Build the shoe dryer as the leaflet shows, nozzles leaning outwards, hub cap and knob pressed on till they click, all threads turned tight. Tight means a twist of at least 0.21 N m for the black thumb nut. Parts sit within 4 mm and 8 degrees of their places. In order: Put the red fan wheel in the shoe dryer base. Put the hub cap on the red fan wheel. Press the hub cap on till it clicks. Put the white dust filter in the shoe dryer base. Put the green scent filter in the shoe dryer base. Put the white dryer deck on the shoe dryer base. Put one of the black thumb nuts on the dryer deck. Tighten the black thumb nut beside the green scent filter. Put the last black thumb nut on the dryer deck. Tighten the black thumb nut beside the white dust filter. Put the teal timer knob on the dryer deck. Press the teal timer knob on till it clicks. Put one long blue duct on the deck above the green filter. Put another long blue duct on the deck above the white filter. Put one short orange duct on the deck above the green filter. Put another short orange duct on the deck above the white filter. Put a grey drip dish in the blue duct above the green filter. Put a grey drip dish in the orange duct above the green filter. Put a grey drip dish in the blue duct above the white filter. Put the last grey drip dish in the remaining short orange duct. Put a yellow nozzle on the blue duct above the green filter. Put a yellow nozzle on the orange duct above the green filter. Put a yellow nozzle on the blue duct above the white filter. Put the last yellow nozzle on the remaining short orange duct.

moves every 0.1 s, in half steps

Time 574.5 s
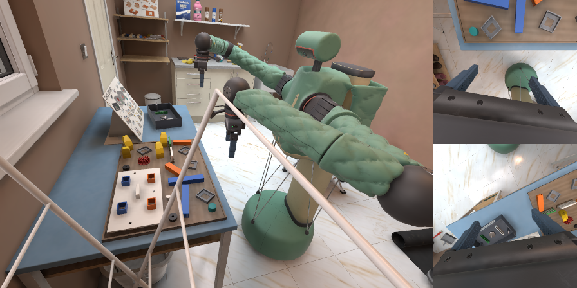C531 R485576544500600500504500400110e525538663 L520602416500600500496500600110e604565324

R503498503 L501496502
R503494503 L501494502
R503486503e493494495 L503486503e491488502
R503476500e493480495 L503476503e491476502
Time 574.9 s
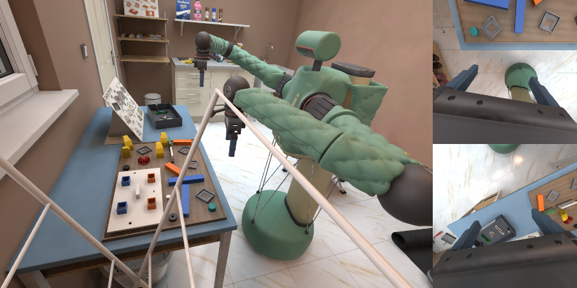C531 R485575544500600500504500400110e525537663 L520600416500600500496500600110e604565324

R503464500e493468495 L503464503e491464502
R504454502e495462494 L503454500e491456502
R503446503e495460494 L501446502e491454502
R503446503e495460494 L501444502e488454502
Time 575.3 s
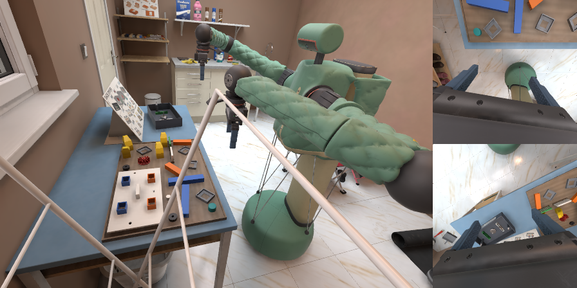C531 R485565544500600500504500400110e525529662 L520591416500600500495500600110e604557324

R501454502e492464494 L503452503e488458502
R501456502e493462495 L503454503e491456502
R501458502e493462495 L503456503e491456502
R503456503e493462495 L503456503e491456502
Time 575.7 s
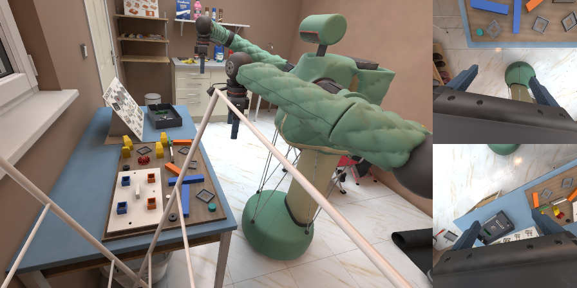C531 R485557544500600500504500400110e525520662 L520582416500600500495500600110e604548324

R503454503e493460495 L503454503e491454502
R503452503e493460495 L503452503e491454502
R503454503e493460495 L501452502e491454502
R503454503e493460495 L501452502e491454502
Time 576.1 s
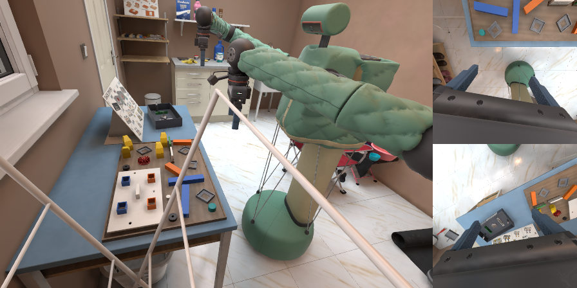C531 R485547544500600500504500400110e525511662 L520573416500600500495500600110e604539324

R503454503e493460495 L503452500e491454502
R503450503e494458492 L504450502e491452502
R503454503e492460494 L503454503e491456502
R501452502e492458494 L503452503e488454502
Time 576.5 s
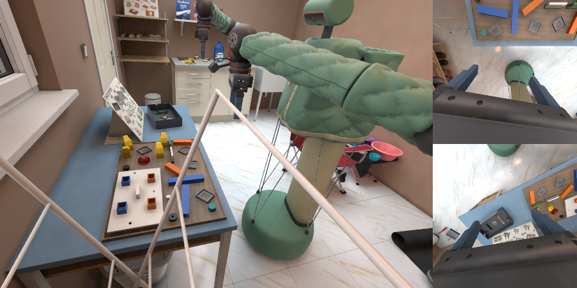C531 R485538544500600500504500400110e525502662 L520563416500600500496500600110e604530324

R501452502e492458494 L503450503e488450502
R504452502e495458494 L503450503e491450502
R504456502e495464494 L503456503e491458502
R503462503e493470495 L503462503e490464501
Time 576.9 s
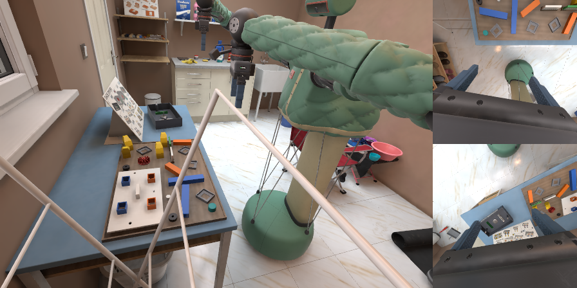C531 R485529544500600500504500400110e525493662 L520554416500600500496500600110e604520324

R503464503e492468494 L501464502e490462501
R503468503e492466497 L501468502e491458502
R503478503e493476495 L503476503e490470501
Le493484501
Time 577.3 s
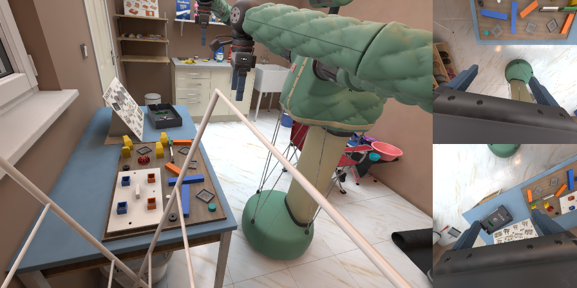C531 R485524544500600500504500400110e525486663 L520549416500600500496500600110e605513324

hold
hold
hold
hold
L506496500
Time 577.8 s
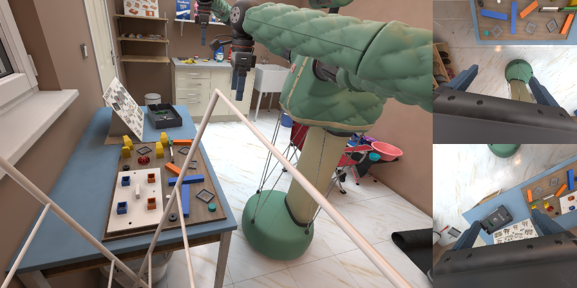C531 R485524544500600500504500400110e525486663 L520549416500600500495500600110e605513324

L512496495
L526496481
L544496465
L567496446
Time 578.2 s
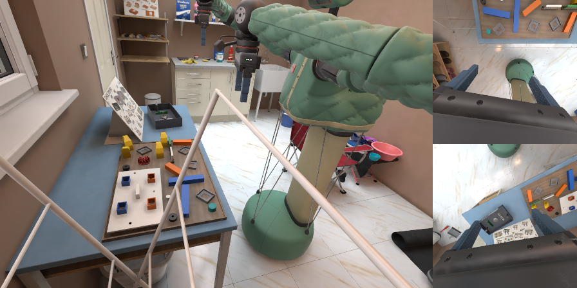C531 R485524544500600500504500400110e525486663 L524549411500600500495500600110e612516323

L580496434
L588496425
L588498425
L587498426
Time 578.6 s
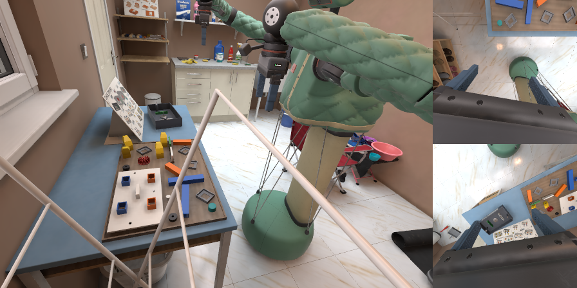C531 R485524544500600500504500400110e525486663 L541549396500600500496500600110e637529322

L587498426
L585496427
L581496428e614522529
L570498440e601494529
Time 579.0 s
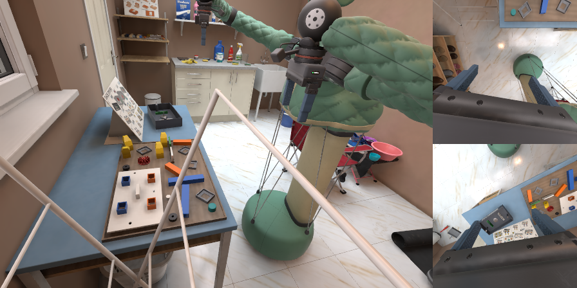C531 R485524544500600500504500400110e525486663 L558550381500600501496499600110e663540327

L555496453e586478524
L535498473e550478515
L517496489e521480506
Le504486499
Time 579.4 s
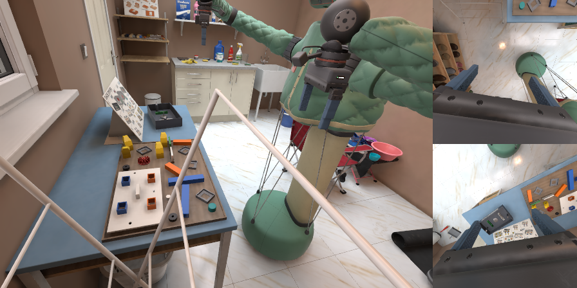C531 R485524544500600500504500400110e525486663 L566550374500600500496500600110e677536331

hold
L503496500
L504496502
hold
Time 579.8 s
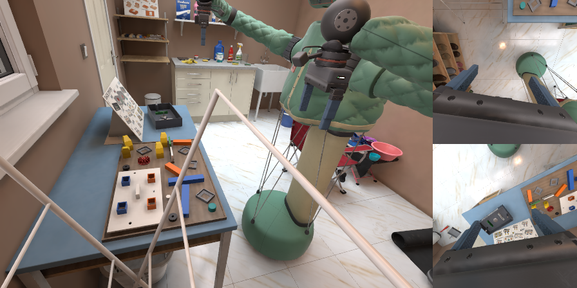C531 R485524544500600500504500400110e525486663 L566550373500600500495500600110e678536331

hold
L503496503
L502494506
hold
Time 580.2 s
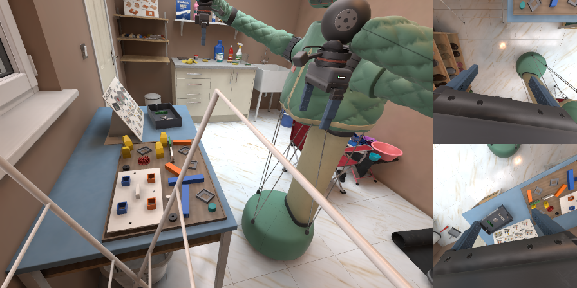C531 R485524544500600500504500400110e525486663 L566549374500600500495500600110e678535331

L504494505
hold
hold
hold
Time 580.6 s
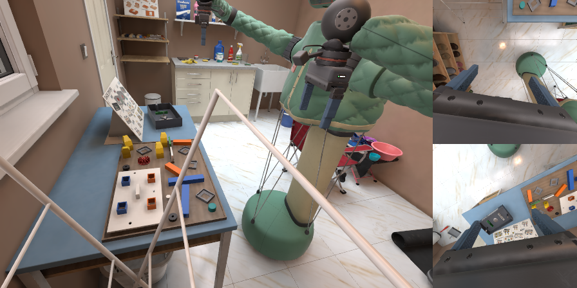C531 R485524544500600500504500400110e525486663 L566549374500600500495500600110e678535331

B501504500
B501512500
B502521500
B503529500
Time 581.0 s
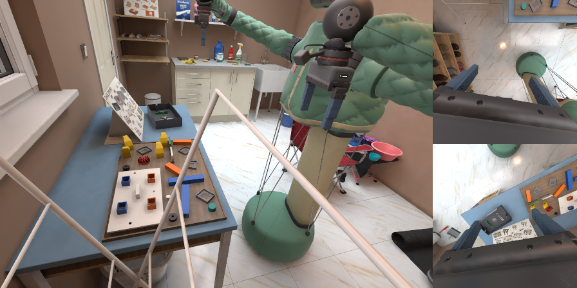C531 R485524541500600500504500400110e524486658 L566549371500600500495500600110e678536327

B504537500
B505544499
B506547499
B506552500
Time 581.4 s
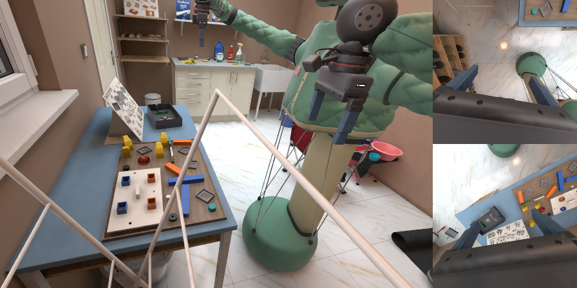C531 R483524523500600500504500400110e523486641 L565549353500600500496500600110e676536310

B506553500
B506556500
B506554499
B505550500
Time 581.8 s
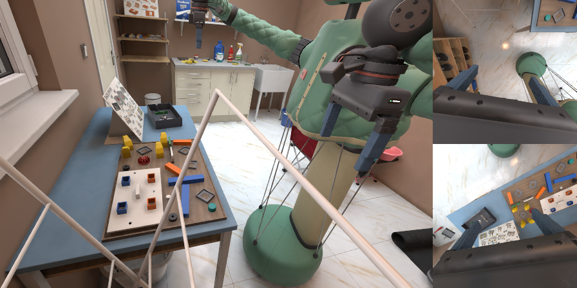C531 R482524500500600500504500400110e522486619 L563549330500600500496500600110e674536287

B505546500
B505541500
B504535500
B503527500
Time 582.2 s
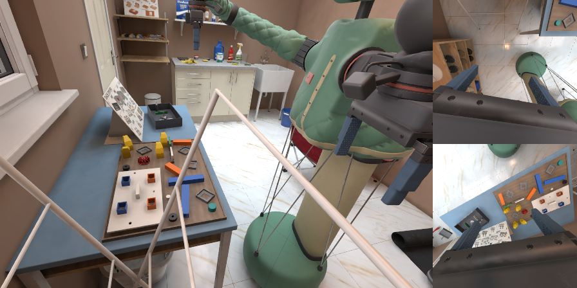C531 R481524483500600500504500400110e521486603 L562549313500600500496500600110e672535270

B502517500
R504496505 B501508500
hold
hold
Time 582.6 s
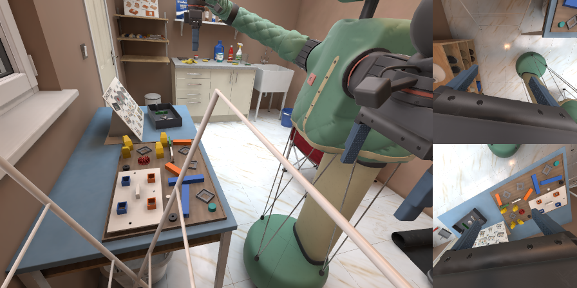C531 R480524479500600500504500400110e521486598 L562549309500600500496500600110e672535265

hold
hold
hold
hold
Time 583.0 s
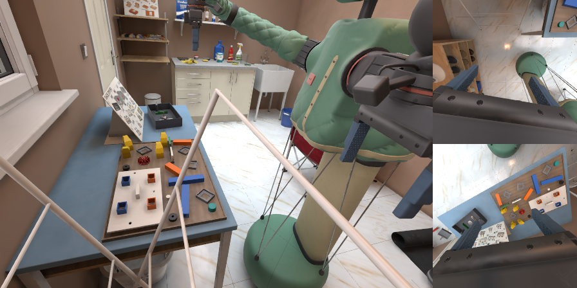C531 R480524479500600500504500400110e520486597 L562549309500600500496500600110e673536266

hold
L502496506
hold
hold
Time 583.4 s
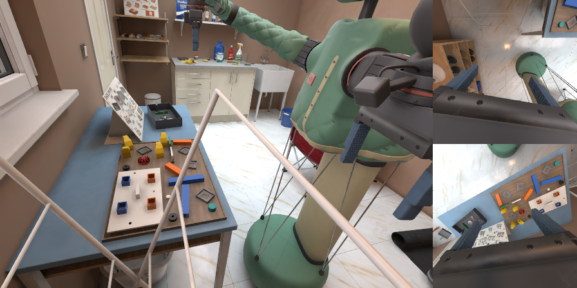C531 R480524479500600500504500400110e521486598 L562549309500600500496500600110e672535266

R500502500500500500463
R495508497
R484530490500504500500
R469554485500506500500
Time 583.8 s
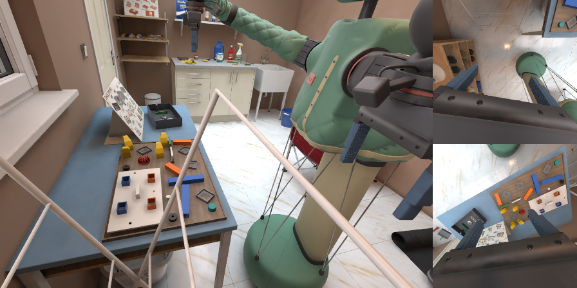C531 R479527478500600500503500400087e519487596 L562549309500600500496500600110e673535266

R452582478500510500500e464534470
R440602473498512501500e458542463
R436616468498512501500e452550456
R435620466498512501500e451554452
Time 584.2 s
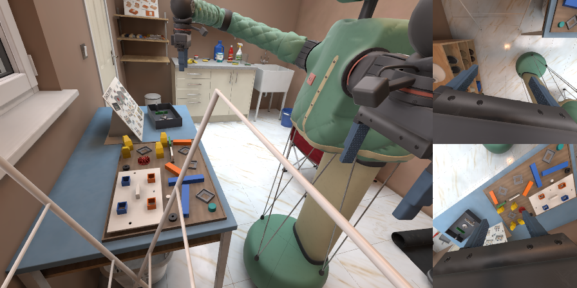C531 R467547472501600500496500400073e512495590 L561549309500600500496500600110e672535266

R437622467500512500500e452560449
R439620468500510503500e455558447
R439624468500510503500e456560445
R436624468500512503500
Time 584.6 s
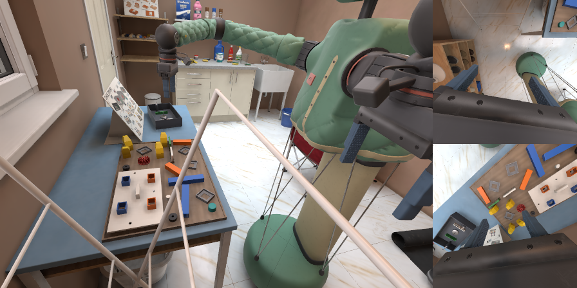C531 R453573465500600501488501401073e503506581 L562549309500600500496500600110e673536266

R436622468498512501500
R437624469498512501500
R437626469498512501500e463570432
R440624470500510503500e464570430
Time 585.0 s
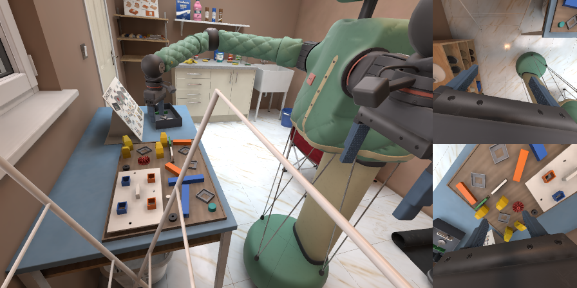C531 R440598458501600500479500402073e496520569 L561549309500600500496500600110e673535266

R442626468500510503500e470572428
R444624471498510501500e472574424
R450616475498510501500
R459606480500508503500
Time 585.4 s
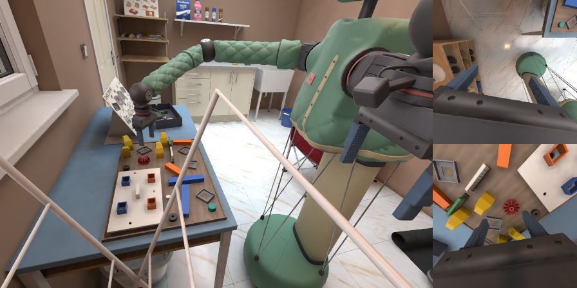C531 R428624452501600500472500404073e491534556 L561549309500600500496500600110e673535266

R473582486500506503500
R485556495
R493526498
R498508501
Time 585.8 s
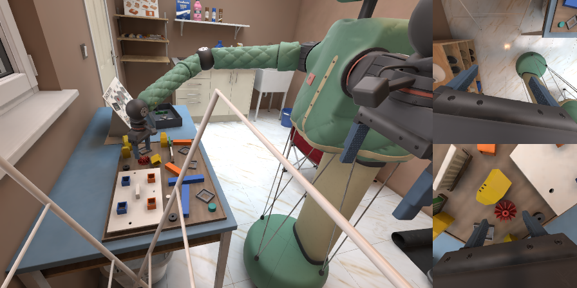C531 R424638449500600500470500405073e490542551 L561549309500600500496500600110e673535266

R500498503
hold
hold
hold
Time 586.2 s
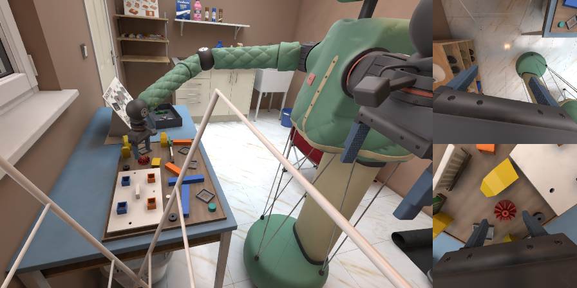C531 R424638450500600500470500405073e490542550 L562549309500600500496500600110e673535266

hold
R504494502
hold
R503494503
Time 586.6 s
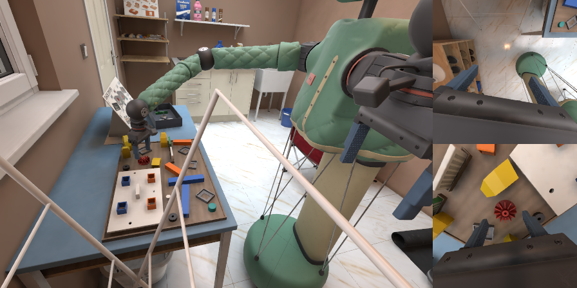C531 R424638450500600500470500405073e490542551 L562549309500600500496500600110e673535266

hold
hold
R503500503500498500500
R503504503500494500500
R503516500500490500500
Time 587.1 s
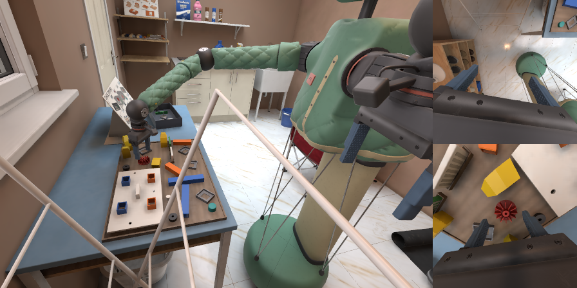C531 R424639450500600500473500404073e490542551 L561549309500600500496500600110e673535266

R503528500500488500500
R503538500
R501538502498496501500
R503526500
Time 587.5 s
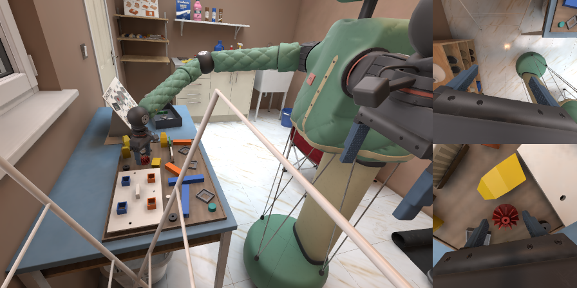C531 R424646450500600500477500403073e490546549 L561549309500600500496500600110e673535266

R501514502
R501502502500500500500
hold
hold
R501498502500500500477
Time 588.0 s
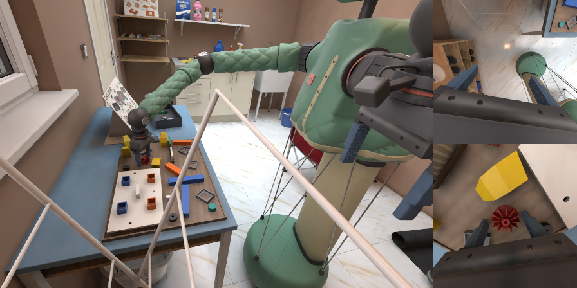C531 R424648450500600500477500403073e490547549 L562549309500600500496500600110e673535266

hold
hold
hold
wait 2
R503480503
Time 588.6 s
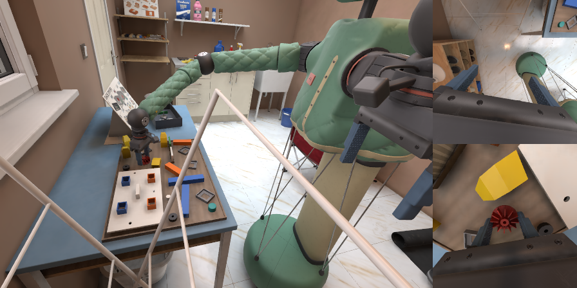C531 R424648450500600500477500403053e490547549 L561549309500600500496500600110e673535266

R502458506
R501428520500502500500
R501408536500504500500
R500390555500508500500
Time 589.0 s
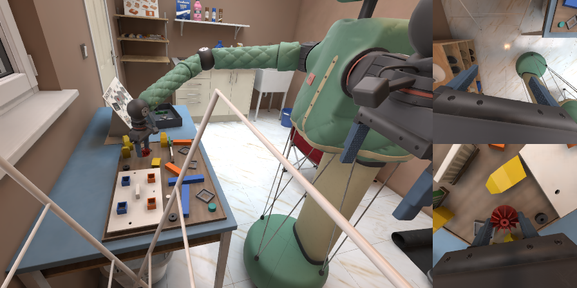C531 R424636453500600500476500403053e491541554 L561549309500600500496500600110e673535266

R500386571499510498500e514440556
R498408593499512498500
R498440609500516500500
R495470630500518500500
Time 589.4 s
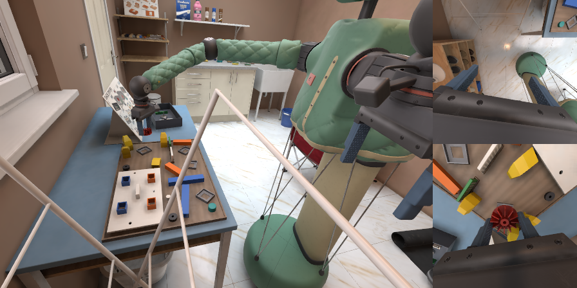C531 R424617471500600500468500405053e496530570 L562549309500600500496500600110e673536266

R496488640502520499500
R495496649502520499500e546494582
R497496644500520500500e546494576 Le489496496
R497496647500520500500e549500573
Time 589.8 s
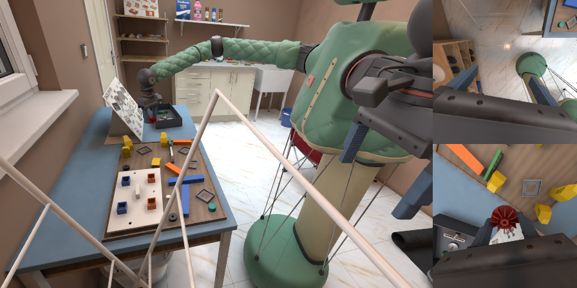C531 R422616499500600500455500411053e507528589 L561549309500600500496500600110e672537265

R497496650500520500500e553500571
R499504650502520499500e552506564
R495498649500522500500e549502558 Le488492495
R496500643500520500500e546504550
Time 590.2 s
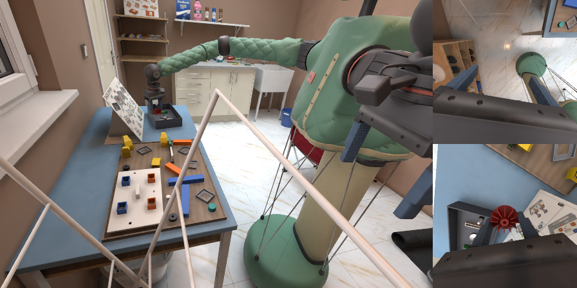C531 R421616529500600500442500418053e519527604 L562549309500600500496500600110e674534266

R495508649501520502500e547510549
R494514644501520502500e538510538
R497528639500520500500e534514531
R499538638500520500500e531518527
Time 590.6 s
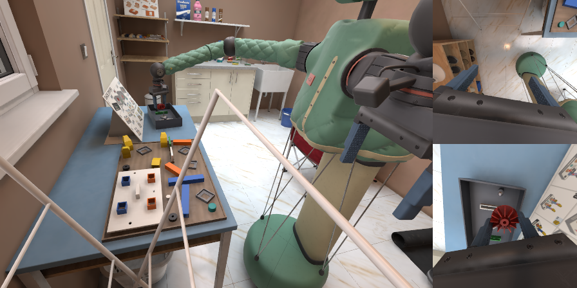C531 R420620559500600500431500428053e529529614 L562549309500600500496500600110e673536266

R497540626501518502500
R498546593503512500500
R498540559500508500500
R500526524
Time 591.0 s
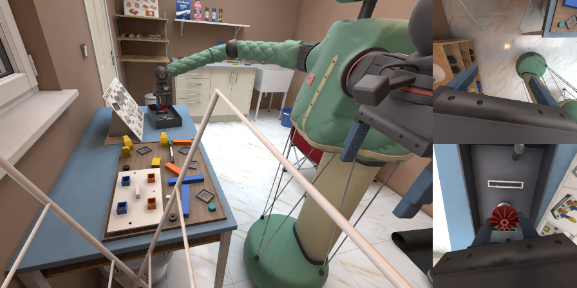C531 R420629579500600500424500434053e533533618 L562549309500600500496500600110e673536266

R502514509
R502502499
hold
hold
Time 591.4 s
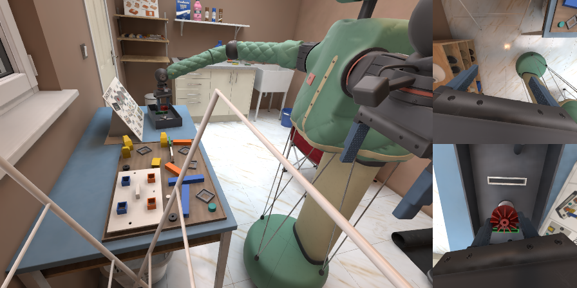C531 R420631580500600500424500435053e533534618 L562549309500600500496500600110e673536266

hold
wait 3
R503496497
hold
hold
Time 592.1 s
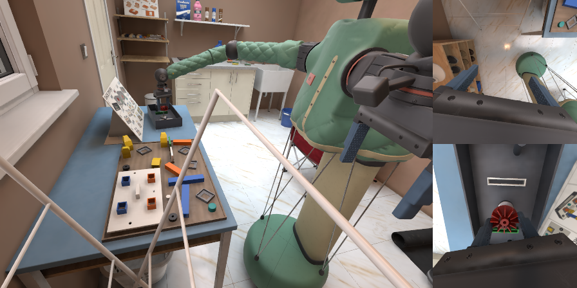C531 R420631580500600500424500435053e533534618 L561549309500600500496500600110e673536266

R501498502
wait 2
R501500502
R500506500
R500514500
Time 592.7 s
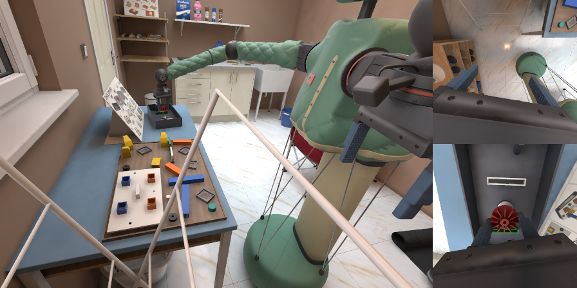C531 R419632580500600500424500435053e533534617 L562549309500600500496500600110e673536266

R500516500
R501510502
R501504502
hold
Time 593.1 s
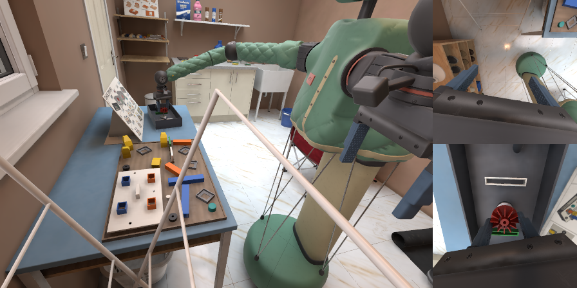C531 R419635580500600500424500435053e532536617 L561549309500600500496500600110e673536266

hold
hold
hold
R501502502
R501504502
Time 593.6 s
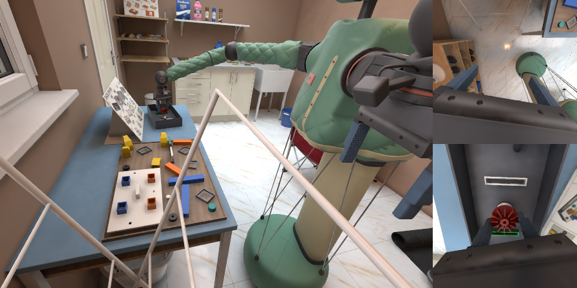C531 R419635580500600500424500435053e532536617 L562549309500600500496500600110e673536266

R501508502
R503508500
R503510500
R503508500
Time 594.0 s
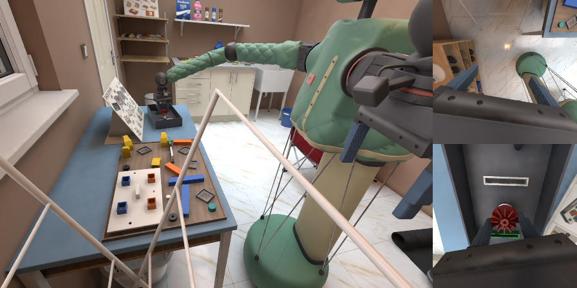C531 R419637580500600500424500435053e532537616 L562549309500600500496500600110e673536266

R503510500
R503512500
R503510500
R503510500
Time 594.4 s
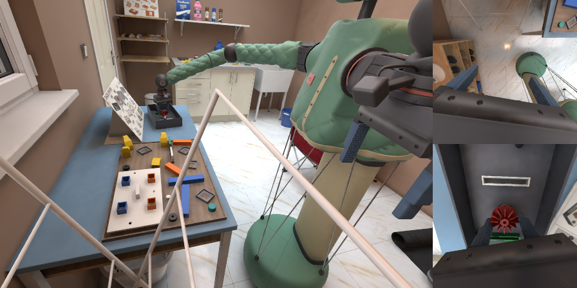C531 R419640580500600500424500435053e532538616 L561549309500600500496500600110e673536266

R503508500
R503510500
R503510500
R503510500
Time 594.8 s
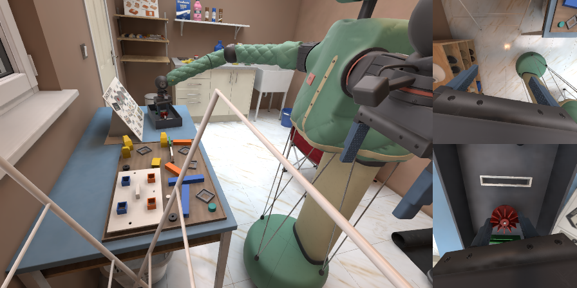C531 R419643580500600500424500435053e531539615 L561549309500600500496500600110e673536266

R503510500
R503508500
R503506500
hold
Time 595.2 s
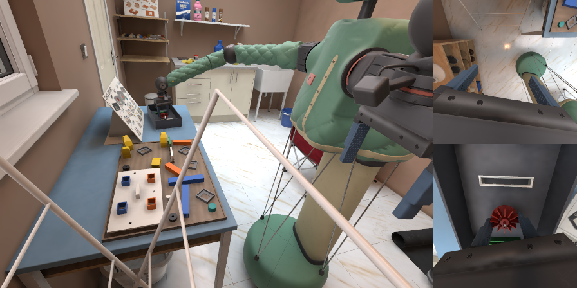C531 R419644580500600500424500435053e531540615 L562549309500600500496500600110e673536266

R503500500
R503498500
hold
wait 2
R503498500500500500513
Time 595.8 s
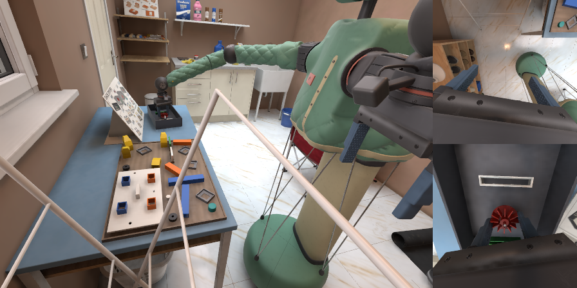C531 R419644580500600500424500435053e531540615 L561549309500600500496500600110e673536266

hold
hold
hold
hold
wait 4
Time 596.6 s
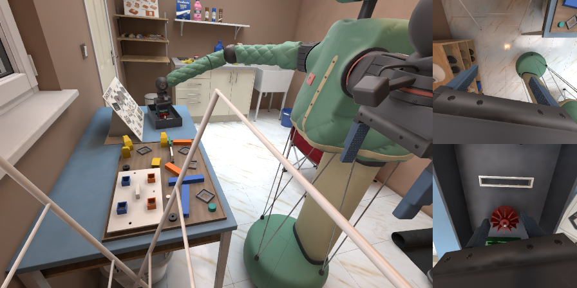C531 R419644580500600500424500435066e531540615 L562549309500600500496500600110e673536266

R501484502
R501472502
R501466502
R503470500e495488497
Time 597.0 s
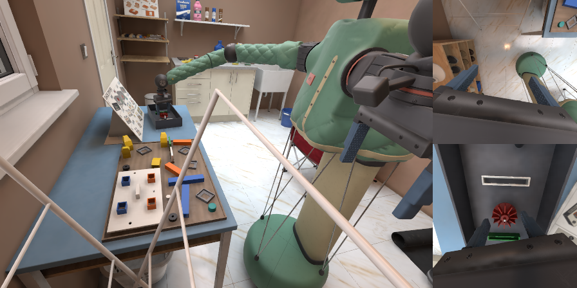C531 R419639580500600500424500435066e532538616 L562549309500600500496500600110e673536266

R503480500e492490494
hold
hold
hold
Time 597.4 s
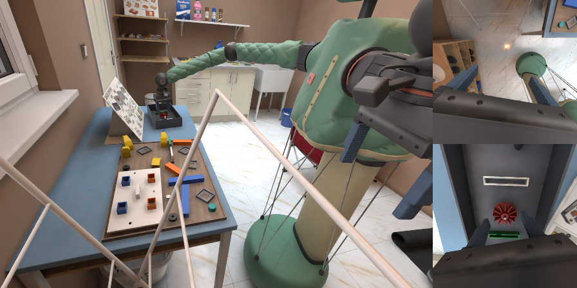C531 R419638580500600500424500435066e532537616 L561549309500600500496500600110e673535266

hold
hold
R503494497500500500469
R505488490500498500500
R509470471500494500500
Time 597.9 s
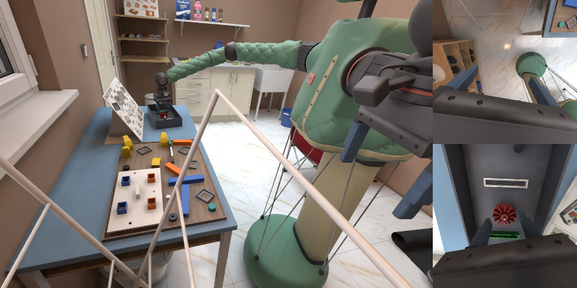C531 R420637579500600500425500434047e532536616 L561549309500600500496500600110e673535266

R514450449500490500500
R520432422500486500500
R526426401500484500500
R530440385500480500500e476476481
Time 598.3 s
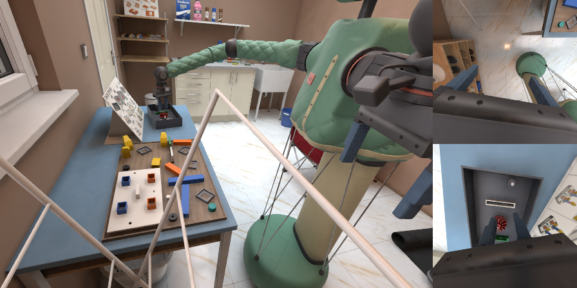C531 R424623561500600500432500427035e532532617 L562549309500600500496500600110e673535266

R533462375500478500500e469484473
R533482366500478500500e463494466
R535492365499476498500e455500457 Le488496495
R538498360499476498500e450506451
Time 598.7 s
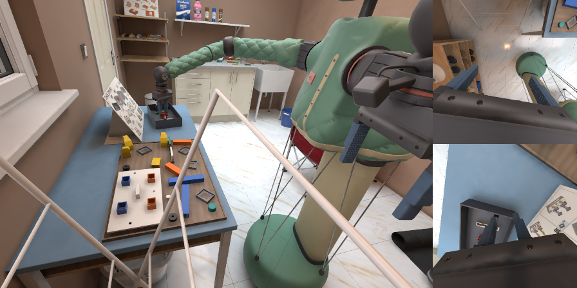C531 R430620534500600501445501416035e526529611 L561549309500600500496500600110e673534266

R538498360499476498500e446504446 Le482506494
R535494360498476501500e442498439
R536500364500476500500 Le485504495
R537492361500476500500e443506430
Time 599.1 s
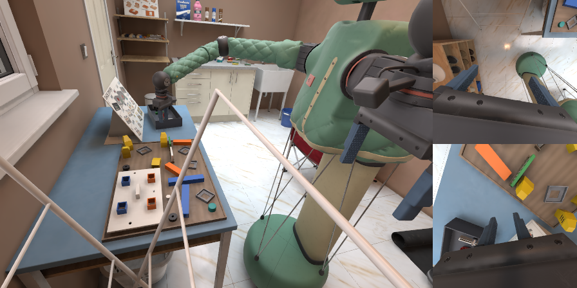C531 R437620504500600501460501408035e515528600 L561549309500600500496500600110e672537266

R537494361497474500500e441510422
R539504361499474498500
R535494360497476500500
R535498362500476500500
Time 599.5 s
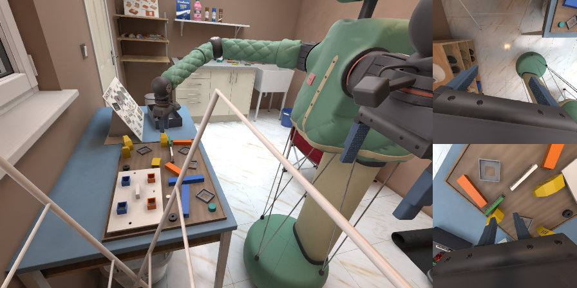C531 R444620475500600500477500403035e504530584 L561549309500600500496500600110e673536266

R535496362500476500500
R538496360498476501500e446506391
R538500363498476501500
R536508364500476500500
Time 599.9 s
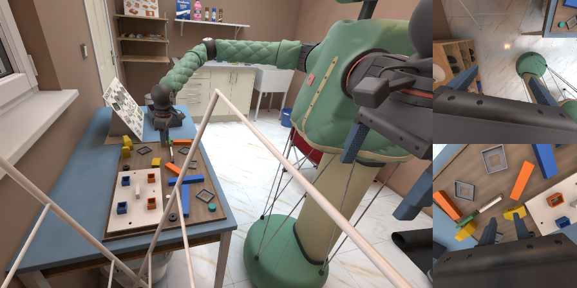C531 R451620446500600500495500400035e493531564 L561549309500600500496500600110e672536266

R535516365499476498500
R536530367497476500500
R535540368498476501500e472536369
R535544368498476501500e478534366
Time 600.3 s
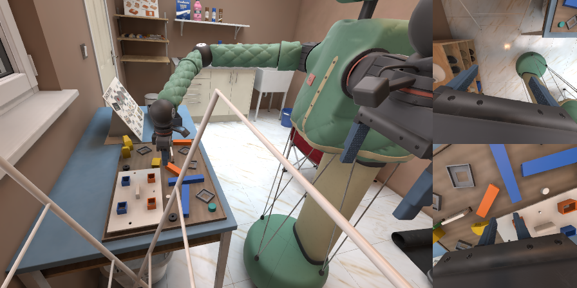C531 R458627418500600500512500401035e486536540 L561549309500600500496500600110e672536265

R536544372498478501500
R533548385500480500500
R527546399500482500500
R519542433498488501500
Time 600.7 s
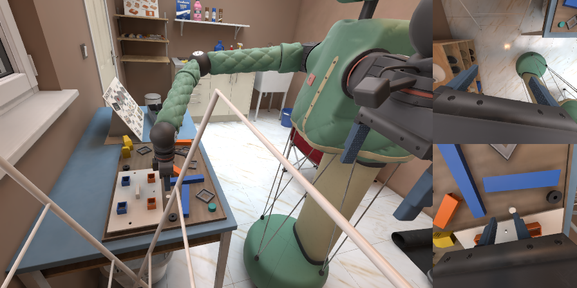C531 R464638395501600501525500403035e484543516 L561549309500600500496500600110e672536265

R511532464498494501500
R504520489
R503510497
R501500502498500501500
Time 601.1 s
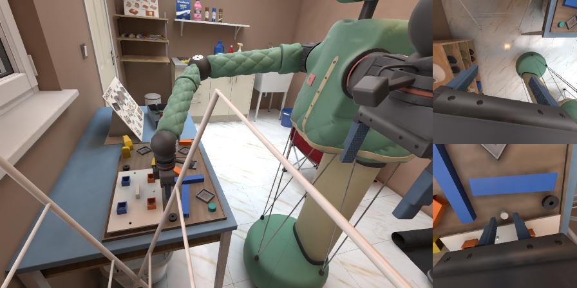C531 R465642392500600500527500404035e485547511 L561549309500600500496500600110e672536265

hold
R501496502
hold
hold
hold
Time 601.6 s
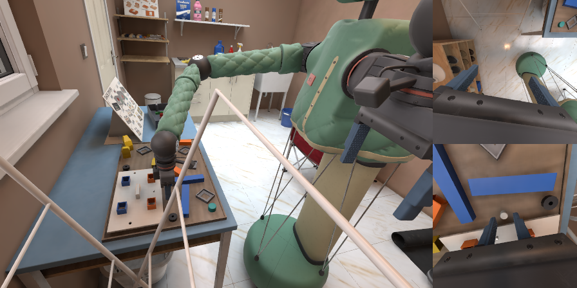C531 R465642391500600500527500404035e485547511 L562549309500600500496500600110e672536265

R502496506
hold
hold
hold
R501500502
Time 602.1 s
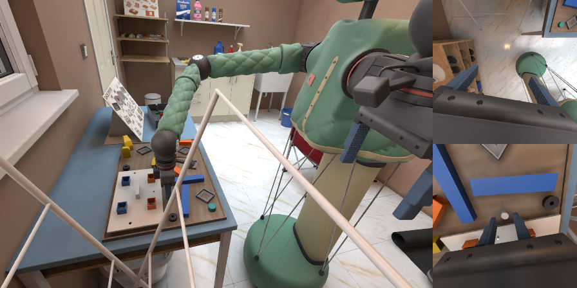C531 R465642392500600500527500404035e485547511 L562549309500600500496500600110e672536265

R503506503
R503518503
R503526503
R501522502
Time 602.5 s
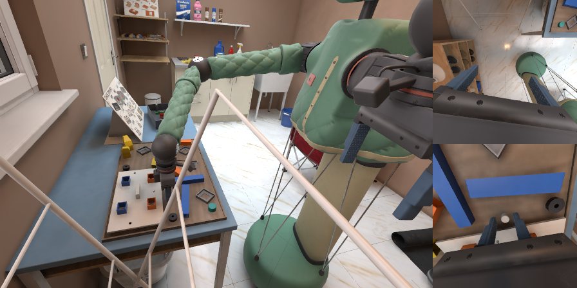C531 R465646392500600500527500404035e485549511 L562549309500600500496500600110e672536265

R501512502
hold
hold
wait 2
R501496502500500500476
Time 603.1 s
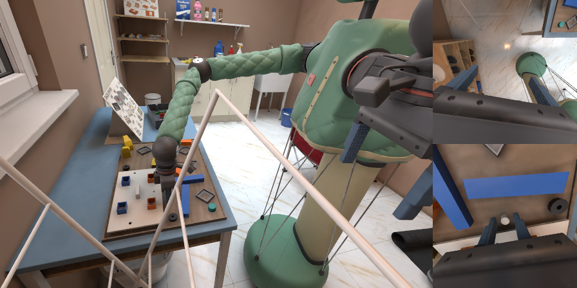C531 R465648392500600500527500404035e485550510 L562549309500600500496500600110e672536265

hold
hold
hold
hold
hold
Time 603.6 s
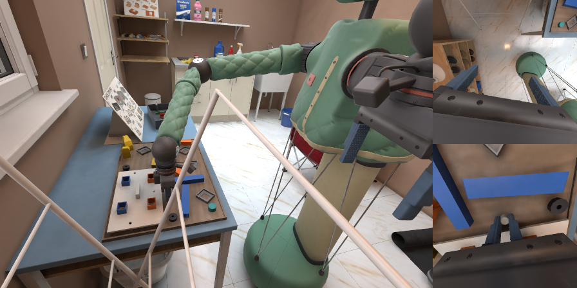C531 R465647392500600500527500404017e485550510 L561549309500600500496500600110e672536265

R502480506
R499462514500502500500
R491448542500506500500
R484444574500512500500
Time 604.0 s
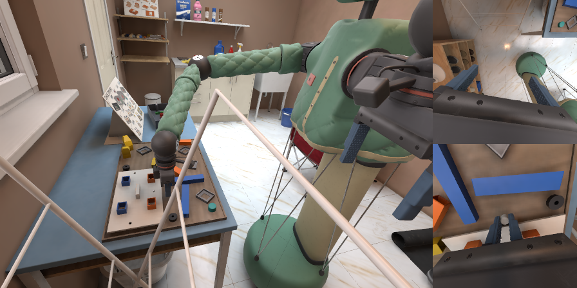C531 R464642395500600500525500403017e485547514 L561549309500600500496500600110e672536265

R475436606500518500500
R473436620500520500500
R470432631500522500500
R471434630500522500500
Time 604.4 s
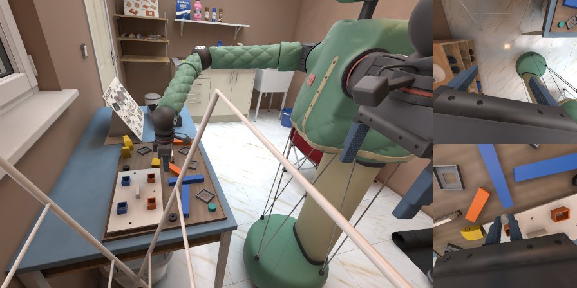C531 R458629418499600500512500401017e486538537 L561549309500600500496500600110e672536265

R471440630502524499500e523464607
R471450630502522499500e526468599
R470468634500522500500e532478599
R466484642500524500500e537490599
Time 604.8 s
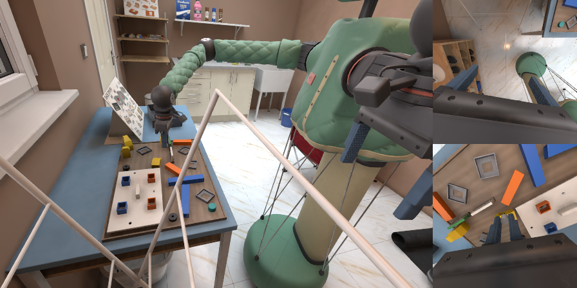C531 R452619445499600500496500400017e492530561 L562549309500600500496500600110e673535266

R467494644500526500500e541496594
R466496645500526500500e544496591 Le490500495
R469500642500524500500e544498583
R467498644500524500500
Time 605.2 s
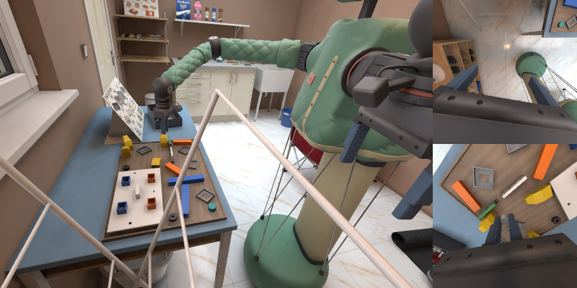C531 R445619474500600500478500403017e502529582 L562549309500600500496500600110e673536266

R466492642500524500500
R468498641500524500500
R468498641500524500500e545502559
R467498644502524499500e545498556
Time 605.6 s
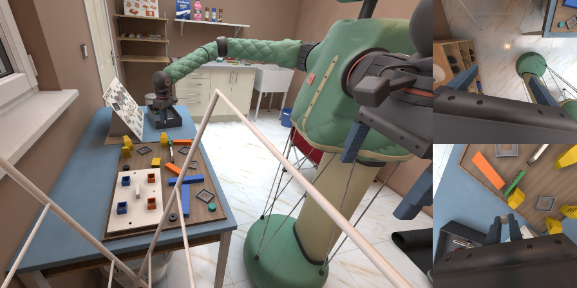C531 R438619504500600499461499408017e514529599 L562549309500600500496500600110e673536266

R468498641500524500500e543498550 Le490496495
R466500645501526502500e542502546
R467504644501524502500
R469516639500524500500
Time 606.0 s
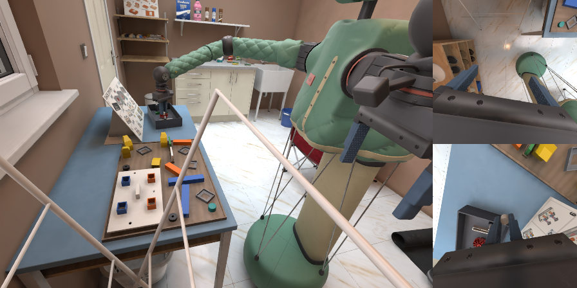C531 R431619532500600500446500416017e525528610 L562549309500600500496500600110e673536266

R467522644500524500500
R468526641500524500500e521510519
R468526641501524502500
R468526635501524502500
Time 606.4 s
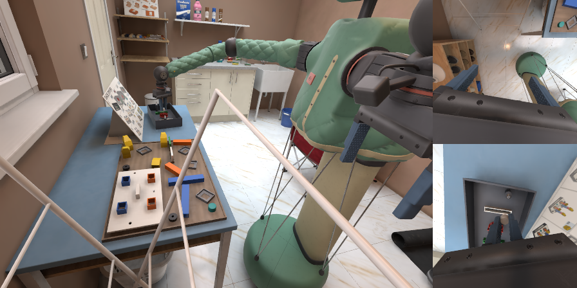C531 R424624562500600499432500427017e531530616 L561549309500600500496500600110e673535266

R477530612501518502500
R480528585501514502500
R490528550
R496524520500504500500
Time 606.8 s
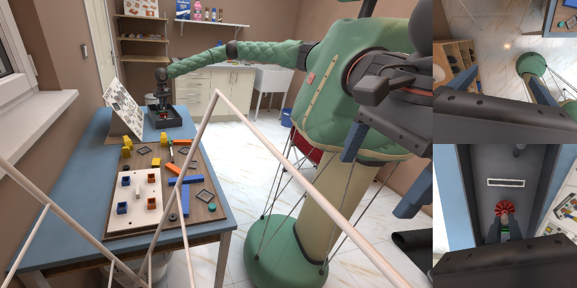C531 R419631580500600500425500434017e533534618 L562549309500600500496500600110e673535266

R501516502
R503508500
R503502500
R503500500
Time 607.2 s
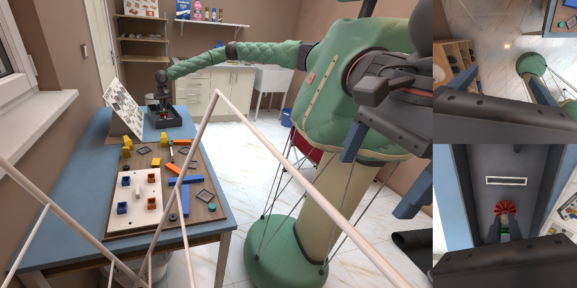C531 R419634580500600500424500435017e533535617 L561549309500600500496500600110e673535266

hold
R503500500
hold
hold
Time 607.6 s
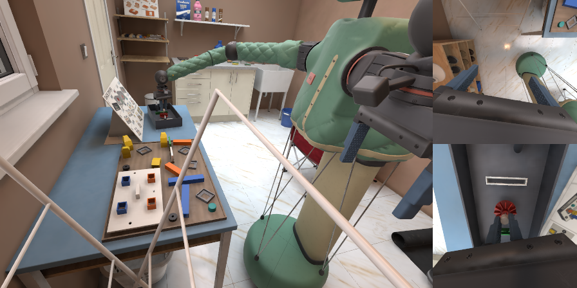C531 R419634580500600500424500435017e533536617 L561549309500600500496500600110e673535266

hold
hold
hold
R502498499
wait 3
R503498500
R503502500
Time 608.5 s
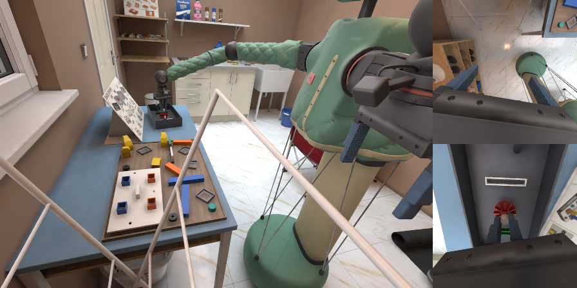C531 R419634580500600500424500435017e533536617 L561549309500600500496500600110e673535266

R502506499
R500508500
R500508500
R501510502
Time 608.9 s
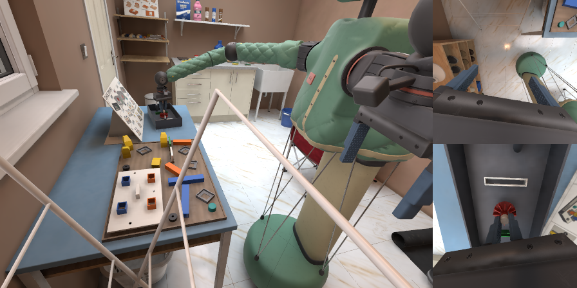C531 R419636580500600500424500435017e532537616 L561549309500600500496500600110e673535266

R503510500
R503508500
R503504500
hold
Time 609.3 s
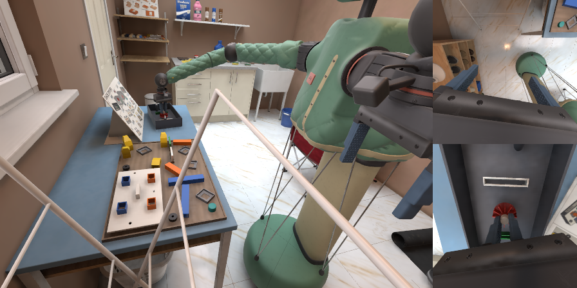C531 R419638580500600500424500435017e532537616 L561549309500600500496500600110e673535266

hold
R503500500500500500510
hold
hold
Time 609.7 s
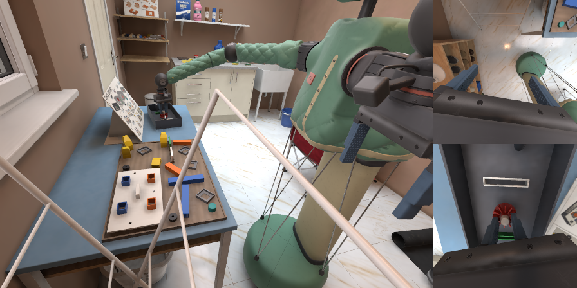C531 R419639580500600500424500435027e532538616 L561549309500600500496500600110e673535266

hold
R501494502
R501488502
R503482500
R502478499
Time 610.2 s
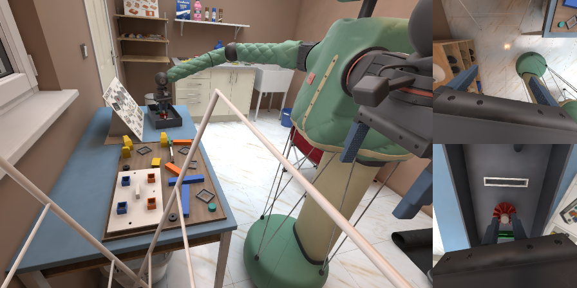C531 R419637580500600500424500435027e532537616 L561549309500600500496500600110e673535266

R502480499
R501484502
hold
hold
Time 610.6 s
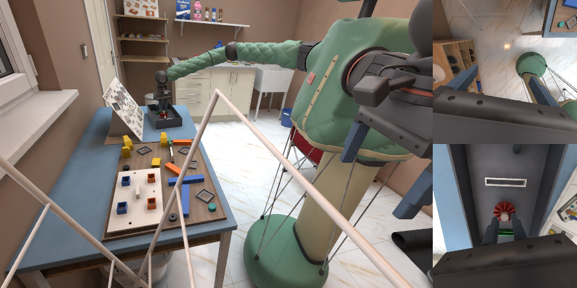C531 R419634580500600500424500435027e533536617 L561549309500600500496500600110e673535266

hold
R503498500500500500473
hold
hold
hold
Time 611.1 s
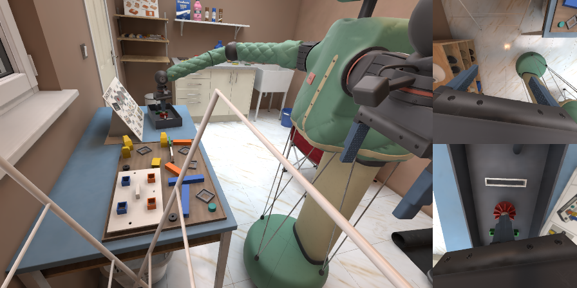C531 R419634579500600500424500435000e533536617 L562549309500600500496500600110e673535266

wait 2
R501500502
R501502502
R501504502
R501506502e489504491
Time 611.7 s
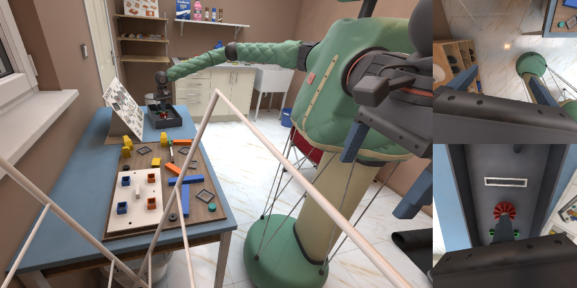C531 R419635580500600500424500435000e532536617 L561549309500600500496500600110e673535266

R503510500e488500489
R503510500e488502489
R503516500e488510489
R503522500
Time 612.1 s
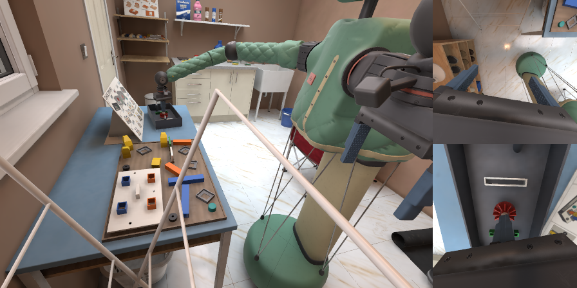C531 R419636580500600500424500435000e532536616 L562549309500600500496500600110e673535266

R503526500
R503530500
R503534500
R503538500
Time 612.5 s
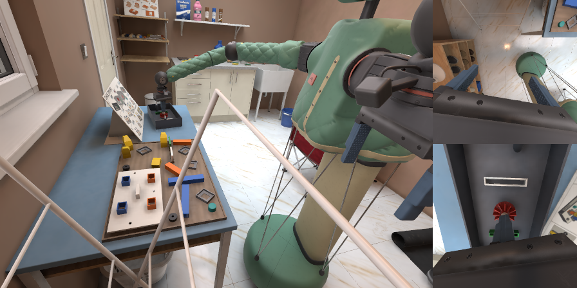C531 R419636580500600500424500435000e531536616 L562549309500600500496500600110e672535265

R501502502
hold
hold
hold
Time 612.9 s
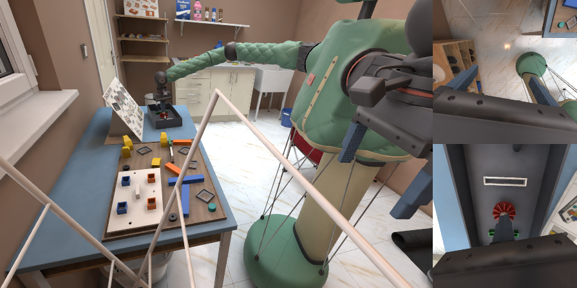C531 R419636580501600500424501435000e531536616 L561549309500600500496500600110e672536265

hold
hold
R504492499
R505486496
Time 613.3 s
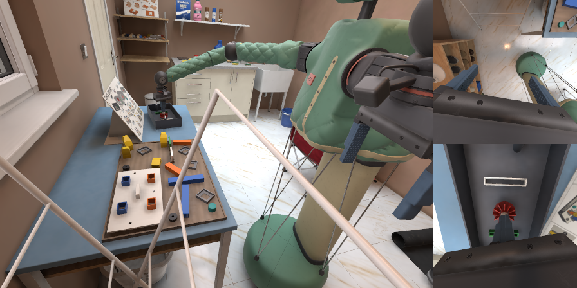C531 R419635580500600500424500435000e532536616 L561549309500600500496500600110e673536266

R503484497
hold
hold
hold
hold
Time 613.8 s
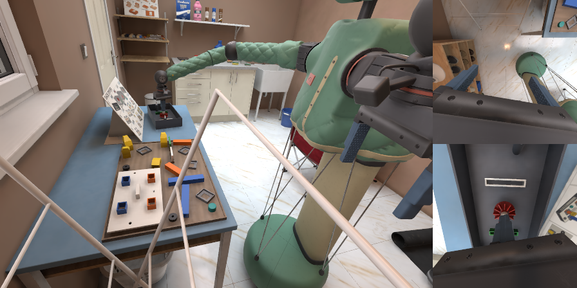C531 R419634579500600500424500435000e532535617 L562549309500600500496500600110e673536266

hold
R503500503
hold
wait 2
R502490499500500500526
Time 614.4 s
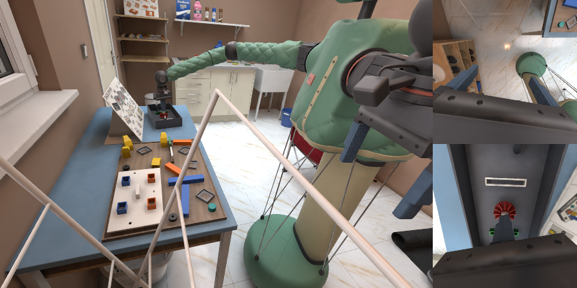C531 R419634580500600500424500435000e532535617 L562549309500600500496500600110e673536266

R503482492
R511472470500504500500
R519464445500506500500
R530456412500510500500
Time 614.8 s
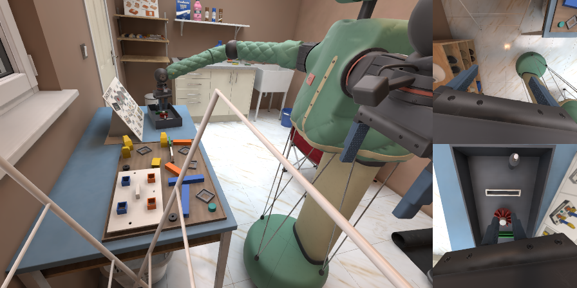C531 R421629571500600500422500437026e533533617 L562549309500600500496500600110e673536266

R537456387500512500500e484482487
R541460373500514500500e475480480
R540466368500514500500e469484473
R542478364500514500500e464496467
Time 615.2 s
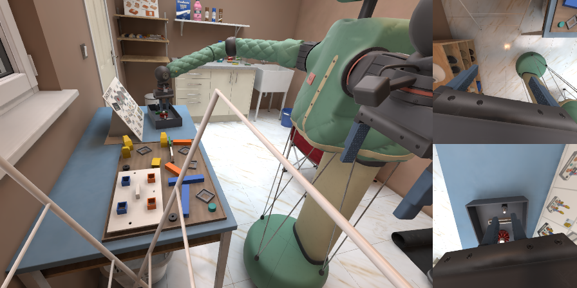C531 R429621545500600501416500445026e530529615 L562549309500600500496500600110e673535266

R544488363500514500500e458500460 Le488498495
R547494360497514500500e454504455
R545496365499514498500e449504449 Le485502495
R543494366500514500500e445500442
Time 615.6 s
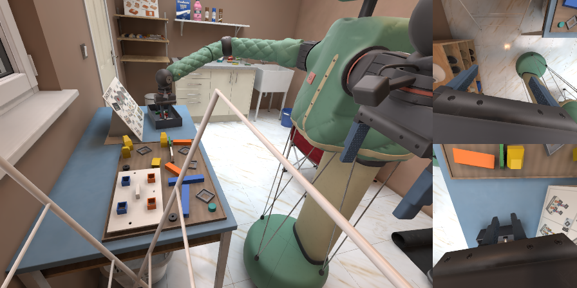C531 R438620516500600500411500454026e521529607 L561549309500600500496500600110e673534266

R545500365500514500500e444506437
R545498362498514501500e441510427
R543506366500514500500e441514424 Le490498495
R545518365500514500500e440516417
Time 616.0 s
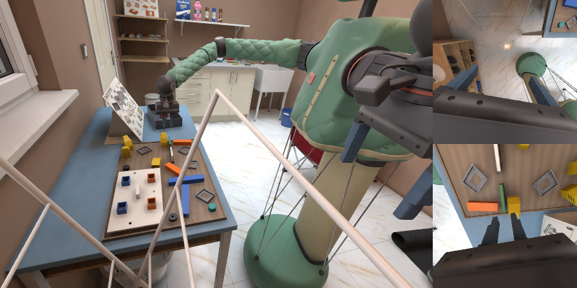C531 R447621488499600501407500463026e510529594 L562549309500600500496500600110e673535266

R543530371497514500500e441526409
R540536377497512500500
R534542395500512500500
R529542423500508500500
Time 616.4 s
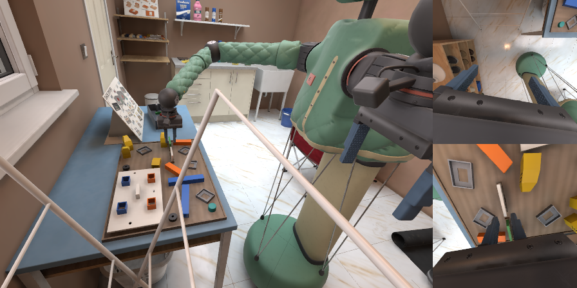C531 R454630463500600501404500472026e500535577 L561549309500600500496500600110e672536266

R518534456498506501500
R508524485
R503512497
hold
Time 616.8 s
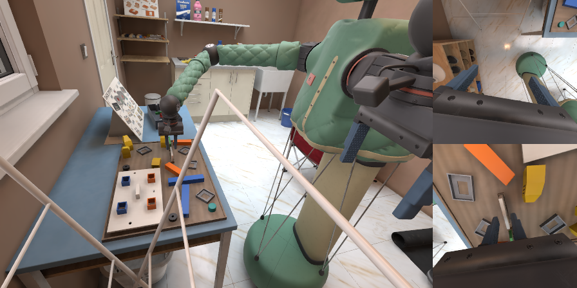C531 R455634460499600500404500473026e498539572 L562549309500600500496500600110e672536266

hold
hold
R501502502
R501508502
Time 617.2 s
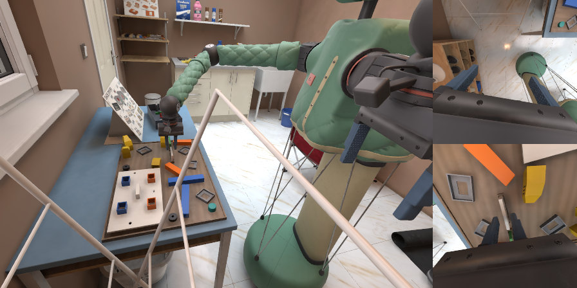C531 R455635459499600500404500473026e498539572 L562549309500600500496500600110e673536266

R501522502500498500500
R501532502
R501526502
R501514502
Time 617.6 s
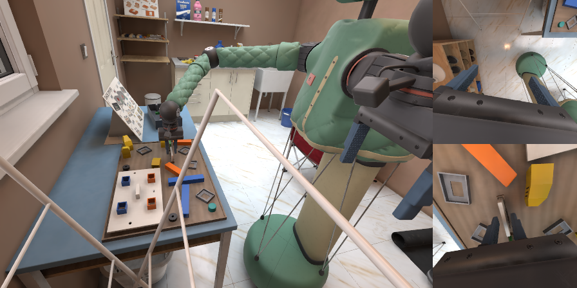C531 R455641459500600500404500472026e497542571 L561549309500600500496500600110e672536266

hold
hold
hold
hold
R503498503499500498474
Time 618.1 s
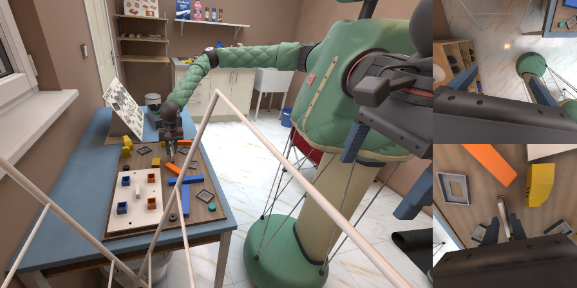C531 R455641459500600500404500472026e497543571 L562549309500600500496500600110e673536266

hold
hold
hold
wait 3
R501488502
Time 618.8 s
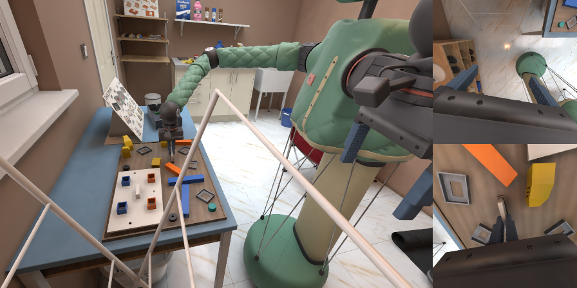C531 R455641460500600500404500472007e498543571 L562549309500600500496500600110e672536266

R501476502
R501468502
R501466504
R497452515500506500500e500472506
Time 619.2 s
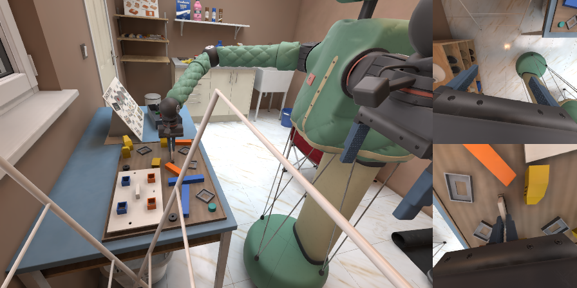C531 R455636460500600500404500472007e498540572 L561549309500600500496500600110e673536266

R493436529500510500500
R488416550500518500500
R483410572500528500500
R473424601500538500500
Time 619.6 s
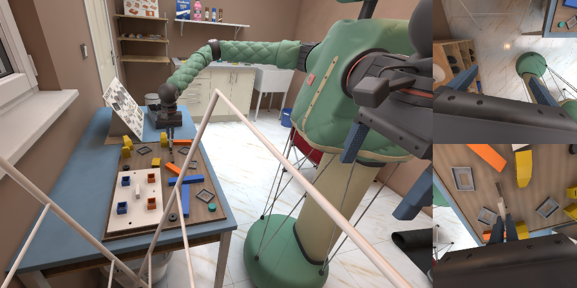C531 R453621469500600500401500485007e502532581 L561549309500600500496500600110e672536266

R471454620500544500500
R467478631500550500500e549486573
R462484637500552500500 Le489494496
R463490639500552500500
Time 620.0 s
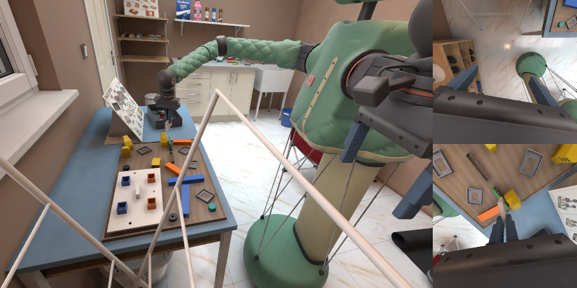C531 R446615495500600499402500519007e513528598 L562549309500600500496500600110e672536265

R463490642502554499500
R465494643502554499500
R463492642500554500500
R462492643500554500500
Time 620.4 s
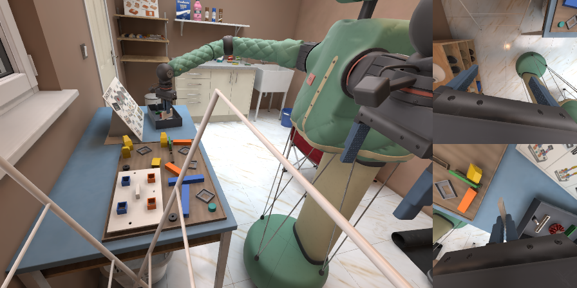C531 R438613524501600500416501554007e525528611 L562549309500600500496500600110e673536266

R462494640500554500500e537500534
R465506635501550502500e532502528
R469524624501546502500e525510520
R473558604501540502500e509526508 Le488500495
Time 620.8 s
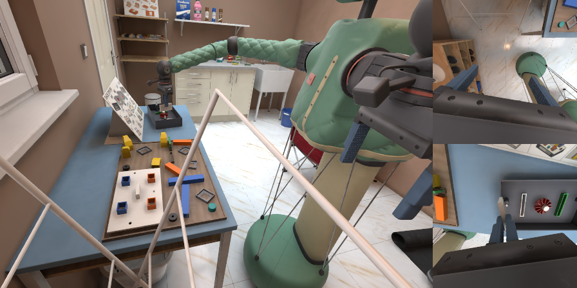C531 R430615551501600499441501581007e533529618 L562549309500600500496500600110e673535266

R478580582500532500500e496530495
R487590556500520500500
R492568531501510502500
R499542511501504502500
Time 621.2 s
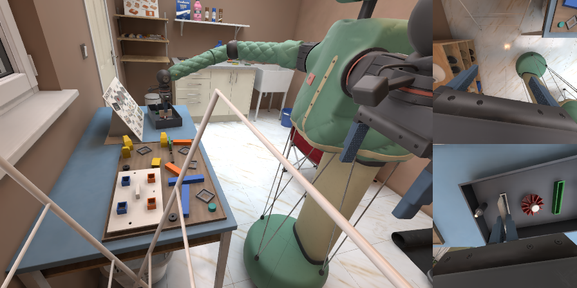C531 R427631564501600499455501589007e534534618 L561549309500600500496500600110e673536266

R503516503
hold
hold
R501498502
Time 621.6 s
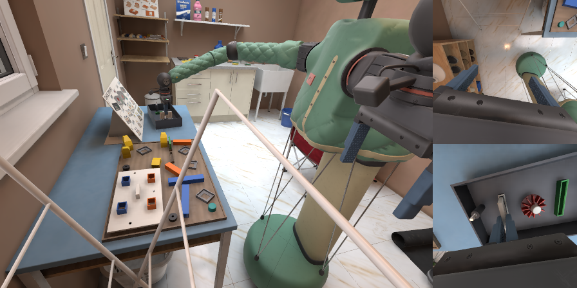C531 R427634564500600500456500590007e534535618 L562549309500600500496500600110e673536266

hold
hold
hold
hold
R503500500
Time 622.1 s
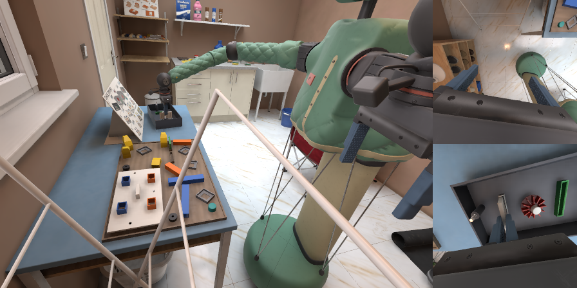C531 R427634564500600500456500590007e533535618 L561549309500600500496500600110e673536266

R503504500
R501508502
R501510502
R501510502
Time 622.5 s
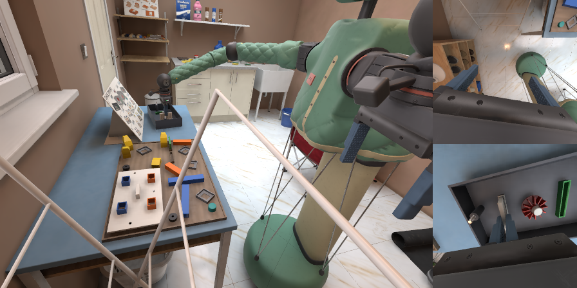C531 R427636564500600500456501590007e533536617 L562549309500600500496500600110e673536266

R503510500
R501510502
R501516502
R501520502
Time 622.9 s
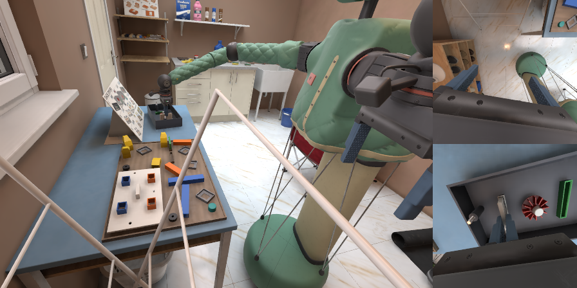C531 R427636564499600499456500590007e533537617 L562549309500600500496500600110e673536266

R501524502
R501528502
R500530500
R498498501500500500500
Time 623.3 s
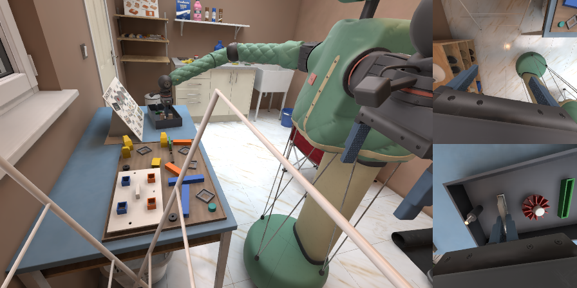C531 R428638564499600499456500590007e533538617 L562549309500600500496500600110e672535265

hold
R497494500
R503496500500500500500
hold
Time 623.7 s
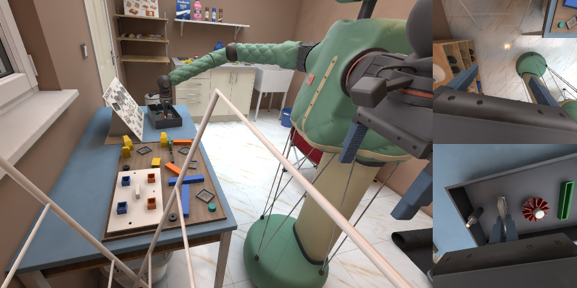C531 R426638564499600499456500590007e533537617 L561549309500600500496500600110e673536266

hold
R503498500
R503502500
R503508500
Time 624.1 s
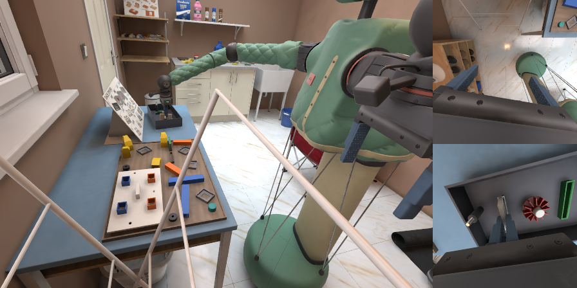C531 R427638564499600499456500590007e533537617 L562549309500600500496500600110e673536266

R503514500
R501522502500500497500
R501528502
R501530502
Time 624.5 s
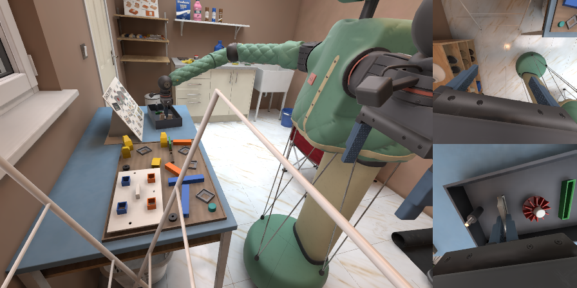C531 R427638564499600499456500590007e533538617 L562549309500600500496500600110e672536266

R500528500
hold
hold
R500530500
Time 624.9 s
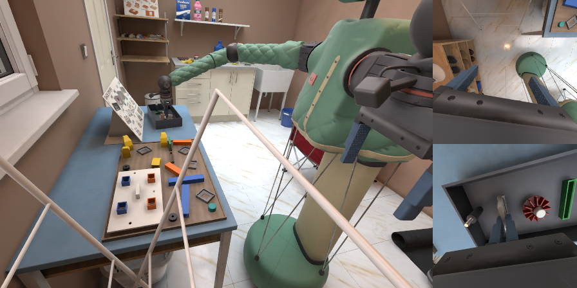C531 R427639564500600499456500590007e532538617 L562549309500600500496500600110e671535265

R500532500
R500538500
R500546500
R500548500
R500550500
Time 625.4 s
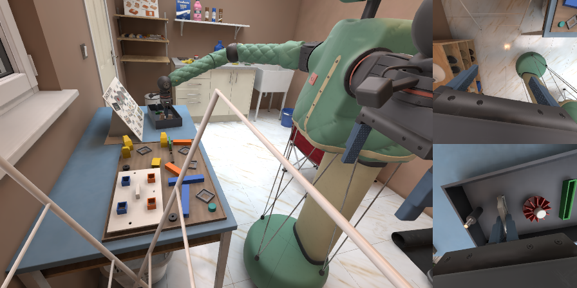C531 R427639564500600500456500590007e532539616 L562549309500600500496500600110e671535265

hold
hold
hold
hold
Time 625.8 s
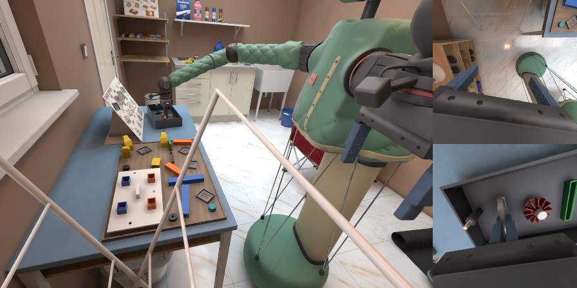C531 R427640564500600499456501590007e532539616 L562549309500600500496500600110e671535265

R500500503500500500500
hold
hold
L508496501
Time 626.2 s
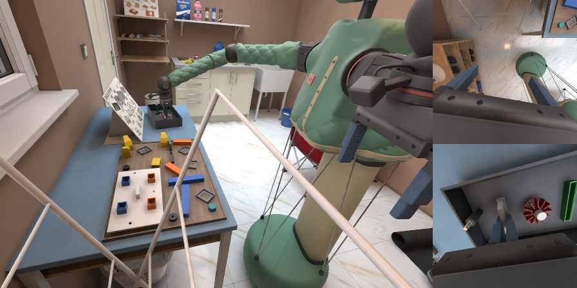C531 R426640564500600499457501590007e532539617 L561549309500600500496500600110e672536265

R506494500500500500500
hold
hold
hold
hold
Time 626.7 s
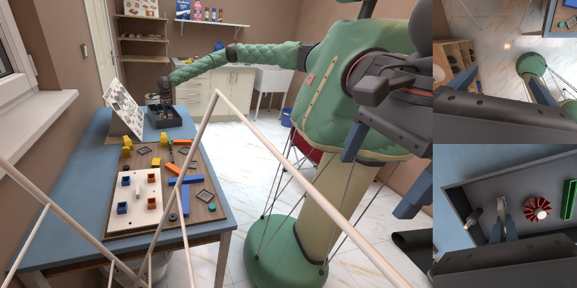C531 R427639564501600499457502590007e533539617 L561549309500600500496500600110e673536266

R501496502498500501518
hold
R501498502500500500500
hold
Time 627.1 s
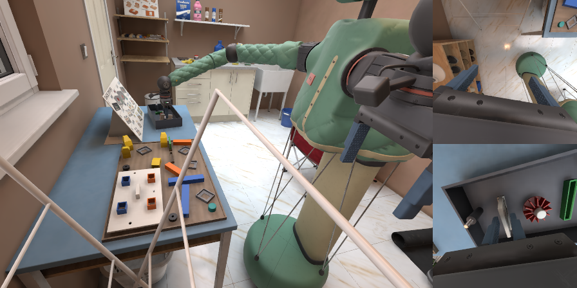C531 R427639564500600498457502590025e533539617 L562549309500600500496500600110e673536266

hold
hold
hold
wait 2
R505480503
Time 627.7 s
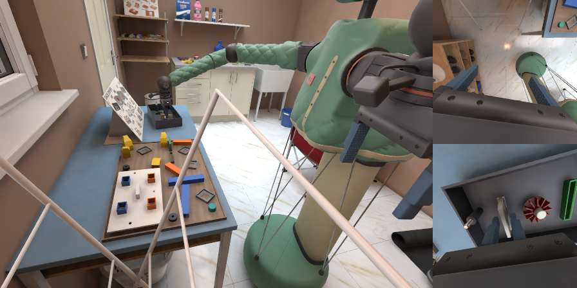C531 R427639564501600498457502590025e533539617 L562549309500600500496500600110e673536266

R507462502
R507440496500498500500
R510430481499490498500
R515434450500476500500
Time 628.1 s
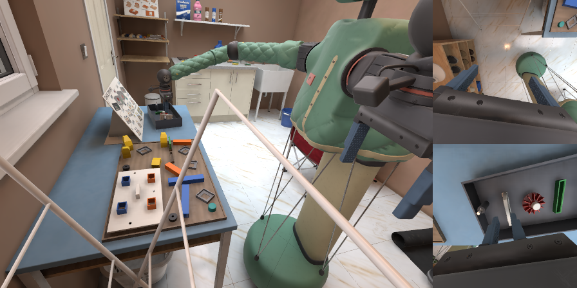C531 R428627562501600498453502588025e535535619 L562549309500600500496500600110e673536266

R525450415500460500500
R533470385501444502500e467490473
R536484369500436500500e455490462
R539492361500434500500
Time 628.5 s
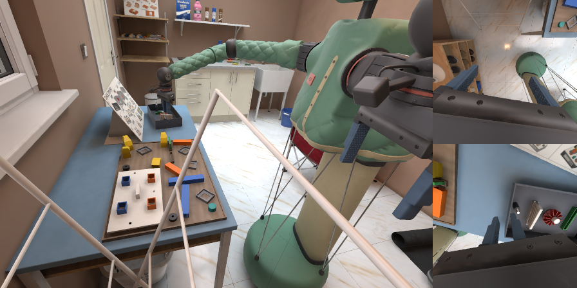C531 R434622538501600499422501563025e530532615 L561549309500600500496500600110e673536266

R542492359500432500500
R544492363500434500500
R540496366500434500500e440500438
R540506366500434500500 Le490498495
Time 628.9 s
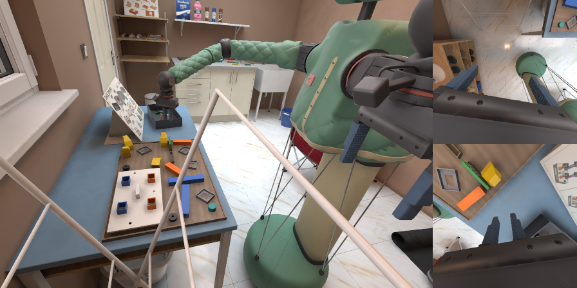C531 R442621509500600500402500519025e520532605 L562549309500600500496500600110e672537266

R537518371500438500500e439516426
R537534379498442501500e445528426 Le489486496
R534552398500450500500e449538428
R523548428500464500500e461532442
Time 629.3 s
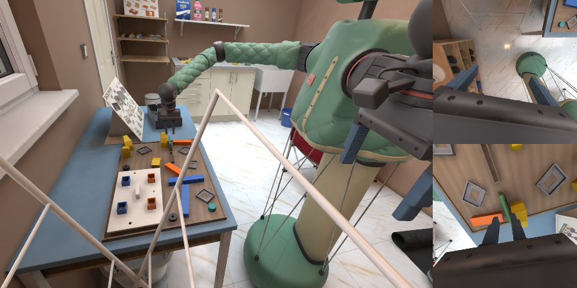C531 R449629485500600501402501480025e509536591 L562549309500600500496500600110e672536266

R515536459500478500500e475524458
R508526485498490501500e489516481
R505514496
hold
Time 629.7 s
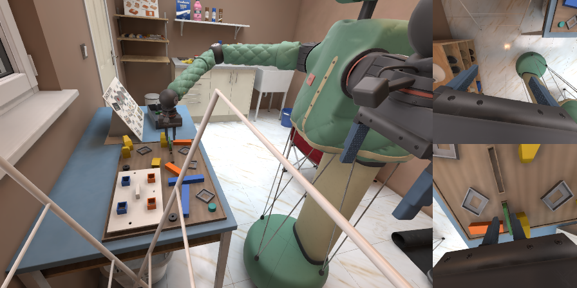C531 R450634481500600501404500474025e506538587 L562549309500600500496500600110e672536266

hold
hold
hold
R501502502
R501508502
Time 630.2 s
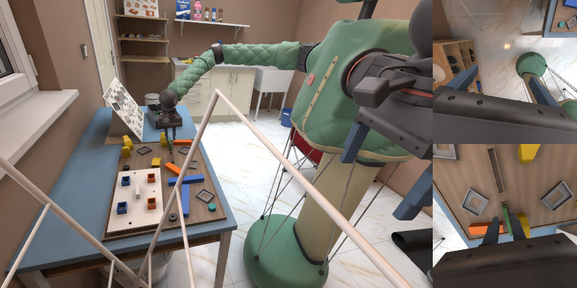C531 R450634481500600500404500474025e506539587 L561549309500600500496500600110e672536266

R500522500
R500532500499498498500
R498528501
R500516503
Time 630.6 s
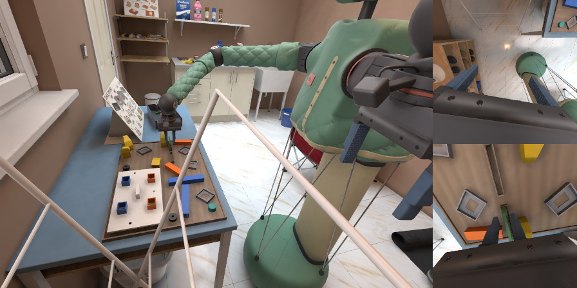C531 R450640481501600500404501473025e506542586 L561549309500600500496500600110e672536266

R501506502
hold
hold
hold
R501498502498500501475
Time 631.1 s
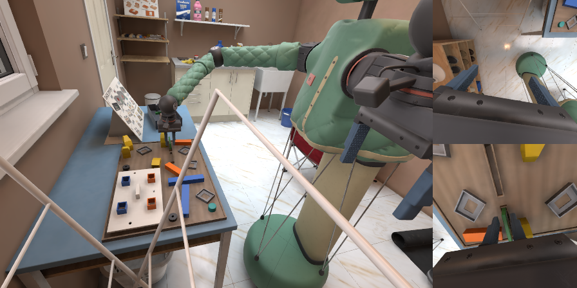C531 R450641480501600500404501473025e506542585 L562549309500600500496500600110e672536266

hold
hold
hold
hold
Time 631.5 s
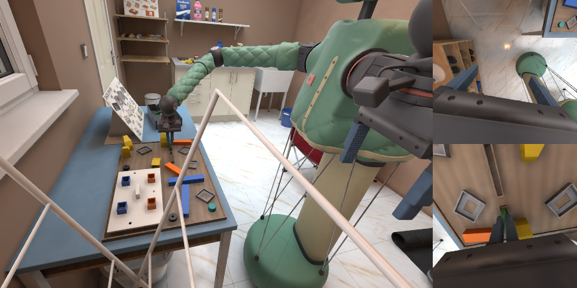C531 R450641480500600499404500473007e506543586 L561549309500600500496500600110e672536266

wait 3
R501486502
R501476502
R501470502
R503466503
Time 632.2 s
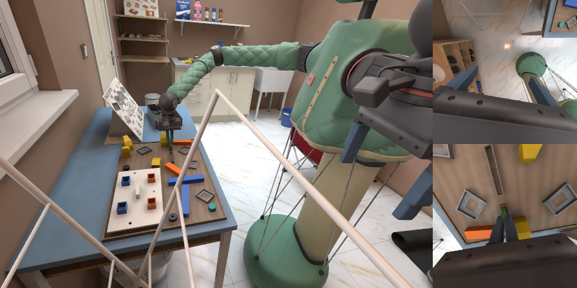C531 R450638480500600499404500473007e506541586 L561549309500600500496500600110e672536266

R501448502
R501430504e498462504
R496412517500506500500e502458509
R489410536500512500500e513462521
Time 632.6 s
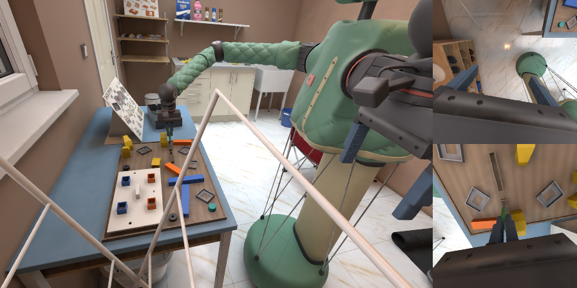C531 R449625482500600499403500474007e507534589 L561549309500600500496500600110e672537266

R474428575500526500500e525470539 Le492490497
R460460607500538500500e535484547
R454486628500544500500e541498552 Le482506494
R450486635500546500500e539492548
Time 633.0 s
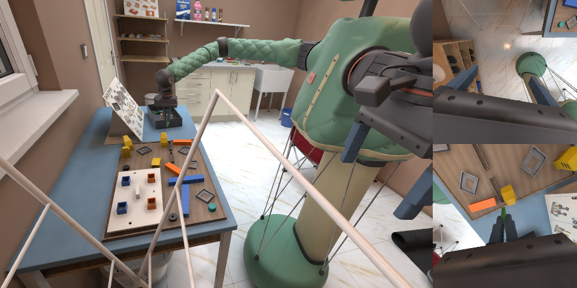C531 R442615501500600499400500498007e515529600 L562549309500600500496500600110e673535266

R451496637500548500500 Le488506495
R448486634501548502500e535502538 Le493484498
R450488635501548502500e534506534
R452500638500548500500e529510528 Le489498496
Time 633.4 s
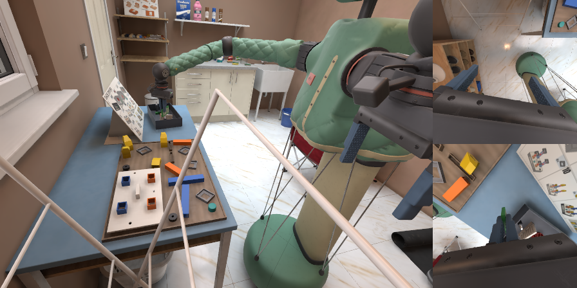C531 R431614528500600500405500532007e524529610 L561549309500600500496500600110e673535266

R449492638500548500500
R449494638500550500500
R448496634501548502500
R451512634501546502500
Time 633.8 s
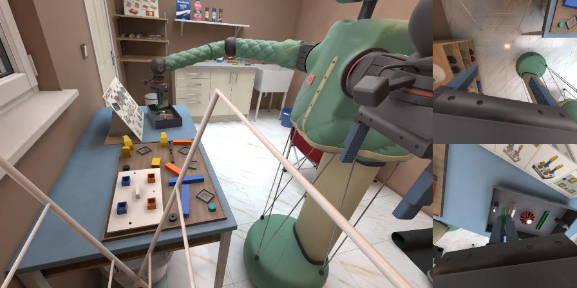C531 R420613556500600499422501562007e530529615 L561549309500600500496500600110e673536266

R453532630501546502500e496518495
R455548623501544502500e486524486
R458560614501540502500e476532478
R463564605501536502500e472534474
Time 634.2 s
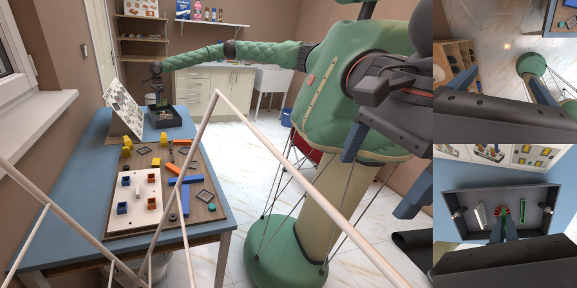C531 R411622582500600499445501583007e529534614 L562549309500600500496500600110e672537266

R474562575501526502500
R485552544501516502500
R494534518
R500514506
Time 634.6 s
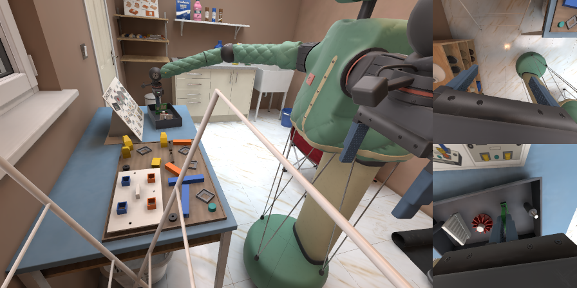C531 R407633593500600500457500590007e526539611 L561549309500600500496500600110e673536266

R502502499500500500500
hold
hold
hold
hold
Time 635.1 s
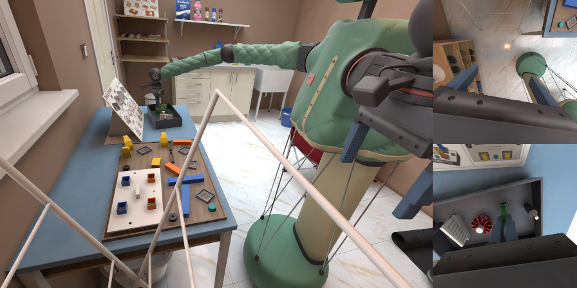C531 R406634593500600500457500590007e526539611 L561549309500600500496500600110e673536266

hold
hold
R502496499
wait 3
R503500500
R503502500
R503504500
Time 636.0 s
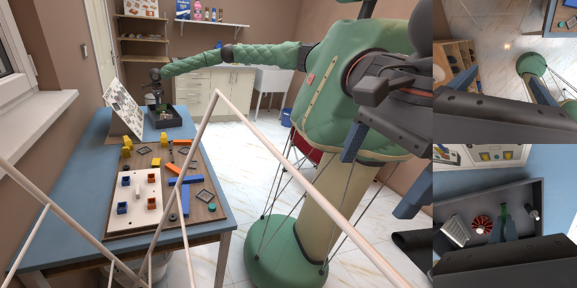C531 R406634593500600500457500590007e526539611 L561549309500600500496500600110e673536266

R501506502
R501508502
R500510500
R502510499
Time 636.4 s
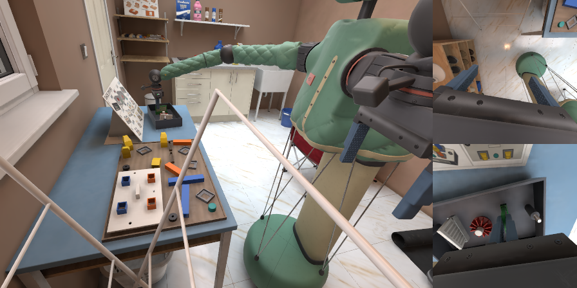C531 R406636593500600500457500590007e526540610 L561549309500600500496500600110e673536266

R503510500
R503514500
R500518500500500500500
R500514500
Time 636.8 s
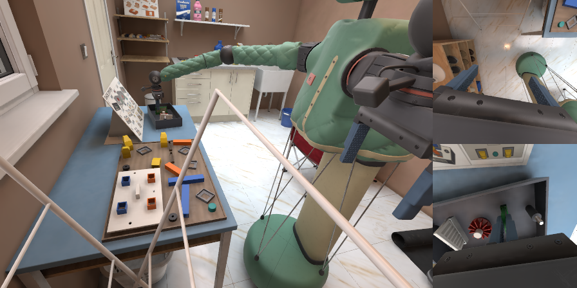C531 R406638593500600500457500590007e525541609 L561549309500600500496500600110e673536266

R503514500
R503516500
R503518500
R501516502
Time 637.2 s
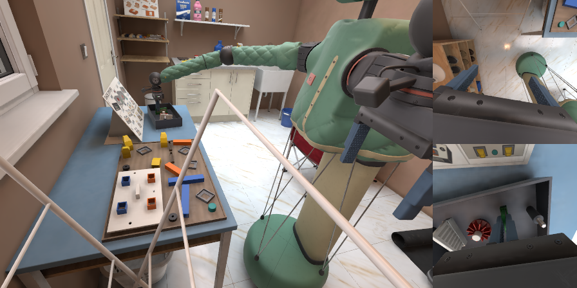C531 R406640593500600500457499590007e525542609 L562549309500600500496500600110e673536266

R500516500
hold
R500512500
R501506502
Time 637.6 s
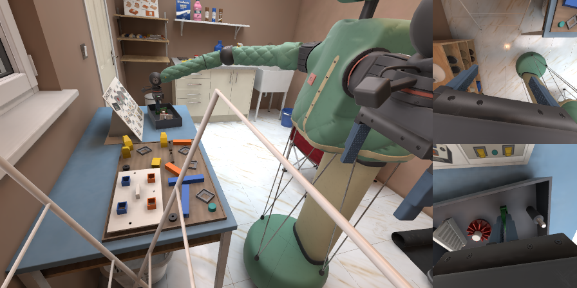C531 R406640593500600500457500590007e524543609 L562549309500600500496500600110e672536265

R503502500
R503498500
hold
hold
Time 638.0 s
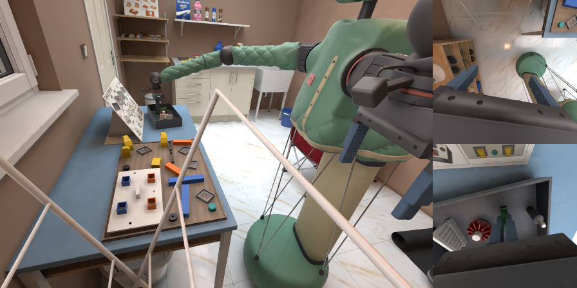C531 R406640593500600500457500590007e525542609 L561549309500600500496500600110e672536266

R503496500
hold
hold
hold
R503496500500500500513
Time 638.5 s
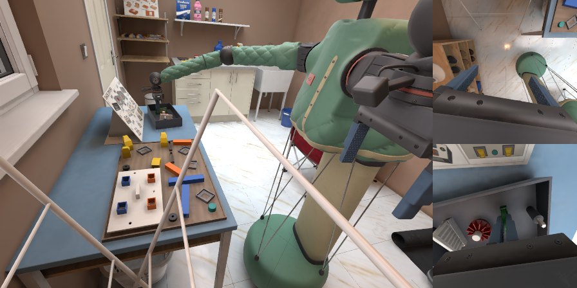C531 R406640593500600500457500590007e525542609 L561549309500600500496500600110e673536266

hold
hold
hold
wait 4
R503498503
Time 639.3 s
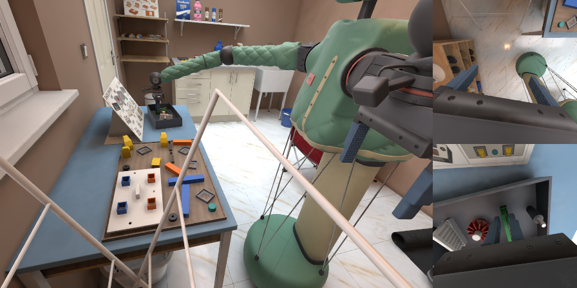C531 R407640593500600500457500590020e525542610 L561549309500600500496500600110e673536266

R503498503498500501500
hold
hold
hold
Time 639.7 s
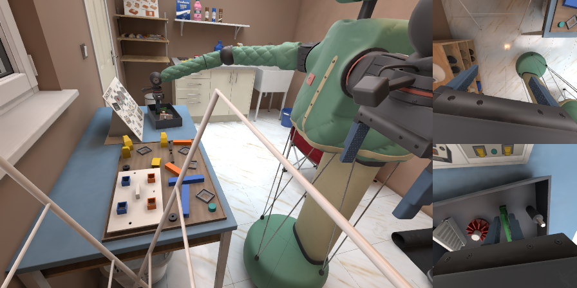C531 R407640593499600500457500590020e526542610 L562549309500600500496500600110e673536266

R502480496500500500512
R501460489500498500500
R506444464500492500500
R511440433500486500500
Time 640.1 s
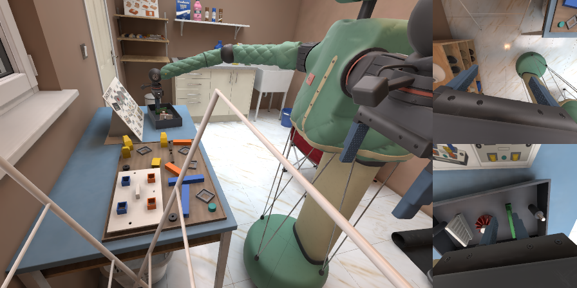C531 R407632588499600500453500588032e526539611 L561549309500600500496500600110e673536266

R516442402500480500500
R521448382500476500500
R524462364500474500500e476484478
R524480361500474500500e468486469
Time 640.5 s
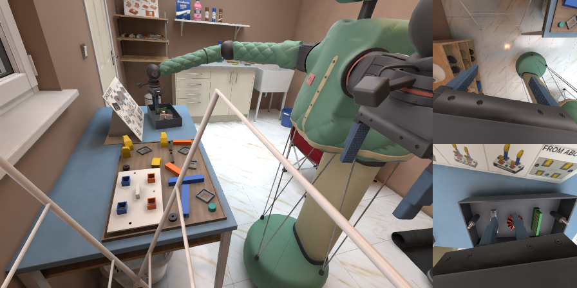C531 R411624563499600500439499579032e525534610 L562549309500600500496500600110e673536266

R522492360500472500500
R524492356499470498500
R527496356499470498500
R524494359500472500500
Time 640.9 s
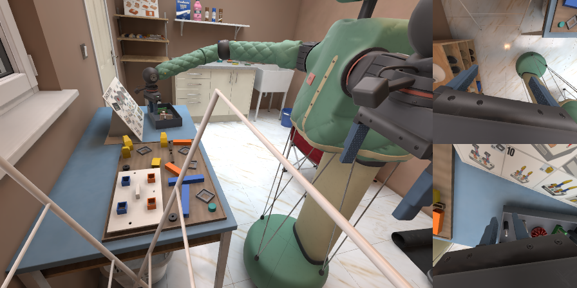C531 R415623533499600500424499565032e518534603 L561549309500600500496500600110e673536266

R524494359500472500500e450504438
R524494361499472498500e447500432 Le489498493
R524494359499472498500e445502426
R524496359500472500500e447510422
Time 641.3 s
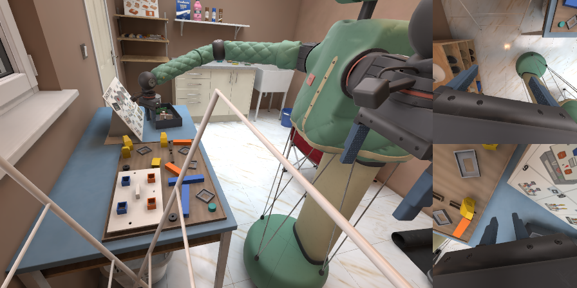C531 R420622504500600500413500549032e509533591 L562549309500600500496500600110e673536266

R523492357500470500500e448504418
R525494360500472500500
R525496363500472500500
R526492357498472501500
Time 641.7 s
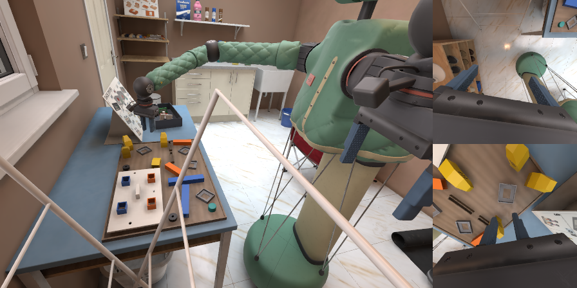C531 R424621474500600501404499529032e499534575 L561549309500600500496500600110e673536266

R522494360497472500500
R524494359499470498500e455508386
R524494356500470500500e458506380
R526492355498470501500e462508375
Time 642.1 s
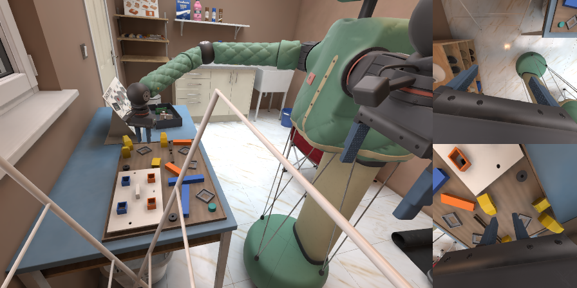C531 R429621444500600500400500509032e490534554 L561549309500600500496500600110e673535266

R525496360498472501500e469516377
R524494361498472501500e474514375
R525504360500472500500e480520365
R525514363500472500500e487526364
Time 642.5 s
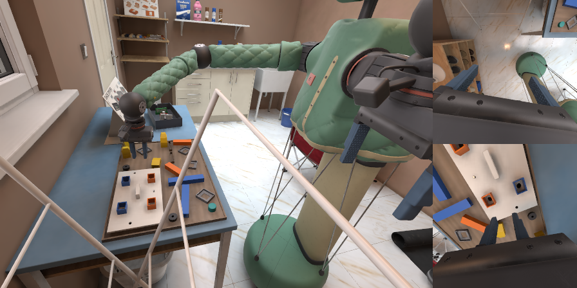C531 R433621415500600500401500489032e485536531 L561549309500600500496500600110e673536266

R523530373500474500500e494532366
R520544385498476501500
R515550416498482501500
R510548450498490501500
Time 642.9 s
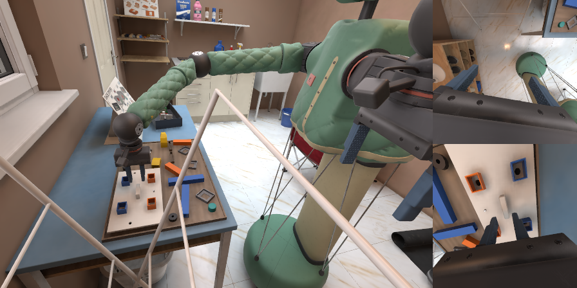C531 R436631393500600501403500474032e484543508 L561549308500600500496500600110e672536265

R504530480498496501500
R503516495
hold
hold
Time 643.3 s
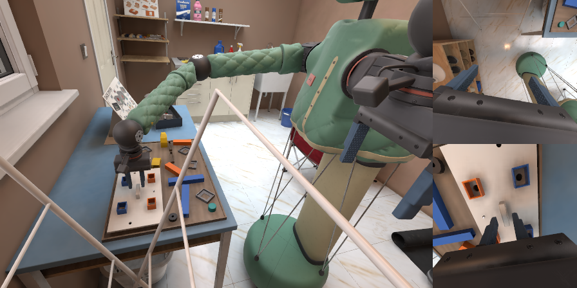C531 R437634392500600500404500473032e485546505 L562549309500600500496500600110e672536265

hold
R503504500
R501512502
R503528503
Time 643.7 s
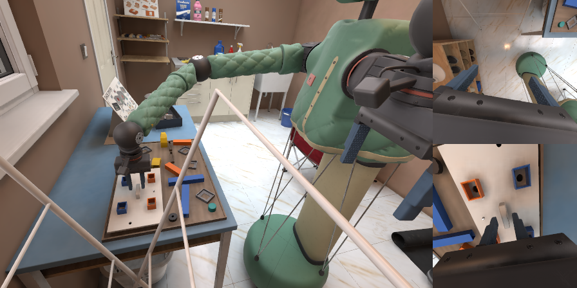C531 R437636391500600500404500473032e485546504 L562549309500600500496500600110e672536265

R503538503
R503536503
R503520503
R501506502
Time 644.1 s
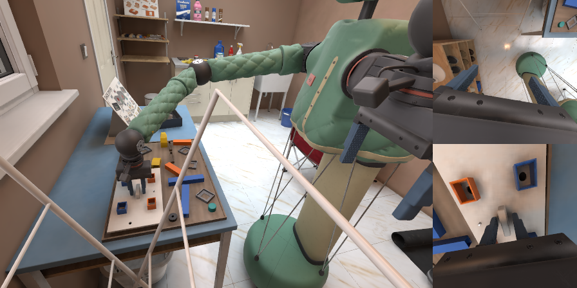C531 R437643392500600500404500473032e486550503 L561549309500600500496500600110e672536265

hold
hold
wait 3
R503494503
hold
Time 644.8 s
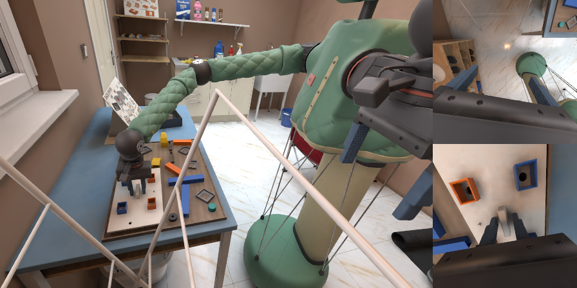C531 R437643392500600500404500473032e486551503 L561549309500600500496500600110e672536265

hold
hold
R500498503500500500468
hold
hold
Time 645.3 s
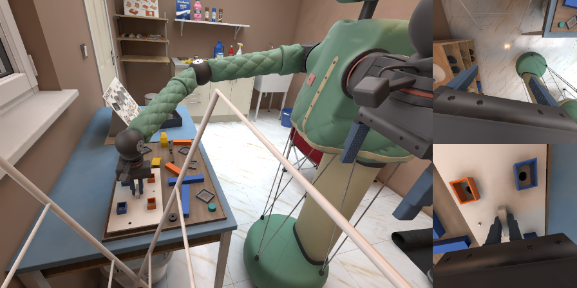C531 R436643392500600500404500473013e486551503 L562549309500600500496500600110e672536265

hold
R504496502
hold
hold
hold
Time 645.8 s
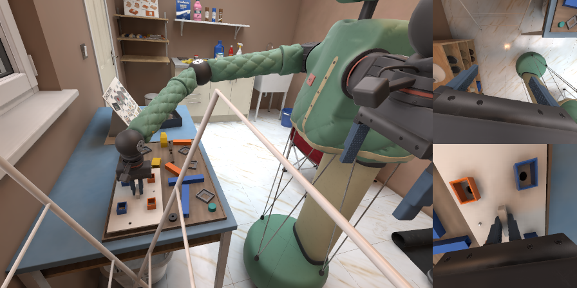C531 R437643392500600500404500473013e486550503 L561549309500600500496500600110e672536265

R501486504
R501474507
R500456524
R498444544
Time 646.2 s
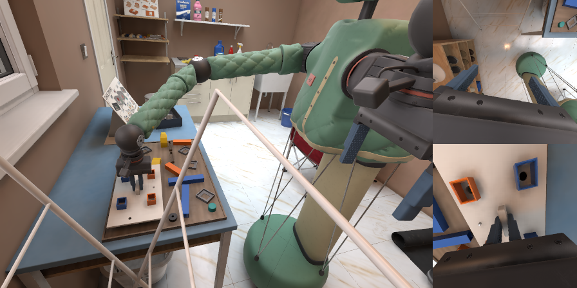C531 R436638395500600500404500473013e485548506 L561549309500600500496500600110e672536265

R494434576500498500500
R492428602
R490424621499496498500
R490422627
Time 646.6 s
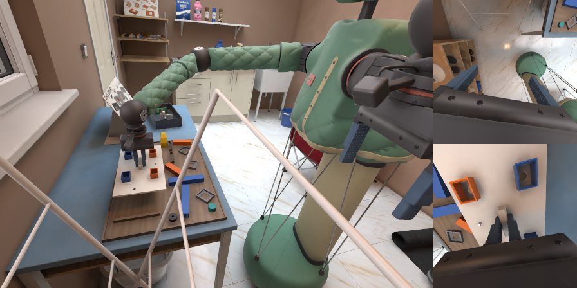C531 R434624415500600499404500471013e485539526 L561549309500600500496500600110e672536265

R490426627500496500500
R488432628e516460599
R489444633502496499500e522466600
R489458638e528476600
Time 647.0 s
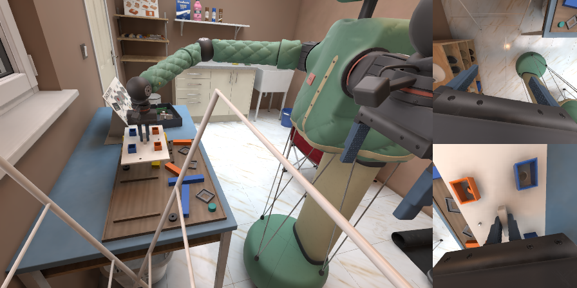C531 R432612442500600500405500468013e488530550 L562549309500600500496500600110e673536266

R489480644502496499500e533492601
R486488646500496500500e538494597
R487496651500496500500e542498596 Le489492496
R488494647e543494590
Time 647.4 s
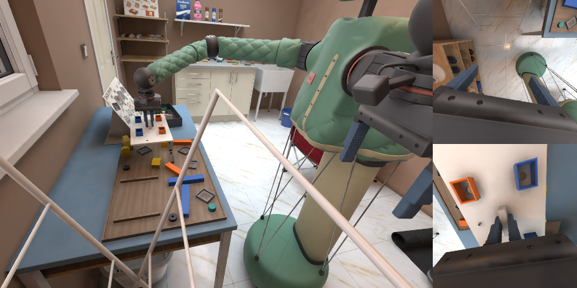C531 R429610472500600500406500466013e497527572 L561549309500600500496500600110e673535266

R490500648500498500500 Le485508495
R487490642500496500500
R487490648502496499500
R490502645502496499500
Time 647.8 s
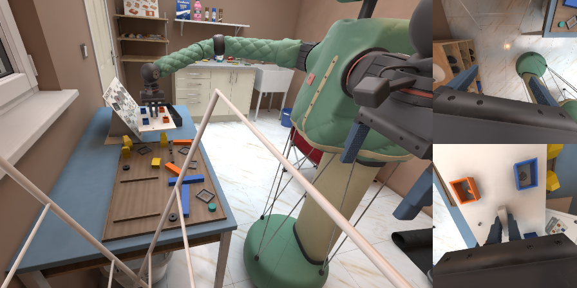C531 R427610501500600500407500463013e508526591 L562549309500600500496500600110e673536266

R487496648500496500500
R487498645
R489502644500498500500
R489508644500496500500
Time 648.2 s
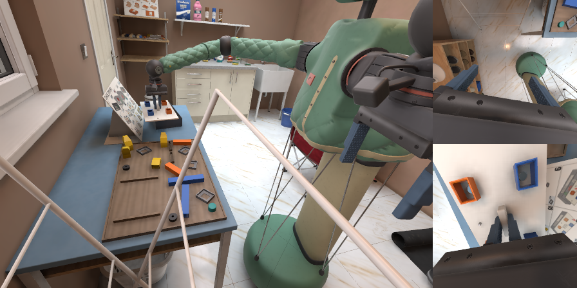C531 R424611531500600500408500461013e520528606 L561549309500600500496500600110e673536266

R487514645e541506542
R489520641501496502500e533506532
R489522641501496502500e534512531
R489526638e529516525
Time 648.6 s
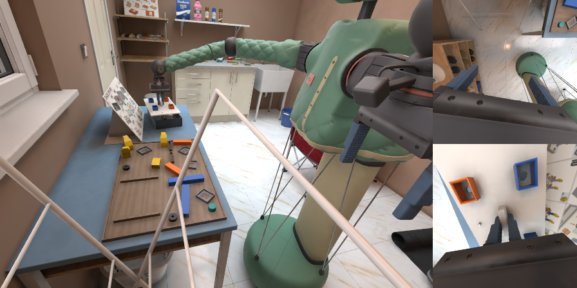C531 R421616560500600499409500458013e530529615 L561549309500600500496500600110e673536266

R490530624500498500500e519520516
R493532606e509520508
R496532569e499514498
R497524537501498502500e492514494
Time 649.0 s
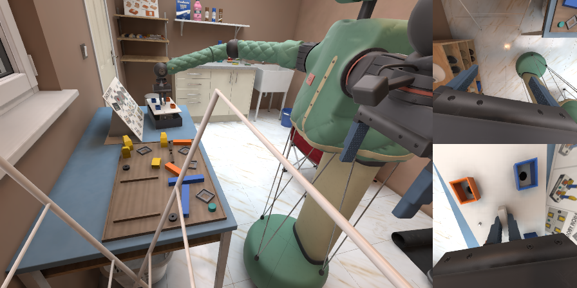C531 R419623579500600499410500457013e534532619 L561549309500600500496500600110e673536266

R499514511e489510491 Le490494495
R503506503
hold
hold
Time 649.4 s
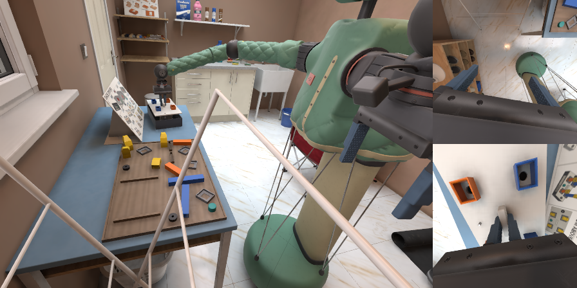C531 R419625580500600500410500456013e534533619 L561549309500600500496500600110e673536266

hold
R502494499
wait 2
R502496499
R503496497
hold
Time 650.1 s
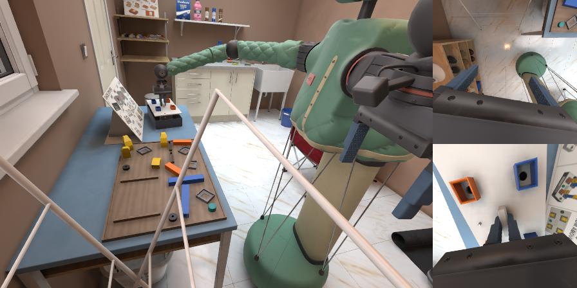C531 R419625580500600500410500456013e534533619 L561549309500600500496500600110e673536266

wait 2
R501496502
R501500502
R503504500
R503506500
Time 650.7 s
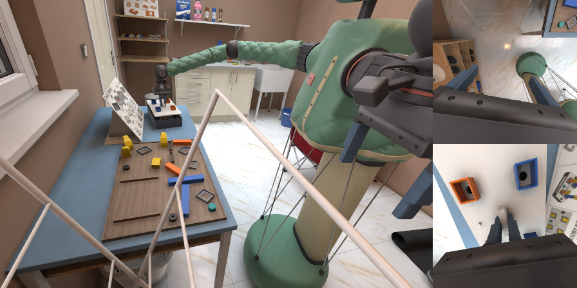C531 R419626580500600500410500457013e534533618 L561549309500600500496500600110e673536266

R502506499
R500508500
R501508502
R503508500
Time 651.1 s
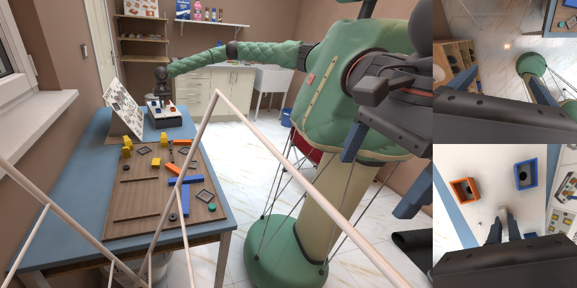C531 R419629580500600500410500457013e534535618 L561549309500600500496500600110e673536266

R503506500
R503506500
R503508500
R503510500
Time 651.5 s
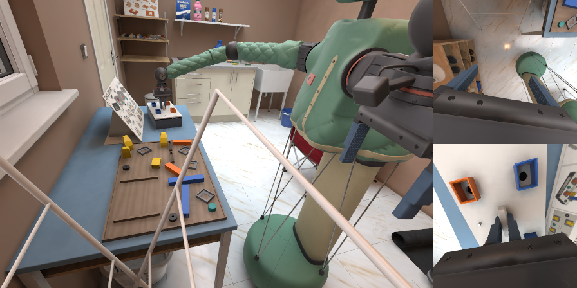C531 R419630580500600499410499457013e534535618 L562549309500600500496500600110e673536266

R503514503
R503516503
hold
R501498502500500500500
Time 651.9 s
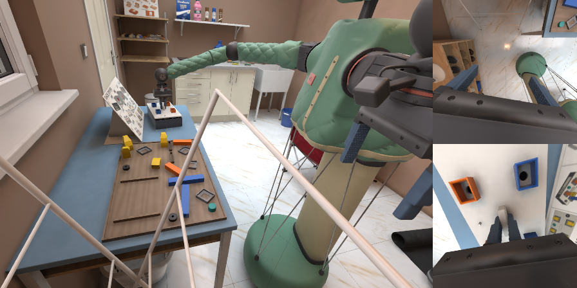C531 R419631580500600498410499457013e534536618 L562549309500600500496500600110e672536266

R501498502502500499500
hold
R502498499501500502500
hold
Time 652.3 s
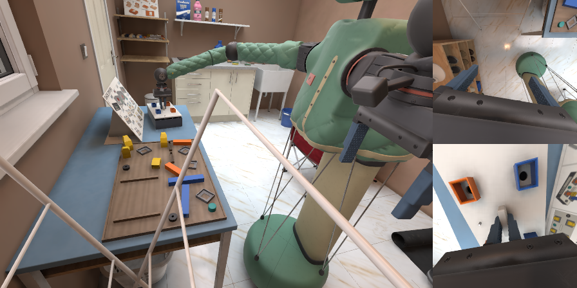C531 R419631580500600498410499457013e534536618 L561549309500600500496500600110e672536266

hold
hold
R503502500504500499500
R503506500
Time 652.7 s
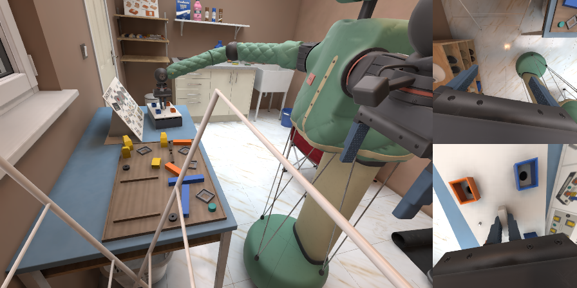C531 R419631580501600498410500457013e534536618 L562549309500600500496500600110e673536266

R503514500
R503522500
R503526500
R503530500
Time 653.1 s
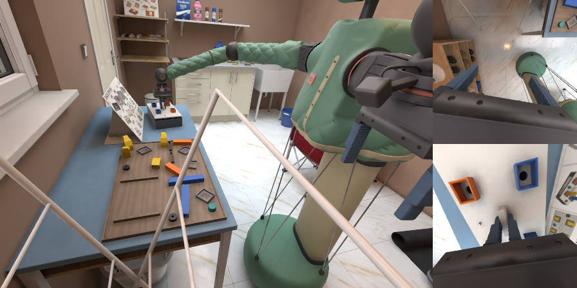C531 R419631580500600498410499457013e533536617 L562549309500600500496500600110e672536266

hold
hold
R503532500
R503536500
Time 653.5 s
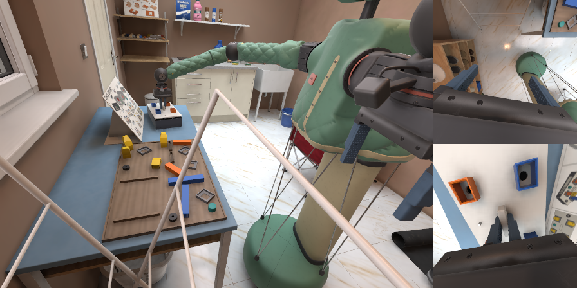C531 R419631580500600499410500457013e533537617 L562549309500600500496500600110e672536265

R503542500
R503548500
R503550500
R503552500
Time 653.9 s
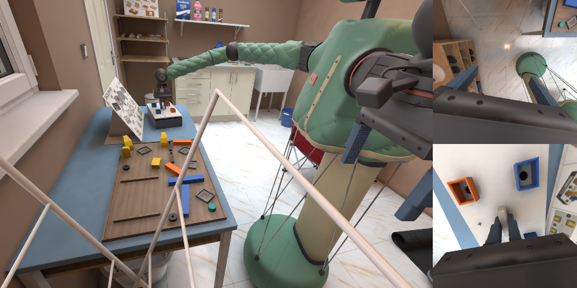C531 R419631580500600500410500457014e532537616 L562549309500600500496500600110e671535265

hold
hold
R503522500503500500500
R503494500
R503474500506500500500
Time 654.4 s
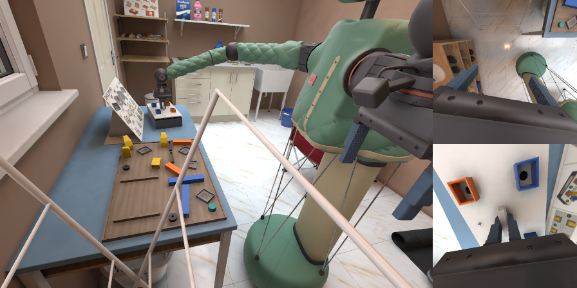C531 R419631580501600500410501457013e533537617 L561549309500600500496500600110e671536265

R502456499
R503438497
R505428493498500504500
R507432484e496472498
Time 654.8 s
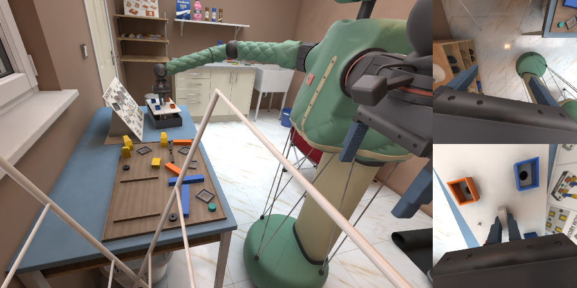C531 R419622579500600502410501457013e534533619 L562549309500600500496500600110e673536266

R506440464e487476490
R506458427500502500500e476486481
R510478392500504500500e465496472
R513488368500504500500e458498463
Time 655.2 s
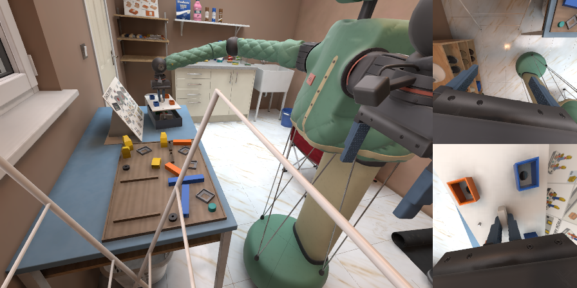C531 R420614565500600502409501458013e532529617 L562549309500600500496500600110e672536266

R517492359e451502455 Le492490497
R517494354500502500500e445500447
R519498355500504500500e439506441 Le488502495
R517494359500504500500e442506439
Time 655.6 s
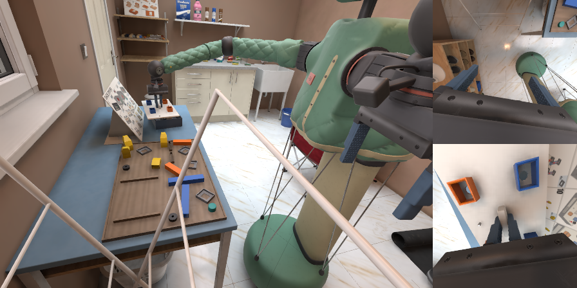C531 R423613536500600503408501461013e522528608 L561549309500600500496500600110e673535266

R517498357500504500500e437506430 Le486502493
R516496358500504500500e435500424
R516498358 Le486504493
R516492355500502500500e439506416
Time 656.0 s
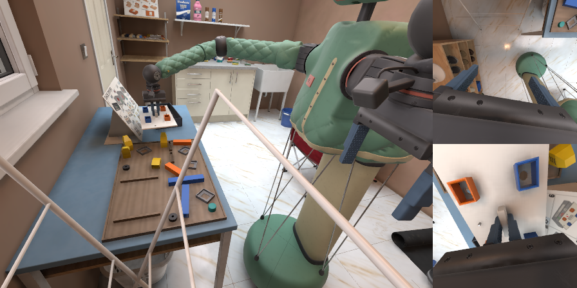C531 R426614506501600503407502463013e510528594 L561549309500600500496500600110e672537266

R517492357500504503500e441512409 Le492484497
R520502357e440520402
R515492361500504500500e442508395
R517500357500504500500e442512386
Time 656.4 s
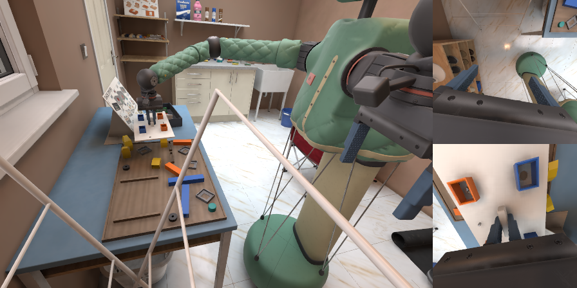C531 R429613477500600504406502466013e499529576 L562549309500600500496500600110e673536266

R516496355e447512382
R516496358498504501500e454512384
R517492357500504500500e457510376
R517496359501504502500e463516374
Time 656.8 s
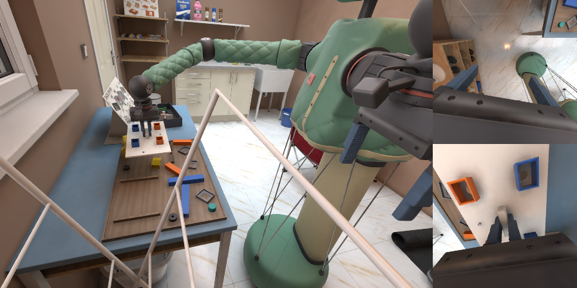C531 R431613447500600504405502469013e490530554 L561549309500600500496500600110e673536266

R517494357e468516367
R517500359498504501500e474518365
R516506365500504500500e481516364
R515532376500504500500
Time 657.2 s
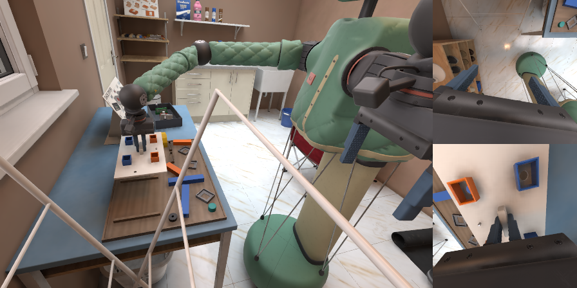C531 R434614418500600505404502471013e484533529 L561549309500600500496500600110e673536266

R513558386
R512584403500502503500
R509594418500502503500
R509586443
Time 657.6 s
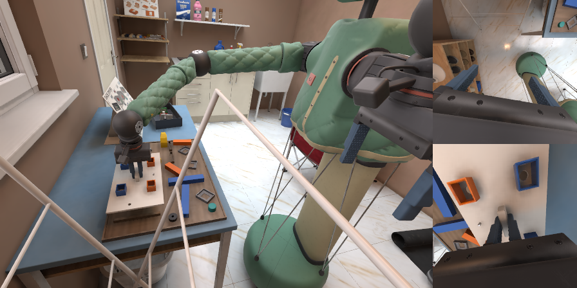C531 R437630395500600506404501473013e485543506 L561549309500600500496500600110e672536265

R504564468
R504540489
R501516502
R501502504
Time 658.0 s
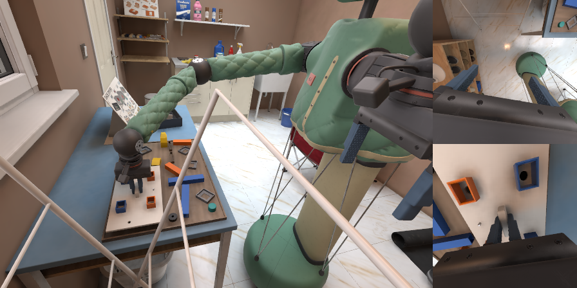C531 R437640391499600505404501473013e486549500 L561549309500600500496500600110e672536265

hold
hold
hold
hold
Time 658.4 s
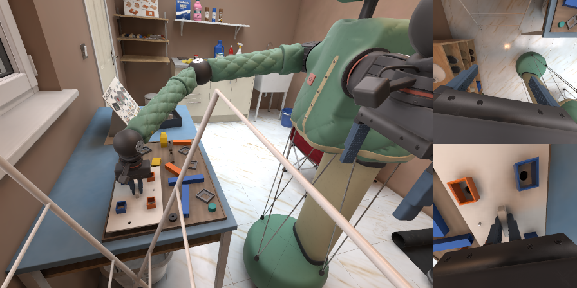C531 R437641391499600505404501473013e486549500 L562549309500600500496500600110e672536266

hold
R501494507
hold
R502494506
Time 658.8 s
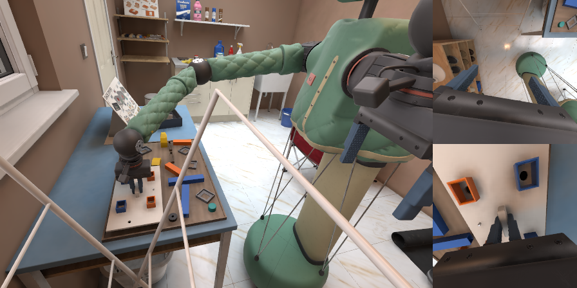C531 R437641391499600505404501473013e486549501 L561549309500600500496500600110e672536265

hold
hold
hold
R501498502
R501500502
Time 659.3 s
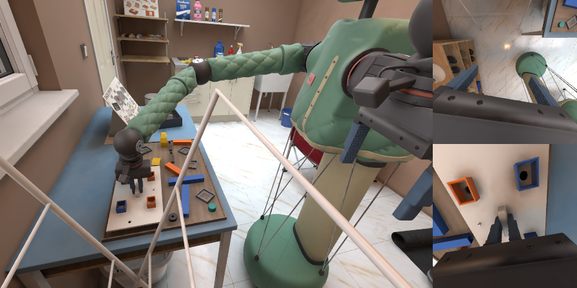C531 R437641391500600505404501473013e486549501 L561549309500600500496500600110e672536266

R501504502
R501504502499502498500
R501506502
R501506502
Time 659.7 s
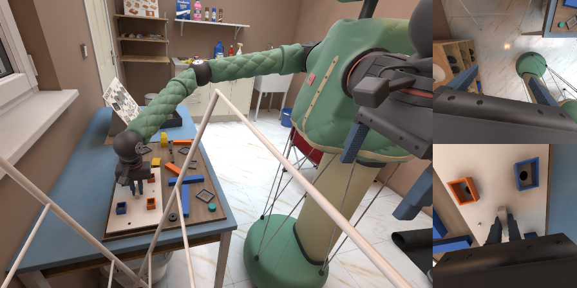C531 R437643391500600505403502474013e486551500 L561549309500600500496500600110e672536266

R503506503
R503506503501500502500
R501494502500500500500
R503494503
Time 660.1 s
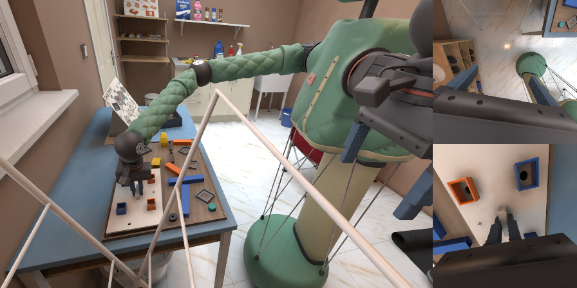C531 R437643391500600504403501474013e486551501 L562549309500600500496500600110e672536266

hold
hold
hold
hold
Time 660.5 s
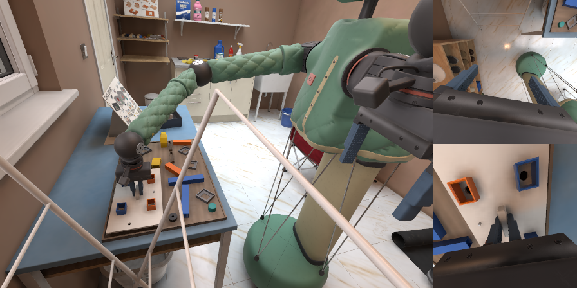C531 R437643391500600504403501474013e486551501 L561549309500600500496500600110e672536266

R503496503500500500516
hold
R503496503502500499500
hold
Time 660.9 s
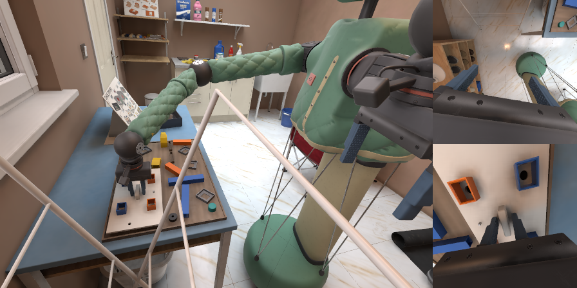C531 R437643391500600505403501474029e486551501 L562549309500600500496500600110e672536266

R501498502
hold
hold
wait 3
R503496500
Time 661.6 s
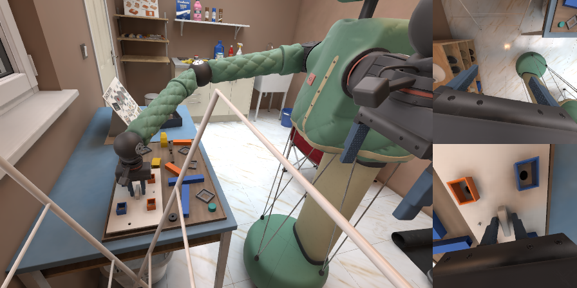C531 R437644391500600505403502474029e486551500 L561549309500600500496500600110e672536265

hold
hold
hold
R503492503
R503486503
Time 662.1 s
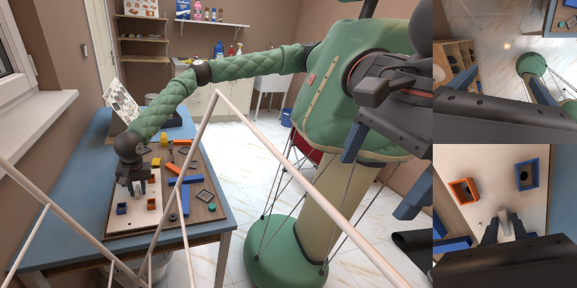C531 R437643391500600505403502474029e486551500 L561549309500600500496500600110e672536265

R501468504
R502450512498502501500
R500434537500508503500
R500430568500514503500
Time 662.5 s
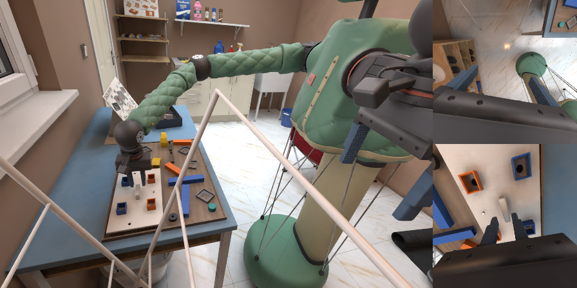C531 R437633396499600505403500478029e485546505 L561549309500600500496500600110e672536266

R496434600497522503500
R496446622495528504500
R495462636495530504500
R494478641495532504500
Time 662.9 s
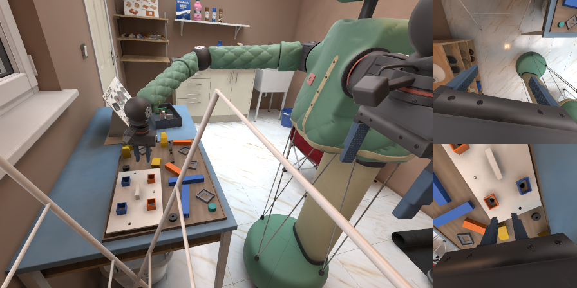C531 R436623421497600502400497497029e485538530 L562549309500600500496500600110e672536265

R494488647497534503500
R496490643497532503500
R496490646495534504500e533490616
R495490649495534504500
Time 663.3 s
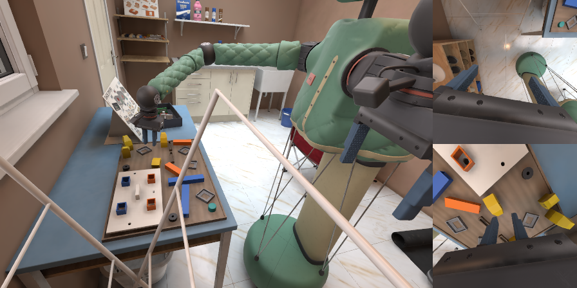C531 R434622450494600500402494521029e491536558 L561549309500600500496500600110e673536266

R496490646495532504500
R494492647494532502500
R496492643494532502500
R496490643494532502500e556498594
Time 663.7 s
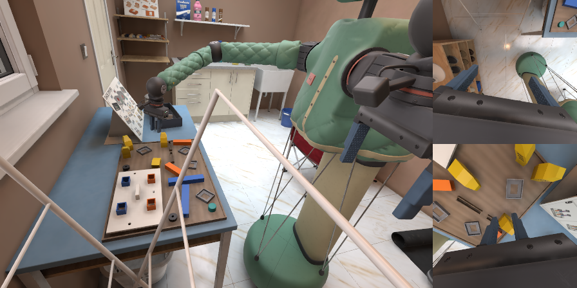C531 R433620481491600497410493543029e503535583 L562549309500600500496500600110e673536266

R494490644494534502500e562490594
R494490644494532502500 Le490496495
R496492646494532502500
R494492644494532502500
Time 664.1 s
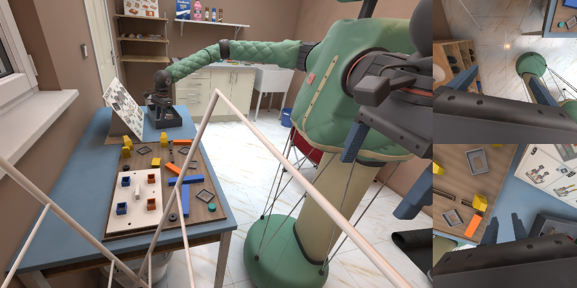C531 R432619510488599495423494563029e518533603 L561549309500600500496500600110e673536266

R496504646494532502500
R496510643494532502500
R494516647491534502500
R495520639491532502500e560506549
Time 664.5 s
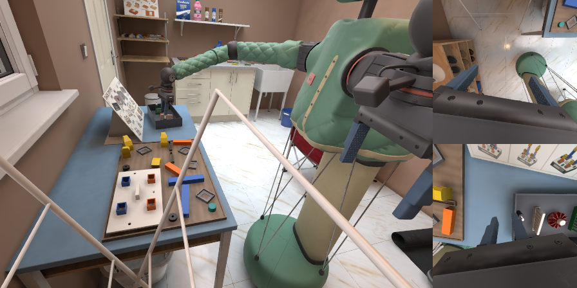C531 R430621540486599493440497580029e533535617 L562549309500600500496500600110e673536266

R494526641491530502500e553506541
R495526630494528502500
R498532596496522501500
R498534559498514501500
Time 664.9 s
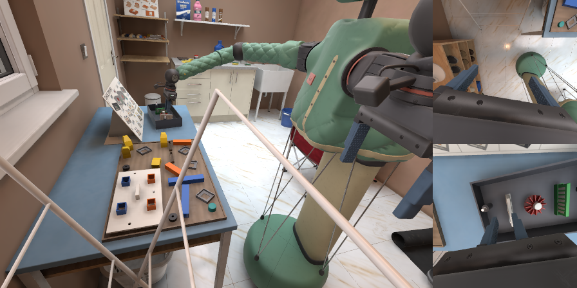C531 R429628563484598491455500589029e544536625 L562549309500600500496500600110e673536266

R501528528498506501500
R499512508
R502502499
hold
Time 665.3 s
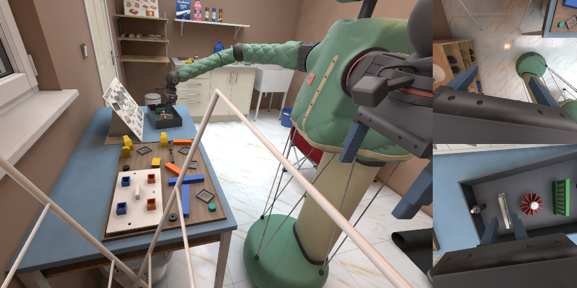C531 R429631565483598491456501590029e545538626 L561549309500600500496500600110e673536266

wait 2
R501498502
hold
R500498500
R502500499
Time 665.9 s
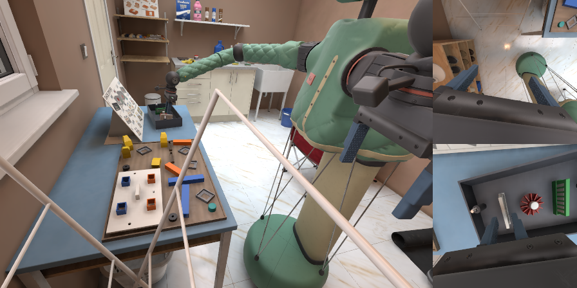C531 R429631565483598491456500590029e545538626 L561549309500600500496500600110e673536266

R502498499
hold
hold
hold
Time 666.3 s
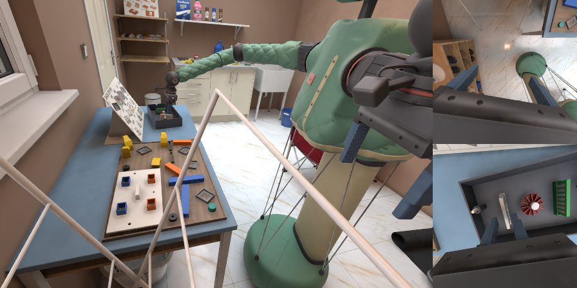C531 R429631565483598491456500590029e545538626 L561549309500600500496500600110e673536266

R501504502
R500510500
R497522500
R496528498
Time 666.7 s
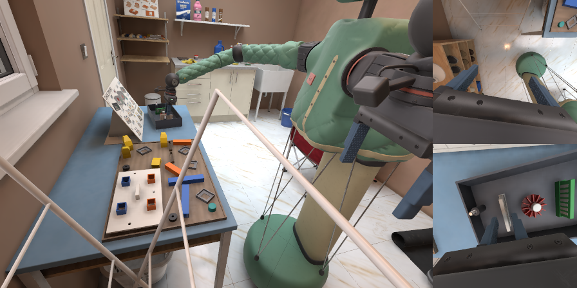C531 R428635565483598491456501590029e544539625 L562549309500600500496500600110e673536266

R497526500501502502500
R497516500
hold
hold
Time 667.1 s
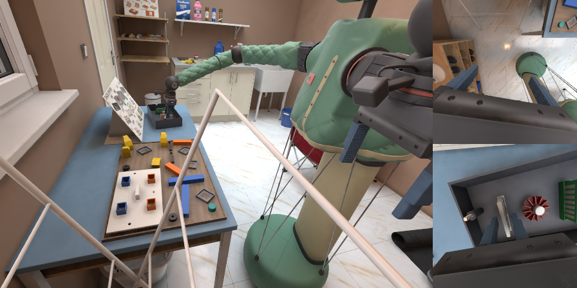C531 R428638565482598492457500590029e543541624 L561549309500600500496500600110e673536266

hold
hold
R503498500500500500470
hold
hold
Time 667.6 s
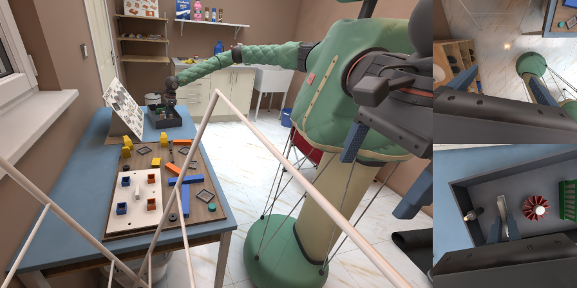C531 R428638564482598492457500590007e543541624 L561549309500600500496500600110e673536266

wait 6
R503496500
hold
hold
hold
R501496502499500498500
R501494502502500496500
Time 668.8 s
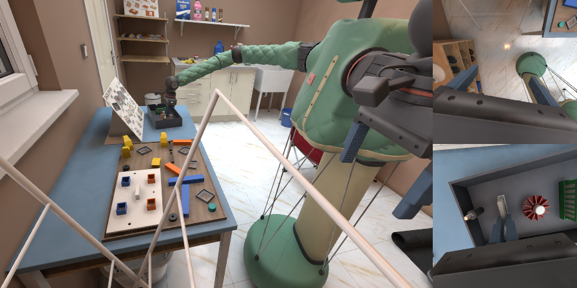C531 R428638564483598492457500590007e543541624 L561549309500600500496500600110e673536266

R501492502503500492500
R503490500505500488500
R503492500507500486500
R502494499507500486500e466494476
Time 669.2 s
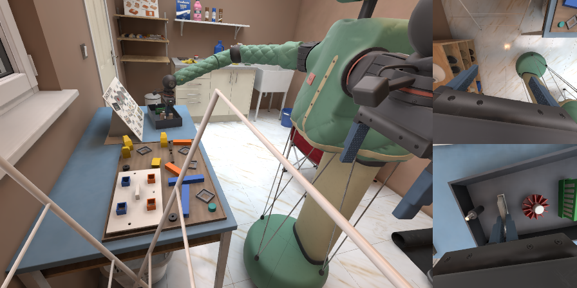C531 R428637564490599495457500590007e540540622 L561549309500600500496500600110e673536266

R500500500507498486500
R500504500505498488500
R500508500503500492500
R503510500
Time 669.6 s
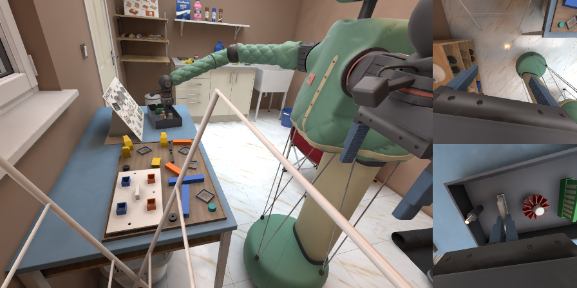C531 R428637564499600499456500590007e535539618 L561549309500600500496500600110e673536266

R503514500502500499500
R503518500
R501518502
R501516502499500498500
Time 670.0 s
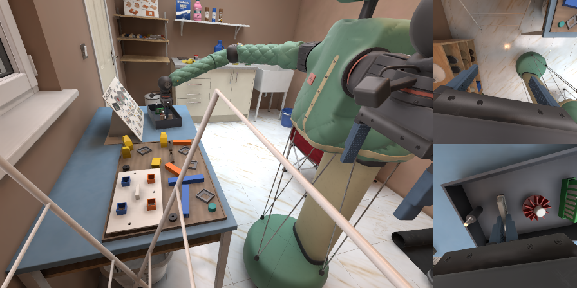C531 R427639564499600500456500590007e534540618 L562549309500600500496500600110e672536266

hold
R504506502
R504504502
hold
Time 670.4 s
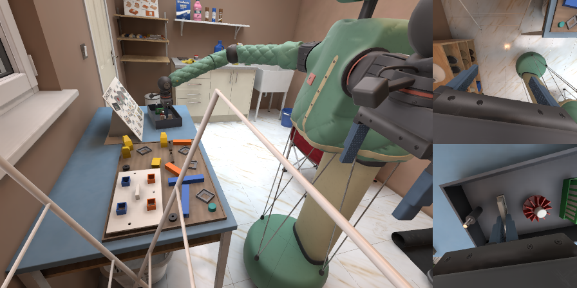C531 R427639564500600500457500590007e534540617 L561549309500600500496500600110e672536266

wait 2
R504508502
R504512502
R503518500
R503520500
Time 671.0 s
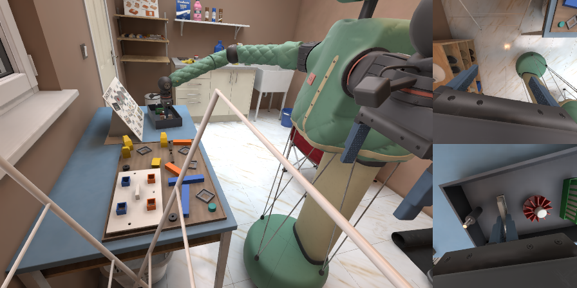C531 R427640564499600500457500590007e534540617 L562549309500600500496500600110e673536266

R504518502
R504518502
hold
hold
R501498502500500500500
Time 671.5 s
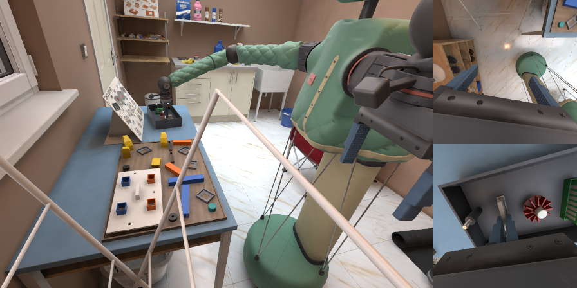C531 R427640564500600500457500590007e533540617 L562549309500600500496500600110e672536265

hold
hold
hold
R503496500
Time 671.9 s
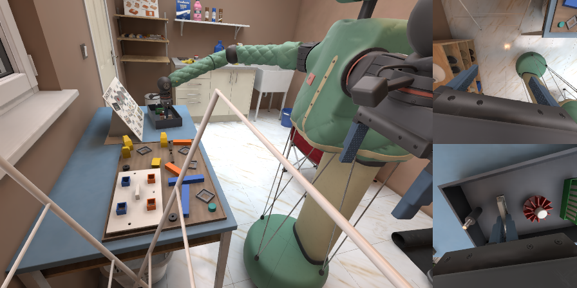C531 R427640564501600500457500590007e533540617 L561549309500600500496500600110e672536266

hold
hold
hold
R503496500500500500500
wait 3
R503496500500500500519
hold
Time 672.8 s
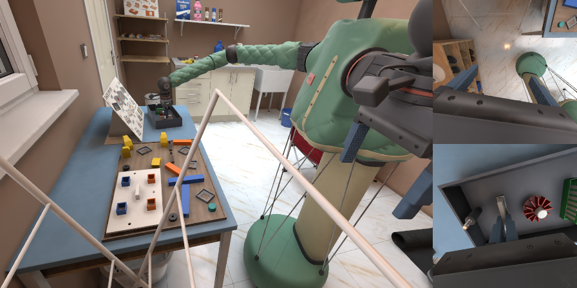C531 R427640564500600501457499590007e533540617 L561549309500600500496500600110e673536266

hold
hold
hold
R501500502
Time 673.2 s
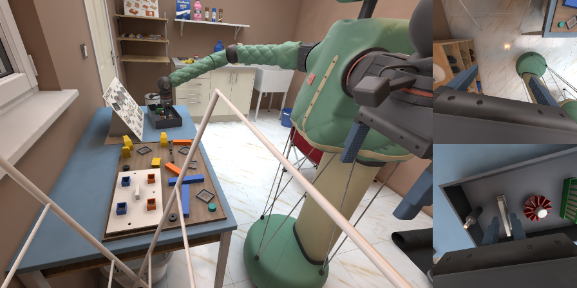C531 R427640564500600501457499590026e533540617 L562549309500600500496500600110e673536266

hold
hold
hold
R503484500
R503468497500498500500
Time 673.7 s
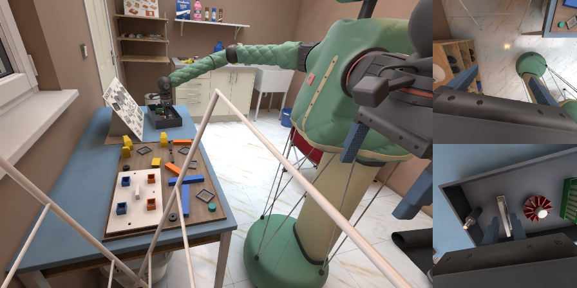C531 R427639564500600501457499590026e533540617 L561549309500600500496500600110e673536266

R503448482500496500500
R503434463500492500500
R505418438500486500500
R508418414499480498500
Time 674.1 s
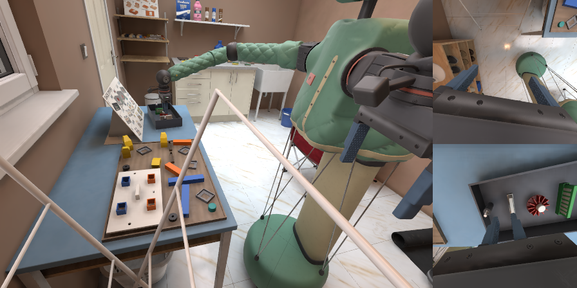C531 R428627557500600501451499587026e533536617 L562549309500600500496500600110e673536266

R509428393499474498500e457474465
R510448379500472500500
R508466364500468500500
R511484362499468498500
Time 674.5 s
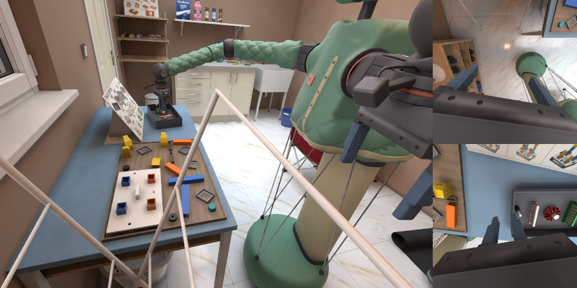C531 R429615532500600501435499576026e524532610 L561549309500600500496500600110e672536266

R510492358499466498500e432504427
R510494355498466501500e433504421
R510494355498466501500e432502414 Le490494495
R513496358500468500500
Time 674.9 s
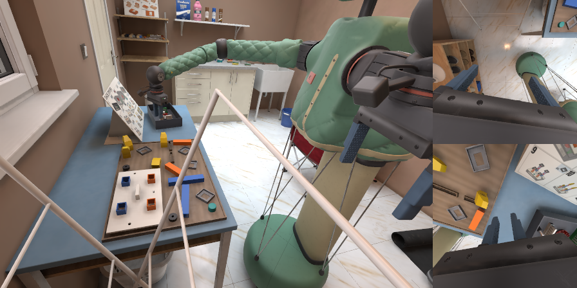C531 R431614502500600501419500559026e512532595 L561549309500600500496500600110e673535266

R513496358499468498500
R510490355497466500500
R510494358498466501500e439506392
R511494359500466500500e442504386
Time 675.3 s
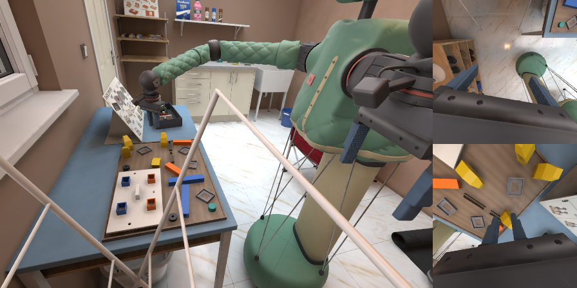C531 R432614473501600501407500538026e499533577 L561549309500600500496500600110e673536266

R511492356500466500500e447504382
R510496358498468501500e453512380
R510500358498468501500e459512378
R511508362498468501500
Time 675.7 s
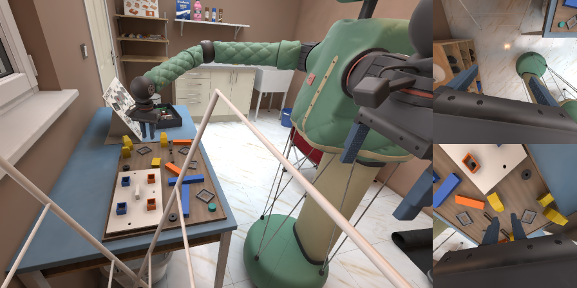C531 R434614442501600501401500515026e490533553 L561549309500600500496500600110e673536266

R511522365500468500500
R511534365498468501500
R511546365498468501500
R509548369498468501500
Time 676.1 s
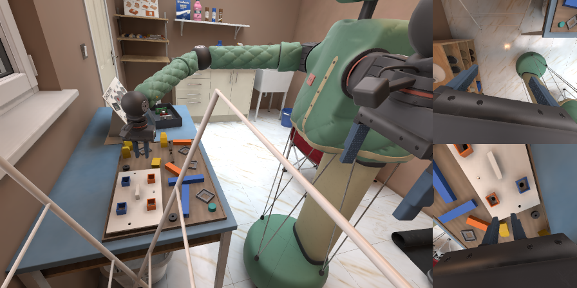C531 R436621413500600501400501492026e485539528 L561549309500600500496500600110e672536266

R509548384500472500500
R509550400498476501500
R505542435498484501500
R506534464
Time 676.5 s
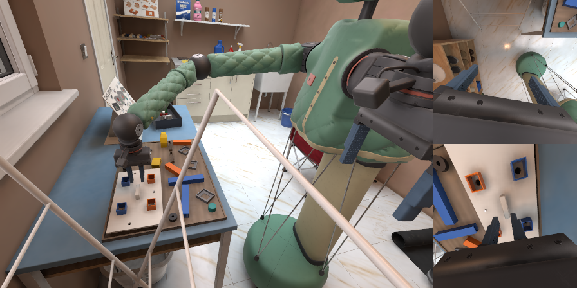C531 R437631393501600501403501475026e485546507 L561549309500600500496500600110e672536265

R502520487498498501500
R502508499
hold
R503498503
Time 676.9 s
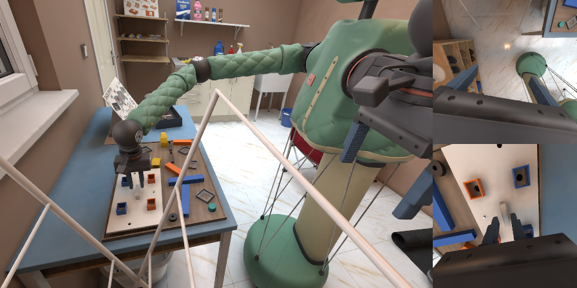C531 R437634391500600500403500474026e485548504 L562549309500600500496500600110e672536265

hold
hold
R501504502
R501512504
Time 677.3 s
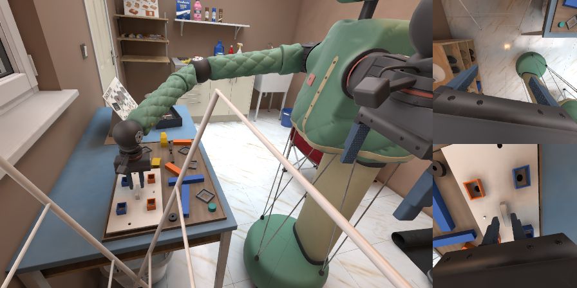C531 R437635391500600500403500474026e485548504 L562549309500600500496500600110e672536265

R503528503
R503538503
R501534502
R500518503
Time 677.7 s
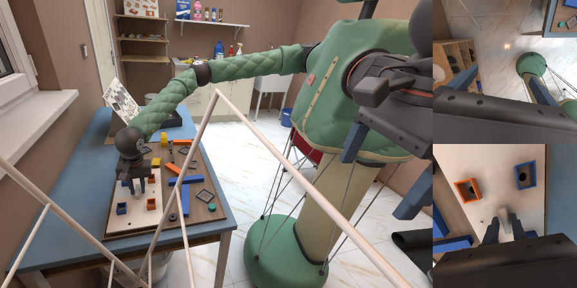C531 R437642391500600500403500474026e486552503 L561549309500600500496500600110e672536265

R501506502
R504500502
hold
hold
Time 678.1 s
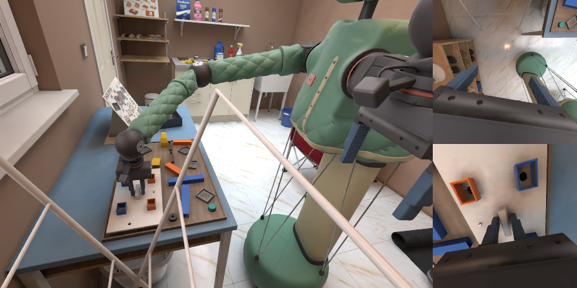C531 R437643391500600500403500474026e486553503 L562549309500600500496500600110e672536265

R501496502500498500474
hold
hold
hold
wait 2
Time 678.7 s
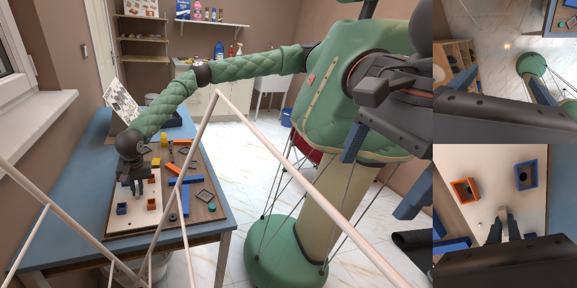C531 R437643391500600500404500473013e486553503 L561549309500600500496500600110e672536265

R501482504
R502466509
R500444524
R498428544
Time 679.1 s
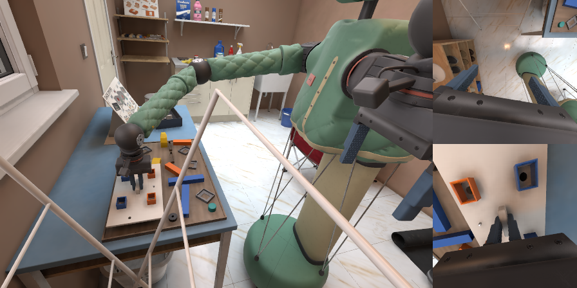C531 R437636394500600500404500473013e486550506 L561549309500600500496500600110e672536265

R493408569500498500500
R493404587
R490416608500498500500
R490440621500496500500e505464598
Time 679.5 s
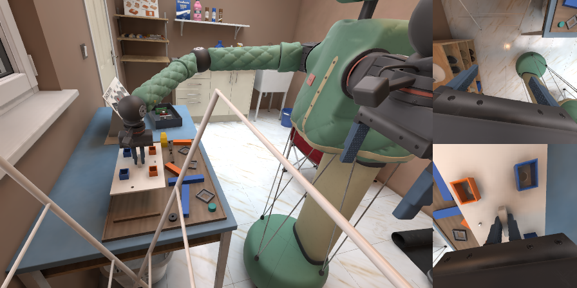C531 R435619412500600500404500472013e484539524 L562549309500600500496500600110e672536265

R488466637e511478606
R489482644499496498500e517490606
R488494647500496497500e523498604
R487496648500496500500e527492603
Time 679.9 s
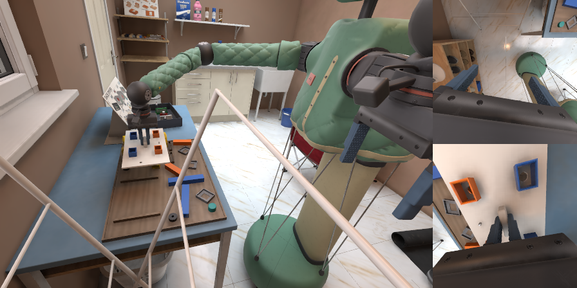C531 R432616441501600500405501468013e489535549 L561549309500600500496500600110e673536266

R487498645500496500500
R487496648500496500500
R488494647
R488494649500496500500
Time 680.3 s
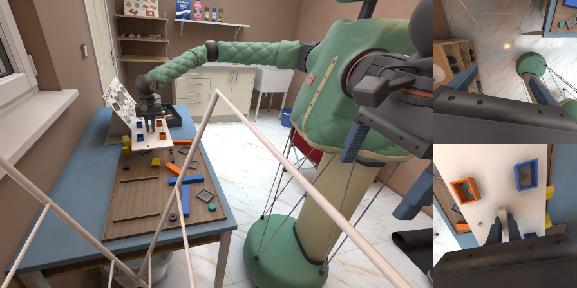C531 R430617471500600500406500466013e497534572 L562549309500600500496500600110e673536266

R487496645
R487496648502496499500e545494577
R489496644502496499500e544490570
R487494645501496502500
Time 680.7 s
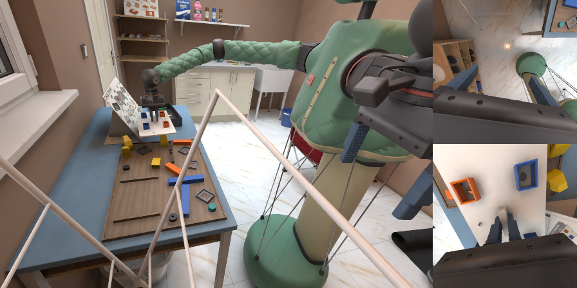C531 R427617501501600500407501463013e508532591 L561549309500600500496500600110e673536266

R488496647501496502500
R488494647
R490496648500496500500e545498553
R488496647e543496547
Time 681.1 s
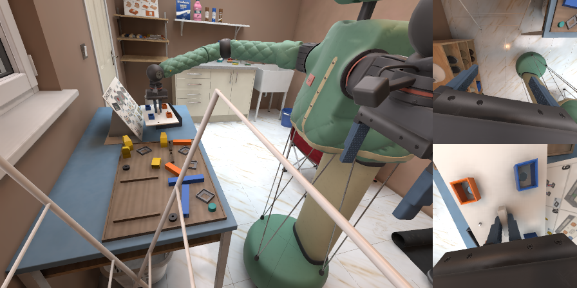C531 R424617531500600500408500460013e520532605 L562549309500600500496500600110e673537266

R487496645500496500500e541500542
R487496645e541504539
R487496648500496500500e537500534
R489500644
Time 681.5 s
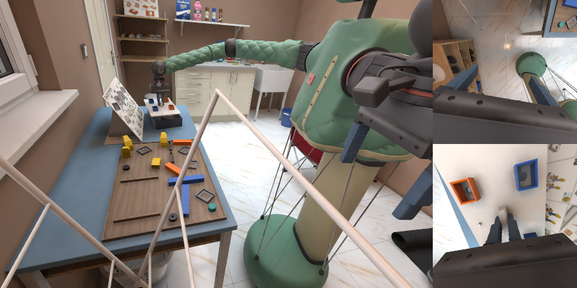C531 R421617561501600500409501458013e530531615 L562549309500600500496500600110e673536266

R489510625500496500500
R492522599
R495532565
R499534533
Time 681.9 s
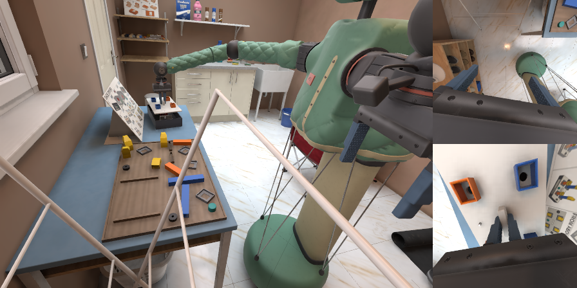C531 R419622579501600499410501456013e535533619 L562549309500600500496500600110e673536266

R501524510
R503510500
R503500497
hold
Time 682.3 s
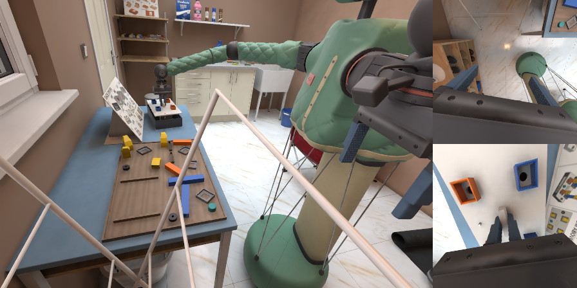C531 R419625580501600500410501456013e535535619 L561549309500600500496500600110e673536266

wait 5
R502496499
hold
hold
R503494500
hold
R503496500
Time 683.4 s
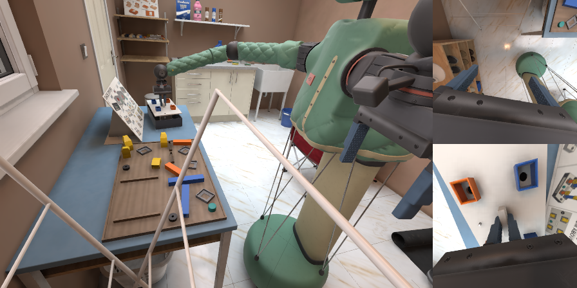C531 R419625579501600500410501456013e535535619 L561549309500600500496500600110e673536266

R503500500501500502500
R503504500
R503506500
R501508502
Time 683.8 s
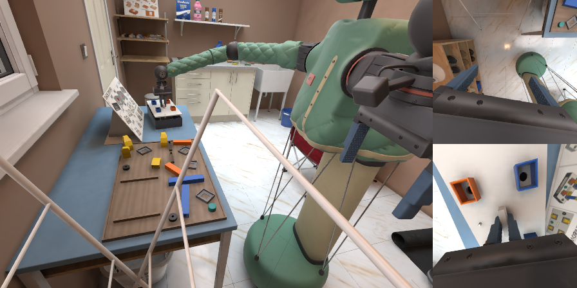C531 R419627579500600500410500456013e535536619 L561549309500600500496500600110e673536266

R501508502
R503506500
R503506500
R502506499
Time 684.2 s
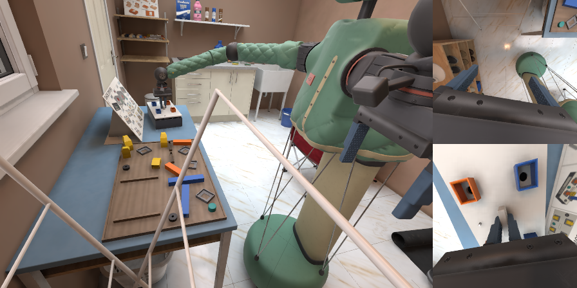C531 R419630580500600500410500456013e534537618 L561549309500600500496500600110e673536266

R502508499
R503508500
R501508502
R501506502
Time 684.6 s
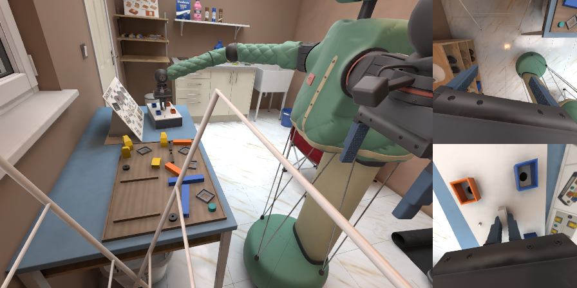C531 R419632579500600500410500456013e534538618 L561549309500600500496500600110e673536266

R503504500
hold
R504500502
R503498500
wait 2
R501500502500500500513
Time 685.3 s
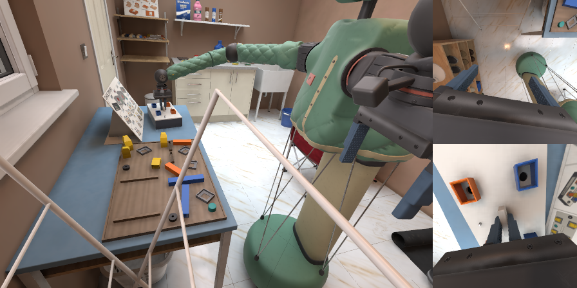C531 R419632579500600500410500457013e534538618 L561549309500600500496500600110e673536266

hold
hold
hold
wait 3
R504496502
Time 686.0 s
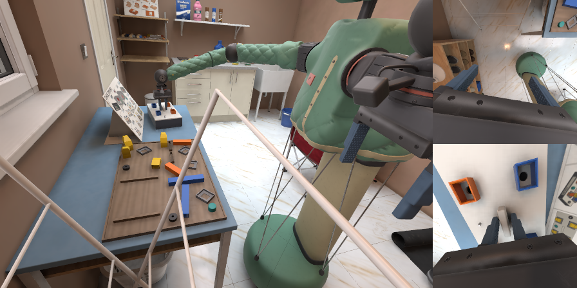C531 R419633579500600500410500457026e534538618 L561549309500600500496500600110e673536266

hold
R503496503
hold
hold
hold
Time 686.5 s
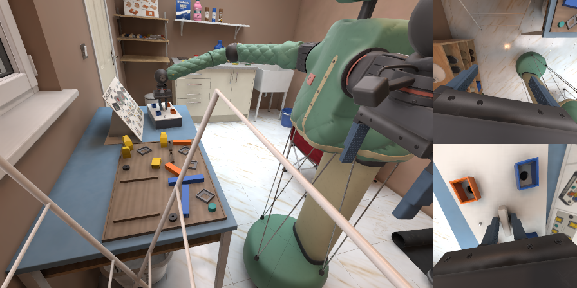C531 R419632580500600500410500457026e534538618 L561549309500600500496500600110e673536266

R503494500500500500521
R503486500
R501466502e495486497
R502446499500498500500e492478497
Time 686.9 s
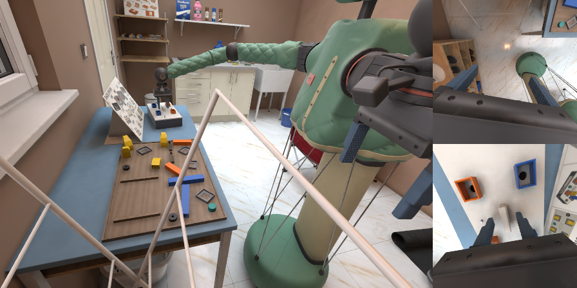C531 R419628580500600501410500456047e534537618 L561549309500600500496500600110e673536266

R501424489500496500500
R501416470500492500500
R497438434500482500500
R495462396500472500500
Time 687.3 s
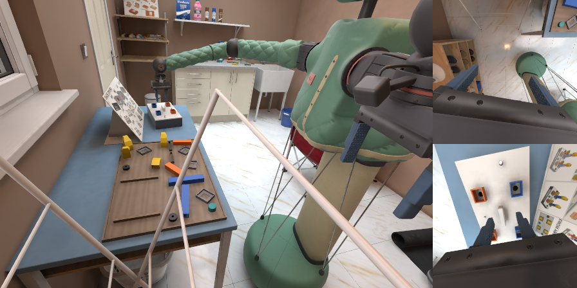C531 R419615570500600501415500448047e534531618 L562549309500600500496500600110e673536266

R493484369499466498500e442496450
R493494362499462498500
R492498355500460500500
R496498356500460500500
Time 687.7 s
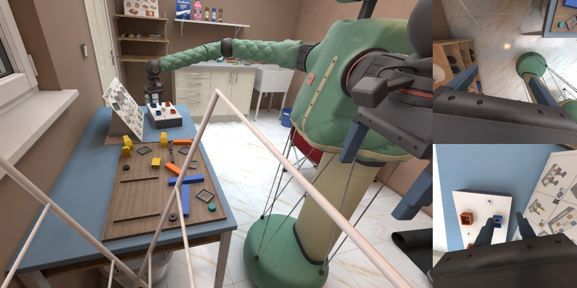C531 R417614541500600501431501427047e523531609 L561549309500600500496500600110e673536266

R495496355498460501500e435506427
R493496356498460501500e431504419 Le488498495
R493496359500462500500e436504415
R494500358500460500500e434510407 Le484502493
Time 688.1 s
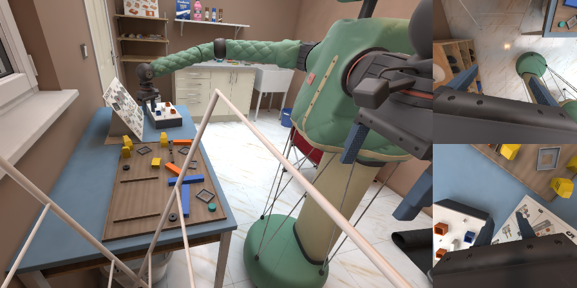C531 R415614511500600501455501411047e511531594 L562549309500600500496500600110e673536266

R492494355498460501500e437506404
R494500360500462500500e440514399
R493494356500460500500e441510390 Le485496495
R493498356498460501500e443512383
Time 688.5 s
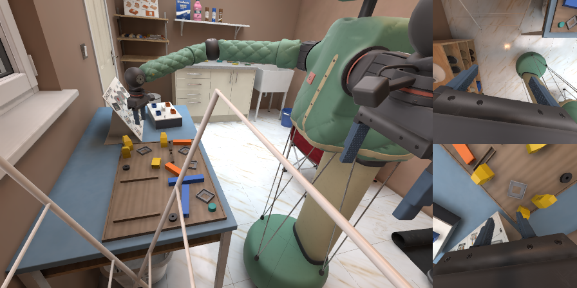C531 R413614481500600501482501402047e498532575 L561549309500600500496500600110e673535266

R493500359498462501500e450514383 Le486502493
R493494353498460501500e453510377
R494500360500460500500e458516370
R494496363500462500500e465514370 Le488496495
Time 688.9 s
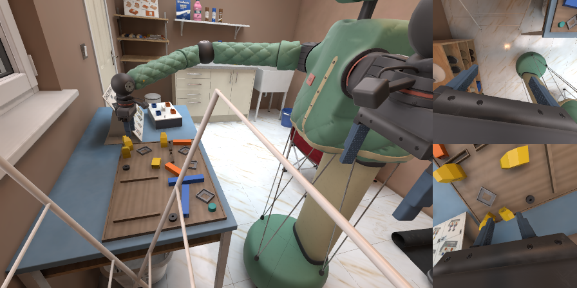C531 R411614451500600501510501400047e489533552 L561549309500600500496500600110e673536266

R496512375498466501500e470522373
R498544399498472501500e482538392
R498576442498482501500 Le488496495
R500604476
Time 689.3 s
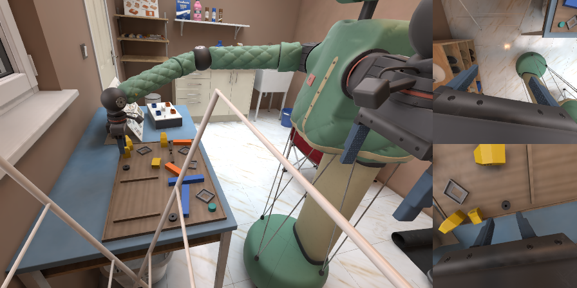C531 R410626433500600500527500404047e485539532 L561549309500600500496500600110e672537265

R500602497
R503586503
R503552503500500500500
R501522502
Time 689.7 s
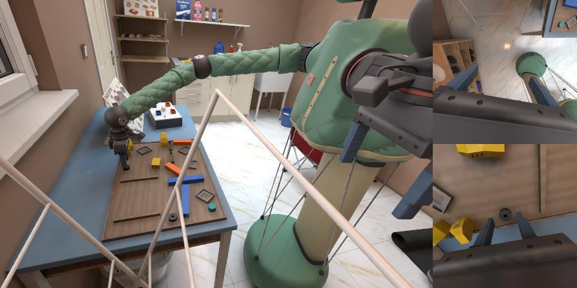C531 R410641433500600500527500404047e486549528 L561549309500600500496500600110e672536266

R503502500
hold
hold
hold
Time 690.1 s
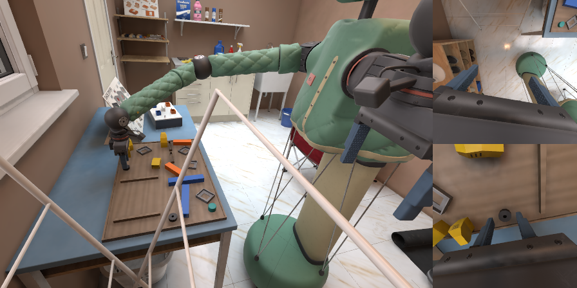C531 R410641433500600500527500404047e486549528 L562549309500600500496500600110e672536266

hold
hold
R501500502
R501506502
R503518503
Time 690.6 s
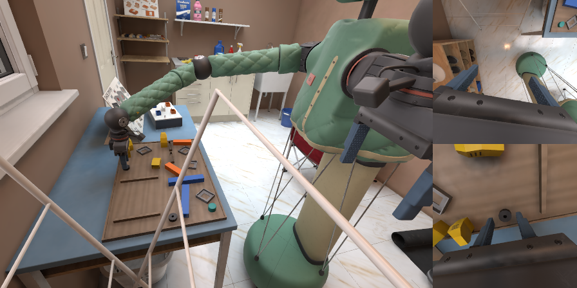C531 R410642433500600500527500404047e486550528 L562549309500600500496500600110e672536266

R503526503
R501520502
R501512502
hold
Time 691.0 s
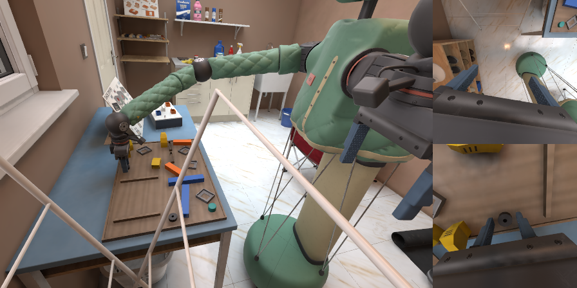C531 R410647433500600500527500404047e487552526 L561549309500600500496500600110e672536266

hold
hold
hold
R501496502500500500476
hold
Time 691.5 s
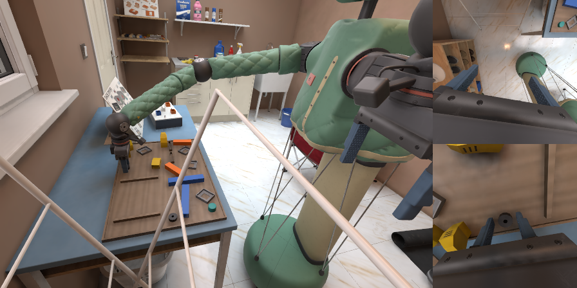C531 R410647433500600500527500404044e487552526 L562549309500600500496500600110e672536266

hold
hold
hold
R504498502498500501494
hold
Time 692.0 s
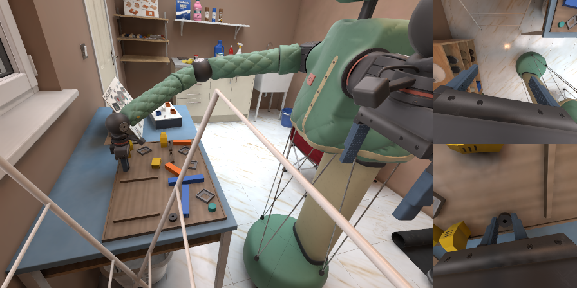C531 R410647433500600500527500404028e487552527 L561549309500600500496500600110e672536266

hold
R501498502
R501494502
R503482503
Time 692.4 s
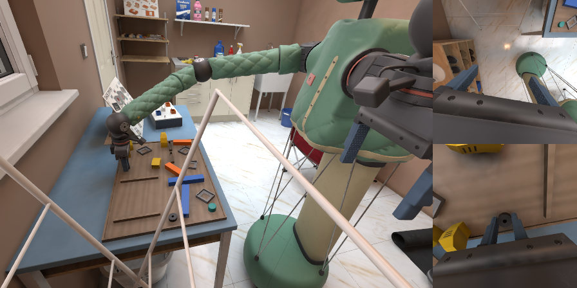C531 R410647433500600500527500404028e487552527 L562549309500600500496500600110e672536266

R501464507
R500440518500502500500
R500418534500506500500
R500394552500508500500
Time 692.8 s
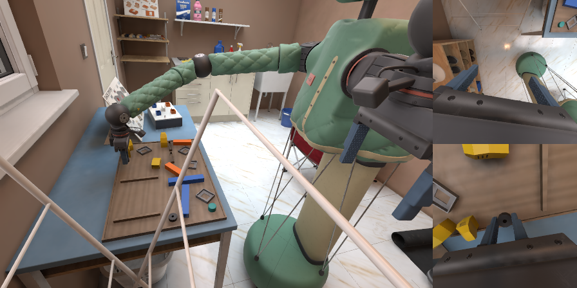C531 R410636436500600500525500403028e486546532 L561549309500600500496500600110e672536266

R499384567500510500500
R497388579499512498500
R495404593499512498500
R495438612502514499500
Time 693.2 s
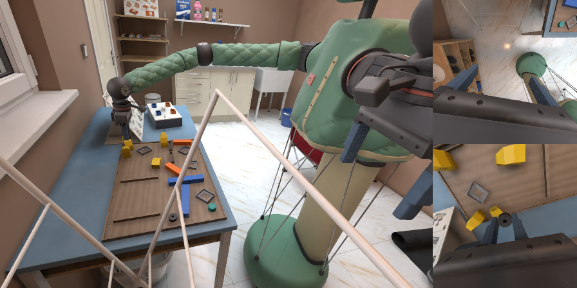C531 R409615451500600499518499402028e488535548 L562549309500600500496500600110e673536266

R494466631502518499500
R495488639500520500500
R494494647500522500500e533498585
R494496647500522500500e535496578 Le493494495
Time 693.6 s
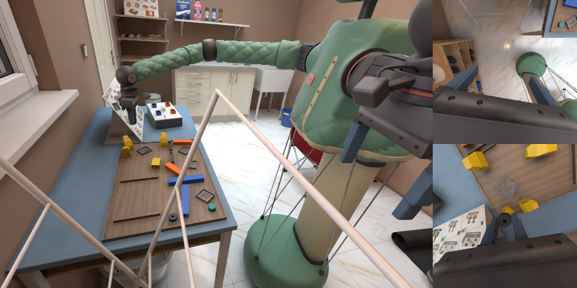C531 R407611479500600500504500400028e495532568 L561549309500600500496500600110e672537266

R494498647500520500500e537498574
R494496647500520500500
R495502649502520499500
R494498647500522500500
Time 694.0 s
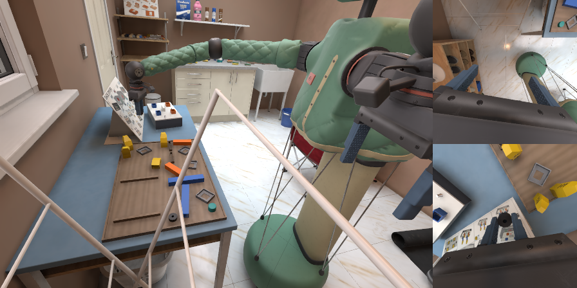C531 R406611509500600500490500401028e504531585 L562549309500600500496500600110e673535266

R492496648500522500500
R492498648500522500500e534502550
R492496648500520500500e532500544
R494496644501520502500e531504539
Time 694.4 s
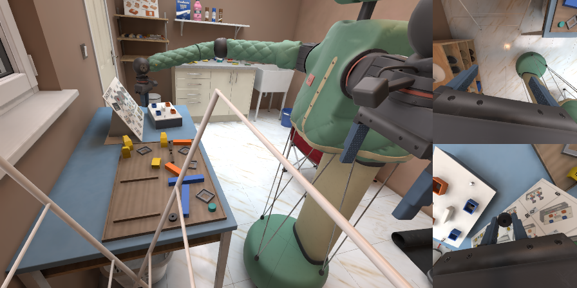C531 R404611539500600500475500403028e514531598 L562549309500600500496500600110e673537266

R496498646501520502500e531504537
R496508646500520500500e527510529
R493514646500520500500e520512520
R493522646500522500500e514516514
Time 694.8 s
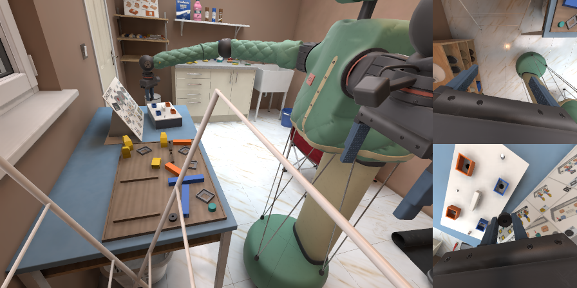C531 R403612568500600500461500408028e521531607 L562549309500600500496500600110e673536266

R493528646501522502500e511518509
R495532639501520502500
R497530629501518502500
R498528602500514500500
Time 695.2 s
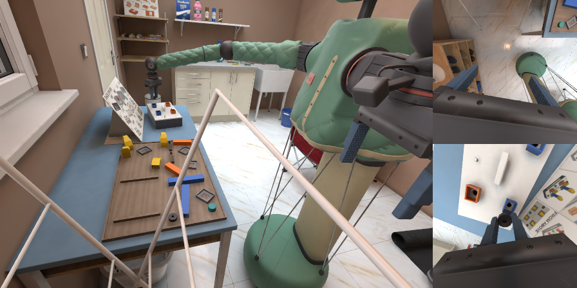C531 R401619597500600500448500415028e525535610 L561549309500600500496500600110e673536266

R499528572501510502500
R499526535
R500520513
R501512502502500499500
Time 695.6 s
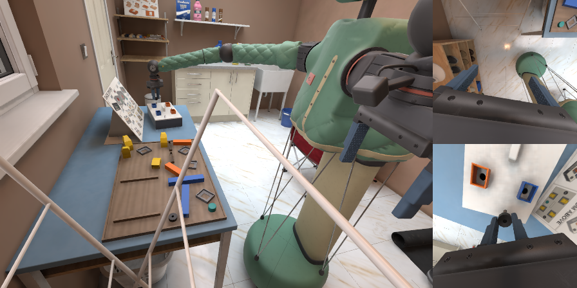C531 R401625607499600500444500417028e524538609 L561549309500600500496500600110e673536266

R503504500
R503500500
R503500500
hold
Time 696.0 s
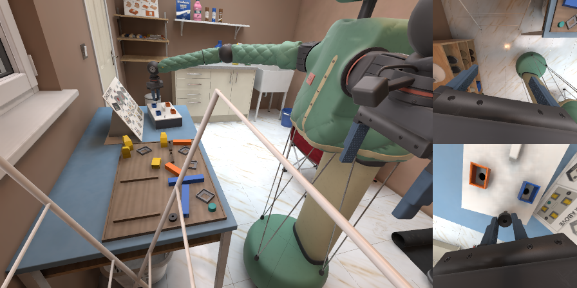C531 R401626607500600501444501417028e524539608 L561549309500600500496500600110e673536266

R502498499498500501500
R502498499
R503498500
hold
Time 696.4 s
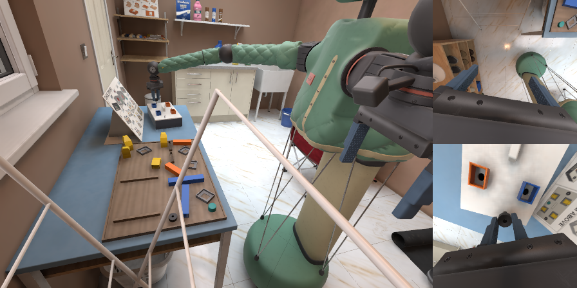C531 R401626607500600500444500417028e524539609 L561549309500600500496500600110e673536266

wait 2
R503500500
R503504500
R502506499
R502508499
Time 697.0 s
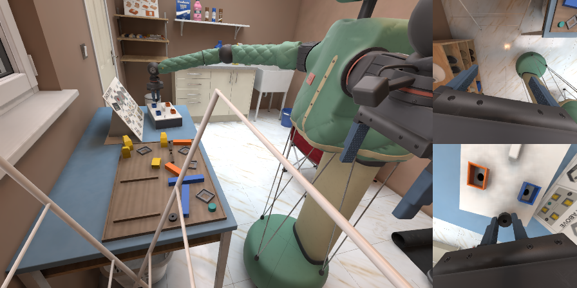C531 R401628607500600500444500417028e524540608 L561549309500600500496500600110e673536266

R503508500
R503510500
R503508500
R503508500
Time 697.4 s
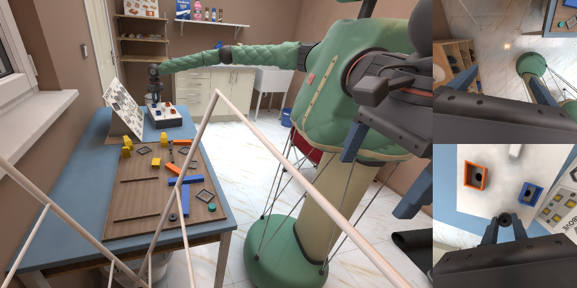C531 R401630607500600500444500417028e523541608 L561549309500600500496500600110e673536266

R503504500
R503502500
hold
hold
R503500500500546500500
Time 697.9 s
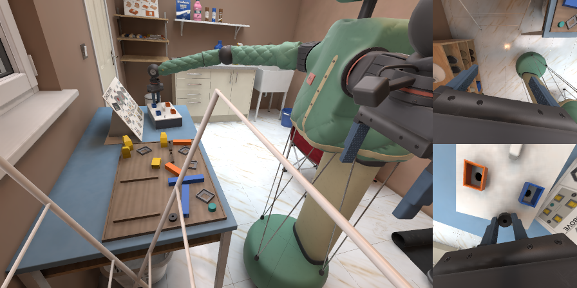C531 R401630607499600500443499418028e523541608 L562549309500600500496500600110e673536266

R503500500500592500500
R503500500502616499500e483500483
R503500500500616500500
R502500499500620500500
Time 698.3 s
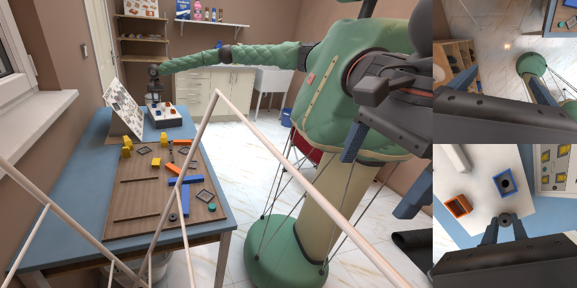C531 R401630607500600501401500484028e523540608 L561549309500600500496500600110e673536266

R502500499499618498500
R502500499500620500500
R502500499500618500500e487500485
R502500499500616500500
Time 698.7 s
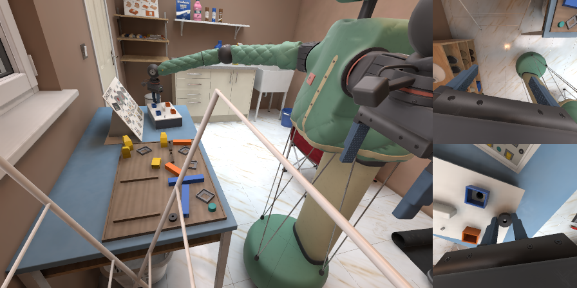C531 R401631607500600500422500563028e522540607 L562549309500600500496500600110e673536266

R503500500500616500500
R503500500498616501500
R503500500500616500500
R502500499500618500500
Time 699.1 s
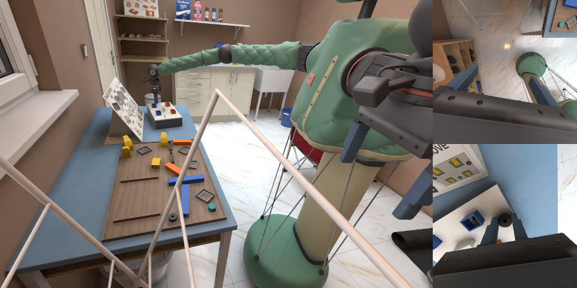C531 R401631607501600500492500600028e522540607 L562549309500600500496500600110e673536266

R502500499500618500500e484502485
R502500499500618500500
R502500499500618500500
R503500500500616500500
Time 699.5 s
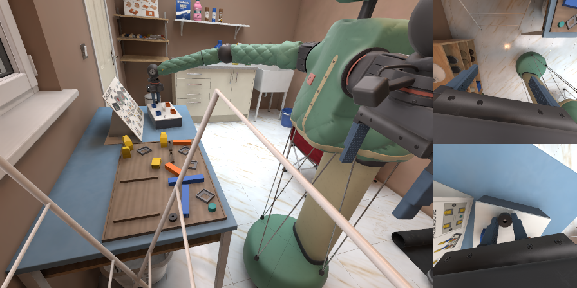C531 R401631607501600500569500573028e522539607 L561549309500600500496500600110e673536266

R503500500500618500500
R503500500500616500500e490498488
R503500500500616500500
R502500499500616500500
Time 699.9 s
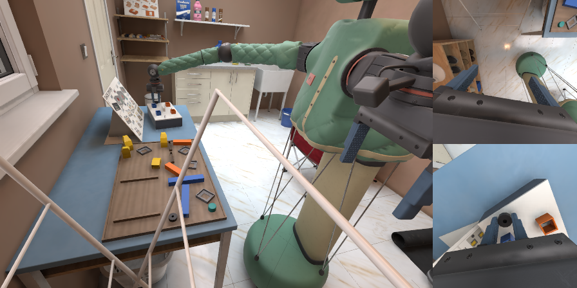C531 R401631607500600499600500499028e522538607 L562549309500600500496500600110e673536266

R502500499500616500500
R502500499500618500500
R503500500500616500500
R503500500500614500500e486498486
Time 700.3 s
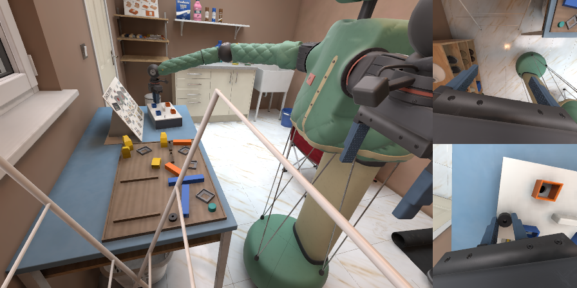C531 R401631607500600500566500425028e522537607 L561549309500600500496500600110e673536266

R503500500500610500500
R502500499500570500500
R502500499500530500500
hold
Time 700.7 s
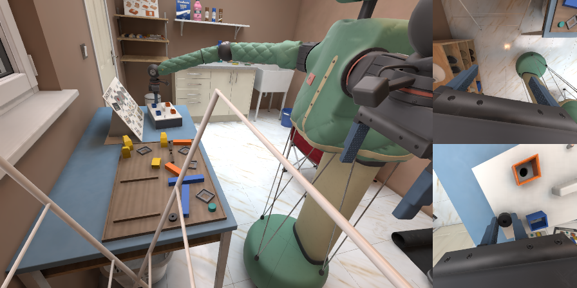C531 R401631607500600500530500405028e521536607 L561549309500600500496500600110e673536266

hold
R503498500500500500500
hold
hold
hold
R503496500500500500500
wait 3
R503496500500500500511
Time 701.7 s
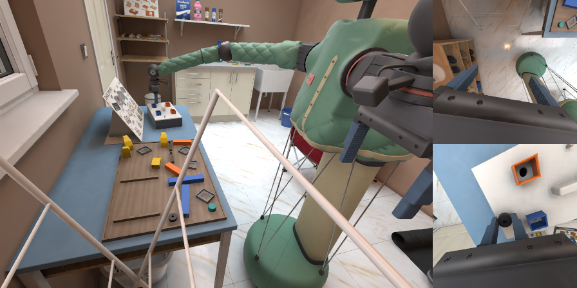C531 R401631607500600500529500404028e522536607 L561549309500600500496500600110e673536266

hold
hold
R503498500500474500500
R502498499500434500500
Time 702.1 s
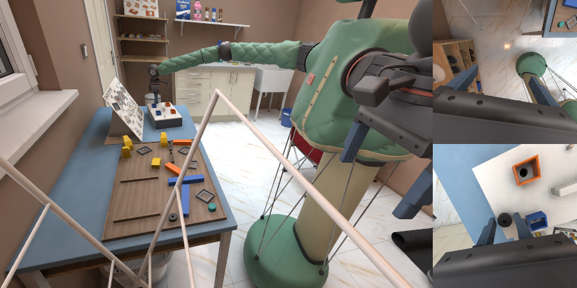C531 R401631607500600500535500406039e522536607 L562549309500600500496500600110e673536266

R502498499500404500500
R501496502500392500500
R504498502500388500500
R503498500500384500500
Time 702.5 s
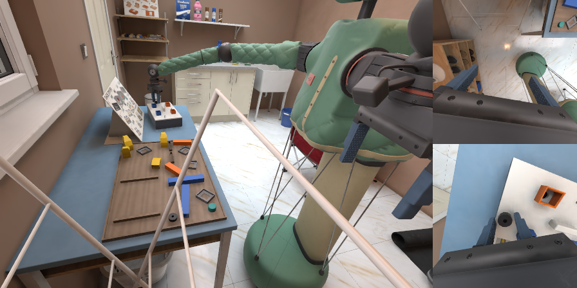C531 R401631607500600500588500453039e522537607 L561549309500600500496500600110e673536266

R503498500501380502500
R503496500501384502500e488506489
R503496500500382500500
R500496500500382500500
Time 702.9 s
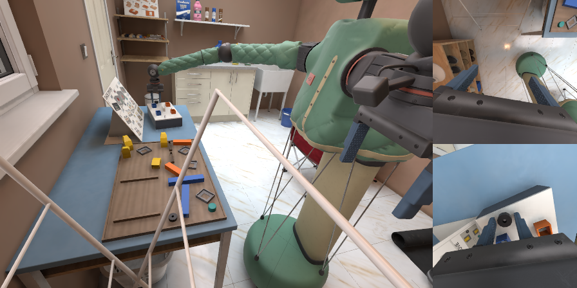C531 R401631607500600500594500535039e522538607 L562549309500600500496500600110e673536266

R503498500500384500500
R503498500500382500500
R503498500500382500500
R503498500500382500500e490508488
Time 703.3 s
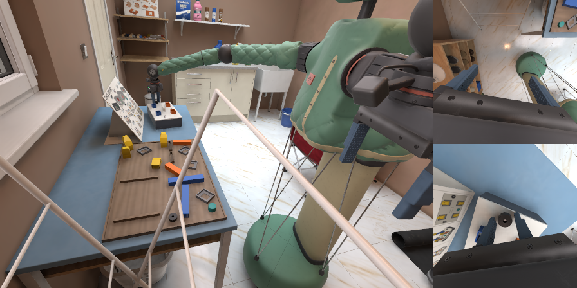C531 R401631607500600500537500593039e522539607 L561549309500600500496500600110e673536266

R503496500498384501500
R503496500498382501500
R503498500500384500500
R501498502500384500500
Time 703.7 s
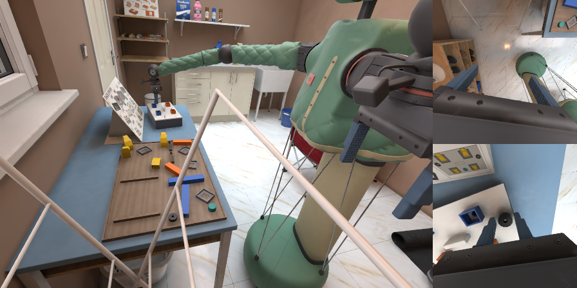C531 R401631607500600500457500590039e523540607 L562549309500600500496500600110e673536266

R501498502500382500500e487504485
R503496500500384500500
R502494499500382500500
R503498500500384500500
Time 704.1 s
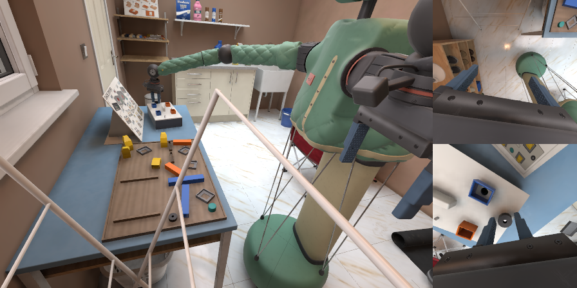C531 R401631607500600500404500528039e523540607 L561549309500600500496500600110e673536266

R503498500500384500500
R503496500500382500500
R503496500500384500500
R501498502500384500500e491506487
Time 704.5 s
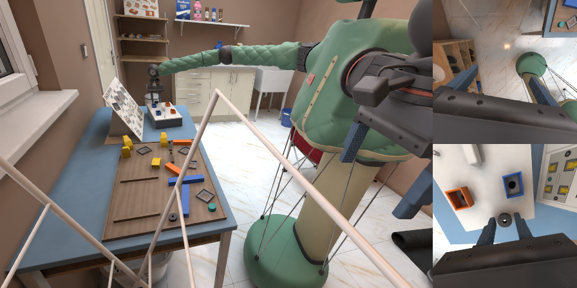C531 R401631607500600500415500448039e523541608 L561549309500600500496500600110e673536266

R501498502500384500500
R503496500500382500500
R503498500500400500500
R503498500500444500500
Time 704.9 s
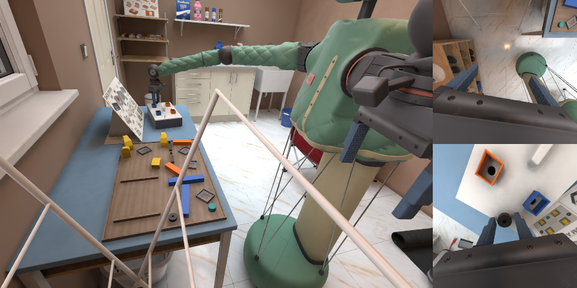C531 R401631607500600500477500403039e523542608 L561549309500600500496500600110e673536266

hold
R503496500500498500500
hold
hold
R503498500500500500483
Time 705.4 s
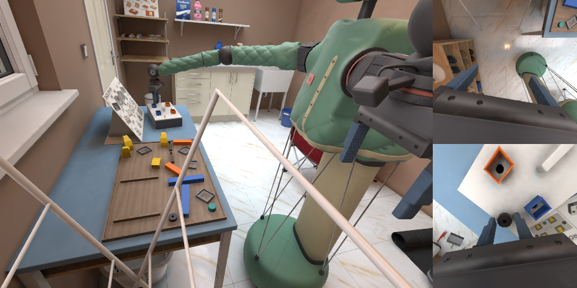C531 R401631607500600500485500401039e523542608 L561549309500600500496500600110e673536266

hold
hold
hold
R502498499500518500500
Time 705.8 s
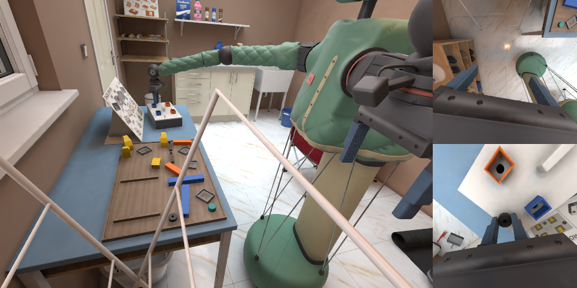C531 R401631607500600500486500401028e523542608 L561549309500600500496500600110e673536266

R502498499500560500494
R502498499500598500500e487498485
R502498499498614501500
R503498500500616500500
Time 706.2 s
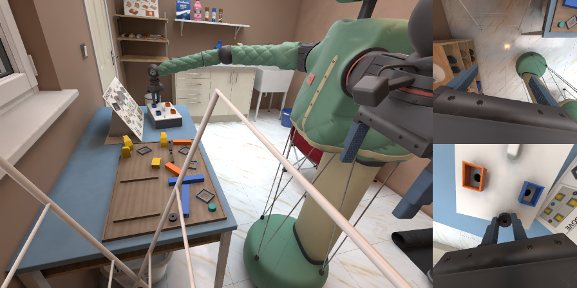C531 R401631607500600500434500425027e523541607 L561549309500600500496500600110e673536266

R503498500500618500500
R502498499500618500500
R502498499500618500500
R502498499501616502500
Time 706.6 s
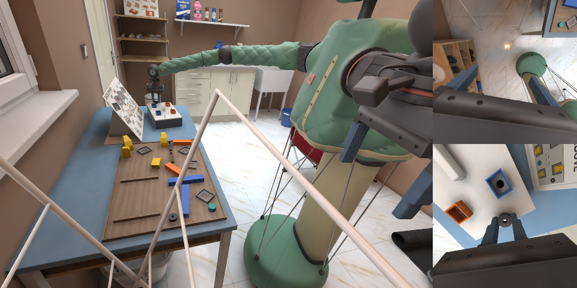C531 R401631607500600500400500499027e523541607 L561549309500600500496500600110e673536266

R503498500500616500500e486496486
R503498500500616500500
R502498499500616500500
R502498499500618500500
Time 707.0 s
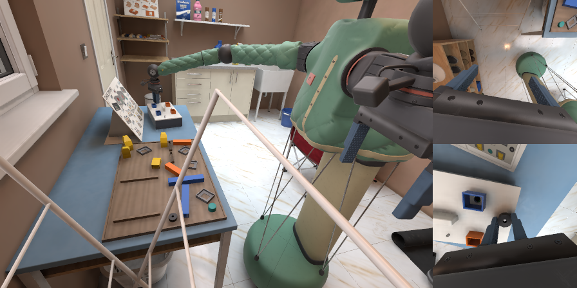C531 R401631607500600500432500573027e522539607 L561549309500600500496500600110e673536266

R502498499500618500500
R502498499500616500500
R502498499500618500500
R502498499500616500500
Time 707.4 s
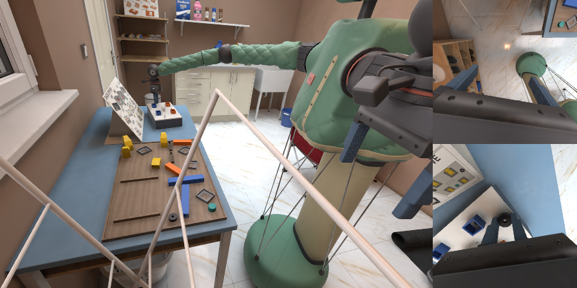C531 R401631607500600500508500600027e522539607 L561549309500600500496500600110e673536266

R502498499500618500500
R502498499498616501500e487498488
R502498499498618501500
R502498499500616500500
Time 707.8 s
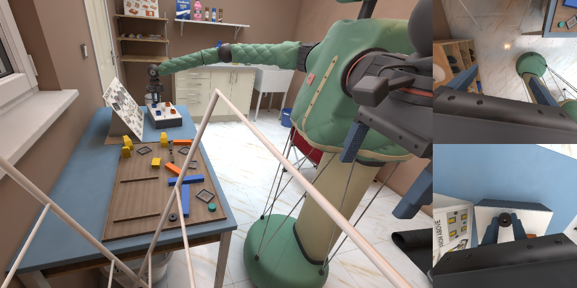C531 R401631607500600500580500561027e522538607 L562549309500600500496500600110e673536266

R502498499500616500500
R502498499500618500500
R502498499500616500500
R503498500500616500500
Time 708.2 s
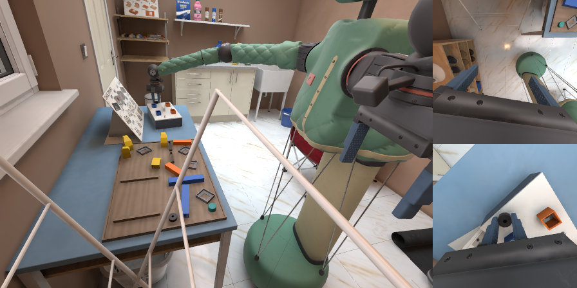C531 R401631607500600500598500482027e522538607 L561549309500600500496500600110e673536266

R503498500500616500500e486498486
R502498499500618500500
R502498499500618500500
R502498499500602500500
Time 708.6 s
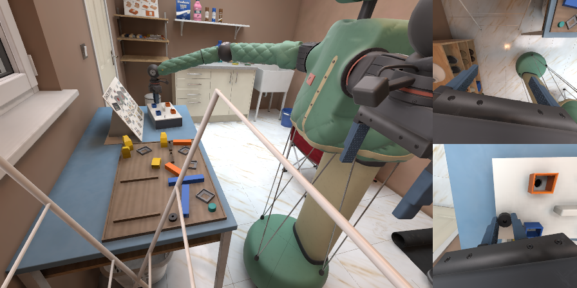C531 R401631607500600500553500415027e521536607 L561549309500600500496500600110e673536266

R502498499500556500500
hold
hold
R503496500500500500500
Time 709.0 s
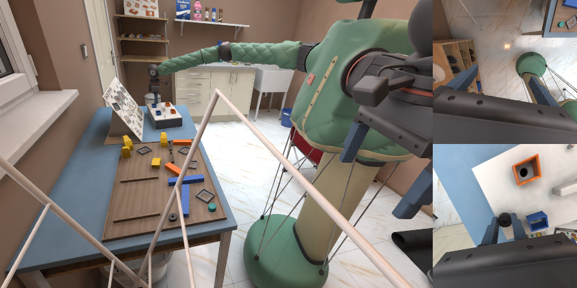C531 R401631607500600501530501405027e521536606 L561549309500600500496500600110e673536266

hold
hold
hold
R503496500500500500500
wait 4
R503496500500500500512
hold
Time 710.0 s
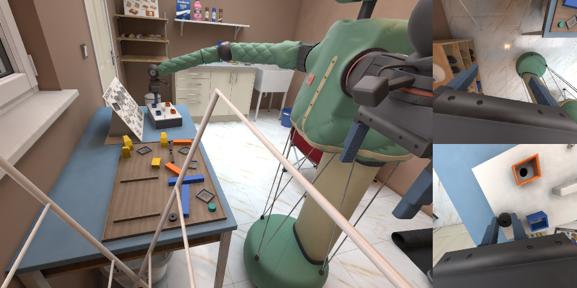C531 R401631607500600501530501405027e522536607 L561549309500600500496500600110e673536266

hold
hold
R503498500497480500500
R502498499497442500500
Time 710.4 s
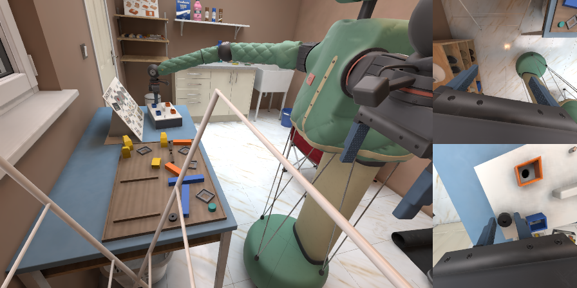C531 R401631607500600500539500408039e522536607 L562549309500600500496500600110e673536266

R502498499500412500500
R503498500500394500500
R504498502500386500500
R503498500500384500500
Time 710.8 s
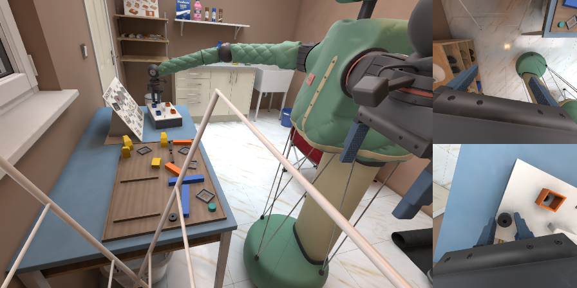C531 R401631607500600500591500460039e522538607 L561549309500600500496500600110e673536266

R502498499500382500500
R501498502500382500500e487504485
R501496502500384500500
R502494499500384500500
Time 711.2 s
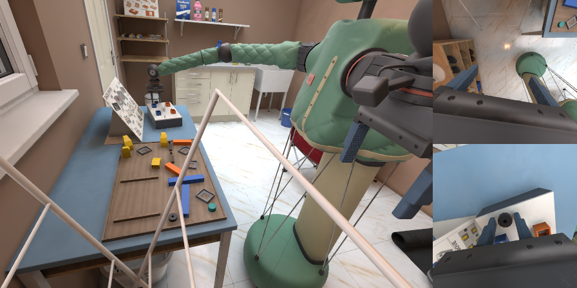C531 R401631607500600500591500540039e522538607 L561549309500600500496500600110e673536266

R504498499500384500500
R503498500498382501500
R501498502498382501500
R501498502500382500500
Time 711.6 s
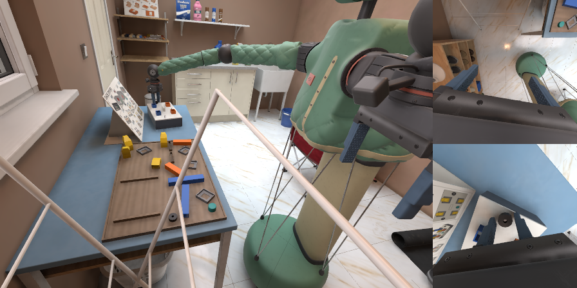C531 R401631607500600500532500595039e522539607 L562549309500600500496500600110e673536266

R503498500500384500500
R502496499500382500500
R503496500500382500500e492504488
R503496500500382500500
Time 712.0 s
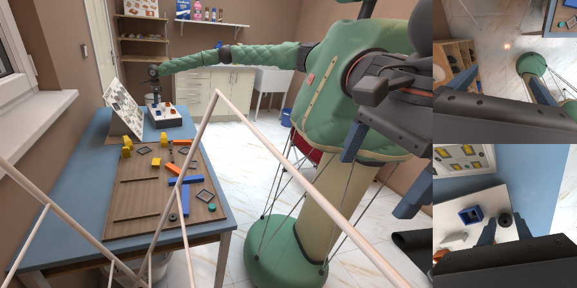C531 R401631607500600500451500587039e522540607 L561549309500600500496500600110e673536266

R503496500500382500500
R503498500500384500500
R501498502498384501500
R501496502498384501500
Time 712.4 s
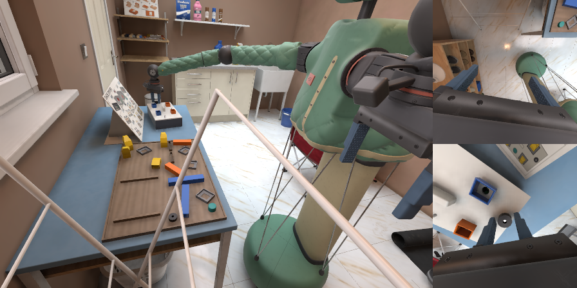C531 R400631607500600500402500522039e523541607 L561549309500600500496500600110e673536266

R503498500500384500500e486504486
R504498499500384500500
R503496500500382500500
R503496503500382500500
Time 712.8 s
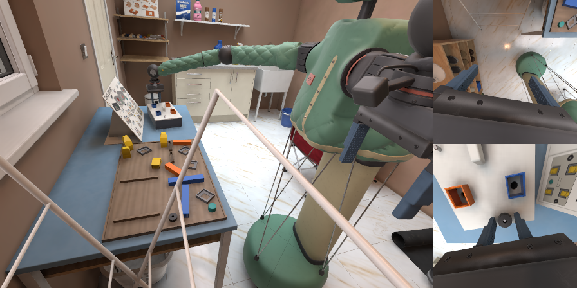C531 R401631607500600500418500443039e523541608 L561549309500600500496500600110e673536266

R503498500500382500500
R503498500500382500500
R503496500500396500500
R501496502500434500500
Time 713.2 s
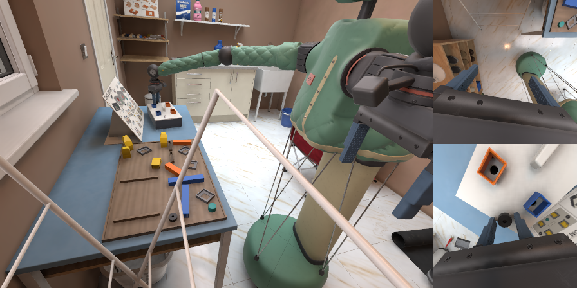C531 R401631607500600500481500402039e523542608 L561549309500600500496500600110e673536266

R503498500500474500500
hold
hold
R501496502500502500483
hold
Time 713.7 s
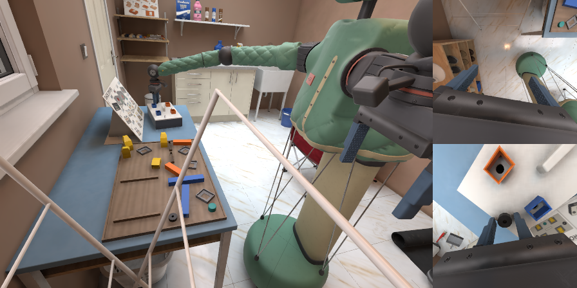C531 R401631607500600500485500401039e523542607 L561549309500600500496500600110e673536266

hold
hold
R502496499500510500500
R502496499501550502492e487498488
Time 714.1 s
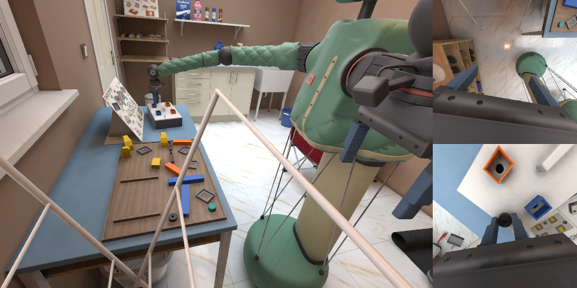C531 R401631607500600500483500401029e523542607 L561549309500600500496500600110e673536266

R502496499501592502500
R503498500500612500500
R503498500500618500500
R503496500500616500500
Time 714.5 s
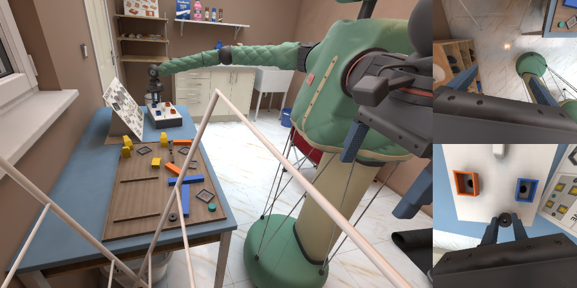C531 R401631607500600500422500438029e523541607 L561549309500600500496500600110e673536266

R503496500500616500500
R502496499500618500500e488498486
R502496499500618500500
R502496499500616500500
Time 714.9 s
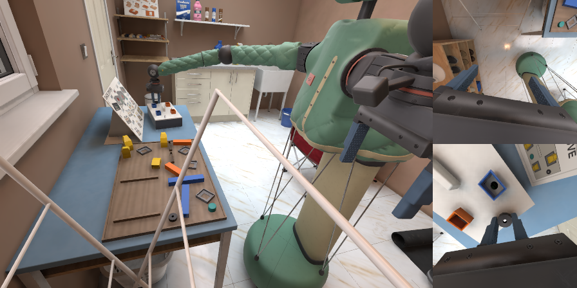C531 R401631607500600500401500515029e523541607 L562549309500600500496500600110e673536266

R502496499500618500500
R503496500500618500500
R503498500500618500500
R503498500500616500500e481500484
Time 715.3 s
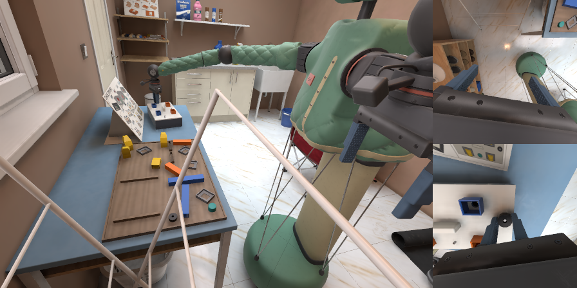C531 R401631607500600500445500583029e523541607 L561549309500600500496500600110e673536266

R502498499500618500500
R502498499500618500500
R502498499500620500500
R502496499500618500500
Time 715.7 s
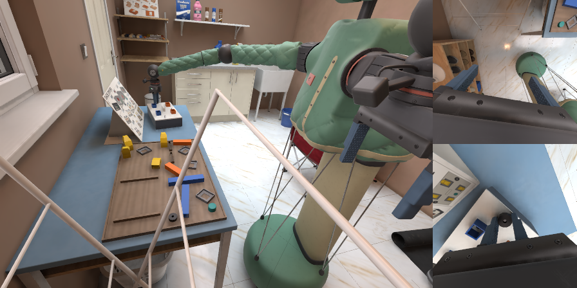C531 R401631607500600500525500597029e522539607 L561549309500600500496500600110e673536266

R502496499500618500500
R503496500500616500500e486502486
R503496500500618500500
R503496500500618500500
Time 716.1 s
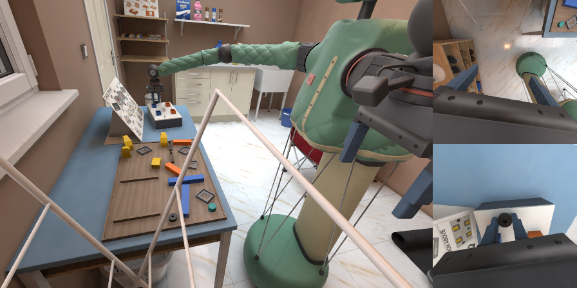C531 R401631607500600500589500546029e522539607 L561549309500600500496500600110e673536266

R502496499500616500500
R502496499500618500500e487500485
R502496499500616500500
R502498499500618500500
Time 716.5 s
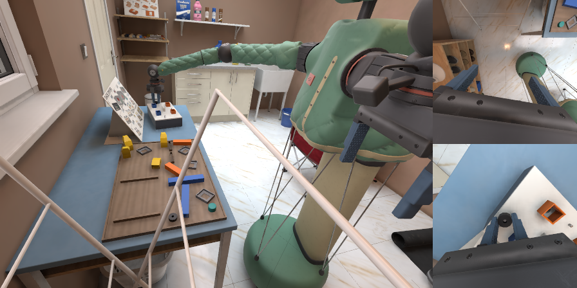C531 R401631607500600500594500466029e522538607 L562549309500600500496500600110e673536266

R502498499500616500500
R503498500500620500500
R503498500500608500500e488498486
R503496500500566500500
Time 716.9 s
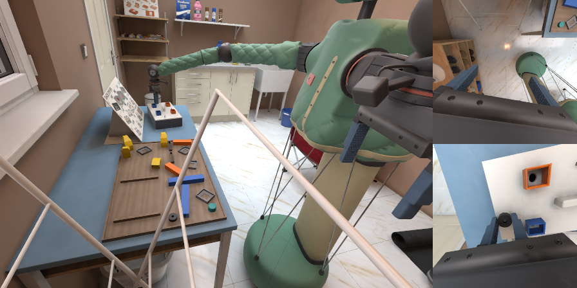C531 R401631607500600500541500409029e522537607 L561549309500600500496500600110e673536266

R502496499500526500500
hold
hold
R503496500500500500510
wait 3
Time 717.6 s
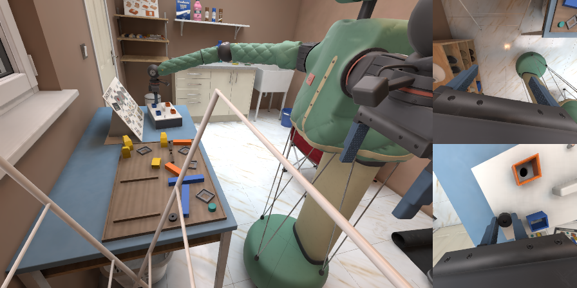C531 R401631607500600500530500405029e521537606 L561549309500600500496500600110e673536266

hold
hold
hold
hold
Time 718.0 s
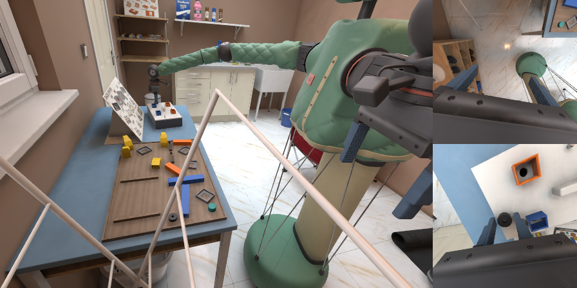C531 R401631607500600500530500405039e521537606 L562549309500600500496500600110e673536266

R503498500501488502500
R503498500501448502500
R501498502500408500500
R501498502500388500500
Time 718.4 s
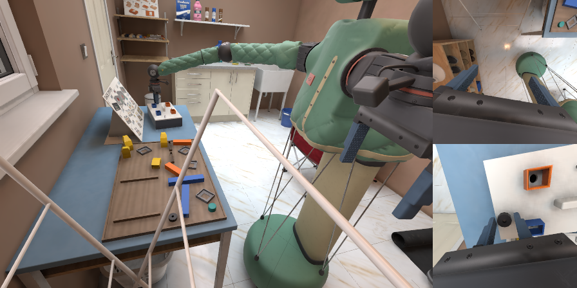C531 R401631607500600500559500419039e522537607 L562549309500600500496500600110e673536266

R503498500500382500500
R503496500500382500500
R503496500500384500500
R503496500500382500500e486506486
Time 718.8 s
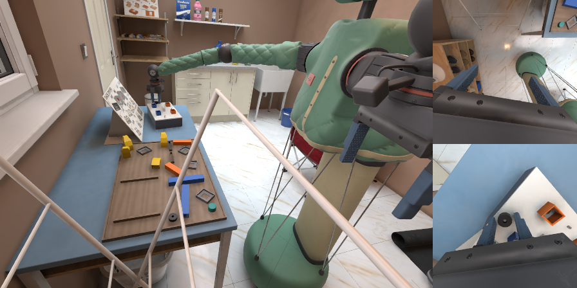C531 R401631607500600500599500490039e522539607 L561549309500600500496500600110e673536266

R503498500500384500500
R500496500500382500500
R503498500500384500500
R503496500498384501500
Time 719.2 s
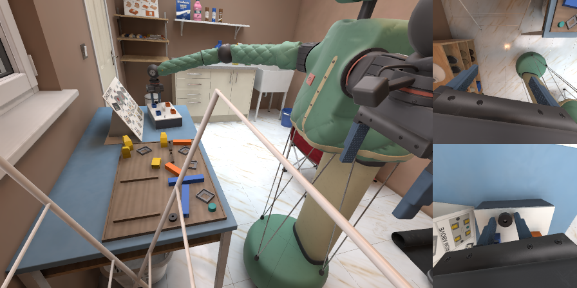C531 R401631607500600500574500567039e522539607 L561549309500600500496500600110e673536266

R503498500500384500500
R503498500500384500500
R502498499500384500500e491506487
R501496502498382501500
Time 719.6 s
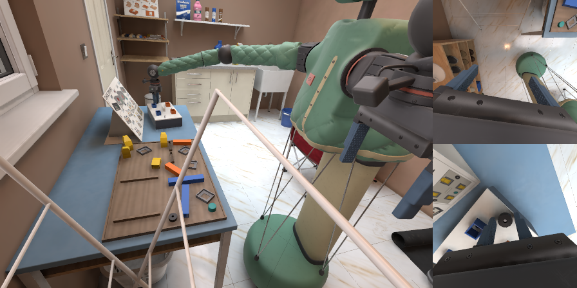C531 R401632607500600500501500600039e522540607 L561549309500600500496500600110e673536266

R500496500498382501500
R503496500500382500500
R504498502500382500500
R503496500500384500500e492504488
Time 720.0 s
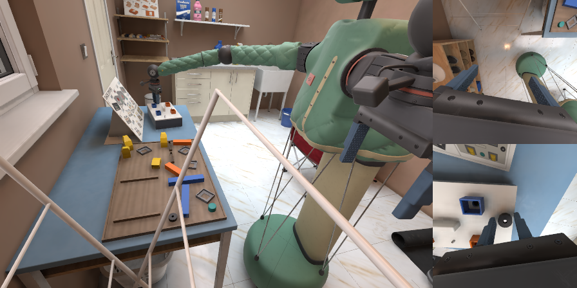C531 R401631607500600500426500567039e523541607 L561549309500600500496500600110e673536266

R503498500500384500500
R502496499500384500500
R503498500500382500500
R503496500500382500500
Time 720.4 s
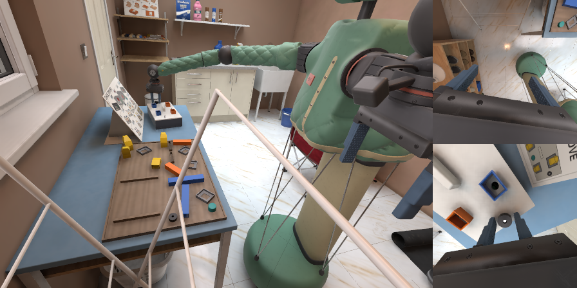C531 R401631607500600500400500492039e523541607 L561549309500600500496500600110e673536266

R503498500500382500500
R501498502500382500500e491504487
R501498502500382500500
R501496502500382500500
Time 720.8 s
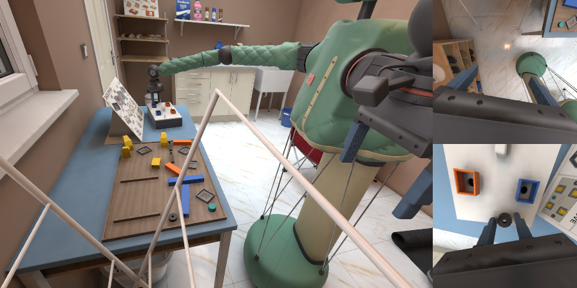C531 R400631607500600500439500421039e523541607 L561549309500600500496500600110e673536266

R503498500500392500500
R503498500500436500500
R503496500500476500500
R503496500
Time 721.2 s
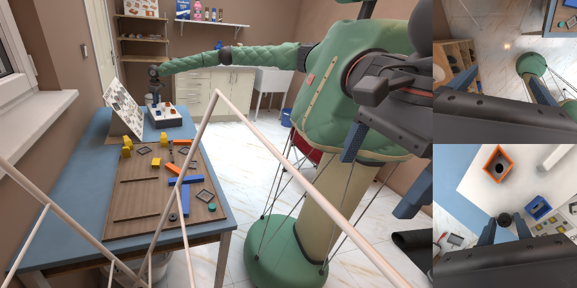C531 R401631607500600500485500401039e523542607 L561549309500600500496500600110e673536266

hold
R503496500500500500483
hold
hold
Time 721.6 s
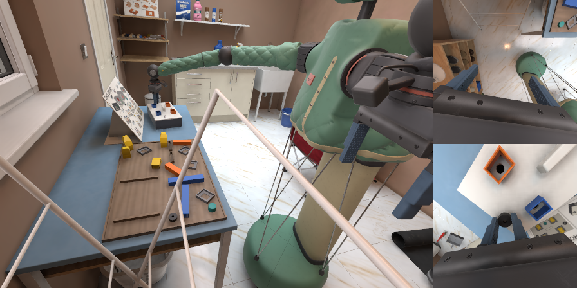C531 R401631607500600500486500401028e523542608 L561549309500600500496500600110e673536266

hold
R502498499500512500500
R502498499500552500500
R502498499500592500500
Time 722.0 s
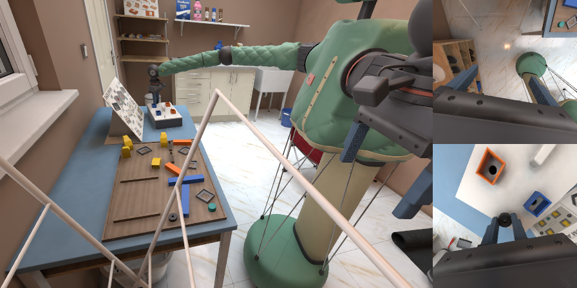C531 R401631607500600500463500407027e523542607 L561549309500600500496500600110e673536266

R503498500500614500500e488502486
R503498500500616500500
R503498500500616500500
R503498500500618500500
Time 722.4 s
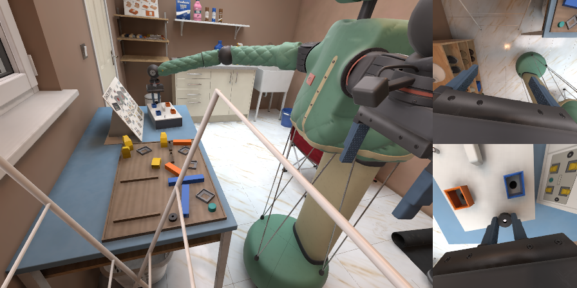C531 R401631607500600500407500463027e523542607 L561549309500600500496500600110e673536266

R503498500500616500500e486502486
R503498500500620500500
R502498499500618500500
R503498500500618500500
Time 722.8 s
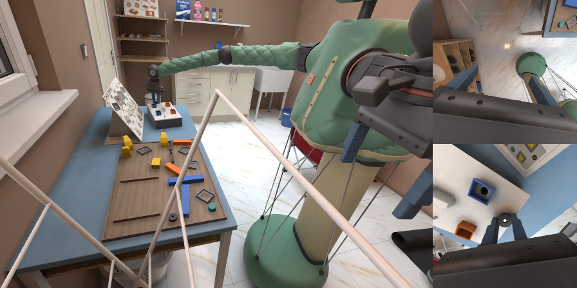C531 R401631607500600500411500545027e523541607 L562549309500600500496500600110e673536266

R503498500500616500500
R503498500501616502500e484498487
R503498500500616500500
R503498500500618500500
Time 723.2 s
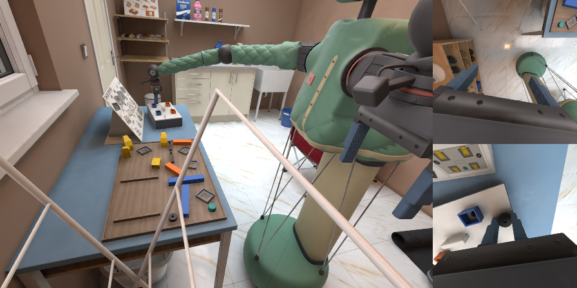C531 R401631607500600500474500597027e522540607 L562549309500600500496500600110e673536266

R503498500500616500500
R503498500500616500500
R503498500500616500500
R503498500500614500500
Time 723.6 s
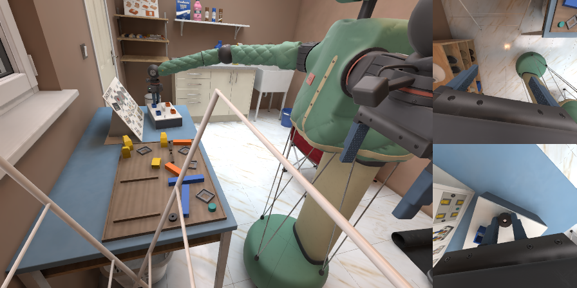C531 R401631607500600500553500585027e523540607 L561549309500600500496500600110e673536266

R503498500500618500500e486498486
R502498499500618500500
R502498499500620500500
R502498499500616500500
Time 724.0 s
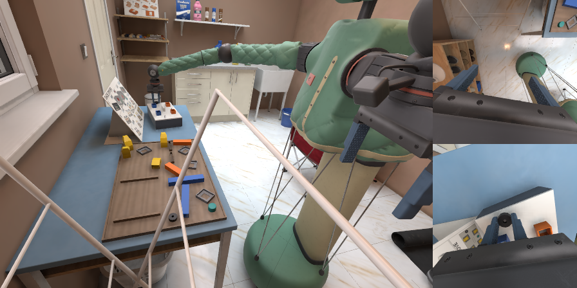C531 R401631607500600500598500518027e522539607 L561549309500600500496500600110e673536266

R503498500500616500500
R503498500500618500500
R503498500500616500500e481500484
R502498499500618500500
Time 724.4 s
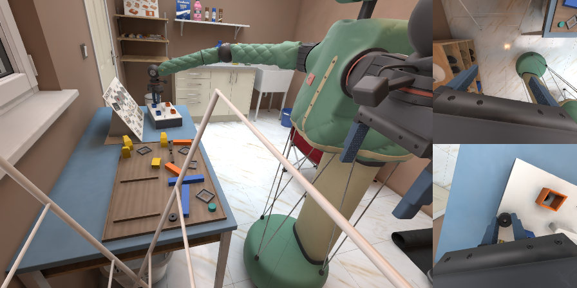C531 R401631607500600500579500439027e522538607 L562549309500600500496500600110e673536266

R502500499500618500500
R502500499500606500500
R503500500500568500500
hold
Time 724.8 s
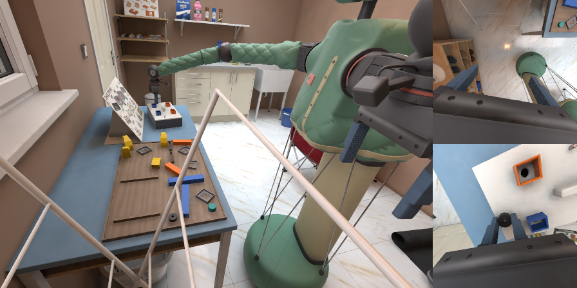C531 R401631607500600500530500405027e521537606 L561549309500600500496500600110e673536266

hold
R503498500500500500500
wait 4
R503496500
hold
hold
hold
R503496500500500500512
hold
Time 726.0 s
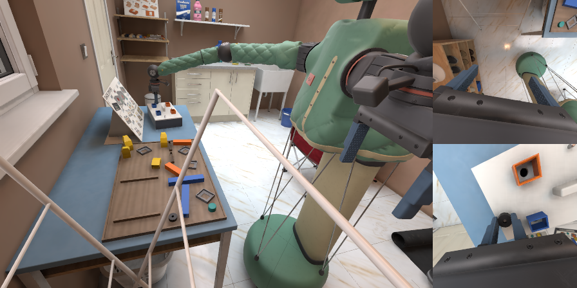C531 R401631607500600500530500405027e521537607 L561549309500600500496500600110e673536266

hold
hold
R503498500500488500500
R503498500500448500500
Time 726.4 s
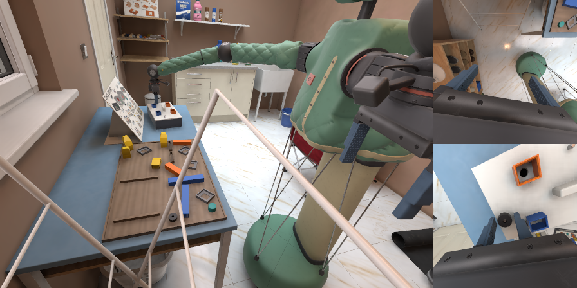C531 R401631607500600500533500405039e522537607 L562549309500600500496500600110e673536266

R502500499500408500500
R500498500500390500500
R500498500498384501500
R503496500498384501500
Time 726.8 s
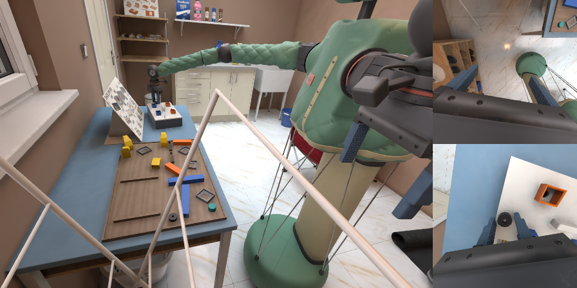C531 R400632607500600500587499450039e522539606 L561549309500600500496500600110e673536266

R504496502501386502500
R503496500501384502500e491504489
R503498500500384500500
R502498499500384500500
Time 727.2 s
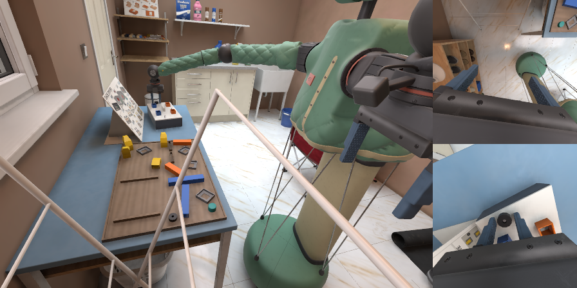C531 R401632607500600500596500529039e522539607 L562549309500600500496500600110e673536266

R500496500500384500500
R501498502500386500500
R503498500500384500500
R503498500500382500500
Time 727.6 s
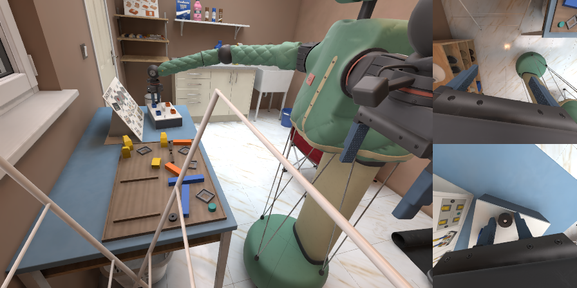C531 R401632607500600500544500590039e522540607 L561549309500600500496500600110e673536266

R503496500500384500500e492504488
R503496500500382500500
R503494500500384500500
R503496500500384500500
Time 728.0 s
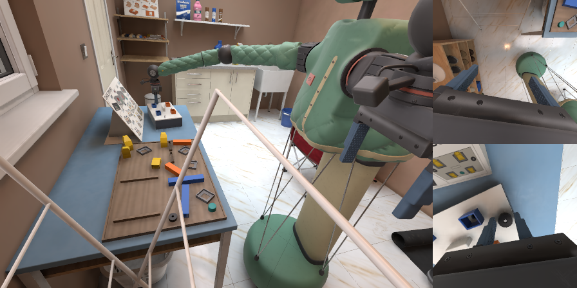C531 R401632607500600500463500593039e523540607 L561549309500600500496500600110e673536266

R501498502500384500500
R501498502500384500500
R503498500499386498500
R503498500499386498500e490504485
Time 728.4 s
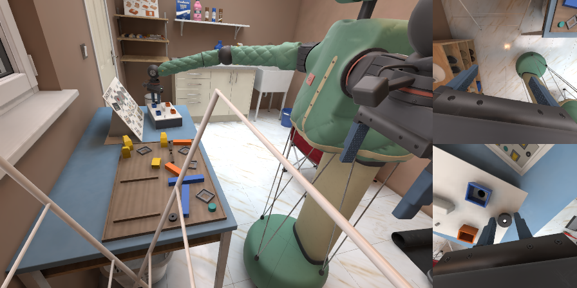C531 R401632607500600500407500536039e523542607 L561549309500600500496500600110e673536266

R503498500500396500500
R503496500498432501500
hold
R503496500500496500500
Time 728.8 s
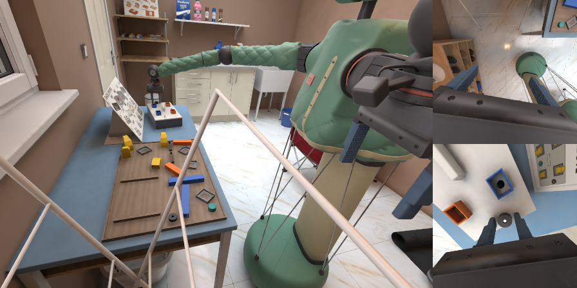C531 R401632607500600500401500487039e523541607 L561549309500600500496500600110e673536266

hold
hold
R501498502500500500483
hold
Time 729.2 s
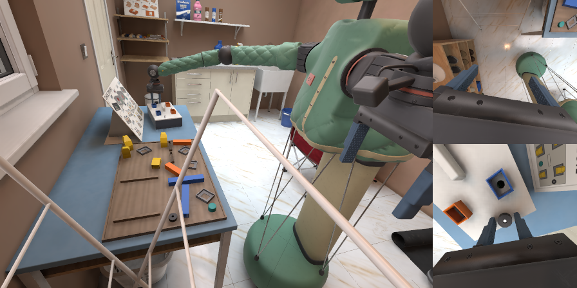C531 R401632607500600500401500487033e523541607 L561549309500600500496500600110e673536266

hold
hold
R503498500500512500500
R503498500500550500493
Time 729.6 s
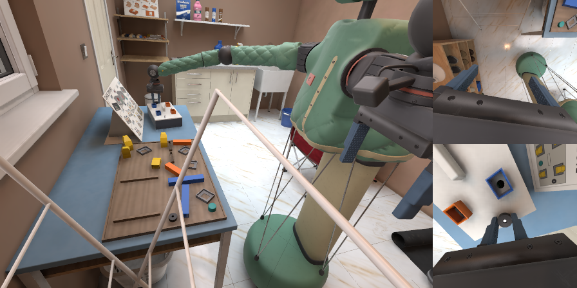C531 R401632607500600500401500490028e523541607 L561549309500600500496500600110e673536266

R503498500500590500504
R503498500500610500500
R503500500500616500500
R503500500500616500500e484498485
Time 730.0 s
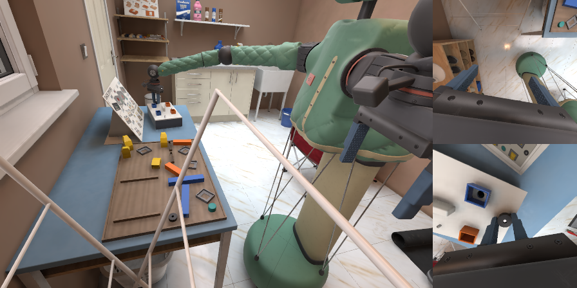C531 R401632607500600500418500557028e523542607 L561549309500600500496500600110e673536266

R503500500500616500500
R503500500500616500500
R503500500500614500500
R503500500500616500500
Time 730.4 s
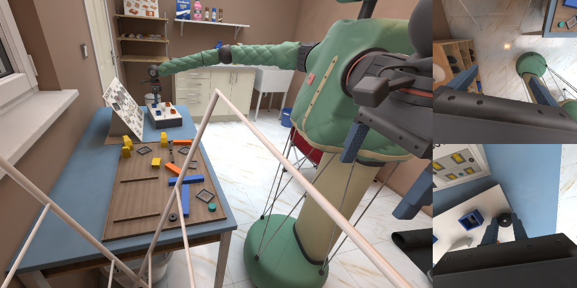C531 R401632607500600500486500599028e522540607 L561549309500600500496500600110e673536266

R503502500500616500500
R503502500500614500500
R503502500500618500500
R503502500500618500500
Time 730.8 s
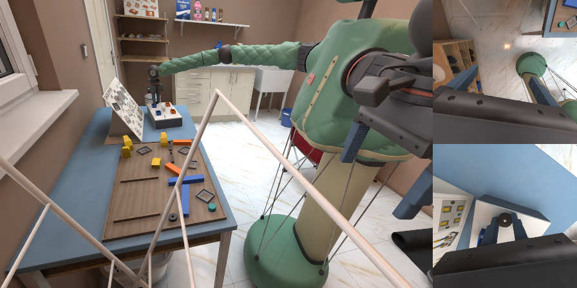C531 R401632607500600500563500578028e522540607 L562549309500600500496500600110e673536266

R503498500500500500500
hold
hold
hold
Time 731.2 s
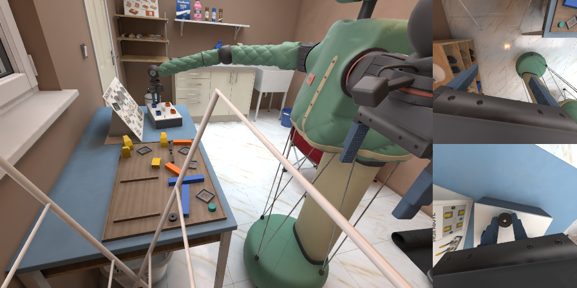C531 R401632607500600500563500577028e523541607 L561549309500600500496500600110e673536266

hold
R501496502500502500500
R501496502500512500500
R501496502500522500500
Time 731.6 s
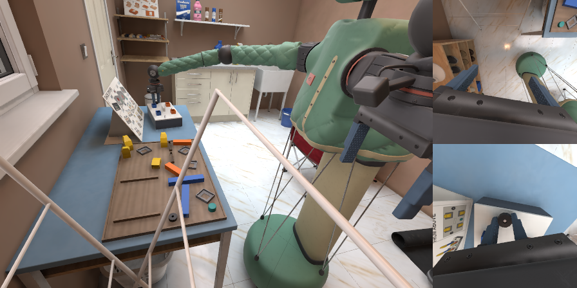C531 R401632607500600500566500575028e523541607 L562549309500600500496500600110e673536266

R501496502500520500500
hold
hold
R503496500500504500518
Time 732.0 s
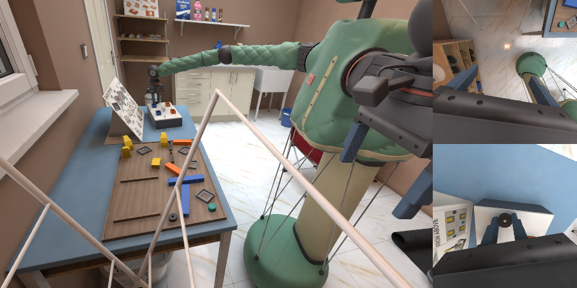C531 R401632607500600500570500571028e522541607 L561549309500600500496500600110e673536266

hold
hold
hold
hold
hold
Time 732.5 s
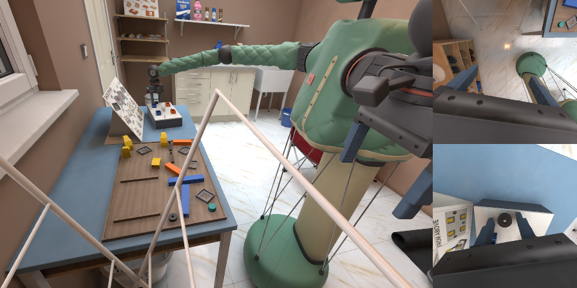C531 R401632607500600500571500570046e522541607 L561549309500600500496500600110e673536266

R503486500
R503474500
R503466500
R503468500
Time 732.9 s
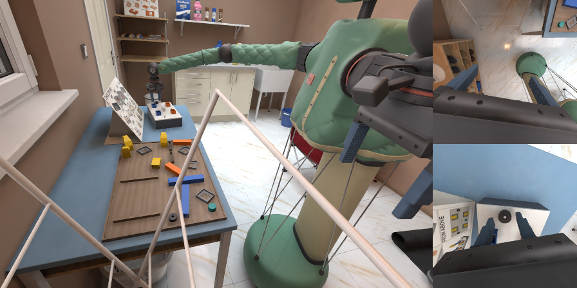C531 R401627607500600500571500570046e523539608 L561549309500600500496500600110e673536266

R501478502
hold
hold
R503498500
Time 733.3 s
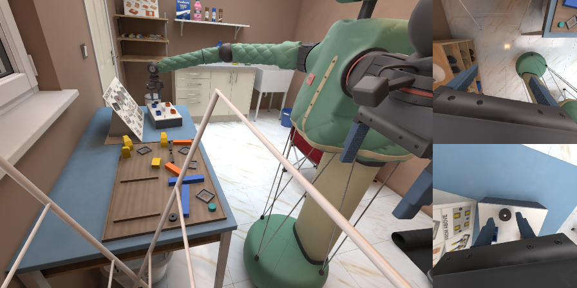C531 R400626607500600500571500570046e523538608 L561549309500600500496500600110e673536266

R504498499500500500494
R506494495501498502500
R508490485500496503500
R515480459498488501500
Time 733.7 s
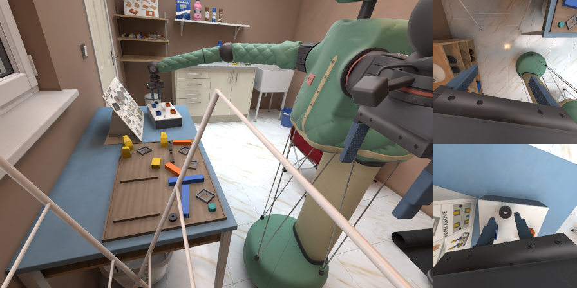C531 R402625605499600500570501572040e524537609 L561549309500600500496500600110e673536266

R523470428500482500500
R532462396500474500500e502474506
R541462376500468500500
R543474369499466498500
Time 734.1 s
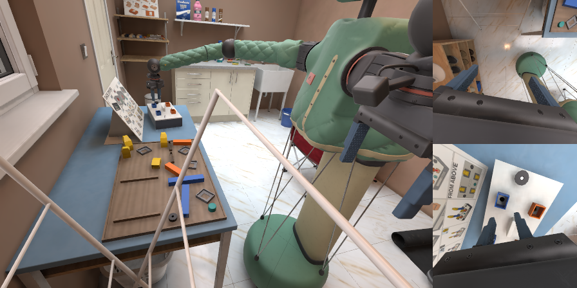C531 R408618583499600500554500584040e528532613 L562549309500600500496500600110e673535266

R545488362499466498500
R545498359499464498500
R545502362500464500500e476498478
R545504362500464500500e471498472
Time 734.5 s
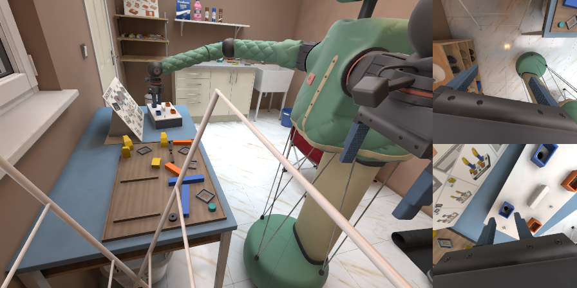C531 R417618554499600501532500595040e526531612 L561549309500600500496500600110e673536266

R545502362499466498500e466504466
R547504360499464498500e461506460
R545506365499466498500e461506457
R543504366499466498500e457506453 Le488496495
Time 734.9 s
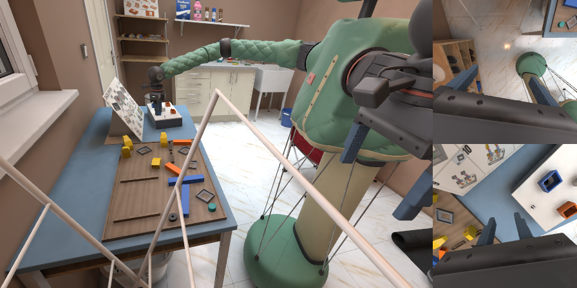C531 R425619525500600500507500600040e520531606 L561549309500600500496500600110e673535266

R545504362497464500500e453508445
R545506365500464500500e451512439 Le484506493
R545500362500464500500e447508432
R546506363500466500500e447510429
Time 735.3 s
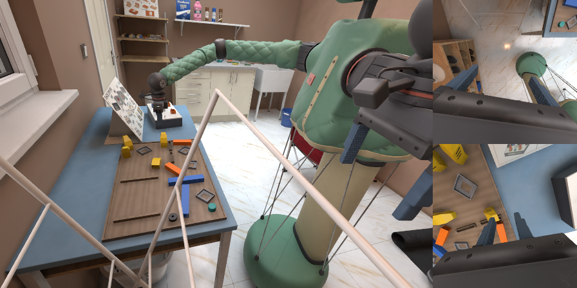C531 R434621497500600500481500598040e511532595 L562549309500600500496500600110e673536266

R544500363497466500500e448506424
R545504365499466498500
R545502365500464500500
R546506363498464501500
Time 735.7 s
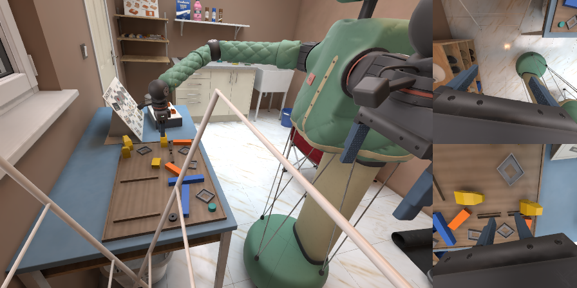C531 R443622468500600500457500590040e501533579 L562549309500600500496500600110e673536266

R545504365498466501500e450512395
R545504362500464500500e451508387
R545504365500464500500
R543506366499466498500
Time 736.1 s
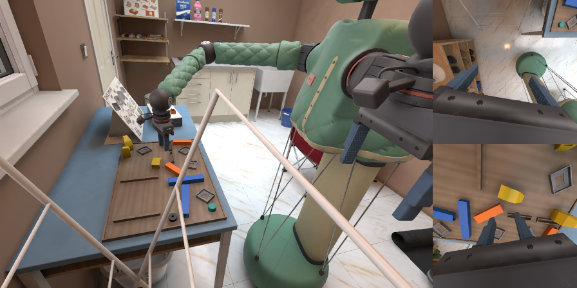C531 R452623439500600500436500577040e491535558 L561549309500600500496500600110e672536266

R543508366497466500500
R545516367498466501500
R546522363498464501500e476520368
R543522366500466500500e484522367
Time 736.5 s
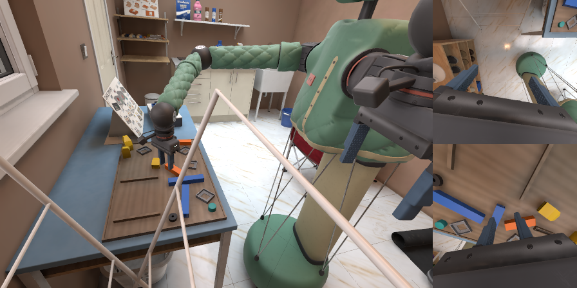C531 R460627411500600500419500559040e486538535 L561549309500600500496500600110e672536266

R545524365500466500500e490528359
R543526369500466500500e498532362
R543526369498466501500
R540528377498468501500
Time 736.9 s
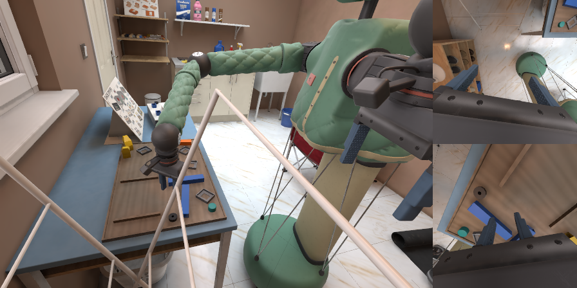C531 R469633383500600500407500538040e484543507 L561549309500600500496500600110e672536265

R537530392498472501500
R528532421498478501500
R516530454498488501500
R507520484
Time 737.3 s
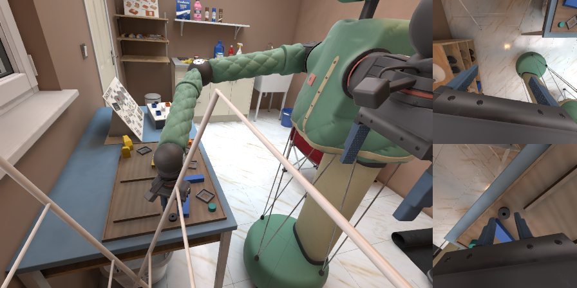C531 R473640368500600500403500525040e487549490 L561549309500600500496500600110e672536265

R505512496
hold
hold
hold
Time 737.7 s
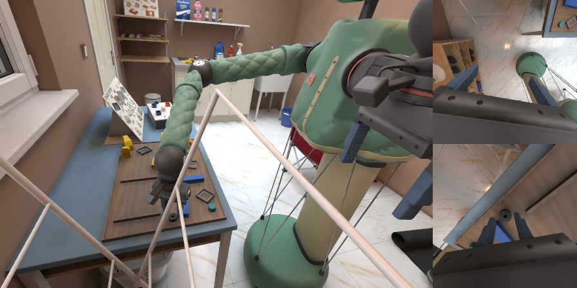C531 R473641368500600500403500525040e487550489 L562549309500600500496500600110e672536265

R503500503500498500500
R503506503
R501516504
R500524503
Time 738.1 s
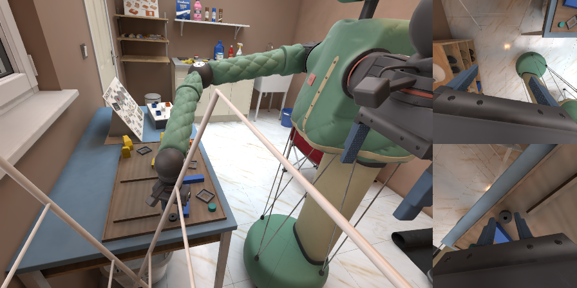C531 R473644368500600500403500525040e488551489 L562549309500600500496500600110e672536265

R501522502
R503512500
R501502502
hold
hold
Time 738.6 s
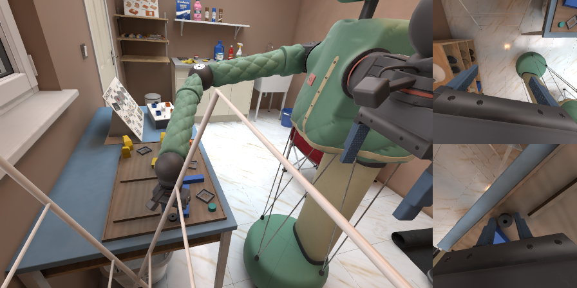C531 R473647368500600500403500525040e488553488 L562549309500600500496500600110e672536265

hold
R503498503500500500483
hold
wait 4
R501496502498500501494
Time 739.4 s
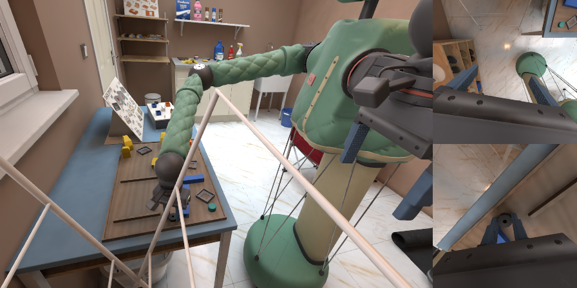C531 R473647368500600500403500525028e488553488 L561549309500600500496500600110e672536265

hold
hold
R501486504
R501474507500498500500
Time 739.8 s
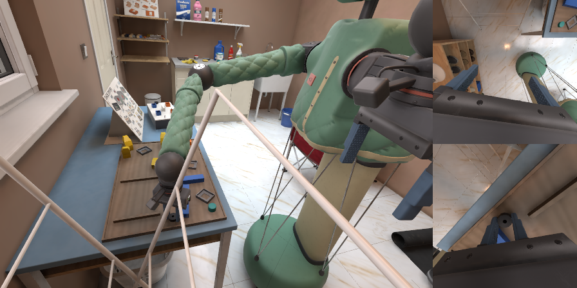C531 R473647368500600500403500525028e488553489 L561549309500600500496500600110e672536265

R495462525500492500500
R491458547500486500500
R481456582500476500500
R476460610502466499500
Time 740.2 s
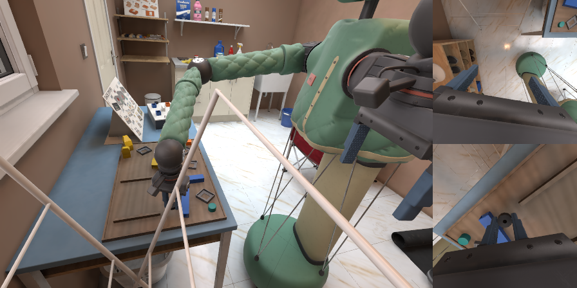C531 R471639377500600500401500515028e486547499 L561549309500600500496500600110e672536265

R468466632502460499500
R468472638500456497500
R468478641500456500500e501472615
R468480641500456500500
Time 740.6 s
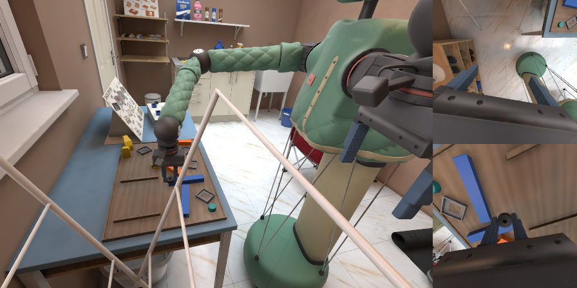C531 R464634405500600500401500485028e484540525 L561549309500600500496500600110e672536265

R466480642500454500500
R466482639502454499500
R465482643502454499500
R468482641502456499500e529478604
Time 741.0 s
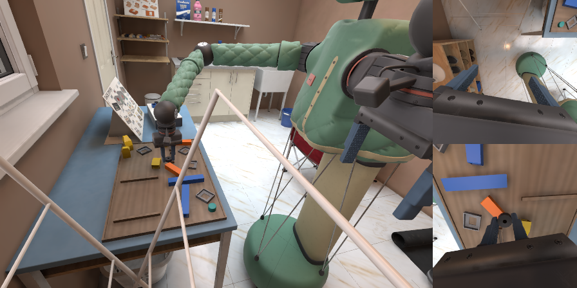C531 R457630433500600500411500454028e489535550 L562549309500600500496500600110e672536265

R467480644500456500500e534478605
R466480642500456500500e537478599
R468484641500454500500e541484594
R465482643500454500500e545482593
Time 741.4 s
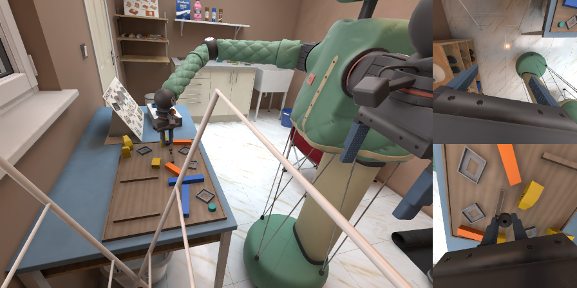C531 R450627462501600500430500428028e497530573 L562549309500600500496500600110e673536266

R465478643500454500500
R467480644500454500500
R468482641500454500500
R465484643501454502500e548488569
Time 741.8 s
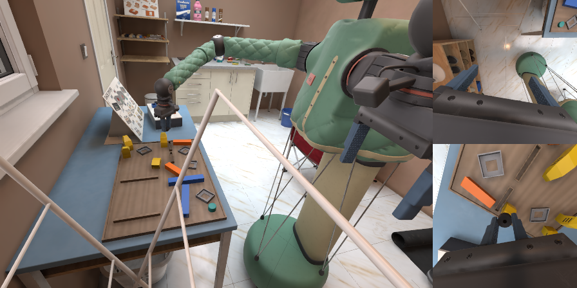C531 R443623492501600499457500410028e509527592 L561549309500600500496500600110e673536266

R466486642501456502500
R468488641502456499500
R468492641502454499500
R466494639500454500500e540500544
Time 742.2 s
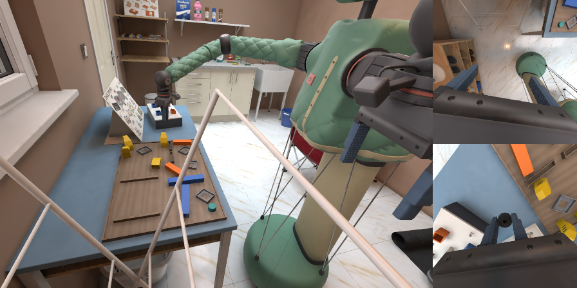C531 R436621520501600500488500401028e520526606 L562549309500600500496500600110e673536266

R470496634500458500500e537500537
R472500618501462502500e530502529
R480508588501472502500e514510514
R487514559501482502500e504508505
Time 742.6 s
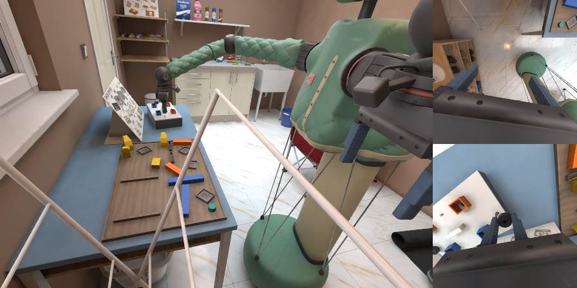C531 R430622544501600500514500401028e528526613 L562549309500600500496500600110e673536266

R495516528500490500500e497512497
R498516510e491510492
R501510502e491508492 Le486494496
hold
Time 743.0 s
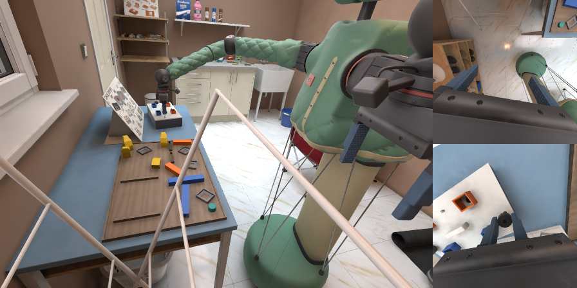C531 R429626548501600500519500402028e528527614 L561549309500600500496500600110e672537266

R503498500
hold
R501500502
hold
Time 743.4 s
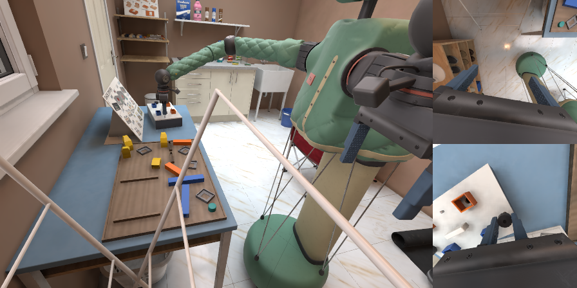C531 R429626548501600500519500402028e528527614 L562549309500600500496500600110e673536266

hold
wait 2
R503498503
R503500503
R501504502
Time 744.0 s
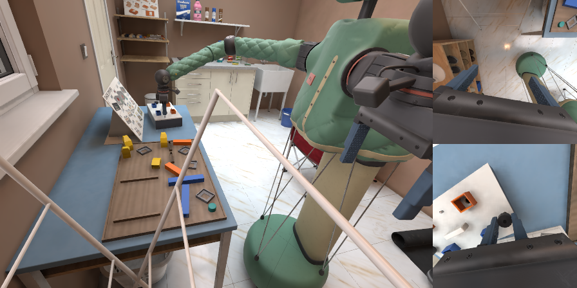C531 R429626548501600500519500402028e528527614 L562549309500600500496500600110e673536266

R501508502
R501510502
R503510503
R504510502
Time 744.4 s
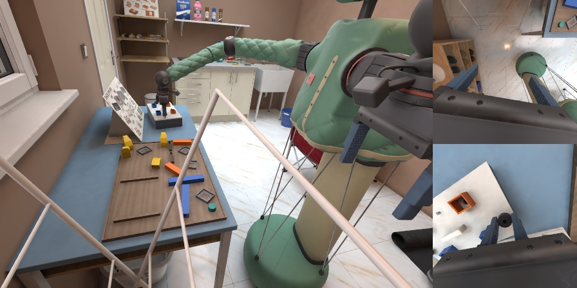C531 R429629548501600500519500402028e528528613 L561549309500600500496500600110e673536266

R504510502
R503510500
R501506502
hold
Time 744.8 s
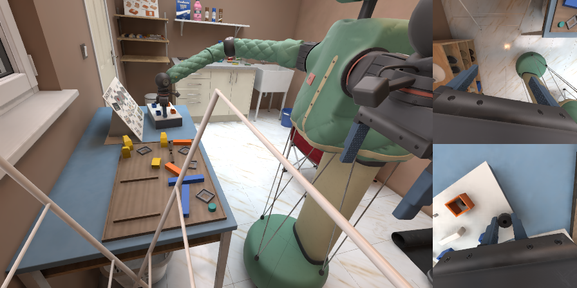C531 R429631548501600500519500402028e527529613 L561549309500600500496500600110e673536266

hold
R502500499500544500500
R502500499500588500500
R502500499498610501500e491504492
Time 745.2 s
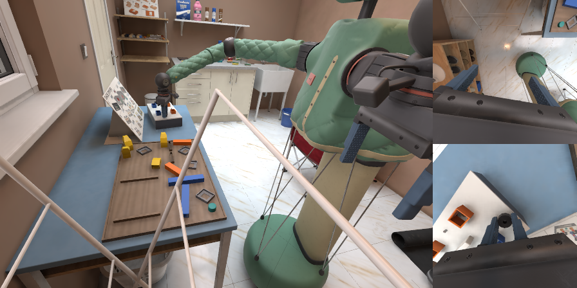C531 R429631548501600500480500402028e527530613 L561549309500600500496500600110e673536266

R502500499498612501500
R502500499500612500500
R502500499500614500500e495500494
R502500499500614500500
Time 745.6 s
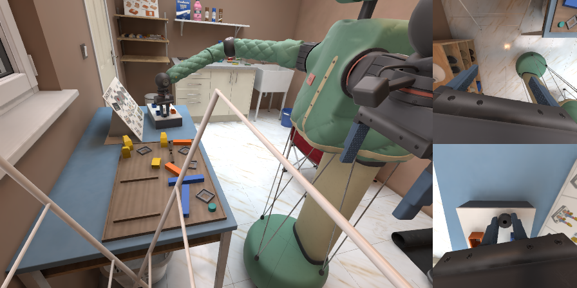C531 R429631548501600500416501446027e527530613 L561549309500600500496500600110e672536266

R500500500500616503500
R500500500501612502500
R501500502500612500500e491504492
R501500502498612501500 Le488496495
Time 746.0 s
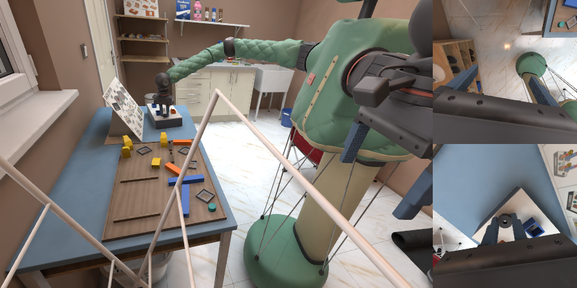C531 R429631548501600500403501523027e527530613 L562549309500600500496500600110e673536266

R501500502498614501500
R501500502500612500500
R503500500500612500500
R503500500500612500500e495502494
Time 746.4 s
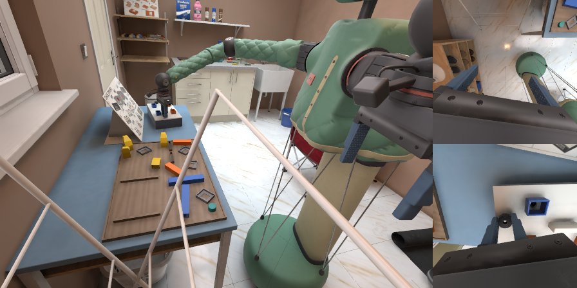C531 R428631548500600500447500585027e527530613 L561549309500600500496500600110e673536266

R503500500500614500500 Le488498495
R503500500500614500500e489500491
R503500500500612500500
R503500500500614500500
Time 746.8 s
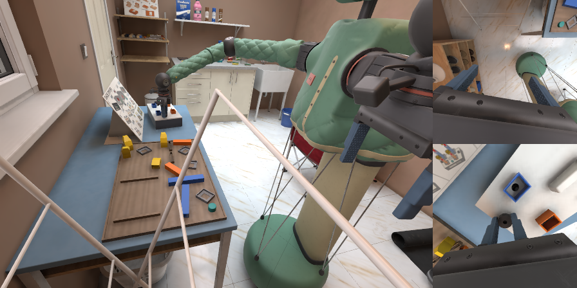C531 R428631548500600500525500597027e527529613 L561549309500600500496500600110e673536266

R503500500500612500500
R504500499500612500500e489502491
R503500497500612500500
R503500497500612500500
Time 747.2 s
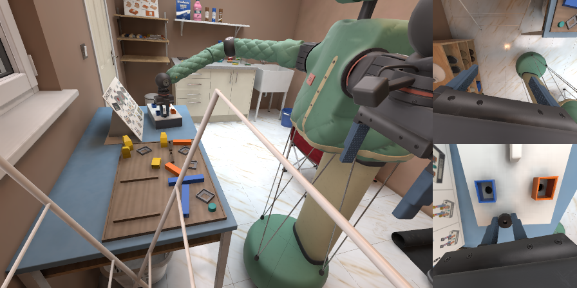C531 R429631549500600500586500550027e527529613 L562549309500600500496500600110e673536266

R503500497500614500500e489504491
R503500497500612500500 Le486494496
R502500499500612500500
R502500499498612501500
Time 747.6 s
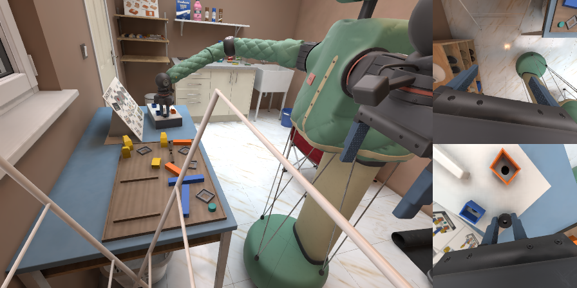C531 R429631549500600501597500474027e527529613 L561549309500600500496500600110e672536266

R502500499498604501500
R502500499498572501500
hold
hold
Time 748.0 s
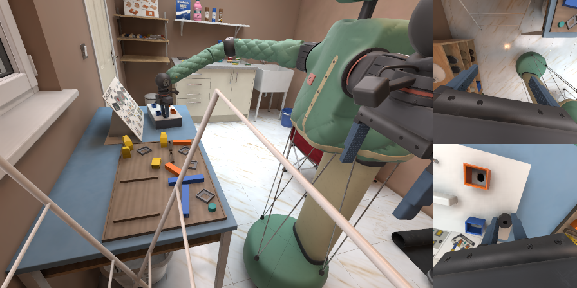C531 R429631549500600501578500437027e527529613 L562549309500600500496500600110e673536266

hold
R501498502500500500500
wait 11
R501498502500500500512
hold
hold
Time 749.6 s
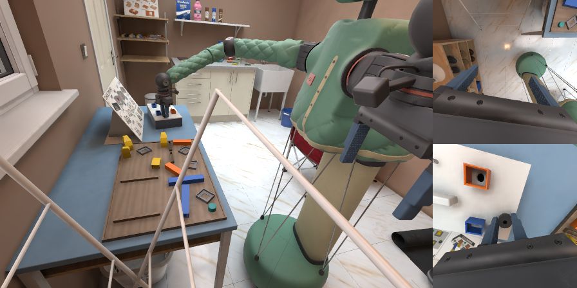C531 R429631549501600501578500437028e527529613 L561549309500600500496500600110e673536266

hold
R501498502500496500500
R503498500498460501500
R502496499498418501500
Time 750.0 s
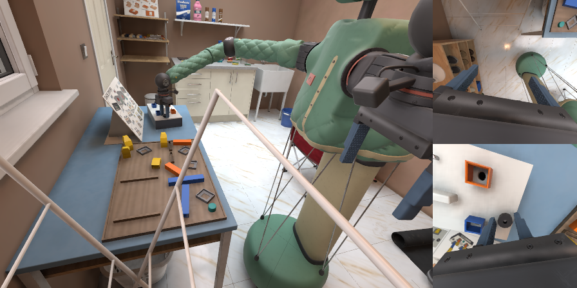C531 R429631548500600501584500446039e528530613 L561549309500600500496500600110e673536266

R502496499498392501500e491506492
R500498500500384500500
R501498502500382500500e489504491
R501498502500384500500
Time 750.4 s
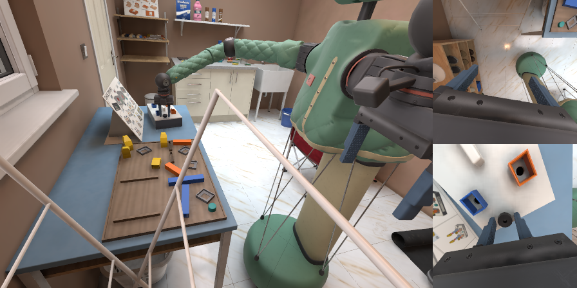C531 R429631548500600500598500522039e528530613 L561549309500600500496500600110e672537266

R501498502500384500500e495500494
R504498502500382500500
R501496502500384500500
R503500503500382500500e491506492
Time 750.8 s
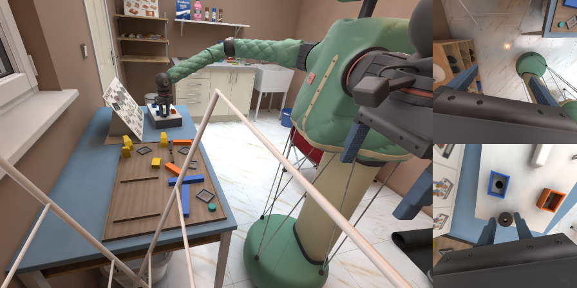C531 R429631548500600500550500587039e528530613 L562549309500600500496500600110e673535266

R501498502500384500500
R501498502500384500500e495502494
R501496502499384498500 Le492486497
R503498503499384498500e495500494
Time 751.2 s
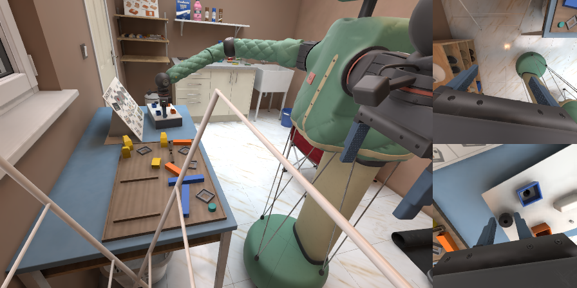C531 R428630548500600500469500595039e527530613 L561549309500600500496500600110e673535266

R504502502500384500500
R501494502498382501500
R503500503500384500500e491504492
R503498503500384500500
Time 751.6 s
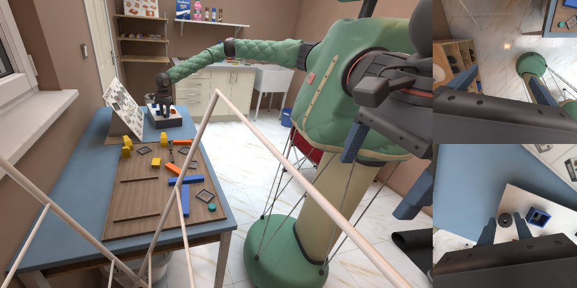C531 R429631548500600500409500542039e528530613 L562549309500600500496500600110e673536266

R502496499500382500500
R501494502500384500500e495500494
R501498502500384500500 Le492488497
R503498503500384500500e489498491
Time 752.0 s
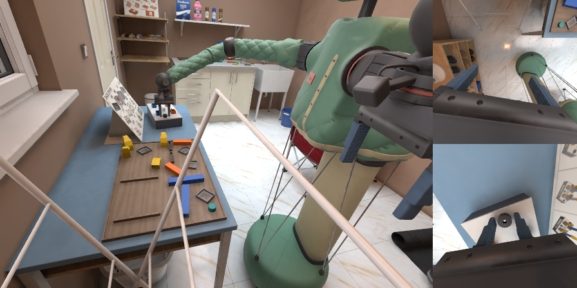C531 R429630548500600501408500461039e528530613 L561549309500600500496500600110e673535266

R504502502499382498500
R500494500499380498500
R501498502500382500500e491506492
R501500502500384500500 Le488498495
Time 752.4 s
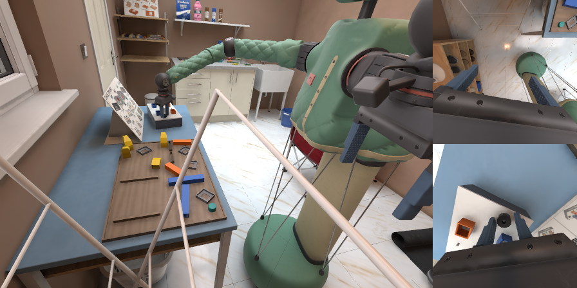C531 R429631548500600500468500405039e527530613 L561549309500600500496500600110e673536266

R503498503500384500500
R501494502500384500500
R503500503500418500500
R501498502500466500500
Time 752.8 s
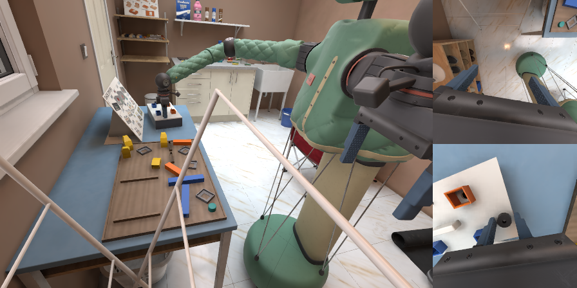C531 R429631548500600500540500408039e528530613 L562549309500600500496500600110e673536266

R501498502500492500500
hold
R501498502498500501483
hold
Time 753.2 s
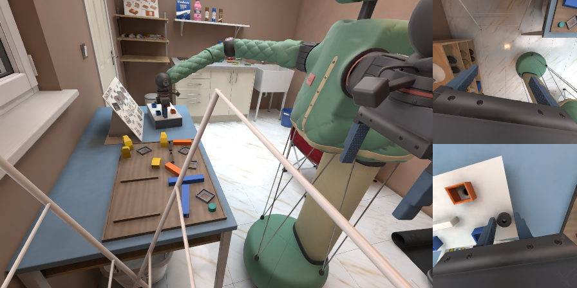C531 R429631548500600500543500410038e528530613 L561549309500600500496500600110e673536266

hold
hold
R504496502500504500500
R504498502500538500492
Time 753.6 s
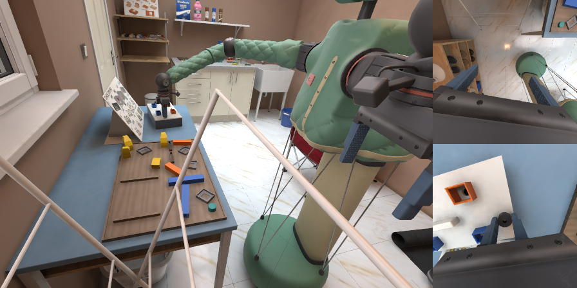C531 R428631548500600500541500409029e528530613 L561549309500600500496500600110e673536266

R504498502500582500500e489502491
R503498500500610500500
R504498499500618500500e488498489
R504498499500620500500
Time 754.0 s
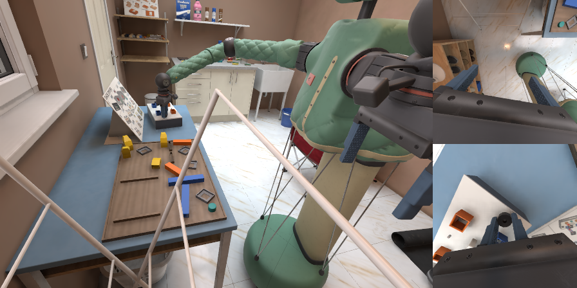C531 R428631548500600500467500406029e528530613 L561549309500600500496500600110e673536266

R504498499500620500500
R504498499500620500500
R504498499500620500500e489504491
R503498497500618500500
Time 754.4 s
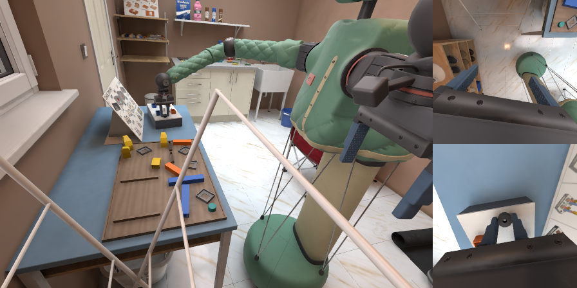C531 R429631549500600501408500461029e528530613 L562549309500600500496500600110e673536266

R503498497500618500500e488500489
R503498497498620501500
R503498497498618501500
R502498499498620501500e489502491
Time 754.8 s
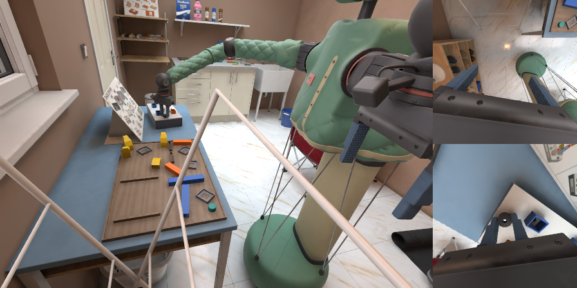C531 R429631549500600501409500542029e528530613 L561549309500600500496500600110e673536266

R500498497498618501500
R500498497498620501500
R500498497498618501500
R499498498500616500500e495502494
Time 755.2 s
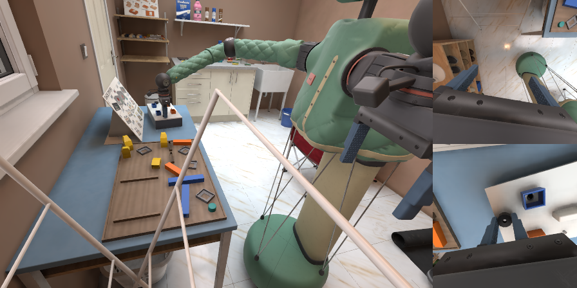C531 R429631548501600500469500595029e528530613 L562549309500600500496500600110e673535266

R499498498500620500500
R499498498501620502500
R499498498501620502500e491504492
R500498500501620502500 Le485502495
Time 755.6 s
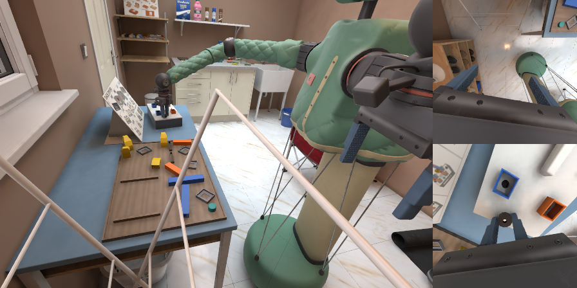C531 R429631548501600500550500587029e528530613 L562549309500600500496500600110e673536266

R500498500501618502500
R498498501501620502500
R498498501500620500500
R501498502500620500500e495502494
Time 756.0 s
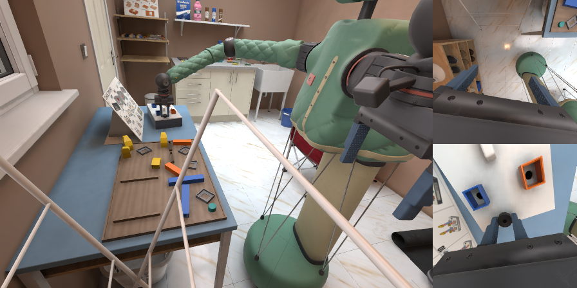C531 R429631548500600500598500520029e528530613 L562549309500600500496500600110e673536266

R501498502500616500500 Le490496495
R501498502500618500500e489498491
R501498502500614500500
R501498502500580500500
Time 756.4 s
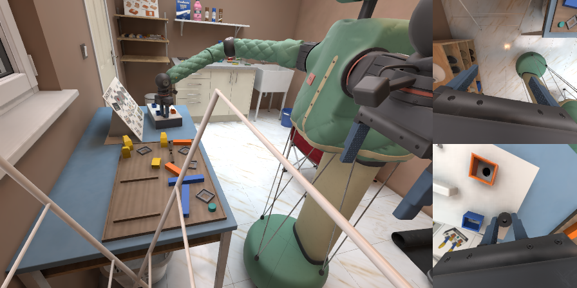C531 R429631548500600500583500444029e527530613 L561549309500600500496500600110e673536266

R501498502500534500500
hold
hold
R504498502500500500510
hold
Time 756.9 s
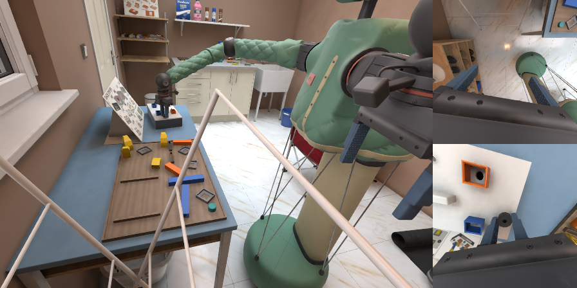C531 R429631548500600500578500437029e527530613 L561549309500600500496500600110e673536266

hold
hold
R501496502500496500500
R501496502500462500500
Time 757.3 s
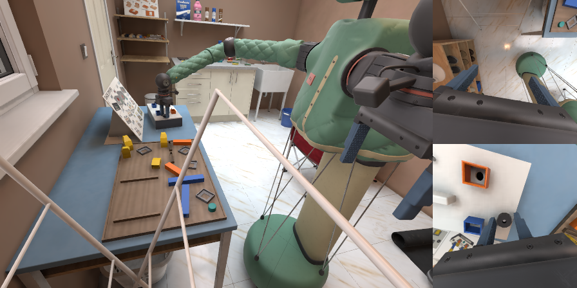C531 R429631548500600500580500440039e528530613 L562549309500600500496500600110e673536266

R501498502500418500500
R501498502500392500500e495502494
R501498502500386500500 Le488496495
R501498502500382500500e489502491
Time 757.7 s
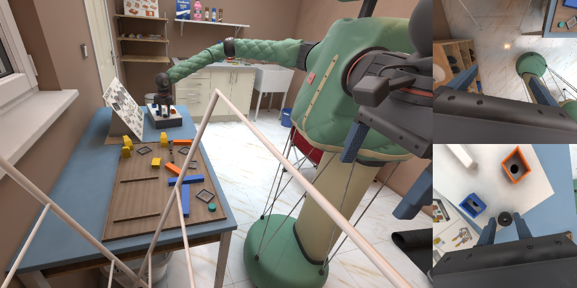C531 R429631548500600500599500511039e527530613 L561549309500600500496500600110e673535266

R503500503500382500500
R501494502498384501500e496498495
R501496502498384501500 Le486492496
R503498503500384500500e489504491
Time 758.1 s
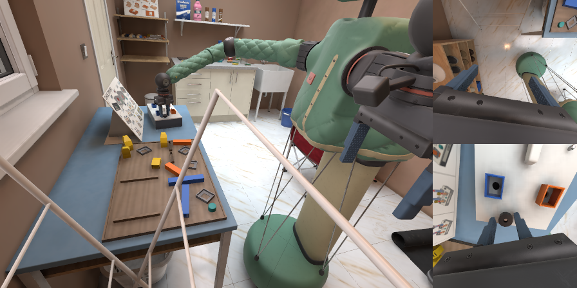C531 R429631548500600500559500581039e528530613 L562549309500600500496500600110e673535266

R504502502500384500500
R500494500498384501500e489496491
R501498502500380500500
R501498502500384500500
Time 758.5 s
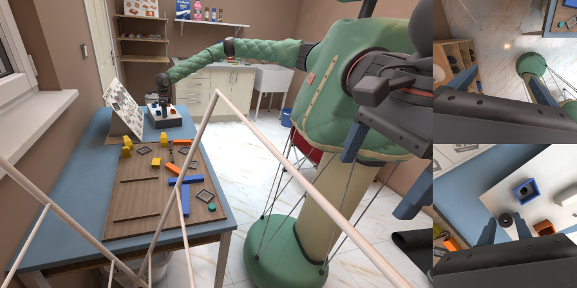C531 R429631548500600500479500598039e527529613 L561549309500600500496500600110e673535266

R504500502500384500500
R503498503498382501500e492504494
R503498503500384500500 Le485498495
R501496502500382500500
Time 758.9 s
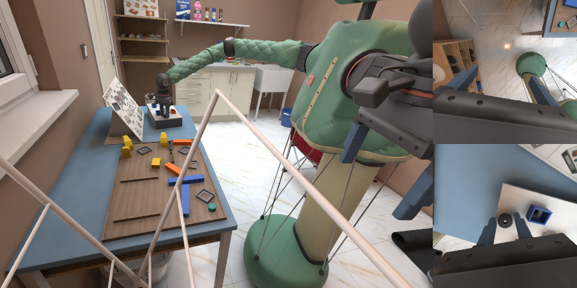C531 R429631548500600500414500551039e527530613 L561549309500600500496500600110e672537266

R501494502500382500500
R503502503500384500500
R501498502500382500500
R501498502500382500500e495504494
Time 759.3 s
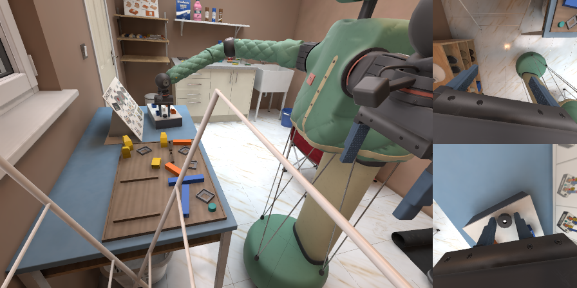C531 R429631548500600501404500471039e528530613 L562549309500600500496500600110e673536266

R501498502500382500500 Le488496495
R501498502500382500500e489498491
R504500502499384498500
R501494502500386500500
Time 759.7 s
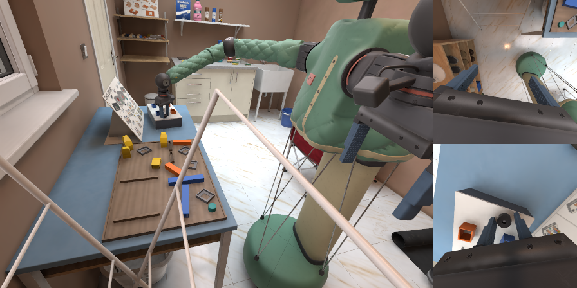C531 R429631548500600500458500409039e527530613 L561549309500600500496500600110e673536266

R503498503500384500500
R501498502500384500500e489504491
R501498502500386500500
R501496502500420500500
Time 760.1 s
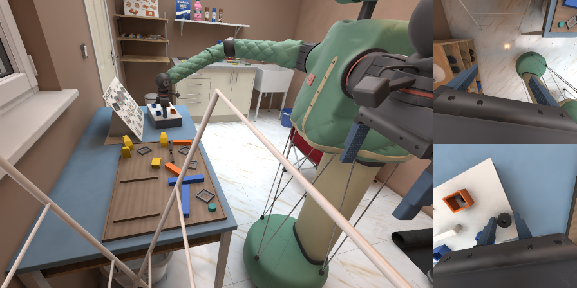C531 R429631548500600500536500407039e527530613 L561549309500600500496500600110e673536266

R501496502500464500500
hold
hold
R503498503500500500483
hold
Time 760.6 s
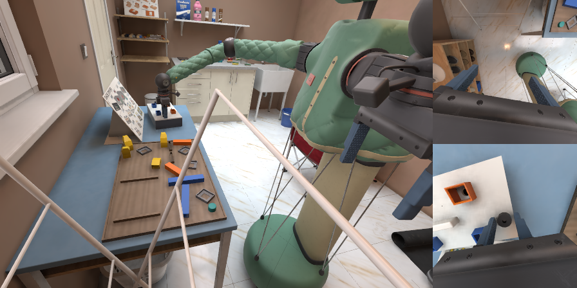C531 R429631548500600500543500410039e528530613 L561549309500600500496500600110e673536266

hold
R503498500
R503498500500502500500
R503498500500538500500
R503498500500582500500e489498491
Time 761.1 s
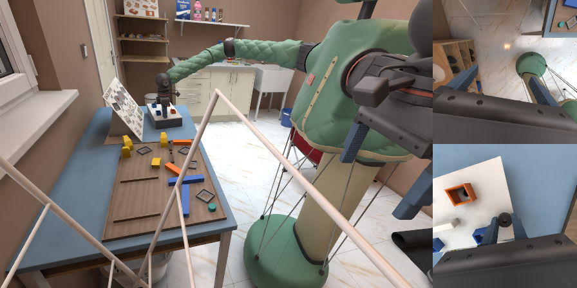C531 R429631548500600500535500406028e528531613 L561549309500600500496500600110e673536266

R503498500498610501500
R503498500500616500500
R503498500500620500500
R503498500498618501500e489500491
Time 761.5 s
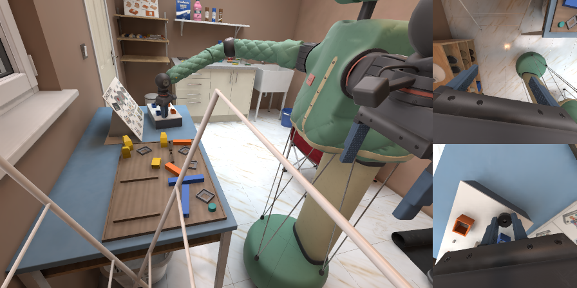C531 R429631548500600501457501410028e528530613 L561549309500600500496500600110e672537266

R503498500498618501500
R502498499500616500500
R502498499500620500500
R502498499498618501500e491506492
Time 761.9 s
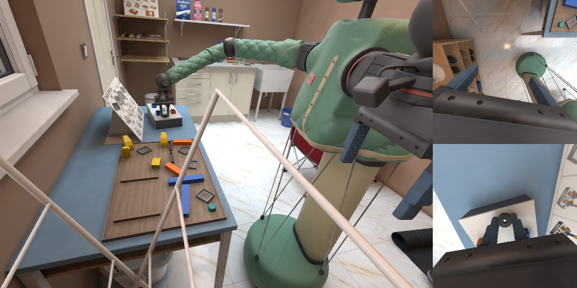C531 R429631548501600501404501471028e527530613 L562549309500600500496500600110e673536266

R502498499498618501500
R503498500498618501500
R502498499500618500500e495500494
R503498500500618500500
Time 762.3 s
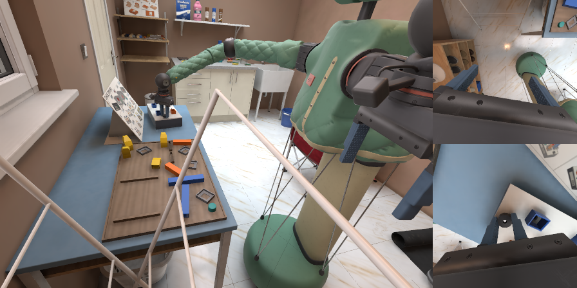C531 R429631548500600500414500551027e528530613 L561549309500600500496500600110e672536266

R502498499500618500500
R503498500500616500500e491506492
R503498500500618500500 Le488494495
R503498500500618500500
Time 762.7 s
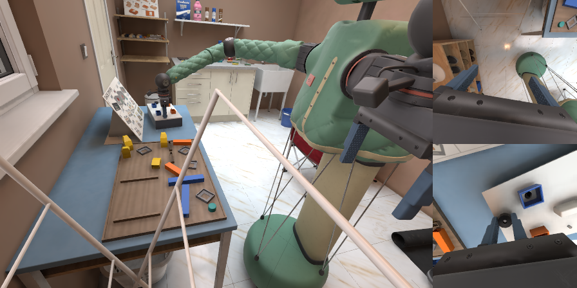C531 R429631548500600500481500598027e527530613 L562549309500600500496500600110e673537266

R503498500500616500500
R503498500500616500500
R503498500500616500500
R503498500500618500500e489500491
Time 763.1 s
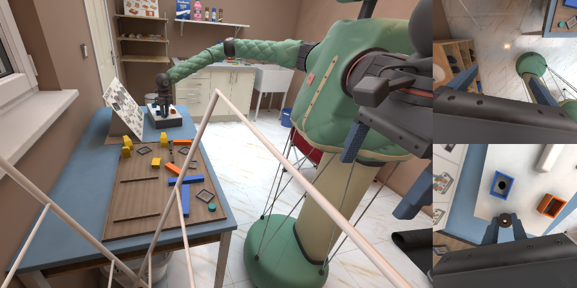C531 R429631548500600500559500581027e528530613 L562549309500600500496500600110e673536266

R502498499500618500500
R502498499500618500500
R502498499500620500500
R502498499500618500500e495504494
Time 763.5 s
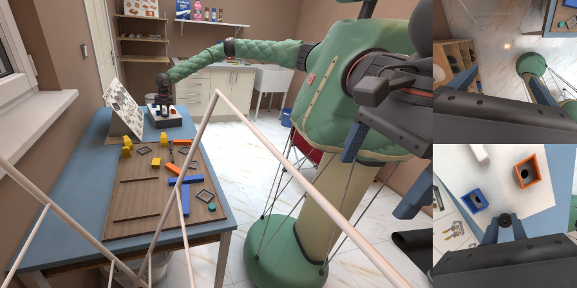C531 R429631548500600500599500510027e528530613 L561549309500600500496500600110e673536266

R502498499500618500500 Le488498495
R502498499500614500500e489498491
R502498499500580500500
R502498499500534500500
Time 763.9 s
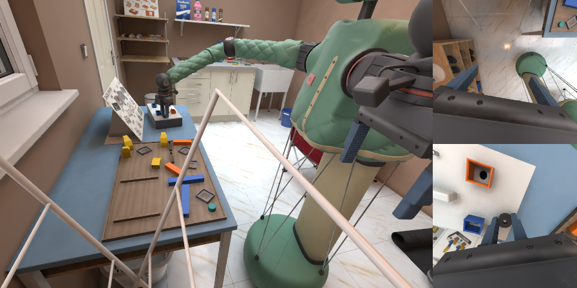C531 R429632548500600500580500440027e527530613 L562549309500600500496500600110e673536266

hold
hold
R501498502500500500500
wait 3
R501498502500500500500
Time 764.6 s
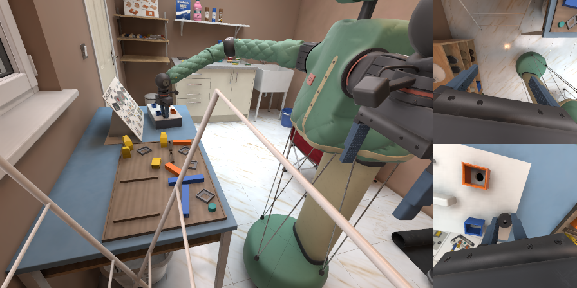C531 R429632548501600499578499437027e527530613 L561549309500600500496500600110e673536266

hold
hold
hold
R501498502500500500512
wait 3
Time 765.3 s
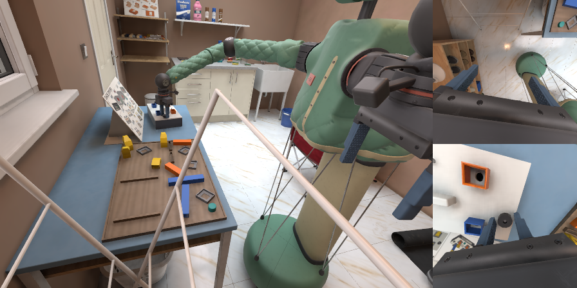C531 R429632548501600499577499437039e527530613 L561549309500600500496500600110e673536266

R503498503501494502500
R503498500500456503500
R502496499500414503500
R502498499500390500500e488502489
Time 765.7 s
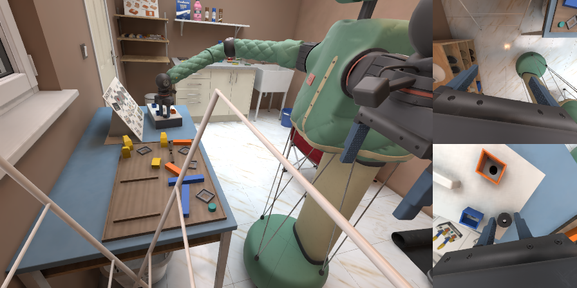C531 R429631548500600500596500472039e528530613 L562549309500600500496500600110e673536266

R501498502500384500500
R501498502500384500500
R503498503500382500500e491504492
R501496502500382500500 Le488498495
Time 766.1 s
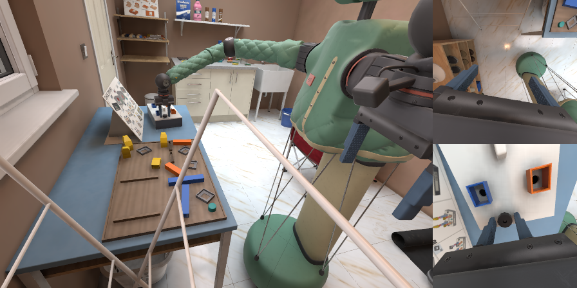C531 R429632548500600500585500553039e527530613 L561549309500600500496500600110e672537266

R501496502498384501500
R501496502498384501500
R505502503500382500500
R501498502500384500500
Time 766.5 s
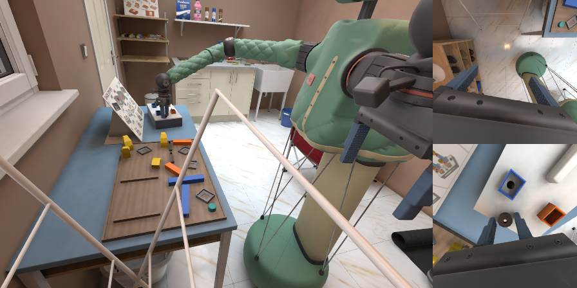C531 R429632548500600500519500598039e527530613 L562549309500600500496500600110e673536266

R501498502500382500500e489504491
R501498502500382500500
R501496502500384500500
R501496502498384501500e491502492
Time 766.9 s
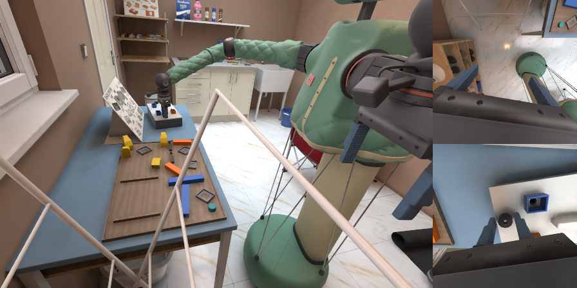C531 R429631548501600500440500580039e527530613 L561549309500600500496500600110e672537266

R501498502498382501500 Le492488497
R501498502500384500500
R504498502500384500500
R504502502500384500500
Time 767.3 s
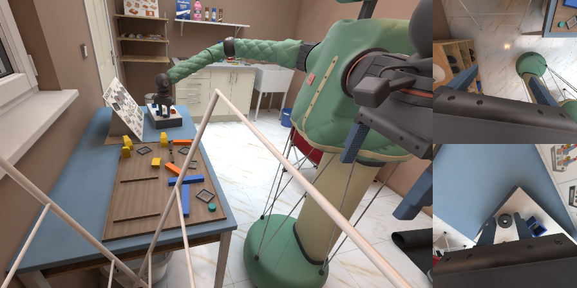C531 R429632548500600500400500509039e527530613 L562549309500600500496500600110e673536266

R503498503500382500500
R501496502500384500500e489502491
R501496502500384500500
R501496502500382500500
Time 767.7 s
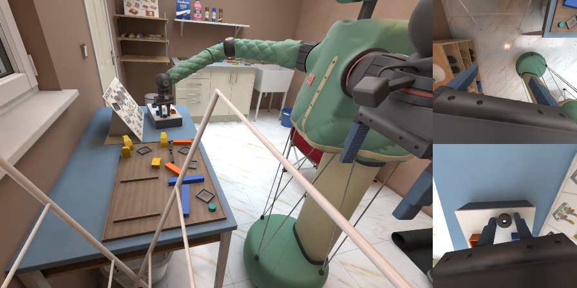C531 R429631548500600500426500433039e527530613 L561549309500600500496500600110e673536266

R503498503500382500500e491506492
R501498502500382500500
R501498502500382500500
R501498502500384500500e489502491
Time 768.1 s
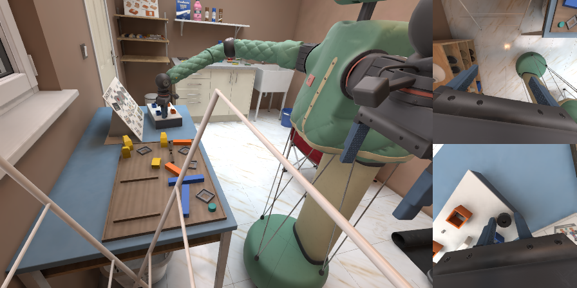C531 R429632548500600500501500400039e528531613 L561549309500600500496500600110e672537265

R503498503500390500500
R501496502500426500500
R504498502500468500500
hold
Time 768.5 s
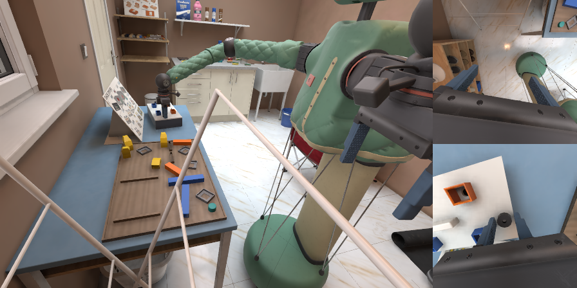C531 R429631548500600500543500410039e528530613 L562549309500600500496500600110e672537266

R501498502500500500500
hold
R501498502500500500483
hold
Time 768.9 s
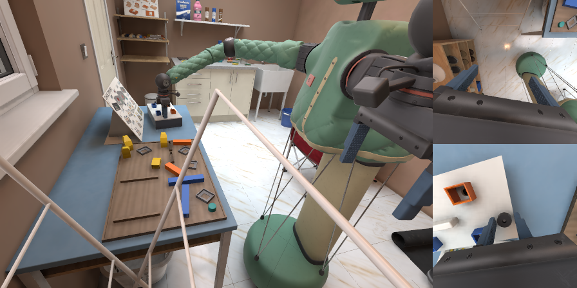C531 R429632548500600501543501410030e528530613 L561549309500600500496500600110e672537266

hold
hold
R503498500499506498500
R503498500500542500492
R503498500500586500500e494500492
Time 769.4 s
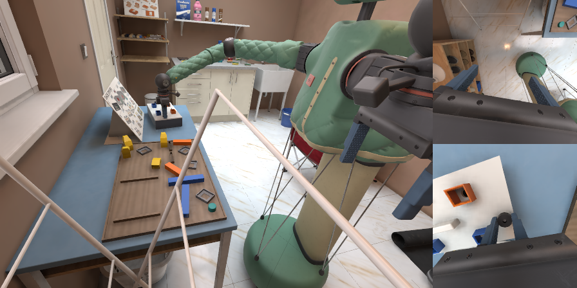C531 R429632548500600501533501406029e527530613 L561549309500600500496500600110e672537266

R503498500498612501500 Le489488496
R503498500498618501500e489498491
R503498500500618500500
R503498500500618500500
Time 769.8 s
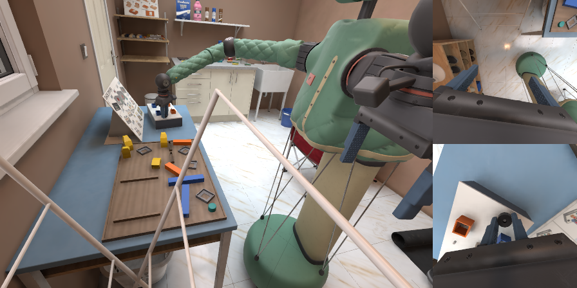C531 R429632548500600500455500411029e527530613 L562549309500600500496500600110e673536266

R504498499500618500500
R504498499500620500500e491506492
R503498497500620500500 Le488496495
R502498499500618500500
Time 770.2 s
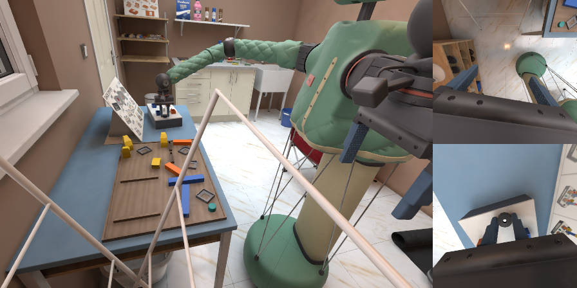C531 R429632549500600500404500473029e527530613 L561549309500600500496500600110e672537266

R502498499500618500500
R502498499500616500500
R502498499500620500500e495504494
R502498499498620501500 Le488496495
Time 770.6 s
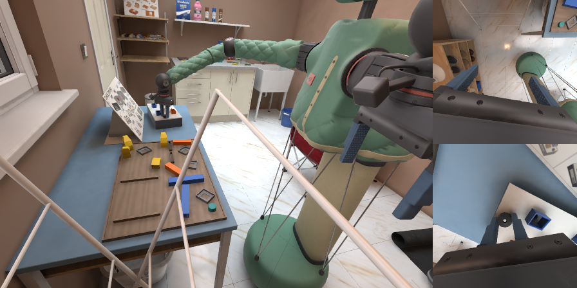C531 R429632549501600500415500553029e527530613 L562549309500600500496500600110e673535266

R502498499498618501500e491500492
R502498499500618500500
R499498498500618500500
R499498498500618500500
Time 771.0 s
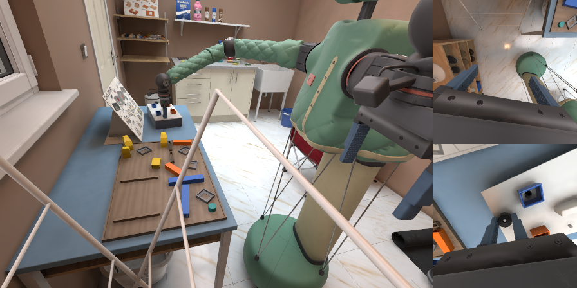C531 R429632548501600500482500598029e527530613 L561549309500600500496500600110e673536266

R500498500501618502500e489504491
R500498500501618502500
R500498500501620502500e489500491
R500498500501618502500
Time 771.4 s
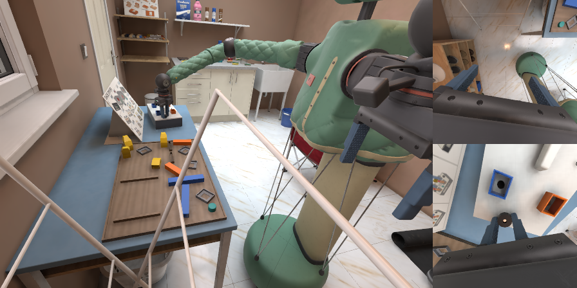C531 R429632548500600500561500579029e528530613 L561549309500600500496500600110e672536266

R500498500501618502500
R500498500500618500500e489504491
R501498502500618500500
R501500502500618500500e492500491
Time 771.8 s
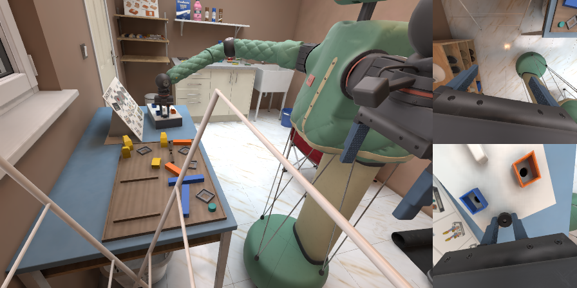C531 R429632548500600500600500508029e527530613 L562549309500600500496500600110e672537265

R501500502500616500500 Le492488497
R501500502500614500500e488498489
R501500502500574500500
R501500502500534500500
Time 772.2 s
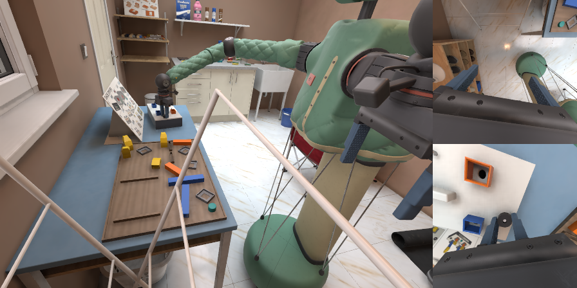C531 R429632548500600500580500440029e527529613 L562549309500600500496500600110e673536266

hold
hold
R503500500500500500510
hold
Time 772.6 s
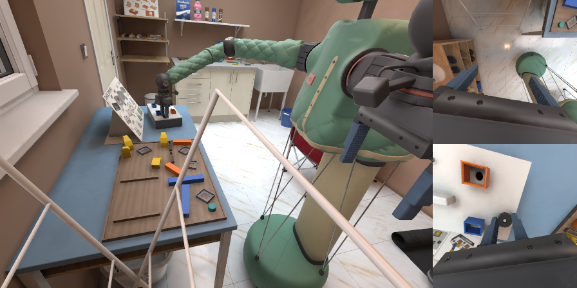C531 R429632548500600500578500437032e527530613 L561549309500600500496500600110e673536266

hold
hold
R503496503500494500500
R503496503500458500500
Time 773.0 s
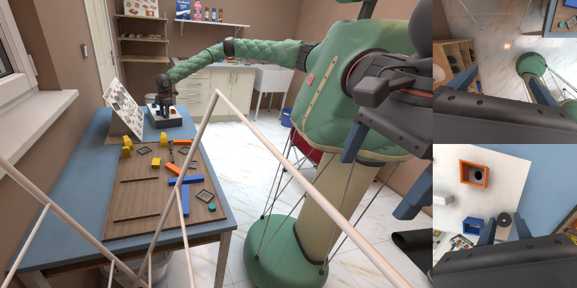C531 R429632548500600500579500438039e527530612 L561549309500600500496500600110e673536266

R503496503498414501500
R503498503498388501500
R501496502500386500500e495502494
R501496502500386500500 Le488496495
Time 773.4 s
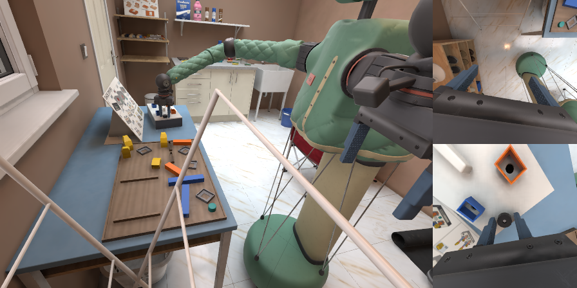C531 R429632548500600500600500502039e528530613 L562549309500600500496500600110e673536266

R501498502500384500500e489498491
R503502503500386500500
R500494500498384501500
R501498502500384500500
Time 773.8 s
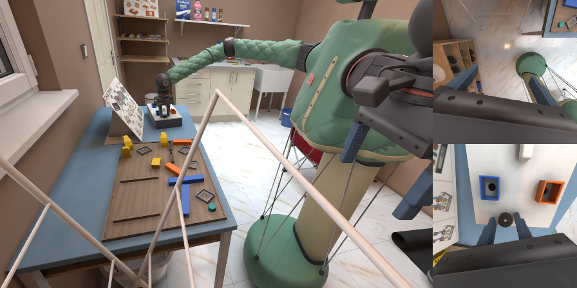C531 R429632548500600500566500575039e527530613 L561549309500600500496500600110e673536266

R501498502500384500500e489502491
R501496502500384500500 Le490494495
R501496502498384501500
R504496502498384501500
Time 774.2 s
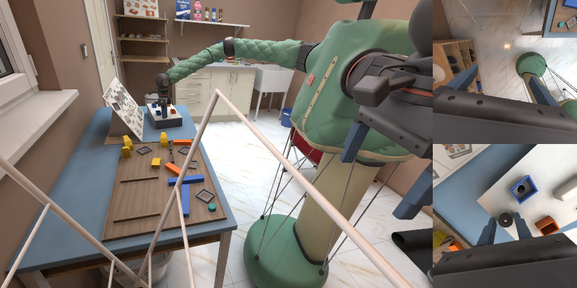C531 R428631548500600500490500600039e527529612 L561549309500600500496500600110e673536266

R505504503500384500500
R501498502500384500500
R500496500500386500500e489504491
R501498502500386500500
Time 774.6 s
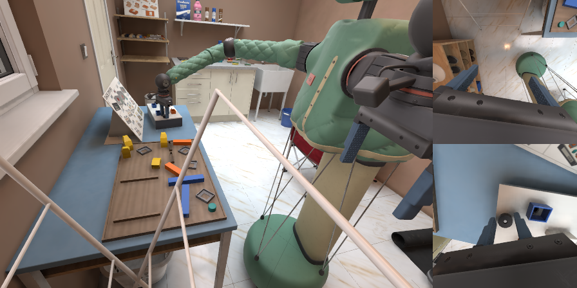C531 R429632548500600500420500559039e527530613 L561549309500600500496500600110e673536266

R501496502500386500500e495500494
R503496503500384500500 Le492486497
R503498503498382501500e491502492
R503502503500388500500
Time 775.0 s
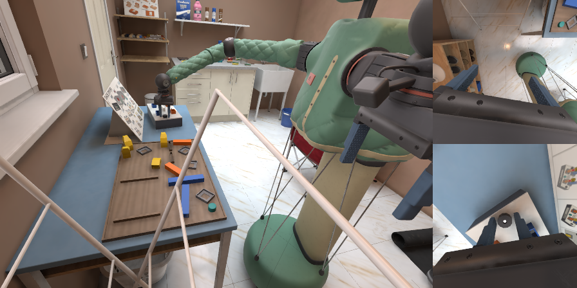C531 R429632548500600500402500482039e527530613 L562550309500600500496500600110e673536266

R500494500500424500500
R503496500500468500500
hold
hold
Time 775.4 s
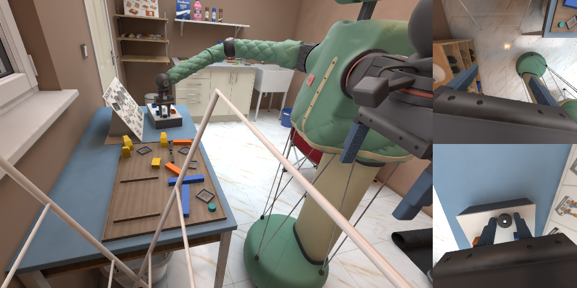C531 R429632548500600500413500450039e528530613 L561549309500600500496500600110e673536266

R501498502500500500483
hold
hold
hold
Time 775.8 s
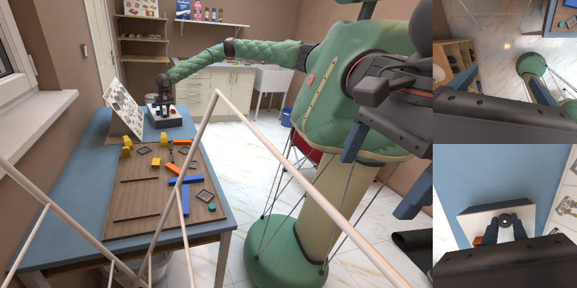C531 R429632548500600501413500450027e527530613 L562549309500600500496500600110e673536266

hold
hold
R501498502500506500500
R501498502500540500500
R501498502500580500500e489498491
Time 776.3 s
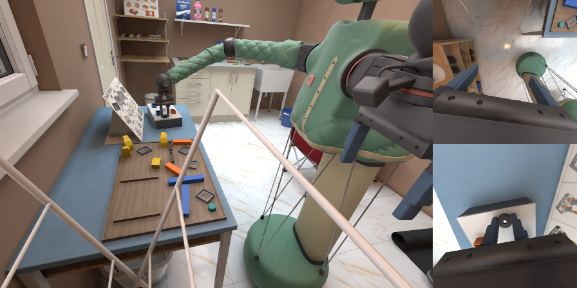C531 R429632548500600501408500460027e527531613 L561549309500600500496500600110e672536266

R501498502500604500500
R501500502500610500500
R501500502498612501500
R501500502498610501500e495506494
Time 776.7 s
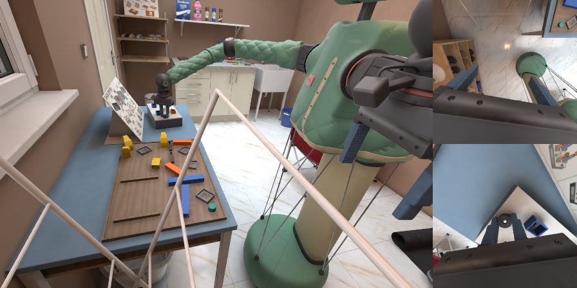C531 R429632548500600500406500533027e527531613 L561549309500600500496500600110e672537266

R501500502500612500500 Le492490497
R503500500500612500500e489502491
R503500500500612500500 Le485502495
R503502500500610500500
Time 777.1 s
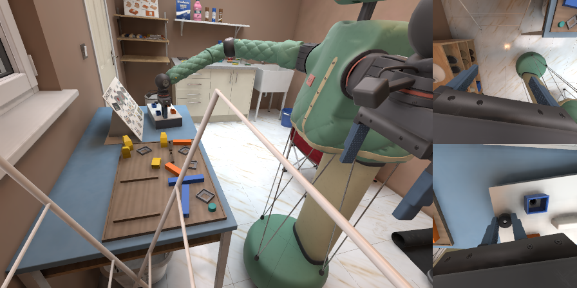C531 R429632548500600500457500590027e527530613 L562549309500600500496500600110e672537266

R503502500500612500500
R504502502500608500500
R501498502500474500500e495502494
hold
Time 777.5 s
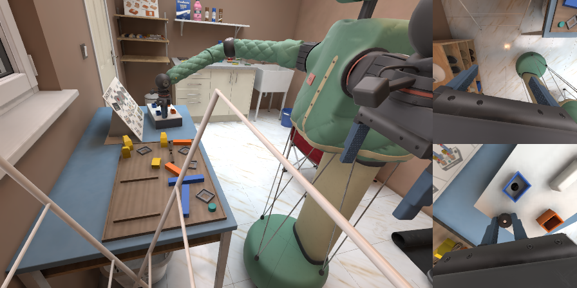C531 R429632548500600500509500600027e527530613 L562549309500600500496500600110e673536266

hold
hold
hold
R501498502500508500500
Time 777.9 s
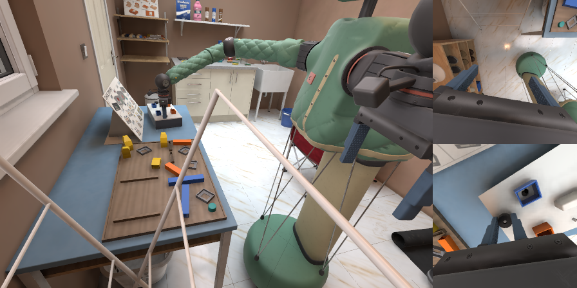C531 R429632548501600500484500599027e527530612 L562549309500600500496500600110e673535266

R501498502500520500500
R501498502498518501500
hold
hold
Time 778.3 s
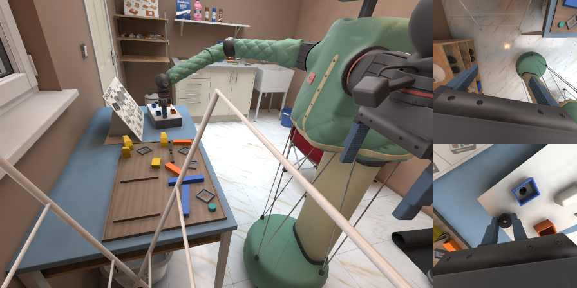C531 R428632548500600500492500600027e527530613 L561549309500600500496500600110e673535266

R503498500500504500519
hold
hold
hold
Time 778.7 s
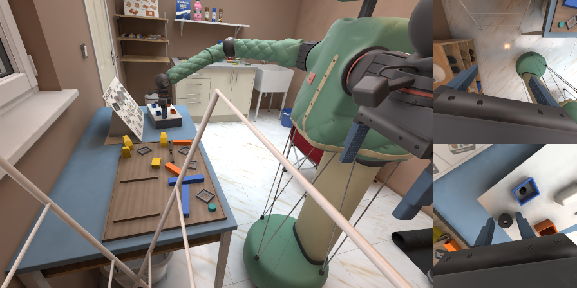C531 R429632548500600500493500600046e527530612 L561549309500600500496500600110e673535266

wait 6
R503498503
hold
hold
hold
R503484500500498500500
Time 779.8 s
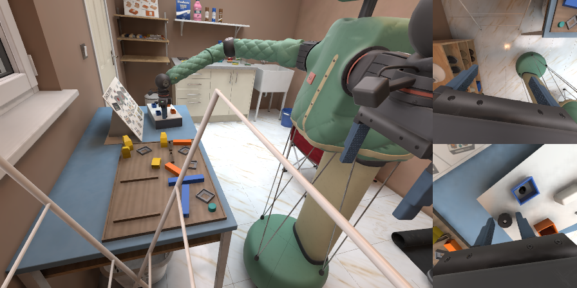C531 R429632548501600500494500600046e527530613 L561549309500600500496500600110e673535266

R505470496500496500500
R513462476498486501500
R525464450498474501500
R542466414500458500500e480482483
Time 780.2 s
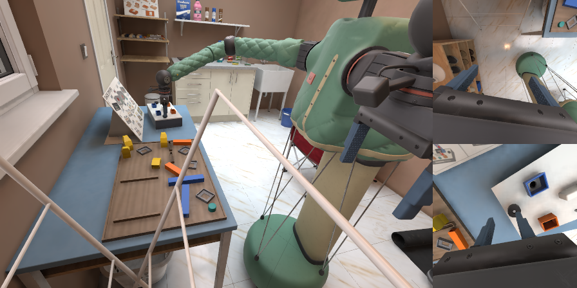C531 R432625541500600500480500598046e528528613 L562549309500600500496500600110e673535266

R553470392500448500500 L501496502
R561472377500440500500
R563474373499438498500
R564480369499436498500e454494452
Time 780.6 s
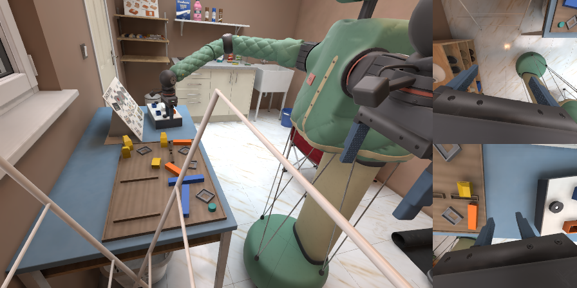C531 R444620515500600500442500581046e523525608 L561549309500600500496500600110e672536266

R564486372499436498500e448494442
R565494373500436500500e447496440
R567502369500434500500e443502430 Le486496496
R564502369499436498500e441502424
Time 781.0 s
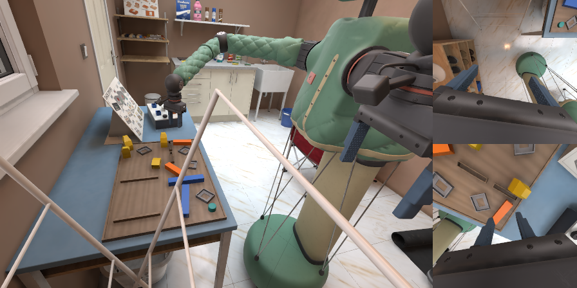C531 R457619489500600500412500547046e513523597 L561549309500600500496500600110e673535266

R566510370499436498500e439512413
R564502369497436500500e441508409
R564506372498436501500e442510405
R563502373498436501500e443510396
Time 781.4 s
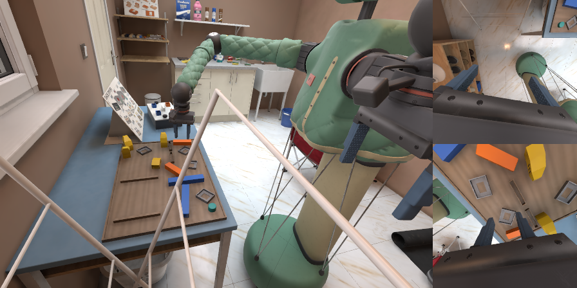C531 R469621461500600500400500502046e501524580 L561549309500600500496500600110e672536265

R564504372499436498500e444512385
R565508373499436498500e448512381
R564508372500436500500
R564508372498436501500
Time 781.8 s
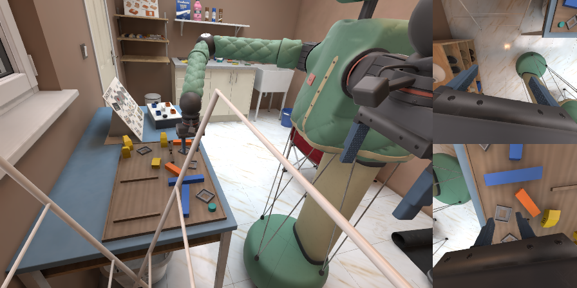C531 R482623434500600501410501457046e490526557 L561549309500600500496500600110e672536265

R564514369498436501500
R563522373499438498500e471526362
R562528376499440498500e478524361
R562532376500438500500
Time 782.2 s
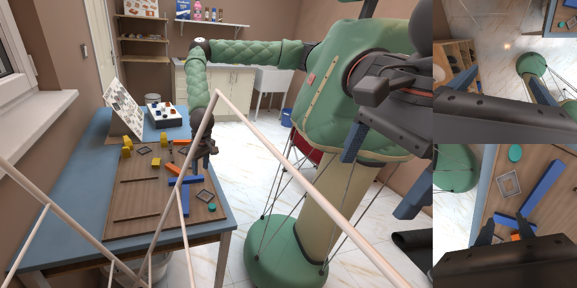C531 R495629407501600501437501422046e484530529 L561549309500600500496500600110e672536265

R561534380498440501500
R557536388498444501500
R550538402497450500500
R534536435497466500500
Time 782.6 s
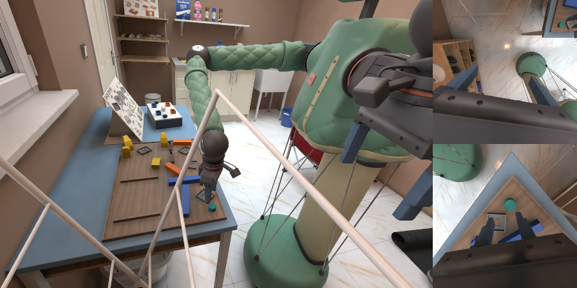C531 R505637385501600500471501404046e484536504 L561549309500600500496500600110e672536265

R520532465498480501500
R508520488
R504508499
hold
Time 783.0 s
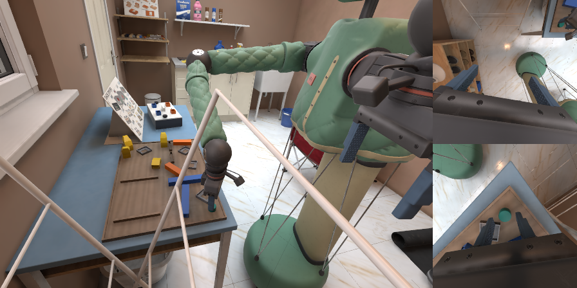C531 R507641382500600500477500403046e485540498 L561549309500600500496500600110e672535265

hold
hold
hold
hold
R501496502
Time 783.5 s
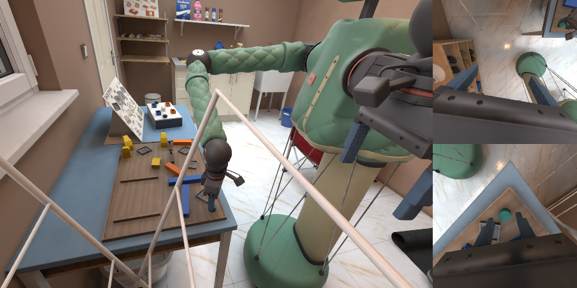C531 R507641382500600500476500403046e485540498 L561549309500600500496500600110e672536265

hold
hold
R501498502
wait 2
R501500502
R501506502
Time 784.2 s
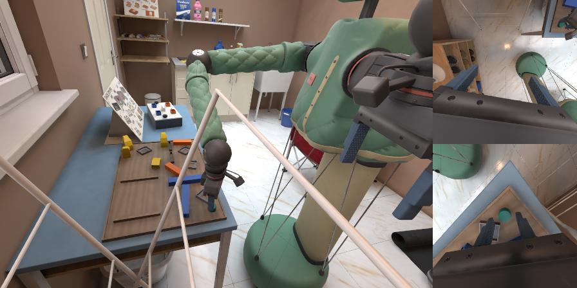C531 R507641382500600500476500403046e485540498 L561549309500600500496500600110e672536265

R501518502
R503526503
R503522503
R500512503
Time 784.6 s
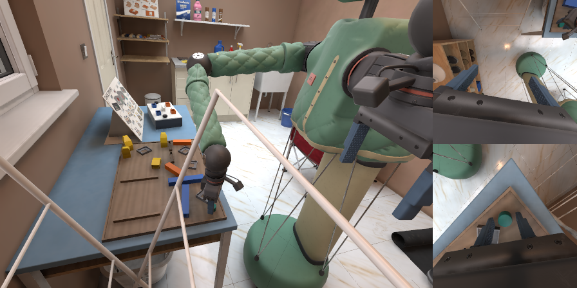C531 R507646382500600500476500403046e485543497 L561549309500600500496500600110e672536265

hold
hold
hold
R503496500500502500478
hold
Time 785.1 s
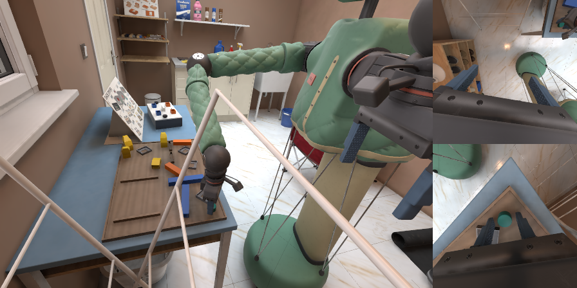C531 R507647382500600500476500403046e485543497 L561549309500600500496500600110e672536265

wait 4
R503496503500500500495
hold
hold
R501498502
R501490502
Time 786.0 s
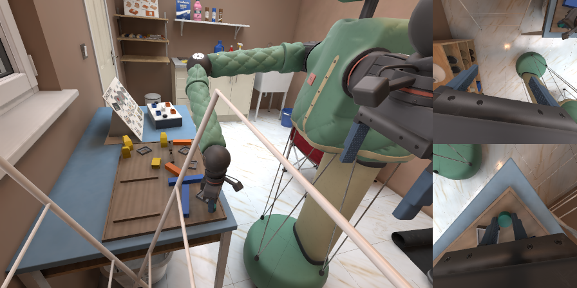C531 R507647382500600500475500403028e485543497 L561549309500600500496500600110e672536265

R500474503
R497458515500502500500
R489450536500506500500
R478456566500512500500
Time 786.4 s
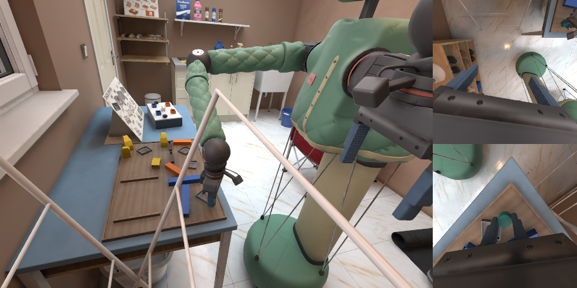C531 R506640385500600500474500404028e484539501 L561549309500600500496500600110e672536265

R464466602500520500500e492470596
R457476626499524498500e498476618
R451482637500526500500e504480628
R452484635500526500500e511482627
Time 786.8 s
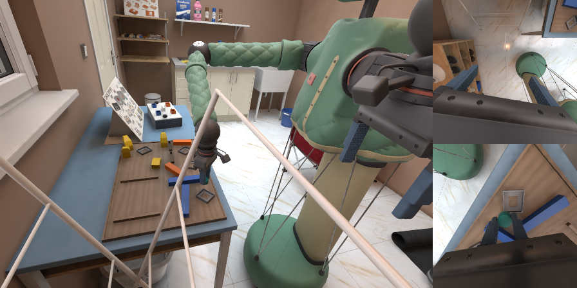C531 R497634408500600499459500409028e484533526 L561549309500600500496500600110e672535265

R452486635502526499500e517484622
R453484632502526499500e524482624
R449484638500528500500e532484627
R452484638500526500500e539482622 Le497488497
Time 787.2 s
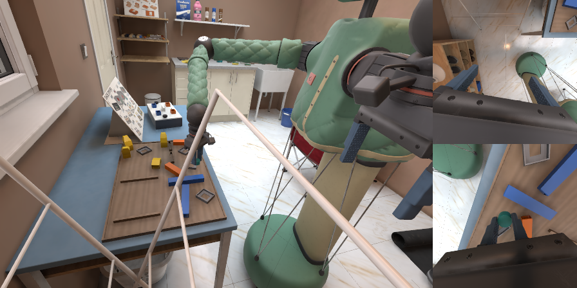C531 R487632436501600499442500418028e489528553 L561549309500600500496500600110e672535266

R452488641500526500500e544488620
R451484637500526500500e548486612
R449482638501528502500e552486608 Le490504495
R449484638503528500500e555486598
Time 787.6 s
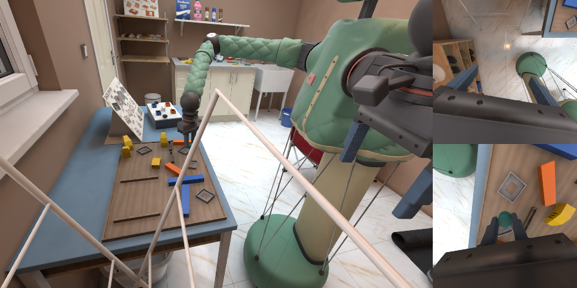C531 R476629464500600499428500431028e500525579 L561549309500600500496500600110e672535266

R452486635502526499500e558492593
R449482638500526500500e562490591 Le493494495
R452484638500526500500e563496583
R452484638500526500500e562492576
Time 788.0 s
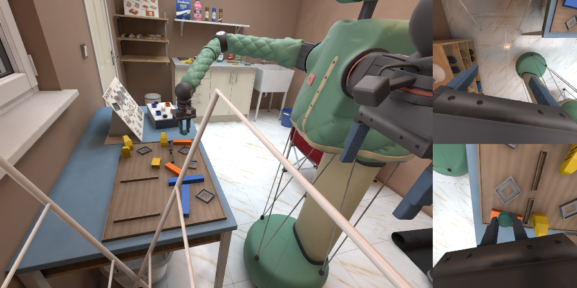C531 R466626492501600499416500445028e514522599 L561549309500600500496500600110e672536266

R451488639500528500500e561496569
R451484634501528502500e558494561
R451484637501526502500e557498554 Le490502495
R452484635500526500500e550498547
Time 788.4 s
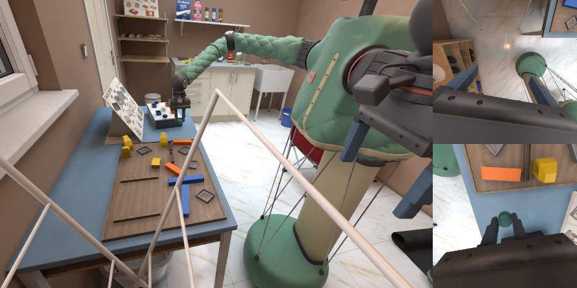C531 R456623520500600499407500463028e528521613 L561549309500600500496500600110e673534266

R451488639500526500500e549504542 Le484512493
R448480639500528500500e543498535
R451488639500528500500e539508530
R449478638501526502500e529502522
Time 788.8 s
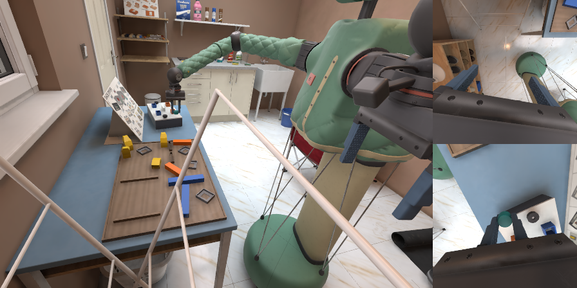C531 R445621548501600498402500482028e539521622 L561549309500600500496500600110e672536266

R452484635501526502500e521502516
R454488631501526502500e513502510
R454492628500526500500 Le493492495
R463506608500520500500
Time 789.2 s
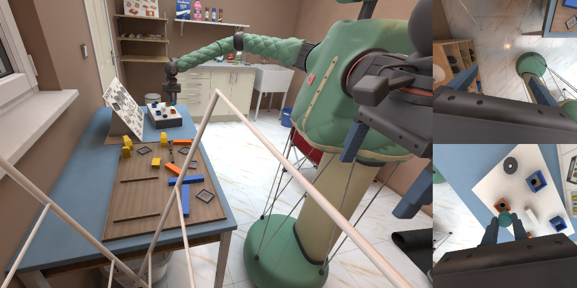C531 R435619575500600498400500500028e544521626 L561549309500600500496500600110e672536266

R476520573501514502500
R487532540503508500500
R496528514
R500520503
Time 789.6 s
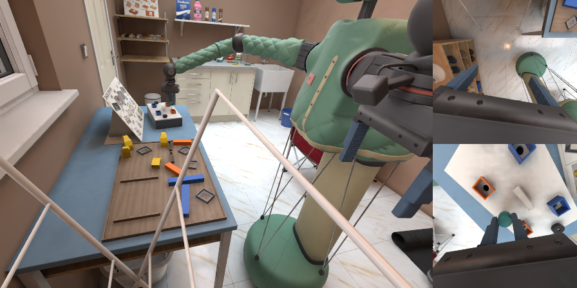C531 R432624586501600499400501507028e543524625 L561549309500600500496500600110e673536266

R503510500
R502502499
R503500500
R503500500
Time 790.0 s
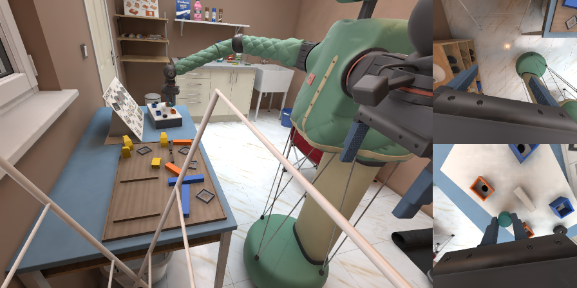C531 R432626586500600499400501507028e543524625 L561549309500600500496500600110e673536266

R503500500
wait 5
R503498500
hold
hold
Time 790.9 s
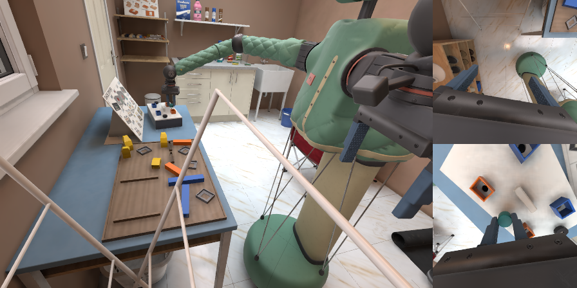C531 R432627586501600499400501507028e543525625 L561549309500600500496500600110e673536266

R503498500
R503502497
R503508497
R503510500
R501510502
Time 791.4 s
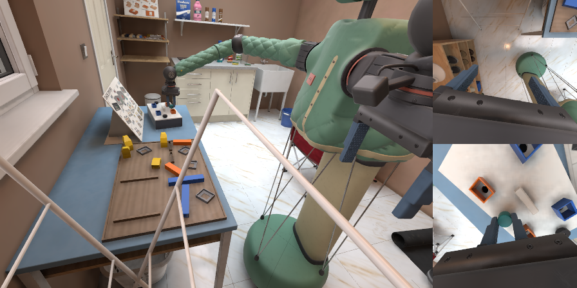C531 R432628585501600499400501507028e542525625 L561549309500600500496500600110e673536266

R501508502
R502508499
R503508500
R503506500
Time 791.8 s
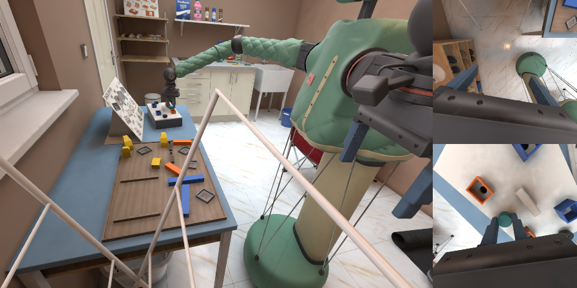C531 R432631585500600499400501507028e542526624 L561549309500600500496500600110e673536266

hold
hold
R503498500500500500511
hold
hold
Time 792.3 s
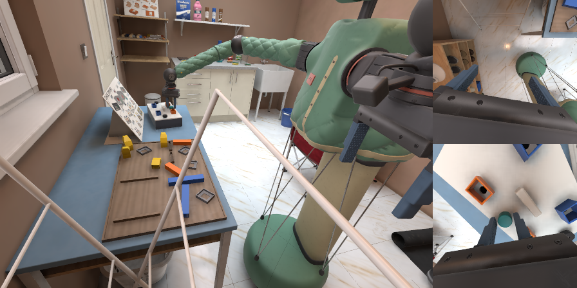C531 R432631585500600499400500507039e542526624 L561549309500600500496500600110e672536266

hold
R501492502
R501486502
R501480502
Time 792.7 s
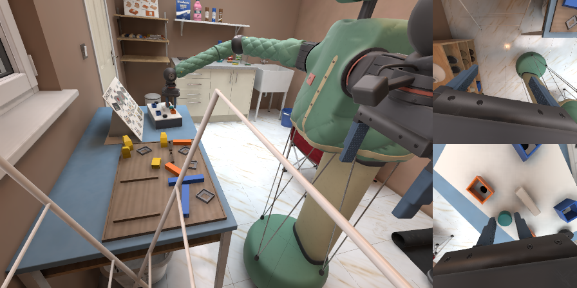C531 R432630586500600499400500507039e542526625 L561549309500600500496500600110e673536266

R503478500
R503480500
hold
R501496502
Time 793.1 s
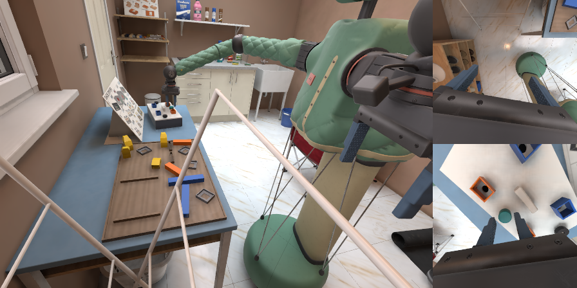C531 R432627585500600499400500507039e543525625 L561549309500600500496500600110e673536266

hold
hold
R503498500500500500461
hold
hold
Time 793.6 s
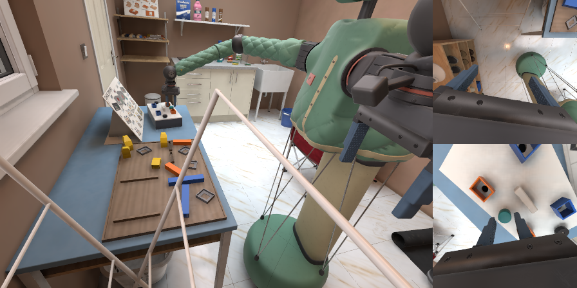C531 R432627586500600499400500507031e543525625 L561549309500600500496500600110e673536266

hold
hold
hold
hold
R503502500
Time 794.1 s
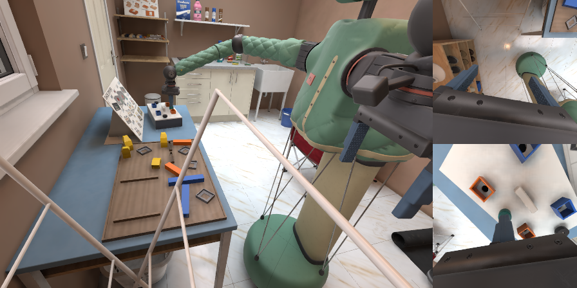C531 R432627586500600499400501507000e543525625 L561549309500600500496500600110e673536266

R503506500
R501508502
R500508500
R503512500
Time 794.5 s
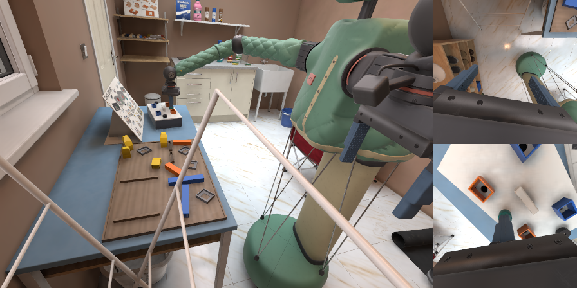C531 R432628586500600499400500507000e542526625 L561549309500600500496500600110e673536266

R503516500
R503522500
R501526502
R501530502
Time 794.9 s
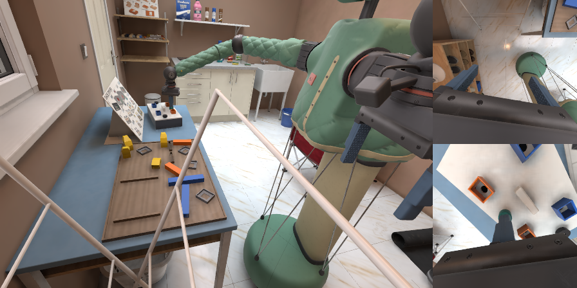C531 R432629586500600500400500507000e542526625 L562549309500600500496500600110e672535265

R501534502
R500502503
R501502502
hold
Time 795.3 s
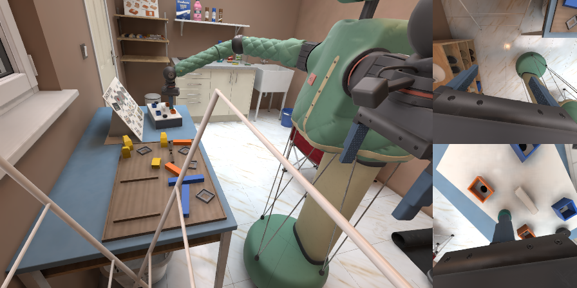C531 R432629586501600500400501507000e542526624 L561549309500600500496500600110e671535265

hold
hold
hold
R503500500
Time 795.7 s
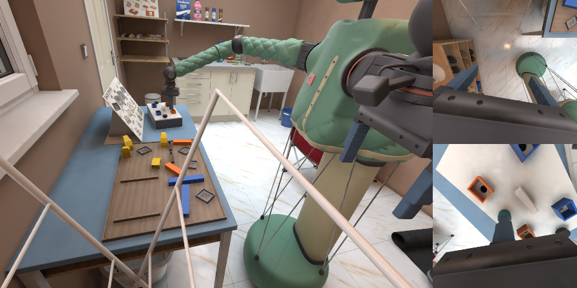C531 R432629586500600500400500507000e542526625 L561549309500600500496500600110e672536266

R503492500
R504486499
R503484500
hold
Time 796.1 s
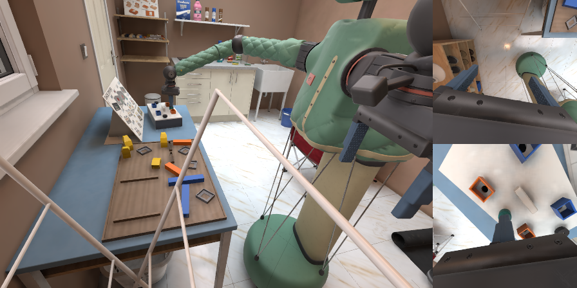C531 R432627586500600500400500507000e543526625 L561549309500600500496500600110e673536266

hold
hold
R503488497498500501540
R505476488498496501540
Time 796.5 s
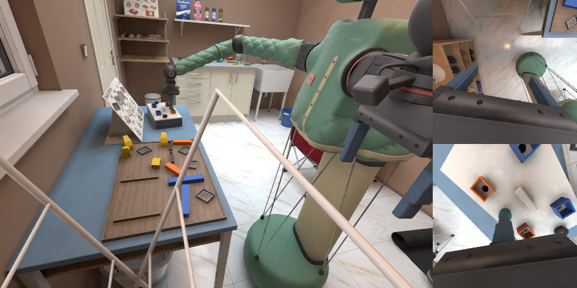C531 R432626585500600499400500507006e543525625 L561549309500600500496500600110e673536266

R514462464498488504540
R524454432499478508500
R533456403499468511500e504480502
R539462380499460514500
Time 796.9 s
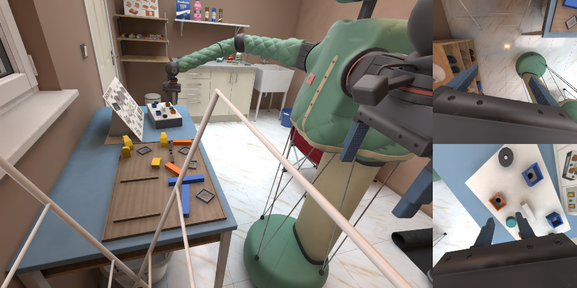C531 R436618573495600498400495493046e546522627 L562549309500600500496500600110e673536266

R545480367502456514500
R545496362503456516500
R545508365503456516500e470500481
R546510363501456517500e462498474
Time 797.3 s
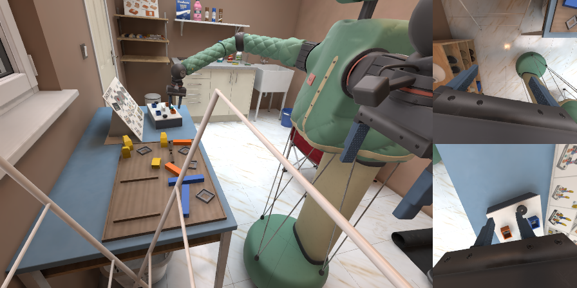C531 R445617545485599497409485462046e543522625 L561549309500600500496500600110e672536265

R546508363501456517500e454498468
R546506363501454517500 Le495492497
R546508363504456517500e442506457
R548510365507456518500e435508445 Le485506495
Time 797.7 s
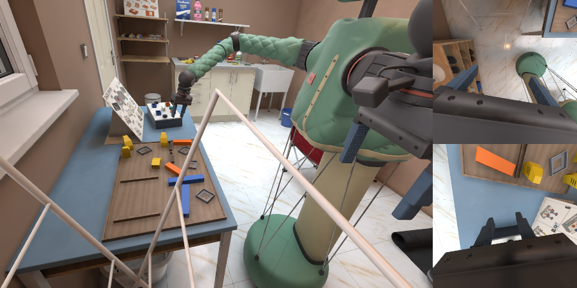C531 R454619517474596493428476435046e534522619 L562549309500600500496500600110e673535266

R543504366508458519500e427498436
R546512366511458519500
R545504362513458521500
R546508363511458519500e415510404
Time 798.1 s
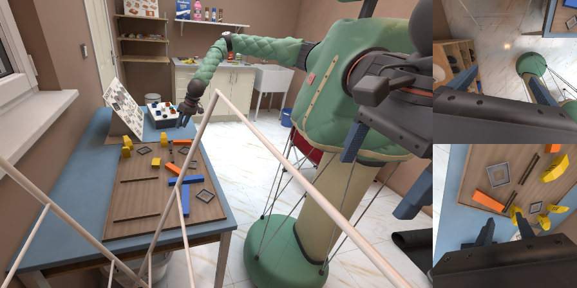C531 R463621488463593491455474415046e519523604 L561549309500600500496500600110e673535266

R547508368511458519500e419510398
R548508365513458518500e418512389
R547516368514460520500e419518377
R546524366515460521500e419518359
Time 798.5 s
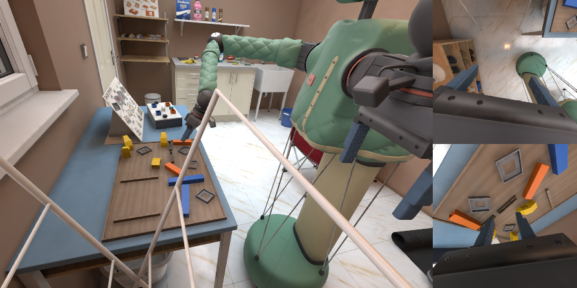C531 R472623460454588488485479403046e503525582 L561549309500600500496500600110e672536265

R546532366518462521500e425522351
R544536373518464521500e436526345
R546536372518464521500
R540540387516468518500
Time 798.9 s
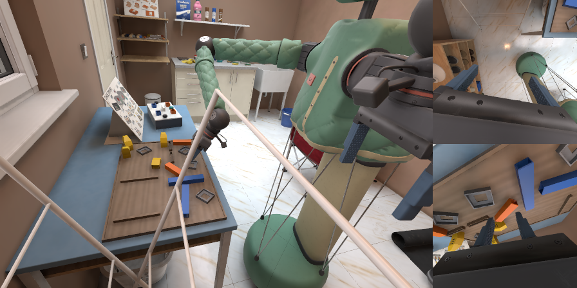C531 R480631433445582486514492401046e489529551 L561549309500600500496500600110e672536265

R533540412512474514500
R521540448508484509500
R510528478 L502496506
R503514495
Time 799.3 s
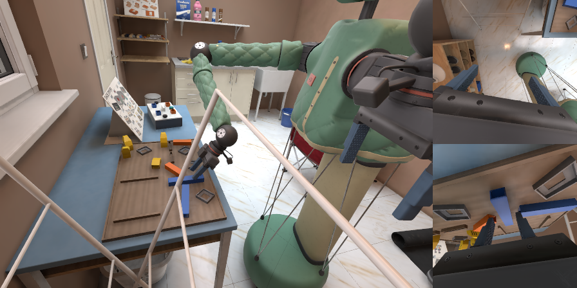C531 R485639419441579484527500404046e485535534 L561549309500600500496500600110e672536265

hold
hold
hold
R503502500
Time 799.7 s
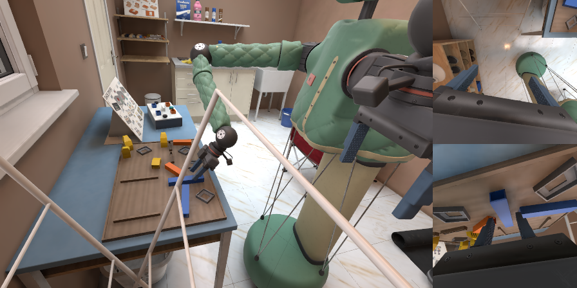C531 R485640419441579483527500404046e485536534 L561549309500600500496500600110e672536265

R501508502
R501520502
R500528503
R503524503501498502500
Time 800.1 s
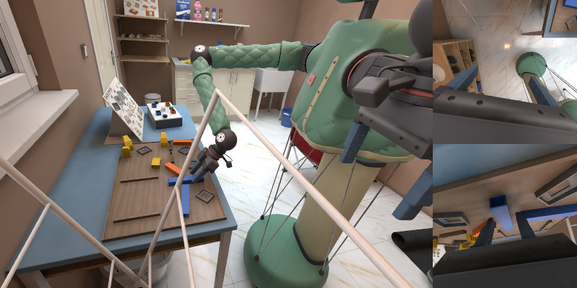C531 R485644419441579483527500404046e485539533 L561549309500600500496500600110e672536265

R503514503
hold
hold
R501496502
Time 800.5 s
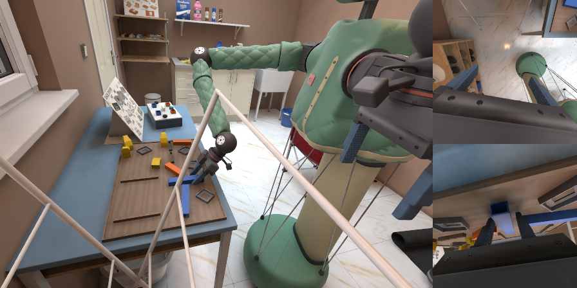C531 R485646419441579483527500404046e485540533 L561549309500600500496500600110e672536265

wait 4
R500498503
hold
hold
hold
R503496503498500501474
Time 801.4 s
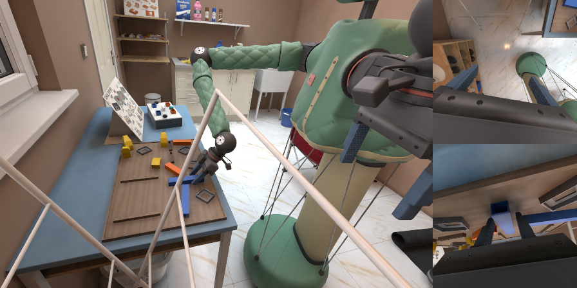C531 R484646419441579483527500404046e485540533 L561549309500600500496500600110e672536265

hold
hold
R503498500
hold
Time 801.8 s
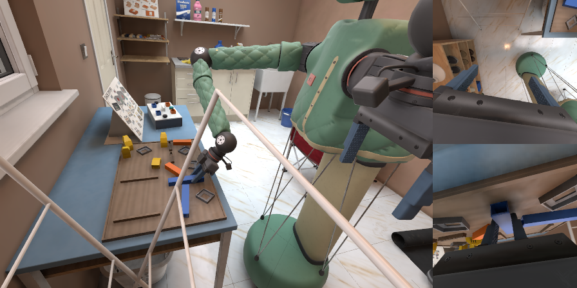C531 R485646419441579483527500404027e486540533 L561549309500600500496500600110e672536265

hold
R501498502500502500492
hold
R501498502500500500500
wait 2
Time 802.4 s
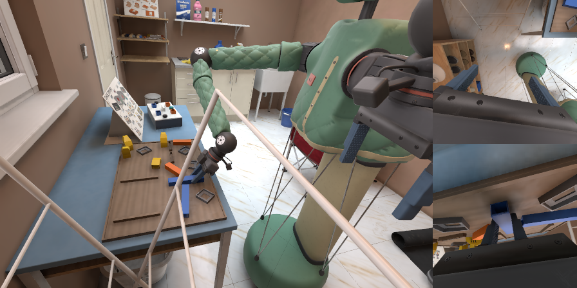C531 R485646419441579483527500404027e486540533 L561549309500600500496500600110e672536265

R501486502
R501470502
R500446503
R501428507499502498500
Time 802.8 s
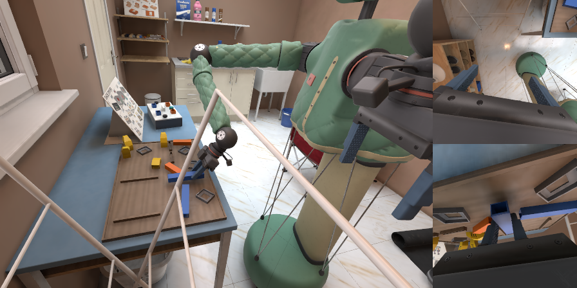C531 R485639419441579483527500404027e485537534 L561549309500600500496500600110e672536265

R494410518494506500500e502442530
R484404537487514498500e508442556
R469414568478524495500e523468601
R456438596468534493500e539498638
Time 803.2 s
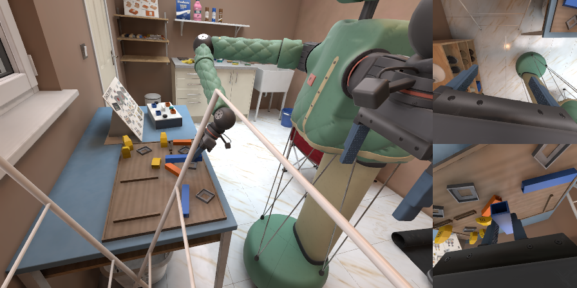C531 R480622429441579482514488402027e488526547 L561549309500600500496500600110e672536265

R442450617461542491500e555514660
R440462624458546491500e567522659
R437466627457548492500e577528652
R439464626458546494500e585524643
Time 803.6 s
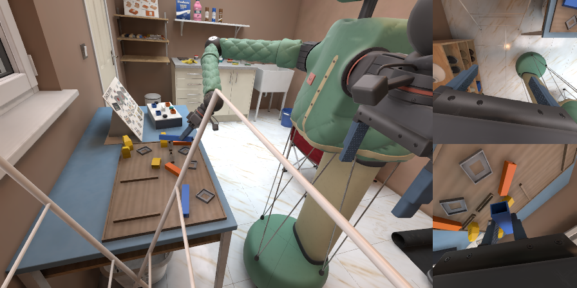C531 R467614454439576478482460410027e501529581 L561549309500600500496500600110e672535266

R439466628457548492500e592526632
R437462627457548492500e593518618
R439464626458546491500e594516607
R436462631457546489500e595510595
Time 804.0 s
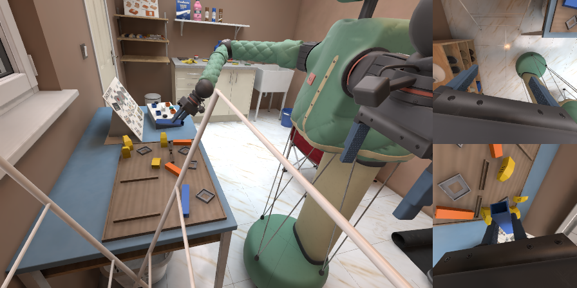C531 R455607480437574476452439437027e522533607 L561549309500600500496500600110e673535266

R439466628456544488500e592502587
R437464630453546488500e588502572
R439464626454544489500e580502560
R437464630454544486500e576496556
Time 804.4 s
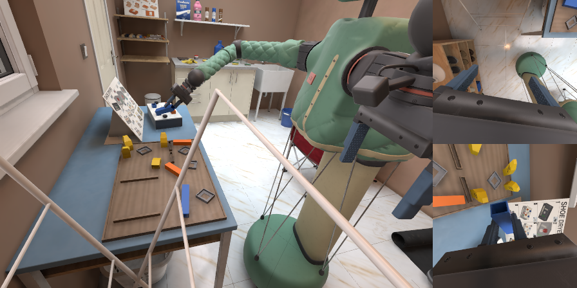C531 R442600506435571473432430478027e541533623 L561549309500600500496500600110e673535266

R439464628454542486500e569496547 Le490502495
R439462628454544486500e561496537
R439462628454544489500e556494531
R440468627456544488500 Le492494497
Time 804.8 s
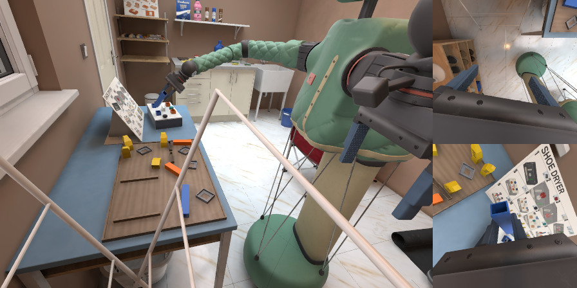C531 R429593532433568471426437523027e555532632 L561549309500600500496500600110e673535266

R438472631454544486500
R440486627454542486500e523500512
R439494626454540486500
R437504627453540485500
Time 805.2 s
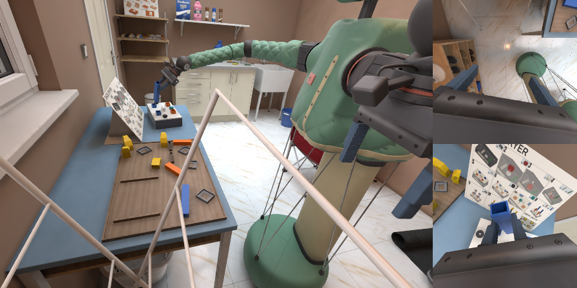C531 R416591559431565468433460563027e562532636 L561549309500600500496500600110e672535266

R440512627452540483500
R440514624453540485500
R447522614457536487500
R456526593464530489500e477514488
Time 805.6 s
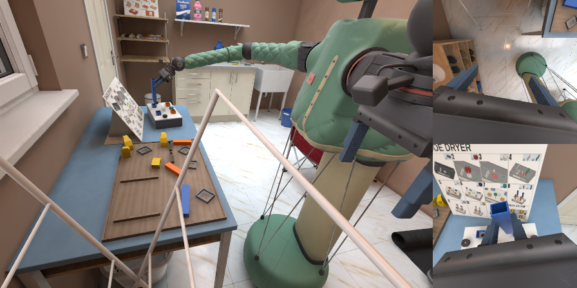C531 R404595583430562466450491586027e562535636 L561549309500600500496500600110e672535266

R471526562478520493500e477512488
R485522534489512496500
R498516513496504498500
hold
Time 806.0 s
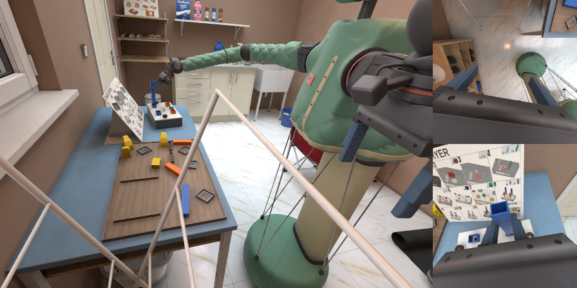C531 R400600590429561466457500590027e560537634 L561549309500600500496500600110e672536266

R502498499500500500500
hold
hold
hold
hold
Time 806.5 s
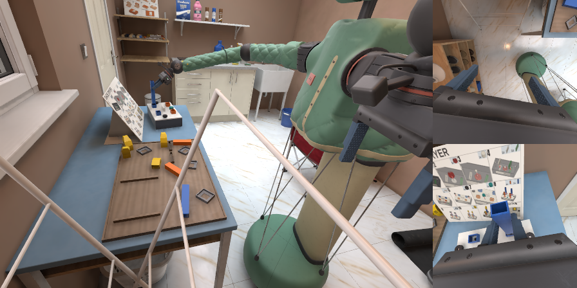C531 R400600590429562466457500590027e560537634 L561549309500600500496500600110e672536266

hold
R505494496
hold
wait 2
R503498500
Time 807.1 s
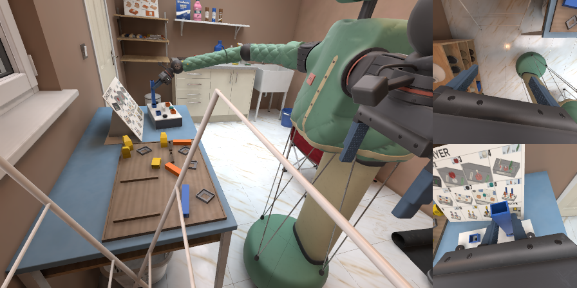C531 R400600590429562466457500590027e560537634 L561549309500600500496500600110e672536266

R503502500
R503504500
R502506499
R502508499
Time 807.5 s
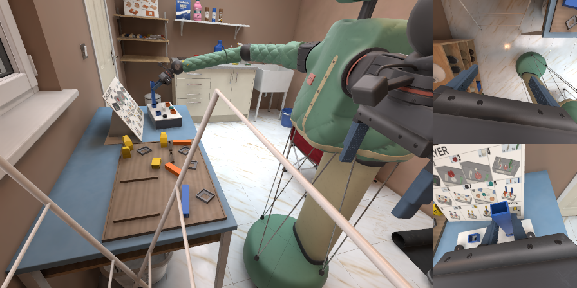C531 R400602590429562466457500590027e560538634 L561549309500600500496500600110e672536266

R502510499
R503508500
R503508500
R503508500
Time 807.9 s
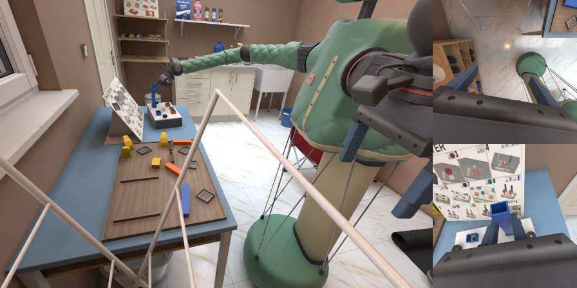C531 R400604590429562466457500590027e560538634 L561549309500600500496500600110e672536266

R502508499
R502508499
R503508500
R503508500
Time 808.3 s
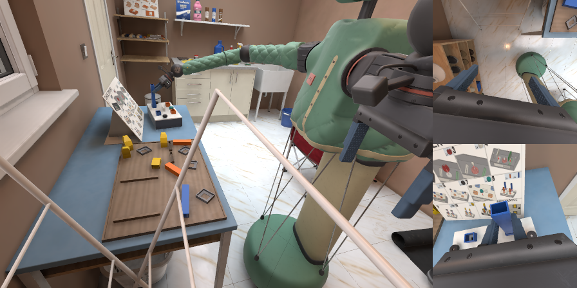C531 R400607590429562466457500590027e559539634 L561549309500600500496500600110e672536266

R503508500
R503508500
R503506500
hold
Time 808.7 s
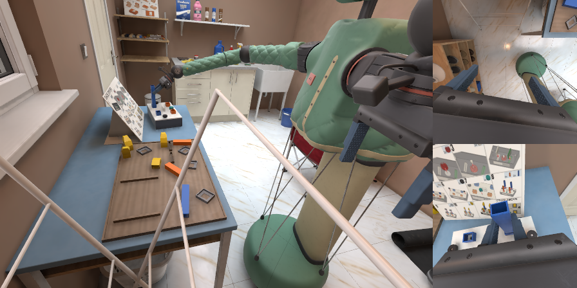C531 R400608590429561466457500590027e559540634 L561549309500600500496500600110e672536266

R502500499
R502496499
R502496499499500498500
R503496500
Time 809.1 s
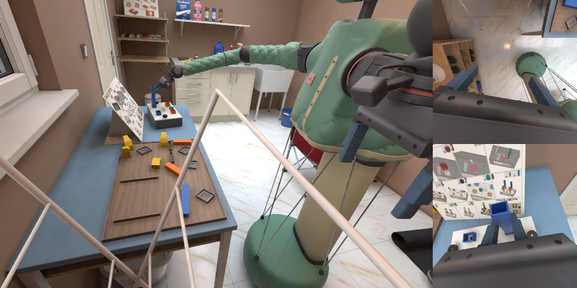C531 R400608590429562466457500590027e559540633 L561549309500600500496500600110e672536265

hold
hold
R503496500500500500518
R502496499
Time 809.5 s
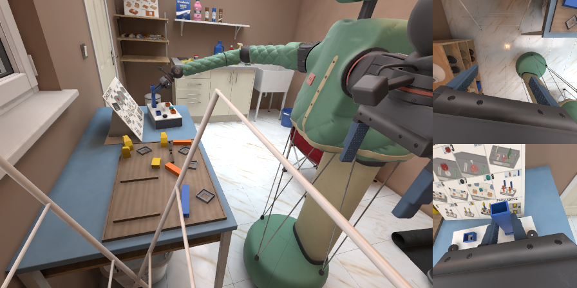C531 R400608590429561466457501590027e559540634 L561549309500600500496500600110e672536266

hold
hold
hold
hold
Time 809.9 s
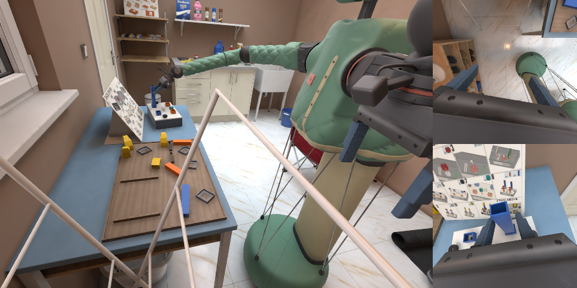C531 R400608590429561466457501590045e559540634 L561549309500600500496500600110e672536266

R504494502
R508488503
R521470509
R529452512
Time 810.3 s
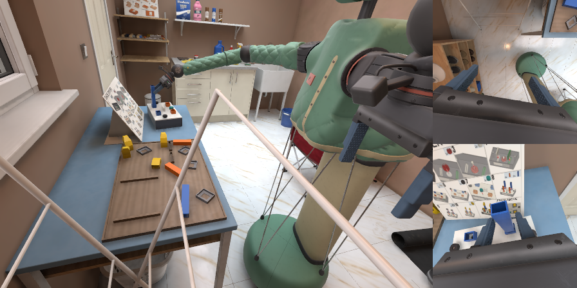C531 R402606591429561466457501590045e561539635 L561549309500600500496500600110e672536266

R529424509
R524406500499500498500
R522410471494504492500
R526434438488510486500e498470501
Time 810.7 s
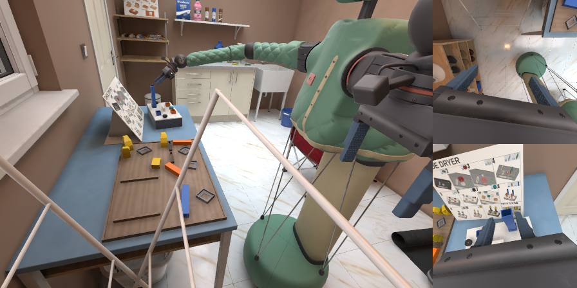C531 R407589590430562465458503591045e567534638 L562549309500600500496500600110e672536266

R535472399482514479500
R545502377477516473500
R552518364474518470500
R555520361471520469500
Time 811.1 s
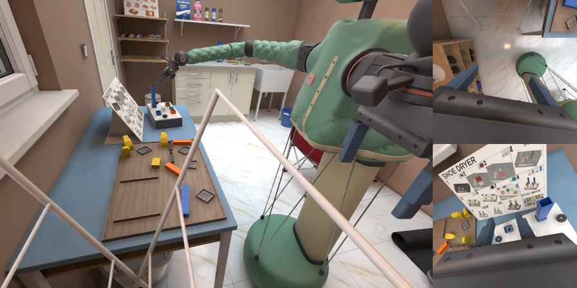C531 R415588567437569463471524593045e564531637 L561549309500600500496500600110e672536265

R555522364471520469500e460502481
R555522361471520469500e455504478
R552520364474520470500e450502475
R552522364474520470500e447512472
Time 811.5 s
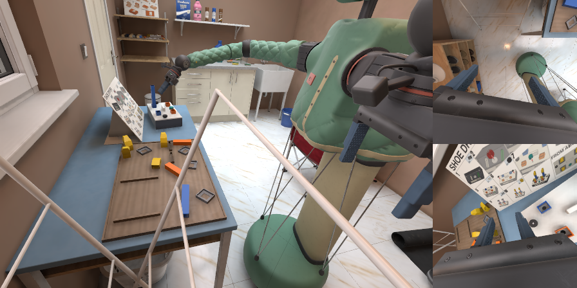C531 R426593539447573458492546589045e557531633 L561549309500600500496500600110e672536266

R551520362473520468500e439510465
R554522360474520467500
R553520362477522467500
R555520364481522466500
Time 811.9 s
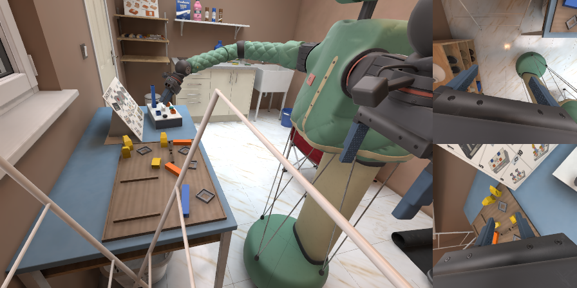C531 R436598510457576452517559579045e546534627 L561549309500600500496500600110e672536265

R555520364483524465500e422516443
R555520364484524463500e417516434
R553520365484524463500e419520430
R553522365484524463500e421528426
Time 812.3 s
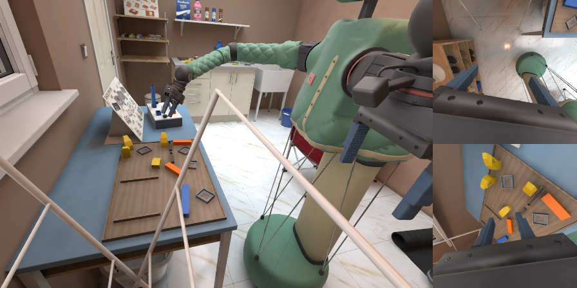C531 R447603481469580449545560567045e530538615 L561549309500600500496500600110e673535266

R553518365484524466500e424528423
R553520365484524466500e426534416
R553518368486522465500e430534415
R555522367486522465500e433542410
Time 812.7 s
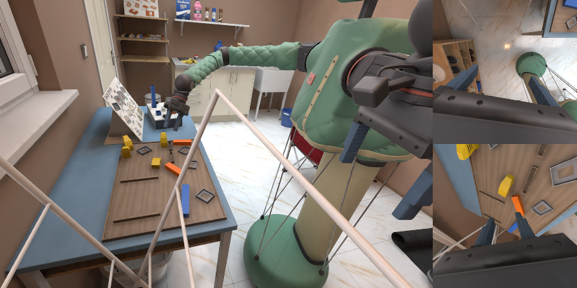C531 R457607453480581445569551551045e516544599 L561549309500600500496500600110e673535266

R551530372489524465500e437548401
R551542372490524464500e441554397
R551550372493522464500e446558391
R551558375494522465500e454564387
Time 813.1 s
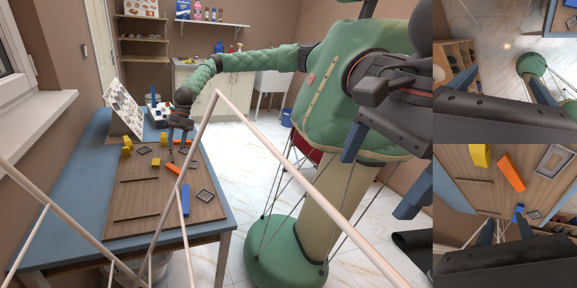C531 R467616426492581442587534535045e504554579 L561549309500600500496500600110e672535266

R549558379496522467500e462566388
R551562378497522466500e468570383
R548558383496522467500e476568386
R546558387497520469500e485568390
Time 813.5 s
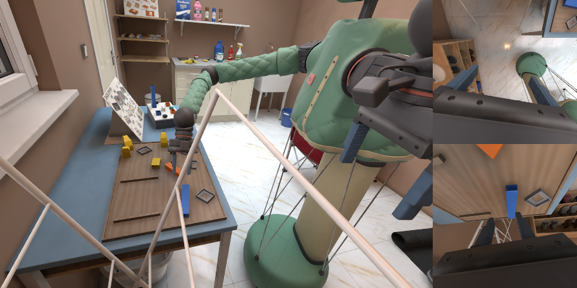C531 R477629400502580441597512520045e497567556 L561549309500600500496500600110e672536265

R532554420496516477500e495558417
R522548449498510486500
R510532481498504494500
R506516495
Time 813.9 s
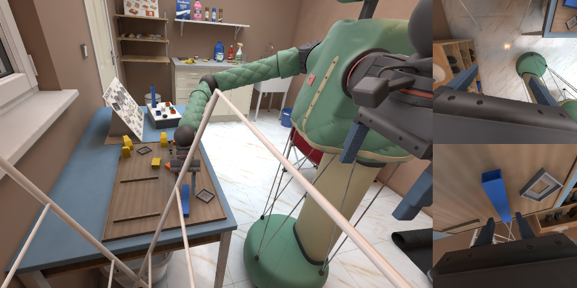C531 R482639388508579439599500512045e497576545 L561549309500600500496500600110e672536265

R501502502
R501498502
hold
hold
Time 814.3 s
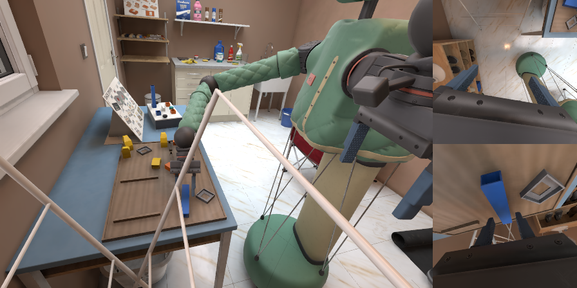C531 R482640388508579439599500512045e497577545 L561549309500600500496500600110e672536265

hold
hold
R501496504
hold
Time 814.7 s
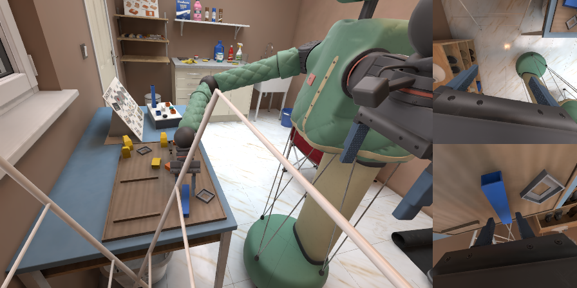C531 R481640388507579439599500512045e497577545 L561549309500600500496500600110e672536265

R501498504
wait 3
R501500502
R503506503500502500500
R503518503
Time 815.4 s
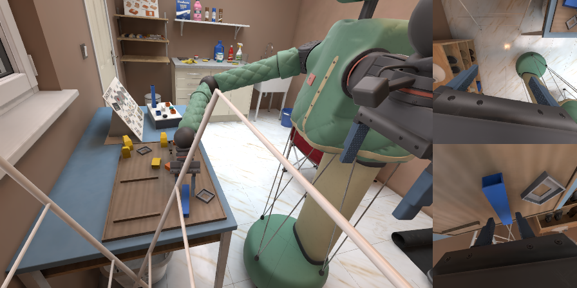C531 R481641388507579439599500512045e498577545 L561549309500600500496500600110e672536265

R503528503
R501526502
R501514502
hold
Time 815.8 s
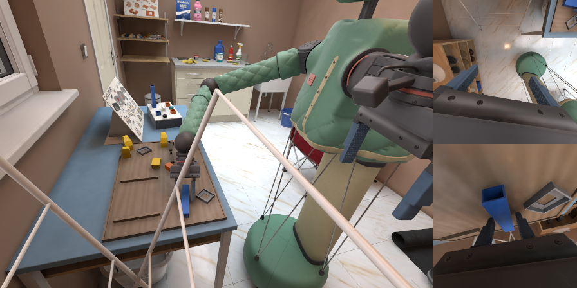C531 R481646388507579439599500511045e499580545 L561549309500600500496500600110e672536265

hold
hold
R501498502500500500475
hold
hold
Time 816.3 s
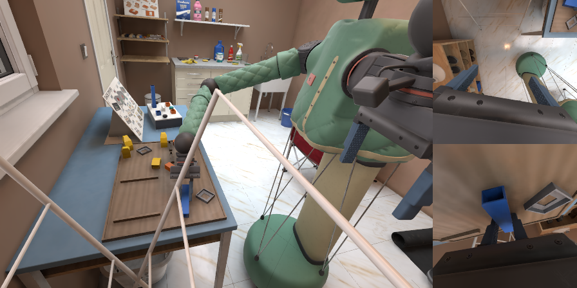C531 R481646388507579439599500511027e499580544 L561549309500600500496500600110e672536265

hold
hold
R504496502500500500492
hold
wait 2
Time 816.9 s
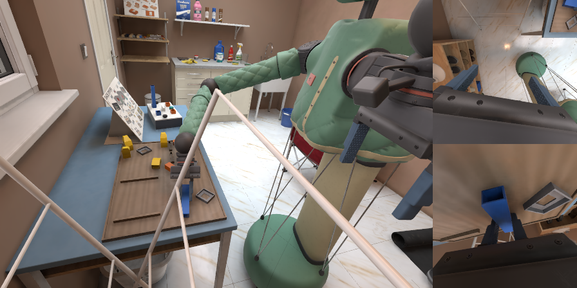C531 R481646388507579439599500511027e499580544 L561549309500600500496500600110e672536265

R500484503
R498468507500500503500
R492450525501496510500e490466516
R483438548500490516500e491452536
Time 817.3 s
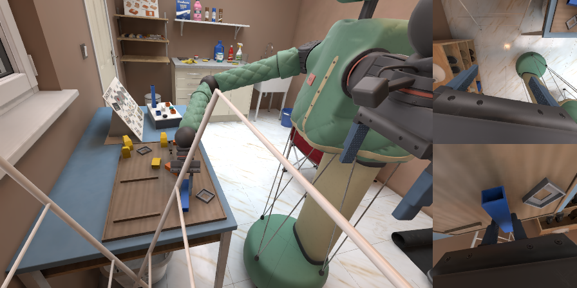C531 R480639391505579439599504513027e498577547 L561549309500600500496500600110e672536265

R471430577501484526500e496440564
R462428601502480533500e503434581
R455436620506474537500e511430593
R453450627510472539500e520434594
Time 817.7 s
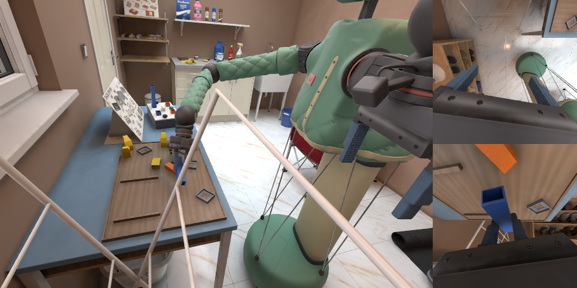C531 R472626412495581441592526529027e499563564 L561549309500600500496500600110e672536265

R451462631512472542500e527440590
R448464636512472545500e536442595
R450468635511472543500e542446593
R448470636511470543500e549452592
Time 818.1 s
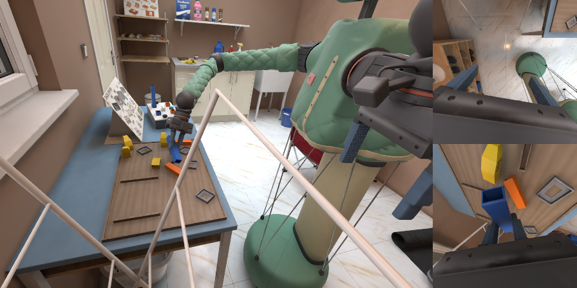C531 R461620439481582446572549549027e507551585 L561549309500600500496500600110e672535266

R447468638514470544500e555452592
R447468638514470544500e560454588
R450466632514472544500e559458576
R447466638516472544500e564460575
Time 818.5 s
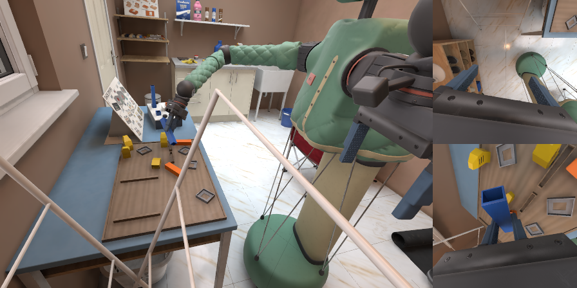C531 R450613467467579448543561566027e520541605 L561549309500600500496500600110e672535266

R449468638519472541500e564462569
R448468639524472540500e562466560
R448466636527474538500e557466551
R448468636530476538500e557470549
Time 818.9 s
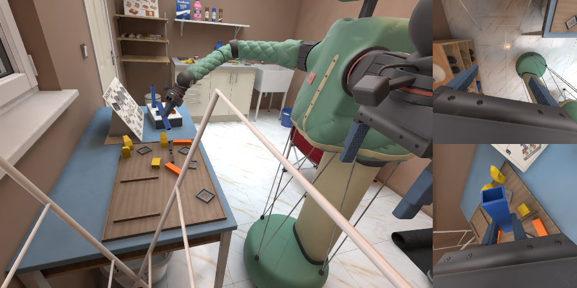C531 R439607496455577454511556582027e534533618 L561549309500600500496500600110e673535266

R450470635528476539500e555472543
R450466635528474539500e555472540
R448466639528474539500e555478537
R449466641530476538500
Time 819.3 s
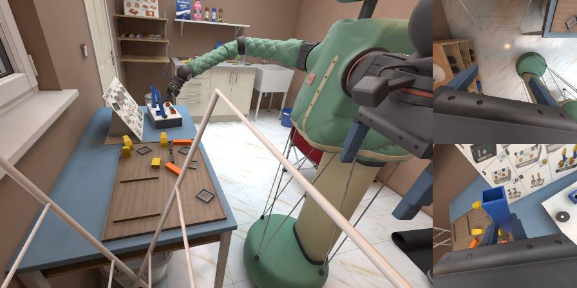C531 R428601524442571460482537591027e548527628 L561549309500600500496500600110e672535266

R451478637528476536500
R450488632531476537500e537496521
R453510624530478535500e524500513
R462528606527484529500e514506507
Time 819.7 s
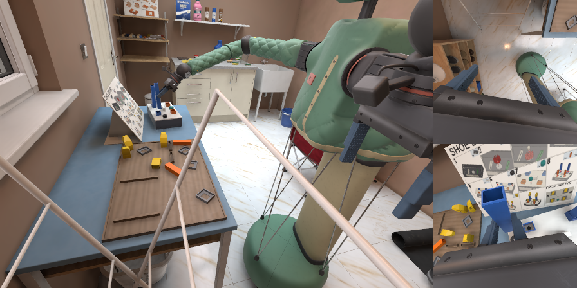C531 R418601550432564464461510591027e557526633 L561549309500600500496500600110e672535266

R474538577520490520500e500510500
R487534543512494511500
R494524518
R500512506
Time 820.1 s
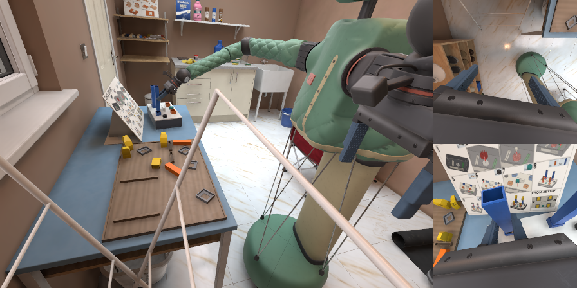C531 R415608559429561466457500590027e558528634 L561549309500600500496500600110e672535266

hold
R504496499501500502500
hold
hold
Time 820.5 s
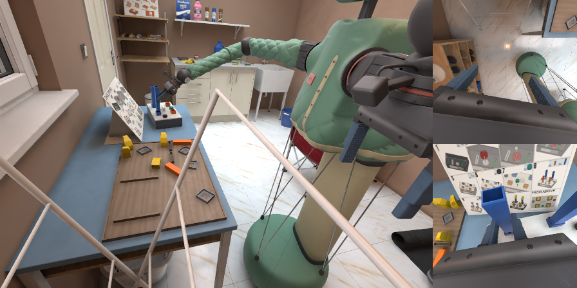C531 R415608558429561466457500590027e558528634 L561549309500600500496500600110e672535266

hold
R502502499
R502504499
R503506500
R503508500
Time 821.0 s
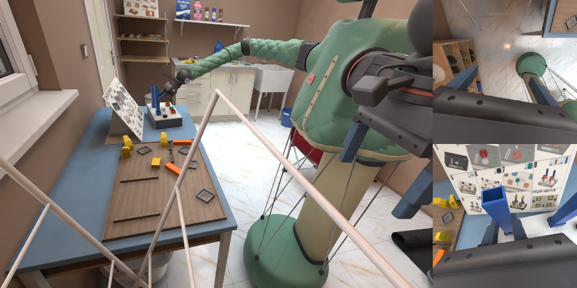C531 R415609558429561466457500590027e558529634 L561549309500600500496500600110e672535266

R503510500
R503510500
R501508502
R501508502
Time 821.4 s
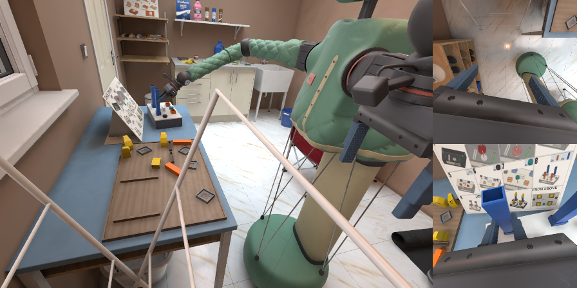C531 R415611558429561466457500590027e557530633 L561549309500600500496500600110e672535266

R501510502
R503510500500500500500
R503510500
R503508500
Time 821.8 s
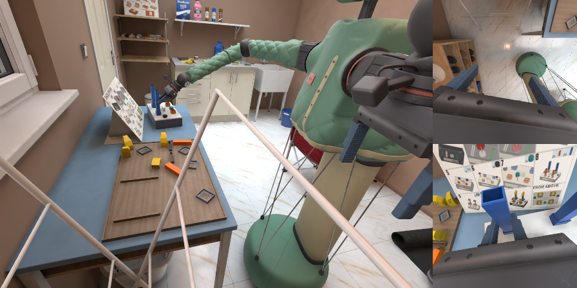C531 R415614558429561466457500590027e557531633 L561549309500600500496500600110e672535266

R503508500
R500508500
R500508500
R503508500
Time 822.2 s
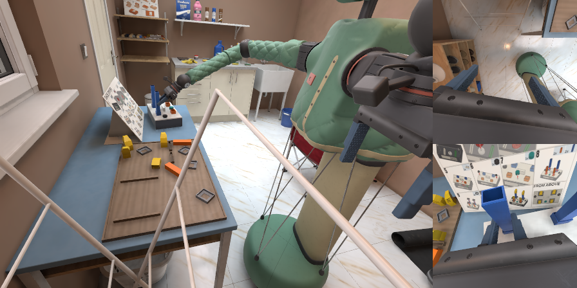C531 R415615558429561466457500590027e556532633 L562549309500600500496500600110e672535266

R503504500
R501500502
R501498502
hold
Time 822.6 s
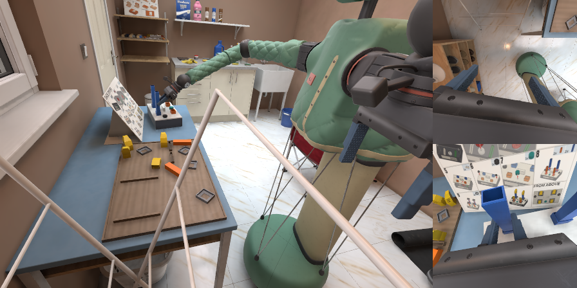C531 R415615558429561466457500590027e556532633 L561549309500600500496500600110e672535265

hold
R503498500500500500513
hold
hold
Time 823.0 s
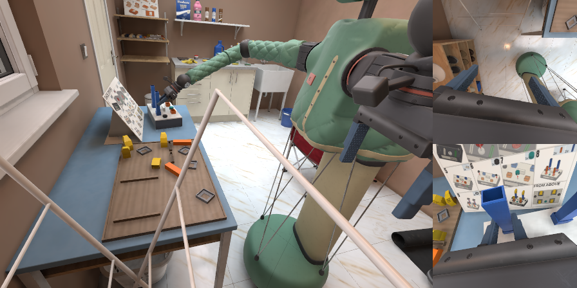C531 R415615558429561466457500590037e556532633 L561549309500600500496500600110e672535266

hold
hold
hold
hold
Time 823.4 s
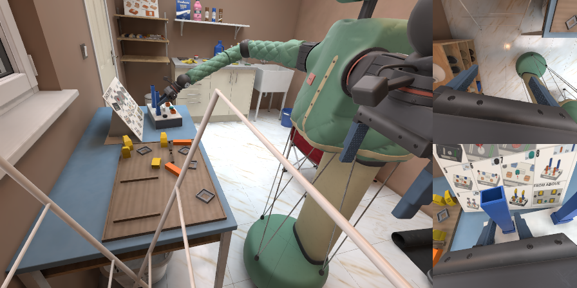C531 R415616558429562466457500590040e556532633 L561549309500600500496500600110e672535266

hold
hold
R503498497
hold
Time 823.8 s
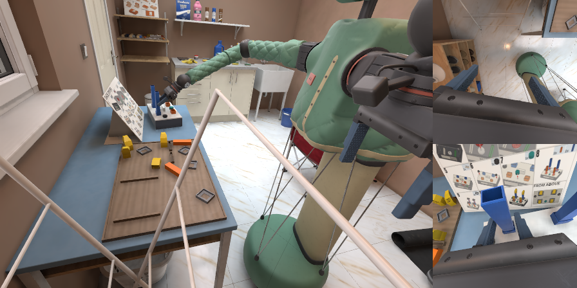C531 R415616558429562466457500590040e556532633 L561549309500600500496500600110e672535266

hold
hold
R515480505
R526460512e524484513
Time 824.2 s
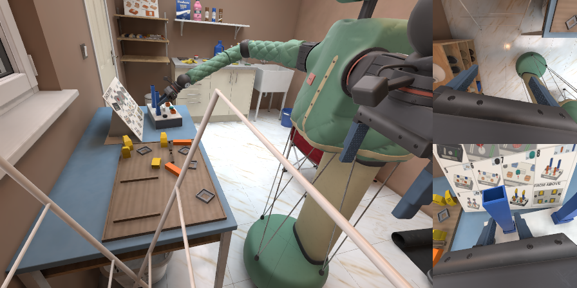C531 R416615558429562466457500590040e557532634 L561549309500600500496500600110e672535266

R531430515e534470518
R527408514e533466517
R516382507e530464514 Le489492496
R508368501500500500500e523466509
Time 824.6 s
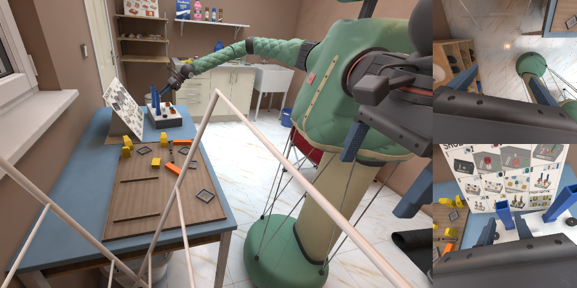C531 R421597561429561466457500590040e566525638 L562549309500600500496500600110e673535266

R502356499e515468505
R502362493499500498500e511472504
R507378478496502493500e499470498
R516414454493506482500e478474490
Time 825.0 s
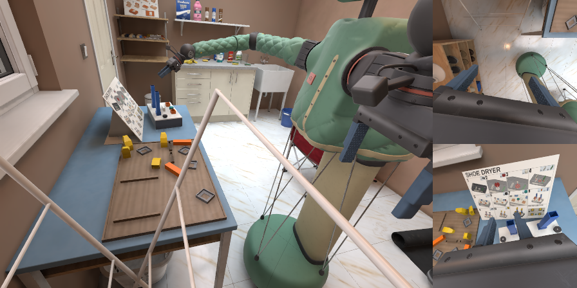C531 R422570559430562466458502591040e570519639 L561549309500600500496500600110e672535266

R526456417488510468500e452470478
R536494388482514455500e429470466
R540522368480516449500e417472458
R545528362480518446500
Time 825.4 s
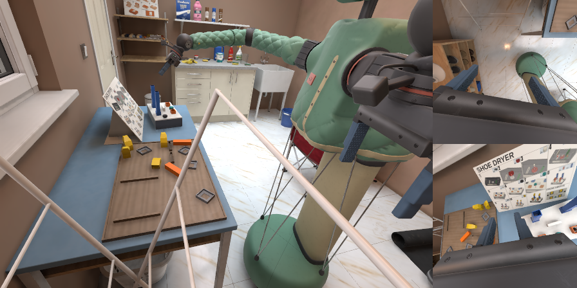C531 R428567538446576464470523593040e558513633 L561549309500600500496500600110e672535265

R548530359480518446500
R548528362480518446500e406482439
R548528362483518446500
R548526359489520444500
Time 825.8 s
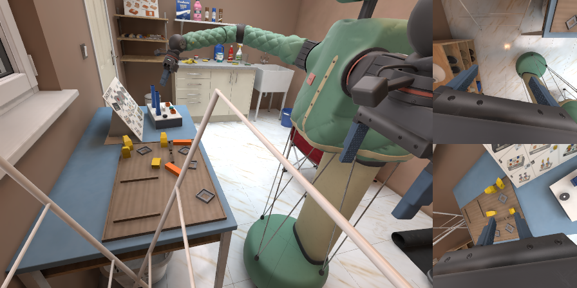C531 R437573509473587458495542590040e540509622 L561549309500600500496500600110e672535266

R548528365494522444500e395488411
R548526362499522443500e394486401
R548524365502524443500e397488391
R549526366504524444500e402502389
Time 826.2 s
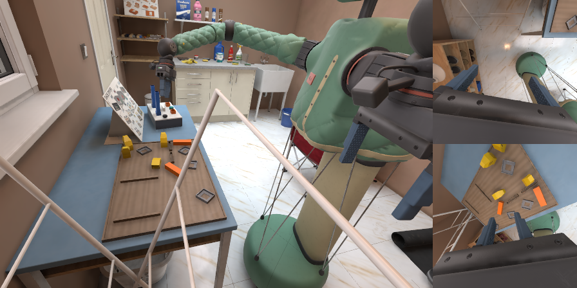C531 R446579480502591459527539588040e520506603 L561549309500600500496500600110e673535266

R549524366506522445500e406508380
R546528372504520446500e414520381
R540544387504518452500e428536394
R535566405505516459500
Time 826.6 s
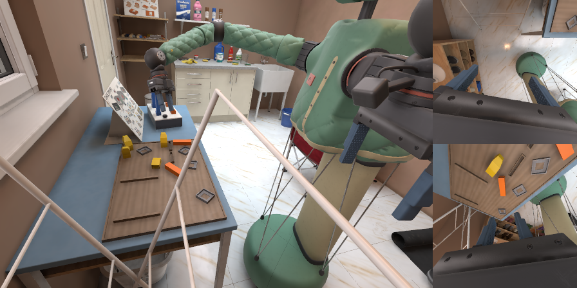C531 R455586453530586460552521583040e503509581 L561549309500600500496500600110e672536266

R527596433505512472500
R518618453504510480500
R514630464504506486500
R514634467504504486500
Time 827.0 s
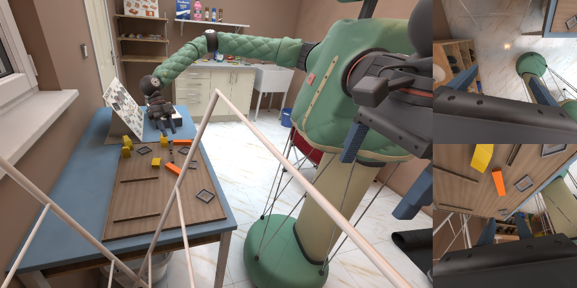C531 R459610441542581460560508580040e495523568 L561549309500600500496500600110e672535266

R512630471505504488500
R510620475505504490500
R509592482503504495500
R506566492500502497500e492546462
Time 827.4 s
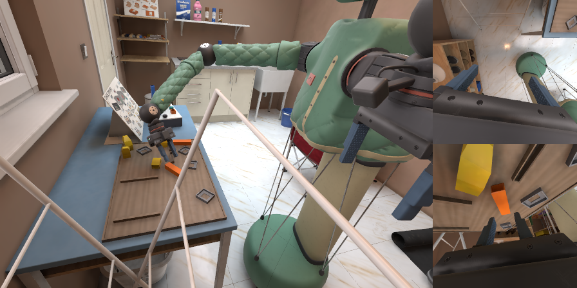C531 R461635435548579462562500578040e491539557 L561549309500600500496500600110e673536266

R504536499
R503514500
hold
hold
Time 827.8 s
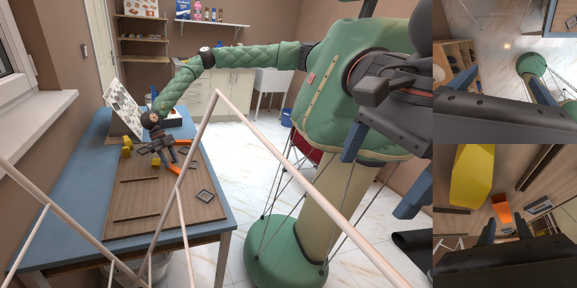C531 R461640435548579461562500578040e491541556 L561549309500600500496500600110e673535266

R500496503
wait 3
R503496503
R501496504
hold
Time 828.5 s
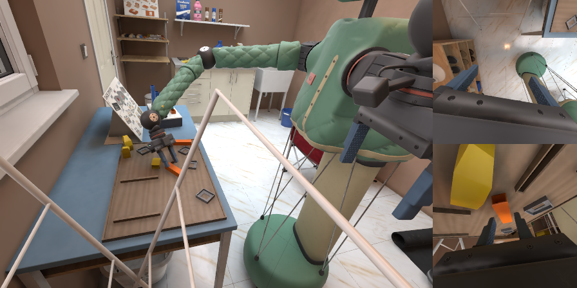C531 R461640435548579461562500578040e491541556 L561549309500600500496500600110e673535266

hold
hold
R501502502
R501506502
R504518502
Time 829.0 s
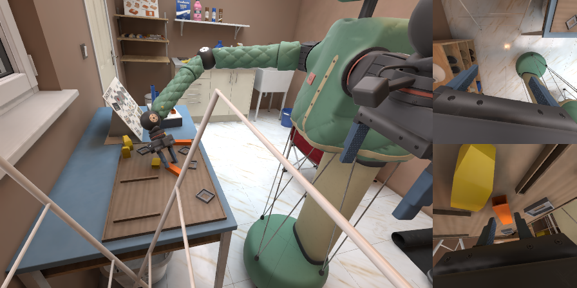C531 R461641435548579461562500578040e491542556 L561549309500600500496500600110e673535266

R504528502500502500500
R503526503
R501514502
R501504502
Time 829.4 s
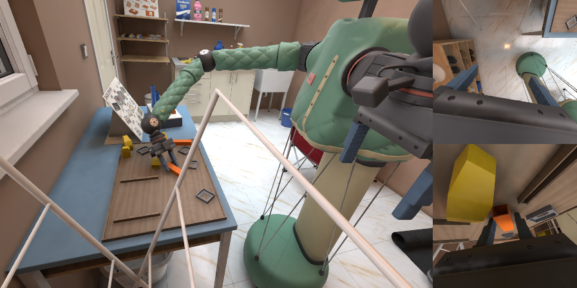C531 R461646435548579461563500578040e491545555 L561549309500600500496500600110e673535266

hold
hold
hold
R501496502500500500480
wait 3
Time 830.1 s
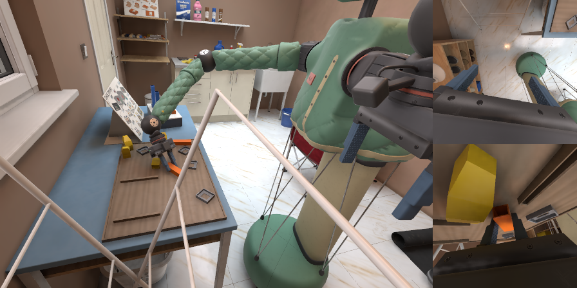C531 R461646435548579461563500578027e491545555 L561549309500600500496500600110e673535266

hold
hold
R501498502500500500492
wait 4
R503478503
R503456503
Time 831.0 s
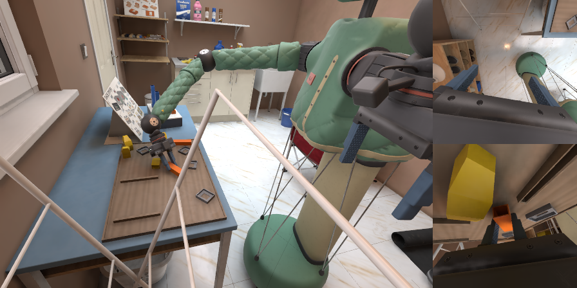C531 R461644435548579461563500577027e491544555 L561549309500600500496500600110e673535266

R500432513498498504500
R496420529498496510500
R485426568496492520500
R478446603493488529500
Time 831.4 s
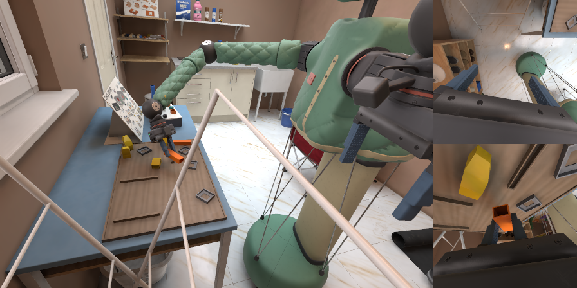C531 R459630444541583462560507580027e493534564 L561549309500600500496500600110e673535266

R473460631490484538500
R468466638488482542500e557466609 Le490496495
R468470641489482543500
R469470637491484542500
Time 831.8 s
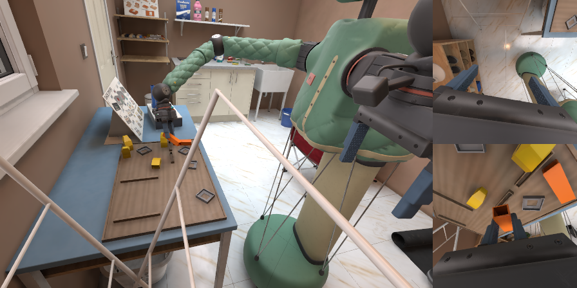C531 R452624472521589459544529585027e506527588 L561549309500600500496500600110e673535266

R469470639491484542500
R468470641492484543500e583496600
R466470642495482544500e588492593
R468468638499482543500e583494582
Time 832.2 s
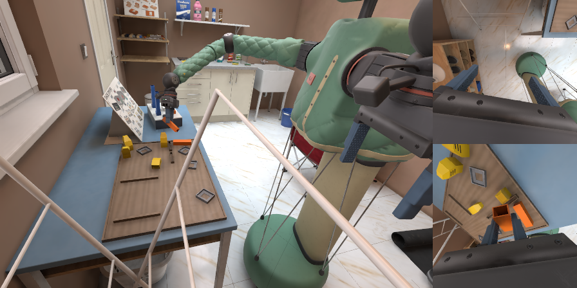C531 R445618501498590456522543587027e524524610 L562549309500600500496500600110e673535266

R467468644504484544500e586496576 Le485502495
R468466641506484544500e584498568
R469472639507484542500e583506561
R468466641508484543500e584504555
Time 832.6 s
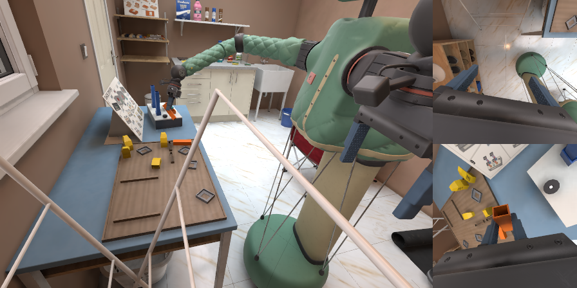C531 R438611530476587458498543590027e544523626 L561549309500600500496500600110e673535266

R467468644506484544500e588510554
R467468644506484544500e584512546
R467472644509484545500e575510539
R467480644514486544500
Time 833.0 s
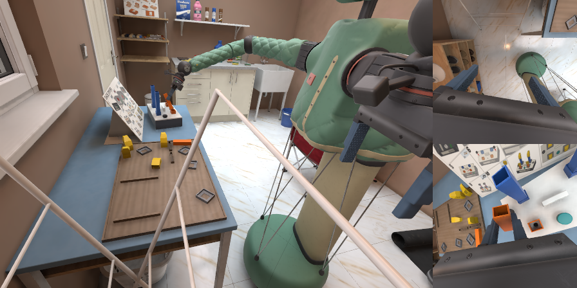C531 R431606559455579459475533591027e562525636 L561549309500600500496500600110e672536266

R469488645516488544500
R469496645518488543500
R469498639519488541500
R471504630518490540500
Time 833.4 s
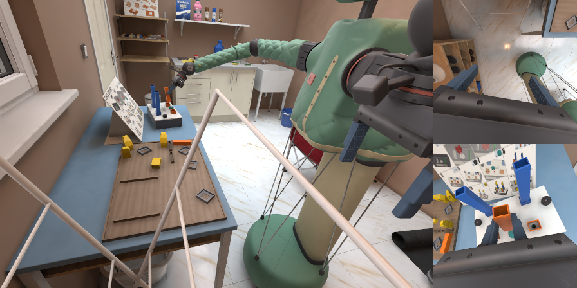C531 R425605589436568464460511591027e575529641 L561549309500600500496500600110e672536265

R479514602516494531500e518512506
R488522563510496521500e503510500
R495518528
R499512508
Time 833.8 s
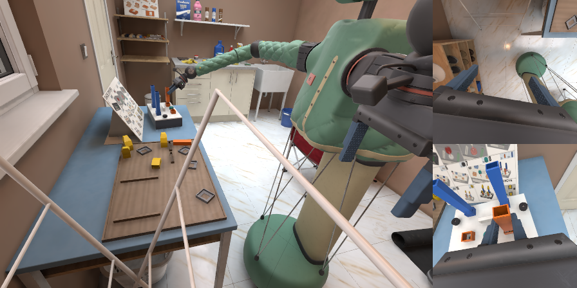C531 R422610601429561465457501590027e578532642 L561549309500600500496500600110e672536265

R500502497501500502500
hold
hold
hold
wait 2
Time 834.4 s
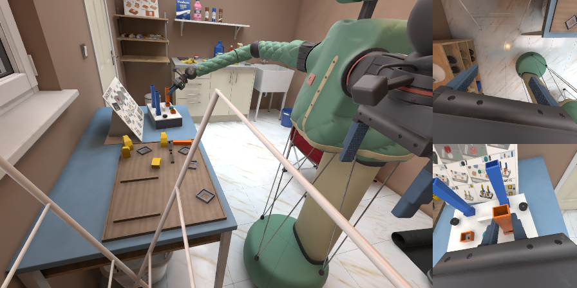C531 R422610601429561466457500590027e577532642 L561549309500600500496500600110e672536265

R502496496
R503496495
hold
hold
hold
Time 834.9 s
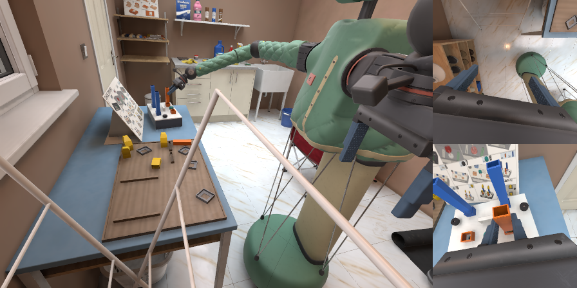C531 R422610600429561466457500590027e577532642 L561549309500600500496500600110e672536265

R502498499
R502500499
R502504499
R502506499
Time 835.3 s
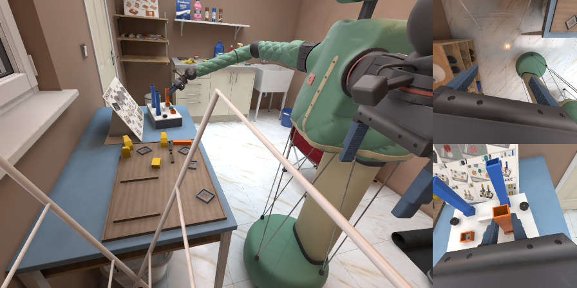C531 R422612600429561466457500590027e577532642 L561549309500600500496500600110e672536265

R502508499
R502508499500502500500
R503508500
R503508497500500500500
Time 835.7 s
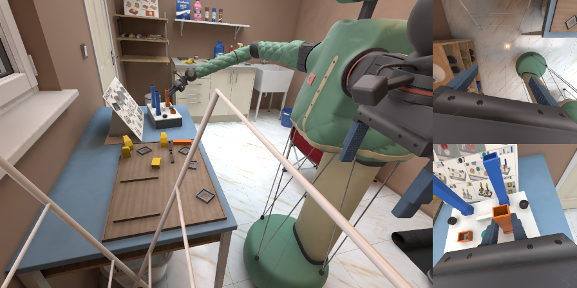C531 R422614600428561466458500591027e577532641 L561549309500600500496500600110e672536265

R503508497
R503508497
R503508497
R502508499
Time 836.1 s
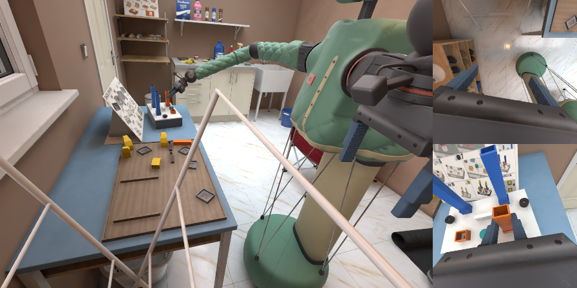C531 R422616600428561466457500590027e576533641 L561549309500600500496500600110e672536265

R502508499
R503508497
R503508497
R503506497
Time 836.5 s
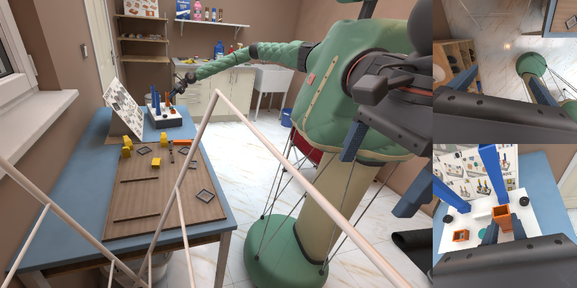C531 R422618600428561466457500591027e575534641 L561549309500600500496500600110e672536265

hold
R502502499
R502498499
hold
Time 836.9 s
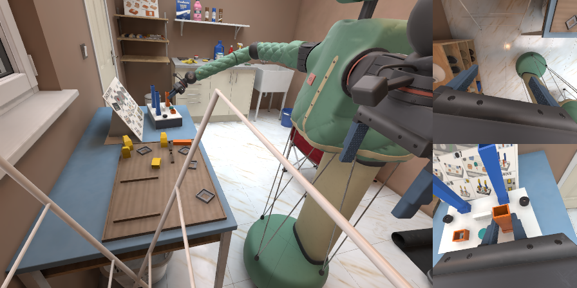C531 R422618600429561466457500590027e575534641 L561549309500600500496500600110e672536265

hold
hold
R503496497500500500518
hold
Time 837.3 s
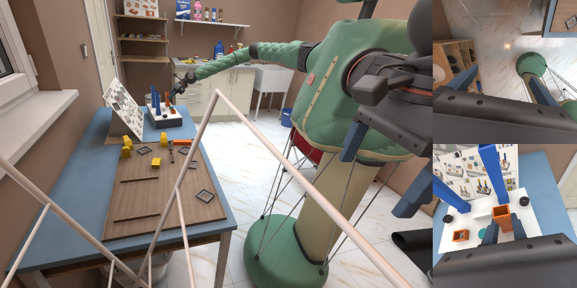C531 R422618600429561466457500590027e575534641 L561549309500600500496500600110e672536265

hold
hold
R502496499
hold
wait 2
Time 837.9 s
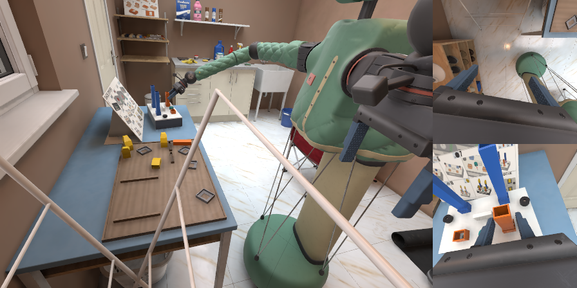C531 R422618600429561466457500590045e575534641 L561549309500600500496500600110e672536265

R506494500
R510488502
R519472507
R528452511
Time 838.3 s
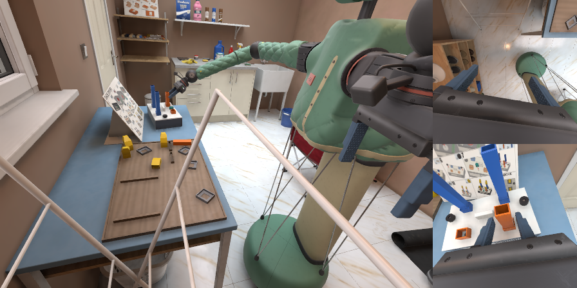C531 R424615601429561466457500590045e578533642 L561549309500600500496500600110e672536265

R529424512
R525404502504496502500
R522410476515486505500
R523436444532474510500
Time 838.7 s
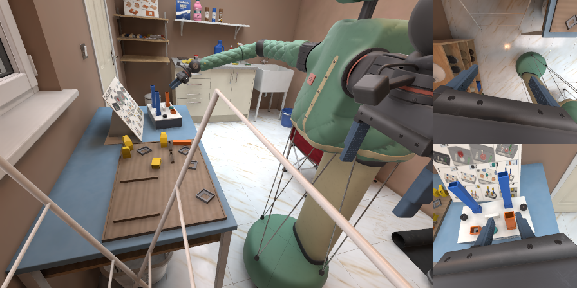C531 R429598599429562466452493587045e586530644 L562549309500600500496500600110e672536265

R531474410553460516500
R539504388567448519500e485492497
R545522377572442523500e476496494
R545522377572442523500e467496492
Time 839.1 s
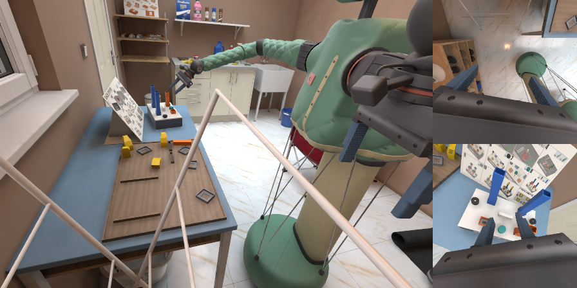C531 R437599577431567471430451552045e585528644 L561549309500600500496500600110e672536265

R548526378573440521500
R547524376573438521500
R547524376572436517500
R547526376570436514500e425498474
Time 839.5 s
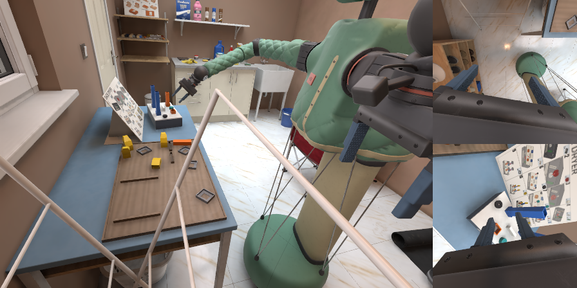C531 R446605551434571478430430486045e577529642 L561549309500600500496500600110e672536265

R544526376571434513500e416494469
R545526380569436513500e407490461
R547532379569436513500
R545542383567436511500
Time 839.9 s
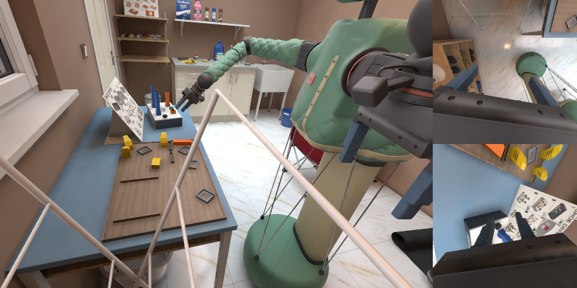C531 R455612526436575484457448427045e559527634 L561549309500600500496500600110e672536265

R543560390562438508500
R540574395559440505500e377504421
R541584400556444504500e372502409
R536584406551448504500
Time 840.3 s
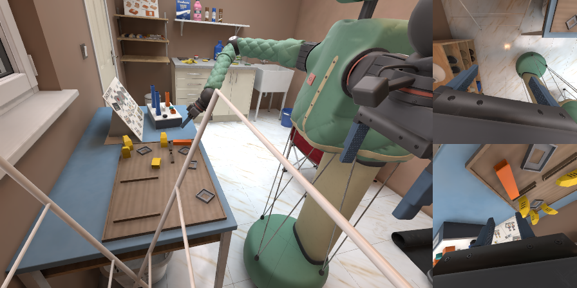C531 R463628504438578490496484401045e534528619 L561549309500600500496500600110e672536265

R527576433538462502500e414528424
R519562458524474500500e452548449
R511540482511488501500e483546480
R506516498503496500500
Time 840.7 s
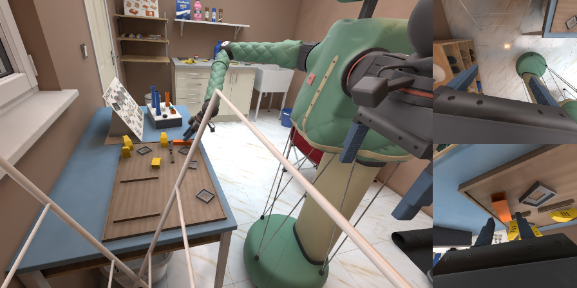C531 R466639496439579493512500401045e523536608 L561549309500600500496500600110e672536265

R503504503
hold
hold
hold
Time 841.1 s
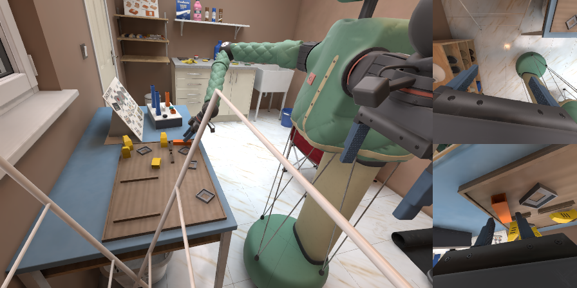C531 R466640495439579492513500401045e523536608 L561549309500600500496500600110e672536266

hold
hold
R504498505
R504498507
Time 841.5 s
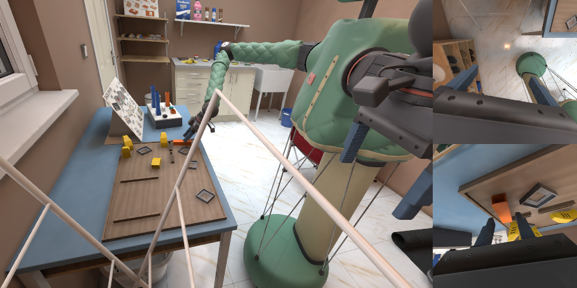C531 R466640496439579492512500401045e523536608 L561549309500600500496500600110e672536266

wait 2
R501498502
hold
R501500502
R501502502
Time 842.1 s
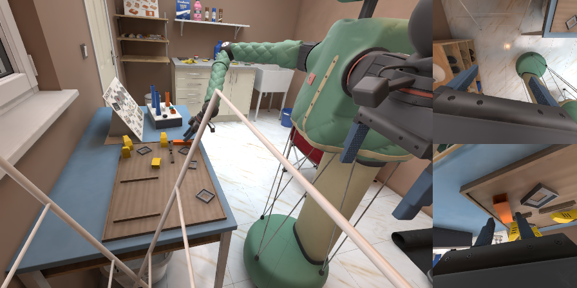C531 R466640496439579492512500401045e524536609 L561549309500600500496500600110e672536266

R501510502
R501522502
R501530502
R501522502
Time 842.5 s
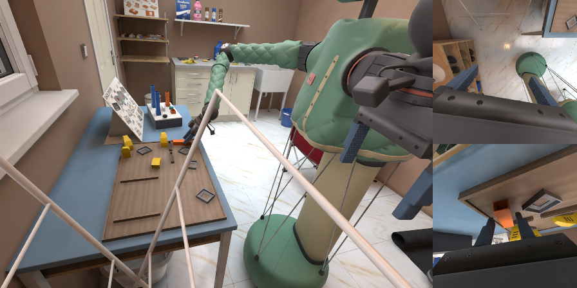C531 R466644496439579492512500401045e523539608 L561549309500600500496500600110e672536266

R501512502
R501502502
hold
hold
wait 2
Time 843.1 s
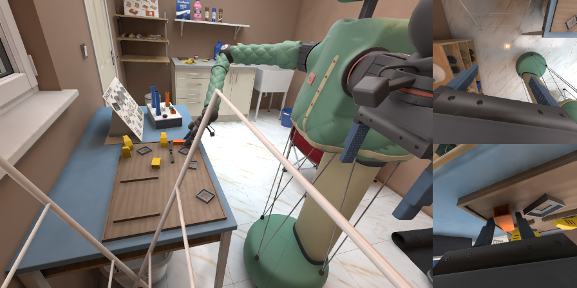C531 R466646496439579492512500401045e523540607 L561549309500600500496500600110e672536266

R501498502
hold
R503498500
hold
hold
R501498502500500500475
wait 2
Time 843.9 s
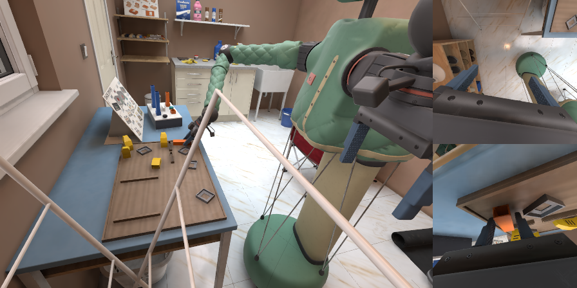C531 R466646496439579492512500401032e523540607 L561549309500600500496500600110e672536266

hold
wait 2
R501498502498500501492
hold
hold
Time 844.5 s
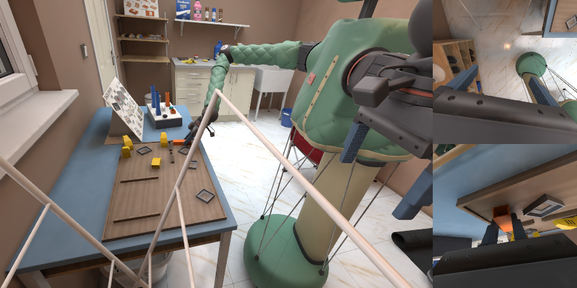C531 R466646496439579492512500401027e523541608 L561549309500600500496500600110e672536266

R501482502
R501466504498502501500
R496450514489512499500e514478517
R491444529479524497500e531480534
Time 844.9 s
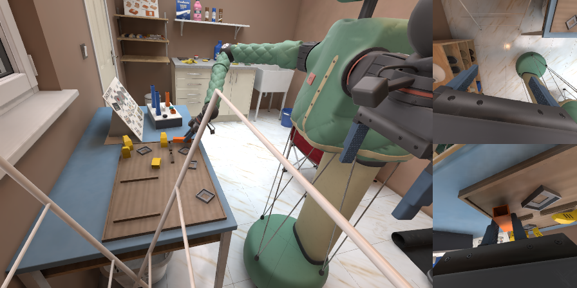C531 R465641497439579492509497400027e525538610 L561549309500600500496500600110e672536266

R483444551462540496500e560494554
R476450570445554494500e582504569
R469456584435564495500
R468458585432568495500
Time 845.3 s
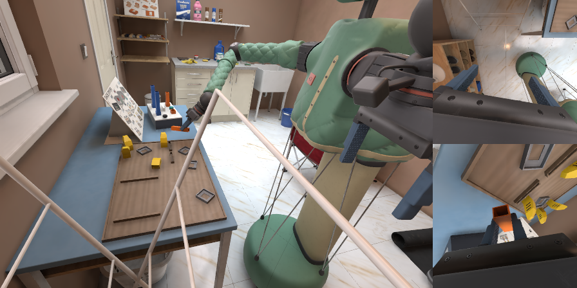C531 R460631510438577487474464411027e541538623 L561549309500600500496500600110e672536265

R466456584431568493500
R468456585430568492500
R466458587430568489500e576496543
R469458584430566486500e564492532
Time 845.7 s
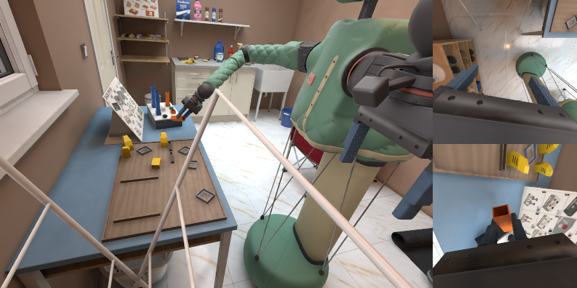C531 R454622527435573480437434459027e559539634 L561549309500600500496500600110e672536265

R468456585427564486500e566492531
R469458584427562486500e558492524
R469460584429562484500
R466460584428562483500
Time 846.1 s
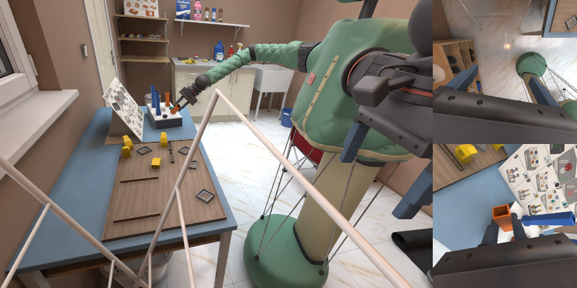C531 R447614544432569474426438527027e572537640 L561549309500600500496500600110e672536265

R468464585426560481500
R469470584427558479500
R471478577432554479500
R473486570439548481500
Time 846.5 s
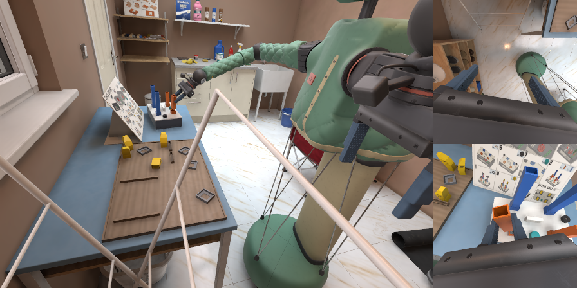C531 R440608561430564468443477579027e581536643 L561549309500600500496500600110e672536265

R482500550454534486500
R490512532472522492500
R496514514489510496500
R500508503
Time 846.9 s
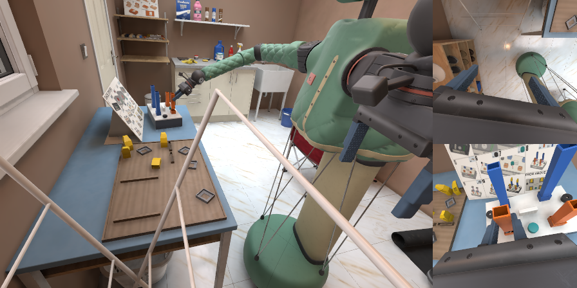C531 R437610569429561466457500590027e582536643 L561549309500600500496500600110e672536265

R502502499500500500500
R504500499
hold
hold
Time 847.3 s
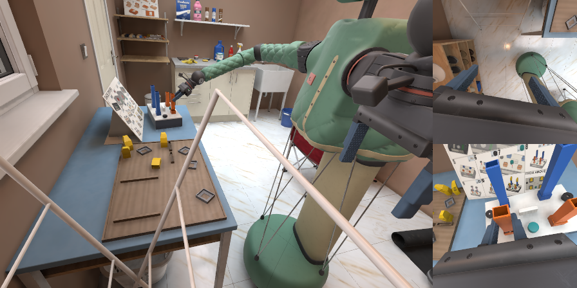C531 R437611569429561466457500590027e582537643 L561549309500600500496500600110e672536265

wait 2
R502496499
hold
R503496497
hold
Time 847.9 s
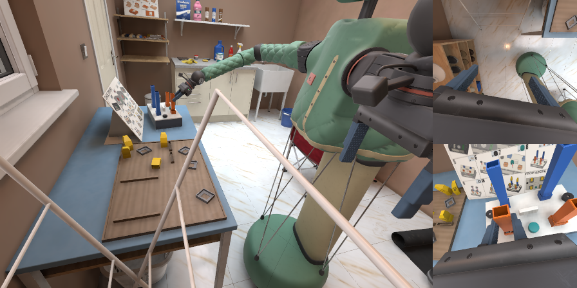C531 R437610568429561466457500590027e582537643 L561549309500600500496500600110e672536265

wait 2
R500500500
R500502500
R503504500
R503506500
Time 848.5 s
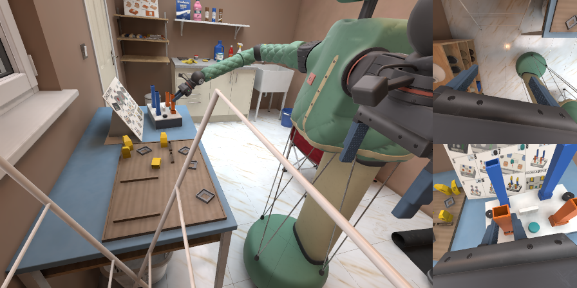C531 R437611569429561466457500590027e582537643 L561549309500600500496500600110e672536265

R503508500
R502510499
R502510499
R502510499
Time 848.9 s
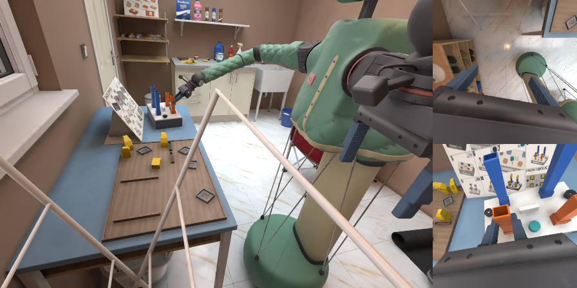C531 R437614568429561466457500590027e581538643 L561549309500600500496500600110e672536265

R503508500
R503508500e490496498
R503510500e489502496
R500508500e489504496
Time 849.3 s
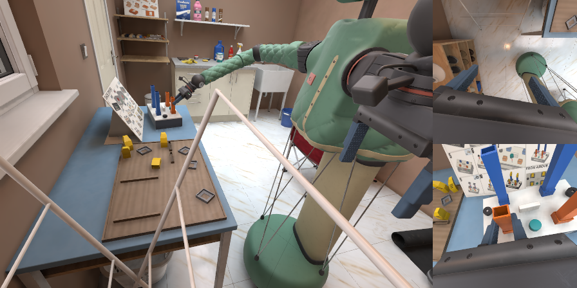C531 R437616569429561466457500590027e581538642 L561549309500600500496500600110e672536265

R502510499
R502508499
R503508500
R503508500
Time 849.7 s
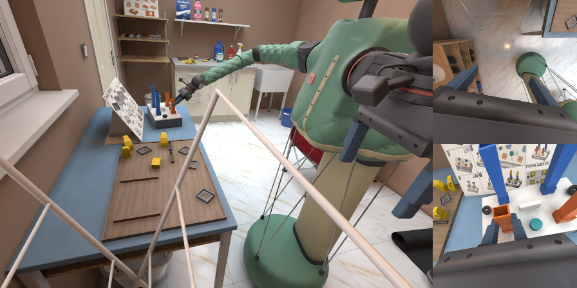C531 R437618569428561466457500590027e580538642 L561549309500600500496500600110e672535265

hold
R502502499
R502500499
R502498499
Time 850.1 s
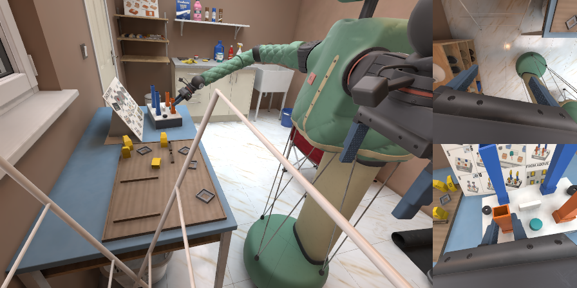C531 R437618568429561466457500590027e580538642 L561549309500600500496500600110e672535265

hold
hold
R503498500498500501513
hold
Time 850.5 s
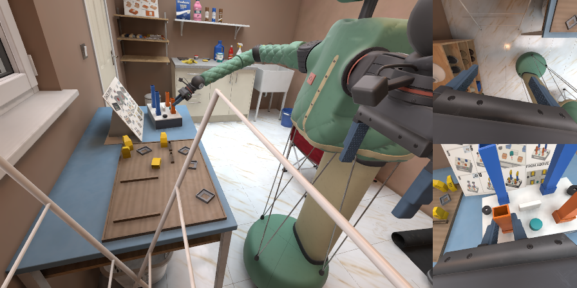C531 R437618569428561466457500590027e580538642 L561549309500600500496500600110e672535265

hold
hold
hold
hold
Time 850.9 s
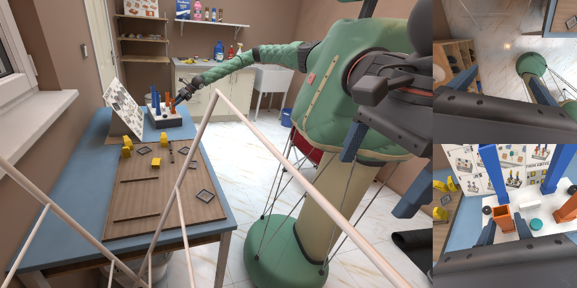C531 R437618568428561466457501590040e580538642 L561549309500600500496500600110e672535265

hold
hold
hold
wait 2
R512482505500500500529
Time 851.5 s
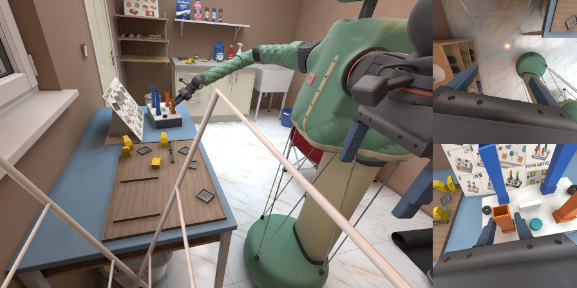C531 R437618569428561466457501590040e580538642 L561549309500600500496500600110e672535265

R523464509
R529438512
R526422506502500499500
R524414488503498497500
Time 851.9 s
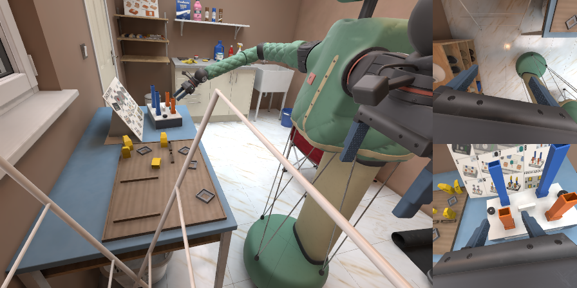C531 R442605570429562466457500590069e587534644 L562549309500600500496500600110e672535266

R521422463506494495500
R526456425509488489500
R534492398512484487500e453504488
R540520374515480484500e435512482
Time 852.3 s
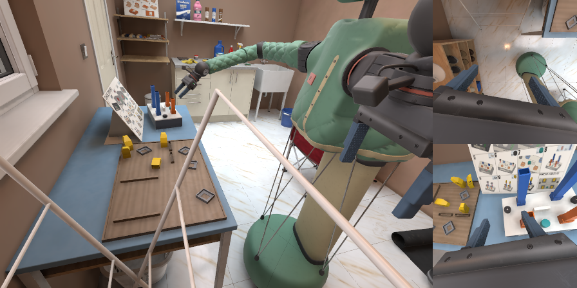C531 R448599554437569465449497586069e585533644 L561549309500600500496500600110e672535265

R545530367518478484500e421516475
R546536363517478483500e410520469
R546536363516478481500e401522461
R546536366516478481500e396520455
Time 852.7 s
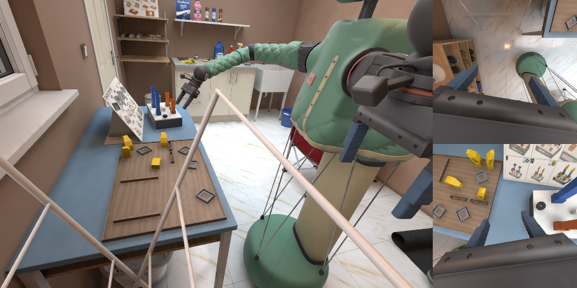C531 R457607526452580465436494577069e568537638 L561549309500600500496500600110e672536265

R547538368514476483500e394524446
R544546373513476484500e394528441
R542558380511478482500e392530432
R539574388510480484500
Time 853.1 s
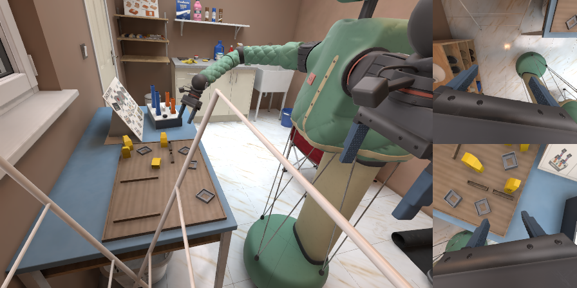C531 R465618500467588467424496565069e547542627 L561549309500600500496500600110e672536265

R535584396510480487500
R533592412508482488500
R527588427505486490500e434544435
R519568452503492495500
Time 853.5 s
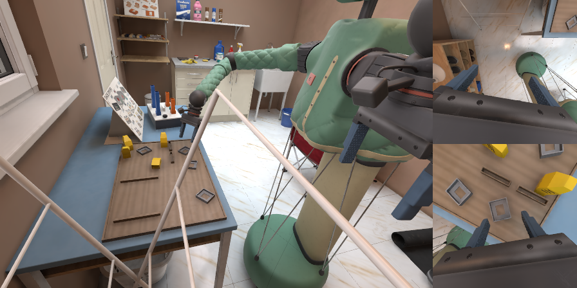C531 R471636482478592468417500556069e531551613 L561549309500600500496500600110e672536265

R514550473502494496500
R506526492
R503512500
hold
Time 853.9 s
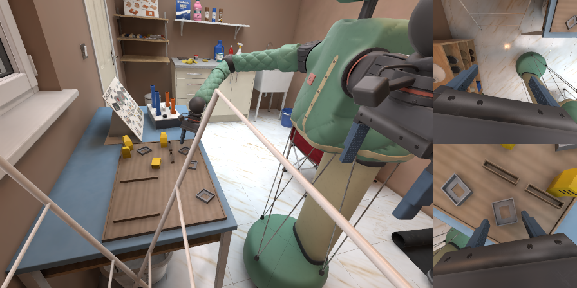C531 R472642480480593468416500554069e528555609 L561549309500600500496500600110e672536266

hold
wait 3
R503498503
hold
hold
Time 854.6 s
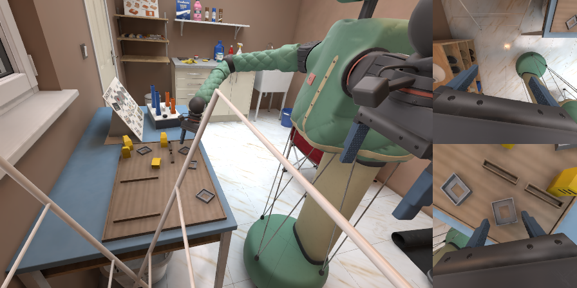C531 R472642480480593468416500554069e528555609 L561549309500600500496500600110e672536265

hold
R501500502
R501504502
R503516503
R503524503
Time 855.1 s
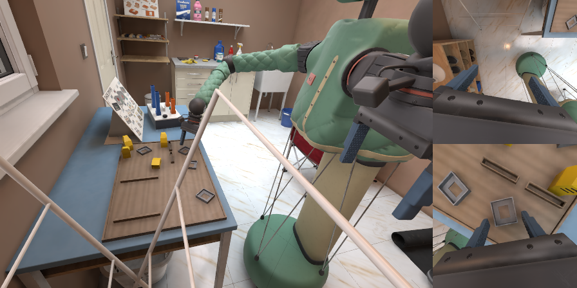C531 R472645480480593468416500554069e528556609 L561549309500600500496500600110e672536265

R503520503
R501508502
R501502502
hold
hold
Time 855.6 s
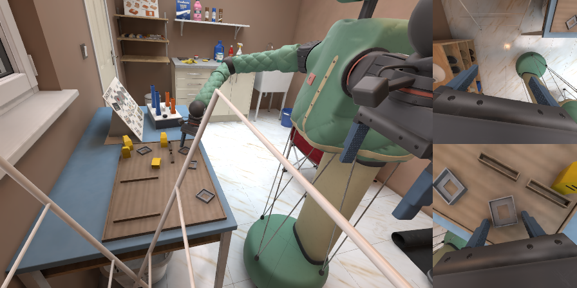C531 R472647480480593468416500554069e528557609 L561549309500600500496500600110e672536266

R501498502500500500474
hold
hold
hold
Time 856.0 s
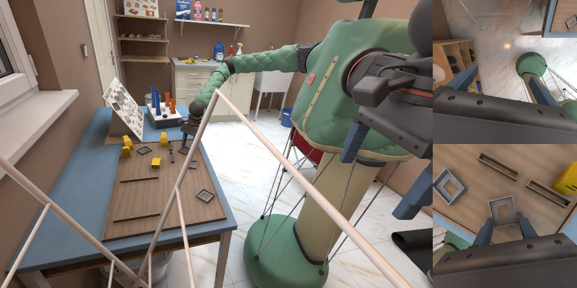C531 R472647480480593469416500554050e528557609 L561549309500600500496500600110e672536265

hold
R501498502500500500492
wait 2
R501480504500502500500
R498458510500504500500
R485432526502514499500e502466512
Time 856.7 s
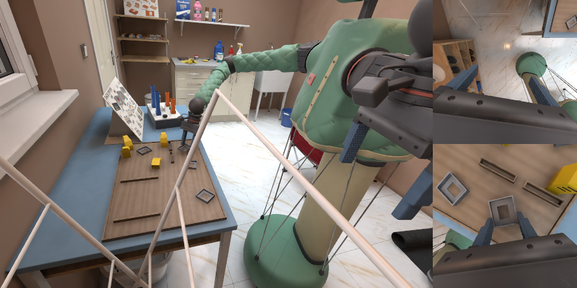C531 R471642481480593469417500556050e529556610 L561549309500600500496500600110e672536265

R474416543503524495500e506454519
R461400562503534492500e512448524
R453388574504540489500e515446524
R450386580504542489500e515442524
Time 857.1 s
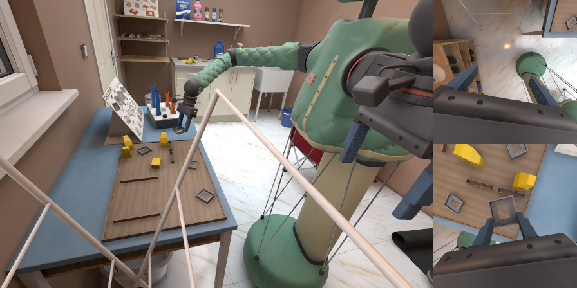C531 R462621494479595477434503575050e532545615 L561549309500600500496500600110e672536266

R451390581505544488500
R446398585507548489500
R439402594506554492500
R435422603508558494500
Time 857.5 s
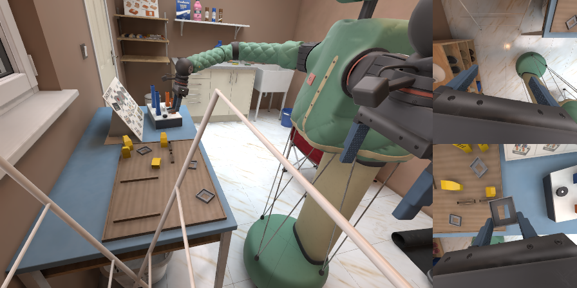C531 R451601512479597488464504593050e536535620 L561549309500600500496500600110e672536265

R430432612508562494500e506470508
R427438618506566495500e503468503
R427440618509566498500 Le492492497
R426440616508566501500e489474493
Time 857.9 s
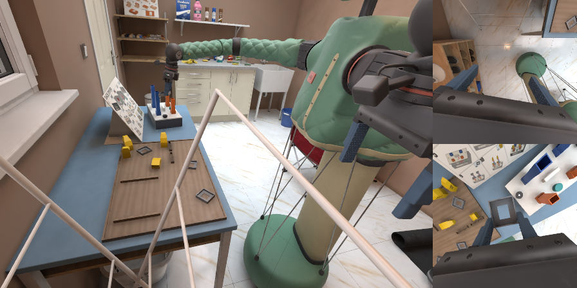C531 R435588536480598502511500599050e538529622 L561549309500600500496500600110e673534266

R427444615508566503500
R426442613508566506500
R425454619509568508500
R428484616511566509500
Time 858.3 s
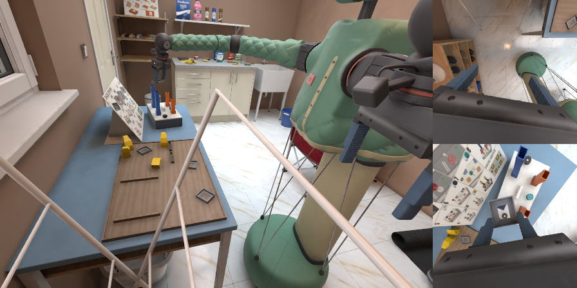C531 R420578560482597517555496583050e536525620 L561549309500600500496500600110e672536266

R425510619510566512500e469502476
R427536615510564515500e465508472
R432546608510560515500
R449552585508546512500
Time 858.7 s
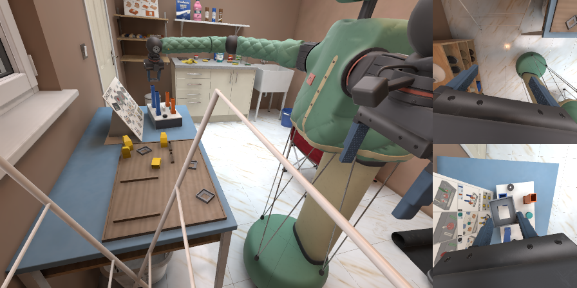C531 R405586582484594530586498551050e531526616 L561549309500600500496500600110e673536266

R469548553505528509500
R487534524504514505500
R498520510
R501504502501500502500
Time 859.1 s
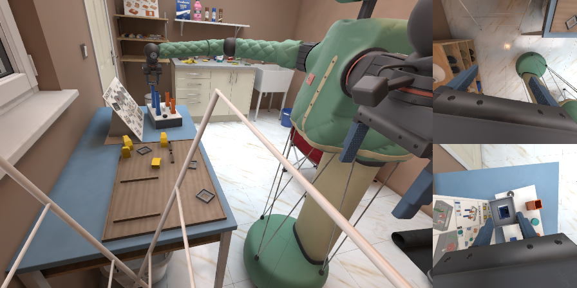C531 R402592587485593534590499543050e529529614 L561549309500600500496500600110e673536266

R503500500
hold
hold
hold
R501500502
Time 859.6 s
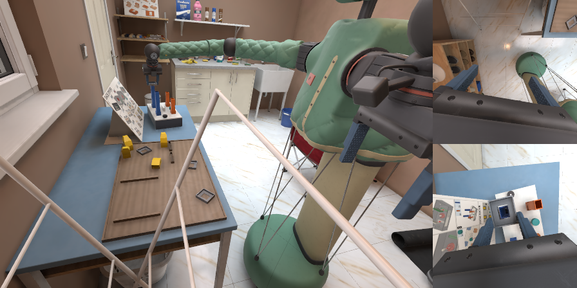C531 R402592587484593534590500543050e529530614 L561549309500600500496500600110e673536266

R503504500
R503508500
R503508500
R501508502
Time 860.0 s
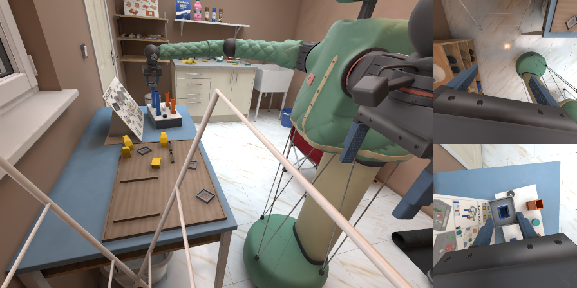C531 R402594587484593534590500543050e529530614 L561549309500600500496500600110e673536266

R501510502
R501510502
R503506500
R503502500
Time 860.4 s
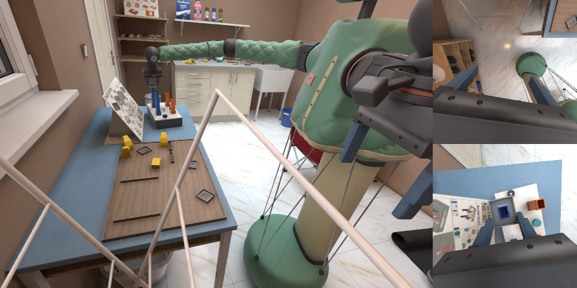C531 R402596587484593534590500543050e529531614 L561549309500600500496500600110e673536266

hold
hold
hold
R503508503
R503520503
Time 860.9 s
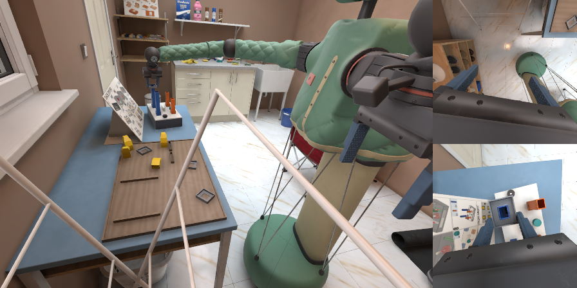C531 R402597587484593534590500543050e529532614 L561549309500600500496500600110e673536266

R503542500
R503558500
R501568502
R501572502e486526483
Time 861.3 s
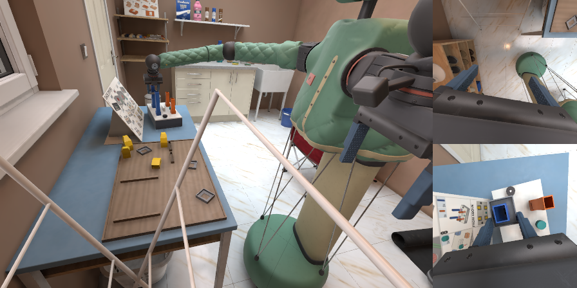C531 R402608587484593534590499543050e528536613 L561549309500600500496500600110e673536266

R501570502
R504566502
R504556502
R503546500
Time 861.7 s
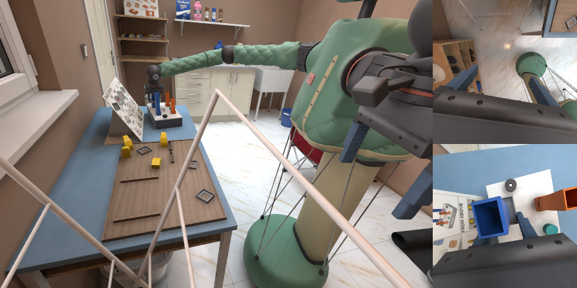C531 R402623587484593534590499543050e527541611 L561549309500600500496500600110e673535266

R501526502
hold
R503500500
hold
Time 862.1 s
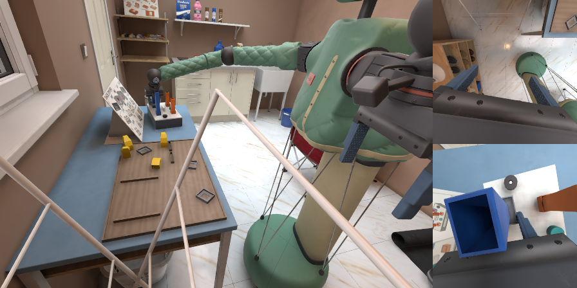C531 R402626587484593534590500543050e526543611 L561549309500600500496500600110e673535266

hold
hold
R501500502500500500518
hold
hold
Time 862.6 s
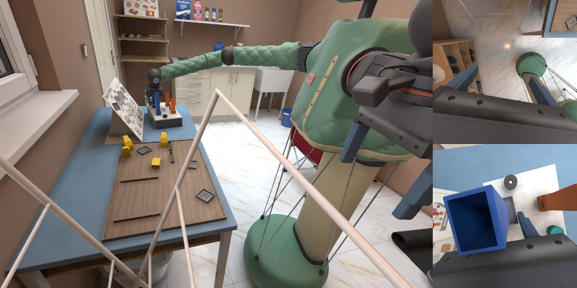C531 R402626587484593534590500543065e526543610 L561549309500600500496500600110e673535266

hold
hold
hold
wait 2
R505480496
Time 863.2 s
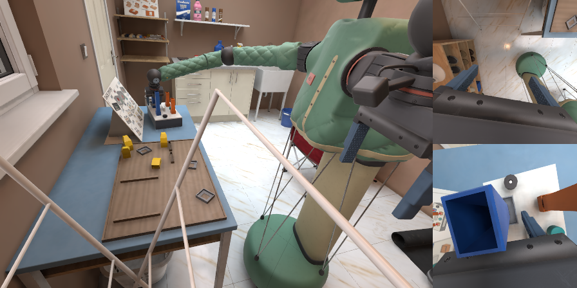C531 R402626587484593534590500543068e526543610 L561549309500600500496500600110e673535266

R505462490
R507436484500498500500
R509418477
R510390468500496500500e496460501
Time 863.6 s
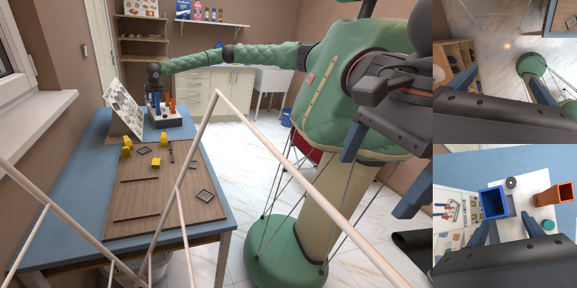C531 R403615583484593534590500544068e527539612 L561549309500600500496500600110e673535266

R510374460e493454498
R508372448498494501500e490452495
R511390436499492498500
R516420410499490498500
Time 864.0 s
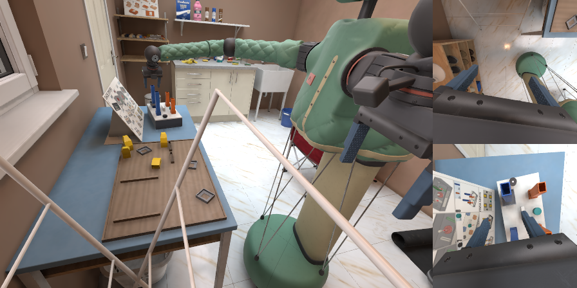C531 R405591573482593533588500548068e527529613 L562549309500600500496500600110e673536266

R517454388499488498500
R522482371500486500500
R522492363500486500500e457496455
R524498359500484500500
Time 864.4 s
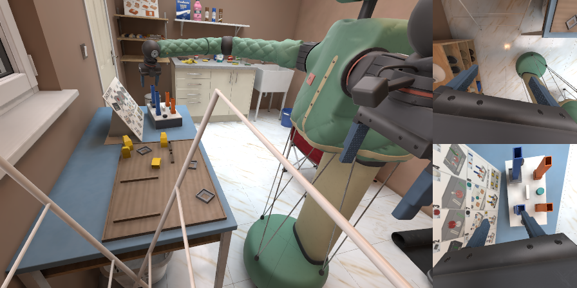C531 R409585547479593531583500556068e521527607 L561549309500600500496500600110e673536266

R524498359499484498500
R525500360499484498500
R525500360500484500500e447502435
R525506366498484501500e449504431 Le488496495
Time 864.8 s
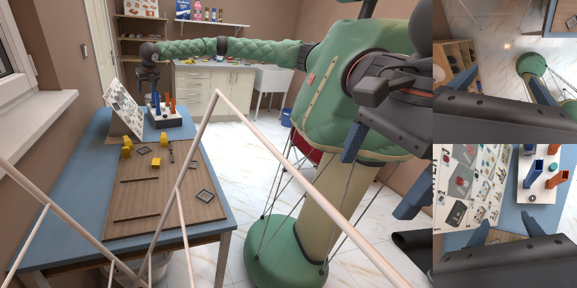C531 R413585518476593529576499565068e512527596 L561549309500600500496500600110e672536266

R525520369498486501500e450512429
R519548389499488498500
R517584406500490500500
R513606420500490500500
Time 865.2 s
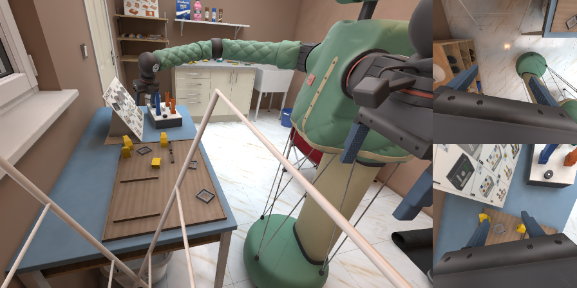C531 R417595493474593526570499571068e503532583 L561549309500600500496500600110e672536265

R514618430498492501500
R514626433498492501500e474566436
R514624433498492501500e477564436
R512614437500492500500e480558436
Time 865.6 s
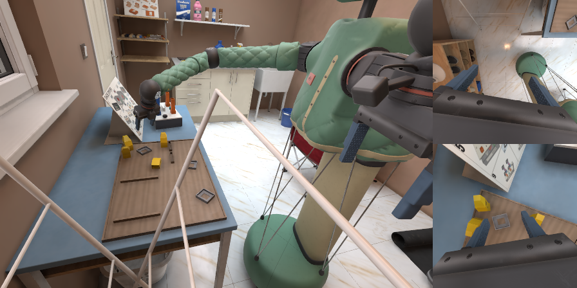C531 R419620478472593524566500575068e498544572 L561549309500600500496500600110e673535266

R513614444500494500500
R507586459
R506564479498496501500
R502532493
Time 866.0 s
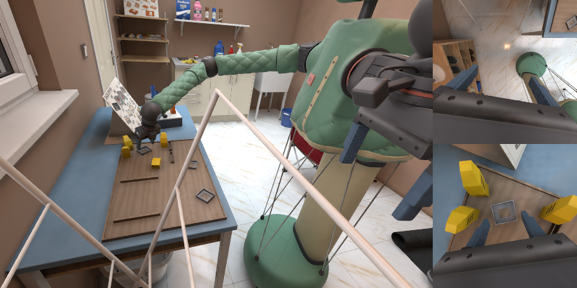C531 R420640469471593524563500577068e496554563 L561549309500600500496500600110e672536266

R503514500
hold
hold
hold
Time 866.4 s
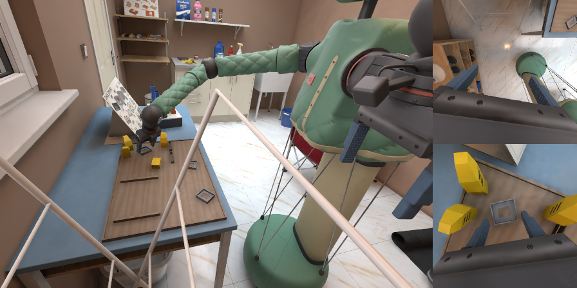C531 R421642469471593523563500578068e496556563 L561549309500600500496500600110e672536266

hold
R503500503
R503506503
R503516503
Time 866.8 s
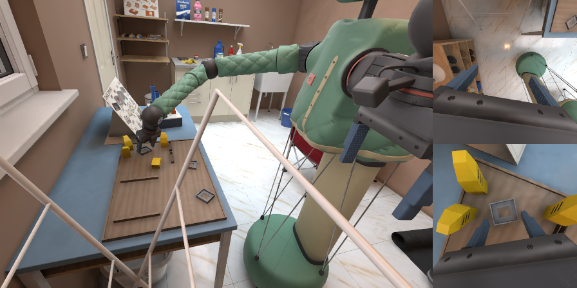C531 R421643469471593523563500578068e496556563 L561549309500600500496500600110e672536266

R501522502
R501518502
R501512502
hold
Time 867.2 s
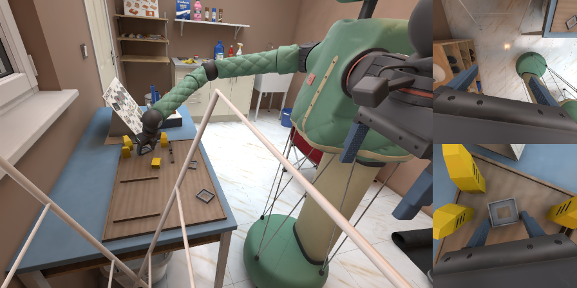C531 R421647469471593523563500578068e497558562 L561549309500600500496500600110e672536266

hold
hold
R503496503500500500481
hold
hold
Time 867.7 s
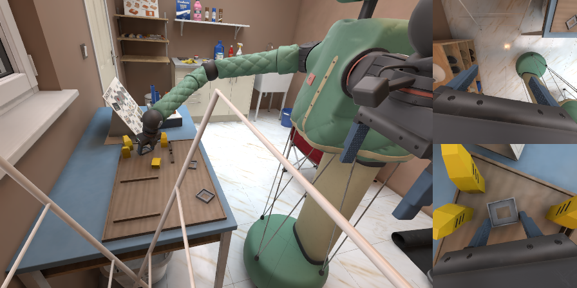C531 R421647469471593523563500578057e497558562 L561549309500600500496500600110e672536266

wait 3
R501498502500500500491
hold
hold
R503486500
R503470500
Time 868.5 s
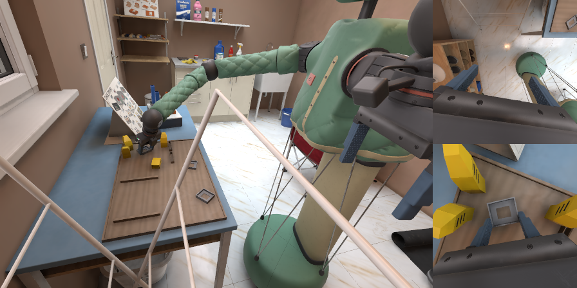C531 R421645469471593523563500578056e497558562 L561549309500600500496500600110e672536266

R501444502
R503422503e493462504
R503392503e490448503
R501372504e492438509
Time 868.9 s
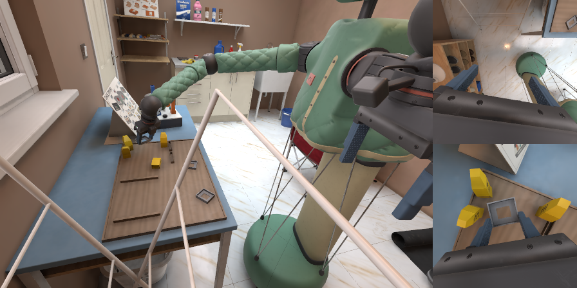C531 R421628469471593523563500578056e496550565 L561549309500600500496500600110e673536266

R502370514500498500500
R503374531500494500500
R503398566500486497500
R504422594499478496500
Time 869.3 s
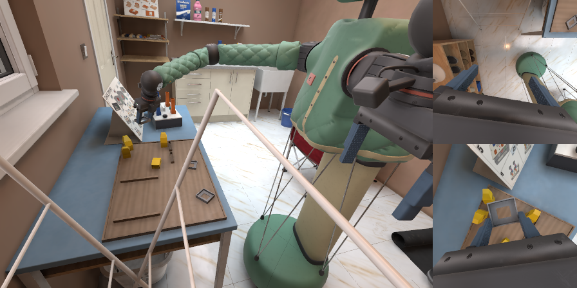C531 R421605478470593521557499582056e498538574 L561549309500600500496500600110e672536266

R503440621499472496500e553466599
R507452631497470497500e562472600
R506454640499468496500e571472605 Le492492497
R506456637499466496500e573480595
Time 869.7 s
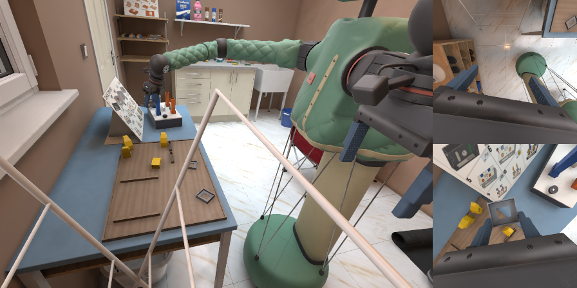C531 R422595505469594513538499593056e512531596 L562549309500600500496500600110e673535266

R506458634500466497500e575484588 Le485504495
R505452638499468498500e582482587
R508456635499468498500e580484579
R506456637500468500500e582488569 Le488496495
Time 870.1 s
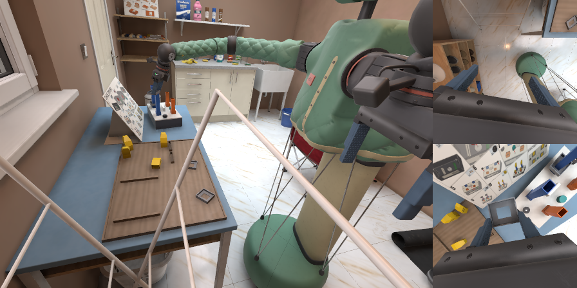C531 R423587532468594505514499599056e530527615 L561549309500600500496500600110e673536266

R506454640498466501500e583492566
R506456637498468501500e576492559
R506468637498468501500e571496550
R505478632500468503500e565500542
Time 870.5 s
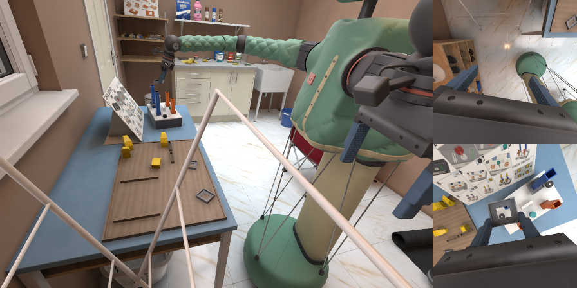C531 R424579560467594497491501600056e548525628 L562549309500600500496500600110e673536266

R505506630500468503500e560506536
R507536625500470503500
R505562617500472503500
R505572614501474504500
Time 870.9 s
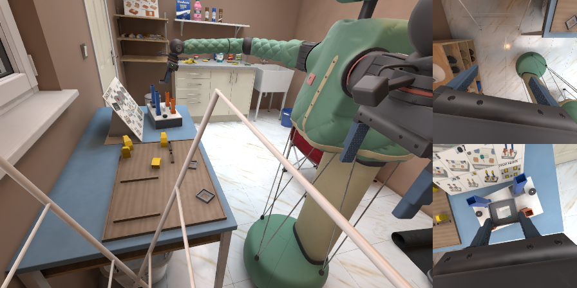C531 R425588586467594489470501595056e561528635 L561549309500600500496500600110e672536266

R505578601501476504500
R506574587501480504500
R504558557500486503500
R503542531500492503500
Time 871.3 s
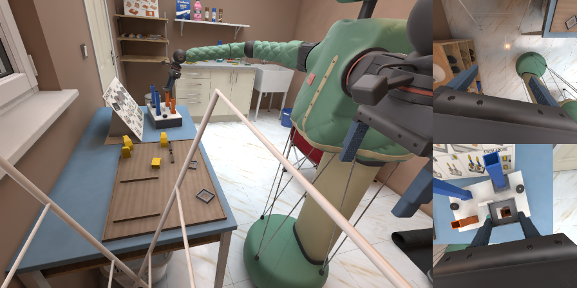C531 R425602601466593484458500591056e566532638 L561549309500600500496500600110e672536266

R503524510
R501508502
hold
hold
hold
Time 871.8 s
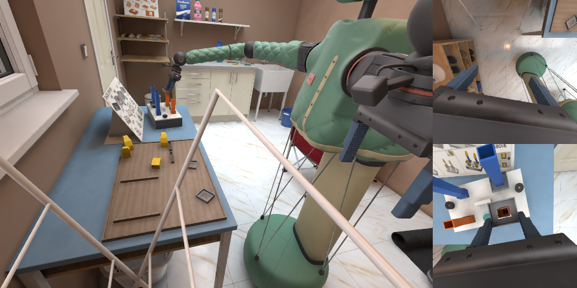C531 R425605602466593484458500591056e566533638 L561549309500600500496500600110e672536266

hold
hold
R503496497
hold
R503496497
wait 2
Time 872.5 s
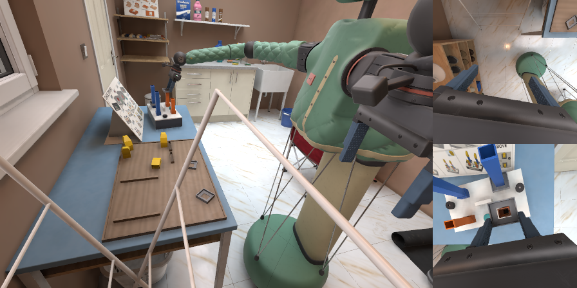C531 R425605602466593484458500591056e566533638 L561549309500600500496500600110e672536266

hold
R503500500502498499500
R503504500
R502506499e488498495
R502508499
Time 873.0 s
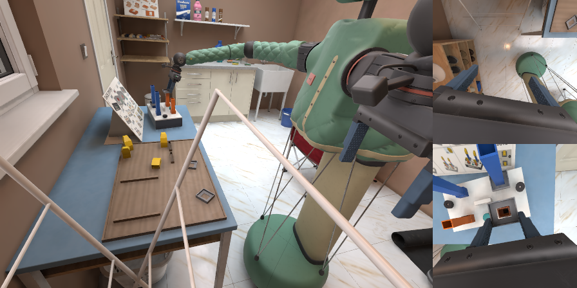C531 R425606602467593485457499590056e566533637 L561549309500600500496500600110e672536266

R502506499
R503508500
R503506500
R503506500
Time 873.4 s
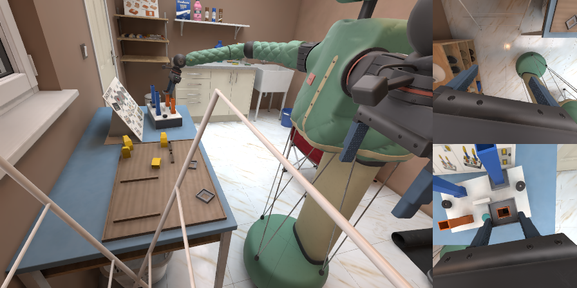C531 R426608602467593485457499590056e565533637 L561549309500600500496500600110e672536266

hold
hold
hold
R502500499
R502508499
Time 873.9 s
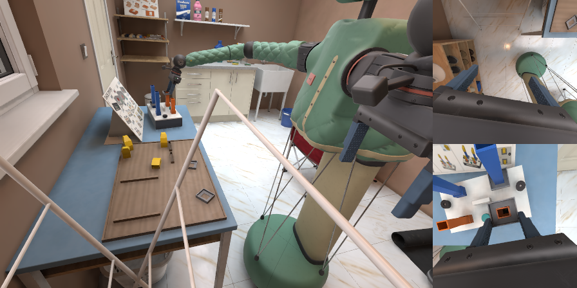C531 R425609602466593485457499590056e565533637 L561549309500600500496500600110e672536266

R502528499
R503548500
R503560500
R502562499500500500500
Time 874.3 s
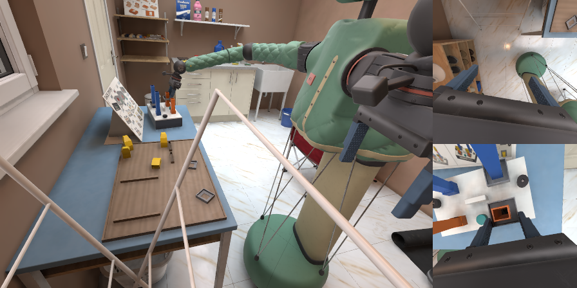C531 R426620602467593485457499590056e564536636 L561549309500600500496500600110e672536265

R502546499
R503530500
R503514500
hold
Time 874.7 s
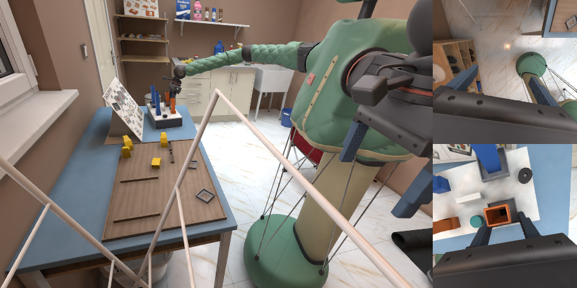C531 R426626602467593485457499590056e563539636 L561549309500600500496500600110e672536266

hold
R502498499
hold
hold
R503498500500500500518
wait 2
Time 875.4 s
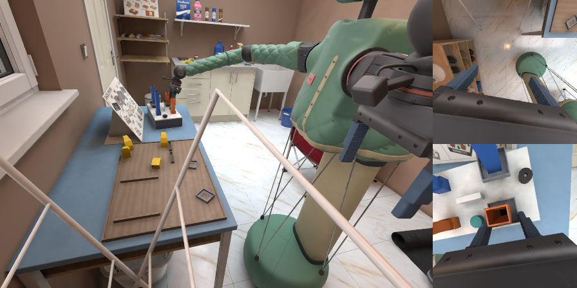C531 R426626602467593484457500590067e563539635 L561549309500600500496500600110e672536266

hold
hold
hold
R506484500
R508472503
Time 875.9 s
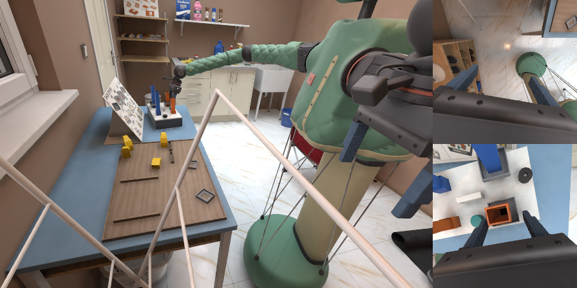C531 R426625602467593485457500590074e563538636 L561549309500600500496500600110e672536266

R510464505
R510468502e498484501
R506478500e493490498
hold
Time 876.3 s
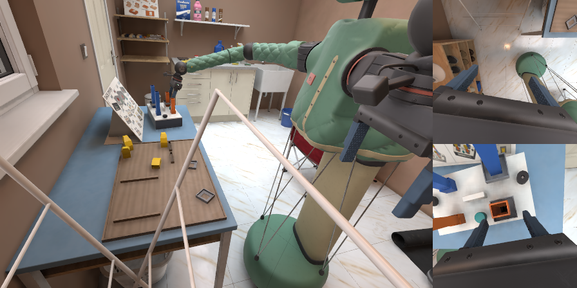C531 R427620603467593485457499590074e565536637 L561549309500600500496500600110e672536266

hold
hold
R503490500500500500495
R503476500
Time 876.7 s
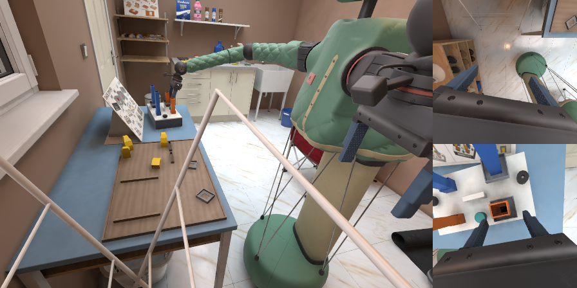C531 R427619603467593485457500590074e565536637 L561549309500600500496500600110e672535266

R503442500
R503412495
R509396482500498500500
R516402463502494499500
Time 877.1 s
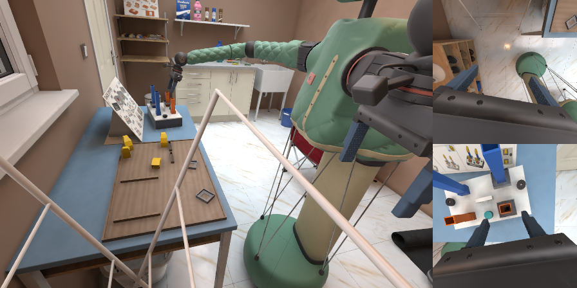C531 R428602601467593484456499590069e568532638 L561549309500600500496500600110e673535266

R527434427500486497500
R538474394500478497500e489492496
R547502370500474497500e484500493
R551508362502472499500e475502490
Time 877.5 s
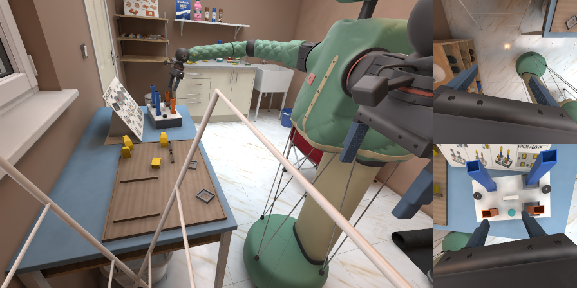C531 R436598579471594481443499582069e567530638 L561549309500600500496500600110e672536265

R551512362503472497500e471502488
R552512361500470497500
R553514362500472497500
R554516360500472497500
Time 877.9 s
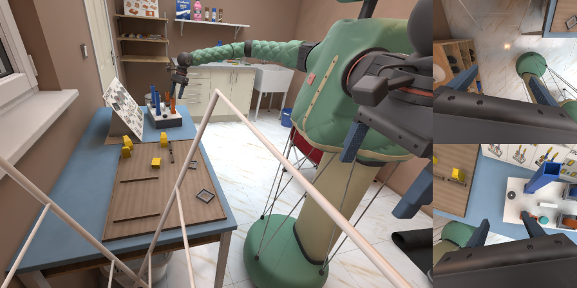C531 R446601550477594477428499569069e562531636 L561549309500600500496500600110e672536265

R552514361499472498500e443510470
R550512365499472498500e442508468
R551512362499472498500e435510464
R550512365497472500500e434514459 Le492494497
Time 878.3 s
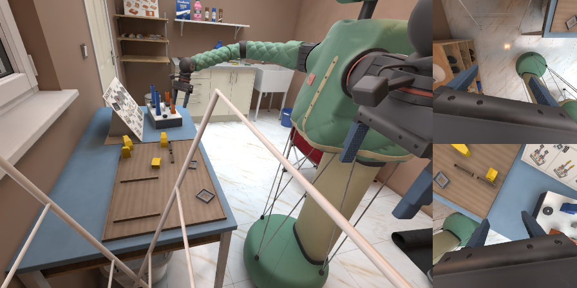C531 R456604521483595473415500553069e551533630 L561549309500600500496500600110e672536265

R552512364497472500500e430516455
R552512364497472500500e424518444
R552522369497472500500e424524441
R549530369497472500500e421526436
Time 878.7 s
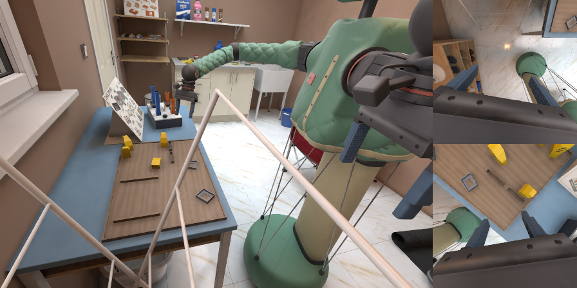C531 R466608493489594468406501535069e536536620 L561549309500600500496500600110e673535266

R546552382497476500500e426538432
R543564384496476501500e430542431
R543578390496476501500
R543582393497478503500
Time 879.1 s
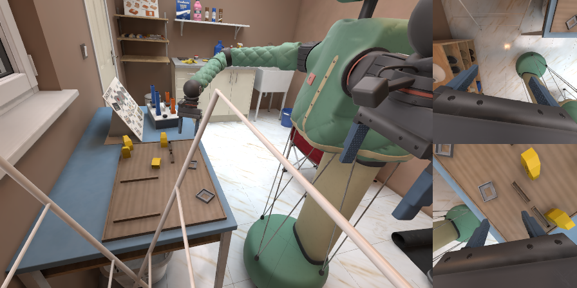C531 R474622469494594465402501518069e522545606 L561549309500600500496500600110e672535266

R542582396497480503500
R537578408496482501500
R528570431496486501500e464548436
R517554462498492501500
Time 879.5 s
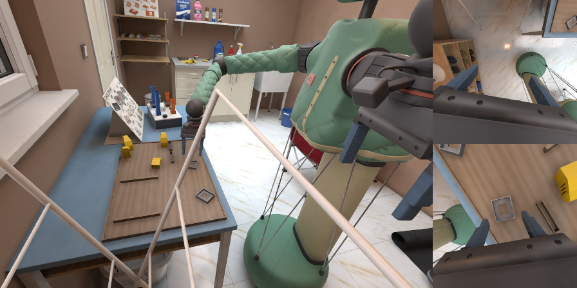C531 R481638451498593463400500507069e513556592 L561549309500600500496500600110e672535266

R507530486498496501500
R505514496
hold
R501498502
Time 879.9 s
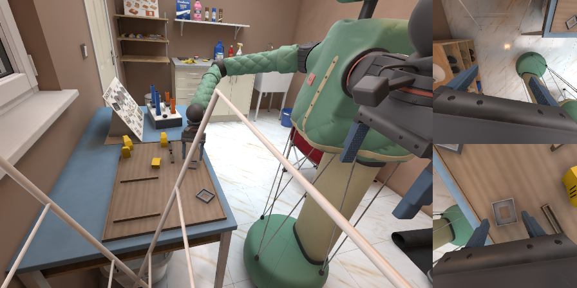C531 R481642450498593462400500506069e512559589 L561549309500600500496500600110e672535266

hold
hold
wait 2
R502498506
hold
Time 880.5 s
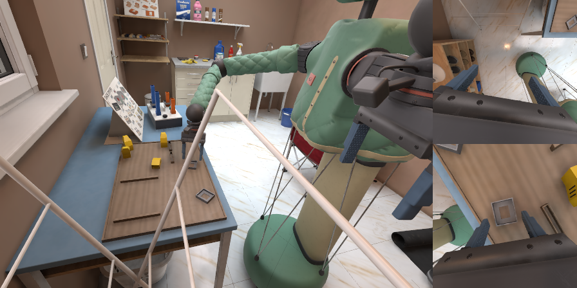C531 R481642450498593462400500506069e512559590 L561549309500600500496500600110e672535266

hold
hold
R501500502
R501506502
R501516502
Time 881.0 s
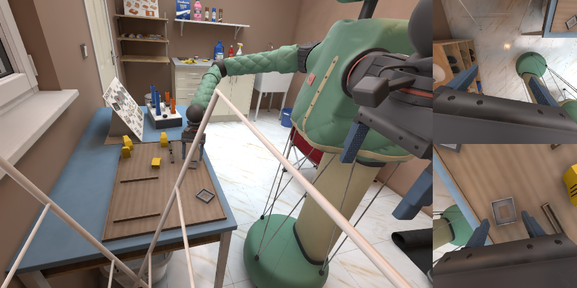C531 R481643450498593462400500506069e512559590 L561549309500600500496500600110e672535265

R501524502
R501520502
R501510502
R501502502
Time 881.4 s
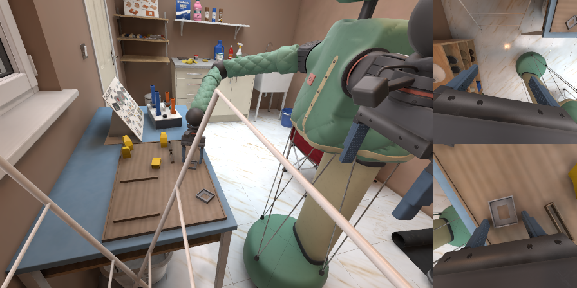C531 R481647450498593462400500506069e513562589 L561549309500600500496500600110e672535265

hold
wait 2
R503496503500500500474
hold
hold
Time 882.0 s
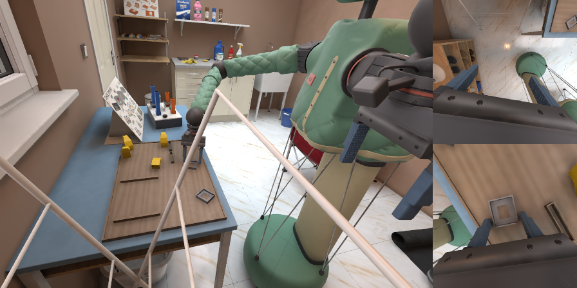C531 R481647451498593463400500506053e513562589 L561549309500600500496500600110e672535265

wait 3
R501498502500500500492
hold
hold
R500484503
R498470507
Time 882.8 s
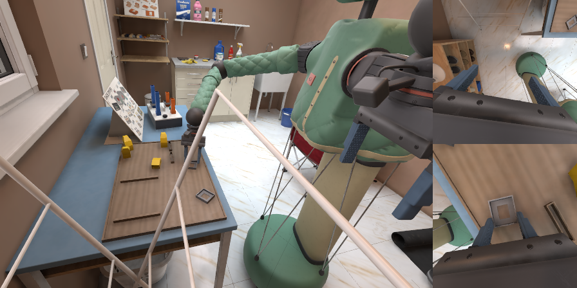C531 R481646451498593463400500506050e513561589 L561549309500600500496500600110e672535265

R487456524500496500500
R476448546500494500500
R460440573500490500500e520450546
R447434595501488502500e528442555
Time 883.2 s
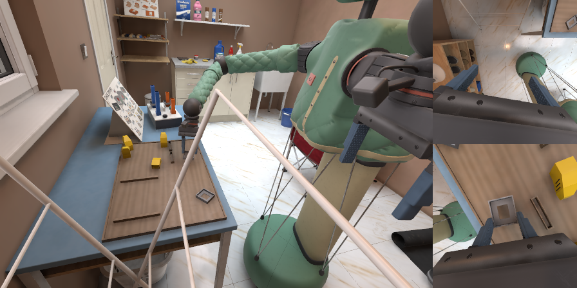C531 R476636459499593463400500502050e516554596 L561549309500600500496500600110e672535266

R435430608501486502500
R436434610502486499500
R434436611502486499500
R433438615500486500500
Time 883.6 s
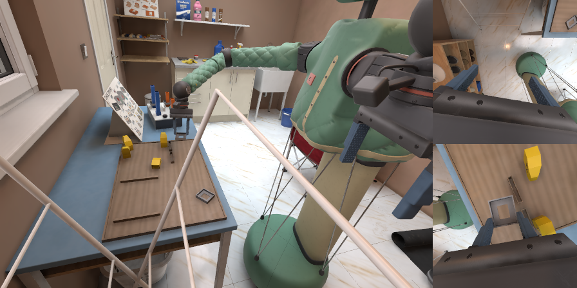C531 R463623481503593464400500492050e524544608 L561549309500600500496500600110e673535266

R431440614500484500500e530468535
R434442614500484500500e522468526
R431440617501484502500
R433442615501486502500
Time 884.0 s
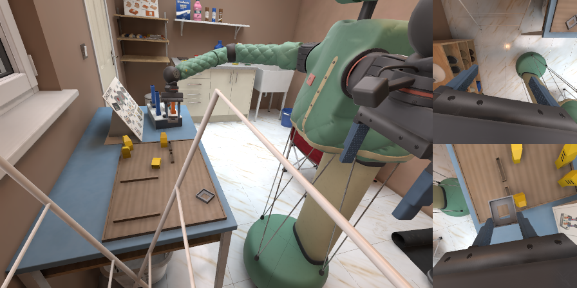C531 R448611505507593464402500481050e531538615 L561549309500600500496500600110e672536266

R433442615500486500500
R433444615500486500500
R433444615500486500500e496478498
R431442619500486500500
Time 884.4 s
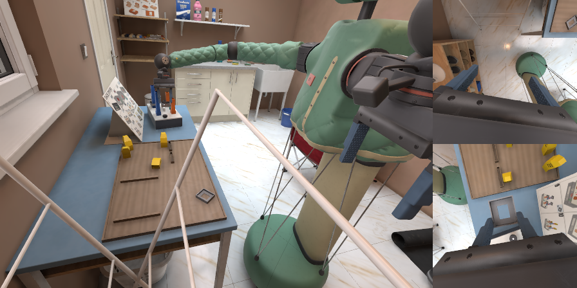C531 R434600529511593464404500471050e533534618 L561549309500600500496500600110e672536266

R433444615500484500500
R434450614500484500500
R436462607501486502500
R444480595501488502500
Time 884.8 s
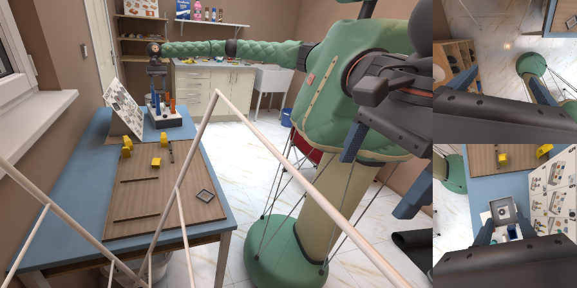C531 R420590552515593465408500461050e531531616 L561549309500600500496500600110e673536266

R462502569
R478516542500496500500e477502480
R493518516e484504485
R498508504
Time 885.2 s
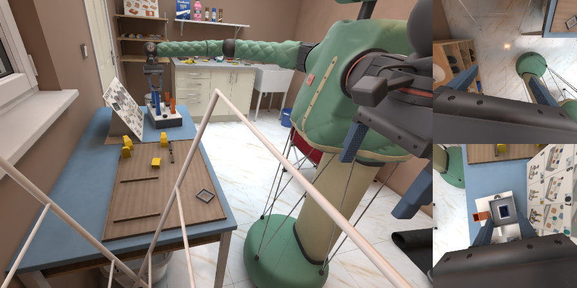C531 R414591562516592465410500457050e528531613 L561549309500600500496500600110e673536266

hold
hold
hold
hold
hold
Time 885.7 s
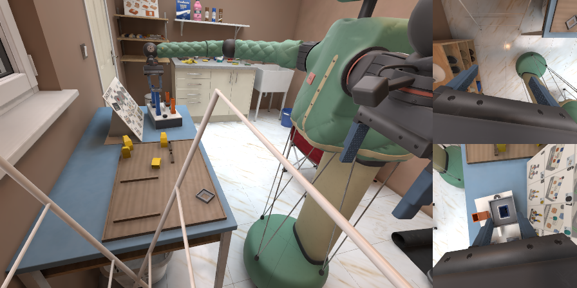C531 R414592562516593466410500457050e528532613 L561549309500600500496500600110e673535266

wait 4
R503498500
R503502500
R503506500
R503508500
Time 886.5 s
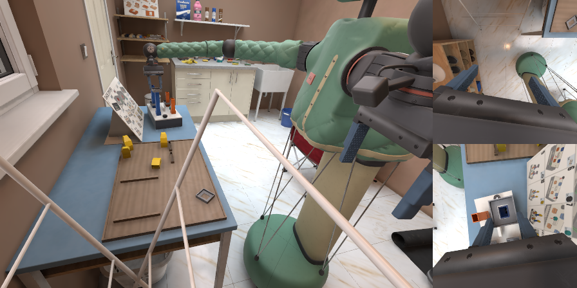C531 R414593562516593466410500457050e528532613 L561549309500600500496500600110e673535266

R503510500
R504510502
R504508502
R501506502
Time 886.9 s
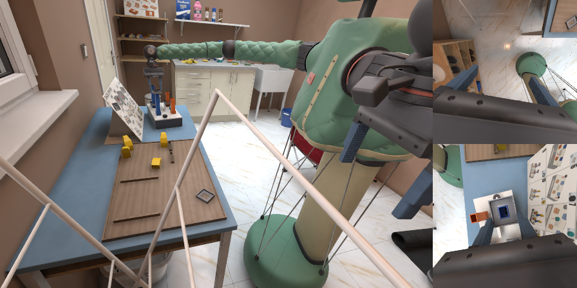C531 R414595562516593466410500457050e528533613 L561549309500600500496500600110e673535266

R501504502
hold
hold
hold
R503508500
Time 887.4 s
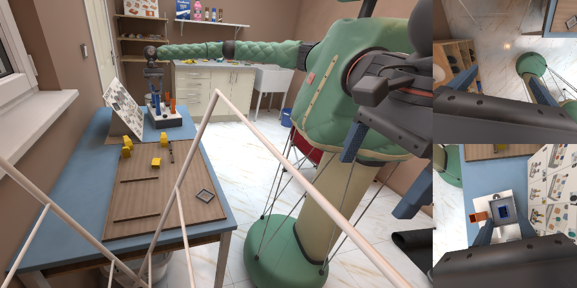C531 R414596562516593466410500457050e528533613 L561549309500600500496500600110e673535266

R503520500
R503542500
R501558502
R501568502
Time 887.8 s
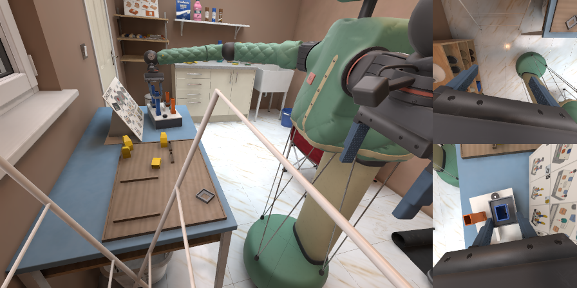C531 R414604562516593466410500457050e527537612 L561549309500600500496500600110e673535266

R503570503
R503570503
R504570502e484526482
R503558500
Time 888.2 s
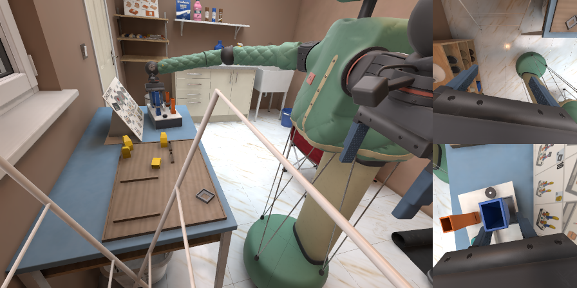C531 R414620562516592466410500457050e526543610 L561549309500600500496500600110e673535266

R501542502
R503526500
R503510500
hold
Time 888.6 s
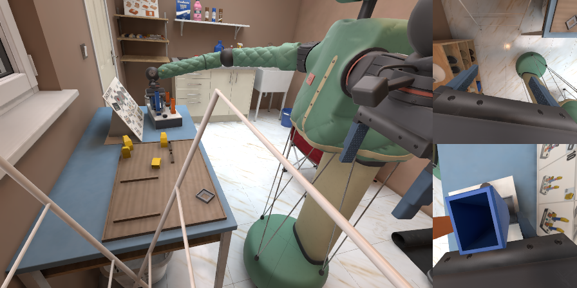C531 R414626562516593466410500457050e526545609 L561549309500600500496500600110e673535266

hold
R501498502500498500518
hold
hold
hold
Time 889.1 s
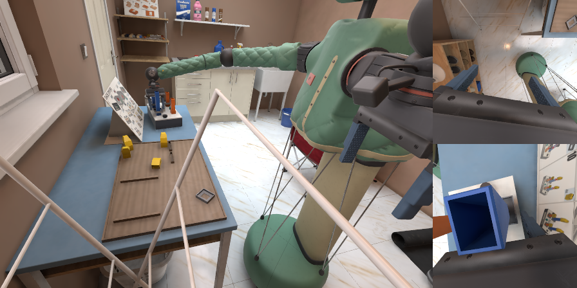C531 R414626562516593466410500456068e525545609 L561549309500600500496500600110e673535266

hold
hold
hold
R503498500
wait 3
R500478506
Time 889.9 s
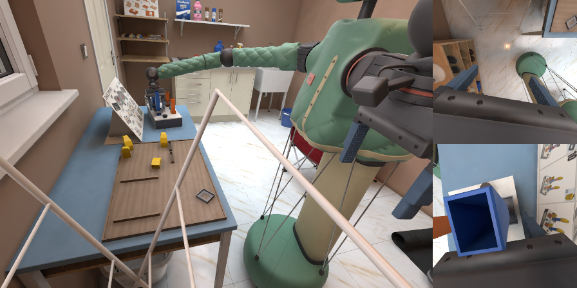C531 R414626562516593466410500456068e525545609 L561549309500600500496500600110e673535266

R498454510
R498422510
R503406500
R515408477500498500500
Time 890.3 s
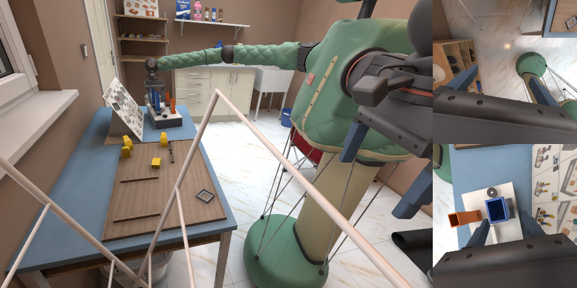C531 R414611562516593466410500456068e527540611 L561549309500600500496500600110e673535266

R530428448500496500500
R546462416500492500500e498482501
R559488387500490500500
R567508372502488499500
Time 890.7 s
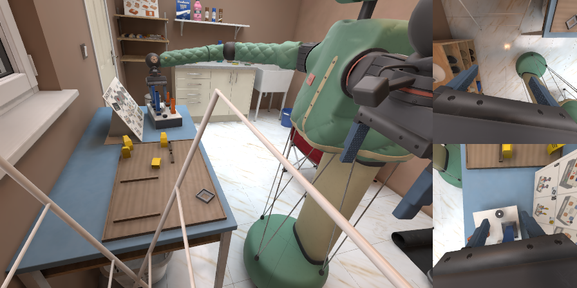C531 R424604544518593468413500451068e528536613 L561549309500600500496500600110e673536266

R568512371500488500500
R568512371500488500500
R567510375500488500500e476510475
R568510371500488500500e466506466
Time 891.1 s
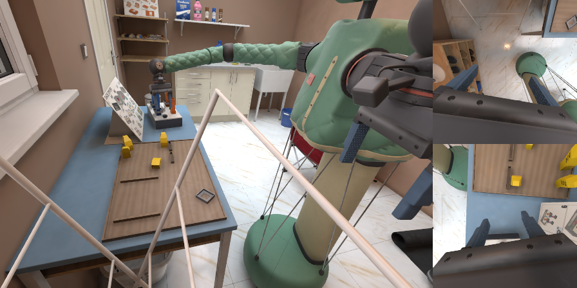C531 R437607517520593470417500444068e526538611 L561549309500600500496500600110e673536266

R570510372500488500500e467510465
R570514372499488498500e461516457
R567512375497488500500e457512453
R567512375498488501500
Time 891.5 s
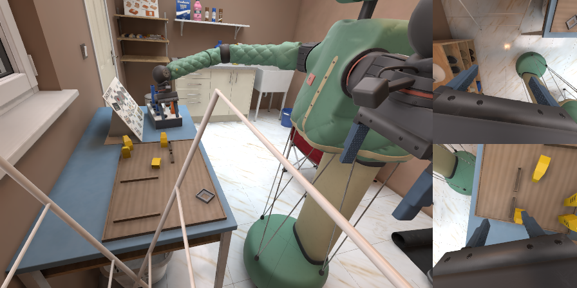C531 R451610490523593472422500437068e519539603 L561549309500600500496500600110e673536266

R567508375500488500500
R570510372499488498500
R568510376499488498500
R568510373500488500500e447516419
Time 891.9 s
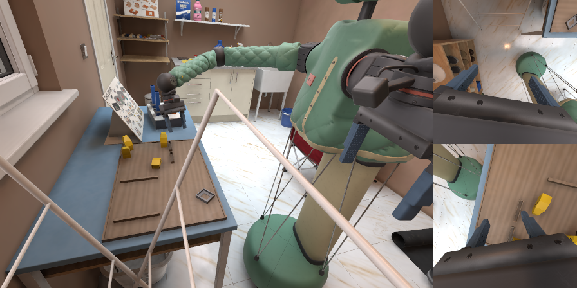C531 R464613464526593474428500431068e509543591 L561549309500600500496500600110e672536265

R568512373500488500500e446512412
R565516376498490501500
R565524379497490500500
R566536378499488498500
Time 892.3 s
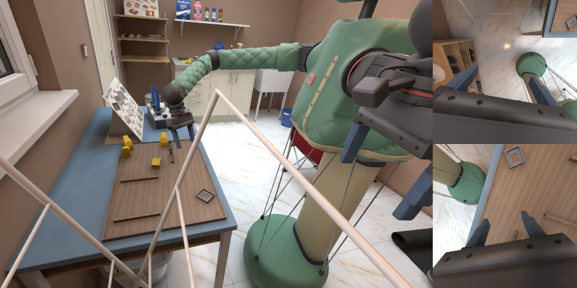C531 R478617437528593476434500425068e499546573 L561549309500600500496500600110e673535266

R563548383500488500500e459538390
R562556384498490501500e465540388
R561558387497490500500
R561558390497490500500
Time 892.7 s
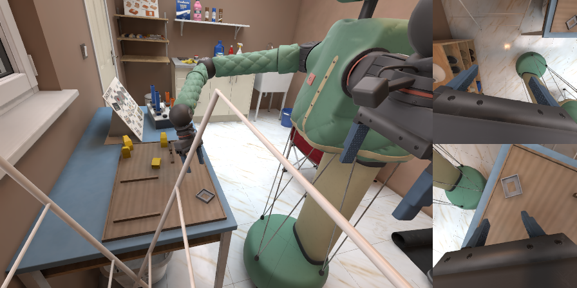C531 R490629413530593478440500420068e492554551 L561549309500600500496500600110e672535265

R555558401500492500500
R541554425500494500500
R526546454498496501500
R513532481498498501500
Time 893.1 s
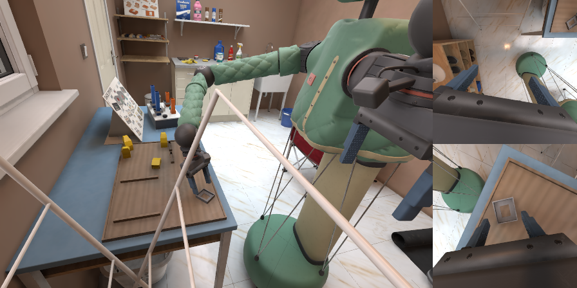C531 R497641399531593479443500418068e490563535 L561549309500600500496500600110e672535265

R505516496
hold
hold
hold
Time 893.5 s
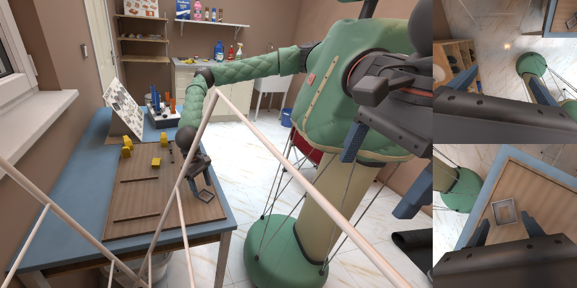C531 R497642399531593479443500418068e490564534 L561549309500600500496500600110e672535265

hold
hold
R501498504
hold
hold
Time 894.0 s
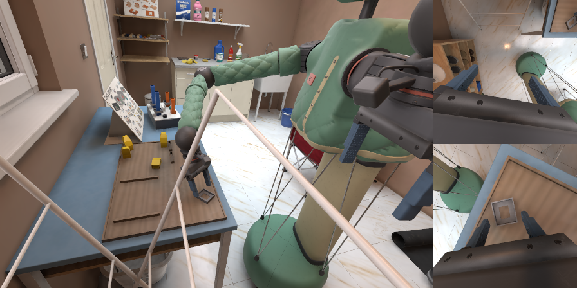C531 R497642399531593479443500418068e490564534 L561549309500600500496500600110e672535265

R501496502
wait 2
R501500502
R501506502
R503516503
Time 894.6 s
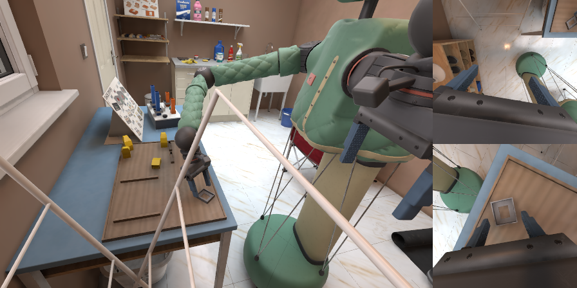C531 R497643399531593479443500418068e491564534 L561549309500600500496500600110e672535265

R503522503
R501518502
R501508502
R501502502
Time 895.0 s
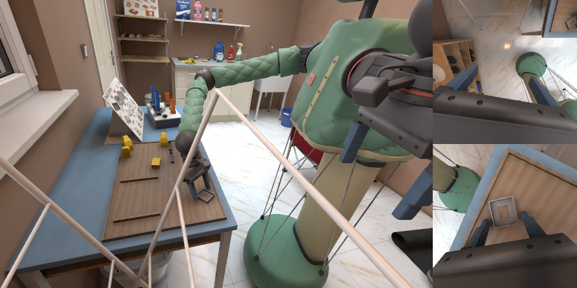C531 R497647399531593479443500418068e491567533 L561549309500600500496500600110e672535265

hold
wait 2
R501496502500500500475
hold
hold
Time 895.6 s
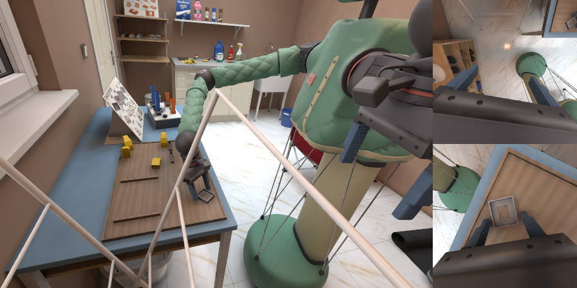C531 R497647399531593479443500418064e491567533 L561549309500600500496500600110e672535265

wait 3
R501498502500500500492
hold
hold
R501484504
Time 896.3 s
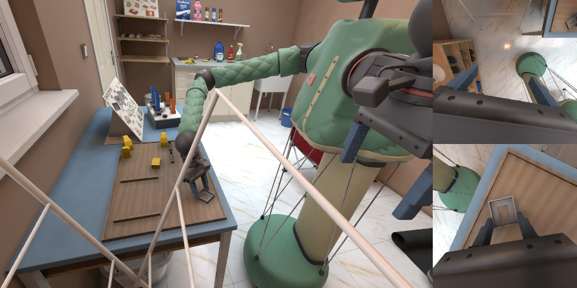C531 R497647399531593479443500418050e491567533 L561549309500600500496500600110e672535265

R501468510
R492454531500502500500e495472525
R481450558500506500500e500468552
R470448591500508500500e509468582
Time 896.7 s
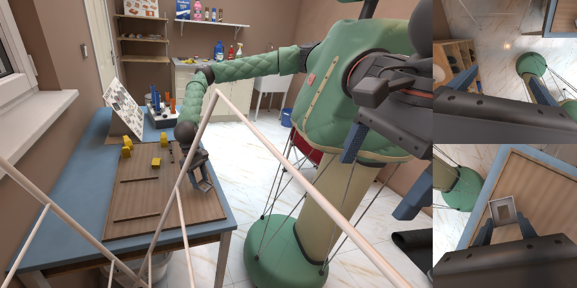C531 R494638407530593478441500419050e491561540 L561549309500600500496500600110e672535265

R462448616500510500500e517464604
R459456627500510500500e527468611
R455460633500510500500e534468613
R454464634500510500500e538470607
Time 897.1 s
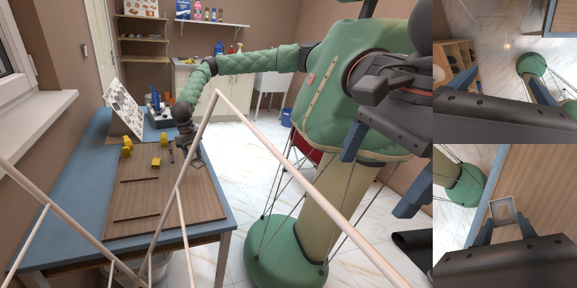C531 R485629433528593476435500424050e497554564 L561549309500600500496500600110e672535265

R454466631500512500500e543470603
R454466631503512500500
R455466633503510500500
R454466634500510500500
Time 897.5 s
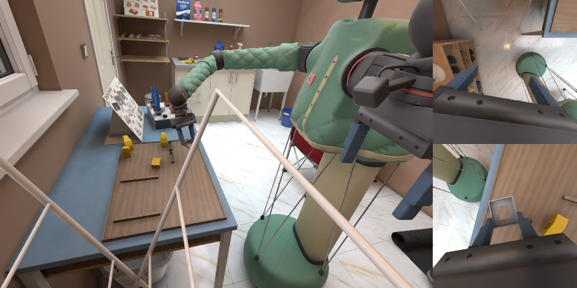C531 R475623460526593475429500429050e507547587 L561549309500600500496500600110e673535266

R455466635500512500500
R455466635500512500500e558470580
R455466635500512500500
R454466634500512500500
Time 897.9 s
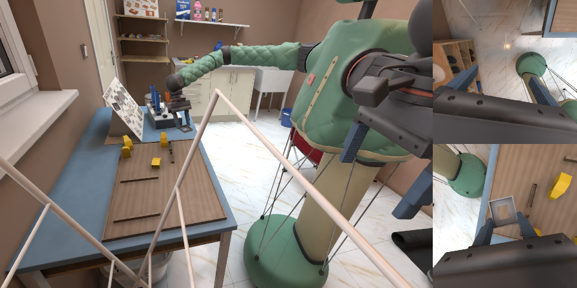C531 R466616488523593472423500436050e521542605 L561549309500600500496500600110e672536266

R454466634500512500500
R452466635501510502500e550476549
R454466634501510502500
R454466634502512499500
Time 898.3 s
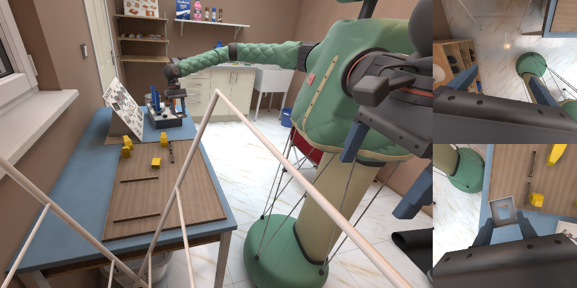C531 R456610515521593470419500442050e533537617 L561549309500600500496500600110e673535266

R454468637500512500500
R454472634500512500500e539486530
R454474637500512500500e531484524
R454476637500512500500
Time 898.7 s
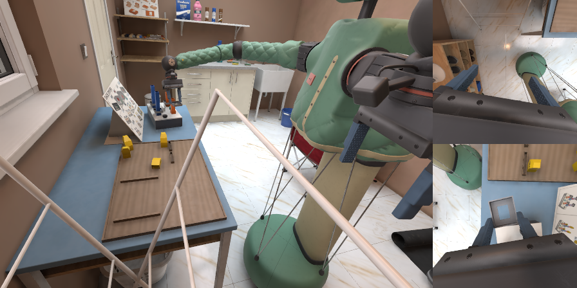C531 R446604543519593468414500449050e542534625 L561549309500600500496500600110e673535266

R454478634500512500500
R456480630500510500500
R461490612500508500500
R472504584501508502500e496496498
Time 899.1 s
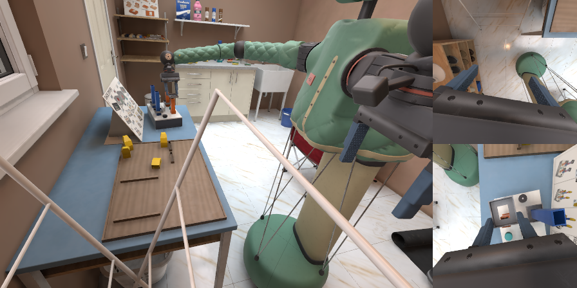C531 R437602568517593466411500455050e547534627 L561549309500600500496500600110e673536266

R486516546e493500495
R496514520
R500508506
hold
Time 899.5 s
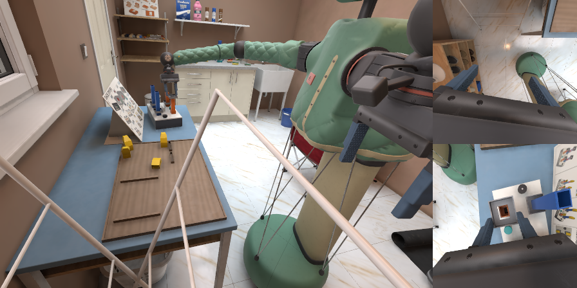C531 R436605572516593467410500456050e547533628 L561549309500600500496500600110e673535266

hold
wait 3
R503498497
hold
R504498499
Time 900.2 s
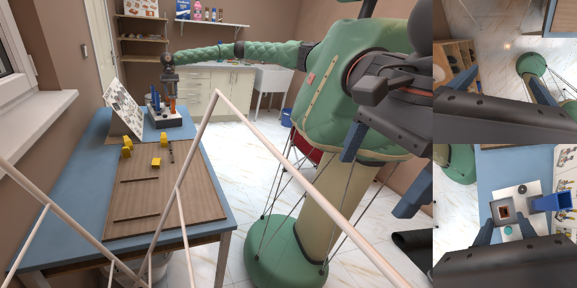C531 R436605572516593467410500456050e547534627 L561549309500600500496500600110e673535266

hold
hold
hold
R502500499
R502502499
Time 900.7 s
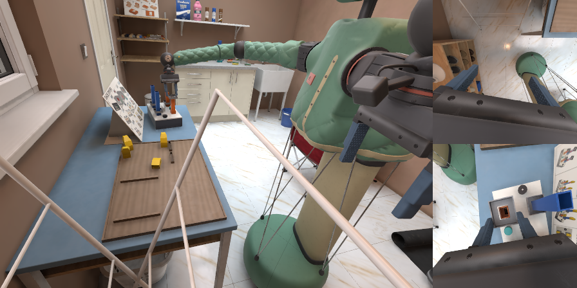C531 R436605572516593467410500456050e547534628 L561549309500600500496500600110e673535266

R501506502
R501508502
R503508500
R503508500
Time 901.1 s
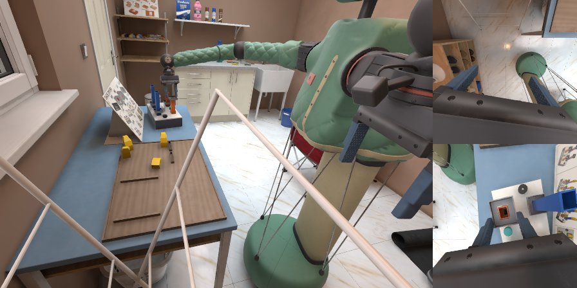C531 R436607572516593467410500456050e547534627 L561549309500600500496500600110e673535266

R503508500
R503506500
R501504502
R501500502
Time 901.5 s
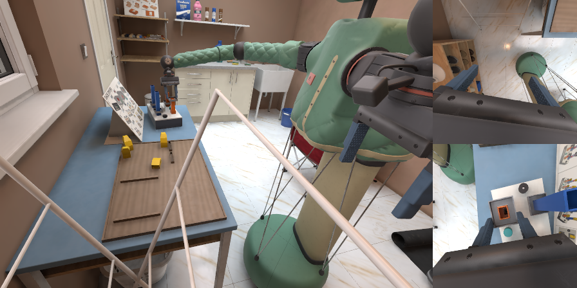C531 R436609572516593467410500456050e547535627 L561549309500600500496500600110e673535266

hold
hold
R503502500
R503510500
R503528500502500499500
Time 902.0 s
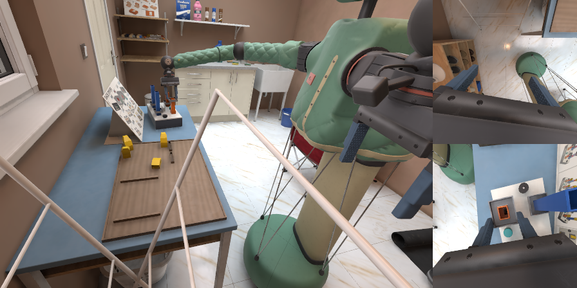C531 R436610572516593467410500456050e547536627 L561549309500600500496500600110e673535266

R500546500
R500560500
R501562502
R503548500
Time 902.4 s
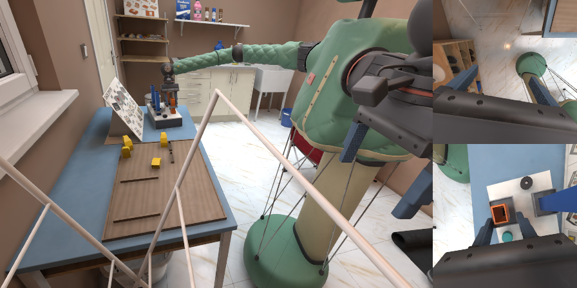C531 R436622572517593467410501456050e545540625 L561549309500600500496500600110e673535266

R503532500
R503514500
R503504500
hold
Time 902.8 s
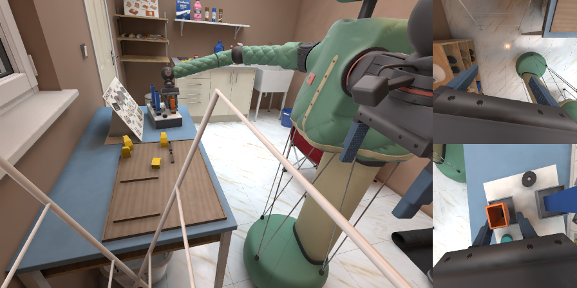C531 R436626572516593467410500456050e544542625 L561549309500600500496500600110e673535266

hold
R503498500500500500513
hold
hold
hold
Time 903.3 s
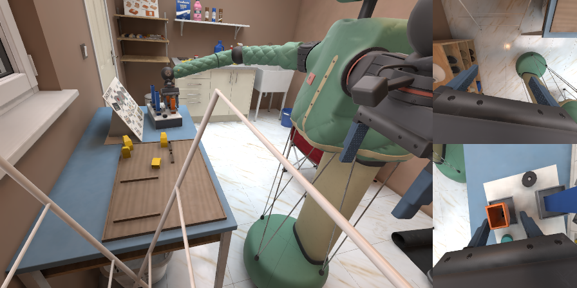C531 R436626572516593467410500456063e544542625 L561549309500600500496500600110e673535266

R501498502
hold
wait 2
R500484503
R498472507
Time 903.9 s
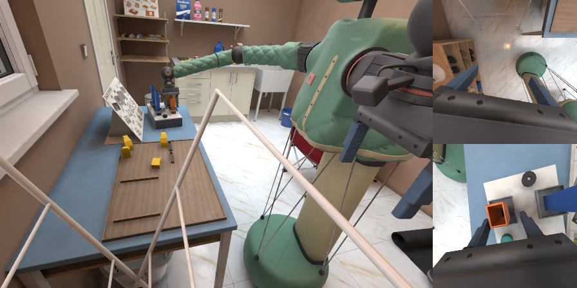C531 R436625572516593467410500456063e544541625 L561549309500600500496500600110e673535266

R498466510e496486498
R501470507e496486498
R501478504
hold
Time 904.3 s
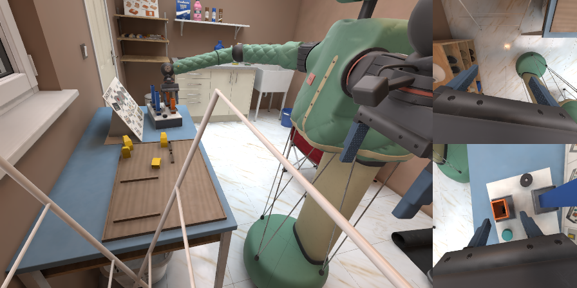C531 R436620574516593467410500456063e545539626 L561549309500600500496500600110e673535266

hold
hold
R500492500500500500490
R500478500
R503444500
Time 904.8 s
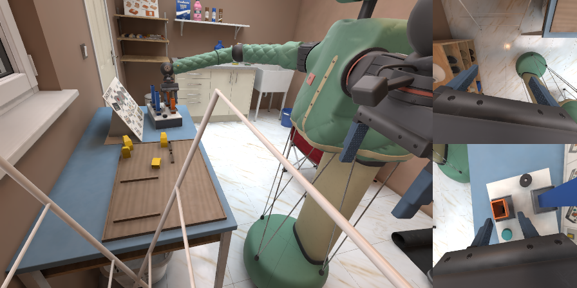C531 R435619573516593467410501456053e545538626 L561549309500600500496500600110e673535266

R503412497500502500500
R503392485500512497500
R506400466503524492500
R505432435504546483500e480478488
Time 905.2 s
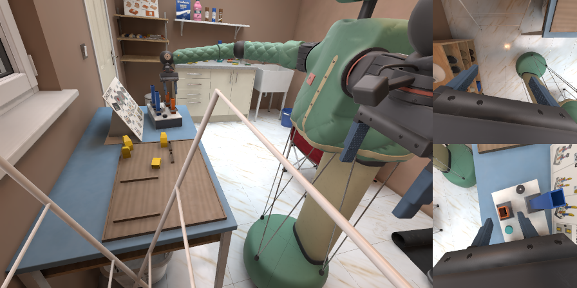C531 R436600571516593467407503464053e547533627 L562549309500600500496500600110e673535266

R506468403508568475500e470486481
R506498384508582469500e464490476
R507506379508588469500
R508508380508588469500
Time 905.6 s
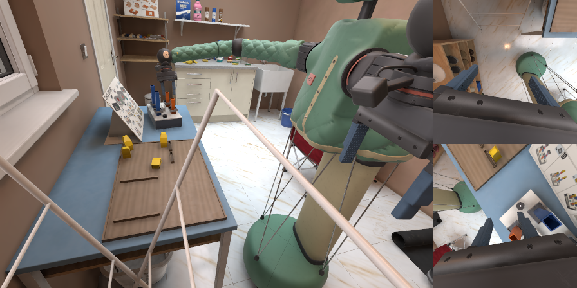C531 R436598549515592464404522517053e541530624 L561549309500600500496500600110e672536265

R510504379510588468500
R509506382510588468500
R509508374508592467500e448496458
R507508376507590465500e444492453 Le489490496
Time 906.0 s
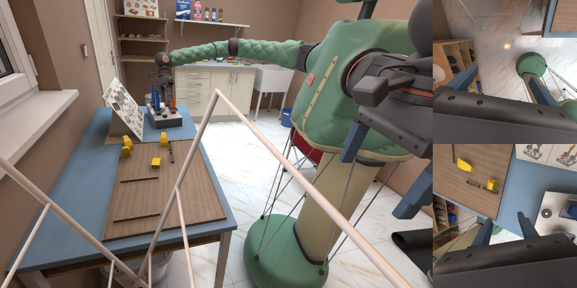C531 R438599523512591461440538571053e533530618 L561549309500600500496500600110e673535266

R509508374506590464500e439492447
R510512376504592462500e440496446 Le485504495
R507506376504590462500
R507508376504592462500
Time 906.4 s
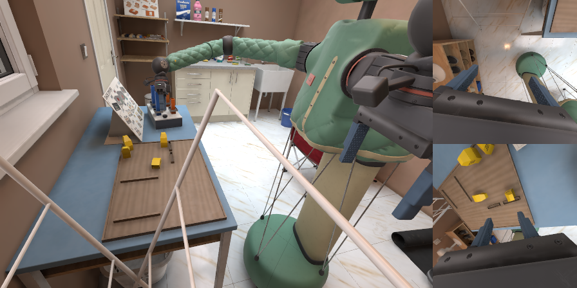C531 R438601497510590458505542591053e522527607 L561549309500600500496500600110e673535266

R509518382504588462500
R509528382503588463500e438494427
R508548386503584463500
R507568389503580463500
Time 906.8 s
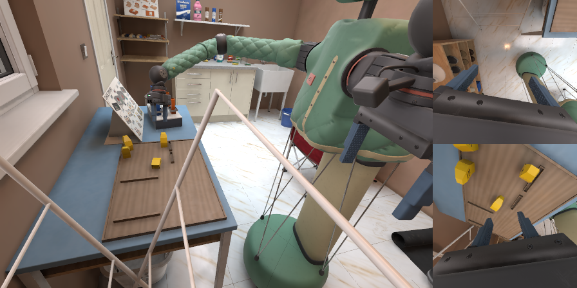C531 R440608472507589455566529569053e510526594 L561549309500600500496500600110e673535266

R507584389502580462500
R507590394501576465500
R505586407501568467500
R506576430500552476500
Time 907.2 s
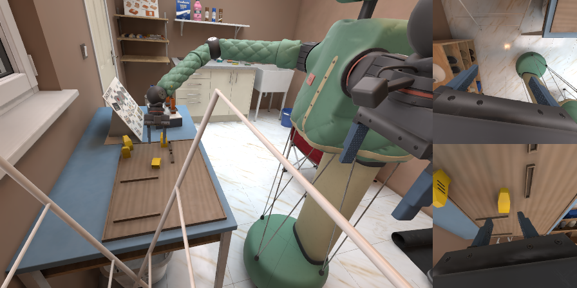C531 R441626450506588453597507525053e499531577 L561549309500600500496500600110e672535266

R505564456500536484500
R504538480499518493500
R502518496
R500502503
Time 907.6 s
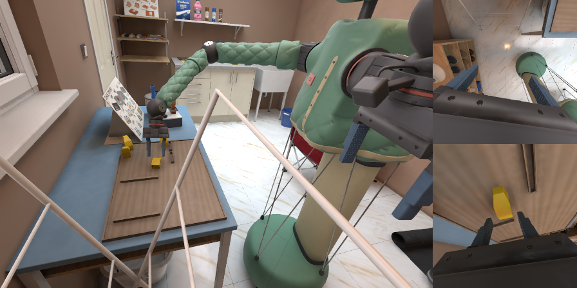C531 R441636443505588452600499509053e496535570 L561549309500600500496500600110e673535266

hold
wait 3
R503498503
hold
hold
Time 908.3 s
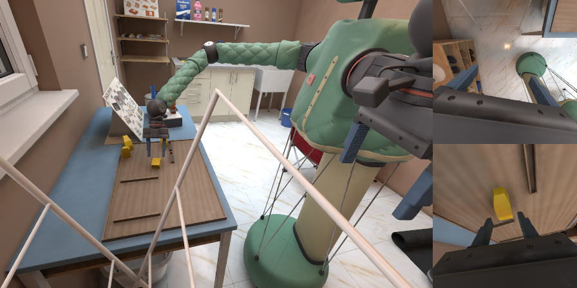C531 R441636444505588452600500509053e496536570 L561549309500600500496500600110e673535266

R503496503
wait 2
R501502502
R501512502
R501526502
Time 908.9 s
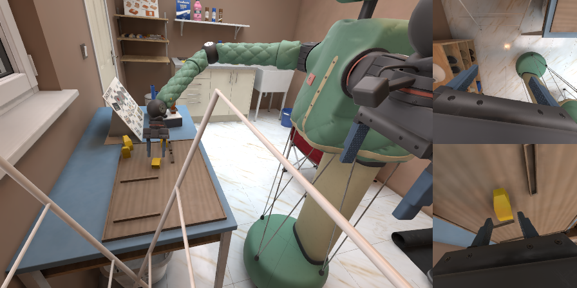C531 R441637444505588452600500509053e496536570 L561549309500600500496500600110e673535266

R501538502
R503538503e493520480
R503526503e495514485
R501510502e495512485
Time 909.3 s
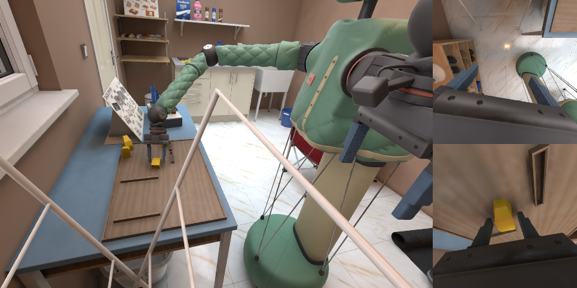C531 R441645444505588452600500509053e496539568 L561549309500600500496500600110e673535266

Re498512491
hold
R503498503500502500500
hold
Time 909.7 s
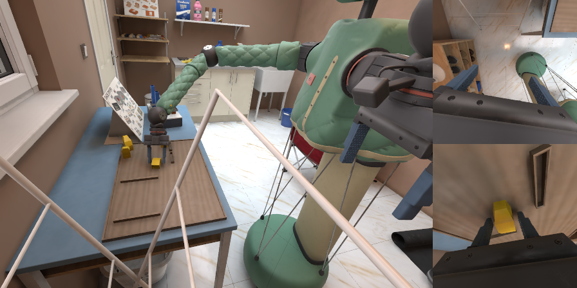C531 R441645444504588452600500509053e496540568 L561549309500600500496500600110e673535266

hold
R503498500500500500475
hold
hold
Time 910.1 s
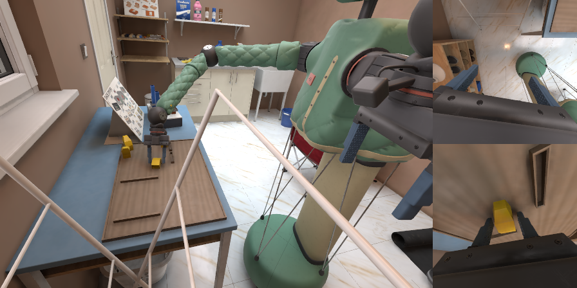C531 R441646444504588452600500508041e496540568 L561549309500600500496500600110e673535266

hold
hold
hold
R503496503500500503494
hold
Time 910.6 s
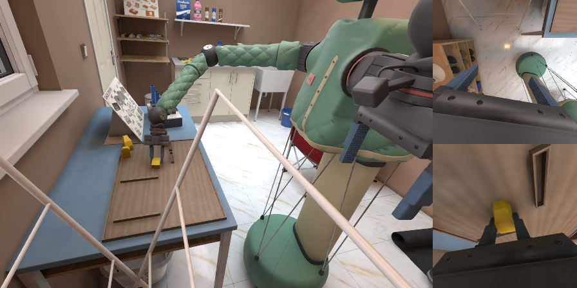C531 R441645444503588452600501508034e496540568 L561549309500600500496500600110e673535266

R501496502500500500500
hold
hold
R503488503
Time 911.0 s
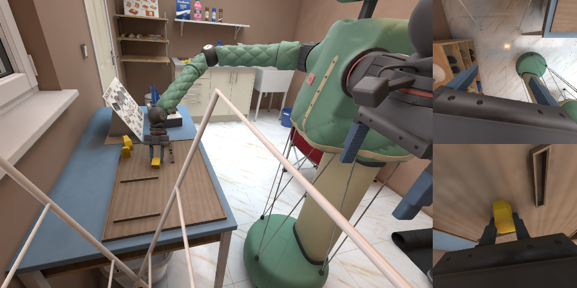C531 R441645444504588452600500508034e496540568 L561549309500600500496500600110e673535266

R501474507500498503500
R496456520501494507500
R491442536502490512500
R485426563503482519500
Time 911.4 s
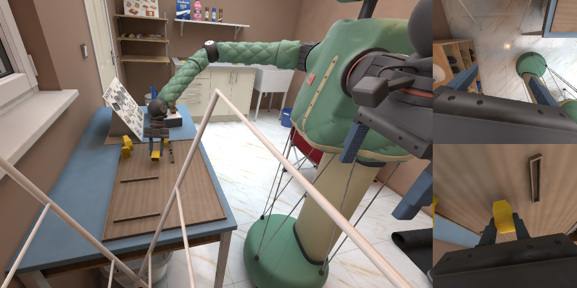C531 R440636449501588453599506513034e497535572 L561549309500600500496500600110e673535266

R478418585502474524500
R472408600502470530500
R470404607503468534500
R467404612504466536500
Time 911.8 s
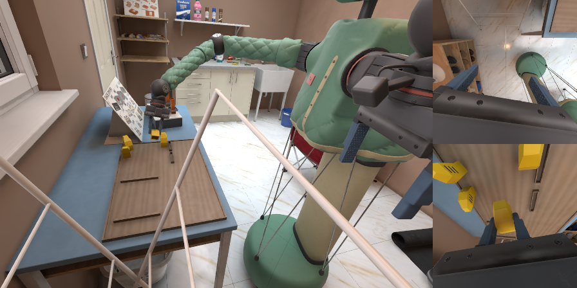C531 R433618469491588454590527535034e507526589 L561549309500600500496500600110e673535266

R468414611506466535500e554468572
R465422619508464538500e556472568
R465430622511464538500
R463438629512462539500
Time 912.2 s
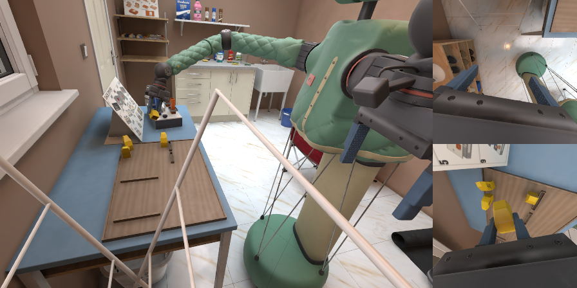C531 R426602494479588456568545558034e519520605 L561549309500600500496500600110e673536266

R461440633515462542500
R464446633517462541500e561494556
R463446632518462540500e554494548 Le493494495
R463446632520462538500e553498544
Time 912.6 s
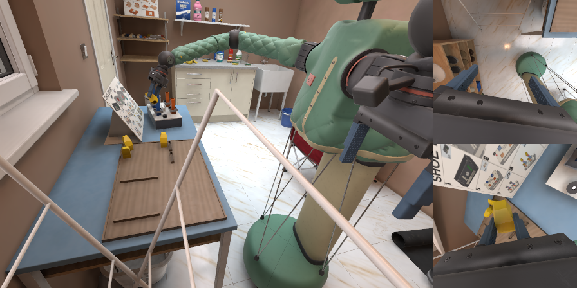C531 R418591521466585459535552578034e534518618 L561549309500600500496500600110e672536266

R463446632522464539500e548502538
R461448636524464540500e550506537
R462450635527462540500e546506532
R462464635528464539500e542510527
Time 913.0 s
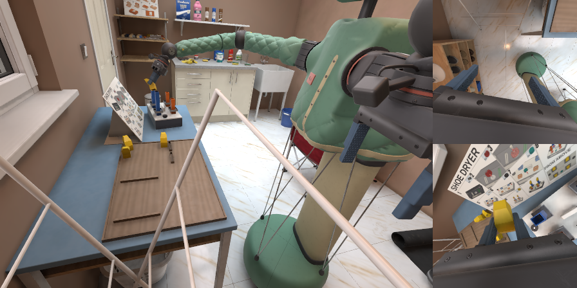C531 R410581548453580463499541591034e545518626 L561549309500600500496500600110e673535266

R461476639531464539500e535514523
R460492642532464538500e528518518
R462502635532466538500e522516513
R466514624530470535500
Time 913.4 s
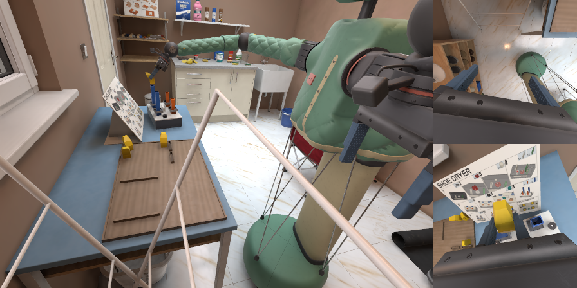C531 R402581577441574467468516593034e553521631 L561549309500600500496500600110e673536266

R474518599526476528500
R484520564518484518500
R492520533510492512500
R498512513504496505500
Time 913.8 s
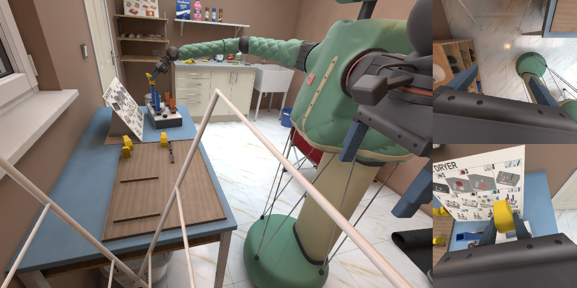C531 R398586589436570469457501590034e555525633 L561549309500600500496500600110e672536266

R501504502
R503500497500500500500
hold
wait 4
R503496497
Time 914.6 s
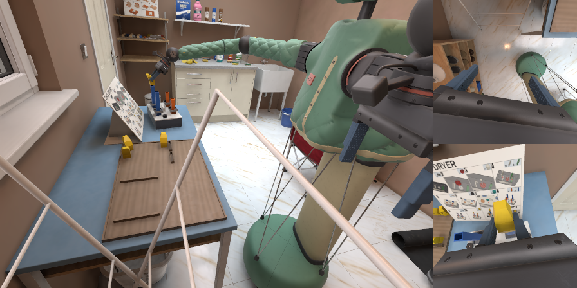C531 R398586589436570469457501590034e555526633 L561549309500600500496500600110e672536266

hold
R503496497
hold
hold
R503498500
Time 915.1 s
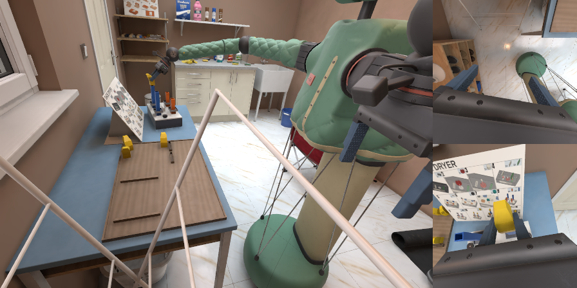C531 R398586589436570469457501590034e555526633 L561549309500600500496500600110e672536266

R503500500
R503504500
R502506499
R502508499
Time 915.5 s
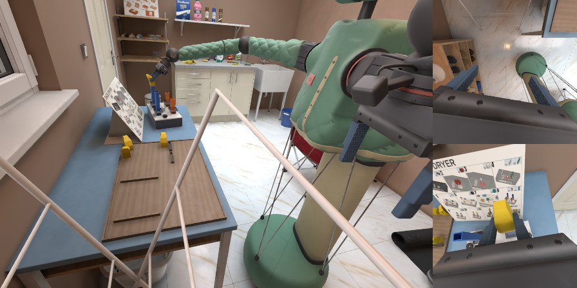C531 R398587589436570469457501590034e555526633 L561549309500600500496500600110e672536266

R503508500
R503508500
R503508500
R502508499
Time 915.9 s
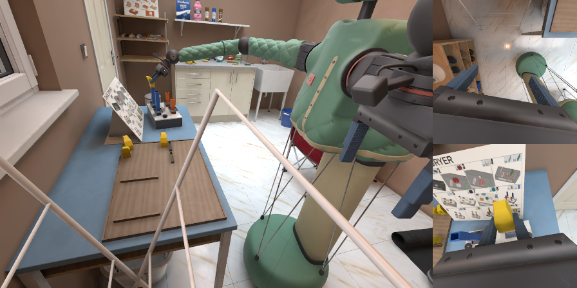C531 R398590589436570469457501590034e555527632 L561549309500600500496500600110e672536266

R503508500
R503508500
R503508500
R502510499
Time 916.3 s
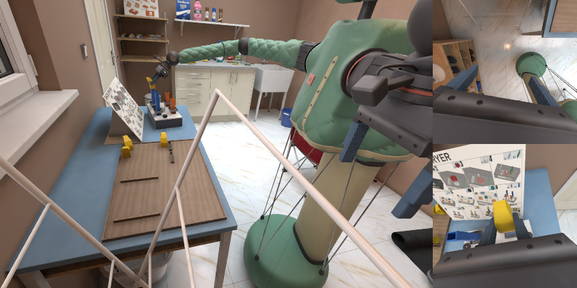C531 R398592589436570469457501590034e555528632 L561549309500600500496500600110e672536266

R502510499
R503508500
R503508500
hold
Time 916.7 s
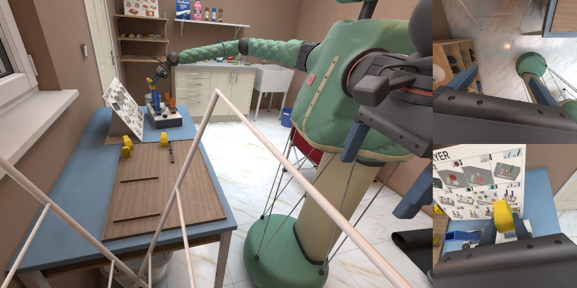C531 R398593589436570469457500590034e555528632 L562549309500600500496500600110e672536265

R500502500
R503500500
hold
R503500500
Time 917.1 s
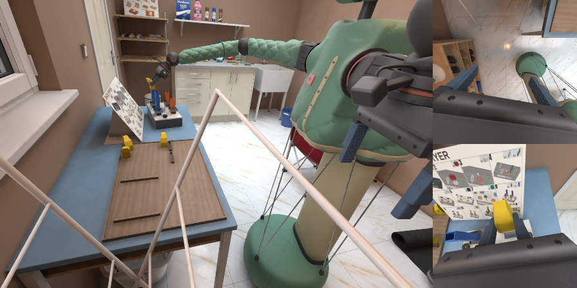C531 R398593589436570469457501590034e555528632 L561549309500600500496500600110e672536265

hold
hold
R503496500
hold
hold
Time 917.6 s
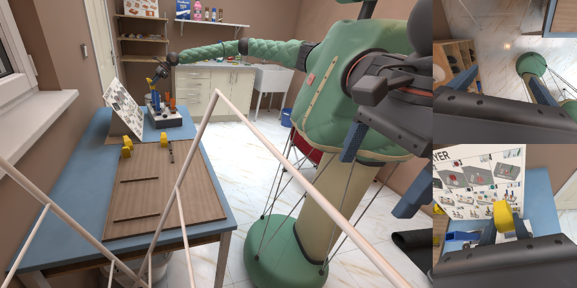C531 R398593589436570469457501590034e555528632 L561549309500600500496500600110e672536265

hold
R503496500500500500518
hold
hold
hold
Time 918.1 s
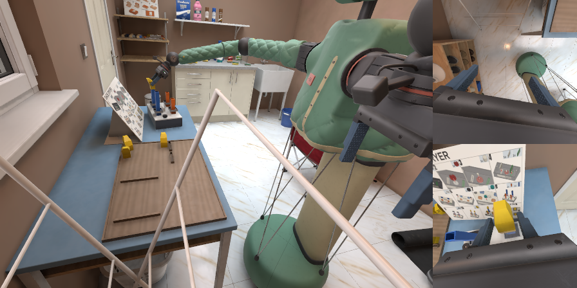C531 R398593589436570469457501590052e555528632 L561549309500600500496500600110e672536266

hold
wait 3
R506494500
R510490502
R518474506
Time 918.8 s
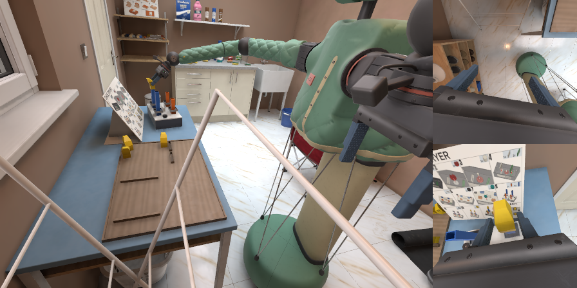C531 R399592589436570469457501590052e555528633 L561549309500600500496500600110e672536266

R527456504503498500500
R534432487509494498500
R535422465515486495500
R537430429523478493500
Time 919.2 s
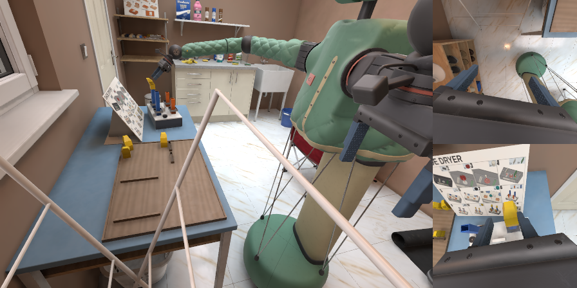C531 R405581587438573470453496588052e560524635 L562549309500600500496500600110e672536266

R538456402529470491500e470468483
R539494383532464488500
R544526376535458486500
R548542372535456486500
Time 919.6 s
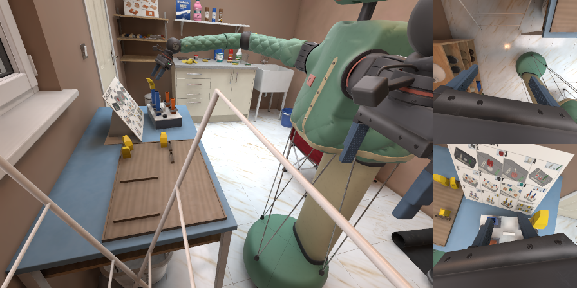C531 R412578564451583474432483572052e554520631 L561549309500600500496500600110e672537265

R550546371535456486500e428486456
R549546369535454486500e422482448
R549546369531454484500e414482439
R550546371527452482500
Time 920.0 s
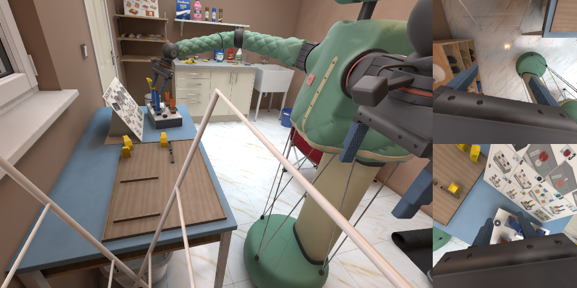C531 R422589538467593483412477541052e540516622 L561549309500600500496500600110e672536265

R548544372526450481500
R548546372524450479500
R548548372522452479500e405496407
R545558386518456482500
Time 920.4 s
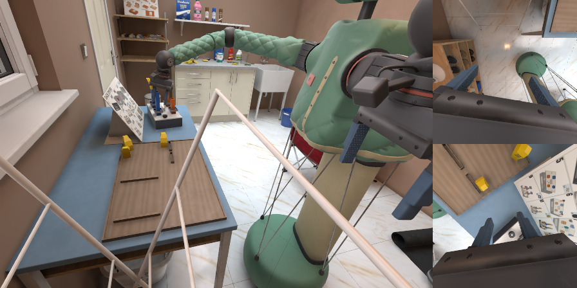C531 R431599511486599491401486504052e522515607 L561549309500600500496500600110e672536265

R541570400517460483500
R533592419511466485500
R526604438508474488500e441544424
R519600460503482492500
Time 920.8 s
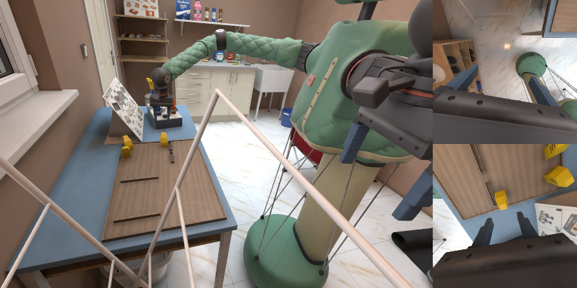C531 R438617493498600499402498479052e509521592 L561549309500600500496500600110e672537265

R512576477502490496500
R506544492
R503518497
R501502502500500500500
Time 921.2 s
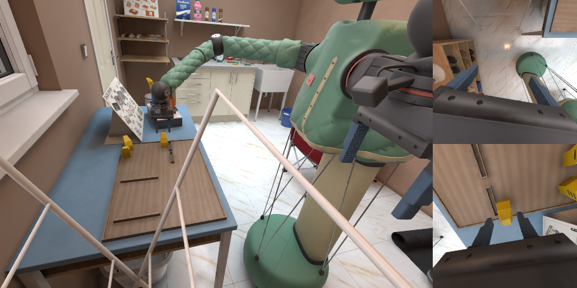C531 R439628489500600500403500474052e505526587 L561549309500600500496500600110e672537265

hold
hold
hold
hold
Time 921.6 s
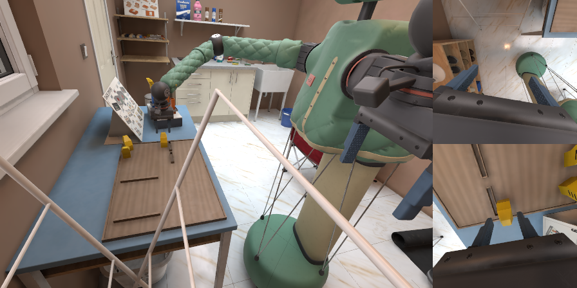C531 R439628489500600500403500474052e505526587 L561549309500600500496500600110e672537265

hold
R503496503
R502496506
hold
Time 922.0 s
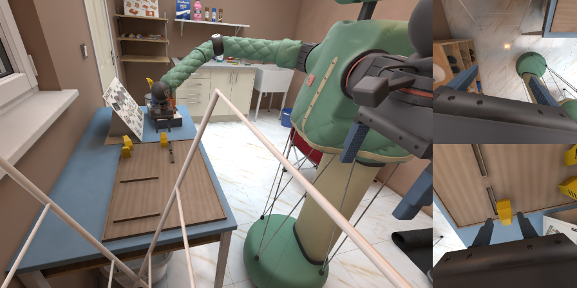C531 R439628490500600500403500474052e505526587 L561549309500600500496500600110e672537265

hold
hold
R501502502
R501510502
R501524502
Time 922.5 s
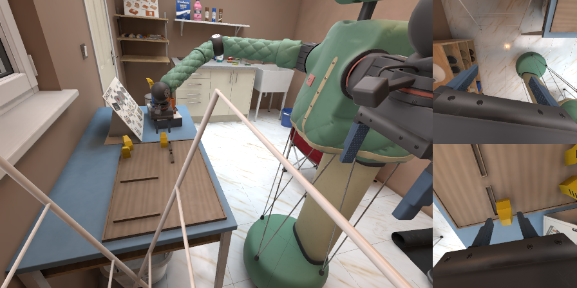C531 R439629490500600500403500474052e505527587 L561549309500600500496500600110e672537265

R503538500
R501546502
R501544502
R503532503
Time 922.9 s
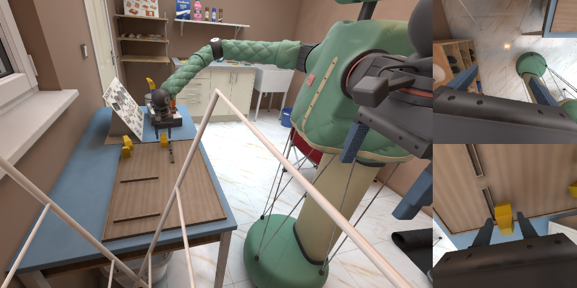C531 R439638490500600500403500474052e504532585 L561549309500600500496500600110e672537265

R503516503
hold
hold
hold
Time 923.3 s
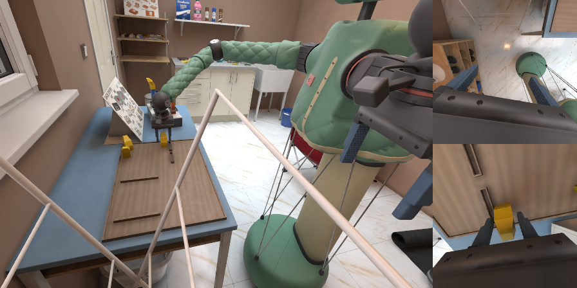C531 R439641490500600500403500474052e504533585 L561549309500600500496500600110e672537265

R501498502
hold
hold
R503498500500500500476
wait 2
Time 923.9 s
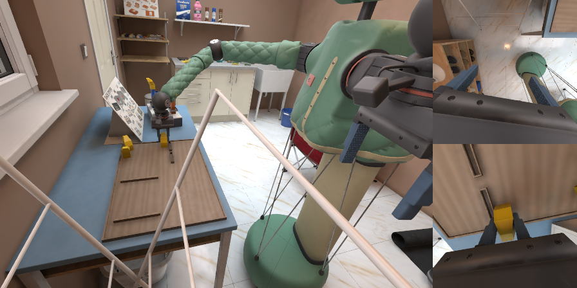C531 R439641489500600500403500474034e504533585 L561549309500600500496500600110e672537265

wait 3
R501486504
R501472507500502500500e499486498
R499452517500506500500e504472507
R498436531500512500500
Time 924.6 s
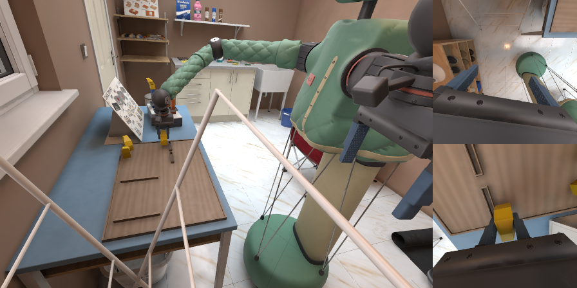C531 R439636491500600500403500476034e505530586 L561549309500600500496500600110e672536266

R496414556500518500500
R493398572500524500500
R490386587500530500500
R488388594500532500500e545450553
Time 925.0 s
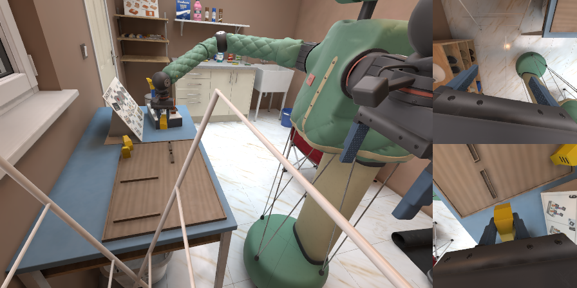C531 R437617504500600500400500492034e513521598 L561549309500600500496500600110e672536266

R488396600500534500500
R487404605500538500500
R486420617500542500500
R486434628500544500500e552482548
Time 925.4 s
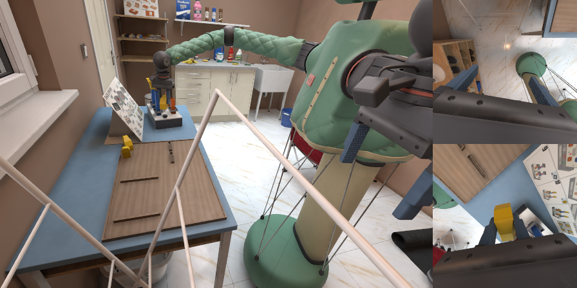C531 R435598525500600500402500518034e525514610 L561549309500600500496500600110e672537265

R483442638500546500500e552482545
R483446638500548500500
R484450635500548500500
R483454638500548500500
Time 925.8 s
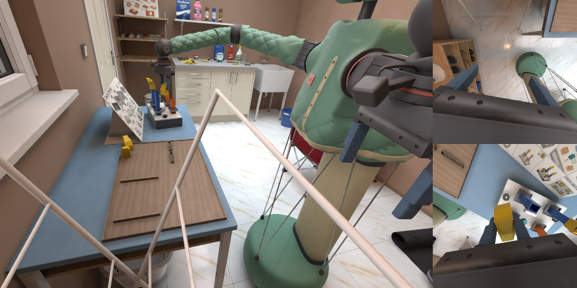C531 R431587553500600499413500550034e537511620 L561549309500600500496500600110e672536266

R483466638500548500500e535498525
R485486636502548499500e527502519
R484514629503546500500e516512513
R484540626501544502500e512522511
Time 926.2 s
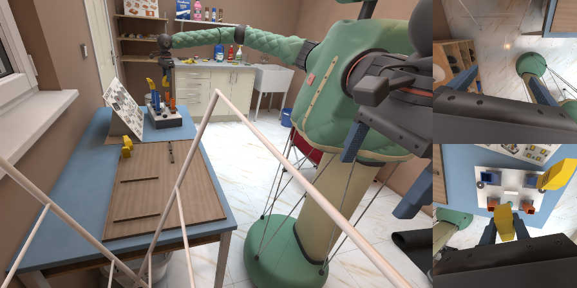C531 R427584580500600500435501576034e545512625 L561549309500600500496500600110e672536266

R487554614501538502500e501522504
R490558596500532500500
R495550559500522500500
R497538534501514502500
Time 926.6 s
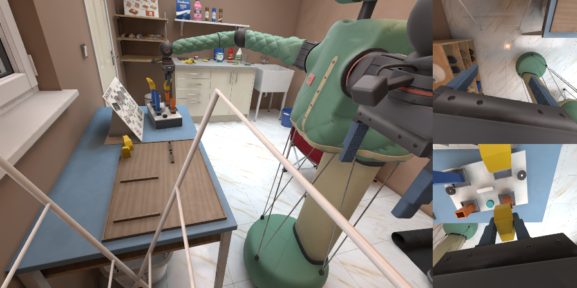C531 R425596600501600499455501589034e546516627 L561549309500600500496500600110e672536266

R499520511
R501508502
hold
hold
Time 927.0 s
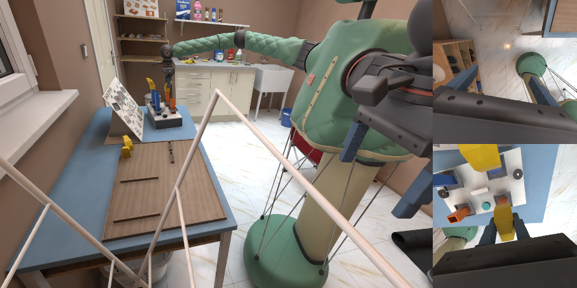C531 R425599602500600500457500590034e546517627 L561549309500600500496500600110e672536266

R503496500
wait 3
R503496497
R502496496
hold
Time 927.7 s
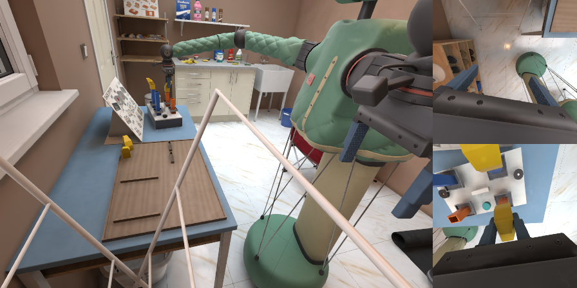C531 R424599601500600500457500590034e546517627 L561549309500600500496500600110e672536266

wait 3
R503500500
R503502500
R503506500
R503508500
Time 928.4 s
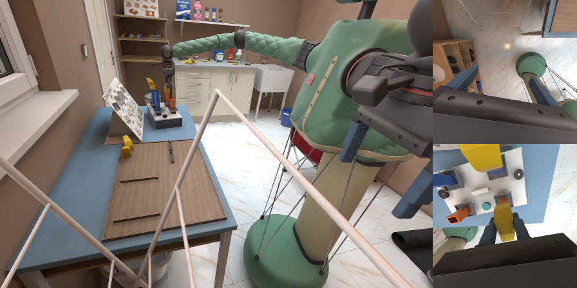C531 R425600601500600500457500590034e546518627 L561549309500600500496500600110e672536266

R503510500
R503510500
R502508499
R502508499
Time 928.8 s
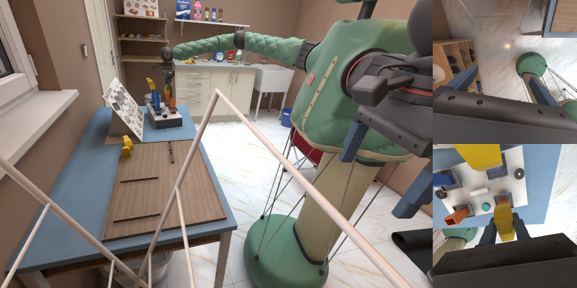C531 R425603601500600500457500590034e546519627 L561549309500600500496500600110e672536266

R503508500
R503510500
R501510502
R501508502
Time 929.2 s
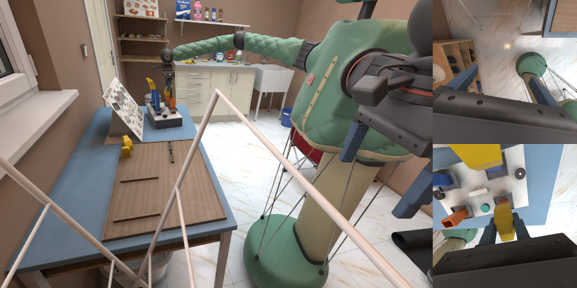C531 R425605601500600500457500590034e545520627 L561549309500600500496500600110e672536266

R503508500
R502508499
R503510500
R503508500499500498500
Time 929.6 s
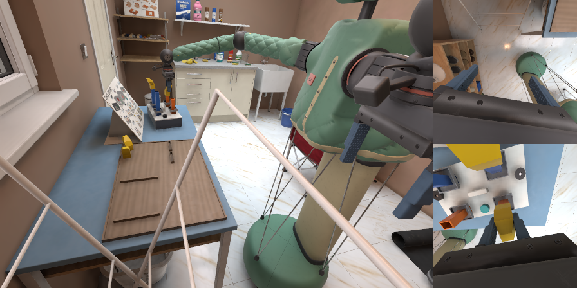C531 R425606601499600500457500590034e545520626 L562549309500600500496500600110e672536266

R503504500
R503500500
hold
hold
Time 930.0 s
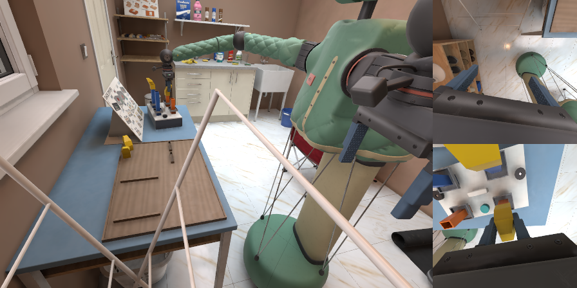C531 R424606601500600500457500590034e545520626 L561549309500600500496500600110e672536265

hold
R503496500
hold
hold
hold
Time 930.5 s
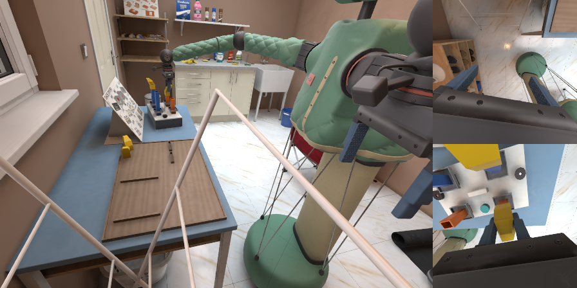C531 R424606601500600499457501590034e545520626 L561549309500600500496500600110e672536266

R503496500500500500518
hold
hold
hold
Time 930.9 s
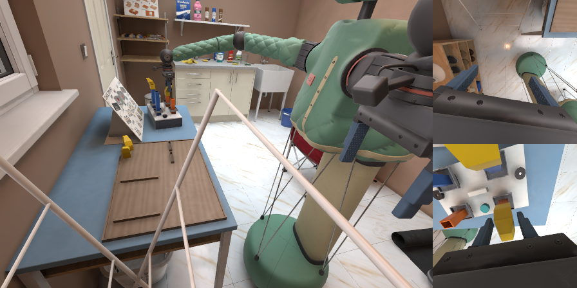C531 R424605602500600499457501590052e545520626 L561549309500600500496500600110e672536266

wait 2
R502476499
R503452497
R501426492500498500500
R500420482500494500500
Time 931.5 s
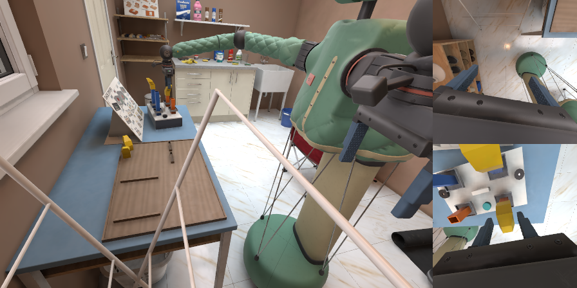C531 R424598601500600499456501590052e546518627 L561549309500600500496500600110e672536266

R493428448500484500500
R490448414500474500500e465480475
R484474382500466500500e446484462
R480488365500460500500e440488454
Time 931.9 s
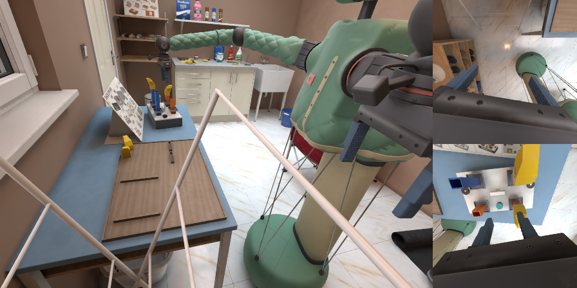C531 R422587585500600499442501582052e541514623 L561549309500600500496500600110e672536266

R479496355500458500500e429492445
R482496355500458500500e428492440
R482496355500456500500e431494438
R483496360498458501500e426498432
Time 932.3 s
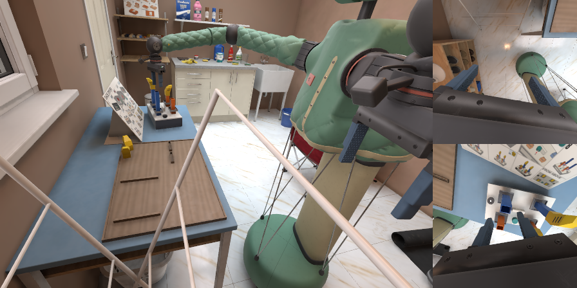C531 R417587556501600500420500560052e529511613 L561549309500600500496500600110e672536266

R481498358498458501500e428500428
R481496358498458501500e428498422
R481500361500458500500
R480498357500456500500
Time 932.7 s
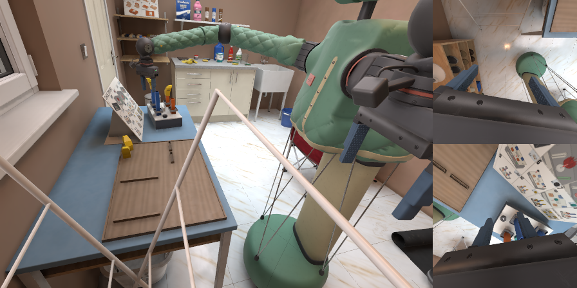C531 R413587526500600500406500534052e515510598 L561549309500600500496500600110e672536266

R480500359500456500500
R480502362498458501500e434504401
R482518368498460501500
R484536377498462501500
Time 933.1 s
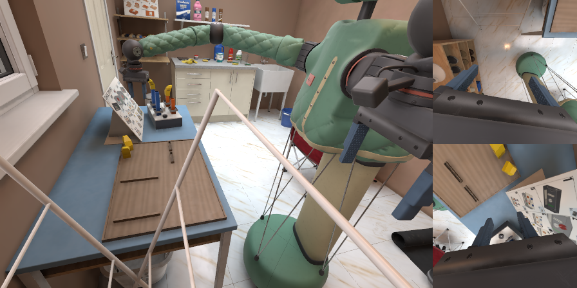C531 R408588497500600500400500504052e502511580 L561549309500600500496500600110e672536266

R486564385500464500500
R486584394500468500500
R487598398498470501500
R487598401498470501500
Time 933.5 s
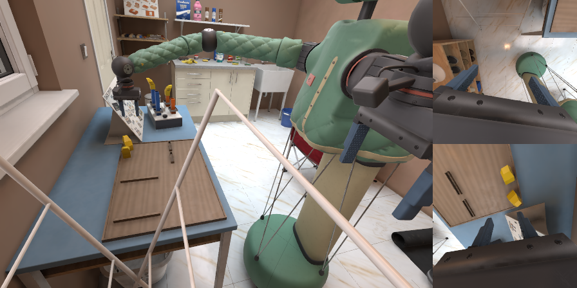C531 R405605474501600500402501480052e492521561 L561549309500600500496500600110e672536265

R489596407498472501500
R491590418500476503500e470558397
R494572447500484503500 Le486494496
R498554467498488501500
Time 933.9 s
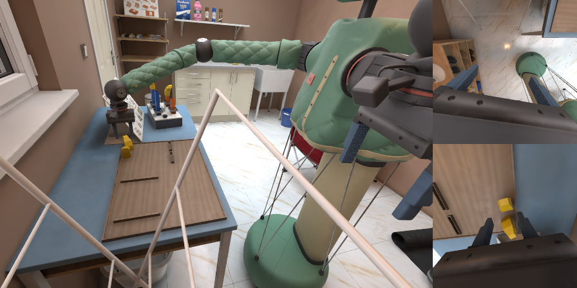C531 R402623457500600500407500464052e487531545 L561549309500600500496500600110e673535266

R501534492
R499510498
hold
hold
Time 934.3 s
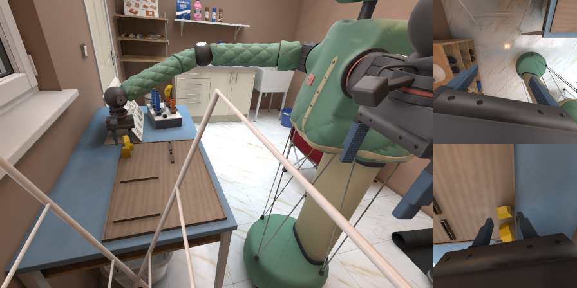C531 R402628455500600500408500461052e487535542 L561549309500600500496500600110e672536266

hold
hold
hold
R504498505
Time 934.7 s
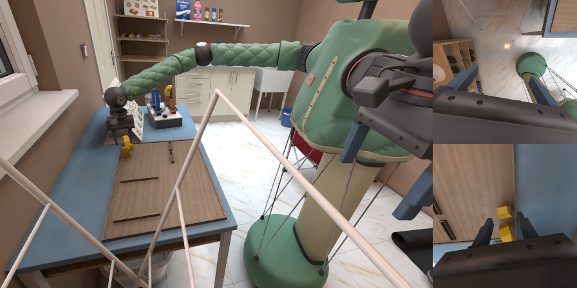C531 R402628455500600500408500461052e487535542 L561549309500600500496500600110e672536266

R502498506
hold
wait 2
R503500503
R503508503
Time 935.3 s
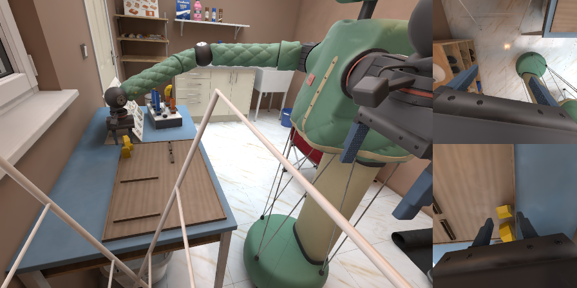C531 R402629456500600500408500461052e487535543 L561549309500600500496500600110e672536266

R503524503
R503538500
R504546502
R501544502
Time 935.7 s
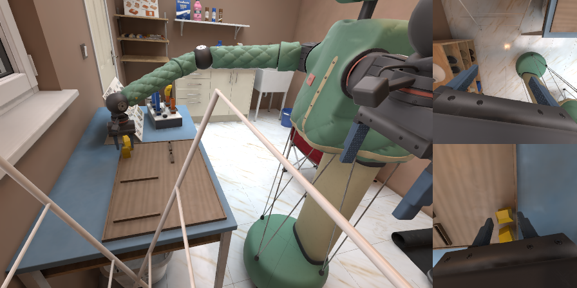C531 R402636456500600500408500461052e487540541 L561549309500600500496500600110e672536266

R501530502
R503518500
hold
hold
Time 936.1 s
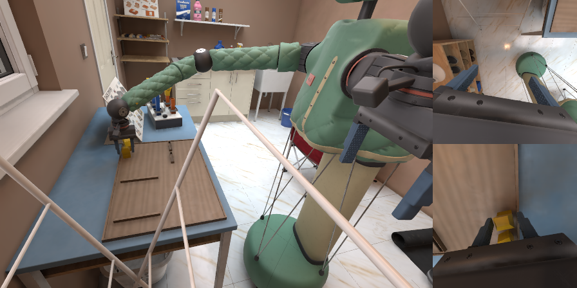C531 R402641456500600500408500461052e487542540 L561549309500600500496500600110e672536266

hold
hold
R503496503501500502476
hold
R501496502500498500500
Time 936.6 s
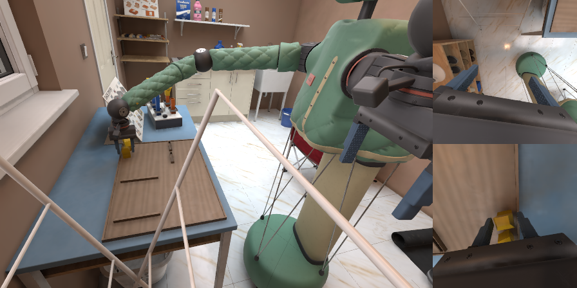C531 R402641456500600500408500461043e487542540 L561549309500600500496500600110e672536266

hold
R501498502500500500500
R503498503
hold
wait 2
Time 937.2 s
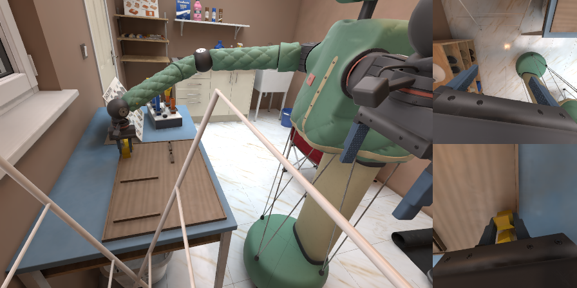C531 R402641456500600500408500461034e487542540 L561549309500600500496500600110e672536266

R501482502
R501462502
R503430503
R505410506500502500500
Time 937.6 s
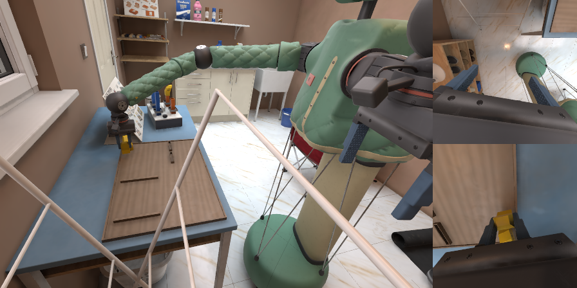C531 R402632456500600500408500461034e487538542 L561549309500600500496500600110e672536266

R506394526500510500500e500442518
R509394550499522498500e507442539 Le490494495
R510400586499534498500
R515420613500546500500
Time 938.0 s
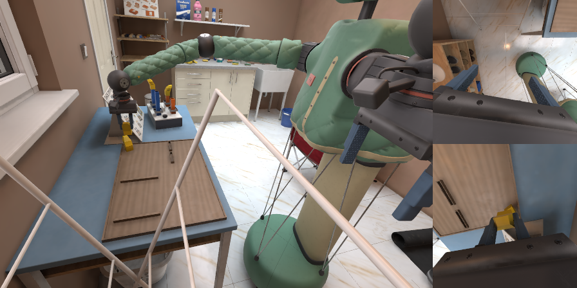C531 R404612468500600500402500478034e489526553 L561549309500600500496500600110e672536266

R513424626500552500500
R517430630500556500500
R517430628499554498500
R517430628502554499500e541466576
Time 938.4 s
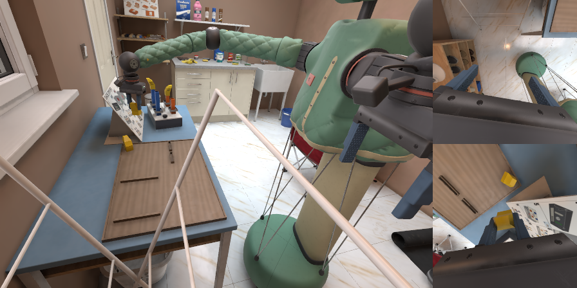C531 R406597494500600499401500517034e499517575 L561549309500600500496500600110e673536266

R517430628502554499500e541466570
R517430630500556500500e548464572
R518432632500556500500
R517436630500554500500
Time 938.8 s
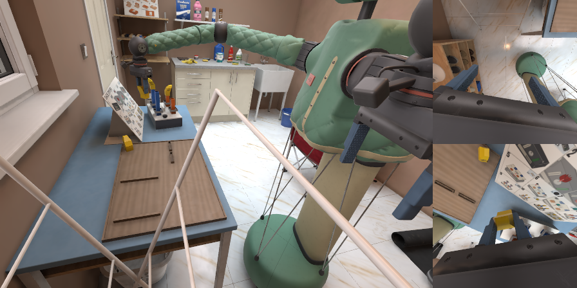C531 R410584520500600500416500554034e510509592 L561549309500600500496500600110e673536266

R516452633500556500500
R517474638500558500500
R518498635500558500500e543504550
R516516620502552499500e537508540
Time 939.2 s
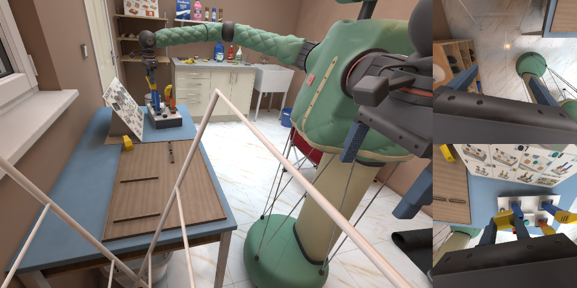C531 R413580548500600500444500583034e522508606 L561549309500600500496500600110e673536266

R511528590502538499500e525514526
R508532556500522500500e512516514
R505524525500510500500
R502512509
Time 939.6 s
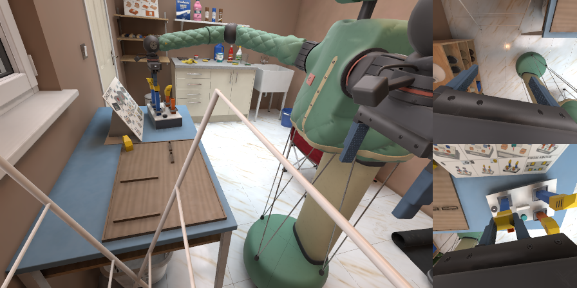C531 R414586558500600500457500590034e527510611 L561549309500600500496500600110e673536266

hold
hold
hold
hold
hold
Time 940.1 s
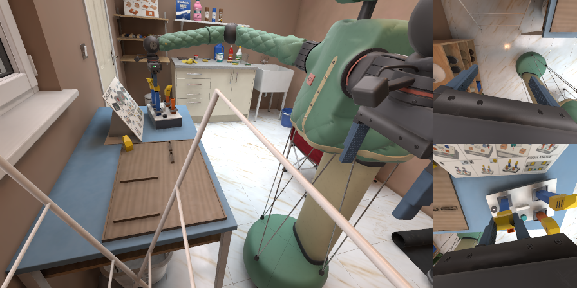C531 R414586558500600500457500590034e527510611 L561549309500600500496500600110e673536266

R503500500
R503502500
R501506502
R503508503
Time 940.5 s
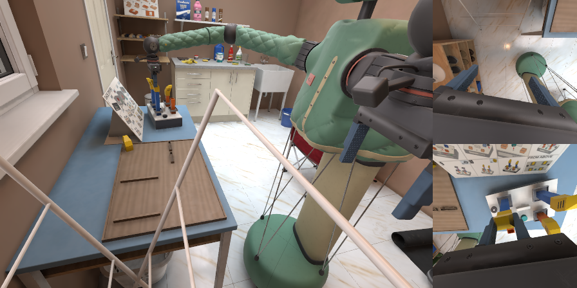C531 R414587558500600500457500590034e527511611 L561549309500600500496500600110e673536266

R503510503
R503510503
R501510502
R503510500
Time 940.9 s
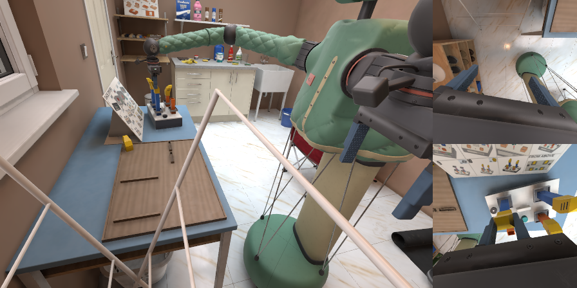C531 R414590558500600500457500590034e527512611 L561549309500600500496500600110e673536266

R503510500
R503510503
R503510503
R503510503
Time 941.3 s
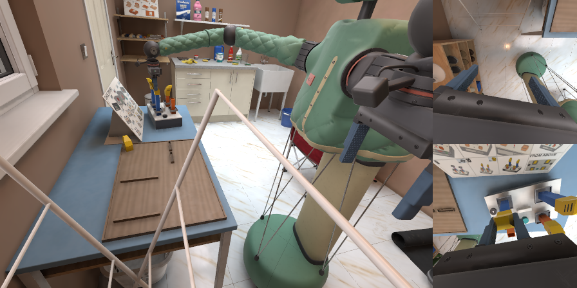C531 R414592558500600500457500590034e527513611 L561549309500600500496500600110e673536266

R501510502
R501508502
R503508500
hold
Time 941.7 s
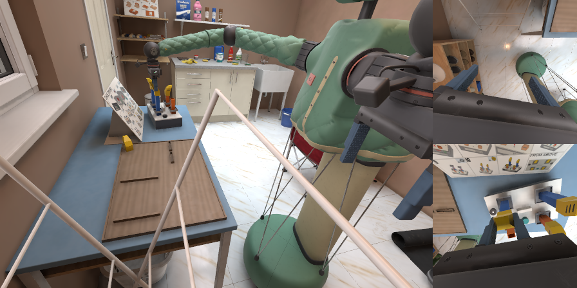C531 R414593558500600501457499590034e526513611 L562549309500600500496500600110e673536266

R501506502
R503502503
R503500503
hold
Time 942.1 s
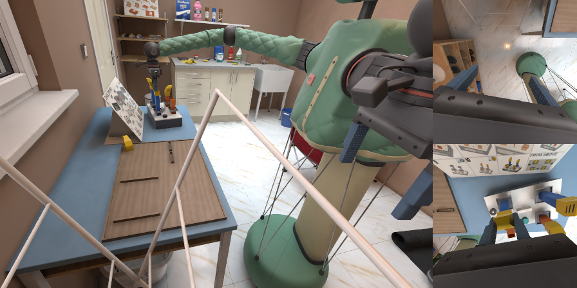C531 R414593558501600500457500590034e526513611 L561549309500600500496500600110e672536265

hold
R504496502
hold
hold
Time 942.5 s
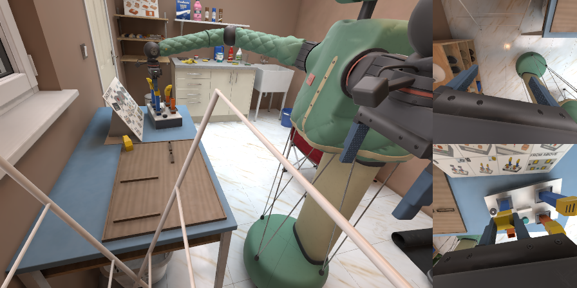C531 R414593558500600500457500590034e526513611 L561549309500600500496500600110e673536266

R501498502
R501498502500500500518
hold
hold
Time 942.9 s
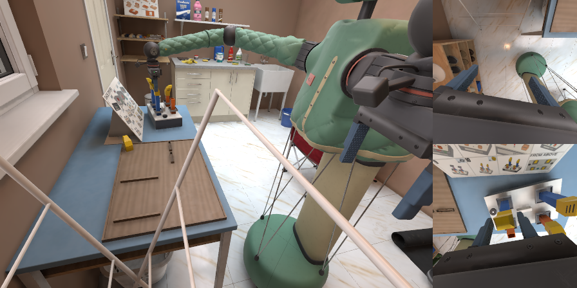C531 R414593558500600500457500590052e526513611 L561549309500600500496500600110e673536266

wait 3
R503482503
R501462502
R503436500
R503418497500498500500
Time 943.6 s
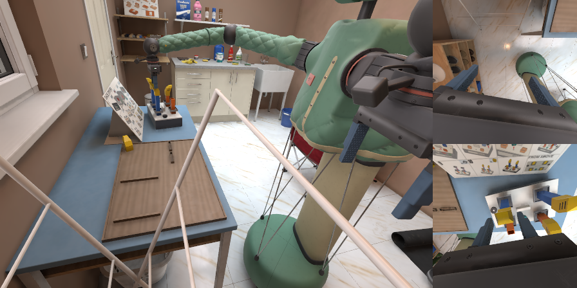C531 R414586558500600500457500590052e527511611 L561549309500600500496500600110e673536266

R500414487500490500500
R494422468500478500500
R488462437500460500500e462480459
R482500408500442500500
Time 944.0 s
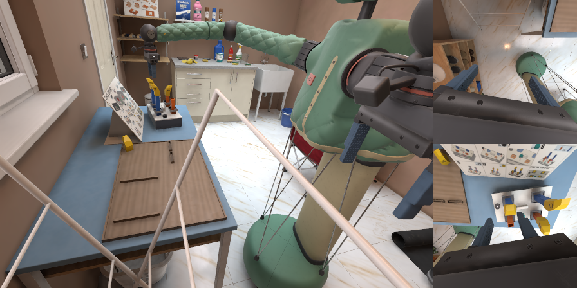C531 R413572551500600500444500583052e525506608 L562549309500600500496500600110e673536266

R478536385500428500500
R476552376500420500500
R476558373500418500500
R476558370499416498500e426534408
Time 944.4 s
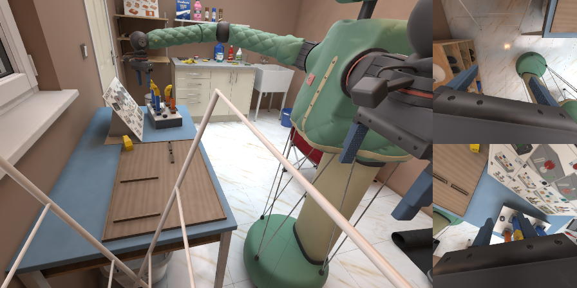C531 R407582526500600501409500541052e512510595 L561549309500600500496500600110e672536266

R477560375497420500500e434530407
R477560375498420501500e435540403
R479570386498424501500e442546405
R479582389498426501500e443556399
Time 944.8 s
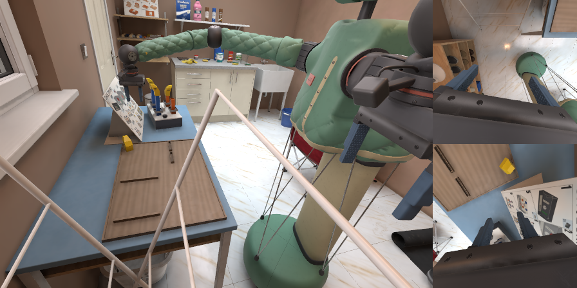C531 R402595500501600500401501485052e500516577 L561549309500600500496500600110e673536266

R481594403498436501500e449564404
R483600412498442501500e458568404 Le490492495
R487600427498450501500
R491596440498460501500
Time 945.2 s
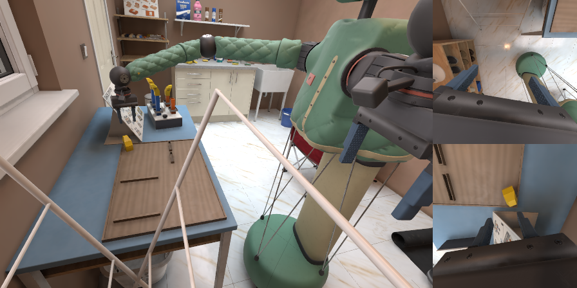C531 R398617481501600500416501445052e492529560 L561550309500600500496500600110e673536266

R493568461500474503500
R497548479501486502500
R500524494
R503508500
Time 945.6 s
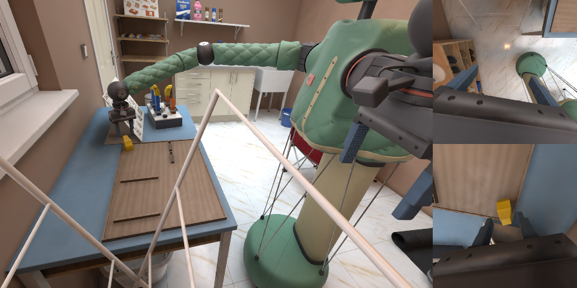C531 R396628475501600501424501435052e490535553 L561549309500600500496500600110e673536266

R503498503498500501500
R503498503
hold
R501498502
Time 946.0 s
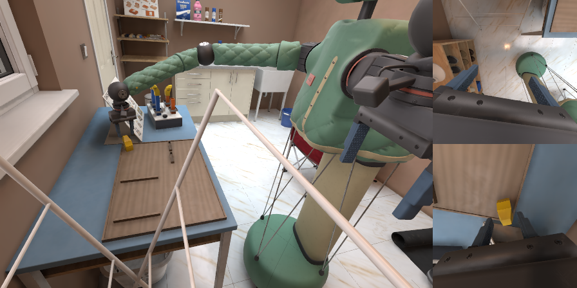C531 R396628475500600500424500435052e490536553 L561549309500600500496500600110e673536266

hold
R501502502
R503508503
R503524503
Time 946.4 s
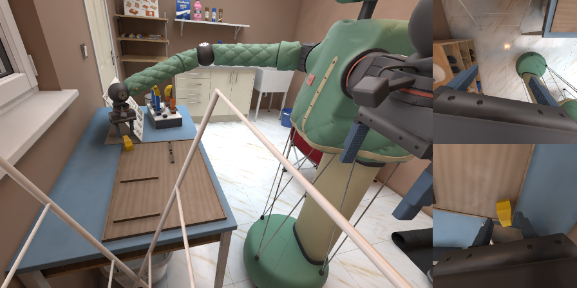C531 R396630475500600500424500435052e490536553 L561549309500600500496500600110e673536266

R501538502
R503546500
R503542500
R503530503
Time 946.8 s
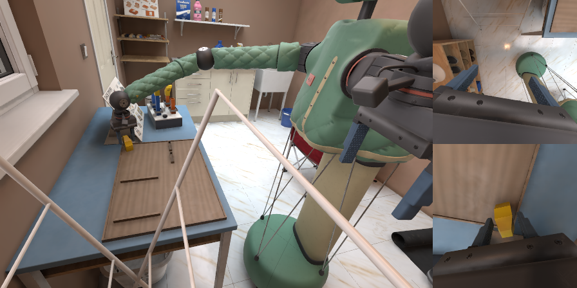C531 R396639475500600500424500435052e490541551 L561549309500600500496500600110e673536266

R503516503
R503502503
hold
hold
hold
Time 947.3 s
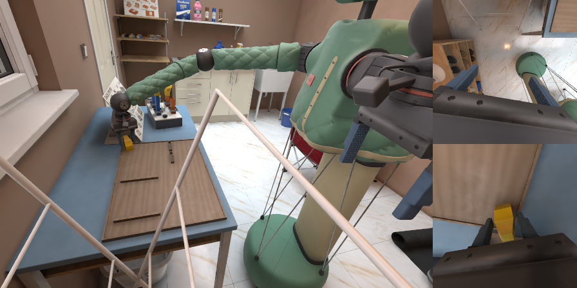C531 R397641475500600500424500435052e490543551 L561549309500600500496500600110e673536266

R501498502500500500476
hold
hold
hold
hold
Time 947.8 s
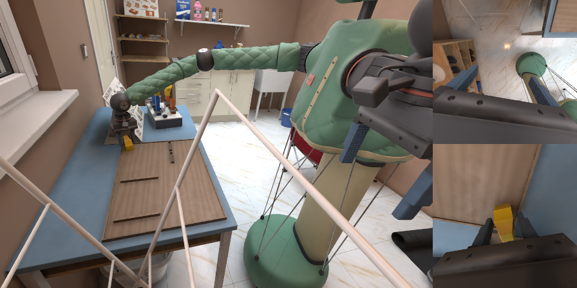C531 R396641475500600500424500435052e490543550 L561549309500600500496500600110e673536266

hold
hold
hold
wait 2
R503482503500502500500
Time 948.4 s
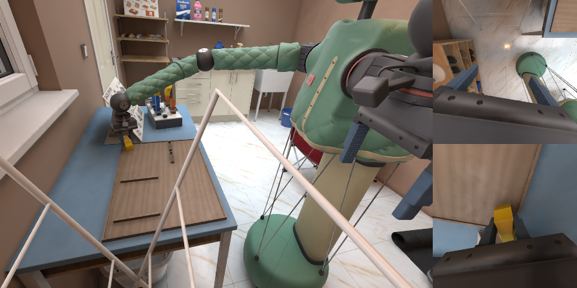C531 R396641475500600500424500435034e490543550 L561549309500600500496500600110e673536266

R502462506
R506434513500506500500
R511414522500510500500
R517390533500518500500e509440535
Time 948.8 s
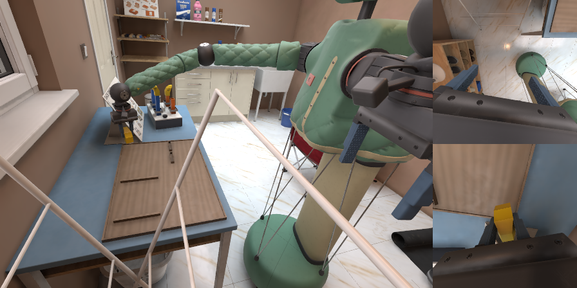C531 R398627478500600500421500439034e491537555 L561549309500600500496500600110e673536266

R520374546500524500500e513432546 Le488496495
R529376562499534498500e522434563 Le486500493
R538402578499542498500
R543412600499554498500
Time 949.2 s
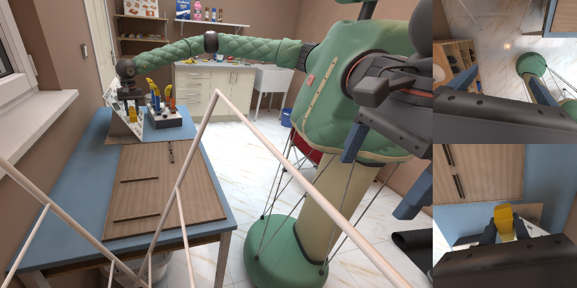C531 R404604491500600500407500462034e496522571 L561549309500600500496500600110e673536266

R552432616500562500500
R555444624500566500500
R558442627500568500500e565468595
R558444624499568498500e566470586
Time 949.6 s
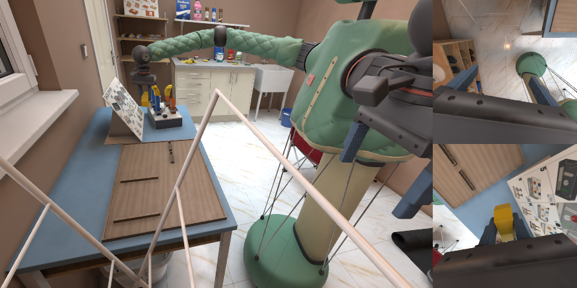C531 R415592515499600500400499508034e510515593 L561549309500600500496500600110e673536266

R558444627499568498500e574472587
R558444627499568498500
R557446625502568499500
R557446625502568499500
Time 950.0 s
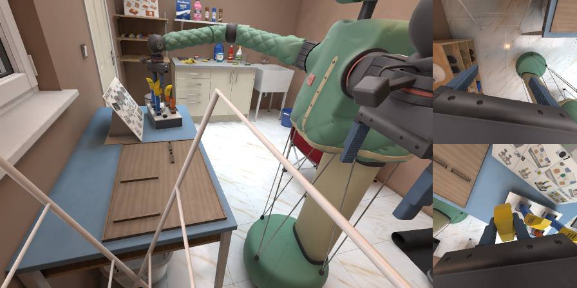C531 R427581541499600500416499554034e528510612 L561549309500600500496500600110e673536266

R556454621500566500500
R551484612500560500500e571502555
R546520600500554500500
R536564577499542498500
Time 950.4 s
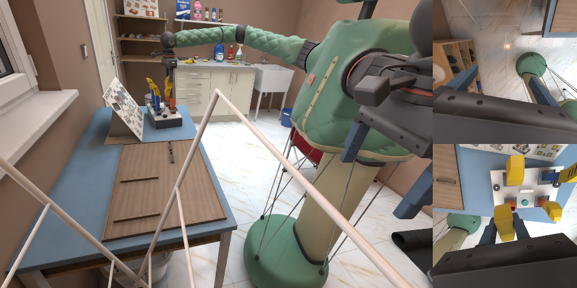C531 R437581563499600500445500583034e544510625 L562549309500600500496500600110e673536266

R527590559500532500500
R518592540502520499500
R511570522500512500500e498522501
R504536507e490508495
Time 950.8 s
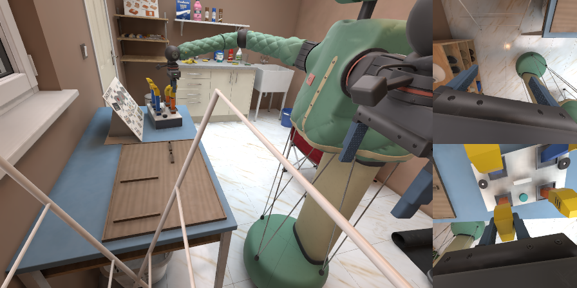C531 R439598570500600500457500590034e549517629 L561549309500600500496500600110e672535265

R504514502
hold
hold
hold
R501498502
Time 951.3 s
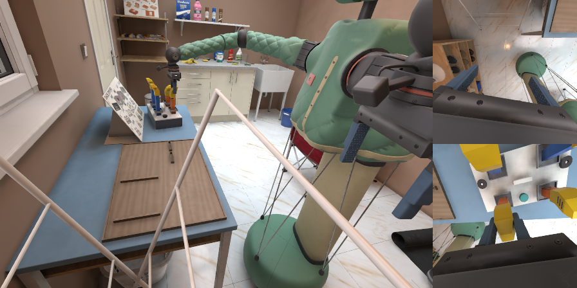C531 R440599570500600500457500590034e549517629 L561549309500600500496500600110e673535266

hold
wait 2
R503498497
hold
hold
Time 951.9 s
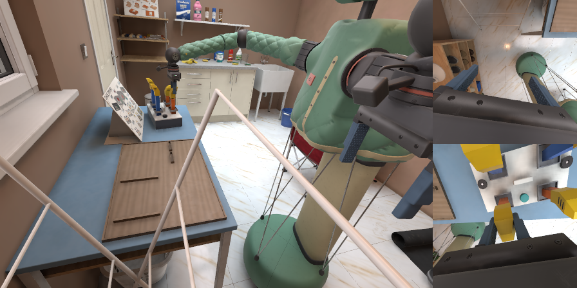C531 R440599570500600500457500590034e549517629 L561549309500600500496500600110e673535266

hold
hold
R503498503
R503502503
R501506502
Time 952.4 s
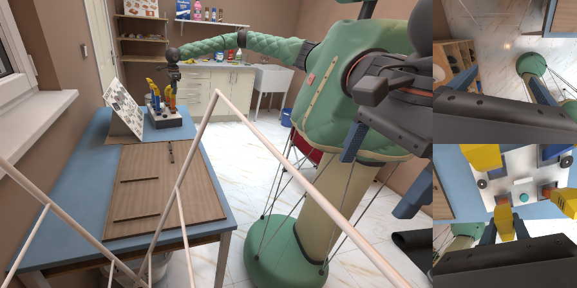C531 R440600570500600500457500590034e549517629 L561549309500600500496500600110e673535266

R503508500
R503508500
R501508502
R501510502
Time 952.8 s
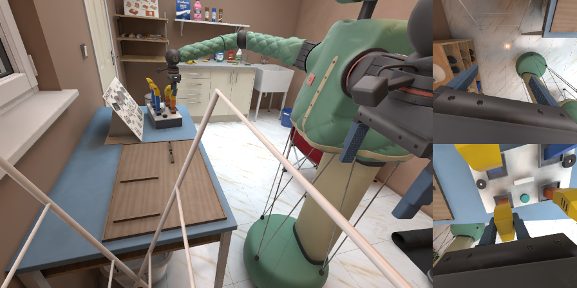C531 R440602570500600500457500590034e549518628 L561549309500600500496500600110e673535266

R501510502
R503510500
R503508500
R503510500
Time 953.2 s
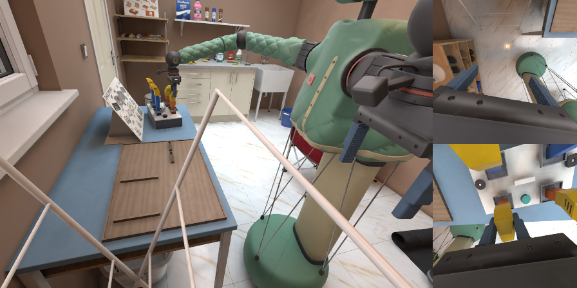C531 R440604570500600500457500590034e548519628 L561549309500600500496500600110e673535266

R501510502
R501510502
R503508500
R503508500
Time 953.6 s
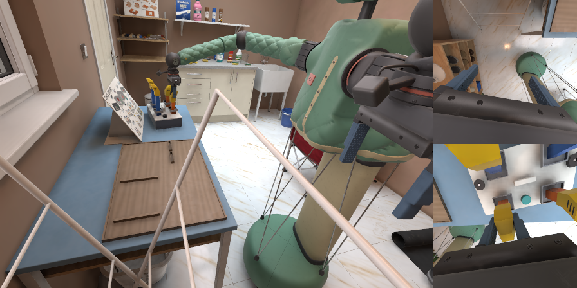C531 R440606570499600500457500590034e548519628 L562549309500600500496500600110e673535266

R503510500
R503506500
R503502500
R501500502
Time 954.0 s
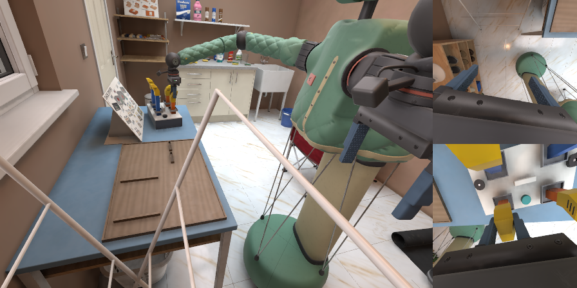C531 R439606570500600500457500590034e548519628 L561549309500600500496500600110e672535265

hold
hold
R503496500
hold
hold
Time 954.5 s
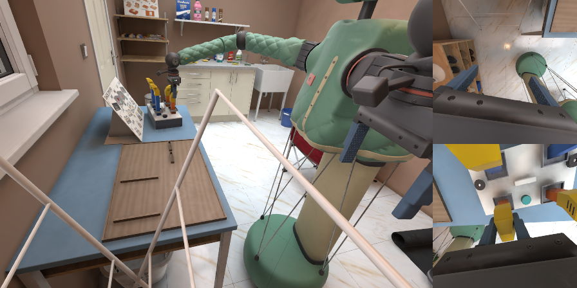C531 R439606570500600500457500590034e548519628 L561549309500600500496500600110e672535266

hold
R504498502500500500513
hold
R501498502
hold
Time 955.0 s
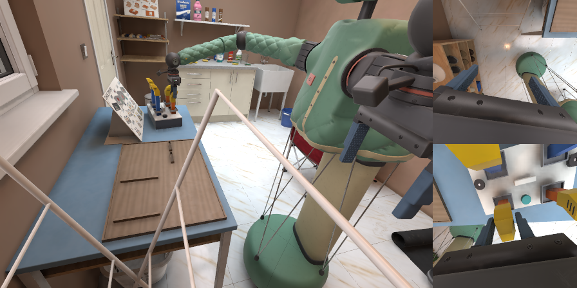C531 R440606570500600500457500590047e548519628 L561549309500600500496500600110e673535266

hold
hold
R503496500
hold
R503490500
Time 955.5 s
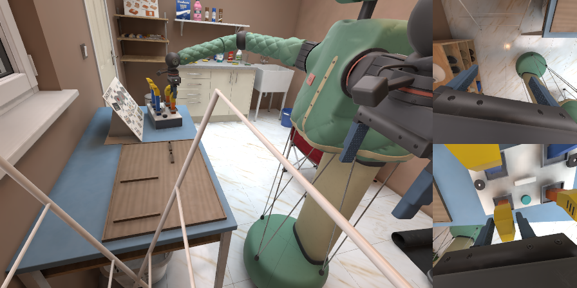C531 R439606570500600500457500590047e548519628 L561549309500600500496500600110e673535266

R503472500
R503452500
R503430500
R503412500
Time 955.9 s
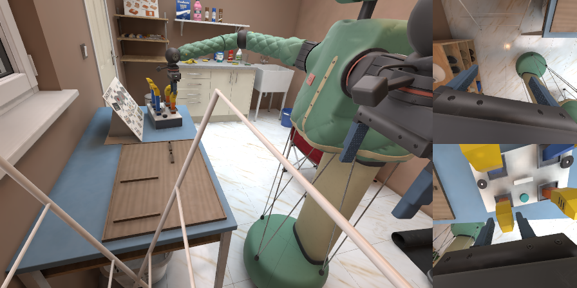C531 R440597570500600500457500590047e549517629 L561549309500600500496500600110e673535266

R501394502e500468497
R504388499e499464496
R515390493e504468499
R531406484e510474502
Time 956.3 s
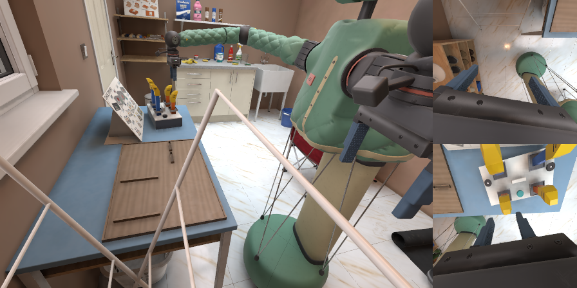C531 R440575569499600500457500590047e552511630 L561549309500600500496500600110e673535266

R558438469
R579462457
R586480453
R576488459
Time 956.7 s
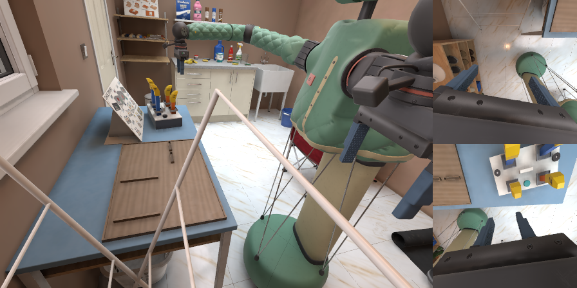C531 R454566561499600500457500590047e559510633 L561549309500600500496500600110e672536266

R552494471
R525496486
R509498495
hold
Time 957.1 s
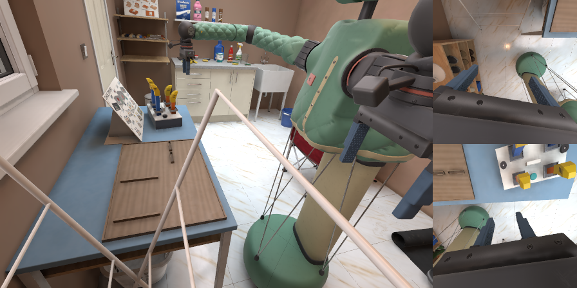C531 R461565557499600500457500590047e561510634 L561549309500600500496500600110e672535265

hold
hold
hold
hold
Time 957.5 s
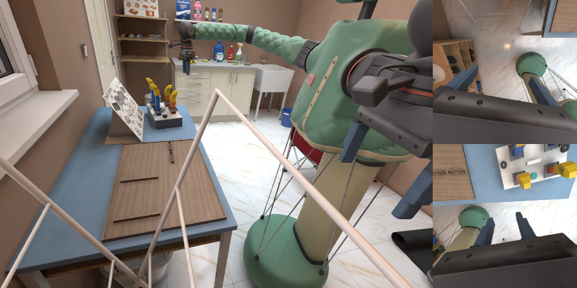C531 R461566557500600500457500590047e561510635 L561549309500600500496500600110e672535266

hold
hold
hold
hold
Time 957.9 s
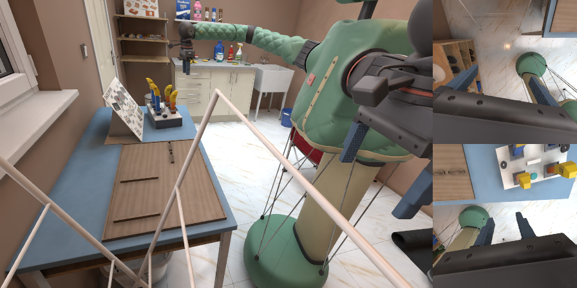C531 R461566557500600500457500590047e561510634 L561549309500600500496500600110e672535265

hold
hold
hold
hold
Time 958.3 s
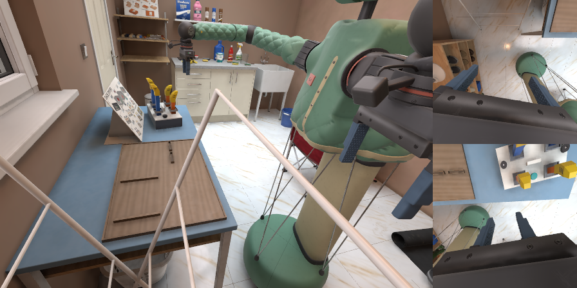C531 R461566557500600500457500590047e561510635 L561549309500600500496500600110e672535265

done
